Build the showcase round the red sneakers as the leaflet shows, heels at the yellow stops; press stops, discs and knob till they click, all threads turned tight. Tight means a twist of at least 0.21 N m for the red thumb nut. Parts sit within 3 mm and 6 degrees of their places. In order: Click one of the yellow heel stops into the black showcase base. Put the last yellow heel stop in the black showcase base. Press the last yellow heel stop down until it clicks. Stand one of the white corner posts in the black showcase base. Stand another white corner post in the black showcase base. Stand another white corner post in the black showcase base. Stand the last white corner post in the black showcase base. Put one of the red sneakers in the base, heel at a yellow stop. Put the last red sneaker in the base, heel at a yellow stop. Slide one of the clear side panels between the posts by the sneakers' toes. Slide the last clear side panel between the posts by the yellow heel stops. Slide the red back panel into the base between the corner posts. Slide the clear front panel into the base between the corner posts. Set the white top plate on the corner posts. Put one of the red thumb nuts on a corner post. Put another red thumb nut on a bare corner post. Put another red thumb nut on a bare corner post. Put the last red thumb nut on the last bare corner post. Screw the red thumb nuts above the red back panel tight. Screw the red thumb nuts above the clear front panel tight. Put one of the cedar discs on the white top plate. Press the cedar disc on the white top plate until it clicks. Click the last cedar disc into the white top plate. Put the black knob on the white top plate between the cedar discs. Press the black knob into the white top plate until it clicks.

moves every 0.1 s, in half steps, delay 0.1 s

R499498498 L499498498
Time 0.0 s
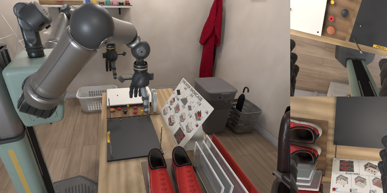C528 R493602430499600500466500594126t500425645i523574647m500574647r477574647e466514362 L447605531500600500534500406126t500576645i523426647m500426647r477426647e379519561

Li500498499r500498499
Li500490495r500490495
Li500486493r500486493
Li500480489r500480489
Li500484491r500484491
Li500487491r500487491
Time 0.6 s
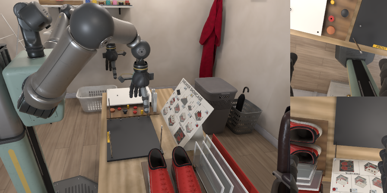C528 R493602430499600500466500594126t500425645i523574647m500574647r477574647e466514362 L447605531500600500534500406126t500576645i523410638m500426647r477410638e379519561

Li500491492r500491492
hold
hold
R499496498 L499496498
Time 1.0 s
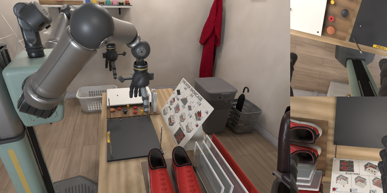C528 R493602430499600500466500594126t500425645i523574647m500574647r477574647e466514362 L447605531500600500534500406126t500576645i523399630m500426647r477399630e379519561

R499486498e501488502 L499486498i500499500r500499500e503488500
R496474498e503474503 L497472500e503474500
R496462498e503464503 L496462498e503462500
R499452498e500458503 L496454498e503456497
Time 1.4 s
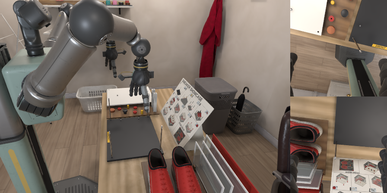C528 R493598430499600499466500594126t500425645i523574647m500574647r477574647e466509362 L447601531500600500534500406126t500576645i523397629m500426647r477397629e379514561

R499446498e497454503 L499446498e502452496
R499452498e500458503 L499450498e503456497
R499458498e503460503 L499458498e504460499
R499458498e503460503 L499458498e504458499
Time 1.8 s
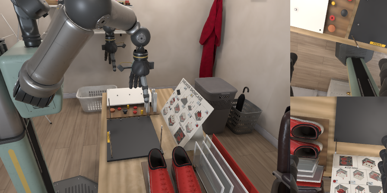C528 R493588430499600500466500594126t500425645i523574647m500574647r477574647e465500362 L447591531500600500534500406126t500576645i523398629m500426647r477398629e379504561

R497458500e503460503 L499458498e504458499
R497458500e501460502 L497456497e503458500
R497458497e501460502 L497458497e503460500
R497458497e501460502 L497458500e503458500
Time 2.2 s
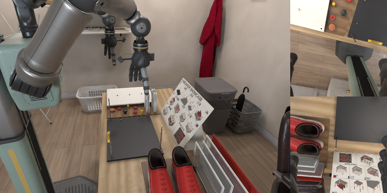C528 R493578430499600500466500594126t500425645i523574647m500574647r477574647e465491362 L447581531500600500534500406126t500576645i523398629m500426647r477398629e379495561

R499460498e503460503 L497460500e504460499
R499458498e503458503 L499458498e504458499
R499456498e503458503 L499456498e504458499
R497456500e503458503 L499456498e504458499
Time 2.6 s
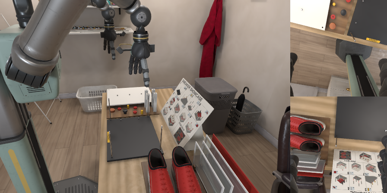C528 R493570430499600500466500594126t500425645i523574647m500574647r477574647e465482362 L447573531500600500534500406126t500576645i523398629m500426647r477398629e379486561

R496460498e503460503 L497458497e504460499
R497468497e504462502 L497466497e507462502
R499478498e507472502 L499478498e508472503
hold
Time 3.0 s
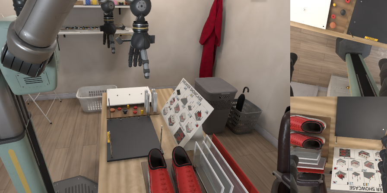C528 R493562430499600500466500594126t500425645i523574647m500574647r477574647e466474362 L447565531500600500534500406126t500576645i523398629m500426647r477398629e379478561

hold
hold
L496496498
hold
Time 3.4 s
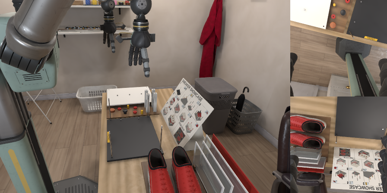C528 R494562430499600500466500594126t500425645i523574647m500574647r477574647e466474362 L447565531500600500534500406126t500576645i523398629m500426647r477398629e379478561

hold
L498498501500498500500
L498498507500496497500
L498498515500490497500
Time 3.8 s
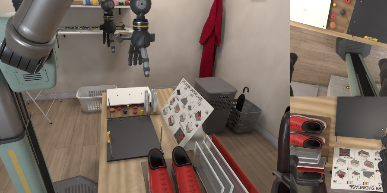C528 R493562430499600500466500594126t500425645i523574647m500574647r477574647e466474362 L447565532500600500535500406126t500576645i523398629m500426647r477398629e378479562

L497496524499486496500e483502505
L496496532498482494500e476504505
L495498539498476494500e471508509
L494500545498472491500e467514513
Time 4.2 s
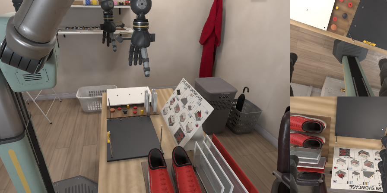C528 R493562430499600500466500594126t500425645i523574647m500574647r477574647e466474362 L447564538504600499546497411126t500576645i523398629m500426647r477398629e373480564

L492500552496468490500e461518516
L488504556494464490500e456522517
L485508561492462491500e452528518
L483514563492460491500e452534518
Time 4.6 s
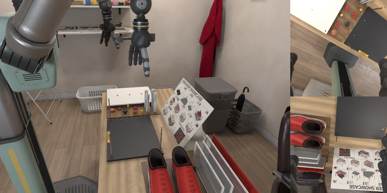C528 R493562430499600500466500594126t500425645i523574647m500574647r477574647e466474362 L445566550511599497566490426126t500576645i523398629m500426647r477398629e362486568

L482520561491458489500e452540518
L481528560486456491500e451544519
L479536555485454492500e455552521
L480546553483452493500e456562523
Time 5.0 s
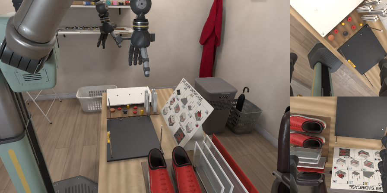C528 R493562430499600500466500594126t500425645i523574647m500574647r477574647e466474362 L441571563520598492585479452126t500576645i523398629m500426647r477398629e351496572

L482554543482454495500e462566520
L485564532479458494500e470570518
L492572521479458497500
L498578507477460499500
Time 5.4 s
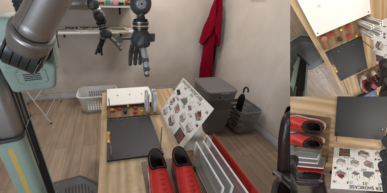C528 R493562431499600500466500594126t500425645i523574647m500574647r477574647e466474362 L438584572528595485595470487126t500576645i523398629m500426647r477398629e344512576

L505584493476462500500e496586517
L513588481476466503500e507592517
L519588467478472506500e523590517
L527590455478474509500e532592512
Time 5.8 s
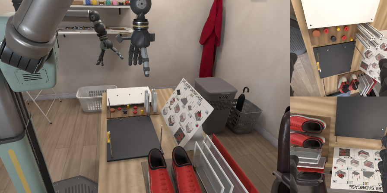C528 R493562431499600500466500594126t500425645i523574647m500574647r477574647e466474362 L440603570532592476594472518126t500576645i523398629m500426647r477398629e345530580

L532586445480478510500e545586511
L535582437482482510500e552574508
L538574434488486511500e556562504
L536572431491490514500e565556501
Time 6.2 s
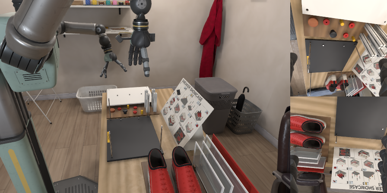C528 R493562431499600499466500594126t500425645i523574647m500574647r477574647e466474362 L448622558529590468592483536126t500576645i523398629m500426647r477398629e355547582

L531566435493492514500e571548499
L528562441499496514500e572536498
L522556446503498516500e575526495
L519550454509500516500e574518493
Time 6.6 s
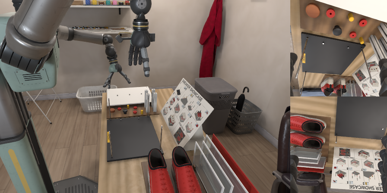C528 R493562431499600499466500594126t500425645i523574647m500574647r477574647e466474362 L454637545521592466591494540126t500576645i523398629m500426647r477398629e371555581

L514546464512502514500e573510492
L513540473515502514500e571504490
L513532481516502512500e572500488
L511528488516504510500e563498487
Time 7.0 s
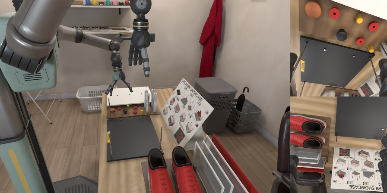C528 R493562431499600499466500594126t500425645i523574647m500574647r477574647e466474362 L458647538510596474592501539126t500576645i523398629m500426647r477398629e385556579

L509524495518504508500e556492488
L507520502518504508500e553488488
L508514506517502507500e550484488
L508510509517502504500e545486487
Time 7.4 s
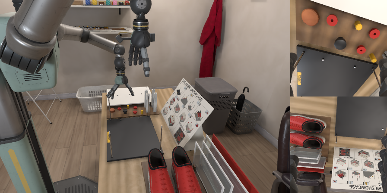C528 R493562430499600499466500594126t500425645i523574647m500574647r477574647e466474362 L460652538503599486593502536126t500576645i523398629m500426647r477398629e396553577

L506506510515502502500e538488488
L504504510514502504500e529490491
L502502509511502504500e526492490
L502500506508502501500e522494491
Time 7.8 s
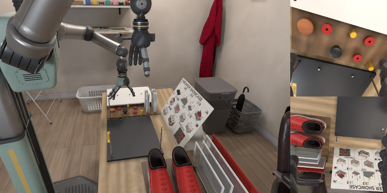C528 R493562430499600499466500594126t500425645i523574647m500574647r477574647e466474362 L461654541500600497594501535126t500576645i523398629m500426647r477398629e402551575

L501500504506500500500
hold
hold
hold
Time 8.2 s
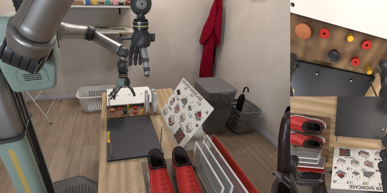C528 R493562430499600500466500594126t500425645i523574647m500574647r477574647e466474362 L462654542500600500594500535126t500576645i523398629m500426647r477398629e404550575

hold
hold
L497496497
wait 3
L507510505t500497500m500504500
L515524511t500493500m500507500
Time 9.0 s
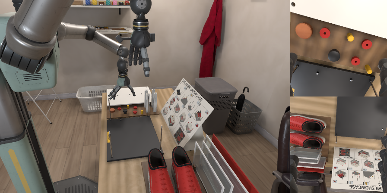C528 R493562430499600500466500594126t500425645i523574647m500574647r477574647e466474362 L462654542500600500594500535126t500575645i523398629m500426647r477398629e404550574

L519534515t500490500m500510500
L520534517t500489500m500510500
L518530514t500490500m500511500
L514522509502500499500t500492500m500511500
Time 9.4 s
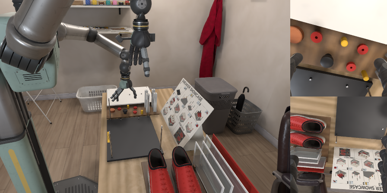C528 R493562430499600500466500594126t500425645i523574647m500574647r477574647e466474362 L466662546499600500594501535109t500565645i523398629m500438647r477398629e407554572

L507510505t500494500m500511500
Lt500494500m500511500
Lt500494499m500511500
Lt500493499m500511500
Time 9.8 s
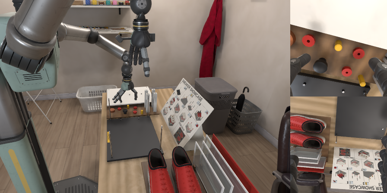C528 R493562430499600500466500594126t500425645i523574647m500574647r477574647e466474362 L468664547500600500594500535089t500557646i523398629m500451647r477398629e408555571

Lt500492499m500511500
Lt500492500m500512500
Lt500491500m500512500
Lt500491500m500512500
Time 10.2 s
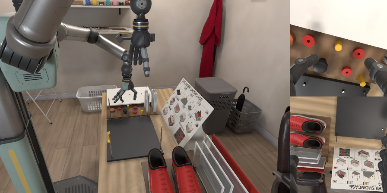C528 R493562430499600500466500594126t500425645i523574647m500574647r477574647e466474362 L468664547500600500594500535065t500548645i523398629m500465647r477398629e408555571

Lt500491500m500505500
Lt500491500m500506500
Lt500490500
Lt500489500
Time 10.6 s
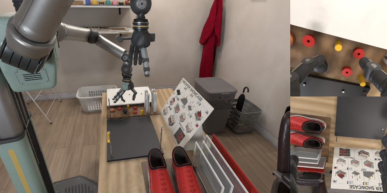C528 R493562430499600500466500594126t500425645i523574647m500574647r477574647e466474362 L468664547500600500594500535050t500540645i523398629m500472647r477398629e408555571

Lt500488500
Lt500496499m500509498
L499500498t500499500m500501500
L497514500t500498500
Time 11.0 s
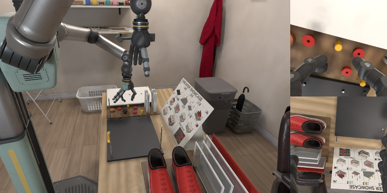C528 R493562430499600500466500594126t500425645i523574647m500574647r477574647e466474362 L468664547500600500594500535035t500530645i523398629m500478646r477398629e408555571

L494534500t500497500m500496500
L494548502t500496500m500498500
L494548502
L496540501
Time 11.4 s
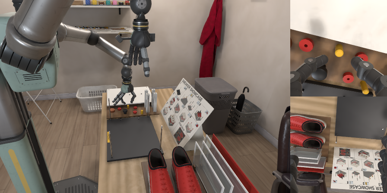C528 R493562430499600500466500594126t500425645i523574647m500574647r477574647e466474362 L467672547499600500594500535035t500528645i523398629m500475646r477398629e409559569

L497528500
L499516498
hold
hold
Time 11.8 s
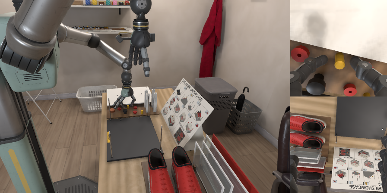C528 R493562430499600500466500594126t500425645i523574647m500574647r477574647e466474362 L467678547500600500594500535034t500527645i523398629m500475646r477398629e410562568

hold
Lt500497500m500502500
Lt500495500m500505500
L497498497t500495500
Lt500495500m500505500
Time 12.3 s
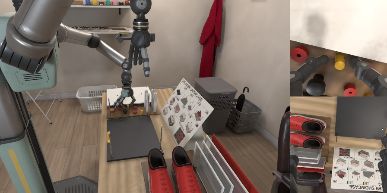C528 R493562430499600500466500594126t500425645i523574647m500574647r477574647e466474362 L467678547500600500594500535027t500524645i523398629m500479646r477398629e410562568

Lt500495500m500505500
Lt500495500
Lt500495500m500505500
Lt500495500m500505500
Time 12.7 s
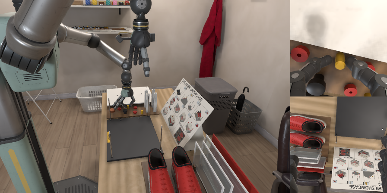C528 R493562430499600500466500594126t500425645i523574647m500574647r477574647e466474362 L466678547500600500594500535017t500519645i523398629m500483646r477398629e410562568

Lt500495500
Lt500495500m500505500
Lt500493497m500511495
Lt500483491i500503503m500527485r500503503
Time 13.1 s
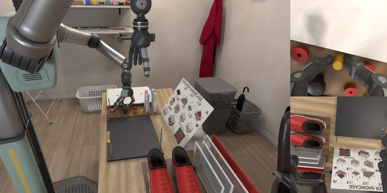C528 R493562430499600500466500594126t500425645i523574647m500574647r477574647e466474362 L466678547500600500594500535012t500516645i523398629m500486647r477398629e410562568

Lt500473484i500506505m500540473r500506505
Lt500472484i500508506m500539473r500508506
Li500507505m500539474r500507505
Li500506505r500506505
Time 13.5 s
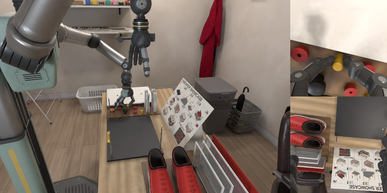C528 R493562430499600500466500594126t500425645i523574647m500574647r477574647e466474362 L466678547500600500594500535009t500514644i523405635m500488645r477405635e410562568

Li500507504r500507504
Li500507504r500507504
Li500507504r500507504
Li500507504r500507504
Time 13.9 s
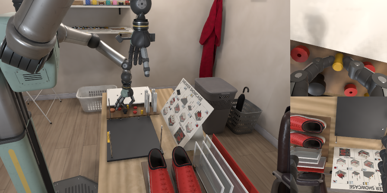C528 R493562430499600500466500594126t500425645i523574647m500574647r477574647e466474362 L466678547500600500594500535009t500514644i523413640m500488645r477413640e410562568

Li500507504r500507504
L499490498i500507504r500507504
L499472498
L497448500
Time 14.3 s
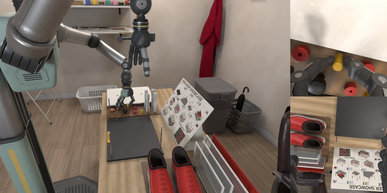C528 R493562430499600500466500594126t500425645i523574647m500574647r477574647e466474362 L466675547500600500594500534009t500514644i523420645m500488645r477420645e409560569

L497424500e492456518
L497406500
R497498497 L496394498
L495392491
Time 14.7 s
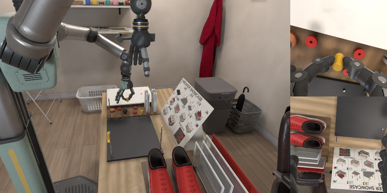C528 R493562430499600499466500594126t500425645i523574647m500574647r477574647e466474362 L466656547500600500594499535009t500514644i523421645m500488645r477421645e406550574

L492396473500492500500e495454510
L488406447498484501500e510444502
L483432420500472503500e533438489
L479454404500464503500e547446480
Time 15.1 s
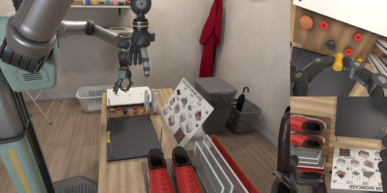C528 R493562431499600499466500594126t500425645i523574647m500574647r477574647e466474362 L464637537501600500589499546008t500514644i523421645m500488645r477421645e407538575

L478462397500462503500e550454475
L477468392498460501500e555458468
L474484395498458501500e562468456
L479506409500462500500e561492454
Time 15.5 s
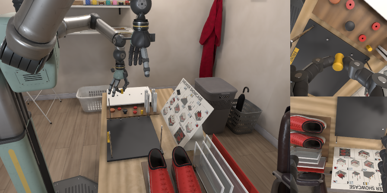C528 R493562430499600500466500594126t500425645i523574647m500574647r477574647e466474362 L460631514501600500572499570008t500514644i523421645m500488645r477421645e418529568

L487554440500478500500e546534468
L495588473498494501500e530560476
L498598491e515574484
L499592498
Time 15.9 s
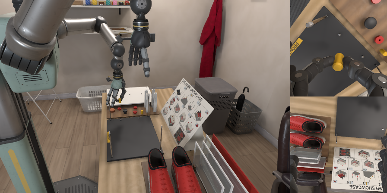C528 R494562430499600500466500594126t500425645i523574647m500574647r477574647e466474362 L458647506500600500565500576008t500514644i523421645m500488645r477421645e426540562

L498578501
L498566501
L500550500
L499536498
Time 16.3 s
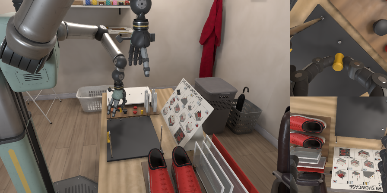C528 R493562430499600500466500594126t500425645i523574647m500574647r477574647e466474362 L458662506500600500565500576008t500514644i523421645m500488645r477421645e426550560

L499516498
hold
hold
hold
hold
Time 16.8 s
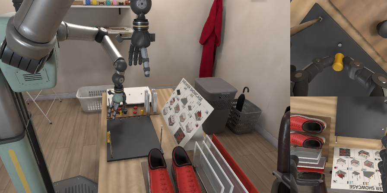C528 R493562430499600500466500594126t500425645i523574647m500574647r477574647e466474362 L458664506500600500565500576008t500514644i523421645m500488645r477421645e426551560

L497516503
L497536505498498501500
L495542507497500503500
L497540505
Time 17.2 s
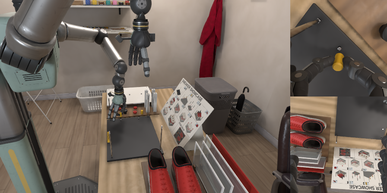C528 R493562430499600500466500594126t500425645i523574647m500574647r477574647e466474362 L458670507499600499564501576008t500514644i523421645m500488645r477421645e426555559

L497532503
L497522500
L497510500e505500496
hold
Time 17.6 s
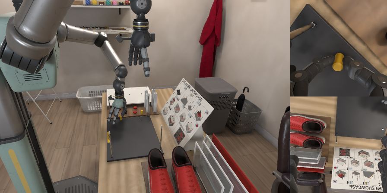C528 R493562430499600500466500594126t500425645i523574647m500574647r477574647e466474362 L458676507499600498565502576008t500514644i523421645m500488645r477421645e426558558

hold
hold
hold
hold
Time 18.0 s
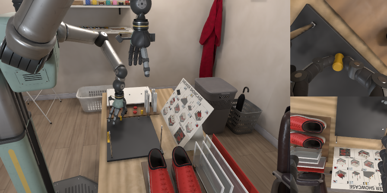C528 R493562430499600500466500594126t500425645i523574647m500574647r477574647e466474362 L458676507499600498565502576008t500514644i523421645m500488645r477421645e426557558

L500502500
L500508500
L498510501
L498508501
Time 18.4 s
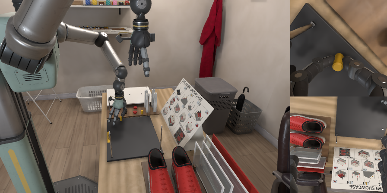C528 R493562430499600500466500594126t500425645i523574647m500574647r477574647e466474362 L458677507499600498565502576008t500514644i523421645m500488645r477421645e426558558

L498506501
L498508501
L498510501
L498512501
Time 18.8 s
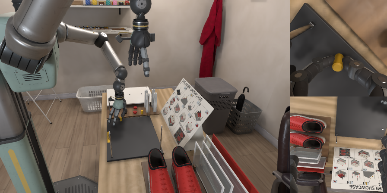C528 R493562430499600500466500594126t500425645i523574647m500574647r477574647e466474362 L458677507499600498565502576008t500513643i523421645m500487645r477421645e426558557

hold
L498512501
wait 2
L498504501t500480490m500531483
L498498501t500493497m500512496
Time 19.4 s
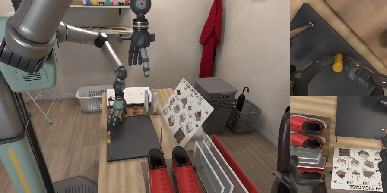C528 R493562430499600500466500594126t500425645i523574647m500574647r477574647e466474362 L458678507499600498565502576008t500513643i523421645m500487645r477421645e426559557

L498498501t500501500m500501500
Lm500499500
hold
Lt500500499
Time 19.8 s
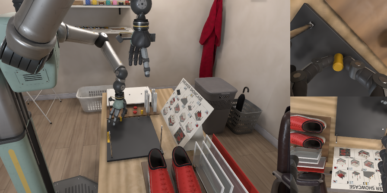C528 R494562430499600500466500594126t500425645i523574647m500574647r477574647e466474362 L458677507499600498565502576013t500516644i523421645m500485646r477421645e426558558

Lt500502500m500499500
Lt500508500i500492496m500493500r500492496
Lt500512500i500486492m500489500r500486492
L497500500t500509501i500486492m500490501r500486492
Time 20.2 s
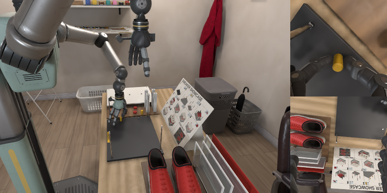C528 R493562430499600500466500594126t500425645i523574647m500574647r477574647e466474362 L458678507499600499565502576023t500521644i523415642m500480646r477415642e426558557

Li500488492m500495501r500488492
Li500490493r500490493
Li500495496r500495496
Li500496497r500496497
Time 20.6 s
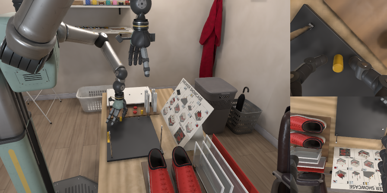C528 R493562430499600500466500594126t500425645i523574647m500574647r477574647e466474362 L458678507499600499565502576034t500526645i523403634m500475647r477403634e426559558

L500486500i500495495r500495495
L500464500i500496496r500496496
L514448509499494498500i500496496r500496496
L534442523498482494500i500498498r500498498
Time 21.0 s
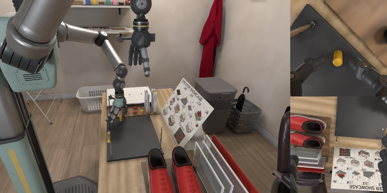C528 R493562430499600500466500594126t500425645i523574647m500574647r477574647e466474362 L459671508500600498563501577034t500526645i523401633m500475647r477401633e425555560

L557452538496472490500
L579476550495466488500
L589492555494462487500e494498505
L586498555495462486500i500495496r500498498e497498503
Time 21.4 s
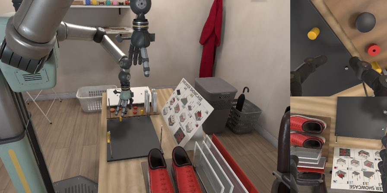C528 R493562430499600500466500594126t500425645i523574647m500574647r477574647e466474362 L475665518509600496542500591034t500526645i523402634m500475647r477402634e422552563

L573498547495468486500
L565498541497472487500i500497498
L550498533496476490500i500497497
L537496524498482491500
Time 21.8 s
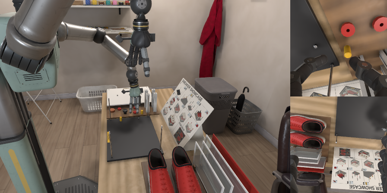C528 R493562430499600500466500594126t500425645i523574647m500574647r477574647e466474361 L490665527518598496522500598034t500526645i523399631m500475647r477404635e422553563

L524496516499488496500
L511498506
Lr500496497
hold
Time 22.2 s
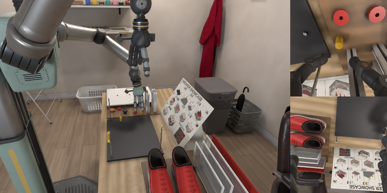C528 R493562430499600500466500594126t500425645i523574647m500574647r477574647e466474361 L493665530520598496517500599034t500526645i523398629m500475647r477404635e423553562

hold
L497518497502500499500r500496496
L497538497r500496496
L496548498
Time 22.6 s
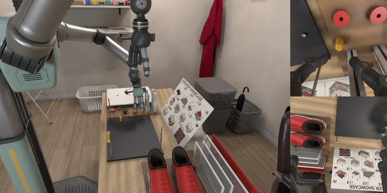C528 R493562430499600500466500594126t500425645i523574647m500574647r477574647e466474361 L493669529520598497517500599034t500526645i523398629m500475647r477401633e423556561

L499544498500502497500
L497534497
L497522497
L499510498
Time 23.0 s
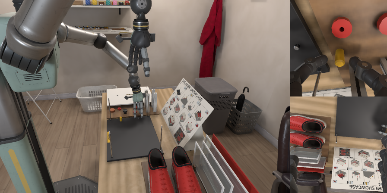C528 R493562430499600500466500594126t500425645i523574647m500574647r477574647e466474361 L493677529521598497517500598034t500526645i523398629m500475647r477401633e424561559

hold
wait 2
Lt500497500m500504500
Lt500496500m500505500
Lt500496500m500505500
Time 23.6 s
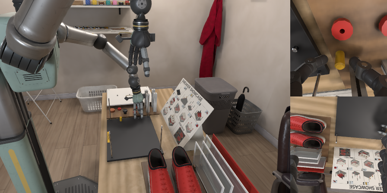C528 R493562430499600500466500594126t500425645i523574647m500574647r477574647e466474361 L493678529521598497517500598030t500525645i523398629m500477647r477401633e424561559

Lt500496500m500505500
Lt500496500m500505500
Lt500496500m500505500
Lt500496500m500505500
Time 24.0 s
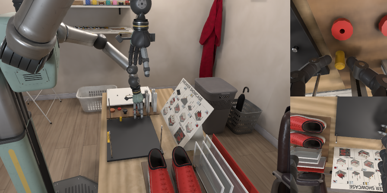C528 R493562430499600500466500594126t500425645i523574647m500574647r477574647e466474361 L493678529521598497517500598020t500520645i523398629m500483647r477401633e423561559

Lt500496500m500505500
Lt500496500m500505500
Lt500496500m500505500
Lt500496499i500501501m500509497r500496497
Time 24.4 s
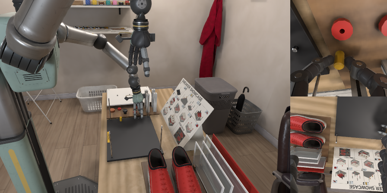C528 R493562430499600500466500594126t500425645i523574647m500574647r477574647e466474361 L493678529521598497517500598013t500517645i523398629m500487647r477401633e423561559

Lt500485493i500505504m500525487r500499499
Lt500475487i500506505m500538475r500502502
Lt500472484i500506505m500540472r500507505
Lt500472485i500506505m500540472
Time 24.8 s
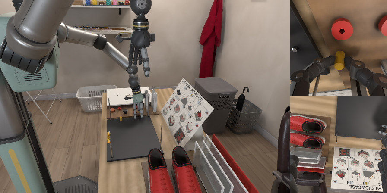C528 R493562430499600500466500594126t500425645i523574647m500574647r477574647e466474362 L493678529521598497517500598009t500515644i523403633m500489646r477402633e423561559

Li500506505r500506505
Li500507505r500507504
Li500507504r500507504
Li500507504r500507504
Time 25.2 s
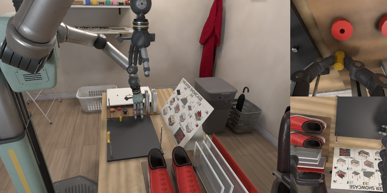C528 R493562430499600500466500594126t500425645i523574647m500574647r477574647e466474361 L493678529521598497517500598009t500515644i523410639m500489646r477411639e423561559

L497488497i500507504r500507504
L495472488i500507504r500507504
L489460472i500507503r500507504e504480505
L483458454500498500500e508478501
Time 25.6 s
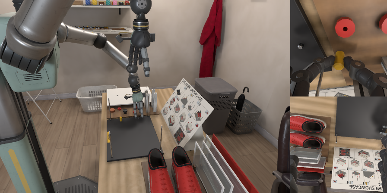C528 R493562430499600500466500594126t500425645i523574647m500574647r477574647e466474361 L492673526521598497518500598009t500515644i523418643m500489646r477419644e423558560

L480462443i500504502r500504501
L481468445500500503500
L485472452
L487478464
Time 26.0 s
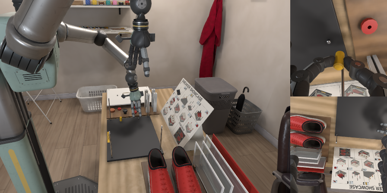C528 R493562430499600500466500594126t500425645i523574647m500574647r477574647e466474362 L488666515520598497517500599009t500515644i523422645m500489646r477423645e425556560

L489484475
L495492488
hold
hold
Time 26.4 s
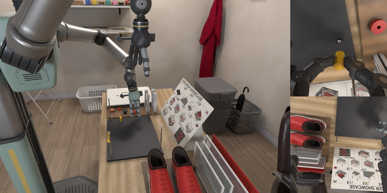C528 R493562430499600500466500594126t500425645i523574647m500574647r477574647e466474362 L487664512520598497517500599009t500515644i523422645m500489646r477423645e426555559

L499518498
L499538498499500498500
L499548498
L500544500
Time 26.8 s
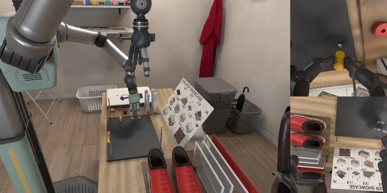C528 R493562430499600500466500594126t500425645i523574647m500574647r477574647e466474362 L488671512521598496517500599009t500515644i523422645m500489646r477423645e426559558

L497536500
L499522498
L497512500
hold
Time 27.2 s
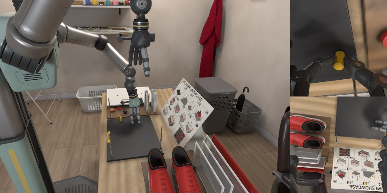C528 R493562430499600500466500594126t500425645i523574647m500574647r477574647e466474362 L487677512521598496517500599009t500515644i523422645m500489646r477423645e426563556

hold
L498496501t500479490m500533481
L498494501t500493497m500512495
Lt500501500m500500501
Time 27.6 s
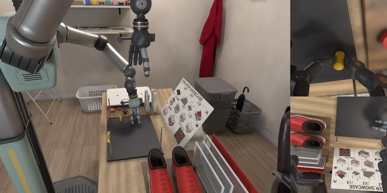C528 R493562430499600500466500594126t500425645i523574647m500574647r477574647e466474362 L487677512521598496517501599009t500515644i523422645m500488646r477423645e426563556

Lm500499500
Lt500501500
Lt500501500m500500499
Lt500503500i500497499m500498499r500497499
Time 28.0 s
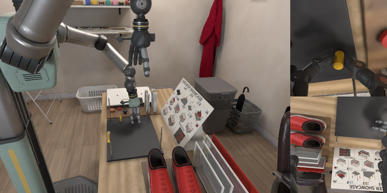C528 R493562430499600500466500594126t500425645i523574647m500574647r477574647e466474362 L487677512521598496517500599014t500517644i523422645m500486647r477423645e426562556

Lt500508500i500490495m500492499r500490495
L499498498t500511500i500486492m500487499r500487493
Lt500509500i500483489m500490500r500483490
Lt500505501i500485489m500495501
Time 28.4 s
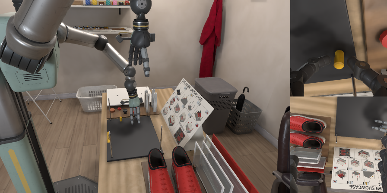C528 R493562430499600500466500594126t500425645i523574647m500574647r477574647e466474362 L487676512521598496517500599032t500526644i523410639m500476646r477411639e426562556

Lt500500501i500489491m500500501r500491494
Li500493494r500492494
hold
Lt500499500
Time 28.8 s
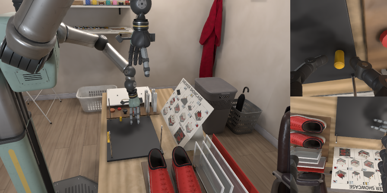C528 R493562430499600500466500594126t500425645i523574647m500574647r477574647e466474362 L487676512521598496517500599033t500526645i523398630m500476647r477398630e426562556

hold
hold
L500500500502500514500
L502500499504500529500
L505496496505500530500
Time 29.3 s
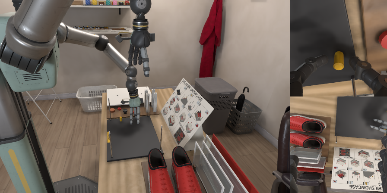C528 R493562430499600499466500594126t500425645i523574647m500574647r477574647e466474362 L488677512511599497517501599033t500526645i523398629m500476647r477398629e430562551

L500498497505500524500
hold
hold
hold
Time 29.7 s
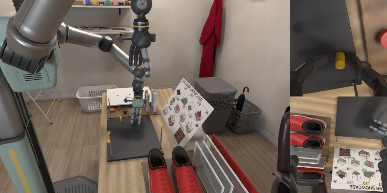C528 R494562430499600500466500594126t500425645i523574647m500574647r477574647e466474361 L488677511500600499517501599033t500526645i523398629m500476647r477398629e435562545

hold
Lt500498500m500503500
Lt500494500m500506500
L499498498
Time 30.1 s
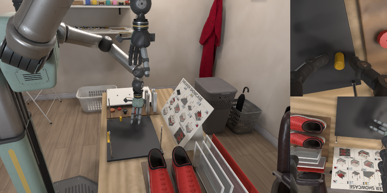C528 R493562430499600500466500594126t500425645i523574647m500574647r477574647e466474362 L488677512500600499517501599029t500525645i523398629m500478647r477398629e435562545

Lt500494500m500506500
Lt500494500m500506500
Lt500494500m500506500
Lt500494500m500506500
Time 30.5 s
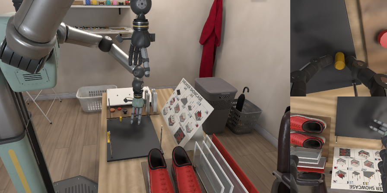C528 R493562430499600500466500594126t500425645i523574647m500574647r477574647e466474361 L488677511500600499517501599016t500518645i523398629m500485647r477398629e435562545

Lt500494500m500506500
Lt500495498m500508497
Lt500484492i500504504m500525487r500502502
Lt500474486i500506505m500538475r500506505
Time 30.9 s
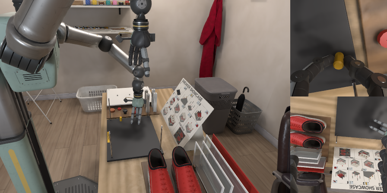C528 R493562430499600500466500594126t500425645i523574647m500574647r477574647e466474362 L488677512500600499517501599011t500516645i523398630m500487647r477398630e435562545

Lt500471483m500541471r500508506
Li500506505m500542471r500507506
Lt500474486i500506505m500539475r500506505
Lt500480491i500507505m500532482r500507504
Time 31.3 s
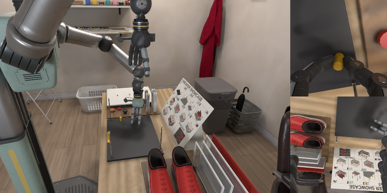C528 R493562430499600500466500594126t500425645i523574647m500574647r477574647e466474362 L488677512500600499517501599009t500514644i523405636m500488646r477405636e435562545

Lt500486494i500507505m500524488
Lt500487495i500505503m500522490r500505503
Li500505503
L497504500i500503502r500497498
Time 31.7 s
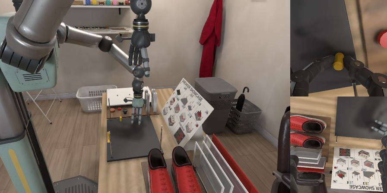C528 R493562430499600500466500594126t500425645i523574647m500574647r477574647e466474361 L488677512500600499517501599010t500515645i523413641m500487647r477416643e435562545

L497510500i500504502r500495497
L499512498
L497514500t500483493i500501500m500526487
L497514500t500481491i500502501m500530484
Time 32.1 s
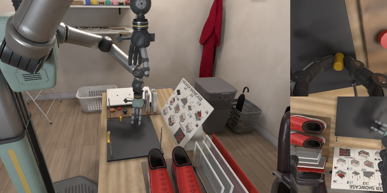C528 R493562430499600500466500594126t500425645i523574647m500574647r477574647e466474362 L488678512500600500517500599009t500515645i523416643m500488646r477413641e436563545

L497514500t500478489i500503501m500533480
L499514498t500475487i500504502m500536477
L499514498t500473485m500540474
Lt500472484i500503501m500541472
L499514498
Li500502501
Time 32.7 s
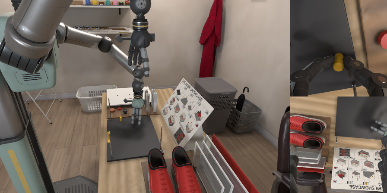C528 R493562430499600500466500594126t500425645i523574647m500574647r477574647e466474362 L488678512500600499517501599008t500514644i523422645m500488646r477412641e436563544

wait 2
L499506498t500485494m500523489
L499500498t500500501m500501500
L499500498t500501500m500500501
Lm500500499
Lt500500499m500500499
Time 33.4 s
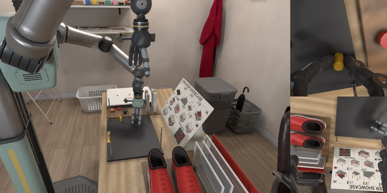C528 R494562430499600500466500594126t500425645i523574647m500574647r477574647e466474362 L488678512500600499517501599012t500516645i523422645m500486647r477412641e436563545

Lt500500499m500500499
Lt500504499i500498499m500495500
Lt500510500i500487493m500490500r500493495
Lt500513500i500486492m500489500r500494496
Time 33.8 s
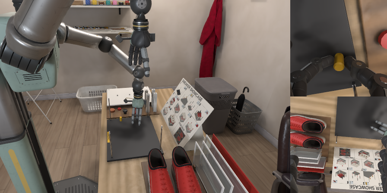C528 R493562430499600500466500594126t500425645i523574647m500574647r477574647e466474361 L488678512500600499517501599017t500518644i523421645m500484646r477412641e436563545

Lt500509501i500486492m500493501r500490492
Lt500503501i500488491r500494495
L497494500i500489492r500494495
L497476500i500495496r500493494
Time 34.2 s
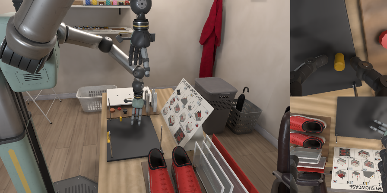C528 R493562430499600500466500594126t500425645i523574647m500574647r477574647e466474361 L488678511500600499517501599035t500528645i523404635m500475647r477404634e436563545

L497454500i500497498
L497428500i500496496
L499408498i500496496
L497394500501500502500
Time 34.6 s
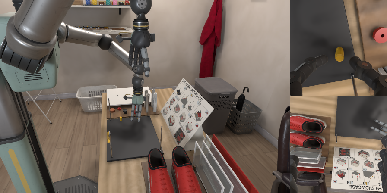C528 R493562430499600500466500594126t500425645i523574647m500574647r477574647e466474361 L488666511501600499517501599034t500527645i523401632m500475647r477398630e434555550

L497390503
L504394520500496503500e497436518
L512402540498490501500e499420517
L520420565500482500500e492418515
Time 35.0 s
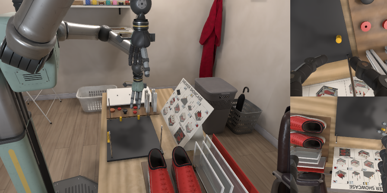C528 R493562430499600500466500594126t500425645i523574647m500574647r477574647e466474361 L489643514500600500515500599034t500527645i523397629m500475647r477398629e433541555

L527436585500478500500e489440515
L528450595500476500500e489454509
L529454597500476500500e496458501
L528462593501476502500
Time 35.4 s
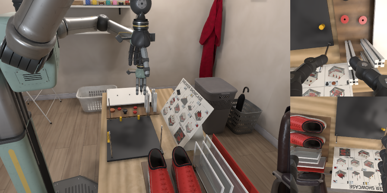C528 R493562430499600500466500594126t500425645i523574647m500574647r477574647e466474362 L495630533500600500498500600034t500527645i523397629m500475647r477398629e430528558

L527472583501478502500
L520500565502482499500
L513528545502488499500
L505542524
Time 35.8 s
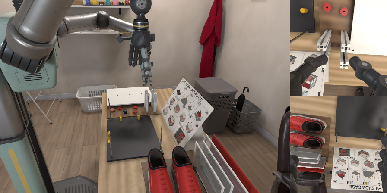C528 R493562430499600500466500594126t500425645i523574647m500574647r477574647e466474361 L500628550500600500483500599034t500527645i523397629m500475647r477398629e431530557

L501536507
L499522498
hold
hold
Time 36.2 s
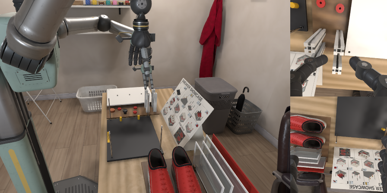C528 R493562430499600500466500594126t500425645i523574647m500574647r477574647e466474361 L501634552500600500482500598034t500527645i523397629m500475647r477398629e432533556

hold
L499520498500502500500
L499540498499504498500
L499550498
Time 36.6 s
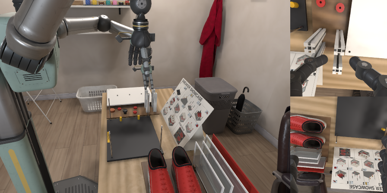C528 R493562430499600500466500594126t500425645i523574647m500574647r477574647e466474361 L501637551499600500483500599034t500527645i523397629m500475647r477398629e433535555

L500546500
L499538498
L497526497
L499514498
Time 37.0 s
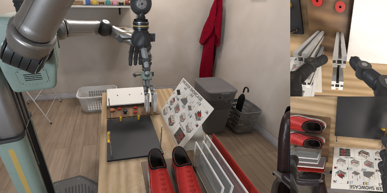C528 R493562430499600500466500594126t500425645i523574647m500574647r477574647e466474361 L501647552500600500484500599034t500527645i523397629m500475647r477398629e434541554

hold
hold
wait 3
L496496498
hold
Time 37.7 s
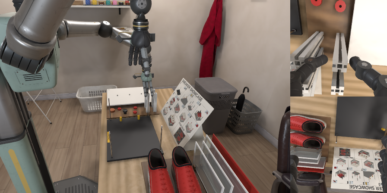C528 R493562430499600500466500594126t500425645i523574647m500574647r477574647e466474361 L501648551500600500484500599034t500527645i523397629m500475647r477398629e434541554

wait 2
Lt500496500m500504500
Lt500493500m500508500
Lt500489500m500511500
Lt500496499i500500501m500505498
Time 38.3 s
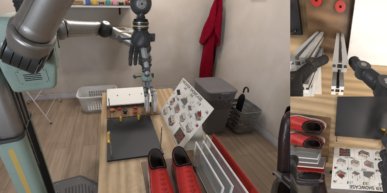C528 R493562430499600500466500594126t500425645i523574647m500574647r477574647e466474361 L501648551500600500484500599026t500523645i523397629m500479647r477398629e434541554

Lt500487495i500503503m500519492r500504503
Lt500478490i500506505m500533482r500506505
Lt500471484i500508507m500541474r500506505
Lt500472485i500507506m500539475r500506505
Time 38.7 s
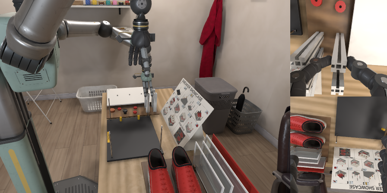C528 R493562430499600500466500594126t500425645i523574647m500574647r477574647e466474361 L501648551500600500484500599015t500518644i523402634m500485645r477401632e434541554

Li500505504m500539476r500506505
Lt500473486i500505503r500507505
Lr500507504
Li500502502r500507504
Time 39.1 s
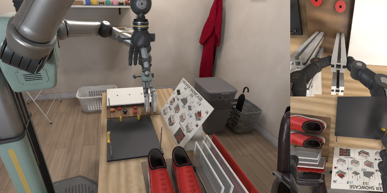C528 R493562430499600500466500594126t500425645i523574647m500574647r477574647e466474361 L501648551500600500484500599014t500517644i523410639m500485645r477408638e434541554

Li500505503r500507504
R497496500 L497494500i500506504r500507504
R497484500e504486505 L497484500i500505503r500507504e506482492
R499468498e504470505 L499468498e508466491
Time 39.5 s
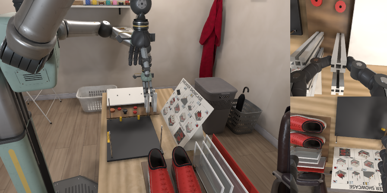C528 R493561430499600500466500594126t500425645i523574647m500574647r477574647e466473361 L501647552500600500484500599014t500517644i523415642m500485645r477417643e434539554

R497456497e501458504 L499454498e506460492
R496448498e498456504 L496446498e503458497
R496446498e500456506 L497444500e503456497
R497454500e502460506 L497452500e505460493
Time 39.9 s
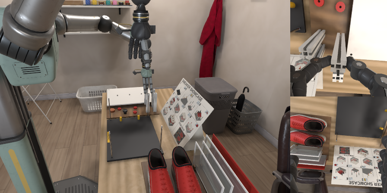C528 R493551430499600500466500594126t500425645i523574647m500574647r477574647e465463361 L501637551500600500484500599014t500517644i523416643m500485645r477420645e434529554

R497462500e504462505 L496460498e506464492
R499462498e505460506 L499462498e506464492
R499458498e504458505 L499458498e506462492
R496458498e504460505 L497456497e505462493
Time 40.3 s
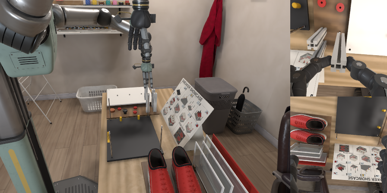C528 R494542430499600500466500594126t500425645i523574647m500574647r477574647e465454361 L501629552500600500484500599014t500517644i523416643m500485645r477420645e434520554

R496456498e504460505 L496454498e505460493
R496464498e507462505 L496464498e506466492
R497480500e508472506 L497478500e508478491
R499494498
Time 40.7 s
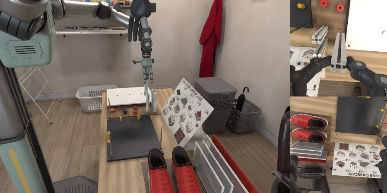C528 R493534430499600500466500594126t500425645i523574647m500574647r477574647e466446361 L501621551500600500484500599014t500517644i523416643m500485645r477420645e434513554

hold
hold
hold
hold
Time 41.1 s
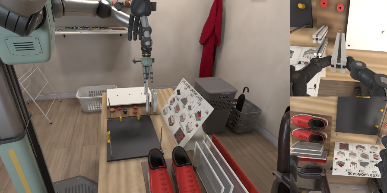C528 R494534430499600500466500594126t500425645i523574647m500574647r477574647e466446361 L501621552500600500484500599014t500517644i523416643m500485645r477420645e434513554

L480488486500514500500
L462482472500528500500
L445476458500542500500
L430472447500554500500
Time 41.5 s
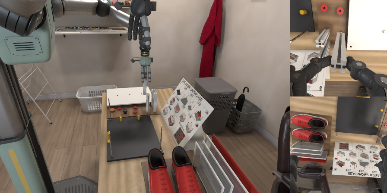C528 R494534430499600500466500594126t500425645i523574647m500574647r477574647e466446361 L496618548500600500498500600014t500517644i523416643m500485645r477420645e429509559

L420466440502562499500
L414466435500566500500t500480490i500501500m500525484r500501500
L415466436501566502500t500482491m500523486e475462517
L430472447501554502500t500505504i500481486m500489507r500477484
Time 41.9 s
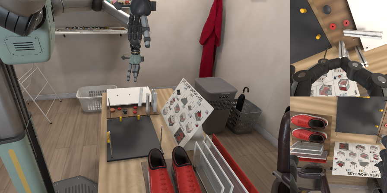C528 R493534430499600500466500594126t500425645i523574647m500574647r477574647e466446361 L479611535501600500543500590000t500509641i523417643m500498640r477421645e421501566

R499498498 L465484472498528501500t500502502i500481487m500499503r500478486
Lt500505503i500483488m500490505r500480486
Li500493494r500492494
L500500506499502498500t500505502m500492502r500496497
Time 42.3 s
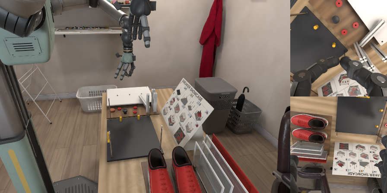C528 R493534430499600500466500594126t500425645i523574647m500574647r477574647e466446362 L473609530500600500560500580002t500512644i523399630m500492645r477400631e420499566

L503502524492506491500t500507501m500492501
L508506546484510485500t500509500i500497497m500490500
L515512569476516479500t500511500m500489500
L521514588472522474500t500512500i500496496m500488500
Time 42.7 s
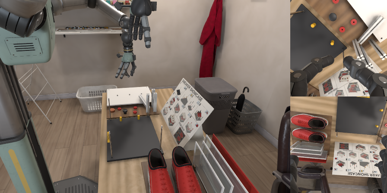C528 R494534430499600500466500594126t500425645i523574647m500574647r477574647e466446361 L475610536507599492564502577019t500519645i523400632m500482647r477397629e409501573

L524518604468524470500i500496496
L527518604465524469500m500495500
L526518602467524468500
L524516591471522470500
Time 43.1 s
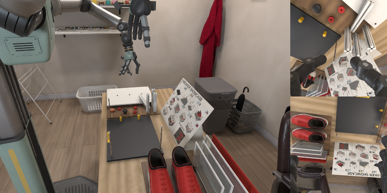C528 R493534431499600500466500594126t500425645i523574647m500574647r477574647e466446361 L481614558523591465577505563039t500529645i523400632m500472647r477397629e398509578

L519514576476518476500
L516510563480514480500
L511506546484512485500
L506504532489508488500
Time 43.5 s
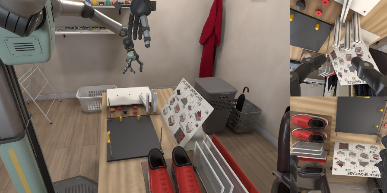C528 R493534431499600499466500594126t500425645i523574647m500574647r477574647e466446361 L485617574531578446585502552040t500530645i523400632m500472647r477397629e403518576

L505500514495504494500
hold
hold
L497498497
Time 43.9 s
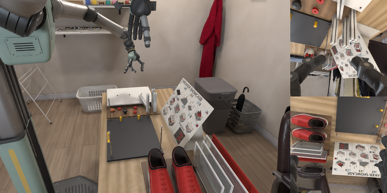C528 R493534431499600499466500594126t500425645i523574647m500574647r477574647e466446361 L486618577533575442587500549040t500530645i523400632m500472647r477397629e406520574

L497500497
R499508498e504510505 L497506497e504508499
R497520497e504522505 L499516496e504520499
R499530496e501534504 L497528497e504534499
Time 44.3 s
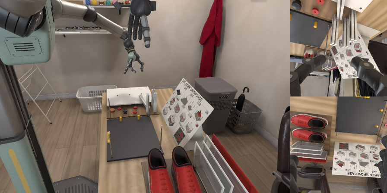C528 R493536431499600500466500594126t500425645i523574647m500574647r477574647e466449362 L486619577533575443587500550040t500530645i523400632m500472647r477397629e405522574

R499540496e501542504 L497540497e506546498
R499550496e505548503 L497548497e509552495
R497552497e508548503 L500550497e510554494
R499550498e507546505 L500548497e509552495
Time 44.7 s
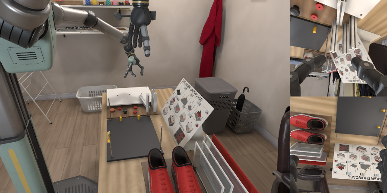C528 R493545430499600499466500594126t500425645i523574647m500574647r477574647e466458361 L486629577533575442587500550040t500530645i523400632m500472647r477397629e406532574

R499544498e504544505 L499542498e505548496
R497540497e503542503 L497538497e503546497
R496540495e503544503 L497538497e505546496
R497540497e503544503 L497538497e506546498
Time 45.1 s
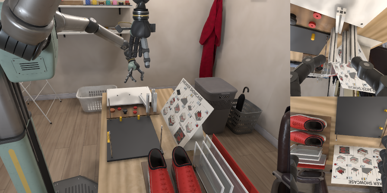C528 R493555431499600499466500594126t500425645i523574647m500574647r477574647e466468361 L486639577533575442587500550040t500530645i523400632m500472647r477397629e406541574

R499540498e502544506 L499538498e506546498
R500542497e502544506 L500540497e506546498
R499544496e503544503 L500542497e506548498
R497542497e503544503 L497540497e505548496
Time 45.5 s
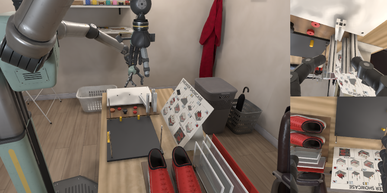C528 R493565431499600499466500594126t500425645i523574647m500574647r477574647e466477362 L486649577533575442587500550040t500530645i523400632m500472647r477397629e406551574

R497540497e503542503 L497538497e505546496
R497538497e503542503 L499538498e505544496
R497536497e501542504 L497536497e504542499
R499526498e497536505 L499524498e500534500
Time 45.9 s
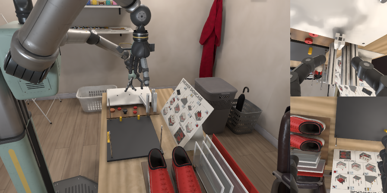C528 R493574430499600500466500594126t500425645i523574647m500574647r477574647e466486362 L486658577533575442587500550040t500530645i523400632m500472647r477397629e406560574

R499516496e498522504 L499512498e502522499
hold
hold
hold
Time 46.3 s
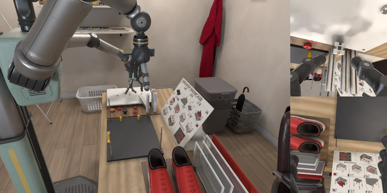C528 R493576430499600500466500594126t500425645i523574647m500574647r477574647e466489361 L486660577533575443587500550040t500530645i523400632m500472647r477397629e405562574

L499500496
R499500498
L500504494
L505516485
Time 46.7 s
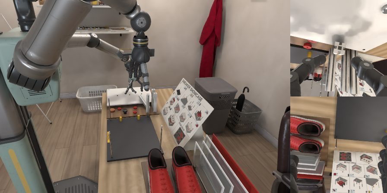C528 R493577430499600499466500594126t500425645i523574647m500574647r477574647e466489362 L486661577533575443587500550040t500530645i523400632m500472647r477397629e406562574

L509528476500502500500
L510532475
L510530478
L508522479502500499500
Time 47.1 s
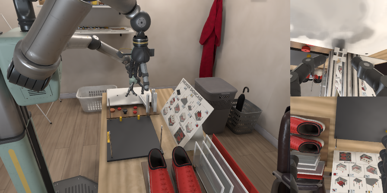C528 R493577430499600500466500594126t500425645i523574647m500574647r477574647e466489362 L488667572532575442587501549040t500530645i523400632m500472647r477397629e409567572

L504514486
L501504492
hold
hold
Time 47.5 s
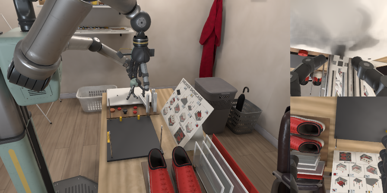C528 R493577430499600499466500594126t500425645i523574647m500574647r477574647e466489362 L490670570532575442587500549040t500530645i523400632m500472647r477397629e409568571

Lt500499500i500497498m500501500
Lt500495500m500505500
Lt500492500m500508500
Lt500489500m500511500
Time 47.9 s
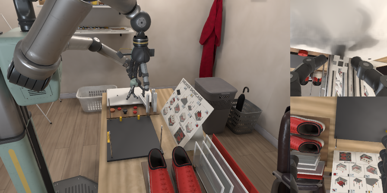C528 R493577430499600499466500594126t500425645i523574647m500574647r477574647e466489362 L490670570532575442587500549033t500527645i523398630m500476647r477397629e409568571

Lt500488500m500512500
Lt500494498i500501501m500509497r500501501
Lt500484494i500505504m500523490r500503503
Lt500475487i500506505m500536478r500506505
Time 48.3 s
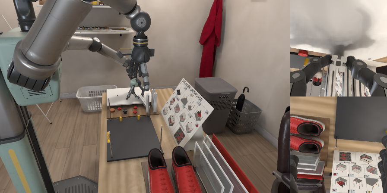C528 R493577430499600499466500594126t500425645i523574647m500574647r477574647e466489362 L489670570532575442587500549017t500519645i523399630m500484646r477398630e409568571

Lt500471485i500506505m500540475r500508506
Li500506505m500540475r500507505
Li500506505r500506505
Li500507505r500507504
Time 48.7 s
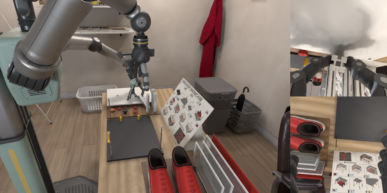C528 R493577430499600499466500594126t500425645i523574647m500574647r477574647e466489362 L489670570532575442587500549015t500517644i523406636m500485645r477406636e409568571

Li500507504r500507504
L499496498i500504503r500504503
L502484496510500505500i500505503
L505466490519500510500i500506503
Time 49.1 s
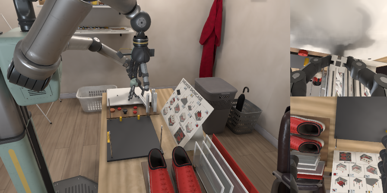C528 R493577431499600499466500594126t500425645i523574647m500574647r477574647e466489362 L490669570531577444587500549015t500517644i523412640m500485645r477413642e409566572

L507450483526500514500i500502501
L505444482530500519500i500502501
L508438482531500518500i500503501e519440491
L507440483531502518500e526452488
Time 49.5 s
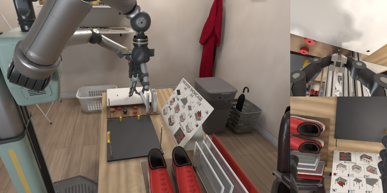C528 R493577430499600499466500594126t500425645i523574647m500574647r477574647e466489362 L491658568522590462587500549015t500517644i523416643m500485645r477411640e411552573

L507442486531504518500e534458478
L508444488531506518500i500504501e545458469
L509448492530510516500e548462466
L507454496530516513500e546472465
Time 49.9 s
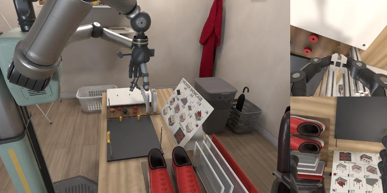C528 R493577430499600499466500594126t500425645i523574647m500574647r477574647e466489362 L493646567509598483590500544015t500517644i523422644m500485645r477411640e417543568

L507460499529520512500
L506466500526520512500
L503470503526522509500
L500478503525524507500
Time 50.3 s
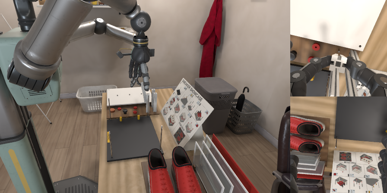C528 R493577430499600499466500594126t500425645i523574647m500574647r477574647e466489362 L494639568500600503596499529015t500517644i523423645m500485645r477411640e425536561

L497484503524526506500
L496488501522528504500e511496488
L495488504521528503500e506502495
L493490504521528503500e505494493
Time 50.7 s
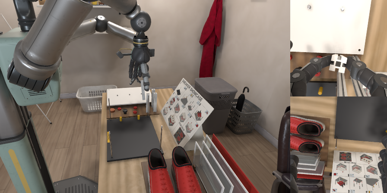C528 R493577430499600500466500594126t500425645i523574647m500574647r477574647e466489362 L494636569499598520600499509015t500517644i523423645m500485645r477411640e427534559

L491492502521528500500e503488495
L487496501521530500500e496484498
L483498499520530498500e491496508
L482500497520528496500e485506516
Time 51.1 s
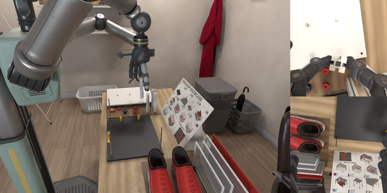C528 R493577430499600500466500594126t500425645i523574647m500574647r477574647e466489361 L492635570505594535599500486015t500517644i523423645m500485645r477411640e425531560

L482504497520528496500e488508513
L483506496519526497500
L485504495516520497500
L488502495512514495500e494510508
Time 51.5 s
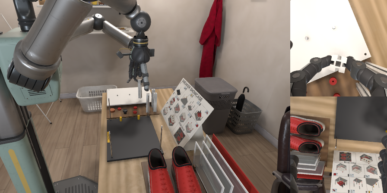C528 R493577430499600500466500594126t500425645i523574647m500574647r477574647e466489362 L489636570515588545595501468015t500517644i523423645m500485645r477411640e422531562

L492500497506508498500
L496500498
hold
hold
hold
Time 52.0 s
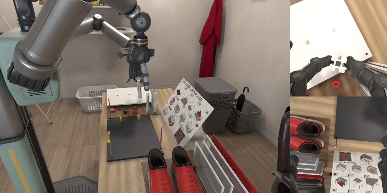C528 R493577430499600500466500594126t500425645i523574647m500574647r477574647e466489362 L489637569517587547594500465015t500517644i523423645m500485645r477411640e421532563

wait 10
L497500500
L497506500501500504500
L499510498
L499510498
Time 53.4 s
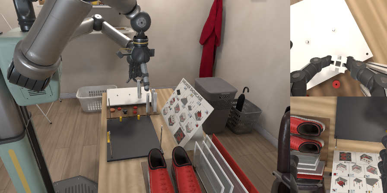C528 R493577430499600500466500594126t500425645i523574647m500574647r477574647e466489362 L488638569516587547594502465015t500517644i523423645m500485645r477411640e422533563

L499508498
L497508500
L499506498
L499506498
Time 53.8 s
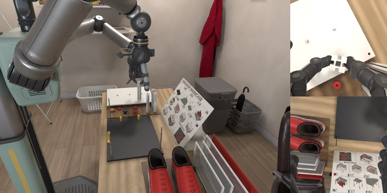C528 R493577430499600500466500594126t500425645i523574647m500574647r477574647e466489362 L488640569515587547594503465015t500517644i523423645m500485645r477411640e423534563

L499504498
L499502498
L499502498
L499498498
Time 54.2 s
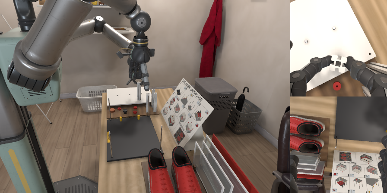C528 R493577430499600500466500594126t500425645i523574647m500574647r477574647e466489362 L489641569516587547594502465015t500517644i523423645m500485645r477411640e423535562

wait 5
Lt500474487m500538477
Lt500487495m500520492
Lt500501500m500501500
Lm500499500
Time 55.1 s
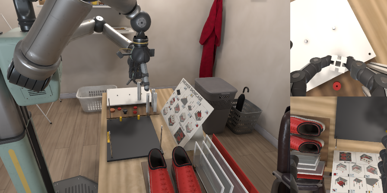C528 R493577430499600500466500594126t500425645i523574647m500574647r477574647e466489362 L489641569515587547594502465019t500519644i523423645m500482646r477411640e423535562

Lt500501500
hold
Lt500501500i500497499m500499500r500498499
Lt500506500i500494497m500495500r500497498
Lt500509500i500488494m500491500r500494496
Lt500509500i500486492r500492494
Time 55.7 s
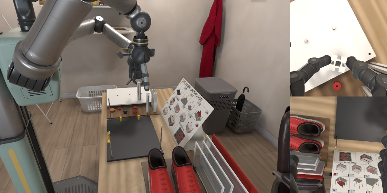C528 R493577430499600500466500594126t500425645i523574647m500574647r477574647e466489362 L489641569515587547594502465027t500523644i523417642m500478646r477409639e423535562

Lt500505500i500483490m500496500r500492494
Li500487491r500493494
Li500491493r500493494
Li500496496r500496497
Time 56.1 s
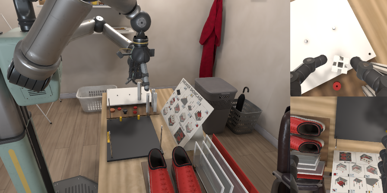C528 R493577430499600500466500594126t500425645i523574647m500574647r477574647e466489362 L489641569515587547594502465036t500528644i523402633m500474646r477402633e423535562

Li500497498r500496496
Lr500497497
Li500496496
hold
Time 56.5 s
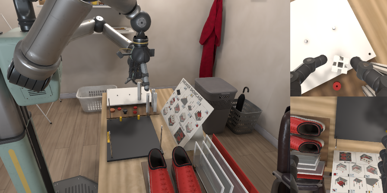C528 R493577430499600500466500594126t500425645i523574647m500574647r477574647e466489362 L489641569516587547594502465036t500528644i523400631m500474646r477398630e423535562

L497496497494502502500
L499496498484504506500
L498494501477506510500e474514522
L498494504472506511500
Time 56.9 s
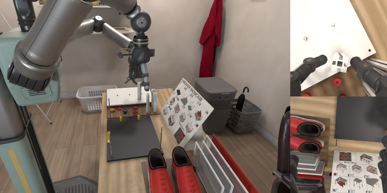C528 R493577430499600500466500594126t500425645i523574647m500574647r477574647e466489362 L489641569513592538592503462036t500528644i523398629m500474646r477398629e420536565

L498496504470506511500
L501494502468508512500
L501494502470508511500
L500494500471506509500
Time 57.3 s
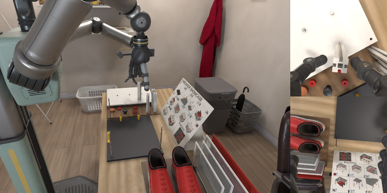C528 R493577430499600500466500594126t500425645i523574647m500574647r477574647e466489362 L489640570504599512590501456036t500528644i523398629m500474646r477398629e417537567

L498494501475506508500
L500494500483506507500
L499496498488502505500
hold
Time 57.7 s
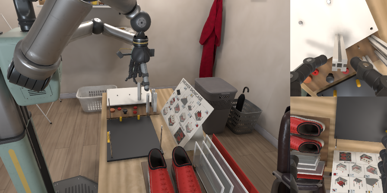C528 R493577430499600500466500594126t500425645i523574647m500574647r477574647e466489362 L489640569500600501589500454036t500528644i523398629m500474646r477398629e419538566

hold
L497498500t500501501m500499501
L497502500t500497501m500503501
L498504501t500494500m500507500
L497502500t500490500m500510500
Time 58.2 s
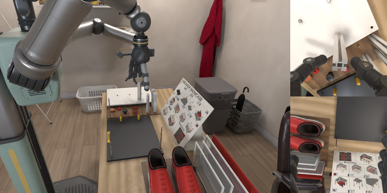C528 R493577430499600500466500594126t500425645i523574647m500574647r477574647e466489361 L488640570500600500589500454035t500528645i523398629m500475647r477398629e419539566

Lt500488500m500512500
Lt500496499m500506498r500500501
Lt500487495i500503503m500519492r500504504
Lt500478489i500505504m500533481r500506505
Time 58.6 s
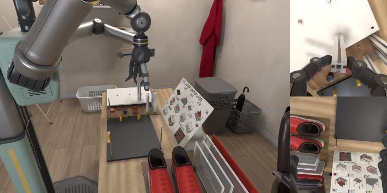C528 R493577430499600500466500594126t500425645i523574647m500574647r477574647e466489362 L488641570500600500589500454019t500520645i523398629m500483647r477397629e419539567

Lt500471485i500506505m500540474r500508506
Lt500473486i500506505m500539475r500507506
Lt500473486i500506505m500539475r500506505
Li500507505r500507504
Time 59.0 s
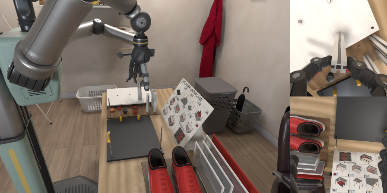C528 R493577430499600500466500594126t500425645i523574647m500574647r477574647e466489362 L488641570500600500589500454014t500517644i523404634m500485645r477405636e419539567

Li500507505r500507504
Li500507504
Li500507504r500507504
Li500507504r500507504
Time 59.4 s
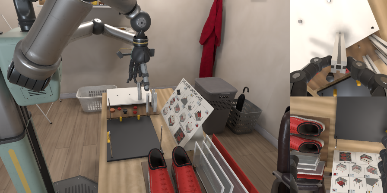C528 R493577430499600500466500594126t500425645i523574647m500574647r477574647e466489362 L488641570500600500589500454014t500517644i523412640m500485645r477413640e419539567

Li500507504r500507504
hold
Li500504502r500504502
hold
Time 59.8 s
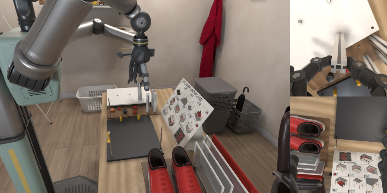C528 R493577430499600500466500594126t500425645i523574647m500574647r477574647e466489362 L488641570500600500589500454014t500517644i523419644m500485645r477420644e419539567

R499494498 L499494498
R499484498e504486505 L499482498i500502501e506490498
R497470497e504472505 L499470498e506476498
R496460498e503460503 L497458500e507464496
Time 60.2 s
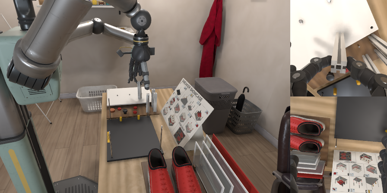C528 R494573430499600500466500594126t500425645i523574647m500574647r477574647e466486361 L489637570500600500589500454014t500517644i523421645m500485645r477422645e419536567

R496452498e501456504 L496450498e505458496
R497446497e500454506 L497444497e505454496
R499448498e500456506 L499446498e506454495
R499456498e502460506 L499456498e506460495
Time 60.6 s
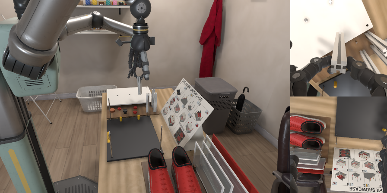C528 R493562430499600500466500594126t500425645i523574647m500574647r477574647e465476361 L488626570500600500589500454014t500517644i523422645m500485645r477422645e418526567

R499460498e504462505 L499460498e507464496
R499458498e504460505 L499458498e507462496
R497456497e504458505 L497454497e506460495
R497458497e504458505 L496456498e507460496
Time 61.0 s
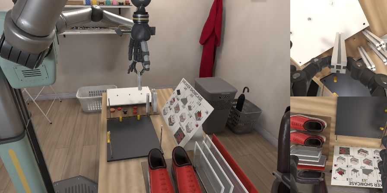C528 R493553430499600499466500594126t500425645i523574647m500574647r477574647e465467361 L489618570500600500589500454014t500517644i523422645m500485645r477422645e419517567

R497456497e502456506 L496454498e506458495
R497456497e502458506 L499456498e507460496
R499458498e504460505 L499456498e507462496
R499456498e504458505 L499454498e507460496
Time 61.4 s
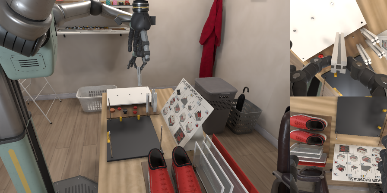C528 R493544430499600500466500594126t500425645i523574647m500574647r477574647e465458361 L488608570500600500589500454014t500517644i523422645m500485645r477422645e419508567

R497456500e504458505 L497456497e507458496
R496460498e504460505 L496460498e507462496
R497468497e507464505 L497466497e509466495
R497480497e507474505 L499478498e509478495
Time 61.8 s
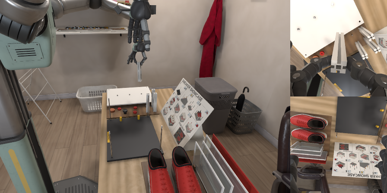C528 R493536430499600500466500594126t500425645i523574647m500574647r477574647e465449361 L488600570500600500589500454014t500517644i523422645m500485645r477422645e419499567

L499488498
hold
hold
hold
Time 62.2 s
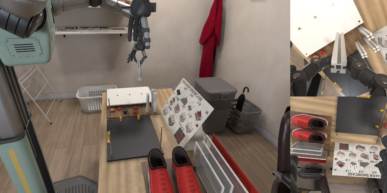C528 R493535430499600499466500594126t500425645i523574647m500574647r477574647e466447362 L488599570500600500589500454014t500517644i523422645m500485645r477422645e419497567

R497496497
L493496492
L483496478500494500500
L470498460500488500500
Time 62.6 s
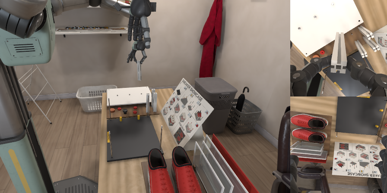C528 R493535430499600500466500594126t500425645i523574647m500574647r477574647e466447361 L487599568500600500590500456014t500517644i523422645m500485645r477422645e418497568

L456498438500482500500
L445496423498478501500
L439496415498474501500
L436496409498472501500
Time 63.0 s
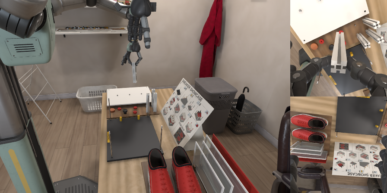C528 R493535430499600500466500594126t500425645i523574647m500574647r477574647e466447361 L477598553500600500596500471014t500517644i523422645m500485645r477422645e410498572

L434496406500472503500
L434498406500472503500e495502504
L434498406500472500500e502500499
L436496409500472500500e509500495
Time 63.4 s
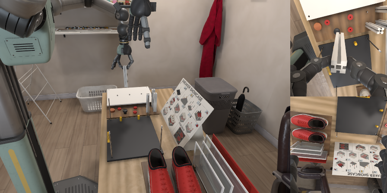C528 R493535430499600500466500594126t500425645i523574647m500574647r477574647e466447362 L463598533500600500600500491014t500517644i523422645m500485645r477422645e408498573

L439498415498474501500e515504492
L444496421498476501500e525490483
L451498432500480503500e528482483
L458498443500482503500e527488485
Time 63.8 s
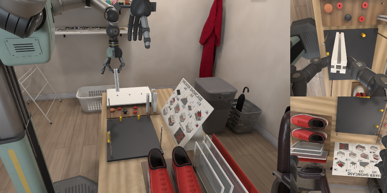C528 R493535430499600500466500594126t500425645i523574647m500574647r477574647e466447362 L451598516500600500600500509014t500517644i523422645m500485645r477422645e412496571

L466498455498486501500e522496483
L475498469500490500500
L485498483
L495498494498498501500
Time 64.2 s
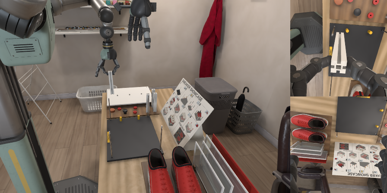C528 R494535430499600500466500594126t500425645i523574647m500574647r477574647e466447362 L446598509500600500599500517014t500517644i523422645m500485645r477422645e416496568

hold
hold
hold
L496500498
L488506495
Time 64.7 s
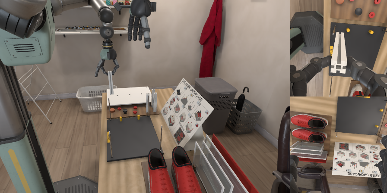C528 R494535430499600500466500594126t500425645i523574647m500574647r477574647e466447362 L446598509500600500598500517014t500517644i523422645m500485645r477422645e415496569

L478512493498502501500
L475514493496502501500
L479512494
L486512496
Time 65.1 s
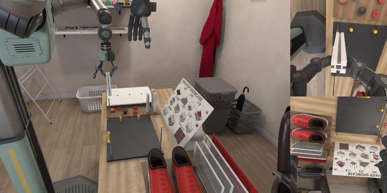C528 R493535430499600500466500594126t500425645i523574647m500574647r477574647e466447362 L442600508499600498599501517014t500517644i523422645m500485645r477422645e414499570

L495512497
L500510497
L502508499
L499508498
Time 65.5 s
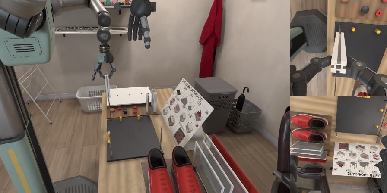C528 R493535430499600500466500594126t500425645i523574647m500574647r477574647e466447362 L442603507499600498599501516014t500517644i523422645m500485645r477422645e415500570

L497510500
L497514500
L497514500
L497508500
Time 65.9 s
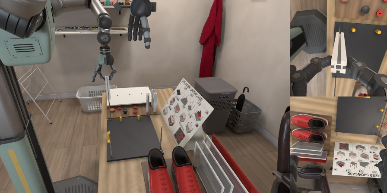C528 R493535430499600500466500594126t500425645i523574647m500574647r477574647e466447362 L442606507499600498599501516014t500517644i523422645m500485645r477422645e415503570

hold
hold
L499502498
L499520498
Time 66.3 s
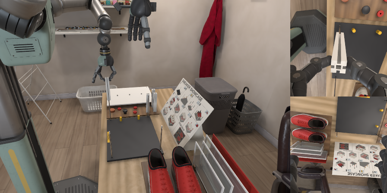C528 R493535430499600500466500594126t500425645i523574647m500574647r477574647e466447362 L442607507499600498599501516014t500517644i523422645m500485645r477422645e415503570

L499542498
L499562498
L499578498498500501500
L499586498
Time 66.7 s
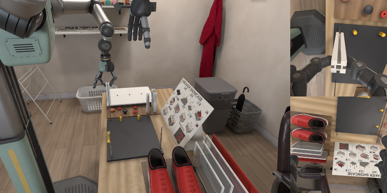C528 R493535430499600500466500594126t500425645i523574647m500574647r477574647e466447362 L442620507498600497599502516014t500517644i523422645m500485645r477422645e417512568

L500588500
L500582500
L499576498
L499562498
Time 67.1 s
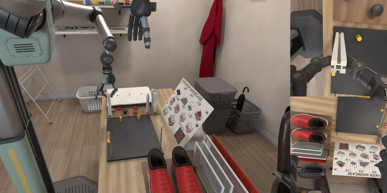C528 R493535430499600500466500594126t500425645i523574647m500574647r477574647e466447362 L441639507497600497599503516014t500517644i523422645m500485645r477422645e419524566

L500550500
L500536500
L500524500
hold
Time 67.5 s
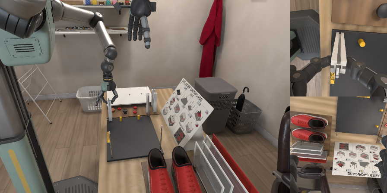C528 R493535430499600500466500594126t500425645i523574647m500574647r477574647e466447362 L441648507498600497599503516014t500517643i523422645m500485645r477422645e419530564

L500502500
hold
L500502500
Lt500480491m500532483
L500500500t500493498m500512496
L500498500t500501500m500501500
Lm500501500
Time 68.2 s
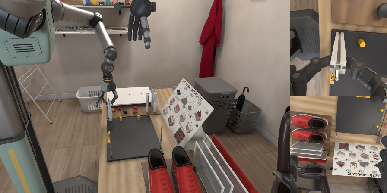C528 R493535430499600500466500594126t500425645i523574647m500574647r477574647e466447362 L441647507498600497599503516016t500517643i523422645m500484646r477422645e419530564

Lt500501500m500501500
Lt500501500m500501500
Lt500503500m500499499
Lt500508500i500492496m500494499r500492496
Lt500508501i500486492m500493500r500486492
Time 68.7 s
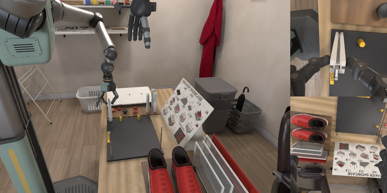C528 R493535430499600500466500594126t500425645i523574647m500574647r477574647e466447362 L442648507498600497599502516023t500520644i523421645m500480646r477421645e419530564

Lt500506501i500486492m500493500r500483489
Li500487491m500497501r500484489
L497494500i500488491r500488491
L497472500i500490492r500492494
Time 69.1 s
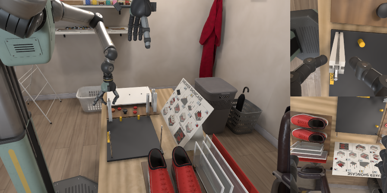C528 R494535430499600500466500594126t500425645i523574647m500574647r477574647e466447362 L442647507498600497599502516034t500526644i523405635m500474646r477402633e419529564

L497452503500498500500
L497442524500496500500r500498498
L497446554500492500500
L499464586500488500500i500499499e442460540
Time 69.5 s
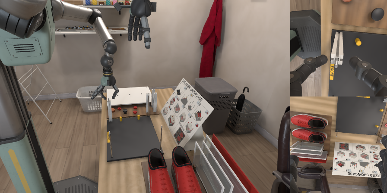C528 R494535430499600500466500594126t500425645i523574647m500574647r477574647e466447362 L442636513498600497598502520034t500526645i523398630m500474647r477398630e413522570

L499486608500486500500e431466542
L497498615500484500500
L495500619502482499500
L499496620502482499500
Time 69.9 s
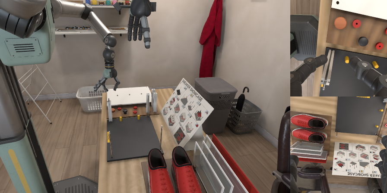C528 R493535430499600500466500594126t500425645i523574647m500574647r477574647e466447362 L441635538499600497595502531034t500526645i523398629m500475647r477398629e397517578

L499496618502484499500
L499496618502484499500
L499498618503484500500
L498498616503484500500
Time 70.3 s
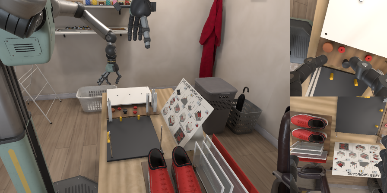C528 R493535430499600500466500594126t500425645i523574647m500574647r477574647e466447362 L441634564499600498590502543034t500526645i523398629m500475647r477398629e386515581

L498498619502484499500
L498496619502482499500
L498496616503482500500
L498496610503484500500
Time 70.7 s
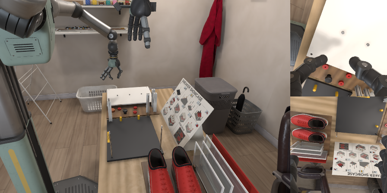C528 R493535431499600499466500594126t500425645i523574647m500574647r477574647e466447362 L440634590499600498584502554034t500526645i523398629m500475647r477398629e383515582

L499496605503486497500
L498496589503488497500
L498496576503488500500
L499496557503492500500
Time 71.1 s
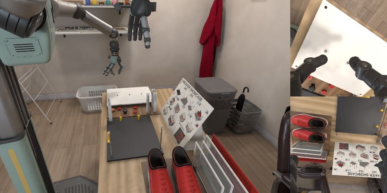C528 R493535431499600499466500594126t500425645i523574647m500574647r477574647e466447361 L440634610500600499578501562034t500526645i523398629m500475647r477398629e387517581

L499496541502494499500
L497496521
hold
L499498498
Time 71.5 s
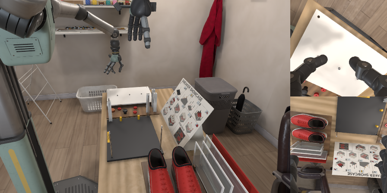C528 R493535431499600499466500594126t500425645i523574647m500574647r477574647e466447361 L440634616500600500577500564034t500526645i523398629m500475647r477398629e389518580

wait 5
L499498496
hold
hold
hold
B500500497
B499500487
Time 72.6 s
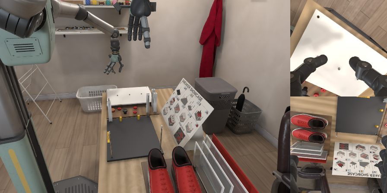C528 R493535430499600499466500594126t500425645i523574647m500574647r477574647e465447361 L440634616500600500577500564034t500526645i523398629m500475647r477398629e389518580

B497499472
B495499458
B494499447
L498494494 B493498436
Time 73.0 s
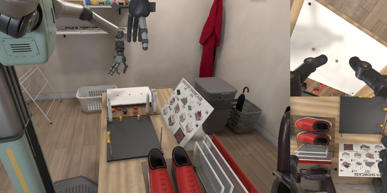C528 R491535418499600499475500597126t500425645i523574647m500574647r477574647e455447350 L456635608500600500583500556034t500526645i523398629m500475647r477398629e404518577

B492498430
B491498427
B492498427
B492498430
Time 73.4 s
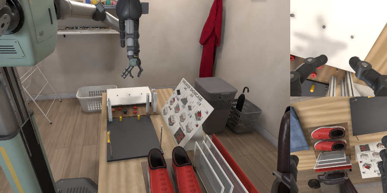C528 R482535391499600500496500600126t500425645i523574647m500574647r477574647e431447332 L488634585500600500593500538034t500526645i523398629m500475647r477398629e431518564

B493499436
B494499444
B495499455
B496499469
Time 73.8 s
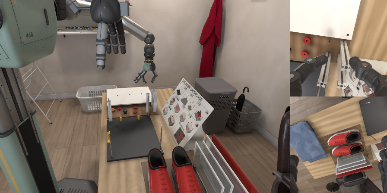C528 R470535371499600500515500599126t500425645i523574647m500574647r477574647e411447323 L510634560500600500598500520034t500526645i523398629m500475647r477398629e450518551

B498500484
hold
hold
hold
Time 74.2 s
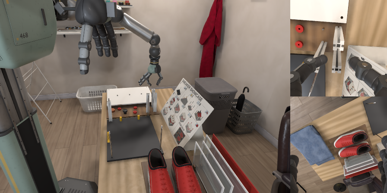C528 R466535366499600500519500598126t500425645i523574647m500574647r477574647e407447321 L515634553500600500599500516034t500526645i523398629m500475647r477398629e453518549

hold
hold
L496498498
L493516501
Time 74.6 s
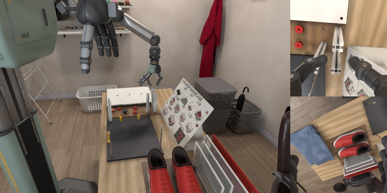C528 R466535367499600500519500598126t500425645i523574647m500574647r477574647e407447321 L515634554500600500599500516034t500526645i523398629m500475647r477398629e452518549

L491536505
L492546507
L493546504
L494538500
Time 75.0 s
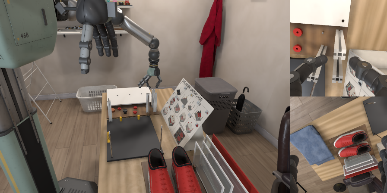C528 R466535367499600500519500598126t500425645i523574647m500574647r477574647e407447321 L514643555500600500599500516034t500526645i523398629m500475647r477398629e454524546

L496526498502498499500
L497510497
hold
hold
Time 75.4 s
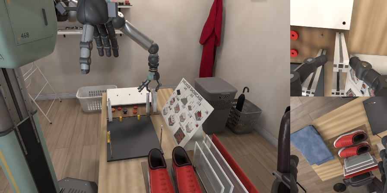C528 R466535367499600500519500598126t500425645i523574647m500574647r477574647e407447321 L513648555500600500599500517034t500526645i523398629m500475647r477398629e455527545

hold
Lt500499500m500502500
Lt500496500m500505500
Lt500492500m500509500
Lt500489500m500511500
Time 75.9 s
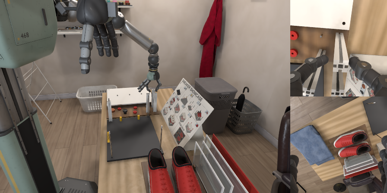C528 R466535367499600500519500598126t500425645i523574647m500574647r477574647e407447321 L513648555500600500599500517027t500523645i523398629m500478647r477398629e455527545

Lt500497499m500506498
Lt500488496i500504504m500519492r500504504
Lt500479490i500506505m500533481r500506505
Lt500472486i500506505m500540475r500506505
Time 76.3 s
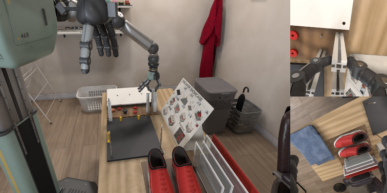C528 R466535367499600500519500598126t500425645i523574647m500574647r477574647e407447321 L513648555500600500599500517016t500518644i523400631m500485645r477400631e454527545

Li500506505r500506505
Lt500473486i500506505r500506505
Li500507505r500507505
Li500507505r500507505
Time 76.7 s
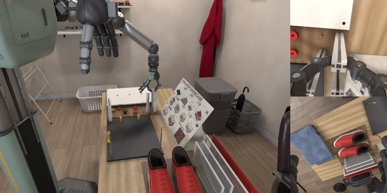C528 R466535367499600500519500598126t500425645i523574647m500574647r477574647e407447321 L513648555500600500599500517014t500517644i523407637m500485645r477407637e454527545

Li500504503r500504503
L497494500i500504503r500504503
L497476500
L497452497i500501500r500501500
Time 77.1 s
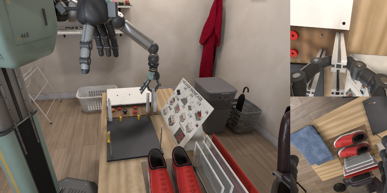C528 R466535367499600500519500598126t500425645i523574647m500574647r477574647e407447321 L513646555500600500599500517014t500517644i523412641m500485645r477412641e454525546

L497428497
L496412498
L497396497
L496392493
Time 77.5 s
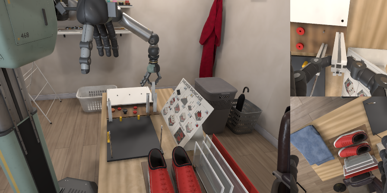C528 R466535367499600500519500598126t500425645i523574647m500574647r477574647e407447321 L513628555501600500599499517014t500517644i523416643m500485645r477416643e449515553

L496392477
Re505502503 L493404458e489458509
L493422429
L490442407500502503500
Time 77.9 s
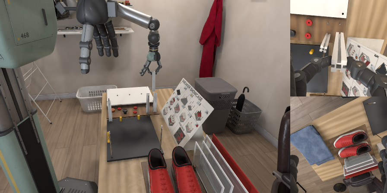C528 R466535367499600500519500598126t500425645i523574647m500574647r477574647e407447321 L513608547501600500599499517014t500517644i523417644m500485645r477417644e444507556

L491458404
L493466410
L492472424
L492476433
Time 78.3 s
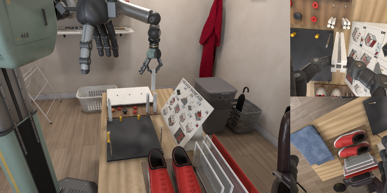C528 R466535367499600500519500598126t500425645i523574647m500574647r477574647e407447321 L512601528500600500599500516014t500517644i523417644m500485645r477417644e447504554

L492482448
L495484461
L496490477
hold
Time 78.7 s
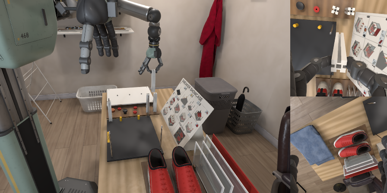C528 R466535367499600500519500598126t500425645i523574647m500574647r477574647e407447321 L511598519500600500599500516014t500517644i523417644m500485645r477417644e449503552

hold
hold
L482504500498500501500
L467512499497498503500
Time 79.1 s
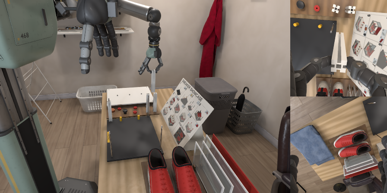C528 R466535367499600500519500598126t500425645i523574647m500574647r477574647e407447321 L510598520500600500599500516014t500517644i523417644m500485645r477417644e448504553

L463514500497498503500
L472510501
L483508499497500500500
L493508498
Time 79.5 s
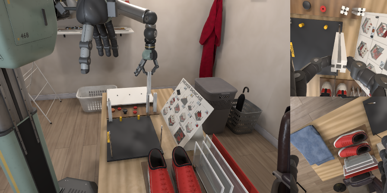C528 R466535367499600500519500598126t500425645i523574647m500574647r477574647e407447321 L505601520499600498599502517014t500517644i523417644m500485645r477417644e445505556

L496510498
L499510498
L499508498e508498493
L497508497e509494492
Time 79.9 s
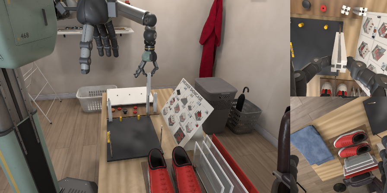C528 R466535367499600500519500598126t500425645i523574647m500574647r477574647e407447321 L505604520498600497599502517014t500517644i523417644m500485645r477417644e445506556

L496510498e508498493
L497514500t500473486m500538477e508508493
L497510500e505510496
Le505498496
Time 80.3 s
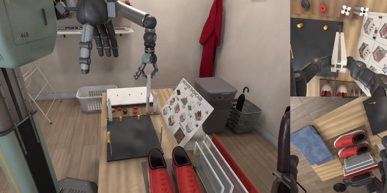C528 R466535367499600500519500598126t500425645i523574647m500574647r477574647e407447321 L505607520498600497599502517014t500517644i523417644m500485645r477417644e446506555

hold
hold
L496502498m500539475
L496518498
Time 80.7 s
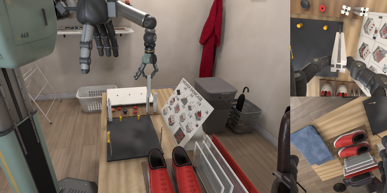C528 R466535367499600500519500598126t500425645i523574647m500574647r477574647e407447321 L504607520498600497599502517014t500517644i523417644m500485645r477417644e446506555

L499540498
L499562498
L499578498502500499500
L499586498
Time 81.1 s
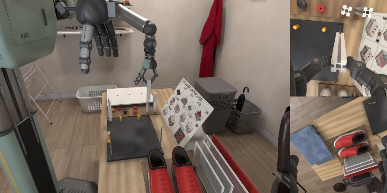C528 R466535367499600500519500598126t500425645i523574647m500574647r477574647e407447321 L504620520498600498599502517014t500517644i523417644m500485645r477417644e449511553

L499584498
L497582500
L497576500
L498562501
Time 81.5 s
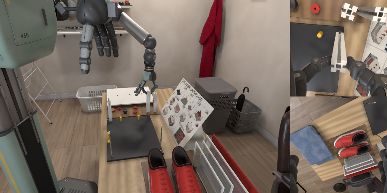C528 R466535367499600500519500598126t500425645i523574647m500574647r477574647e407447321 L504639519498600498599502517014t500517644i523417644m500485645r477417644e453519548

L498548501
L497536500
L497524500502498499500
L498510501
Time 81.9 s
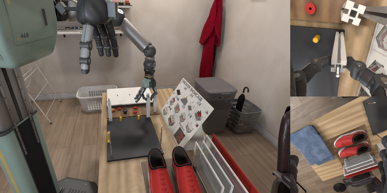C528 R466535367499600500519500598126t500425645i523574647m500574647r477574647e407447321 L504648519499600498598502517014t500517643i523417644m500485645r477417644e455524545

hold
hold
hold
L498500501t500480491i500496497m500531484r500496497
L497498503t500493498i500498499m500512496r500498499
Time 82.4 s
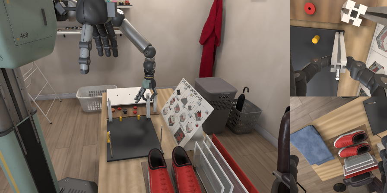C528 R466535366499600500519500598126t500425645i523574647m500574647r477574647e408447321 L504647519499600498598502518014t500517643i523417644m500485645r477417644e455524545

Lt500501500i500499500m500501500r500499500
L498498501m500499500
Lt500501500
L497498500
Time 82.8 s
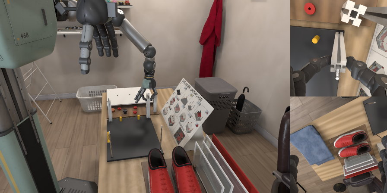C528 R466535367499600500519500598126t500425645i523574647m500574647r477574647e407447321 L504647519499600498598502518019t500519644i523416643m500482646r477416643e455524545

Lt500503500i500497498m500497500r500497498
Lt500508500i500492495m500493500r500492495
Lt500509500i500487491m500492500r500487491
Lt500506501i500487491m500495501r500487491
L497494500i500491493r500491493
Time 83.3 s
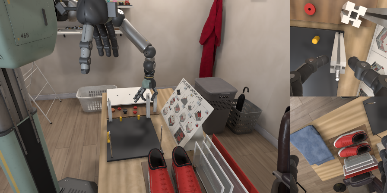C528 R466535367499600500519500598126t500425645i523574647m500574647r477574647e407447321 L504647520499600498598502518033t500526644i523406636m500475646r477406636e455524545

L497476500i500493494r500493494
L499456498500504500500i500495495r500495495
L497444503500518500500
L496446514500538500500
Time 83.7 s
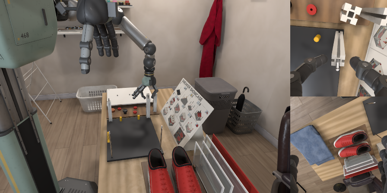C528 R466535367499600500519500598126t500425645i523574647m500574647r477574647e407447321 L504640520499600498599501512035t500527645i523399631m500475647r477399631e453520548

L497460524502560499500i500498499r500498499
L497474530500578497500
L496482532500586497500
L498482534500584497500
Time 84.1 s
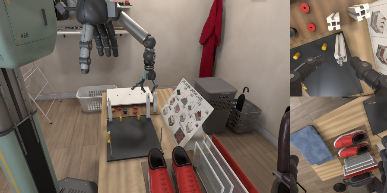C528 R466535367499600500519500598126t500425645i523574647m500574647r477574647e407447321 L504634526499600499592501460035t500527645i523397629m500475647r477397629e451515551

L498480534500586497500
L496480532502586496500
L495482531502580496500e485500513
L495486528502574499500
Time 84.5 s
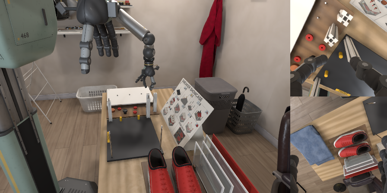C528 R466535367499600500519500598126t500425645i523574647m500574647r477574647e407447321 L504630534500600500550500414035t500527645i523397629m500475647r477397629e447512554

L497496524502562499500
L499504517500548497500
L498518510502528499500
L498528501
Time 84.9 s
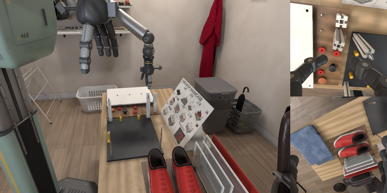C528 R466535367499600500519500598126t500425645i523574647m500574647r477574647e407447321 L504631538500600500517500401035t500527645i523397629m500475647r477397629e447513555

L497520500
hold
hold
hold
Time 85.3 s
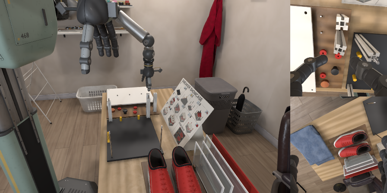C528 R466535367499600500519500598126t500425645i523574647m500574647r477574647e407447321 L504634538500600500516501401035t500527645i523397629m500475647r477397629e447514554

L497516497499516498500
L500538497499530498500
L500548497500530500500
R499500498 L502544499500522500500
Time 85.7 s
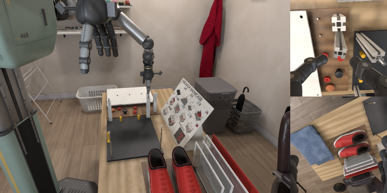C528 R466535367499600500519500598126t500425645i523574647m500574647r477574647e407447321 L504641538500600500500500400035t500527645i523397629m500475647r477397629e450517551

L499536498
L496526498500504497500
L496512498
hold
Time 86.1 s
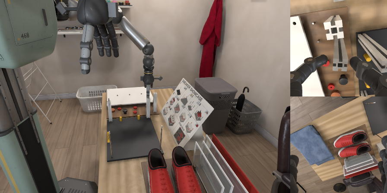C528 R466535367499600500519500598126t500425645i523574647m500574647r477574647e407447321 L504648538500600500494500400035t500527645i523397629m500475647r477397629e452520549

hold
hold
hold
hold
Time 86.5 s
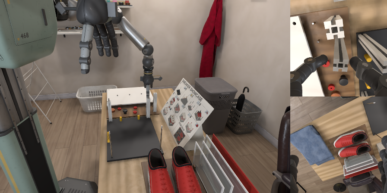C528 R466535367499600500519500598126t500425645i523574647m500574647r477574647e407447321 L504648538501600500495500400035t500527645i523397629m500475647r477397629e452520549

Lt500497500m500504500
Lt500493500m500508500
Lt500490500m500511500
Lt500489500m500506500
Lt500495500m500506500
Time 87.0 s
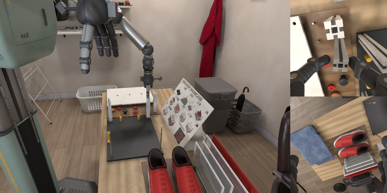C528 R466535367499600500519500598126t500425645i523574647m500574647r477574647e407447321 L504648538501600500495500400021t500521645i523397629m500482647r477397629e452520549

Lt500496499m500509497
Lt500486493i500503503m500527487r500503503
Lt500476487i500506505m500539476r500506505
Lt500474486i500506505m500539475r500506505
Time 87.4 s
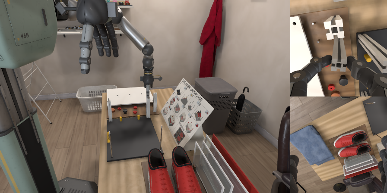C528 R466535367499600500519500598126t500425645i523574647m500574647r477574647e407447321 L504648538501600500495500400016t500518645i523398630m500485647r477398630e452520549

Lt500474486i500506505m500540474r500506505
Lt500474486i500506505r500506505
Li500506505m500541473r500506505
L499496498t500474486i500506504r500506504
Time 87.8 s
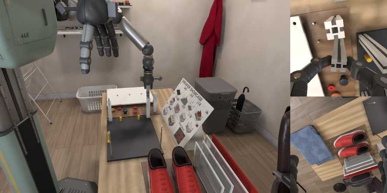C528 R466535367499600500519500598126t500425645i523574647m500574647r477574647e407447321 L504648538501600500495500400014t500517644i523405636m500485646r477405636e452520549

L499484498
L499462498i500503502r500503502
L487448485500488500500i500505503r500505503
L464444462500466503500
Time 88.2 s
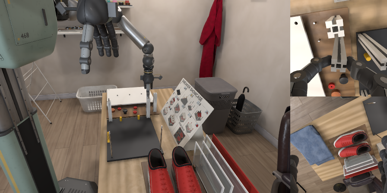C528 R466535367499600500519500598126t500425645i523574647m500574647r477574647e407447321 L504643538501600500496500400014t500517644i523411640m500485646r477411640e449517552

L446450441500444503500
L434456425498430501500
L429464419500424503500i500502501r500502501e478492517
L426466416500420503500e492490507
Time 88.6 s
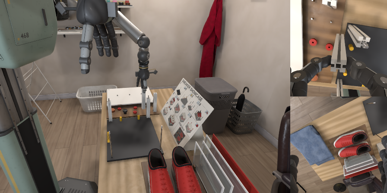C528 R466535367499600500519500598126t500425645i523574647m500574647r477574647e407447321 L493633525501600500538499408014t500517644i523415642m500485646r477415642e442514558

L428464415500418503500e497494503
L428464415500418503500i500502501r500502501
L432464416500418503500
L433464412500418503500
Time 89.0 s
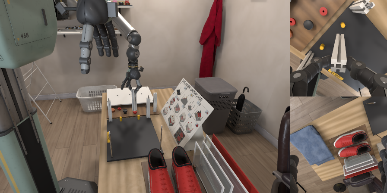C528 R466535367499600500519500598126t500425645i523574647m500574647r477574647e408447321 L478625506501600500585500447014t500517644i523417643m500485646r477417643e442514558

L441464408501418502500i500502501r500502501
L448464407501416502500e558496451
L453464411500416503500
L460466412500418503500
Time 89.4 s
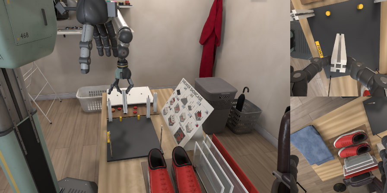C528 R466535367499600500519500598126t500425645i523574647m500574647r477574647e408447322 L466618487501600501600499506014t500517644i523418644m500485646r477418644e453513549

L465466411500418503500
L472464407501416502500
L479464407501416502500e569474397
Re503498503 L479464404501416502500e564452388
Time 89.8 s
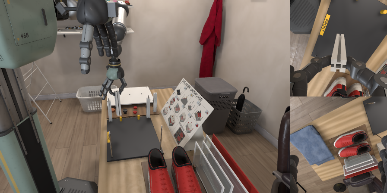C528 R466535367499600500519500598126t500425645i523574647m500574647r477574647e408447321 L460610467500600500578500562014t500517644i523419644m500485646r477419644e467511531

L477464404501416502500e556430382
L475464408501416502500e541440386
L479464415500420500500e526462402
L482470428500432500500e516474422
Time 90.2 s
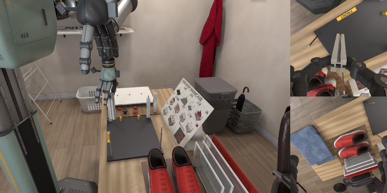C528 R466535366499600500519500598126t500425645i523574647m500574647r477574647e407447322 L455603446500600501527499596014t500517644i523419644m500485646r477419644e477500507

L488474438500444500500e509464428
L491480450498456501500e503472446
L492486464498466501500e501486465
L494492481498482501500e500498484
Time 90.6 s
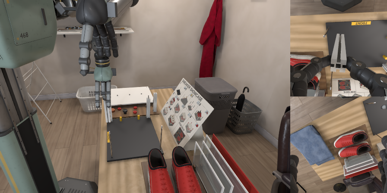C528 R466535366499600500519500598126t500425645i523574647m500574647r477574647e407447322 L453598433499600500488500599014t500517644i523419644m500485646r477419644e478494494

L498496494499494498500
L498498501
hold
hold
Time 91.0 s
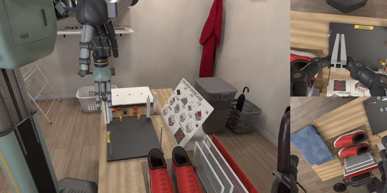C528 R466535366499600500519500598126t500425645i523574647m500574647r477574647e407447322 L453597431500600500483500599014t500517644i523419644m500485646r477419644e478494493

hold
L497500503
L498500504
hold
hold
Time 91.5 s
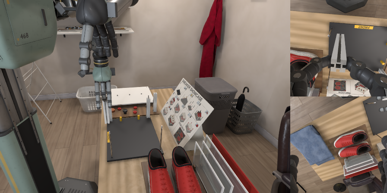C528 R466535366499600500519500598126t500425645i523574647m500574647r477574647e407447322 L453598432500600500483500599014t500517644i523419644m500485646r477419644e478494494

hold
L507506483498500501500
L513512467496500501500
L514512464496500501500
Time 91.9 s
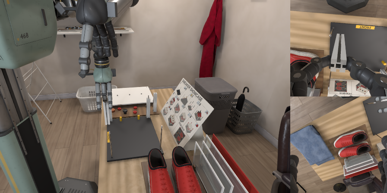C528 R466535366499600500519500598126t500425645i523574647m500574647r477574647e407447322 L455599428499600498483501599014t500517644i523419644m500485646r477419644e478496492

L512510471496500501500
L507510483
L500510497499500498500
L497510503
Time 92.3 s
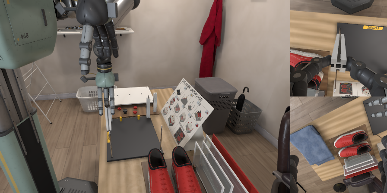C528 R466535366499600500519500598126t500425645i523574647m500574647r477574647e407447322 L457602424499600497483503599014t500517644i523419644m500485646r477419644e479498489

L497510503
L498510501
L498510501
L498512501
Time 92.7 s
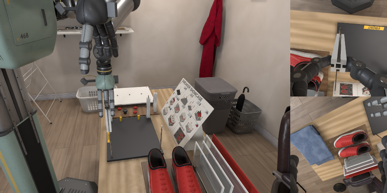C528 R466535366499600500519500598126t500425645i523574647m500574647r477574647e407447322 L456605424499600497483503599014t500517644i523419644m500485646r477419644e479500489

L498514501
L498510501
hold
hold
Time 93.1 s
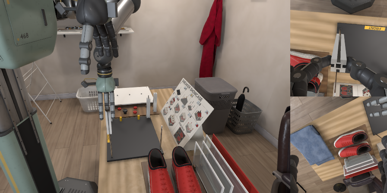C528 R466535366499600500519500598126t500425645i523574647m500574647r477574647e407447322 L457607424499600497483503599014t500517644i523419644m500485646r477419644e479502489

hold
L498510501
L498530501
L498552501
L498572501
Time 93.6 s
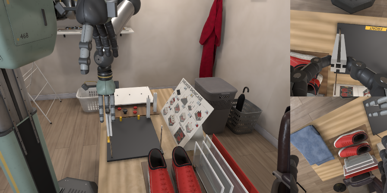C528 R466535366499600500519500598126t500425645i523574647m500574647r477574647e407447322 L457613424499600497483503599014t500517644i523419644m500485646r477419644e479506488

L498584501
L498588501
L497588503
L497580503
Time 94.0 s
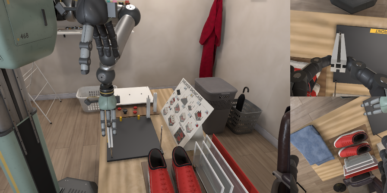C528 R466535366499600500519500598126t500425645i523574647m500574647r477574647e407447322 L456632424499600497483503599014t500517644i523419644m500485646r477419644e479521485

L498568501
L498556501
L500542503499498498500
L501528502
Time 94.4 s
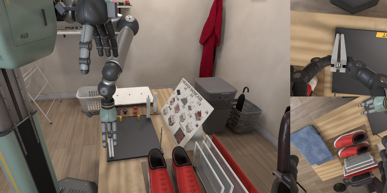C528 R466535366499600500519500598126t500425645i523574647m500574647r477574647e407447322 L456645424499600497483503598014t500517644i523419644m500485646r477419644e477530484

L501518502
hold
hold
hold
L500500503t500486494m500523489
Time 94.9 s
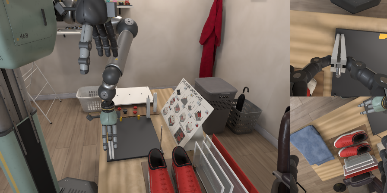C528 R466535366499600500519500598126t500425645i523574647m500574647r477574647e407447322 L456647424499600497483503598014t500517644i523419644m500485646r477419644e476531484

L500498503t500501500m500501500
Lm500499500
L501498502
Lt500501500
L498498501m500500499
L498498501t500505500i500499499m500496500r500499499
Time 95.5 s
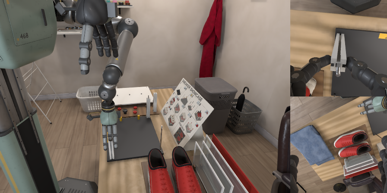C528 R466535366499600500519500598126t500425645i523574647m500574647r477574647e407447322 L456647424499600497483503598019t500519644i523419644m500482647r477419644e477531484

Lt500509500i500489493m500492499r500489493
Lt500509501i500484490m500492500r500484490
Lt500505501i500485490m500495500r500485490
L497494503t500501501i500488491r500488491
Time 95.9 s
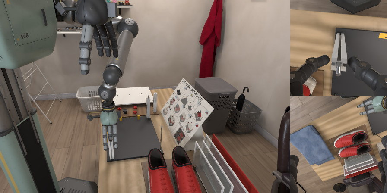C528 R466535366499600500519500598126t500425645i523574647m500574647r477574647e407447322 L457647424499600497483503598033t500526644i523408637m500475646r477407637e477531484

L497474503i500493494r500493494
L500452506i500495496r500495496
L511442525500492500500i500497497e509456532
L524442548500482500500r500498499e508452557
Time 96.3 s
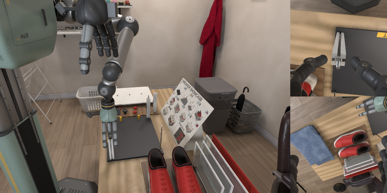C528 R466535366499600500519500598126t500425645i523574647m500574647r477574647e407447322 L457640425500600496482504598034t500527645i523398630m500475646r477398630e478525488

L540460576501470502500e500464585
L549484595500462503500e489480603
L555492606498458501500r500499499e480482611
L555494606500460500500e475482602
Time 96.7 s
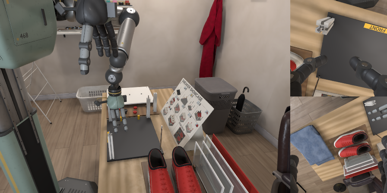C528 R466535366499600500519500598126t500425645i523574647m500574647r477574647e407447321 L466633442500600496459503591034t500526645i523398629m500475646r477399630e476519509

L554494604501460502500
L557492604501458502500
L556492603501458502500
L554494601502460499500e463488567
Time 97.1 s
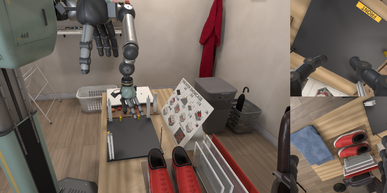C528 R466535367499600500519500598126t500425645i523574647m500574647r477574647e407447322 L479632465500600497433502574034t500526645i523398629m500475646r477399631e468516530

L556494603502460499500e465484557
L557492604501458502500
L556492600501460502500
L556492600500460500500
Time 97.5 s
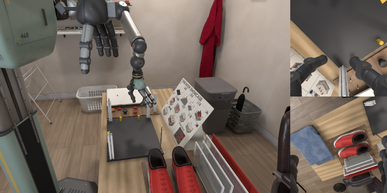C528 R466535367499600500519500598126t500425645i523574647m500574647r477574647e407447322 L491631488500600498414501550034t500526645i523398629m500475646r477399631e459514542

L556492603500460500500
L554492601503460500500e482492519
L554494601503460500500e489494509
L556492600503460500500e497500503
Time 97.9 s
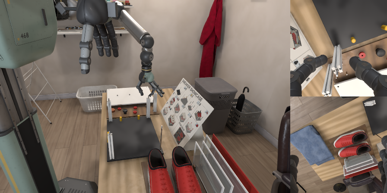C528 R466535367499600500519500598126t500425645i523574647m500574647r477574647e407447322 L504630510500600499402500522034t500526645i523398629m500475646r477399631e454513548

L552492595501462502500e505506496
L548494588500464500500e506506492
L542500575502468499500
L532510560502474499500
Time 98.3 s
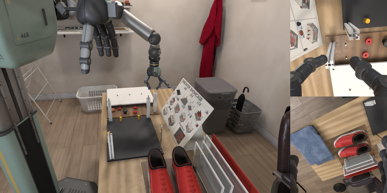C528 R466535367499600500519500598126t500425645i523574647m500574647r477574647e407447322 L515629531499600499400499493034t500526645i523398629m500475646r477399631e455514547

L519522537502484499500
L508528515
L501518502
L497504500
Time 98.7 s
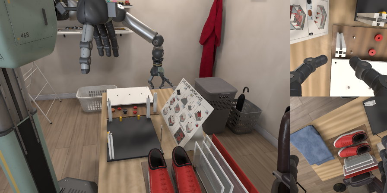C528 R466535367499600500519500598126t500425645i523574647m500574647r477574647e407447321 L519635538500600499401499484034t500526645i523398629m500475646r477399631e457518544

hold
hold
hold
hold
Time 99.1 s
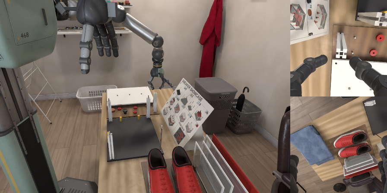C528 R466535367499600500519500598126t500425645i523574647m500574647r477574647e407447321 L519635538500600500401500484034t500526645i523398629m500475646r477399631e457518544

L499496496
L498496494
hold
hold
hold
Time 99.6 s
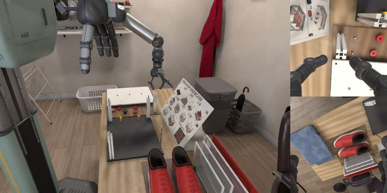C528 R466535367499600500519500598126t500425645i523574647m500574647r477574647e407447322 L519635538500600500401500484034t500526645i523398629m500475646r477399631e457518544

L495516504
L491536508
L491548508
L494544505
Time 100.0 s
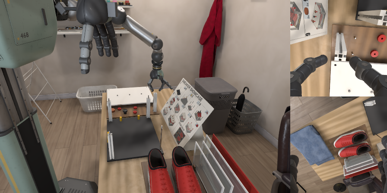C528 R466535367499600500519500598126t500425645i523574647m500574647r477574647e407447322 L518641539500600499401500484034t500526645i523398629m500475646r477399631e458522542

L496536501
L496524498
L496512498
hold
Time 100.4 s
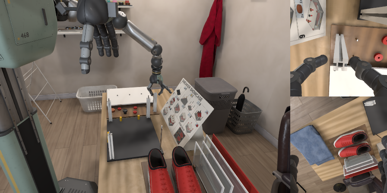C528 R466535367499600500519500598126t500425645i523574647m500574647r477574647e407447321 L517648540500600499401500484034t500526645i523398629m500475646r477399631e459526540

hold
hold
L499498498t500496500m500503500
Lt500493500m500506500
Lt500490500m500510500
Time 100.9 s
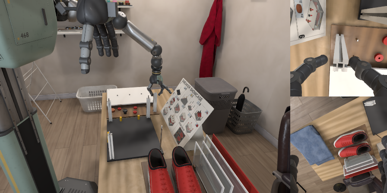C528 R466535367499600500519500598126t500425645i523574647m500574647r477574647e407447322 L518648540500600499401500484030t500524645i523398629m500477646r477399631e459527540

Lt500495500m500511500
Lt500495500m500505500
Lt500499500m500501500
Lt500487495i500502502m500516493r500501500
Lt500477489i500504503m500532483r500503503
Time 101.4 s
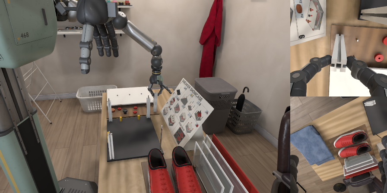C528 R466535367499600500519500598126t500425645i523574647m500574647r477574647e407447322 L518648540500600499401500484019t500519645i523398629m500482647r477399631e459526540

Lt500470483i500506505m500541473r500506505
Lt500472485i500506505m500540474r500506505
Lt500472485i500506505m500541474r500507505
Li500507505r500506504
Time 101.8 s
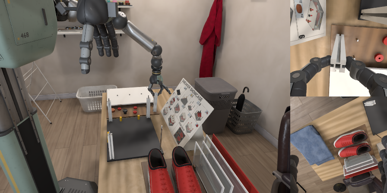C528 R466535367499600500519500598126t500425645i523574647m500574647r477574647e407447322 L518648540500600500401500484014t500516644i523404634m500484646r477406637e459527540

Li500507504r500504503
Li500507504r500505503
Li500507504r500505503
L497484500i500506503r500502501
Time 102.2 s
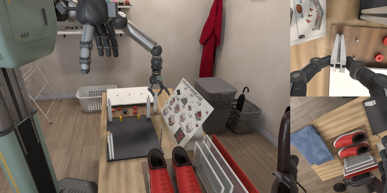C528 R466535367499600500519500598126t500425645i523574647m500574647r477574647e407447321 L518648540500600500401500484014t500516644i523411639m500484646r477412640e459527540

L496460498i500505503r500503501
L497446487500516500500i500505503r500503501e501460510
L498446467502542499500e508460503
L498454449503566500500t500475487i500504502m500538477r500505503e505472496
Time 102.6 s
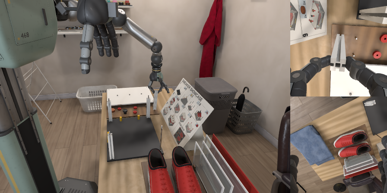C528 R466535367499600500519500598126t500425645i523574647m500574647r477574647e407447321 L518640538500600499400500492014t500516644i523418642m500484646r477416642e458519543

L496462437501582502500t500479491i500505503m500532483r500506503
L497468433500590500500t500477489i500504502m500536480
L497470430500594500500t500474487m500539476r500502501
L499470432500590500500t500472486m500541474r500501500e520486477
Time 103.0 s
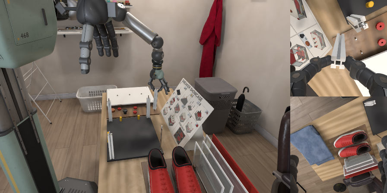C528 R466535367499600500519500598126t500425645i523574647m500574647r477574647e407447322 L518633525500600500415500552014t500516644i523422645m500484646r477422645e460514541

L497470430500590500500
L497468430502592499500
L496470432502592499500t500473486e520484472
L497470433500592500500e520490472
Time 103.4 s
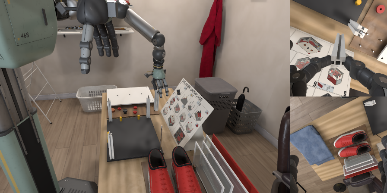C528 R466535367499600500519500598126t500425645i523574647m500574647r477574647e407447322 L518627510500600501467499594014t500516644i523423645m500484646r477422645e463510537

L497470430500592500500e523484466
L497470433500590500500e523482466
L497470430500594500500e524484463
L496470432500594500500
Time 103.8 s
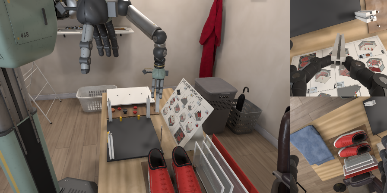C528 R466535367499600500519500598126t500425645i523574647m500574647r477574647e407447322 L518621496499600501535500594014t500516644i523423645m500484646r477422645e468507531

L499468432499590498500
L497470433500590500500
L497470433500592500500e520486456
L497470433499592498500
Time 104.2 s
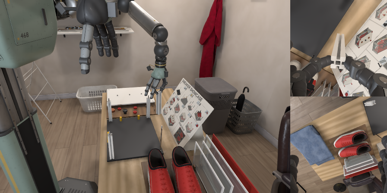C528 R466535367499600500519500598126t500425645i523574647m500574647r477574647e407447322 L518614481499600501587500550014t500516644i523423645m500484646r477422645e472502522

L497472433499592498500
L499470432499592498500e518486447
L499470432500592500500e516486446
L497470433500592500500
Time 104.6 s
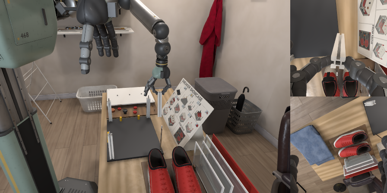C528 R466535367499600500519500598126t500425645i523574647m500574647r477574647e407447322 L519609466499600500599501483014t500516644i523423645m500484646r477422645e475498512

L497470433499592498500
L499470435499590498500e509484447
L497472439499586498500e508488448
L498474443499578498500e506486447
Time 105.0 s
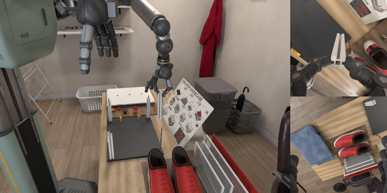C528 R466535366499600500519500598126t500425645i523574647m500574647r477574647e407447322 L519603452500600501566501425014t500516644i523423645m500484646r477422645e477493502

L499478453500566500500
L497484463500554500500
L496486471499542498500
L498488483499526498500
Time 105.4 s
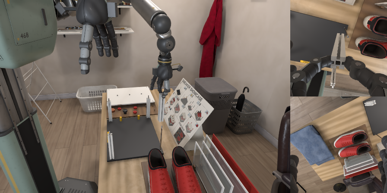C528 R466535366499600500519500598126t500425645i523574647m500574647r477574647e407447322 L519599442500600501525501403014t500516644i523423645m500484646r477422645e477489494

L498494494500512500500t500478489i500501500m500535480r500501501
Lt500484493i500503501m500527487r500504502
Lt500488496m500521491r500503501
Li500500501r500501500
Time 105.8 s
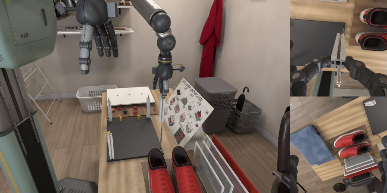C528 R466535366499600500519500598126t500425645i523574647m500574647r477574647e407447321 L519598440500600501516501401015t500516644i523424646m500484646r477424646e477489492

Li500499500
hold
L497498503
Li500499499r500498499
L497500503
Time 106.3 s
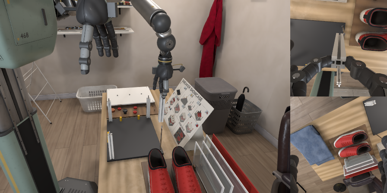C528 R466535366499600500519500598126t500425645i523574647m500574647r477574647e407447321 L519598441500600501516501401015t500517645i523424646m500484646r477424646e477489493

hold
hold
L499504490
L503510479501500502500
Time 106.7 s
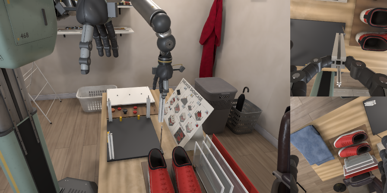C528 R466535366499600500519500598126t500425645i523574647m500574647r477574647e407447321 L519599440500600500517500401015t500517645i523423645m500484646r477423645e477490492

L503512476
L505510482
L502510490500502500500
L499510498e503520492
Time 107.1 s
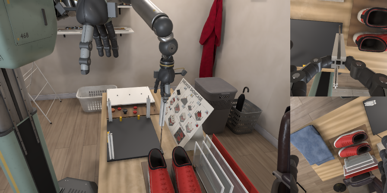C528 R466535366499600500519500598126t500425645i523574647m500574647r477574647e407447322 L520602436499600501516502401015t500517645i523423645m500484646r477423645e478492486

L497510503e504524499
L497510503e504524499
L497510503e503518495
L498510501
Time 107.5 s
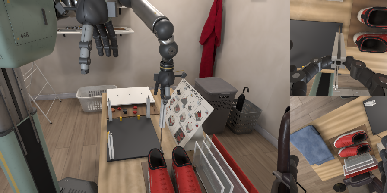C528 R466535367499600500519500598126t500425645i523574647m500574647r477574647e407447321 L520604436499600501516501401015t500517645i523423645m500484646r477423645e479496487

L498512501
L496514501
L496508501
hold
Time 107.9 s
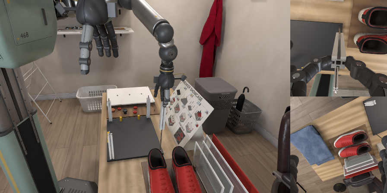C528 R466535366499600500519500598126t500425645i523574647m500574647r477574647e407447321 L520607436499600501516502401015t500517645i523423645m500484646r477423645e479498487

hold
L498508501
L498530501
L498554501
L498572501500498500500
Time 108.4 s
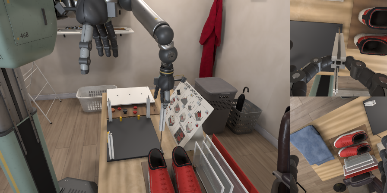C528 R466535366499600500519500598126t500425645i523574647m500574647r477574647e407447321 L520612436499600501515501401015t500517645i523423645m500484646r477423645e479502485

L498584501
L500590503t500485494i500499500m500522490
L500586500t500482492m500526487
L500582503t500485494i500500501m500522490r500501500
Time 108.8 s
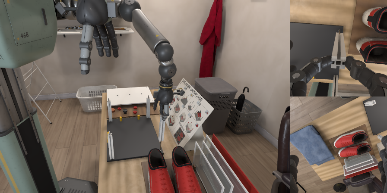C528 R466535366499600500519500598126t500425645i523574647m500574647r477574647e407447321 L520630436498600501516502401015t500517645i523423645m500484646r477423645e479516480

L503568503t500482492i500501500m500526487
L501558504t500479490i500501500m500530484r500500501
L501544504t500477488m500534481r500499500
L500530503t500474487i500499500m500537478
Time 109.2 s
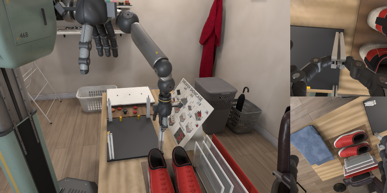C528 R466535366499600500519500598126t500425645i523574647m500574647r477574647e407447321 L519645435498600501516502401015t500517645i523423645m500484646r477423645e477526475

L500518503t500472485m500540475
hold
hold
hold
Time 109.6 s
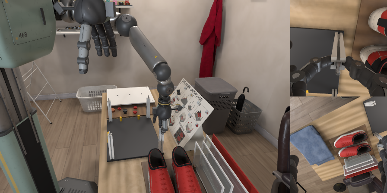C528 R465535366499600500519500598126t500425645i523574647m500574647r477574647e408447322 L520646435499600501516501401014t500516644i523422645m500484645r477423645e477526474

L500508506t500486494m500523490
L500502506t500501500m500501500
L500502506m500501500
Lt500501500m500500501
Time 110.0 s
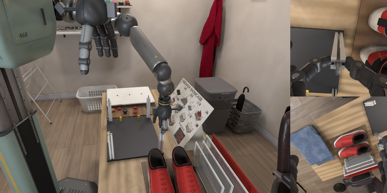C528 R466535366499600500519500598126t500425645i523574647m500574647r477574647e408447322 L520646435499600501516502401017t500517644i523422645m500483646r477423645e477526475

Lm500501500
Lt500501500m500500499
Lt500505500i500498499m500497499r500498499
L497496503t500508500i500487493m500493500r500488494
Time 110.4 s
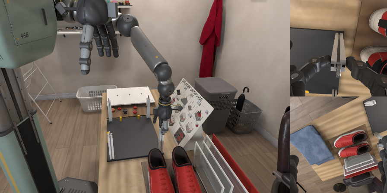C528 R466535366499600500519500598126t500425645i523574647m500574647r477574647e407447321 L520647436499600501516502401020t500519644i523422645m500482646r477423645e477526475

Lt500509500i500486492m500492500r500486492
Lt500505501i500486492m500495501r500486492
Li500487491m500498501r500487491
R495508497500496500500t500503500i500497500m500497500r500497500 L496488501t500503501i500489491m500497501r500490493e501504502
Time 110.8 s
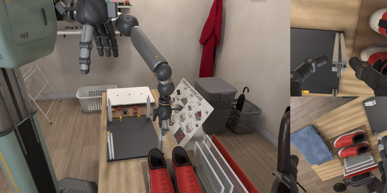C528 R466535366499600500519500598126t500425645i523574647m500574647r477574647e407447321 L520646436499600501516501401035t500527645i523408637m500475646r477409638e477526475

R491526487500490500500t500506500i500494500m500494500r500494500 L496466501t500506500i500492493m500494500r500491493e505494514
R487548477500482500500t500509500i500491500m500491500r500491500 L492446512500496500500t500510500m500491500e508478536
R484570466500476500500t500511500i500490500m500490500r500490500 L483432529497486503500t500512500m500489500
R477586459499470498500t500510500i500489500m500489500r500489500e513558451 L468432552492474507500t500513500m500488500
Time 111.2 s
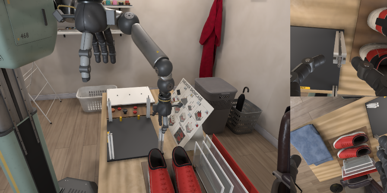C528 R465543362499600500509500600117t500432645i523566647m500566647r477566647e408451317 L519638437499600501519501402047t500533645i523399630m500468647r477399630e479521485

R476594455499466498500t500508500i500490500m500490500r500490500e511568445 L458440574491464511500t500513500m500487500r500499499
R476598452500464500500t500506499i500496499m500496499r500496499e508572448 L450444589488458513500t500513500m500487500
R476598452500464500500t500506500i500496500m500496500r500496500e505574451 L447446592488458513500t500513500m500488500
R473600452499464498500t500501501i500497500m500497500r500497500e503580452 L446444593488456513500t500513500m500488500
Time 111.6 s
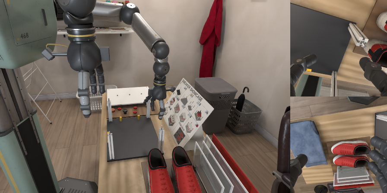C528 R460564352499600500483499599097t500441645i523556647m500556647r477556647e409467305 L510625453493599492545496411075t500547645i523398630m500454647r477398629e475514514

R476598452499466498500t500496500i500499500m500499500r500499500e500584455 L446446590488456513500t500511500m500490500
R475600450499464498500t500499499i500499500m500499500r500499500e493588456 L446446590488456513500
R475598450499464498500t500503499e488588462 L446448590488458513500
R476598449499466498500t500512500i500495500m500495500r500495500e481582466 L448450586486458512500
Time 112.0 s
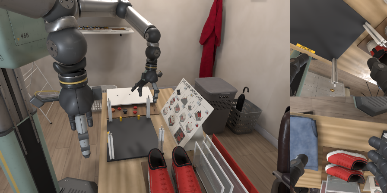C528 R454588340499600500454500589096t500441645i523554647m500554647r477554647e406486295 L498612474489597479574494434098t500558645i523398629m500443647r477398629e460510541

R476598449499466498500t500502500i500499500m500499500r500499500e478584472 L452452582486460512500
R476598452499464498500t500503500i500499500m500499500r500499500e472584474 L457456572489466512500
R476598452499464498500t500498500i500502500m500502500r500502500e473576481 L463462561492470509500
R476600449500464500500e473568484 L468470549494476508500
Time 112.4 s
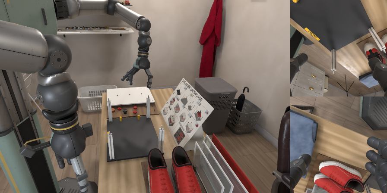C528 R450608331499600500435500576089t500446645i523552647m500552647r477552647e400503289 L489603489489594469589495454099t500559645i523398629m500442647r477398629e441509559

R476598449502464499500 L475476538494482505500
R476598449500466497500e476552494 L483484526495488504500
R479590455499468498500e487544498 L491492511
R480582459499470498500 L497498503500498503500
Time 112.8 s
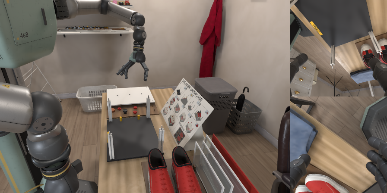C528 R445629320499600500417500556091t500445646i523554647m500553647r477553647e396515288 L485599496491593464594496466099t500559645i523398629m500442647r477398629e433509563

R485568468500474497500e497532503
R486556472500480500500e497532503
R487542479500484500500e500522503
R491528487500490497500e501508502
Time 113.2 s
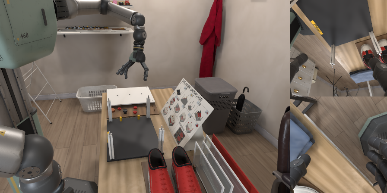C528 R442644313499600500409499541091t500445646i523554647m500554647r477554647e395520288 L485599496490593464594497467099t500559645i523398629m500442647r477398629e434508563

R495512494
R497500500500498500500
L498498501
hold
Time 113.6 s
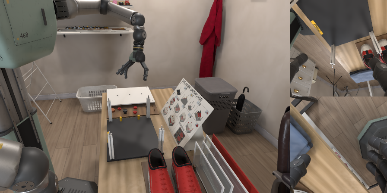C528 R442646312500600500407500537091t500445646i523554647m500554647r477554647e395521288 L485599496490593464594497466099t500559645i523398629m500442647r477398629e434508563

hold
hold
R497498500
hold
R497498500
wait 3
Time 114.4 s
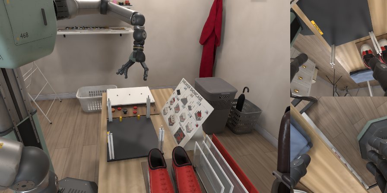C528 R442646312500600500407500537091t500445646i523554647m500554647r477554647e395521288 L485599496490593464594497466099t500559645i523398629m500442647r477398629e434508563

B502501506
B506503519
B511506534
B514509547
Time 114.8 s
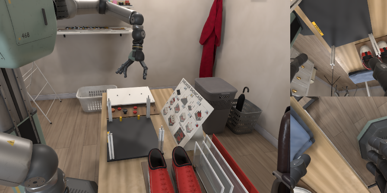C528 R450646316500600500405500532091t500445646i523554647m500554647r477554647e405521291 L483598503492593464596497472099t500559645i523398629m500442647r477398629e430508567

B518511558
B520512566
B521513570
B522514572
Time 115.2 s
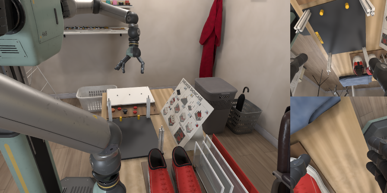C528 R480646339500600500401500513091t500445646i523554647m500554647r477554647e441521305 L477599529499593463600498490099t500559645i523398629m500442647r477398629e411508581

B522513572
B520512566
B518511560
B515509550
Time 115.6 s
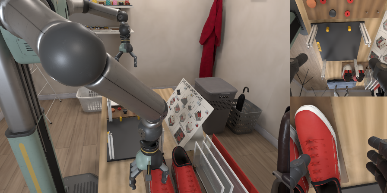C528 R506646369500600500400500493091t500445646i523554647m500554647r477554647e474521327 L465599554506593463599497511099t500559645i523398629m500442647r477398629e390508592

B511507539
B507504523
hold
R498500494
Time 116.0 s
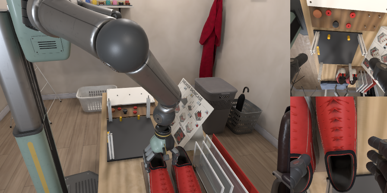C528 R514646382500600500401500485091t500445646i523554647m500554647r477554647e486521337 L458599563509593463598497518099t500559645i523398629m500442647r477398629e380508595

hold
hold
hold
hold
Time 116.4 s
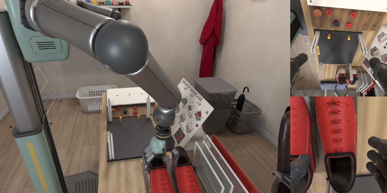C528 R514646380500600500401500485091t500445646i523554647m500554647r477554647e485521337 L459599562509593464598497518099t500559645i523398629m500442647r477398629e381508595

hold
hold
hold
R498514494
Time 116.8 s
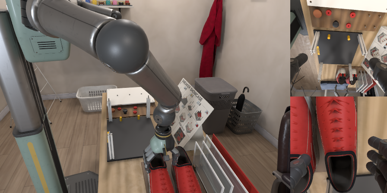C528 R514646381500600500401500485091t500445646i523554647m500554647r477554647e485521337 L459599562509593464598497518099t500559645i523398629m500442647r477398629e381508595

R498528491500498500500
R498530491
R498528494
R497534497
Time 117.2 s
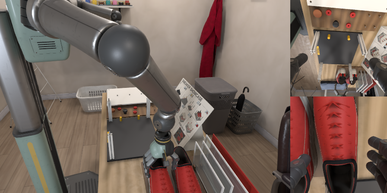C528 R514653379500600500401500485091t500445646i523554647m500554647r477554647e486524339 L459599562509593464598497518099t500559645i523398629m500442647r477398629e381508595

R496542498e503532513
R499548498
R499546498
R498540501
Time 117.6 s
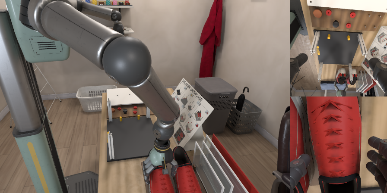C528 R514662379500600500401500485091t500445646i523554647m500554647r477554647e488530342 L459599562509593464598497518099t500559645i523398629m500442647r477398629e381509595

R497534500
R499526498
R497520500
R497510500
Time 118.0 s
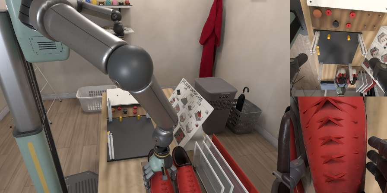C528 R514669379500600500401500485091t500445646i523554647m500554647r477554647e489534345 L459599562509593464598497518099t500559645i523398629m500442647r477398629e381509595

hold
R499500498
hold
Rt500503500i500499500m500499500r500499500
Rt500506500i500495500m500495500r500495500
Rt500510500i500492500m500492500r500492500
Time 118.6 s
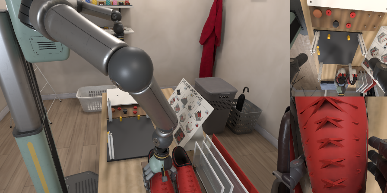C528 R514669379500600500401500484089t500446645i523553647m500553647r477553647e489535346 L459599562509593464598497518099t500559645i523398629m500442647r477398629e381509595

Rt500500499i500489500m500489500r500489500
Ri500501500m500501500r500488500
Rt500506500i500497500m500498500r500499500
Rt500522500i500493500m500493500r500497500
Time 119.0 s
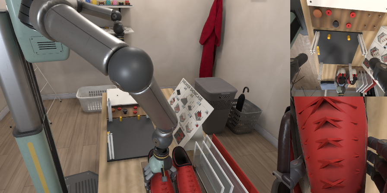C528 R513670379500600500401500484087t500444645i523550647m500549647r477545647e489535346 L459599562509593464598497518099t500559645i523398629m500442647r477398629e381509595

Rt500534497i500485500m500484500r500491500
Rt500535495i500483499m500483499r500486499
Rt500535494i500479498m500479498r500483498
Rr500482498
Ri500479499
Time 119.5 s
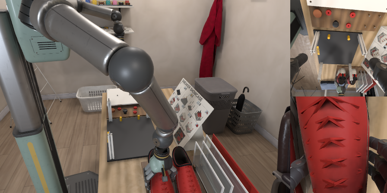C528 R514670379500600500401500484082t500448645i523550646m500548647r477545647e489535346 L459599562509593464598497518099t500559645i523398629m500442647r477398629e381509595

Rr500483499
R499494498
R499474498
R497452503
R487444522
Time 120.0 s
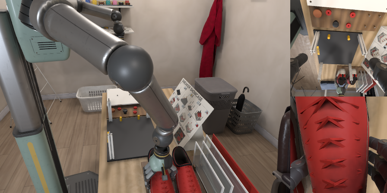C528 R514665379500600500401500485082t500449645i523550646m500548647r477546647e488532343 L459599562509593464598497518099t500559645i523398629m500442647r477398629e381509595

R474446547
R461464574
R451486593
R444496605e532522552
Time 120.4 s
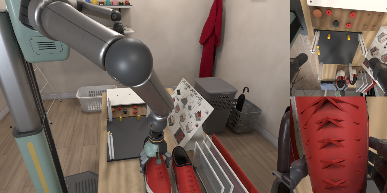C528 R506658393500600500401500485082t500449645i523550646m500548647r477546647e490531345 L459599562509593464598497518099t500559645i523398629m500442647r477398629e381509595

R444496603e533522559
R444496603503498500500e531526566
R442496601
R442494601
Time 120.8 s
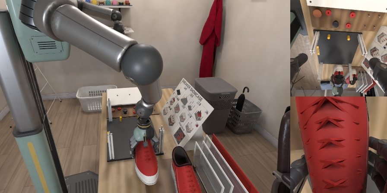C528 R494658416500600500401500484082t500449645i523550646m500548647r477546647e496537359 L459599562509593464598497518099t500559645i523398629m500442647r477398629e381509595

R444494603
R445496601
R444496603e515534602
R444496600e510530606
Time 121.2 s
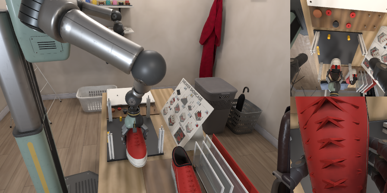C528 R482658438500600500401500484082t500449645i523550646m500548647r477546647e500545378 L459599562509593464598497518099t500559645i523398629m500442647r477398629e381509595

R447494597e502528602
R446494593e494528599
R451496583e488524590
R457496575e486520581
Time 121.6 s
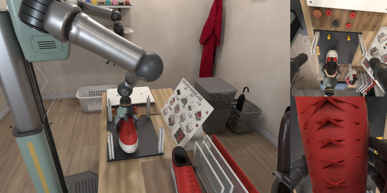C528 R471657458500600500401500484082t500449645i523550646m500548647r477546647e499551399 L459599562509593464598497518099t500559645i523398629m500442647r477398629e381508595

R465496560e486516566
R471496546501500502500e488510550
R478496535
R487494519
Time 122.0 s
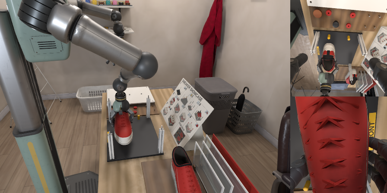C528 R465657470500600500401500484082t500449645i523550646m500548647r477546647e496553411 L459599562509593464598497518099t500559645i523398629m500442647r477398629e381508595

hold
R500496497
hold
hold
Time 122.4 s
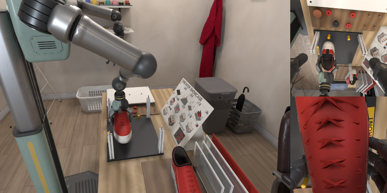C528 R465657470500600500401500484082t500449645i523550646m500548647r477546647e496553412 L459599562509593464598497518099t500559645i523398629m500442647r477398629e381508595

hold
hold
R500496497
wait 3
R501512489
R502526485
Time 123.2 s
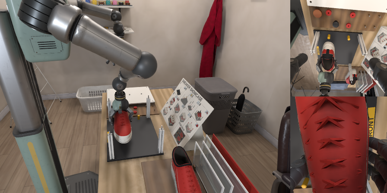C528 R465658470500600500401500483082t500449645i523550646m500548647r477546647e496554411 L459599562509593464598497518099t500559645i523398629m500442647r477398629e381508595

R502530487
R500528494
R497526497
R499520498
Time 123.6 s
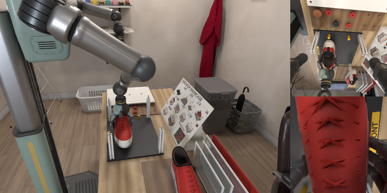C528 R466665468500600500401500483082t500449645i523550646m500548647r477546647e494557410 L459599562509593464598497518099t500559645i523398629m500442647r477398629e381508595

R499516498
R499512498
R497506497
R500504497
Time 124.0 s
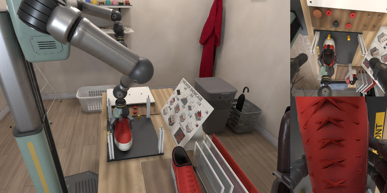C528 R466669469500600500401500483082t500449645i523550646m500548647r477546647e493559410 L459599562509593464598497518099t500559645i523398629m500442647r477398629e381508595

hold
hold
R500500497
hold
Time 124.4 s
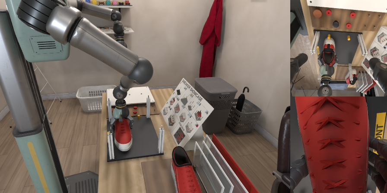C528 R466669468500600500401500483082t500449645i523550646m500548647r477546647e493559410 L459599562509593464598497518099t500559645i523398629m500442647r477398629e381508595

R500502497t500527498i500484500m500485499r500487499
R500500497t500509500i500495500m500495500r500496500
R500498497t500499500i500501500m500501500r500501500
R500496497
R499492498t500499500
R499484498i500501500m500501500r500501500
R500472497t500498500i500502500m500502500r500503500
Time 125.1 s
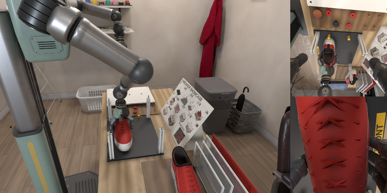C528 R466668469500600500401500483086t500446644i523552646m500550646r477548647e493558410 L459599562509593464598497518099t500559645i523398629m500442647r477398629e381509595

R500456497t500495500i500505500m500505500r500506500
R497442497t500496500i500504500
R497434500t500498500i500502500m500502500
R499438498i500499500
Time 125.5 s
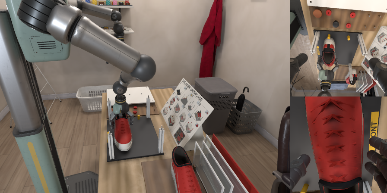C528 R466658468500600501401500483094t500443645i523556646m500555647r477553647e496553409 L459599562509593464598497518099t500559645i523398629m500442647r477398629e381508595

R500464497t500501500i500498500
R499486498
hold
hold
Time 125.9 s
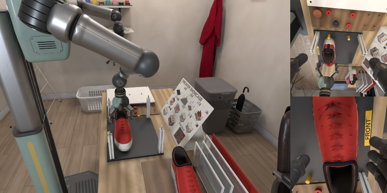C528 R466651469500600500401500484093t500444645i523555646m500554647r477553647e498551409 L459599562509593464598497518099t500559645i523398629m500442647r477398629e381508595

R500476494
R502452487e518466500
R515442466e532438485
R527448437e533436453
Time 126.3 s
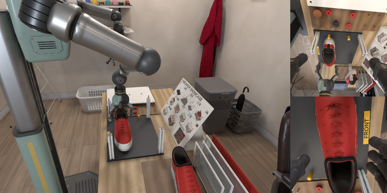C528 R466645467500600500401500484093t500444645i523555646m500554647r477553647e502544407 L459599562509593464598497518099t500559645i523398629m500442647r477398629e381509595

R540466412500500500500
R546490395
R551500389
R554500392499500498500
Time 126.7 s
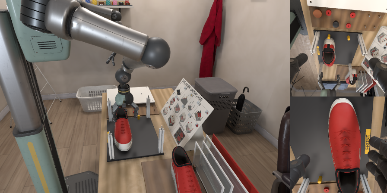C528 R475639448500600500401500484093t500444645i523555646m500554647r477553647e504536384 L459599562509593464598497518099t500559645i523398629m500442647r477398629e381509595

R559500395
R563500396
R570500401
R577500406500502500500
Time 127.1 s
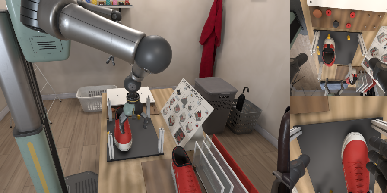C528 R488639426500600500401500484093t500444645i523555646m500554647r477553647e499530360 L459599562509593464598497518099t500559645i523398629m500442647r477398629e381509595

R584500413
R589500419
R593500427
R594500431
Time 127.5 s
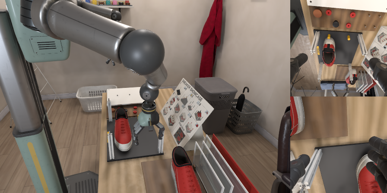C528 R507640408500600500401500485093t500444645i523555646m500554647r477553647e493525348 L459599562509593464598497518099t500559645i523398629m500442647r477398629e381509595

R597500431499502498500
R595500432
R591498436e509492511
R585500442e513492518
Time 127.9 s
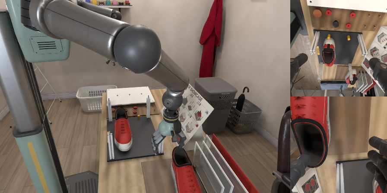C528 R528640394500600500401500485093t500444645i523555646m500554647r477553647e493523347 L459599562509593464598497518099t500559645i523398629m500442647r477398629e381508595

R573506449
R554516461
R531526478
R513530491
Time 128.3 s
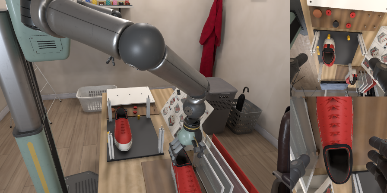C528 R543642384500600500401500485093t500444645i523555646m500554647r477553647e495524351 L459599562509593464598497518099t500559645i523398629m500442647r477398629e381508595

R503520497
R499506498
hold
hold
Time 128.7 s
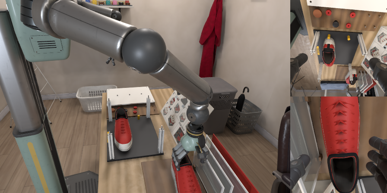C528 R544646384501600500401500485093t500444645i523555646m500554647r477553647e496526352 L459599562509593464598497518099t500559645i523398629m500442647r477398629e381508595

hold
hold
R497498500
hold
R497498500
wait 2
R496514498
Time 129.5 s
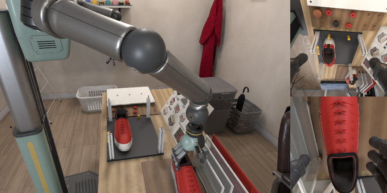C528 R544646384501600500401501485093t500444645i523555646m500554647r477553647e496526352 L459599562509593464598497518099t500559645i523398629m500442647r477398629e381508595

R492528497500498503500
R490530495
R493526495
R495536497
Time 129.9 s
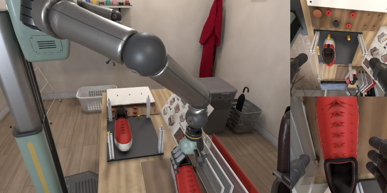C528 R543652383499600500401499485093t500444645i523555646m500554647r477553647e496530354 L459599562509593464598497518099t500559645i523398629m500442647r477398629e381508595

R496546498
R497546500
R497544500
R496540498
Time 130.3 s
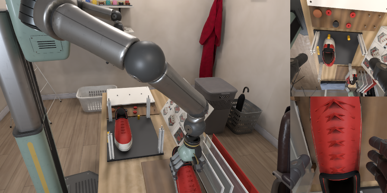C528 R542661383499600500401499484093t500444645i523555646m500554647r477553647e496536359 L459599562509593464598497518099t500559645i523398629m500442647r477398629e381508595

R497534500
R499526498
R497520500
R497510500
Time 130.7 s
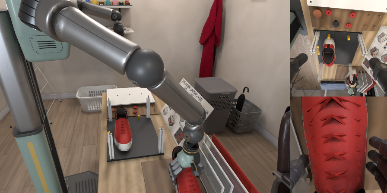C528 R542668383499600500401499484093t500444645i523555646m500554647r477553647e496541363 L459599562509593464598497518099t500559645i523398629m500442647r477398629e381508595

hold
hold
hold
Rt500503500i500496500m500496500r500497500
Rt500507500i500492500m500493500r500493500
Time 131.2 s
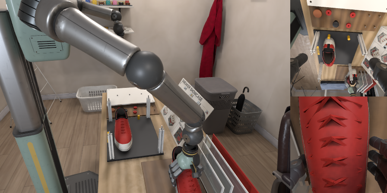C528 R542669383500600500401499484092t500444645i523554646m500554647r477553647e496541363 L459599562509593464598497518099t500559645i523398629m500442647r477398629e381508595

Rt500510500i500490500m500490500r500490500
Rt500499500i500489500m500489500r500489500
Rt500500501i500499500m500499500r500501500
R499498498t500513501i500494500m500495500r500497500
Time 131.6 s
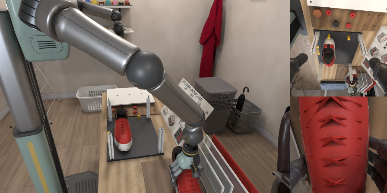C528 R542669383499600500401499484085t500444644i523549646m500547647r477545647e496541363 L459599562509593464598497518099t500559645i523398629m500442647r477398629e381508595

Rt500528499i500489500m500491500r500493500
Rt500537496i500483500m500484500r500485499
Rt500534496i500482500r500485499
Rt500535494i500478498m500479498r500481498
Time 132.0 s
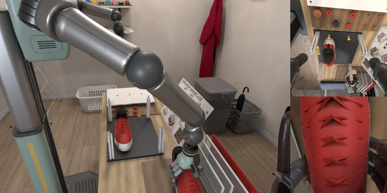C528 R542669383499600500401499484082t500448645i523549646m500548647r477545647e496541363 L459599562509593464598497518099t500559645i523398629m500442647r477398629e381508595

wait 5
R497498497
hold
hold
R497474497
R497448497
R503416500
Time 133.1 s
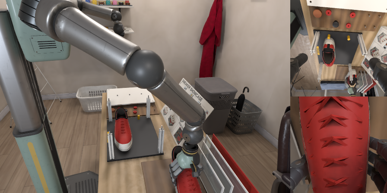C528 R542664383499600500401499484082t500448645i523549646m500547647r477545647e496537360 L459599562509593464598497518099t500559645i523398629m500442647r477398629e381508595

R500396500
R500384500e496432456
R500378500e495432461
R498378501e492440467
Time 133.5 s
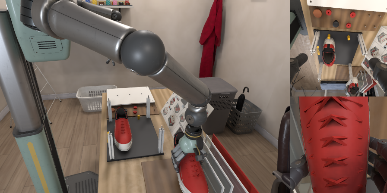C528 R542641382500600500401500485082t500448645i523549646m500547647r477545647e494523349 L459599562509593464598497518099t500559645i523398629m500442647r477398629e381508595

R495382510e489448472
R481402536e498462489
R466426567500498500500e507476505
R453458592e517490522
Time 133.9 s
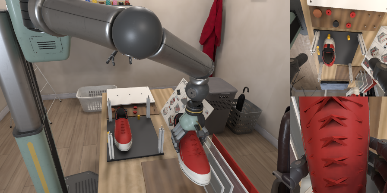C528 R538621390500600500401500484082t500448645i523549646m500547647r477545647e492514344 L459599562509593464598497518099t500559645i523398629m500442647r477398629e381509595

R448482604e527500540
R443496608e532504549
R444500605
R442498604
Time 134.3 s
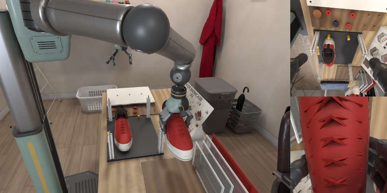C528 R527620412500600499401499484082t500448645i523549646m500547647r477545647e498515354 L459599562509593464598498518099t500559645i523398629m500442647r477398629e381510595

R442494607
R441498605501498502500
R444498605
R445496607e528508595
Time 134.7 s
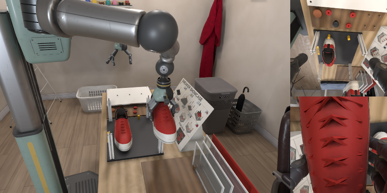C528 R515620435499600499401499483082t500448645i523549646m500547647r477545647e505518370 L459599562509593464598497518099t500559645i523398629m500442647r477398629e381509595

R444498605
R444498605503498500500e517504602
R442500601e513492609
R445504598
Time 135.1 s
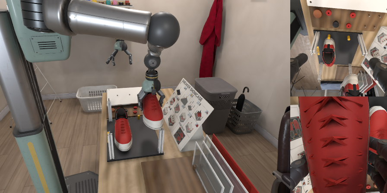C528 R503620458499600500402499483082t500448645i523549646m500547647r477545647e509519392 L459599562509593464598497518099t500559645i523398629m500442647r477398629e381509595

R449516593
R460554567
R478586538
R489602512
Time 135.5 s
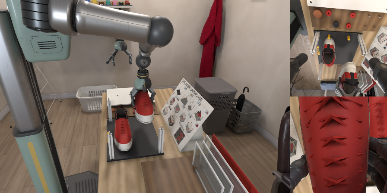C528 R495632474499600499402499482082t500448645i523549646m500547647r477545647e507527410 L459599563509593464598497518099t500559645i523398629m500442647r477398629e381509595

R497598500
R500586494
R500574494
R497556497
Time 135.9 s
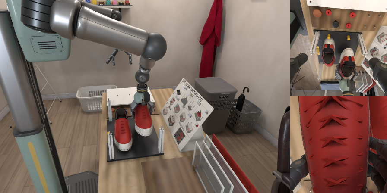C528 R495652474499600500402499482082t500448645i523549646m500547647r477545647e502539413 L459599562509593464598497518099t500559645i523398629m500442647r477398629e381509595

R497540497500500500500
R499518496
R499504496
R500496497
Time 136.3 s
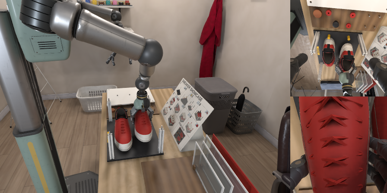C528 R495658474499600500402499482082t500448645i523549646m500547647r477545647e501543414 L459599562509593464598497518099t500559645i523398629m500442647r477398629e381509595

hold
hold
hold
R502506499
R504518499
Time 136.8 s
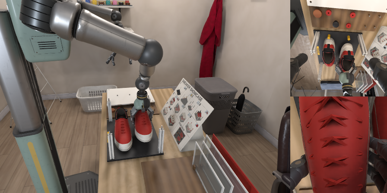C528 R495658474499600500402499482082t500448645i523549646m500547647r477545647e501543415 L459599562509593464598497518099t500559645i523398629m500442647r477398629e381509595

R502526499500498500500
R500526500
R499526498
R497522497
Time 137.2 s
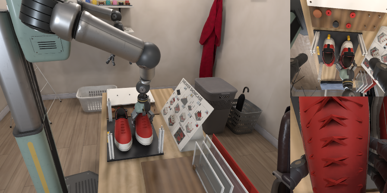C528 R496665475499600500402499481082t500448645i523549646m500547647r477545647e498547417 L459599562509593464598497518099t500559645i523398629m500442647r477398629e381509595

R497516497
R500510497
R499506498
R499504498
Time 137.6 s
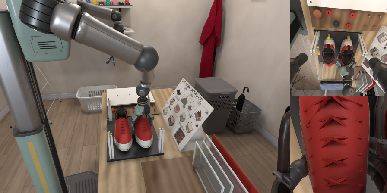C528 R496669475499600500402499481082t500448645i523549646m500547647r477545647e497549418 L459599562509593464598497518099t500559645i523398629m500442647r477398629e381509595

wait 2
Rt500527497i500484499m500485499r500487499
Rt500509500i500495500m500495500r500495500
R500494497t500499500i500501500m500501500r500501500
R500490497
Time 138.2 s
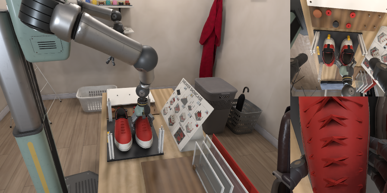C528 R496669475499600500402499481084t500447644i523550646m500548646r477545647e497549418 L459599562509593464598497518099t500559645i523398629m500442647r477398629e381509595

R500482497i500501500m500501500r500501500
R499470498t500500501i500501500m500501500r500501500
R497454497t500498500i500503500m500503500r500503500
R499442496t500496500i500505500m500505500r500508500
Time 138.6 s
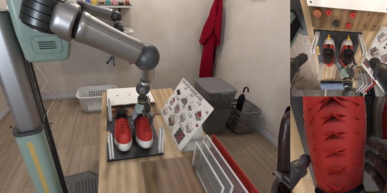C528 R496663475499600500402499481086t500445645i523552646m500550647r477547647e499546416 L459599562509593464598497518099t500559645i523398629m500442647r477398629e381509595

R500436497t500497500i500503500
R500438497t500499500i500501500
R497462497
R499486498t500501500
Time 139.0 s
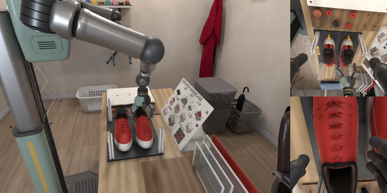C528 R496651474499600500402499481092t500443645i523555646m500554647r477554647e502540413 L459599562509593464598497518099t500559645i523398629m500442647r477398629e381509595

R499498498
hold
hold
hold
R497474497t500504500i500496500m500496500r500497500 L506498495
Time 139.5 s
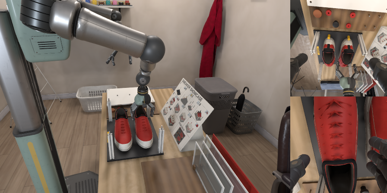C528 R496651475499600500402499481092t500444645i523555646m500554647r477554647e502539413 L459599562509593464598497518099t500559645i523398629m500442647r477398629e381509595

R499446496t500507500i500492500m500493500r500493500 L512498492502502499500
R506424489t500511500i500489500m500490500r500490500
R514412477t500510500i500488500m500489500r500489500
R535428448t500508500i500488500m500488500r500488500e520446447 L499498496
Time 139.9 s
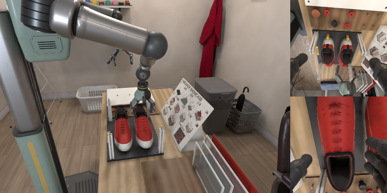C528 R497639473499600500402499481078t500451645i523546646m500547647r477547647e506531408 L461599562509593464598497517099t500559645i523398629m500442647r477398629e383508595

R555456420499502498500t500506500i500488500m500488500r500488500
R567478404t500506500i500488500m500488500r500488500
R569490402t500506500i500488500m500488500r500488500
R572494400500502500500t500509500i500488500m500488500r500488500
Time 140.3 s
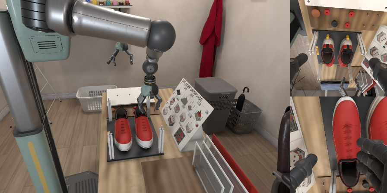C528 R509630457500600499402500482057t500458645i523533646m500533647r477533647e508524390 L461599562509593464598497517099t500559645i523398629m500442647r477398629e383508595

R569496402t500510500i500488500m500488500r500488500
R569496402t500512500i500488500m500488500r500488500
R569494400500502500500t500512500i500490500m500493500r500493500e487478434
R569494400t500512500i500495500m500495500r500494500
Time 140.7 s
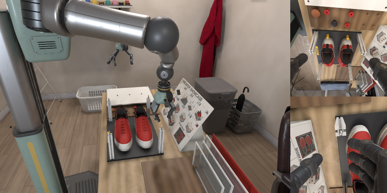C528 R524629436499600500401499483034t500468645i523519647m500520647r477520647e506520373 L461599562509593464598497517099t500559645i523398629m500442647r477398629e383508595

R569494402t500512500i500497500m500496500r500496500
R569494400499502498500t500506500i500499500m500499500r500499500
R569494402t500506498i500495499m500494499r500494499
R567496404t500501500i500499500m500499500r500499500
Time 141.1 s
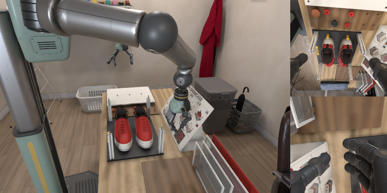C528 R539628415500600500401500485019t500479645i523515646m500516647r477516647e503518363 L461599561509593464598497517099t500559645i523398629m500442647r477398629e383509595

R566496405502502499500t500504500r500499500
R563494408e498492491
R559496413499502498500t500502500m500501500
R551502428499502498500t500509496i500495498m500495498r500495498
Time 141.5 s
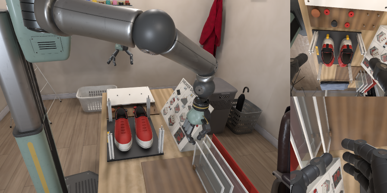C528 R554628395500600501401500486014t500482645i523514646m500514647r477514647e501516360 L461599561509593464598497517099t500559645i523398629m500442647r477398629e383508595

R538512443t500501500i500501500m500501500r500501500
R524524463t500503500i500499500m500498500r500498500 L497498500
R510530484t500507498i500497499m500497499r500497499
R500522494t500499502i500502501m500501501r500501501
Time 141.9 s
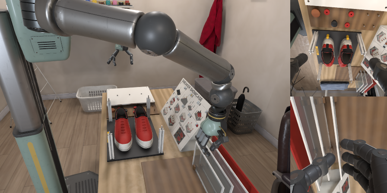C528 R562631384500600500401500487010t500485644i523513646m500513646r477513646e502520363 L461599561509593464598497517099t500559645i523398629m500442647r477398629e383508595

hold
Rt500495502m500503501r500503501
hold
hold
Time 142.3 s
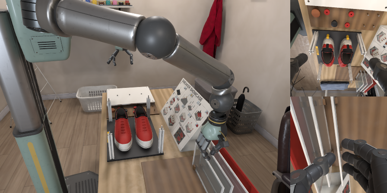C528 R562633384500600500401500487012t500484645i523514647m500514647r477514647e502521363 L461599561509593464598497517099t500559645i523398629m500442647r477398629e383508595

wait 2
R498498501
hold
R497498500
hold
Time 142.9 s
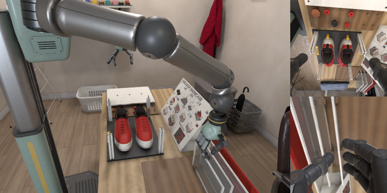C528 R562633384500600500401500487013t500484645i523514647m500514647r477514647e502521363 L461599561509593464598497517099t500559645i523398629m500442647r477398629e383508595

hold
B499497503
B498491509
B497487513
B498490509
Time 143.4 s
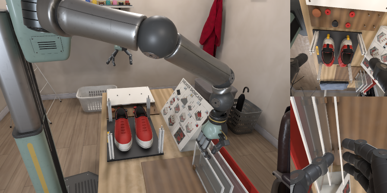C528 R564633385500600500401500484013t500484645i523514647m500514647r477514647e505521363 L458599561510593464598497520099t500559645i523398629m500442647r477398629e379508591

hold
hold
hold
hold
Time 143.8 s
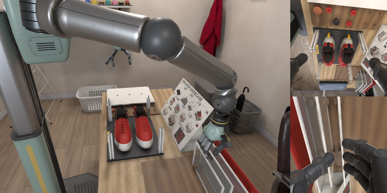C528 R565633384500600500401500484013t500484645i523514647m500514647r477514647e505521362 L458599559510593465598497520099t500559645i523398629m500442647r477398629e379508590

hold
hold
hold
hold
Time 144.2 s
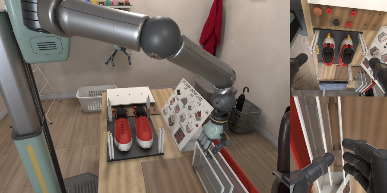C528 R564633385500600500401500484013t500484645i523514647m500514647r477514647e505521362 L458599559510593464598497520099t500559645i523398629m500442647r477398629e379508590

hold
R492518499
R487540498
R488550495
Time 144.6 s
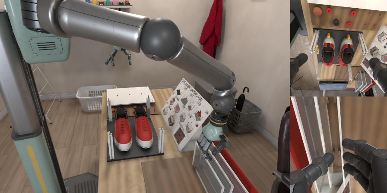C528 R563638384500600500401500484013t500484645i523514647m500514647r477514647e505523363 L458599559510593464598497520099t500559645i523398629m500442647r477398629e379508590

R490548495
R493540498
R497528500
R497512500500500500500
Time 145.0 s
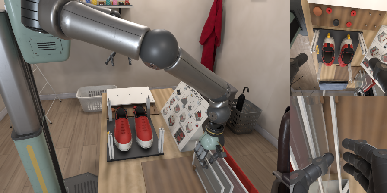C528 R563647384500600500401500484013t500484645i523514647m500514647r477514647e505529366 L458599559510593464598497520099t500559645i523398629m500442647r477398629e379508590

hold
hold
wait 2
Rt500504500i500496500m500496500r500496500
Rt500505500i500495500m500495500r500495500
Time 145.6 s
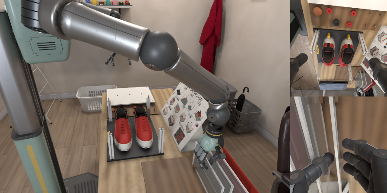C528 R562647384500600500401500484013t500484645i523514647m500514647r477514647e505529366 L458599559510593464598497520099t500559645i523398629m500442647r477398629e379508590

Rt500505500i500495500m500495500r500495500
Rt500505500i500494500m500495500r500494500
Rt500505500i500495500m500495500r500494500
Rt500505500i500495500m500495500
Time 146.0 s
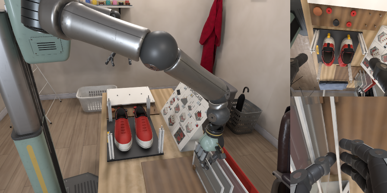C528 R562647384500600500401500484002t500488645i523509647m500509647r477508647e505529366 L458599559510593464598497520099t500559645i523398629m500442647r477398629e379508590

Rt500506497i500497498m500497498r500497498
Rt500517491i500492496m500492496r500492496
Rt500527483i500487493m500487493r500486492
Rt500528482i500485493m500486493r500485492
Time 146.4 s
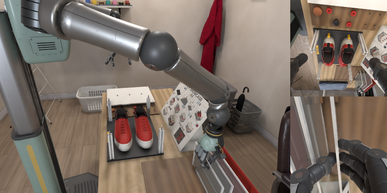C528 R562647384500600500401500484000t500491645i523507647m500507646r477507647e505529366 L458599559510593464598497520099t500559645i523398629m500442647r477398629e379508590

Ri500484493m500485493r500484492
R499484498t500527483
R499462498
R494436502500502500500i500485492
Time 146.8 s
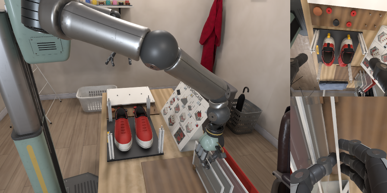C528 R562642384500600500401500484000t500491644i523507647m500507646r477507646e505527365 L458599559510593464598497520099t500559645i523398629m500442647r477398629e379508590

R487414506500508500500
R466416519501518502500
R442434537503532503500
R426446549503544503500
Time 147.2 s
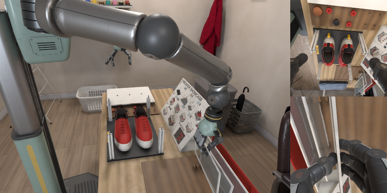C528 R556628389499600501400499497000t500491644i523507646m500507646r477507646e502518354 L458599559510593464598497520099t500559645i523398629m500442647r477398629e379508590

R421450553503548503500
R420452554503548503500e490482477
R420452554503548503500
R419450553504548505500
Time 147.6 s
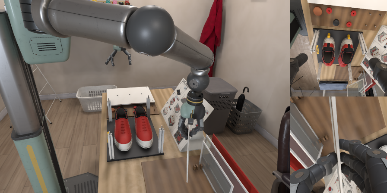C528 R538618401499600503406498533000t500491644i523507646m500507646r477507646e498514347 L458599559510593464598497520099t500559645i523398629m500442647r477398629e379509590

R420450551502546506500
R422454550502546506500
R423454552504546505500
R421452553504548505500e508480509
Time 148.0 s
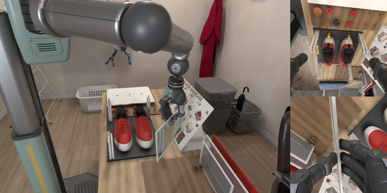C528 R522608412497600505423495563000t500491644i523507646m500507646r477507646e497513344 L458599559510593464598497520099t500559645i523398629m500442647r477398629e379509590

R418450556504548505500e512468516 Le506494500
R418452556504548505500e517460525 Le504498502
R417454554504548505500e516462531
R426454555504548505500e520456541
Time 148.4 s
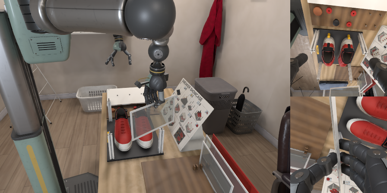C528 R504598424498600508450492586000t500491644i523507646m500507646r477507646e499505349 L458599559510593464598497520099t500559645i523398629m500442647r477398629e379509590

R433458557502548506500e524466548
R446478553501542504500e526486554
R458510543503532503500e522510547
R467532523503520503500e515522532
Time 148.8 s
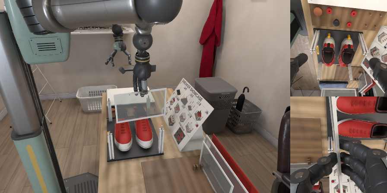C528 R492594435498600510478490597000t500491644i523507646m500507646r477507646e504501359 L458599560510593464598497520099t500559645i523398629m500442647r477398629e379509590

R470540499e506526513
R477532489e501520502
R488514489
hold
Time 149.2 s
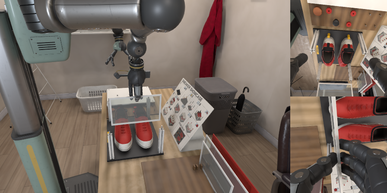C528 R488601435498599510481489598000t500491644i523507646m500507646r477507646e505505361 L458599559510593464598497520099t500559645i523398629m500442647r477398629e379509590

hold
hold
R505506488500502500500
R510514475
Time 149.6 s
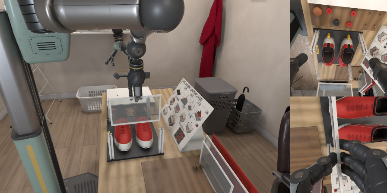C528 R489601434498599510482489598000t500491644i523507646m500507646r477507646e505505359 L458599560510593464598497520099t500559645i523398629m500442647r477398629e379509590

R505516466498502501500
R498514467500502503500
R496514480500502500500
R496514493
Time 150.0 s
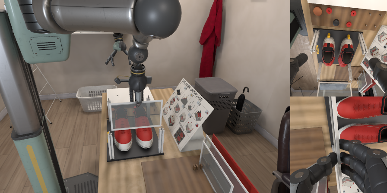C528 R489605428497599510484490598000t500491644i523507646m500507646r477507646e502508354 L458599559510593464598497520099t500559645i523398629m500442647r477398629e379509590

R497514500
R500512500
R500510500
R497510497
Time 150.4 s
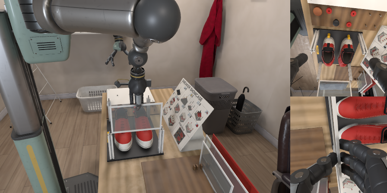C528 R489608429497599510484490598000t500491644i523507646m500507646r477507646e503510355 L458599560510593464598497520099t500559645i523398629m500442647r477398629e379509590

R497508497
R497508497
R499508498
R499508498t500526484i500484492m500484492r500483492
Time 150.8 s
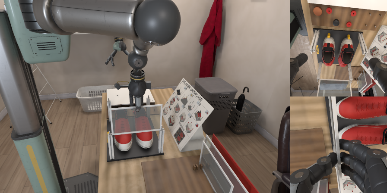C528 R489610429498599510484490598000t500491644i523507646m500507646r477507646e503511355 L458599559510593464598497520099t500559645i523398629m500442647r477398629e379509590

hold
R499502498
hold
hold
hold
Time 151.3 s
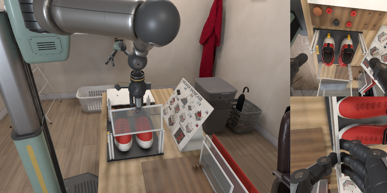C528 R489611429498599510484490598000t500491644i523507647m500507646r477506646e503512355 L458599559510593464598497520099t500559645i523398629m500442647r477398629e379509590

R497490497
R497480497
R499476498
R499478498
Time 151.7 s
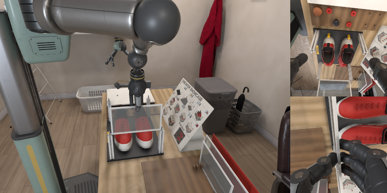C528 R489608429498599510484490598000t500491644i523507646m500507646r477506646e502510354 L458599559510593464598497520099t500559645i523398629m500442647r477398629e379509590

R499484498
hold
hold
hold
R497504500501498502500
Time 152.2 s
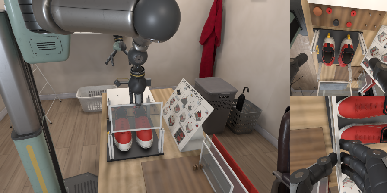C528 R489606429497599510484490598000t500491644i523507646m500507646r477506646e502509354 L458599559510593464598497520099t500559645i523398629m500442647r477398629e379509590

R496508501501496502500
R497508500
R499504498
R499504498
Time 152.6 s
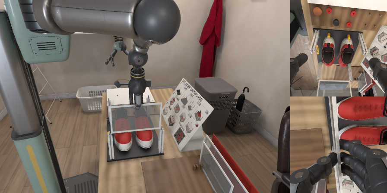C528 R489608429496599510482489598000t500491644i523507646m500507646r477506646e503510354 L458599559510593464598497520099t500559645i523398629m500442647r477398629e379509590

R499504498
R499506498
R499506498
R497508497e502496506
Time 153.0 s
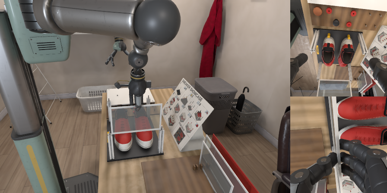C528 R489609429496599510482489598000t500491644i523507646m500507646r477506646e503511355 L458599559510593464598497520099t500559645i523398629m500442647r477398629e379509590

R497508497e501500507
R499504498
hold
hold
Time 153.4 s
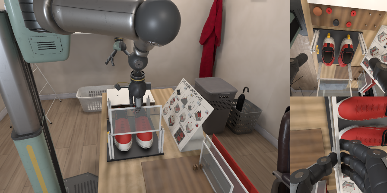C528 R489611429496599510482489598000t500491644i523507646m500507646r477506646e503511355 L458599559510593464598497520099t500559645i523398629m500442647r477398629e379508590

hold
hold
R497502497
R497518497
R497536497
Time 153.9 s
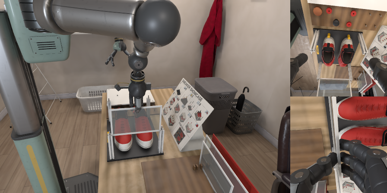C528 R489613429497599510482489598000t500491644i523507646m500507646r477506646e503512355 L458599559510593464598497520099t500559645i523398629m500442647r477398629e379508590

R500556497
R499570496
R498578494500500500500
R499578496
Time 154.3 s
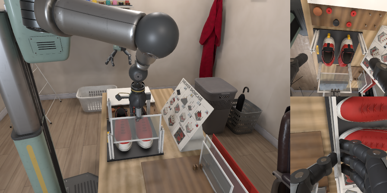C528 R489627429496599510482489598000t500491644i523507646m500507646r477507647e503521357 L458599559510593464598497520099t500559645i523398629m500442647r477398629e379508590

R497574497
R497564497
R497554497
R499544496
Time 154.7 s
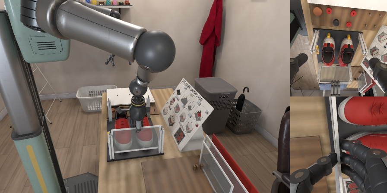C528 R489642428496599510482489598000t500491644i523507646m500507646r477507647e502530360 L458599559510593464598497520099t500559645i523398629m500442647r477398629e379508590

R499532496500500500500
R499520496
R497510497
hold
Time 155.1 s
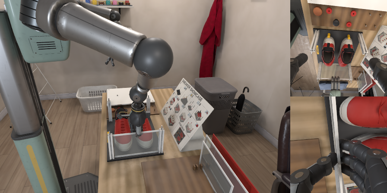C528 R489647428496599510482489598000t500491644i523507646m500507646r477507646e501532360 L458599559510593464598497520099t500559645i523398629m500442647r477398629e379508590

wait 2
R499502496t500514493i500492497m500492497r500492497
R499500496t500499500i500499500m500499500r500499500
R499498496i500501500m500501500r500501500
hold
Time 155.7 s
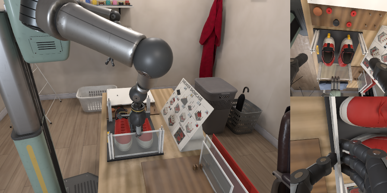C528 R489647428496599510482489598001t500489644i523508647m500508647r477508647e501532360 L458599559510593464598497520099t500559645i523398629m500442647r477398629e379508590

Rt500500499i500501499m500501499r500501499
Rt500499500
Rt500495500i500505500m500505500r500505500
Rt500493500i500507500m500507500r500507500
Rt500494500r500507500
Rt500497500i500503500m500503500r500503500
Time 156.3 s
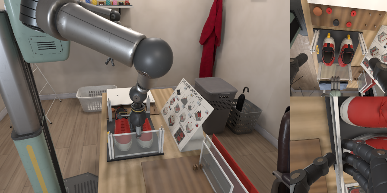C528 R489647428496599510482490598012t500484644i523515646m500514646r477514647e501532360 L458599559510593464598497520099t500559645i523398629m500442647r477398629e379508590

R499496498t500500501i500500501 L502498496
R502476496i500499500m500499500r500499500 L520498493500506500500
R507458486499496498500 L543498489500512500500
R521464455499486498500 L571498483500516500500
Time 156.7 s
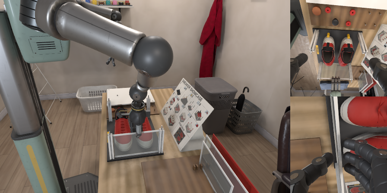C528 R489642427497599510481490598013t500484645i523515647m500515646r477515647e501530358 L462599558509593464599497516099t500559645i523398629m500442647r477398629e385508590

R536480420499474498500 L589498477500520500500
R545488397497468497500e468464430 L601496473502524499500
R550490390497466497500e465462433 L608494472502526499500e636486461
R550490390496464498500 L609496473502526499500
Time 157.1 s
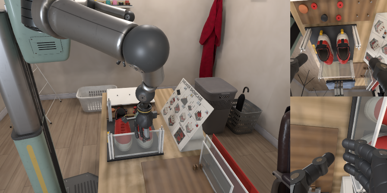C528 R499639408496600508460492591013t500484645i523514647m500515646r477515646e495522343 L484599554502593462600497498099t500559645i523398629m500442647r477398629e411507586

R548490391495464497500 L609496476502526499500
R548490391496466495500 L602498477502526499500
R548490391497466497500 L593498479502524499500
R548490394497464497500 L578498482502518499500
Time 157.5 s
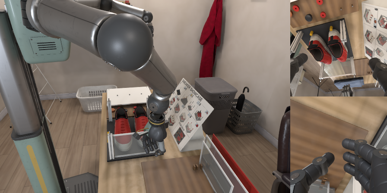C528 R510637384497600505437494578013t500484645i523514647m500515646r477515646e485517331 L506599549495593463598497479099t500559645i523398629m500442647r477398629e439505570

R548490394496464495500 L566498484502516499500
R545488394495466497500 L552498489502512499500
R546488395495466497500 L539498493502510499500
R545490402497466497500 L519498497
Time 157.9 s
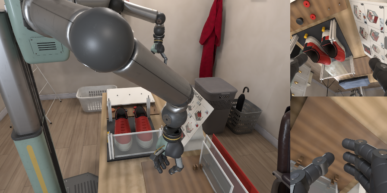C528 R521635361498600502419497559013t500484645i523514647m500515646r477515646e477515324 L519599546491593464595497469099t500559645i523398629m500442647r477398629e455506552

R540490409497468497500
R534488420497474497500
R530490434496478498500
R523492448496482498500
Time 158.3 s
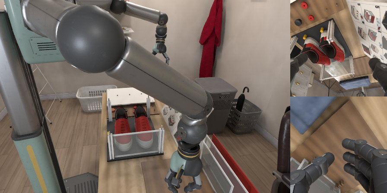C528 R529634343499600501409499541013t500484645i523514647m500515646r477515646e475514323 L520599546491593464595497469099t500559645i523398629m500442647r477398629e456507550

R517496461499486498500
R508496479499492498500
hold
hold
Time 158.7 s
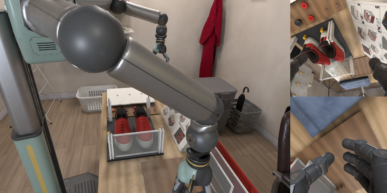C528 R532633338500600500406500535013t500484645i523514647m500515646r477515646e475514323 L520599545491593464595497469099t500559645i523398629m500442647r477398629e456507550

hold
hold
hold
L493498501
R497498503
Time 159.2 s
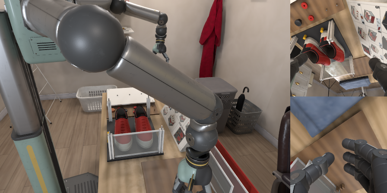C528 R532633338500600499406500535013t500484645i523514647m500515646r477515646e475514323 L520599546491593464595497469099t500559645i523398629m500442647r477398629e456506550

hold
L494498500
hold
B500500501
B498496508
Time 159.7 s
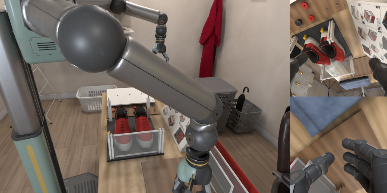C528 R532633338500600499406500535013t500484645i523514647m500515646r477515646e475514323 L520599546491593464595497469099t500559645i523398629m500442647r477398629e455506551

B495490521
B492483536
B490476549
B488471559
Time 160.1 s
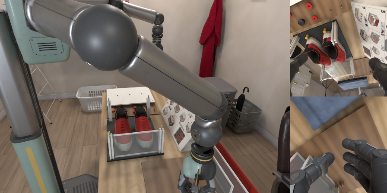C528 R539633344500600499404500527013t500484645i523514647m500515646r477515646e486514324 L511599551494593464597497476099t500559645i523398629m500442647r477398629e444506550

B487467568
B486465573
B486465572
B486467569
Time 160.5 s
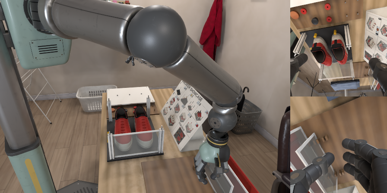C528 R556633361500600500400500507013t500484645i523514647m500515646r477515646e509514332 L487599558501593463600497497099t500559645i523398629m500442647r477398629e421506543

B487469565
B489474554
B492480542
B494487528
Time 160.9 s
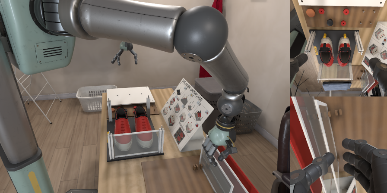C528 R568633380500600500401500489013t500484645i523514647m500515646r477515646e526514342 L464599560508593464599497515099t500559645i523398629m500442647r477398629e403506535

B497494513
hold
hold
hold
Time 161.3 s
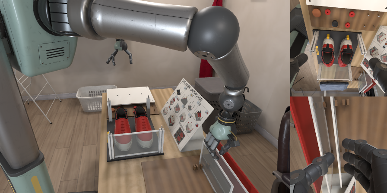C528 R570633384500600499401500485013t500484645i523514647m500515646r477515646e528514343 L460599560509593464598497518099t500559645i523398629m500442647r477398629e401507533

R497498497
hold
hold
hold
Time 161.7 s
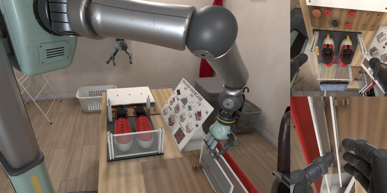C528 R570633384500600500401500486013t500484645i523514647m500515646r477515646e528514343 L460599560509593464598497518099t500559645i523398629m500442647r477398629e401506533

hold
hold
R498518504
R499540508500498500500
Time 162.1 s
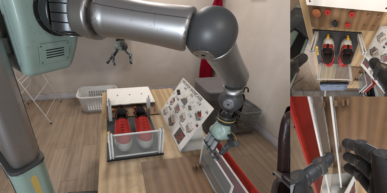C528 R570634384500600500401500486013t500484645i523514647m500515646r477515646e528515344 L460599560509593464598497518099t500559645i523398629m500442647r477398629e401506533

R499550508
R498550507
R498538504 L496498498
R497524500502500499500
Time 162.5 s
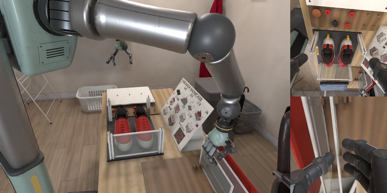C528 R571645385500600499401500485013t500484645i523514647m500515646r477515646e531519351 L460599560509593464598497518099t500559645i523398629m500442647r477398629e401506533

R496512501
R496502498
hold
hold
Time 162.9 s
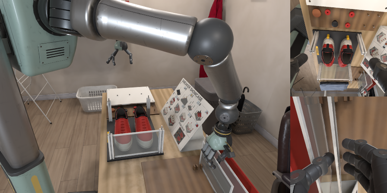C528 R571647385500600500401500485013t500484645i523514647m500515646r477515646e531520351 L460599560509593464598497518099t500559645i523398629m500442647r477398629e401506533

Rt500502500i500498500m500499500r500499500
Rt500506500i500495500m500496500r500495500
hold
Rt500506500i500495500m500496500r500495500
Rt500499500i500495500m500496500r500495500
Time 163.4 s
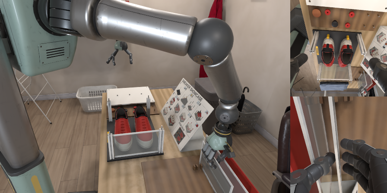C528 R571647386500600500401500485005t500488645i523510647m500511646r477511647e531520351 L460599560509593464598497518099t500559645i523398629m500442647r477398629e401506533

Ri500495500m500496500r500495500
Ri500499500m500496501r500495500
Ri500501500m500496501r500496500
Rt500507497i500497499m500498499r500498499
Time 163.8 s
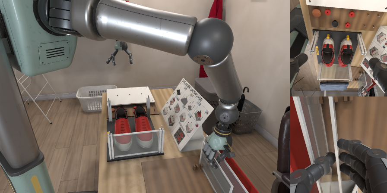C528 R571647385500600500401500485003t500486646i523507647m500508647r477507647e531520351 L460599560509593464598497518099t500559645i523398629m500442647r477398629e401506533

Rt500519491i500491496m500493496r500493496
Rt500528484i500485493m500489493r500488493
Rt500529483i500485492m500486492r500485492
Rt500527484
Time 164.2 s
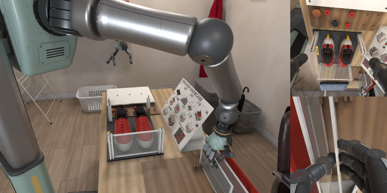C528 R571647385500600500401500485000t500490644i523506646m500506646r477506646e531520351 L460599560509593464598497518099t500559645i523398629m500442647r477398629e401506533

Ri500485492m500487493
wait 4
R497494500
hold
hold
hold
R499474498
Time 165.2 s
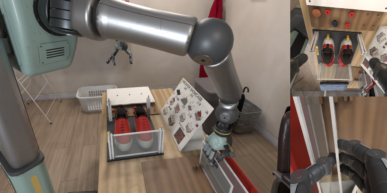C528 R571647385500600500401500485000t500490644i523506646m500506646r477506646e531520351 L460599560509593464598497518099t500559645i523398629m500442647r477398629e401506533

R499446498
R499422498
R497406500
R497396500
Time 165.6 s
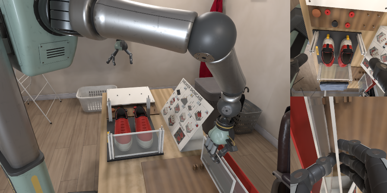C528 R571635385501600500401501485000t500490644i523506646m500506646r477506646e528515343 L460599560509593464598497518099t500559645i523398629m500442647r477398629e401506533

R496394501
R485402513498502501500
R474412531498508501500
R458432555501518502500i500484492m500488494r500484492
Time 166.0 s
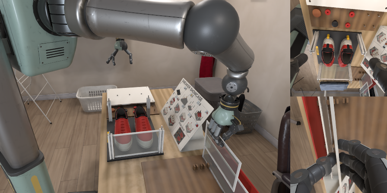C528 R569614387500600500401500486000t500490644i523506646m500506646r477506646e525511337 L460599560509593464598497518099t500559645i523398629m500442647r477398629e401506533

R446458572501526502500
R440472580500528503500e520490535
R437478582501528504500e521486542
R437480582503526503500
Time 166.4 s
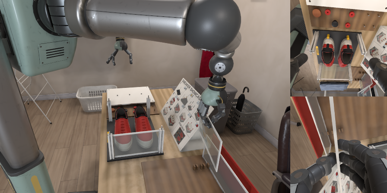C528 R558605403499600501400499505000t500490644i523506646m500506646r477506646e528509342 L460599560509593464598497518099t500559645i523398629m500442647r477398629e401506533

R437480580503526503500
R435480581503528503500
R437480580501528502500
R437480580501526502500
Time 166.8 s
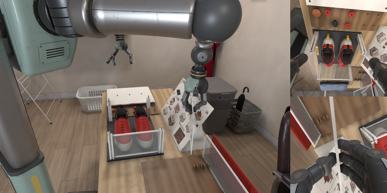C528 R545602420498600502403498525000t500490644i523506646m500506646r477506646e532507353 L460599560509593464598497518099t500559645i523398629m500442647r477398629e401506533

R437478582503526503500e519488571
R435478584503528503500e518482578
R437478582503528503500e515472580
R435480581503528503500e510462584
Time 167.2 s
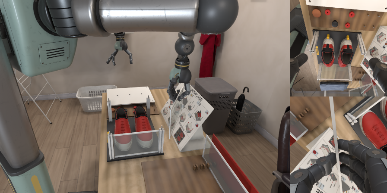C528 R532598438497600503410496544000t500490644i523506646m500506646r477506646e536504368 L460599560509593464598497518099t500559645i523398629m500442647r477398629e401506533

R435478581501528502500e505464591
R435478581501528502500
R435480581503528503500
R438480578503526503500e491490587
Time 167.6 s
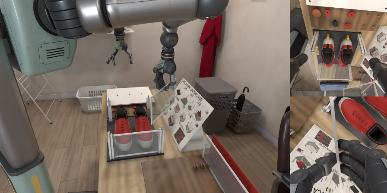C528 R519594456497600505421495561000t500490644i523506646m500506646r477506646e536499387 L460599560509593464598497518099t500559645i523398629m500442647r477398629e401506533

R435480578503526503500e482472595
R435478578503528503500e477474595
R437478580503528503500e476486588
R437480580503528503500e472496586
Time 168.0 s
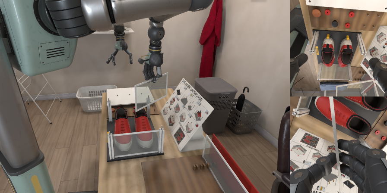C528 R504590475497600507438493578000t500490644i523506646m500506646r477506646e531494406 L460599561509593464598497518099t500559645i523398629m500442647r477398629e401506533

R438480578501526502500
R434480579501526502500t500526485m500489495r500483491e459484587
R435480578503528503500e450478586
R438478578503528503500e448484580
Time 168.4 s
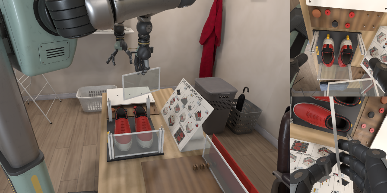C528 R493586490497600508452492587000t500490644i523506646m500506646r477506646e523491424 L460599561509593464598497518099t500559645i523398629m500442647r477398629e401506533

R438478578503528503500
R438482575501526502500
R438488575501526502500
R448514565501524502500
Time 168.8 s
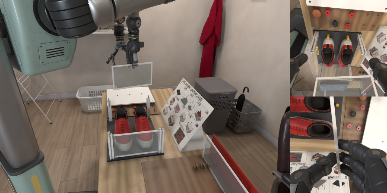C528 R479583508498600509471491595000t500490644i523506646m500506646r477506646e511491440 L460599561509593464598497518099t500559645i523398629m500442647r477398629e401506534

R457542551503520500500
R476562527503510500500e469538535
R492564507
R502552496
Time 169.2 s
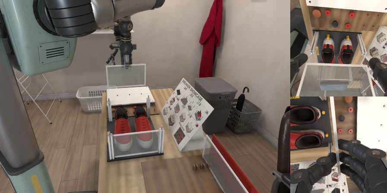C528 R472593518498600510483490598000t500490644i523506646m500506646r477506646e504498448 L459599561509593464598497518099t500559645i523398629m500442647r477398629e401506534

R500540494t500525485i500483491
R500520494
R500506497
hold
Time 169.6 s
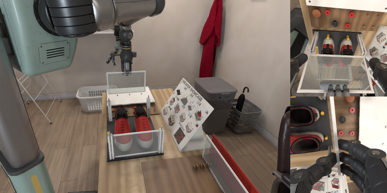C528 R472600518498599510482490598000t500490644i523506646m500506646r477506646e504502449 L460599561509593464598497518099t500559645i523398629m500442647r477398629e401506534

hold
hold
hold
R500498494
R502498493
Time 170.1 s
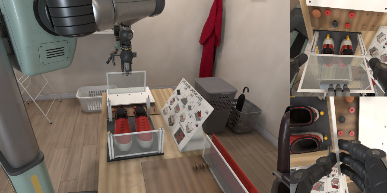C528 R472600518498599510482489598000t500490644i523506646m500506646r477506646e504502448 L459599561509593464598497518099t500559645i523398629m500442647r477398629e401506534

hold
hold
hold
R507504483
R515510471500500503500
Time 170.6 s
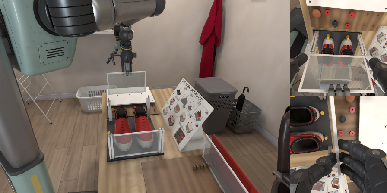C528 R473601517498599511482489598000t500490644i523506646m500506646r477506646e505502447 L459599561509593464598497518099t500559645i523398629m500442647r477398629e401506534

R518512466
R515510471500500503500
R508512482
R502514493
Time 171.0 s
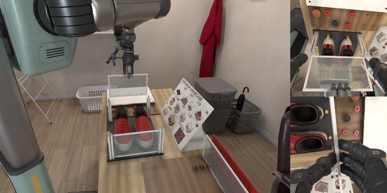C528 R476604512496599510482489598000t500490644i523506646m500506646r477506646e510504443 L460599561509593464598497518099t500559645i523398629m500442647r477398629e401506534

R499514498
R499512498
R499510496
R500508494
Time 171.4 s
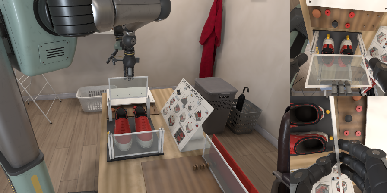C528 R476607512496599510482490598000t500490644i523506646m500506646r477506646e509507444 L459599561509593464598497518099t500559645i523398629m500442647r477398629e401506534

R502508496t500525486i500482490r500482490
R500506497
R499506498
R499508498
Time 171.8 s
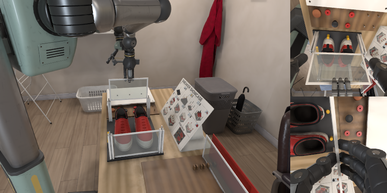C528 R476609511496599510482489598000t500490644i523506646m500506646r477506646e509508444 L460599561509593464598497518099t500559645i523398629m500442647r477398629e401506534

hold
R499500496
hold
hold
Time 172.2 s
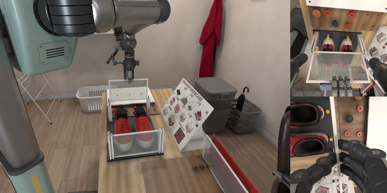C528 R476611512496599510482490598000t500490644i523506646m500506646r477506646e509509444 L459599561509593464598497518099t500559645i523398629m500442647r477398629e401506534

R499506496t500527484i500485493m500487494r500485493
R500526497
R499548498
R499562498
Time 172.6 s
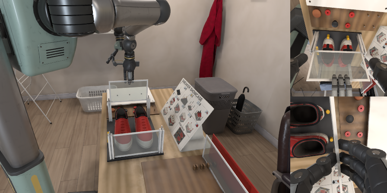C528 R476615511496599510482490598000t500491644i523506646m500506646r477506646e508512445 L459599561509593464598497518099t500559645i523398629m500442647r477398629e401506534

R500574497
R500576497
R500576497502502499500
R497570497
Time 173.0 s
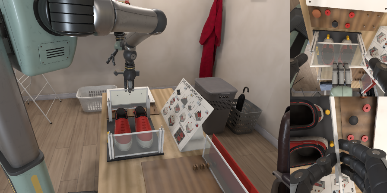C528 R476631512496599510482490598000t500491644i523506646m500506646r477506646e505524446 L460599561509593464598497518099t500559645i523398629m500442647r477398629e401506534

R499560498
R500548497
R500538497
R500524497
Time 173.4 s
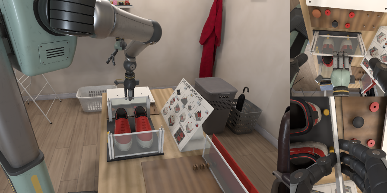C528 R476644512497599510483490598000t500491644i523506646m500506646r477506646e501532447 L459599561509593464598497518099t500559645i523398629m500442647r477398629e401506534

R499514496
hold
hold
hold
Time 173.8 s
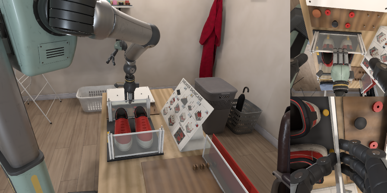C528 R476647512497599511483489598000t500491644i523506646m500506646r477506646e500533447 L459599561509593464598497518099t500559645i523398629m500442647r477398629e401506534

R500498497t500520489i500488495m500490495r500488495
R500496497t500507497i500496499m500496499r500496499
Rt500499500i500501500m500501500r500501500
hold
Ri500501499
Rt500500499m500501499r500501499
Rt500498500i500503500m500503500r500503500
Rt500494500i500507500m500507500r500507500
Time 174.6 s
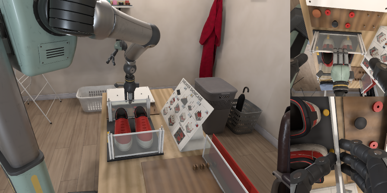C528 R476647512497599510483489598002t500488644i523508646m500509646r477509646e501533447 L459599561509593464598497518099t500559645i523398629m500442647r477398629e401506534

Rt500493500
Rt500495500m500504500
R500494497t500499500i500501500r500501500
R502476496
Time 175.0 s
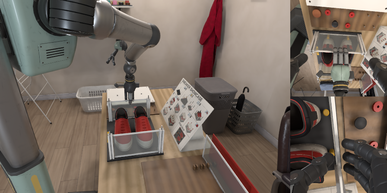C528 R476646512497599510483489598014t500483644i523515646m500515646r477515647e501533447 L459599561509593464598497518099t500559645i523398629m500442647r477398629e401506534

R508460488500498500500
R531464465500488500500
R555480438499478498500e552468462
R570490422499472498500e560468447
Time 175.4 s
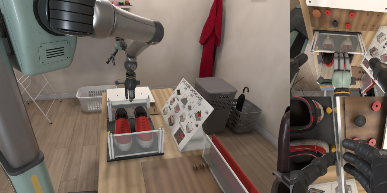C528 R480640507497599510477490597013t500484644i523514646m500515646r477514647e509526441 L459599561509593464598497518099t500559645i523398629m500442647r477398629e401506534

R573494417499470498500e559472440
R576496414499470498500t500500501e557474434
R575494416499472498500e551474434
R573494417499472498500e547486427
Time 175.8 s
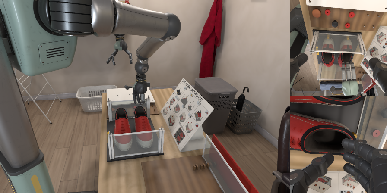C528 R497639489496600508456491589013t500484645i523514646m500515646r477514647e522520427 L460599561509593464598497518099t500559645i523398629m500442647r477398629e401506533

R576494414497470497500e543494422
R578494416499470496500
R576494414500470497500e532496421
R573494417499470498500e526498421
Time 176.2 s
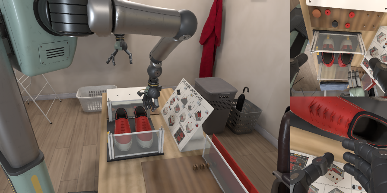C528 R513638471496600507437492578013t500484645i523514646m500515646r477514647e531518408 L460599561509593464598497518099t500559645i523398629m500442647r477398629e401506533

R575496413497470497500e521504418
R575494416497470497500
R575494416497472497500e512498428
R573494417499472498500e508500427
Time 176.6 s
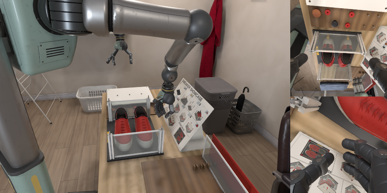C528 R530637453496600505422494562013t500484645i523514646m500515646r477514647e536517390 L460599560509593464598497518099t500559645i523398629m500442647r477398629e401506533

R576494414499470498500
R575494416499470496500
R575494416499470496500e499502445
R572494415497470497500
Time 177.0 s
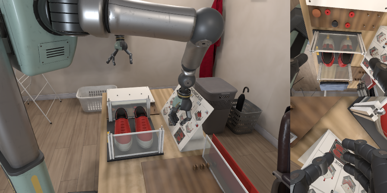C528 R546636435496600503410495543013t500484645i523514646m500515646r477514647e536516375 L460599560509593464598497518099t500559645i523398629m500442647r477398629e401506533

R572494415497470497500
R573492417499470496500
R575492416499470498500
R573494417499470498500
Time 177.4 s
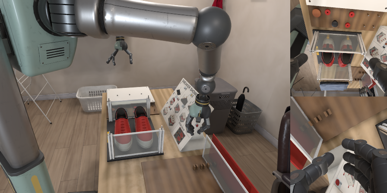C528 R563635416497600502402497522013t500484645i523514646m500515646r477514647e535515365 L460599560509593464598497518099t500559645i523398629m500442647r477398629e401506533

R570494420499472496500
R565494422499472496500e494512481
R559494427497474497500e495514491
R554494434499478498500
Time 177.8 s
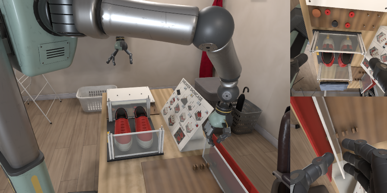C528 R578634399498600501400498500013t500484645i523514646m500515646r477514647e534516360 L460599560509593464598497518099t500559645i523398629m500442647r477398629e401506533

R545494448499482498500
R532496461499486498500
R525496470499488498500e502516511
R512496484
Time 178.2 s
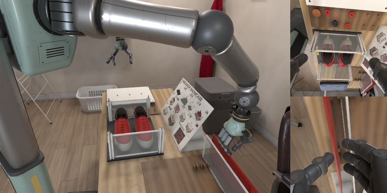C528 R588634389499600500401499488013t500484645i523514646m500515646r477514647e534518361 L460599560509593464598497518099t500559645i523398629m500442647r477398629e401506533

hold
R497496500
hold
hold
hold
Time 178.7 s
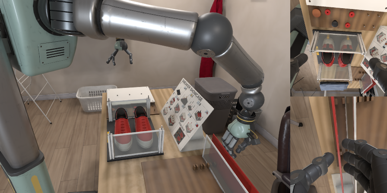C528 R589634387499600500401499486013t500484645i523514646m500515646r477514647e534518361 L460599560509593464598497518099t500559645i523398629m500442647r477398629e401506533

R496496501
R493496504
hold
hold
R500518500500498497500
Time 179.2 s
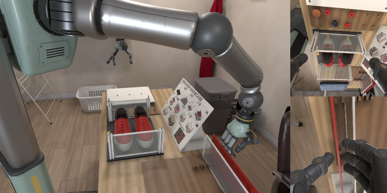C528 R589634388499600500401499486013t500484645i523514646m500515646r477514647e534518360 L460599560509593464598497518099t500559645i523398629m500442647r477398629e401506533

R501538502
R500548503500498500500
R498546501500498500500
R497536500
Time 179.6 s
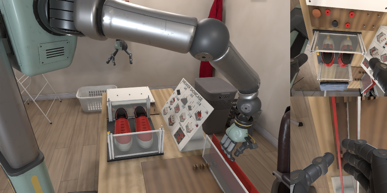C528 R590642388500600500401500484013t500484645i523514646m500515646r477514647e534524366 L460599560509593464598497518099t500559645i523398629m500442647r477398629e401506533

R497524500
R496510498
hold
Rm500500501
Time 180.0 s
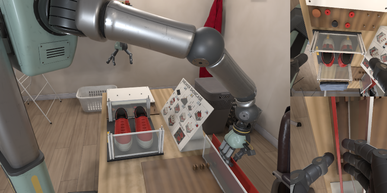C528 R590647388500600500401500484013t500484645i523514646m500514646r477514647e534527368 L460599560509593464598497518099t500559645i523398629m500442647r477398629e401506533

hold
Rt500502500i500499500m500500501r500498500
Rt500506500i500496500m500496500r500495500
Rm500494500
Rt500506500i500496500r500495500
Rt500506500i500495500m500494500r500495500
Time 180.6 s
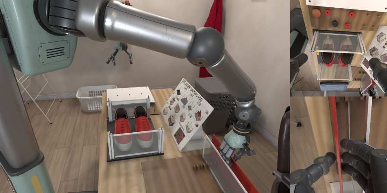C528 R590647388500600500401500484005t500488645i523511646m500510647r477510647e534527367 L460599560509593464598497518099t500559645i523398629m500442647r477398629e401506533

Rt500506500m500494500r500495500
Rt500500499i500495500m500499499r500500499
Rt500507497i500498499m500496498r500496498
Rt500518490i500492496m500490495r500491496
Rt500528483i500488493m500485493r500486494
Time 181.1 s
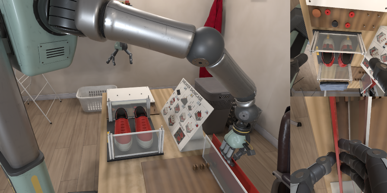C528 R590647388500600500401500484001t500490646i523508647m500508647r477508646e534527368 L460599560509593464598497518099t500559645i523398629m500442647r477398629e401506533

Rt500530481i500486493m500483492r500484493
Ri500486493
Rt500528482
hold
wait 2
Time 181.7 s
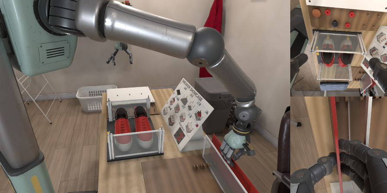C528 R590647388500600500401500484000t500492645i523507646m500507647r477507646e534527368 L460599560509593464598497518099t500559645i523398629m500442647r477398629e401506533

hold
R497494500
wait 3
R497470500
R497444500
R497418500
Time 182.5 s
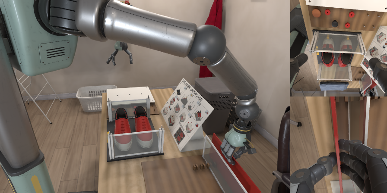C528 R590642388500600500401500484000t500492645i523507646m500507647r477507646e534523365 L460599560509593464598497518099t500559645i523398629m500442647r477398629e401506533

R496400498
R496392498
R496390498
R497390500500500500500
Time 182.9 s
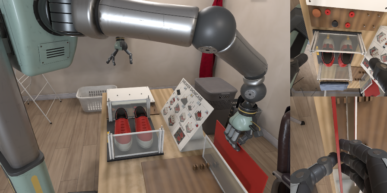C528 R590620388500600500401500484000t500492644i523507646m500507647r477507646e533512355 L460599560509593464598497518099t500559645i523398629m500442647r477398629e401506533

R493392501
R478398511e494466481 Le509504495
R459412523
R435440538498500501500
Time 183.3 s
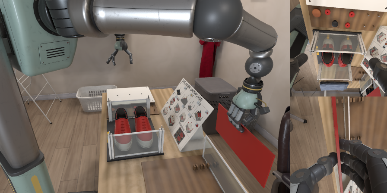C528 R586599391501600500401501484000t500492644i523507646m500507647r477507646e530506347 L460599560509593464598497518099t500559645i523398629m500442647r477398629e401506533

R417474548498500504500
R408488556
R408494556500500503500
R407496558500500503500
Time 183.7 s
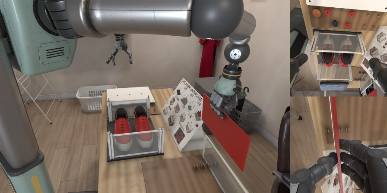C528 R567596402499600500401499484000t500492644i523507646m500507647r477507647e528506344 L460599560509593464598497518099t500559645i523398629m500442647r477398629e401506533

R408496556501500504500
R411494562501500504500e512490529
R414496565e516484542
R418496570500500503500t500527484i500485493r500484492
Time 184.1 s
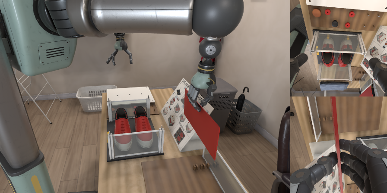C528 R549596415497600499401497484000t500492644i523507646m500507647r477507647e530504349 L460599560509593464598497518099t500559645i523398629m500442647r477398629e401506533

R421494574500500506500
R424494580e522476574
R430496580e519474585
R434494582500498503500e515482593
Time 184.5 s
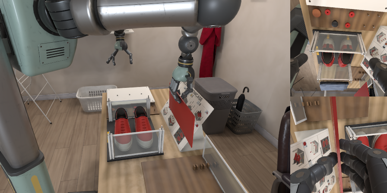C528 R533595432495600499401495484000t500492644i523507646m500507647r477507646e534500363 L460599560509593464598497518099t500559645i523398629m500442647r477398629e401506533

R435494586501498504500e511488597
R442494591
R446496590500500503500
R447496592500500503500e492478609
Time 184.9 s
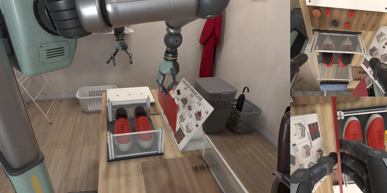C528 R521595451493600498402493484000t500492644i523507646m500507647r477507646e536498384 L460599560509593464598497518099t500559645i523398629m500442647r477398629e401506533

R450494592501500504500e485474604
R450492592
R450496586
R457502575501500502500
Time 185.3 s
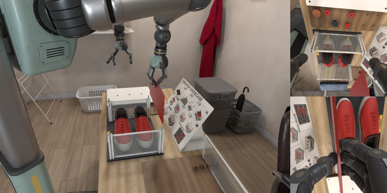C528 R511595471491600498402491484000t500492644i523507646m500507647r477507646e532495405 L460599561509593464598497518099t500559645i523398629m500442647r477398629e401506533

R463510561
R478524535501500502500
R492530515
R498520501
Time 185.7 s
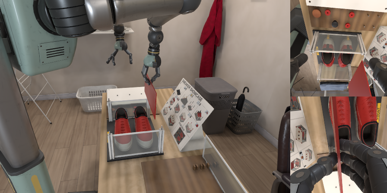C528 R506600480490600498402490484000t500492644i523507646m500507647r477507646e529499415 L460599561509593464598497518099t500559645i523398629m500442647r477398629e401506534

hold
hold
hold
hold
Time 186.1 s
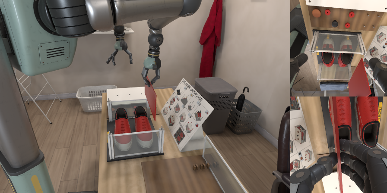C528 R506601480490600499402490484000t500492644i523507646m500507647r477507646e529499415 L460599561509593464598497518099t500559645i523398629m500442647r477398629e401506534

hold
hold
R499498496
hold
hold
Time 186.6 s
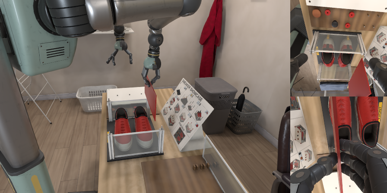C528 R506601480490600499402490483000t500492644i523507646m500507647r477507646e529499415 L460599561509593464598497518099t500559645i523398629m500442647r477398629e401506534

R499498498
hold
R506502495
R521506487497498500500
R531510481497496500500
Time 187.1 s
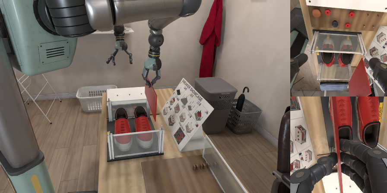C528 R508602479490600498402490483000t500492644i523507646m500507647r477507646e529500415 L460599561509593464598497518099t500559645i523398629m500442647r477398629e401506534

R531512481
R524512485500498500500
R509512492
R500514497
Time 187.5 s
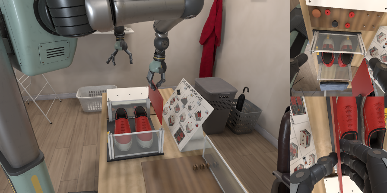C528 R513605476490599497402490481000t500492644i523507646m500507647r477507646e530501412 L460599560509593464598497518099t500559645i523398629m500442647r477398629e401506534

R497512500
R497510500
R496510498
R497508497t500526484i500484492m500483491e495502510
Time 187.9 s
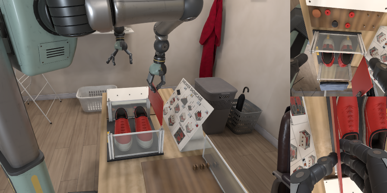C528 R513608476490599497402490481000t500492644i523507646m500507647r477507646e530503413 L460599561509593464598497518099t500559645i523398629m500442647r477398629e401506534

R499506498e493498514
R499504498e497504508
R499508498
R497508497
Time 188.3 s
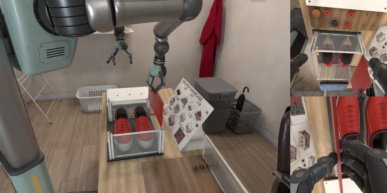C528 R513611476490599497402490481000t500492644i523507646m500507647r477507646e530504414 L460599560509593464598497518099t500559645i523398629m500442647r477398629e401507534

hold
hold
hold
R497508497t500528482i500486493m500484492
R499526498
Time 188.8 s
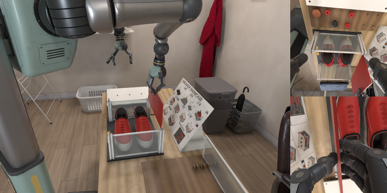C528 R513611476490599497402490481000t500492644i523507646m500507647r477507646e530505414 L460599561509593464598497518099t500559645i523398629m500442647r477398629e401506534

R500546497
R500562497
R499572498
R497578497
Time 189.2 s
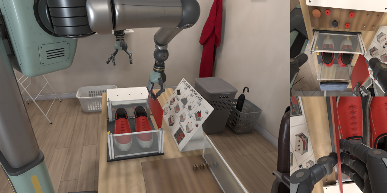C528 R513623476490599497402490481000t500492644i523507646m500507647r477507646e529513417 L460599561509593464598497518099t500559645i523398629m500442647r477398629e401506534

R497574497
R499568498500500497500
R499558498
R497548497
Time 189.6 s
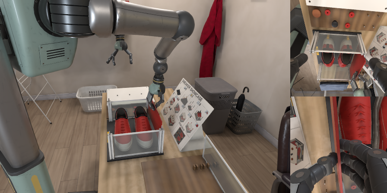C528 R514639476491600497402490481000t500492644i523507646m500507647r477507646e526523420 L460599561509593464598497518099t500559645i523398629m500442647r477398629e401506534

R499536498
R499526496
R500512497
R499502498
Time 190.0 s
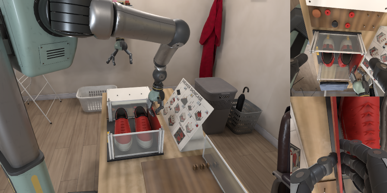C528 R514647476491600497402491481000t500492644i523507646m500507647r477507646e524527421 L460599561509593464598497518099t500559645i523398629m500442647r477398629e401506534

hold
hold
hold
Rt500515493i500492497m500492497r500492497
R499500498t500499500i500499500m500499500r500499500
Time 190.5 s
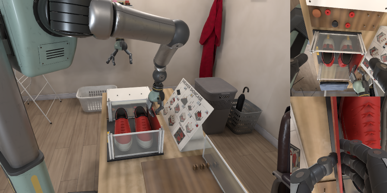C528 R514647476491600497402491481000t500492644i523508646m500508647r477507646e524527421 L460599561509593464598497518099t500559645i523398629m500442647r477398629e401507533

Ri500501500m500501500r500501500
hold
Rt500500499i500501500m500501500r500501500
Ri500501500m500501500r500501500
R497498497t500495500i500505500m500505500r500505500
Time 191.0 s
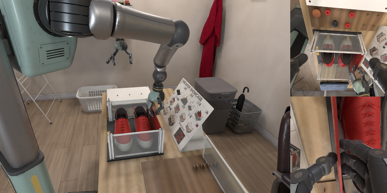C528 R514647476491600497402491481002t500490645i523509647m500509647r477509647e524527422 L460599561509593464598497518099t500559645i523398629m500442647r477398629e401506534

Rt500493500i500507499m500508499r500507499
Rt500493501i500506500m500506500r500506500
Rt500496500i500502500m500503500r500503500
Rt500499500
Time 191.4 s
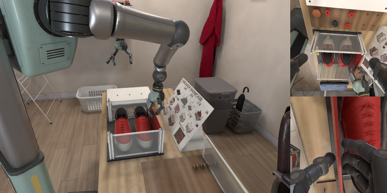C528 R514647476491600497402491481014t500484645i523515646m500515647r477515646e524527421 L460599561509593464598497518099t500559645i523398629m500442647r477398629e401506534

R499494498m500499500
R499476498t500502499m500498499r500499500
R503456495t500506498i500498499m500497499r500498499
R514444477t500501500i500500501m500499500r500499500
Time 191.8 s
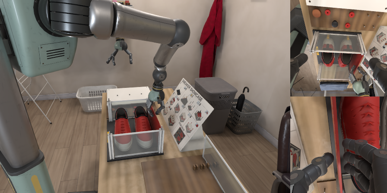C528 R514644476491600497402491481013t500484644i523515646m500515646r477515646e526524420 L460599561509593464598497518099t500559645i523398629m500442647r477398629e401506534

R530442455t500503499i500498499m500498499r500499499e526456456
R548462434500502500500t500498502i500500501m500501501r500501501e528466441
R561484417t500498501e526478429
R566498408r500501501
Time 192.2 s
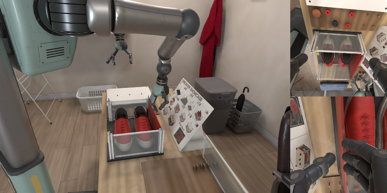C528 R522634466492600497402491482010t500486644i523514646m500514646r477514646e532516406 L459599561509593464598497518099t500559645i523398629m500442647r477398629e401506534

R567498409500502500500
R564498409
R566496408
R563496411500502500500e506500428
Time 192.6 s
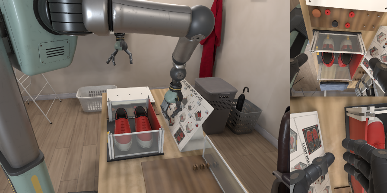C528 R536634446491600498402491483013t500484645i523514647m500515647r477515647e536514389 L460599560509593464598497518099t500559645i523398629m500442647r477398629e401506533

R564498409e502504429
R564498412
R567498409
R564496412502502499500e495508443
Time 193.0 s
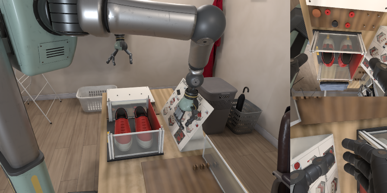C528 R550634427491600498402490484013t500484645i523514647m500515647r477515647e536514373 L460599560509593464598497518099t500559645i523398629m500442647r477398629e401506533

R563496408
R561496409499502498500
R562496413
R558498420
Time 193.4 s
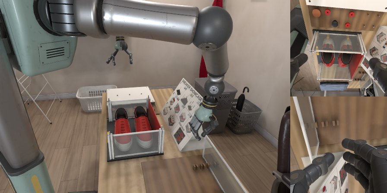C528 R565634408491600498402491485013t500484645i523514647m500515647r477515647e534515362 L460599560509593464598497518099t500559645i523398629m500442647r477398629e401506533

R552498425500502500500
R542496436
R536496441
R528496456
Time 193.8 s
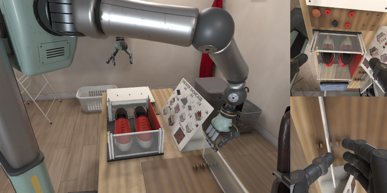C528 R576634392491600499401491486013t500484645i523514647m500515647r477515647e534516359 L460599560509593464598497518099t500559645i523398629m500442647r477398629e401506533

R522498467
R510498484
hold
hold
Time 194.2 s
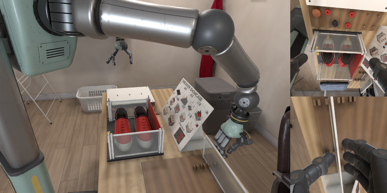C528 R580634386491600499401491486013t500484645i523514647m500515647r477515647e533516359 L460599560509593464598497518099t500559645i523398629m500442647r477398629e401506533

hold
R497496500
hold
R496496501
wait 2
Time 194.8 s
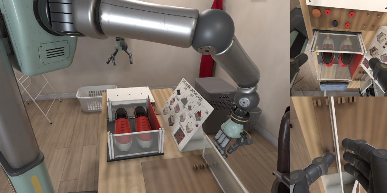C528 R580634387491600498401491486013t500484645i523514647m500515647r477515647e533516359 L460599560509593464598497518099t500559645i523398629m500442647r477398629e401506533

R497496500
hold
R497500500
R494518500
R493538501502498499500
R493548501
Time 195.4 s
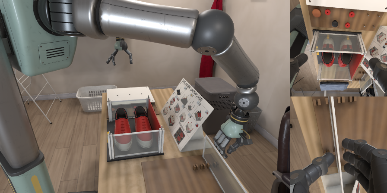C528 R580636387491600499401491486013t500484645i523514647m500515647r477515647e534518360 L460599560509593464598497518099t500559645i523398629m500442647r477398629e401506533

R494546500
R494538500
R496526498
R496510498
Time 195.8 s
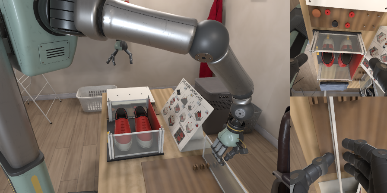C528 R580646387491600499402491485013t500484645i523514647m500515647r477515647e534523364 L460599560509593464598497518099t500559645i523398629m500442647r477398629e401506533

hold
hold
R497498500t500503500i500496500m500495500r500496500
Rt500505500i500494500m500494500r500495500
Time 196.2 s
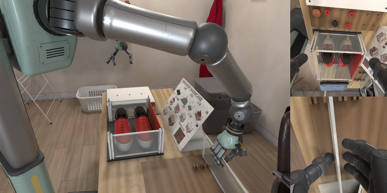C528 R579647387491600499402491485013t500484645i523514647m500515647r477515647e534524364 L460599560509593464598497518099t500559645i523398629m500442647r477398629e401506533

Rm500494500r500495500
Rt500505500i500494500m500494500r500494500
Rt500501500i500494500m500494500r500494500
Rt500499500r500494500
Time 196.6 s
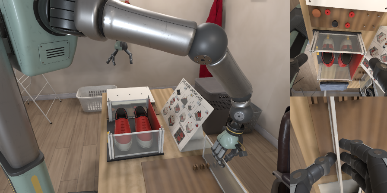C528 R580647387491600499402491485002t500488645i523508647m500508647r477509647e534524364 L460599560509593464598497518099t500559645i523398629m500442647r477398629e401506533

Rt500511495i500495497m500494497r500495497
Rt500522488i500491494m500490494r500492495
Rt500531481i500487492m500486492r500488493
Rt500528483
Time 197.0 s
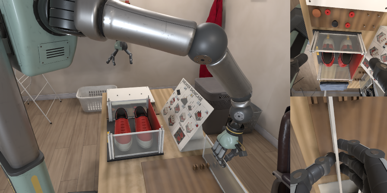C528 R580647387491600499402491485000t500490644i523506646m500506647r477506646e534524364 L460599560509593464598497518099t500559645i523398629m500442647r477398629e401506533

Ri500486493m500485492r500487493
R497482500
R497460500
R497434500
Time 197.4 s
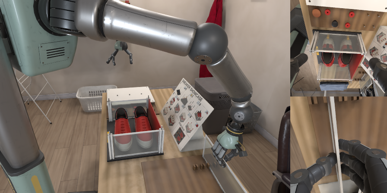C528 R580644387491600499402491485000t500491644i523506646m500506646r477506646e534522362 L460599560509593464598497518099t500559645i523398629m500442647r477398629e401506533

R497412500
R497402500500498500500
R496398498
R490396504
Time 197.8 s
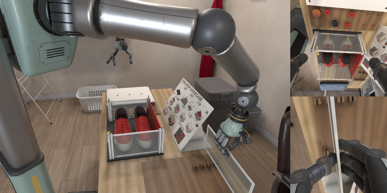C528 R580627387492600499402492484000t500491644i523506646m500506646r477506646e532513353 L460599560509593464598497518099t500559645i523398629m500442647r477398629e401506533

R477402513
R456418528
R435444541
R420462551
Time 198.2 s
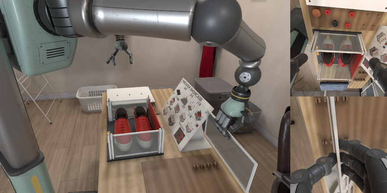C528 R573609391492600499402492484000t500491644i523506646m500506646r477506646e529508345 L460599560509593464598497518099t500559645i523398629m500442647r477398629e401506533

R417472554
R416476555
R417480554
R414480557e507490520
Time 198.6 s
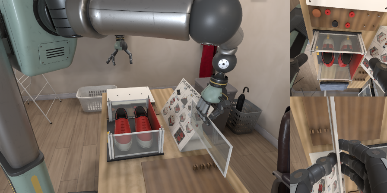C528 R556604403492600499402492484000t500491644i523506646m500506646r477506646e528508343 L460599560509593464598497518099t500559645i523398629m500442647r477398629e401506533

R413478555e510486526
R416476555
R413478555
R413478555
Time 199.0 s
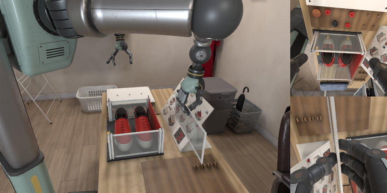C528 R538600415492600499402492484000t500491644i523506646m500506646r477506646e531506349 L460599560509593464598497518099t500559645i523398629m500442647r477398629e401506533

R416480555
R416478555501498502500e517474562
R416478555e517466568
R414476557e515472577
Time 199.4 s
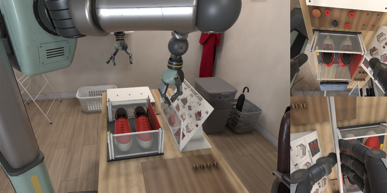C528 R520596427491600499402491484000t500491644i523506646m500506646r477506646e534501361 L460599560509593464598497518099t500559645i523398629m500442647r477398629e401506533

R413478555e511478586
R414478554e505468591
R413478555e501462595
R413478555500500503500e497470596
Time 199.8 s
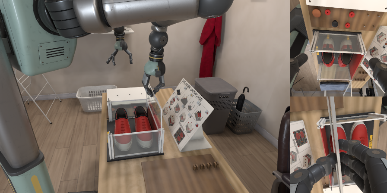C528 R502591439492600498402492484000t500491644i523506646m500506646r477506646e535494380 L460599560509593464598497518099t500559645i523398629m500442647r477398629e401506533

R414478554e491480596
R413480552e485484598
R414480554501498502500e478486599
R413478555e473482596
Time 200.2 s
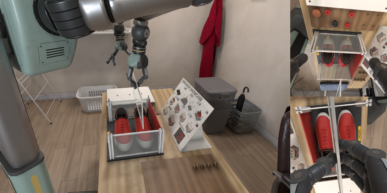C528 R484587451491600498402491484000t500491644i523506646m500506646r477506646e532490402 L460599561509593464598497518099t500559645i523398629m500442647r477398629e401506533

R416478553
R414478554
R416480553
R420498549500500503500
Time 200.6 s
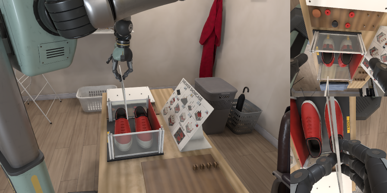C528 R466583463491600498402491483000t500491644i523506646m500506646r477506646e523487422 L460599561509593464598497518099t500559645i523398629m500442647r477398629e401506533

R434530540
R456554525e471536555
R481562512e488540532
R496558501e498540515
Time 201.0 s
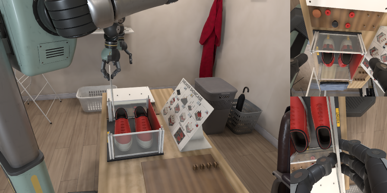C528 R453591471490600497402490483000t500491644i523506646m500506646r477506646e516494435 L459599561509593464598497518099t500559645i523398629m500442647r477398629e401506533

R500548494e501534507
R500530494e498522504
R500512497i500485493m500484492r500488495
hold
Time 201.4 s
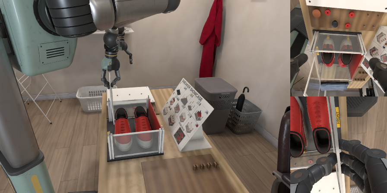C528 R453601471490599498402490483000t500491644i523506646m500506646r477506646e516499436 L460599561509593464598497518099t500559645i523398629m500442647r477398629e401506534

hold
hold
hold
hold
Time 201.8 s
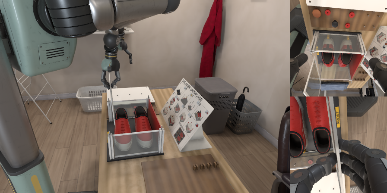C528 R454601471490599498402490483000t500491644i523506646m500506646r477507646e516499436 L459599561509593464598497518099t500559645i523398629m500442647r477398629e401506533

R502498496
hold
R500498494
hold
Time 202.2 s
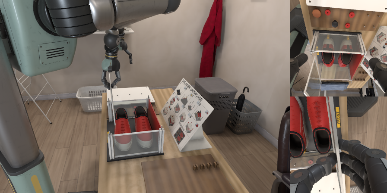C528 R454601471490599498402490483000t500491644i523506646m500506646r477507646e516499436 L459599561509593464598497518099t500559645i523398629m500442647r477398629e401506533

hold
R490504485
R479512473500500503500
R476514470500502503500
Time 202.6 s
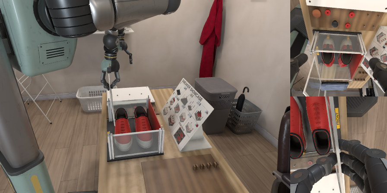C528 R452602468489599498402489483000t500491644i523505646m500506646r477507646e516500436 L459599561509593464598497518099t500559645i523398629m500442647r477398629e401506533

R481514472
R487514482
R495514491
R499514498i500486493r500487494
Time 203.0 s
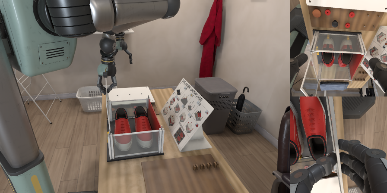C528 R449606464489599498402489484000t500491644i523505646m500506646r477507646e516504436 L459599561509593464598497518099t500559645i523398629m500442647r477398629e401506533

R499512498
R499510498
R500510497
R500508497
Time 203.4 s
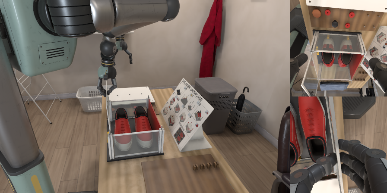C528 R449609464489599498402489484000t500491644i523505646m500506646r477507646e516506437 L460599561509593464598497518099t500559645i523398629m500442647r477398629e401506533

R500506497
R499508498
R499508498
R499504496
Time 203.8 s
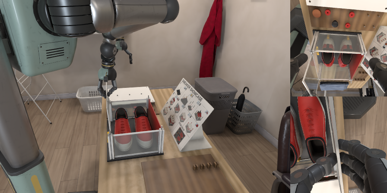C528 R449611465489599498402489484000t500491644i523505646m500506646r477507646e516508437 L459599561509593464598497518099t500559645i523398629m500442647r477398629e401506533

hold
hold
R500498497501500502500
hold
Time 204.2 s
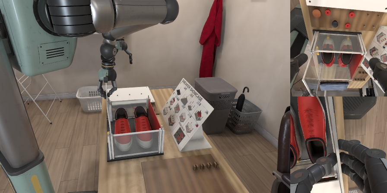C528 R449611464489599497402488484000t500491644i523505646m500506646r477507646e516508437 L459599561509593464598497518099t500559645i523398629m500442647r477398629e401506533

Rt500526485r500486493
R499496498
R499488498
R499480498
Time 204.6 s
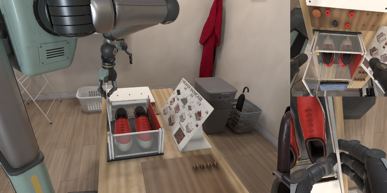C528 R449610464488599498402488484000t500491644i523505646m500506646r477507646e516507437 L459599561509593464598497518099t500559645i523398629m500442647r477398629e401506533

R499476496
R499476496
R500484497
hold
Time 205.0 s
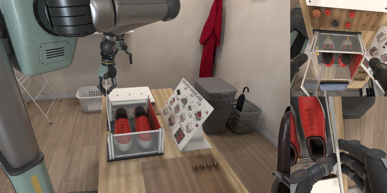C528 R449606464488599498402488484000t500491644i523505646m500506646r477507646e517505436 L459599561509593464598497518099t500559645i523398629m500442647r477398629e401506533

hold
hold
R497504500e494498505
R497508503
R497508503498502501500
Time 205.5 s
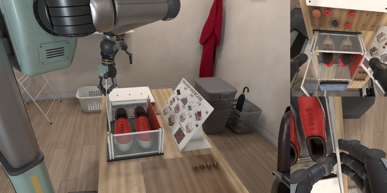C528 R449607465488599498402488484000t500491644i523505646m500506646r477507646e516505437 L460599561509593464598497518099t500559645i523398629m500442647r477398629e401506533

hold
R500502497500500500500
R500504497
R499506496
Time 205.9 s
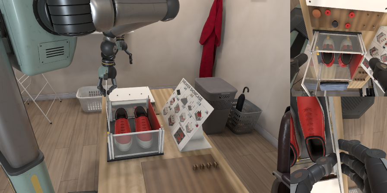C528 R449609465488599497402488485000t500491644i523505646m500506646r477507646e516506437 L460599561509593464598497518099t500559645i523398629m500442647r477398629e401506533

R497506497
R499508498
R499508498
R500504497
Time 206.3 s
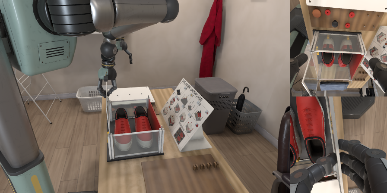C528 R449611465488599497402488484000t500491644i523505646m500506646r477507646e516507437 L459599561509593464598497518099t500559645i523398629m500442647r477398629e401506533

hold
hold
hold
R499508498
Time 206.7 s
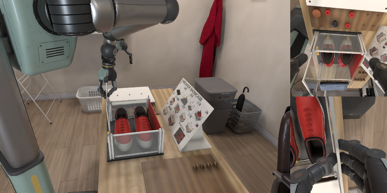C528 R449611465488599497402488484000t500491644i523505646m500506646r477507646e516508437 L459599561509593464598497518099t500559645i523398629m500442647r477398629e401506533

R500526497
R500546497
R502562499
R502574499
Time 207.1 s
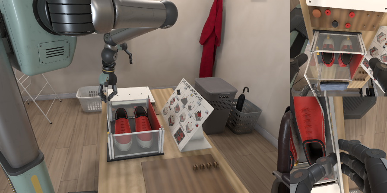C528 R449623465488599497402487485000t500491644i523505646m500506646r477507646e515515438 L459599561509593464598497518099t500559645i523398629m500442647r477398629e401506533

R503578497
R502574496
R500568497
R500560497
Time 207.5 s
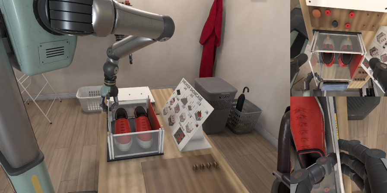C528 R450638465488599497402487484000t500491644i523505646m500506646r477507646e513527438 L460599561509593464598497518099t500559645i523398629m500442647r477398629e401506533

R502550499
R500536497
R500524497
R500514497
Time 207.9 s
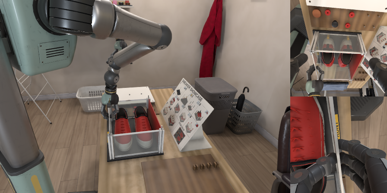C528 R450647465488599497402487484000t500491644i523505646m500506646r477507646e511533437 L459599561509593464598497518099t500559645i523398629m500442647r477398629e401506533

hold
hold
hold
R502502499t500521489i500489495m500488495r500489495
R502500499t500507497i500496499m500496499r500496499
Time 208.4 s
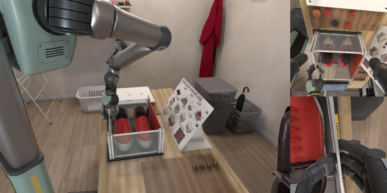C528 R450647465488599498402487484000t500491644i523505646m500506646r477507646e511533437 L459599561509593464598497518099t500559645i523398629m500442647r477398629e401506533

R500500497t500499500i500501500m500501500r500501500
R500500497
Rt500499500r500501500
Ri500501500m500501500
Rt500497500i500503500m500503500r500503500
Rt500494500i500508500m500508500r500507500
Rt500493500
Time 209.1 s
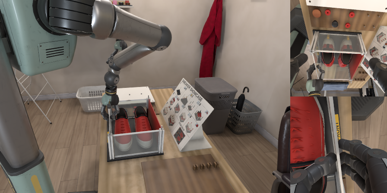C528 R450647465488599498402488484004t500487644i523509646m500509647r477510646e511533437 L459599561509593464598497518099t500559645i523398629m500442647r477398629e401506533

Rt500496500i500505500m500505500r500504500
Rt500499500
Lt500501500m500499500r500501501
Lt500505500i500505505m500496500r500506505
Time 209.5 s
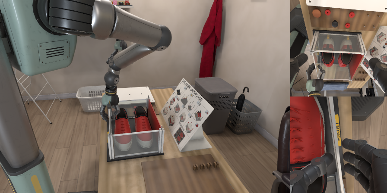C528 R450647465488599498402488484015t500483644i523515646m500515647r477515646e511533437 L459599561509593464598497518099t500559645i523398629m500442647r477398629e401506533

Lt500510500i500515511m500490500r500516511
Rt500500501 Lt500513500i500524515m500487500r500524515
Lt500512500i500524514m500487500r500523513
hold
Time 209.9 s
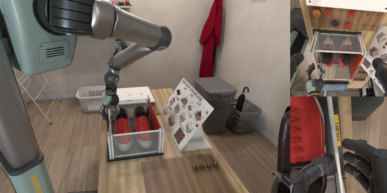C528 R450647465488599498402487484014t500483645i523515646m500515647r477515646e511533437 L459599561509593464598497518120t500569646i523415642m500431647r477415641e401506533

Lt500505500i500507503m500497500
Li500503501
hold
R500490497t500498500i500503500m500503500r500503500 L498500486
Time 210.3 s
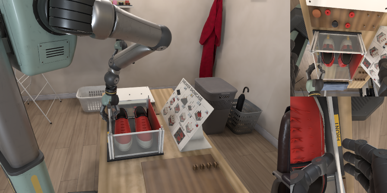C528 R450647465488599498402487484014t500483645i523515646m500515647r477515646e511533437 L459599561509593464598497518126t500576645i523426647m500426647r477425646e401506533

R503470497t500494500i500507500m500506500r500507500 L504504465503502497500t500499500
R517456493t500491500i500510500m500509500r500510500 L511510440505504493500
R548458485501504502500t500489500i500511500m500511500r500511500 L517512416508506488500
R575464477501508504500t500488500i500512500m500512500r500512500 L524512399509506486500
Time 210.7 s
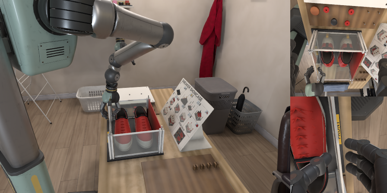C528 R453641464488599498402487484026t500477645i523521646m500521647r477522646e516528433 L462601552512593466598493516126t500575646i523426647m500426647r477426646e390507539

R597468471500508506500t500487500i500512500m500512500r500512500e563458420 L530514389511506485500
R605470469500508506500t500487499i500512500m500512499r500512500e555454420 L533516383511506485500
R608470469500508506500t500487499i500512500m500512499r500512500 L532518382510506484500
R602468471500508506500t500487500i500512500m500512500r500512500 L527518386508508485500
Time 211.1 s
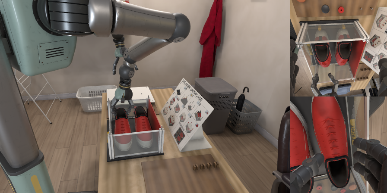C528 R474634459484599499402484491053t500464645i523535646m500535646r477535646e529518415 L469604529521594474598481510126t500575645i523426647m500426647r477426646e382512541

R602468471500508506500t500488500i500511500m500511500r500511500 L524520385508508485500
R602468471500508506500i500508500 L527518386511506485500
R605468469500510506500e519468425 L529520384511506485500
R605468469501510504500m500502500r500502500e513466433 L529520384510508484500
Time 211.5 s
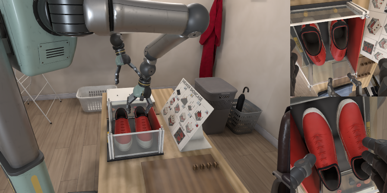C528 R496627453479598500402479497077t500452645i523547647m500546646r477547647e535511396 L475608504530593479595470503126t500575645i523426647m500426647r477426646e386518539

R604468470501508504500 L527522386510508484500
R601468473498508504500 L527520388511508485500
R601470470498508504500e503502452 L526522387511508485500
R600468471500508506500e501502462 L525518393511506485500e565528462
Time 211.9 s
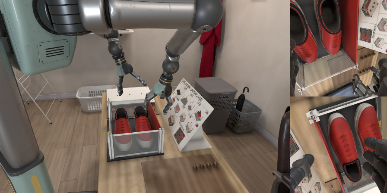C528 R519620447475597502403475504079t500451645i523548647m500547646r477548647e537507383 L482613479539591484591459495126t500575645i523426647m500426647r477426646e398525533

R600468468500510506500e500492479 L525516395508506485500e565526456
R601466473498508504500 L523516402509506486500
R598468472498508504500 L518514420508504488500
R594468474498508504500e502506511 L513512436505504490500
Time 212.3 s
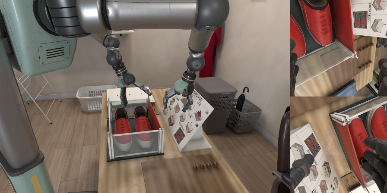C528 R541614440471596504405470510079t500451645i523548647m500548646r477548647e537505379 L489617457548587489586451487126t500575645i523426647m500426647r477426646e412530523

R590470475500508503500e497506521 L510508448505504493500
R581474477501508504500 L507504462503502495500
R568478480500506503500 L501502483
R556480482498504501500
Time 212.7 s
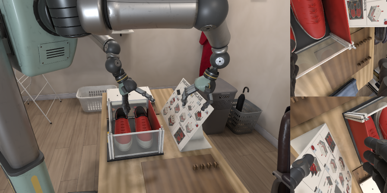C528 R561608435467594507407467515079t500451645i523548647m500548646r477548647e536506383 L491618447552585490584447484126t500575645i523426647m500426647r477426646e417533518

R542484487498504501500 L496498501
R527488492
R510494496
R500496497500500500500
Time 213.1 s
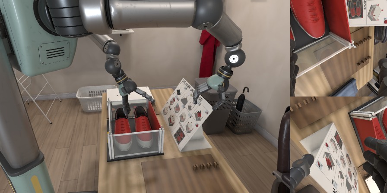C528 R570605433466594507408466517079t500451645i523548647m500548646r477548647e536506389 L491619448552585490583447485126t500575645i523426647m500426647r477426646e416533518

hold
hold
hold
hold
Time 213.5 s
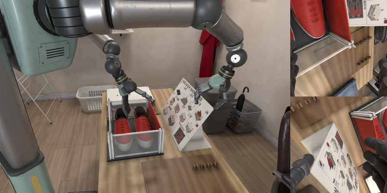C528 R570605433466594507408466517079t500451645i523548647m500548646r477548647e536506389 L491618447552585490583447485126t500575645i523426647m500426647r477426646e416533518

R493498501 L498498501
R490498501 L500498503
hold
hold
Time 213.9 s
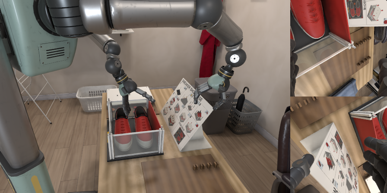C528 R569605433466594507408466517079t500451645i523548647m500548646r477548647e536506388 L492618448552585490584447485126t500575645i523426647m500426647r477426646e416533518

hold
B501502501
B506510505
B514521511
B522532517
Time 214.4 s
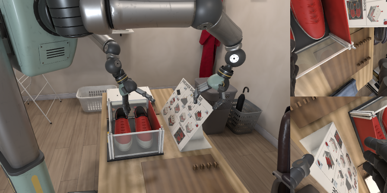C528 R568605436466594507408465516079t500451645i523548647m500548646r477548647e535506396 L491618450552585491584447485126t500575645i523426647m500426647r477426646e413533524

L492500515 B527541522
B531548526
B533551527
B534552528
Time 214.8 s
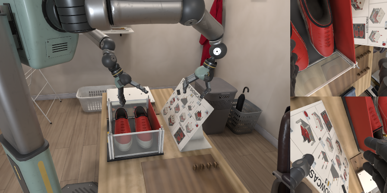C528 R559605472466594504407466510079t500451645i523548647m500548646r477548647e528506429 L480619481552585494585447491126t500575645i523426647m500426647r477426646e397533548

B532550526
B528544524
B524537520
B518527515
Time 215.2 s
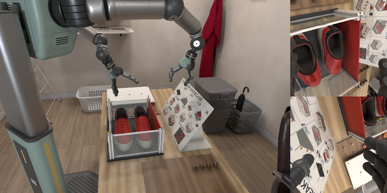C528 R545605510466594501406466502079t500451645i523548647m500548646r477548647e519506460 L465619512553585498585447498126t500575645i523426647m500426647r477426646e381533569

B511517509
B505507504
B507507505
B516516511
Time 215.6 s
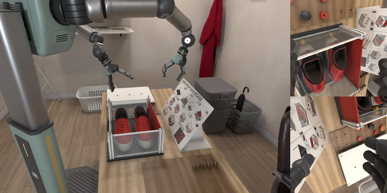C528 R541605518466594500406466501079t500451645i523548647m500548646r477548647e517506469 L462618519553585499585447500126t500575645i523426647m500426647r477426646e375533575

B525526517
L490502522499500498500 B533535523
B539542527
B543546529
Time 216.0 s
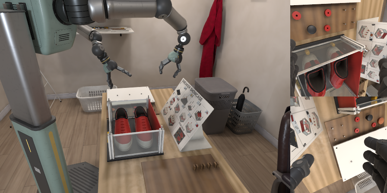C528 R533605544465594499406465495079t500451645i523548647m500548646r477548647e509506499 L454619540553585503585447504126t500575645i523426647m500426647r477426646e361533594

L498496494 B542545528
B540543528
B535537525
B528530521
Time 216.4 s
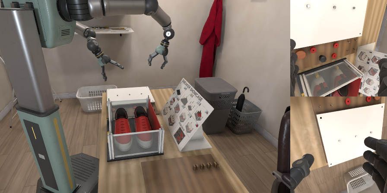C528 R517605582466594496407466487079t500451645i523548647m500548646r477548647e499506532 L438619572553585507584447512126t500575645i523426647m500426647r477426646e343533616

B520522515
B511512508
hold
hold
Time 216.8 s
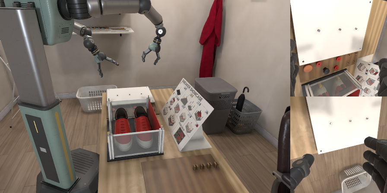C528 R508605599467594494407466484079t500451645i523548647m500548646r477548647e494505544 L430619585553585509583447515126t500575645i523426647m500426647r477426646e336533623

hold
R497500500
hold
hold
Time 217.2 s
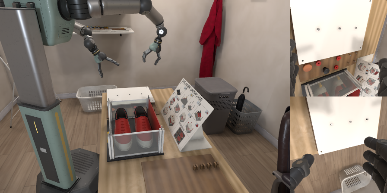C528 R510605597466594495408465484079t500451645i523548647m500548646r477548647e494506544 L432618583552585509584447514126t500575645i523426647m500426647r477426646e336533623

hold
hold
hold
hold
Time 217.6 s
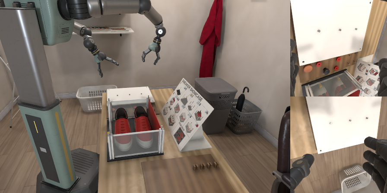C528 R509605598466594494408466484079t500451645i523548647m500548646r477548647e494506544 L431618584552585509584447515126t500575645i523426647m500426647r477426646e336533623

R496500498 L497502500
R493510501e494516511 L496510501e498512501
R494522500e495530510 L496524501e500526500
R496534498e495542510 L497536500e500538500
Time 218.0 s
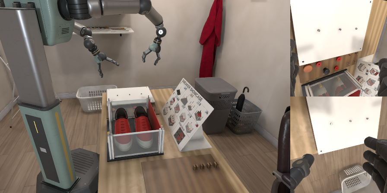C528 R509607598466594494408466484079t500451645i523548647m500548646r477548647e494509544 L431620584552585509584447515126t500575645i523426647m500426647r477426646e336536623

R499544498e495546510 L499544498e502544499
R497552497e494552511 L497552497e500548497
R497542497e495546510 L497542497e500542500
R496536498e497544508 L497536500e500540500
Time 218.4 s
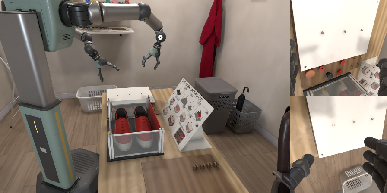C528 R509618598466594494408466484079t500451645i523548647m500548646r477548647e494518545 L431631584552585509584447515126t500575645i523426647m500426647r477426646e336545623

R494534500e497544508 L497536500e500540500
R495536497e497544508 L497538500e500540500
R497538497e497542508 L497538497e502540499
R497540497e497544508 L497540497e502542499
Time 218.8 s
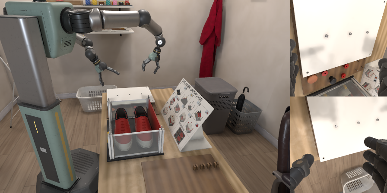C528 R509626598466594494407466484079t500451645i523548647m500548646r477548647e494527545 L431639584552585509584447515126t500575645i523426647m500426647r477426646e336554623

R496536498e497544508 L499536498e500540500
R496534498e497542508 L497536500e500538500
R496534498e497540508 L497536500e500536500
R496534498e497540508 L496536498e500538500
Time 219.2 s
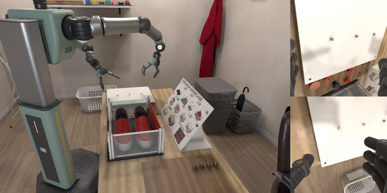C528 R509634598466594495407466484079t500451645i523548647m500548646r477548647e494536545 L431648584552585509584447515126t500575645i523426647m500426647r477426646e336563623

R497534497e497542508 L499534498e500538500
R497530497e497538508 L499530498e501534502
R497522497e497532505 L499522498e501528502
hold
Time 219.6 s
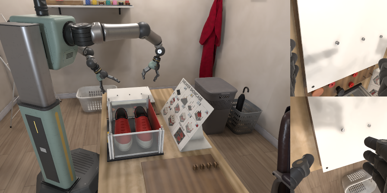C528 R509642598466594494408466484079t500451645i523548647m500548646r477548647e494543544 L431655584552585509584447515126t500575645i523426647m500426647r477426646e336570623

hold
hold
hold
hold
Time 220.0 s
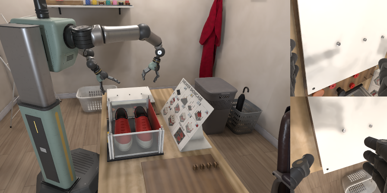C528 R509642597466594495407466484079t500451645i523548647m500548646r477548647e494543544 L431656584552585509583447515126t500575645i523426647m500426647r477426646e336570623

R497516500 L501502502
R499534498 L505502503
R502550499 L504502502
R503560500
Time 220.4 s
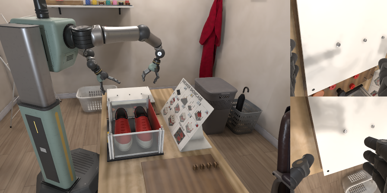C528 R509648598466594494408466484079t500451645i523548647m500548646r477548647e492547547 L432656585552585509584447515126t500575645i523426647m500426647r477426646e336570623

R500558500
R502550499 L497498500
R500540500
R499530498 L497498500500502500500
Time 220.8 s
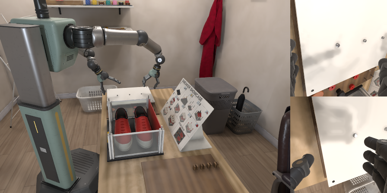C528 R511660598466594494408465484079t500451645i523548647m500548646r477548647e489556551 L432656585552585509584447515126t500575645i523426647m500426647r477426646e336570623

R497516497
hold
hold
hold
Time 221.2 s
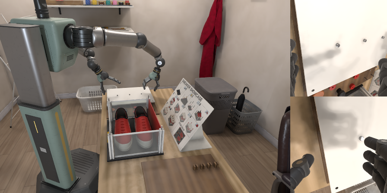C528 R511663598466594494408466484079t500451645i523548647m500548646r477548647e489557552 L432656585552585509584447514126t500575645i523426647m500426647r477426646e336570623

hold
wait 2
R497496500
hold
hold
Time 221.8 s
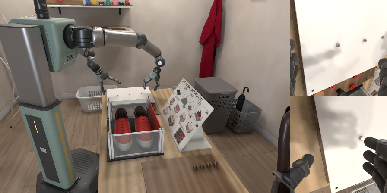C528 R511663598466594494407466484079t500451645i523548647m500548646r477548647e488557552 L432656585552585509584447514126t500575645i523426647m500426647r477426646e336570623

hold
R493514492t500504500i500496500m500496500r500496500 L500516494
R491532489499500498500t500508500i500493500m500493500r500493500 L501536492500498500500
R492540491t500511500i500490500m500490500r500490500 L499544493
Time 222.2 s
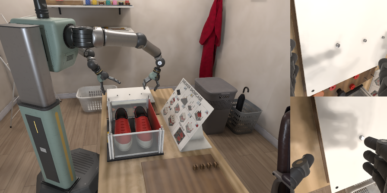C528 R510665598466594494407466484077t500452645i523546647m500546646r477546647e488560552 L432659584552585509584447514126t500575645i523426647m500426647r477426646e337573622

R492540494t500510500i500489500m500488500r500489500 L502544496
R489538494500500500500t500508500i500489500m500489500r500489500 L507538499
R486532496t500504500i500495500m500495500r500495500 L511530501
R482518495t500505500i500495500m500496500r500495500 L515516502
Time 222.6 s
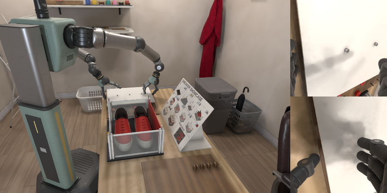C528 R509674597466594494408466484054t500462645i523535647m500534646r477535646e486565554 L434668584552585509584448515126t500575645i523426647m500426647r477426646e338577620

R479512494t500505500 L517504501
R483512496t500507499i500497500m500497500r500497500 L513500502
Rt500519495i500492499m500492499r500492499
R489512496t500530491i500487498m500487498r500487498 L501498502500500497500
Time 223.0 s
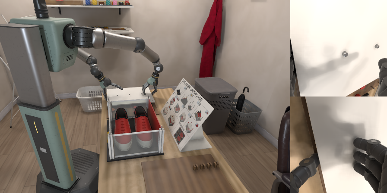C528 R507674597465594494408465484050t500463645i523531646m500531646r477531646e486565553 L437670584551585509584448515126t500575645i523425646m500425646r477425646e340578618

Rt500528491i500488498m500488498r500488498 Lr500502501
Rt500527492 L500496500m500503501
R489508496t500523494i500490499m500490499r500490499 L502492499i500502500
R489490496t500521495i500492499m500491499r500492499 L503474500i500503501r500504502
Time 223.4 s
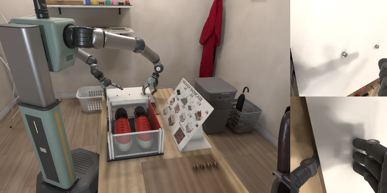C528 R507674597464593494408464484046t500465645i523529645m500529645r477530645e486565553 L436670584552585509584448515126t500575645i523424646m500424646r477424646e340578619

R490466498t500519495m500493499r500493499 L503452500m500504501
R493440501t500517496i500496500m500496500r500496500 L503432500i500505503m500506502
R493426498t500515497i500498500m500497500r500497500 L502420499i500506503m500507503r500507503
R493422498t500513497i500499500m500498500r500498500 L502418499i500507503m500507503r500508503
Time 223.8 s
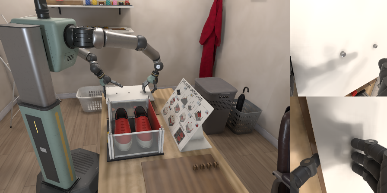C528 R507666596464593494408464484046t500464645i523528645m500528645r477528645e491557549 L436661584552585509584447514126t500575645i523422645m500423645r477422645e339573621

R494420500t500512497m500499500 L504416499500500500500i500508503m500508503r500508503
R493422501r500499500 L504418499r500509503
R492424499t500511498i500500501 L504418499i500507502
R492420499t500513498i500499501 L503416500i500507502m500507502
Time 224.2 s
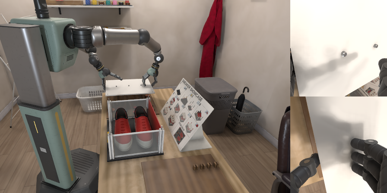C528 R507650596465593494408464484046t500463645i523527645m500527645r477528645e494547544 L436645584552585509584447514126t500576645i523425646m500425646r477425646e340564623

R490420498t500515497m500498500r500498500 L502418499i500507502r500507502
R490426498i500499500 L503424497m500506502
R492436499 L503430497
R493448498e499466496 L504442499
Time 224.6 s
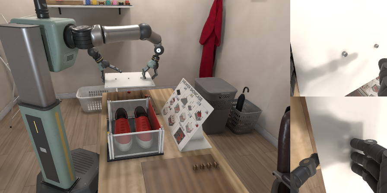C528 R506635596465593494408465484046t500463645i523526645m500527645r477527645e495540540 L436630584552585509584447514126t500575645i523427646m500427646r477427646e341555624

R493460498e499470496 L503456500
R492476499e499482498 L502472499
Li500505502
R492496497 L504492499
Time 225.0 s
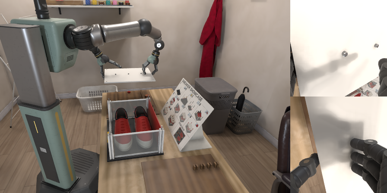C528 R506629597465593494408464484046t500463645i523527645m500527645r477527645e495536540 L436623584552585509584447514126t500575645i523427646m500427646r477427646e342552624

R493496498 Lm500504503r500505503
Li500505503
Lr500505503 B500500496
B499499487
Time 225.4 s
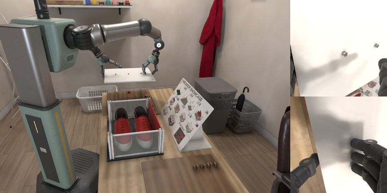C528 R506629596465593494408464484046t500463645i523526645m500527645r477527645e495535540 L436623584552585509584448514126t500575645i523425646m500425647r477425647e342552624

Lm500507502 B498498477
Lr500507502 B497497468
Lm500507502 B497496461
Li500507502m500507502 B496494452
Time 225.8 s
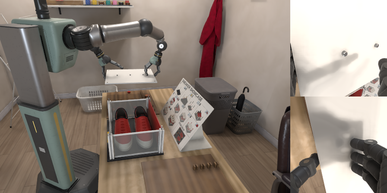C528 R513629583465593496407465491046t500463645i523526645m500527645r477527645e498535525 L442623576552585504585448508126t500575645i523425647m500426647r477426647e354552623

B495494445
Li500507502 B495494437
B494494431
B494493427
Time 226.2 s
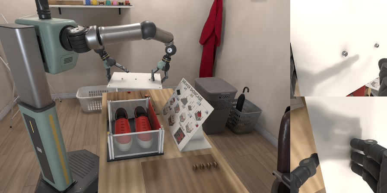C528 R525629552464593502407464508046t500463645i523526645m500527645r477527645e500535495 L454623557552585495585448493126t500575645i523426647m500426647r477426647e376552619

B493492424
B493492421
Lm500505502 B493492418
Lr500505502 B493492419
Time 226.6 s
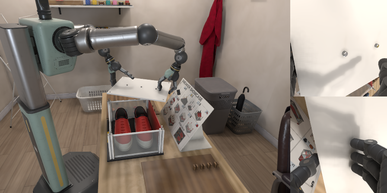C528 R532629507466593511411464529046t500463645i523526645m500527645r477527645e495535458 L464623529550585484581448474126t500575645i523426647m500427647r477427647e403552606

B493492417
B493492421
B493492424
Li500506502 B493493425
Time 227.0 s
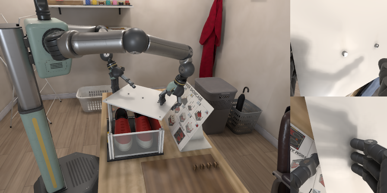C528 R529629460470593519421464550046t500463645i523526645m500527645r477527645e480535421 L468623497544585472572448455126t500575645i523426647m500426647r477426647e427552588

B494494431
B495494438
B496494444
B496495451
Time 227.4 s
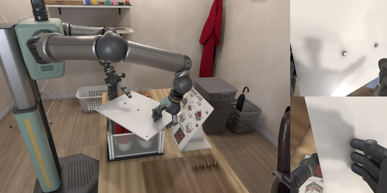C528 R516629422474593524433464565046t500463645i523526645m500527645r477527645e462535395 L465623471538585464561448441126t500575645i523426646m500426647r477426647e442552569

B496496460
B497497467
B498498476
B499498485
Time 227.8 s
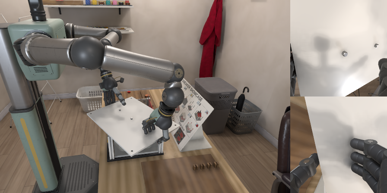C528 R506629402477593527440464572046t500463645i523526645m500527645r477527645e451535383 L460623457533585460554448434126t500575645i523426646m500426647r477426647e449552558

hold
hold
Li500505502
hold
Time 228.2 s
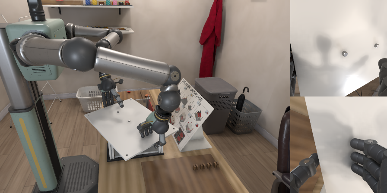C528 R505629399477593528442464573046t500463645i523526645m500527645r477527645e450535382 L460623455532585459553448433126t500575645i523426646m500426647r477426647e450552557

hold
hold
hold
hold
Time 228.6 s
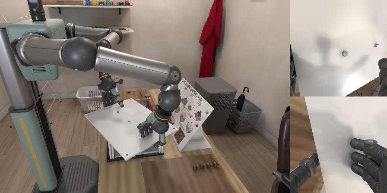C528 R505629399477593528442464573046t500463645i523526645m500527645r477527645e450535382 L460623455532585459553448433126t500575645i523426646m500426647r477426647e450552557

R492496509 L503492503499500498500
R484496522497508497500 L510492526499508498500
R476496537497516497500 L518490554499516498500
R470494553497524497500t500516496 L525490577497522497500
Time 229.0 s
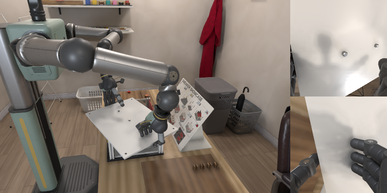C528 R503629402479593529446464576046t500463645i523527645m500527645r477527645e447536378 L462623460530585458549448430126t500575645i523426646m500426646r477426647e449552565

R465494566497528497500 L530490591497528497500
R460494570497530497500t500517496r500498500 L532490597497530500500
R460494570497530497500 L532490591497530500500i500506503r500506502
R461496571497530497500 L534490590497530497500
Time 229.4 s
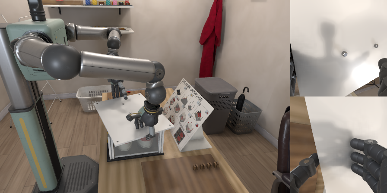C528 R496629416486594532464465586046t500463645i523526645m500527645r477527645e438539369 L468623481521585452534448422126t500575645i523426646m500426646r477426647e441553589

R461496571497528497500 L533490586497530497500
R461498571497528497500 L533490580499528498500
R466500564497524497500e492502494 L527494567497526500500i500507502
R477508544499516498500 L517504541497518500500
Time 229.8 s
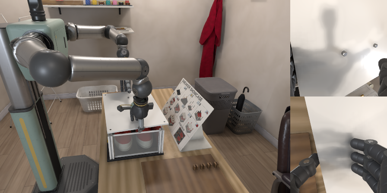C528 R489629429493594534481465592046t500463645i523527645m500527645r477527645e434541365 L474623499511585449517447417126t500575645i523425647m500426647r477426646e433552603

R487514527499508498500 L510510520
R493512514 L503506503i500507502
R494502508496502498500 L500498497499502498500
R495496507 Lm500506502
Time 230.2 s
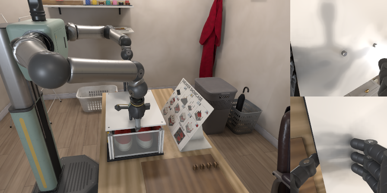C528 R487632432494593535485464592046t500463645i523527645m500527645r477527645e433542365 L476626502509585448514447416126t500575645i523426647m500426647r477426647e432553604

hold
L498494494
R499504508493498498500 L499504496
R501514510 L497516497496498498500
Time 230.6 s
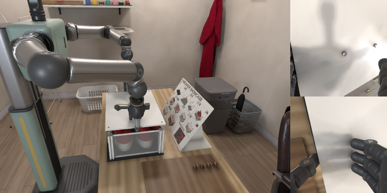C528 R487633432495594535484465592046t500463645i523527645m500527645r477527645e434542365 L476627502509585448514447416126t500575645i523427647m500426647r477426647e432553604

R499518508 L497522497i500506502
R498518510493498498500 L497522497496500498500i500505502
R497516508 L496516495m500505502
R498514507 L498512494497500500500
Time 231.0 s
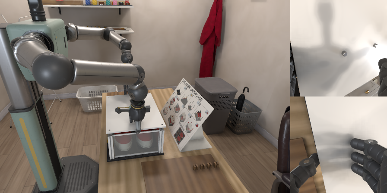C528 R488637432494594533483466593046t500463645i523527645m500527645r477527645e436543367 L475633503509584447514446417126t500575645i523426646m500426647r477426647e431557605

R497506505
R497500505 Lr500505502
hold
hold
Li500505503r500505502
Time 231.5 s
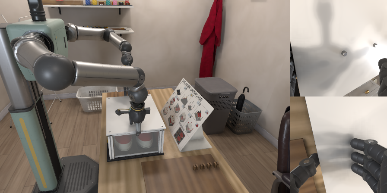C528 R488639432494594533484466593046t500463645i523527645m500527645r477527645e436544367 L475634503509584446515446417126t500575645i523426646m500426646r477426646e431558605

R497500508 L498496494
R497502508 L496500495
R498504507 L498500494499500498500
R498504507 L498500494i500507502
R495504507 L498500494
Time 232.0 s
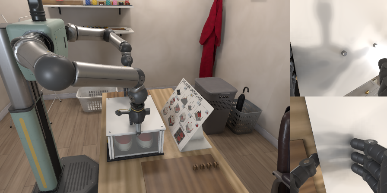C528 R488640432494594533484467593046t500463645i523527645m500527645r477527645e436544367 L475636503510584446515446417126t500575645i523425647m500426646r477426646e430559605

R495502507 L498500494i500507502
R498502507 L498498494
R498504507 L498500494
R498504507 L499500496
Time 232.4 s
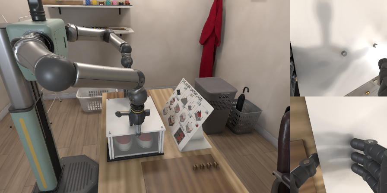C528 R488642432494594533483466593046t500463645i523527645m500527645r477527645e436545367 L475637503509584447515446417126t500575645i523426647m500426647r477426647e430560605

R497506505 L500500494
R498498501500500500500 L498498501500500500500i500506502r500505502
R498498504497500500500
hold
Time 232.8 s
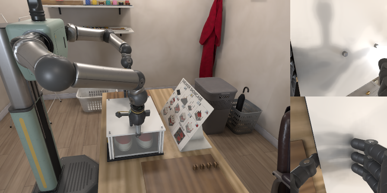C528 R488642432494594535484465592046t500465645i523528645m500528645r477528645e436545367 L475638503509584447515446417126t500575645i523428647m500428647r477428647e430560604

hold
Li500503501m500503502r500503501
Lm500502501r500502501
Ri500497500 Li500502501
R497496497493500498500t500512498i500499501m500499501r500499501 L497496508r500501500
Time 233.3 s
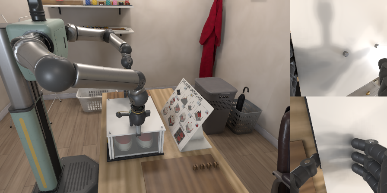C528 R488642432494594534484465592046t500465645i523528645m500528645r477528645e436545367 L475638503509584447515446417126t500575645i523428647m500427648r477428647e430560604

R500492482t500504499i500505501m500505501r500505501 L493494525i500501500m500502500
R502478475t500495500i500510501m500510501r500510501 L491482529m500500499r500500499
R500460482t500489501i500512501m500512501r500512501 L493462522i500497499m500497499r500497499
R498450491t500489500 L495450512
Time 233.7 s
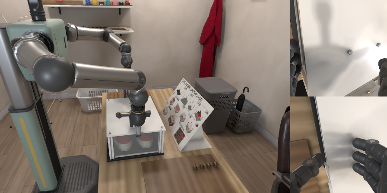C528 R488639428494595532483467593050t500466645i523534646m500534646r477534646e434544366 L474635507510584447515446417126t500575645i523430648m500429648r477429647e427558609

R499450496t500493500m500505500r500505500 L495450507i500497499
R499458498 L497460505
R499466498 L497468505
R497478500 L498478504
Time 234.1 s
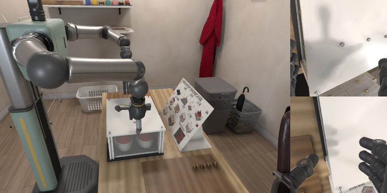C528 R488629427495595532483468593065t500458645i523541647m500541647r477541647e433541365 L474626509510584447515446417126t500575645i523426647m500426647r477426647e427553610

R497490500 L497490503
hold
R498498501
hold
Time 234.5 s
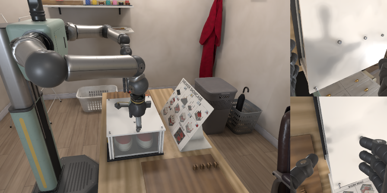C528 R488628427495595531483468593065t500458645i523541647m500541647r477541647e432541364 L474624509510584447515446417126t500575645i523426647m500426647r477426647e427552610

hold
hold
R498498501
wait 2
R497498500
Li500498499r500498499
Li500490495r500490495
Li500486493r500480490
Li500481490r500476486
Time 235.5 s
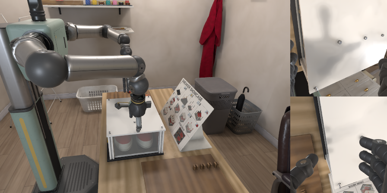C528 R489628427495595531483468593065t500458645i523541647m500541647r477541647e432541364 L474624509510584447515446417126t500575645i523419643m500426647r477417643e427553610

Li500480488r500482488
Li500484489r500489491
Lr500496496
Lr500496496
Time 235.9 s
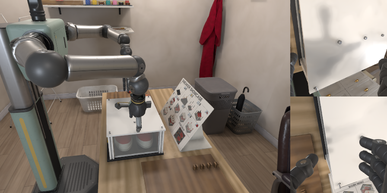C528 R489628427495595531483468593065t500458645i523541647m500541647r477541647e432541364 L474624509510584447515446417126t500575645i523399631m500426647r477401632e427553610

hold
Rt500498501i500502501m500502501r500504501 Lr500498498
Rt500489503i500511502m500511502r500518501
Rt500477503i500522502m500518502r500538497
Rt500472500i500523500m500527500r500554484 Lr500498498
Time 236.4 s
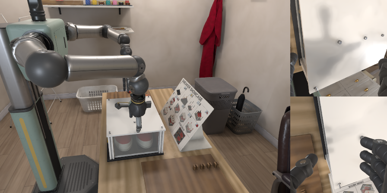C528 R489628427495595531483468593076t500453647i523547648m500546648r477550648e432541364 L474624509510584447515446417126t500575645i523398630m500426647r477403634e427553610

Rt500475498i500523498m500520499r500539487
Rt500485497m500516497r500522489
Ri500509498m500508498r500512491 Lr500496497
hold
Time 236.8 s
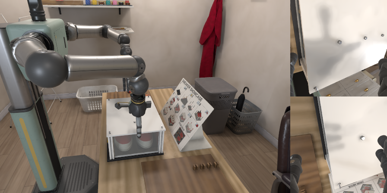C528 R489628427495595531483468593126t500427646i523572647m500571647r477596635e432541364 L474624509510584447515446417126t500575645i523398630m500426647r477405635e427553610

Rt500498499
R498492501e505490503 L497494503r500496496e502492499
R498478501e505476503 L497480503r500496496e502478499
R497464503e505462503 L498464501e502466499
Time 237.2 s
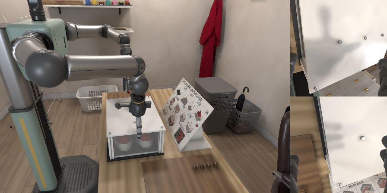C528 R489627427495595531483468593126t500425645i523574647m500574646r477602630e433539364 L474623509509584447515446417126t500575645i523398630m500426647r477401633e427550610

R496456501e505456503 L498456501e503458497
R497458503e505460503 L496458501e502460499
R498472501e505474503 L496472501e502474499
R498488501e504486502
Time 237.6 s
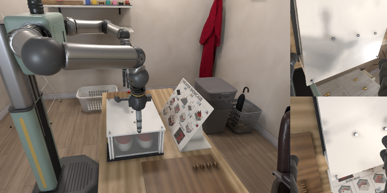C528 R488618427495595531483468593126t500424645i523574647m500574646r477602629e433530365 L474615509510584447515446417126t500575645i523398630m500426647r477402633e427542610

Re504498502
hold
hold
hold
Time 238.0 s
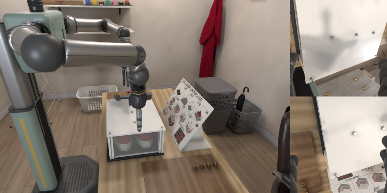C528 R489618427495595531483468593126t500424645i523574647m500574646r477602629e433530365 L474614509510584447515446417126t500575645i523398630m500426647r477402633e427542610

R485504486487500498500t500502500i500498500m500497500 L489508518507506499500t500498500m500502500
R474514470475500496500t500506500i500494500m500493500 L479522534516514497500t500495500m500506500
R466518461469500495500t500509500i500491500m500491500 L468536549524522497500t500491499m500509499
R466520458468500494500t500511500i500489500m500490500 L459546563530528498500t500490499m500510499
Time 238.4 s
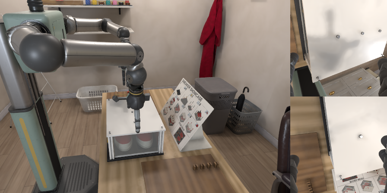C528 R485620422497598520483480596123t500428645i523570647m500569647r477602629e432530364 L471618514507588453508452412124t500572646i523398630m500431647r477402633e427540610

R470518463471500494500t500510500i500489500m500490500 L454552569534530497500t500490499m500510499
R476514473476500497500t500508500i500489500m500489500 L451556575539532495500t500492500m500510500
R485506486486500499500t500506500i500489500m500489500 L451558578541534496500t500493500m500511500
Rt500506499i500489500m500488500 L453562573540534497500t500494500m500511500
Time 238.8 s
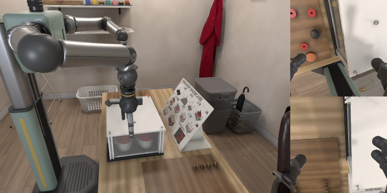C528 R480624414500600501482499598100t500439646i523557647m500557647r477602629e432530364 L461630530501597477485477404100t500561645i523398630m500443647r477402633e428539609

Rt500506499i500489500m500488500 L459574563533530498500t500493500m500512500
Rt500507499i500489500m500488500 L467586550527524498500t500493499m500512500
Rt500508500i500489500m500488500 L481590530516512500500t500492499m500512500e514536480
Rt500509500i500488500m500488500 L491590514t500492500m500512500
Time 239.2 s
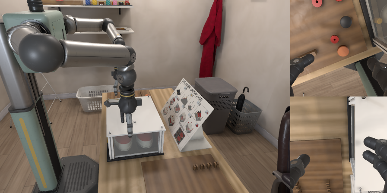C528 R480624414500600500482500598080t500446645i523544647m500543647r477602629e432530364 L454646542500600499465499406080t500554645i523398630m500457647r477402633e431544605

Rt500510500i500488500m500488500 L498580504502500499500t500491500m500512500
Rt500510500i500488500m500489500 L498566501t500491500m500506500
Rt500510500i500495500m500495500 L497554503t500491500m500505500
Rt500510500i500495500m500496500 L498538501t500491500m500504500
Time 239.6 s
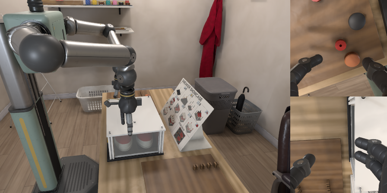C528 R480624414500600500482500598055t500457645i523530647m500529647r477602629e432530364 L453665543500600501465500406058t500544645i523398630m500468647r477402633e431553603

Rt500511500 L498520501t500490500
Rt500511500m500498500 Lt500489500
Rt500503499i500496499m500496499 Lt500496500m500507499r500496497
Rt500512497i500489497m500489497r500498502 Lt500488497i500502502m500521494r500498499
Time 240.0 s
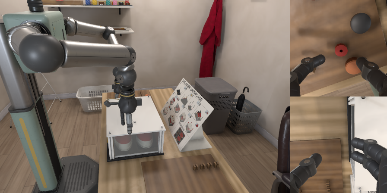C528 R480624414500600500482500598043t500466645i523528647m500528647r477602629e432530364 L453667543500600500465500406046t500535645i523398630m500471647r477402633e431555602

Rt500502500i500500499m500499500r500500499 Lt500498500i500500499m500499500r500496496
Rt500503500i500500501m500500501 Lt500496499m500499500r500498498
Rt500500501i500505501m500506501 L499498498t500500501i500498498m500488503r500497497
Ri500503501r500504496 Li500496496
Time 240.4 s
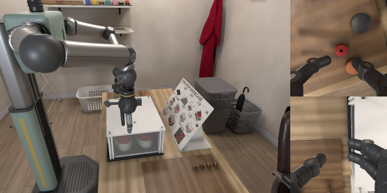C528 R480624414500600500482500598036t500471644i523525646m500524646r477599632e432530364 L453667543500600500465500406036t500530644i523401632m500477645r477400632e431555602

Rr500504496 Li500496496
Rm500501500r500504496
Li500496496
Li500496496
L497508500i500496496
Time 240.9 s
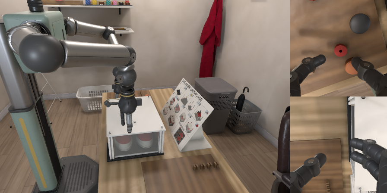C528 R480624414500600500482500598038t500471645i523527647m500527646r477599633e432530364 L453667543500600500465500406041t500530645i523401632m500472647r477400632e431555602

Rr500504496 L494526500
L494540500r500496496
L496544501499500498500
Rr500504496 L496538501
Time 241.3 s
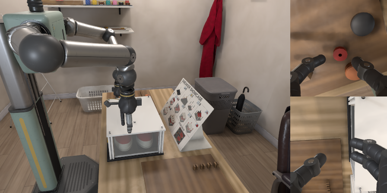C528 R480624414500600500482500598038t500471645i523527647m500527646r477598633e432530364 L453675543500600500465500406041t500530645i523401632m500471647r477400632e431559600

L496528501
L498516501
hold
Rr500504496
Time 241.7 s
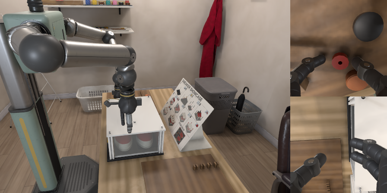C528 R480624414500600500482500598038t500471645i523527647m500527646r477598633e432530364 L452679543500600500465500406041t500530645i523401632m500471647r477400632e431562599

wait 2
Lt500497500i500496497m500504500r500497497
Rr500504496 Lt500493500m500507500
Lt500490500m500510500
Lt500494500m500505500r500497497
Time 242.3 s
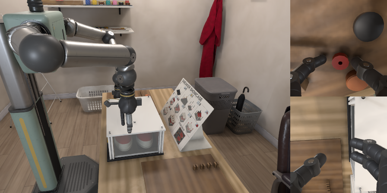C528 R480624414500600500482500598038t500471645i523527647m500527646r477598633e432530364 L452679543500600500465500406033t500526645i523398630m500476647r477400632e431562600

Lt500492498i500501501m500512496r500498498
Rr500504496 L498500501t500482493i500504504m500527488r500501500
Lt500473487i500506505m500540477r500503503
Lt500471486i500507506m500540477r500505504
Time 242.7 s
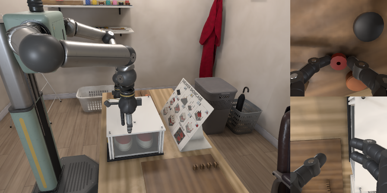C528 R480624414500600500482500598038t500471645i523527647m500527646r477597634e432530364 L452679543500600500465500406020t500521644i523400631m500483645r477403634e431562599

Li500506505r500505503
Li500506505r500505503
Rr500504497 Li500506504r500505503
Li500505503r500507504
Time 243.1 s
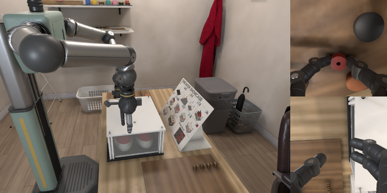C528 R480624414500600500482500598038t500471645i523527647m500527646r477597634e432530364 L452679543500600500465500406019t500520644i523407637m500483645r477409638e431562599

hold
Rr500504496 L503486500500498500500i500505503r500507504
L508466501i500506504r500506503
Rr500504497 L526448499500494500500
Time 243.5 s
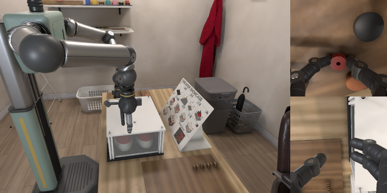C528 R480624414500600500482500598038t500471645i523527647m500527646r477600632e432530364 L453677543500600500466500406019t500519644i523412640m500483645r477416642e431560600

L549436495498490501500i500504502r500504502
L567430494498488501500i500501500r500504502
Rr500501499 L576424492500486500500
L578420492500484500500i500502501
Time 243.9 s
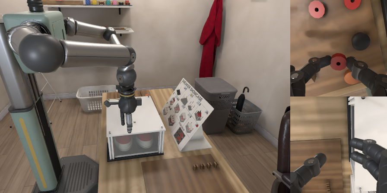C528 R480624414500600500482500598038t500471645i523527647m500527646r477603629e432530364 L467661541500600499474499403019t500519644i523417643m500483645r477422645e435552598

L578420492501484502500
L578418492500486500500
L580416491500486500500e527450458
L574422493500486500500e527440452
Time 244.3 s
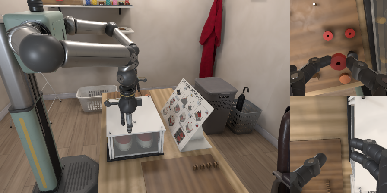C528 R480624414500600500482500598038t500471645i523527647m500527646r477602629e432530364 L483646540500600499484499401019t500519644i523419644m500483645r477422645e440542591

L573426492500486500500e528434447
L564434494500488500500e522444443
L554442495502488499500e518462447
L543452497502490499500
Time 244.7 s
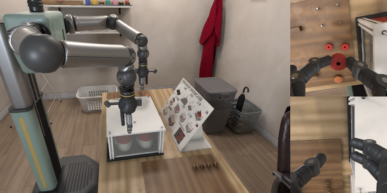C528 R480624414500600500482500598038t500471645i523527647m500527646r477602629e432530364 L498631538500600500494500400000t500510641i523419644m500499639r477422645e445530581

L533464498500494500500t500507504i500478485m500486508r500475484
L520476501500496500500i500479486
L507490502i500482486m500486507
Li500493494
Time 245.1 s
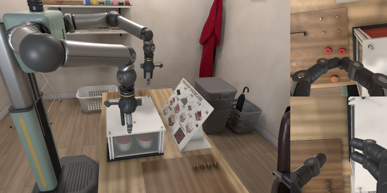C528 R480624414500600500482500598038t500471645i523527647m500527646r477602629e432530364 L505625538500600500499500400007t500514643i523402633m500490645r477402633e446528576

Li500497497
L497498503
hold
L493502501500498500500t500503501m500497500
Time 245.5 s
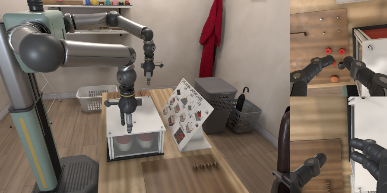C528 R480624414500600500482500598038t500471645i523527647m500527646r477602629e432530364 L505625538500600500499500400014t500517644i523398629m500485647r477398630e446528576

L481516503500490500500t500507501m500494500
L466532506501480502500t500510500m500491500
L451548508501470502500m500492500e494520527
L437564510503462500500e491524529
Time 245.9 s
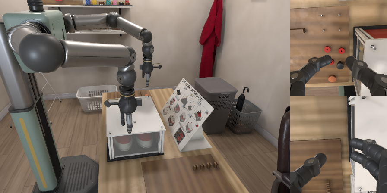C528 R480624414500600500482500598038t500471645i523527647m500527646r477602629e432530364 L500630538499600501509501400027t500523645i523398629m500478647r477398630e445531580

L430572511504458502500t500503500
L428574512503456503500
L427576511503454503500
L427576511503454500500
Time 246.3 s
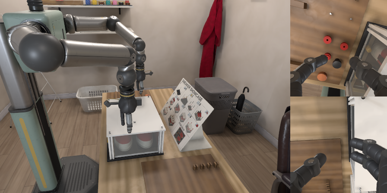C528 R480624414500600500482500598038t500471645i523527647m500527646r477602629e432530364 L486646540497600503540504409034t500527645i523398629m500475647r477398630e442541587

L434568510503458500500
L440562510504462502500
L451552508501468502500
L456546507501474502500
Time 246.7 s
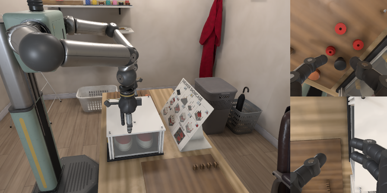C528 R480624414500600500482500598038t500471645i523527647m500527646r477602629e432530364 L472660542496600504566506425034t500527645i523398629m500475647r477398630e438551592

L466532506503480500500
L474522504500484500500
L486512502500492500500
hold
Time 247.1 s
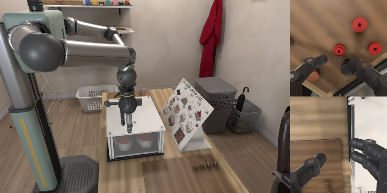C528 R480624414500600500482500598038t500471645i523527647m500527646r477602629e432530364 L466667543495600504576507435034t500527645i523398629m500475647r477398630e437555593

hold
L496518501
L494538500
L493548501
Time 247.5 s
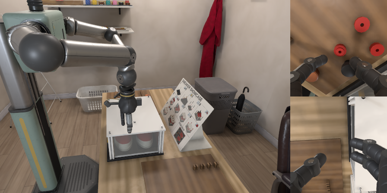C528 R480624414500600500482500598038t500471645i523527647m500527646r477602629e432530364 L465670543495600505576507435034t500527645i523398629m500475647r477398630e437557592

L496548501
L496538501
L497524500
L497512500
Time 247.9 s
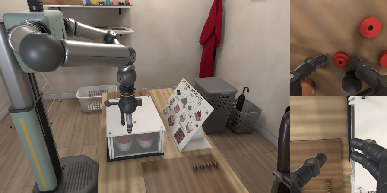C528 R480624414500600500482500598038t500471645i523527647m500527646r477602629e432530364 L465679542495600505576507435034t500527645i523398629m500475647r477398630e436562589

hold
Lt500502501
hold
Lt500501501m500502500
L494502502t500497501m500505500
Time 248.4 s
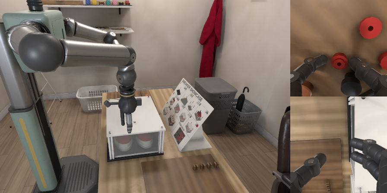C528 R480624414500600500482500598038t500471645i523527647m500527646r477602629e432530364 L465679542496600504576506435033t500525644i523398629m500475647r477398630e436562590

L491498502
Lt500496501m500505500
Lt500495500m500505500
Lt500494500m500505500
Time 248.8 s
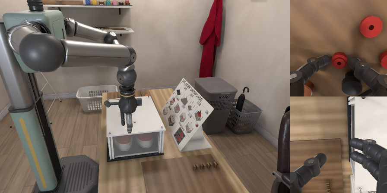C528 R480624414500600500482500598038t500471645i523527647m500527646r477602629e432530364 L465679542495600504576506435026t500524645i523398629m500480647r477398630e436562590

Lt500494500m500504500
Lt500494498i500500501m500508497
Lt500483493i500504504m500525489r500503502
Lt500473487i500506505m500537478r500506505
Lt500475488i500508506m500535480r500507505
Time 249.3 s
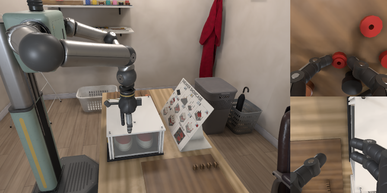C528 R480624414500600500482500598038t500471645i523527647m500527646r477602629e432530364 L464679542495600504576507435020t500521645i523399630m500484646r477400631e436562590

Lt500475489i500507506r500506505
Lt500483493i500506505m500526487r500506505
Lt500507504i500493494m500486507r500493494
Lt500507504
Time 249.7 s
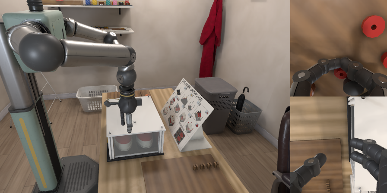C528 R480624414500600500482500598038t500471645i523527647m500527646r477602629e432530364 L464680542495600505576507435000t500510641i523406637m500498640r477406636e436562590

Li500495496
hold
Lt500502501i500497498
Lt500504501i500496496m500497501r500498498
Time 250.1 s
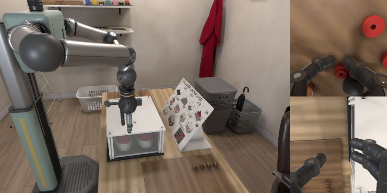C528 R480624414500600500482500598038t500471645i523527647m500527646r477602629e432530364 L464679542495600505576507435014t500516644i523401633m500485646r477402633e436562590

Lt500507500i500496496m500493500
Lt500512500m500490500
Lt500513501i500497498r500498498
Lt500512500r500497497
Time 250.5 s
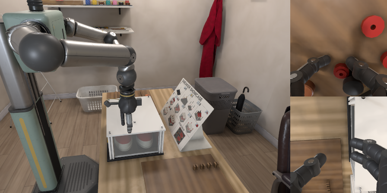C528 R480624414500600500482500598038t500471645i523527647m500527646r477602629e432530364 L464679542495600505576507435029t500524644i523401632m500477647r477404635e436562590

Li500496496
Lt500507500r500495496
Li500498498
Lt500503501
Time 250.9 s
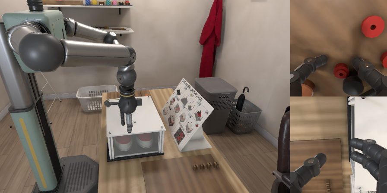C528 R480624414500600500482500598038t500471645i523527647m500527646r477602629e432530364 L464679542495600505576507435039t500531644i523398629m500475647r477403634e436562590

Lt500501501r500496496
Lt500500501r500496497
L497496500
L497480500t500499501r500496496
L498464501t500497500r500498498
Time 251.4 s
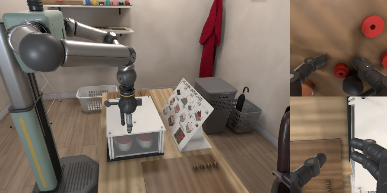C528 R480624414500600500482500598038t500471645i523527647m500527646r477602629e432530364 L464679542495600505576507435039t500531645i523397629m500475647r477399630e436561590

L497454503t500496500
L497456503
L497462503
L496472501
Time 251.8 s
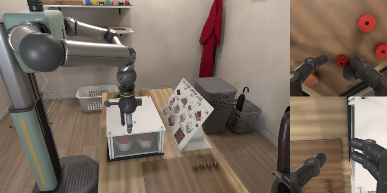C528 R480624414500600500482500598038t500471645i523527647m500527646r477602629e432530364 L464669542495600505576507435036t500528645i523397629m500475647r477397629e436556593

L498484501
hold
hold
hold
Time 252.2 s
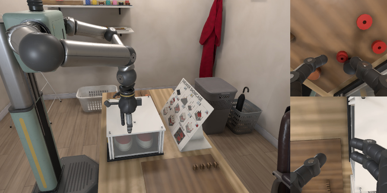C528 R480624414500600500482500598038t500471645i523527647m500527646r477602629e432530364 L464667542495600505576507435035t500527645i523397629m500475647r477397629e436555594

hold
hold
L496500501
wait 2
L497500500500482500500
L495500497499462498500t500503500m500497500
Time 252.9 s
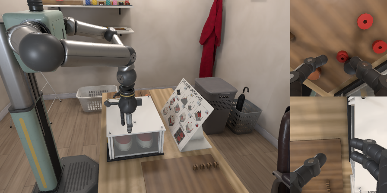C528 R480624414500600500482500598038t500471645i523527647m500527646r477602629e432530364 L464667542495600504579507439035t500527645i523397629m500475647r477397629e436556594

L493498495500444497500
L493498492500430497500
L493500492499420496500
L492498491500414494500
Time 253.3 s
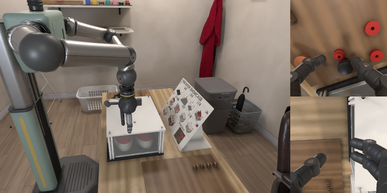C528 R480624414500600500482500598038t500471645i523527647m500527646r477602629e432530364 L463667540495600502597505477040t500530645i523397629m500472647r477397629e433560596

L492498491500418497500
L493500492500422497500
L492500494500430497500e493512504
L493498495500444497500
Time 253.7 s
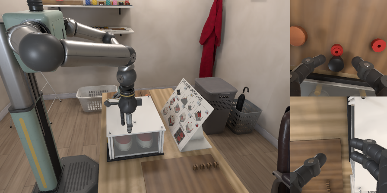C528 R480624414500600500482500598038t500471645i523527647m500527646r477602629e432530364 L462667538498600500593502537041t500530645i523397629m500472647r477397629e431564597

L496498495500456497500
L496500498500466497500
L497500500499482498500
L497498500
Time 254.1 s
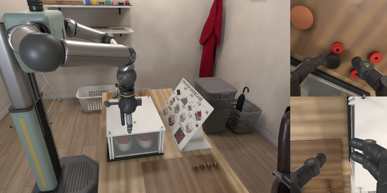C528 R480624414500600500482500598038t500471645i523527647m500527646r477602629e432530364 L461667538500600500578500563041t500530645i523397629m500472647r477397629e430566598

hold
hold
L497520500
L496540498
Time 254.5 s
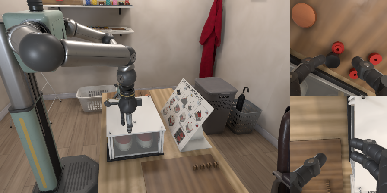C528 R480624414500600500482500598038t500471645i523527647m500527646r477602629e432530364 L461669537500600500577500563041t500530645i523397629m500472647r477397629e430567597

L493548498
L494546500502500499500
L497536500
L497526500
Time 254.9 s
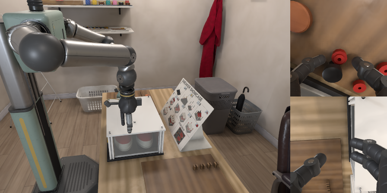C528 R480624414500600500482500598038t500471645i523527647m500527646r477602629e432530364 L460679537500600501577500563041t500530645i523397629m500472647r477397629e429572594

L498512501
hold
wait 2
L497502503t500496500m500503500
L497500503t500493500m500507500
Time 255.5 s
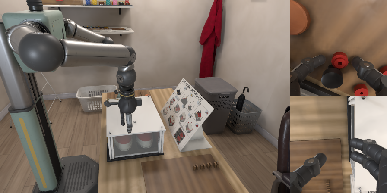C528 R480624414500600500482500598038t500471645i523527647m500527646r477602629e432530364 L460680537500600501577499563041t500530645i523397629m500471646r477397629e429572594

Lt500490500m500510500
Lt500488500m500512500
L494500500t500492498i500501501m500508498r500501501
Lt500480493i500505504m500525490r500506505
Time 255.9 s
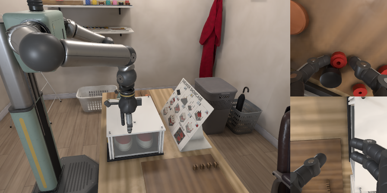C528 R480624414500600500482500598038t500471645i523527647m500527646r477602629e432530364 L461679537501600501577499564024t500523646i523397629m500482646r477397629e429572594

Lt500470486i500506505m500538478
Lt500469485i500506505m500540476r500506505
L498496501i500506505r500506505
L498476501t500471486i500506505r500506505
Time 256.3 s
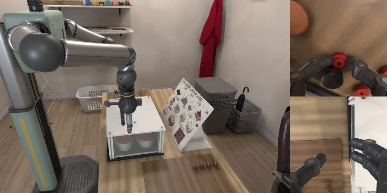C528 R480624414500600500482500598038t500471645i523527647m500527646r477602629e432530364 L460680537500600501577500563019t500520644i523404634m500483645r477404634e429572594

L498452501i500507505r500507505
L498426501i500507504r500507504
L496408501i500507504r500506504e517438517
L498394501i500507504r500506504e527408513
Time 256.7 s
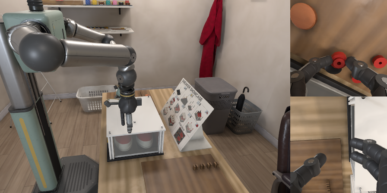C528 R480624414500600500482500598038t500471645i523527647m500527646r477602629e432530364 L460665537501600500577499563019t500520644i523412640m500483645r477412640e431564598

L501388502i500507504r500507504e529388509
L517392501500498503500t500507504i500485489m500485508r500485488e529382496
L541398501500496503500i500484489e523396487
L549426502500496503500m500486507e520432480
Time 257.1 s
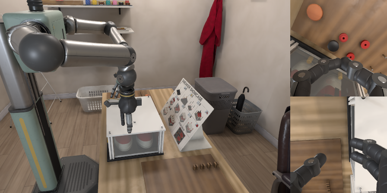C528 R480624414500600500482500598038t500471645i523527647m500527646r477602629e432530364 L465642537501600500576500565003t500513643i523405635m500492644r477405635e436541598

L528466502i500492494e511472485
L507492502500498500500r500497498e505494493
hold
hold
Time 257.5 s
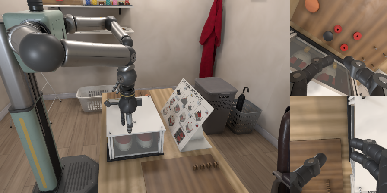C528 R480624414500600500482500598038t500471645i523527647m500527646r477602629e432530364 L469638537500600500575500566014t500517645i523397629m500485646r477397628e437537597

L496478501500498500500t500501500m500499500e502478499
L496462501498490501500t500505500m500496500e500458497
L497470503498468507500t500508500m500492500e502462496
L495490507496444514500t500509500m500491500e500482500
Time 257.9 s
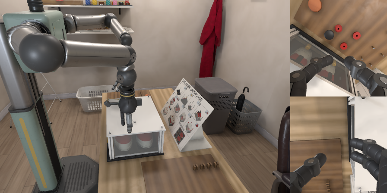C528 R480624414500600500482500598038t500471645i523527647m500527646r477602629e432530364 L469633537498600499567502574020t500520645i523397629m500482646r477397629e437531597

L497502508493428517500t500507500e495508510
L495508510492420518500m500496500e489526518
L495510510492418518500e487530525
L495510510493420517500
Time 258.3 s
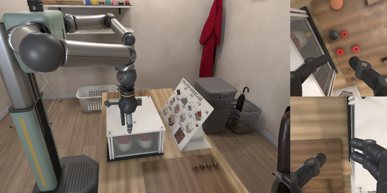C528 R480624414500600500482500598038t500471645i523527647m500527646r477602629e432530364 L468635538488599490515512598034t500526645i523397629m500475646r477397629e435534600

L494510508495418518500
L491508508492420518500
L492510509492418518500
L494510511492418518500
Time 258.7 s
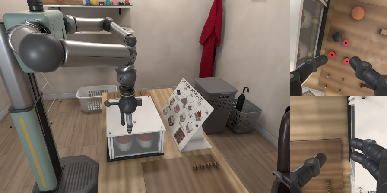C528 R480624414500600500482500598038t500471645i523527647m500527646r477602629e432530364 L467637540485596476454515588034t500527645i523397629m500475646r477397629e429542608

L492510509493418517500e467528535
L492516509493420517500e467526532
L492534507493430517500
L494556505495446512500
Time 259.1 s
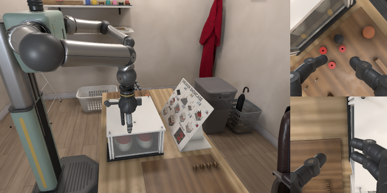C528 R480624414500600500482500598038t500471645i523527647m500527646r477602629e432530364 L466641541491593465412509547034t500527645i523397629m500475646r477397629e421548615

L497576505497468505500
L498584501
L500578500
L498564501
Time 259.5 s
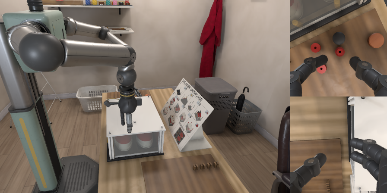C528 R480624414500600500482500598038t500471645i523527647m500527646r477602629e432530364 L466659541493592462406507534034t500527645i523397629m500475646r477397629e420558613

L498550501
L498538501
L498520501e508504491
Le506500495
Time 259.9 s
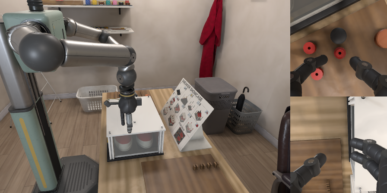C528 R480624414500600500482500598038t500471645i523527647m500527646r477602629e432530364 L465667541493592462406507534034t500527645i523397629m500475646r477397629e420562611

hold
hold
hold
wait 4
L499518496
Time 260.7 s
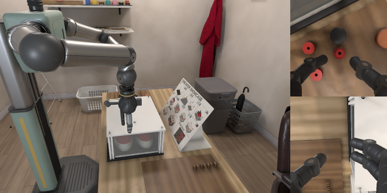C528 R480624414500600500482500598038t500471645i523527647m500527646r477602629e432530364 L465667541493592462406507534034t500527645i523397629m500475646r477397629e420562611

L499538490
L496550490
L499548493500500500500
L497538497
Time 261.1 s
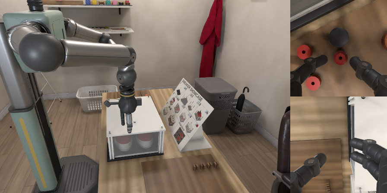C528 R480624414500600500482500598038t500471645i523527647m500527646r477602629e432530364 L465677539493592462406507534034t500527645i523397629m500475646r477397629e422568606

L499524498
L497514500
hold
hold
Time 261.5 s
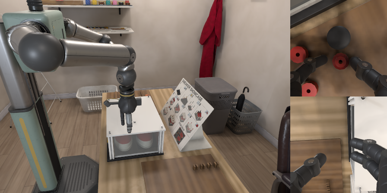C528 R479624414500600500482500598038t500471645i523527647m500527646r477602629e432530364 L465679539493592462406506534034t500526644i523397629m500475646r477397629e422569605

hold
L498502501t500498500m500503500
L497500503t500494500m500507500
Lt500491500m500505500
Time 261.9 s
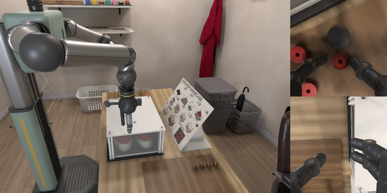C528 R480624414500600500482500598038t500471645i523527647m500527646r477602629e432530364 L465679539492592463406506534031t500526644i523397629m500477646r477397629e422569605

L498498501t500496500m500505500
Lt500495500m500505500
Lt500495500
Lt500496499m500505498
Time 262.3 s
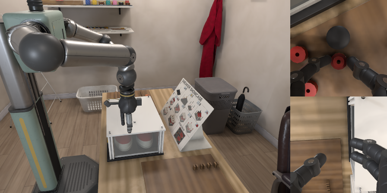C528 R480624414500600500482500598038t500471645i523527647m500527646r477602629e432530364 L465679539493592463406506534022t500522645i523397629m500482647r477397629e422569605

Lt500495498i500502501m500507497r500502502
Lt500494498i500503502m500509497r500503502
Li500503502r500503503
Li500504504
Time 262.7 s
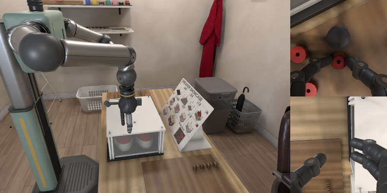C528 R480624414500600500482500598038t500471645i523527647m500527646r477602629e432530364 L465679539493592462406507534020t500520645i523400631m500483646r477400632e422569606

Lm500507498r500505504
Li500505504r500503503
Li500502501
Lr500502502
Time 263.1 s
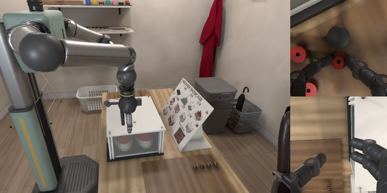C528 R480624414500600500482500598038t500471645i523527647m500527646r477602629e432530364 L465679539493592462406507534019t500520645i523406637m500483646r477403634e422569606

hold
Lr500501500
L498502501
hold
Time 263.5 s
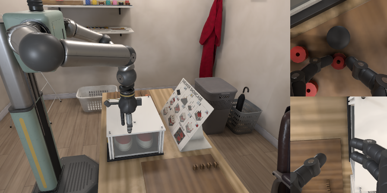C528 R480624414500600500482500598038t500471645i523527647m500527646r477602629e432530364 L465679539493592462406507534019t500520645i523408638m500483646r477407637e422569606

hold
L496476501i500495496r500495496e505482506
L496446501i500494496
L497420500t500496499m500506498
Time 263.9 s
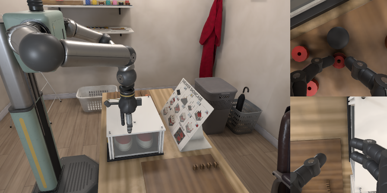C528 R480624414500600500482500598038t500471645i523527647m500527646r477602629e432530364 L465674539493593463406507534010t500517644i523407637m500489644r477407637e422566608

L496402498t500496499i500496497m500505499
L499392498t500503501i500493494m500496502r500491492
L500430500t500502502m500493503r500490491
L500474500
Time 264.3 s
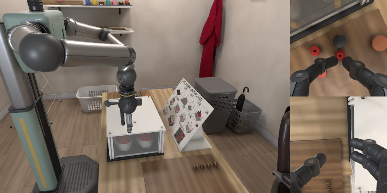C528 R480624414500600500482500598038t500471645i523527647m500527646r477602629e432530364 L466655539494593463406508534010t500516644i523400631m500488645r477404635e420557613

hold
L498500501500500500500i500498498r500494494
Rt500496502i500507502m500504502 Lr500496496
Rt500484504i500524504m500517504
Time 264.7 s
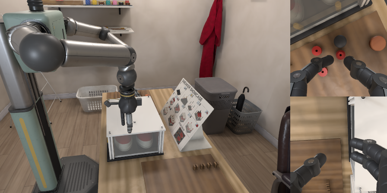C528 R480624414500600500482500598039t500471645i523528647m500528647r477602629e432530364 L466655539494593463406507534015t500517645i523399631m500485647r477401632e420557613

Rt500469504i500555495m500533503 Li500498498
Rt500459499i500564484m500539499
Rt500466497i500552480m500532496
Rt500479496 Li500497497r500496496
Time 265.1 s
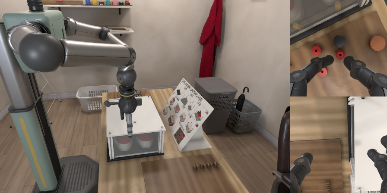C528 R480624414500600500482500598112t500436648i523590639m500566649r477602629e432530364 L465655539494593463406507534015t500517645i523399631m500485647r477402633e420557613

Rt500488497i500512491
Ri500505496
hold
Rt500499499m500501500 L498512501503492503500t500504500m500496500r500496496
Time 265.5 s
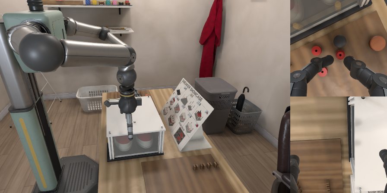C528 R480624414500600500482500598126t500424645i523602629m500573646r477602629e432530364 L465655539494593463406507534015t500517645i523399631m500485647r477402633e420557613

L500530500505478506500t500507500m500492500
L499548498511468509500t500511500m500490500
L500558500512462511500t500511500m500490500
L500562500511466509500r500496496
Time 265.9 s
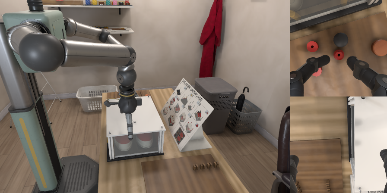C528 R480624414500600500482500598126t500425645i523602629m500574646r477602629e432530364 L466664539495594468401499513032t500526645i523399631m500476647r477402633e422563610

L501562502508476506500
L500556500504488502500
L498548501
L498536501r500496496e504514486
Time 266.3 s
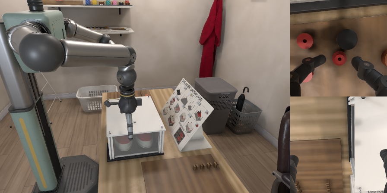C528 R480624414500600500482500598126t500425645i523602629m500574646r477602629e432530364 L466677539495595471400496502041t500530645i523399631m500472647r477403634e422570605

L500522503e508506488
L498512501500500500500
L496506501
Lm500497501
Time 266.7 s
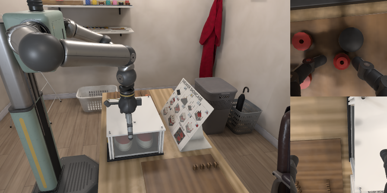C528 R480624414500600500482500598126t500425645i523602629m500574646r477602629e432530364 L466680539496596471400496502039t500530645i523399631m500474645r477403634e423570604

Lr500496497
Lt500498500i500498498m500498502r500495495
L492500499507500499500t500496499m500503500
L489496499516500494500t500489497i500501501m500512497r500498499
L489496499519500491500t500484495i500504503m500522493r500502502
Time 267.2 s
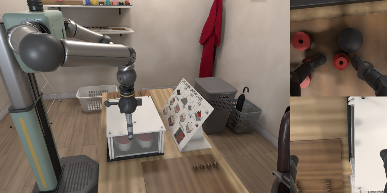C528 R480624414500600500482500598126t500425645i523602629m500574646r477602629e432530364 L466680539498597476400499501034t500527645i523400632m500476646r477402633e423570604

L495498497517498493500t500501500i500496497m500498501r500496496
L496500498512498495500i500496496m500491503
L497502500504500499500t500507502m500488504
L498502501m500493502
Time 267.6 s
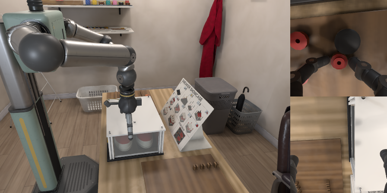C528 R480624414500600500482500598126t500425645i523602629m500574646r477602629e432530364 L465680539502599485400502501033t500525644i523398630m500475646r477399630e425570602

Lt500505501m500498500
Lt500505502m500501500
Lt500506502
Lm500501500
L496492501500504500500
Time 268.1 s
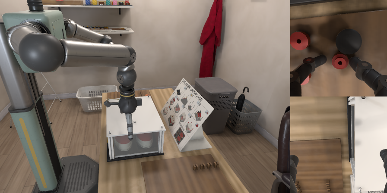C528 R480624414500600500482500598126t500425645i523602629m500574646r477602629e432530364 L466679539502599485400502501036t500527645i523397629m500473647r477398629e425570602

L494476500503508500500t500506502
L497472500507520499500t500502500
L499478498513536497500t500498499
L499486498516542497500
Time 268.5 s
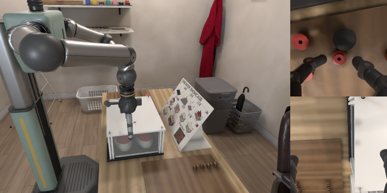C528 R480624414500600500482500598126t500425645i523602629m500574646r477602629e432530364 L465675539501599490401502517040t500531646i523397629m500473647r477398629e428567600

L496490498514538498500e530482468
L497492500513532499500e526482472
L497494500510526499500
L497496500506516500500t500499500
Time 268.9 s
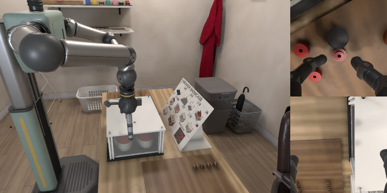C528 R480624414500600500482500598126t500425645i523602629m500574646r477602629e432530364 L465674538500600499409501541038t500529645i523397629m500473647r477398629e433564595

hold
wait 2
Lt500504501m500496501
Lt500517504m500483503
Lt500531504m500466503
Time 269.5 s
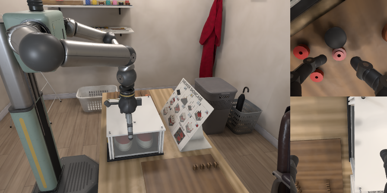C528 R480624414500600500482500598126t500425645i523602629m500574646r477602629e432530364 L465673538500600500410500543040t500530645i523397629m500472647r477398629e433563594

Lt500542499m500459499
Lt500534497m500467496
Lt500521496
Lt500512497m500492498
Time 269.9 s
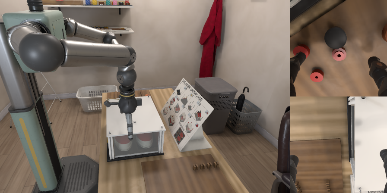C528 R480624414500600500482500598126t500425645i523602629m500574646r477602629e432530364 L465673538500600500410500543119t500568647i523397629m500431648r477398629e433563594

Lt500507498
Lt500504499
Lt500501499m500501500
Lt500496500m500505500
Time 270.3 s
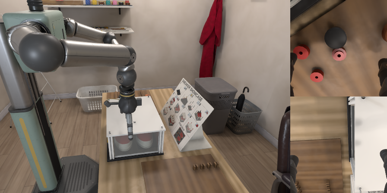C528 R480624414500600500482500598126t500425645i523602629m500574646r477602629e432530364 L465673538500600500410500543126t500575645i523397629m500426647r477398629e433563594

Lt500492500m500508500
Lt500490500m500510500
Lt500489500m500510500
Lt500491500m500511500
Lt500492499m500511499
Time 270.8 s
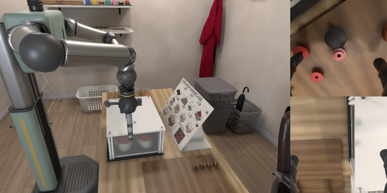C528 R480624414500600500482500598126t500425645i523602629m500574646r477602629e432530364 L465673538500600500410500543108t500564646i523397629m500438647r477398629e433563594

Lt500494499m500511499
Lt500494500m500511500
Lt500494500m500511498
Lt500492500m500511494
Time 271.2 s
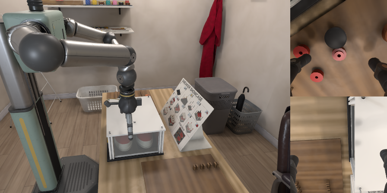C528 R480624414500600500482500598126t500425645i523602629m500574646r477602629e432530364 L465673538500600500410500543088t500557645i523397629m500451646r477398629e433563594

Lt500491500m500512489
Lt500491499m500511486
Lt500491496m500510489
Lt500491493m500503494
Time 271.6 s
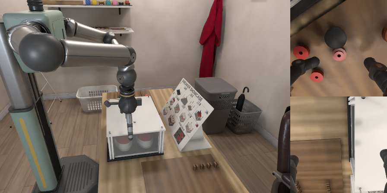C528 R480624414500600500482500598126t500425645i523602629m500574646r477602629e432530364 L465673538500600500410500543064t500548645i523397629m500467634r477398629e433563594

Lt500491490m500503498
Lt500491488m500503500
Lt500490489
Lt500491494m500501500
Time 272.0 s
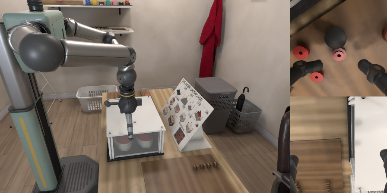C528 R480624414500600500482500598126t500425645i523602629m500574646r477602629e432530364 L465673538500600500410500543047t500536634i523397629m500471631r477398629e433563594

Lt500497502i500503503m500509497r500502502
Lt500504502i500500501m500501500r500499500
Lt500502499
Lt500499497
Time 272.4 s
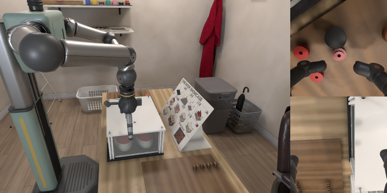C528 R480624414500600500482500598126t500425645i523602629m500574646r477602629e432530364 L465673538500600500410500543039t500533632i523398629m500476630r477398629e433563594

Lt500497498
Lt500497499
Lt500497500i500498498
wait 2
L500504503500500497500
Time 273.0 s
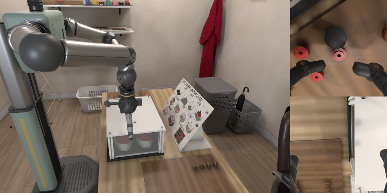C528 R480624414500600500482500598126t500425645i523602629m500574646r477602629e432530364 L465673538500600500410500543038t500529629i523399631m500474631r477397629e433563594

L501512502499500496500i500497497
L500516500499494496500
L498518501499488498500
L498516501499478498500
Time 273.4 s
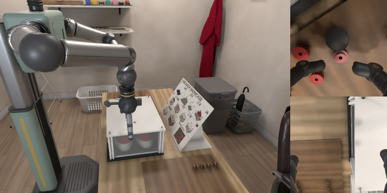C528 R480624414500600500482500598126t500425645i523602629m500574646r477602629e432530364 L466677538502600500408502539038t500529629i523399631m500474631r477397629e432566594

L498514501499468498500
L498512501500462500500
L498510504500464500500
L498508501500474500500
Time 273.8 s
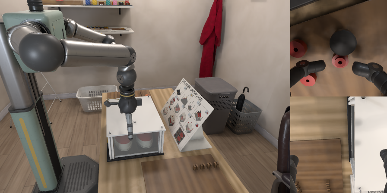C528 R480624414500600500482500598126t500425645i523602629m500574646r477602629e432530364 L466680538502600500401502515038t500529629i523399631m500474631r477397629e431569594

L497510503500482500500
L498510501
L498508501e503500495
L497508500
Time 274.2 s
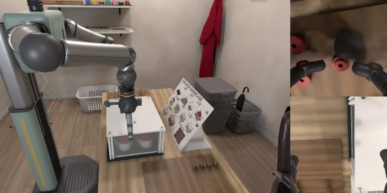C528 R480624414500600500482500598126t500425645i523602629m500574646r477602629e432530364 L466682539502600500400502507038t500529629i523399631m500474631r477397629e430571593

L500506500
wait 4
L497500503
hold
L498502501
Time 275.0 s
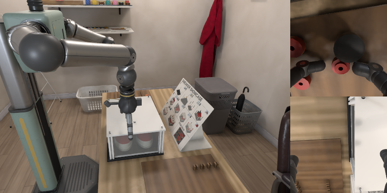C528 R480624414500600500482500598126t500425645i523602629m500574646r477602629e432530364 L466683539502600500400502507038t500529629i523399631m500474631r477397629e430571593

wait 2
L498500501
hold
L496500501
hold
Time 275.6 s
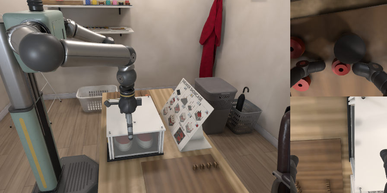C528 R480624414500600500482500598126t500425645i523602629m500574646r477602629e432530364 L466684538502600500400502507038t500529629i523399631m500474631r477397629e430572592

L498500501
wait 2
Lt500496500i500498498m500503500
Lt500495500m500505500
hold
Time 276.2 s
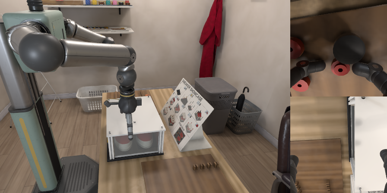C528 R480624414500600500482500598126t500425645i523602629m500574646r477602629e432530364 L466684538502600500400502507034t500527629i523400631m500475631r477397629e430572592

Lt500496500m500505500
Lm500505500
Lt500497500m500505500
Lt500497500m500505500
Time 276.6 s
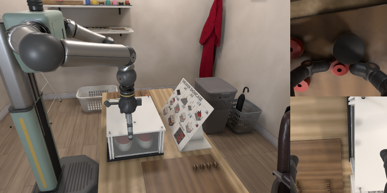C528 R480624414500600500482500598126t500425645i523602629m500574646r477602629e432530364 L466684538502600500400502507025t500524629i523400632m500482631r477397629e430572592

Lt500499500m500501500
Lt500499499i500498498m500503499r500502502
Lt500498498i500501501m500505497r500506505
Li500504503
Lt500496499i500506504m500506498r500506505
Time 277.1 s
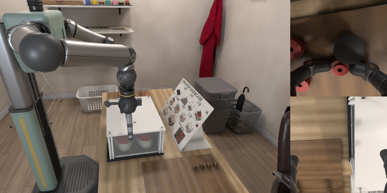C528 R480624414500600500482500598126t500425645i523602629m500574646r477602629e432530364 L466684538502600500400502507023t500524629i523402633m500483630r477401632e431572592

Lt500496499i500506504r500506505
L497500503i500507505r500506505
L497502503i500507504r500506505
Li500507504r500504503
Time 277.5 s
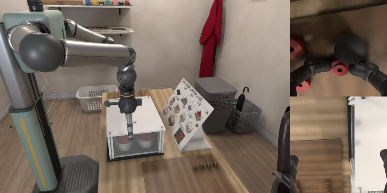C528 R480624414500600500482500598126t500425645i523602629m500574646r477602629e432530364 L466684538503600500400503507023t500523629i523406636m500483631r477405636e430572593

L496502501
Li500507504
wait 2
L496496501
L496488501
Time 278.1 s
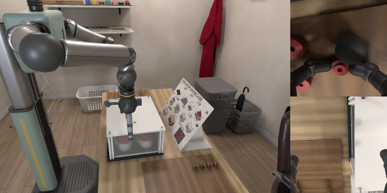C528 R480624414500600500482500598126t500425645i523602629m500574646r477602629e432530364 L466683538503600500400503507023t500523629i523409638m500483631r477406637e430572593

L497484503
L497480503
L497478505i500503502r500501501
L496478511
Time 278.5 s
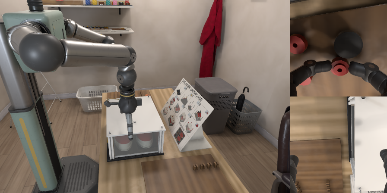C528 R480624414500600500482500598126t500425645i523602629m500574646r477602629e432530364 L466680539503600500400503507023t500523629i523414640m500483631r477408638e430570594

L496480517
L496482517i500503502
L496488511
hold
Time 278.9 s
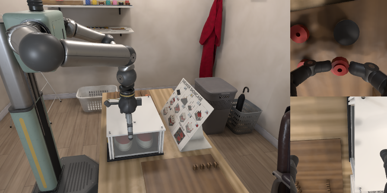C528 R480624414500600500482500598126t500425645i523602629m500574646r477602629e432530364 L465676542503600500400502507023t500523629i523417642m500483631r477409639e429568597

hold
hold
R495496512509498498500t500504500m500496500 L497480508490502498500
R493496525517496495500t500508500m500493500 L496458517480504496500
R491494535526496496500t500511500m500490500 L493440522473506494500
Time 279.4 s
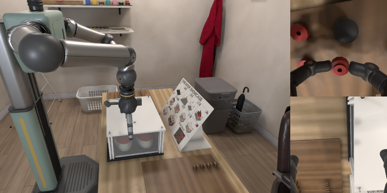C528 R480624416501600505481496598126t500426645i523602629m500572647r477602629e430531362 L465674543503600495400504508023t500523629i523418643m500483631r477409639e426566604

R490494543532496494500t500511500m500489500 L493428522469508492500e444462579
R490494546536494492500t500510500m500489500 L495422518464508492500e438460575
R490494546536494492500t500508500m500489500 L496422511464510492500
R491496545536494492500t500506500m500489500 L497426508464510492500
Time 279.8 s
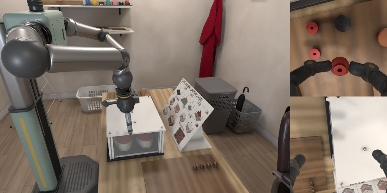C528 R478623426504596528477474594102t500439645i523602629m500559647r477602629e421534357 L465658546508596472401511511023t500523629i523418643m500483631r477410639e412558620

R493496546537494494500t500505500m500489500 L498428507462510493500
R491496548537494494500t500506500m500488500 L497426508462510493500
R491498548536494492500t500507500m500488500 L498426507464510492500
R490498546536494492500t500508500m500488500 L499432498464508492500
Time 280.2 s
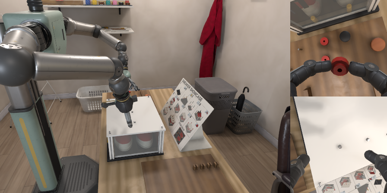C528 R477622436507585553472451582083t500445645i523602629m500546647r477602629e415537354 L464642547510584447403520514023t500523629i523418643m500483631r477410639e399553628

R490498546539494493500t500509500m500488500 L500440484462508493500
R493498546539494493500t500509500m500488500 L501452467462510493500
R491498548537494494500t500509500m500495500 L506460452464510492500
R491500548536494492500t500509500m500495500 L507472435464510492500e512518489
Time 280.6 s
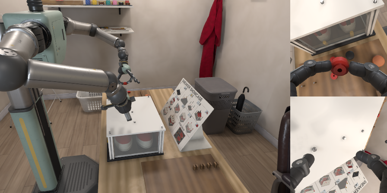C528 R475621447508567574465432565061t500453645i523602629m500532647r477602629e413540354 L465630542510566426405530514023t500523629i523418643m500483631r477410639e395555630

R491500548537494491500t500509500 L508480421464508492500
R491498550539494493500t500510500 L509484413464508492500
R490498549537494494500t500511500 L509486410464510492500
R490500549536494492500t500507498i500499501m500488497r500499501e538522520 L510486411464510492500
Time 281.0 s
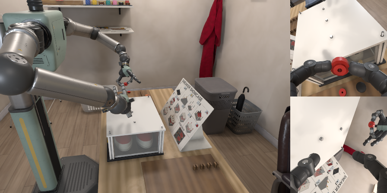C528 R474621458506544590459419542048t500463646i523602629m500529647r477602629e417544356 L467625524508544410408538511023t500523629i523418643m500483631r477410639e401563625

R491500550536494492500t500501500i500500499m500499500r500500499e544532526 L509486410464508492500
R493496549536494492500t500502499m500501500 L510486414466508492500
R491498548534496494500t500502500i500501499r500501499 L507488417466508492500
R493498541530496495500 L505488427471506494500
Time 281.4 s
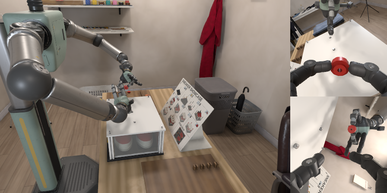C528 R472620469503519598453413518041t500468645i523602629m500527646r477601629e425552361 L470622504503518402411546506023t500523629i523418643m500483631r477410639e408575614

R494498532524496495500 L505490442476504494500
R493498525519498494500 L503492455480504496500
R495498518513500497500 L502494469487502498500
R496498511507500499500 L498496486493500498500
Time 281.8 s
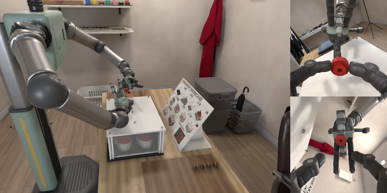C528 R471620475501502600450413502041t500470645i523603629m500528646r477603629e429559366 L471620492499502400413549501023t500523629i523418643m500483631r477410639e412582606

L497498497
L498498501500500500500
L498498501
R497498505t500501500m500499500
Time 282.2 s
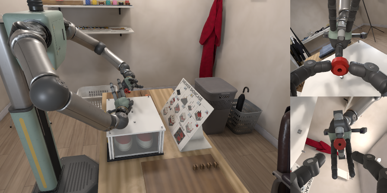C528 R471620476501500600450413501041t500470645i523603629m500528646r477603629e429560366 L472620490500500400413550500023t500523629i523418643m500483631r477410639e412583606

R497496524t500503500i500499501m500496500r500499501
R496494544t500509498i500496504m500486497r500496504
R497494554t500501500i500500501m500499500r500500501
R497496554 Lt500497499m500506497
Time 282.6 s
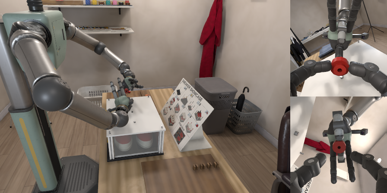C528 R471619482501500600450413501030t500474644i523601630m500521645r477601630e432562369 L472620490500500400413550500023t500523629i523418643m500483631r477410639e412583606

R496498541t500497501e521508521
R497498527i500501499r500501499e517504517
R498498513
Rr500502498
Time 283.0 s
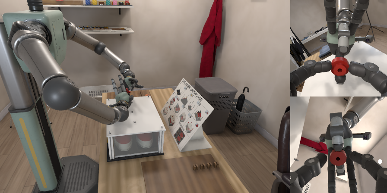C528 R471619489501500600450413501036t500472645i523601630m500526646r477601631e435563372 L472620491500500400413550500022t500523629i523418643m500483630r477410639e412583606

Ri500502498
hold
Rt500502500i500502498m500499500r500502498
R498498501t500505500m500495500
R500498503t500509500m500492500
Rt500505500i500502498m500496500r500502498
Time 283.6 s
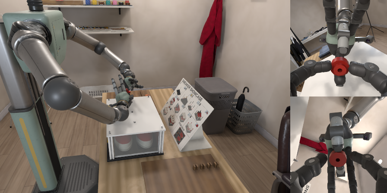C528 R471619490501500600450413501032t500474645i523601631m500524646r477601631e435563372 L472620490500500400413550500022t500523629i523418643m500483630r477410639e412583606

Rt500508498i500501499m500489497r500501499
Rt500517493i500498501m500475489r500498501
Rt500527487i500496504m500462478r500496504
Rt500528486i500494505m500462477r500494505
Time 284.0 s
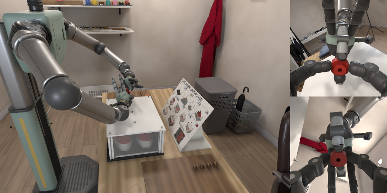C528 R471619490501500600450413501021t500479644i523598633m500518645r477598633e435563372 L472620490500500400413550500022t500523629i523418643m500483630r477410639e412583606

Rt500528486i500494504m500461477r500494504
R499498498i500495504r500495504
Rt500527487i500495503r500495503
Ri500494503r500494504
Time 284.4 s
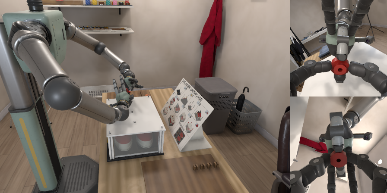C528 R471619490501500600450413501019t500480643i523591638m500517645r477592638e435563372 L472620490500500400413550500022t500523629i523418643m500483630r477410639e412583605

R499498496
Ri500494503r500495503
R499498498i500493504r500497501
hold
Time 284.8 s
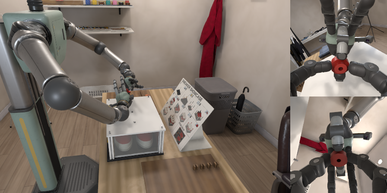C528 R471619489501500600450413501019t500481643i523585642m500518645r477586642e435563372 L472620490500500400413550500022t500523629i523418643m500483630r477410639e412583605

Ri500494503r500498501
Ri500497501r500496502 Lt500499500m500503499
Lt500501500m500501500
Lm500499500
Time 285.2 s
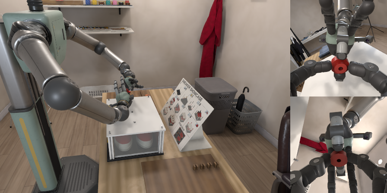C528 R471619489501500600450413501019t500481643i523578645m500518645r477582643e435563372 L472620490500500400413550500022t500523629i523418643m500483631r477410639e412583606

Rr500497501 Lt500501500
Lt500501500m500499500
Lt500502500m500499499
Lt500505500i500499499m500495499
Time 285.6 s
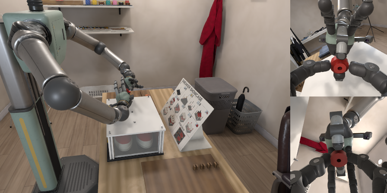C528 R471619489501500600450413501019t500481643i523578645m500518645r477578645e435563372 L472620490500500400413550500025t500524629i523418643m500481631r477410639e412583606

Lt500508500i500489494m500489499r500494495
Li500485490r500495496
Lt500504500i500484490m500493500
Li500489492m500498500r500490492
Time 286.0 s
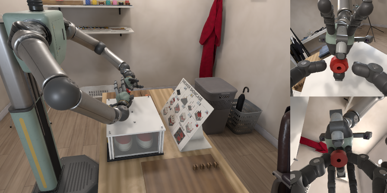C528 R471619489501500600450413501019t500481643i523578645m500518645r477578645e435563372 L472620490500500400413550500041t500530629i523408637m500472630r477408638e412583606

Li500493494r500491492
Lr500491493
Li500499499r500495495
Li500496496
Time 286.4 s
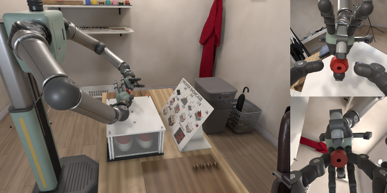C528 R471619489501500600450413501019t500481643i523578645m500518645r477578645e435563372 L472620490500500400413550500042t500531629i523401632m500471630r477400631e412583606

Li500496496
hold
Li500496496
Li500496496
Li500496496
hold
hold
hold
Li500496496
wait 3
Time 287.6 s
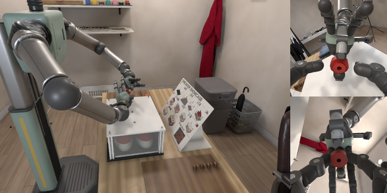C528 R471619489501500600450413501019t500481643i523578645m500518645r477578645e435563372 L472620490500500400413550500042t500531629i523402633m500471630r477398629e412583606

Li500496496
hold
R499498493 L498498513500502497500
R498498473 L498498547502508493500
R504498454494500500500 L500498569506520479500i500496496
R519494440480502502500 L503496567510540460500
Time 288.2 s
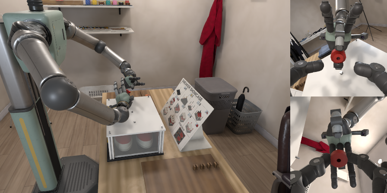C528 R471619484501502600450413502019t500481643i523578645m500518645r477578645e433561369 L471620499493502400417556507042t500531629i523402633m500471630r477398629e413578608

R540490436464502505500 L507494560513556446500
R554488437453504507500 L509492553515560441500
R563484439446504505500 L509490556517562437500i500496496
R560486444445504503500 L503490555517562437500
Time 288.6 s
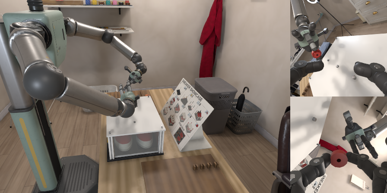C528 R483618470504533594454417531019t500481643i523578645m500518645r477578645e429546363 L473620511457523413458581542042t500531629i523403634m500471630r477398629e434553599

R560484444443504505500e522438507 L502490557517562437500
R562484446443504508500e538438522 L499490557517562437500
R563488447443504508500 L501494555518562439500i500496497
R561492449441504506500 L502500551517562437500
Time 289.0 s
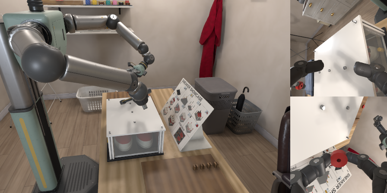C528 R497616458504568573458435563019t500481643i523578645m500518645r477578645e434534366 L473619524442556441520580557042t500531629i523403634m500471630r477398629e443526584

R559500449443504505500 L501510547517562437500
R557508453443504505500t500526488i500499500m500460476r500499500 L503514546517560437500i500496496
R552518457443506505500 L500518545518562439500
R548524461444506506500 L500522545518562439500i500496497e485452498
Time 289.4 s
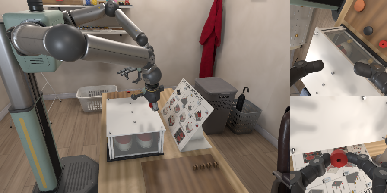C528 R509618445503592540463464586019t500481643i523577645m500518645r477577645e447524379 L474623534456586473574552543042t500531629i523401632m500471630r477398629e442509575

R539528463449504505500 L499524544518560439500e481470524
R533528471456502504500e555498587 L499522541515556441500e479484543
R526524478466502503500 L498518537513548451500i500499499e481498546
R518520481473502502500 L498514528511536461500e486506539
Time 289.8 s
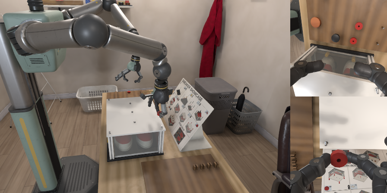C528 R518624436500600507466494594019t500481643i523577645m500518645r477577645e458522395 L476628545492600497599508506042t500531629i523397629m500471630r477398629e437505584

R512512487480502502500 L497510518509524474500e491510529
R505506496 L498504507504512489500
hold
hold
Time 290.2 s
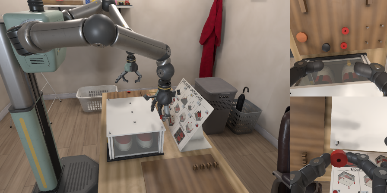C528 R520626435500600500467500594019t500481644i523577645m500518645r477577645e461522401 L476629546500600500600500498042t500531629i523398629m500471630r477398629e436506588

L497498500
hold
hold
R495500504
hold
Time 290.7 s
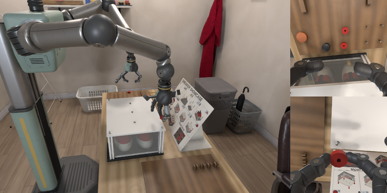C528 R520626435500600500467500594019t500481643i523577645m500518645r477577645e461522401 L476629546500600500600500498042t500531629i523398629m500471630r477398629e436505587

hold
hold
R497508500
R496520495500500497500e501528492
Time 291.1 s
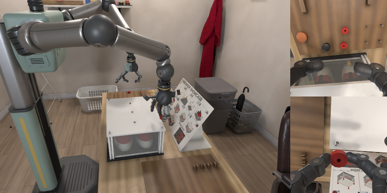C528 R519627435500600500467499594019t500481643i523577645m500518645r477577645e461523401 L476629546500600500600500498042t500531629i523398629m500471630r477398629e436505587

R498524494502500496500
R498522494
R496518498
R497516500
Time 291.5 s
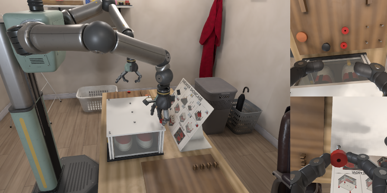C528 R519632434501600501467499594019t500481644i523577645m500518645r477577645e460527399 L476629546500600500600500498042t500531629i523398629m500471630r477398629e436505587

R498512501
R497512503
R496512501
R497512500
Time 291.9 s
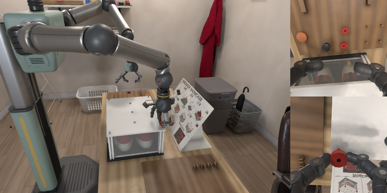C528 R519635434501600501467499594019t500481643i523577645m500518645r477577645e461529399 L476629546500600500600500498042t500531629i523398629m500471630r477398629e436505587

R497512500
R497510503
R497506503
hold
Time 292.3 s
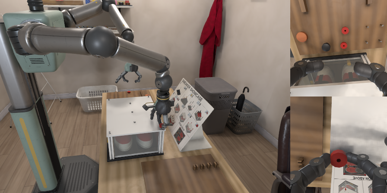C528 R519638434502600501467499594019t500480644i523577645m500517645r477577645e461531400 L476629546500600500600500498042t500531629i523398629m500471630r477398629e436505587

hold
R496494501t500521492m500469484
R497492500t500507498m500488496
Rt500500499m500500501
Rt500500499m500501500
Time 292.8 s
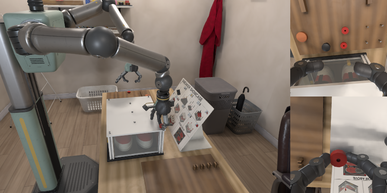C528 R519638434501600501467499594021t500479644i523577645m500518646r477577645e461531400 L476629546499600500600501498042t500531629i523398629m500471630r477398629e436505587

Rt500500499
Rt500499500m500500499
Rt500497500i500503499m500503499r500503499
Rt500492501i500510495m500508500r500510495
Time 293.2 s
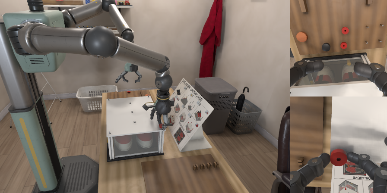C528 R519637434502600501467499594025t500477644i523578645m500521646r477578645e461530400 L476629546500600500600500498042t500531629i523398629m500471630r477398629e436505587

Rt500491501i500514493m500509500r500514492
Rt500494501i500514492m500506501r500514492
Ri500513492r500512492
Ri500511492r500509494 Lt500501502m500498502
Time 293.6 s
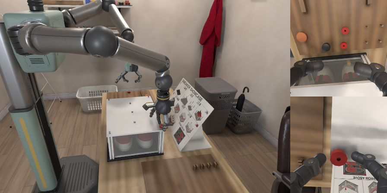C528 R519637434502600501467499594040t500470645i523593637m500528646r477593637e461530400 L476629546500600500600500498042t500531629i523398629m500471630r477398629e436505587

Ri500509493r500508494 Lt500509509m500489510
Lt500527517m500472517
Rr500505496 Lt500537515m500466515
Ri500502498 Lt500535508m500470507
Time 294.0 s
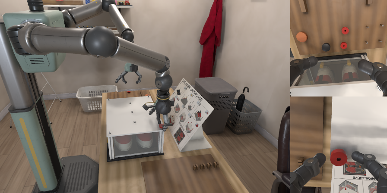C528 R519637434502600501467499594041t500470645i523601630m500528647r477600631e461530400 L476629546500600500600500498088t500552645i523398629m500446646r477398629e436505587

Lm500480500
Lt500512498
hold
Lm500498500
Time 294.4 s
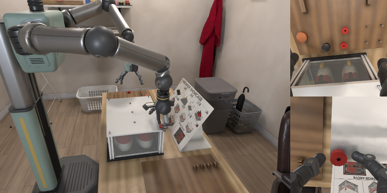C528 R519637434502600501467499594041t500470645i523603629m500528647r477602629e461530400 L476629546500600500600500498126t500575645i523398629m500427647r477398629e436505587

R496486501t500502500m500498500 L500510500499498498500t500497500m500504500
R492466499t500506499i500497502m500492498r500498502 L504532502499496498500t500493500m500508500e512544508
R474458488t500502500i500500501m500497500r500501500 L507556502502492499500t500490500m500511500e519576513
R445464474t500499500m500501500 L508580503502488499500t500489500m500511500e520604514
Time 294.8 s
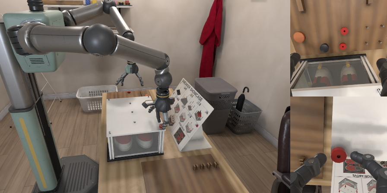C528 R517632433502600501467499594033t500473645i523601630m500524646r477602630e459527396 L477636546500600500600500501117t500569645i523398629m500434647r477398629e438514589

R419474459t500498500i500502499m500503501 L511592504499486498500t500491500m500511500e515614514
R405478453498500501500 L511596504499486498500t500492500m500511500e511608504
R405480453 L510586502502488499500t500494500m500511500e512586487
R409482454498500501500 L510576502502490499500t500494499m500512500e510564478
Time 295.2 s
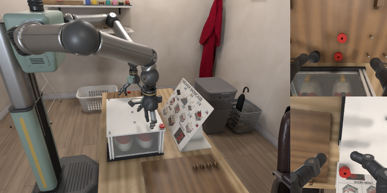C528 R496627422502600501467500594037t500471645i523603629m500527647r477601630e447525379 L480658547500600500599500512092t500559646i523398629m500449647r477398629e441535590

R419484459 L510562502499490498500t500493499m500512500
R430486466 L507548502499492498500t500492499m500512500
R442490474 L501532502t500492500m500511500e499538496
R456490480498500501500 L500512503500498497500t500491500m500512500e497520503
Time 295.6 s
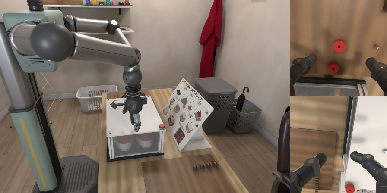C528 R483625416501600501467500594038t500471645i523603629m500527647r477601630e435525367 L481667546500600500599500516073t500552645i523398629m500461647r477398629e442544587

R471492488 Lt500491500m500511500
Lt500490500m500505500
R497498500 Lt500491500m500504500
Lt500491500
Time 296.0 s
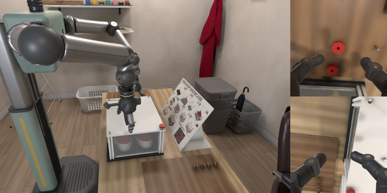C528 R480624414501600500467500594038t500471645i523603629m500527647r477601630e432526365 L481667547501600500599499517055t500542645i523398629m500469647r477398629e441545588

Lt500490500
L497498500t500499500m500503500
Lt500491498i500503502m500515496r500501502
Lt500498500i500500499m500501500r500499500
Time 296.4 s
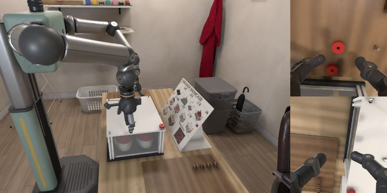C528 R480624414501600500467500594038t500471645i523603629m500527647r477601630e432526365 L481667547501600500599499517044t500536645i523398630m500474646r477398629e441545588

Lt500495500i500499499m500497500
hold
Lt500497500
hold
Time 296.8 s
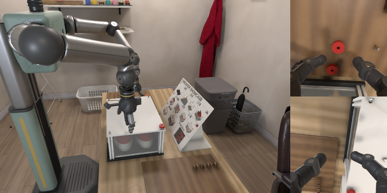C528 R480624414501600500467500594038t500471645i523603629m500527647r477601630e432526365 L481667547501600500599499517042t500531645i523397629m500472646r477398630e441545588

Lt500499500
L497508503
L495524504
L494540505500500503500
L495542507
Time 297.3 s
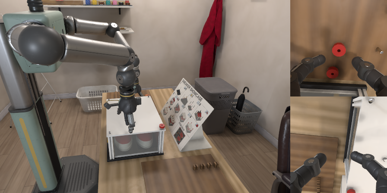C528 R480624414501600500467500594038t500471645i523603629m500527647r477601630e432526365 L481672547500600500599500517041t500530645i523397629m500471646r477398630e441548587

L495538504e496538490
L497530503e493536495
L497518503e495526497
R496498501 L497508503
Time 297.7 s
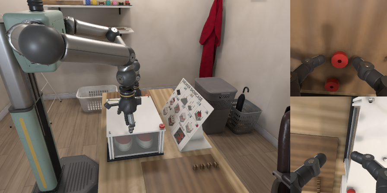C528 R480624414501600500467500594038t500471645i523603629m500527647r477601630e433525365 L480679548499600500599501517041t500530645i523397629m500471646r477398630e440555586

hold
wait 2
L497498500t500497500m500503500
Lt500494500m500506500
Lt500490500m500509500
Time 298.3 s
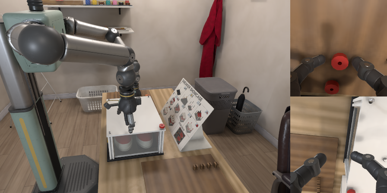C528 R480624414501600500467500594038t500471645i523603629m500527647r477601630e433525365 L480680547499600500599501517039t500529645i523397629m500472646r477398630e440555586

Lt500489500m500511500
Lt500493498i500502502m500510497r500501500
Lt500499500i500500501m500500501r500500499
Lt500492497i500502501m500511496r500501500
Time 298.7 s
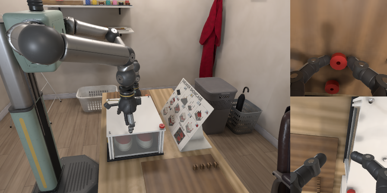C528 R480624414501600500467500594038t500471645i523603629m500527647r477601630e433525365 L480679547499600500599501517023t500521645i523398629m500481646r477399631e440555586

Lt500481493i500504504m500527488r500501500
L497494500t500471486i500507505m500541475r500503502
L497476500i500506505m500541475r500504503
L498452501t500472486i500506505r500504503
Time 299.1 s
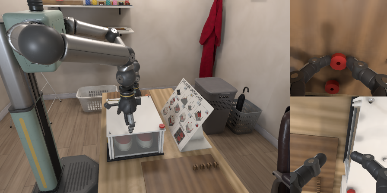C528 R480624414501600500467500594038t500471645i523603629m500527647r477601630e433525365 L480679547499600500599501517019t500519644i523404634m500482646r477406637e440554586

L497424503i500507505r500502502
L496404501r500501501
L494394500
L492390497500502500500i500505503e496428520
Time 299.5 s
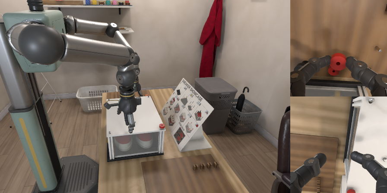C528 R480624414501600500467500594038t500471645i523603629m500527647r477601630e432525365 L480662547500600500599500517019t500519644i523411640m500482646r477410639e439542593

L480394480500512500500
L463408458500522500500i500505503r500501500
L446430436501532502500
L434450422501538502500
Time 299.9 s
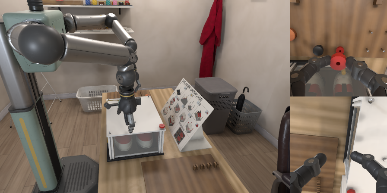C528 R480624414501600500467500594038t500471645i523603629m500527647r477601630e433525365 L475640541501600500600499505019t500519644i523415642m500482646r477413641e439529594

L432462416501542502500
L430464415500542500500
L433466421498540501500
L438468429498538501500e516474449
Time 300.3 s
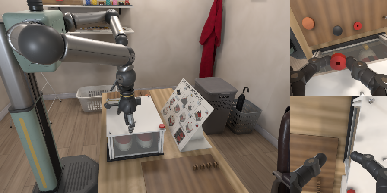C528 R480624414501600500467500594038t500471645i523603629m500527647r477601630e433525365 L461632522501600500597499475019t500519644i523416643m500482646r477416643e443524584

L446472436500534500500
L454476445500528500500
L464482459500520500500
L473486473500514500500
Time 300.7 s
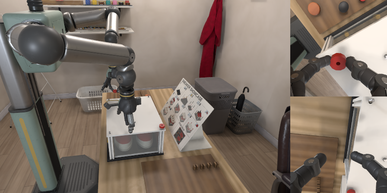C528 R480624414501600500467500594038t500471645i523603629m500527647r477601630e433526365 L450626509501600500588499453019t500519644i523416643m500482646r477417643e445520574

L482492486498508501500
hold
hold
L498500501500500500500
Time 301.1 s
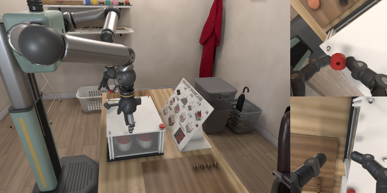C528 R480624414501600500467500594038t500471645i523603629m500527647r477601630e433526365 L448625506500600499586499449019t500519644i523416643m500482646r477417643e446520573

B500499499
L498498501 B501493493
B503482482
B505470469
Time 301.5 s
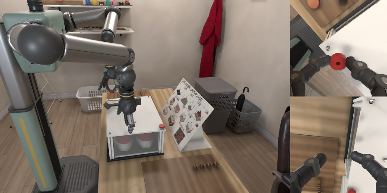C528 R479624411501600500468501595038t500471645i523603629m500527647r477601630e430526360 L448625503500600499585499447019t500519644i523416643m500482646r477417643e449520567

B505459459
B506451451
B507446446
B507444444
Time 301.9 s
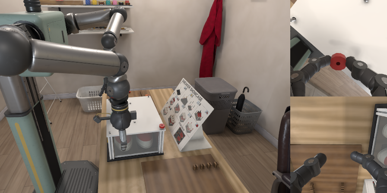C528 R473625377500600500481500598038t500471645i523603629m500527647r477601630e416526331 L455625472500600499577500437019t500519644i523416643m500482646r477417643e464520533

R495496504500500500500 B506447447
B505452451
B505460459
B504472471
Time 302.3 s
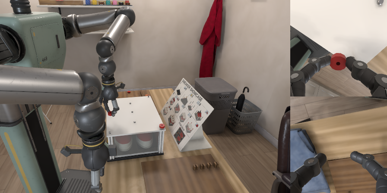C528 R459625338500600500496500600038t500471645i523603629m500527647r477601630e398525303 L456625435500600500567500425019t500519644i523416643m500482646r477417643e474519496

B502485484
R502494511
hold
hold
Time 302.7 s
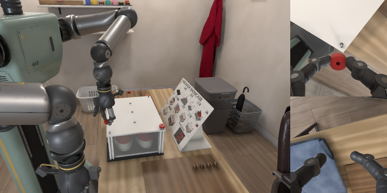C528 R455624329501600500500500600038t500471645i523603629m500527647r477601630e394525298 L455625426500600500563500423019t500519644i523416643m500482646r477417643e476519490

hold
hold
hold
hold
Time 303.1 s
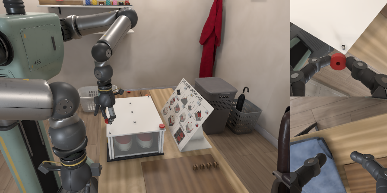C528 R455624329500600500500500600038t500471645i523603629m500527647r477601630e394526298 L455625426500600500564500423019t500519644i523416643m500482646r477417643e476520489

hold
hold
hold
L502514496500500503500
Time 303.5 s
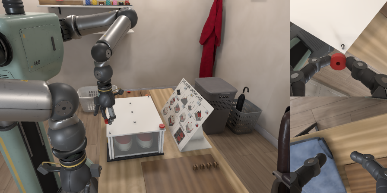C528 R455624329500600500500500600038t500471645i523603629m500527647r477601630e394525298 L455625426500600499564500423019t500519644i523416643m500482646r477417643e476519489

L506528492501500504500
L508532493501500504500
L505528496500500503500
L502522499
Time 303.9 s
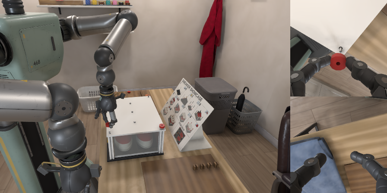C528 R455624329500600500500500600038t500471645i523603629m500527647r477601630e394525298 L457631424497600500564502423019t500519644i523416643m500482646r477417643e476524488

L498518501
L500514503
L500514503
L498512501
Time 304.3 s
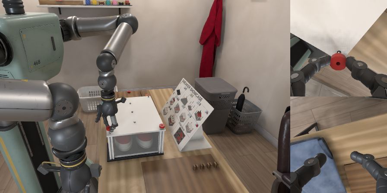C528 R455624329500600500500500600038t500471645i523603629m500527647r477601630e394525298 L457635424497600500564502423019t500519644i523416643m500482646r477417643e476527487

L498512501
L497514503
L497514503
hold
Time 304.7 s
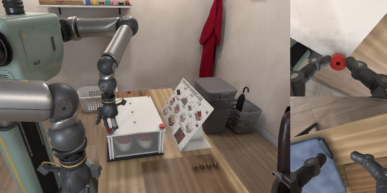C528 R455624329500600500500500600038t500471645i523603629m500527647r477601630e394525298 L457638424497600500564502423019t500519644i523416643m500482646r477417643e477529486

hold
L500498503t500479491i500501500m500533483r500496497
Lt500493498m500512496r500498499
L500496503t500501500i500499500m500500501r500499500
L500496503500500500500i500499500m500499500
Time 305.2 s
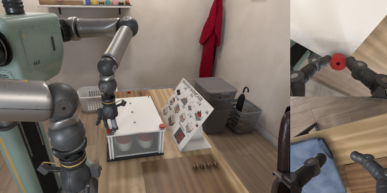C528 R455624329500600500500500600038t500471645i523603629m500527647r477601630e394525298 L457638424497600500563502423021t500520644i523417643m500481646r477416643e477529486

hold
Lt500500499m500500499
Lt500503500i500497498m500498500r500497498
Lt500508500i500492495m500493500r500492495
Lt500510500i500491494m500491500r500487491
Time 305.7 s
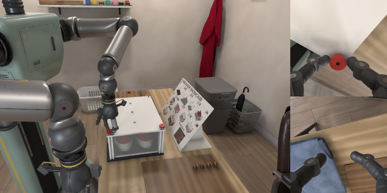C528 R455624329500600500500500600038t500471645i523603629m500527647r477601630e394525298 L457638424497600500563502423028t500523644i523414642m500478646r477414642e477529486

L497500503t500507500i500490493m500493500r500487491
Li500491493m500497500r500490492
L497496503i500491493r500493494
L501478504i500492494
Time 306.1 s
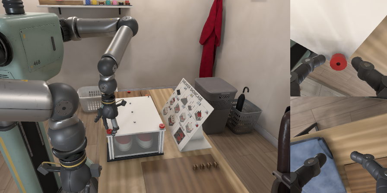C528 R455624329500600500500500600038t500471645i523603629m500527647r477601630e394525298 L457638424497600500563502423041t500530644i523403634m500471646r477401632e477529486

L508462512498500501500r500497497
L529466533497504503500r500498498
L550480557494506505500i500498498
L566486572492508507500e497482591
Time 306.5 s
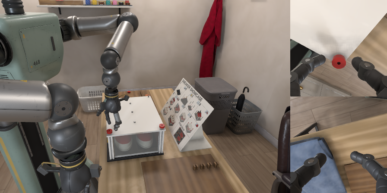C528 R455624329500600500500500600038t500471645i523603629m500527647r477601630e394525298 L463632430495600498562502421041t500530644i523399631m500471646r477398629e477525497

L573486577492508507500
L573486577494508508500
L572488576494508508500
L573488577494508505500
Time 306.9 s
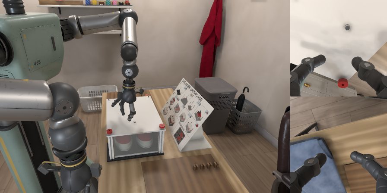C528 R455624329500600500500500600038t500471645i523603629m500527647r477601630e394526298 L479629447489599494557502418041t500530644i523399631m500471646r477398629e474522516

L573488577494508505500
L570488574494508505500
L564490566494506505500
L552500556495506504500
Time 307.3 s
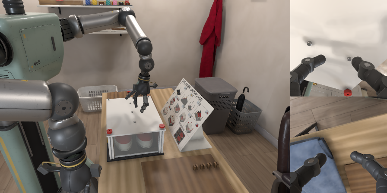C528 R455624329500600500500500600038t500471645i523603629m500527647r477601630e394526298 L495627463484598490552500415041t500530644i523399631m500471646r477398629e471521527

L540510542497504503500e500500500
L524522527498502501500e503506495
L509528511
L500520506
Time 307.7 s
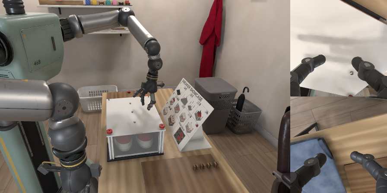C528 R455624329500600500500500600038t500471645i523603629m500527647r477601630e394526298 L500632469482598489550500413041t500530644i523399631m500471646r477398629e471522527

L500504503
hold
hold
hold
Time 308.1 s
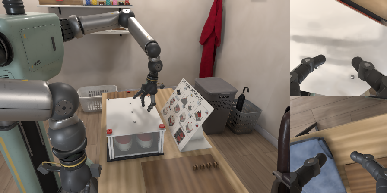C528 R455624329500600500500500600038t500471645i523603629m500527647r477601630e394526298 L501632469482598489550500413041t500530644i523399631m500471646r477398629e471523527

hold
L497498500
hold
L497498500
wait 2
B500500501
B500503509
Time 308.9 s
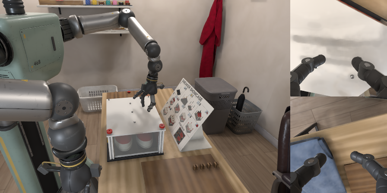C528 R455624329500600500500500600038t500471645i523603629m500527647r477601630e394526298 L500632469482598489550500413041t500530644i523399631m500471646r477398629e471523527

B499510525
B497517542
B496522555
B496525563
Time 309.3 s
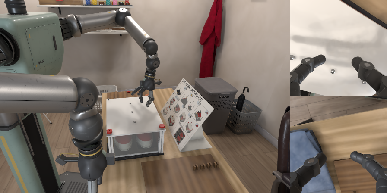C528 R467624346500600500489500599038t500471645i523603629m500527647r477601630e410525309 L497632490483598488560500420041t500530644i523399631m500471646r477398629e461523545

B496526566
B496524562
B497521553
B498516541
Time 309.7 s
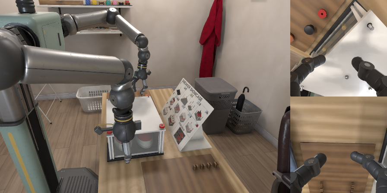C528 R483624379500600500471500596038t500471645i523603629m500527647r477601630e434526331 L485632526486598484573500432041t500530644i523399631m500471646r477398629e440523572

B499509523
hold
hold
hold
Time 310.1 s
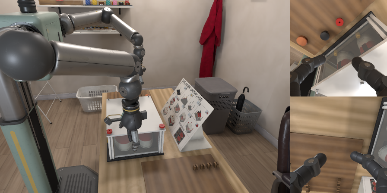C528 R486624386500600500467500594038t500471645i523603629m500527647r477601630e438526336 L482632533487598484576500435041t500530644i523399631m500471646r477398629e435523578

hold
hold
hold
hold
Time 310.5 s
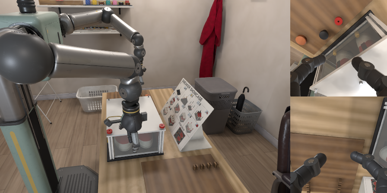C528 R485624385500600500467500594038t500471645i523603629m500527647r477601630e438526336 L482632532487598484576500435041t500530644i523399631m500471646r477398629e435523578

hold
hold
L497518500
L497542500
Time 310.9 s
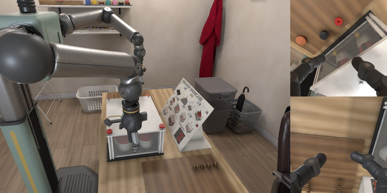C528 R485624385500600500467500594038t500471645i523603629m500527647r477601630e438526336 L482635532487598484576500435041t500530644i523399631m500471646r477398629e435523577

L498566501
L500580500e518556484
L498586501e516570488
L499584498
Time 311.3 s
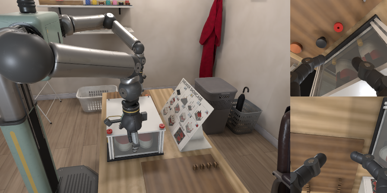C528 R486624385500600500467500594038t500471645i523603629m500527647r477601630e438525336 L482650532486598484576500435041t500530644i523399631m500471646r477398629e438535575

L497574500
L498562501
L500548500
L497536500
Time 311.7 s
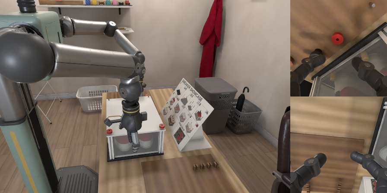C528 R486624385500600500467500594038t500471645i523603629m500527647r477601630e438525336 L482665532486598484576500435041t500530644i523399631m500471646r477398629e441545571

L497518500
hold
hold
hold
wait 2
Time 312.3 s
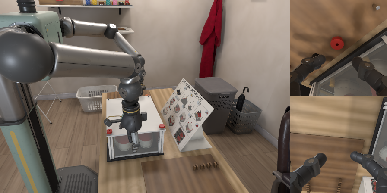C528 R486624385500600500467500594038t500471645i523603629m500527647r477601630e438525336 L482667532486598484576500435041t500530644i523399631m500471646r477398629e441546571

hold
L497498503
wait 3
L497518503
L495538507
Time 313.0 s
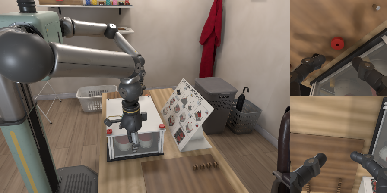C528 R485624385500600500467500594038t500471645i523603629m500527647r477601630e438525336 L482667532487598484576500435041t500530644i523399631m500471646r477398629e441547570

L494548508
L495544507
L497534503e498534489
L498524501e498532491
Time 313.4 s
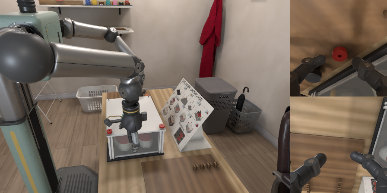C528 R486624385500600500467500594038t500471645i523603629m500527647r477601630e438525336 L481677533486598484576500435041t500530644i523399631m500471646r477398629e441554568

L498512501502500499500e499518493
hold
hold
hold
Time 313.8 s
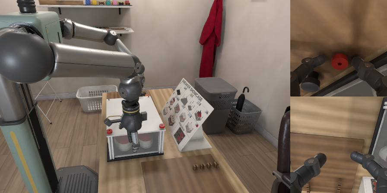C528 R485624385500600500467500594038t500471645i523603629m500527647r477601630e438526336 L481680533487598485576500435041t500530644i523399631m500472646r477398629e440556567

L496500501t500498500i500498498m500503500
L494500500t500494500m500506500
Lt500491500m500510500
Lt500489500m500511500
Lt500499500i500498498m500504499
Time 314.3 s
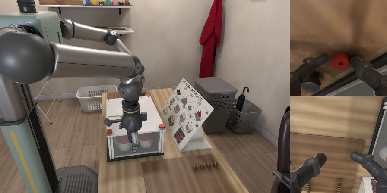C528 R485624385500600500467500594038t500471645i523603629m500527647r477601630e438526336 L481680533486598485576501435032t500525644i523400631m500475647r477398629e440556568

L499500498t500489497i500501500m500519494r500504503
Lt500479491i500503502m500533484r500506505
Lt500471486i500505504m500541476r500506505
L496494501t500476490i500506505m500531484r500506505
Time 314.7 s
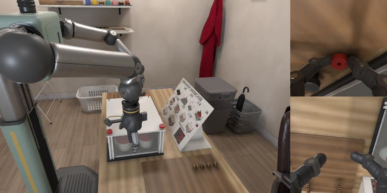C528 R486624385500600500467500594038t500471645i523603629m500527647r477601630e438526336 L481680533487598485576500435020t500521644i523404635m500483645r477401632e440556568

L496476501t500482493i500507505m500523490r500506505
L498450501t500488496m500517494r500507505
L500426500i500503502r500507504
L497408500m500518493r500507504
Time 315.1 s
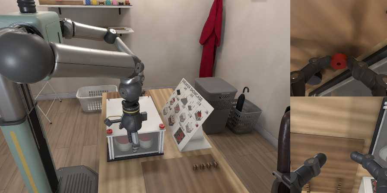C528 R486624385500600500467500594038t500471645i523603629m500527647r477601630e438526336 L481673533487598485576500435020t500520644i523411640m500482646r477408638e439550572

L496394501t500486495m500521491r500507504
L493386498498502501500t500483494m500525489r500507504
L477390489498510501500t500480492m500529485r500507504
L458400476501520502500t500478490m500533482r500506503
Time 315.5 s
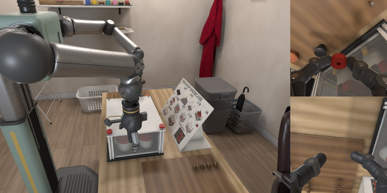C528 R485624385500600500467500594038t500471645i523603629m500527647r477601630e438526336 L480650532487598485575500434020t500520644i523412641m500482646r477417643e435536579

L437416462501532502500t500476489m500537479
L422436451500540503500t500473487m500540476r500503501e497454500
L413444446498544501500
L414448445498546501500
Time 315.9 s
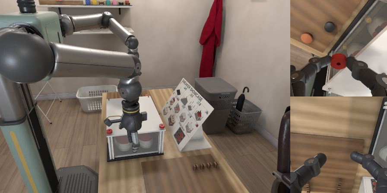C528 R485624385500600500467500594038t500471645i523603629m500527647r477601630e438526336 L466633523483598489556500417019t500519644i523412641m500483646r477422645e433526580

L417450448501544502500
L424454453501540502500
L432466459498536501500
L444482467498532501500
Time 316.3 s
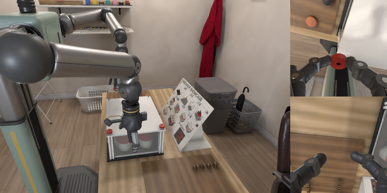C528 R486624385500600500467500594038t500471645i523603629m500527647r477601630e438526336 L450623512481598495528500404019t500519644i523412641m500483646r477422645e435520577

L463504479500520503500t500476489m500537479
L482522492t500481492i500501500m500529485r500503501
L493520498t500487495i500502501m500521491r500504502
Lt500489496m500519492r500502501
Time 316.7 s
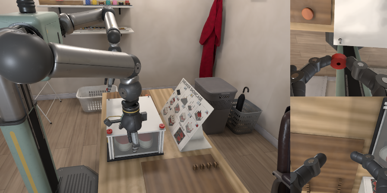C528 R486624385500600500467500594038t500471645i523603629m500527647r477601630e438526336 L443624508479598497516500401019t500520644i523413641m500483646r477424645e437522574

Li500504502
L496500501i500503502r500498499
L496502501
L497514500e506504492
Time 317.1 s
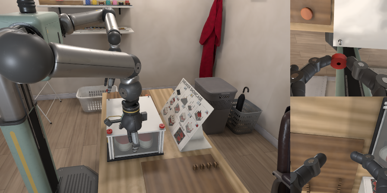C528 R485624385500600500467500594038t500471645i523603629m500527647r477601630e438526336 L443625508479598497516500401020t500520644i523416643m500482646r477424646e437522574

L497528500500500503500
L496532498501500504500i500499499r500499500
L497528500
L497522500
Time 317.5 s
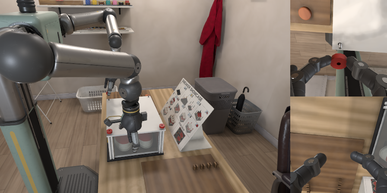C528 R486624385500600500467500594038t500471645i523603629m500527647r477601630e438525336 L443631508477597497516501401020t500520644i523416643m500482646r477423645e440525572

L498518501i500501500
L498514501
L498512501i500503501
L498512501i500504502
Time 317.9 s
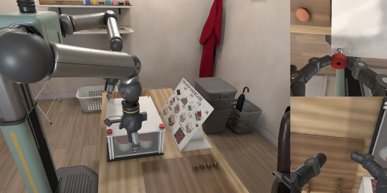C528 R485624385500600500467500594038t500471645i523603629m500527647r477601630e438525336 L443635507477597497516501401020t500520644i523417643m500482646r477422645e440528571

L497514500
L497514500i500504502
L497512503
L497508503
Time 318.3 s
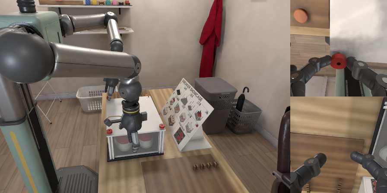C528 R486624385500600500467500594038t500471645i523603629m500527647r477601630e438525336 L443638507477597497516501401020t500520644i523421645m500482646r477422645e441530571

hold
Lt500485494m500523490
Lt500482493m500527487
Lt500485494m500522490
L498498501t500495498m500508497
L498496501t500501500m500499500
hold
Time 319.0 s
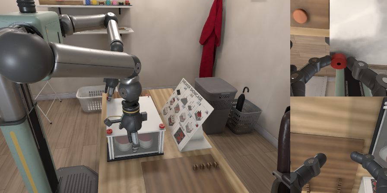C528 R486624385500600500467500594038t500471645i523603629m500527647r477601630e438525336 L443638507477597497516501401023t500522644i523422645m500481646r477422645e441530571

Lt500501500m500499500
Lt500501500
Lt500503500m500498500
Lt500508500i500492496m500492500r500492496
Lt500508500i500486492m500491500r500486492
Lt500505500i500483489m500493500r500483489
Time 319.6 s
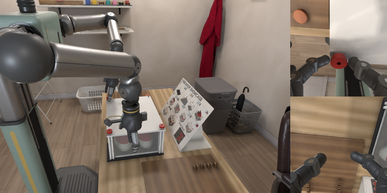C528 R486624385500600500467500594038t500471645i523603629m500527647r477601630e438525336 L443638507477597497516501401037t500529645i523414641m500474646r477414641e441530571

Li500484489r500484489
L497494503i500489492r500489492
L498476504i500493495r500493495
L499458508500496500500t500501500i500495496r500495496
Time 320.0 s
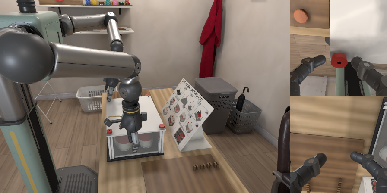C528 R486624385500600500467500594038t500471645i523603629m500527647r477601630e438525336 L443636508477597497516501401040t500530645i523401632m500472646r477401632e440529572

L504456531500480500500
L510466560500460500500
L516496587498444501500e428500582
L520526602498438501500r500499499e424518577
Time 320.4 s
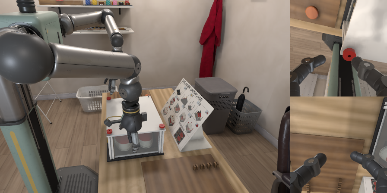C528 R485624385500600500467500594038t500471645i523603629m500527647r477601630e438526336 L445630519479597491542501409041t500530645i523398630m500472646r477398630e430525584

L521538606500434500500e420530573
L521540606500432500500e421530561
L522538603500432500500e424526553
L520538602500434500500e432524541
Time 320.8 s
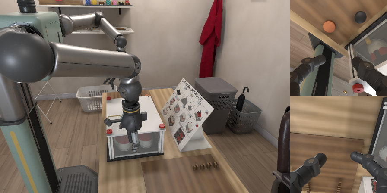C528 R485624385500600500467500594038t500471645i523603629m500527647r477601630e438526336 L450639542485597482581501441041t500530645i523398629m500472646r477398629e412532598

L522538603500432500500
L521540606502432499500
L522538603506432500500
L522538601511434504500
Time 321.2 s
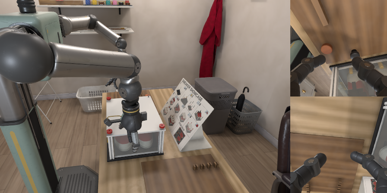C528 R485624386500600500467500594038t500471645i523603629m500527647r477601630e438526336 L455648565495597478599502488041t500530645i523398629m500472646r477398629e400537604

L523538605512432505500
L523538602514432504500
L522538601514434504500e512514495
L522538601512434505500e523516490
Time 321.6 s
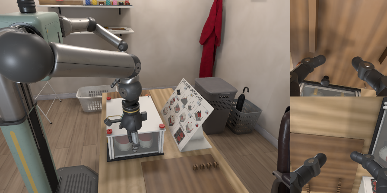C528 R486624385500600500467500594038t500471645i523603629m500527647r477601630e438526336 L460656587501599487592505539041t500530645i523398629m500472646r477397629e399540604

L522534598512436505500e529522488
L520532586512442505500e531522484
L518528575511450504500
L514524565511458504500
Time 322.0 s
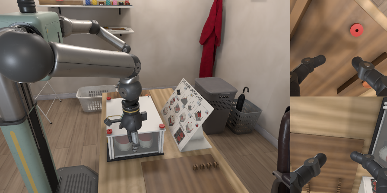C528 R486624386500600500467500594038t500471645i523603629m500527647r477601630e438526336 L465664607501600495566503575041t500530645i523398629m500472646r477397629e405545601

L509516550508468503500
L508512536506476500500
L503506519503486500500
hold
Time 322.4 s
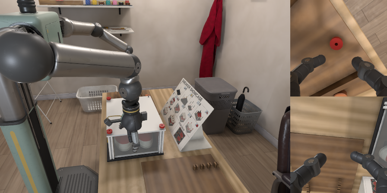C528 R485624386500600500467500594038t500471645i523603629m500527647r477601630e438526336 L467667616500600499551501586041t500530645i523398629m500472646r477397629e409549599

hold
hold
hold
L490516498502500499500
L483536496
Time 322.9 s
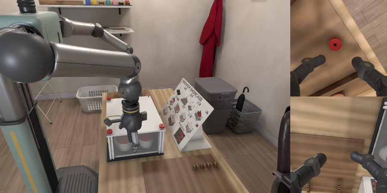C528 R485624385500600500467500594038t500471645i523603629m500527647r477601630e438526336 L466669615500600500551500586041t500530645i523398629m500472646r477397629e409549599

L480544496
L486542496
L490534498
L495524497
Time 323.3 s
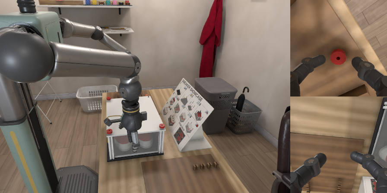C528 R485624386500600500467500594038t500471645i523603629m500527647r477601630e438526336 L463678615500600500551500586041t500530645i523398629m500472646r477397629e409554597

hold
L499502498
hold
hold
hold
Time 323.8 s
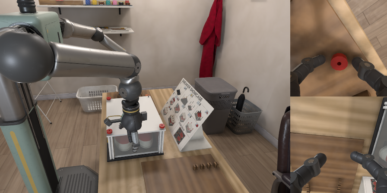C528 R485624386500600500467500594038t500471645i523603629m500527647r477601630e438526336 L463680615500600500551500586041t500530645i523398629m500472646r477397629e410556597

hold
hold
L499496498
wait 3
L497498497t500497500m500502500
Lt500494500m500506500
L497500497t500491500m500509500
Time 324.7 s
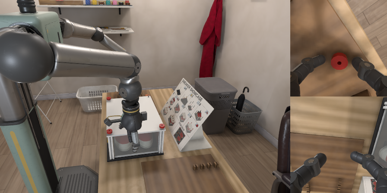C528 R485624386500600500467500594038t500471645i523603629m500527647r477601630e438526336 L463680614500600500551500586040t500529645i523398629m500472646r477397629e410555597

Lt500489500m500511500
L499498498t500497499m500504499r500500501
Lt500488496i500504503m500518493r500503503
Lt500480491i500506505m500530485r500506505
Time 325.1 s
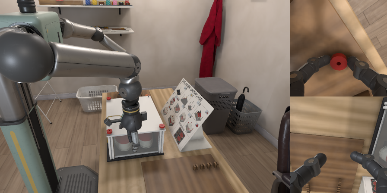C528 R485624386500600500467500594038t500471645i523603629m500527647r477601630e438526336 L463680614500600500551500586025t500522645i523398629m500480646r477397629e410555597

Lt500475489i500506505m500536481r500508507
L499494498i500506505m500534482r500508506
L500478494t500475489i500506505m500534482r500505504
L504458486502502499500t500482492i500507505m500519490r500504503
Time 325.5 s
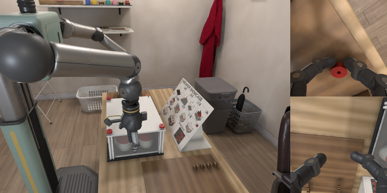C528 R485624386500600500467500594038t500471645i523603629m500527647r477601630e438526336 L463679614500600500551500586000t500511640i523405635m500499638r477407637e409554598

L512448463500508500500t500484493i500507504m500517492r500504503
L517458453500510500500t500509504i500490492m500487508r500489491
L510478470500506500500t500507504i500489491m500486507
Li500488491
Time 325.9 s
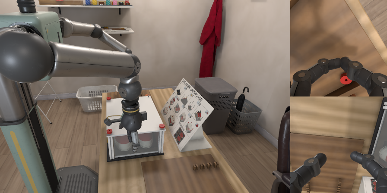C528 R485624385500600500467500594038t500471645i523603629m500527647r477601630e438526336 L466670607501600501555499583000t500512642i523406636m500496642r477406636e408549599

L498500501r500496496
Lr500497497
hold
Lt500501500
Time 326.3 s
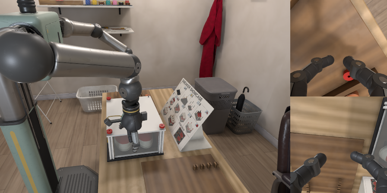C528 R485624386500600500467500594038t500471645i523603629m500527647r477601630e438526336 L466670607500600500555500583014t500517645i523397629m500485646r477401632e408550599

L509496498500490500500t500505500m500496500
L522494494500474500500t500508500m500492500r500496496
L537490491500460500500t500511500m500489500
L547488490498450501500t500509500m500491500
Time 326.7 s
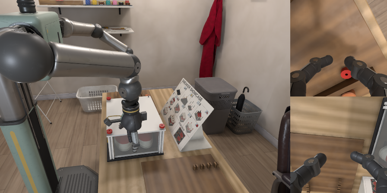C528 R485624385500600500467500594038t500471645i523603629m500527647r477601630e438526336 L469670606500600500544499590023t500521645i523398629m500480646r477400632e411551597

L549490489498448501500m500494500
L545490490500452500500
L536490492500462500500t500502500
L527492495500470500500
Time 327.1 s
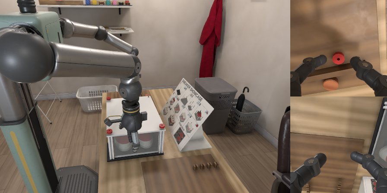C528 R486624385500600500467500594038t500471645i523603629m500527647r477601630e438526336 L480668604500600500509500600038t500528645i523398629m500473646r477400632e419554591

L514496495500482500500
hold
hold
L497498500500500500500
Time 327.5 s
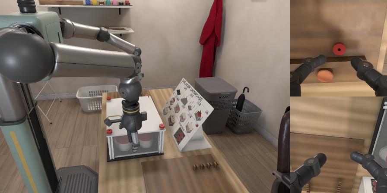C528 R485624385500600500467500594038t500471645i523603629m500527647r477601630e438526336 L483667604500600500498500600039t500529645i523398629m500473646r477400632e421555590

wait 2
L497512500
L499530498
L499542498
L499544498
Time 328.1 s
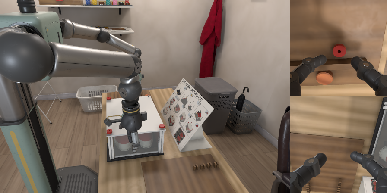C528 R485624385500600500467500594038t500471645i523603629m500527647r477601630e438526336 L483672604500600500498500600039t500529645i523398629m500473646r477400632e423558587

L499538498
L499526498
L497514500
hold
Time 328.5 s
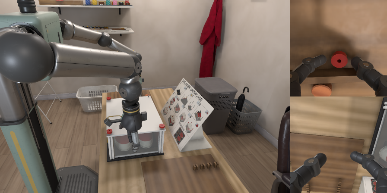C528 R486624385500600500467500594038t500471645i523603629m500527647r477601630e438526336 L483679603500600500498500600039t500529645i523398629m500473646r477400632e425563583

hold
L497498497t500499500r500497497
Lt500496500m500504500
L497498497t500492500m500507500
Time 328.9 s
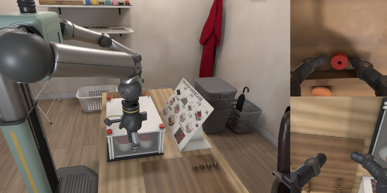C528 R485624385500600500467500594038t500471645i523603629m500527647r477601630e438526336 L483680603500600500498500600038t500528645i523398629m500473646r477400632e425563583

Lt500489500m500510500r500497497
Lt500498499m500503499
Lt500494498i500502501m500509497r500499499
Lt500497499i500500499m500504499r500497497
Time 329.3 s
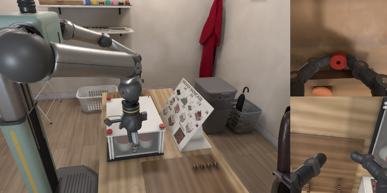C528 R485624385500600500467500594038t500471645i523603629m500527647r477601630e438526336 L483680603500600500498500600024t500522645i523398630m500480646r477401633e425563583

Lt500492498i500501501m500510497r500498499
L497494500t500488497i500506505m500516495r500501501
L497476497t500487496i500506505m500519493r500505504
L498452491i500506505r500507505
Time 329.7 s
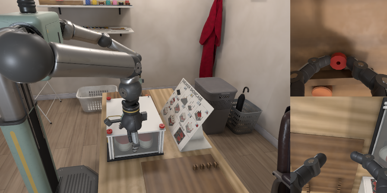C528 R486624385500600500467500594038t500471645i523603629m500527647r477601630e438526336 L483678603500600500498500600021t500520644i523403634m500482646r477402633e424562584

L503430476500504500500i500506505r500507505
L506422458500510500500i500507505r500505504
L513424433500516500500r500507504e501452513
L517434413500522500500e516456500
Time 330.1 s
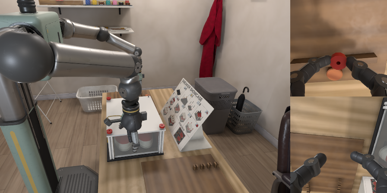C528 R485624386500600500467500594038t500471645i523603629m500527647r477601630e438526336 L485663594501600500505500600020t500520644i523410639m500482646r477410639e421552591

L522440404500524500500i500505503e525466489
L524442399498524501500i500506504r500505503e528476481
L522444401498524501500r500506503
L520444405501524502500
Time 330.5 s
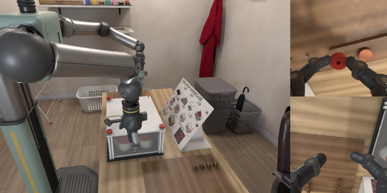C528 R486624385500600500467500594038t500471645i523603629m500527647r477601630e438525336 L491650574500600500522500597020t500520644i523415642m500482646r477417643e425545588

L522442401500524500500i500501500r500503501
L522444404500524500500i500499499r500503501e545472460
L522442401500524500500e550458454
L522444404498524501500i500502501e549448446
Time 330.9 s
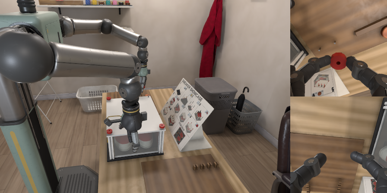C528 R485624385500600500467500594038t500471645i523603629m500527647r477601630e438526336 L497638552501600500540499592020t500520644i523416643m500482646r477421645e434538581

L522444404498524501500e546448441
L522444404500524500500e545458434
L518446412500522500500e540456433
L518450418500520500500e534458436
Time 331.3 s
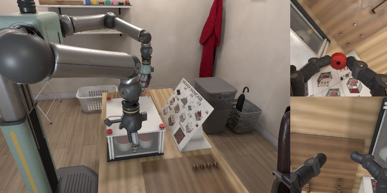C528 R486624385500600500467500594038t500471645i523603629m500527647r477601630e438525336 L502626532500600500555500583020t500520644i523418644m500482646r477422645e442527568

L516462427500520500500e529474440
L512480441500518500500e523490450
L508504464
L504522483
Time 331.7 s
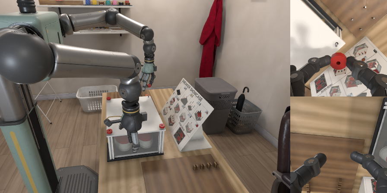C528 R486624385500600500467500594038t500471645i523603629m500527647r477601630e438526336 L506622518500600500565500576020t500520644i523418644m500482646r477422645e447524558

L499520498
L497506503
hold
hold
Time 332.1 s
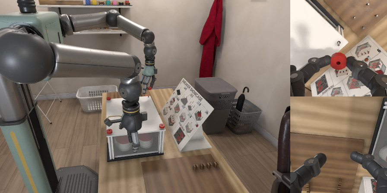C528 R486624385500600500467500594038t500471645i523603629m500527647r477601630e438526336 L506625518500600500565500576020t500520644i523418644m500482646r477422645e448525557

hold
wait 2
L497500503
hold
L497498503
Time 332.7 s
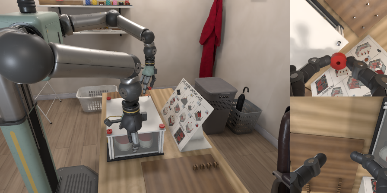C528 R486624385500600500467500594038t500471645i523603629m500527647r477601630e438526336 L506625518500600500565500576020t500520644i523418644m500482646r477422645e448525557

L497498503
hold
L497508503499500498500
L494526505496500498500
L492536507495500497500
L492534507495500497500
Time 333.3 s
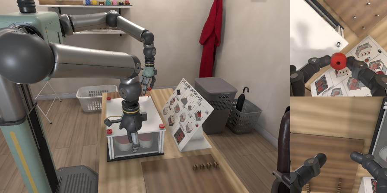C528 R486624385500600500467500594038t500471645i523603629m500527647r477601630e438526336 L505629518501600498565501576020t500520644i523418644m500482646r477422645e447528560

L495526504
L497520503
L497518500
L497514500
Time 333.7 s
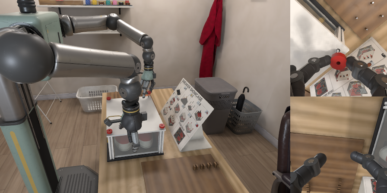C528 R486624385500600500467500594038t500471645i523603629m500527647r477601630e438526336 L505635519502600497565501576020t500520644i523418644m500482646r477422645e447532560

L498512501
L498512504
L497514503
L495520504
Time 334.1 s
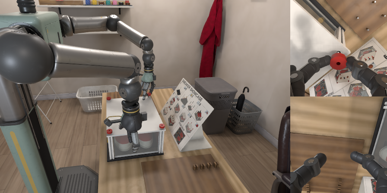C528 R485624385500600500467500594038t500471645i523603629m500527647r477601630e438526336 L505637519502600496565501576020t500520644i523418644m500482645r477422645e447533560

L495522504
hold
Lt500491497i500501500m500511496
Lm500510497
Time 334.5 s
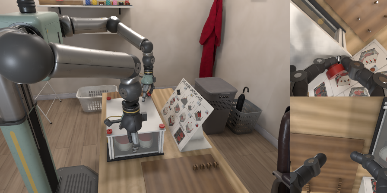C528 R486624385500600500467500594038t500471645i523603629m500527647r477601630e438526336 L505640518502600497565502576002t500511642i523419644m500491642r477422645e448535560

Lt500497500i500501500m500507499
Li500502501
Lt500499500i500503501m500504499
Lt500501501i500502501m500501500
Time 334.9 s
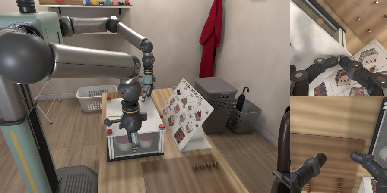C528 R485624385500600500467500594038t500471645i523603629m500527647r477601630e438526336 L505640519502600497565501576002t500511642i523420644m500491644r477422645e448535560

Li500500499m500501500r500499500
L500498506i500499499m500501500r500499500
L498496504t500500499m500501500r500501500
Lt500500499i500499500m500501499r500501500
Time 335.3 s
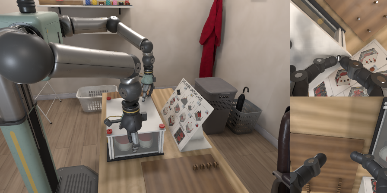C528 R486624385500600500467500594038t500471645i523603629m500527647r477601630e438526336 L505639519502600497565501576004t500512643i523422644m500490644r477421645e448534560

Lt500501499m500500499
Lt500502500
Lt500504500m500498499
L498498501t500508501i500492496m500492501r500492496
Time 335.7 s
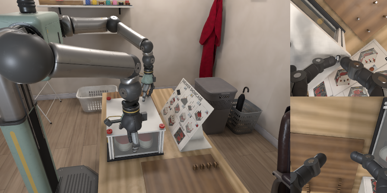C528 R486624385500600500467500594038t500471645i523603629m500527647r477601630e438526336 L505639519502600497565501576006t500512642i523421644m500488644r477422645e447534560

Lt500513502i500486492m500485502r500484491
Lt500514502i500486492m500484502r500483490
Lt500512502i500487491m500489502r500484490
Li500489492m500495501r500490493
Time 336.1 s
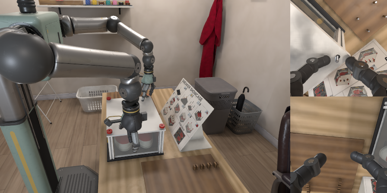C528 R486624385500600500467500594038t500471645i523603629m500527647r477601630e438526336 L505639519502600497565501576035t500526644i523406636m500473646r477405635e448534560

Li500492493r500493494
Li500495495r500496497
Li500498498
Lt500501500
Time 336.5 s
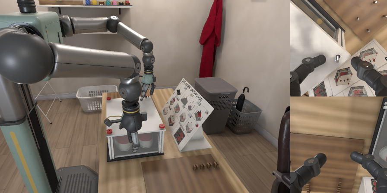C528 R486624385500600500467500594038t500471645i523603629m500527647r477601630e438526336 L505639519502600497565501576040t500529645i523401632m500472646r477399630e448534560

Li500498498
Li500496496
hold
L498496501i500496496
L500482500
L503470497
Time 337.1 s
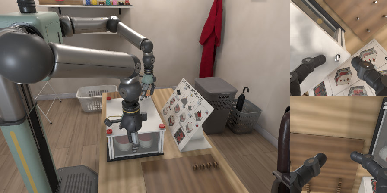C528 R486624385500600500467500594038t500471645i523603629m500527647r477601630e438526336 L505638519502600497565501576040t500530645i523402633m500472646r477398629e448534560

L507462496
L507462496
L506466498i500496496
L503474497
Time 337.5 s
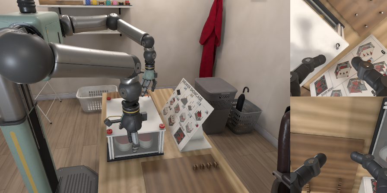C528 R486624385500600500467500594038t500471645i523603629m500527647r477601630e438526336 L507630518502600497565501576040t500530645i523402633m500472646r477398629e448530559

L500486500
L498494501
Li500496496
hold
Lm500499500
Lt500507502i500499499m500493502r500504503
Lt500522504i500508505m500482503r500513509
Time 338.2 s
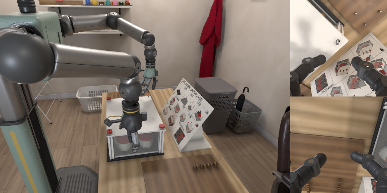C528 R486624385500600500467500594038t500471645i523603629m500527647r477601630e438526336 L508629518502600497565501576041t500530645i523402633m500472646r477398629e448529558

Lt500537502i500517510m500466502r500521514
Lt500537499i500516509m500465499r500524513
Lt500531496i500510505m500474498r500518510
Lt500517496i500502500m500483497
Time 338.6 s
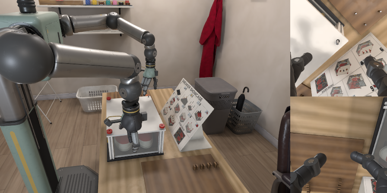C528 R486624385500600500467500594038t500471645i523603629m500527647r477601630e438526336 L508629517502600497565501576107t500563648i523422646m500438649r477419643e448529558

Lt500509497r500504502
Li500496497
L497498503500504500500t500500499i500502498m500501499r500502500
L492498515497518500500t500496500i500505498m500505500r500505500e497490505
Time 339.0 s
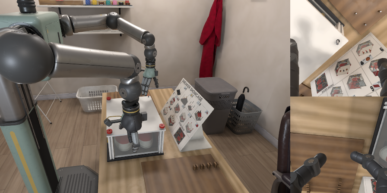C528 R486624385500600500467500594038t500471645i523603629m500527647r477601630e438526336 L508629517502600497565501576126t500574645i523426648m500426647r477426647e448529558

L487496530497536500500t500493500i500509498m500509500r500508500
L480496547497556500500t500490500i500508498m500510500r500510500
L475498556497570500500t500490500i500508499m500511500r500511500
L472496565497580500500t500491500i500509500m500511500r500511500
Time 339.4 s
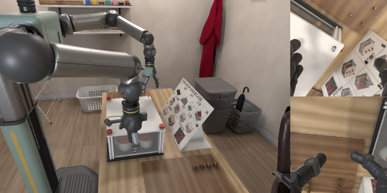C528 R486624385500600500467500594038t500471645i523603629m500527647r477601630e438525336 L505628525500600495586503552112t500566645i523436647m500437647r477436647e444525564

L472496568498586501500t500493500i500510500m500511500r500511500
L473496566498584501500t500494500i500511500m500511500r500511500
L476498561497578500500t500494500i500511500m500511500r500511500e484494522
L478498551497568500500t500493500i500511500m500511500r500511500e486508523
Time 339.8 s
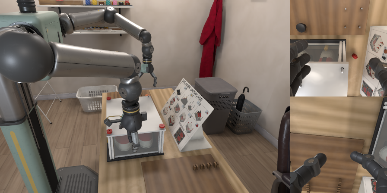C528 R486624385500600500467500594038t500471645i523603629m500527647r477601630e438525336 L499628538495600494600504492091t500558646i523448647m500450647r477449647e440521571

L480498544498558501500t500492500i500512500m500511500r500511500e489508518
L485498534500544500500t500491500i500512500m500511500r500511500
L488498526500532500500t500491500i500512500m500512500r500512500
L493496514500518500500t500490499i500512500m500512500r500512500e498506504
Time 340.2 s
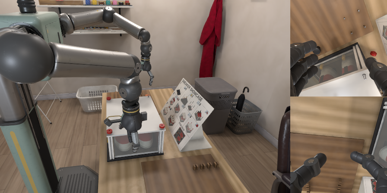C528 R486624385500600500467500594038t500471645i523603629m500527647r477601630e438526336 L496628547493600495589504454070t500550646i523461647m500462647r477461647e437521574

L495498504t500490499i500512500m500511500r500511500e501510502
Lt500490500i500505500m500505500r500505500e503504497
Lt500490500i500505500m500504500r500505500
Lt500489500
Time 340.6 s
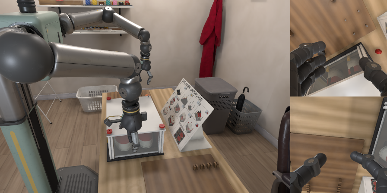C528 R486624385500600500467500594038t500471645i523603629m500527647r477601630e438525336 L495628548492600496586505450049t500540645i523472647m500473647r477472647e437522575

Lt500489500
Lt500492499i500505499m500505499r500505499
Lt500499500i500501500m500500499r500500499 B500500499
Lt500498500 B503501490
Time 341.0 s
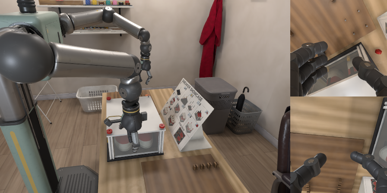C528 R485624385500600500467500594038t500471645i523603629m500527647r477601630e438525336 L496628548492600496587505450036t500530645i523476647m500476647r477476647e437522575

Lt500498500m500498500r500498500 B507501474
Li500499500 B512502458
L502500499 B516502445
B519503437
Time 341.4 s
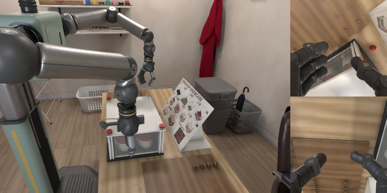C528 R481624376501600500476500597038t500471645i523603629m500527647r477601630e428525330 L506628537492600496582504442036t500528645i523475647m500475646r477475646e455522566

B518503438
B516502444
B513502453
B508501470
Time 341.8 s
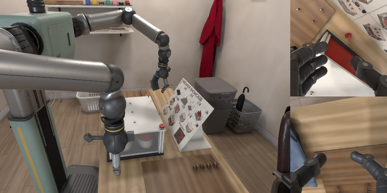C528 R472624357500600500493500600038t500471645i523603629m500527647r477601630e411526322 L525628511491600498570505429036t500528645i523475647m500474646r477475646e478521551

B504501486
hold
hold
hold
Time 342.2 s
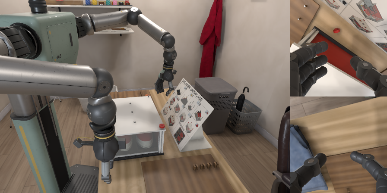C528 R469624353501600500497500600038t500471645i523603629m500527647r477601630e409525321 L528628506491600499567505426036t500528645i523475647m500474646r477475646e481521548

hold
hold
L497514500
L496530498
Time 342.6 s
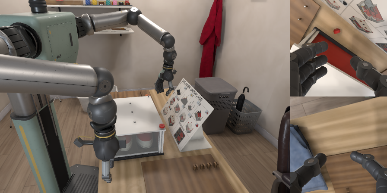C528 R469624353500600500497500600038t500471645i523603629m500527647r477601630e409525321 L528628506491600498567505426036t500528645i523475647m500474646r477474646e481522548

L496534498
L496530498
L497516500
hold
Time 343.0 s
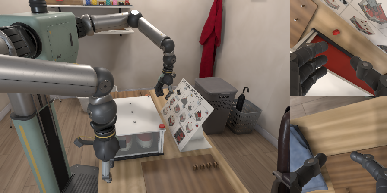C528 R469624354500600500497500600038t500471645i523603629m500527647r477601630e409525321 L528635505491600499567505426036t500528645i523475647m500474646r477474646e482526547

hold
hold
hold
L501516507498492504500
L503532516495484510500
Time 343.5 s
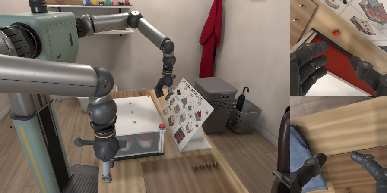C528 R469624353500600500497500600038t500471645i523603629m500527647r477601630e409525321 L528636505490599498569505428036t500528645i523475647m500474646r477474646e482527547

L504546520493480514500
L504552520493476517500
L500558516493478517500
L498558513494482511500
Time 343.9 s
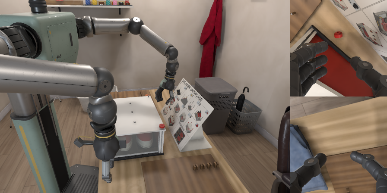C528 R469624354500600500497500600038t500471645i523603629m500527647r477601630e409525321 L529648509479597491579511439036t500528645i523475647m500474646r477474646e484537543

L490562506497490505500
L486562502
L486562496
L485562495
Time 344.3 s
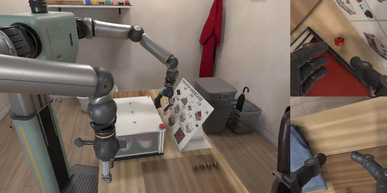C528 R469624354500600500497500600038t500471645i523603629m500527647r477601630e409525321 L527661509477597488581512443036t500528645i523475647m500474646r477474646e484547540

L485556495
L488546495
L489536496
L492526499
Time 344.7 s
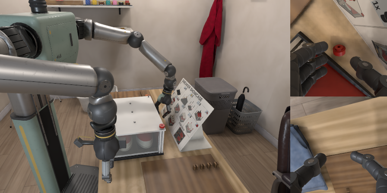C528 R469624354500600500497500600038t500471645i523603629m500527647r477601630e409525321 L524673508477597488581512443036t500528645i523475647m500474646r477474646e483555537

L494512500
hold
L498498501
L498498501500498500500
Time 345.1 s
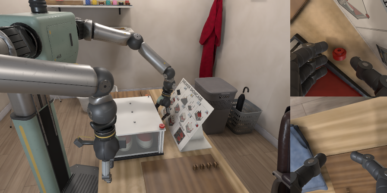C528 R469624354500600500497500600038t500471645i523603629m500527647r477601630e409525321 L524674508477597488581512443036t500528645i523475647m500474646r477474646e483556536

hold
hold
L493508498
L489520496
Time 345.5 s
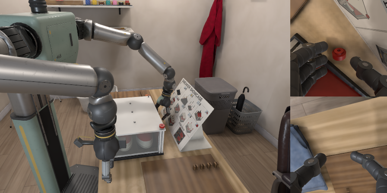C528 R469624354500600500497500600038t500471645i523603629m500527647r477601630e409525321 L523675507477597488581512443036t500528645i523475647m500474646r477474646e483556536

L488526495
L489524496
L490520498
L494512500
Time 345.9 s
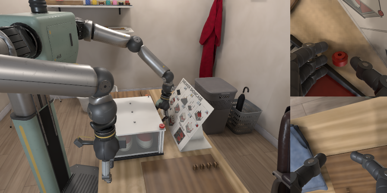C528 R469624353500600500497500600038t500471645i523603629m500527647r477601630e409525321 L521680506477597488581512443036t500528645i523475647m500474646r477474646e482560534

L496506501
hold
hold
L494502502498500494500t500496500i500504500m500503500r500503500
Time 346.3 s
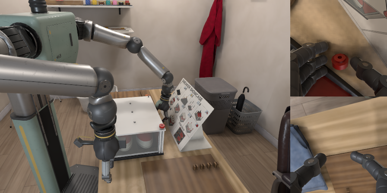C528 R469624353500600500497500600038t500471645i523603629m500527647r477601630e409525321 L521681506478597488581512443036t500528645i523475647m500474646r477474646e482561534

L493502501494498490500t500493500i500507500m500507500r500506500
Lt500490500i500505500m500510500r500510500
Lt500495500i500505500m500505500r500504500
L502502499499500498500t500498500i500505500m500505500r500505500
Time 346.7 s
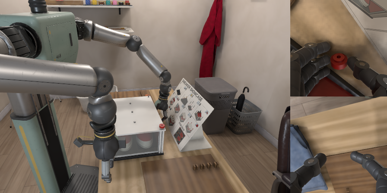C528 R469624354501600500497500600038t500471645i523603629m500527647r477601630e409525321 L521681506482597486582507444023t500521645i523478647m500480647r477482646e481560540

Lt500501500m500500499r500503500
hold
Li500506500
hold
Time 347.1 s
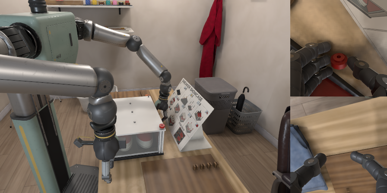C528 R469624353500600500497500600038t500471645i523603629m500527647r477601630e409525321 L521681506482597486583507444025t500523645i523479647m500480646r477484646e481560540

hold
Lt500493498i500503499m500502500r500502500
Lt500488496i500506498m500505499r500505499
Lt500484494i500508497m500508498r500507497
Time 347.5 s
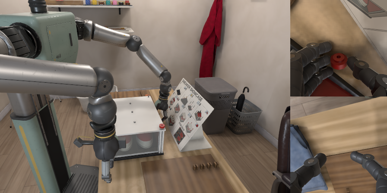C528 R469624353500600500497500600038t500471645i523603629m500527647r477601630e409526321 L521681506482597486582507444022t500519644i523482646m500479647r477487646e481560540

L497502500m500510497
Lm500513496r500505498
Lt500491497i500503500
Li500502500m500515496
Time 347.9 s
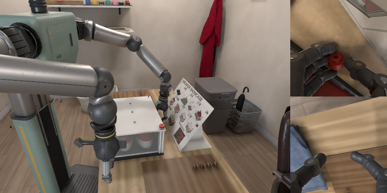C528 R469624354500600500497500600038t500471645i523603629m500527647r477601630e409525321 L521681506483597486582506444021t500516643i523488644m500477647r477492644e481560540

hold
Lt500490497
hold
hold
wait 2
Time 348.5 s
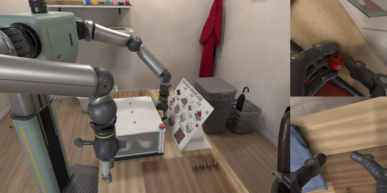C528 R469624354500600500497500600038t500471645i523603629m500527647r477601630e409525321 L521681506483597485582506444021t500516644i523489644m500478647r477493644e481560540

hold
Lm500516495r500501500
L497500503
L501484504
L508462509
L515438511t500493498i500499500m500514496r500499501
L513422512t500498500i500497501m500511497r500496502
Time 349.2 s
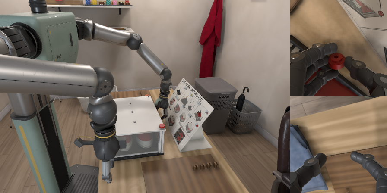C528 R469624354500600500497500600038t500471645i523603629m500527647r477601630e409525321 L523674507483597486582506444021t500517644i523489644m500478647r477494644e481555543

L512416514
L512416514
L512414514498500501500
L509416513i500499501m500508498
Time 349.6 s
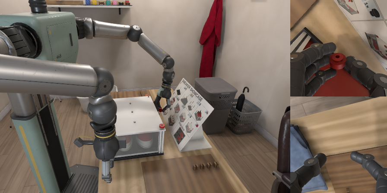C528 R469624354500600500497500600038t500471645i523603629m500527647r477601630e409525321 L526656510483597485583506444022t500519645i523487645m500480647r477490645e481543549

L506416510503500497500
L500418506506500495500t500496499e496446517
L494422502508500491500i500499500m500507498r500499501e492446521
L491432502509500489500e490454516
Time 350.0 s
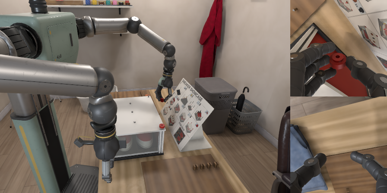C528 R469624354500600500497500600038t500471645i523603629m500527647r477601630e409525321 L527639511487599489583504444022t500519646i523486646m500480647r477490646e479532555

L492446499508500491500t500496499
L492462499508500493500t500497499r500499500
L497476500m500506498
L498490501
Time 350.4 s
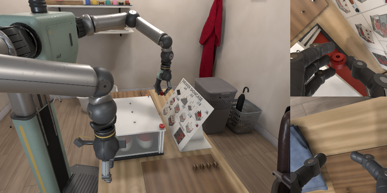C528 R469624354500600500497500600038t500471645i523603629m500527647r477601630e409525321 L526630511493600494583502444022t500520646i523485646m500480647r477489646e477525558

hold
hold
Lt500495498m500506498
Lr500501500
L497498500
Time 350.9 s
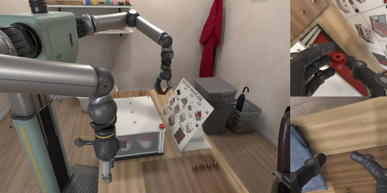C528 R469624354500600500497500600038t500471645i523603629m500527647r477601630e409525321 L526630511493600494583503444022t500520646i523485646m500480647r477489646e477525558

Lm500507498
Li500501500
hold
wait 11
R500492518500490494500 L492494497498500501500
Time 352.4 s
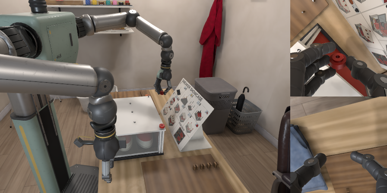C528 R469624354500600500497500600038t500471645i523603629m500527647r477601630e409525321 L526630511493600494583503444022t500519645i523486646m500480647r477490646e478525558

R503486540501478489500 L486490491495498504500
R505480557501466483500 L482486486492498507500
R507478571503458479500 L478484484489496509500
R509476580504452478500 L476480481489496512500
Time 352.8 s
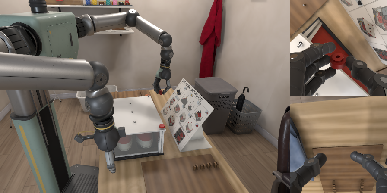C528 R471621365512599503474501597038t500471645i523603629m500527647r477601630e408525321 L523627508488599488584504446022t500519645i523486646m500480647r477490646e477525559

R510476581506450476500 L473478478489496512500
R510476581504450475500e500496500 L472478474488496513500
R510476584504450475500e503492500 L471476473486496515500
R509478583504450475500 L469478474486496515500
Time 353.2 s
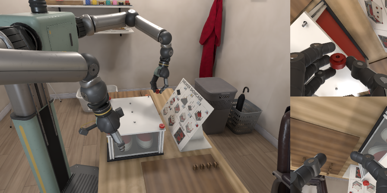C528 R474616383527595513441505580038t500471645i523603629m500527647r477601630e408525321 L517623502479596479585507448022t500519645i523486646m500480647r477490646e476525560

R509480583504450475500 L468480472486496515500
R510480581504450475500 L468482472486496515500
R512482583504450475500 L468482472486496515500
R512484583504450475500 L468482472486496515500
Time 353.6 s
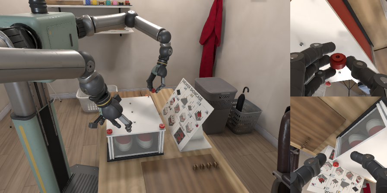C528 R477611403537588530415519549038t500471645i523603629m500527647r477601630e411526322 L510618495469589468586512450022t500519645i523486646m500480647r477490646e475527562

R512484583504450475500e525502507 L466484471485494516500
R510486581506450476500e530502510 L468486472482494519500
R512486583504448475500e536506514 L466486471480494520500
R512488583504448475500e539510517 L468488472480494520500
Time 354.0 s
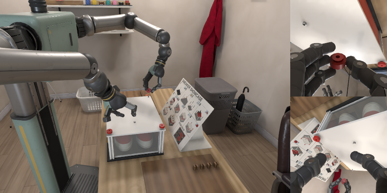C528 R479609419538581545407532520038t500471645i523603629m500527647r477601630e418526324 L504615489460581457586517452022t500519645i523486646m500480647r477490646e474530564

R512488580506450476500e541510520 L468492472483494520500
R513488582506450476500e547510523 L469492474482494519500
R514488583506450473500e553510530 L472490474483494517500
R513492582504450475500 L473494478485496516500m500508498
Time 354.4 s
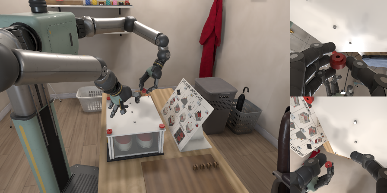C528 R483606437532572561414549487038t500471645i523603629m500527647r477601630e428528330 L497614483452569445586523454022t500519645i523486646m500480647r477490646e473536567

R512492580504452475500 L474494480486496515500
R511494576506454476500 L479498482489496512500
R511494570504458478500 L480498483491496511500
R509494559503464482500 L481496485489498509500m500507498
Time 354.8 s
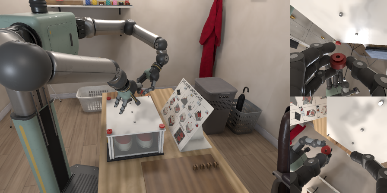C528 R486605454520566573433563462038t500471645i523603629m500527647r477601630e439530338 L493613478448559438585527454022t500520645i523486646m500480647r477490646e472541568

R504496547504470486500e537500536 L484496488491498508500
R502496536504478489500 L486498491494498505500
R503496524501486492500 L488498492495498504500
R501496513502492496500 L492498494497498503500
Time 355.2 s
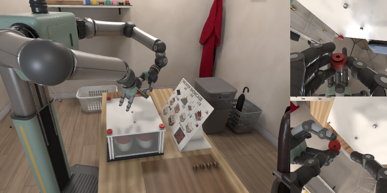C528 R487605462513563576446569452038t500471645i523603629m500527647r477601630e446530344 L490613476446553435584528454022t500520645i523486646m500480647r477490646e471543569

R498498504
hold
hold
hold
hold
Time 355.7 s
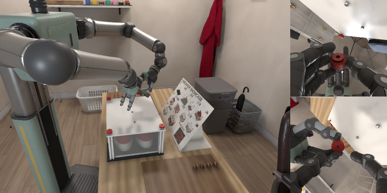C528 R487605463512563577447570452038t500471645i523603629m500527647r477601630e446530345 L490613476446552434584529454022t500520645i523486646m500480647r477490646e471544569

R497500497
hold
R497498497
hold
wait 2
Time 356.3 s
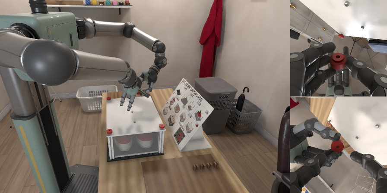C528 R487605463512563577447570452038t500471645i523603629m500527647r477601630e446530344 L490613476446552434584529454022t500520645i523486646m500480647r477490646e471544569

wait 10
R500510516
R502522530
R503526537
R502524536
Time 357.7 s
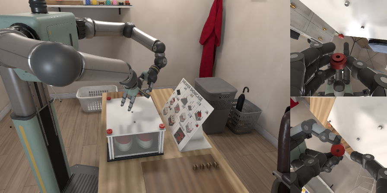C528 R488609468512563577447569451038t500471645i523603629m500527647r477601630e450533349 L490613476446552434584529454022t500520645i523486646m500480647r477490646e471544569

R501518526
R497514518
hold
R498500501
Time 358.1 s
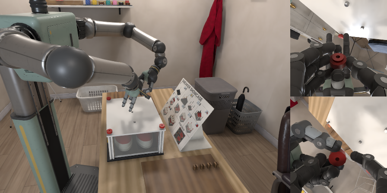C528 R488612472512563577447569451038t500471645i523603629m500527647r477601630e453536352 L490613476446552434584529454022t500520645i523486646m500480647r477490646e471544569

hold
hold
R499498498502510511500
R497498497504520523500
R497498497504520526500
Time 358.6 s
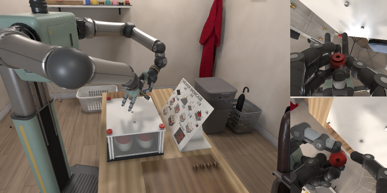C528 R488612472512563577438565457038t500471645i523603629m500527647r477601630e452537352 L490613476446552434584529454022t500520645i523486646m500480647r477490646e471544569

R496498498504518523500
R499498498502512514500
hold
hold
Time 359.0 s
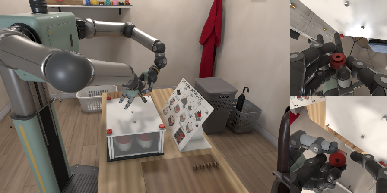C528 R488612472512563577427558463038t500471645i523603629m500527647r477601630e452538352 L490613476446552434584529454022t500520645i523486646m500480647r477490646e471544569

hold
Rt500503500m500497500
Rt500506500m500493500
Rt500510500m500490500
Rt500503500m500496499
Rt500512496i500498502m500482493r500499501
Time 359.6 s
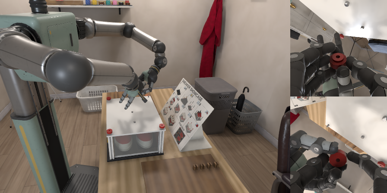C528 R488612472512563577428558463025t500477645i523603629m500520647r477601630e452538352 L490613476446552434584529454022t500520645i523486646m500480647r477490646e471544569

Rt500522491i500495504m500468484r500496503
Rt500529486i500492506m500460476r500493505
Ri500493506m500461477r500493506
Rt500523490i500494505m500467483r500494505 L499498498
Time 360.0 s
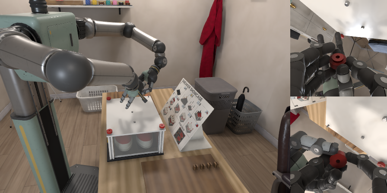C528 R488612472512563577428558463020t500480644i523596635m500517645r477595635e452538352 L490613476446552434584529454022t500519645i523486646m500479647r477490646e471544569

Rt500517494i500493505m500475489r500493504 Lt500494498m500509497r500501499
Rt500513496m500480492r500493504 Lt500493498i500501499m500510497
Rt500516494i500495503m500475489r500495504 Lt500492498i500502499m500511497r500502499
Rt500520492i500495503m500471486r500493504 Lt500491497m500512496r500502499
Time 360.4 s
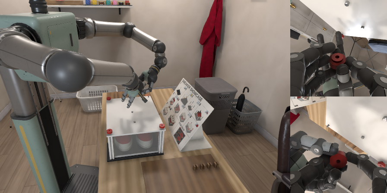C528 R488612472512563577428558463021t500479644i523589640m500518646r477588640e452538352 L490613476446552434584529454021t500518645i523487645m500479647r477491645e471544569

Rt500514495i500493504m500480492r500493504 Lt500496499m500506498r500501500
Rt500513496m500482493r500495503 Lt500501500i500499501m500501500r500499500
Rr500496502 Li500498501m500500499
Ri500497501 Lt500502500i500497501m500500499r500498501
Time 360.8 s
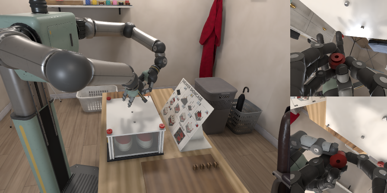C528 R488612472512563577428558463021t500479644i523583643m500518646r477582644e452538352 L490613476446552434584529454024t500519645i523487646m500477647r477491645e471544569

Rr500499500 Lt500502500m500500499r500497500
Ri500498501r500499500 Lt500502500i500497500m500499500
Ri500497501r500499500 Lt500505500i500494500m500496500r500494500
Rr500498501 Lt500508500i500490500m500492500r500487501
Lt500511500i500488501m500490500r500483502
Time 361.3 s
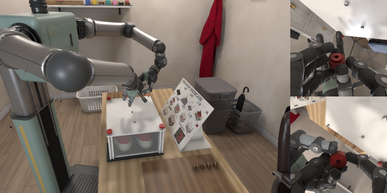C528 R488612472512563577428558463021t500479644i523579645m500518646r477579645e452538352 L490613476446552434584529454030t500522645i523482646m500475647r477487645e471544569

Lt500511500i500488501m500491500r500484501
Lm500495500
Li500495500m500499500r500494500
Lm500501500
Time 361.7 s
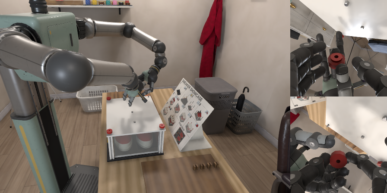C528 R488612472512563577428558463021t500479644i523578645m500518646r477578645e452538352 L490613476446552434584529454049t500533645i523470647m500466647r477470647e471544569

Lm500502500
Lm500502500
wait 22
R494484481e491484487
R491468460e476470470
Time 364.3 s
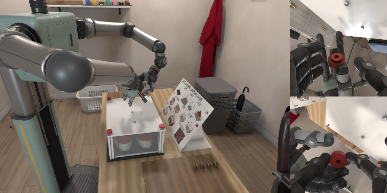C528 R488611471512563577428558463021t500479644i523578645m500518646r477578645e451536351 L490613476446552434584529454049t500534645i523468647m500468647r477468647e471544569

R494456441499502498500
R496456432496504501500
R517478434488514511500
R539500444479526518500t500515494m500480492 L498496501
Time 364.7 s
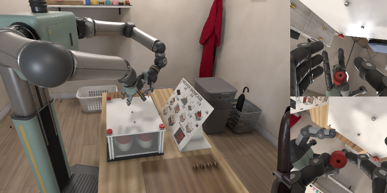C528 R489603457514566573424555465021t500479644i523578645m500518646r477578645e444529342 L490612475446552434584529454049t500534645i523468647m500468647r477468647e471544569

R550514451473530521500t500518493m500475490 L510488515
R554518450472532519500t500515494i500499500m500480492r500499500 L519480528502498499500
R553518451472532519500t500517493m500475489 L515484535510488496500
R551516449472532519500t500519492m500470486e530466543 L501494534520476496500
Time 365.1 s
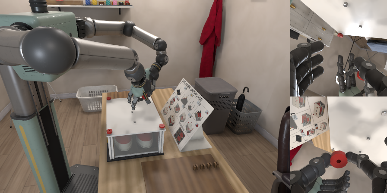C528 R501608446518582554410536476021t500480644i523577645m500518646r477577645e448523348 L494610480449555434586529458049t500534645i523468647m500468647r477468647e469541572

R549516449472532519500t500522490i500501500m500466483 L488506529526468493500
R550518451472532519500t500525488m500463479 L481514524527464492500
R550520454472532519500t500527486m500460476 L480520517530462492500
R548524461472532519500t500521490m500475484 L484524512532462491500e471492531
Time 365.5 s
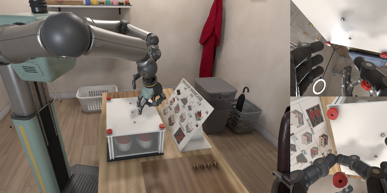C528 R513612434515594532402518493000t500490640i523578645m500501639r477577645e455518359 L491613486470571436595530488049t500534645i523468647m500468647r477468647e459541584

R538532483473530518500t500493504i500519489m500514507r500520488 L490524501530462492500
R523530501478524514500 L492518494524468495500
R507514505488512508500t500493504r500518489 L496508495513486497500
R497502500i500512491m500508503r500511492
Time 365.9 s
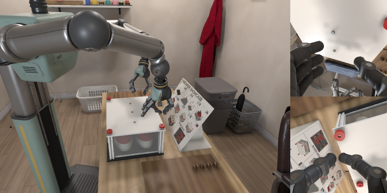C528 R519617432509598515401508508010t500485644i523595636m500512645r477595635e462519373 L491617487486582445596525513049t500534645i523468647m500468647r477468647e457540586

Rr500507494
Rr500505496 L495498497
hold
Ri500501499
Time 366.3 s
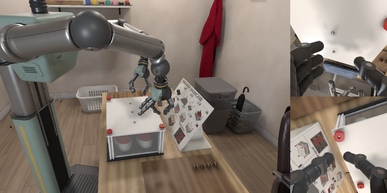C528 R518617432509598515401508508014t500483645i523602630m500515646r477602629e462518373 L490617486486582445596525513049t500534645i523468647m500468647r477468647e457540586

Lt500499500i500501500m500501500r500501500
L504502502509500498500t500496500i500504500m500504500r500504500
Ri500501499 L515508505519500494500t500494499i500503500m500503500r500503500
L526516509530500492500t500499500i500501500m500501500r500501500
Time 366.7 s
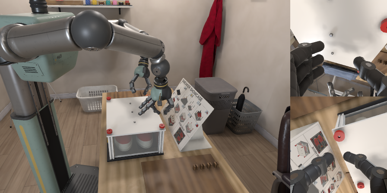C528 R518617432509598515401508508015t500483645i523601630m500515646r477602629e462518373 L492618488488586450596522514044t500532645i523471647m500470647r477471647e459539584

L532524512539502490500t500498500i500501500m500501500r500501500
L536524514542502487500m500502500r500501500
L537524515540500488500t500499500
L533522513539500490500e552474425
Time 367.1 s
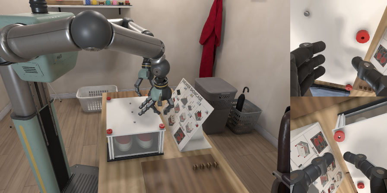C528 R519617432509598515401508508015t500483645i523601630m500515646r477602629e462518373 L500624491494597477598510518041t500530645i523471647m500471647r477471647e470536571

L526520512535502491500e546466428
L521514508527502492500e534468438
L514510507520500493500e525478449
L510506505513500497500e516490464
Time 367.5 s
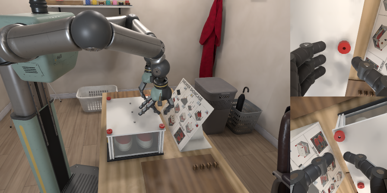C528 R518618432509598515401508508015t500483645i523601630m500515646r477602629e462519373 L506628494499600498598501518040t500530645i523471647m500472647r477472647e477530559

hold
hold
hold
L497516500502496499500e505502490
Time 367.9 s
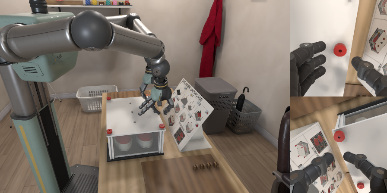C528 R518617432509598515401508508015t500483645i523601630m500515646r477602629e462518373 L506628494500600500598500518040t500530645i523471647m500472647r477472647e478529557

L499536498502492499500e506510489
L499542498500492500500e506520489
L499540498500492500500
L499530498
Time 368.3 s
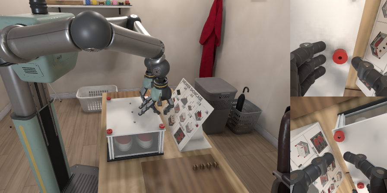C528 R519617432509598515401508508015t500483645i523601630m500515646r477602629e462518373 L507637494500600500597500524040t500530645i523471647m500472647r477472647e479533555

L496522501
L497508500
hold
hold
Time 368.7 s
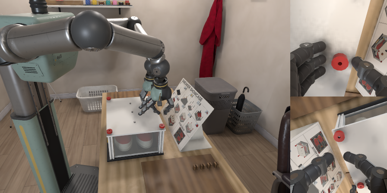C528 R518617432509598515401508508015t500483645i523601630m500515646r477602629e462518373 L506639494500600500597500524040t500530645i523472646m500473647r477472647e479534555

hold
L499500498t500496500i500503500m500503500r500504500
L499498498t500494500i500505500m500505500r500505500
Lr500505500
Lt500495500i500505500m500505500r500505500
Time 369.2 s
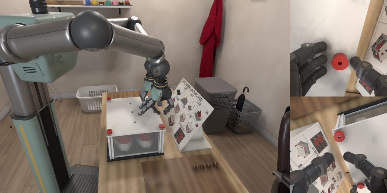C528 R518617432509598515401508508015t500483645i523601630m500515646r477602629e462519373 L507639494500600500597500524032t500526645i523475646m500476647r477476647e479534555

Lt500495500i500505500m500505500r500505500
Lt500499500m500505500r500505500
Li500505500m500505500r500505500
Li500505500m500505500r500505500
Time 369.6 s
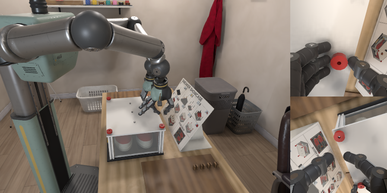C528 R518617432509598515401508508015t500483645i523601630m500515646r477602629e462519373 L507639494500600500597500524026t500524645i523480646m500480647r477481647e479534555

Lm500499500r500505500
Li500505500m500499500r500505500
Li500505500r500505500
Li500505500r500505500
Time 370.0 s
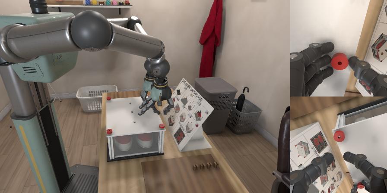C528 R518617432509598515401508508015t500483645i523601630m500515646r477602629e462518373 L507639494500600500597500524027t500525645i523486647m500480647r477487647e479534555

Lt500498499i500499500m500501500r500501500
Lt500487496i500504498m500506498r500504498
Lt500476491i500509496m500512496r500509496
Lt500473488i500512495m500515495r500511495
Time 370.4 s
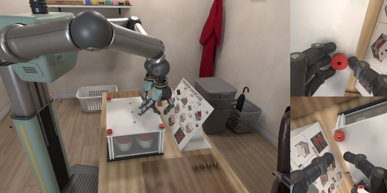C528 R518617432509598515401508508015t500483645i523601630m500515646r477602629e462519373 L507639494500600500597500524022t500520644i523490645m500480647r477491645e479534555

Lt500481492i500507497r500507497
Lt500488496i500502500m500519494r500504499
Lt500487495i500501500m500523492r500505498
Lt500484493i500502500m500524491
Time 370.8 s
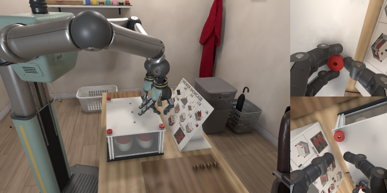C528 R518617432509598515401508508015t500483645i523601630m500515646r477602629e462519373 L507639494500600500597500524021t500516643i523496643m500478647r477496643e479534555

L497496500t500479490i500505498m500526490r500505498
L497480503498500504500t500480490r500503499
L498462510498500507500t500482492i500502499r500502500
L492462534498500510500t500486494i500499501m500526491r500499501
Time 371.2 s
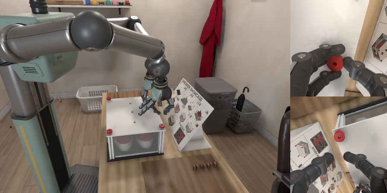C528 R519617432509598515401508508015t500483645i523601630m500515646r477602629e462519373 L506636495497600500597503524020t500515643i523501641m500477648r477499643e479532556

L485472556499500511500
L481484570499500511500
R497498500 L483490571498500510500
L484494567498500507500
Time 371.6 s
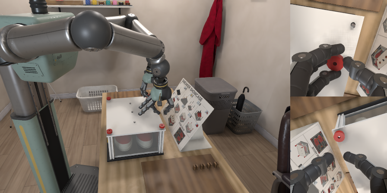C528 R518617432509598515401508508015t500483645i523601630m500515646r477602629e462518373 L503632509489599498596511524020t500515643i523499642m500477648r477498643e473531567

L486494557500500506500e478494530
L487494543500500506500e486490515
L491494529501500504500e492488509
L495496515t500486495m500527490e498492501
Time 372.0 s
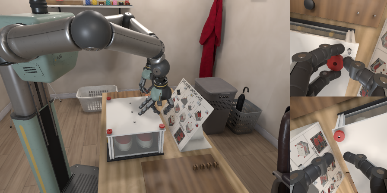C528 R518617432509598515401508508015t500483645i523601630m500515646r477602629e462518373 L501631519485599498596515524020t500515643i523499642m500477648r477498643e468529573

hold
L497498500
hold
L499500498t500484493i500501500m500527489r500499501
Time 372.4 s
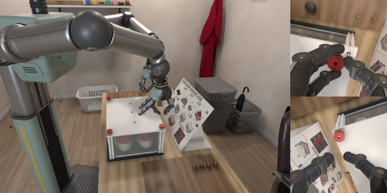C528 R518617432509598515401508508015t500483645i523601630m500515646r477602629e462519373 L501631520485599498596515524020t500516644i523499642m500478648r477499643e468528573

L509504498
L519506497503500500500
L521506497
L517506498503500500500
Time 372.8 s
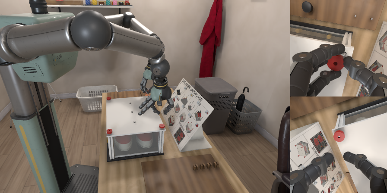C528 R518617432509598515401508508015t500483645i523601630m500515646r477602629e462519373 L505632520485599499596515524020t500516644i523500642m500478648r477499643e470529570

L507508499
L502510499
L497510500
L496508498
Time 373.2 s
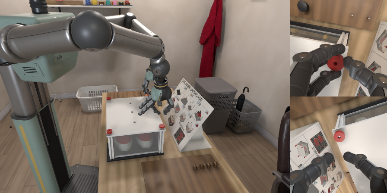C528 R518617432509598515401508508015t500483645i523601630m500515646r477602629e462519373 L506635520485599500596515524020t500516644i523500642m500478648r477499643e471530569

L497506497
L499504498
L499504498m500528488r500498501
L499504498
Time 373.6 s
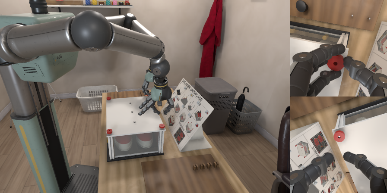C528 R518617432509598515401508508015t500483645i523601630m500515646r477602629e462519373 L506636520485599500596515524020t500516644i523500642m500478648r477499643e472531569

L497506497
L496506498
L497504500
L497504500
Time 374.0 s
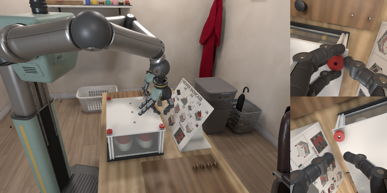C528 R518617432509598515401508508015t500483645i523601630m500515646r477602629e462519373 L506638520485599500596515524020t500516644i523500642m500478648r477499643e472532568

L497504500
L497502500
L497500500
Lt500482492i500502499m500530487r500499501
Lt500479490i500503498m500531485r500501500
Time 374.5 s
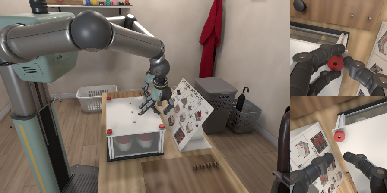C528 R518617432509598515401508508015t500483645i523601630m500515646r477602629e462519373 L506639520485599500596515524020t500515644i523500642m500478648r477499644e472532568

Lt500477489i500504498m500533485r500502500
Lt500482492i500502499m500522492
Lt500494498i500499501m500509498r500501500
Lt500501500i500497501m500500501r500499500
Lm500500499
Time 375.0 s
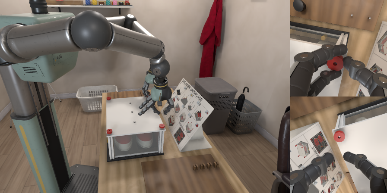C528 R518617432509598515401508508015t500483645i523601630m500515646r477602629e462519373 L506639520485599500596515524022t500516644i523502641m500476648r477499644e472532568

Lt500501500i500497501m500500499r500498500
Lt500501500i500497501m500500499r500498500
Lt500503500i500496501m500498500r500495500
Lt500508500i500488502m500495499r500486501
Lt500514500i500480503m500492499r500475502
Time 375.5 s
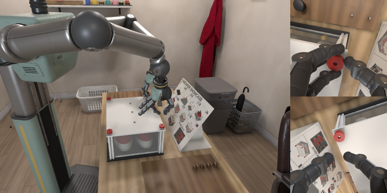C528 R518617432509598515401508508015t500483645i523601630m500515646r477602629e462519373 L506639520485599500596515524026t500519644i523498642m500475648r477498643e472532568

Lt500514501i500479504m500491499r500473503
Li500480502r500471501
Lt500505501i500487502m500498500r500488501
Lt500501500m500501500r500497501
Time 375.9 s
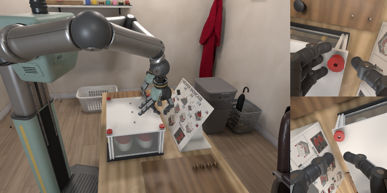C528 R518617432509598515401508508015t500483645i523601630m500515646r477602629e462519373 L506639520485599500596515524048t500532645i523476646m500466647r477468646e472532568

Lm500503500r500504501
Lm500503500
Li500499500m500503500
hold
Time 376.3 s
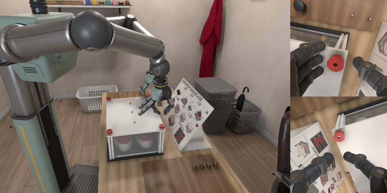C528 R518617432509598515401508508015t500483645i523601630m500515646r477602629e462519373 L506639520485599500596515524045t500532645i523471647m500469647r477470647e472532568

hold
R498480491500502500500t500497500m500504500 L499478496
R496466480500504500500t500493500m500507500 L502460487500502500500
R495482451500510500500t500490500m500510500 L515462460500508500500
R492514422500516500500t500490500m500509500 L526476432501514502500
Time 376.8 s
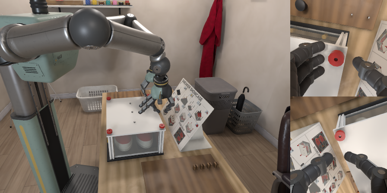C528 R518613430509598515401508510022t500480645i523601630m500519646r477602629e460516369 L507634518485599500596515523044t500532645i523470647m500470647r477470647e473530566

R494532399500522500500t500493500 L540482412503518500500e549486404
R494536393500524500500 L543486404502518499500
R494534399500522500500 L543486404500518500500e537484393
R490530410500520500500 L540486409500518500500e530484386
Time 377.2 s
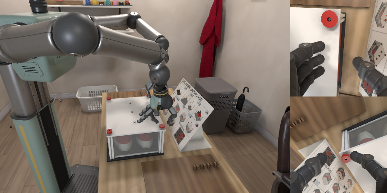C528 R517620408511598513404508526037t500472645i523601630m500527647r477602629e453521356 L516631499484599503598515511044t500532645i523470647m500470647r477470647e483527545

R491522426500516500500 L538482416499518498500e521486391
R494520436499514498500 L535486421499518498500
R496518450499512498500 L531490435499514498500
R497512463500508500500 L526490445499510498500
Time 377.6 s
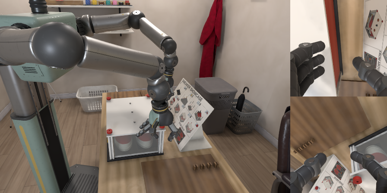C528 R516626392513598512407508537038t500471645i523601630m500527647r477602629e448524348 L524628481485599505599515497044t500532645i523470647m500470647r477470647e486525524

R496504480500504500500 L520492456500508500500
R496498495500502500500 L513494470502506499500
L505496485500504497500
R498498504
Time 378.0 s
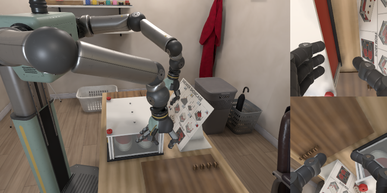C528 R516627388513598512409508540038t500471645i523601630m500527647r477602629e447525347 L529627472485599506599515492044t500532645i523470647m500470647r477470647e486526513

R498498504
hold
hold
hold
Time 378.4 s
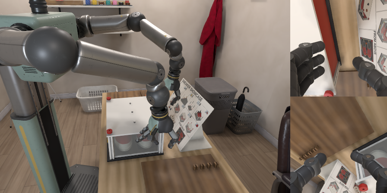C528 R516627389513598511409508540038t500471645i523601630m500527647r477602629e447525347 L529627472486599506599514492044t500532645i523470647m500470647r477470647e486526514

hold
R498496504 L495498504
hold
hold
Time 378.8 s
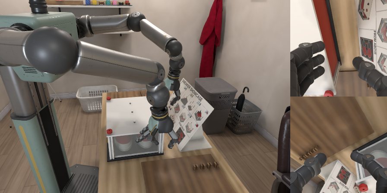C528 R516627389513598512409508540038t500471645i523601630m500527647r477602629e447525347 L529627472486599506599514492044t500532645i523470647m500470647r477470647e486526514

hold
hold
L497500503 B499500504
B496499517
B491497534
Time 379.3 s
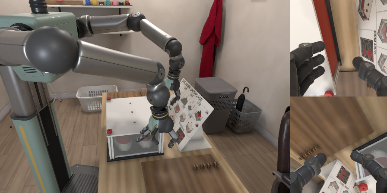C528 R517627390513598512408508539038t500471645i523601630m500527647r477602629e449525348 L529627474486599506599515493044t500532645i523470647m500470647r477470647e484526516

B486495549
B483494559
B483494563
B483494565
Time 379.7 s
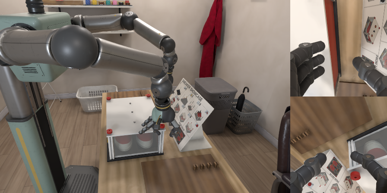C528 R520627412511598514403508525038t500471645i523601630m500527647r477602629e460524361 L519627496485599503599514508044t500532645i523470647m500470647r477470647e467525533

B485495559
B487496548
B492497531
B496499515
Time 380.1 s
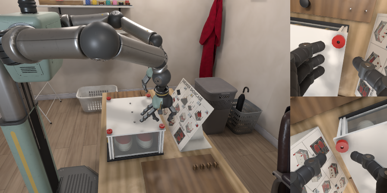C528 R520627435509598515401508509038t500471645i523601630m500527647r477602629e469525374 L506627518485599501596514523044t500532645i523470647m500470647r477470647e451526544

hold
hold
hold
hold
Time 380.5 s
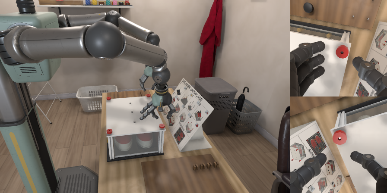C528 R520627437509598515401508507038t500471645i523601630m500527647r477602629e469525374 L505627520485599501596515525044t500532645i523470647m500470647r477470647e450526545

hold
Lt500502501i500498500m500499500r500497501
Lt500511503i500489502m500489502r500480503
Lt500527504i500474503m500477503r500460501
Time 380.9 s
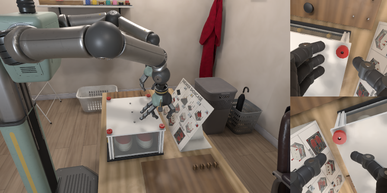C528 R520627437509598515401508507038t500471645i523601630m500527647r477602629e469525374 L504627520485599501596514525046t500532645i523469647m500469647r477469647e450526545

Lt500538501i500467502m500464501r500445491
Lt500535497i500469498m500466497r500446480
Lt500525495i500477496m500477496
Li500487497r500481487
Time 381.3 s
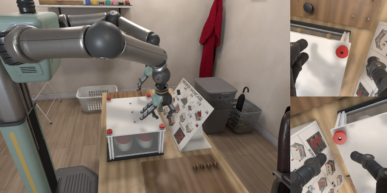C528 R520627437509598515401508507038t500471645i523601630m500527647r477602629e469525374 L504627520485599501596515525116t500567648i523435649m500433648r477411639e450526545

hold
Lt500502500m500498500r500496497
Rt500498500i500501499m500502500 Lt500501500
Rt500488503i500495504m500512503
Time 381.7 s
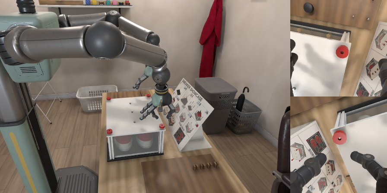C528 R520627437509598515401508507038t500471645i523601630m500527647r477602629e469525374 L504627520485599501596514525126t500576645i523426647m500426646r477398629e450526545

Rt500471504i500486510m500527504
Rt500459501i500477514m500540501
Rt500462497i500480510m500533498
Ri500489505m500524496
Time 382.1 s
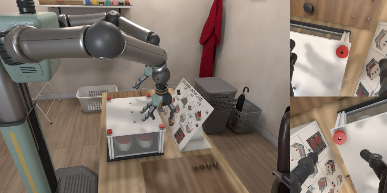C528 R520627437509598515401508507096t500443649i523582644m500557651r477602629e469525374 L504627520485599501596514525126t500576645i523426647m500426647r477397629e450526545

Rt500486496
Ri500499499
Rt500497499
R497500500500486500500t500502500i500496500m500497500 L497500500500480500500t500497500i500503500m500503500
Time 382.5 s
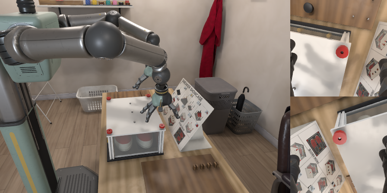C528 R520627437509598515401508507126t500425645i523574647m500574647r477602629e469525374 L504627520485599501596514525126t500576645i523426647m500426647r477397629e450526545

R499502498500456500500t500507500i500494500m500494500 L497502500500440500500t500493500i500507500m500507500
R499502498493438501500t500510500i500491500m500491500 L495506504502414496500t500490500i500510500m500510500e491514535
R497502503479436503500t500511499i500490499m500490499 L494506505508410485500t500489500i500511500m500511500
R497502505469440504500t500510499i500489499m500490499 L491504502513416478500t500490499i500511499m500511499
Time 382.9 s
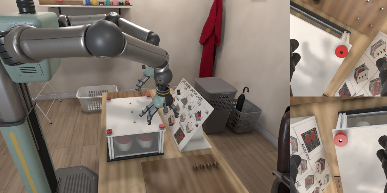C528 R520628436503599514404507474116t500432645i523566647m500566647r477602629e471522381 L504628519489599496575511565116t500568645i523434647m500434647r477397629e448528553

R495502504474436501500t500508500i500489500m500490500e518496572 L494502500510410484500t500492499i500511499m500511499
R497504500489430499500t500506500i500489500m500490500 L496504498505402493500t500494500i500510500m500510500e498508507
R496506493497426500500t500505500i500489500m500489500e504514507 L499504496502398499500t500494500i500510500m500510500
R499504493500426497500t500506500i500488500m500489500 L498504494501398502500t500494500i500511500m500511500e505506490
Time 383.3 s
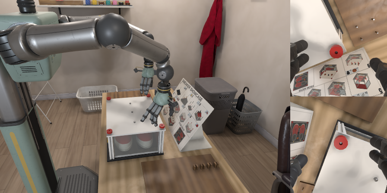C528 R520629436500600500428499430095t500441645i523553646m500554647r477602629e473522389 L504629520500600500516500599095t500559645i523447647m500447647r477397629e446530558

R498506494502426499500t500507500i500488501m500489500e501510502 L496506498498396501500t500492500i500512500m500512500e505504490
R497504497500426500500t500509500i500488501m500489500 L497504500498396501500t500491500i500512500m500512500e503502492
R496504498499426498500t500509500i500488500m500488500e503514503 L497506503498396501500t500491500i500512500m500512500e503512495
R497502500499426498500t500510500i500488500m500488500 L498504501500398500500t500491500i500512500m500512500e503506495
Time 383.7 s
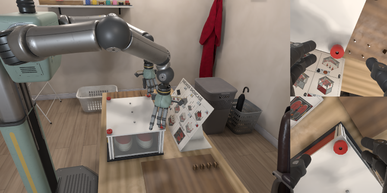C528 R520630435500600500476500403075t500448645i523539647m500541647r477602629e473523388 L504631519500600500442500582074t500552645i523460647m500460647r477397629e446531557

R496504495500426500500t500510500i500489500m500488500e501506502 L497506500498398501500t500490500i500512500m500512500
R497504497500426500500t500510500i500495500m500495500e503510503 L497506497498398501500t500490500i500505500m500505500e502510490
R498512494500426500500t500509500i500496500m500495500 L497512500501396502500t500490500i500505500m500505500
R497522497500424500500t500510500m500496500 L497520500500396500500t500490500e505528496
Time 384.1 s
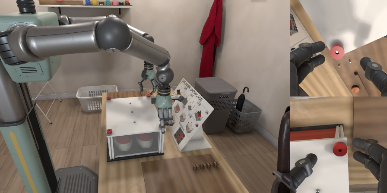C528 R520632434500600500532500405054t500458645i523529647m500530647r477602629e473524388 L504632519500600500402500518053t500542645i523471647m500471647r477397629e446533557

R499524498499426498500t500511500 L497526500498398501500t500489500e499536496
R498522501499428498500t500502499i500497499m500497499 L498524501498400501500t500497499i500503499m500503499e505538493
R496518501500452500500t500511498i500490498m500491498r500497503 L497520500500432500500t500489497i500509498m500509498r500503503
R497512500502480499500t500503500i500499500m500500499r500500499 L497512500t500498499i500500501m500500501r500501500
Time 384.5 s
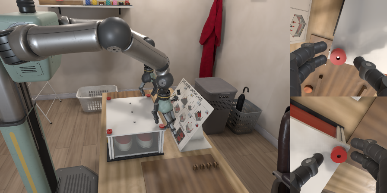C528 R520637434500600500576500435042t500467645i523526647m500526646r477602629e473523391 L504638519500600500415499447041t500533645i523474646m500474646r477397629e446540557

R496512498t500502500i500501500m500500501 L496510498t500497499i500501500m500500501
R497508500t500502500m500504501r500501499 L497508500500500500500t500499501i500496501m500495501r500499499
R497506500i500503500 Li500497500
Rr500502498 Lm500498500r500498498
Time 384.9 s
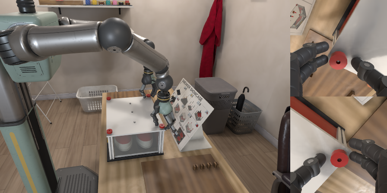C528 R520639434500600500578500438037t500471644i523525646m500526647r477599632e474524391 L504640519500600500418500442036t500529644i523476646m500475647r477401632e446541557

Rt500501501r500503497 Lr500496497
Rt500501501r500503497
R499504498t500500501i500499500m500499500r500503497 Li500501500m500501500r500497497
R500498497t500503500i500496500m500495500 L502498499t500496500i500504500m500505500
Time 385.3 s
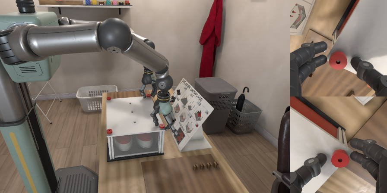C528 R520639434500600501578501438037t500472645i523527646m500526647r477599632e474524391 L504640519500600499418499442037t500529645i523474646m500474647r477398630e446541557

R502492499499504498500t500505500 L506492498502504499500t500493500i500505500
R502490499499538498500i500496500m500495500 L506490498502538499500t500495500i500505500m500505500
R499492498500582500500t500505500i500496500m500495500 L500492497500580497500t500496500i500505500m500505500
R496496498500604500500t500505500i500496500m500495500 L494496500500604497500t500501500i500505500m500505500e506472492
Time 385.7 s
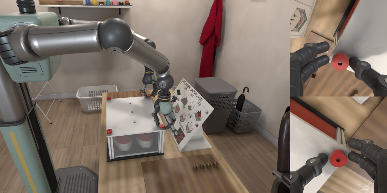C528 R520638434500600500564500424028t500475645i523523646m500522647r477599633e474525390 L506639518500600500409500460029t500525645i523478646m500478647r477397629e447539555

R496498498500608500500t500505500i500496500 L494498502502610499500t500494499i500503499m500504499r500501501
R497498500500608500500t500506498i500496499m500495498r500503497 L498498501500608500500t500484494i500509496m500510496r500505504
R499498498501612502500t500516494i500489496m500487495r500501499 L497498500500610500500t500473489i500518493m500519492r500506505
R499498498501612502500t500525489i500483493m500480492r500497502 L497498500499612498500t500472487i500519492m500521491r500506505e505470485
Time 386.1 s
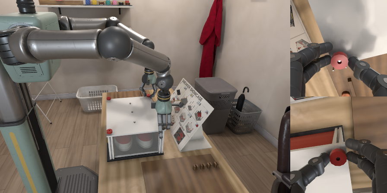C528 R520637434500600500488500401023t500478645i523518646m500519647r477598633e473532387 L505639518499600500408500539021t500521644i523485644m500482646r477400631e448533554

R499498498500610500500t500521491i500486495m500481493r500495504 L500496500500610497500t500475489i500513495r500506505
R497498497498610501500m500480493r500495504 L502496499500610497500t500479491i500504499m500520493r500506505
R497498497500610500500t500516494i500500501m500483494r500497502 L500496497500610497500t500484494i500497503m500518494r500507505e504488486
R496498498500612500500t500512495i500505502m500485495r500497502e500516500 L500496497499612498500t500489496i500493504m500515495r500507504e505502488
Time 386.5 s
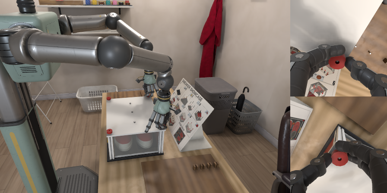C528 R520638434500600500419500441020t500482644i523503640m500520647r477592638e473537385 L505639519500600500467500594020t500517643i523500639m500480647r477406637e448527552

R496496498500610500500t500508497i500507503m500488496e501502504 L500496497502610499500t500492497i500492504m500513496r500507504e505508493
R496498498501610502500t500506498i500508503m500490497r500497502e501502507 L497498497502610499500t500495498i500492503m500511497r500507504e503504492
R496498498501610502500t500505498e502502506 L497498497500610497500t500497499i500492503m500509498r500507504e503504492
R497496500500614500500e502504506 L499496498500614497500t500497499m500508498r500507504e503506495
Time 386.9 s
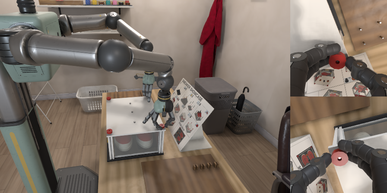C528 R520638434500600500402500521022t500481644i523510644m500520647r477589640e473538385 L505639519500600500547500588021t500519644i523491644m500480647r477415641e448528551

R497498500500610500500t500506498m500489497e500504506 L497498500502610499500t500495499m500510497
R497498500500610500500t500508497i500499500m500487496e502498509 L497498500502608499500t500494498i500499500r500504501e503502492
R499496498500612500500t500509497 L497498500500610500500i500501499m500511496e503508495
R498498501500610500500i500498500m500486496e501502507 L498498501499610498500m500511497r500502500e503510495
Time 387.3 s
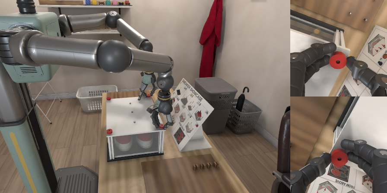C528 R520637434500600500450500587022t500481644i523512644m500520647r477587641e473538385 L505639518500600500597500524022t500520645i523487645m500480647r477421645e448527551

R498498501500608500500 L498498501500610497500e502502496
R498496501500610500500t500508498m500488497e501498507 L498498501500610497500t500493498i500501500e503506495
R500498500500612500500t500507498i500501500m500489497e501500507 L498498501502612499500m500512496e503506495
R500498500500612500500t500505498i500502500m500490497e501500507 L498498501499612498500e502506499
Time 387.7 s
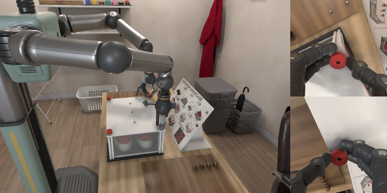C528 R520637434500600500529500596022t500481645i523511644m500520647r477587641e473538385 L505639518500600500584500445021t500520644i523489644m500480647r477423645e448528551

R500498500500612500500t500504499i500504501m500491497e501504504 L498498501499610498500m500510497e503500495
R500498500500612500500t500503499i500504501m500492498e501500507 L498498501500612497500t500494498i500499500m500509497e503504492
R499498498500612500500t500504499i500502501m500491497r500501499 L500498500500614497500i500498501m500508498e502506499
R499498498500610500500t500506498 L498498501500610497500t500495499
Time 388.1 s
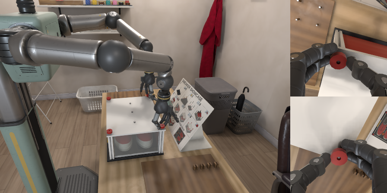C528 R520637434500600500590500544022t500479645i523514645m500519647r477587641e473538385 L505639518500600500516500401022t500520645i523489644m500481647r477423645e448528551

R500498497500610500500t500507498i500499500m500491497r500500499e498520501 L498498501500608497500
R499498496500574500500r500497501 L500498500500574500500r500499500
R497498497500530500500r500495503 L500498500500530500500t500495498i500499500m500506498r500498500
Rr500493504 Lt500496498i500498500m500505498r500497499
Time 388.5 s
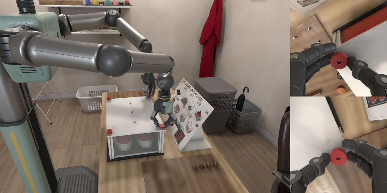C528 R520638434500600500598500481022t500479645i523514645m500519647r477586641e473541384 L505639518500600500454500411022t500521645i523487645m500481647r477422645e448524549

Lt500496499i500498501m500505499r500495498
Rt500506498m500493498r500497501 Lt500497499m500504499r500495497
R499498498500496500500t500502499m500497499r500501499 L500498500500496500500t500498500i500500501m500502500r500499499
R499498498500488500500t500499500m500501500r500504498 L500498500500490500500t500499500i500501499m500499500r500503501
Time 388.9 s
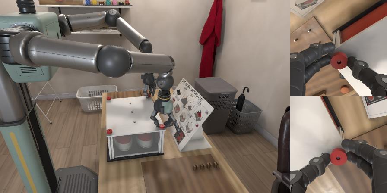C528 R520638434500600500598500480022t500479645i523514645m500519647r477580644e473541384 L505639518500600500453500412023t500522645i523485646m500481647r477417643e448524549

R499498498499452498500i500501500 L499498498500454500500t500501500
R497498500499410498500t500499500i500502500m500501500 L497498500500410500500i500500499m500499500
R497496503500386500500t500499500m500501500e505478514 L496500501500386500500t500501500i500498500m500499500r500501501
R497496503500382500500t500498500i500503500m500503500 L496500501498382501500t500502499i500497500m500498499
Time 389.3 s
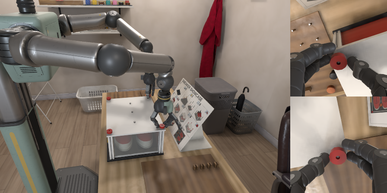C528 R520638434500600500597500525025t500477645i523515645m500520647r477584642e473538385 L505639518500600500497500400026t500523645i523486645m500480647r477420644e448529552

R497496503500380497500t500494500i500508501m500507500r500504498e505472512 L496498498498380501500t500506500i500492501m500494500r500495498
R496498501499380498500t500495500i500509501m500505500r500511493 L496498498500380503500t500504499i500491501m500495499r500488493
R496498501500380500500t500497500r500512492 L497498500501380502500t500503500i500492501r500484491
R497500500500380500500i500505501r500512491e503474519 L496500501501380502500i500495501m500499500r500485490
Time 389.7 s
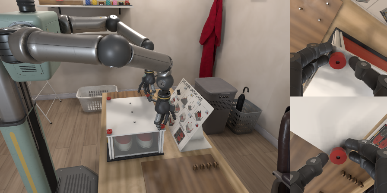C528 R520637434500600500541500591035t500473645i523522646m500526647r477590639e473533386 L505639518500600500576500435034t500527645i523479646m500475647r477414641e447535554

R498498501500380500500m500500499r500509493 L497498500498380501500r500488491
R497496503499380498500r500506495 L497498500498382501500
R496498501499386498500r500504497 L498498501500386500500i500499500r500495496e502512496
R497498500499388498500 L497500500501386502500
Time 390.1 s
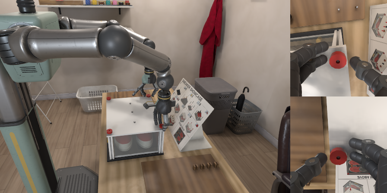C528 R520637434500600500455500589035t500472645i523525647m500526646r477601630e474526389 L505639518500600499598500518035t500527645i523476647m500474647r477400631e446540556

R497498500500388500500 L499498498500386503500e504504489
R498498501500388500500r500501499 L497498500498388501500e505498493
R497498500500386500500e501498510 L497496500500388500500e500498494
R497498500499384498500e503512500 L496498501500386500500e502500496
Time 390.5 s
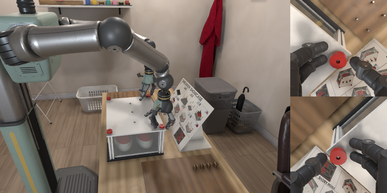C528 R520637434500600500403500526035t500472645i523525647m500526646r477602630e473523392 L505639518500600500552500586035t500527645i523475646m500474647r477398629e446541556

R499498498499388498500e501508502 L496500501498388501500e502504496
R497500500500388500500e501504507 L497498500498386501500e502500493
R496498501500388500500e502504506 L497498500500386503500e503504492
R496498501500386500500e501506504 L497498500498386501500e506504492
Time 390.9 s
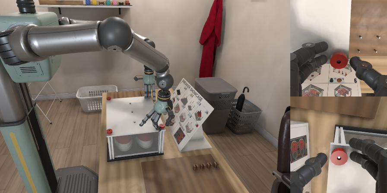C528 R520637434500600500417500445035t500472645i523525647m500526646r477602629e474523392 L505639518500600500470500595035t500527645i523475646m500474647r477398629e446540556

R497498500499386498500e501504507 L497500500498388501500e502504493
R498498501499388498500e502504506 L498498501500388500500e502504496
R498498501500386500500e501502504 L497498500500386500500e503500495
R497498500500386500500e501504504 L496498501498386501500
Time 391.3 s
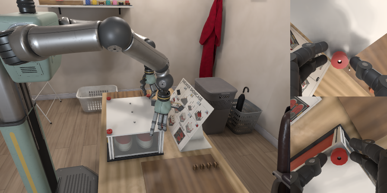C528 R520637434500600500486500401035t500472645i523525647m500526646r477602629e474523392 L505639518500600500409500541035t500527645i523475646m500474647r477398629e446541556

R497498500500386500500e501504504 L497496500498386501500e505504493
R497498500500386500500 L497498500500386503500
R497498500499392498500 L499498498498394501500e500512494
R497498500499436498500 L496500501500436500500
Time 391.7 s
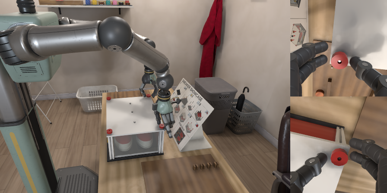C528 R520638434500600500566500425035t500472645i523525647m500526646r477602629e473521394 L505639518500600500409500458035t500527645i523475646m500474647r477398629e446542556

R498498501500480500500
R497498500 L496498498500498500500
hold
L497498500500500500500
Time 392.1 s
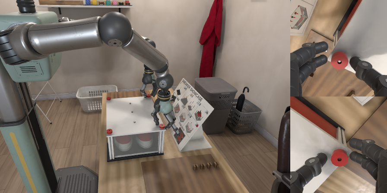C528 R520637434500600500579500438035t500472645i523525647m500526646r477602629e473520394 L505639518500600500418500442035t500527645i523475646m500474647r477398629e446543556

Rt500501500i500499500 Lt500499500m500501500
Rt500505500i500496500m500497501 Lt500496500i500504500m500504500
Rt500506500i500495500m500496501 L497498500t500495500i500505500m500505500
Rt500506500i500495500m500495500 Lt500495500m500505500
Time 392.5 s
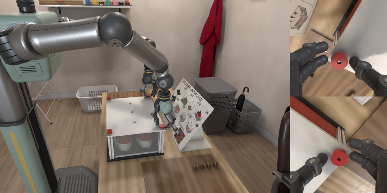C528 R520637434500600500578500438031t500475645i523522647m500524647r477602629e473520394 L505639518500600500418500442030t500525645i523477646m500477647r477398629e446543556

Rt500506500i500495500m500494500 Lt500495500i500505500m500506500
Rt500505499i500496499m500496499 Lt500496499i500502499m500503499
Rt500512496i500491497m500490497r500496503 Lt500487495i500509497m500509497r500502502
Rt500515494i500489496m500487496r500494505 Lt500480492i500513495m500514494r500506505
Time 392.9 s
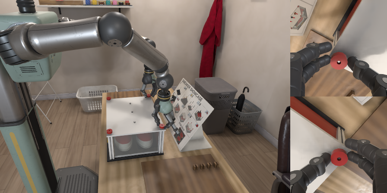C528 R520637434500600500578500438023t500480645i523517646m500521647r477602630e473520394 L505639518500600500418500442023t500522645i523482646m500481647r477398630e446543556

Rt500512495i500492497m500489496r500494505 Lt500481492r500508506
R499498498502528499500t500511496i500496499m500488496r500494505 L500498500500528500500t500481492i500508497m500515494r500507506
R499498498502574499500t500509497i500500501m500490497r500494505e501536477 L501498502499574498500t500483493r500506505
R500498497500604500500t500507498i500502502m500491498r500493505 L501496502500604497500t500483493i500503500m500517494r500507504
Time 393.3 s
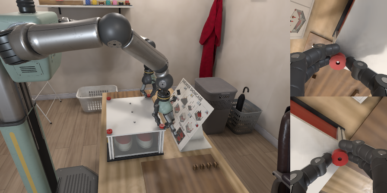C528 R520638434501600500561500420021t500482644i523509644m500521647r477595636e473523392 L504639518500600500407499464021t500519644i523494641m500481646r477405636e446542556

R500498497501612502500t500505498i500503501m500492498r500493505 L501496502500612497500t500484494i500501501m500516495
R499498498501610502500t500505498i500503501m500493498 L501496502502612499500t500485494i500499501m500515495e507474483
R496498498500608500500t500503499i500504501m500495499 L501496502500610497500t500486495i500498501m500514496
R496498498500610500500t500503499i500504501r500501499 L501498502500610497500t500488496i500497501m500513496
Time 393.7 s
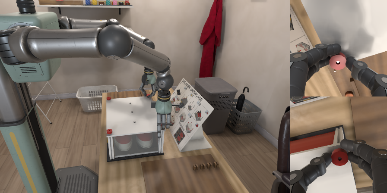C528 R520638434500600500482500402022t500481645i523513645m500520647r477588640e474530388 L504639518500600500410500544021t500519644i523494642m500481646r477416643e447537555

R497498500501612502500t500503499r500503498 L500496500500612497500t500489496i500497501m500512496e505468482
R499498498501610502500r500504497 L502496499502610499500t500490497i500497501m500512497
R499498498500610500500t500504499r500501499 L502498499500612500500t500491497i500497501m500511497
R497498500500610500500t500505499i500499500m500494498 L500498500499614498500
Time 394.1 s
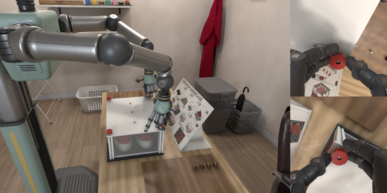C528 R520637434500600500416500446022t500480645i523515646m500520647r477591638e473535386 L505639518499600500471500596021t500520644i523491643m500481647r477416643e448530553

R497498500501612502500r500498501 L499498498500614497500
R497498500501610502500m500494498r500496502e501514504 L499498498500610497500t500491497m500510497e502496487
R497498500500612500500r500496502e502502509 L499498498499614498500e500502494
R497498500500610500500t500504499m500495499e502502509 L499496498499612498500i500499500e502506490
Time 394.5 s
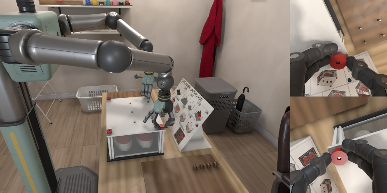C528 R520638434500600500403500526022t500481645i523514646m500520647r477587640e473538385 L505639519500600500551500586022t500520644i523490644m500480647r477416643e448528552

R497498500501612502500t500503499i500501500m500496499r500501499e502498509 L499498498502614499500e503502492
R497498500501610502500t500502499i500502500r500504498 L497498497500610497500e503504492
R496498501500612500500m500496499r500506496e502502509 L497498497500614497500m500511496e502502496
R497498500500610500500t500501500i500502501m500497499r500507496 L497498500500612497500e502504496
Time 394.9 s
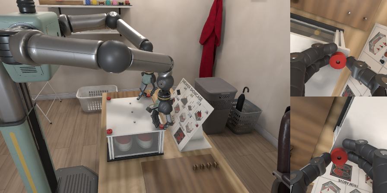C528 R520638434500600500454500589023t500480645i523516646m500520647r477590639e473538385 L505639518500600500598500519022t500519644i523489644m500480647r477416643e448527551

R497498500500612500500t500503499i500500501m500495498e502500509 L497498500502612499500e503506492
R497500500501610502500t500506498i500498500m500494498r500500501e502500509 L497498500500610500500t500490497i500501500m500512496e503506495
R497498500500610500500t500507498i500497499r500495503e502498509 L497498500500610500500i500502500e503504495
R497498500500612500500t500506498r500496503 L497498500500612497500e502504496
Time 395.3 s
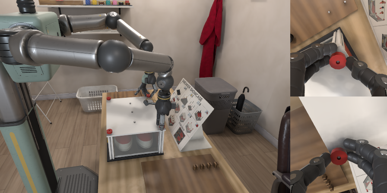C528 R520638434500600500535500594022t500480645i523515646m500520647r477593638e473538385 L505639518500600500580500440021t500519644i523489644m500480647r477416643e448528551

R498498501500610500500r500499501e501504507 L497498500500610497500e503506495
R498498501500612500500t500505499r500498501e501502507 L496498501499612498500t500491497i500499500m500511497e503502495
R498498501500610500500r500500499e501500507 L496498501499610498500t500493498i500498501m500510498e503506495
R498498501502612499500i500501500r500502499 L496498501500610497500t500494498i500497501m500509498
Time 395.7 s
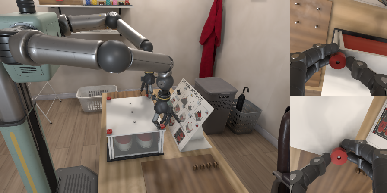C528 R520638434500600500593500537022t500480645i523514645m500520647r477589640e473538385 L505639518500600500509500400022t500519645i523490644m500480647r477416643e448528551

R498498501500610500500m500495499r500499500e497518503 L497498503500608497500t500495498m500508498
R499498498501580502500t500504498m500496499 L498498501500582500500i500497501
R500498500500538500500t500504499r500499500 L498498501500540500500t500496499m500507498r500494496
Ri500501501m500497499 Li500498501r500493496
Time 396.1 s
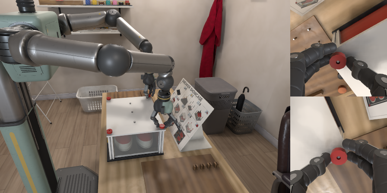C528 R520638434500600500598500480022t500479645i523515645m500519647r477588640e473541384 L505639518500600500453500412022t500520645i523487645m500480647r477416643e448524549

R498498501m500497499r500503498 Lm500508497
Rt500506498i500499500m500496499r500501500 Lt500495498
Rr500498501 Lm500507498
Rt500505498i500499499m500497499r500498501
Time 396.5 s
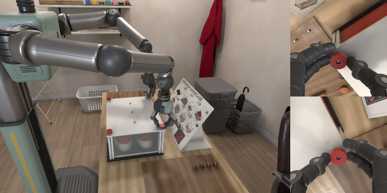C528 R520638434500600500598500480022t500479645i523515646m500519647r477589639e473541384 L505639518500600500454500411022t500521645i523486646m500481647r477410639e448524549

Ri500501500r500499500 L498498501
Rt500504499r500502499 Lt500493498i500501499m500508497r500501500
Rt500505498i500500501m500496499 Lr500501501
Rt500508498i500498500m500495499r500498501 Li500502499m500509497r500503502
Ri500497499m500494498r500493504 Lt500491497r500505503
Rt500506498i500499499m500496499r500496503 Lt500494498m500507498r500503501
R498498501500496500500t500501500i500501500m500499500r500502499 L498498501500496500500t500498499i500499500m500502499r500499499
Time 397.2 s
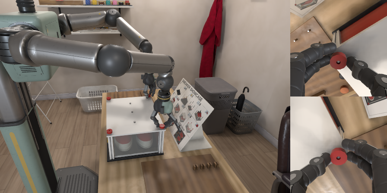C528 R520638434500600500598500480022t500480645i523513645m500519647r477586641e473541384 L505639518500600500454500411022t500520645i523488645m500481646r477415642e448524549

R498498501500482500500t500499500i500503501m500501500r500505497 L498498501500482500500t500501500m500499500r500496497
R498498501500440500500t500499500 L498498501500440500500i500498500r500496498
R497498500500400500500t500499500i500503501m500501500e505480512 L498498501500402500500t500501500i500498500m500499500
R497498500500384497500t500499500m500502500 L498498501500386500500t500501500i500498500m500499500
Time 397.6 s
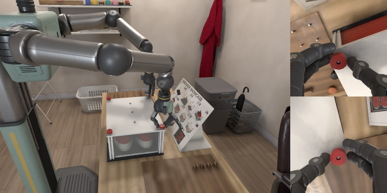C528 R520638434499600500598501520025t500478646i523516646m500521647r477591638e473539385 L505639518500600500492500400026t500522645i523486645m500479647r477410639e448527551

R497496500500380497500t500496500i500504500m500504500 L497498500500380503500t500503500i500496501m500497500
R497496500500382500500t500494499i500508500m500506500r500504497e505472517 L496496498498382501500t500505500i500492501m500495500r500496497
R496498501500382500500t500495499i500508500m500504499r500508494 L496500498498382501500i500491501m500496500r500492494
R497498503499382498500t500498499r500509493 L497500500500382503500i500492501r500492494
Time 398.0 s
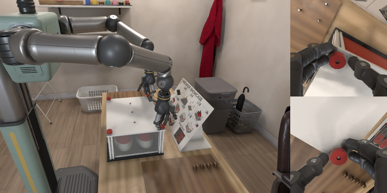C528 R520637434500600500545500589034t500473645i523522646m500525647r477594636e473533386 L505639518500600499573499432033t500526645i523480646m500475647r477407637e447534555

R497500500499380498500r500507494 L497500500501382502500r500492493
R497498500500380500500r500505496e503472524 L497498500500382500500r500494495
R497498500499380498500 L497498500500380500500
R497496503499384498500 L498498501498382501500r500497497e503514495
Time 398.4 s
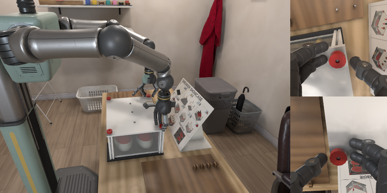C528 R520638434500600500460500591035t500473645i523525647m500526646r477602630e474527390 L505639518500600500599500513035t500527645i523475646m500474647r477398630e446541556

R496498501500386500500 L497498500500384503500e504504489
R497498500500388500500e502492514 L497498500500390503500e506498489
R497498497499386498500e501502504 L497500500500388500500r500496497
R497498500499386498500r500501500e503508503 L499498498500386500500r500496496e502502496
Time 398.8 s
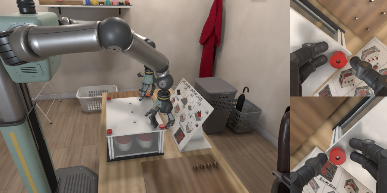C528 R520637434500600500404500530035t500473645i523525647m500526646r477602629e473523392 L505639518500600500556500583035t500527645i523475646m500474647r477401632e446541556

R496500501500386500500 L496500501498386501500e505496493
R498498501500388500500e502504509 L497496500498386501500r500499499
R498496501500390500500e501510502 L496498501500388503500e502502490
R497500500500388500500r500501499 L497500500500388503500
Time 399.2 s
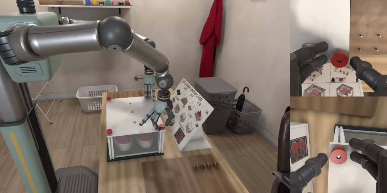C528 R520638434500600500414499449035t500473645i523525647m500526646r477601630e474524392 L505639518500600500474500597035t500527645i523475646m500474647r477397629e447541556

R499498498500386497500e501500507 L500496500500386500500e503498492
R497498500500388497500e502510499 L496500501500388500500e502500496
R497498500500386500500e501510502 L496496501500388500500e503500495
R497498500500388500500e502502509 L496498498498388501500e503500495
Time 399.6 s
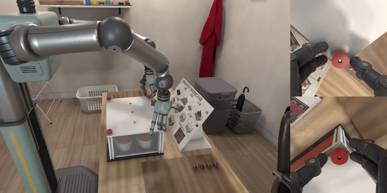C528 R520638434500600500483500401035t500473645i523525647m500526646r477601630e474523391 L505639518500600500410500544035t500527645i523475646m500474647r477398629e447541556

R497498500499388498500e501500507 L498498501498388501500
R496498501499386498500 L498498501498386501500e503516495
R497498500499386498500 L496498501498386501500
R498496501500404500500 L497498500500404500500
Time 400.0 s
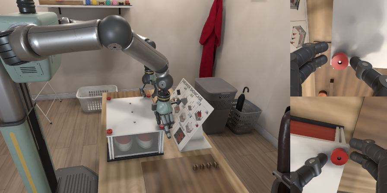C528 R520638434500600500563500422035t500473645i523525647m500526646r477601630e473520394 L505639518500600500408500461035t500527645i523475646m500474647r477398629e446543556

R497498500500450500500 L496500501500450500500
hold
hold
R497498500
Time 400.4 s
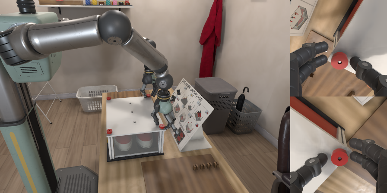C528 R520638434500600500579500438035t500473645i523525647m500526646r477601630e473519395 L505639518500600500418500442035t500527645i523475646m500474647r477398629e446545557

hold
L497498500500500500500
hold
R497498503
hold
R497498500
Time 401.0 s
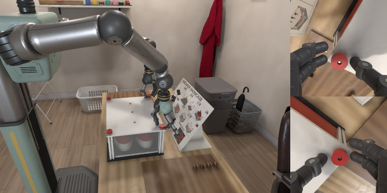C528 R520638434500600500578500438035t500473645i523525647m500526646r477601630e473519395 L505639518500600500418500442035t500527645i523475646m500474647r477398629e446545557

hold
Rt500501500i500499500 Lt500498500m500502500
R499498498t500504500i500495500m500496500 Lt500495500i500504501m500505500
R500498497500504500500e503514500 L497498500500506500500
R500498497500542500500t500504500i500495500e504534483 L497498500500542500500t500495500i500504500m500505500e508474488
R499498498500584500500t500504500i500496500m500496500e504552475 L497498500500584500500t500497500m500502500
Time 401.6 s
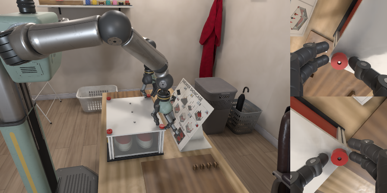C528 R520638434500600500575500434029t500476645i523521647m500523646r477601630e473522393 L505639518500600500415500447028t500524645i523478647m500478647r477398629e446543556

R497498497500606500500t500504500i500497500m500496500 L497496500502604499500t500493497i500505498m500505498r500502501
R496498498500612500500t500504500 L497498500500610497500t500484494i500512496m500511496r500505505e508474491
R498498501500608500500t500503499i500497499r500501499 L497498503499610498500t500476489i500518493m500518493r500506505
R497498500501610502500t500514494i500489496m500490496r500499501 L498498504499610498500t500476489i500516494m500518493r500506505
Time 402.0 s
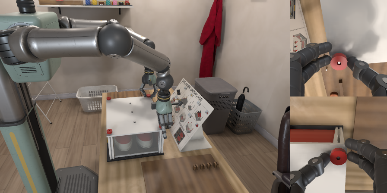C528 R520638434500600500497500400024t500479645i523518646m500520646r477601630e474530388 L505639518500600500405500531021t500520644i523489643m500481646r477401632e447536555

R499498498501612502500t500523489i500482492m500482493r500496504 L501496502500612497500t500477490i500511496m500520493r500506505
R499500498500612500500r500493506 L503496500500612497500t500480492i500503500m500520493r500507505
R499498498500610500500t500520492i500490497m500482494r500492506e502522499 L503496500500610497500t500483494i500498502m500518494r500507505
R497498497500612500500t500517493i500498500m500482494 L502496499500612497500t500486495i500495503m500515495r500507504
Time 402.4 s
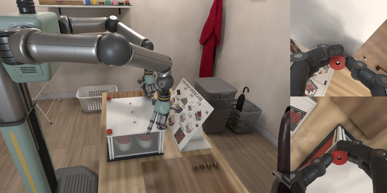C528 R520638434500600500431500428020t500482643i523502640m500520646r477597634e473535386 L504639518500600499450500587020t500518644i523498640m500480646r477408637e447531554

R496498498500610500500t500515494i500502502m500484494r500494504 L503496497500610497500t500489496i500494502m500513496r500507504
R495498497501612502500t500512496i500505503m500486496r500493504e501514504 L503496497500612497500t500492497i500494502m500511497r500506504e504488480
R495498497501612502500t500509497i500506503m500488497r500493504e501504504 L502498496500612497500t500494498i500494502m500509497r500507504e505498482
R494498500500612500500t500508497i500506502m500490497r500493504e501504504 L502498496500612497500t500495498i500495502m500509498e505504488
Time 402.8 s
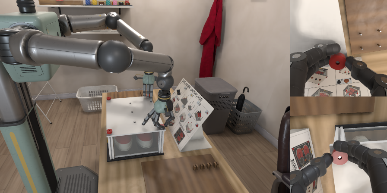C528 R521638434500600500400500502021t500482644i523504642m500520646r477588640e473538385 L505639519500600500530500596021t500519644i523492643m500480646r477415642e448527552

R494500500500612500500t500507498i500505502m500491498r500493504e502498509 L502498496500612497500m500510497r500502501e503508492
R494500500501610502500t500505499i500504502m500493498r500494503 L499498496500610497500t500493498m500511497r500501500e503504492
R496498501501610502500i500503502m500492498e502502509 L499498496500610497500t500492498i500501500r500501500e504504489
R497500500500610500500i500503501m500493498e502502509 L499498496499610498500t500491497m500512496e503506492
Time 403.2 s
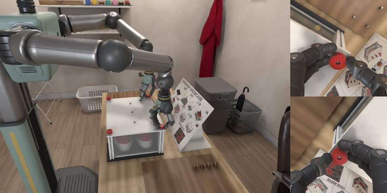C528 R520638434500600500435500576022t500481644i523509644m500520646r477581644e473538384 L505639519500600500591500542022t500519644i523488644m500480647r477419644e448527551

R497500500500610500500t500504498m500494498r500497501e502500509 L499498496499610498500i500502499r500502501e503508492
R497500500501610502500t500503499i500503501m500495499r500498501 L499498496500610497500i500501500r500503501e503506492
R497498500501608502500t500502499r500501500e502502509 L496498495500610497500t500492497m500510497e502508496
R497500500500612500500t500504499i500501500m500494498r500502499e502500509 L496498495499612498500t500493498i500499501e502508499
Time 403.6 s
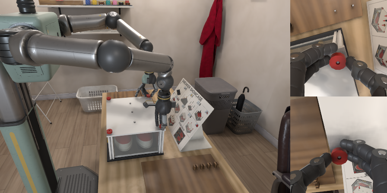C528 R520638434500600500511500599022t500480644i523512645m500520646r477578645e473538384 L505639519500600500593500462022t500519645i523489644m500480646r477422645e448528551

R498498501500612500500t500506498i500499499m500492497r500501499e502500509 L497498497500612500500e503508495
R498498501500610500500t500507498i500497499r500499500e504504510 L496498498502612499500t500494498m500509498
R497498500500612500500t500508498i500497499m500491498e501504507 L496498498500612497500i500498500e502502496
R497498500500612500500t500510497i500497499m500491497e501502507 L496498498499612498500t500495498m500508498e502508499
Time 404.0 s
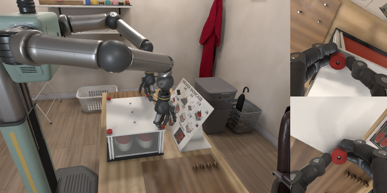C528 R520638434500600500581500559022t500480644i523511645m500520646r477579644e473538385 L505639518500600500534500406022t500520645i523489645m500480647r477423645e448527551

R498500501500612500500t500509497r500499501e502504506 L496500501500610500500t500496499m500508498r500499500e505504493
R500498500500608500500t500508498i500499500m500491498 L496498501500606500500i500498501r500498499
R500498500502570499500t500507498i500501500m500493498 L497498500500570500500t500494498i500499500m500509497
R499498498502528499500t500506498 L497500500500528500500t500493498i500501500
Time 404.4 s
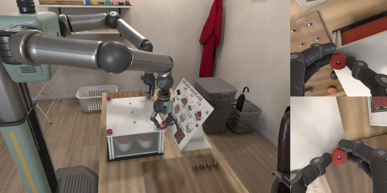C528 R520638434500600500599500485021t500480645i523509644m500520646r477578645e473540384 L505639518500600500458500409022t500520645i523487645m500480647r477422645e449525549

Rt500505498i500502501m500494498 Lt500494498i500499500m500508498
R500500500t500504499i500502501m500495499r500501499 L496498501t500497499m500506498r500498499
Ri500502501r500503498 Lt500498500i500497501r500494497
Rt500504499m500496499 Li500498501m500505499
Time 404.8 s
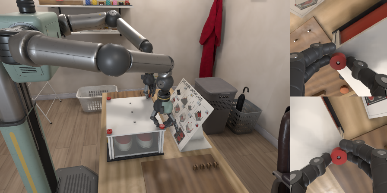C528 R520638434500600500598500480022t500480645i523511645m500519646r477578645e473540384 L505639518500600500454500411022t500520645i523486645m500480647r477421644e448525549

R499498498500496500500t500502500i500499500m500499500r500501500 L496498501500498500500t500499500i500500501m500502500r500499500
R497498500499486498500t500500499i500499500m500501500r500498501 L496498501500488500500t500500499i500501499m500499500r500504502
R497500500499448498500t500499500i500500499e506486513 L497500500500450500500i500501499
R498500501499408498500i500501500m500501500r500498501 L498500501500408500500t500501499i500500499
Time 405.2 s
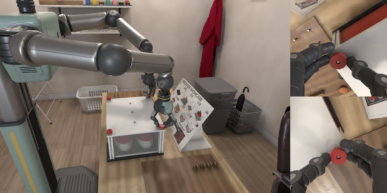C528 R520638434500600500599500488024t500479645i523511645m500520647r477580644e473539384 L505639518500600500461500408024t500521645i523486645m500479647r477419643e448526550

R498498501500386500500t500499500i500502500m500501500 L498498501500386500500t500501500i500498500m500499500
R497498500500382500500t500498500i500504501m500503500 L498498501500382500500t500503500i500497500m500497500
R498496501499380498500t500494500i500509501m500507500r500507497e505472517 L498498501498380501500t500506500i500492501m500494500r500494497
R496498501499382498500i500511501m500505500r500514492 L497498500498382501500i500492501m500496500r500487493
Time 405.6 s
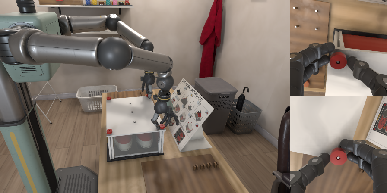C528 R520638434500600500575500566028t500477645i523513645m500522647r477579645e473533386 L505639518500600500543500410028t500523645i523484645m500477647r477421644e447533554

R496496501500380500500t500497500i500510501m500503500r500515491 L497498500500382500500t500504500i500492501m500498500r500486492
R496498501500380500500i500507501m500499500r500512492e503476521 L497500500501382502500r500487491
R497498503499382498500m500499500r500512491 L497500500500382503500r500488491
R498498501499380498500r500509493e502474527 L499498498498380501500
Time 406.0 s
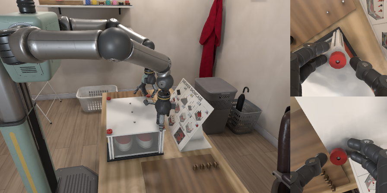C528 R520638434500600500496500600035t500473645i523524646m500526647r477594636e474527389 L505639518500600500597500476036t500527645i523476646m500474647r477406636e447540555

R497498500500384500500r500507494 L498498501500382500500r500494495e502510496
R497498500500388500500e500486516 L498498501500386500500r500497497e503498492
R497498500500386500500e501502507 L497496500498386501500e506500492
R497498500499388498500e502504509 L496498498498388501500e503502495
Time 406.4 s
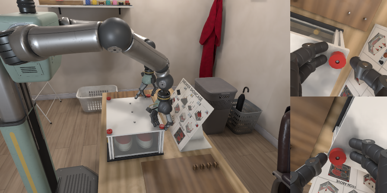C528 R520638434500600500421500562035t500473645i523525647m500526647r477602630e474524391 L505639518500600500581500559036t500527645i523475646m500474647r477399630e447541556

R497498500499386498500e501502507 L497498500498386501500e503504495
R498498501500388500500e501504504 L498498501498388501500e505502493
R497498500500386500500e502504506 L496500501500386503500e503502492
R497498500500386500500e501502507 L497498500501386502500e505502488
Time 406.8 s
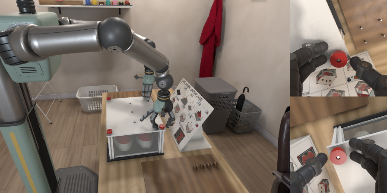C528 R520638434500600500404500471035t500473645i523525647m500526647r477602629e474523392 L505639518500600500499500600036t500527645i523475646m500474647r477398629e447541556

R497498500502388499500e501506504 L497498500500388500500e506502492
R497498500500388497500e501508504 L497498500498388501500e500504494
R497498500499388498500e502502509 L497498500498388501500e503502495
R498498501499388498500e502502509 L497498500498388501500e502504496
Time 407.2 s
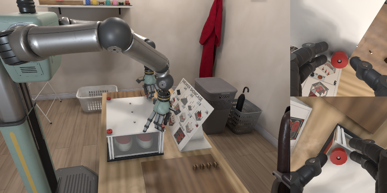C528 R520638434500600500449500414035t500473645i523525647m500526647r477602629e473523391 L505639518500600500431500573036t500527645i523475646m500474647r477398629e447541556

R498498501500388500500e501508504 L497498500500390500500e502500493
R497498500500388500500e501504504 L496498501501388502500
R497498500499388498500e502502509 L497498500498388501500e502504496
R496498501499384498500 L497498500498382501500
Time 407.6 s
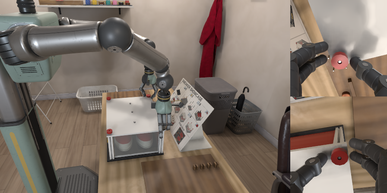C528 R520638434500600500531500405035t500473645i523525647m500526647r477602629e473523392 L505639518500600500400500497036t500527645i523475646m500474647r477398629e446542556

R496500501500398500500 L498498501500398500500
R498498501500440500500 L496500501500442500500
L496498501500482500500
hold
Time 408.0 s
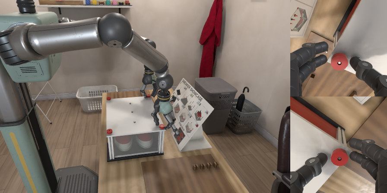C528 R520638434500600500579500438035t500473645i523525647m500526647r477602629e473520394 L505639518500600500418500442036t500527645i523475646m500474647r477398629e446544556

hold
hold
Rt500501500i500499500m500499500 Lt500499500m500502499
R497498500t500505500i500496500m500495500 Lt500496500i500503500m500505499
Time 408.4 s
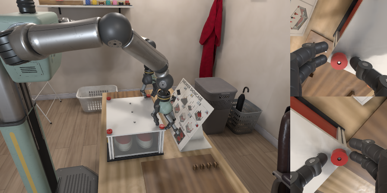C528 R520638434500600500578500438035t500473645i523525647m500525647r477602629e473520394 L505639518500600500419500442036t500527645i523475646m500474647r477398629e446544556

Rt500506500i500495500 Lt500495500i500504501m500506500
Rt500506500i500495500m500495500 Lt500495500
Rt500503500i500498500m500498500 Lt500495500i500504500m500504500
Rt500508497i500494498m500493498r500498502 Lt500499500i500501500m500501500
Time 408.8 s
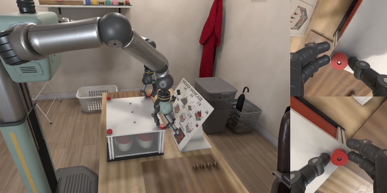C528 R520638434500600500578500438025t500478645i523520647m500521647r477602629e473520394 L505639518500600500418500442026t500523645i523479647m500480647r477398629e446544556

Rt500516493i500488496m500486495r500494505 Lt500491497i500507498m500506498r500501501
Rt500518492i500487495m500484494 Lt500483493i500513495m500512495r500503503
Rt500518493i500489496m500483494r500494505 L498498501500502500500t500487495i500509497m500509497r500506505
R499496498500532500500t500516494i500494498r500494505e502520493 L498498501500534500500t500487495i500506498m500510497r500506505e505488490
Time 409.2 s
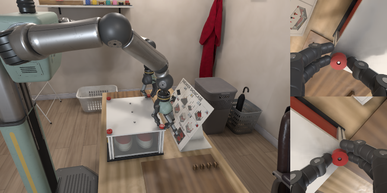C528 R520638434500600500578500438021t500482644i523508642m500521646r477597634e473521394 L505639518500600500418500443021t500520644i523489643m500481646r477400631e446544556

R499496498500578500500t500515495i500498500r500493505 L500498503500576500500t500486495i500503499m500512496r500506505
R500496497500606500500t500512495i500501501m500485495r500493505 L498498501500604497500t500485494i500503499m500513496r500506505e506462489
R499496496500610500500t500510496i500503502m500487496r500493504e501538480 L498498501500610497500t500483493i500504498m500514495r500507505
R497498497500610500500t500508497i500505502m500489497r500493504 L500498503502610499500t500484493r500507504e511466482
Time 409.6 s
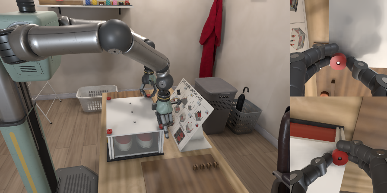C528 R520638434500600500522500402021t500482644i523507642m500521647r477590639e474527390 L505640518500600500400500506021t500520644i523492642m500481646r477407637e447538555

R497496497501612502500t500506498i500506502m500491497r500493504 L501496502502614499500t500483493i500503499m500516495r500507504
R497496497501612502500t500505499i500505502m500492498r500493504 L501496502500614497500t500484494i500502500r500507504
R496498498500612500500t500505499i500504502r500494503e500522497 L501496502499614498500m500515495r500507504
R496498498500610500500t500505498 L501498502499612498500t500485495i500500501r500507504
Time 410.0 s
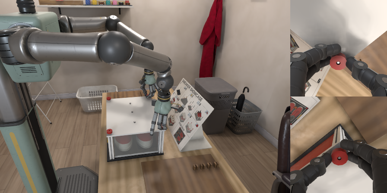C528 R520638434500600500442500419022t500480645i523512645m500520647r477582644e473533386 L504639518500600500438500578020t500519644i523494642m500481646r477415642e448531553

R496498498500610500500i500502500m500494498r500497501 L503498500500610497500t500486495i500498501m500514495r500507503
R497498497501610502500t500504498i500502500m500495499e502520499 L502496499500612497500t500488496i500497501m500512496
R499498498501610502500i500502500m500496499r500502499 L502498499500612497500t500489497m500511497e504496489
R497498500500610500500t500506498i500501500m500495499r500503498 L502498499500612497500t500490497i500497501r500501501e503508492
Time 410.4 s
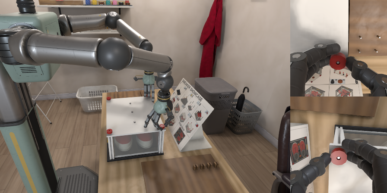C528 R520638434500600500401500488022t500480645i523515645m500520647r477579645e473537385 L505639519500600500515500599021t500519644i523492643m500481646r477422645e448527551

R497498500500610500500t500509497i500498499m500492497r500502499e500508506 L500498497500612497500t500491497i500497501e504508489
R497498500501610502500t500511496i500496499m500491497r500499500e502500509 L500498497500612497500t500492497i500497501m500510497e504504489
R497498500501612502500r500498501e502498509 L499498496500614497500t500493498i500497501m500509497e503506492
R497498500500610500500m500490497 L499498496500612497500t500494498e503508492
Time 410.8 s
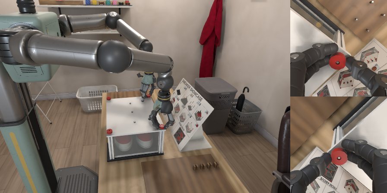C528 R520638434500600500424500565021t500481644i523512644m500520647r477580644e473538385 L505639519500600500583500556021t500519644i523489644m500480647r477422645e448528551

R496498501500612500500t500509497r500498501e502502509 L499498496500614500500m500510497e503508495
R496498501500612500500t500508497m500491497e502500509 L497498497500614500500t500493498i500500501m500511497e503506495
R497496500500610500500t500507498i500501501e502498509 L497498497500612497500t500492498e503506492
R497498500501610502500m500492498e501504507 L497498497500612497500e502504496
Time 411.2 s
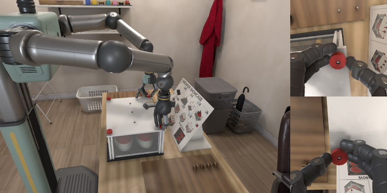C528 R520638434500600500497500600021t500481644i523511644m500520647r477578645e473538385 L505639518500600500597500476021t500519645i523488645m500480647r477422645e448528551

R497498500501610502500t500506498i500502500e502500509 L496500498499612498500t500493498m500510497e502504496
R497498500500612500500i500501500 L496500498500614500500t500495498i500499500m500509498e503504492
R498498501500610500500t500505499i500502500m500493498e501504507 L496500498502612499500t500497499i500497500m500507498e503502495
R498498501500612500500e501500507 L497500500500612497500t500498500i500496501m500506499r500497498e503502495
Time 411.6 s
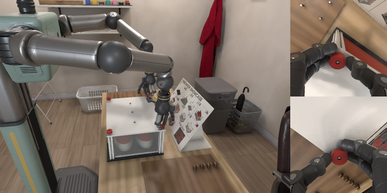C528 R520638434500600500571500571021t500481645i523513645m500520647r477578645e473539384 L505639518500600500548500412022t500519645i523488645m500480647r477422645e448528551

R498498501500612500500t500506498i500501500e502498509 L497500500499612498500r500494497e503502492
R497498500500610500500m500493498 L496500501500610500500t500497499i500499501m500508498r500493496
R499498498500610500500t500506498 L497500500500610500500m500506498
R499498498500578500500e501516504 L497500500499578498500t500497499r500497498
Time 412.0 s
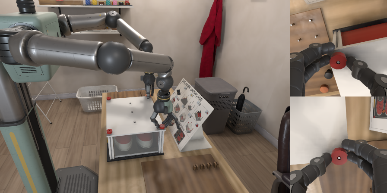C528 R520638434500600500599500488022t500480645i523514645m500520647r477578645e473541384 L505639518500600500460500408022t500520645i523485646m500480647r477416642e449525549

R499498498500534500500 L497498500499532498500i500499500m500505499r500497498
Lr500496498
Lr500496498
hold
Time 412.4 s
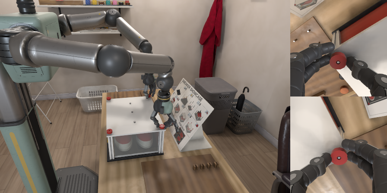C528 R520638434500600500598500480022t500480645i523514645m500520647r477578645e473541384 L505639518500600500454500411022t500520645i523484646m500480647r477412639e448524548

R499498498500496500500t500503499m500497499 L498500501500498500500t500499499m500502499r500501500
R499498498500490500500t500499500m500501500 L498500501500492500500t500501500m500499500r500503501
R497498500499458498500i500501500 L497500500500458500500
R497498500499414498500t500499500m500501500 L497498500500414500500t500501500i500499500m500499500
R498498501500388500500i500502500m500501500e506476516 L498498501500390500500t500501500i500498500m500499500
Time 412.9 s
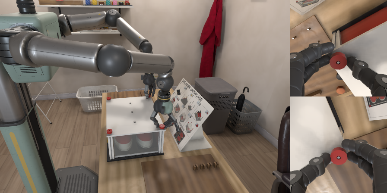C528 R520638434500600500600500502025t500479645i523514645m500521647r477578645e473540384 L505640518500600500474500403025t500521645i523484646m500479647r477414640e448526550

R497498503500382500500t500498500i500503500m500502500 L498498501501382502500t500502500i500497500m500498500
R497496503500382500500t500494500i500507501m500505500r500504498 L497500500500382503500t500505500i500493500m500495500r500496498
R496498501500380500500i500508501m500504500r500514492e505472517 L496500501498382501500t500505500i500493501r500492496
R496498501500382497500t500496500i500508502r500517491 L497498500500384500500i500494501m500498500r500491495
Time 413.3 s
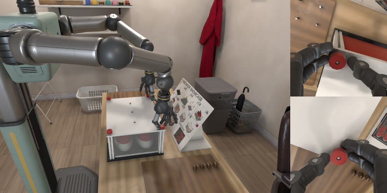C528 R520638434500600500562500578031t500476645i523518645m500524647r477580644e473533386 L505640518500600500558500418031t500524645i523480646m500475647r477413640e448533554

R496498501500382497500i500505501r500514491 L498498501500380500500r500488492
R497498500500384500500i500503501r500511492 L497498500498382501500i500498500m500502499r500491493
R498498501500380500500r500506495e503472524 L497498500500380503500r500493494
R498498501499382498500i500501500r500509492 L499500498500382503500
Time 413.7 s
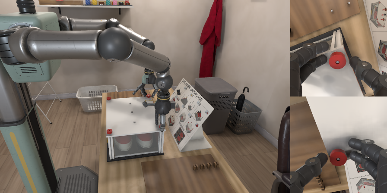C528 R520638434500600500478500598035t500473645i523524647m500526647r477595636e474527389 L505639518500600500600500494035t500527645i523475647m500475647r477401632e447540556

R498498501499384498500r500508493 L497500500500386500500i500499500r500498498e502510496
R497498500499384498500i500501500r500504496e503488519 L496498501500386500500e502502499
R497498500500388500500r500504496e502502509 L497496500500388500500r500499499e503500495
R497498500500388500500e501504507 L497498500498386501500e506502492
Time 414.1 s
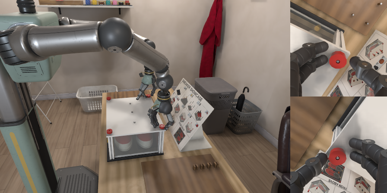C528 R520638434500600500412500547035t500473645i523525647m500526647r477600632e474524391 L505639518500600500570500571034t500527645i523475647m500475646r477398629e446541556

R497498500499386498500r500502498e501504507 L499498498498386501500e503504492
R497498500499388498500e502504509 L497498500498388501500e503502495
R497498500500388500500r500502498e501504504 L497498500500388503500e504502489
R498498501500388500500e502504506 L497498500500388503500e505500490
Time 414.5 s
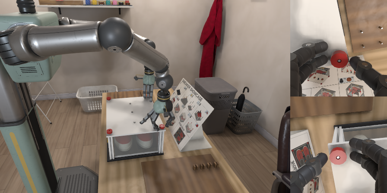C528 R520638434500600500406500465035t500473645i523525647m500526647r477598633e474523392 L505640518500600500493500600034t500527645i523475647m500475646r477398629e447541556

R497498500499386498500r500503498e501506504 L497498500500386500500e500500494
R497498500499386498500e501504504 L498498501500386500500e502504496
R497498500500386500500r500504496e501500507 L497498500498388501500e500502494
R497498500500388500500r500503497e501504504 L496498501498388501500
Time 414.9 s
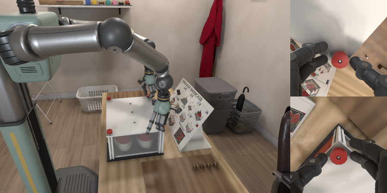C528 R520638434500600500465500406035t500473645i523525647m500526647r477600632e474523392 L505640518500600500420500560034t500527645i523475647m500475646r477398629e447541556

R493498495500390500500e500508494 L494498505498388501500e503506500
R489500491499386498500e500500500 L489500509500386503500e498504501
R492498494500384497500e499482511 L492498507501386502500e496512501
R496498498500392500500 L494500502500392500500e496522501
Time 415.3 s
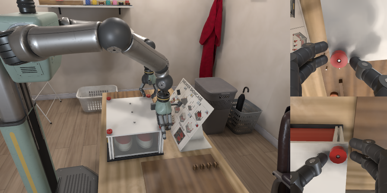C528 R519638433500600500547500412035t500473645i523525647m500526647r477602629e473521391 L504639519500600500402500480034t500527645i523475647m500475646r477398629e446543557

R498496501500432500500 L497500503500430500500
R498496501500474500500
hold
L497498497500500500500
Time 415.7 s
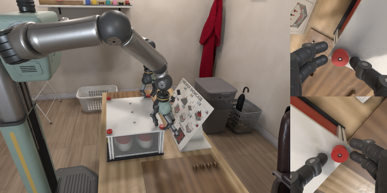C528 R519638433500600500579500438035t500473645i523525647m500526647r477602629e473519393 L504640520500600500418500442034t500527645i523475647m500475646r477398629e445545557

R497498500
Rt500503500i500498500m500497500 L497498500t500498500i500502500m500501500
Rt500506500i500495500m500494500 Lt500494500i500505500m500504500
R499498498e502514499
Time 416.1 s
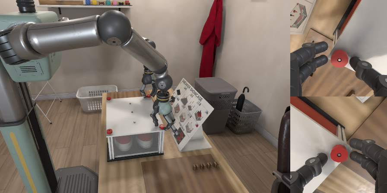C528 R519638433500600500578500438031t500475645i523524647m500524647r477602629e473519393 L504640519500600500418500442032t500526645i523476647m500476646r477398629e445545557

Rt500506500i500495500m500494500e502516499 Lt500494500i500505500m500504500
Rt500506500i500495500m500494500 L497496500t500494500i500505500m500504500
Rt500506500i500495500m500494500 Lt500499500i500505500m500504500
Rt500501500i500495500m500499499 Li500505500m500504500
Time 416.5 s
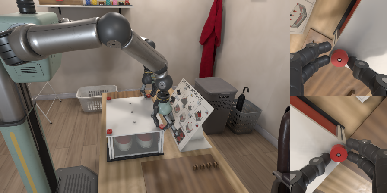C528 R519638432500600500578500438022t500480645i523519647m500519648r477602629e473520392 L504639519500600500418500442024t500522646i523481647m500480646r477398629e445545558

Ri500495500 Li500505500m500505500
Ri500495500 Lt500500499i500505500m500499500
Ri500495500 Li500505500
Ri500495500 Li500505500
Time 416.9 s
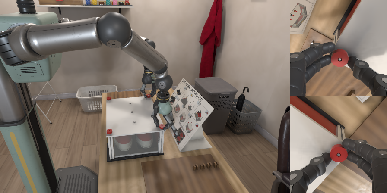C528 R519638433500600500578500438022t500480646i523514647m500520647r477602629e473520392 L504639519500600500418500442024t500523646i523487647m500481647r477398629e445545558

Rt500508497i500496498m500495498r500500501 Li500505500
Rt500518492i500489494m500487495r500495504 Li500505500
Rt500524489i500485492m500482493r500494505 Li500505500
Rt500522490i500486494r500492507 Lt500494498i500504498m500505499r500501501
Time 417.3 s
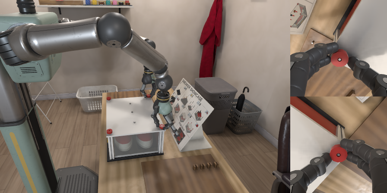C528 R519638433500600500578500438018t500482644i523510645m500518646r477597634e473520392 L504639519500600500418500442025t500523645i523493647m500480647r477398629e445545558

Rm500482494r500494505 Lt500484494i500510495m500512496r500503503
Rt500521490m500481493r500496503 Lt500482493i500511494m500513495r500506505
Rt500522490i500487494r500496502 Lt500482493i500511494m500513495r500506505
R498496501500508500500r500497502 L498498501499508498500t500480492i500511494m500515494r500506505e506492495
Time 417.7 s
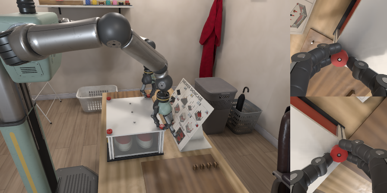C528 R519638433500600500578500438018t500483644i523509645m500518646r477592638e473520392 L504640519500600500418500442020t500520644i523496645m500483646r477401632e445545558

R497496503500546500500t500523489m500480492e503524492 L500498503499546498500r500506505e511472491
R495496504500586500500t500525487i500484492m500478491r500495503e503546476 L503496503502586499500t500478491i500512494m500517494r500507505
R495496504502604499500t500528485i500482491m500475489r500496502 L504496502502604499500t500476489i500514493m500519493r500507504
R497496503500608500500 L504496502499610498500t500473487i500516491m500521491r500507504e508476485
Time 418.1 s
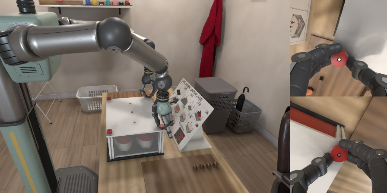C528 R518638433500600500545500411017t500483644i523509645m500518646r477587641e473527388 L505640520500600500402500481019t500520644i523496645m500483646r477408638e446539556

R497496503501608502500r500498501 L506496500499608498500t500472486i500517491m500523490r500507504
R498496504501612502500i500484492r500496502 L504496499500610497500r500507504
R498496504500610500500 L506496498500610497500t500473486r500507504
R498496504500608500500e503520503 L505496496500608497500r500507503
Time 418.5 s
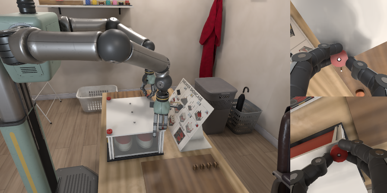C528 R519638435500600500466500406017t500483644i523509645m500518646r477583643e473533386 L505640519500600500419500558018t500519644i523497645m500483646r477416642e447534554

R500496503500606500500r500497501 L503496495500608497500
R500496503500610500500 L503496495500612497500
R500496500501608502500 L502496493500610497500
R500496500501610502500r500498501e501518504 L502496493500610497500e507490478
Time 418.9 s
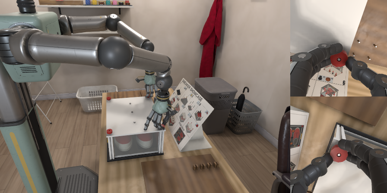C528 R520638436500600500409500460017t500483644i523508645m500518646r477580644e473538386 L506640518500600500486500599018t500519644i523497645m500483646r477422645e448529551

R500496500500608500500e504504510 L499496493500610497500e505500482
R499496498500608500500 L499496493500610497500e503504492
R499496498500608500500e502502509 L496496493500608497500e504508489
R499496498501608502500e502496511 L496496493500610497500e502500490
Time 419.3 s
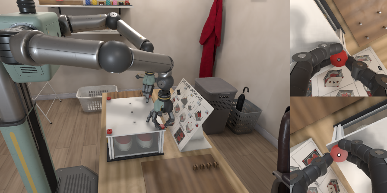C528 R521638435500600500408500538017t500483644i523508645m500518646r477578645e473539386 L506640518500600500562500578018t500519644i523497645m500483646r477422645e449528550

R497496497500610500500e502496511 L495496494499612498500e502500490
R497496497500608500500e502502509 L493496495499610498500e502506496
R497496497501608502500e502502509 L493496495500610497500e500508500
R496496495501604502500e502502506 L492496497500606497500e502500493
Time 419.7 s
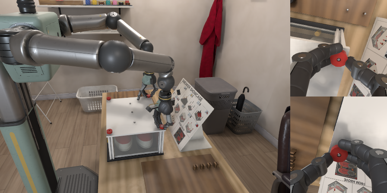C528 R522638434500600500465500594017t500483644i523508645m500518646r477578645e473538386 L505640517500600500600501508018t500519644i523497645m500483646r477422645e448528551

R497496497500586500500 L492496497500588497500e502500493
R496496498500570500500e501504507 L495496497499572498500i500516492e500504500
R496496498500560500500e502494509 L495496497499560498500
R496496498500558500500 L493496498499558498500e502506496
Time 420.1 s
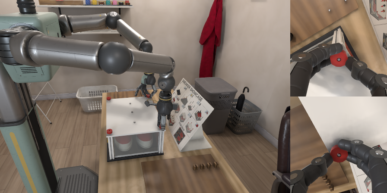C528 R522638433500600500525500597017t500483644i523508645m500518646r477578645e473538385 L504640517500600500586500449018t500519644i523496645m500483646r477422645e448527551

R496496498500558500500 L493496498499560498500
R496496498500556500500e501500507 L494496500499558498500e502506496
R496496498500558500500 L494496500500558500500e501508502
R496496498500554500500 L494496500499554498500
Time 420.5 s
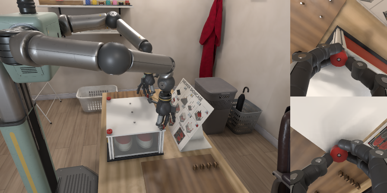C528 R521638433500600500564500577017t500483644i523508645m500518646r477578645e473539385 L504640518500600500556500417018t500519644i523496645m500483646r477422645e448528552

R497496500500534500500 L494496500499536498500
hold
hold
R497496500500524500500e501498507 L494496500500516500500e502508499
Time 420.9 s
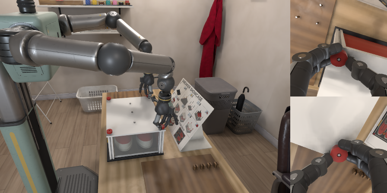C528 R521638433500600500578500563017t500483644i523508645m500518646r477578645e473540384 L504640518500600500538500408018t500519644i523496645m500483646r477422645e448527552

R497496500500546500500e499492508 L494496500500530500500
R497496500500554500500 L494496500499534498500e502506496
R497496500502554499500 L496496501499536498500
R496496498502556499500e504508502 L496496501497536500500m500524489
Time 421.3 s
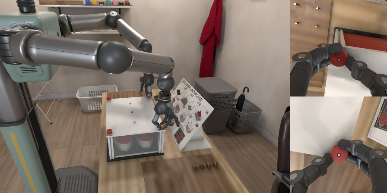C528 R520639432500600500594500535017t500483644i523508645m500518646r477578645e473540383 L504640518500600500519500402018t500519644i523496645m500483646r477422645e448527552

R497496500500552500500 L496496501498534501500e502504499
R497496500500532500500i500485493m500475488 L496496501500522500500
R499496498500512500500
hold
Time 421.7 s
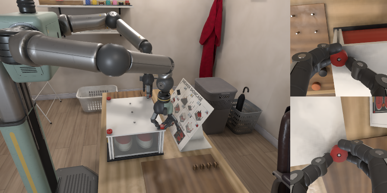C528 R520638432500600500600500506017t500483644i523508645m500518646r477578645e472540383 L504640518500600500500500400018t500519644i523496645m500483646r477422645e448527552

hold
R499496498499510498500
R499496498500520500500
R499496498500526500500
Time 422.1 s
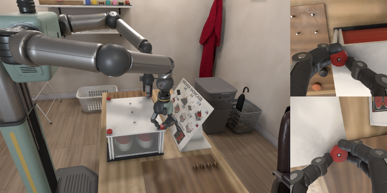C528 R520638432500600500600500502017t500483644i523508645m500518646r477578645e472541383 L504640518500600500500500400018t500519644i523496645m500483646r477422645e448527552

R499496498500526500500
R499496498500526500500
R499496498500524500500
hold
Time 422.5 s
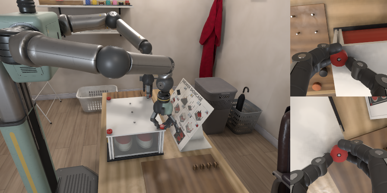C528 R519638433500600500599500484017t500483644i523508645m500518646r477578645e472542383 L504640518500600500500500400018t500519644i523496645m500483646r477422645e448527552

R499496498499506498500
hold
hold
R500494497t500521490i500490496m500480492 Lt500479491i500513494m500519492
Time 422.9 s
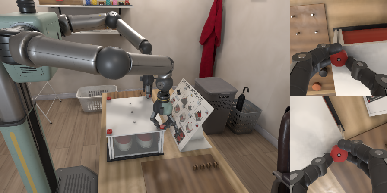C528 R519638433500600500598500480018t500483644i523508645m500518646r477578645e472542383 L504640518500600500500500400019t500519644i523495646m500483646r477422645e448527552

Rt500508498i500496499m500493498 L496494498t500493498i500504498m500507498
R500492497t500499500i500501500m500501500 Lt500501500i500499500m500499500
L496492498
Rt500500499i500501499m500501500 Lt500500499
Rt500500499 Lt500500499i500500499m500500499
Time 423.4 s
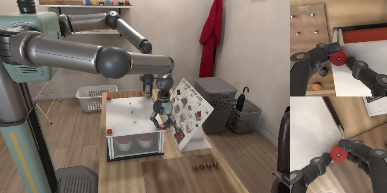C528 R520638433500600500598500479023t500479645i523509645m500520647r477578645e472542383 L504639518500600500500500400023t500521644i523493646m500480647r477422645e448527552

Rt500499499i500503500m500503500 Lt500503499i500498499m500498499r500498499
Rt500495499i500511500m500506500r500508496 Lt500508500i500491499m500494499r500491496
R497496497t500490500i500520501m500509500r500514492 L496498501t500511501i500482500m500490500r500487493
Rt500490500i500521500m500506500r500516491 Lt500509501i500477499m500492500r500483490
Rt500495500i500511501m500503500r500515490 Lt500504501i500484500m500496501r500484490
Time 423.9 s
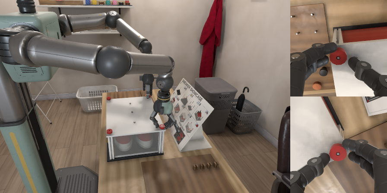C528 R520637432500600500598500479037t500472645i523525646m500527647r477589639e472542382 L503639518500600500500500400039t500529644i523478646m500472646r477411639e448527552

R497496500t500499500i500502500m500499500r500512491 L498496501i500494501m500501501r500488491
R496478501500494500500i500498501m500499500r500508493e501480504 L494478500500496500500t500499500i500501501r500493494
R492460499500486500500e500462500 L489460499500488500500t500498500m500502500r500496497
R480466499500460500500e500466494 L473466497500462500500
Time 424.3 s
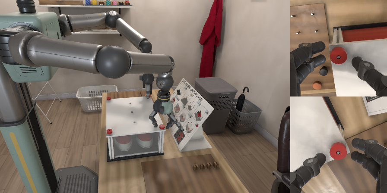C528 R520635432500600500598500482039t500471645i523528646m500527647r477600631e472537382 L503636518500600500502500400040t500530645i523472646m500472647r477400631e447524554

R469484498500434500500i500499500r500502499e498466491 L458482494500434500500r500499499
R465492496500418500500e496462493 L449492494500420500500
R462494496499410498500e495468488 L444494494500412503500
R462496496499408498500e494476487 L444494494500410503500r500496497
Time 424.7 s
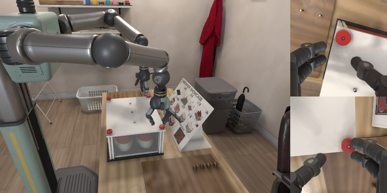C528 R513631431500600500595500532038t500471645i523527647m500527647r477603629e471530378 L494632517501600500549500413038t500529645i523473646m500473647r477401632e443526562

R461496495500406500500e494482487 L445494492500408500500r500496496
R461494495500410500500e494488487 L445494492500410500500
R462494496500410500500e494490487 L447492491498410501500r500496497e487510522
R461496495499408498500e494488490 L442496492500408503500r500498498e491496514
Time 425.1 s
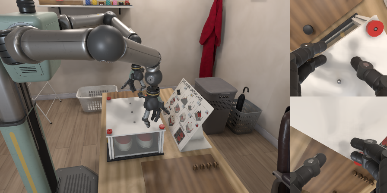C528 R504631430501600500545500589038t500471645i523527647m500527647r477603629e469526374 L481631515501600500596499471038t500529645i523473646m500473647r477400632e439529569

R462494496499408498500 L442494492500408503500r500496496e491496514
R462494496500410500500 L444492491501410502500r500499499e492498512
R462496496500410500500 L445494492501410502500r500499499e494492508
R462496496497410500500 L445494492500410503500e492496509
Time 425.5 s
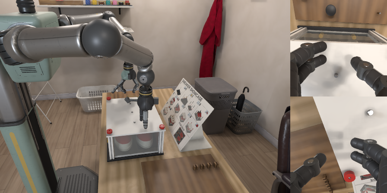C528 R497630430501600501487499599038t500471645i523527647m500527647r477603629e467522371 L471630513501600500595499530038t500529645i523473646m500473647r477397629e437527572

R462494496499408498500 L445492492498408501500e491506511
R462494496500410500500 L445494492500410500500e494496508
R461496495500408500500 L444494494501410502500e497490503
R462496496499410498500e495502488 L445494492500410503500e495498507
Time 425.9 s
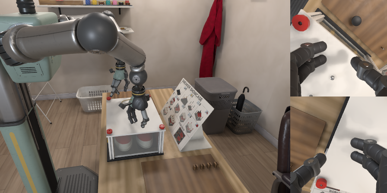C528 R489629429500600501426500568038t500471645i523527647m500527647r477603629e466518369 L460629511501600500555499584038t500529645i523473646m500473647r477398629e436526574

R461496495499410498500e495512486 L445494492498410501500e492502507
R462496496499410498500 L448494492500414500500e497486503
R462494496497408500500 L451494493501420502500e502486496
R461494495497410500500e495508488 L457494493501432502500e503498500
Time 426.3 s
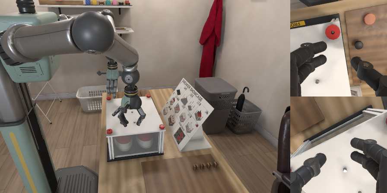C528 R481629428501600501400501507038t500471645i523527647m500527647r477603629e464517367 L448627509501600500493500600038t500529645i523473646m500473647r477398629e435524574

R462494496500408500500e494524478 L462496496500440500500e497504503
R461496495500408500500 L470498497500454500500
R463496495499408498500 L479496497500466500500
R462496496499408498500 L487498498500480500500
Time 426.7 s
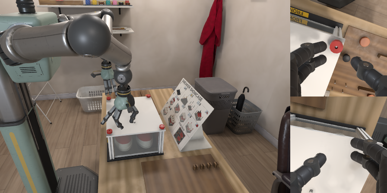C528 R473628426500600501419501441038t500471645i523527647m500527647r477603629e463520363 L441627508500600500454500589038t500529645i523473646m500473647r477398629e435525575

R459496496499408498500
R461496495499408498500e496504493
R462496496499410498500e498510494
R462496496498414501500
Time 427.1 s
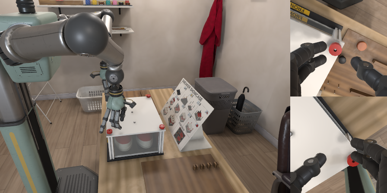C528 R465627425501600501475501403038t500471645i523527647m500527647r477603629e462520361 L441627508500600500449500586038t500529645i523473646m500473647r477398629e435525575

R465496496498418501500
R470496497499430498500
R475496498499440498500
R479496497500454500500
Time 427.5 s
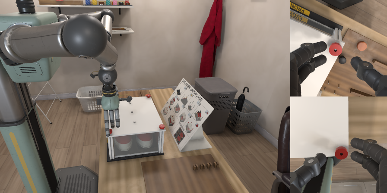C528 R459627424500600500532500405038t500471645i523527647m500527647r477603629e461520361 L441627508500600500449500586038t500529645i523473646m500473647r477398629e435525575

R485498498500466500500
R492498499500482500500
R496498501500494500500
hold
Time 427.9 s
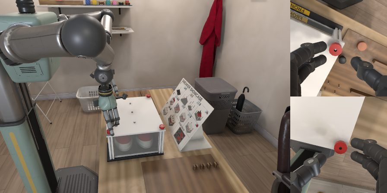C528 R456627424500600500551500414038t500471645i523527647m500527647r477603629e461520360 L441627508500600500449500586038t500529645i523473646m500473647r477398629e435525575

hold
R499508498500474500500t500501500i500499500m500499500e502498506 L499508498500478500500
R497516497500448500500t500505499i500496499m500496499r500497502e503506503 L500516497500454500500
R496520495499440498500t500501500i500499500m500499500r500499500e503530497 L502522496498446501500
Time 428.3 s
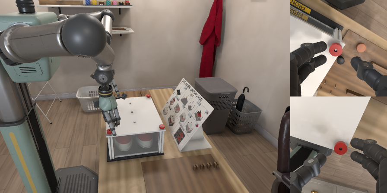C528 R456628424500600500566500425037t500472645i523527647m500526646r477602630e461520361 L441629508500600500436500577038t500529645i523473646m500473647r477398629e435527574

R496520495499438498500r500501499e502534493 L502522493498446501500
R499522496499438498500 L502524493500446500500
R497526497500438500500m500501500 L499526496500446500500
R496526498500438500500 L499526498500446500500
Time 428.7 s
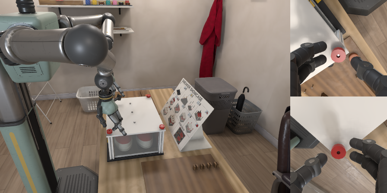C528 R456634423500600500593500463035t500472645i523526647m500526646r477603628e462526360 L442634506500600500411500545038t500529645i523473646m500473647r477398629e437532573

R497522500499442498500 L500522500500448500500
R498516501499466498500 L498516501500470500500
R498514501500488500500 L497514500500490500500e505506496
R497510500 L497512500
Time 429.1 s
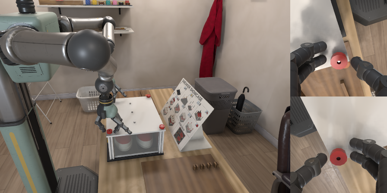C528 R456638423500600500599500490036t500472645i523526647m500526646r477603629e463529361 L442639506499600500402499522038t500529645i523473646m500473647r477398629e437536573

R499508498 L497508500
hold
L496504501
Ri500502501m500501501
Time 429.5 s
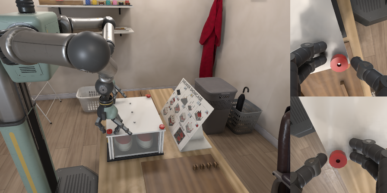C528 R456639423501600500599500490035t500472645i523525646m500525646r477603629e463529361 L442639506500600499402500522038t500529645i523473646m500473646r477398629e437536573

Rm500502501 Li500501501m500500501
Rt500501501i500500501m500500501 L497502500t500499500m500501500
R497496500t500504500i500496500m500496500 L496496501t500495500i500504500m500504500
R497490500498508501500 L496490501501508502500i500505500m500504500
R497490500500546500500t500505500i500495500m500495500e500492500 L497490500500546500500i500506500m500504500
R497494500501588502500t500505500i500495500m500496500e499498498 L497494500500588500500t500495500i500505500m500504500
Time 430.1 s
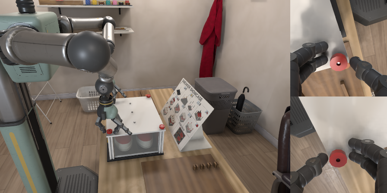C528 R456638423500600500599500483030t500475645i523522646m500523646r477603629e463528361 L442638506500600500404500528031t500525645i523477647m500477646r477398629e437535573

R497498500501606502500t500505500i500496500m500496500 L497498500500606500500t500496500i500505500m500504500
R498498501500610500500t500502499i500498499m500499499r500499501 L499498498499610498500t500496500m500504500
R498498501500610500500t500513495i500491497m500490497r500496504 L498500501499610498500t500498499i500502499m500501500e503484492
R498498501501612502500t500522490i500484493m500483493r500494505 L500500503499612498500t500487495i500509496m500508497r500504503
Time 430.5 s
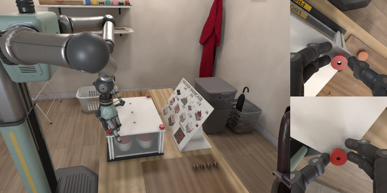C528 R456637423500600500557500418024t500478645i523518646m500520646r477603629e462530360 L441638506500600500452500588025t500523645i523482647m500480646r477398629e438532572

R499500498501610502500t500524489i500483493m500481493r500494505e499502498 L500498500499610498500t500478490i500516493m500516494r500506505
R499498498500610500500t500522490i500487495m500479492r500494505 L500498497500608500500t500475489i500517493m500518493r500506505
R499498498500608500500t500519492i500495499m500480493r500494505 L502496496499608498500i500512496m500519493r500506505
R497498497502612499500t500516493i500501501m500482494r500494505 L500496494499612498500t500479491i500505499r500506505e503482495
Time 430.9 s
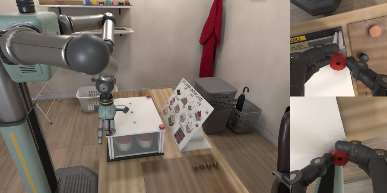C528 R456637423500600500478500402020t500483643i523501639m500521646r477596634e462531359 L441638507499600500532500595021t500519644i523497640m500481646r477403634e438530571

R497498497502610499500t500512495i500505503m500484495r500493505 L501496492499610498500t500481493i500500502m500518494r500507505
R496498495501610502500t500509497i500507503m500486496e499504498 L501496492499610498500t500485494i500496502m500515495r500507504
R496498498501610502500t500507498i500507503m500488497 L498496491499610498500t500487495i500494502m500512496r500507504
R496498498502610499500t500506498i500506502m500490497r500498501 L496496493499612498500t500490497i500493503m500510497r500507504e505482488
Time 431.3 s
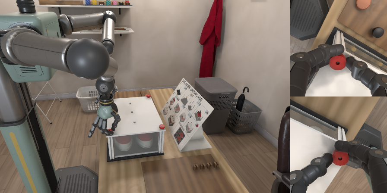C528 R456637423499600500414499450021t500482644i523506642m500521646r477589640e462533358 L442638507500600500591500541021t500519644i523497641m500480646r477411639e439526569

R496498498502612499500t500506498i500505502r500498501 L496496493497614500500t500492498i500494503m500509498r500507504e504480489
R494500500503612500500t500505498r500498501 L496496493497612500500t500492498i500495502m500510497r500507504e504484486
R496500501501610502500r500497502 L495498494499610498500t500493498m500509497r500506503e505484488
R497498500501610502500t500506498r500496502 L495498497499610498500t500493498i500499500r500505502e504484489
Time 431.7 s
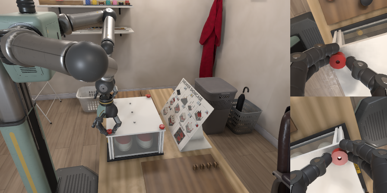C528 R456638423500600500405500531021t500481644i523511644m500520646r477587641e461535357 L442638506499600500591500459022t500519644i523491644m500480647r477418643e440522567

R498498501500610500500t500509497i500499500m500490497 L496498498497610500500t500495499i500499501m500508498
R498498501500612500500m500489497r500499501e501506502 L497498500499612498500t500496499i500499501e500500500
R498498501500612500500t500510497i500498499r500498501 L497498500499612498500m500507498e500510500
R498498501502612499500 L497498500500610500500t500497499i500498500m500507498r500497499
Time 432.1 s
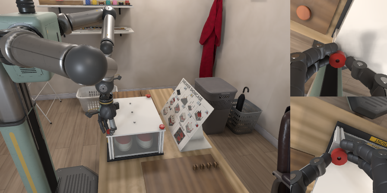C528 R456637423500600500458500591021t500481644i523511644m500520646r477584643e461536357 L441638506500600500532500405022t500519645i523489645m500479647r477423645e440521566

R498498501502612499500t500509497i500499500r500502499 L500498500499612498500t500498500i500498501m500506499r500494497
R498498501503610500500t500508497r500501499e500504500 L500498500499610498500t500499500i500497501m500505499r500491496e500502500
R500500503501612502500i500501501m500490497 L500498500499612498500r500490495e498510504
R500498503501610502500t500507498m500491498r500501499 L500500500497612500500t500499500i500498501r500490495
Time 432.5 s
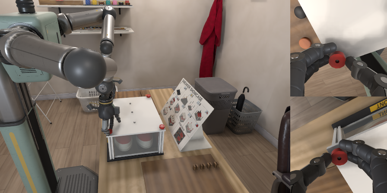C528 R456637423500600500539500592021t500481644i523510644m500520646r477584643e460537357 L441638506500600500451500413023t500519645i523487646m500479647r477416642e440521566

R498498501500610500500t500506498i500502500m500492498r500499500 L498500501497610500500m500504499r500492495
R500498500500602500500i500502501r500497501e500506500 L499498498499602498500r500494495
R500500500500566500500t500505499i500502501m500493498 L499498498502566499500t500499499i500499500r500493494
R500500500502524499500r500497501 L497500500500522500500r500492494
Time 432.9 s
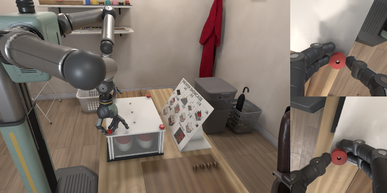C528 R456637423499600500592501540022t500480645i523511645m500519647r477582644e460539356 L442638506500600500404500471023t500520645i523486646m500479647r477409638e440519565

Ri500501500r500497501 L497500500500504500500t500499499i500499500
Ri500501500m500494498r500499500 Lr500493494
Rt500504499m500496499 Lm500503499r500497497
R500498500500496500500t500501500m500499500r500501500 L498500501500496500500t500499500m500501500r500501501
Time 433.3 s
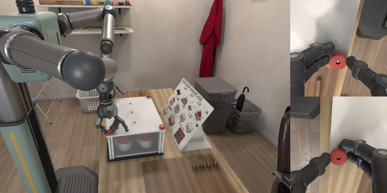C528 R456637423500600500594500535022t500479645i523513645m500519647r477578644e460539356 L442638506500600500403500475024t500521645i523485646m500479647r477402633e440520565

R500498500500484500500t500499500m500501500r500501500 L498500501500484500500t500501500m500499500r500502502
R498500501499444498500 L497498500500444500500i500499500
R497500500499404498500t500499500i500501500m500501500e504492507 L497498500500404500500t500501500m500499500
R497498500499384498500i500502500m500502500 L498500501501386502500t500502500i500498500m500498500
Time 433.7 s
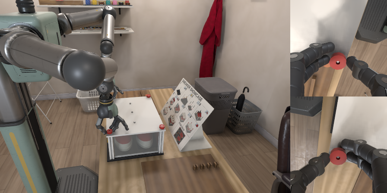C528 R456638423500600500580500560025t500478645i523513645m500520647r477580644e460538356 L442638506500600500414500449026t500521645i523484646m500478647r477405636e440522566

R497498500499380498500t500497500i500504500m500503500 L498500501501382502500t500504500i500496500m500496500e498514510
R496498501499380498500t500494499i500509500m500507499r500507496 L497498500500380500500t500506500i500491500m500493499r500497498
R496498501497382500500t500495500i500510501m500505500r500514492e508490506 L497498500502382499500m500496499r500495496
R498500501497380500500t500497500m500502500r500514492 L496500501501380502500t500503500m500499500r500494495
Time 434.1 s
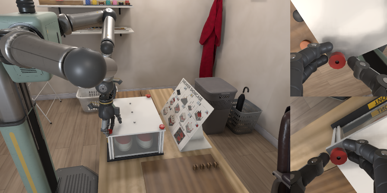C528 R456637423500600500504500600032t500474645i523518645m500524647r477582643e461537357 L442638506500600500485500401034t500525645i523479646m500473647r477403634e439525568

R498500501500382500500i500505501r500513491 L498500501501382502500i500497500m500502500
R497498500500382500500r500511492e501492502 L498500501501382502500r500496497e497512508
R497498500499380498500r500508493 L499498498502382499500
R497498500499382498500 L498498501502382499500
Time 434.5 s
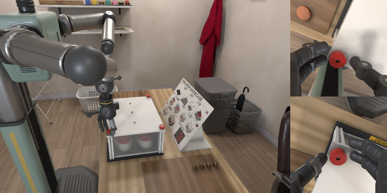C528 R456637423500600500424500565035t500473645i523525646m500525647r477599632e461535357 L442638506499600500568500426035t500527645i523475647m500474647r477399631e439528570

R497498500499382498500r500502498e504492507 L498500501501382502500r500498498
R498498501499382498500 L498500501501382502500e498514504
R498498501499384498500r500502498 L497498500500382500500
R498498501499382498500r500504496 L497498500500380500500
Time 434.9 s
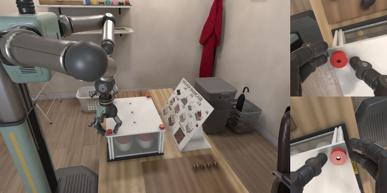C528 R456637423500600500402500482035t500473645i523525646m500525647r477600632e461533358 L442638506500600500600500506035t500527645i523475647m500474647r477399631e438532572

R497500500497382500500e502492506 L497500500501382502500e501514504
R497500500497380500500r500503498 L500500500501380502500
R498498501500380500500 L498500501501380502500
R498498501500382500500r500504496e500490500 L496500501501384502500e500512503
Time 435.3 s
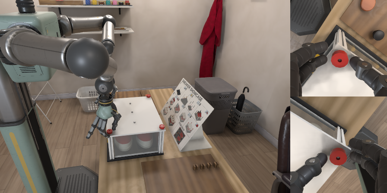C528 R456638423500600500451500413035t500473645i523525646m500525647r477600632e462532359 L442638506499600500558501582035t500527645i523475647m500474647r477399631e437536573

R498498501499382498500r500502498 L497498500503384500500
R497498500499382498500 L497498500502382499500e503490495
R497498500500382500500 L497498500500380500500e502488496
R497498500500380500500e501490504 L498498501500380500500
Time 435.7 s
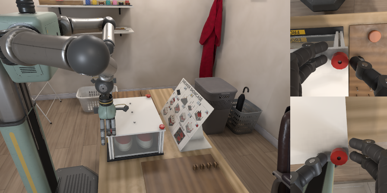C528 R456637423500600500536500407035t500473645i523525646m500525647r477602629e462530359 L442638506500600500475500597035t500527645i523475647m500474647r477399631e437535572

R497500500499380498500 L498498501500380500500
R498498501499380498500 L498500501501380502500e498512501
R498498501499388498500 L498500501501388502500
R498498501500432500500 L499498498500432500500
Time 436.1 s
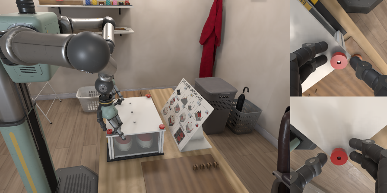C528 R456637423500600500595500470035t500473645i523525646m500525647r477602629e463528361 L442638506499600500409499541035t500527645i523475647m500474647r477399631e437537573

R497500500500476500500 L497498500500476500500
hold
L497500500
hold
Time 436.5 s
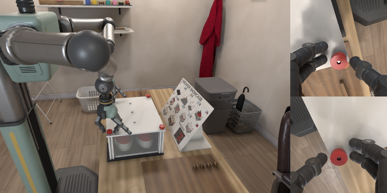C528 R456638423500600500599500490035t500473645i523525646m500525647r477602629e463528360 L442638506499600500402499521035t500527645i523475647m500474647r477399631e436538574

hold
Rt500504500i500497500m500496500 Lt500496500i500503500m500504500r500498498
Rt500506500i500496500m500495500 Lt500494500i500505500m500506500
Ri500495500m500495500
Rt500506500i500496500m500495500 Lt500494500i500505500m500506500
Rt500501500i500501500m500499500 Lt500496499i500502499m500503499r500498498
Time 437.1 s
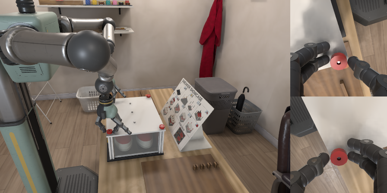C528 R456638423500600500599500490026t500477645i523521646m500521647r477602629e463528360 L442638506499600500402499522026t500523645i523479647m500479647r477400631e436538574

Rt500508497i500496499m500494498r500498502 Lt500489496i500508498m500508497r500500499
Rt500516493i500489496m500487495r500494505 Lt500481492i500513495m500514494r500503502
Rt500521490i500484494m500483493 Lt500481492m500515495r500506504
R498498501500524500500t500519492i500488496r500494505 L500498500499524498500i500509497m500515495r500505504
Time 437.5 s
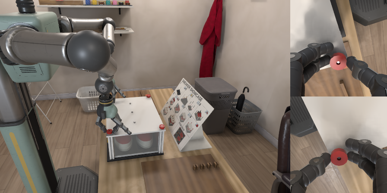C528 R456638423500600500599500490022t500481644i523515644m500520646r477599632e463529360 L441638506499600500402499522021t500519644i523488644m500481646r477404635e436538574

R500496500500568500500i500493498m500482494r500494505e501498502 L502498499499568498500t500484494i500503499r500504503e504490499
R501496502500600500500t500516494i500498500r500493505 L502496499499600498500t500487495i500500501m500514496
R502498499500610500500t500514495i500501501m500483495r500493505 L502496499499612498500t500489496i500497502m500512497r500501501
R502498499503610500500t500512496i500503502m500486496e496504493 L503498497499610498500t500490497i500496502m500510497r500501501e502484493
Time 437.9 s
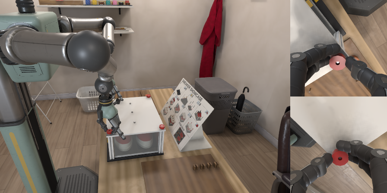C528 R456638423500600499580500440021t500483644i523506642m500521647r477592638e463530361 L441638507499600500427500569021t500519644i523493642m500480647r477410639e437536573

R500498497503612500500t500510496i500504502m500487496r500494503 L502498496499610498500t500492497i500495501m500509497
R499498498501610502500t500508497i500505502m500489497r500495503 L502498496499612498500t500493498i500495502m500507498
R499498498501612502500t500506498i500506502m500491498r500495503 L502498496499614498500t500494498i500496501m500506498e505484493
R497498497500610500500t500505499m500492498r500495503 L502498496499612498500t500493498m500507498
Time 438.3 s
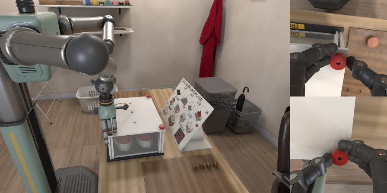C528 R456638423500600500509500400021t500482644i523510644m500521647r477586642e462531359 L441638507499600500502500600021t500520645i523488644m500481647r477411640e437533572

R496498498500610500500t500504499i500504501r500496502 L500498494499610498500t500492497i500499500
R496498498501612502500r500498501e499506498 L499498496499612498500t500491497e505482490
R499498498501612502500i500502501 L499498496499612498500i500501500m500508498
R499498498500610500500m500493498r500499500 L500498494499610498500t500490497i500502500
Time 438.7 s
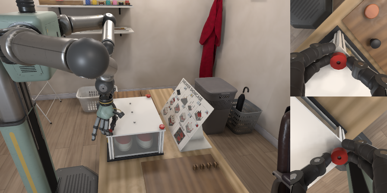C528 R456638423500600500433500426022t500481645i523514645m500520647r477582644e462533359 L442638507500600500575500566021t500520645i523486645m500481647r477411640e438529571

R497498500502610499500r500500499e500506500 L498498494498612501500m500509497
R496500498502610499500t500504498 L498498494498612501500
R496498498501610502500i500501500r500500499 L498498494499612498500t500492497m500508497e505482490
R497498500501610502500r500501500 L496498495499612498500t500493498i500499500m500507498
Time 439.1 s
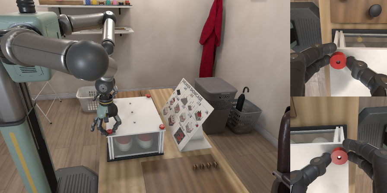C528 R456638423500600500400500500022t500480645i523515646m500520647r477581643e461534358 L442638507499600500599501490021t500519645i523488645m500480647r477411640e439526569

R497498500500610500500t500507498i500500499e501506502 L496498495497612500500t500495498i500497500m500507498
R497498500500612500500t500509497i500497499m500492497r500499501 L496498495497612500500t500496499i500497501m500506499
R497500500502612499500t500511497i500496499m500490497r500497501e502504499 L496498498499614498500r500499499
R497500500503612500500t500511496i500496499r500497501 L496498498499614498500t500496499m500509497e501486489
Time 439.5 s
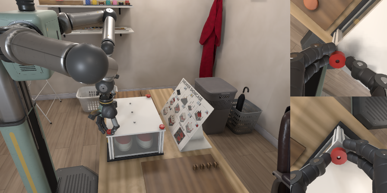C528 R456638423500600500432500574021t500480645i523514645m500519646r477581644e461536357 L442638506499600500559500419022t500519645i523486645m500479647r477411640e440523567

R496498501501610502500m500490497r500498501 L497498500499610498500t500495499i500501500r500500499
R496498501501610502500t500510497r500499501 L497498500499610498500i500501500m500508498r500503502
R497498503500612500500t500508497i500501500m500491497r500499501e500504500 L497500500500612500500t500496499r500505503e500510506
R497498503500610500500m500492498 L499498498500610500500t500497499i500499500m500507498r500506503
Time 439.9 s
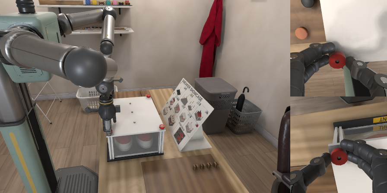C528 R456638423500600500508500600021t500481645i523512644m500520647r477579645e460537357 L442638506500600500480500402022t500518645i523486645m500479647r477412640e440522566

R497498503500612500500t500507498i500502501 L500498500497612500500t500498499i500498500m500507498r500501500
R497498503503612500500t500507498r500499500e499504498 L500500500497612500500t500499499i500497500m500506498e502482490
R498498501503610500500 L500500500499608498500r500495497
R498498501502584499500 L499498498499584498500t500498499i500499500m500508497r500495497
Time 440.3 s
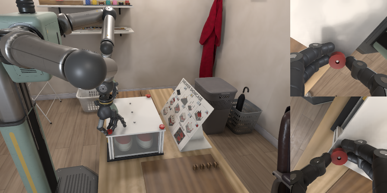C528 R456638423500600500579500561021t500481645i523513645m500520647r477578645e460538356 L442638506499600500414499448023t500519645i523484645m500479647r477415641e440519565

R498498501500542500500 L499498498500544500500t500494498i500503499m500510497r500499499
R500500503500512500500t500506498i500501500 Lt500490497i500506498m500513496r500503502
Rt500505499m500493498 Lt500487496i500508498m500514496r500506504
R498498501i500502500r500501500 Lr500507504
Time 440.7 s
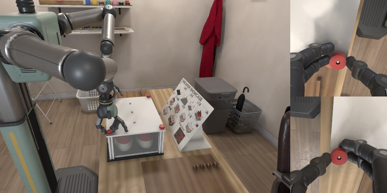C528 R456638423500600500594500535021t500480645i523514645m500520647r477577645e460539356 L442638506499600500403499476021t500519645i523487644m500480647r477413641e441519564

Rr500502499 Lt500489497i500503500m500513496
R498500501500496500500t500503499i500501500m500497499r500501500 L500498500499496498500t500495498i500499500m500507498r500501500
R498500501500494500500t500500499i500499500m500499500r500499500 L500498500499492498500t500501500i500497501m500501500r500496498
R498498501500468500500i500499500m500501500 L500498500500466500500i500497500m500500499
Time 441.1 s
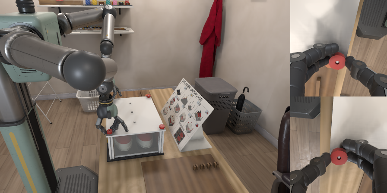C528 R456638423500600500593500537022t500480645i523515645m500520647r477579645e460539356 L441638506500600500403500474022t500518645i523490644m500479647r477419643e440519565

R498498501500422500500t500499500i500501500e502492506 L500498500501422502500t500501500i500497500m500499500
R498500501499392498500t500499500m500501500 L498500501501392502500t500501500i500497500
R497498500499382498500t500499500i500502500m500501500 L498500501500380500500t500501500m500499500e496516511
R497498500499380498500t500495500i500505501m500505500r500502499 L498498501500380500500t500505500i500494501m500496500r500499499
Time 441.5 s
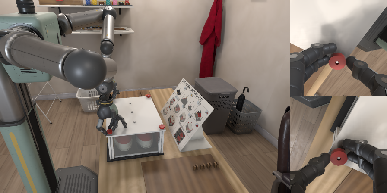C528 R456638423500600500556500583026t500478645i523516645m500522647r477577645e460538357 L442638506499600500435499424026t500521645i523487644m500477647r477415642e440522567

R497498500499382498500t500494500i500508501r500513493 L496498501501382502500t500506499i500491501m500495499r500491494
R497500500499378498500t500495500i500508501r500517491e504492502 L496500501503380500500t500506500i500491502m500496500r500488492
R500498500499380498500t500498500m500501500 L498500501503382500500i500493502m500499500r500487491
R498498501497382500500r500512492 L497500500500382500500i500495501m500501500r500490493e497514508
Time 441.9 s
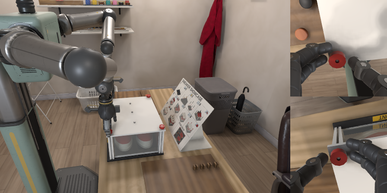C528 R456638423500600500470500595035t500473645i523523646m500526647r477590639e461536357 L442638506500600500519500402035t500526645i523479645m500473647r477406636e439526569

R497498500497384500500i500502501r500510492 L498498501500382500500r500494495
R497498500500380500500e503490503 L498498501501380502500i500498500
R497500500500380500500i500501500m500500499 L497500500501380502500r500498498
R498500501499382498500 L497500500503382500500
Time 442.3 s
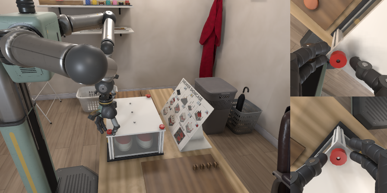C528 R456638423500600500407500538035t500473645i523525647m500526647r477601631e461535357 L442638506499600500588501452035t500527645i523475646m500474647r477400631e438529571

R497500500499380498500e504492507 L497500500502380499500r500497497e498516504
R497498500499382498500r500501499 L498498501500382500500
R498496501499382498500 L497498500500382500500
R497498503499382498500 L497498500501382502500e498512504
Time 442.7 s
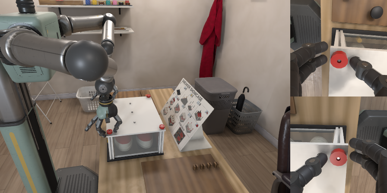C528 R456638423500600500412500452035t500473645i523525646m500526646r477602629e461533358 L442638506500600499593500538035t500527645i523475646m500474647r477400631e437533572

R498498501499380498500e504490507 L498498501501380502500
R497498500500382500500 L498498501501382502500
R497498500498382501500 L497500500501382502500
R497500500499384498500e504490507 L497500500500382500500e498512504
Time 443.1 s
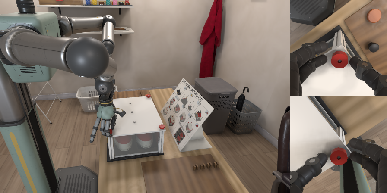C528 R456638423499600500494500400035t500473645i523525646m500526646r477602629e462532359 L441638506499600500517500598035t500527645i523475646m500474647r477400631e437536573

R500500500499382498500 L498500501502382499500
R498498501499382498500 L498498501501384502500e502488496
R497498500499382498500 L497498500501382502500
R497498500500382500500 L497498500502382499500e502502499
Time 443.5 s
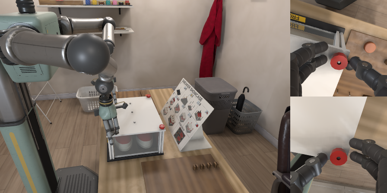C528 R456638423500600500565500424035t500473645i523525646m500526646r477602629e462529360 L442638507499600500444500583035t500527645i523475646m500474647r477400631e437535573

R497500500500382500500 L497500500500382500500
R498498501499406498500e504488507 L498498501500406500500
R498498501499454498500 L498500501500454500500
hold
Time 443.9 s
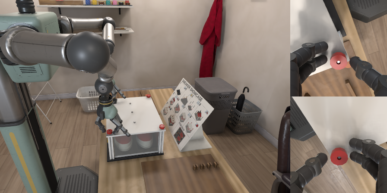C528 R456638423500600500599500488035t500473645i523525646m500526646r477602629e463528361 L442638506500600500403500523035t500527645i523475646m500474647r477400631e436537574

hold
L497498500
L497498500500500500500
R498498501500500500500t500502500i500499500m500499500 Lt500498500i500501500m500502500r500498498
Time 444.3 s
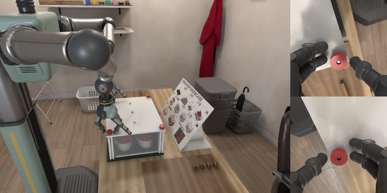C528 R456638423500600500599500489035t500473645i523525646m500526646r477602629e463528361 L442638506500600500402500522035t500527645i523475646m500474647r477400631e436537574

Rt500506500i500495500m500496500 Lt500495500i500504500m500506500
L499498498
Rt500506500m500496500 Lt500495500i500504500m500506500
Rt500504500i500495500m500496500 Lt500495500i500504501m500504500r500497497
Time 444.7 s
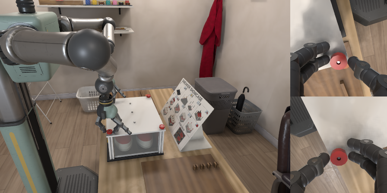C528 R456638423500600500599500489027t500478645i523521646m500522646r477602629e463528361 L442638506499600500402500522026t500523645i523478646m500480647r477401632e437537573

Rt500503500m500496500 Lt500499500i500504501
Rt500505498i500498499m500498499 Lt500490496i500506498m500508497r500498498
Rt500514495i500492497m500491497r500496503 Lt500480491i500513494m500516493r500501501
R497498500500508500500t500521490i500486494m500485494r500494505 L498500501500508500500t500478490i500514493m500518492r500504503
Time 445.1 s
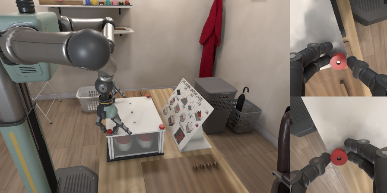C528 R456638423500600500599500489023t500480645i523517645m500521646r477602629e463528361 L441638506499600500402500522022t500520644i523485645m500481647r477402633e437537573

R497498500500546500500t500519492i500489496m500486495r500494505 L498498501500546500500t500481492i500509496m500516494r500506505e503490497
R500498500500586500500i500493498m500485495r500494505 L500498500499586498500t500483493i500504499m500518494r500506505
R502498499501608502500t500514495i500499501r500494505 L502498499499608498500t500484494i500500501r500507505
R502498499501612502500t500512496i500502502m500487497r500493505 L502498499499612498500t500485494i500499501m500517494r500504503e503486495
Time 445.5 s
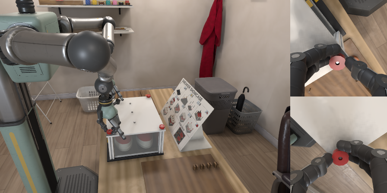C528 R455638423500600500580500440021t500483644i523506642m500521646r477595635e462530360 L441638507500600500427500569021t500519644i523494641m500480646r477408638e437536573

R500498497500612500500t500510496i500503501m500489497r500493504e499504496 L503498497499612498500t500486495i500498501
R500498497500612500500t500508497i500504501m500491498r500493504 L502496496499612498500t500487495i500497501m500516495
R499498496500610500500t500506498i500505502m500493498r500493504 L502498496500610500500t500488496m500514496r500500499
R497498497500612500500t500505499i500505502m500494499r500493504e499506496 L502498496500610500500t500488496i500497502m500513496e506486489
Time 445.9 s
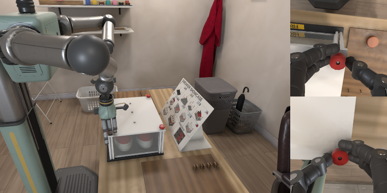C528 R456638423500600500510500400022t500482645i523510644m500521646r477587640e462532359 L441638507499600500502500600021t500519644i523492642m500481647r477411640e438533572

R497498497503612500500m500493498r500493504 L500496494499612498500t500489496
R497498497503612500500t500505498i500503500r500493503e497504497 L500498494499614498500i500498501r500505503e505482493
R497500497501610502500t500505498i500502500m500495498r500496502 L500498494499612498500t500490496m500512496r500507504
R496500498500612500500t500504498i500502500m500496499r500501500 L499498493497614500500t500490497i500498501m500511497e505480490
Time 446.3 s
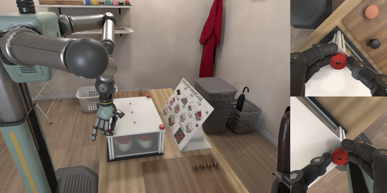C528 R456638423500600500433500426022t500481645i523514645m500520646r477579644e462533358 L442638507500600500575500567021t500520644i523489644m500481647r477415642e438529571

R496498498500612500500t500505498m500495499r500503499 L498498494497612500500t500491497r500505502
R496498498501612502500t500509497i500499500m500493498r500502499 L498498494499614498500r500503501
R496498498501612502500t500512496i500496499m500491498r500499500e499504498 L498498494499614498500i500499500r500503501
R496498498500612500500r500498501 L496498495499614498500t500492498i500499500m500510497r500503501
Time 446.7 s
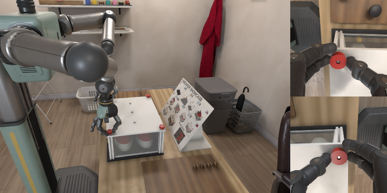C528 R456638423500600500400500500021t500481645i523514645m500520646r477581644e461534358 L442638507500600500599500490021t500519644i523488645m500481647r477420644e439526569

R496498498500610500500r500498501 L497498497499612498500t500493498i500498500r500502501e503482492
R494498500501612502500t500510497i500499500r500498501 L496498495499612498500
R494498500503610500500t500508498i500501501m500493498r500498501e499506496 L495498497500612500500t500494498m500509497
R494498500503610500500t500506498i500503501m500495498 L496498498500610500500i500499500
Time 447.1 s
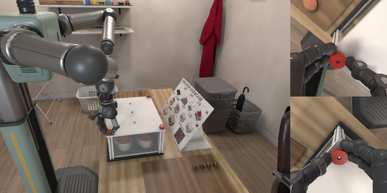C528 R456638423500600500432500573021t500481645i523511644m500520647r477579645e461536357 L442638506500600500559500419021t500519644i523486645m500480647r477422645e440523567

R496498501501610502500t500505498i500504501m500496498r500501500 L496498498497612500500t500495498m500510497
R496500501500610500500t500503499i500504501m500497499r500504498e503506503 L496498498497612500500e498504504
R494498502500610500500i500503501r500507496 L497498500499610498500t500494498m500512496
R495498504501612502500t500504499i500501500m500494499r500507496 L497498500499612498500t500493498i500502500m500513496
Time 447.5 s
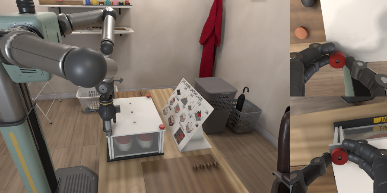C528 R456638423500600500508500600022t500481645i523515646m500521646r477581644e460537357 L442638506500600500480500402021t500519644i523486645m500480647r477422645e440522566

R497498503503612500500t500507497i500498499m500493498r500503498e498506501 L497498500499610498500t500492498
R498498501502610499500r500498501 L499498498500608500500m500513496
R498498501500610500500r500495503 L499498498500612500500t500493498m500512497
R498498501501604502500t500507498i500498500m500492498r500495503e500504500 L499498498497606500500t500495498i500499500m500511497e504482486
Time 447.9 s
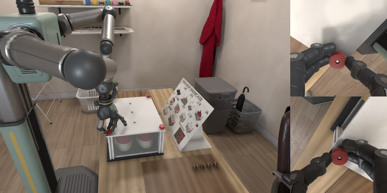C528 R456638423500600500579500561022t500481645i523514645m500521646r477583643e460539356 L441638506500600501414500449021t500518645i523487645m500480647r477422645e440519564

R500498503503564500500t500508498i500498500m500491498r500496502 L499498498497564500500t500496499i500498501m500509498
R498498501502526499500t500509497m500491497r500497501 Lt500498499i500497501m500508497r500499499
Lt500498499i500496501m500507498r500496498
Rt500507498i500501500m500494498r500499501 L499498498500500500500r500493497
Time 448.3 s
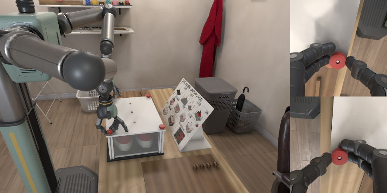C528 R456638423500600500594500535021t500481645i523512645m500520646r477578645e460539356 L441638507500600500403500475022t500520645i523485645m500480647r477422645e441517563

R498498501500498500500t500504499m500496499 Lt500499500m500505499r500495498
R500498500500494500500t500502500i500501500m500498500r500499500 L499498498500496500500t500499500i500501500m500502500r500501500
R500498500500484500500t500499500m500500501r500500499 L499498498500484500500t500499500m500499500r500505502
R498498501499446498500m500501500r500500499 L499500498500444500500t500500499r500505502
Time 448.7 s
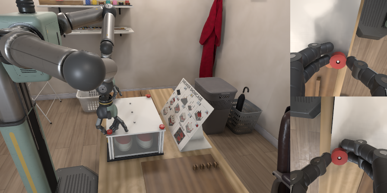C528 R456638423500600500591500540023t500480646i523513645m500521647r477577645e460539356 L442638506499600500404500471024t500521645i523484646m500479648r477420644e441517563

R498500501499404498500t500499499i500501500 L497500500500402500500t500501500i500499500m500499500
R498500501497386500500i500502500m500501499r500501500e507490505 L498500501500386500500m500499500
R497498500497384500500t500498499i500504500m500503499 L497500503501384502500t500503500i500496500m500497500
R497498500499382498500t500494500i500509501m500507500r500508497 L497498503501382502500t500506500i500493500m500495499r500492496
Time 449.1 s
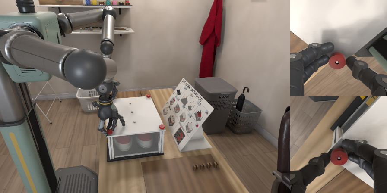C528 R456638423500600500536500593026t500478645i523515645m500522646r477579644e461538357 L442638506499600500454499411027t500521645i523483646m500477648r477422645e440522566

R497498500500382500500t500493500i500509501m500505500r500513493e500492500 L498498501502382499500i500492501m500496499r500484491e497514508
R497498500500382500500t500495500i500508501m500502500r500514492 L498498501503382500500m500499499r500483491
R498498501499382498500t500498500i500505501m500499500r500513491 L497498500501382502500r500487492
R497500500499382498500r500512491e505492506 L498500501500382500500i500498500r500490492e495516512
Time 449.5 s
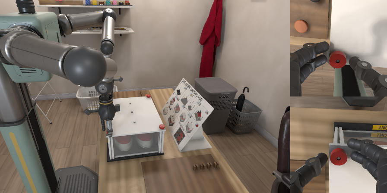C528 R456638423500600500450500587036t500473645i523524646m500527646r477593637e461537357 L442638506499600500540500408035t500527645i523476646m500474647r477405636e439525569

R498500501499382498500r500509493 L498500501500382500500r500493494
R498498501499382498500r500506495 L498498501501382502500i500499500
R497498500497382500500e504492505 L497500500501382502500e498516504
R497498500497380500500 L497500500503380500500r500498499
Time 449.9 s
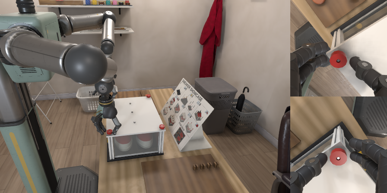C528 R456638423500600500401500515035t500473645i523525646m500526646r477602630e461535358 L442638506499600499596501473035t500527645i523475646m500474647r477399630e438529571

R498498501499384498500r500501499 L498498501503382500500
R498498501500380500500e501492502 L498498501500380500500e495512507
R497498500500382500500 L498500501500382500500
R497498500499382498500e504490507 L497498500501384502500r500499499
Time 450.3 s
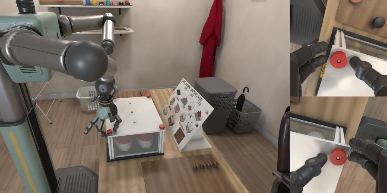C528 R456638423500600500425500434035t500473645i523525646m500526646r477602629e461533358 L442638507500600500582501557035t500527645i523475646m500474647r477399630e438532572

R497500500499380498500 L497498500501382502500r500498498
R498498501499380498500 L497500500501380502500
R497498500499382498500e502490506 L497500500500380500500e498514504
R497498500499382498500 L498498501502380499500
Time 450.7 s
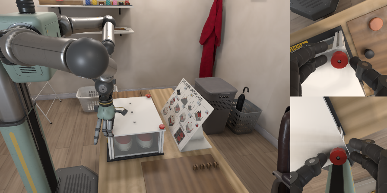C528 R456638423500600500505500400035t500473645i523525646m500526646r477603629e462531359 L442638506499600500507501600035t500527645i523475646m500474647r477399631e437535573

R498498501500382500500 L498498501503382500500
R498500501498380501500e504492507 L497500500501380502500e503502500
R498500501499380498500 L497500500500380500500e503488495
R498498501499382498500 L497498500500384500500
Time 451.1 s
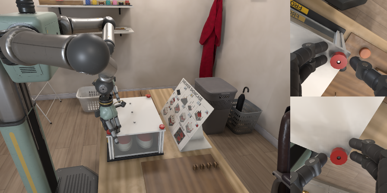C528 R456638423500600500580500440035t500473645i523525646m500526646r477603629e462529360 L442638507500600500427500568035t500527645i523475646m500474647r477399631e437535573

R497498500499388498500 L497498500500390500500e497506503
R497498500500432500500 L498498501500430500500
R497498500500476500500
R499498498500496500500 L497500500
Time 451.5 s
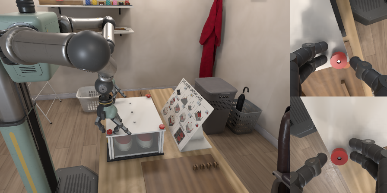C528 R456638423500600500599500489035t500473645i523525646m500526646r477603629e463529360 L442638507500600500402500522035t500527645i523475646m500474647r477399631e437536574

R498498501
hold
L497498500500500500500
Rt500504500i500497500m500497500 Lt500496500i500503500m500504500r500498498
Rt500505500i500496500m500495500 L500498500t500495500i500505500m500505500
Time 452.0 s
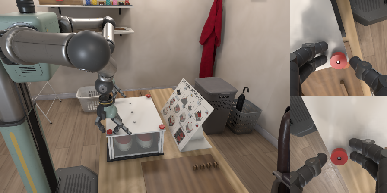C528 R456638423500600500599500490035t500473645i523525646m500525646r477603629e463529360 L442638506500600500402500522034t500527645i523475646m500475647r477399631e437536573

R498498501500526500500t500505500i500496500 L500500500500524500500t500495500m500505500
R498498501500570500500t500505500i500496500m500495500 L499500498500568500500t500495500i500505500m500505500r500498498
R500500500500598500500t500502500i500499500m500499500e500504500 L497498500499600498500t500497499i500501499m500502499e506486495
R499500498501608502500t500508498i500495499m500494499r500498502 L498498501499610498500t500489496i500507497m500508497r500500499
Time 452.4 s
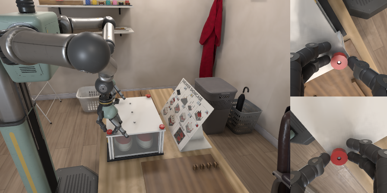C528 R456638423500600500585500448025t500478645i523520646m500521647r477603629e463529360 L442638506499600500421500561024t500522645i523480646m500480647r477400631e437535573

R497498500501610502500t500517494i500488496m500487496r500494505 L500498500499610498500t500480492i500514495m500514495r500503502
R498498501500610500500t500525488i500481492m500480492e500506500 L500498500499610498500t500476489i500516494m500517493r500506505e505484493
R498500501500610500500t500522490i500485494r500494505 L500498500499610498500t500476489i500514495m500519493r500506504
R499500498500610500500t500519491i500492497m500481493r500494505 L500498497499610498500m500521492r500504503
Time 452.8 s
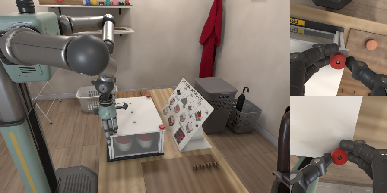C528 R456638423499600500519500402020t500483644i523505640m500521646r477597634e462531360 L441639507500600500492500600020t500518644i523495641m500480646r477407637e438532572

R500498497502610499500t500515495i500500502m500483495r500494505e497506497 L500496494500610500500t500480492i500502500m500520493r500503502e506484492
R499498496502612499500t500512496i500504503m500485496r500493505 L499496493500612500500t500484494i500498502m500517495r500506503
R497498497501612502500t500510497i500505503m500486496 L499498493499612498500t500486495i500495503m500515496r500504503
R496498495501610502500t500507498i500506503m500489497e497506497 L498498494499610498500t500488496i500494503m500513497r500504502e505484490
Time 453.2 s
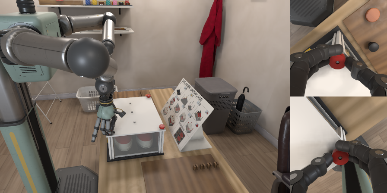C528 R456638423500600500441500419021t500482644i523506642m500521647r477590639e462533359 L442639507499600500568500574021t500518644i523496641m500480646r477413641e438529571

R497500497501612502500t500505498i500507502m500491497r500497502 L498498494499612498500t500490497i500494503m500511497r500505503
R496500498500612500500t500504499i500507502m500493498r500496502 L498498494499612498500t500492497i500494502m500509497r500500499
R496500498500610500500t500502499i500506502m500494499r500498501e500506500 L498498494499608498500t500494498i500495502m500508498e505484488
R496500498502612499500m500495499r500501499 L496498495498612501500t500495498i500495501m500507498
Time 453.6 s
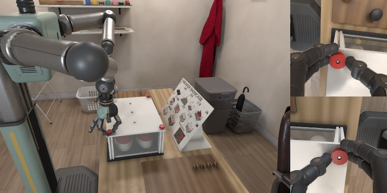C528 R456638423500600500401500489022t500480645i523513645m500520647r477586642e462534358 L442639507500600500600500500022t500519645i523489644m500480647r477418644e439525569

R496500498503612500500t500505498i500501500m500494498r500500499 L496498495500612500500t500496498
R497500500501610502500m500493498r500498501e499506498 L496500495499610498500m500508498e503486492
R497500500501610502500t500507498i500499499r500496502 L496498495497610500500t500493498i500501500m500509497
R496498501500608500500t500508497i500498499m500492498r500494503 L496498498497610500500t500490497i500503499m500512496
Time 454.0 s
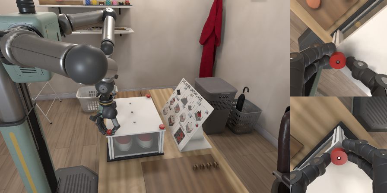C528 R456638423500600500425500567022t500480645i523514645m500520646r477585642e461536357 L442638507500600500567500425022t500520644i523486645m500480647r477417644e440522566

R496498501500608500500t500510497i500497499m500491497e500506500 L496500498499610498500t500488496i500505499m500514496e500506503
R497500500501612502500i500497499m500490497r500495502 L496498498499612498500
R496500501503612500500e497504497 L496498498499610498500t500489496m500513496
R496498501502610499500 L497500500500608500500t500492497i500499500m500511497
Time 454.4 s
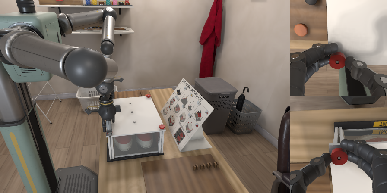C528 R456638423500600500498500600021t500481645i523511644m500520647r477579644e460537356 L442639506500600500491500400021t500518644i523491644m500479647r477417644e440522566

R497498503500610500500t500508497m500491497r500498501 L497498500498612501500t500494498i500497501m500510497e498510507
R497500503501610502500t500507498i500501501m500492498r500499501 L498498501497610500500t500496499i500496501m500509498
R498500504501610502500t500506498 L498500501497610500500t500497499i500496501m500508498
R498498501500612500500i500502501m500493498e501504502 L498500501499610498500i500497501r500494496
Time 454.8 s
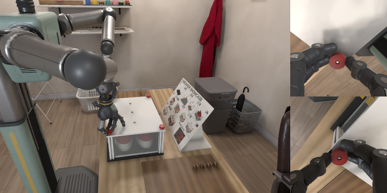C528 R456638423500600500573500569021t500481645i523512645m500520647r477578645e460539356 L442639506499600500420499440022t500519645i523488645m500479647r477417644e440522566

R498500501502586499500t500505498 L499500498499584498500r500493496
R500500503502540499500i500502500m500494498 L498500501499542498500m500509497
R500498503500510500500t500504499r500502499 Lt500494498i500501500
Rt500505499m500493498r500503498 Lr500497498
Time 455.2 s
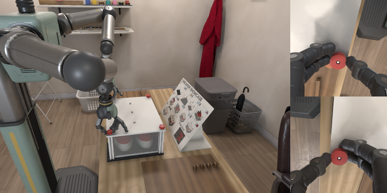C528 R456638423500600500593500536022t500480645i523514645m500520647r477578645e460539356 L442639506500600500403500475022t500520645i523486645m500480646r477412641e440520566

R498500501500500500500t500507498i500499500m500491498r500502499 Lt500495498i500499500m500507498
R498500501500498500500t500504499i500499500m500496499r500501500 L499498498500498500500t500498499i500499500m500504499r500499500
R498498501500494500500t500501500m500501500r500498501 L499498498500494500500t500499500m500500501r500501500
R498498501500466500500t500499500i500501500 L497500500500468500500t500501500m500499500r500501500
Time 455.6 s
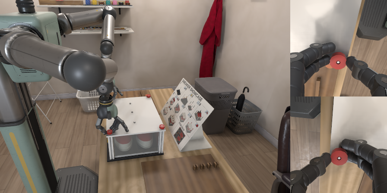C528 R456638423500600500593500538022t500480645i523513645m500520647r477580644e460539356 L442639506500600500404500473023t500521645i523486645m500480647r477413641e440520565

R498500501499424498500i500502500m500501500 L498500501501424502500i500499500
R498500501499392498500t500499500i500503500m500501500e505490506 L498500501501392502500t500501500i500498500m500499499r500499500
R498500501499382498500t500499499m500501500 L498498501500382500500t500502500m500499500
R500498500500382500500t500495499i500506500m500505499r500502499 L497498503500382500500t500506500i500494501m500495500r500498499e495514510
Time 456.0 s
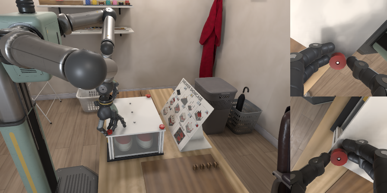C528 R456638423500600500546500589026t500478645i523515645m500522647r477578645e461538357 L442639506499600500444499417027t500522645i523484645m500478647r477412640e439524568

R497498500500382500500t500494499i500508501m500504500r500512494 L497498500501382502500i500492501m500494500r500493495
R497498500499380498500i500508501m500503500r500514492 L497500500501380502500i500492501m500496500
R497498500499382498500t500497500i500506501r500514492e505490503 L497500500503382500500m500499500r500489491
R497498500499382498500r500513491 L498500501503382500500i500497501m500501500
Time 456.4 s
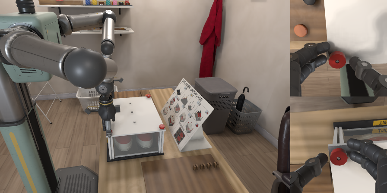C528 R456638423500600500459500591035t500473644i523523646m500525647r477590638e461537357 L442639506499600500530500405036t500527645i523477646m500473647r477406637e439527569

R497498500499384498500t500500501i500502501r500511491 L499498498500384500500r500493494e497514505
R497500500499382498500r500508493 L498498501500382500500i500499500
R498498501499382498500e505492506 L497498500500380500500i500499500r500494495
R498498501497380500500r500503498 L497500500501380502500r500494495
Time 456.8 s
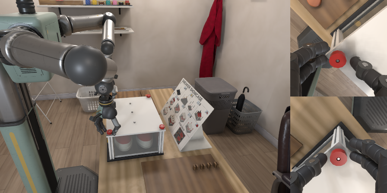C528 R456638423500600500404500528035t500472645i523525647m500525647r477601630e461536357 L442638506500600499592500462036t500527645i523475647m500474647r477403634e438531571

R498498501497380500500e505490509 L498500501503380500500r500494494e500514503
R497500500500380500500 L498500501501382502500r500496496
R497498500500380500500e500492500 L497498500501380502500
R497498500499382498500 L497498500501380502500r500496496
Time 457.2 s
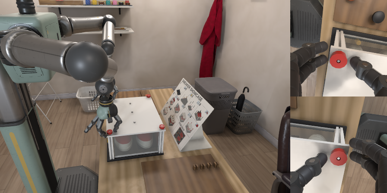C528 R456638423500600500418500443035t500473645i523525647m500525647r477603629e461534358 L442639506499600500588501547036t500527645i523475647m500474647r477401632e437534572

R498498501499380498500e505488509 L497500500503380500500r500496496e501510502
R498500501499382498500 L498500501502384499500r500496496
R498498501499380498500 L498498501500382500500
R497500500500382500500e501492504 L497498500500380500500e501494502
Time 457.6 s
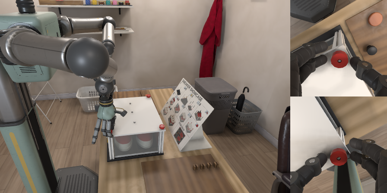C528 R456638423500600500493500400035t500473645i523525647m500525647r477602629e462532359 L442639506500600500519500598036t500527645i523475647m500474647r477401632e436537574

R497498500500380500500 L497498500501380502500e505484493
R497498497499380498500 L500498503501380502500
R496498490499382498500 L499500508500380500500e491510514
R496498490499380498500 L499500511500380500500
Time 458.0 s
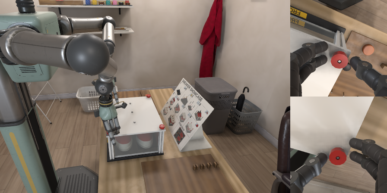C528 R456638422500600500573500432035t500473645i523525647m500525647r477602629e462530359 L442639507500600500434500575036t500527645i523475647m500474647r477401632e436536574

R496498495499382498500e500490503 L498498507501384502500
R497498500500406500500 L498498501501406502500
R500498500500456500500 L498500501500456500500
R499500498 L498500501
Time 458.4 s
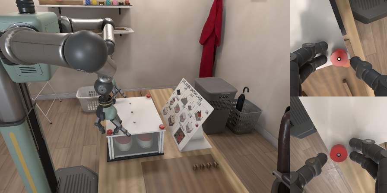C528 R456638421500600500599500489035t500473645i523525647m500525647r477602629e461528359 L442639508499600500402499522036t500527645i523475647m500474647r477401632e435539575

hold
hold
Rt500504500i500496500m500496500 Lt500496500i500504500m500504500r500496497
Rt500506500i500495500m500495500 Lt500494500i500505500m500505500
Ri500495500m500495500 L499498498i500505500m500505500
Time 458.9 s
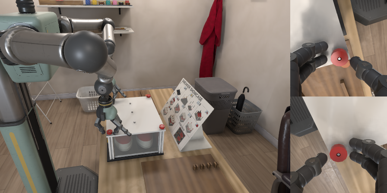C528 R456638421500600500599500490032t500474645i523524647m500524647r477602629e461528359 L442639508499600499402499522033t500526645i523476647m500476647r477400631e435539576

Rt500506500i500495500m500495500 Lt500494500i500505500m500505500
Rt500506500i500495500m500495500 Lt500494500i500505500m500505500
Rt500506500i500495500m500495500 Lt500499500i500505500m500505500
Rt500501500i500495500m500499500 Li500505500m500501500
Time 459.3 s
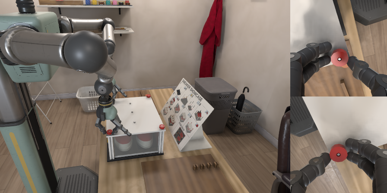C528 R456638421500600500599500490021t500480645i523518647m500519647r477602629e461528359 L442639508499600499402499522023t500521646i523482647m500480647r477397629e435539575

Ri500495500 Li500505500
Ri500495500 Li500505500
Ri500494500 Li500505500
Rt500513495i500492497m500490497r500499501 Li500505500
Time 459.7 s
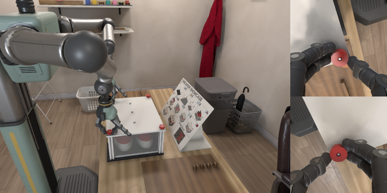C528 R456638421500600500599500490022t500480646i523514647m500519647r477602629e461528359 L442638508499600499402499522024t500523646i523487647m500481647r477397629e435539575

Rt500523490i500485493m500482493r500496504 Li500506500
Rt500524489i500485492m500482493r500492506 Li500506500
Ri500485493m500482493r500492506 Lt500497499i500501499m500502499
Rt500522490r500494505 Lt500486495i500508496m500510497r500503502
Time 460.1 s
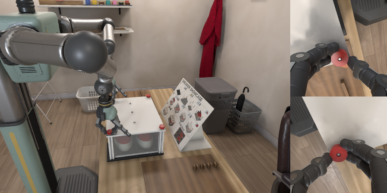C528 R456638421500600500599500489017t500482645i523511646m500517647r477597634e461529359 L442638508499600499402499522024t500522646i523493647m500481647r477397629e435539575

Rr500493504 Lt500476489i500515491m500519492r500506505
Rr500493504 Lt500469484i500521488m500524489r500506505
Rr500493504 Lt500473487i500518491m500522491r500506505
R498498501500524500500r500493504e504492507 L500498500500524500500t500479491i500512494m500518493r500506505
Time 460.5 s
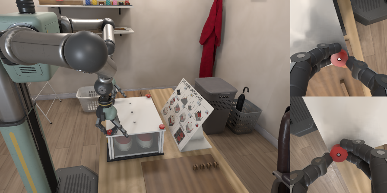C528 R456638421500600500599500490017t500483645i523511646m500517647r477588639e461529359 L442639508499600500402499522019t500519644i523496645m500482646r477403633e435539575

R494498502500568500500r500493504 L503498497500568500500t500477490i500513494m500520493r500507505
R494498502501598502500r500493504 L503498497499598498500t500478490i500512494m500519493r500507504e506484489
R494498502501606502500t500524489i500484493m500480492r500494503 L503498495499606498500r500507504
R495498504500608500500t500527487i500482491m500478491 L503498495499608498500t500476489i500514493m500521492r500507504
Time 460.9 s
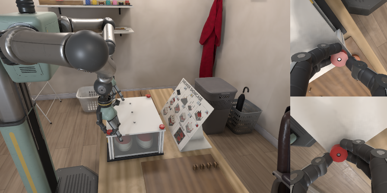C528 R455638421500600500580500440017t500482645i523511646m500517647r477581644e462529359 L443639508500600500427500569019t500519644i523495645m500482646r477411639e436536574

R495498504500608500500t500529484i500480489m500476489r500497501 L502498493499606498500t500473487i500516491m500523490r500507504e508486488
R497498505502610499500 L502498493499610498500t500472486i500517491m500524490r500507504
R497498505503608500500i500480490e502504506 L501498492500608500500r500506503
R498496504501608502500t500529485i500481491m500475489 L501496492500608500500
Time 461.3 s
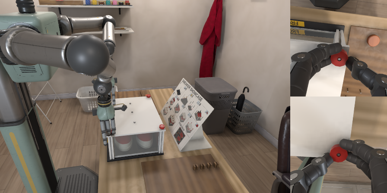C528 R454639423500600500513500401017t500483644i523510645m500517646r477578645e462531360 L443639507500600500499500600019t500519644i523496645m500483646r477418643e438533572

R498496504501610502500 L498496491499608498500e508484485
R500498503500608500500 L498498491499606498500e508480488
R500498503502606499500 L496498493499608498500m500524489r500502501
R501496502502608499500 L495496491499608498500
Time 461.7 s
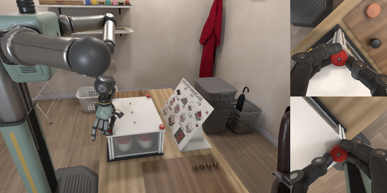C528 R455639424500600500436500423016t500483644i523510645m500517646r477577645e463533360 L443639506499600500572500569018t500519644i523496645m500483646r477421645e439530569

R501496502501608502500e500504500 L493496492499606498500
R500498500501608502500 L493498495499608498500
R500496500500608500500 L493498495499608498500e505482488
R500496497500610500500 L492496497499610498500
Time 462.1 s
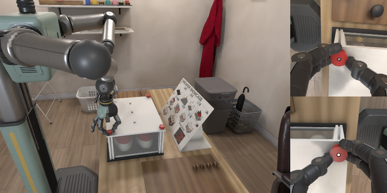C528 R456639425500600500400500494017t500483645i523510645m500517646r477577645e463534360 L442639505500600500600500495018t500519644i523496645m500483646r477422645e440527568

R500498497502608499500e497504497 L492496497497608500500
R499496496502608499500 L493496498497608500500
R499496496501608502500 L492496499499608498500e502484493
R499498496501596502500 L494496500499596498500
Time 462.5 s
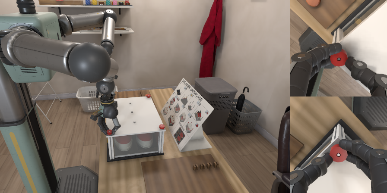C528 R457639424500600500426500568017t500483645i523510645m500517646r477577645e462536358 L441639506499600500566500425018t500518644i523496645m500482646r477422645e440524567

R497498497500578500500 L494498500499578498500
R496496498500562500500 L494496500499562498500
R496496498500558500500e499498498 L494496500498560501500e500488494
R496496498500558500500 L496498501498558501500
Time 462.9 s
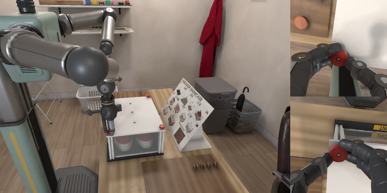C528 R458639423500600500475500597017t500483645i523510645m500517646r477577645e461537357 L440639506500600500514500401018t500518644i523495645m500482646r477422645e440522566

R496496498500556500500 L496496501497556500500e493510514
R496496498501556502500 L496496501499558498500
R496496498501558502500 L496498501499558498500
R496496498500546500500 L497496500500546500500
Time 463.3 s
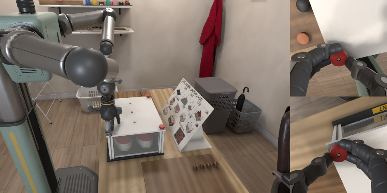C528 R458639422500600500518500598017t500483645i523510645m500517646r477577645e460537356 L440639507500600500471500404018t500518644i523495645m500482646r477422645e440522567

R496496501500520500500 L497496500498522501500i500517491m500526488
Rt500524488i500486494m500479491r500499501
Rt500522490i500488495m500480492
R496496501500500500500t500525488i500486494m500478491
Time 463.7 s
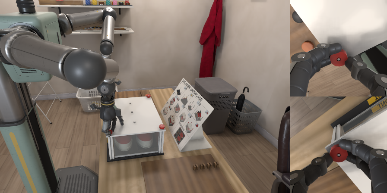C528 R457639422500600500532500595017t500483645i523510646m500517646r477577645e460538356 L441639507500600500457500410019t500518644i523495645m500482646r477422645e440522567

R496496501500512500500t500529484i500482491m500475488 L496496498500506500500
R496498501500530500500r500500499 L497496500500518500500
R494496500502542499500r500501499e498498501 L497496500497526500500
R494496500502546499500t500529485 L497496500497528500500
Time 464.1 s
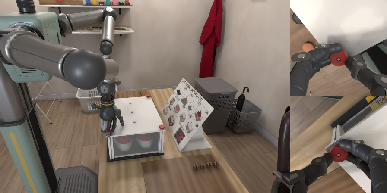C528 R457639422500600500546500589017t500483645i523510645m500517646r477576646e460538356 L441639507500600500450500414019t500518644i523495645m500482646r477422645e440522567

R496496501500548500500 L497496500500528500500
R496496501500548500500 L497498500500528500500
R496496501500548500500 L497498500498528501500
R496496501500548500500 L497496500497528500500
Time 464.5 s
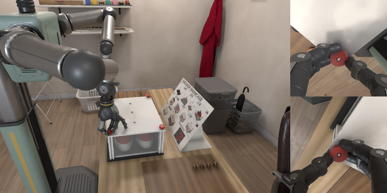C528 R457639421500600500574500568017t500483644i523510646m500518646r477577645e460539355 L441639507500600500434500425019t500518644i523495645m500481646r477422645e440521567

R497496500501548502500 L497496500499528498500
R497496500503548500500e496496495 L498496501500528500500i500508496m500529486
R497496500502538499500 L501498502500522500500t500476488i500504498
L503498503500512500500
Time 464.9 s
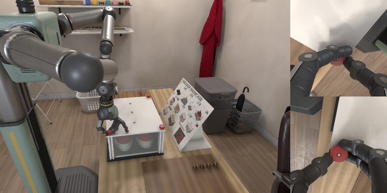C528 R456639421500600500592500539017t500483644i523510646m500518646r477577645e459539355 L440639507500600500420500440019t500516644i523510638m500479647r477422645e440521566

R498496501500506500500
hold
hold
L498498501
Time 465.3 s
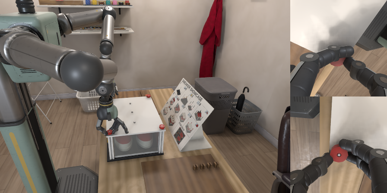C528 R456639421500600500594500535017t500483644i523510646m500518646r477577645e459539355 L440639507500600500418500442019t500516644i523512637m500479647r477422645e440521566

hold
hold
hold
L498498501
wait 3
Rt500521491i500488495m500481493 Lt500484493i500499500m500523491
Rt500506498i500496499m500494499 Lt500495498i500499500m500507498
Rt500499500i500501500m500501500 L503496503t500501500m500500501
Lm500499500
Rt500500499i500501499m500501499 Lt500500499i500499500
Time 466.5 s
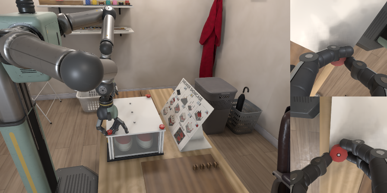C528 R456638421500600500594500535021t500481645i523512646m500519647r477577645e459539354 L441639507500600500418500442024t500519645i523511637m500478647r477422645e440521566

Rt500500499 Lt500499499i500498500m500498499
Rt500498499i500503499m500503499 Lt500501499i500496501m500496500
Rt500494500i500511500m500507500r500509495 Lt500506500i500485505m500493500r500491495
Rt500490499i500516500m500508500r500517491 Lt500511500i500475508m500492500r500486492
Rt500491500i500514501m500505501 Lt500512500i500474508m500495500r500486492
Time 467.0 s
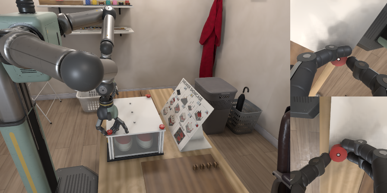C528 R456638421500600500594500534028t500477645i523517646m500523646r477581643e459539354 L441639508500600500418500442032t500523644i523504639m500474647r477419644e440520566

Rt500496500i500507501m500501500r500513492 Lt500506500i500475506m500498499r500487491
Ri500501500r500510492 Lt500501500i500475504m500501500r500489492
Ri500499500r500508493 Lt500497501i500487502m500502500r500490493
Rt500501500r500506495 Li500495500m500503500
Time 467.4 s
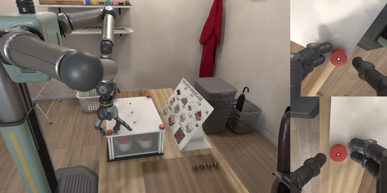C528 R456638421500600500594500534037t500471645i523527646m500526646r477598633e459539354 L441639508500600500418500442042t500531644i523475646m500471646r477403634e440520566

Li500501500m500503500r500496497
R498498501500496500500 L497498500500496500500i500502500
R498498501500484500500 L497498500500488500500t500499500
R501498502499450498500 L496500501500462500500
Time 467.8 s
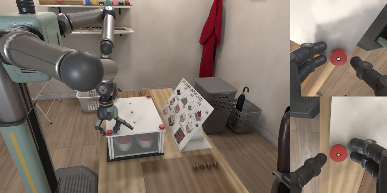C528 R456638421500600500593500537037t500472645i523526646m500526646r477602629e459539354 L441638508499600500420500440037t500528645i523473646m500474647r477397629e440521567

R504498502499418498500 L494500500500436500500
R504498505499402498500e505492506 L496498498500426500500
R502498506499400498500 L496498498500426500500
R500498506497400500500 L496500498500426500500
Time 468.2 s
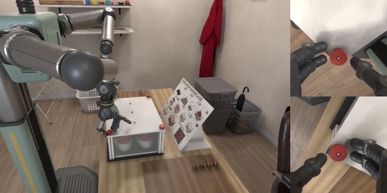C528 R457638422500600500555500584037t500472645i523526646m500526646r477602629e460538356 L440638507499600500455500411036t500528645i523474647m500474647r477397629e439523568

R500498506498402501500e506492510 L496500495500426500500e500508503
R498498507500402500500 L498498494500424500500
R497498505500410500500 L499498496501432502500
R497498503499444498500 L499498498501458502500
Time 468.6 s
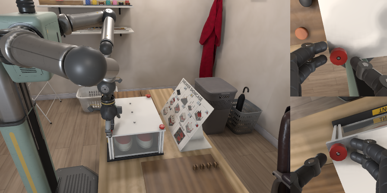C528 R458638423500600500477500597037t500472645i523526646m500526646r477602629e461537357 L440639506499600500515500401036t500528645i523474647m500474647r477397629e439525569

hold
R497500500500498500500
hold
hold
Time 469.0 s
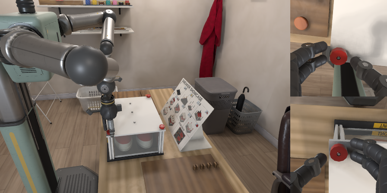C528 R458638423500600500469500595037t500472645i523526646m500526646r477602629e461537357 L440638506499600500521500402036t500528645i523474647m500474647r477397629e439526569

hold
Rt500499500i500501500 Lt500499500
R497498503t500503500i500497500m500497500 L497500503t500495500i500504500m500504500
Rt500504500i500496500m500495500 L498500504t500494500i500505500m500505500
R496498501 Lt500494500i500505500m500505500
Rt500504500i500496500m500496500 L498498501t500494500i500505500m500505500
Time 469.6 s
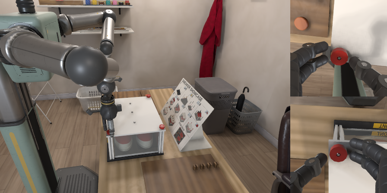C528 R457638423500600500469500595031t500474645i523524646m500523646r477602629e461537357 L440639507499600500520500402029t500524645i523477647m500477647r477397629e439526569

Rt500504500i500496500m500496500 Lt500494500i500505500m500505500
R497498500500502500500t500504500i500496500m500496500 L498498501500502497500t500499500i500505500m500505500
R497498500500512500500t500504500i500496500m500496500 L498498501500512497500i500505500m500505500
R498498501500522500500t500504500i500496500m500501500 L497500503500522500500i500505500m500500499
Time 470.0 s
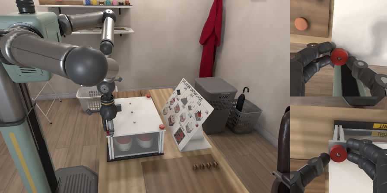C528 R457638423500600500471500596024t500478645i523520646m500520647r477602629e461537357 L440638507500600500519500402022t500521646i523483647m500481647r477397629e439525569

R500498500500526500500t500499500i500496500e503496500 L498500501500526500500i500505500m500499500
R499500498500528500500i500496500m500501500 L500500503500528500500i500505500
R497498500500528500500i500496500 L498498501500528500500i500505500
R497498500500528500500i500496500 L497500503500528500500i500505500
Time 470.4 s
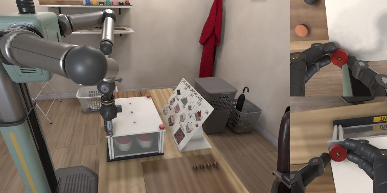C528 R457638423500600500491500600025t500478645i523515646m500521647r477602629e461537357 L440639507500600500499500400024t500522646i523488647m500480647r477397629e439525569

R499498498500528500500i500496500 L497500503500528500500i500505500
R499498498500528500500i500496500 L497500503500528500500i500505500e500494500
R499498498500526500500i500496500 L497500503500526500500t500492497i500504498m500506498
R497500500500526500500i500499500 L497500503500524500500t500481493i500512494m500514495r500503502
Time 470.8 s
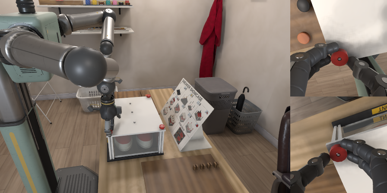C528 R457638423500600500512500599026t500477645i523511646m500521647r477602629e460537357 L441639507500600500478500402025t500523646i523491647m500480647r477397629e439524568

R497500500t500510497i500493497m500491497r500498502 L497498503500516500500t500470486i500520489m500522491r500506505
Rt500522492i500485493m500482494r500494505 L497498503t500469484i500522488m500522490r500507505
Rt500529486i500479489m500476490 Lt500469484i500516491m500524489r500506505
Rr500494505 Li500506497m500526489r500506505
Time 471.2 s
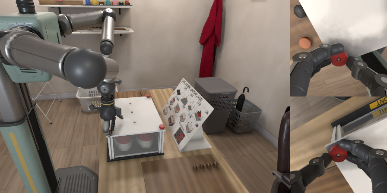C528 R457638422499600500521500598018t500482644i523508645m500518646r477598633e460538356 L440639507499600500469500405019t500519644i523507639m500481646r477404635e439524568

Rt500520491i500484493m500482493 Lt500472485i500505497m500526489r500507504
R498496501500500500500t500506498i500495498m500494498r500501499 Lt500473486m500526489r500507505
Rt500499500i500501500m500501500r500503498
R497496503499500498500t500498500i500501500 Lr500507504
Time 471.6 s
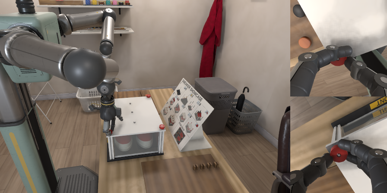C528 R457638422499600500521500598019t500482644i523509646m500519646r477596635e460538356 L440639507499600500469500405019t500518644i523511637m500481646r477411639e439524568

Ri500501500
Rt500499500m500500499 Lr500504502
Rt500497500i500503500m500502500 Lr500504502
R498498501t500492501i500510500m500507500r500501499
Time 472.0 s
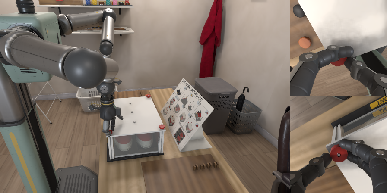C528 R457638422500600500521500598023t500480644i523511646m500521646r477599633e460537357 L440639507499600500468500405019t500518644i523511637m500481646r477417643e439524568

Rt500490501i500517500m500509500r500502498
Rt500493501i500519500m500506501r500503497 Lr500503501
Rt500497500i500510500m500502500
Ri500502500m500498500r500502498
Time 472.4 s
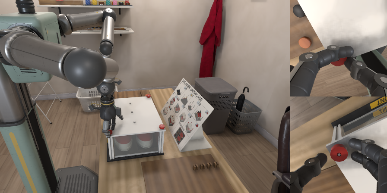C528 R457638422500600500521500598039t500472645i523528646m500528647r477601630e460537357 L440639507499600500468500405019t500518644i523511637m500481646r477421645e439524568

Rm500498500 Lr500502501
Rr500501499
hold
R497498503500496500500
R497498503500488500500
R497498505500468500500i500500501
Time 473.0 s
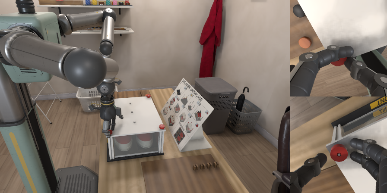C528 R457638422500600500517500599036t500472644i523526646m500526647r477602629e460537356 L440639507499600500468500405019t500518644i523511637m500481646r477423646e439524568

R497498505500446500500e507490505
R497498505500438500500
R497498505499440498500
R497498505499462498500
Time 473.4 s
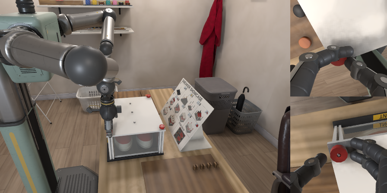C528 R457638423500600500480500598036t500472644i523526647m500526647r477602629e461536358 L440639507499600500468500405019t500518644i523511637m500481646r477423646e439524568

hold
R498498501500498500500
R498498501
hold
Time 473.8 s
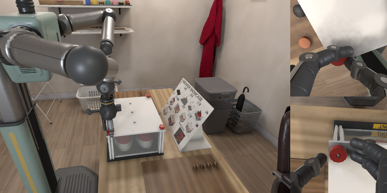C528 R457638423500600500469500595036t500472644i523526647m500526647r477602629e461536358 L440639507499600500468500405019t500518644i523511637m500481646r477423646e439524568

Rt500501501i500497500m500498500 Lt500474487m500527488
Rt500504501i500494500m500495500
Rt500504500
Rt500505500i500494500m500495500
Rt500506500i500494500m500495500
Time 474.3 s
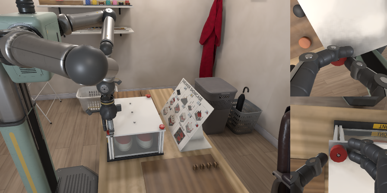C528 R457638423500600500469500595030t500475645i523521647m500522647r477602629e461536358 L440639507499600500468500405019t500518644i523511637m500481646r477423646e439524568

Ri500494500m500495500
Rt500505500i500494500m500495500
Rt500501500i500494500m500500499
Ri500494500
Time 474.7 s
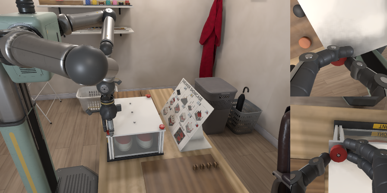C528 R457638423500600500469500595023t500479645i523515647m500519647r477602629e461536358 L440639507499600500468500405019t500518644i523511637m500481646r477423646e439524568

Ri500494500
Ri500494499
Rt500512496i500491496m500492498r500498502
Rt500523490i500484491m500483494r500495504
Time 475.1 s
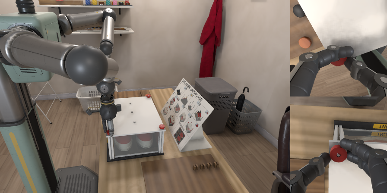C528 R457638423500600500469500595024t500478645i523510647m500520646r477602629e461536358 L440639507499600500468500405019t500518644i523511637m500481646r477423646e439524568

Rt500531484i500478488m500477491r500494505
Rt500524488i500487493m500481493r500494505
Ri500490496r500494505
Rt500525488i500489495m500478491r500493505
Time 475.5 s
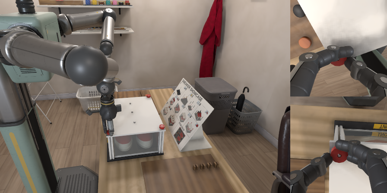C528 R457638423500600500469500595019t500482644i523504644m500519646r477597634e461536358 L440639507499600500468500405019t500518644i523511637m500481646r477423646e439524568

Rt500527486i500487494m500476490r500493505
R497496505500502500500i500486493r500493504 L500498506499502498500
R498496504500512500500i500487493r500493504 L501498507499522498500
R497496503500522500500r500493504 L502498509499542498500
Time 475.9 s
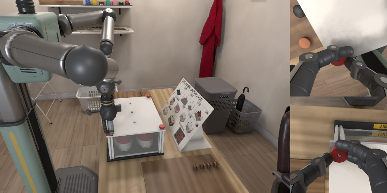C528 R457638423500600500471500596019t500482644i523504644m500519646r477588640e461536357 L440639507500600500465500406019t500518644i523511637m500481646r477423646e439524568

R497498503500528500500i500488494r500493504 L502498509499550498500t500474487i500501500m500528487e499486496
R498498504500528500500i500491495m500475489r500493504 L507498508499552498500e499486498
R498498504500528500500t500528485i500497499m500474489r500494503 L508498506500554500500e500490497
R500498503500530500500 L507498505499554498500
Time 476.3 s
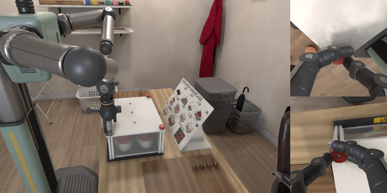C528 R457638423500600500489500599019t500482644i523498641m500519646r477581644e461537357 L440639508499600500433499426016t500515644i523512637m500482646r477423646e439522567

R500498503500530500500i500501501m500473488 L508498503499554498500
R500498503500528500500 L510498502499550498500
R501498504500522500500 L511498501499538498500t500477489i500501500m500528487
R501498504500516500500 L510496499499526498500
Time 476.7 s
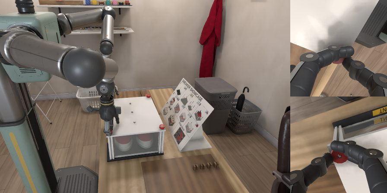C528 R457638422500600500509500600019t500483644i523498642m500520646r477578645e460537356 L440639509499600500410499456015t500515643i523512637m500483646r477423646e439520567

R501498504500512500500i500502502m500471487 L509496498499520498500
R501498504500510500500 L509498498497518497500
R501498504500512497500 L510496494497518497500
R501498504500512497500 L509496492499516498500t500478489i500501500m500527487
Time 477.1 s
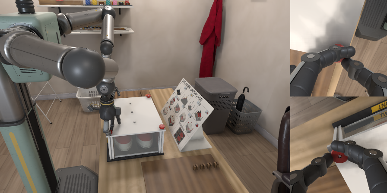C528 R457638422499600500516500599019t500483644i523498642m500520646r477578645e460538356 L440639510499600500405499470009t500512643i523514636m500485645r477423646e439520567

L508496491499510498500
hold
Ri500503502m500471486
L508496488
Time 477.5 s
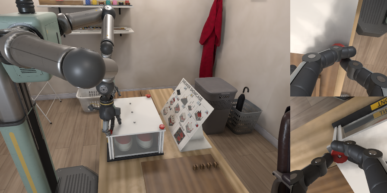C528 R457638422500600500520500598019t500483644i523498643m500520646r477578645e460538356 L440639510499600501403499477007t500511643i523515636m500487645r477423646e439520567

Lt500484492m500520491
Lt500495498m500507498
Ri500504502 Lt500501500m500499500
Li500499500
Ri500505502m500470485 L506496489t500500499i500498500m500499499
Li500497500
Lt500501499i500496501m500498500
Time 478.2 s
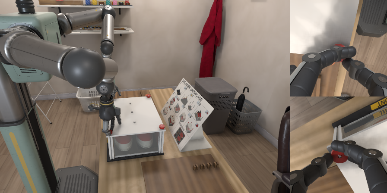C528 R457638422500600500520500598019t500483644i523498643m500520646r477578645e460538356 L441639510499600501403499477013t500515644i523514636m500484646r477423646e439520567

Lt500506500i500486505m500493500r500492496
Ri500506503 Lt500512500i500476508m500487501r500486492
Lt500516501i500464510m500483501r500483490
Lt500516500i500462510m500489501r500487491
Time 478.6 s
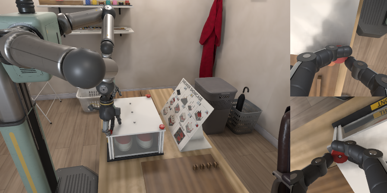C528 R457638422500600500520500598019t500484644i523499643m500521646r477578645e460538356 L441638509499600500403499477028t500522644i523505637m500476646r477414641e439519567

Rm500469484 Lt500507500i500460509m500496500r500489492
Lt500500501i500468505m500502500r500491493
Lt500495501i500494501m500504500r500493495
Li500506500m500504500
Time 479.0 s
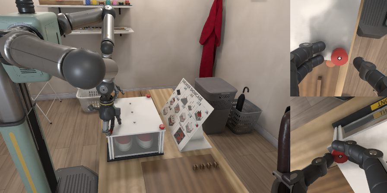C528 R457638422500600500520500598019t500484643i523499643m500521646r477578645e460538356 L442639508499600500403499476044t500532645i523464647m500470646r477401632e439520567

Ri500507504m500468484 L497498500500496500500t500497500i500510500m500504500r500498498
L499498498500486500500
L499500496500452500500e503504497
L498500491500418500500
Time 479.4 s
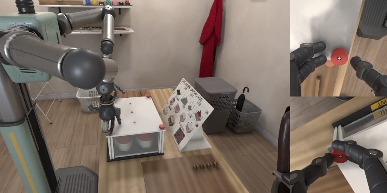C528 R457638422500600500520500598019t500484643i523499643m500521646r477578645e460538356 L442639508499600500406499467036t500528645i523473647m500474646r477398629e439520567

L498500491500404500500
L498500494500400500500
L496498495501400502500e501514502
L495498497501400502500
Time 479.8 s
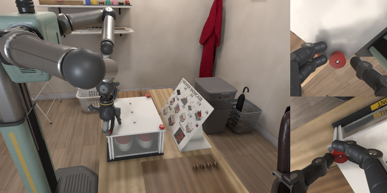C528 R457638422500600500520500598019t500484643i523499643m500521646r477578645e460538356 L441639506500600499450499413036t500528645i523473647m500474646r477397629e440523567

Ri500508504m500467483 L496498495502400499500
L497500497502408499500e503512497
L499500498500442500500
hold
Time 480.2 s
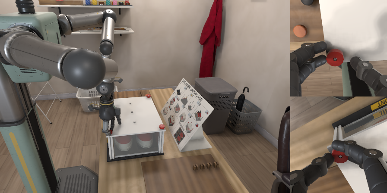C528 R457638422500600500520500598019t500484643i523499644m500521646r477578645e460538356 L441639505500600500517500401037t500528645i523473647m500474647r477397629e440526567

hold
L498500501500500500500
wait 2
L498500507
L498500513
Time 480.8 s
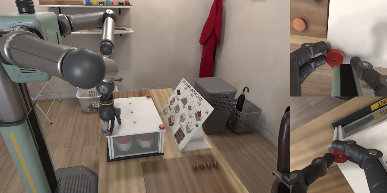C528 R457638422500600500520500598019t500484643i523499644m500521646r477578645e460538356 L441639505500600500521500402037t500528645i523473647m500474647r477397629e440526568

Rm500467482 L498502513
hold
L498502501
hold
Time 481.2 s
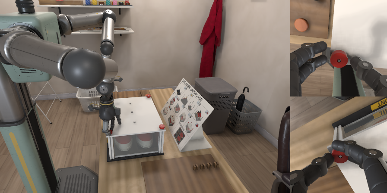C528 R457638422500600500520500598019t500484643i523499644m500521646r477578645e460538356 L441639507500600500521500402036t500528645i523473647m500474647r477397629e439526569

hold
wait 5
Lt500497500i500504500m500503500
Lt500495500i500506500m500505500
hold
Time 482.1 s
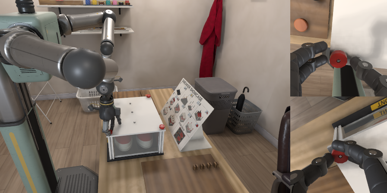C528 R457638422500600500520500598019t500484643i523499644m500521646r477578645e460538356 L441639507500600500521500402032t500526645i523476647m500476647r477397629e439526569

Lt500495500i500506500m500505500
Lt500495500i500506500m500505500
Lt500495500i500506500m500505500
Lt500495500i500506500m500499500
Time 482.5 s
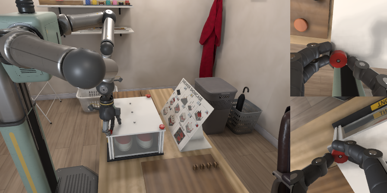C528 R457638422500600500520500598019t500484643i523499644m500521646r477578645e460538356 L441639507500600500521500402024t500521645i523483647m500480647r477397629e439526569

Lt500501500i500506500m500499500
Lt500499499i500502499m500502499
Lt500488496i500510496m500512497r500502502
Lt500477490i500518492m500520493r500504504
Lt500470485i500524488m500524490r500506505
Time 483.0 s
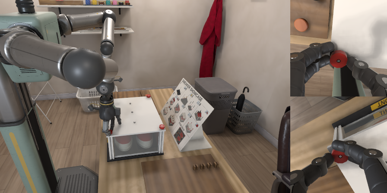C528 R457638422500600500520500598019t500484643i523499644m500521646r477578645e460538356 L441639507500600500521500402020t500519644i523484647m500482646r477399631e439526569

Li500525488r500506505
Lm500523490r500506505
Lr500506505
Lr500507505
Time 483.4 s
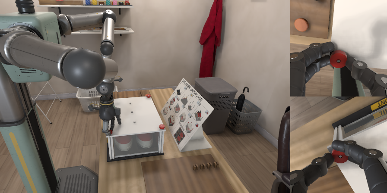C528 R457638422500600500520500598019t500484643i523499644m500521646r477578645e460538356 L441639507500600500522501402020t500519644i523484647m500482646r477405636e439526568

hold
Lt500485494i500513495m500512496r500501501
Lt500501500i500501500m500501500r500496497
Li500499500m500499500
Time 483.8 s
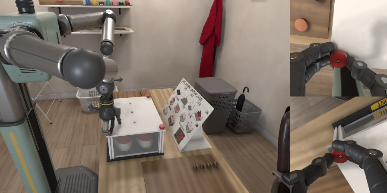C528 R457638422500600500520500598019t500484643i523499644m500521646r477578645e460538356 L441639507500600501521501402021t500519644i523484647m500481647r477408638e439526568

Lt500501500r500498498
Li500498500m500499500
Lt500501500i500498500r500498498
Lt500505500i500494500m500496500r500495496
Lt500509500i500491499m500493499r500494495
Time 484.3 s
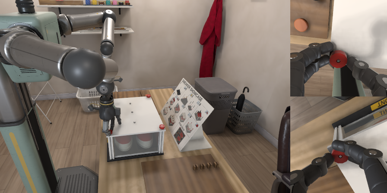C528 R457638422500600500520500598019t500484643i523499644m500521646r477578645e460538356 L441639507500600500521500402025t500521644i523482647m500479647r477411640e439526569

Lt500510500
Lt500509500m500497500r500487489
Lt500507500
Lt500501500r500489491
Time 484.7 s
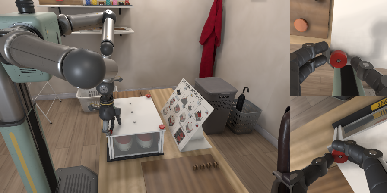C528 R457638422500600500520500598019t500484643i523499644m500521646r477578645e460538356 L441639507500600500521500402040t500531645i523474646m500473646r477407637e439526569

Lt500498500m500501500
Lt500496500
L497500503t500496500
L493498501t500496500r500496496
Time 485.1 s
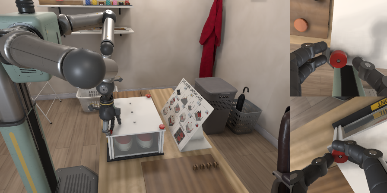C528 R457638422500600500520500598019t500484643i523499644m500521646r477578645e460538356 L441639507500600500521500402039t500530645i523474646m500474647r477400632e439526569

L490498501
hold
Lt500500501
hold
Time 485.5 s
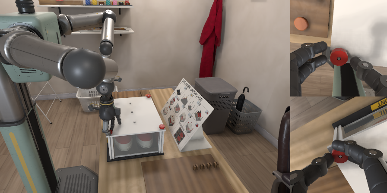C528 R457638422500600500520500598019t500484643i523499644m500521646r477578645e460538356 L440639506500600500521500402036t500528645i523474646m500474647r477400632e439526569

hold
L498498501t500497500i500503500m500503500r500497497
Lt500494500i500505500m500505500
L498498501500498500500
Lt500494500i500505500m500505500
Lt500494500i500504500m500505500
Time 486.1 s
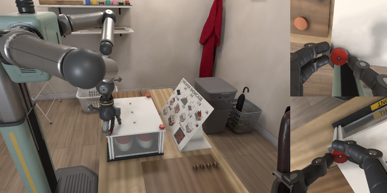C528 R457638422500600500520500598019t500484643i523499644m500521646r477578645e460538356 L440639506500600500522500402026t500522645i523478646m500478647r477401632e439526569

Lt500494500i500504500m500505500
Lt500499500i500504500m500502500
Li500504500m500500499
L497500503i500504500
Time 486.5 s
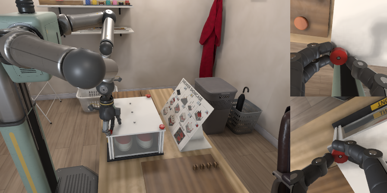C528 R457638422500600500520500598019t500484643i523499644m500521646r477578645e460538356 L440639506500600500522500402023t500521646i523483646m500480647r477401632e439526569

Li500504500
Li500505500
Lm500499500
Li500505500
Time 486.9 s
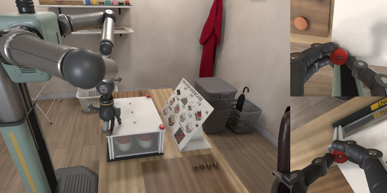C528 R457638422500600500520500598019t500484643i523499644m500521646r477578645e460538356 L440639506500600500522500402024t500521646i523488647m500479646r477401632e439526569

Lt500493498i500503499m500503500
Lt500482493i500511495m500512497r500499499
Lt500473487i500518491m500519493r500503502
L498498501500502500500t500475488m500517493r500506504
R502498506500506500500 L498498501500512500500t500478489i500516492m500515494r500506504
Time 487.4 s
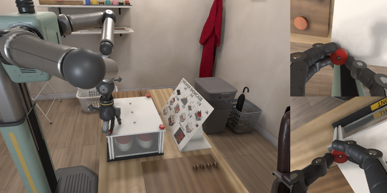C528 R457638422500600500520500598019t500484643i523499644m500521646r477578645e460538356 L440639506499600500521500402019t500518645i523489646m500482646r477406637e439526569

R501498504500512500500 L498498504500524500500t500475488i500518491m500517493r500503502
R501498504500514497500 L498498504500528500500t500473486i500521490m500520492r500501500
R501498504500512497500 L500498503500528500500t500472486i500522489
R502498506499512498500 L501498502499528498500
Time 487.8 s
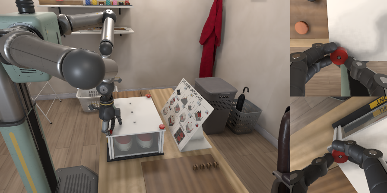C528 R457638422500600500526500596019t500484643i523499644m500521646r477578645e460538356 L440639507499600501503501400016t500517644i523488646m500483645r477415642e439526568

R502498506500514500500 L501498502499528498500t500473486i500523488
R502498506502514499500e503492503 L501498502499528498500
R502498506500512497500 L503498500499528498500
R502498506499508498500 L502498499499518498500
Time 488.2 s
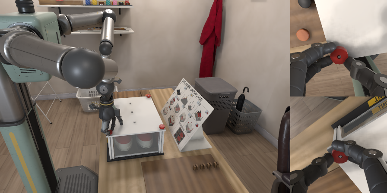C528 R456638422500600500534500594019t500484643i523499644m500521645r477578645e460537356 L439639507500600501483501401015t500517644i523487646m500484645r477416643e439525568

Li500526487r500496497
hold
L503498497498502501500
hold
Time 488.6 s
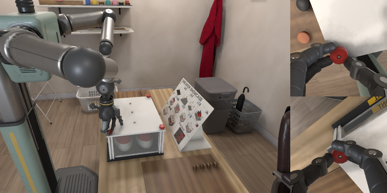C528 R456638422499600500534501594019t500484643i523499644m500521645r477578645e460537356 L439639507499600501481501402015t500517644i523487646m500484645r477416643e439525568

hold
Rt500520490i500506503m500474489 L503496497499502498500t500480491i500520491m500513495r500496497
R502496506t500507497i500502501m500490497 Lt500493498i500507498m500505499r500498499
R502494506t500499500i500501500m500500501 L503494497t500501500i500500501m500499500r500499500
Rm500501500 Li500499500
R503494503i500502501 Lt500501499m500500499
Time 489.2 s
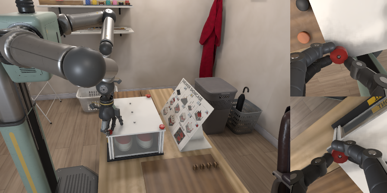C528 R457638422499600500535500594023t500481644i523498643m500522646r477578645e460537357 L440639507499600501480500402019t500518645i523485648m500482646r477416643e439525568

Rt500501499i500503501m500501499 Li500500499m500500499
Rt500499499i500506501m500503500 Lt500503499i500497499m500498499r500497498
Rt500494500i500515502m500507500r500508496 Lt500507500i500490499m500493500r500492495
R500498503t500488500i500524503m500510501r500514492 Lt500511501i500488500m500489501r500487491
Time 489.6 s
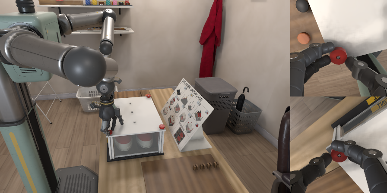C528 R457638422500600500535500594026t500480644i523499643m500524646r477578645e460537357 L440638507499600500480500402023t500520644i523483647m500479646r477415643e439524568

Ri500530503r500514492 Lt500508501i500491500r500487491
Rt500494501i500536503m500504501r500513491 Lm500496501r500491492
Rt500499500i500517501r500512492 Lt500501500m500501500r500493494
Rt500501501i500503501m500498500r500510493 L496498501r500495495
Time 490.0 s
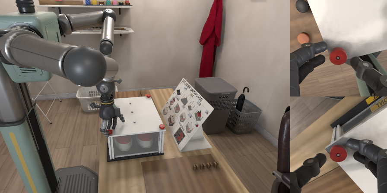C528 R457638423500600500536500593044t500470644i523531646m500532647r477594636e461537357 L440638507499600500480500402040t500528645i523473646m500471647r477403634e439524568

Ri500494501r500507495 Lr500496497
Rm500497500 Lr500498498
Ri500496500m500497500r500501499
Rm500497500
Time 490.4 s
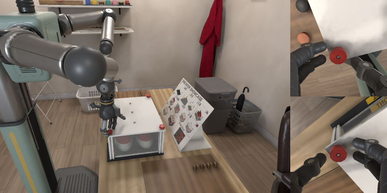C528 R457638422500600500536500593041t500471645i523528647m500530647r477602630e461537357 L440638507499600500480500402038t500528645i523473646m500472646r477397629e439524568

hold
R500494500 L497496500t500502500i500498500m500499500r500498498
R509476498 L498476501t500506500i500494500m500495500r500498498e496478498
R519460491 L498456507500498500500t500509500i500491500m500492500
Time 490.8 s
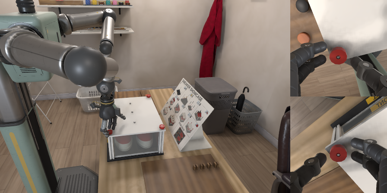C528 R457637422500600500536500593039t500471645i523527646m500528647r477602629e460535356 L440638507499600500480500402039t500529645i523472646m500472646r477402633e439522568

R529462464 L501446526502482499500t500509500i500492500m500492500
R541474435 L505452549503464500500i500494500m500494500r500498498
R555478420 L505472578503444500500
R566478415 L498498600503428500500
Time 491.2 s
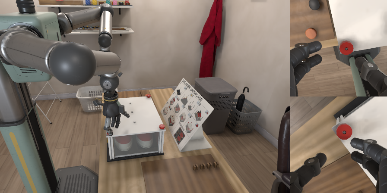C528 R467629410500600500536500593038t500471645i523527646m500527647r477603629e451532345 L441627517500600502506502400056t500538645i523464646m500464646r477404635e430516578

R566480421 L483524602504424502500r500496497e427542580
R563482426e468490472 L473546590504430502500r500495496e435558568
R552484435 L478574559503458500500e462574541
R545486445 L490596530r500496496e492582515
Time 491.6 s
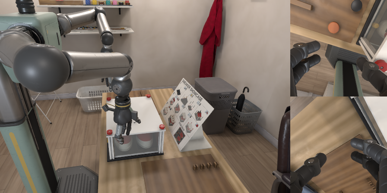C528 R480626396500600501536499593038t500471645i523527646m500527647r477603629e442531337 L437634535498600503549504413057t500538645i523463646m500463646r477402633e416528593

R533490455 L496602511502498499500r500496497
R525492468 L500594503e511570491
R512494484 L500580500e503570492
L498568501
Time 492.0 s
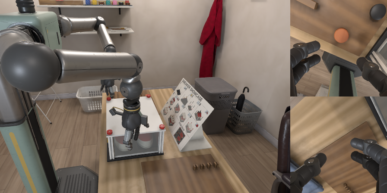C528 R487624388500600501536500593038t500471645i523527646m500527647r477603629e440531336 L437656537497600504551505414057t500538645i523463646m500463646r477399630e417544592

L498554501
R496500501 L498542501
L499520498
hold
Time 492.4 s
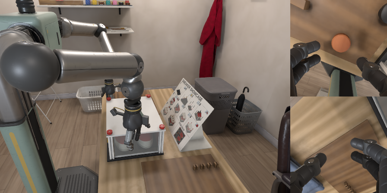C528 R487624387500600500536500593038t500471645i523527646m500527647r477603629e441530336 L437667537498600504551505414057t500538645i523463646m500463646r477398629e418549591

hold
hold
hold
hold
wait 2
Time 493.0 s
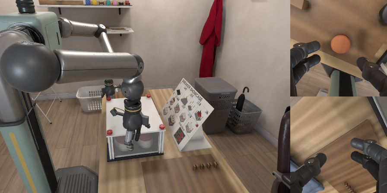C528 R487624387500600500536500593038t500471645i523527646m500527647r477602629e441530336 L437667537498600504551504414057t500538645i523463646m500463646r477398629e418549591

hold
L500518503
L501536504
L500546503
L501544502
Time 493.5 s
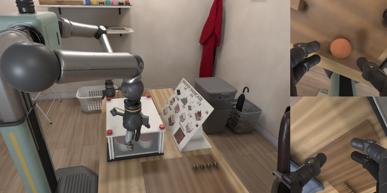C528 R487624387500600500536500593038t500471645i523527646m500527647r477603629e441530336 L437673538498600504551504414057t500538645i523463646m500463646r477398629e418553590

L498536501
L498524501
L498512501
hold
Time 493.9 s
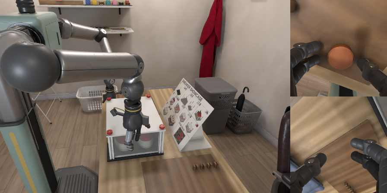C528 R487624387500600500536500593038t500471645i523527646m500527647r477603629e441530336 L437679538498600504551504414057t500538645i523463646m500463646r477398629e419557588

hold
L497498500t500498500i500502500m500502500
L496498501t500495500i500505500m500505500
Lt500491500i500509500m500509500
Lt500489500i500511500m500511500
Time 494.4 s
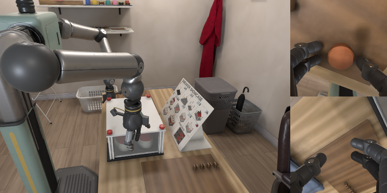C528 R487624387500600500536500593038t500471645i523527646m500527647r477603629e441530336 L437679538498600504551504414050t500535645i523467647m500467647r477398629e419557588

Lt500488500i500512500m500512500
Lt500488500i500512500m500512500
Lt500497500i500512500m500501500
Lt500495498i500502499m500505498
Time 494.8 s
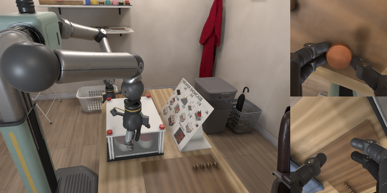C528 R487624387500600500536500593038t500471645i523527646m500527647r477603629e441530336 L437679538498600504551504414036t500528646i523479647m500474647r477398629e419557588

L497496500t500484494i500509496m500514495r500505504
L497476500t500476491i500513494m500519494r500506505
L497450500t500477492i500514495r500506505
L499424498i500514495m500519494r500506505
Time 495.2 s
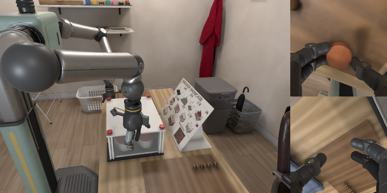C528 R487624387500600500536500593038t500471645i523527646m500527647r477603629e441530336 L437674538498600504551504414034t500526645i523479646m500475647r477402633e418554590

L497402500r500506505e495440515
L497388500t500476490i500517494m500522493r500507505
L497382500t500473489i500519493m500524492r500507504
L499382498t500470487i500521492m500526491r500505503
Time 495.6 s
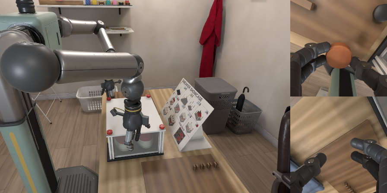C528 R487624387500600500536500593038t500471645i523527646m500527647r477603629e441530336 L437651537499600503551504414033t500526644i523479646m500475646r477410639e415541594

L502384493r500506503
L520400472501506502500r500507504e525440480
L540420446501510502500t500471487e561432449
L559446424501514502500r500506503e584438423
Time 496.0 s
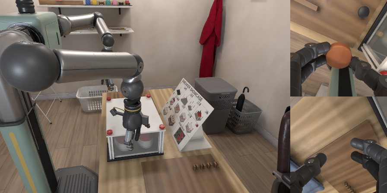C528 R487624388500600500536500593038t500471645i523527646m500527647r477603629e441530336 L442629532499600504548504412033t500525644i523479646m500475646r477417643e419527591

L569470412501516502500t500473489i500519493m500524492e588460412
L572480410500516503500t500479493i500515495m500520494r500504502
L571480408498516501500t500480493r500503501
L570480410499518498500e561480406
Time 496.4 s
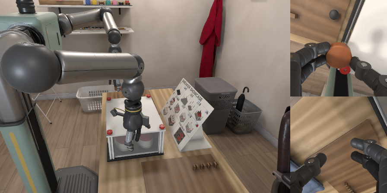C528 R487624387500600500536500593038t500471645i523527646m500527647r477603629e441530336 L458624512498600504537505407033t500526644i523479646m500474647r477422645e436521572

L568482411499518498500e553468397
L566482418499516498500e542474405
L562484422499514498500e534490414
L556484430499512498500i500514495e528496422
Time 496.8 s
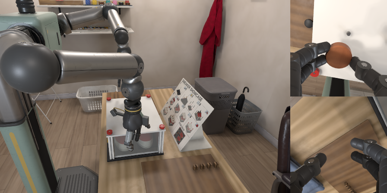C528 R487624387500600500536500593038t500471645i523527646m500527647r477603629e440530336 L473621493498600504525505403033t500526644i523479646m500475647r477423645e446515551

L545486442499510498500
L534490460499508498500
L525492470499506498500
L512494484
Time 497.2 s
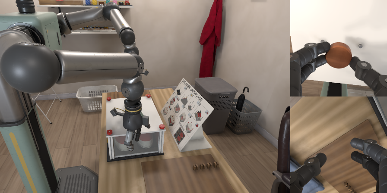C528 R487624387500600500536500593038t500471645i523527646m500527647r477603629e441530336 L481619483499600504519504402033t500526644i523479646m500474647r477423645e449515540

hold
hold
hold
hold
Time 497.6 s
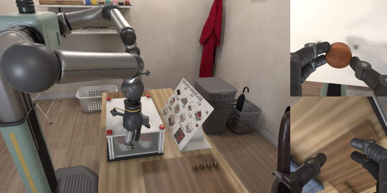C528 R487624387500600500536500593038t500471645i523527646m500527647r477603629e441530336 L482619482499600504519504402033t500526644i523479646m500474647r477423645e449515539

hold
L497500503
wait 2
L497498503
hold
B500500499
B499502491
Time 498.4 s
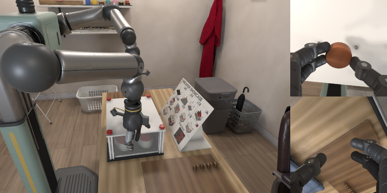C528 R487624387500600500536500593038t500471645i523527646m500527647r477603629e440530336 L482619482499600504519504402033t500526644i523479646m500474647r477423645e449515539

B499505475
B498508459
B498510446
B498511438
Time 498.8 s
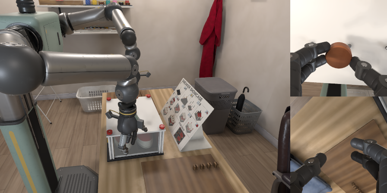C528 R479624379500600500544500590038t500471645i523527646m500527647r477603629e425530331 L482619474499600504510504401033t500526644i523479646m500474647r477423645e456515532

B498512433
B497512435
B497510445
B498508457
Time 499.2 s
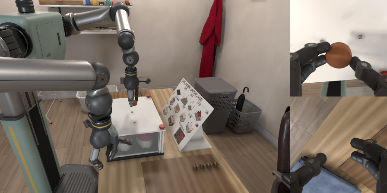C528 R459624362500600501560500580038t500471645i523527646m500527647r477603629e397530326 L481619455500600504491504401033t500526644i523479646m500474647r477423645e466515517

B499505472
B500502488
hold
hold
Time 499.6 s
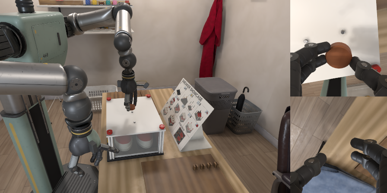C528 R451624357500600501566499575038t500471645i523527646m500527647r477603629e390530325 L479619448501600504484504401033t500526644i523479646m500474647r477423645e468515513

hold
hold
L503516500
L509538498
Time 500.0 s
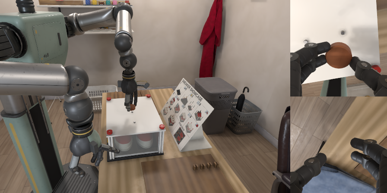C528 R452624357500600500566500576038t500471645i523527646m500527647r477603629e390530325 L479619448501600504484504401033t500526644i523479646m500474647r477423645e469516512

L514554495
L516560494
L511554498
L504544499
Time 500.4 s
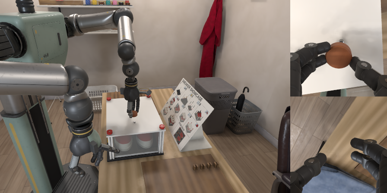C528 R452624357500600500566500576038t500471645i523527646m500527647r477603629e390530325 L483631447500600504484504401033t500526644i523479646m500474647r477423645e470524508

L501532502
L498522501
L498512501
hold
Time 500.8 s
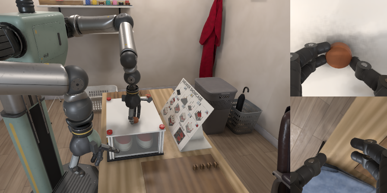C528 R452624357500600500566500576038t500471645i523527646m500527647r477603629e390530325 L483638447500600504484504401033t500526644i523479646m500474647r477423645e470528507

hold
hold
L498502504
L498508504
L498512504
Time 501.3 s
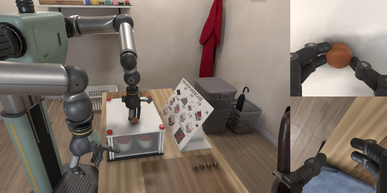C528 R452624357500600500566500576038t500471645i523527646m500527647r477603629e390530325 L483639446501600504484504401033t500526644i523479646m500475647r477423645e470528507

L498512504t500478492i500515495m500521493
L498516504t500475490i500517494m500523492
L498520504t500472488i500520493m500525491
L498522504t500471487i500521492
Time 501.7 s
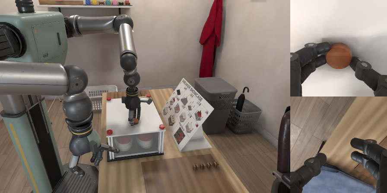C528 R451624357500600500566500576038t500471645i523527646m500527647r477603629e391530325 L483639446501600504484504401033t500525644i523479646m500475646r477423645e470529507

L498524504
L500526506
hold
hold
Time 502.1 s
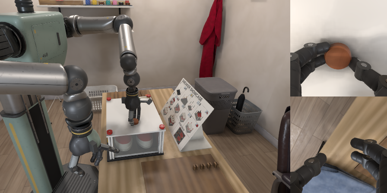C528 R451624357500600500566500576038t500471645i523527646m500527647r477603629e391530325 L483640446501600503484503401033t500524643i523478646m500474646r477423645e470529507

hold
L498512507t500485496i500512497m500514497
L498502507t500500501i500501500m500501500
L500498506t500501500i500499500m500499500
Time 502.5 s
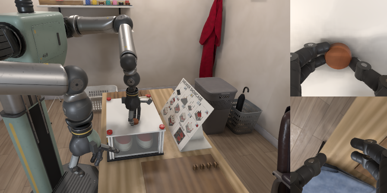C528 R452624357500600500566500576038t500471645i523527646m500527647r477603629e391530325 L483639446501600504484504401034t500526644i523478646m500474646r477423645e470529507

L498496504
L497486505t500499499i500499500m500499500
L495476504t500499499i500499500m500499500
L497482503t500503499i500494500m500495500r500498499
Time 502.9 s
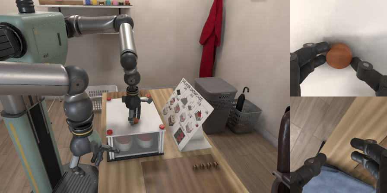C528 R452624357500600500566500576038t500471645i523527646m500527647r477603629e390530325 L483637447501600504484504401038t500527644i523476646m500472646r477423645e470527508

Lt500506500i500491500m500494500r500488494
Lt500507501i500491500r500483491
L498498501t500504501i500495500m500499500
Lt500502501i500499500r500487491
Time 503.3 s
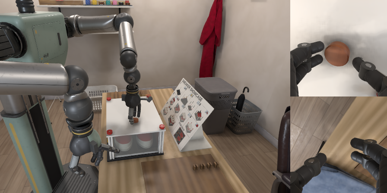C528 R452624357500600500566500576038t500471645i523527646m500527647r477603629e390530325 L483636447501600504484504401049t500533644i523468646m500467646r477408638e470527508

Lr500491492
Lr500492493
hold
hold
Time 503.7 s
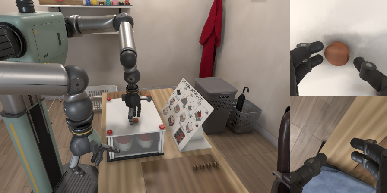C528 R452624357500600500566500576038t500471645i523527646m500527647r477603629e390530325 L483636447501600504484504401048t500533644i523468646m500467646r477399630e470527508

Lr500498499
Lt500497500i500503500m500504500
Lt500493500i500507500m500507500
Lt500490500i500510500m500510500
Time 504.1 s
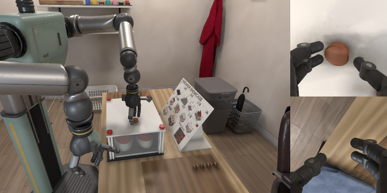C528 R452624357500600500566500576038t500471645i523527646m500527647r477603629e390530325 L483636447501600504484504401044t500532645i523470646m500470646r477397629e470527508

Lt500489500i500511500m500511500
Lt500489500i500511500m500512500
Lt500489500i500511500m500511500
L498502501t500496498i500501499m500504498r500502501
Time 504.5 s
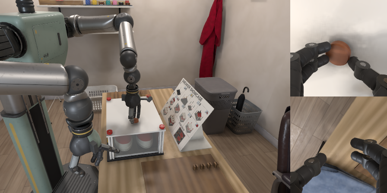C528 R452624357500600500566500576038t500471645i523527646m500527647r477603629e390530325 L483636447501600504484504401028t500524646i523480647m500478648r477397629e470527508

L498510501r500502502
L498514504r500503503
L498516504r500504503
L498516504i500502500r500503502
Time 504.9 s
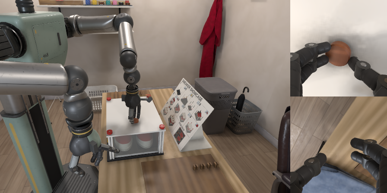C528 R451624357500600500566500576038t500471645i523527646m500527647r477603629e391530325 L483637446501600504484504401030t500524644i523479646m500476646r477400632e470527507

L498518504
L498518504i500501500r500502501
L498520504
Lt500494499m500503501
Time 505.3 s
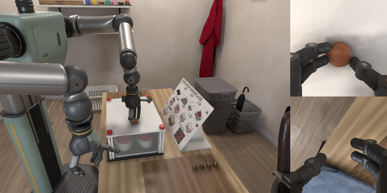C528 R451624357500600500566500576038t500471645i523527646m500527647r477603629e391530325 L483638446501600504484505401031t500526644i523480645m500477645r477404634e470528507

L497520505
hold
L497520505
hold
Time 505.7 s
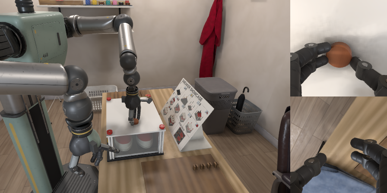C528 R451624357500600500566500576038t500471645i523527646m500527647r477603629e391530325 L483638446501600504484505401034t500527645i523479645m500476645r477404634e470528507

L498520504
L498516507i500504500m500508499r500500501
L498518507
L499520508t500492499i500506499m500510498r500502502
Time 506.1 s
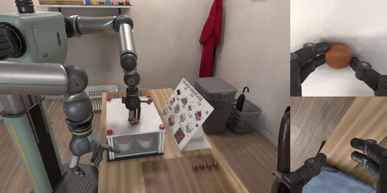C528 R451624357500600500566500576038t500471645i523527646m500527647r477603629e391530325 L483640446501600503484503401035t500526644i523477646m500473647r477403634e470529507

Lt500491498r500501501
Lt500490498i500507498m500511498r500499499
Lt500489498i500508498m500512498r500500499
hold
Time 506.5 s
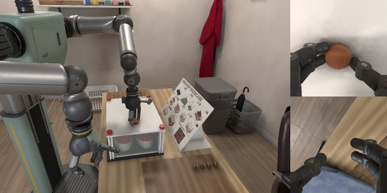C528 R451624357500600500566500576038t500471645i523527646m500527647r477603629e391530325 L483640446501600503484503401035t500526644i523477646m500473647r477405635e470529508

Lt500488497i500509498m500513497r500499499
L498522507t500487496i500509497m500514496
hold
L499526508t500485496i500511497m500515496r500497498
L499528508
Lt500484496i500512497m500516497
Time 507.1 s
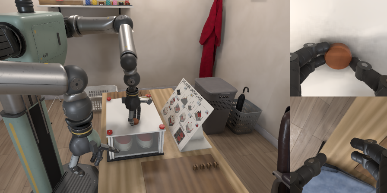C528 R451624357500600500566500576038t500471645i523527646m500527647r477603629e391530325 L483640446501600502484503401034t500525643i523477646m500473646r477407637e470529508

L499528508t500483495m500517496r500499499
L499530508t500482495i500513496m500518496
hold
Lt500481494i500514495m500519495r500502502
Lt500480494i500515495m500520495r500504503
hold
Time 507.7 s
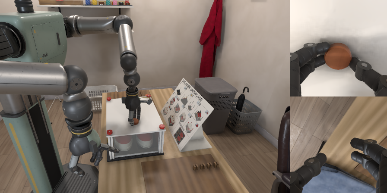C528 R451624357500600500566500576038t500471645i523527646m500527647r477603629e391530325 L483640446501600502484503401034t500525643i523478646m500474646r477407637e470530507

Lt500478493i500516495m500521495
L499532508
Lt500477492i500517494m500522494
L499534508
L499536508t500475491i500519494m500523493r500501500
hold
Lt500474490i500520493m500525493r500502501
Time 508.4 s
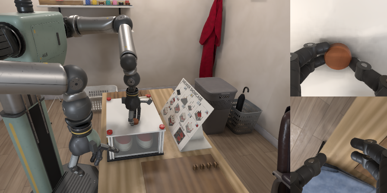C528 R451624357500600500566500576038t500471645i523527646m500527647r477603629e391530325 L483640446501600502484503401033t500524643i523478646m500473646r477411639e470530507

Lr500505503
Lt500473489i500521492m500526492r500506504
hold
Lt500472489i500522492m500527492
hold
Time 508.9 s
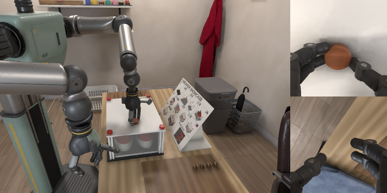C528 R451624357500600500566500576038t500471645i523527646m500527647r477603629e391530325 L483640446501600503484503401033t500524643i523478646m500473646r477417643e470530507

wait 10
L498520510t500484495i500513496m500516496
L498506510t500498500i500501500m500502500
L499500508t500501500i500499500m500499500
L498498507
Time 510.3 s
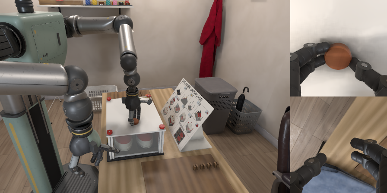C528 R452624357500600500566500576038t500471645i523527646m500527647r477603629e391530325 L483640446500600503484503401035t500525643i523477646m500473646r477417643e470529508

L498492507i500499500m500499500
L498488507t500500499i500499500m500499500
L498490504t500501500i500497500m500497500
Lt500501499
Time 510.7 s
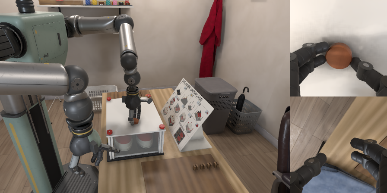C528 R452624357500600500566500576038t500471645i523527646m500527647r477603629e390530325 L483638447501600504484504401038t500528643i523476646m500472646r477417643e470528508

Lm500499500
Lt500501500
Lt500502501i500497500r500493495
L497500503t500503501i500496500r500489493
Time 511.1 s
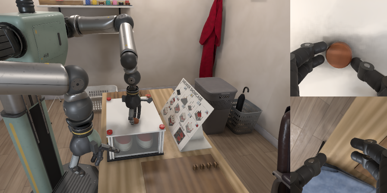C528 R452624357500600500566500576038t500471645i523527646m500527647r477603629e390530325 L483638447501600504484504401041t500528643i523473646m500470646r477417643e470528508

Lt500503502m500499501r500488492
L497502503m500499500r500488492
Lt500502501r500491493
Li500499501r500493494
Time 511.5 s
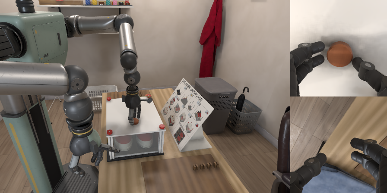C528 R452624357500600500566500576038t500471645i523527646m500527647r477603629e390530325 L483638447501600504484504401045t500532645i523470646m500469647r477404635e470528508

L498498501
Lr500497498
L497492503
L497482503
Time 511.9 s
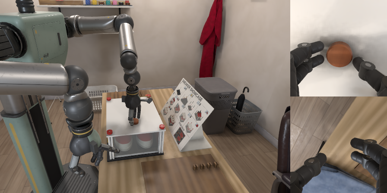C528 R452624357500600500566500576038t500471645i523527646m500527647r477603629e390530325 L483638447501600504484504401045t500532645i523469647m500469646r477398629e470528508

L500478503
L501482504r500499499
L501488504
hold
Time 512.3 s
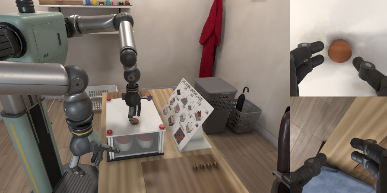C528 R452624357500600500566500576038t500471645i523527646m500527647r477603629e390530325 L484634447501600504484504401045t500532645i523469647m500469646r477399631e470525509

Lr500498498
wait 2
L498500504t500497500i500504499m500503500
Lt500494500i500508499m500506500r500498498
Lt500490500i500511499m500510500
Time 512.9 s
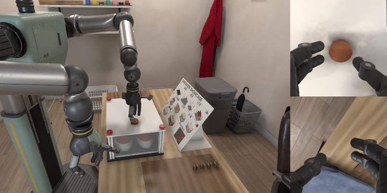C528 R452624357500600500566500576038t500471645i523527646m500527647r477603629e390530325 L484634447501600504484504401042t500530645i523472646m500471646r477399631e470525509

Lt500489500i500511500m500511500
Lt500489500i500511500m500511500r500498498
Lt500489500i500511500m500511500
Lt500497499i500502499m500502499r500498498
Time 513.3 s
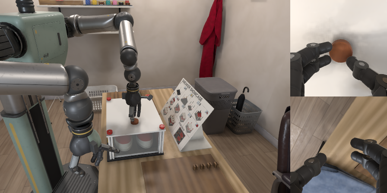C528 R452624357500600500566500576038t500471645i523527646m500527647r477603629e390530325 L484634447501600504484504401018t500519645i523484646m500483646r477400631e470526509

Lt500488496i500509497m500509497r500501500
Lt500499500i500501500m500501500r500497498
Lt500497501i500502501m500502501
Li500500502m500501502
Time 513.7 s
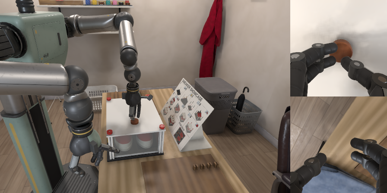C528 R452624357500600500566500576038t500471645i523527646m500527647r477603629e390530325 L484634447501600504484504401009t500514644i523488646m500487646r477401632e470526509

Lt500492497i500506498m500506498r500498498
Lt500500501i500500501m500500501r500498498
Lt500497499i500502499m500502499
Lt500492497i500507498m500507498r500500499
Lt500502501i500499501m500500501r500496496
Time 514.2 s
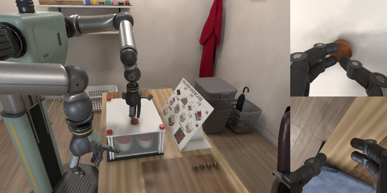C528 R452624357500600500566500576038t500471645i523527646m500527647r477603629e390530325 L484634447501600504484504401003t500511644i523490646m500490646r477401632e470526509

Lm500498501r500496496
Li500495502r500498498
Lr500498498
hold
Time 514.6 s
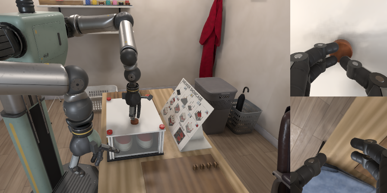C528 R452624357500600500566500576038t500471645i523527646m500527647r477603629e390530325 L484634447501600504484504401005t500512645i523489647m500489646r477403634e470526509

Lr500495495
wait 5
L500498503
hold
hold
L497498503
hold
L497504503
L498510501
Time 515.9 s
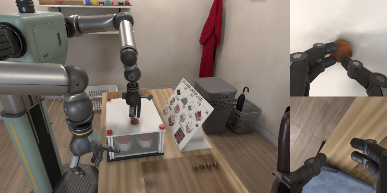C528 R452624357500600500566500576038t500471645i523527646m500527647r477603629e390530325 L484634447501600504484504401006t500513645i523489647m500489646r477402634e470526509

L498512501
L500512503
L500516506
L500516506
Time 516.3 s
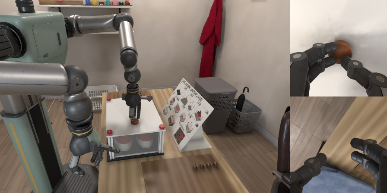C528 R451624357500600500566500576038t500471645i523527646m500527647r477603629e391530325 L484636447501600504484504401005t500512644i523489647m500489646r477402634e470527508

L500518506
L500518506t500502502
Li500501500
L500520506t500502501
Lt500499500i500503499m500503499r500496497
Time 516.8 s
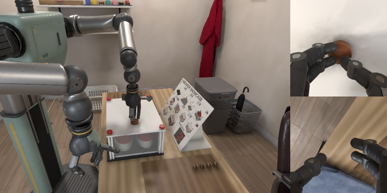C528 R451624357500600500566500576038t500471645i523527646m500527647r477603629e391530325 L484636447501600503484503401005t500511644i523488646m500489646r477402634e470527508

Lt500495498i500506498m500505498r500499499
Lt500493498i500507498m500507498r500503503
Lt500491497i500509497m500507497r500507505
L501512510m500505498
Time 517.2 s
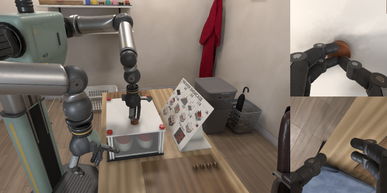C528 R451624357500600500566500576038t500471645i523527646m500527647r477603629e391530325 L483636446501600503484503401000t500508642i523493645m500493645r477404635e470527508

L500486516t500502500i500496500m500496500r500501501
L501458526503492500500t500519503i500479503m500481502r500494496
L505456549500468500500t500525503i500473503m500476502r500491493
L509476583502442499500t500529502i500472502m500474501r500494495
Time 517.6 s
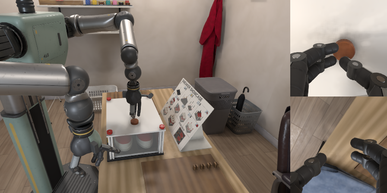C528 R452624357500600500565500576038t500471645i523527646m500527647r477603629e391530325 L485631452500600504494504400020t500519644i523481646m500480646r477402633e470524514

L513490606500426500500t500520501
L515496614500420500500i500490500r500497498
L518498615500422500500m500496500
L517498616500420500500
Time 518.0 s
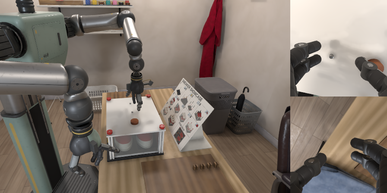C528 R452624357500600500566500576038t500471645i523527646m500527647r477603629e390530325 L488629475499600504549504413056t500537645i523464647m500464646r477398630e470526537

L517498616500420500500e480506595
L515498614501420502500
L518496615500420500500
L517498616500420500500
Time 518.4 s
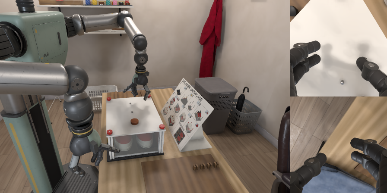C528 R452624357500600501566500576038t500471645i523527646m500527647r477603629e390530325 L492629500497600502590504457057t500538645i523463647m500463646r477398630e464527560

L518498617500420500500e461492571
L518498615501422502500e460488564
L517496613500420500500e456500565
L517498613500420500500
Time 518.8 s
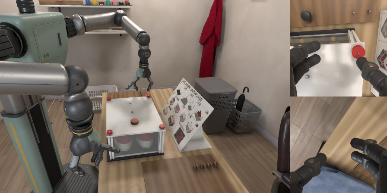C528 R452624357500600500566500576038t500471645i523527646m500527647r477603629e390531325 L496629525496600500598504517057t500538645i523463647m500463646r477398630e454527577

L517498613500422500500
L517498613500422500500
L518498615500420500500
L518498617500420500500
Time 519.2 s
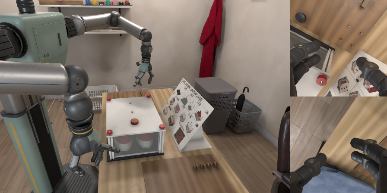C528 R452624357500600500566500576038t500471645i523527646m500527647r477603629e390530325 L500628550497600498572504570057t500538645i523463647m500463646r477398630e444530588

L517496616500420500500
L517496613500422500500e474504522
L518498615500420500500e480502517
L518500612502420499500e488506511
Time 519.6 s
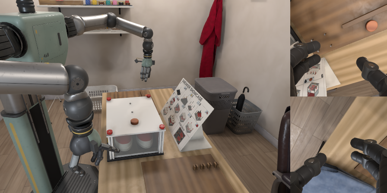C528 R452624358500600500566500576038t500471645i523527646m500527647r477603629e390530325 L504628575499600496519504598057t500538645i523463647m500463646r477398630e437531594

L516508606500418500500e497512503
L514520597500422500500
L510556571502450499500
L506588540502482499500
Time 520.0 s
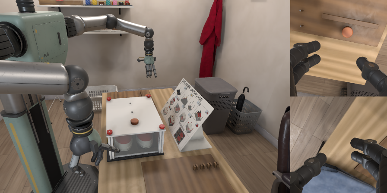C528 R452624358500600500566500576038t500471645i523527646m500527647r477603629e391530325 L507635596501600497467503594057t500538645i523463647m500463646r477398630e437535594

L503600516
L500600503
L499588498
L497574500
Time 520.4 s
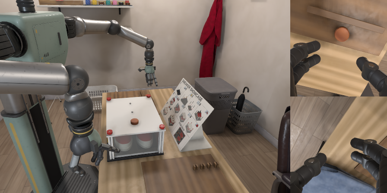C528 R452624358500600500566500576038t500471645i523527646m500527647r477603629e390530325 L508656598500600497465503594057t500538645i523463647m500463646r477398630e443546589

L499554498
L497540497
L497520497
hold
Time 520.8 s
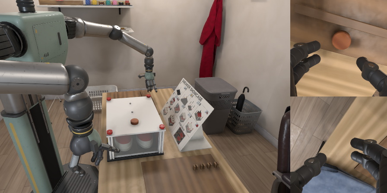C528 R452624358500600500566500576038t500471645i523527646m500527647r477603629e390530325 L507665598501600497466503594057t500538645i523463647m500463646r477398630e445551586

hold
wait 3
L500496497
hold
L497498497
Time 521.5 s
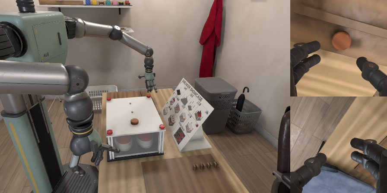C528 R452624358500600500566500576038t500471645i523527646m500527647r477603629e390530325 L508665598501600497466503594057t500538645i523463647m500463646r477398630e445551586

hold
hold
L493518501500498500500
L489540499
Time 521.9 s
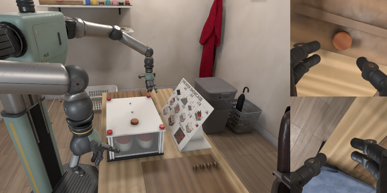C528 R452624358500600500566500576038t500471645i523527646m500527647r477603629e390530325 L507667598501600497465503594057t500538645i523463647m500463646r477398630e445552586

L487552498
L489548499499500498500
L493538501
L496526498
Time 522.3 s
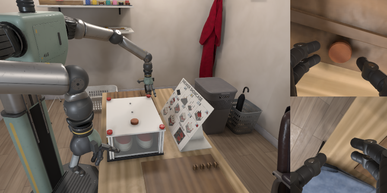C528 R452624358500600500566500576038t500471645i523527646m500527647r477603629e390530325 L505677598501600496465504594057t500538645i523463647m500463646r477398630e446559582

L497512500
hold
hold
L497498497t500498500i500502500m500502500
L499498496t500495500i500505500m500505500
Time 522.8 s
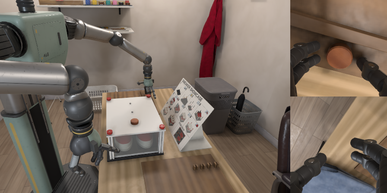C528 R452624358500600500566500576038t500471645i523527646m500527647r477603629e390530325 L505679598502600496465504594057t500538645i523463647m500463646r477398630e446560581

Lt500491500i500509500m500508500
Lt500488500i500511500m500511500
Lt500488500i500512500m500512500
Lt500487500i500512500m500512500
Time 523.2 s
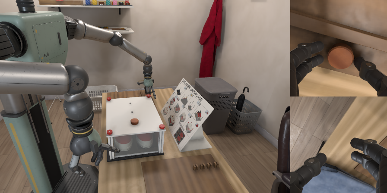C528 R452624358500600500566500576038t500471645i523527646m500527647r477603629e390530325 L505679597502600496465504594041t500530645i523472647m500472646r477398630e446560581

Lt500497500i500512500m500501500
Lt500493498i500503499m500505498
L497494497t500482493i500510496m500515495r500502501
L496474498t500476490i500513494m500519494r500505505
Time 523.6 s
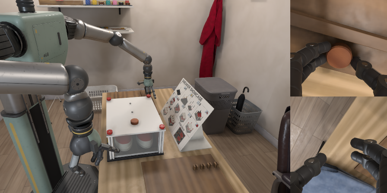C528 R452624358500600500566500576038t500471645i523527646m500527647r477603629e390530325 L505679597501600496465504594036t500528646i523479647m500474647r477399630e446560581

L497448500t500477491i500514494r500508506
L497420500t500477492i500515495m500521494r500507505
L497400500i500515495r500507505
L496388498t500476491i500516494m500522493r500507504e477436534
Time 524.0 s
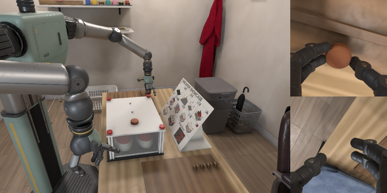C528 R452624358500600500566500576038t500471645i523527646m500527647r477603629e390530325 L506666597502600496465504594034t500525645i523479646m500473647r477407637e441550589

L494386490t500474489i500519493m500525492r500507504e478440530
L488396462498510501500t500471487i500521492m500527490r500506504e476448524
L480414432500522503500t500470487i500522492m500528490r500507504
L475442408501532502500
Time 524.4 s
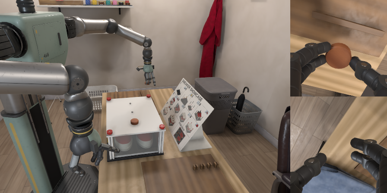C528 R452624358500600500566500576038t500471645i523527646m500527647r477603629e390530325 L504644592502600496470504595034t500525645i523479646m500474647r477414642e435538596

L472462392500536500500r500502501
L470472388500538500500r500502501
L470474388500538500500
L471474385498538501500t500472489i500519493m500526491
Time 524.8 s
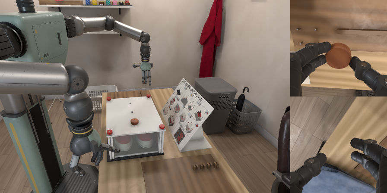C528 R452624358500600500566500576038t500471645i523527646m500527647r477603629e391530325 L499635569501600496497504600034t500525645i523480646m500474647r477419644e434536596

L469474386500538503500t500478492i500515495m500521493r500502501e534486475
L471472385500538500500t500475490i500517494m500523492r500501500e539484466
L470474388500536500500t500478492i500515495m500521493e542486463
L468476387498538501500r500501500e547478456
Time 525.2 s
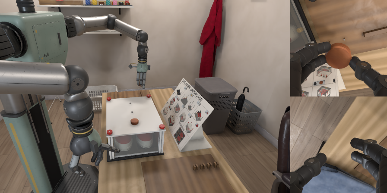C528 R452624357500600500566500576038t500471645i523527646m500527647r477603629e391530325 L493630544500600497525503597034t500525645i523479646m500474647r477421645e441533591

L469474386498538501500r500502501e553470445
L469472386500538500500e555468438
L470474388500538500500e556462430
L471476395498536501500e550466427
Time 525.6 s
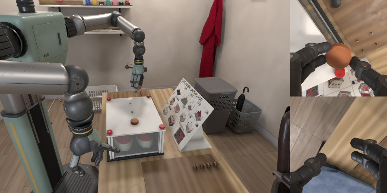C528 R452624357500600500566500576038t500471645i523527646m500527647r477603629e390530325 L487625519499600497551503586034t500525645i523479646m500474647r477422645e453526578

L472476402498532501500
L476478415500528500500
L481482429500524500500
L484486445498520501500
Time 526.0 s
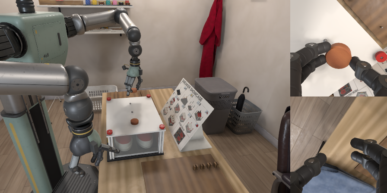C528 R452624357500600500566500576038t500471645i523527646m500527647r477603629e390530325 L482620499497600497570504572034t500525645i523479646m500474647r477423646e461522565

L488490460498514501500
L493494480500508500500
hold
L498498501
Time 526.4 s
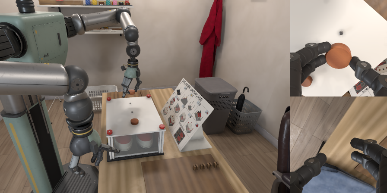C528 R452624357500600500566500576038t500471645i523527646m500527647r477603629e390530325 L480619491497600498576504565034t500525645i523479646m500474647r477423646e463521560

hold
hold
hold
L498500504
hold
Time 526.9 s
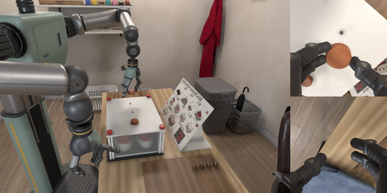C528 R452624357500600500566500576038t500471645i523527646m500527647r477603629e390530325 L481619491497600498576504565034t500525645i523479646m500474647r477423646e463521560

hold
hold
L494518508
L491538514
L488554516e502526506
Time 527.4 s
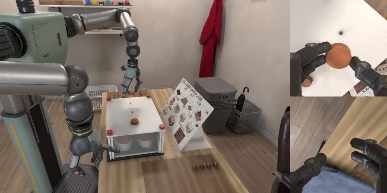C528 R452624357500600500566500576038t500471645i523527646m500527647r477603629e390530325 L480621492497600498576504565034t500525645i523479646m500474647r477423646e463523561

L489558518499500498500e501528507
L491556514e501530507
L494546508e503528503
L497534505e505518496
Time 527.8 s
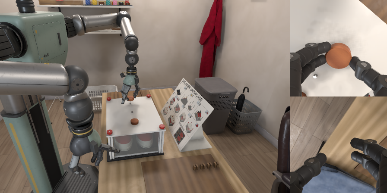C528 R452624357500600500566500576038t500471645i523527646m500527647r477603629e390531325 L478634495497600497576504565034t500525645i523479646m500474647r477423646e463530562

L498522501e505510493
L498512501e502512496
Le500506500
Lt500476491i500517494m500524492
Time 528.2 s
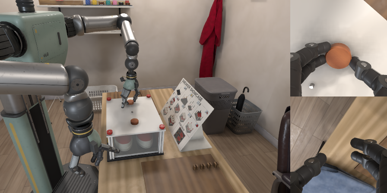C528 R451625357500600500566500576038t500471645i523527646m500527647r477603629e390531325 L478638495497600497576504565034t500525645i523479646m500473647r477423646e464532561

Li500516494
L500500503t500474490i500518493m500525491
L500504503t500472488i500520492m500528490
L500510503t500470487i500522491m500529489
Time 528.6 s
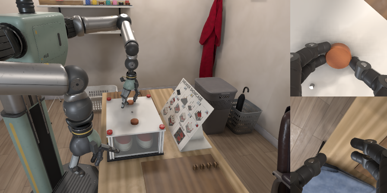C528 R452624357500600500566500576038t500471645i523527646m500527647r477603629e390531325 L478638495497600497576504565034t500525645i523479646m500474647r477423646e464532561

L500512503
L500514503i500521492
L500518503
L500520503
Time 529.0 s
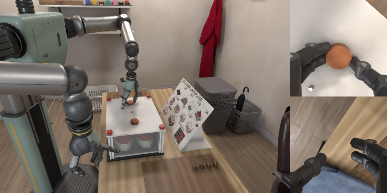C528 R451624357500600500566500576038t500471645i523527646m500527647r477603629e390531325 L478639495497600497576504565034t500525644i523480646m500474646r477423646e464532561

L500522503m500526491
L500524503
hold
L498524504
hold
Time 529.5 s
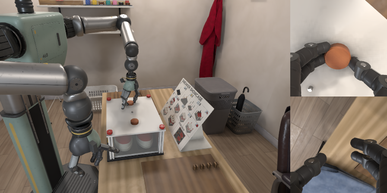C528 R451624357500600500566500576038t500471645i523527646m500527647r477603629e391531325 L478640495498600498576503565034t500524644i523478646m500472646r477423646e464532560

hold
L498512504t500485495i500512497m500515497
L498502504t500501500i500501500m500501500
L498500501i500499500m500499500
L498500501t500501500
Lt500501500
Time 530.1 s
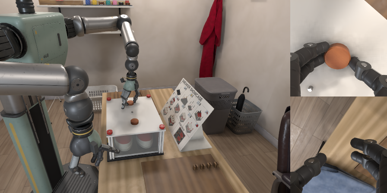C528 R452624357500600500566500576038t500471645i523527646m500527647r477603629e390531325 L478639495497600498576504565037t500525644i523476646m500470647r477423646e464532561

Lt500501500i500500499m500500499
Lt500505500i500496500m500496500r500498499
Lt500511501i500488500m500492500r500487493
Lt500516501i500484500m500490500r500486492
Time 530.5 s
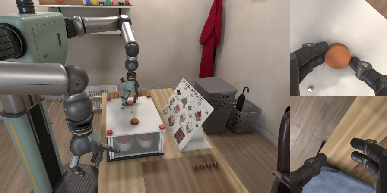C528 R452624357500600500566500576038t500471645i523527646m500527647r477603629e390531325 L478639495497600497576504565041t500527644i523474646m500468646r477422645e464532561

Lt500516501i500490500m500494500r500486492
Lt500515500i500496500m500498500r500487491
L498496504t500503500i500503500m500503500r500487490
L495480507498502501500t500496500i500502500m500502500r500491493
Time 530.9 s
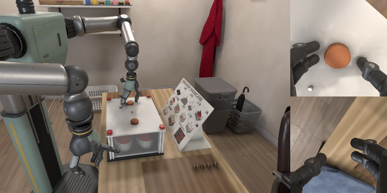C528 R452624357500600500566500576038t500471645i523527646m500527647r477603629e390531325 L478639495497600497576504565063t500542644i523462646m500461647r477405635e464532561

L490462516497506500500t500482498i500510499m500510499r500499499
L479462545496520498500t500472494i500517497m500518497r500505504
L465472576495534497500t500500501i500501500m500502500r500499499e450480586
L458478595492542497500t500501501i500499501m500500501e431486600
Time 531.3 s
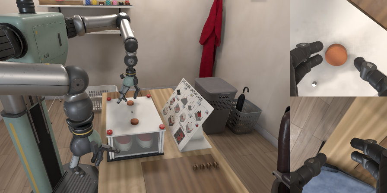C528 R452624357500600501566500576038t500471645i523527646m500527647r477603629e390530325 L475633502497600496582505557034t500525642i523474645m500473645r477402633e457528572

L457482602490546495500t500512503i500491502m500492502e414498608
L457496599490548495500e406512602
L460518588492546497500e414520581
L477558555496526498500m500498500e456528541
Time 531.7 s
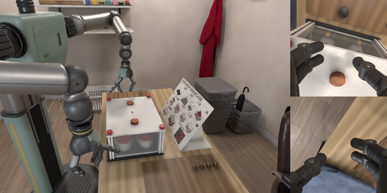C528 R452624358500600500566500576038t500471645i523527646m500527647r477603629e390530325 L466631523498599489597504525048t500534645i523467647m500467647r477398630e437530594

L490590525499508498500e497544505
L497600508e514550488
L501592502
L500580500
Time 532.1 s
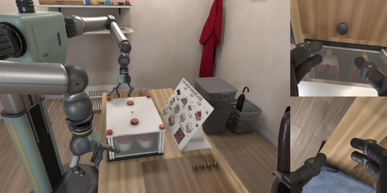C528 R452624357500600500566500576038t500471645i523527646m500527647r477603629e390531325 L464649528497599488598505518051t500535645i523466647m500466647r477398630e438539593

L497566500
L497550500
L497536500
L498518501
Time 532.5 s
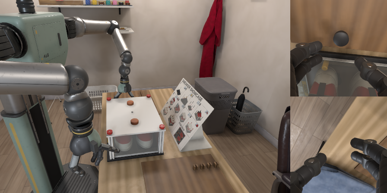C528 R452624357500600500566500576038t500471645i523527646m500527647r477603629e390531325 L464663528498599488598505518051t500535645i523466647m500466647r477398630e441545590

L498506501
hold
hold
hold
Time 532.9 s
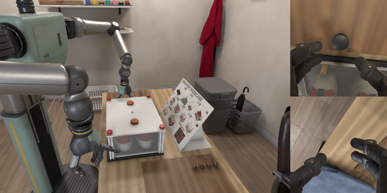C528 R452624357500600500566500576038t500471645i523527646m500527647r477603629e390531325 L464664528498599488598504518051t500535645i523466647m500466647r477398630e441545590

hold
L500498500
L499498498
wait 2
L498502501
L498516504
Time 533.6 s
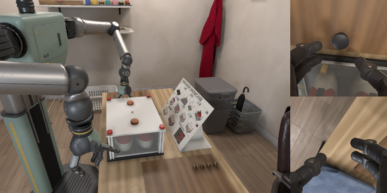C528 R452624357500600500566500576038t500471645i523527646m500527647r477603629e390531325 L464664528498599488598504518051t500535645i523466647m500466647r477398630e442545590

L497534505
L495544507e504532489
L497542505503500500500e504534489
L495534504e506522489
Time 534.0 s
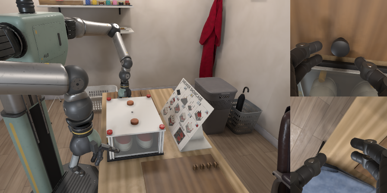C528 R452624357500600500566500576038t500471645i523527646m500527647r477603629e390530325 L463672529497599489598505518051t500535645i523466647m500466647r477398630e442551588

L498522501
L498510501499500498500
hold
hold
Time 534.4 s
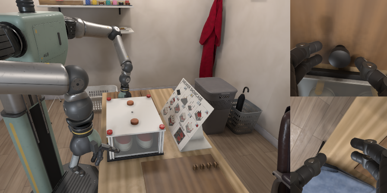C528 R452624357500600500566500576038t500471645i523527646m500527647r477603629e391530325 L463676529498599489598504518051t500535645i523466647m500466647r477398630e443552588

L499498498
Lt500498500i500502500m500502500
L499500498t500495500i500505500m500505500
hold
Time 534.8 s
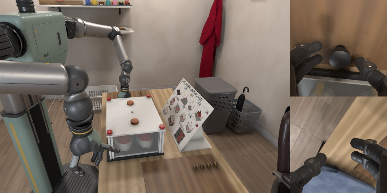C528 R452624357500600500566500576038t500471645i523527646m500527647r477603629e390530325 L463676529498599489598504518050t500535645i523467647m500467647r477398630e443552587

L497500500t500495500i500505500m500506500
Lt500495500i500505500m500506500
Lt500495500i500505500m500506500
Lt500495500i500505500m500506500
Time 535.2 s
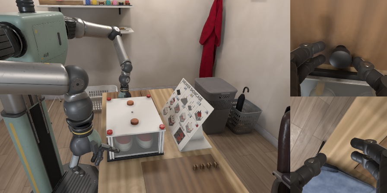C528 R452624357500600500566500576038t500471645i523527646m500527647r477603629e390530325 L463677529498599489598504518038t500529645i523473647m500473647r477398630e443552587

Lt500495500i500505500m500506500
Lt500495500i500505500m500506500
Lt500495500i500505500m500506500
Lt500500499i500505500m500501500
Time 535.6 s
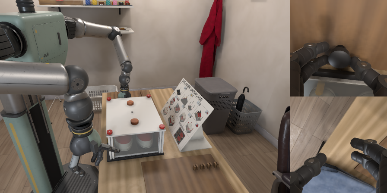C528 R452624357500600500566500576038t500471645i523527646m500527647r477603629e390530325 L463677529498599489598504518029t500525645i523478647m500478647r477398630e443552587

Li500505500m500501499
Li500505500
Li500505500
Li500505499
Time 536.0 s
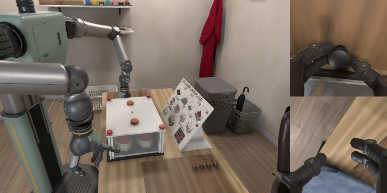C528 R452624357500600500566500576038t500471645i523527646m500527647r477603629e391530325 L463677529498599489598504518030t500526645i523483647m500478647r477398630e443552587

Lt500495499m500505499
Lt500483495i500512495m500514496r500504504
L500494500t500477492i500515493m500517494r500506505
L497476500r500506505
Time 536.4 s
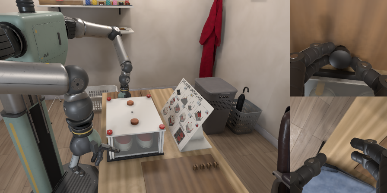C528 R452624357500600500566500576038t500471645i523527646m500527647r477603629e391530325 L463677529498599489598504518026t500525644i523486646m500481647r477399631e443552587

L497452500t500478492i500516494m500517494r500506505
L497428500t500478491i500516493m500518493r500506505
L497410500t500477490i500517492m500520492r500507505
L496396501t500475490i500519492m500521492
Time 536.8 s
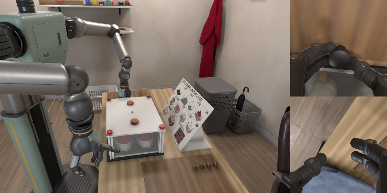C528 R452624357500600500566500576038t500471645i523527646m500527647r477603629e390530325 L463665529498599489598504518025t500524644i523486646m500481646r477406637e439546592

L497390503t500472487i500521490m500523490e480452520
L497388500i500522490m500524490r500504502
L499388496t500472487r500505503
L504396475501506502500r500505503
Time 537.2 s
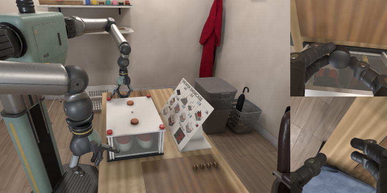C528 R452624357500600500566500576038t500471645i523527646m500527647r477603629e390530325 L463641529499599489598503518025t500523644i523486646m500481646r477412640e433537597

L510410451501512502500r500505503
L518438423501520502500
L525462401501524502500e589470419
L527476391501526502500e591472407
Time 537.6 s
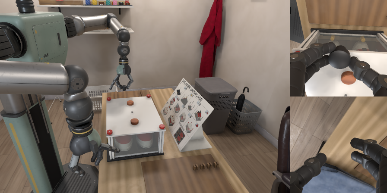C528 R452624358500600500566500576038t500471645i523527646m500527647r477603629e391530325 L466624516497599489600504507025t500523644i523486646m500481646r477417643e446530586

L525480393500526500500e578478404
L522480395498526501500e568482398
L522478395498526501500
L523480402499524498500
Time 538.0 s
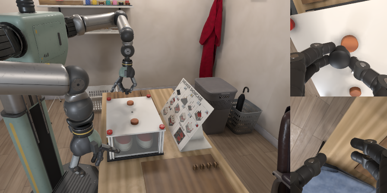C528 R452624357500600500566500576038t500471645i523527646m500527647r477603629e390530325 L472620492494599491599505487025t500523644i523486646m500481646r477418644e461525565

L521482409499522498500e535466403
L519484422499518498500e524462412
L517484434499516498500
L510488451500512500500
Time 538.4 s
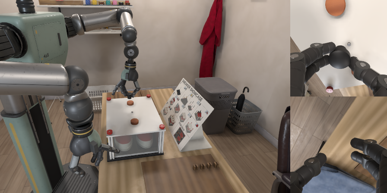C528 R452624357500600500566500576038t500471645i523527646m500527647r477603629e390530325 L477617473493599492596505472025t500523644i523486646m500481646r477418644e467519546

L507492465500510500500
L503494482
hold
L500498503
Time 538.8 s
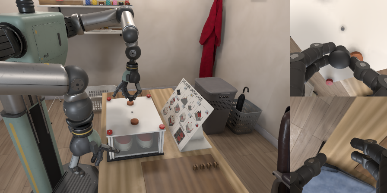C528 R452624357500600500566500576038t500471645i523527646m500527647r477603629e390530325 L479615466492599492594505466025t500523644i523486646m500481646r477418644e469519540

L500498503499500498500
L498502504
L499518508
L502538514
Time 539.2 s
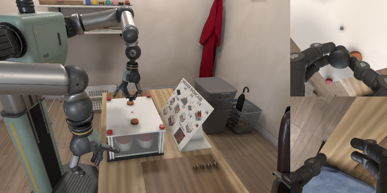C528 R452624357500600500566500576038t500471645i523527646m500527647r477603629e390530325 L479616466493599492594504466025t500523644i523486646m500481646r477418644e469520541

L506554519
L506562522499498498500
L503558519
L502548511499500498500
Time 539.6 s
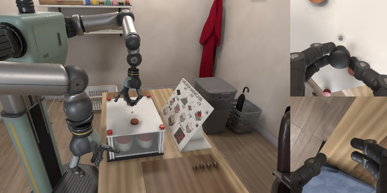C528 R452624357500600500566500576038t500471645i523527646m500527647r477603629e390530325 L480628470493599492594504467025t500523644i523486646m500481646r477418644e469527543

L501536507
L497524503
L498510501
hold
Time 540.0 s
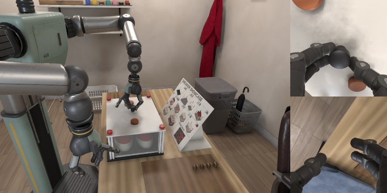C528 R452624357500600500566500576038t500471645i523527646m500527647r477603629e390530325 L481635471493599491594504466025t500523644i523486646m500481646r477418644e470531542

hold
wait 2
L497504503
L497508503i500521491m500525489
L497514503
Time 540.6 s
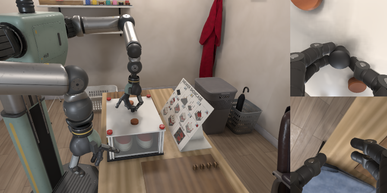C528 R452624357500600500566500576038t500471645i523527646m500527647r477603629e390530325 L481635471493599491594503467025t500523644i523486646m500481646r477418644e470531542

L497516503
L497518503
L497520503i500522490m500524491
hold
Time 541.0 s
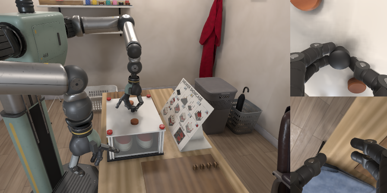C528 R451624357500600500566500576038t500471645i523527646m500527647r477603629e391530325 L481636471494599491594503467024t500523644i523486646m500481646r477418644e470531542

hold
L497520503
hold
hold
hold
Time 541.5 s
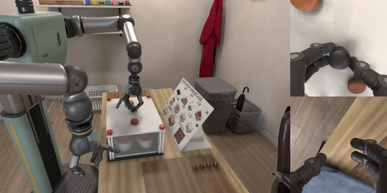C528 R451624357500600500566500576038t500471645i523527646m500527647r477603629e391530325 L481636471493599491594503467024t500523644i523486646m500481646r477418644e470531542

L496522501
L496524501
hold
hold
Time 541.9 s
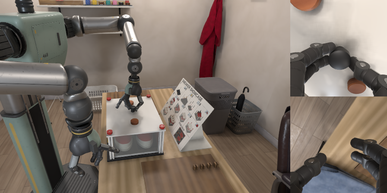C528 R451624357500600500566500576038t500471645i523527646m500527647r477603629e391530325 L481636471493599492594503467024t500523644i523486646m500481645r477418644e470531542

L496526501
hold
hold
hold
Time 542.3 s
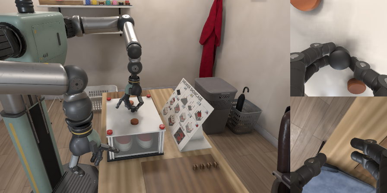C528 R451624357500600500566500576038t500471645i523527646m500527647r477603629e391530325 L481636471493599492594504467024t500523644i523487645m500481645r477418644e470532542

hold
L494528502
L494530502
hold
L496520501
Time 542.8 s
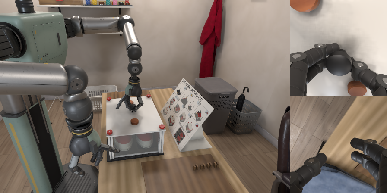C528 R452625357500600500566500576038t500471645i523527646m500527647r477603629e391531325 L481640471493599492594504467009t500515641i523494643m500488644r477418644e470534541

L497504500t500480491i500515494m500518493
L496508501
hold
hold
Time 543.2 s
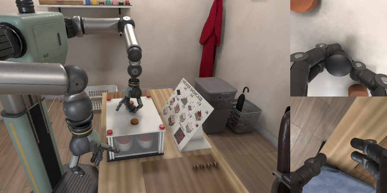C528 R451624357500600500566500576038t500471645i523527646m500527647r477603629e390530325 L481640471493599492594503467009t500515642i523495643m500489644r477418644e470534541

hold
hold
hold
hold
hold
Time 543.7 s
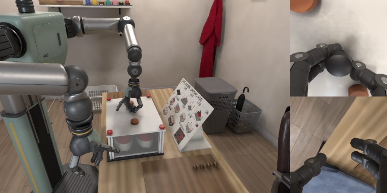C528 R452624357500600500566500576038t500471645i523527646m500527647r477603629e390530325 L481640471493599492594503467009t500515642i523495643m500489644r477418644e470534541

hold
hold
hold
L497498503
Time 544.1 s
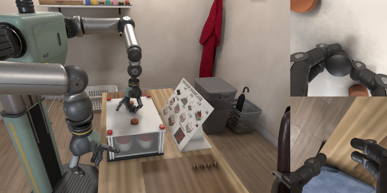C528 R452624357500600500566500576038t500471645i523527646m500527647r477603629e390530325 L481640471493599492594503467009t500515642i523495643m500489644r477418644e470534541

L497490503
L498482501m500518491
L498474501500500500500
L496476498508500501500
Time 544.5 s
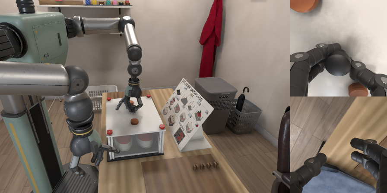C528 R452624357500600500566500576038t500471645i523527646m500527647r477603629e390530325 L481638471493599491594504467009t500515642i523494644m500488645r477418644e470532542

L495478494518500503500
L495476491515500502500
L496476493
L497484500
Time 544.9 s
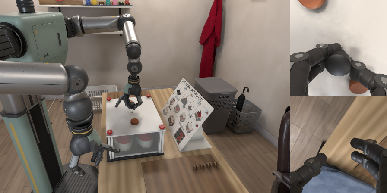C528 R452624357500600501566500576038t500471645i523527646m500527647r477603629e390530325 L480633469492600501594508467009t500515642i523495644m500488645r477418644e471528535

hold
hold
hold
hold
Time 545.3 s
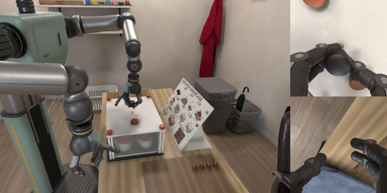C528 R452624357500600500565500576038t500471645i523527646m500527647r477603629e390530325 L480631469492600501594508467009t500515642i523495644m500488645r477418644e471528535

hold
L499512498
L500526497
L499530498
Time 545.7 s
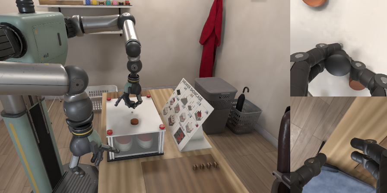C528 R452624357500600500566500576038t500471645i523527646m500527647r477603629e390530325 L480633469492600501594508467009t500515642i523495644m500488645r477418644e471530534

L498526501
L497520503m500519490
L498512501
hold
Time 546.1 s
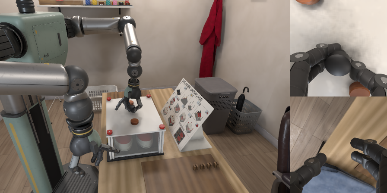C528 R452624357500600500566500576038t500471645i523527646m500527647r477603629e390530325 L480639468492600501594508467009t500515642i523495644m500488645r477418644e471533533

hold
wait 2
L498500504
hold
L498500504
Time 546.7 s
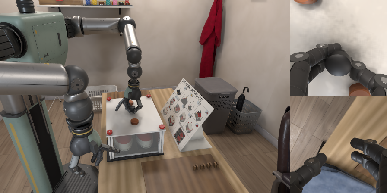C528 R452624357500600500566500576038t500471645i523527646m500527647r477603629e390530325 L480639468492600501594508467009t500515642i523495644m500489645r477418644e471533533

L498498504
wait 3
L498500501
hold
L497502503
hold
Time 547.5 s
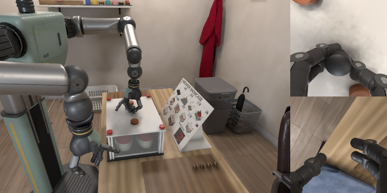C528 R452624357500600500566500576038t500471645i523527646m500527647r477603629e390530325 L480639468492600501594508467009t500515642i523495644m500489645r477418644e471533533

hold
L498500501
L498502501
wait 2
Lt500490496i500507497m500510496
Lt500499500i500501500m500501500
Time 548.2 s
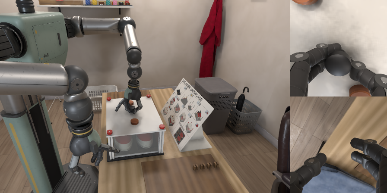C528 R452624357500600500566500576038t500471645i523527646m500527647r477603629e390530325 L480640468492600501594508467009t500515642i523495644m500488645r477418644e471533533

Lt500501500i500499500m500499500
hold
L500502503t500501500i500500499m500500499
Lt500502500
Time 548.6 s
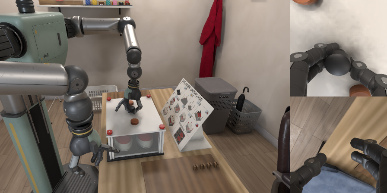C528 R452624357500600500566500576038t500471645i523527646m500527647r477603629e390530325 L480640468492600501594508467012t500516642i523492645m500486645r477418644e471533533

Lt500503500i500500499m500499499
hold
Lt500503501
Lt500503501
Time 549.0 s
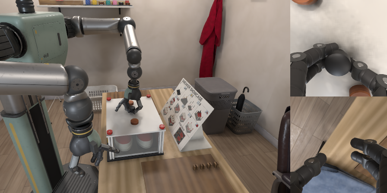C528 R452624357500600500566500576038t500471645i523527646m500527647r477603629e390530325 L480640469492600501594508467014t500517641i523491644m500485644r477418644e471533533

Li500501499
Lm500501500
Lt500503502m500501501
Li500502500
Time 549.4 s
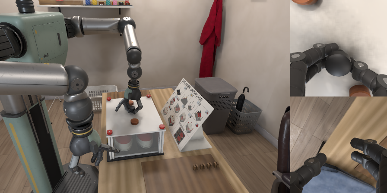C528 R452624357500600500566500576038t500471645i523527646m500527647r477603629e390530325 L480640469492600501594508467015t500517641i523491644m500485644r477418644e471533533

Lt500504502
hold
L498500501
hold
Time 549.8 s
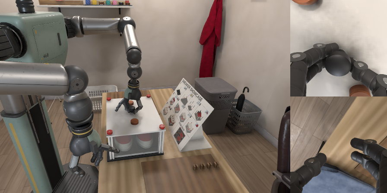C528 R452624357500600500566500576038t500471645i523527646m500527647r477603629e390530325 L480640469492600501594508467015t500518642i523491644m500485645r477418644e471533533

hold
hold
L500500503t500505501i500500499m500498499
Lt500506501i500499499
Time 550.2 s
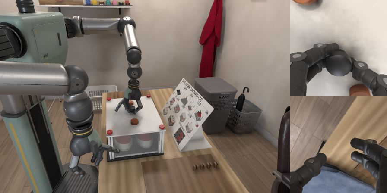C528 R452624357500600500566500576038t500471645i523527646m500527647r477603629e390530325 L480640469492600501594508467017t500519642i523491644m500485645r477418644e471533533

Lt500506501i500498500m500498500
Li500498500
hold
Lt500503501
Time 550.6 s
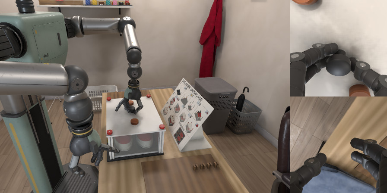C528 R452624357500600500566500576038t500471645i523527646m500527647r477603629e390530325 L480640468492600501594508467021t500522642i523490644m500483645r477418644e471533533

hold
Lt500502501
hold
Lt500501500
hold
Lt500505501i500494501m500495500r500493496
L500498503t500512502i500485502m500491501r500488493
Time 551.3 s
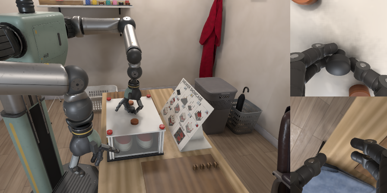C528 R452624357500600500566500576038t500471645i523527646m500527647r477603629e390530325 L480640468492600501594508467021t500521642i523489644m500482645r477417643e471533533

Lt500519502i500481502m500487501r500488492
Lt500524502i500481502m500486501r500490493
Lt500523501r500492494
Lt500519501r500492493
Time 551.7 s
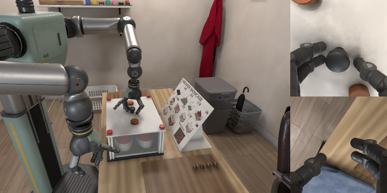C528 R451624357500600500566500576038t500471645i523527646m500527647r477603629e390530325 L480639469492600501594508467053t500538644i523468646m500468646r477403634e471533533

Lt500514500m500497500
Lr500496496
Lt500506501i500499500
L497502503t500502501r500496496
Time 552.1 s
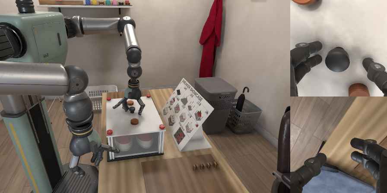C528 R452624357500600500566500576038t500471645i523527646m500527647r477603629e390530325 L480639468493600500594507467065t500549644i523466647m500466646r477402633e471533533

Lt500500501
Lt500498501
Lt500496501
Lt500495501
Lt500493501r500496496
Lt500493501
Lt500492500
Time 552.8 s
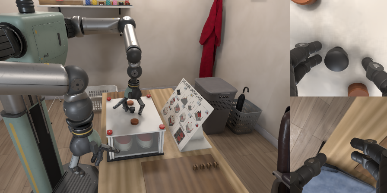C528 R452624357500600500566500576038t500471645i523527646m500527647r477603629e390530325 L481639468493600500594507467062t500546645i523465646m500466646r477402633e471533533

Lt500492500
Lt500492500r500496496
Lt500492500
Lt500496500i500501500m500501500r500495496
L495496504t500496500i500502500m500502500
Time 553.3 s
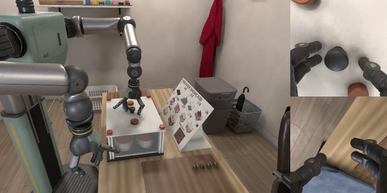C528 R452624357500600500566500576038t500471645i523527646m500527647r477603629e390530325 L481639468493600500594507467057t500540645i523465646m500466646r477403634e471533533

L494488505t500494499
L494484505502500499500t500498500i500501500m500500501r500497497
L495484507502500493500t500493499i500505500m500505500r500499499
Lt500499500i500501500m500501500r500499499
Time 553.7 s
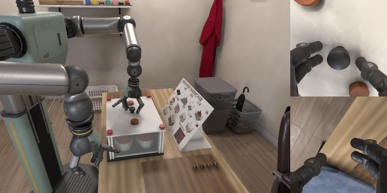C528 R452624357500600500566500576038t500471645i523527646m500527647r477603629e390530325 L480637469494600501594507467052t500536645i523467647m500467647r477399631e471531534

Lt500496499i500503499m500503499
Lt500499500i500499500m500499500r500497497
Lt500500501
Lt500501500
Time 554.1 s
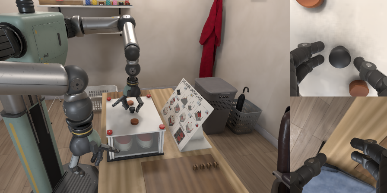C528 R452624357500600500566500576038t500471645i523527646m500527647r477603629e390530325 L480636469495600502594505467046t500533644i523469646m500469646r477400631e471531534

L497498503r500496497
hold
Lr500497497
Lt500497500i500503500m500503500r500499499
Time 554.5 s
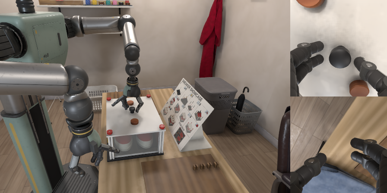C528 R452624357500600500566500576038t500471645i523527646m500527647r477603629e390530325 L480636469495600502594505467048t500534645i523468647m500468647r477397629e471531534

L501500502499500498500t500495500i500505500m500505500
hold
Lt500496500i500505500m500505500
Lt500496500i500505500m500505500
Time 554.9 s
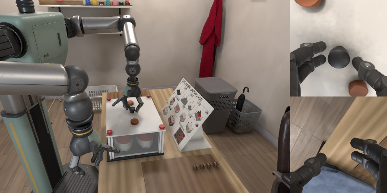C528 R452624357500600500566500576038t500471645i523527646m500527647r477603629e390530325 L480636469496600501594504467039t500530645i523473647m500473647r477397629e471531534

Lt500496500i500505500m500505500
Lt500496500i500505500m500505500
Lt500496500i500505500m500505500
Lt500496500i500505500m500505500
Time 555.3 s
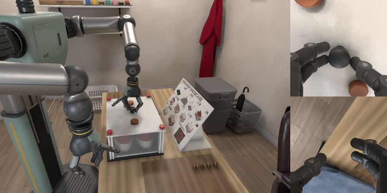C528 R452624357500600500566500576038t500471645i523527646m500527647r477603629e390530325 L480636469496600501594504467030t500526645i523479647m500478647r477397629e471531534

Lt500496500i500505500m500499500
Lt500501500i500505500m500499500
Li500505500
Lt500496499i500503499m500505499r500501501
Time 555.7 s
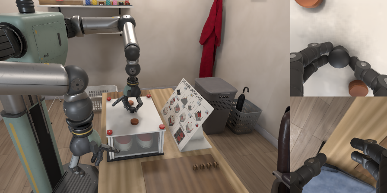C528 R452624357500600500566500576038t500471645i523527646m500527647r477603629e390530325 L480636469496600501594504467031t500526645i523483647m500477647r477397629e471531534

Lt500484495i500510496m500513496r500505504
Lt500480493i500513494m500516494r500506505
Lt500480492i500514494m500516494r500506505
Lt500479492i500515494m500517494r500506505
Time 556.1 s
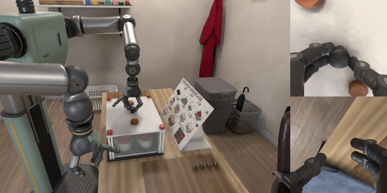C528 R452624357500600500566500576038t500471645i523527646m500527647r477603629e390530325 L480636469496600501594504467026t500523644i523485646m500479646r477402633e471531534

Li500515494m500517494r500506505
L498502501t500478491i500516493m500518493r500507505
L498506501m500519493r500507505
L497510503i500517493r500507504
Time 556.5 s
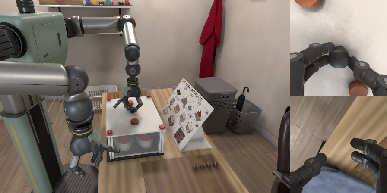C528 R452624357500600500566500576038t500471645i523527646m500527647r477603629e390530325 L480636469496600501594504467025t500522644i523485646m500479646r477409639e471531534

L497514503t500475489i500519492m500521492r500506504
L498516504t500472488i500521491m500524491r500505503
L498518504r500505503
Lr500502501
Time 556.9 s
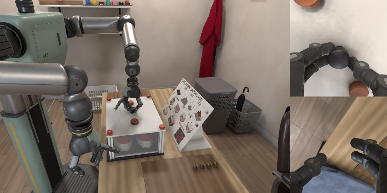C528 R451624357500600500566500576038t500471645i523527646m500527647r477603629e391530325 L480637469496600501594504467025t500522644i523485645m500479646r477416643e471532534

Lt500473487m500523491r500502501
L500518503
hold
hold
L497518503
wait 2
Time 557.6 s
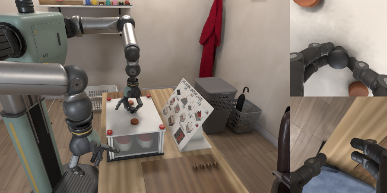C528 R451624357500600500566500576038t500471645i523527646m500527647r477603629e391530325 L480637469496600502594504467025t500521643i523484646m500479646r477417643e471532533

L497508503t500485495i500512496m500514496
L497500503t500499500i500501500m500502500
L498500504t500501500i500499500m500499500
hold
L497500503m500500499
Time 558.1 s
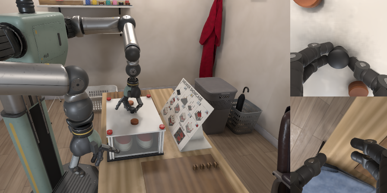C528 R452624357500600500566500576038t500471645i523527646m500527647r477603629e390530325 L480637469496600501594505467029t500523644i523483646m500477646r477417643e471531534

Lt500501500i500499500m500499500
Lt500504500i500496500m500496500
Lt500510500i500486500m500491500r500490494
Lt500516500i500480500m500490500r500488492
Lt500511501i500486501r500488492
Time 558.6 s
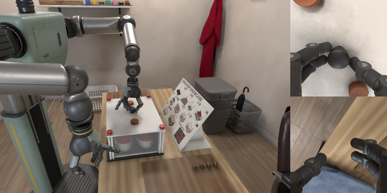C528 R452624357500600500566500576038t500471645i523527646m500527647r477603629e390530325 L480637469496600501594504467039t500529644i523476646m500472646r477413641e471532534

Lt500505501i500494500r500491493
L497494503r500491493
L497478503i500501500r500493494
L494462505
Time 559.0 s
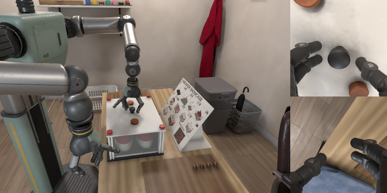C528 R452624357500600500566500576038t500471645i523527646m500527647r477603629e390530325 L480636469496600501594504467052t500536645i523466646m500466646r477401632e471530534

L476456521502500499500
L455458540r500497497e492468542
L438464554e486456547
L429472562r500496496e482458553
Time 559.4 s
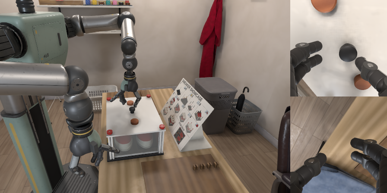C528 R452624357500600501566500576038t500471645i523527646m500527647r477603629e390530325 L474627475497600501594504467052t500536645i523466646m500466646r477401632e469523543

L430476559
L438478554r500496496
L447482546r500496496
L455486537
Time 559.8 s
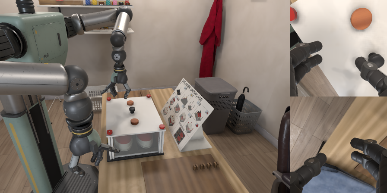C528 R452624357500600500566500576038t500471645i523527646m500527647r477603629e390531325 L460622487497600501594503467052t500536645i523466646m500466646r477400632e465519554

L465488530
L474490522
L485494513
L494498505
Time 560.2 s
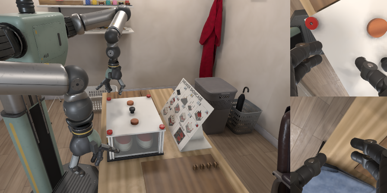C528 R452624357500600500566500576038t500471645i523527646m500527647r477603629e390531325 L453620492497600501594504467052t500536645i523466646m500466646r477400632e463518558

hold
hold
hold
hold
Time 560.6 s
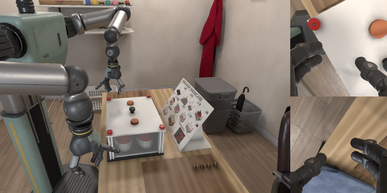C528 R452624357500600500566500576038t500471645i523527646m500527647r477603629e390531325 L453620492496600501594504467052t500536645i523466646m500466646r477400632e463518558

hold
hold
hold
hold
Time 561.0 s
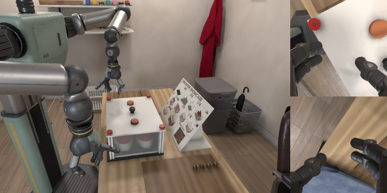C528 R452624357500600500566500576038t500471645i523527646m500527647r477603629e390531325 L453620492496600501594504467052t500536645i523466646m500466646r477400632e463518558

hold
hold
hold
hold
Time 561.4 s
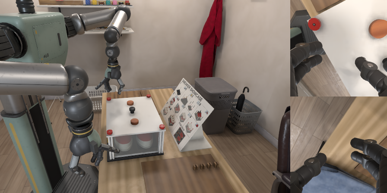C528 R452624357500600500566500576038t500471645i523527646m500527647r477603629e390531325 L453620492496600501594504467052t500536645i523466646m500466646r477400632e463518558

done
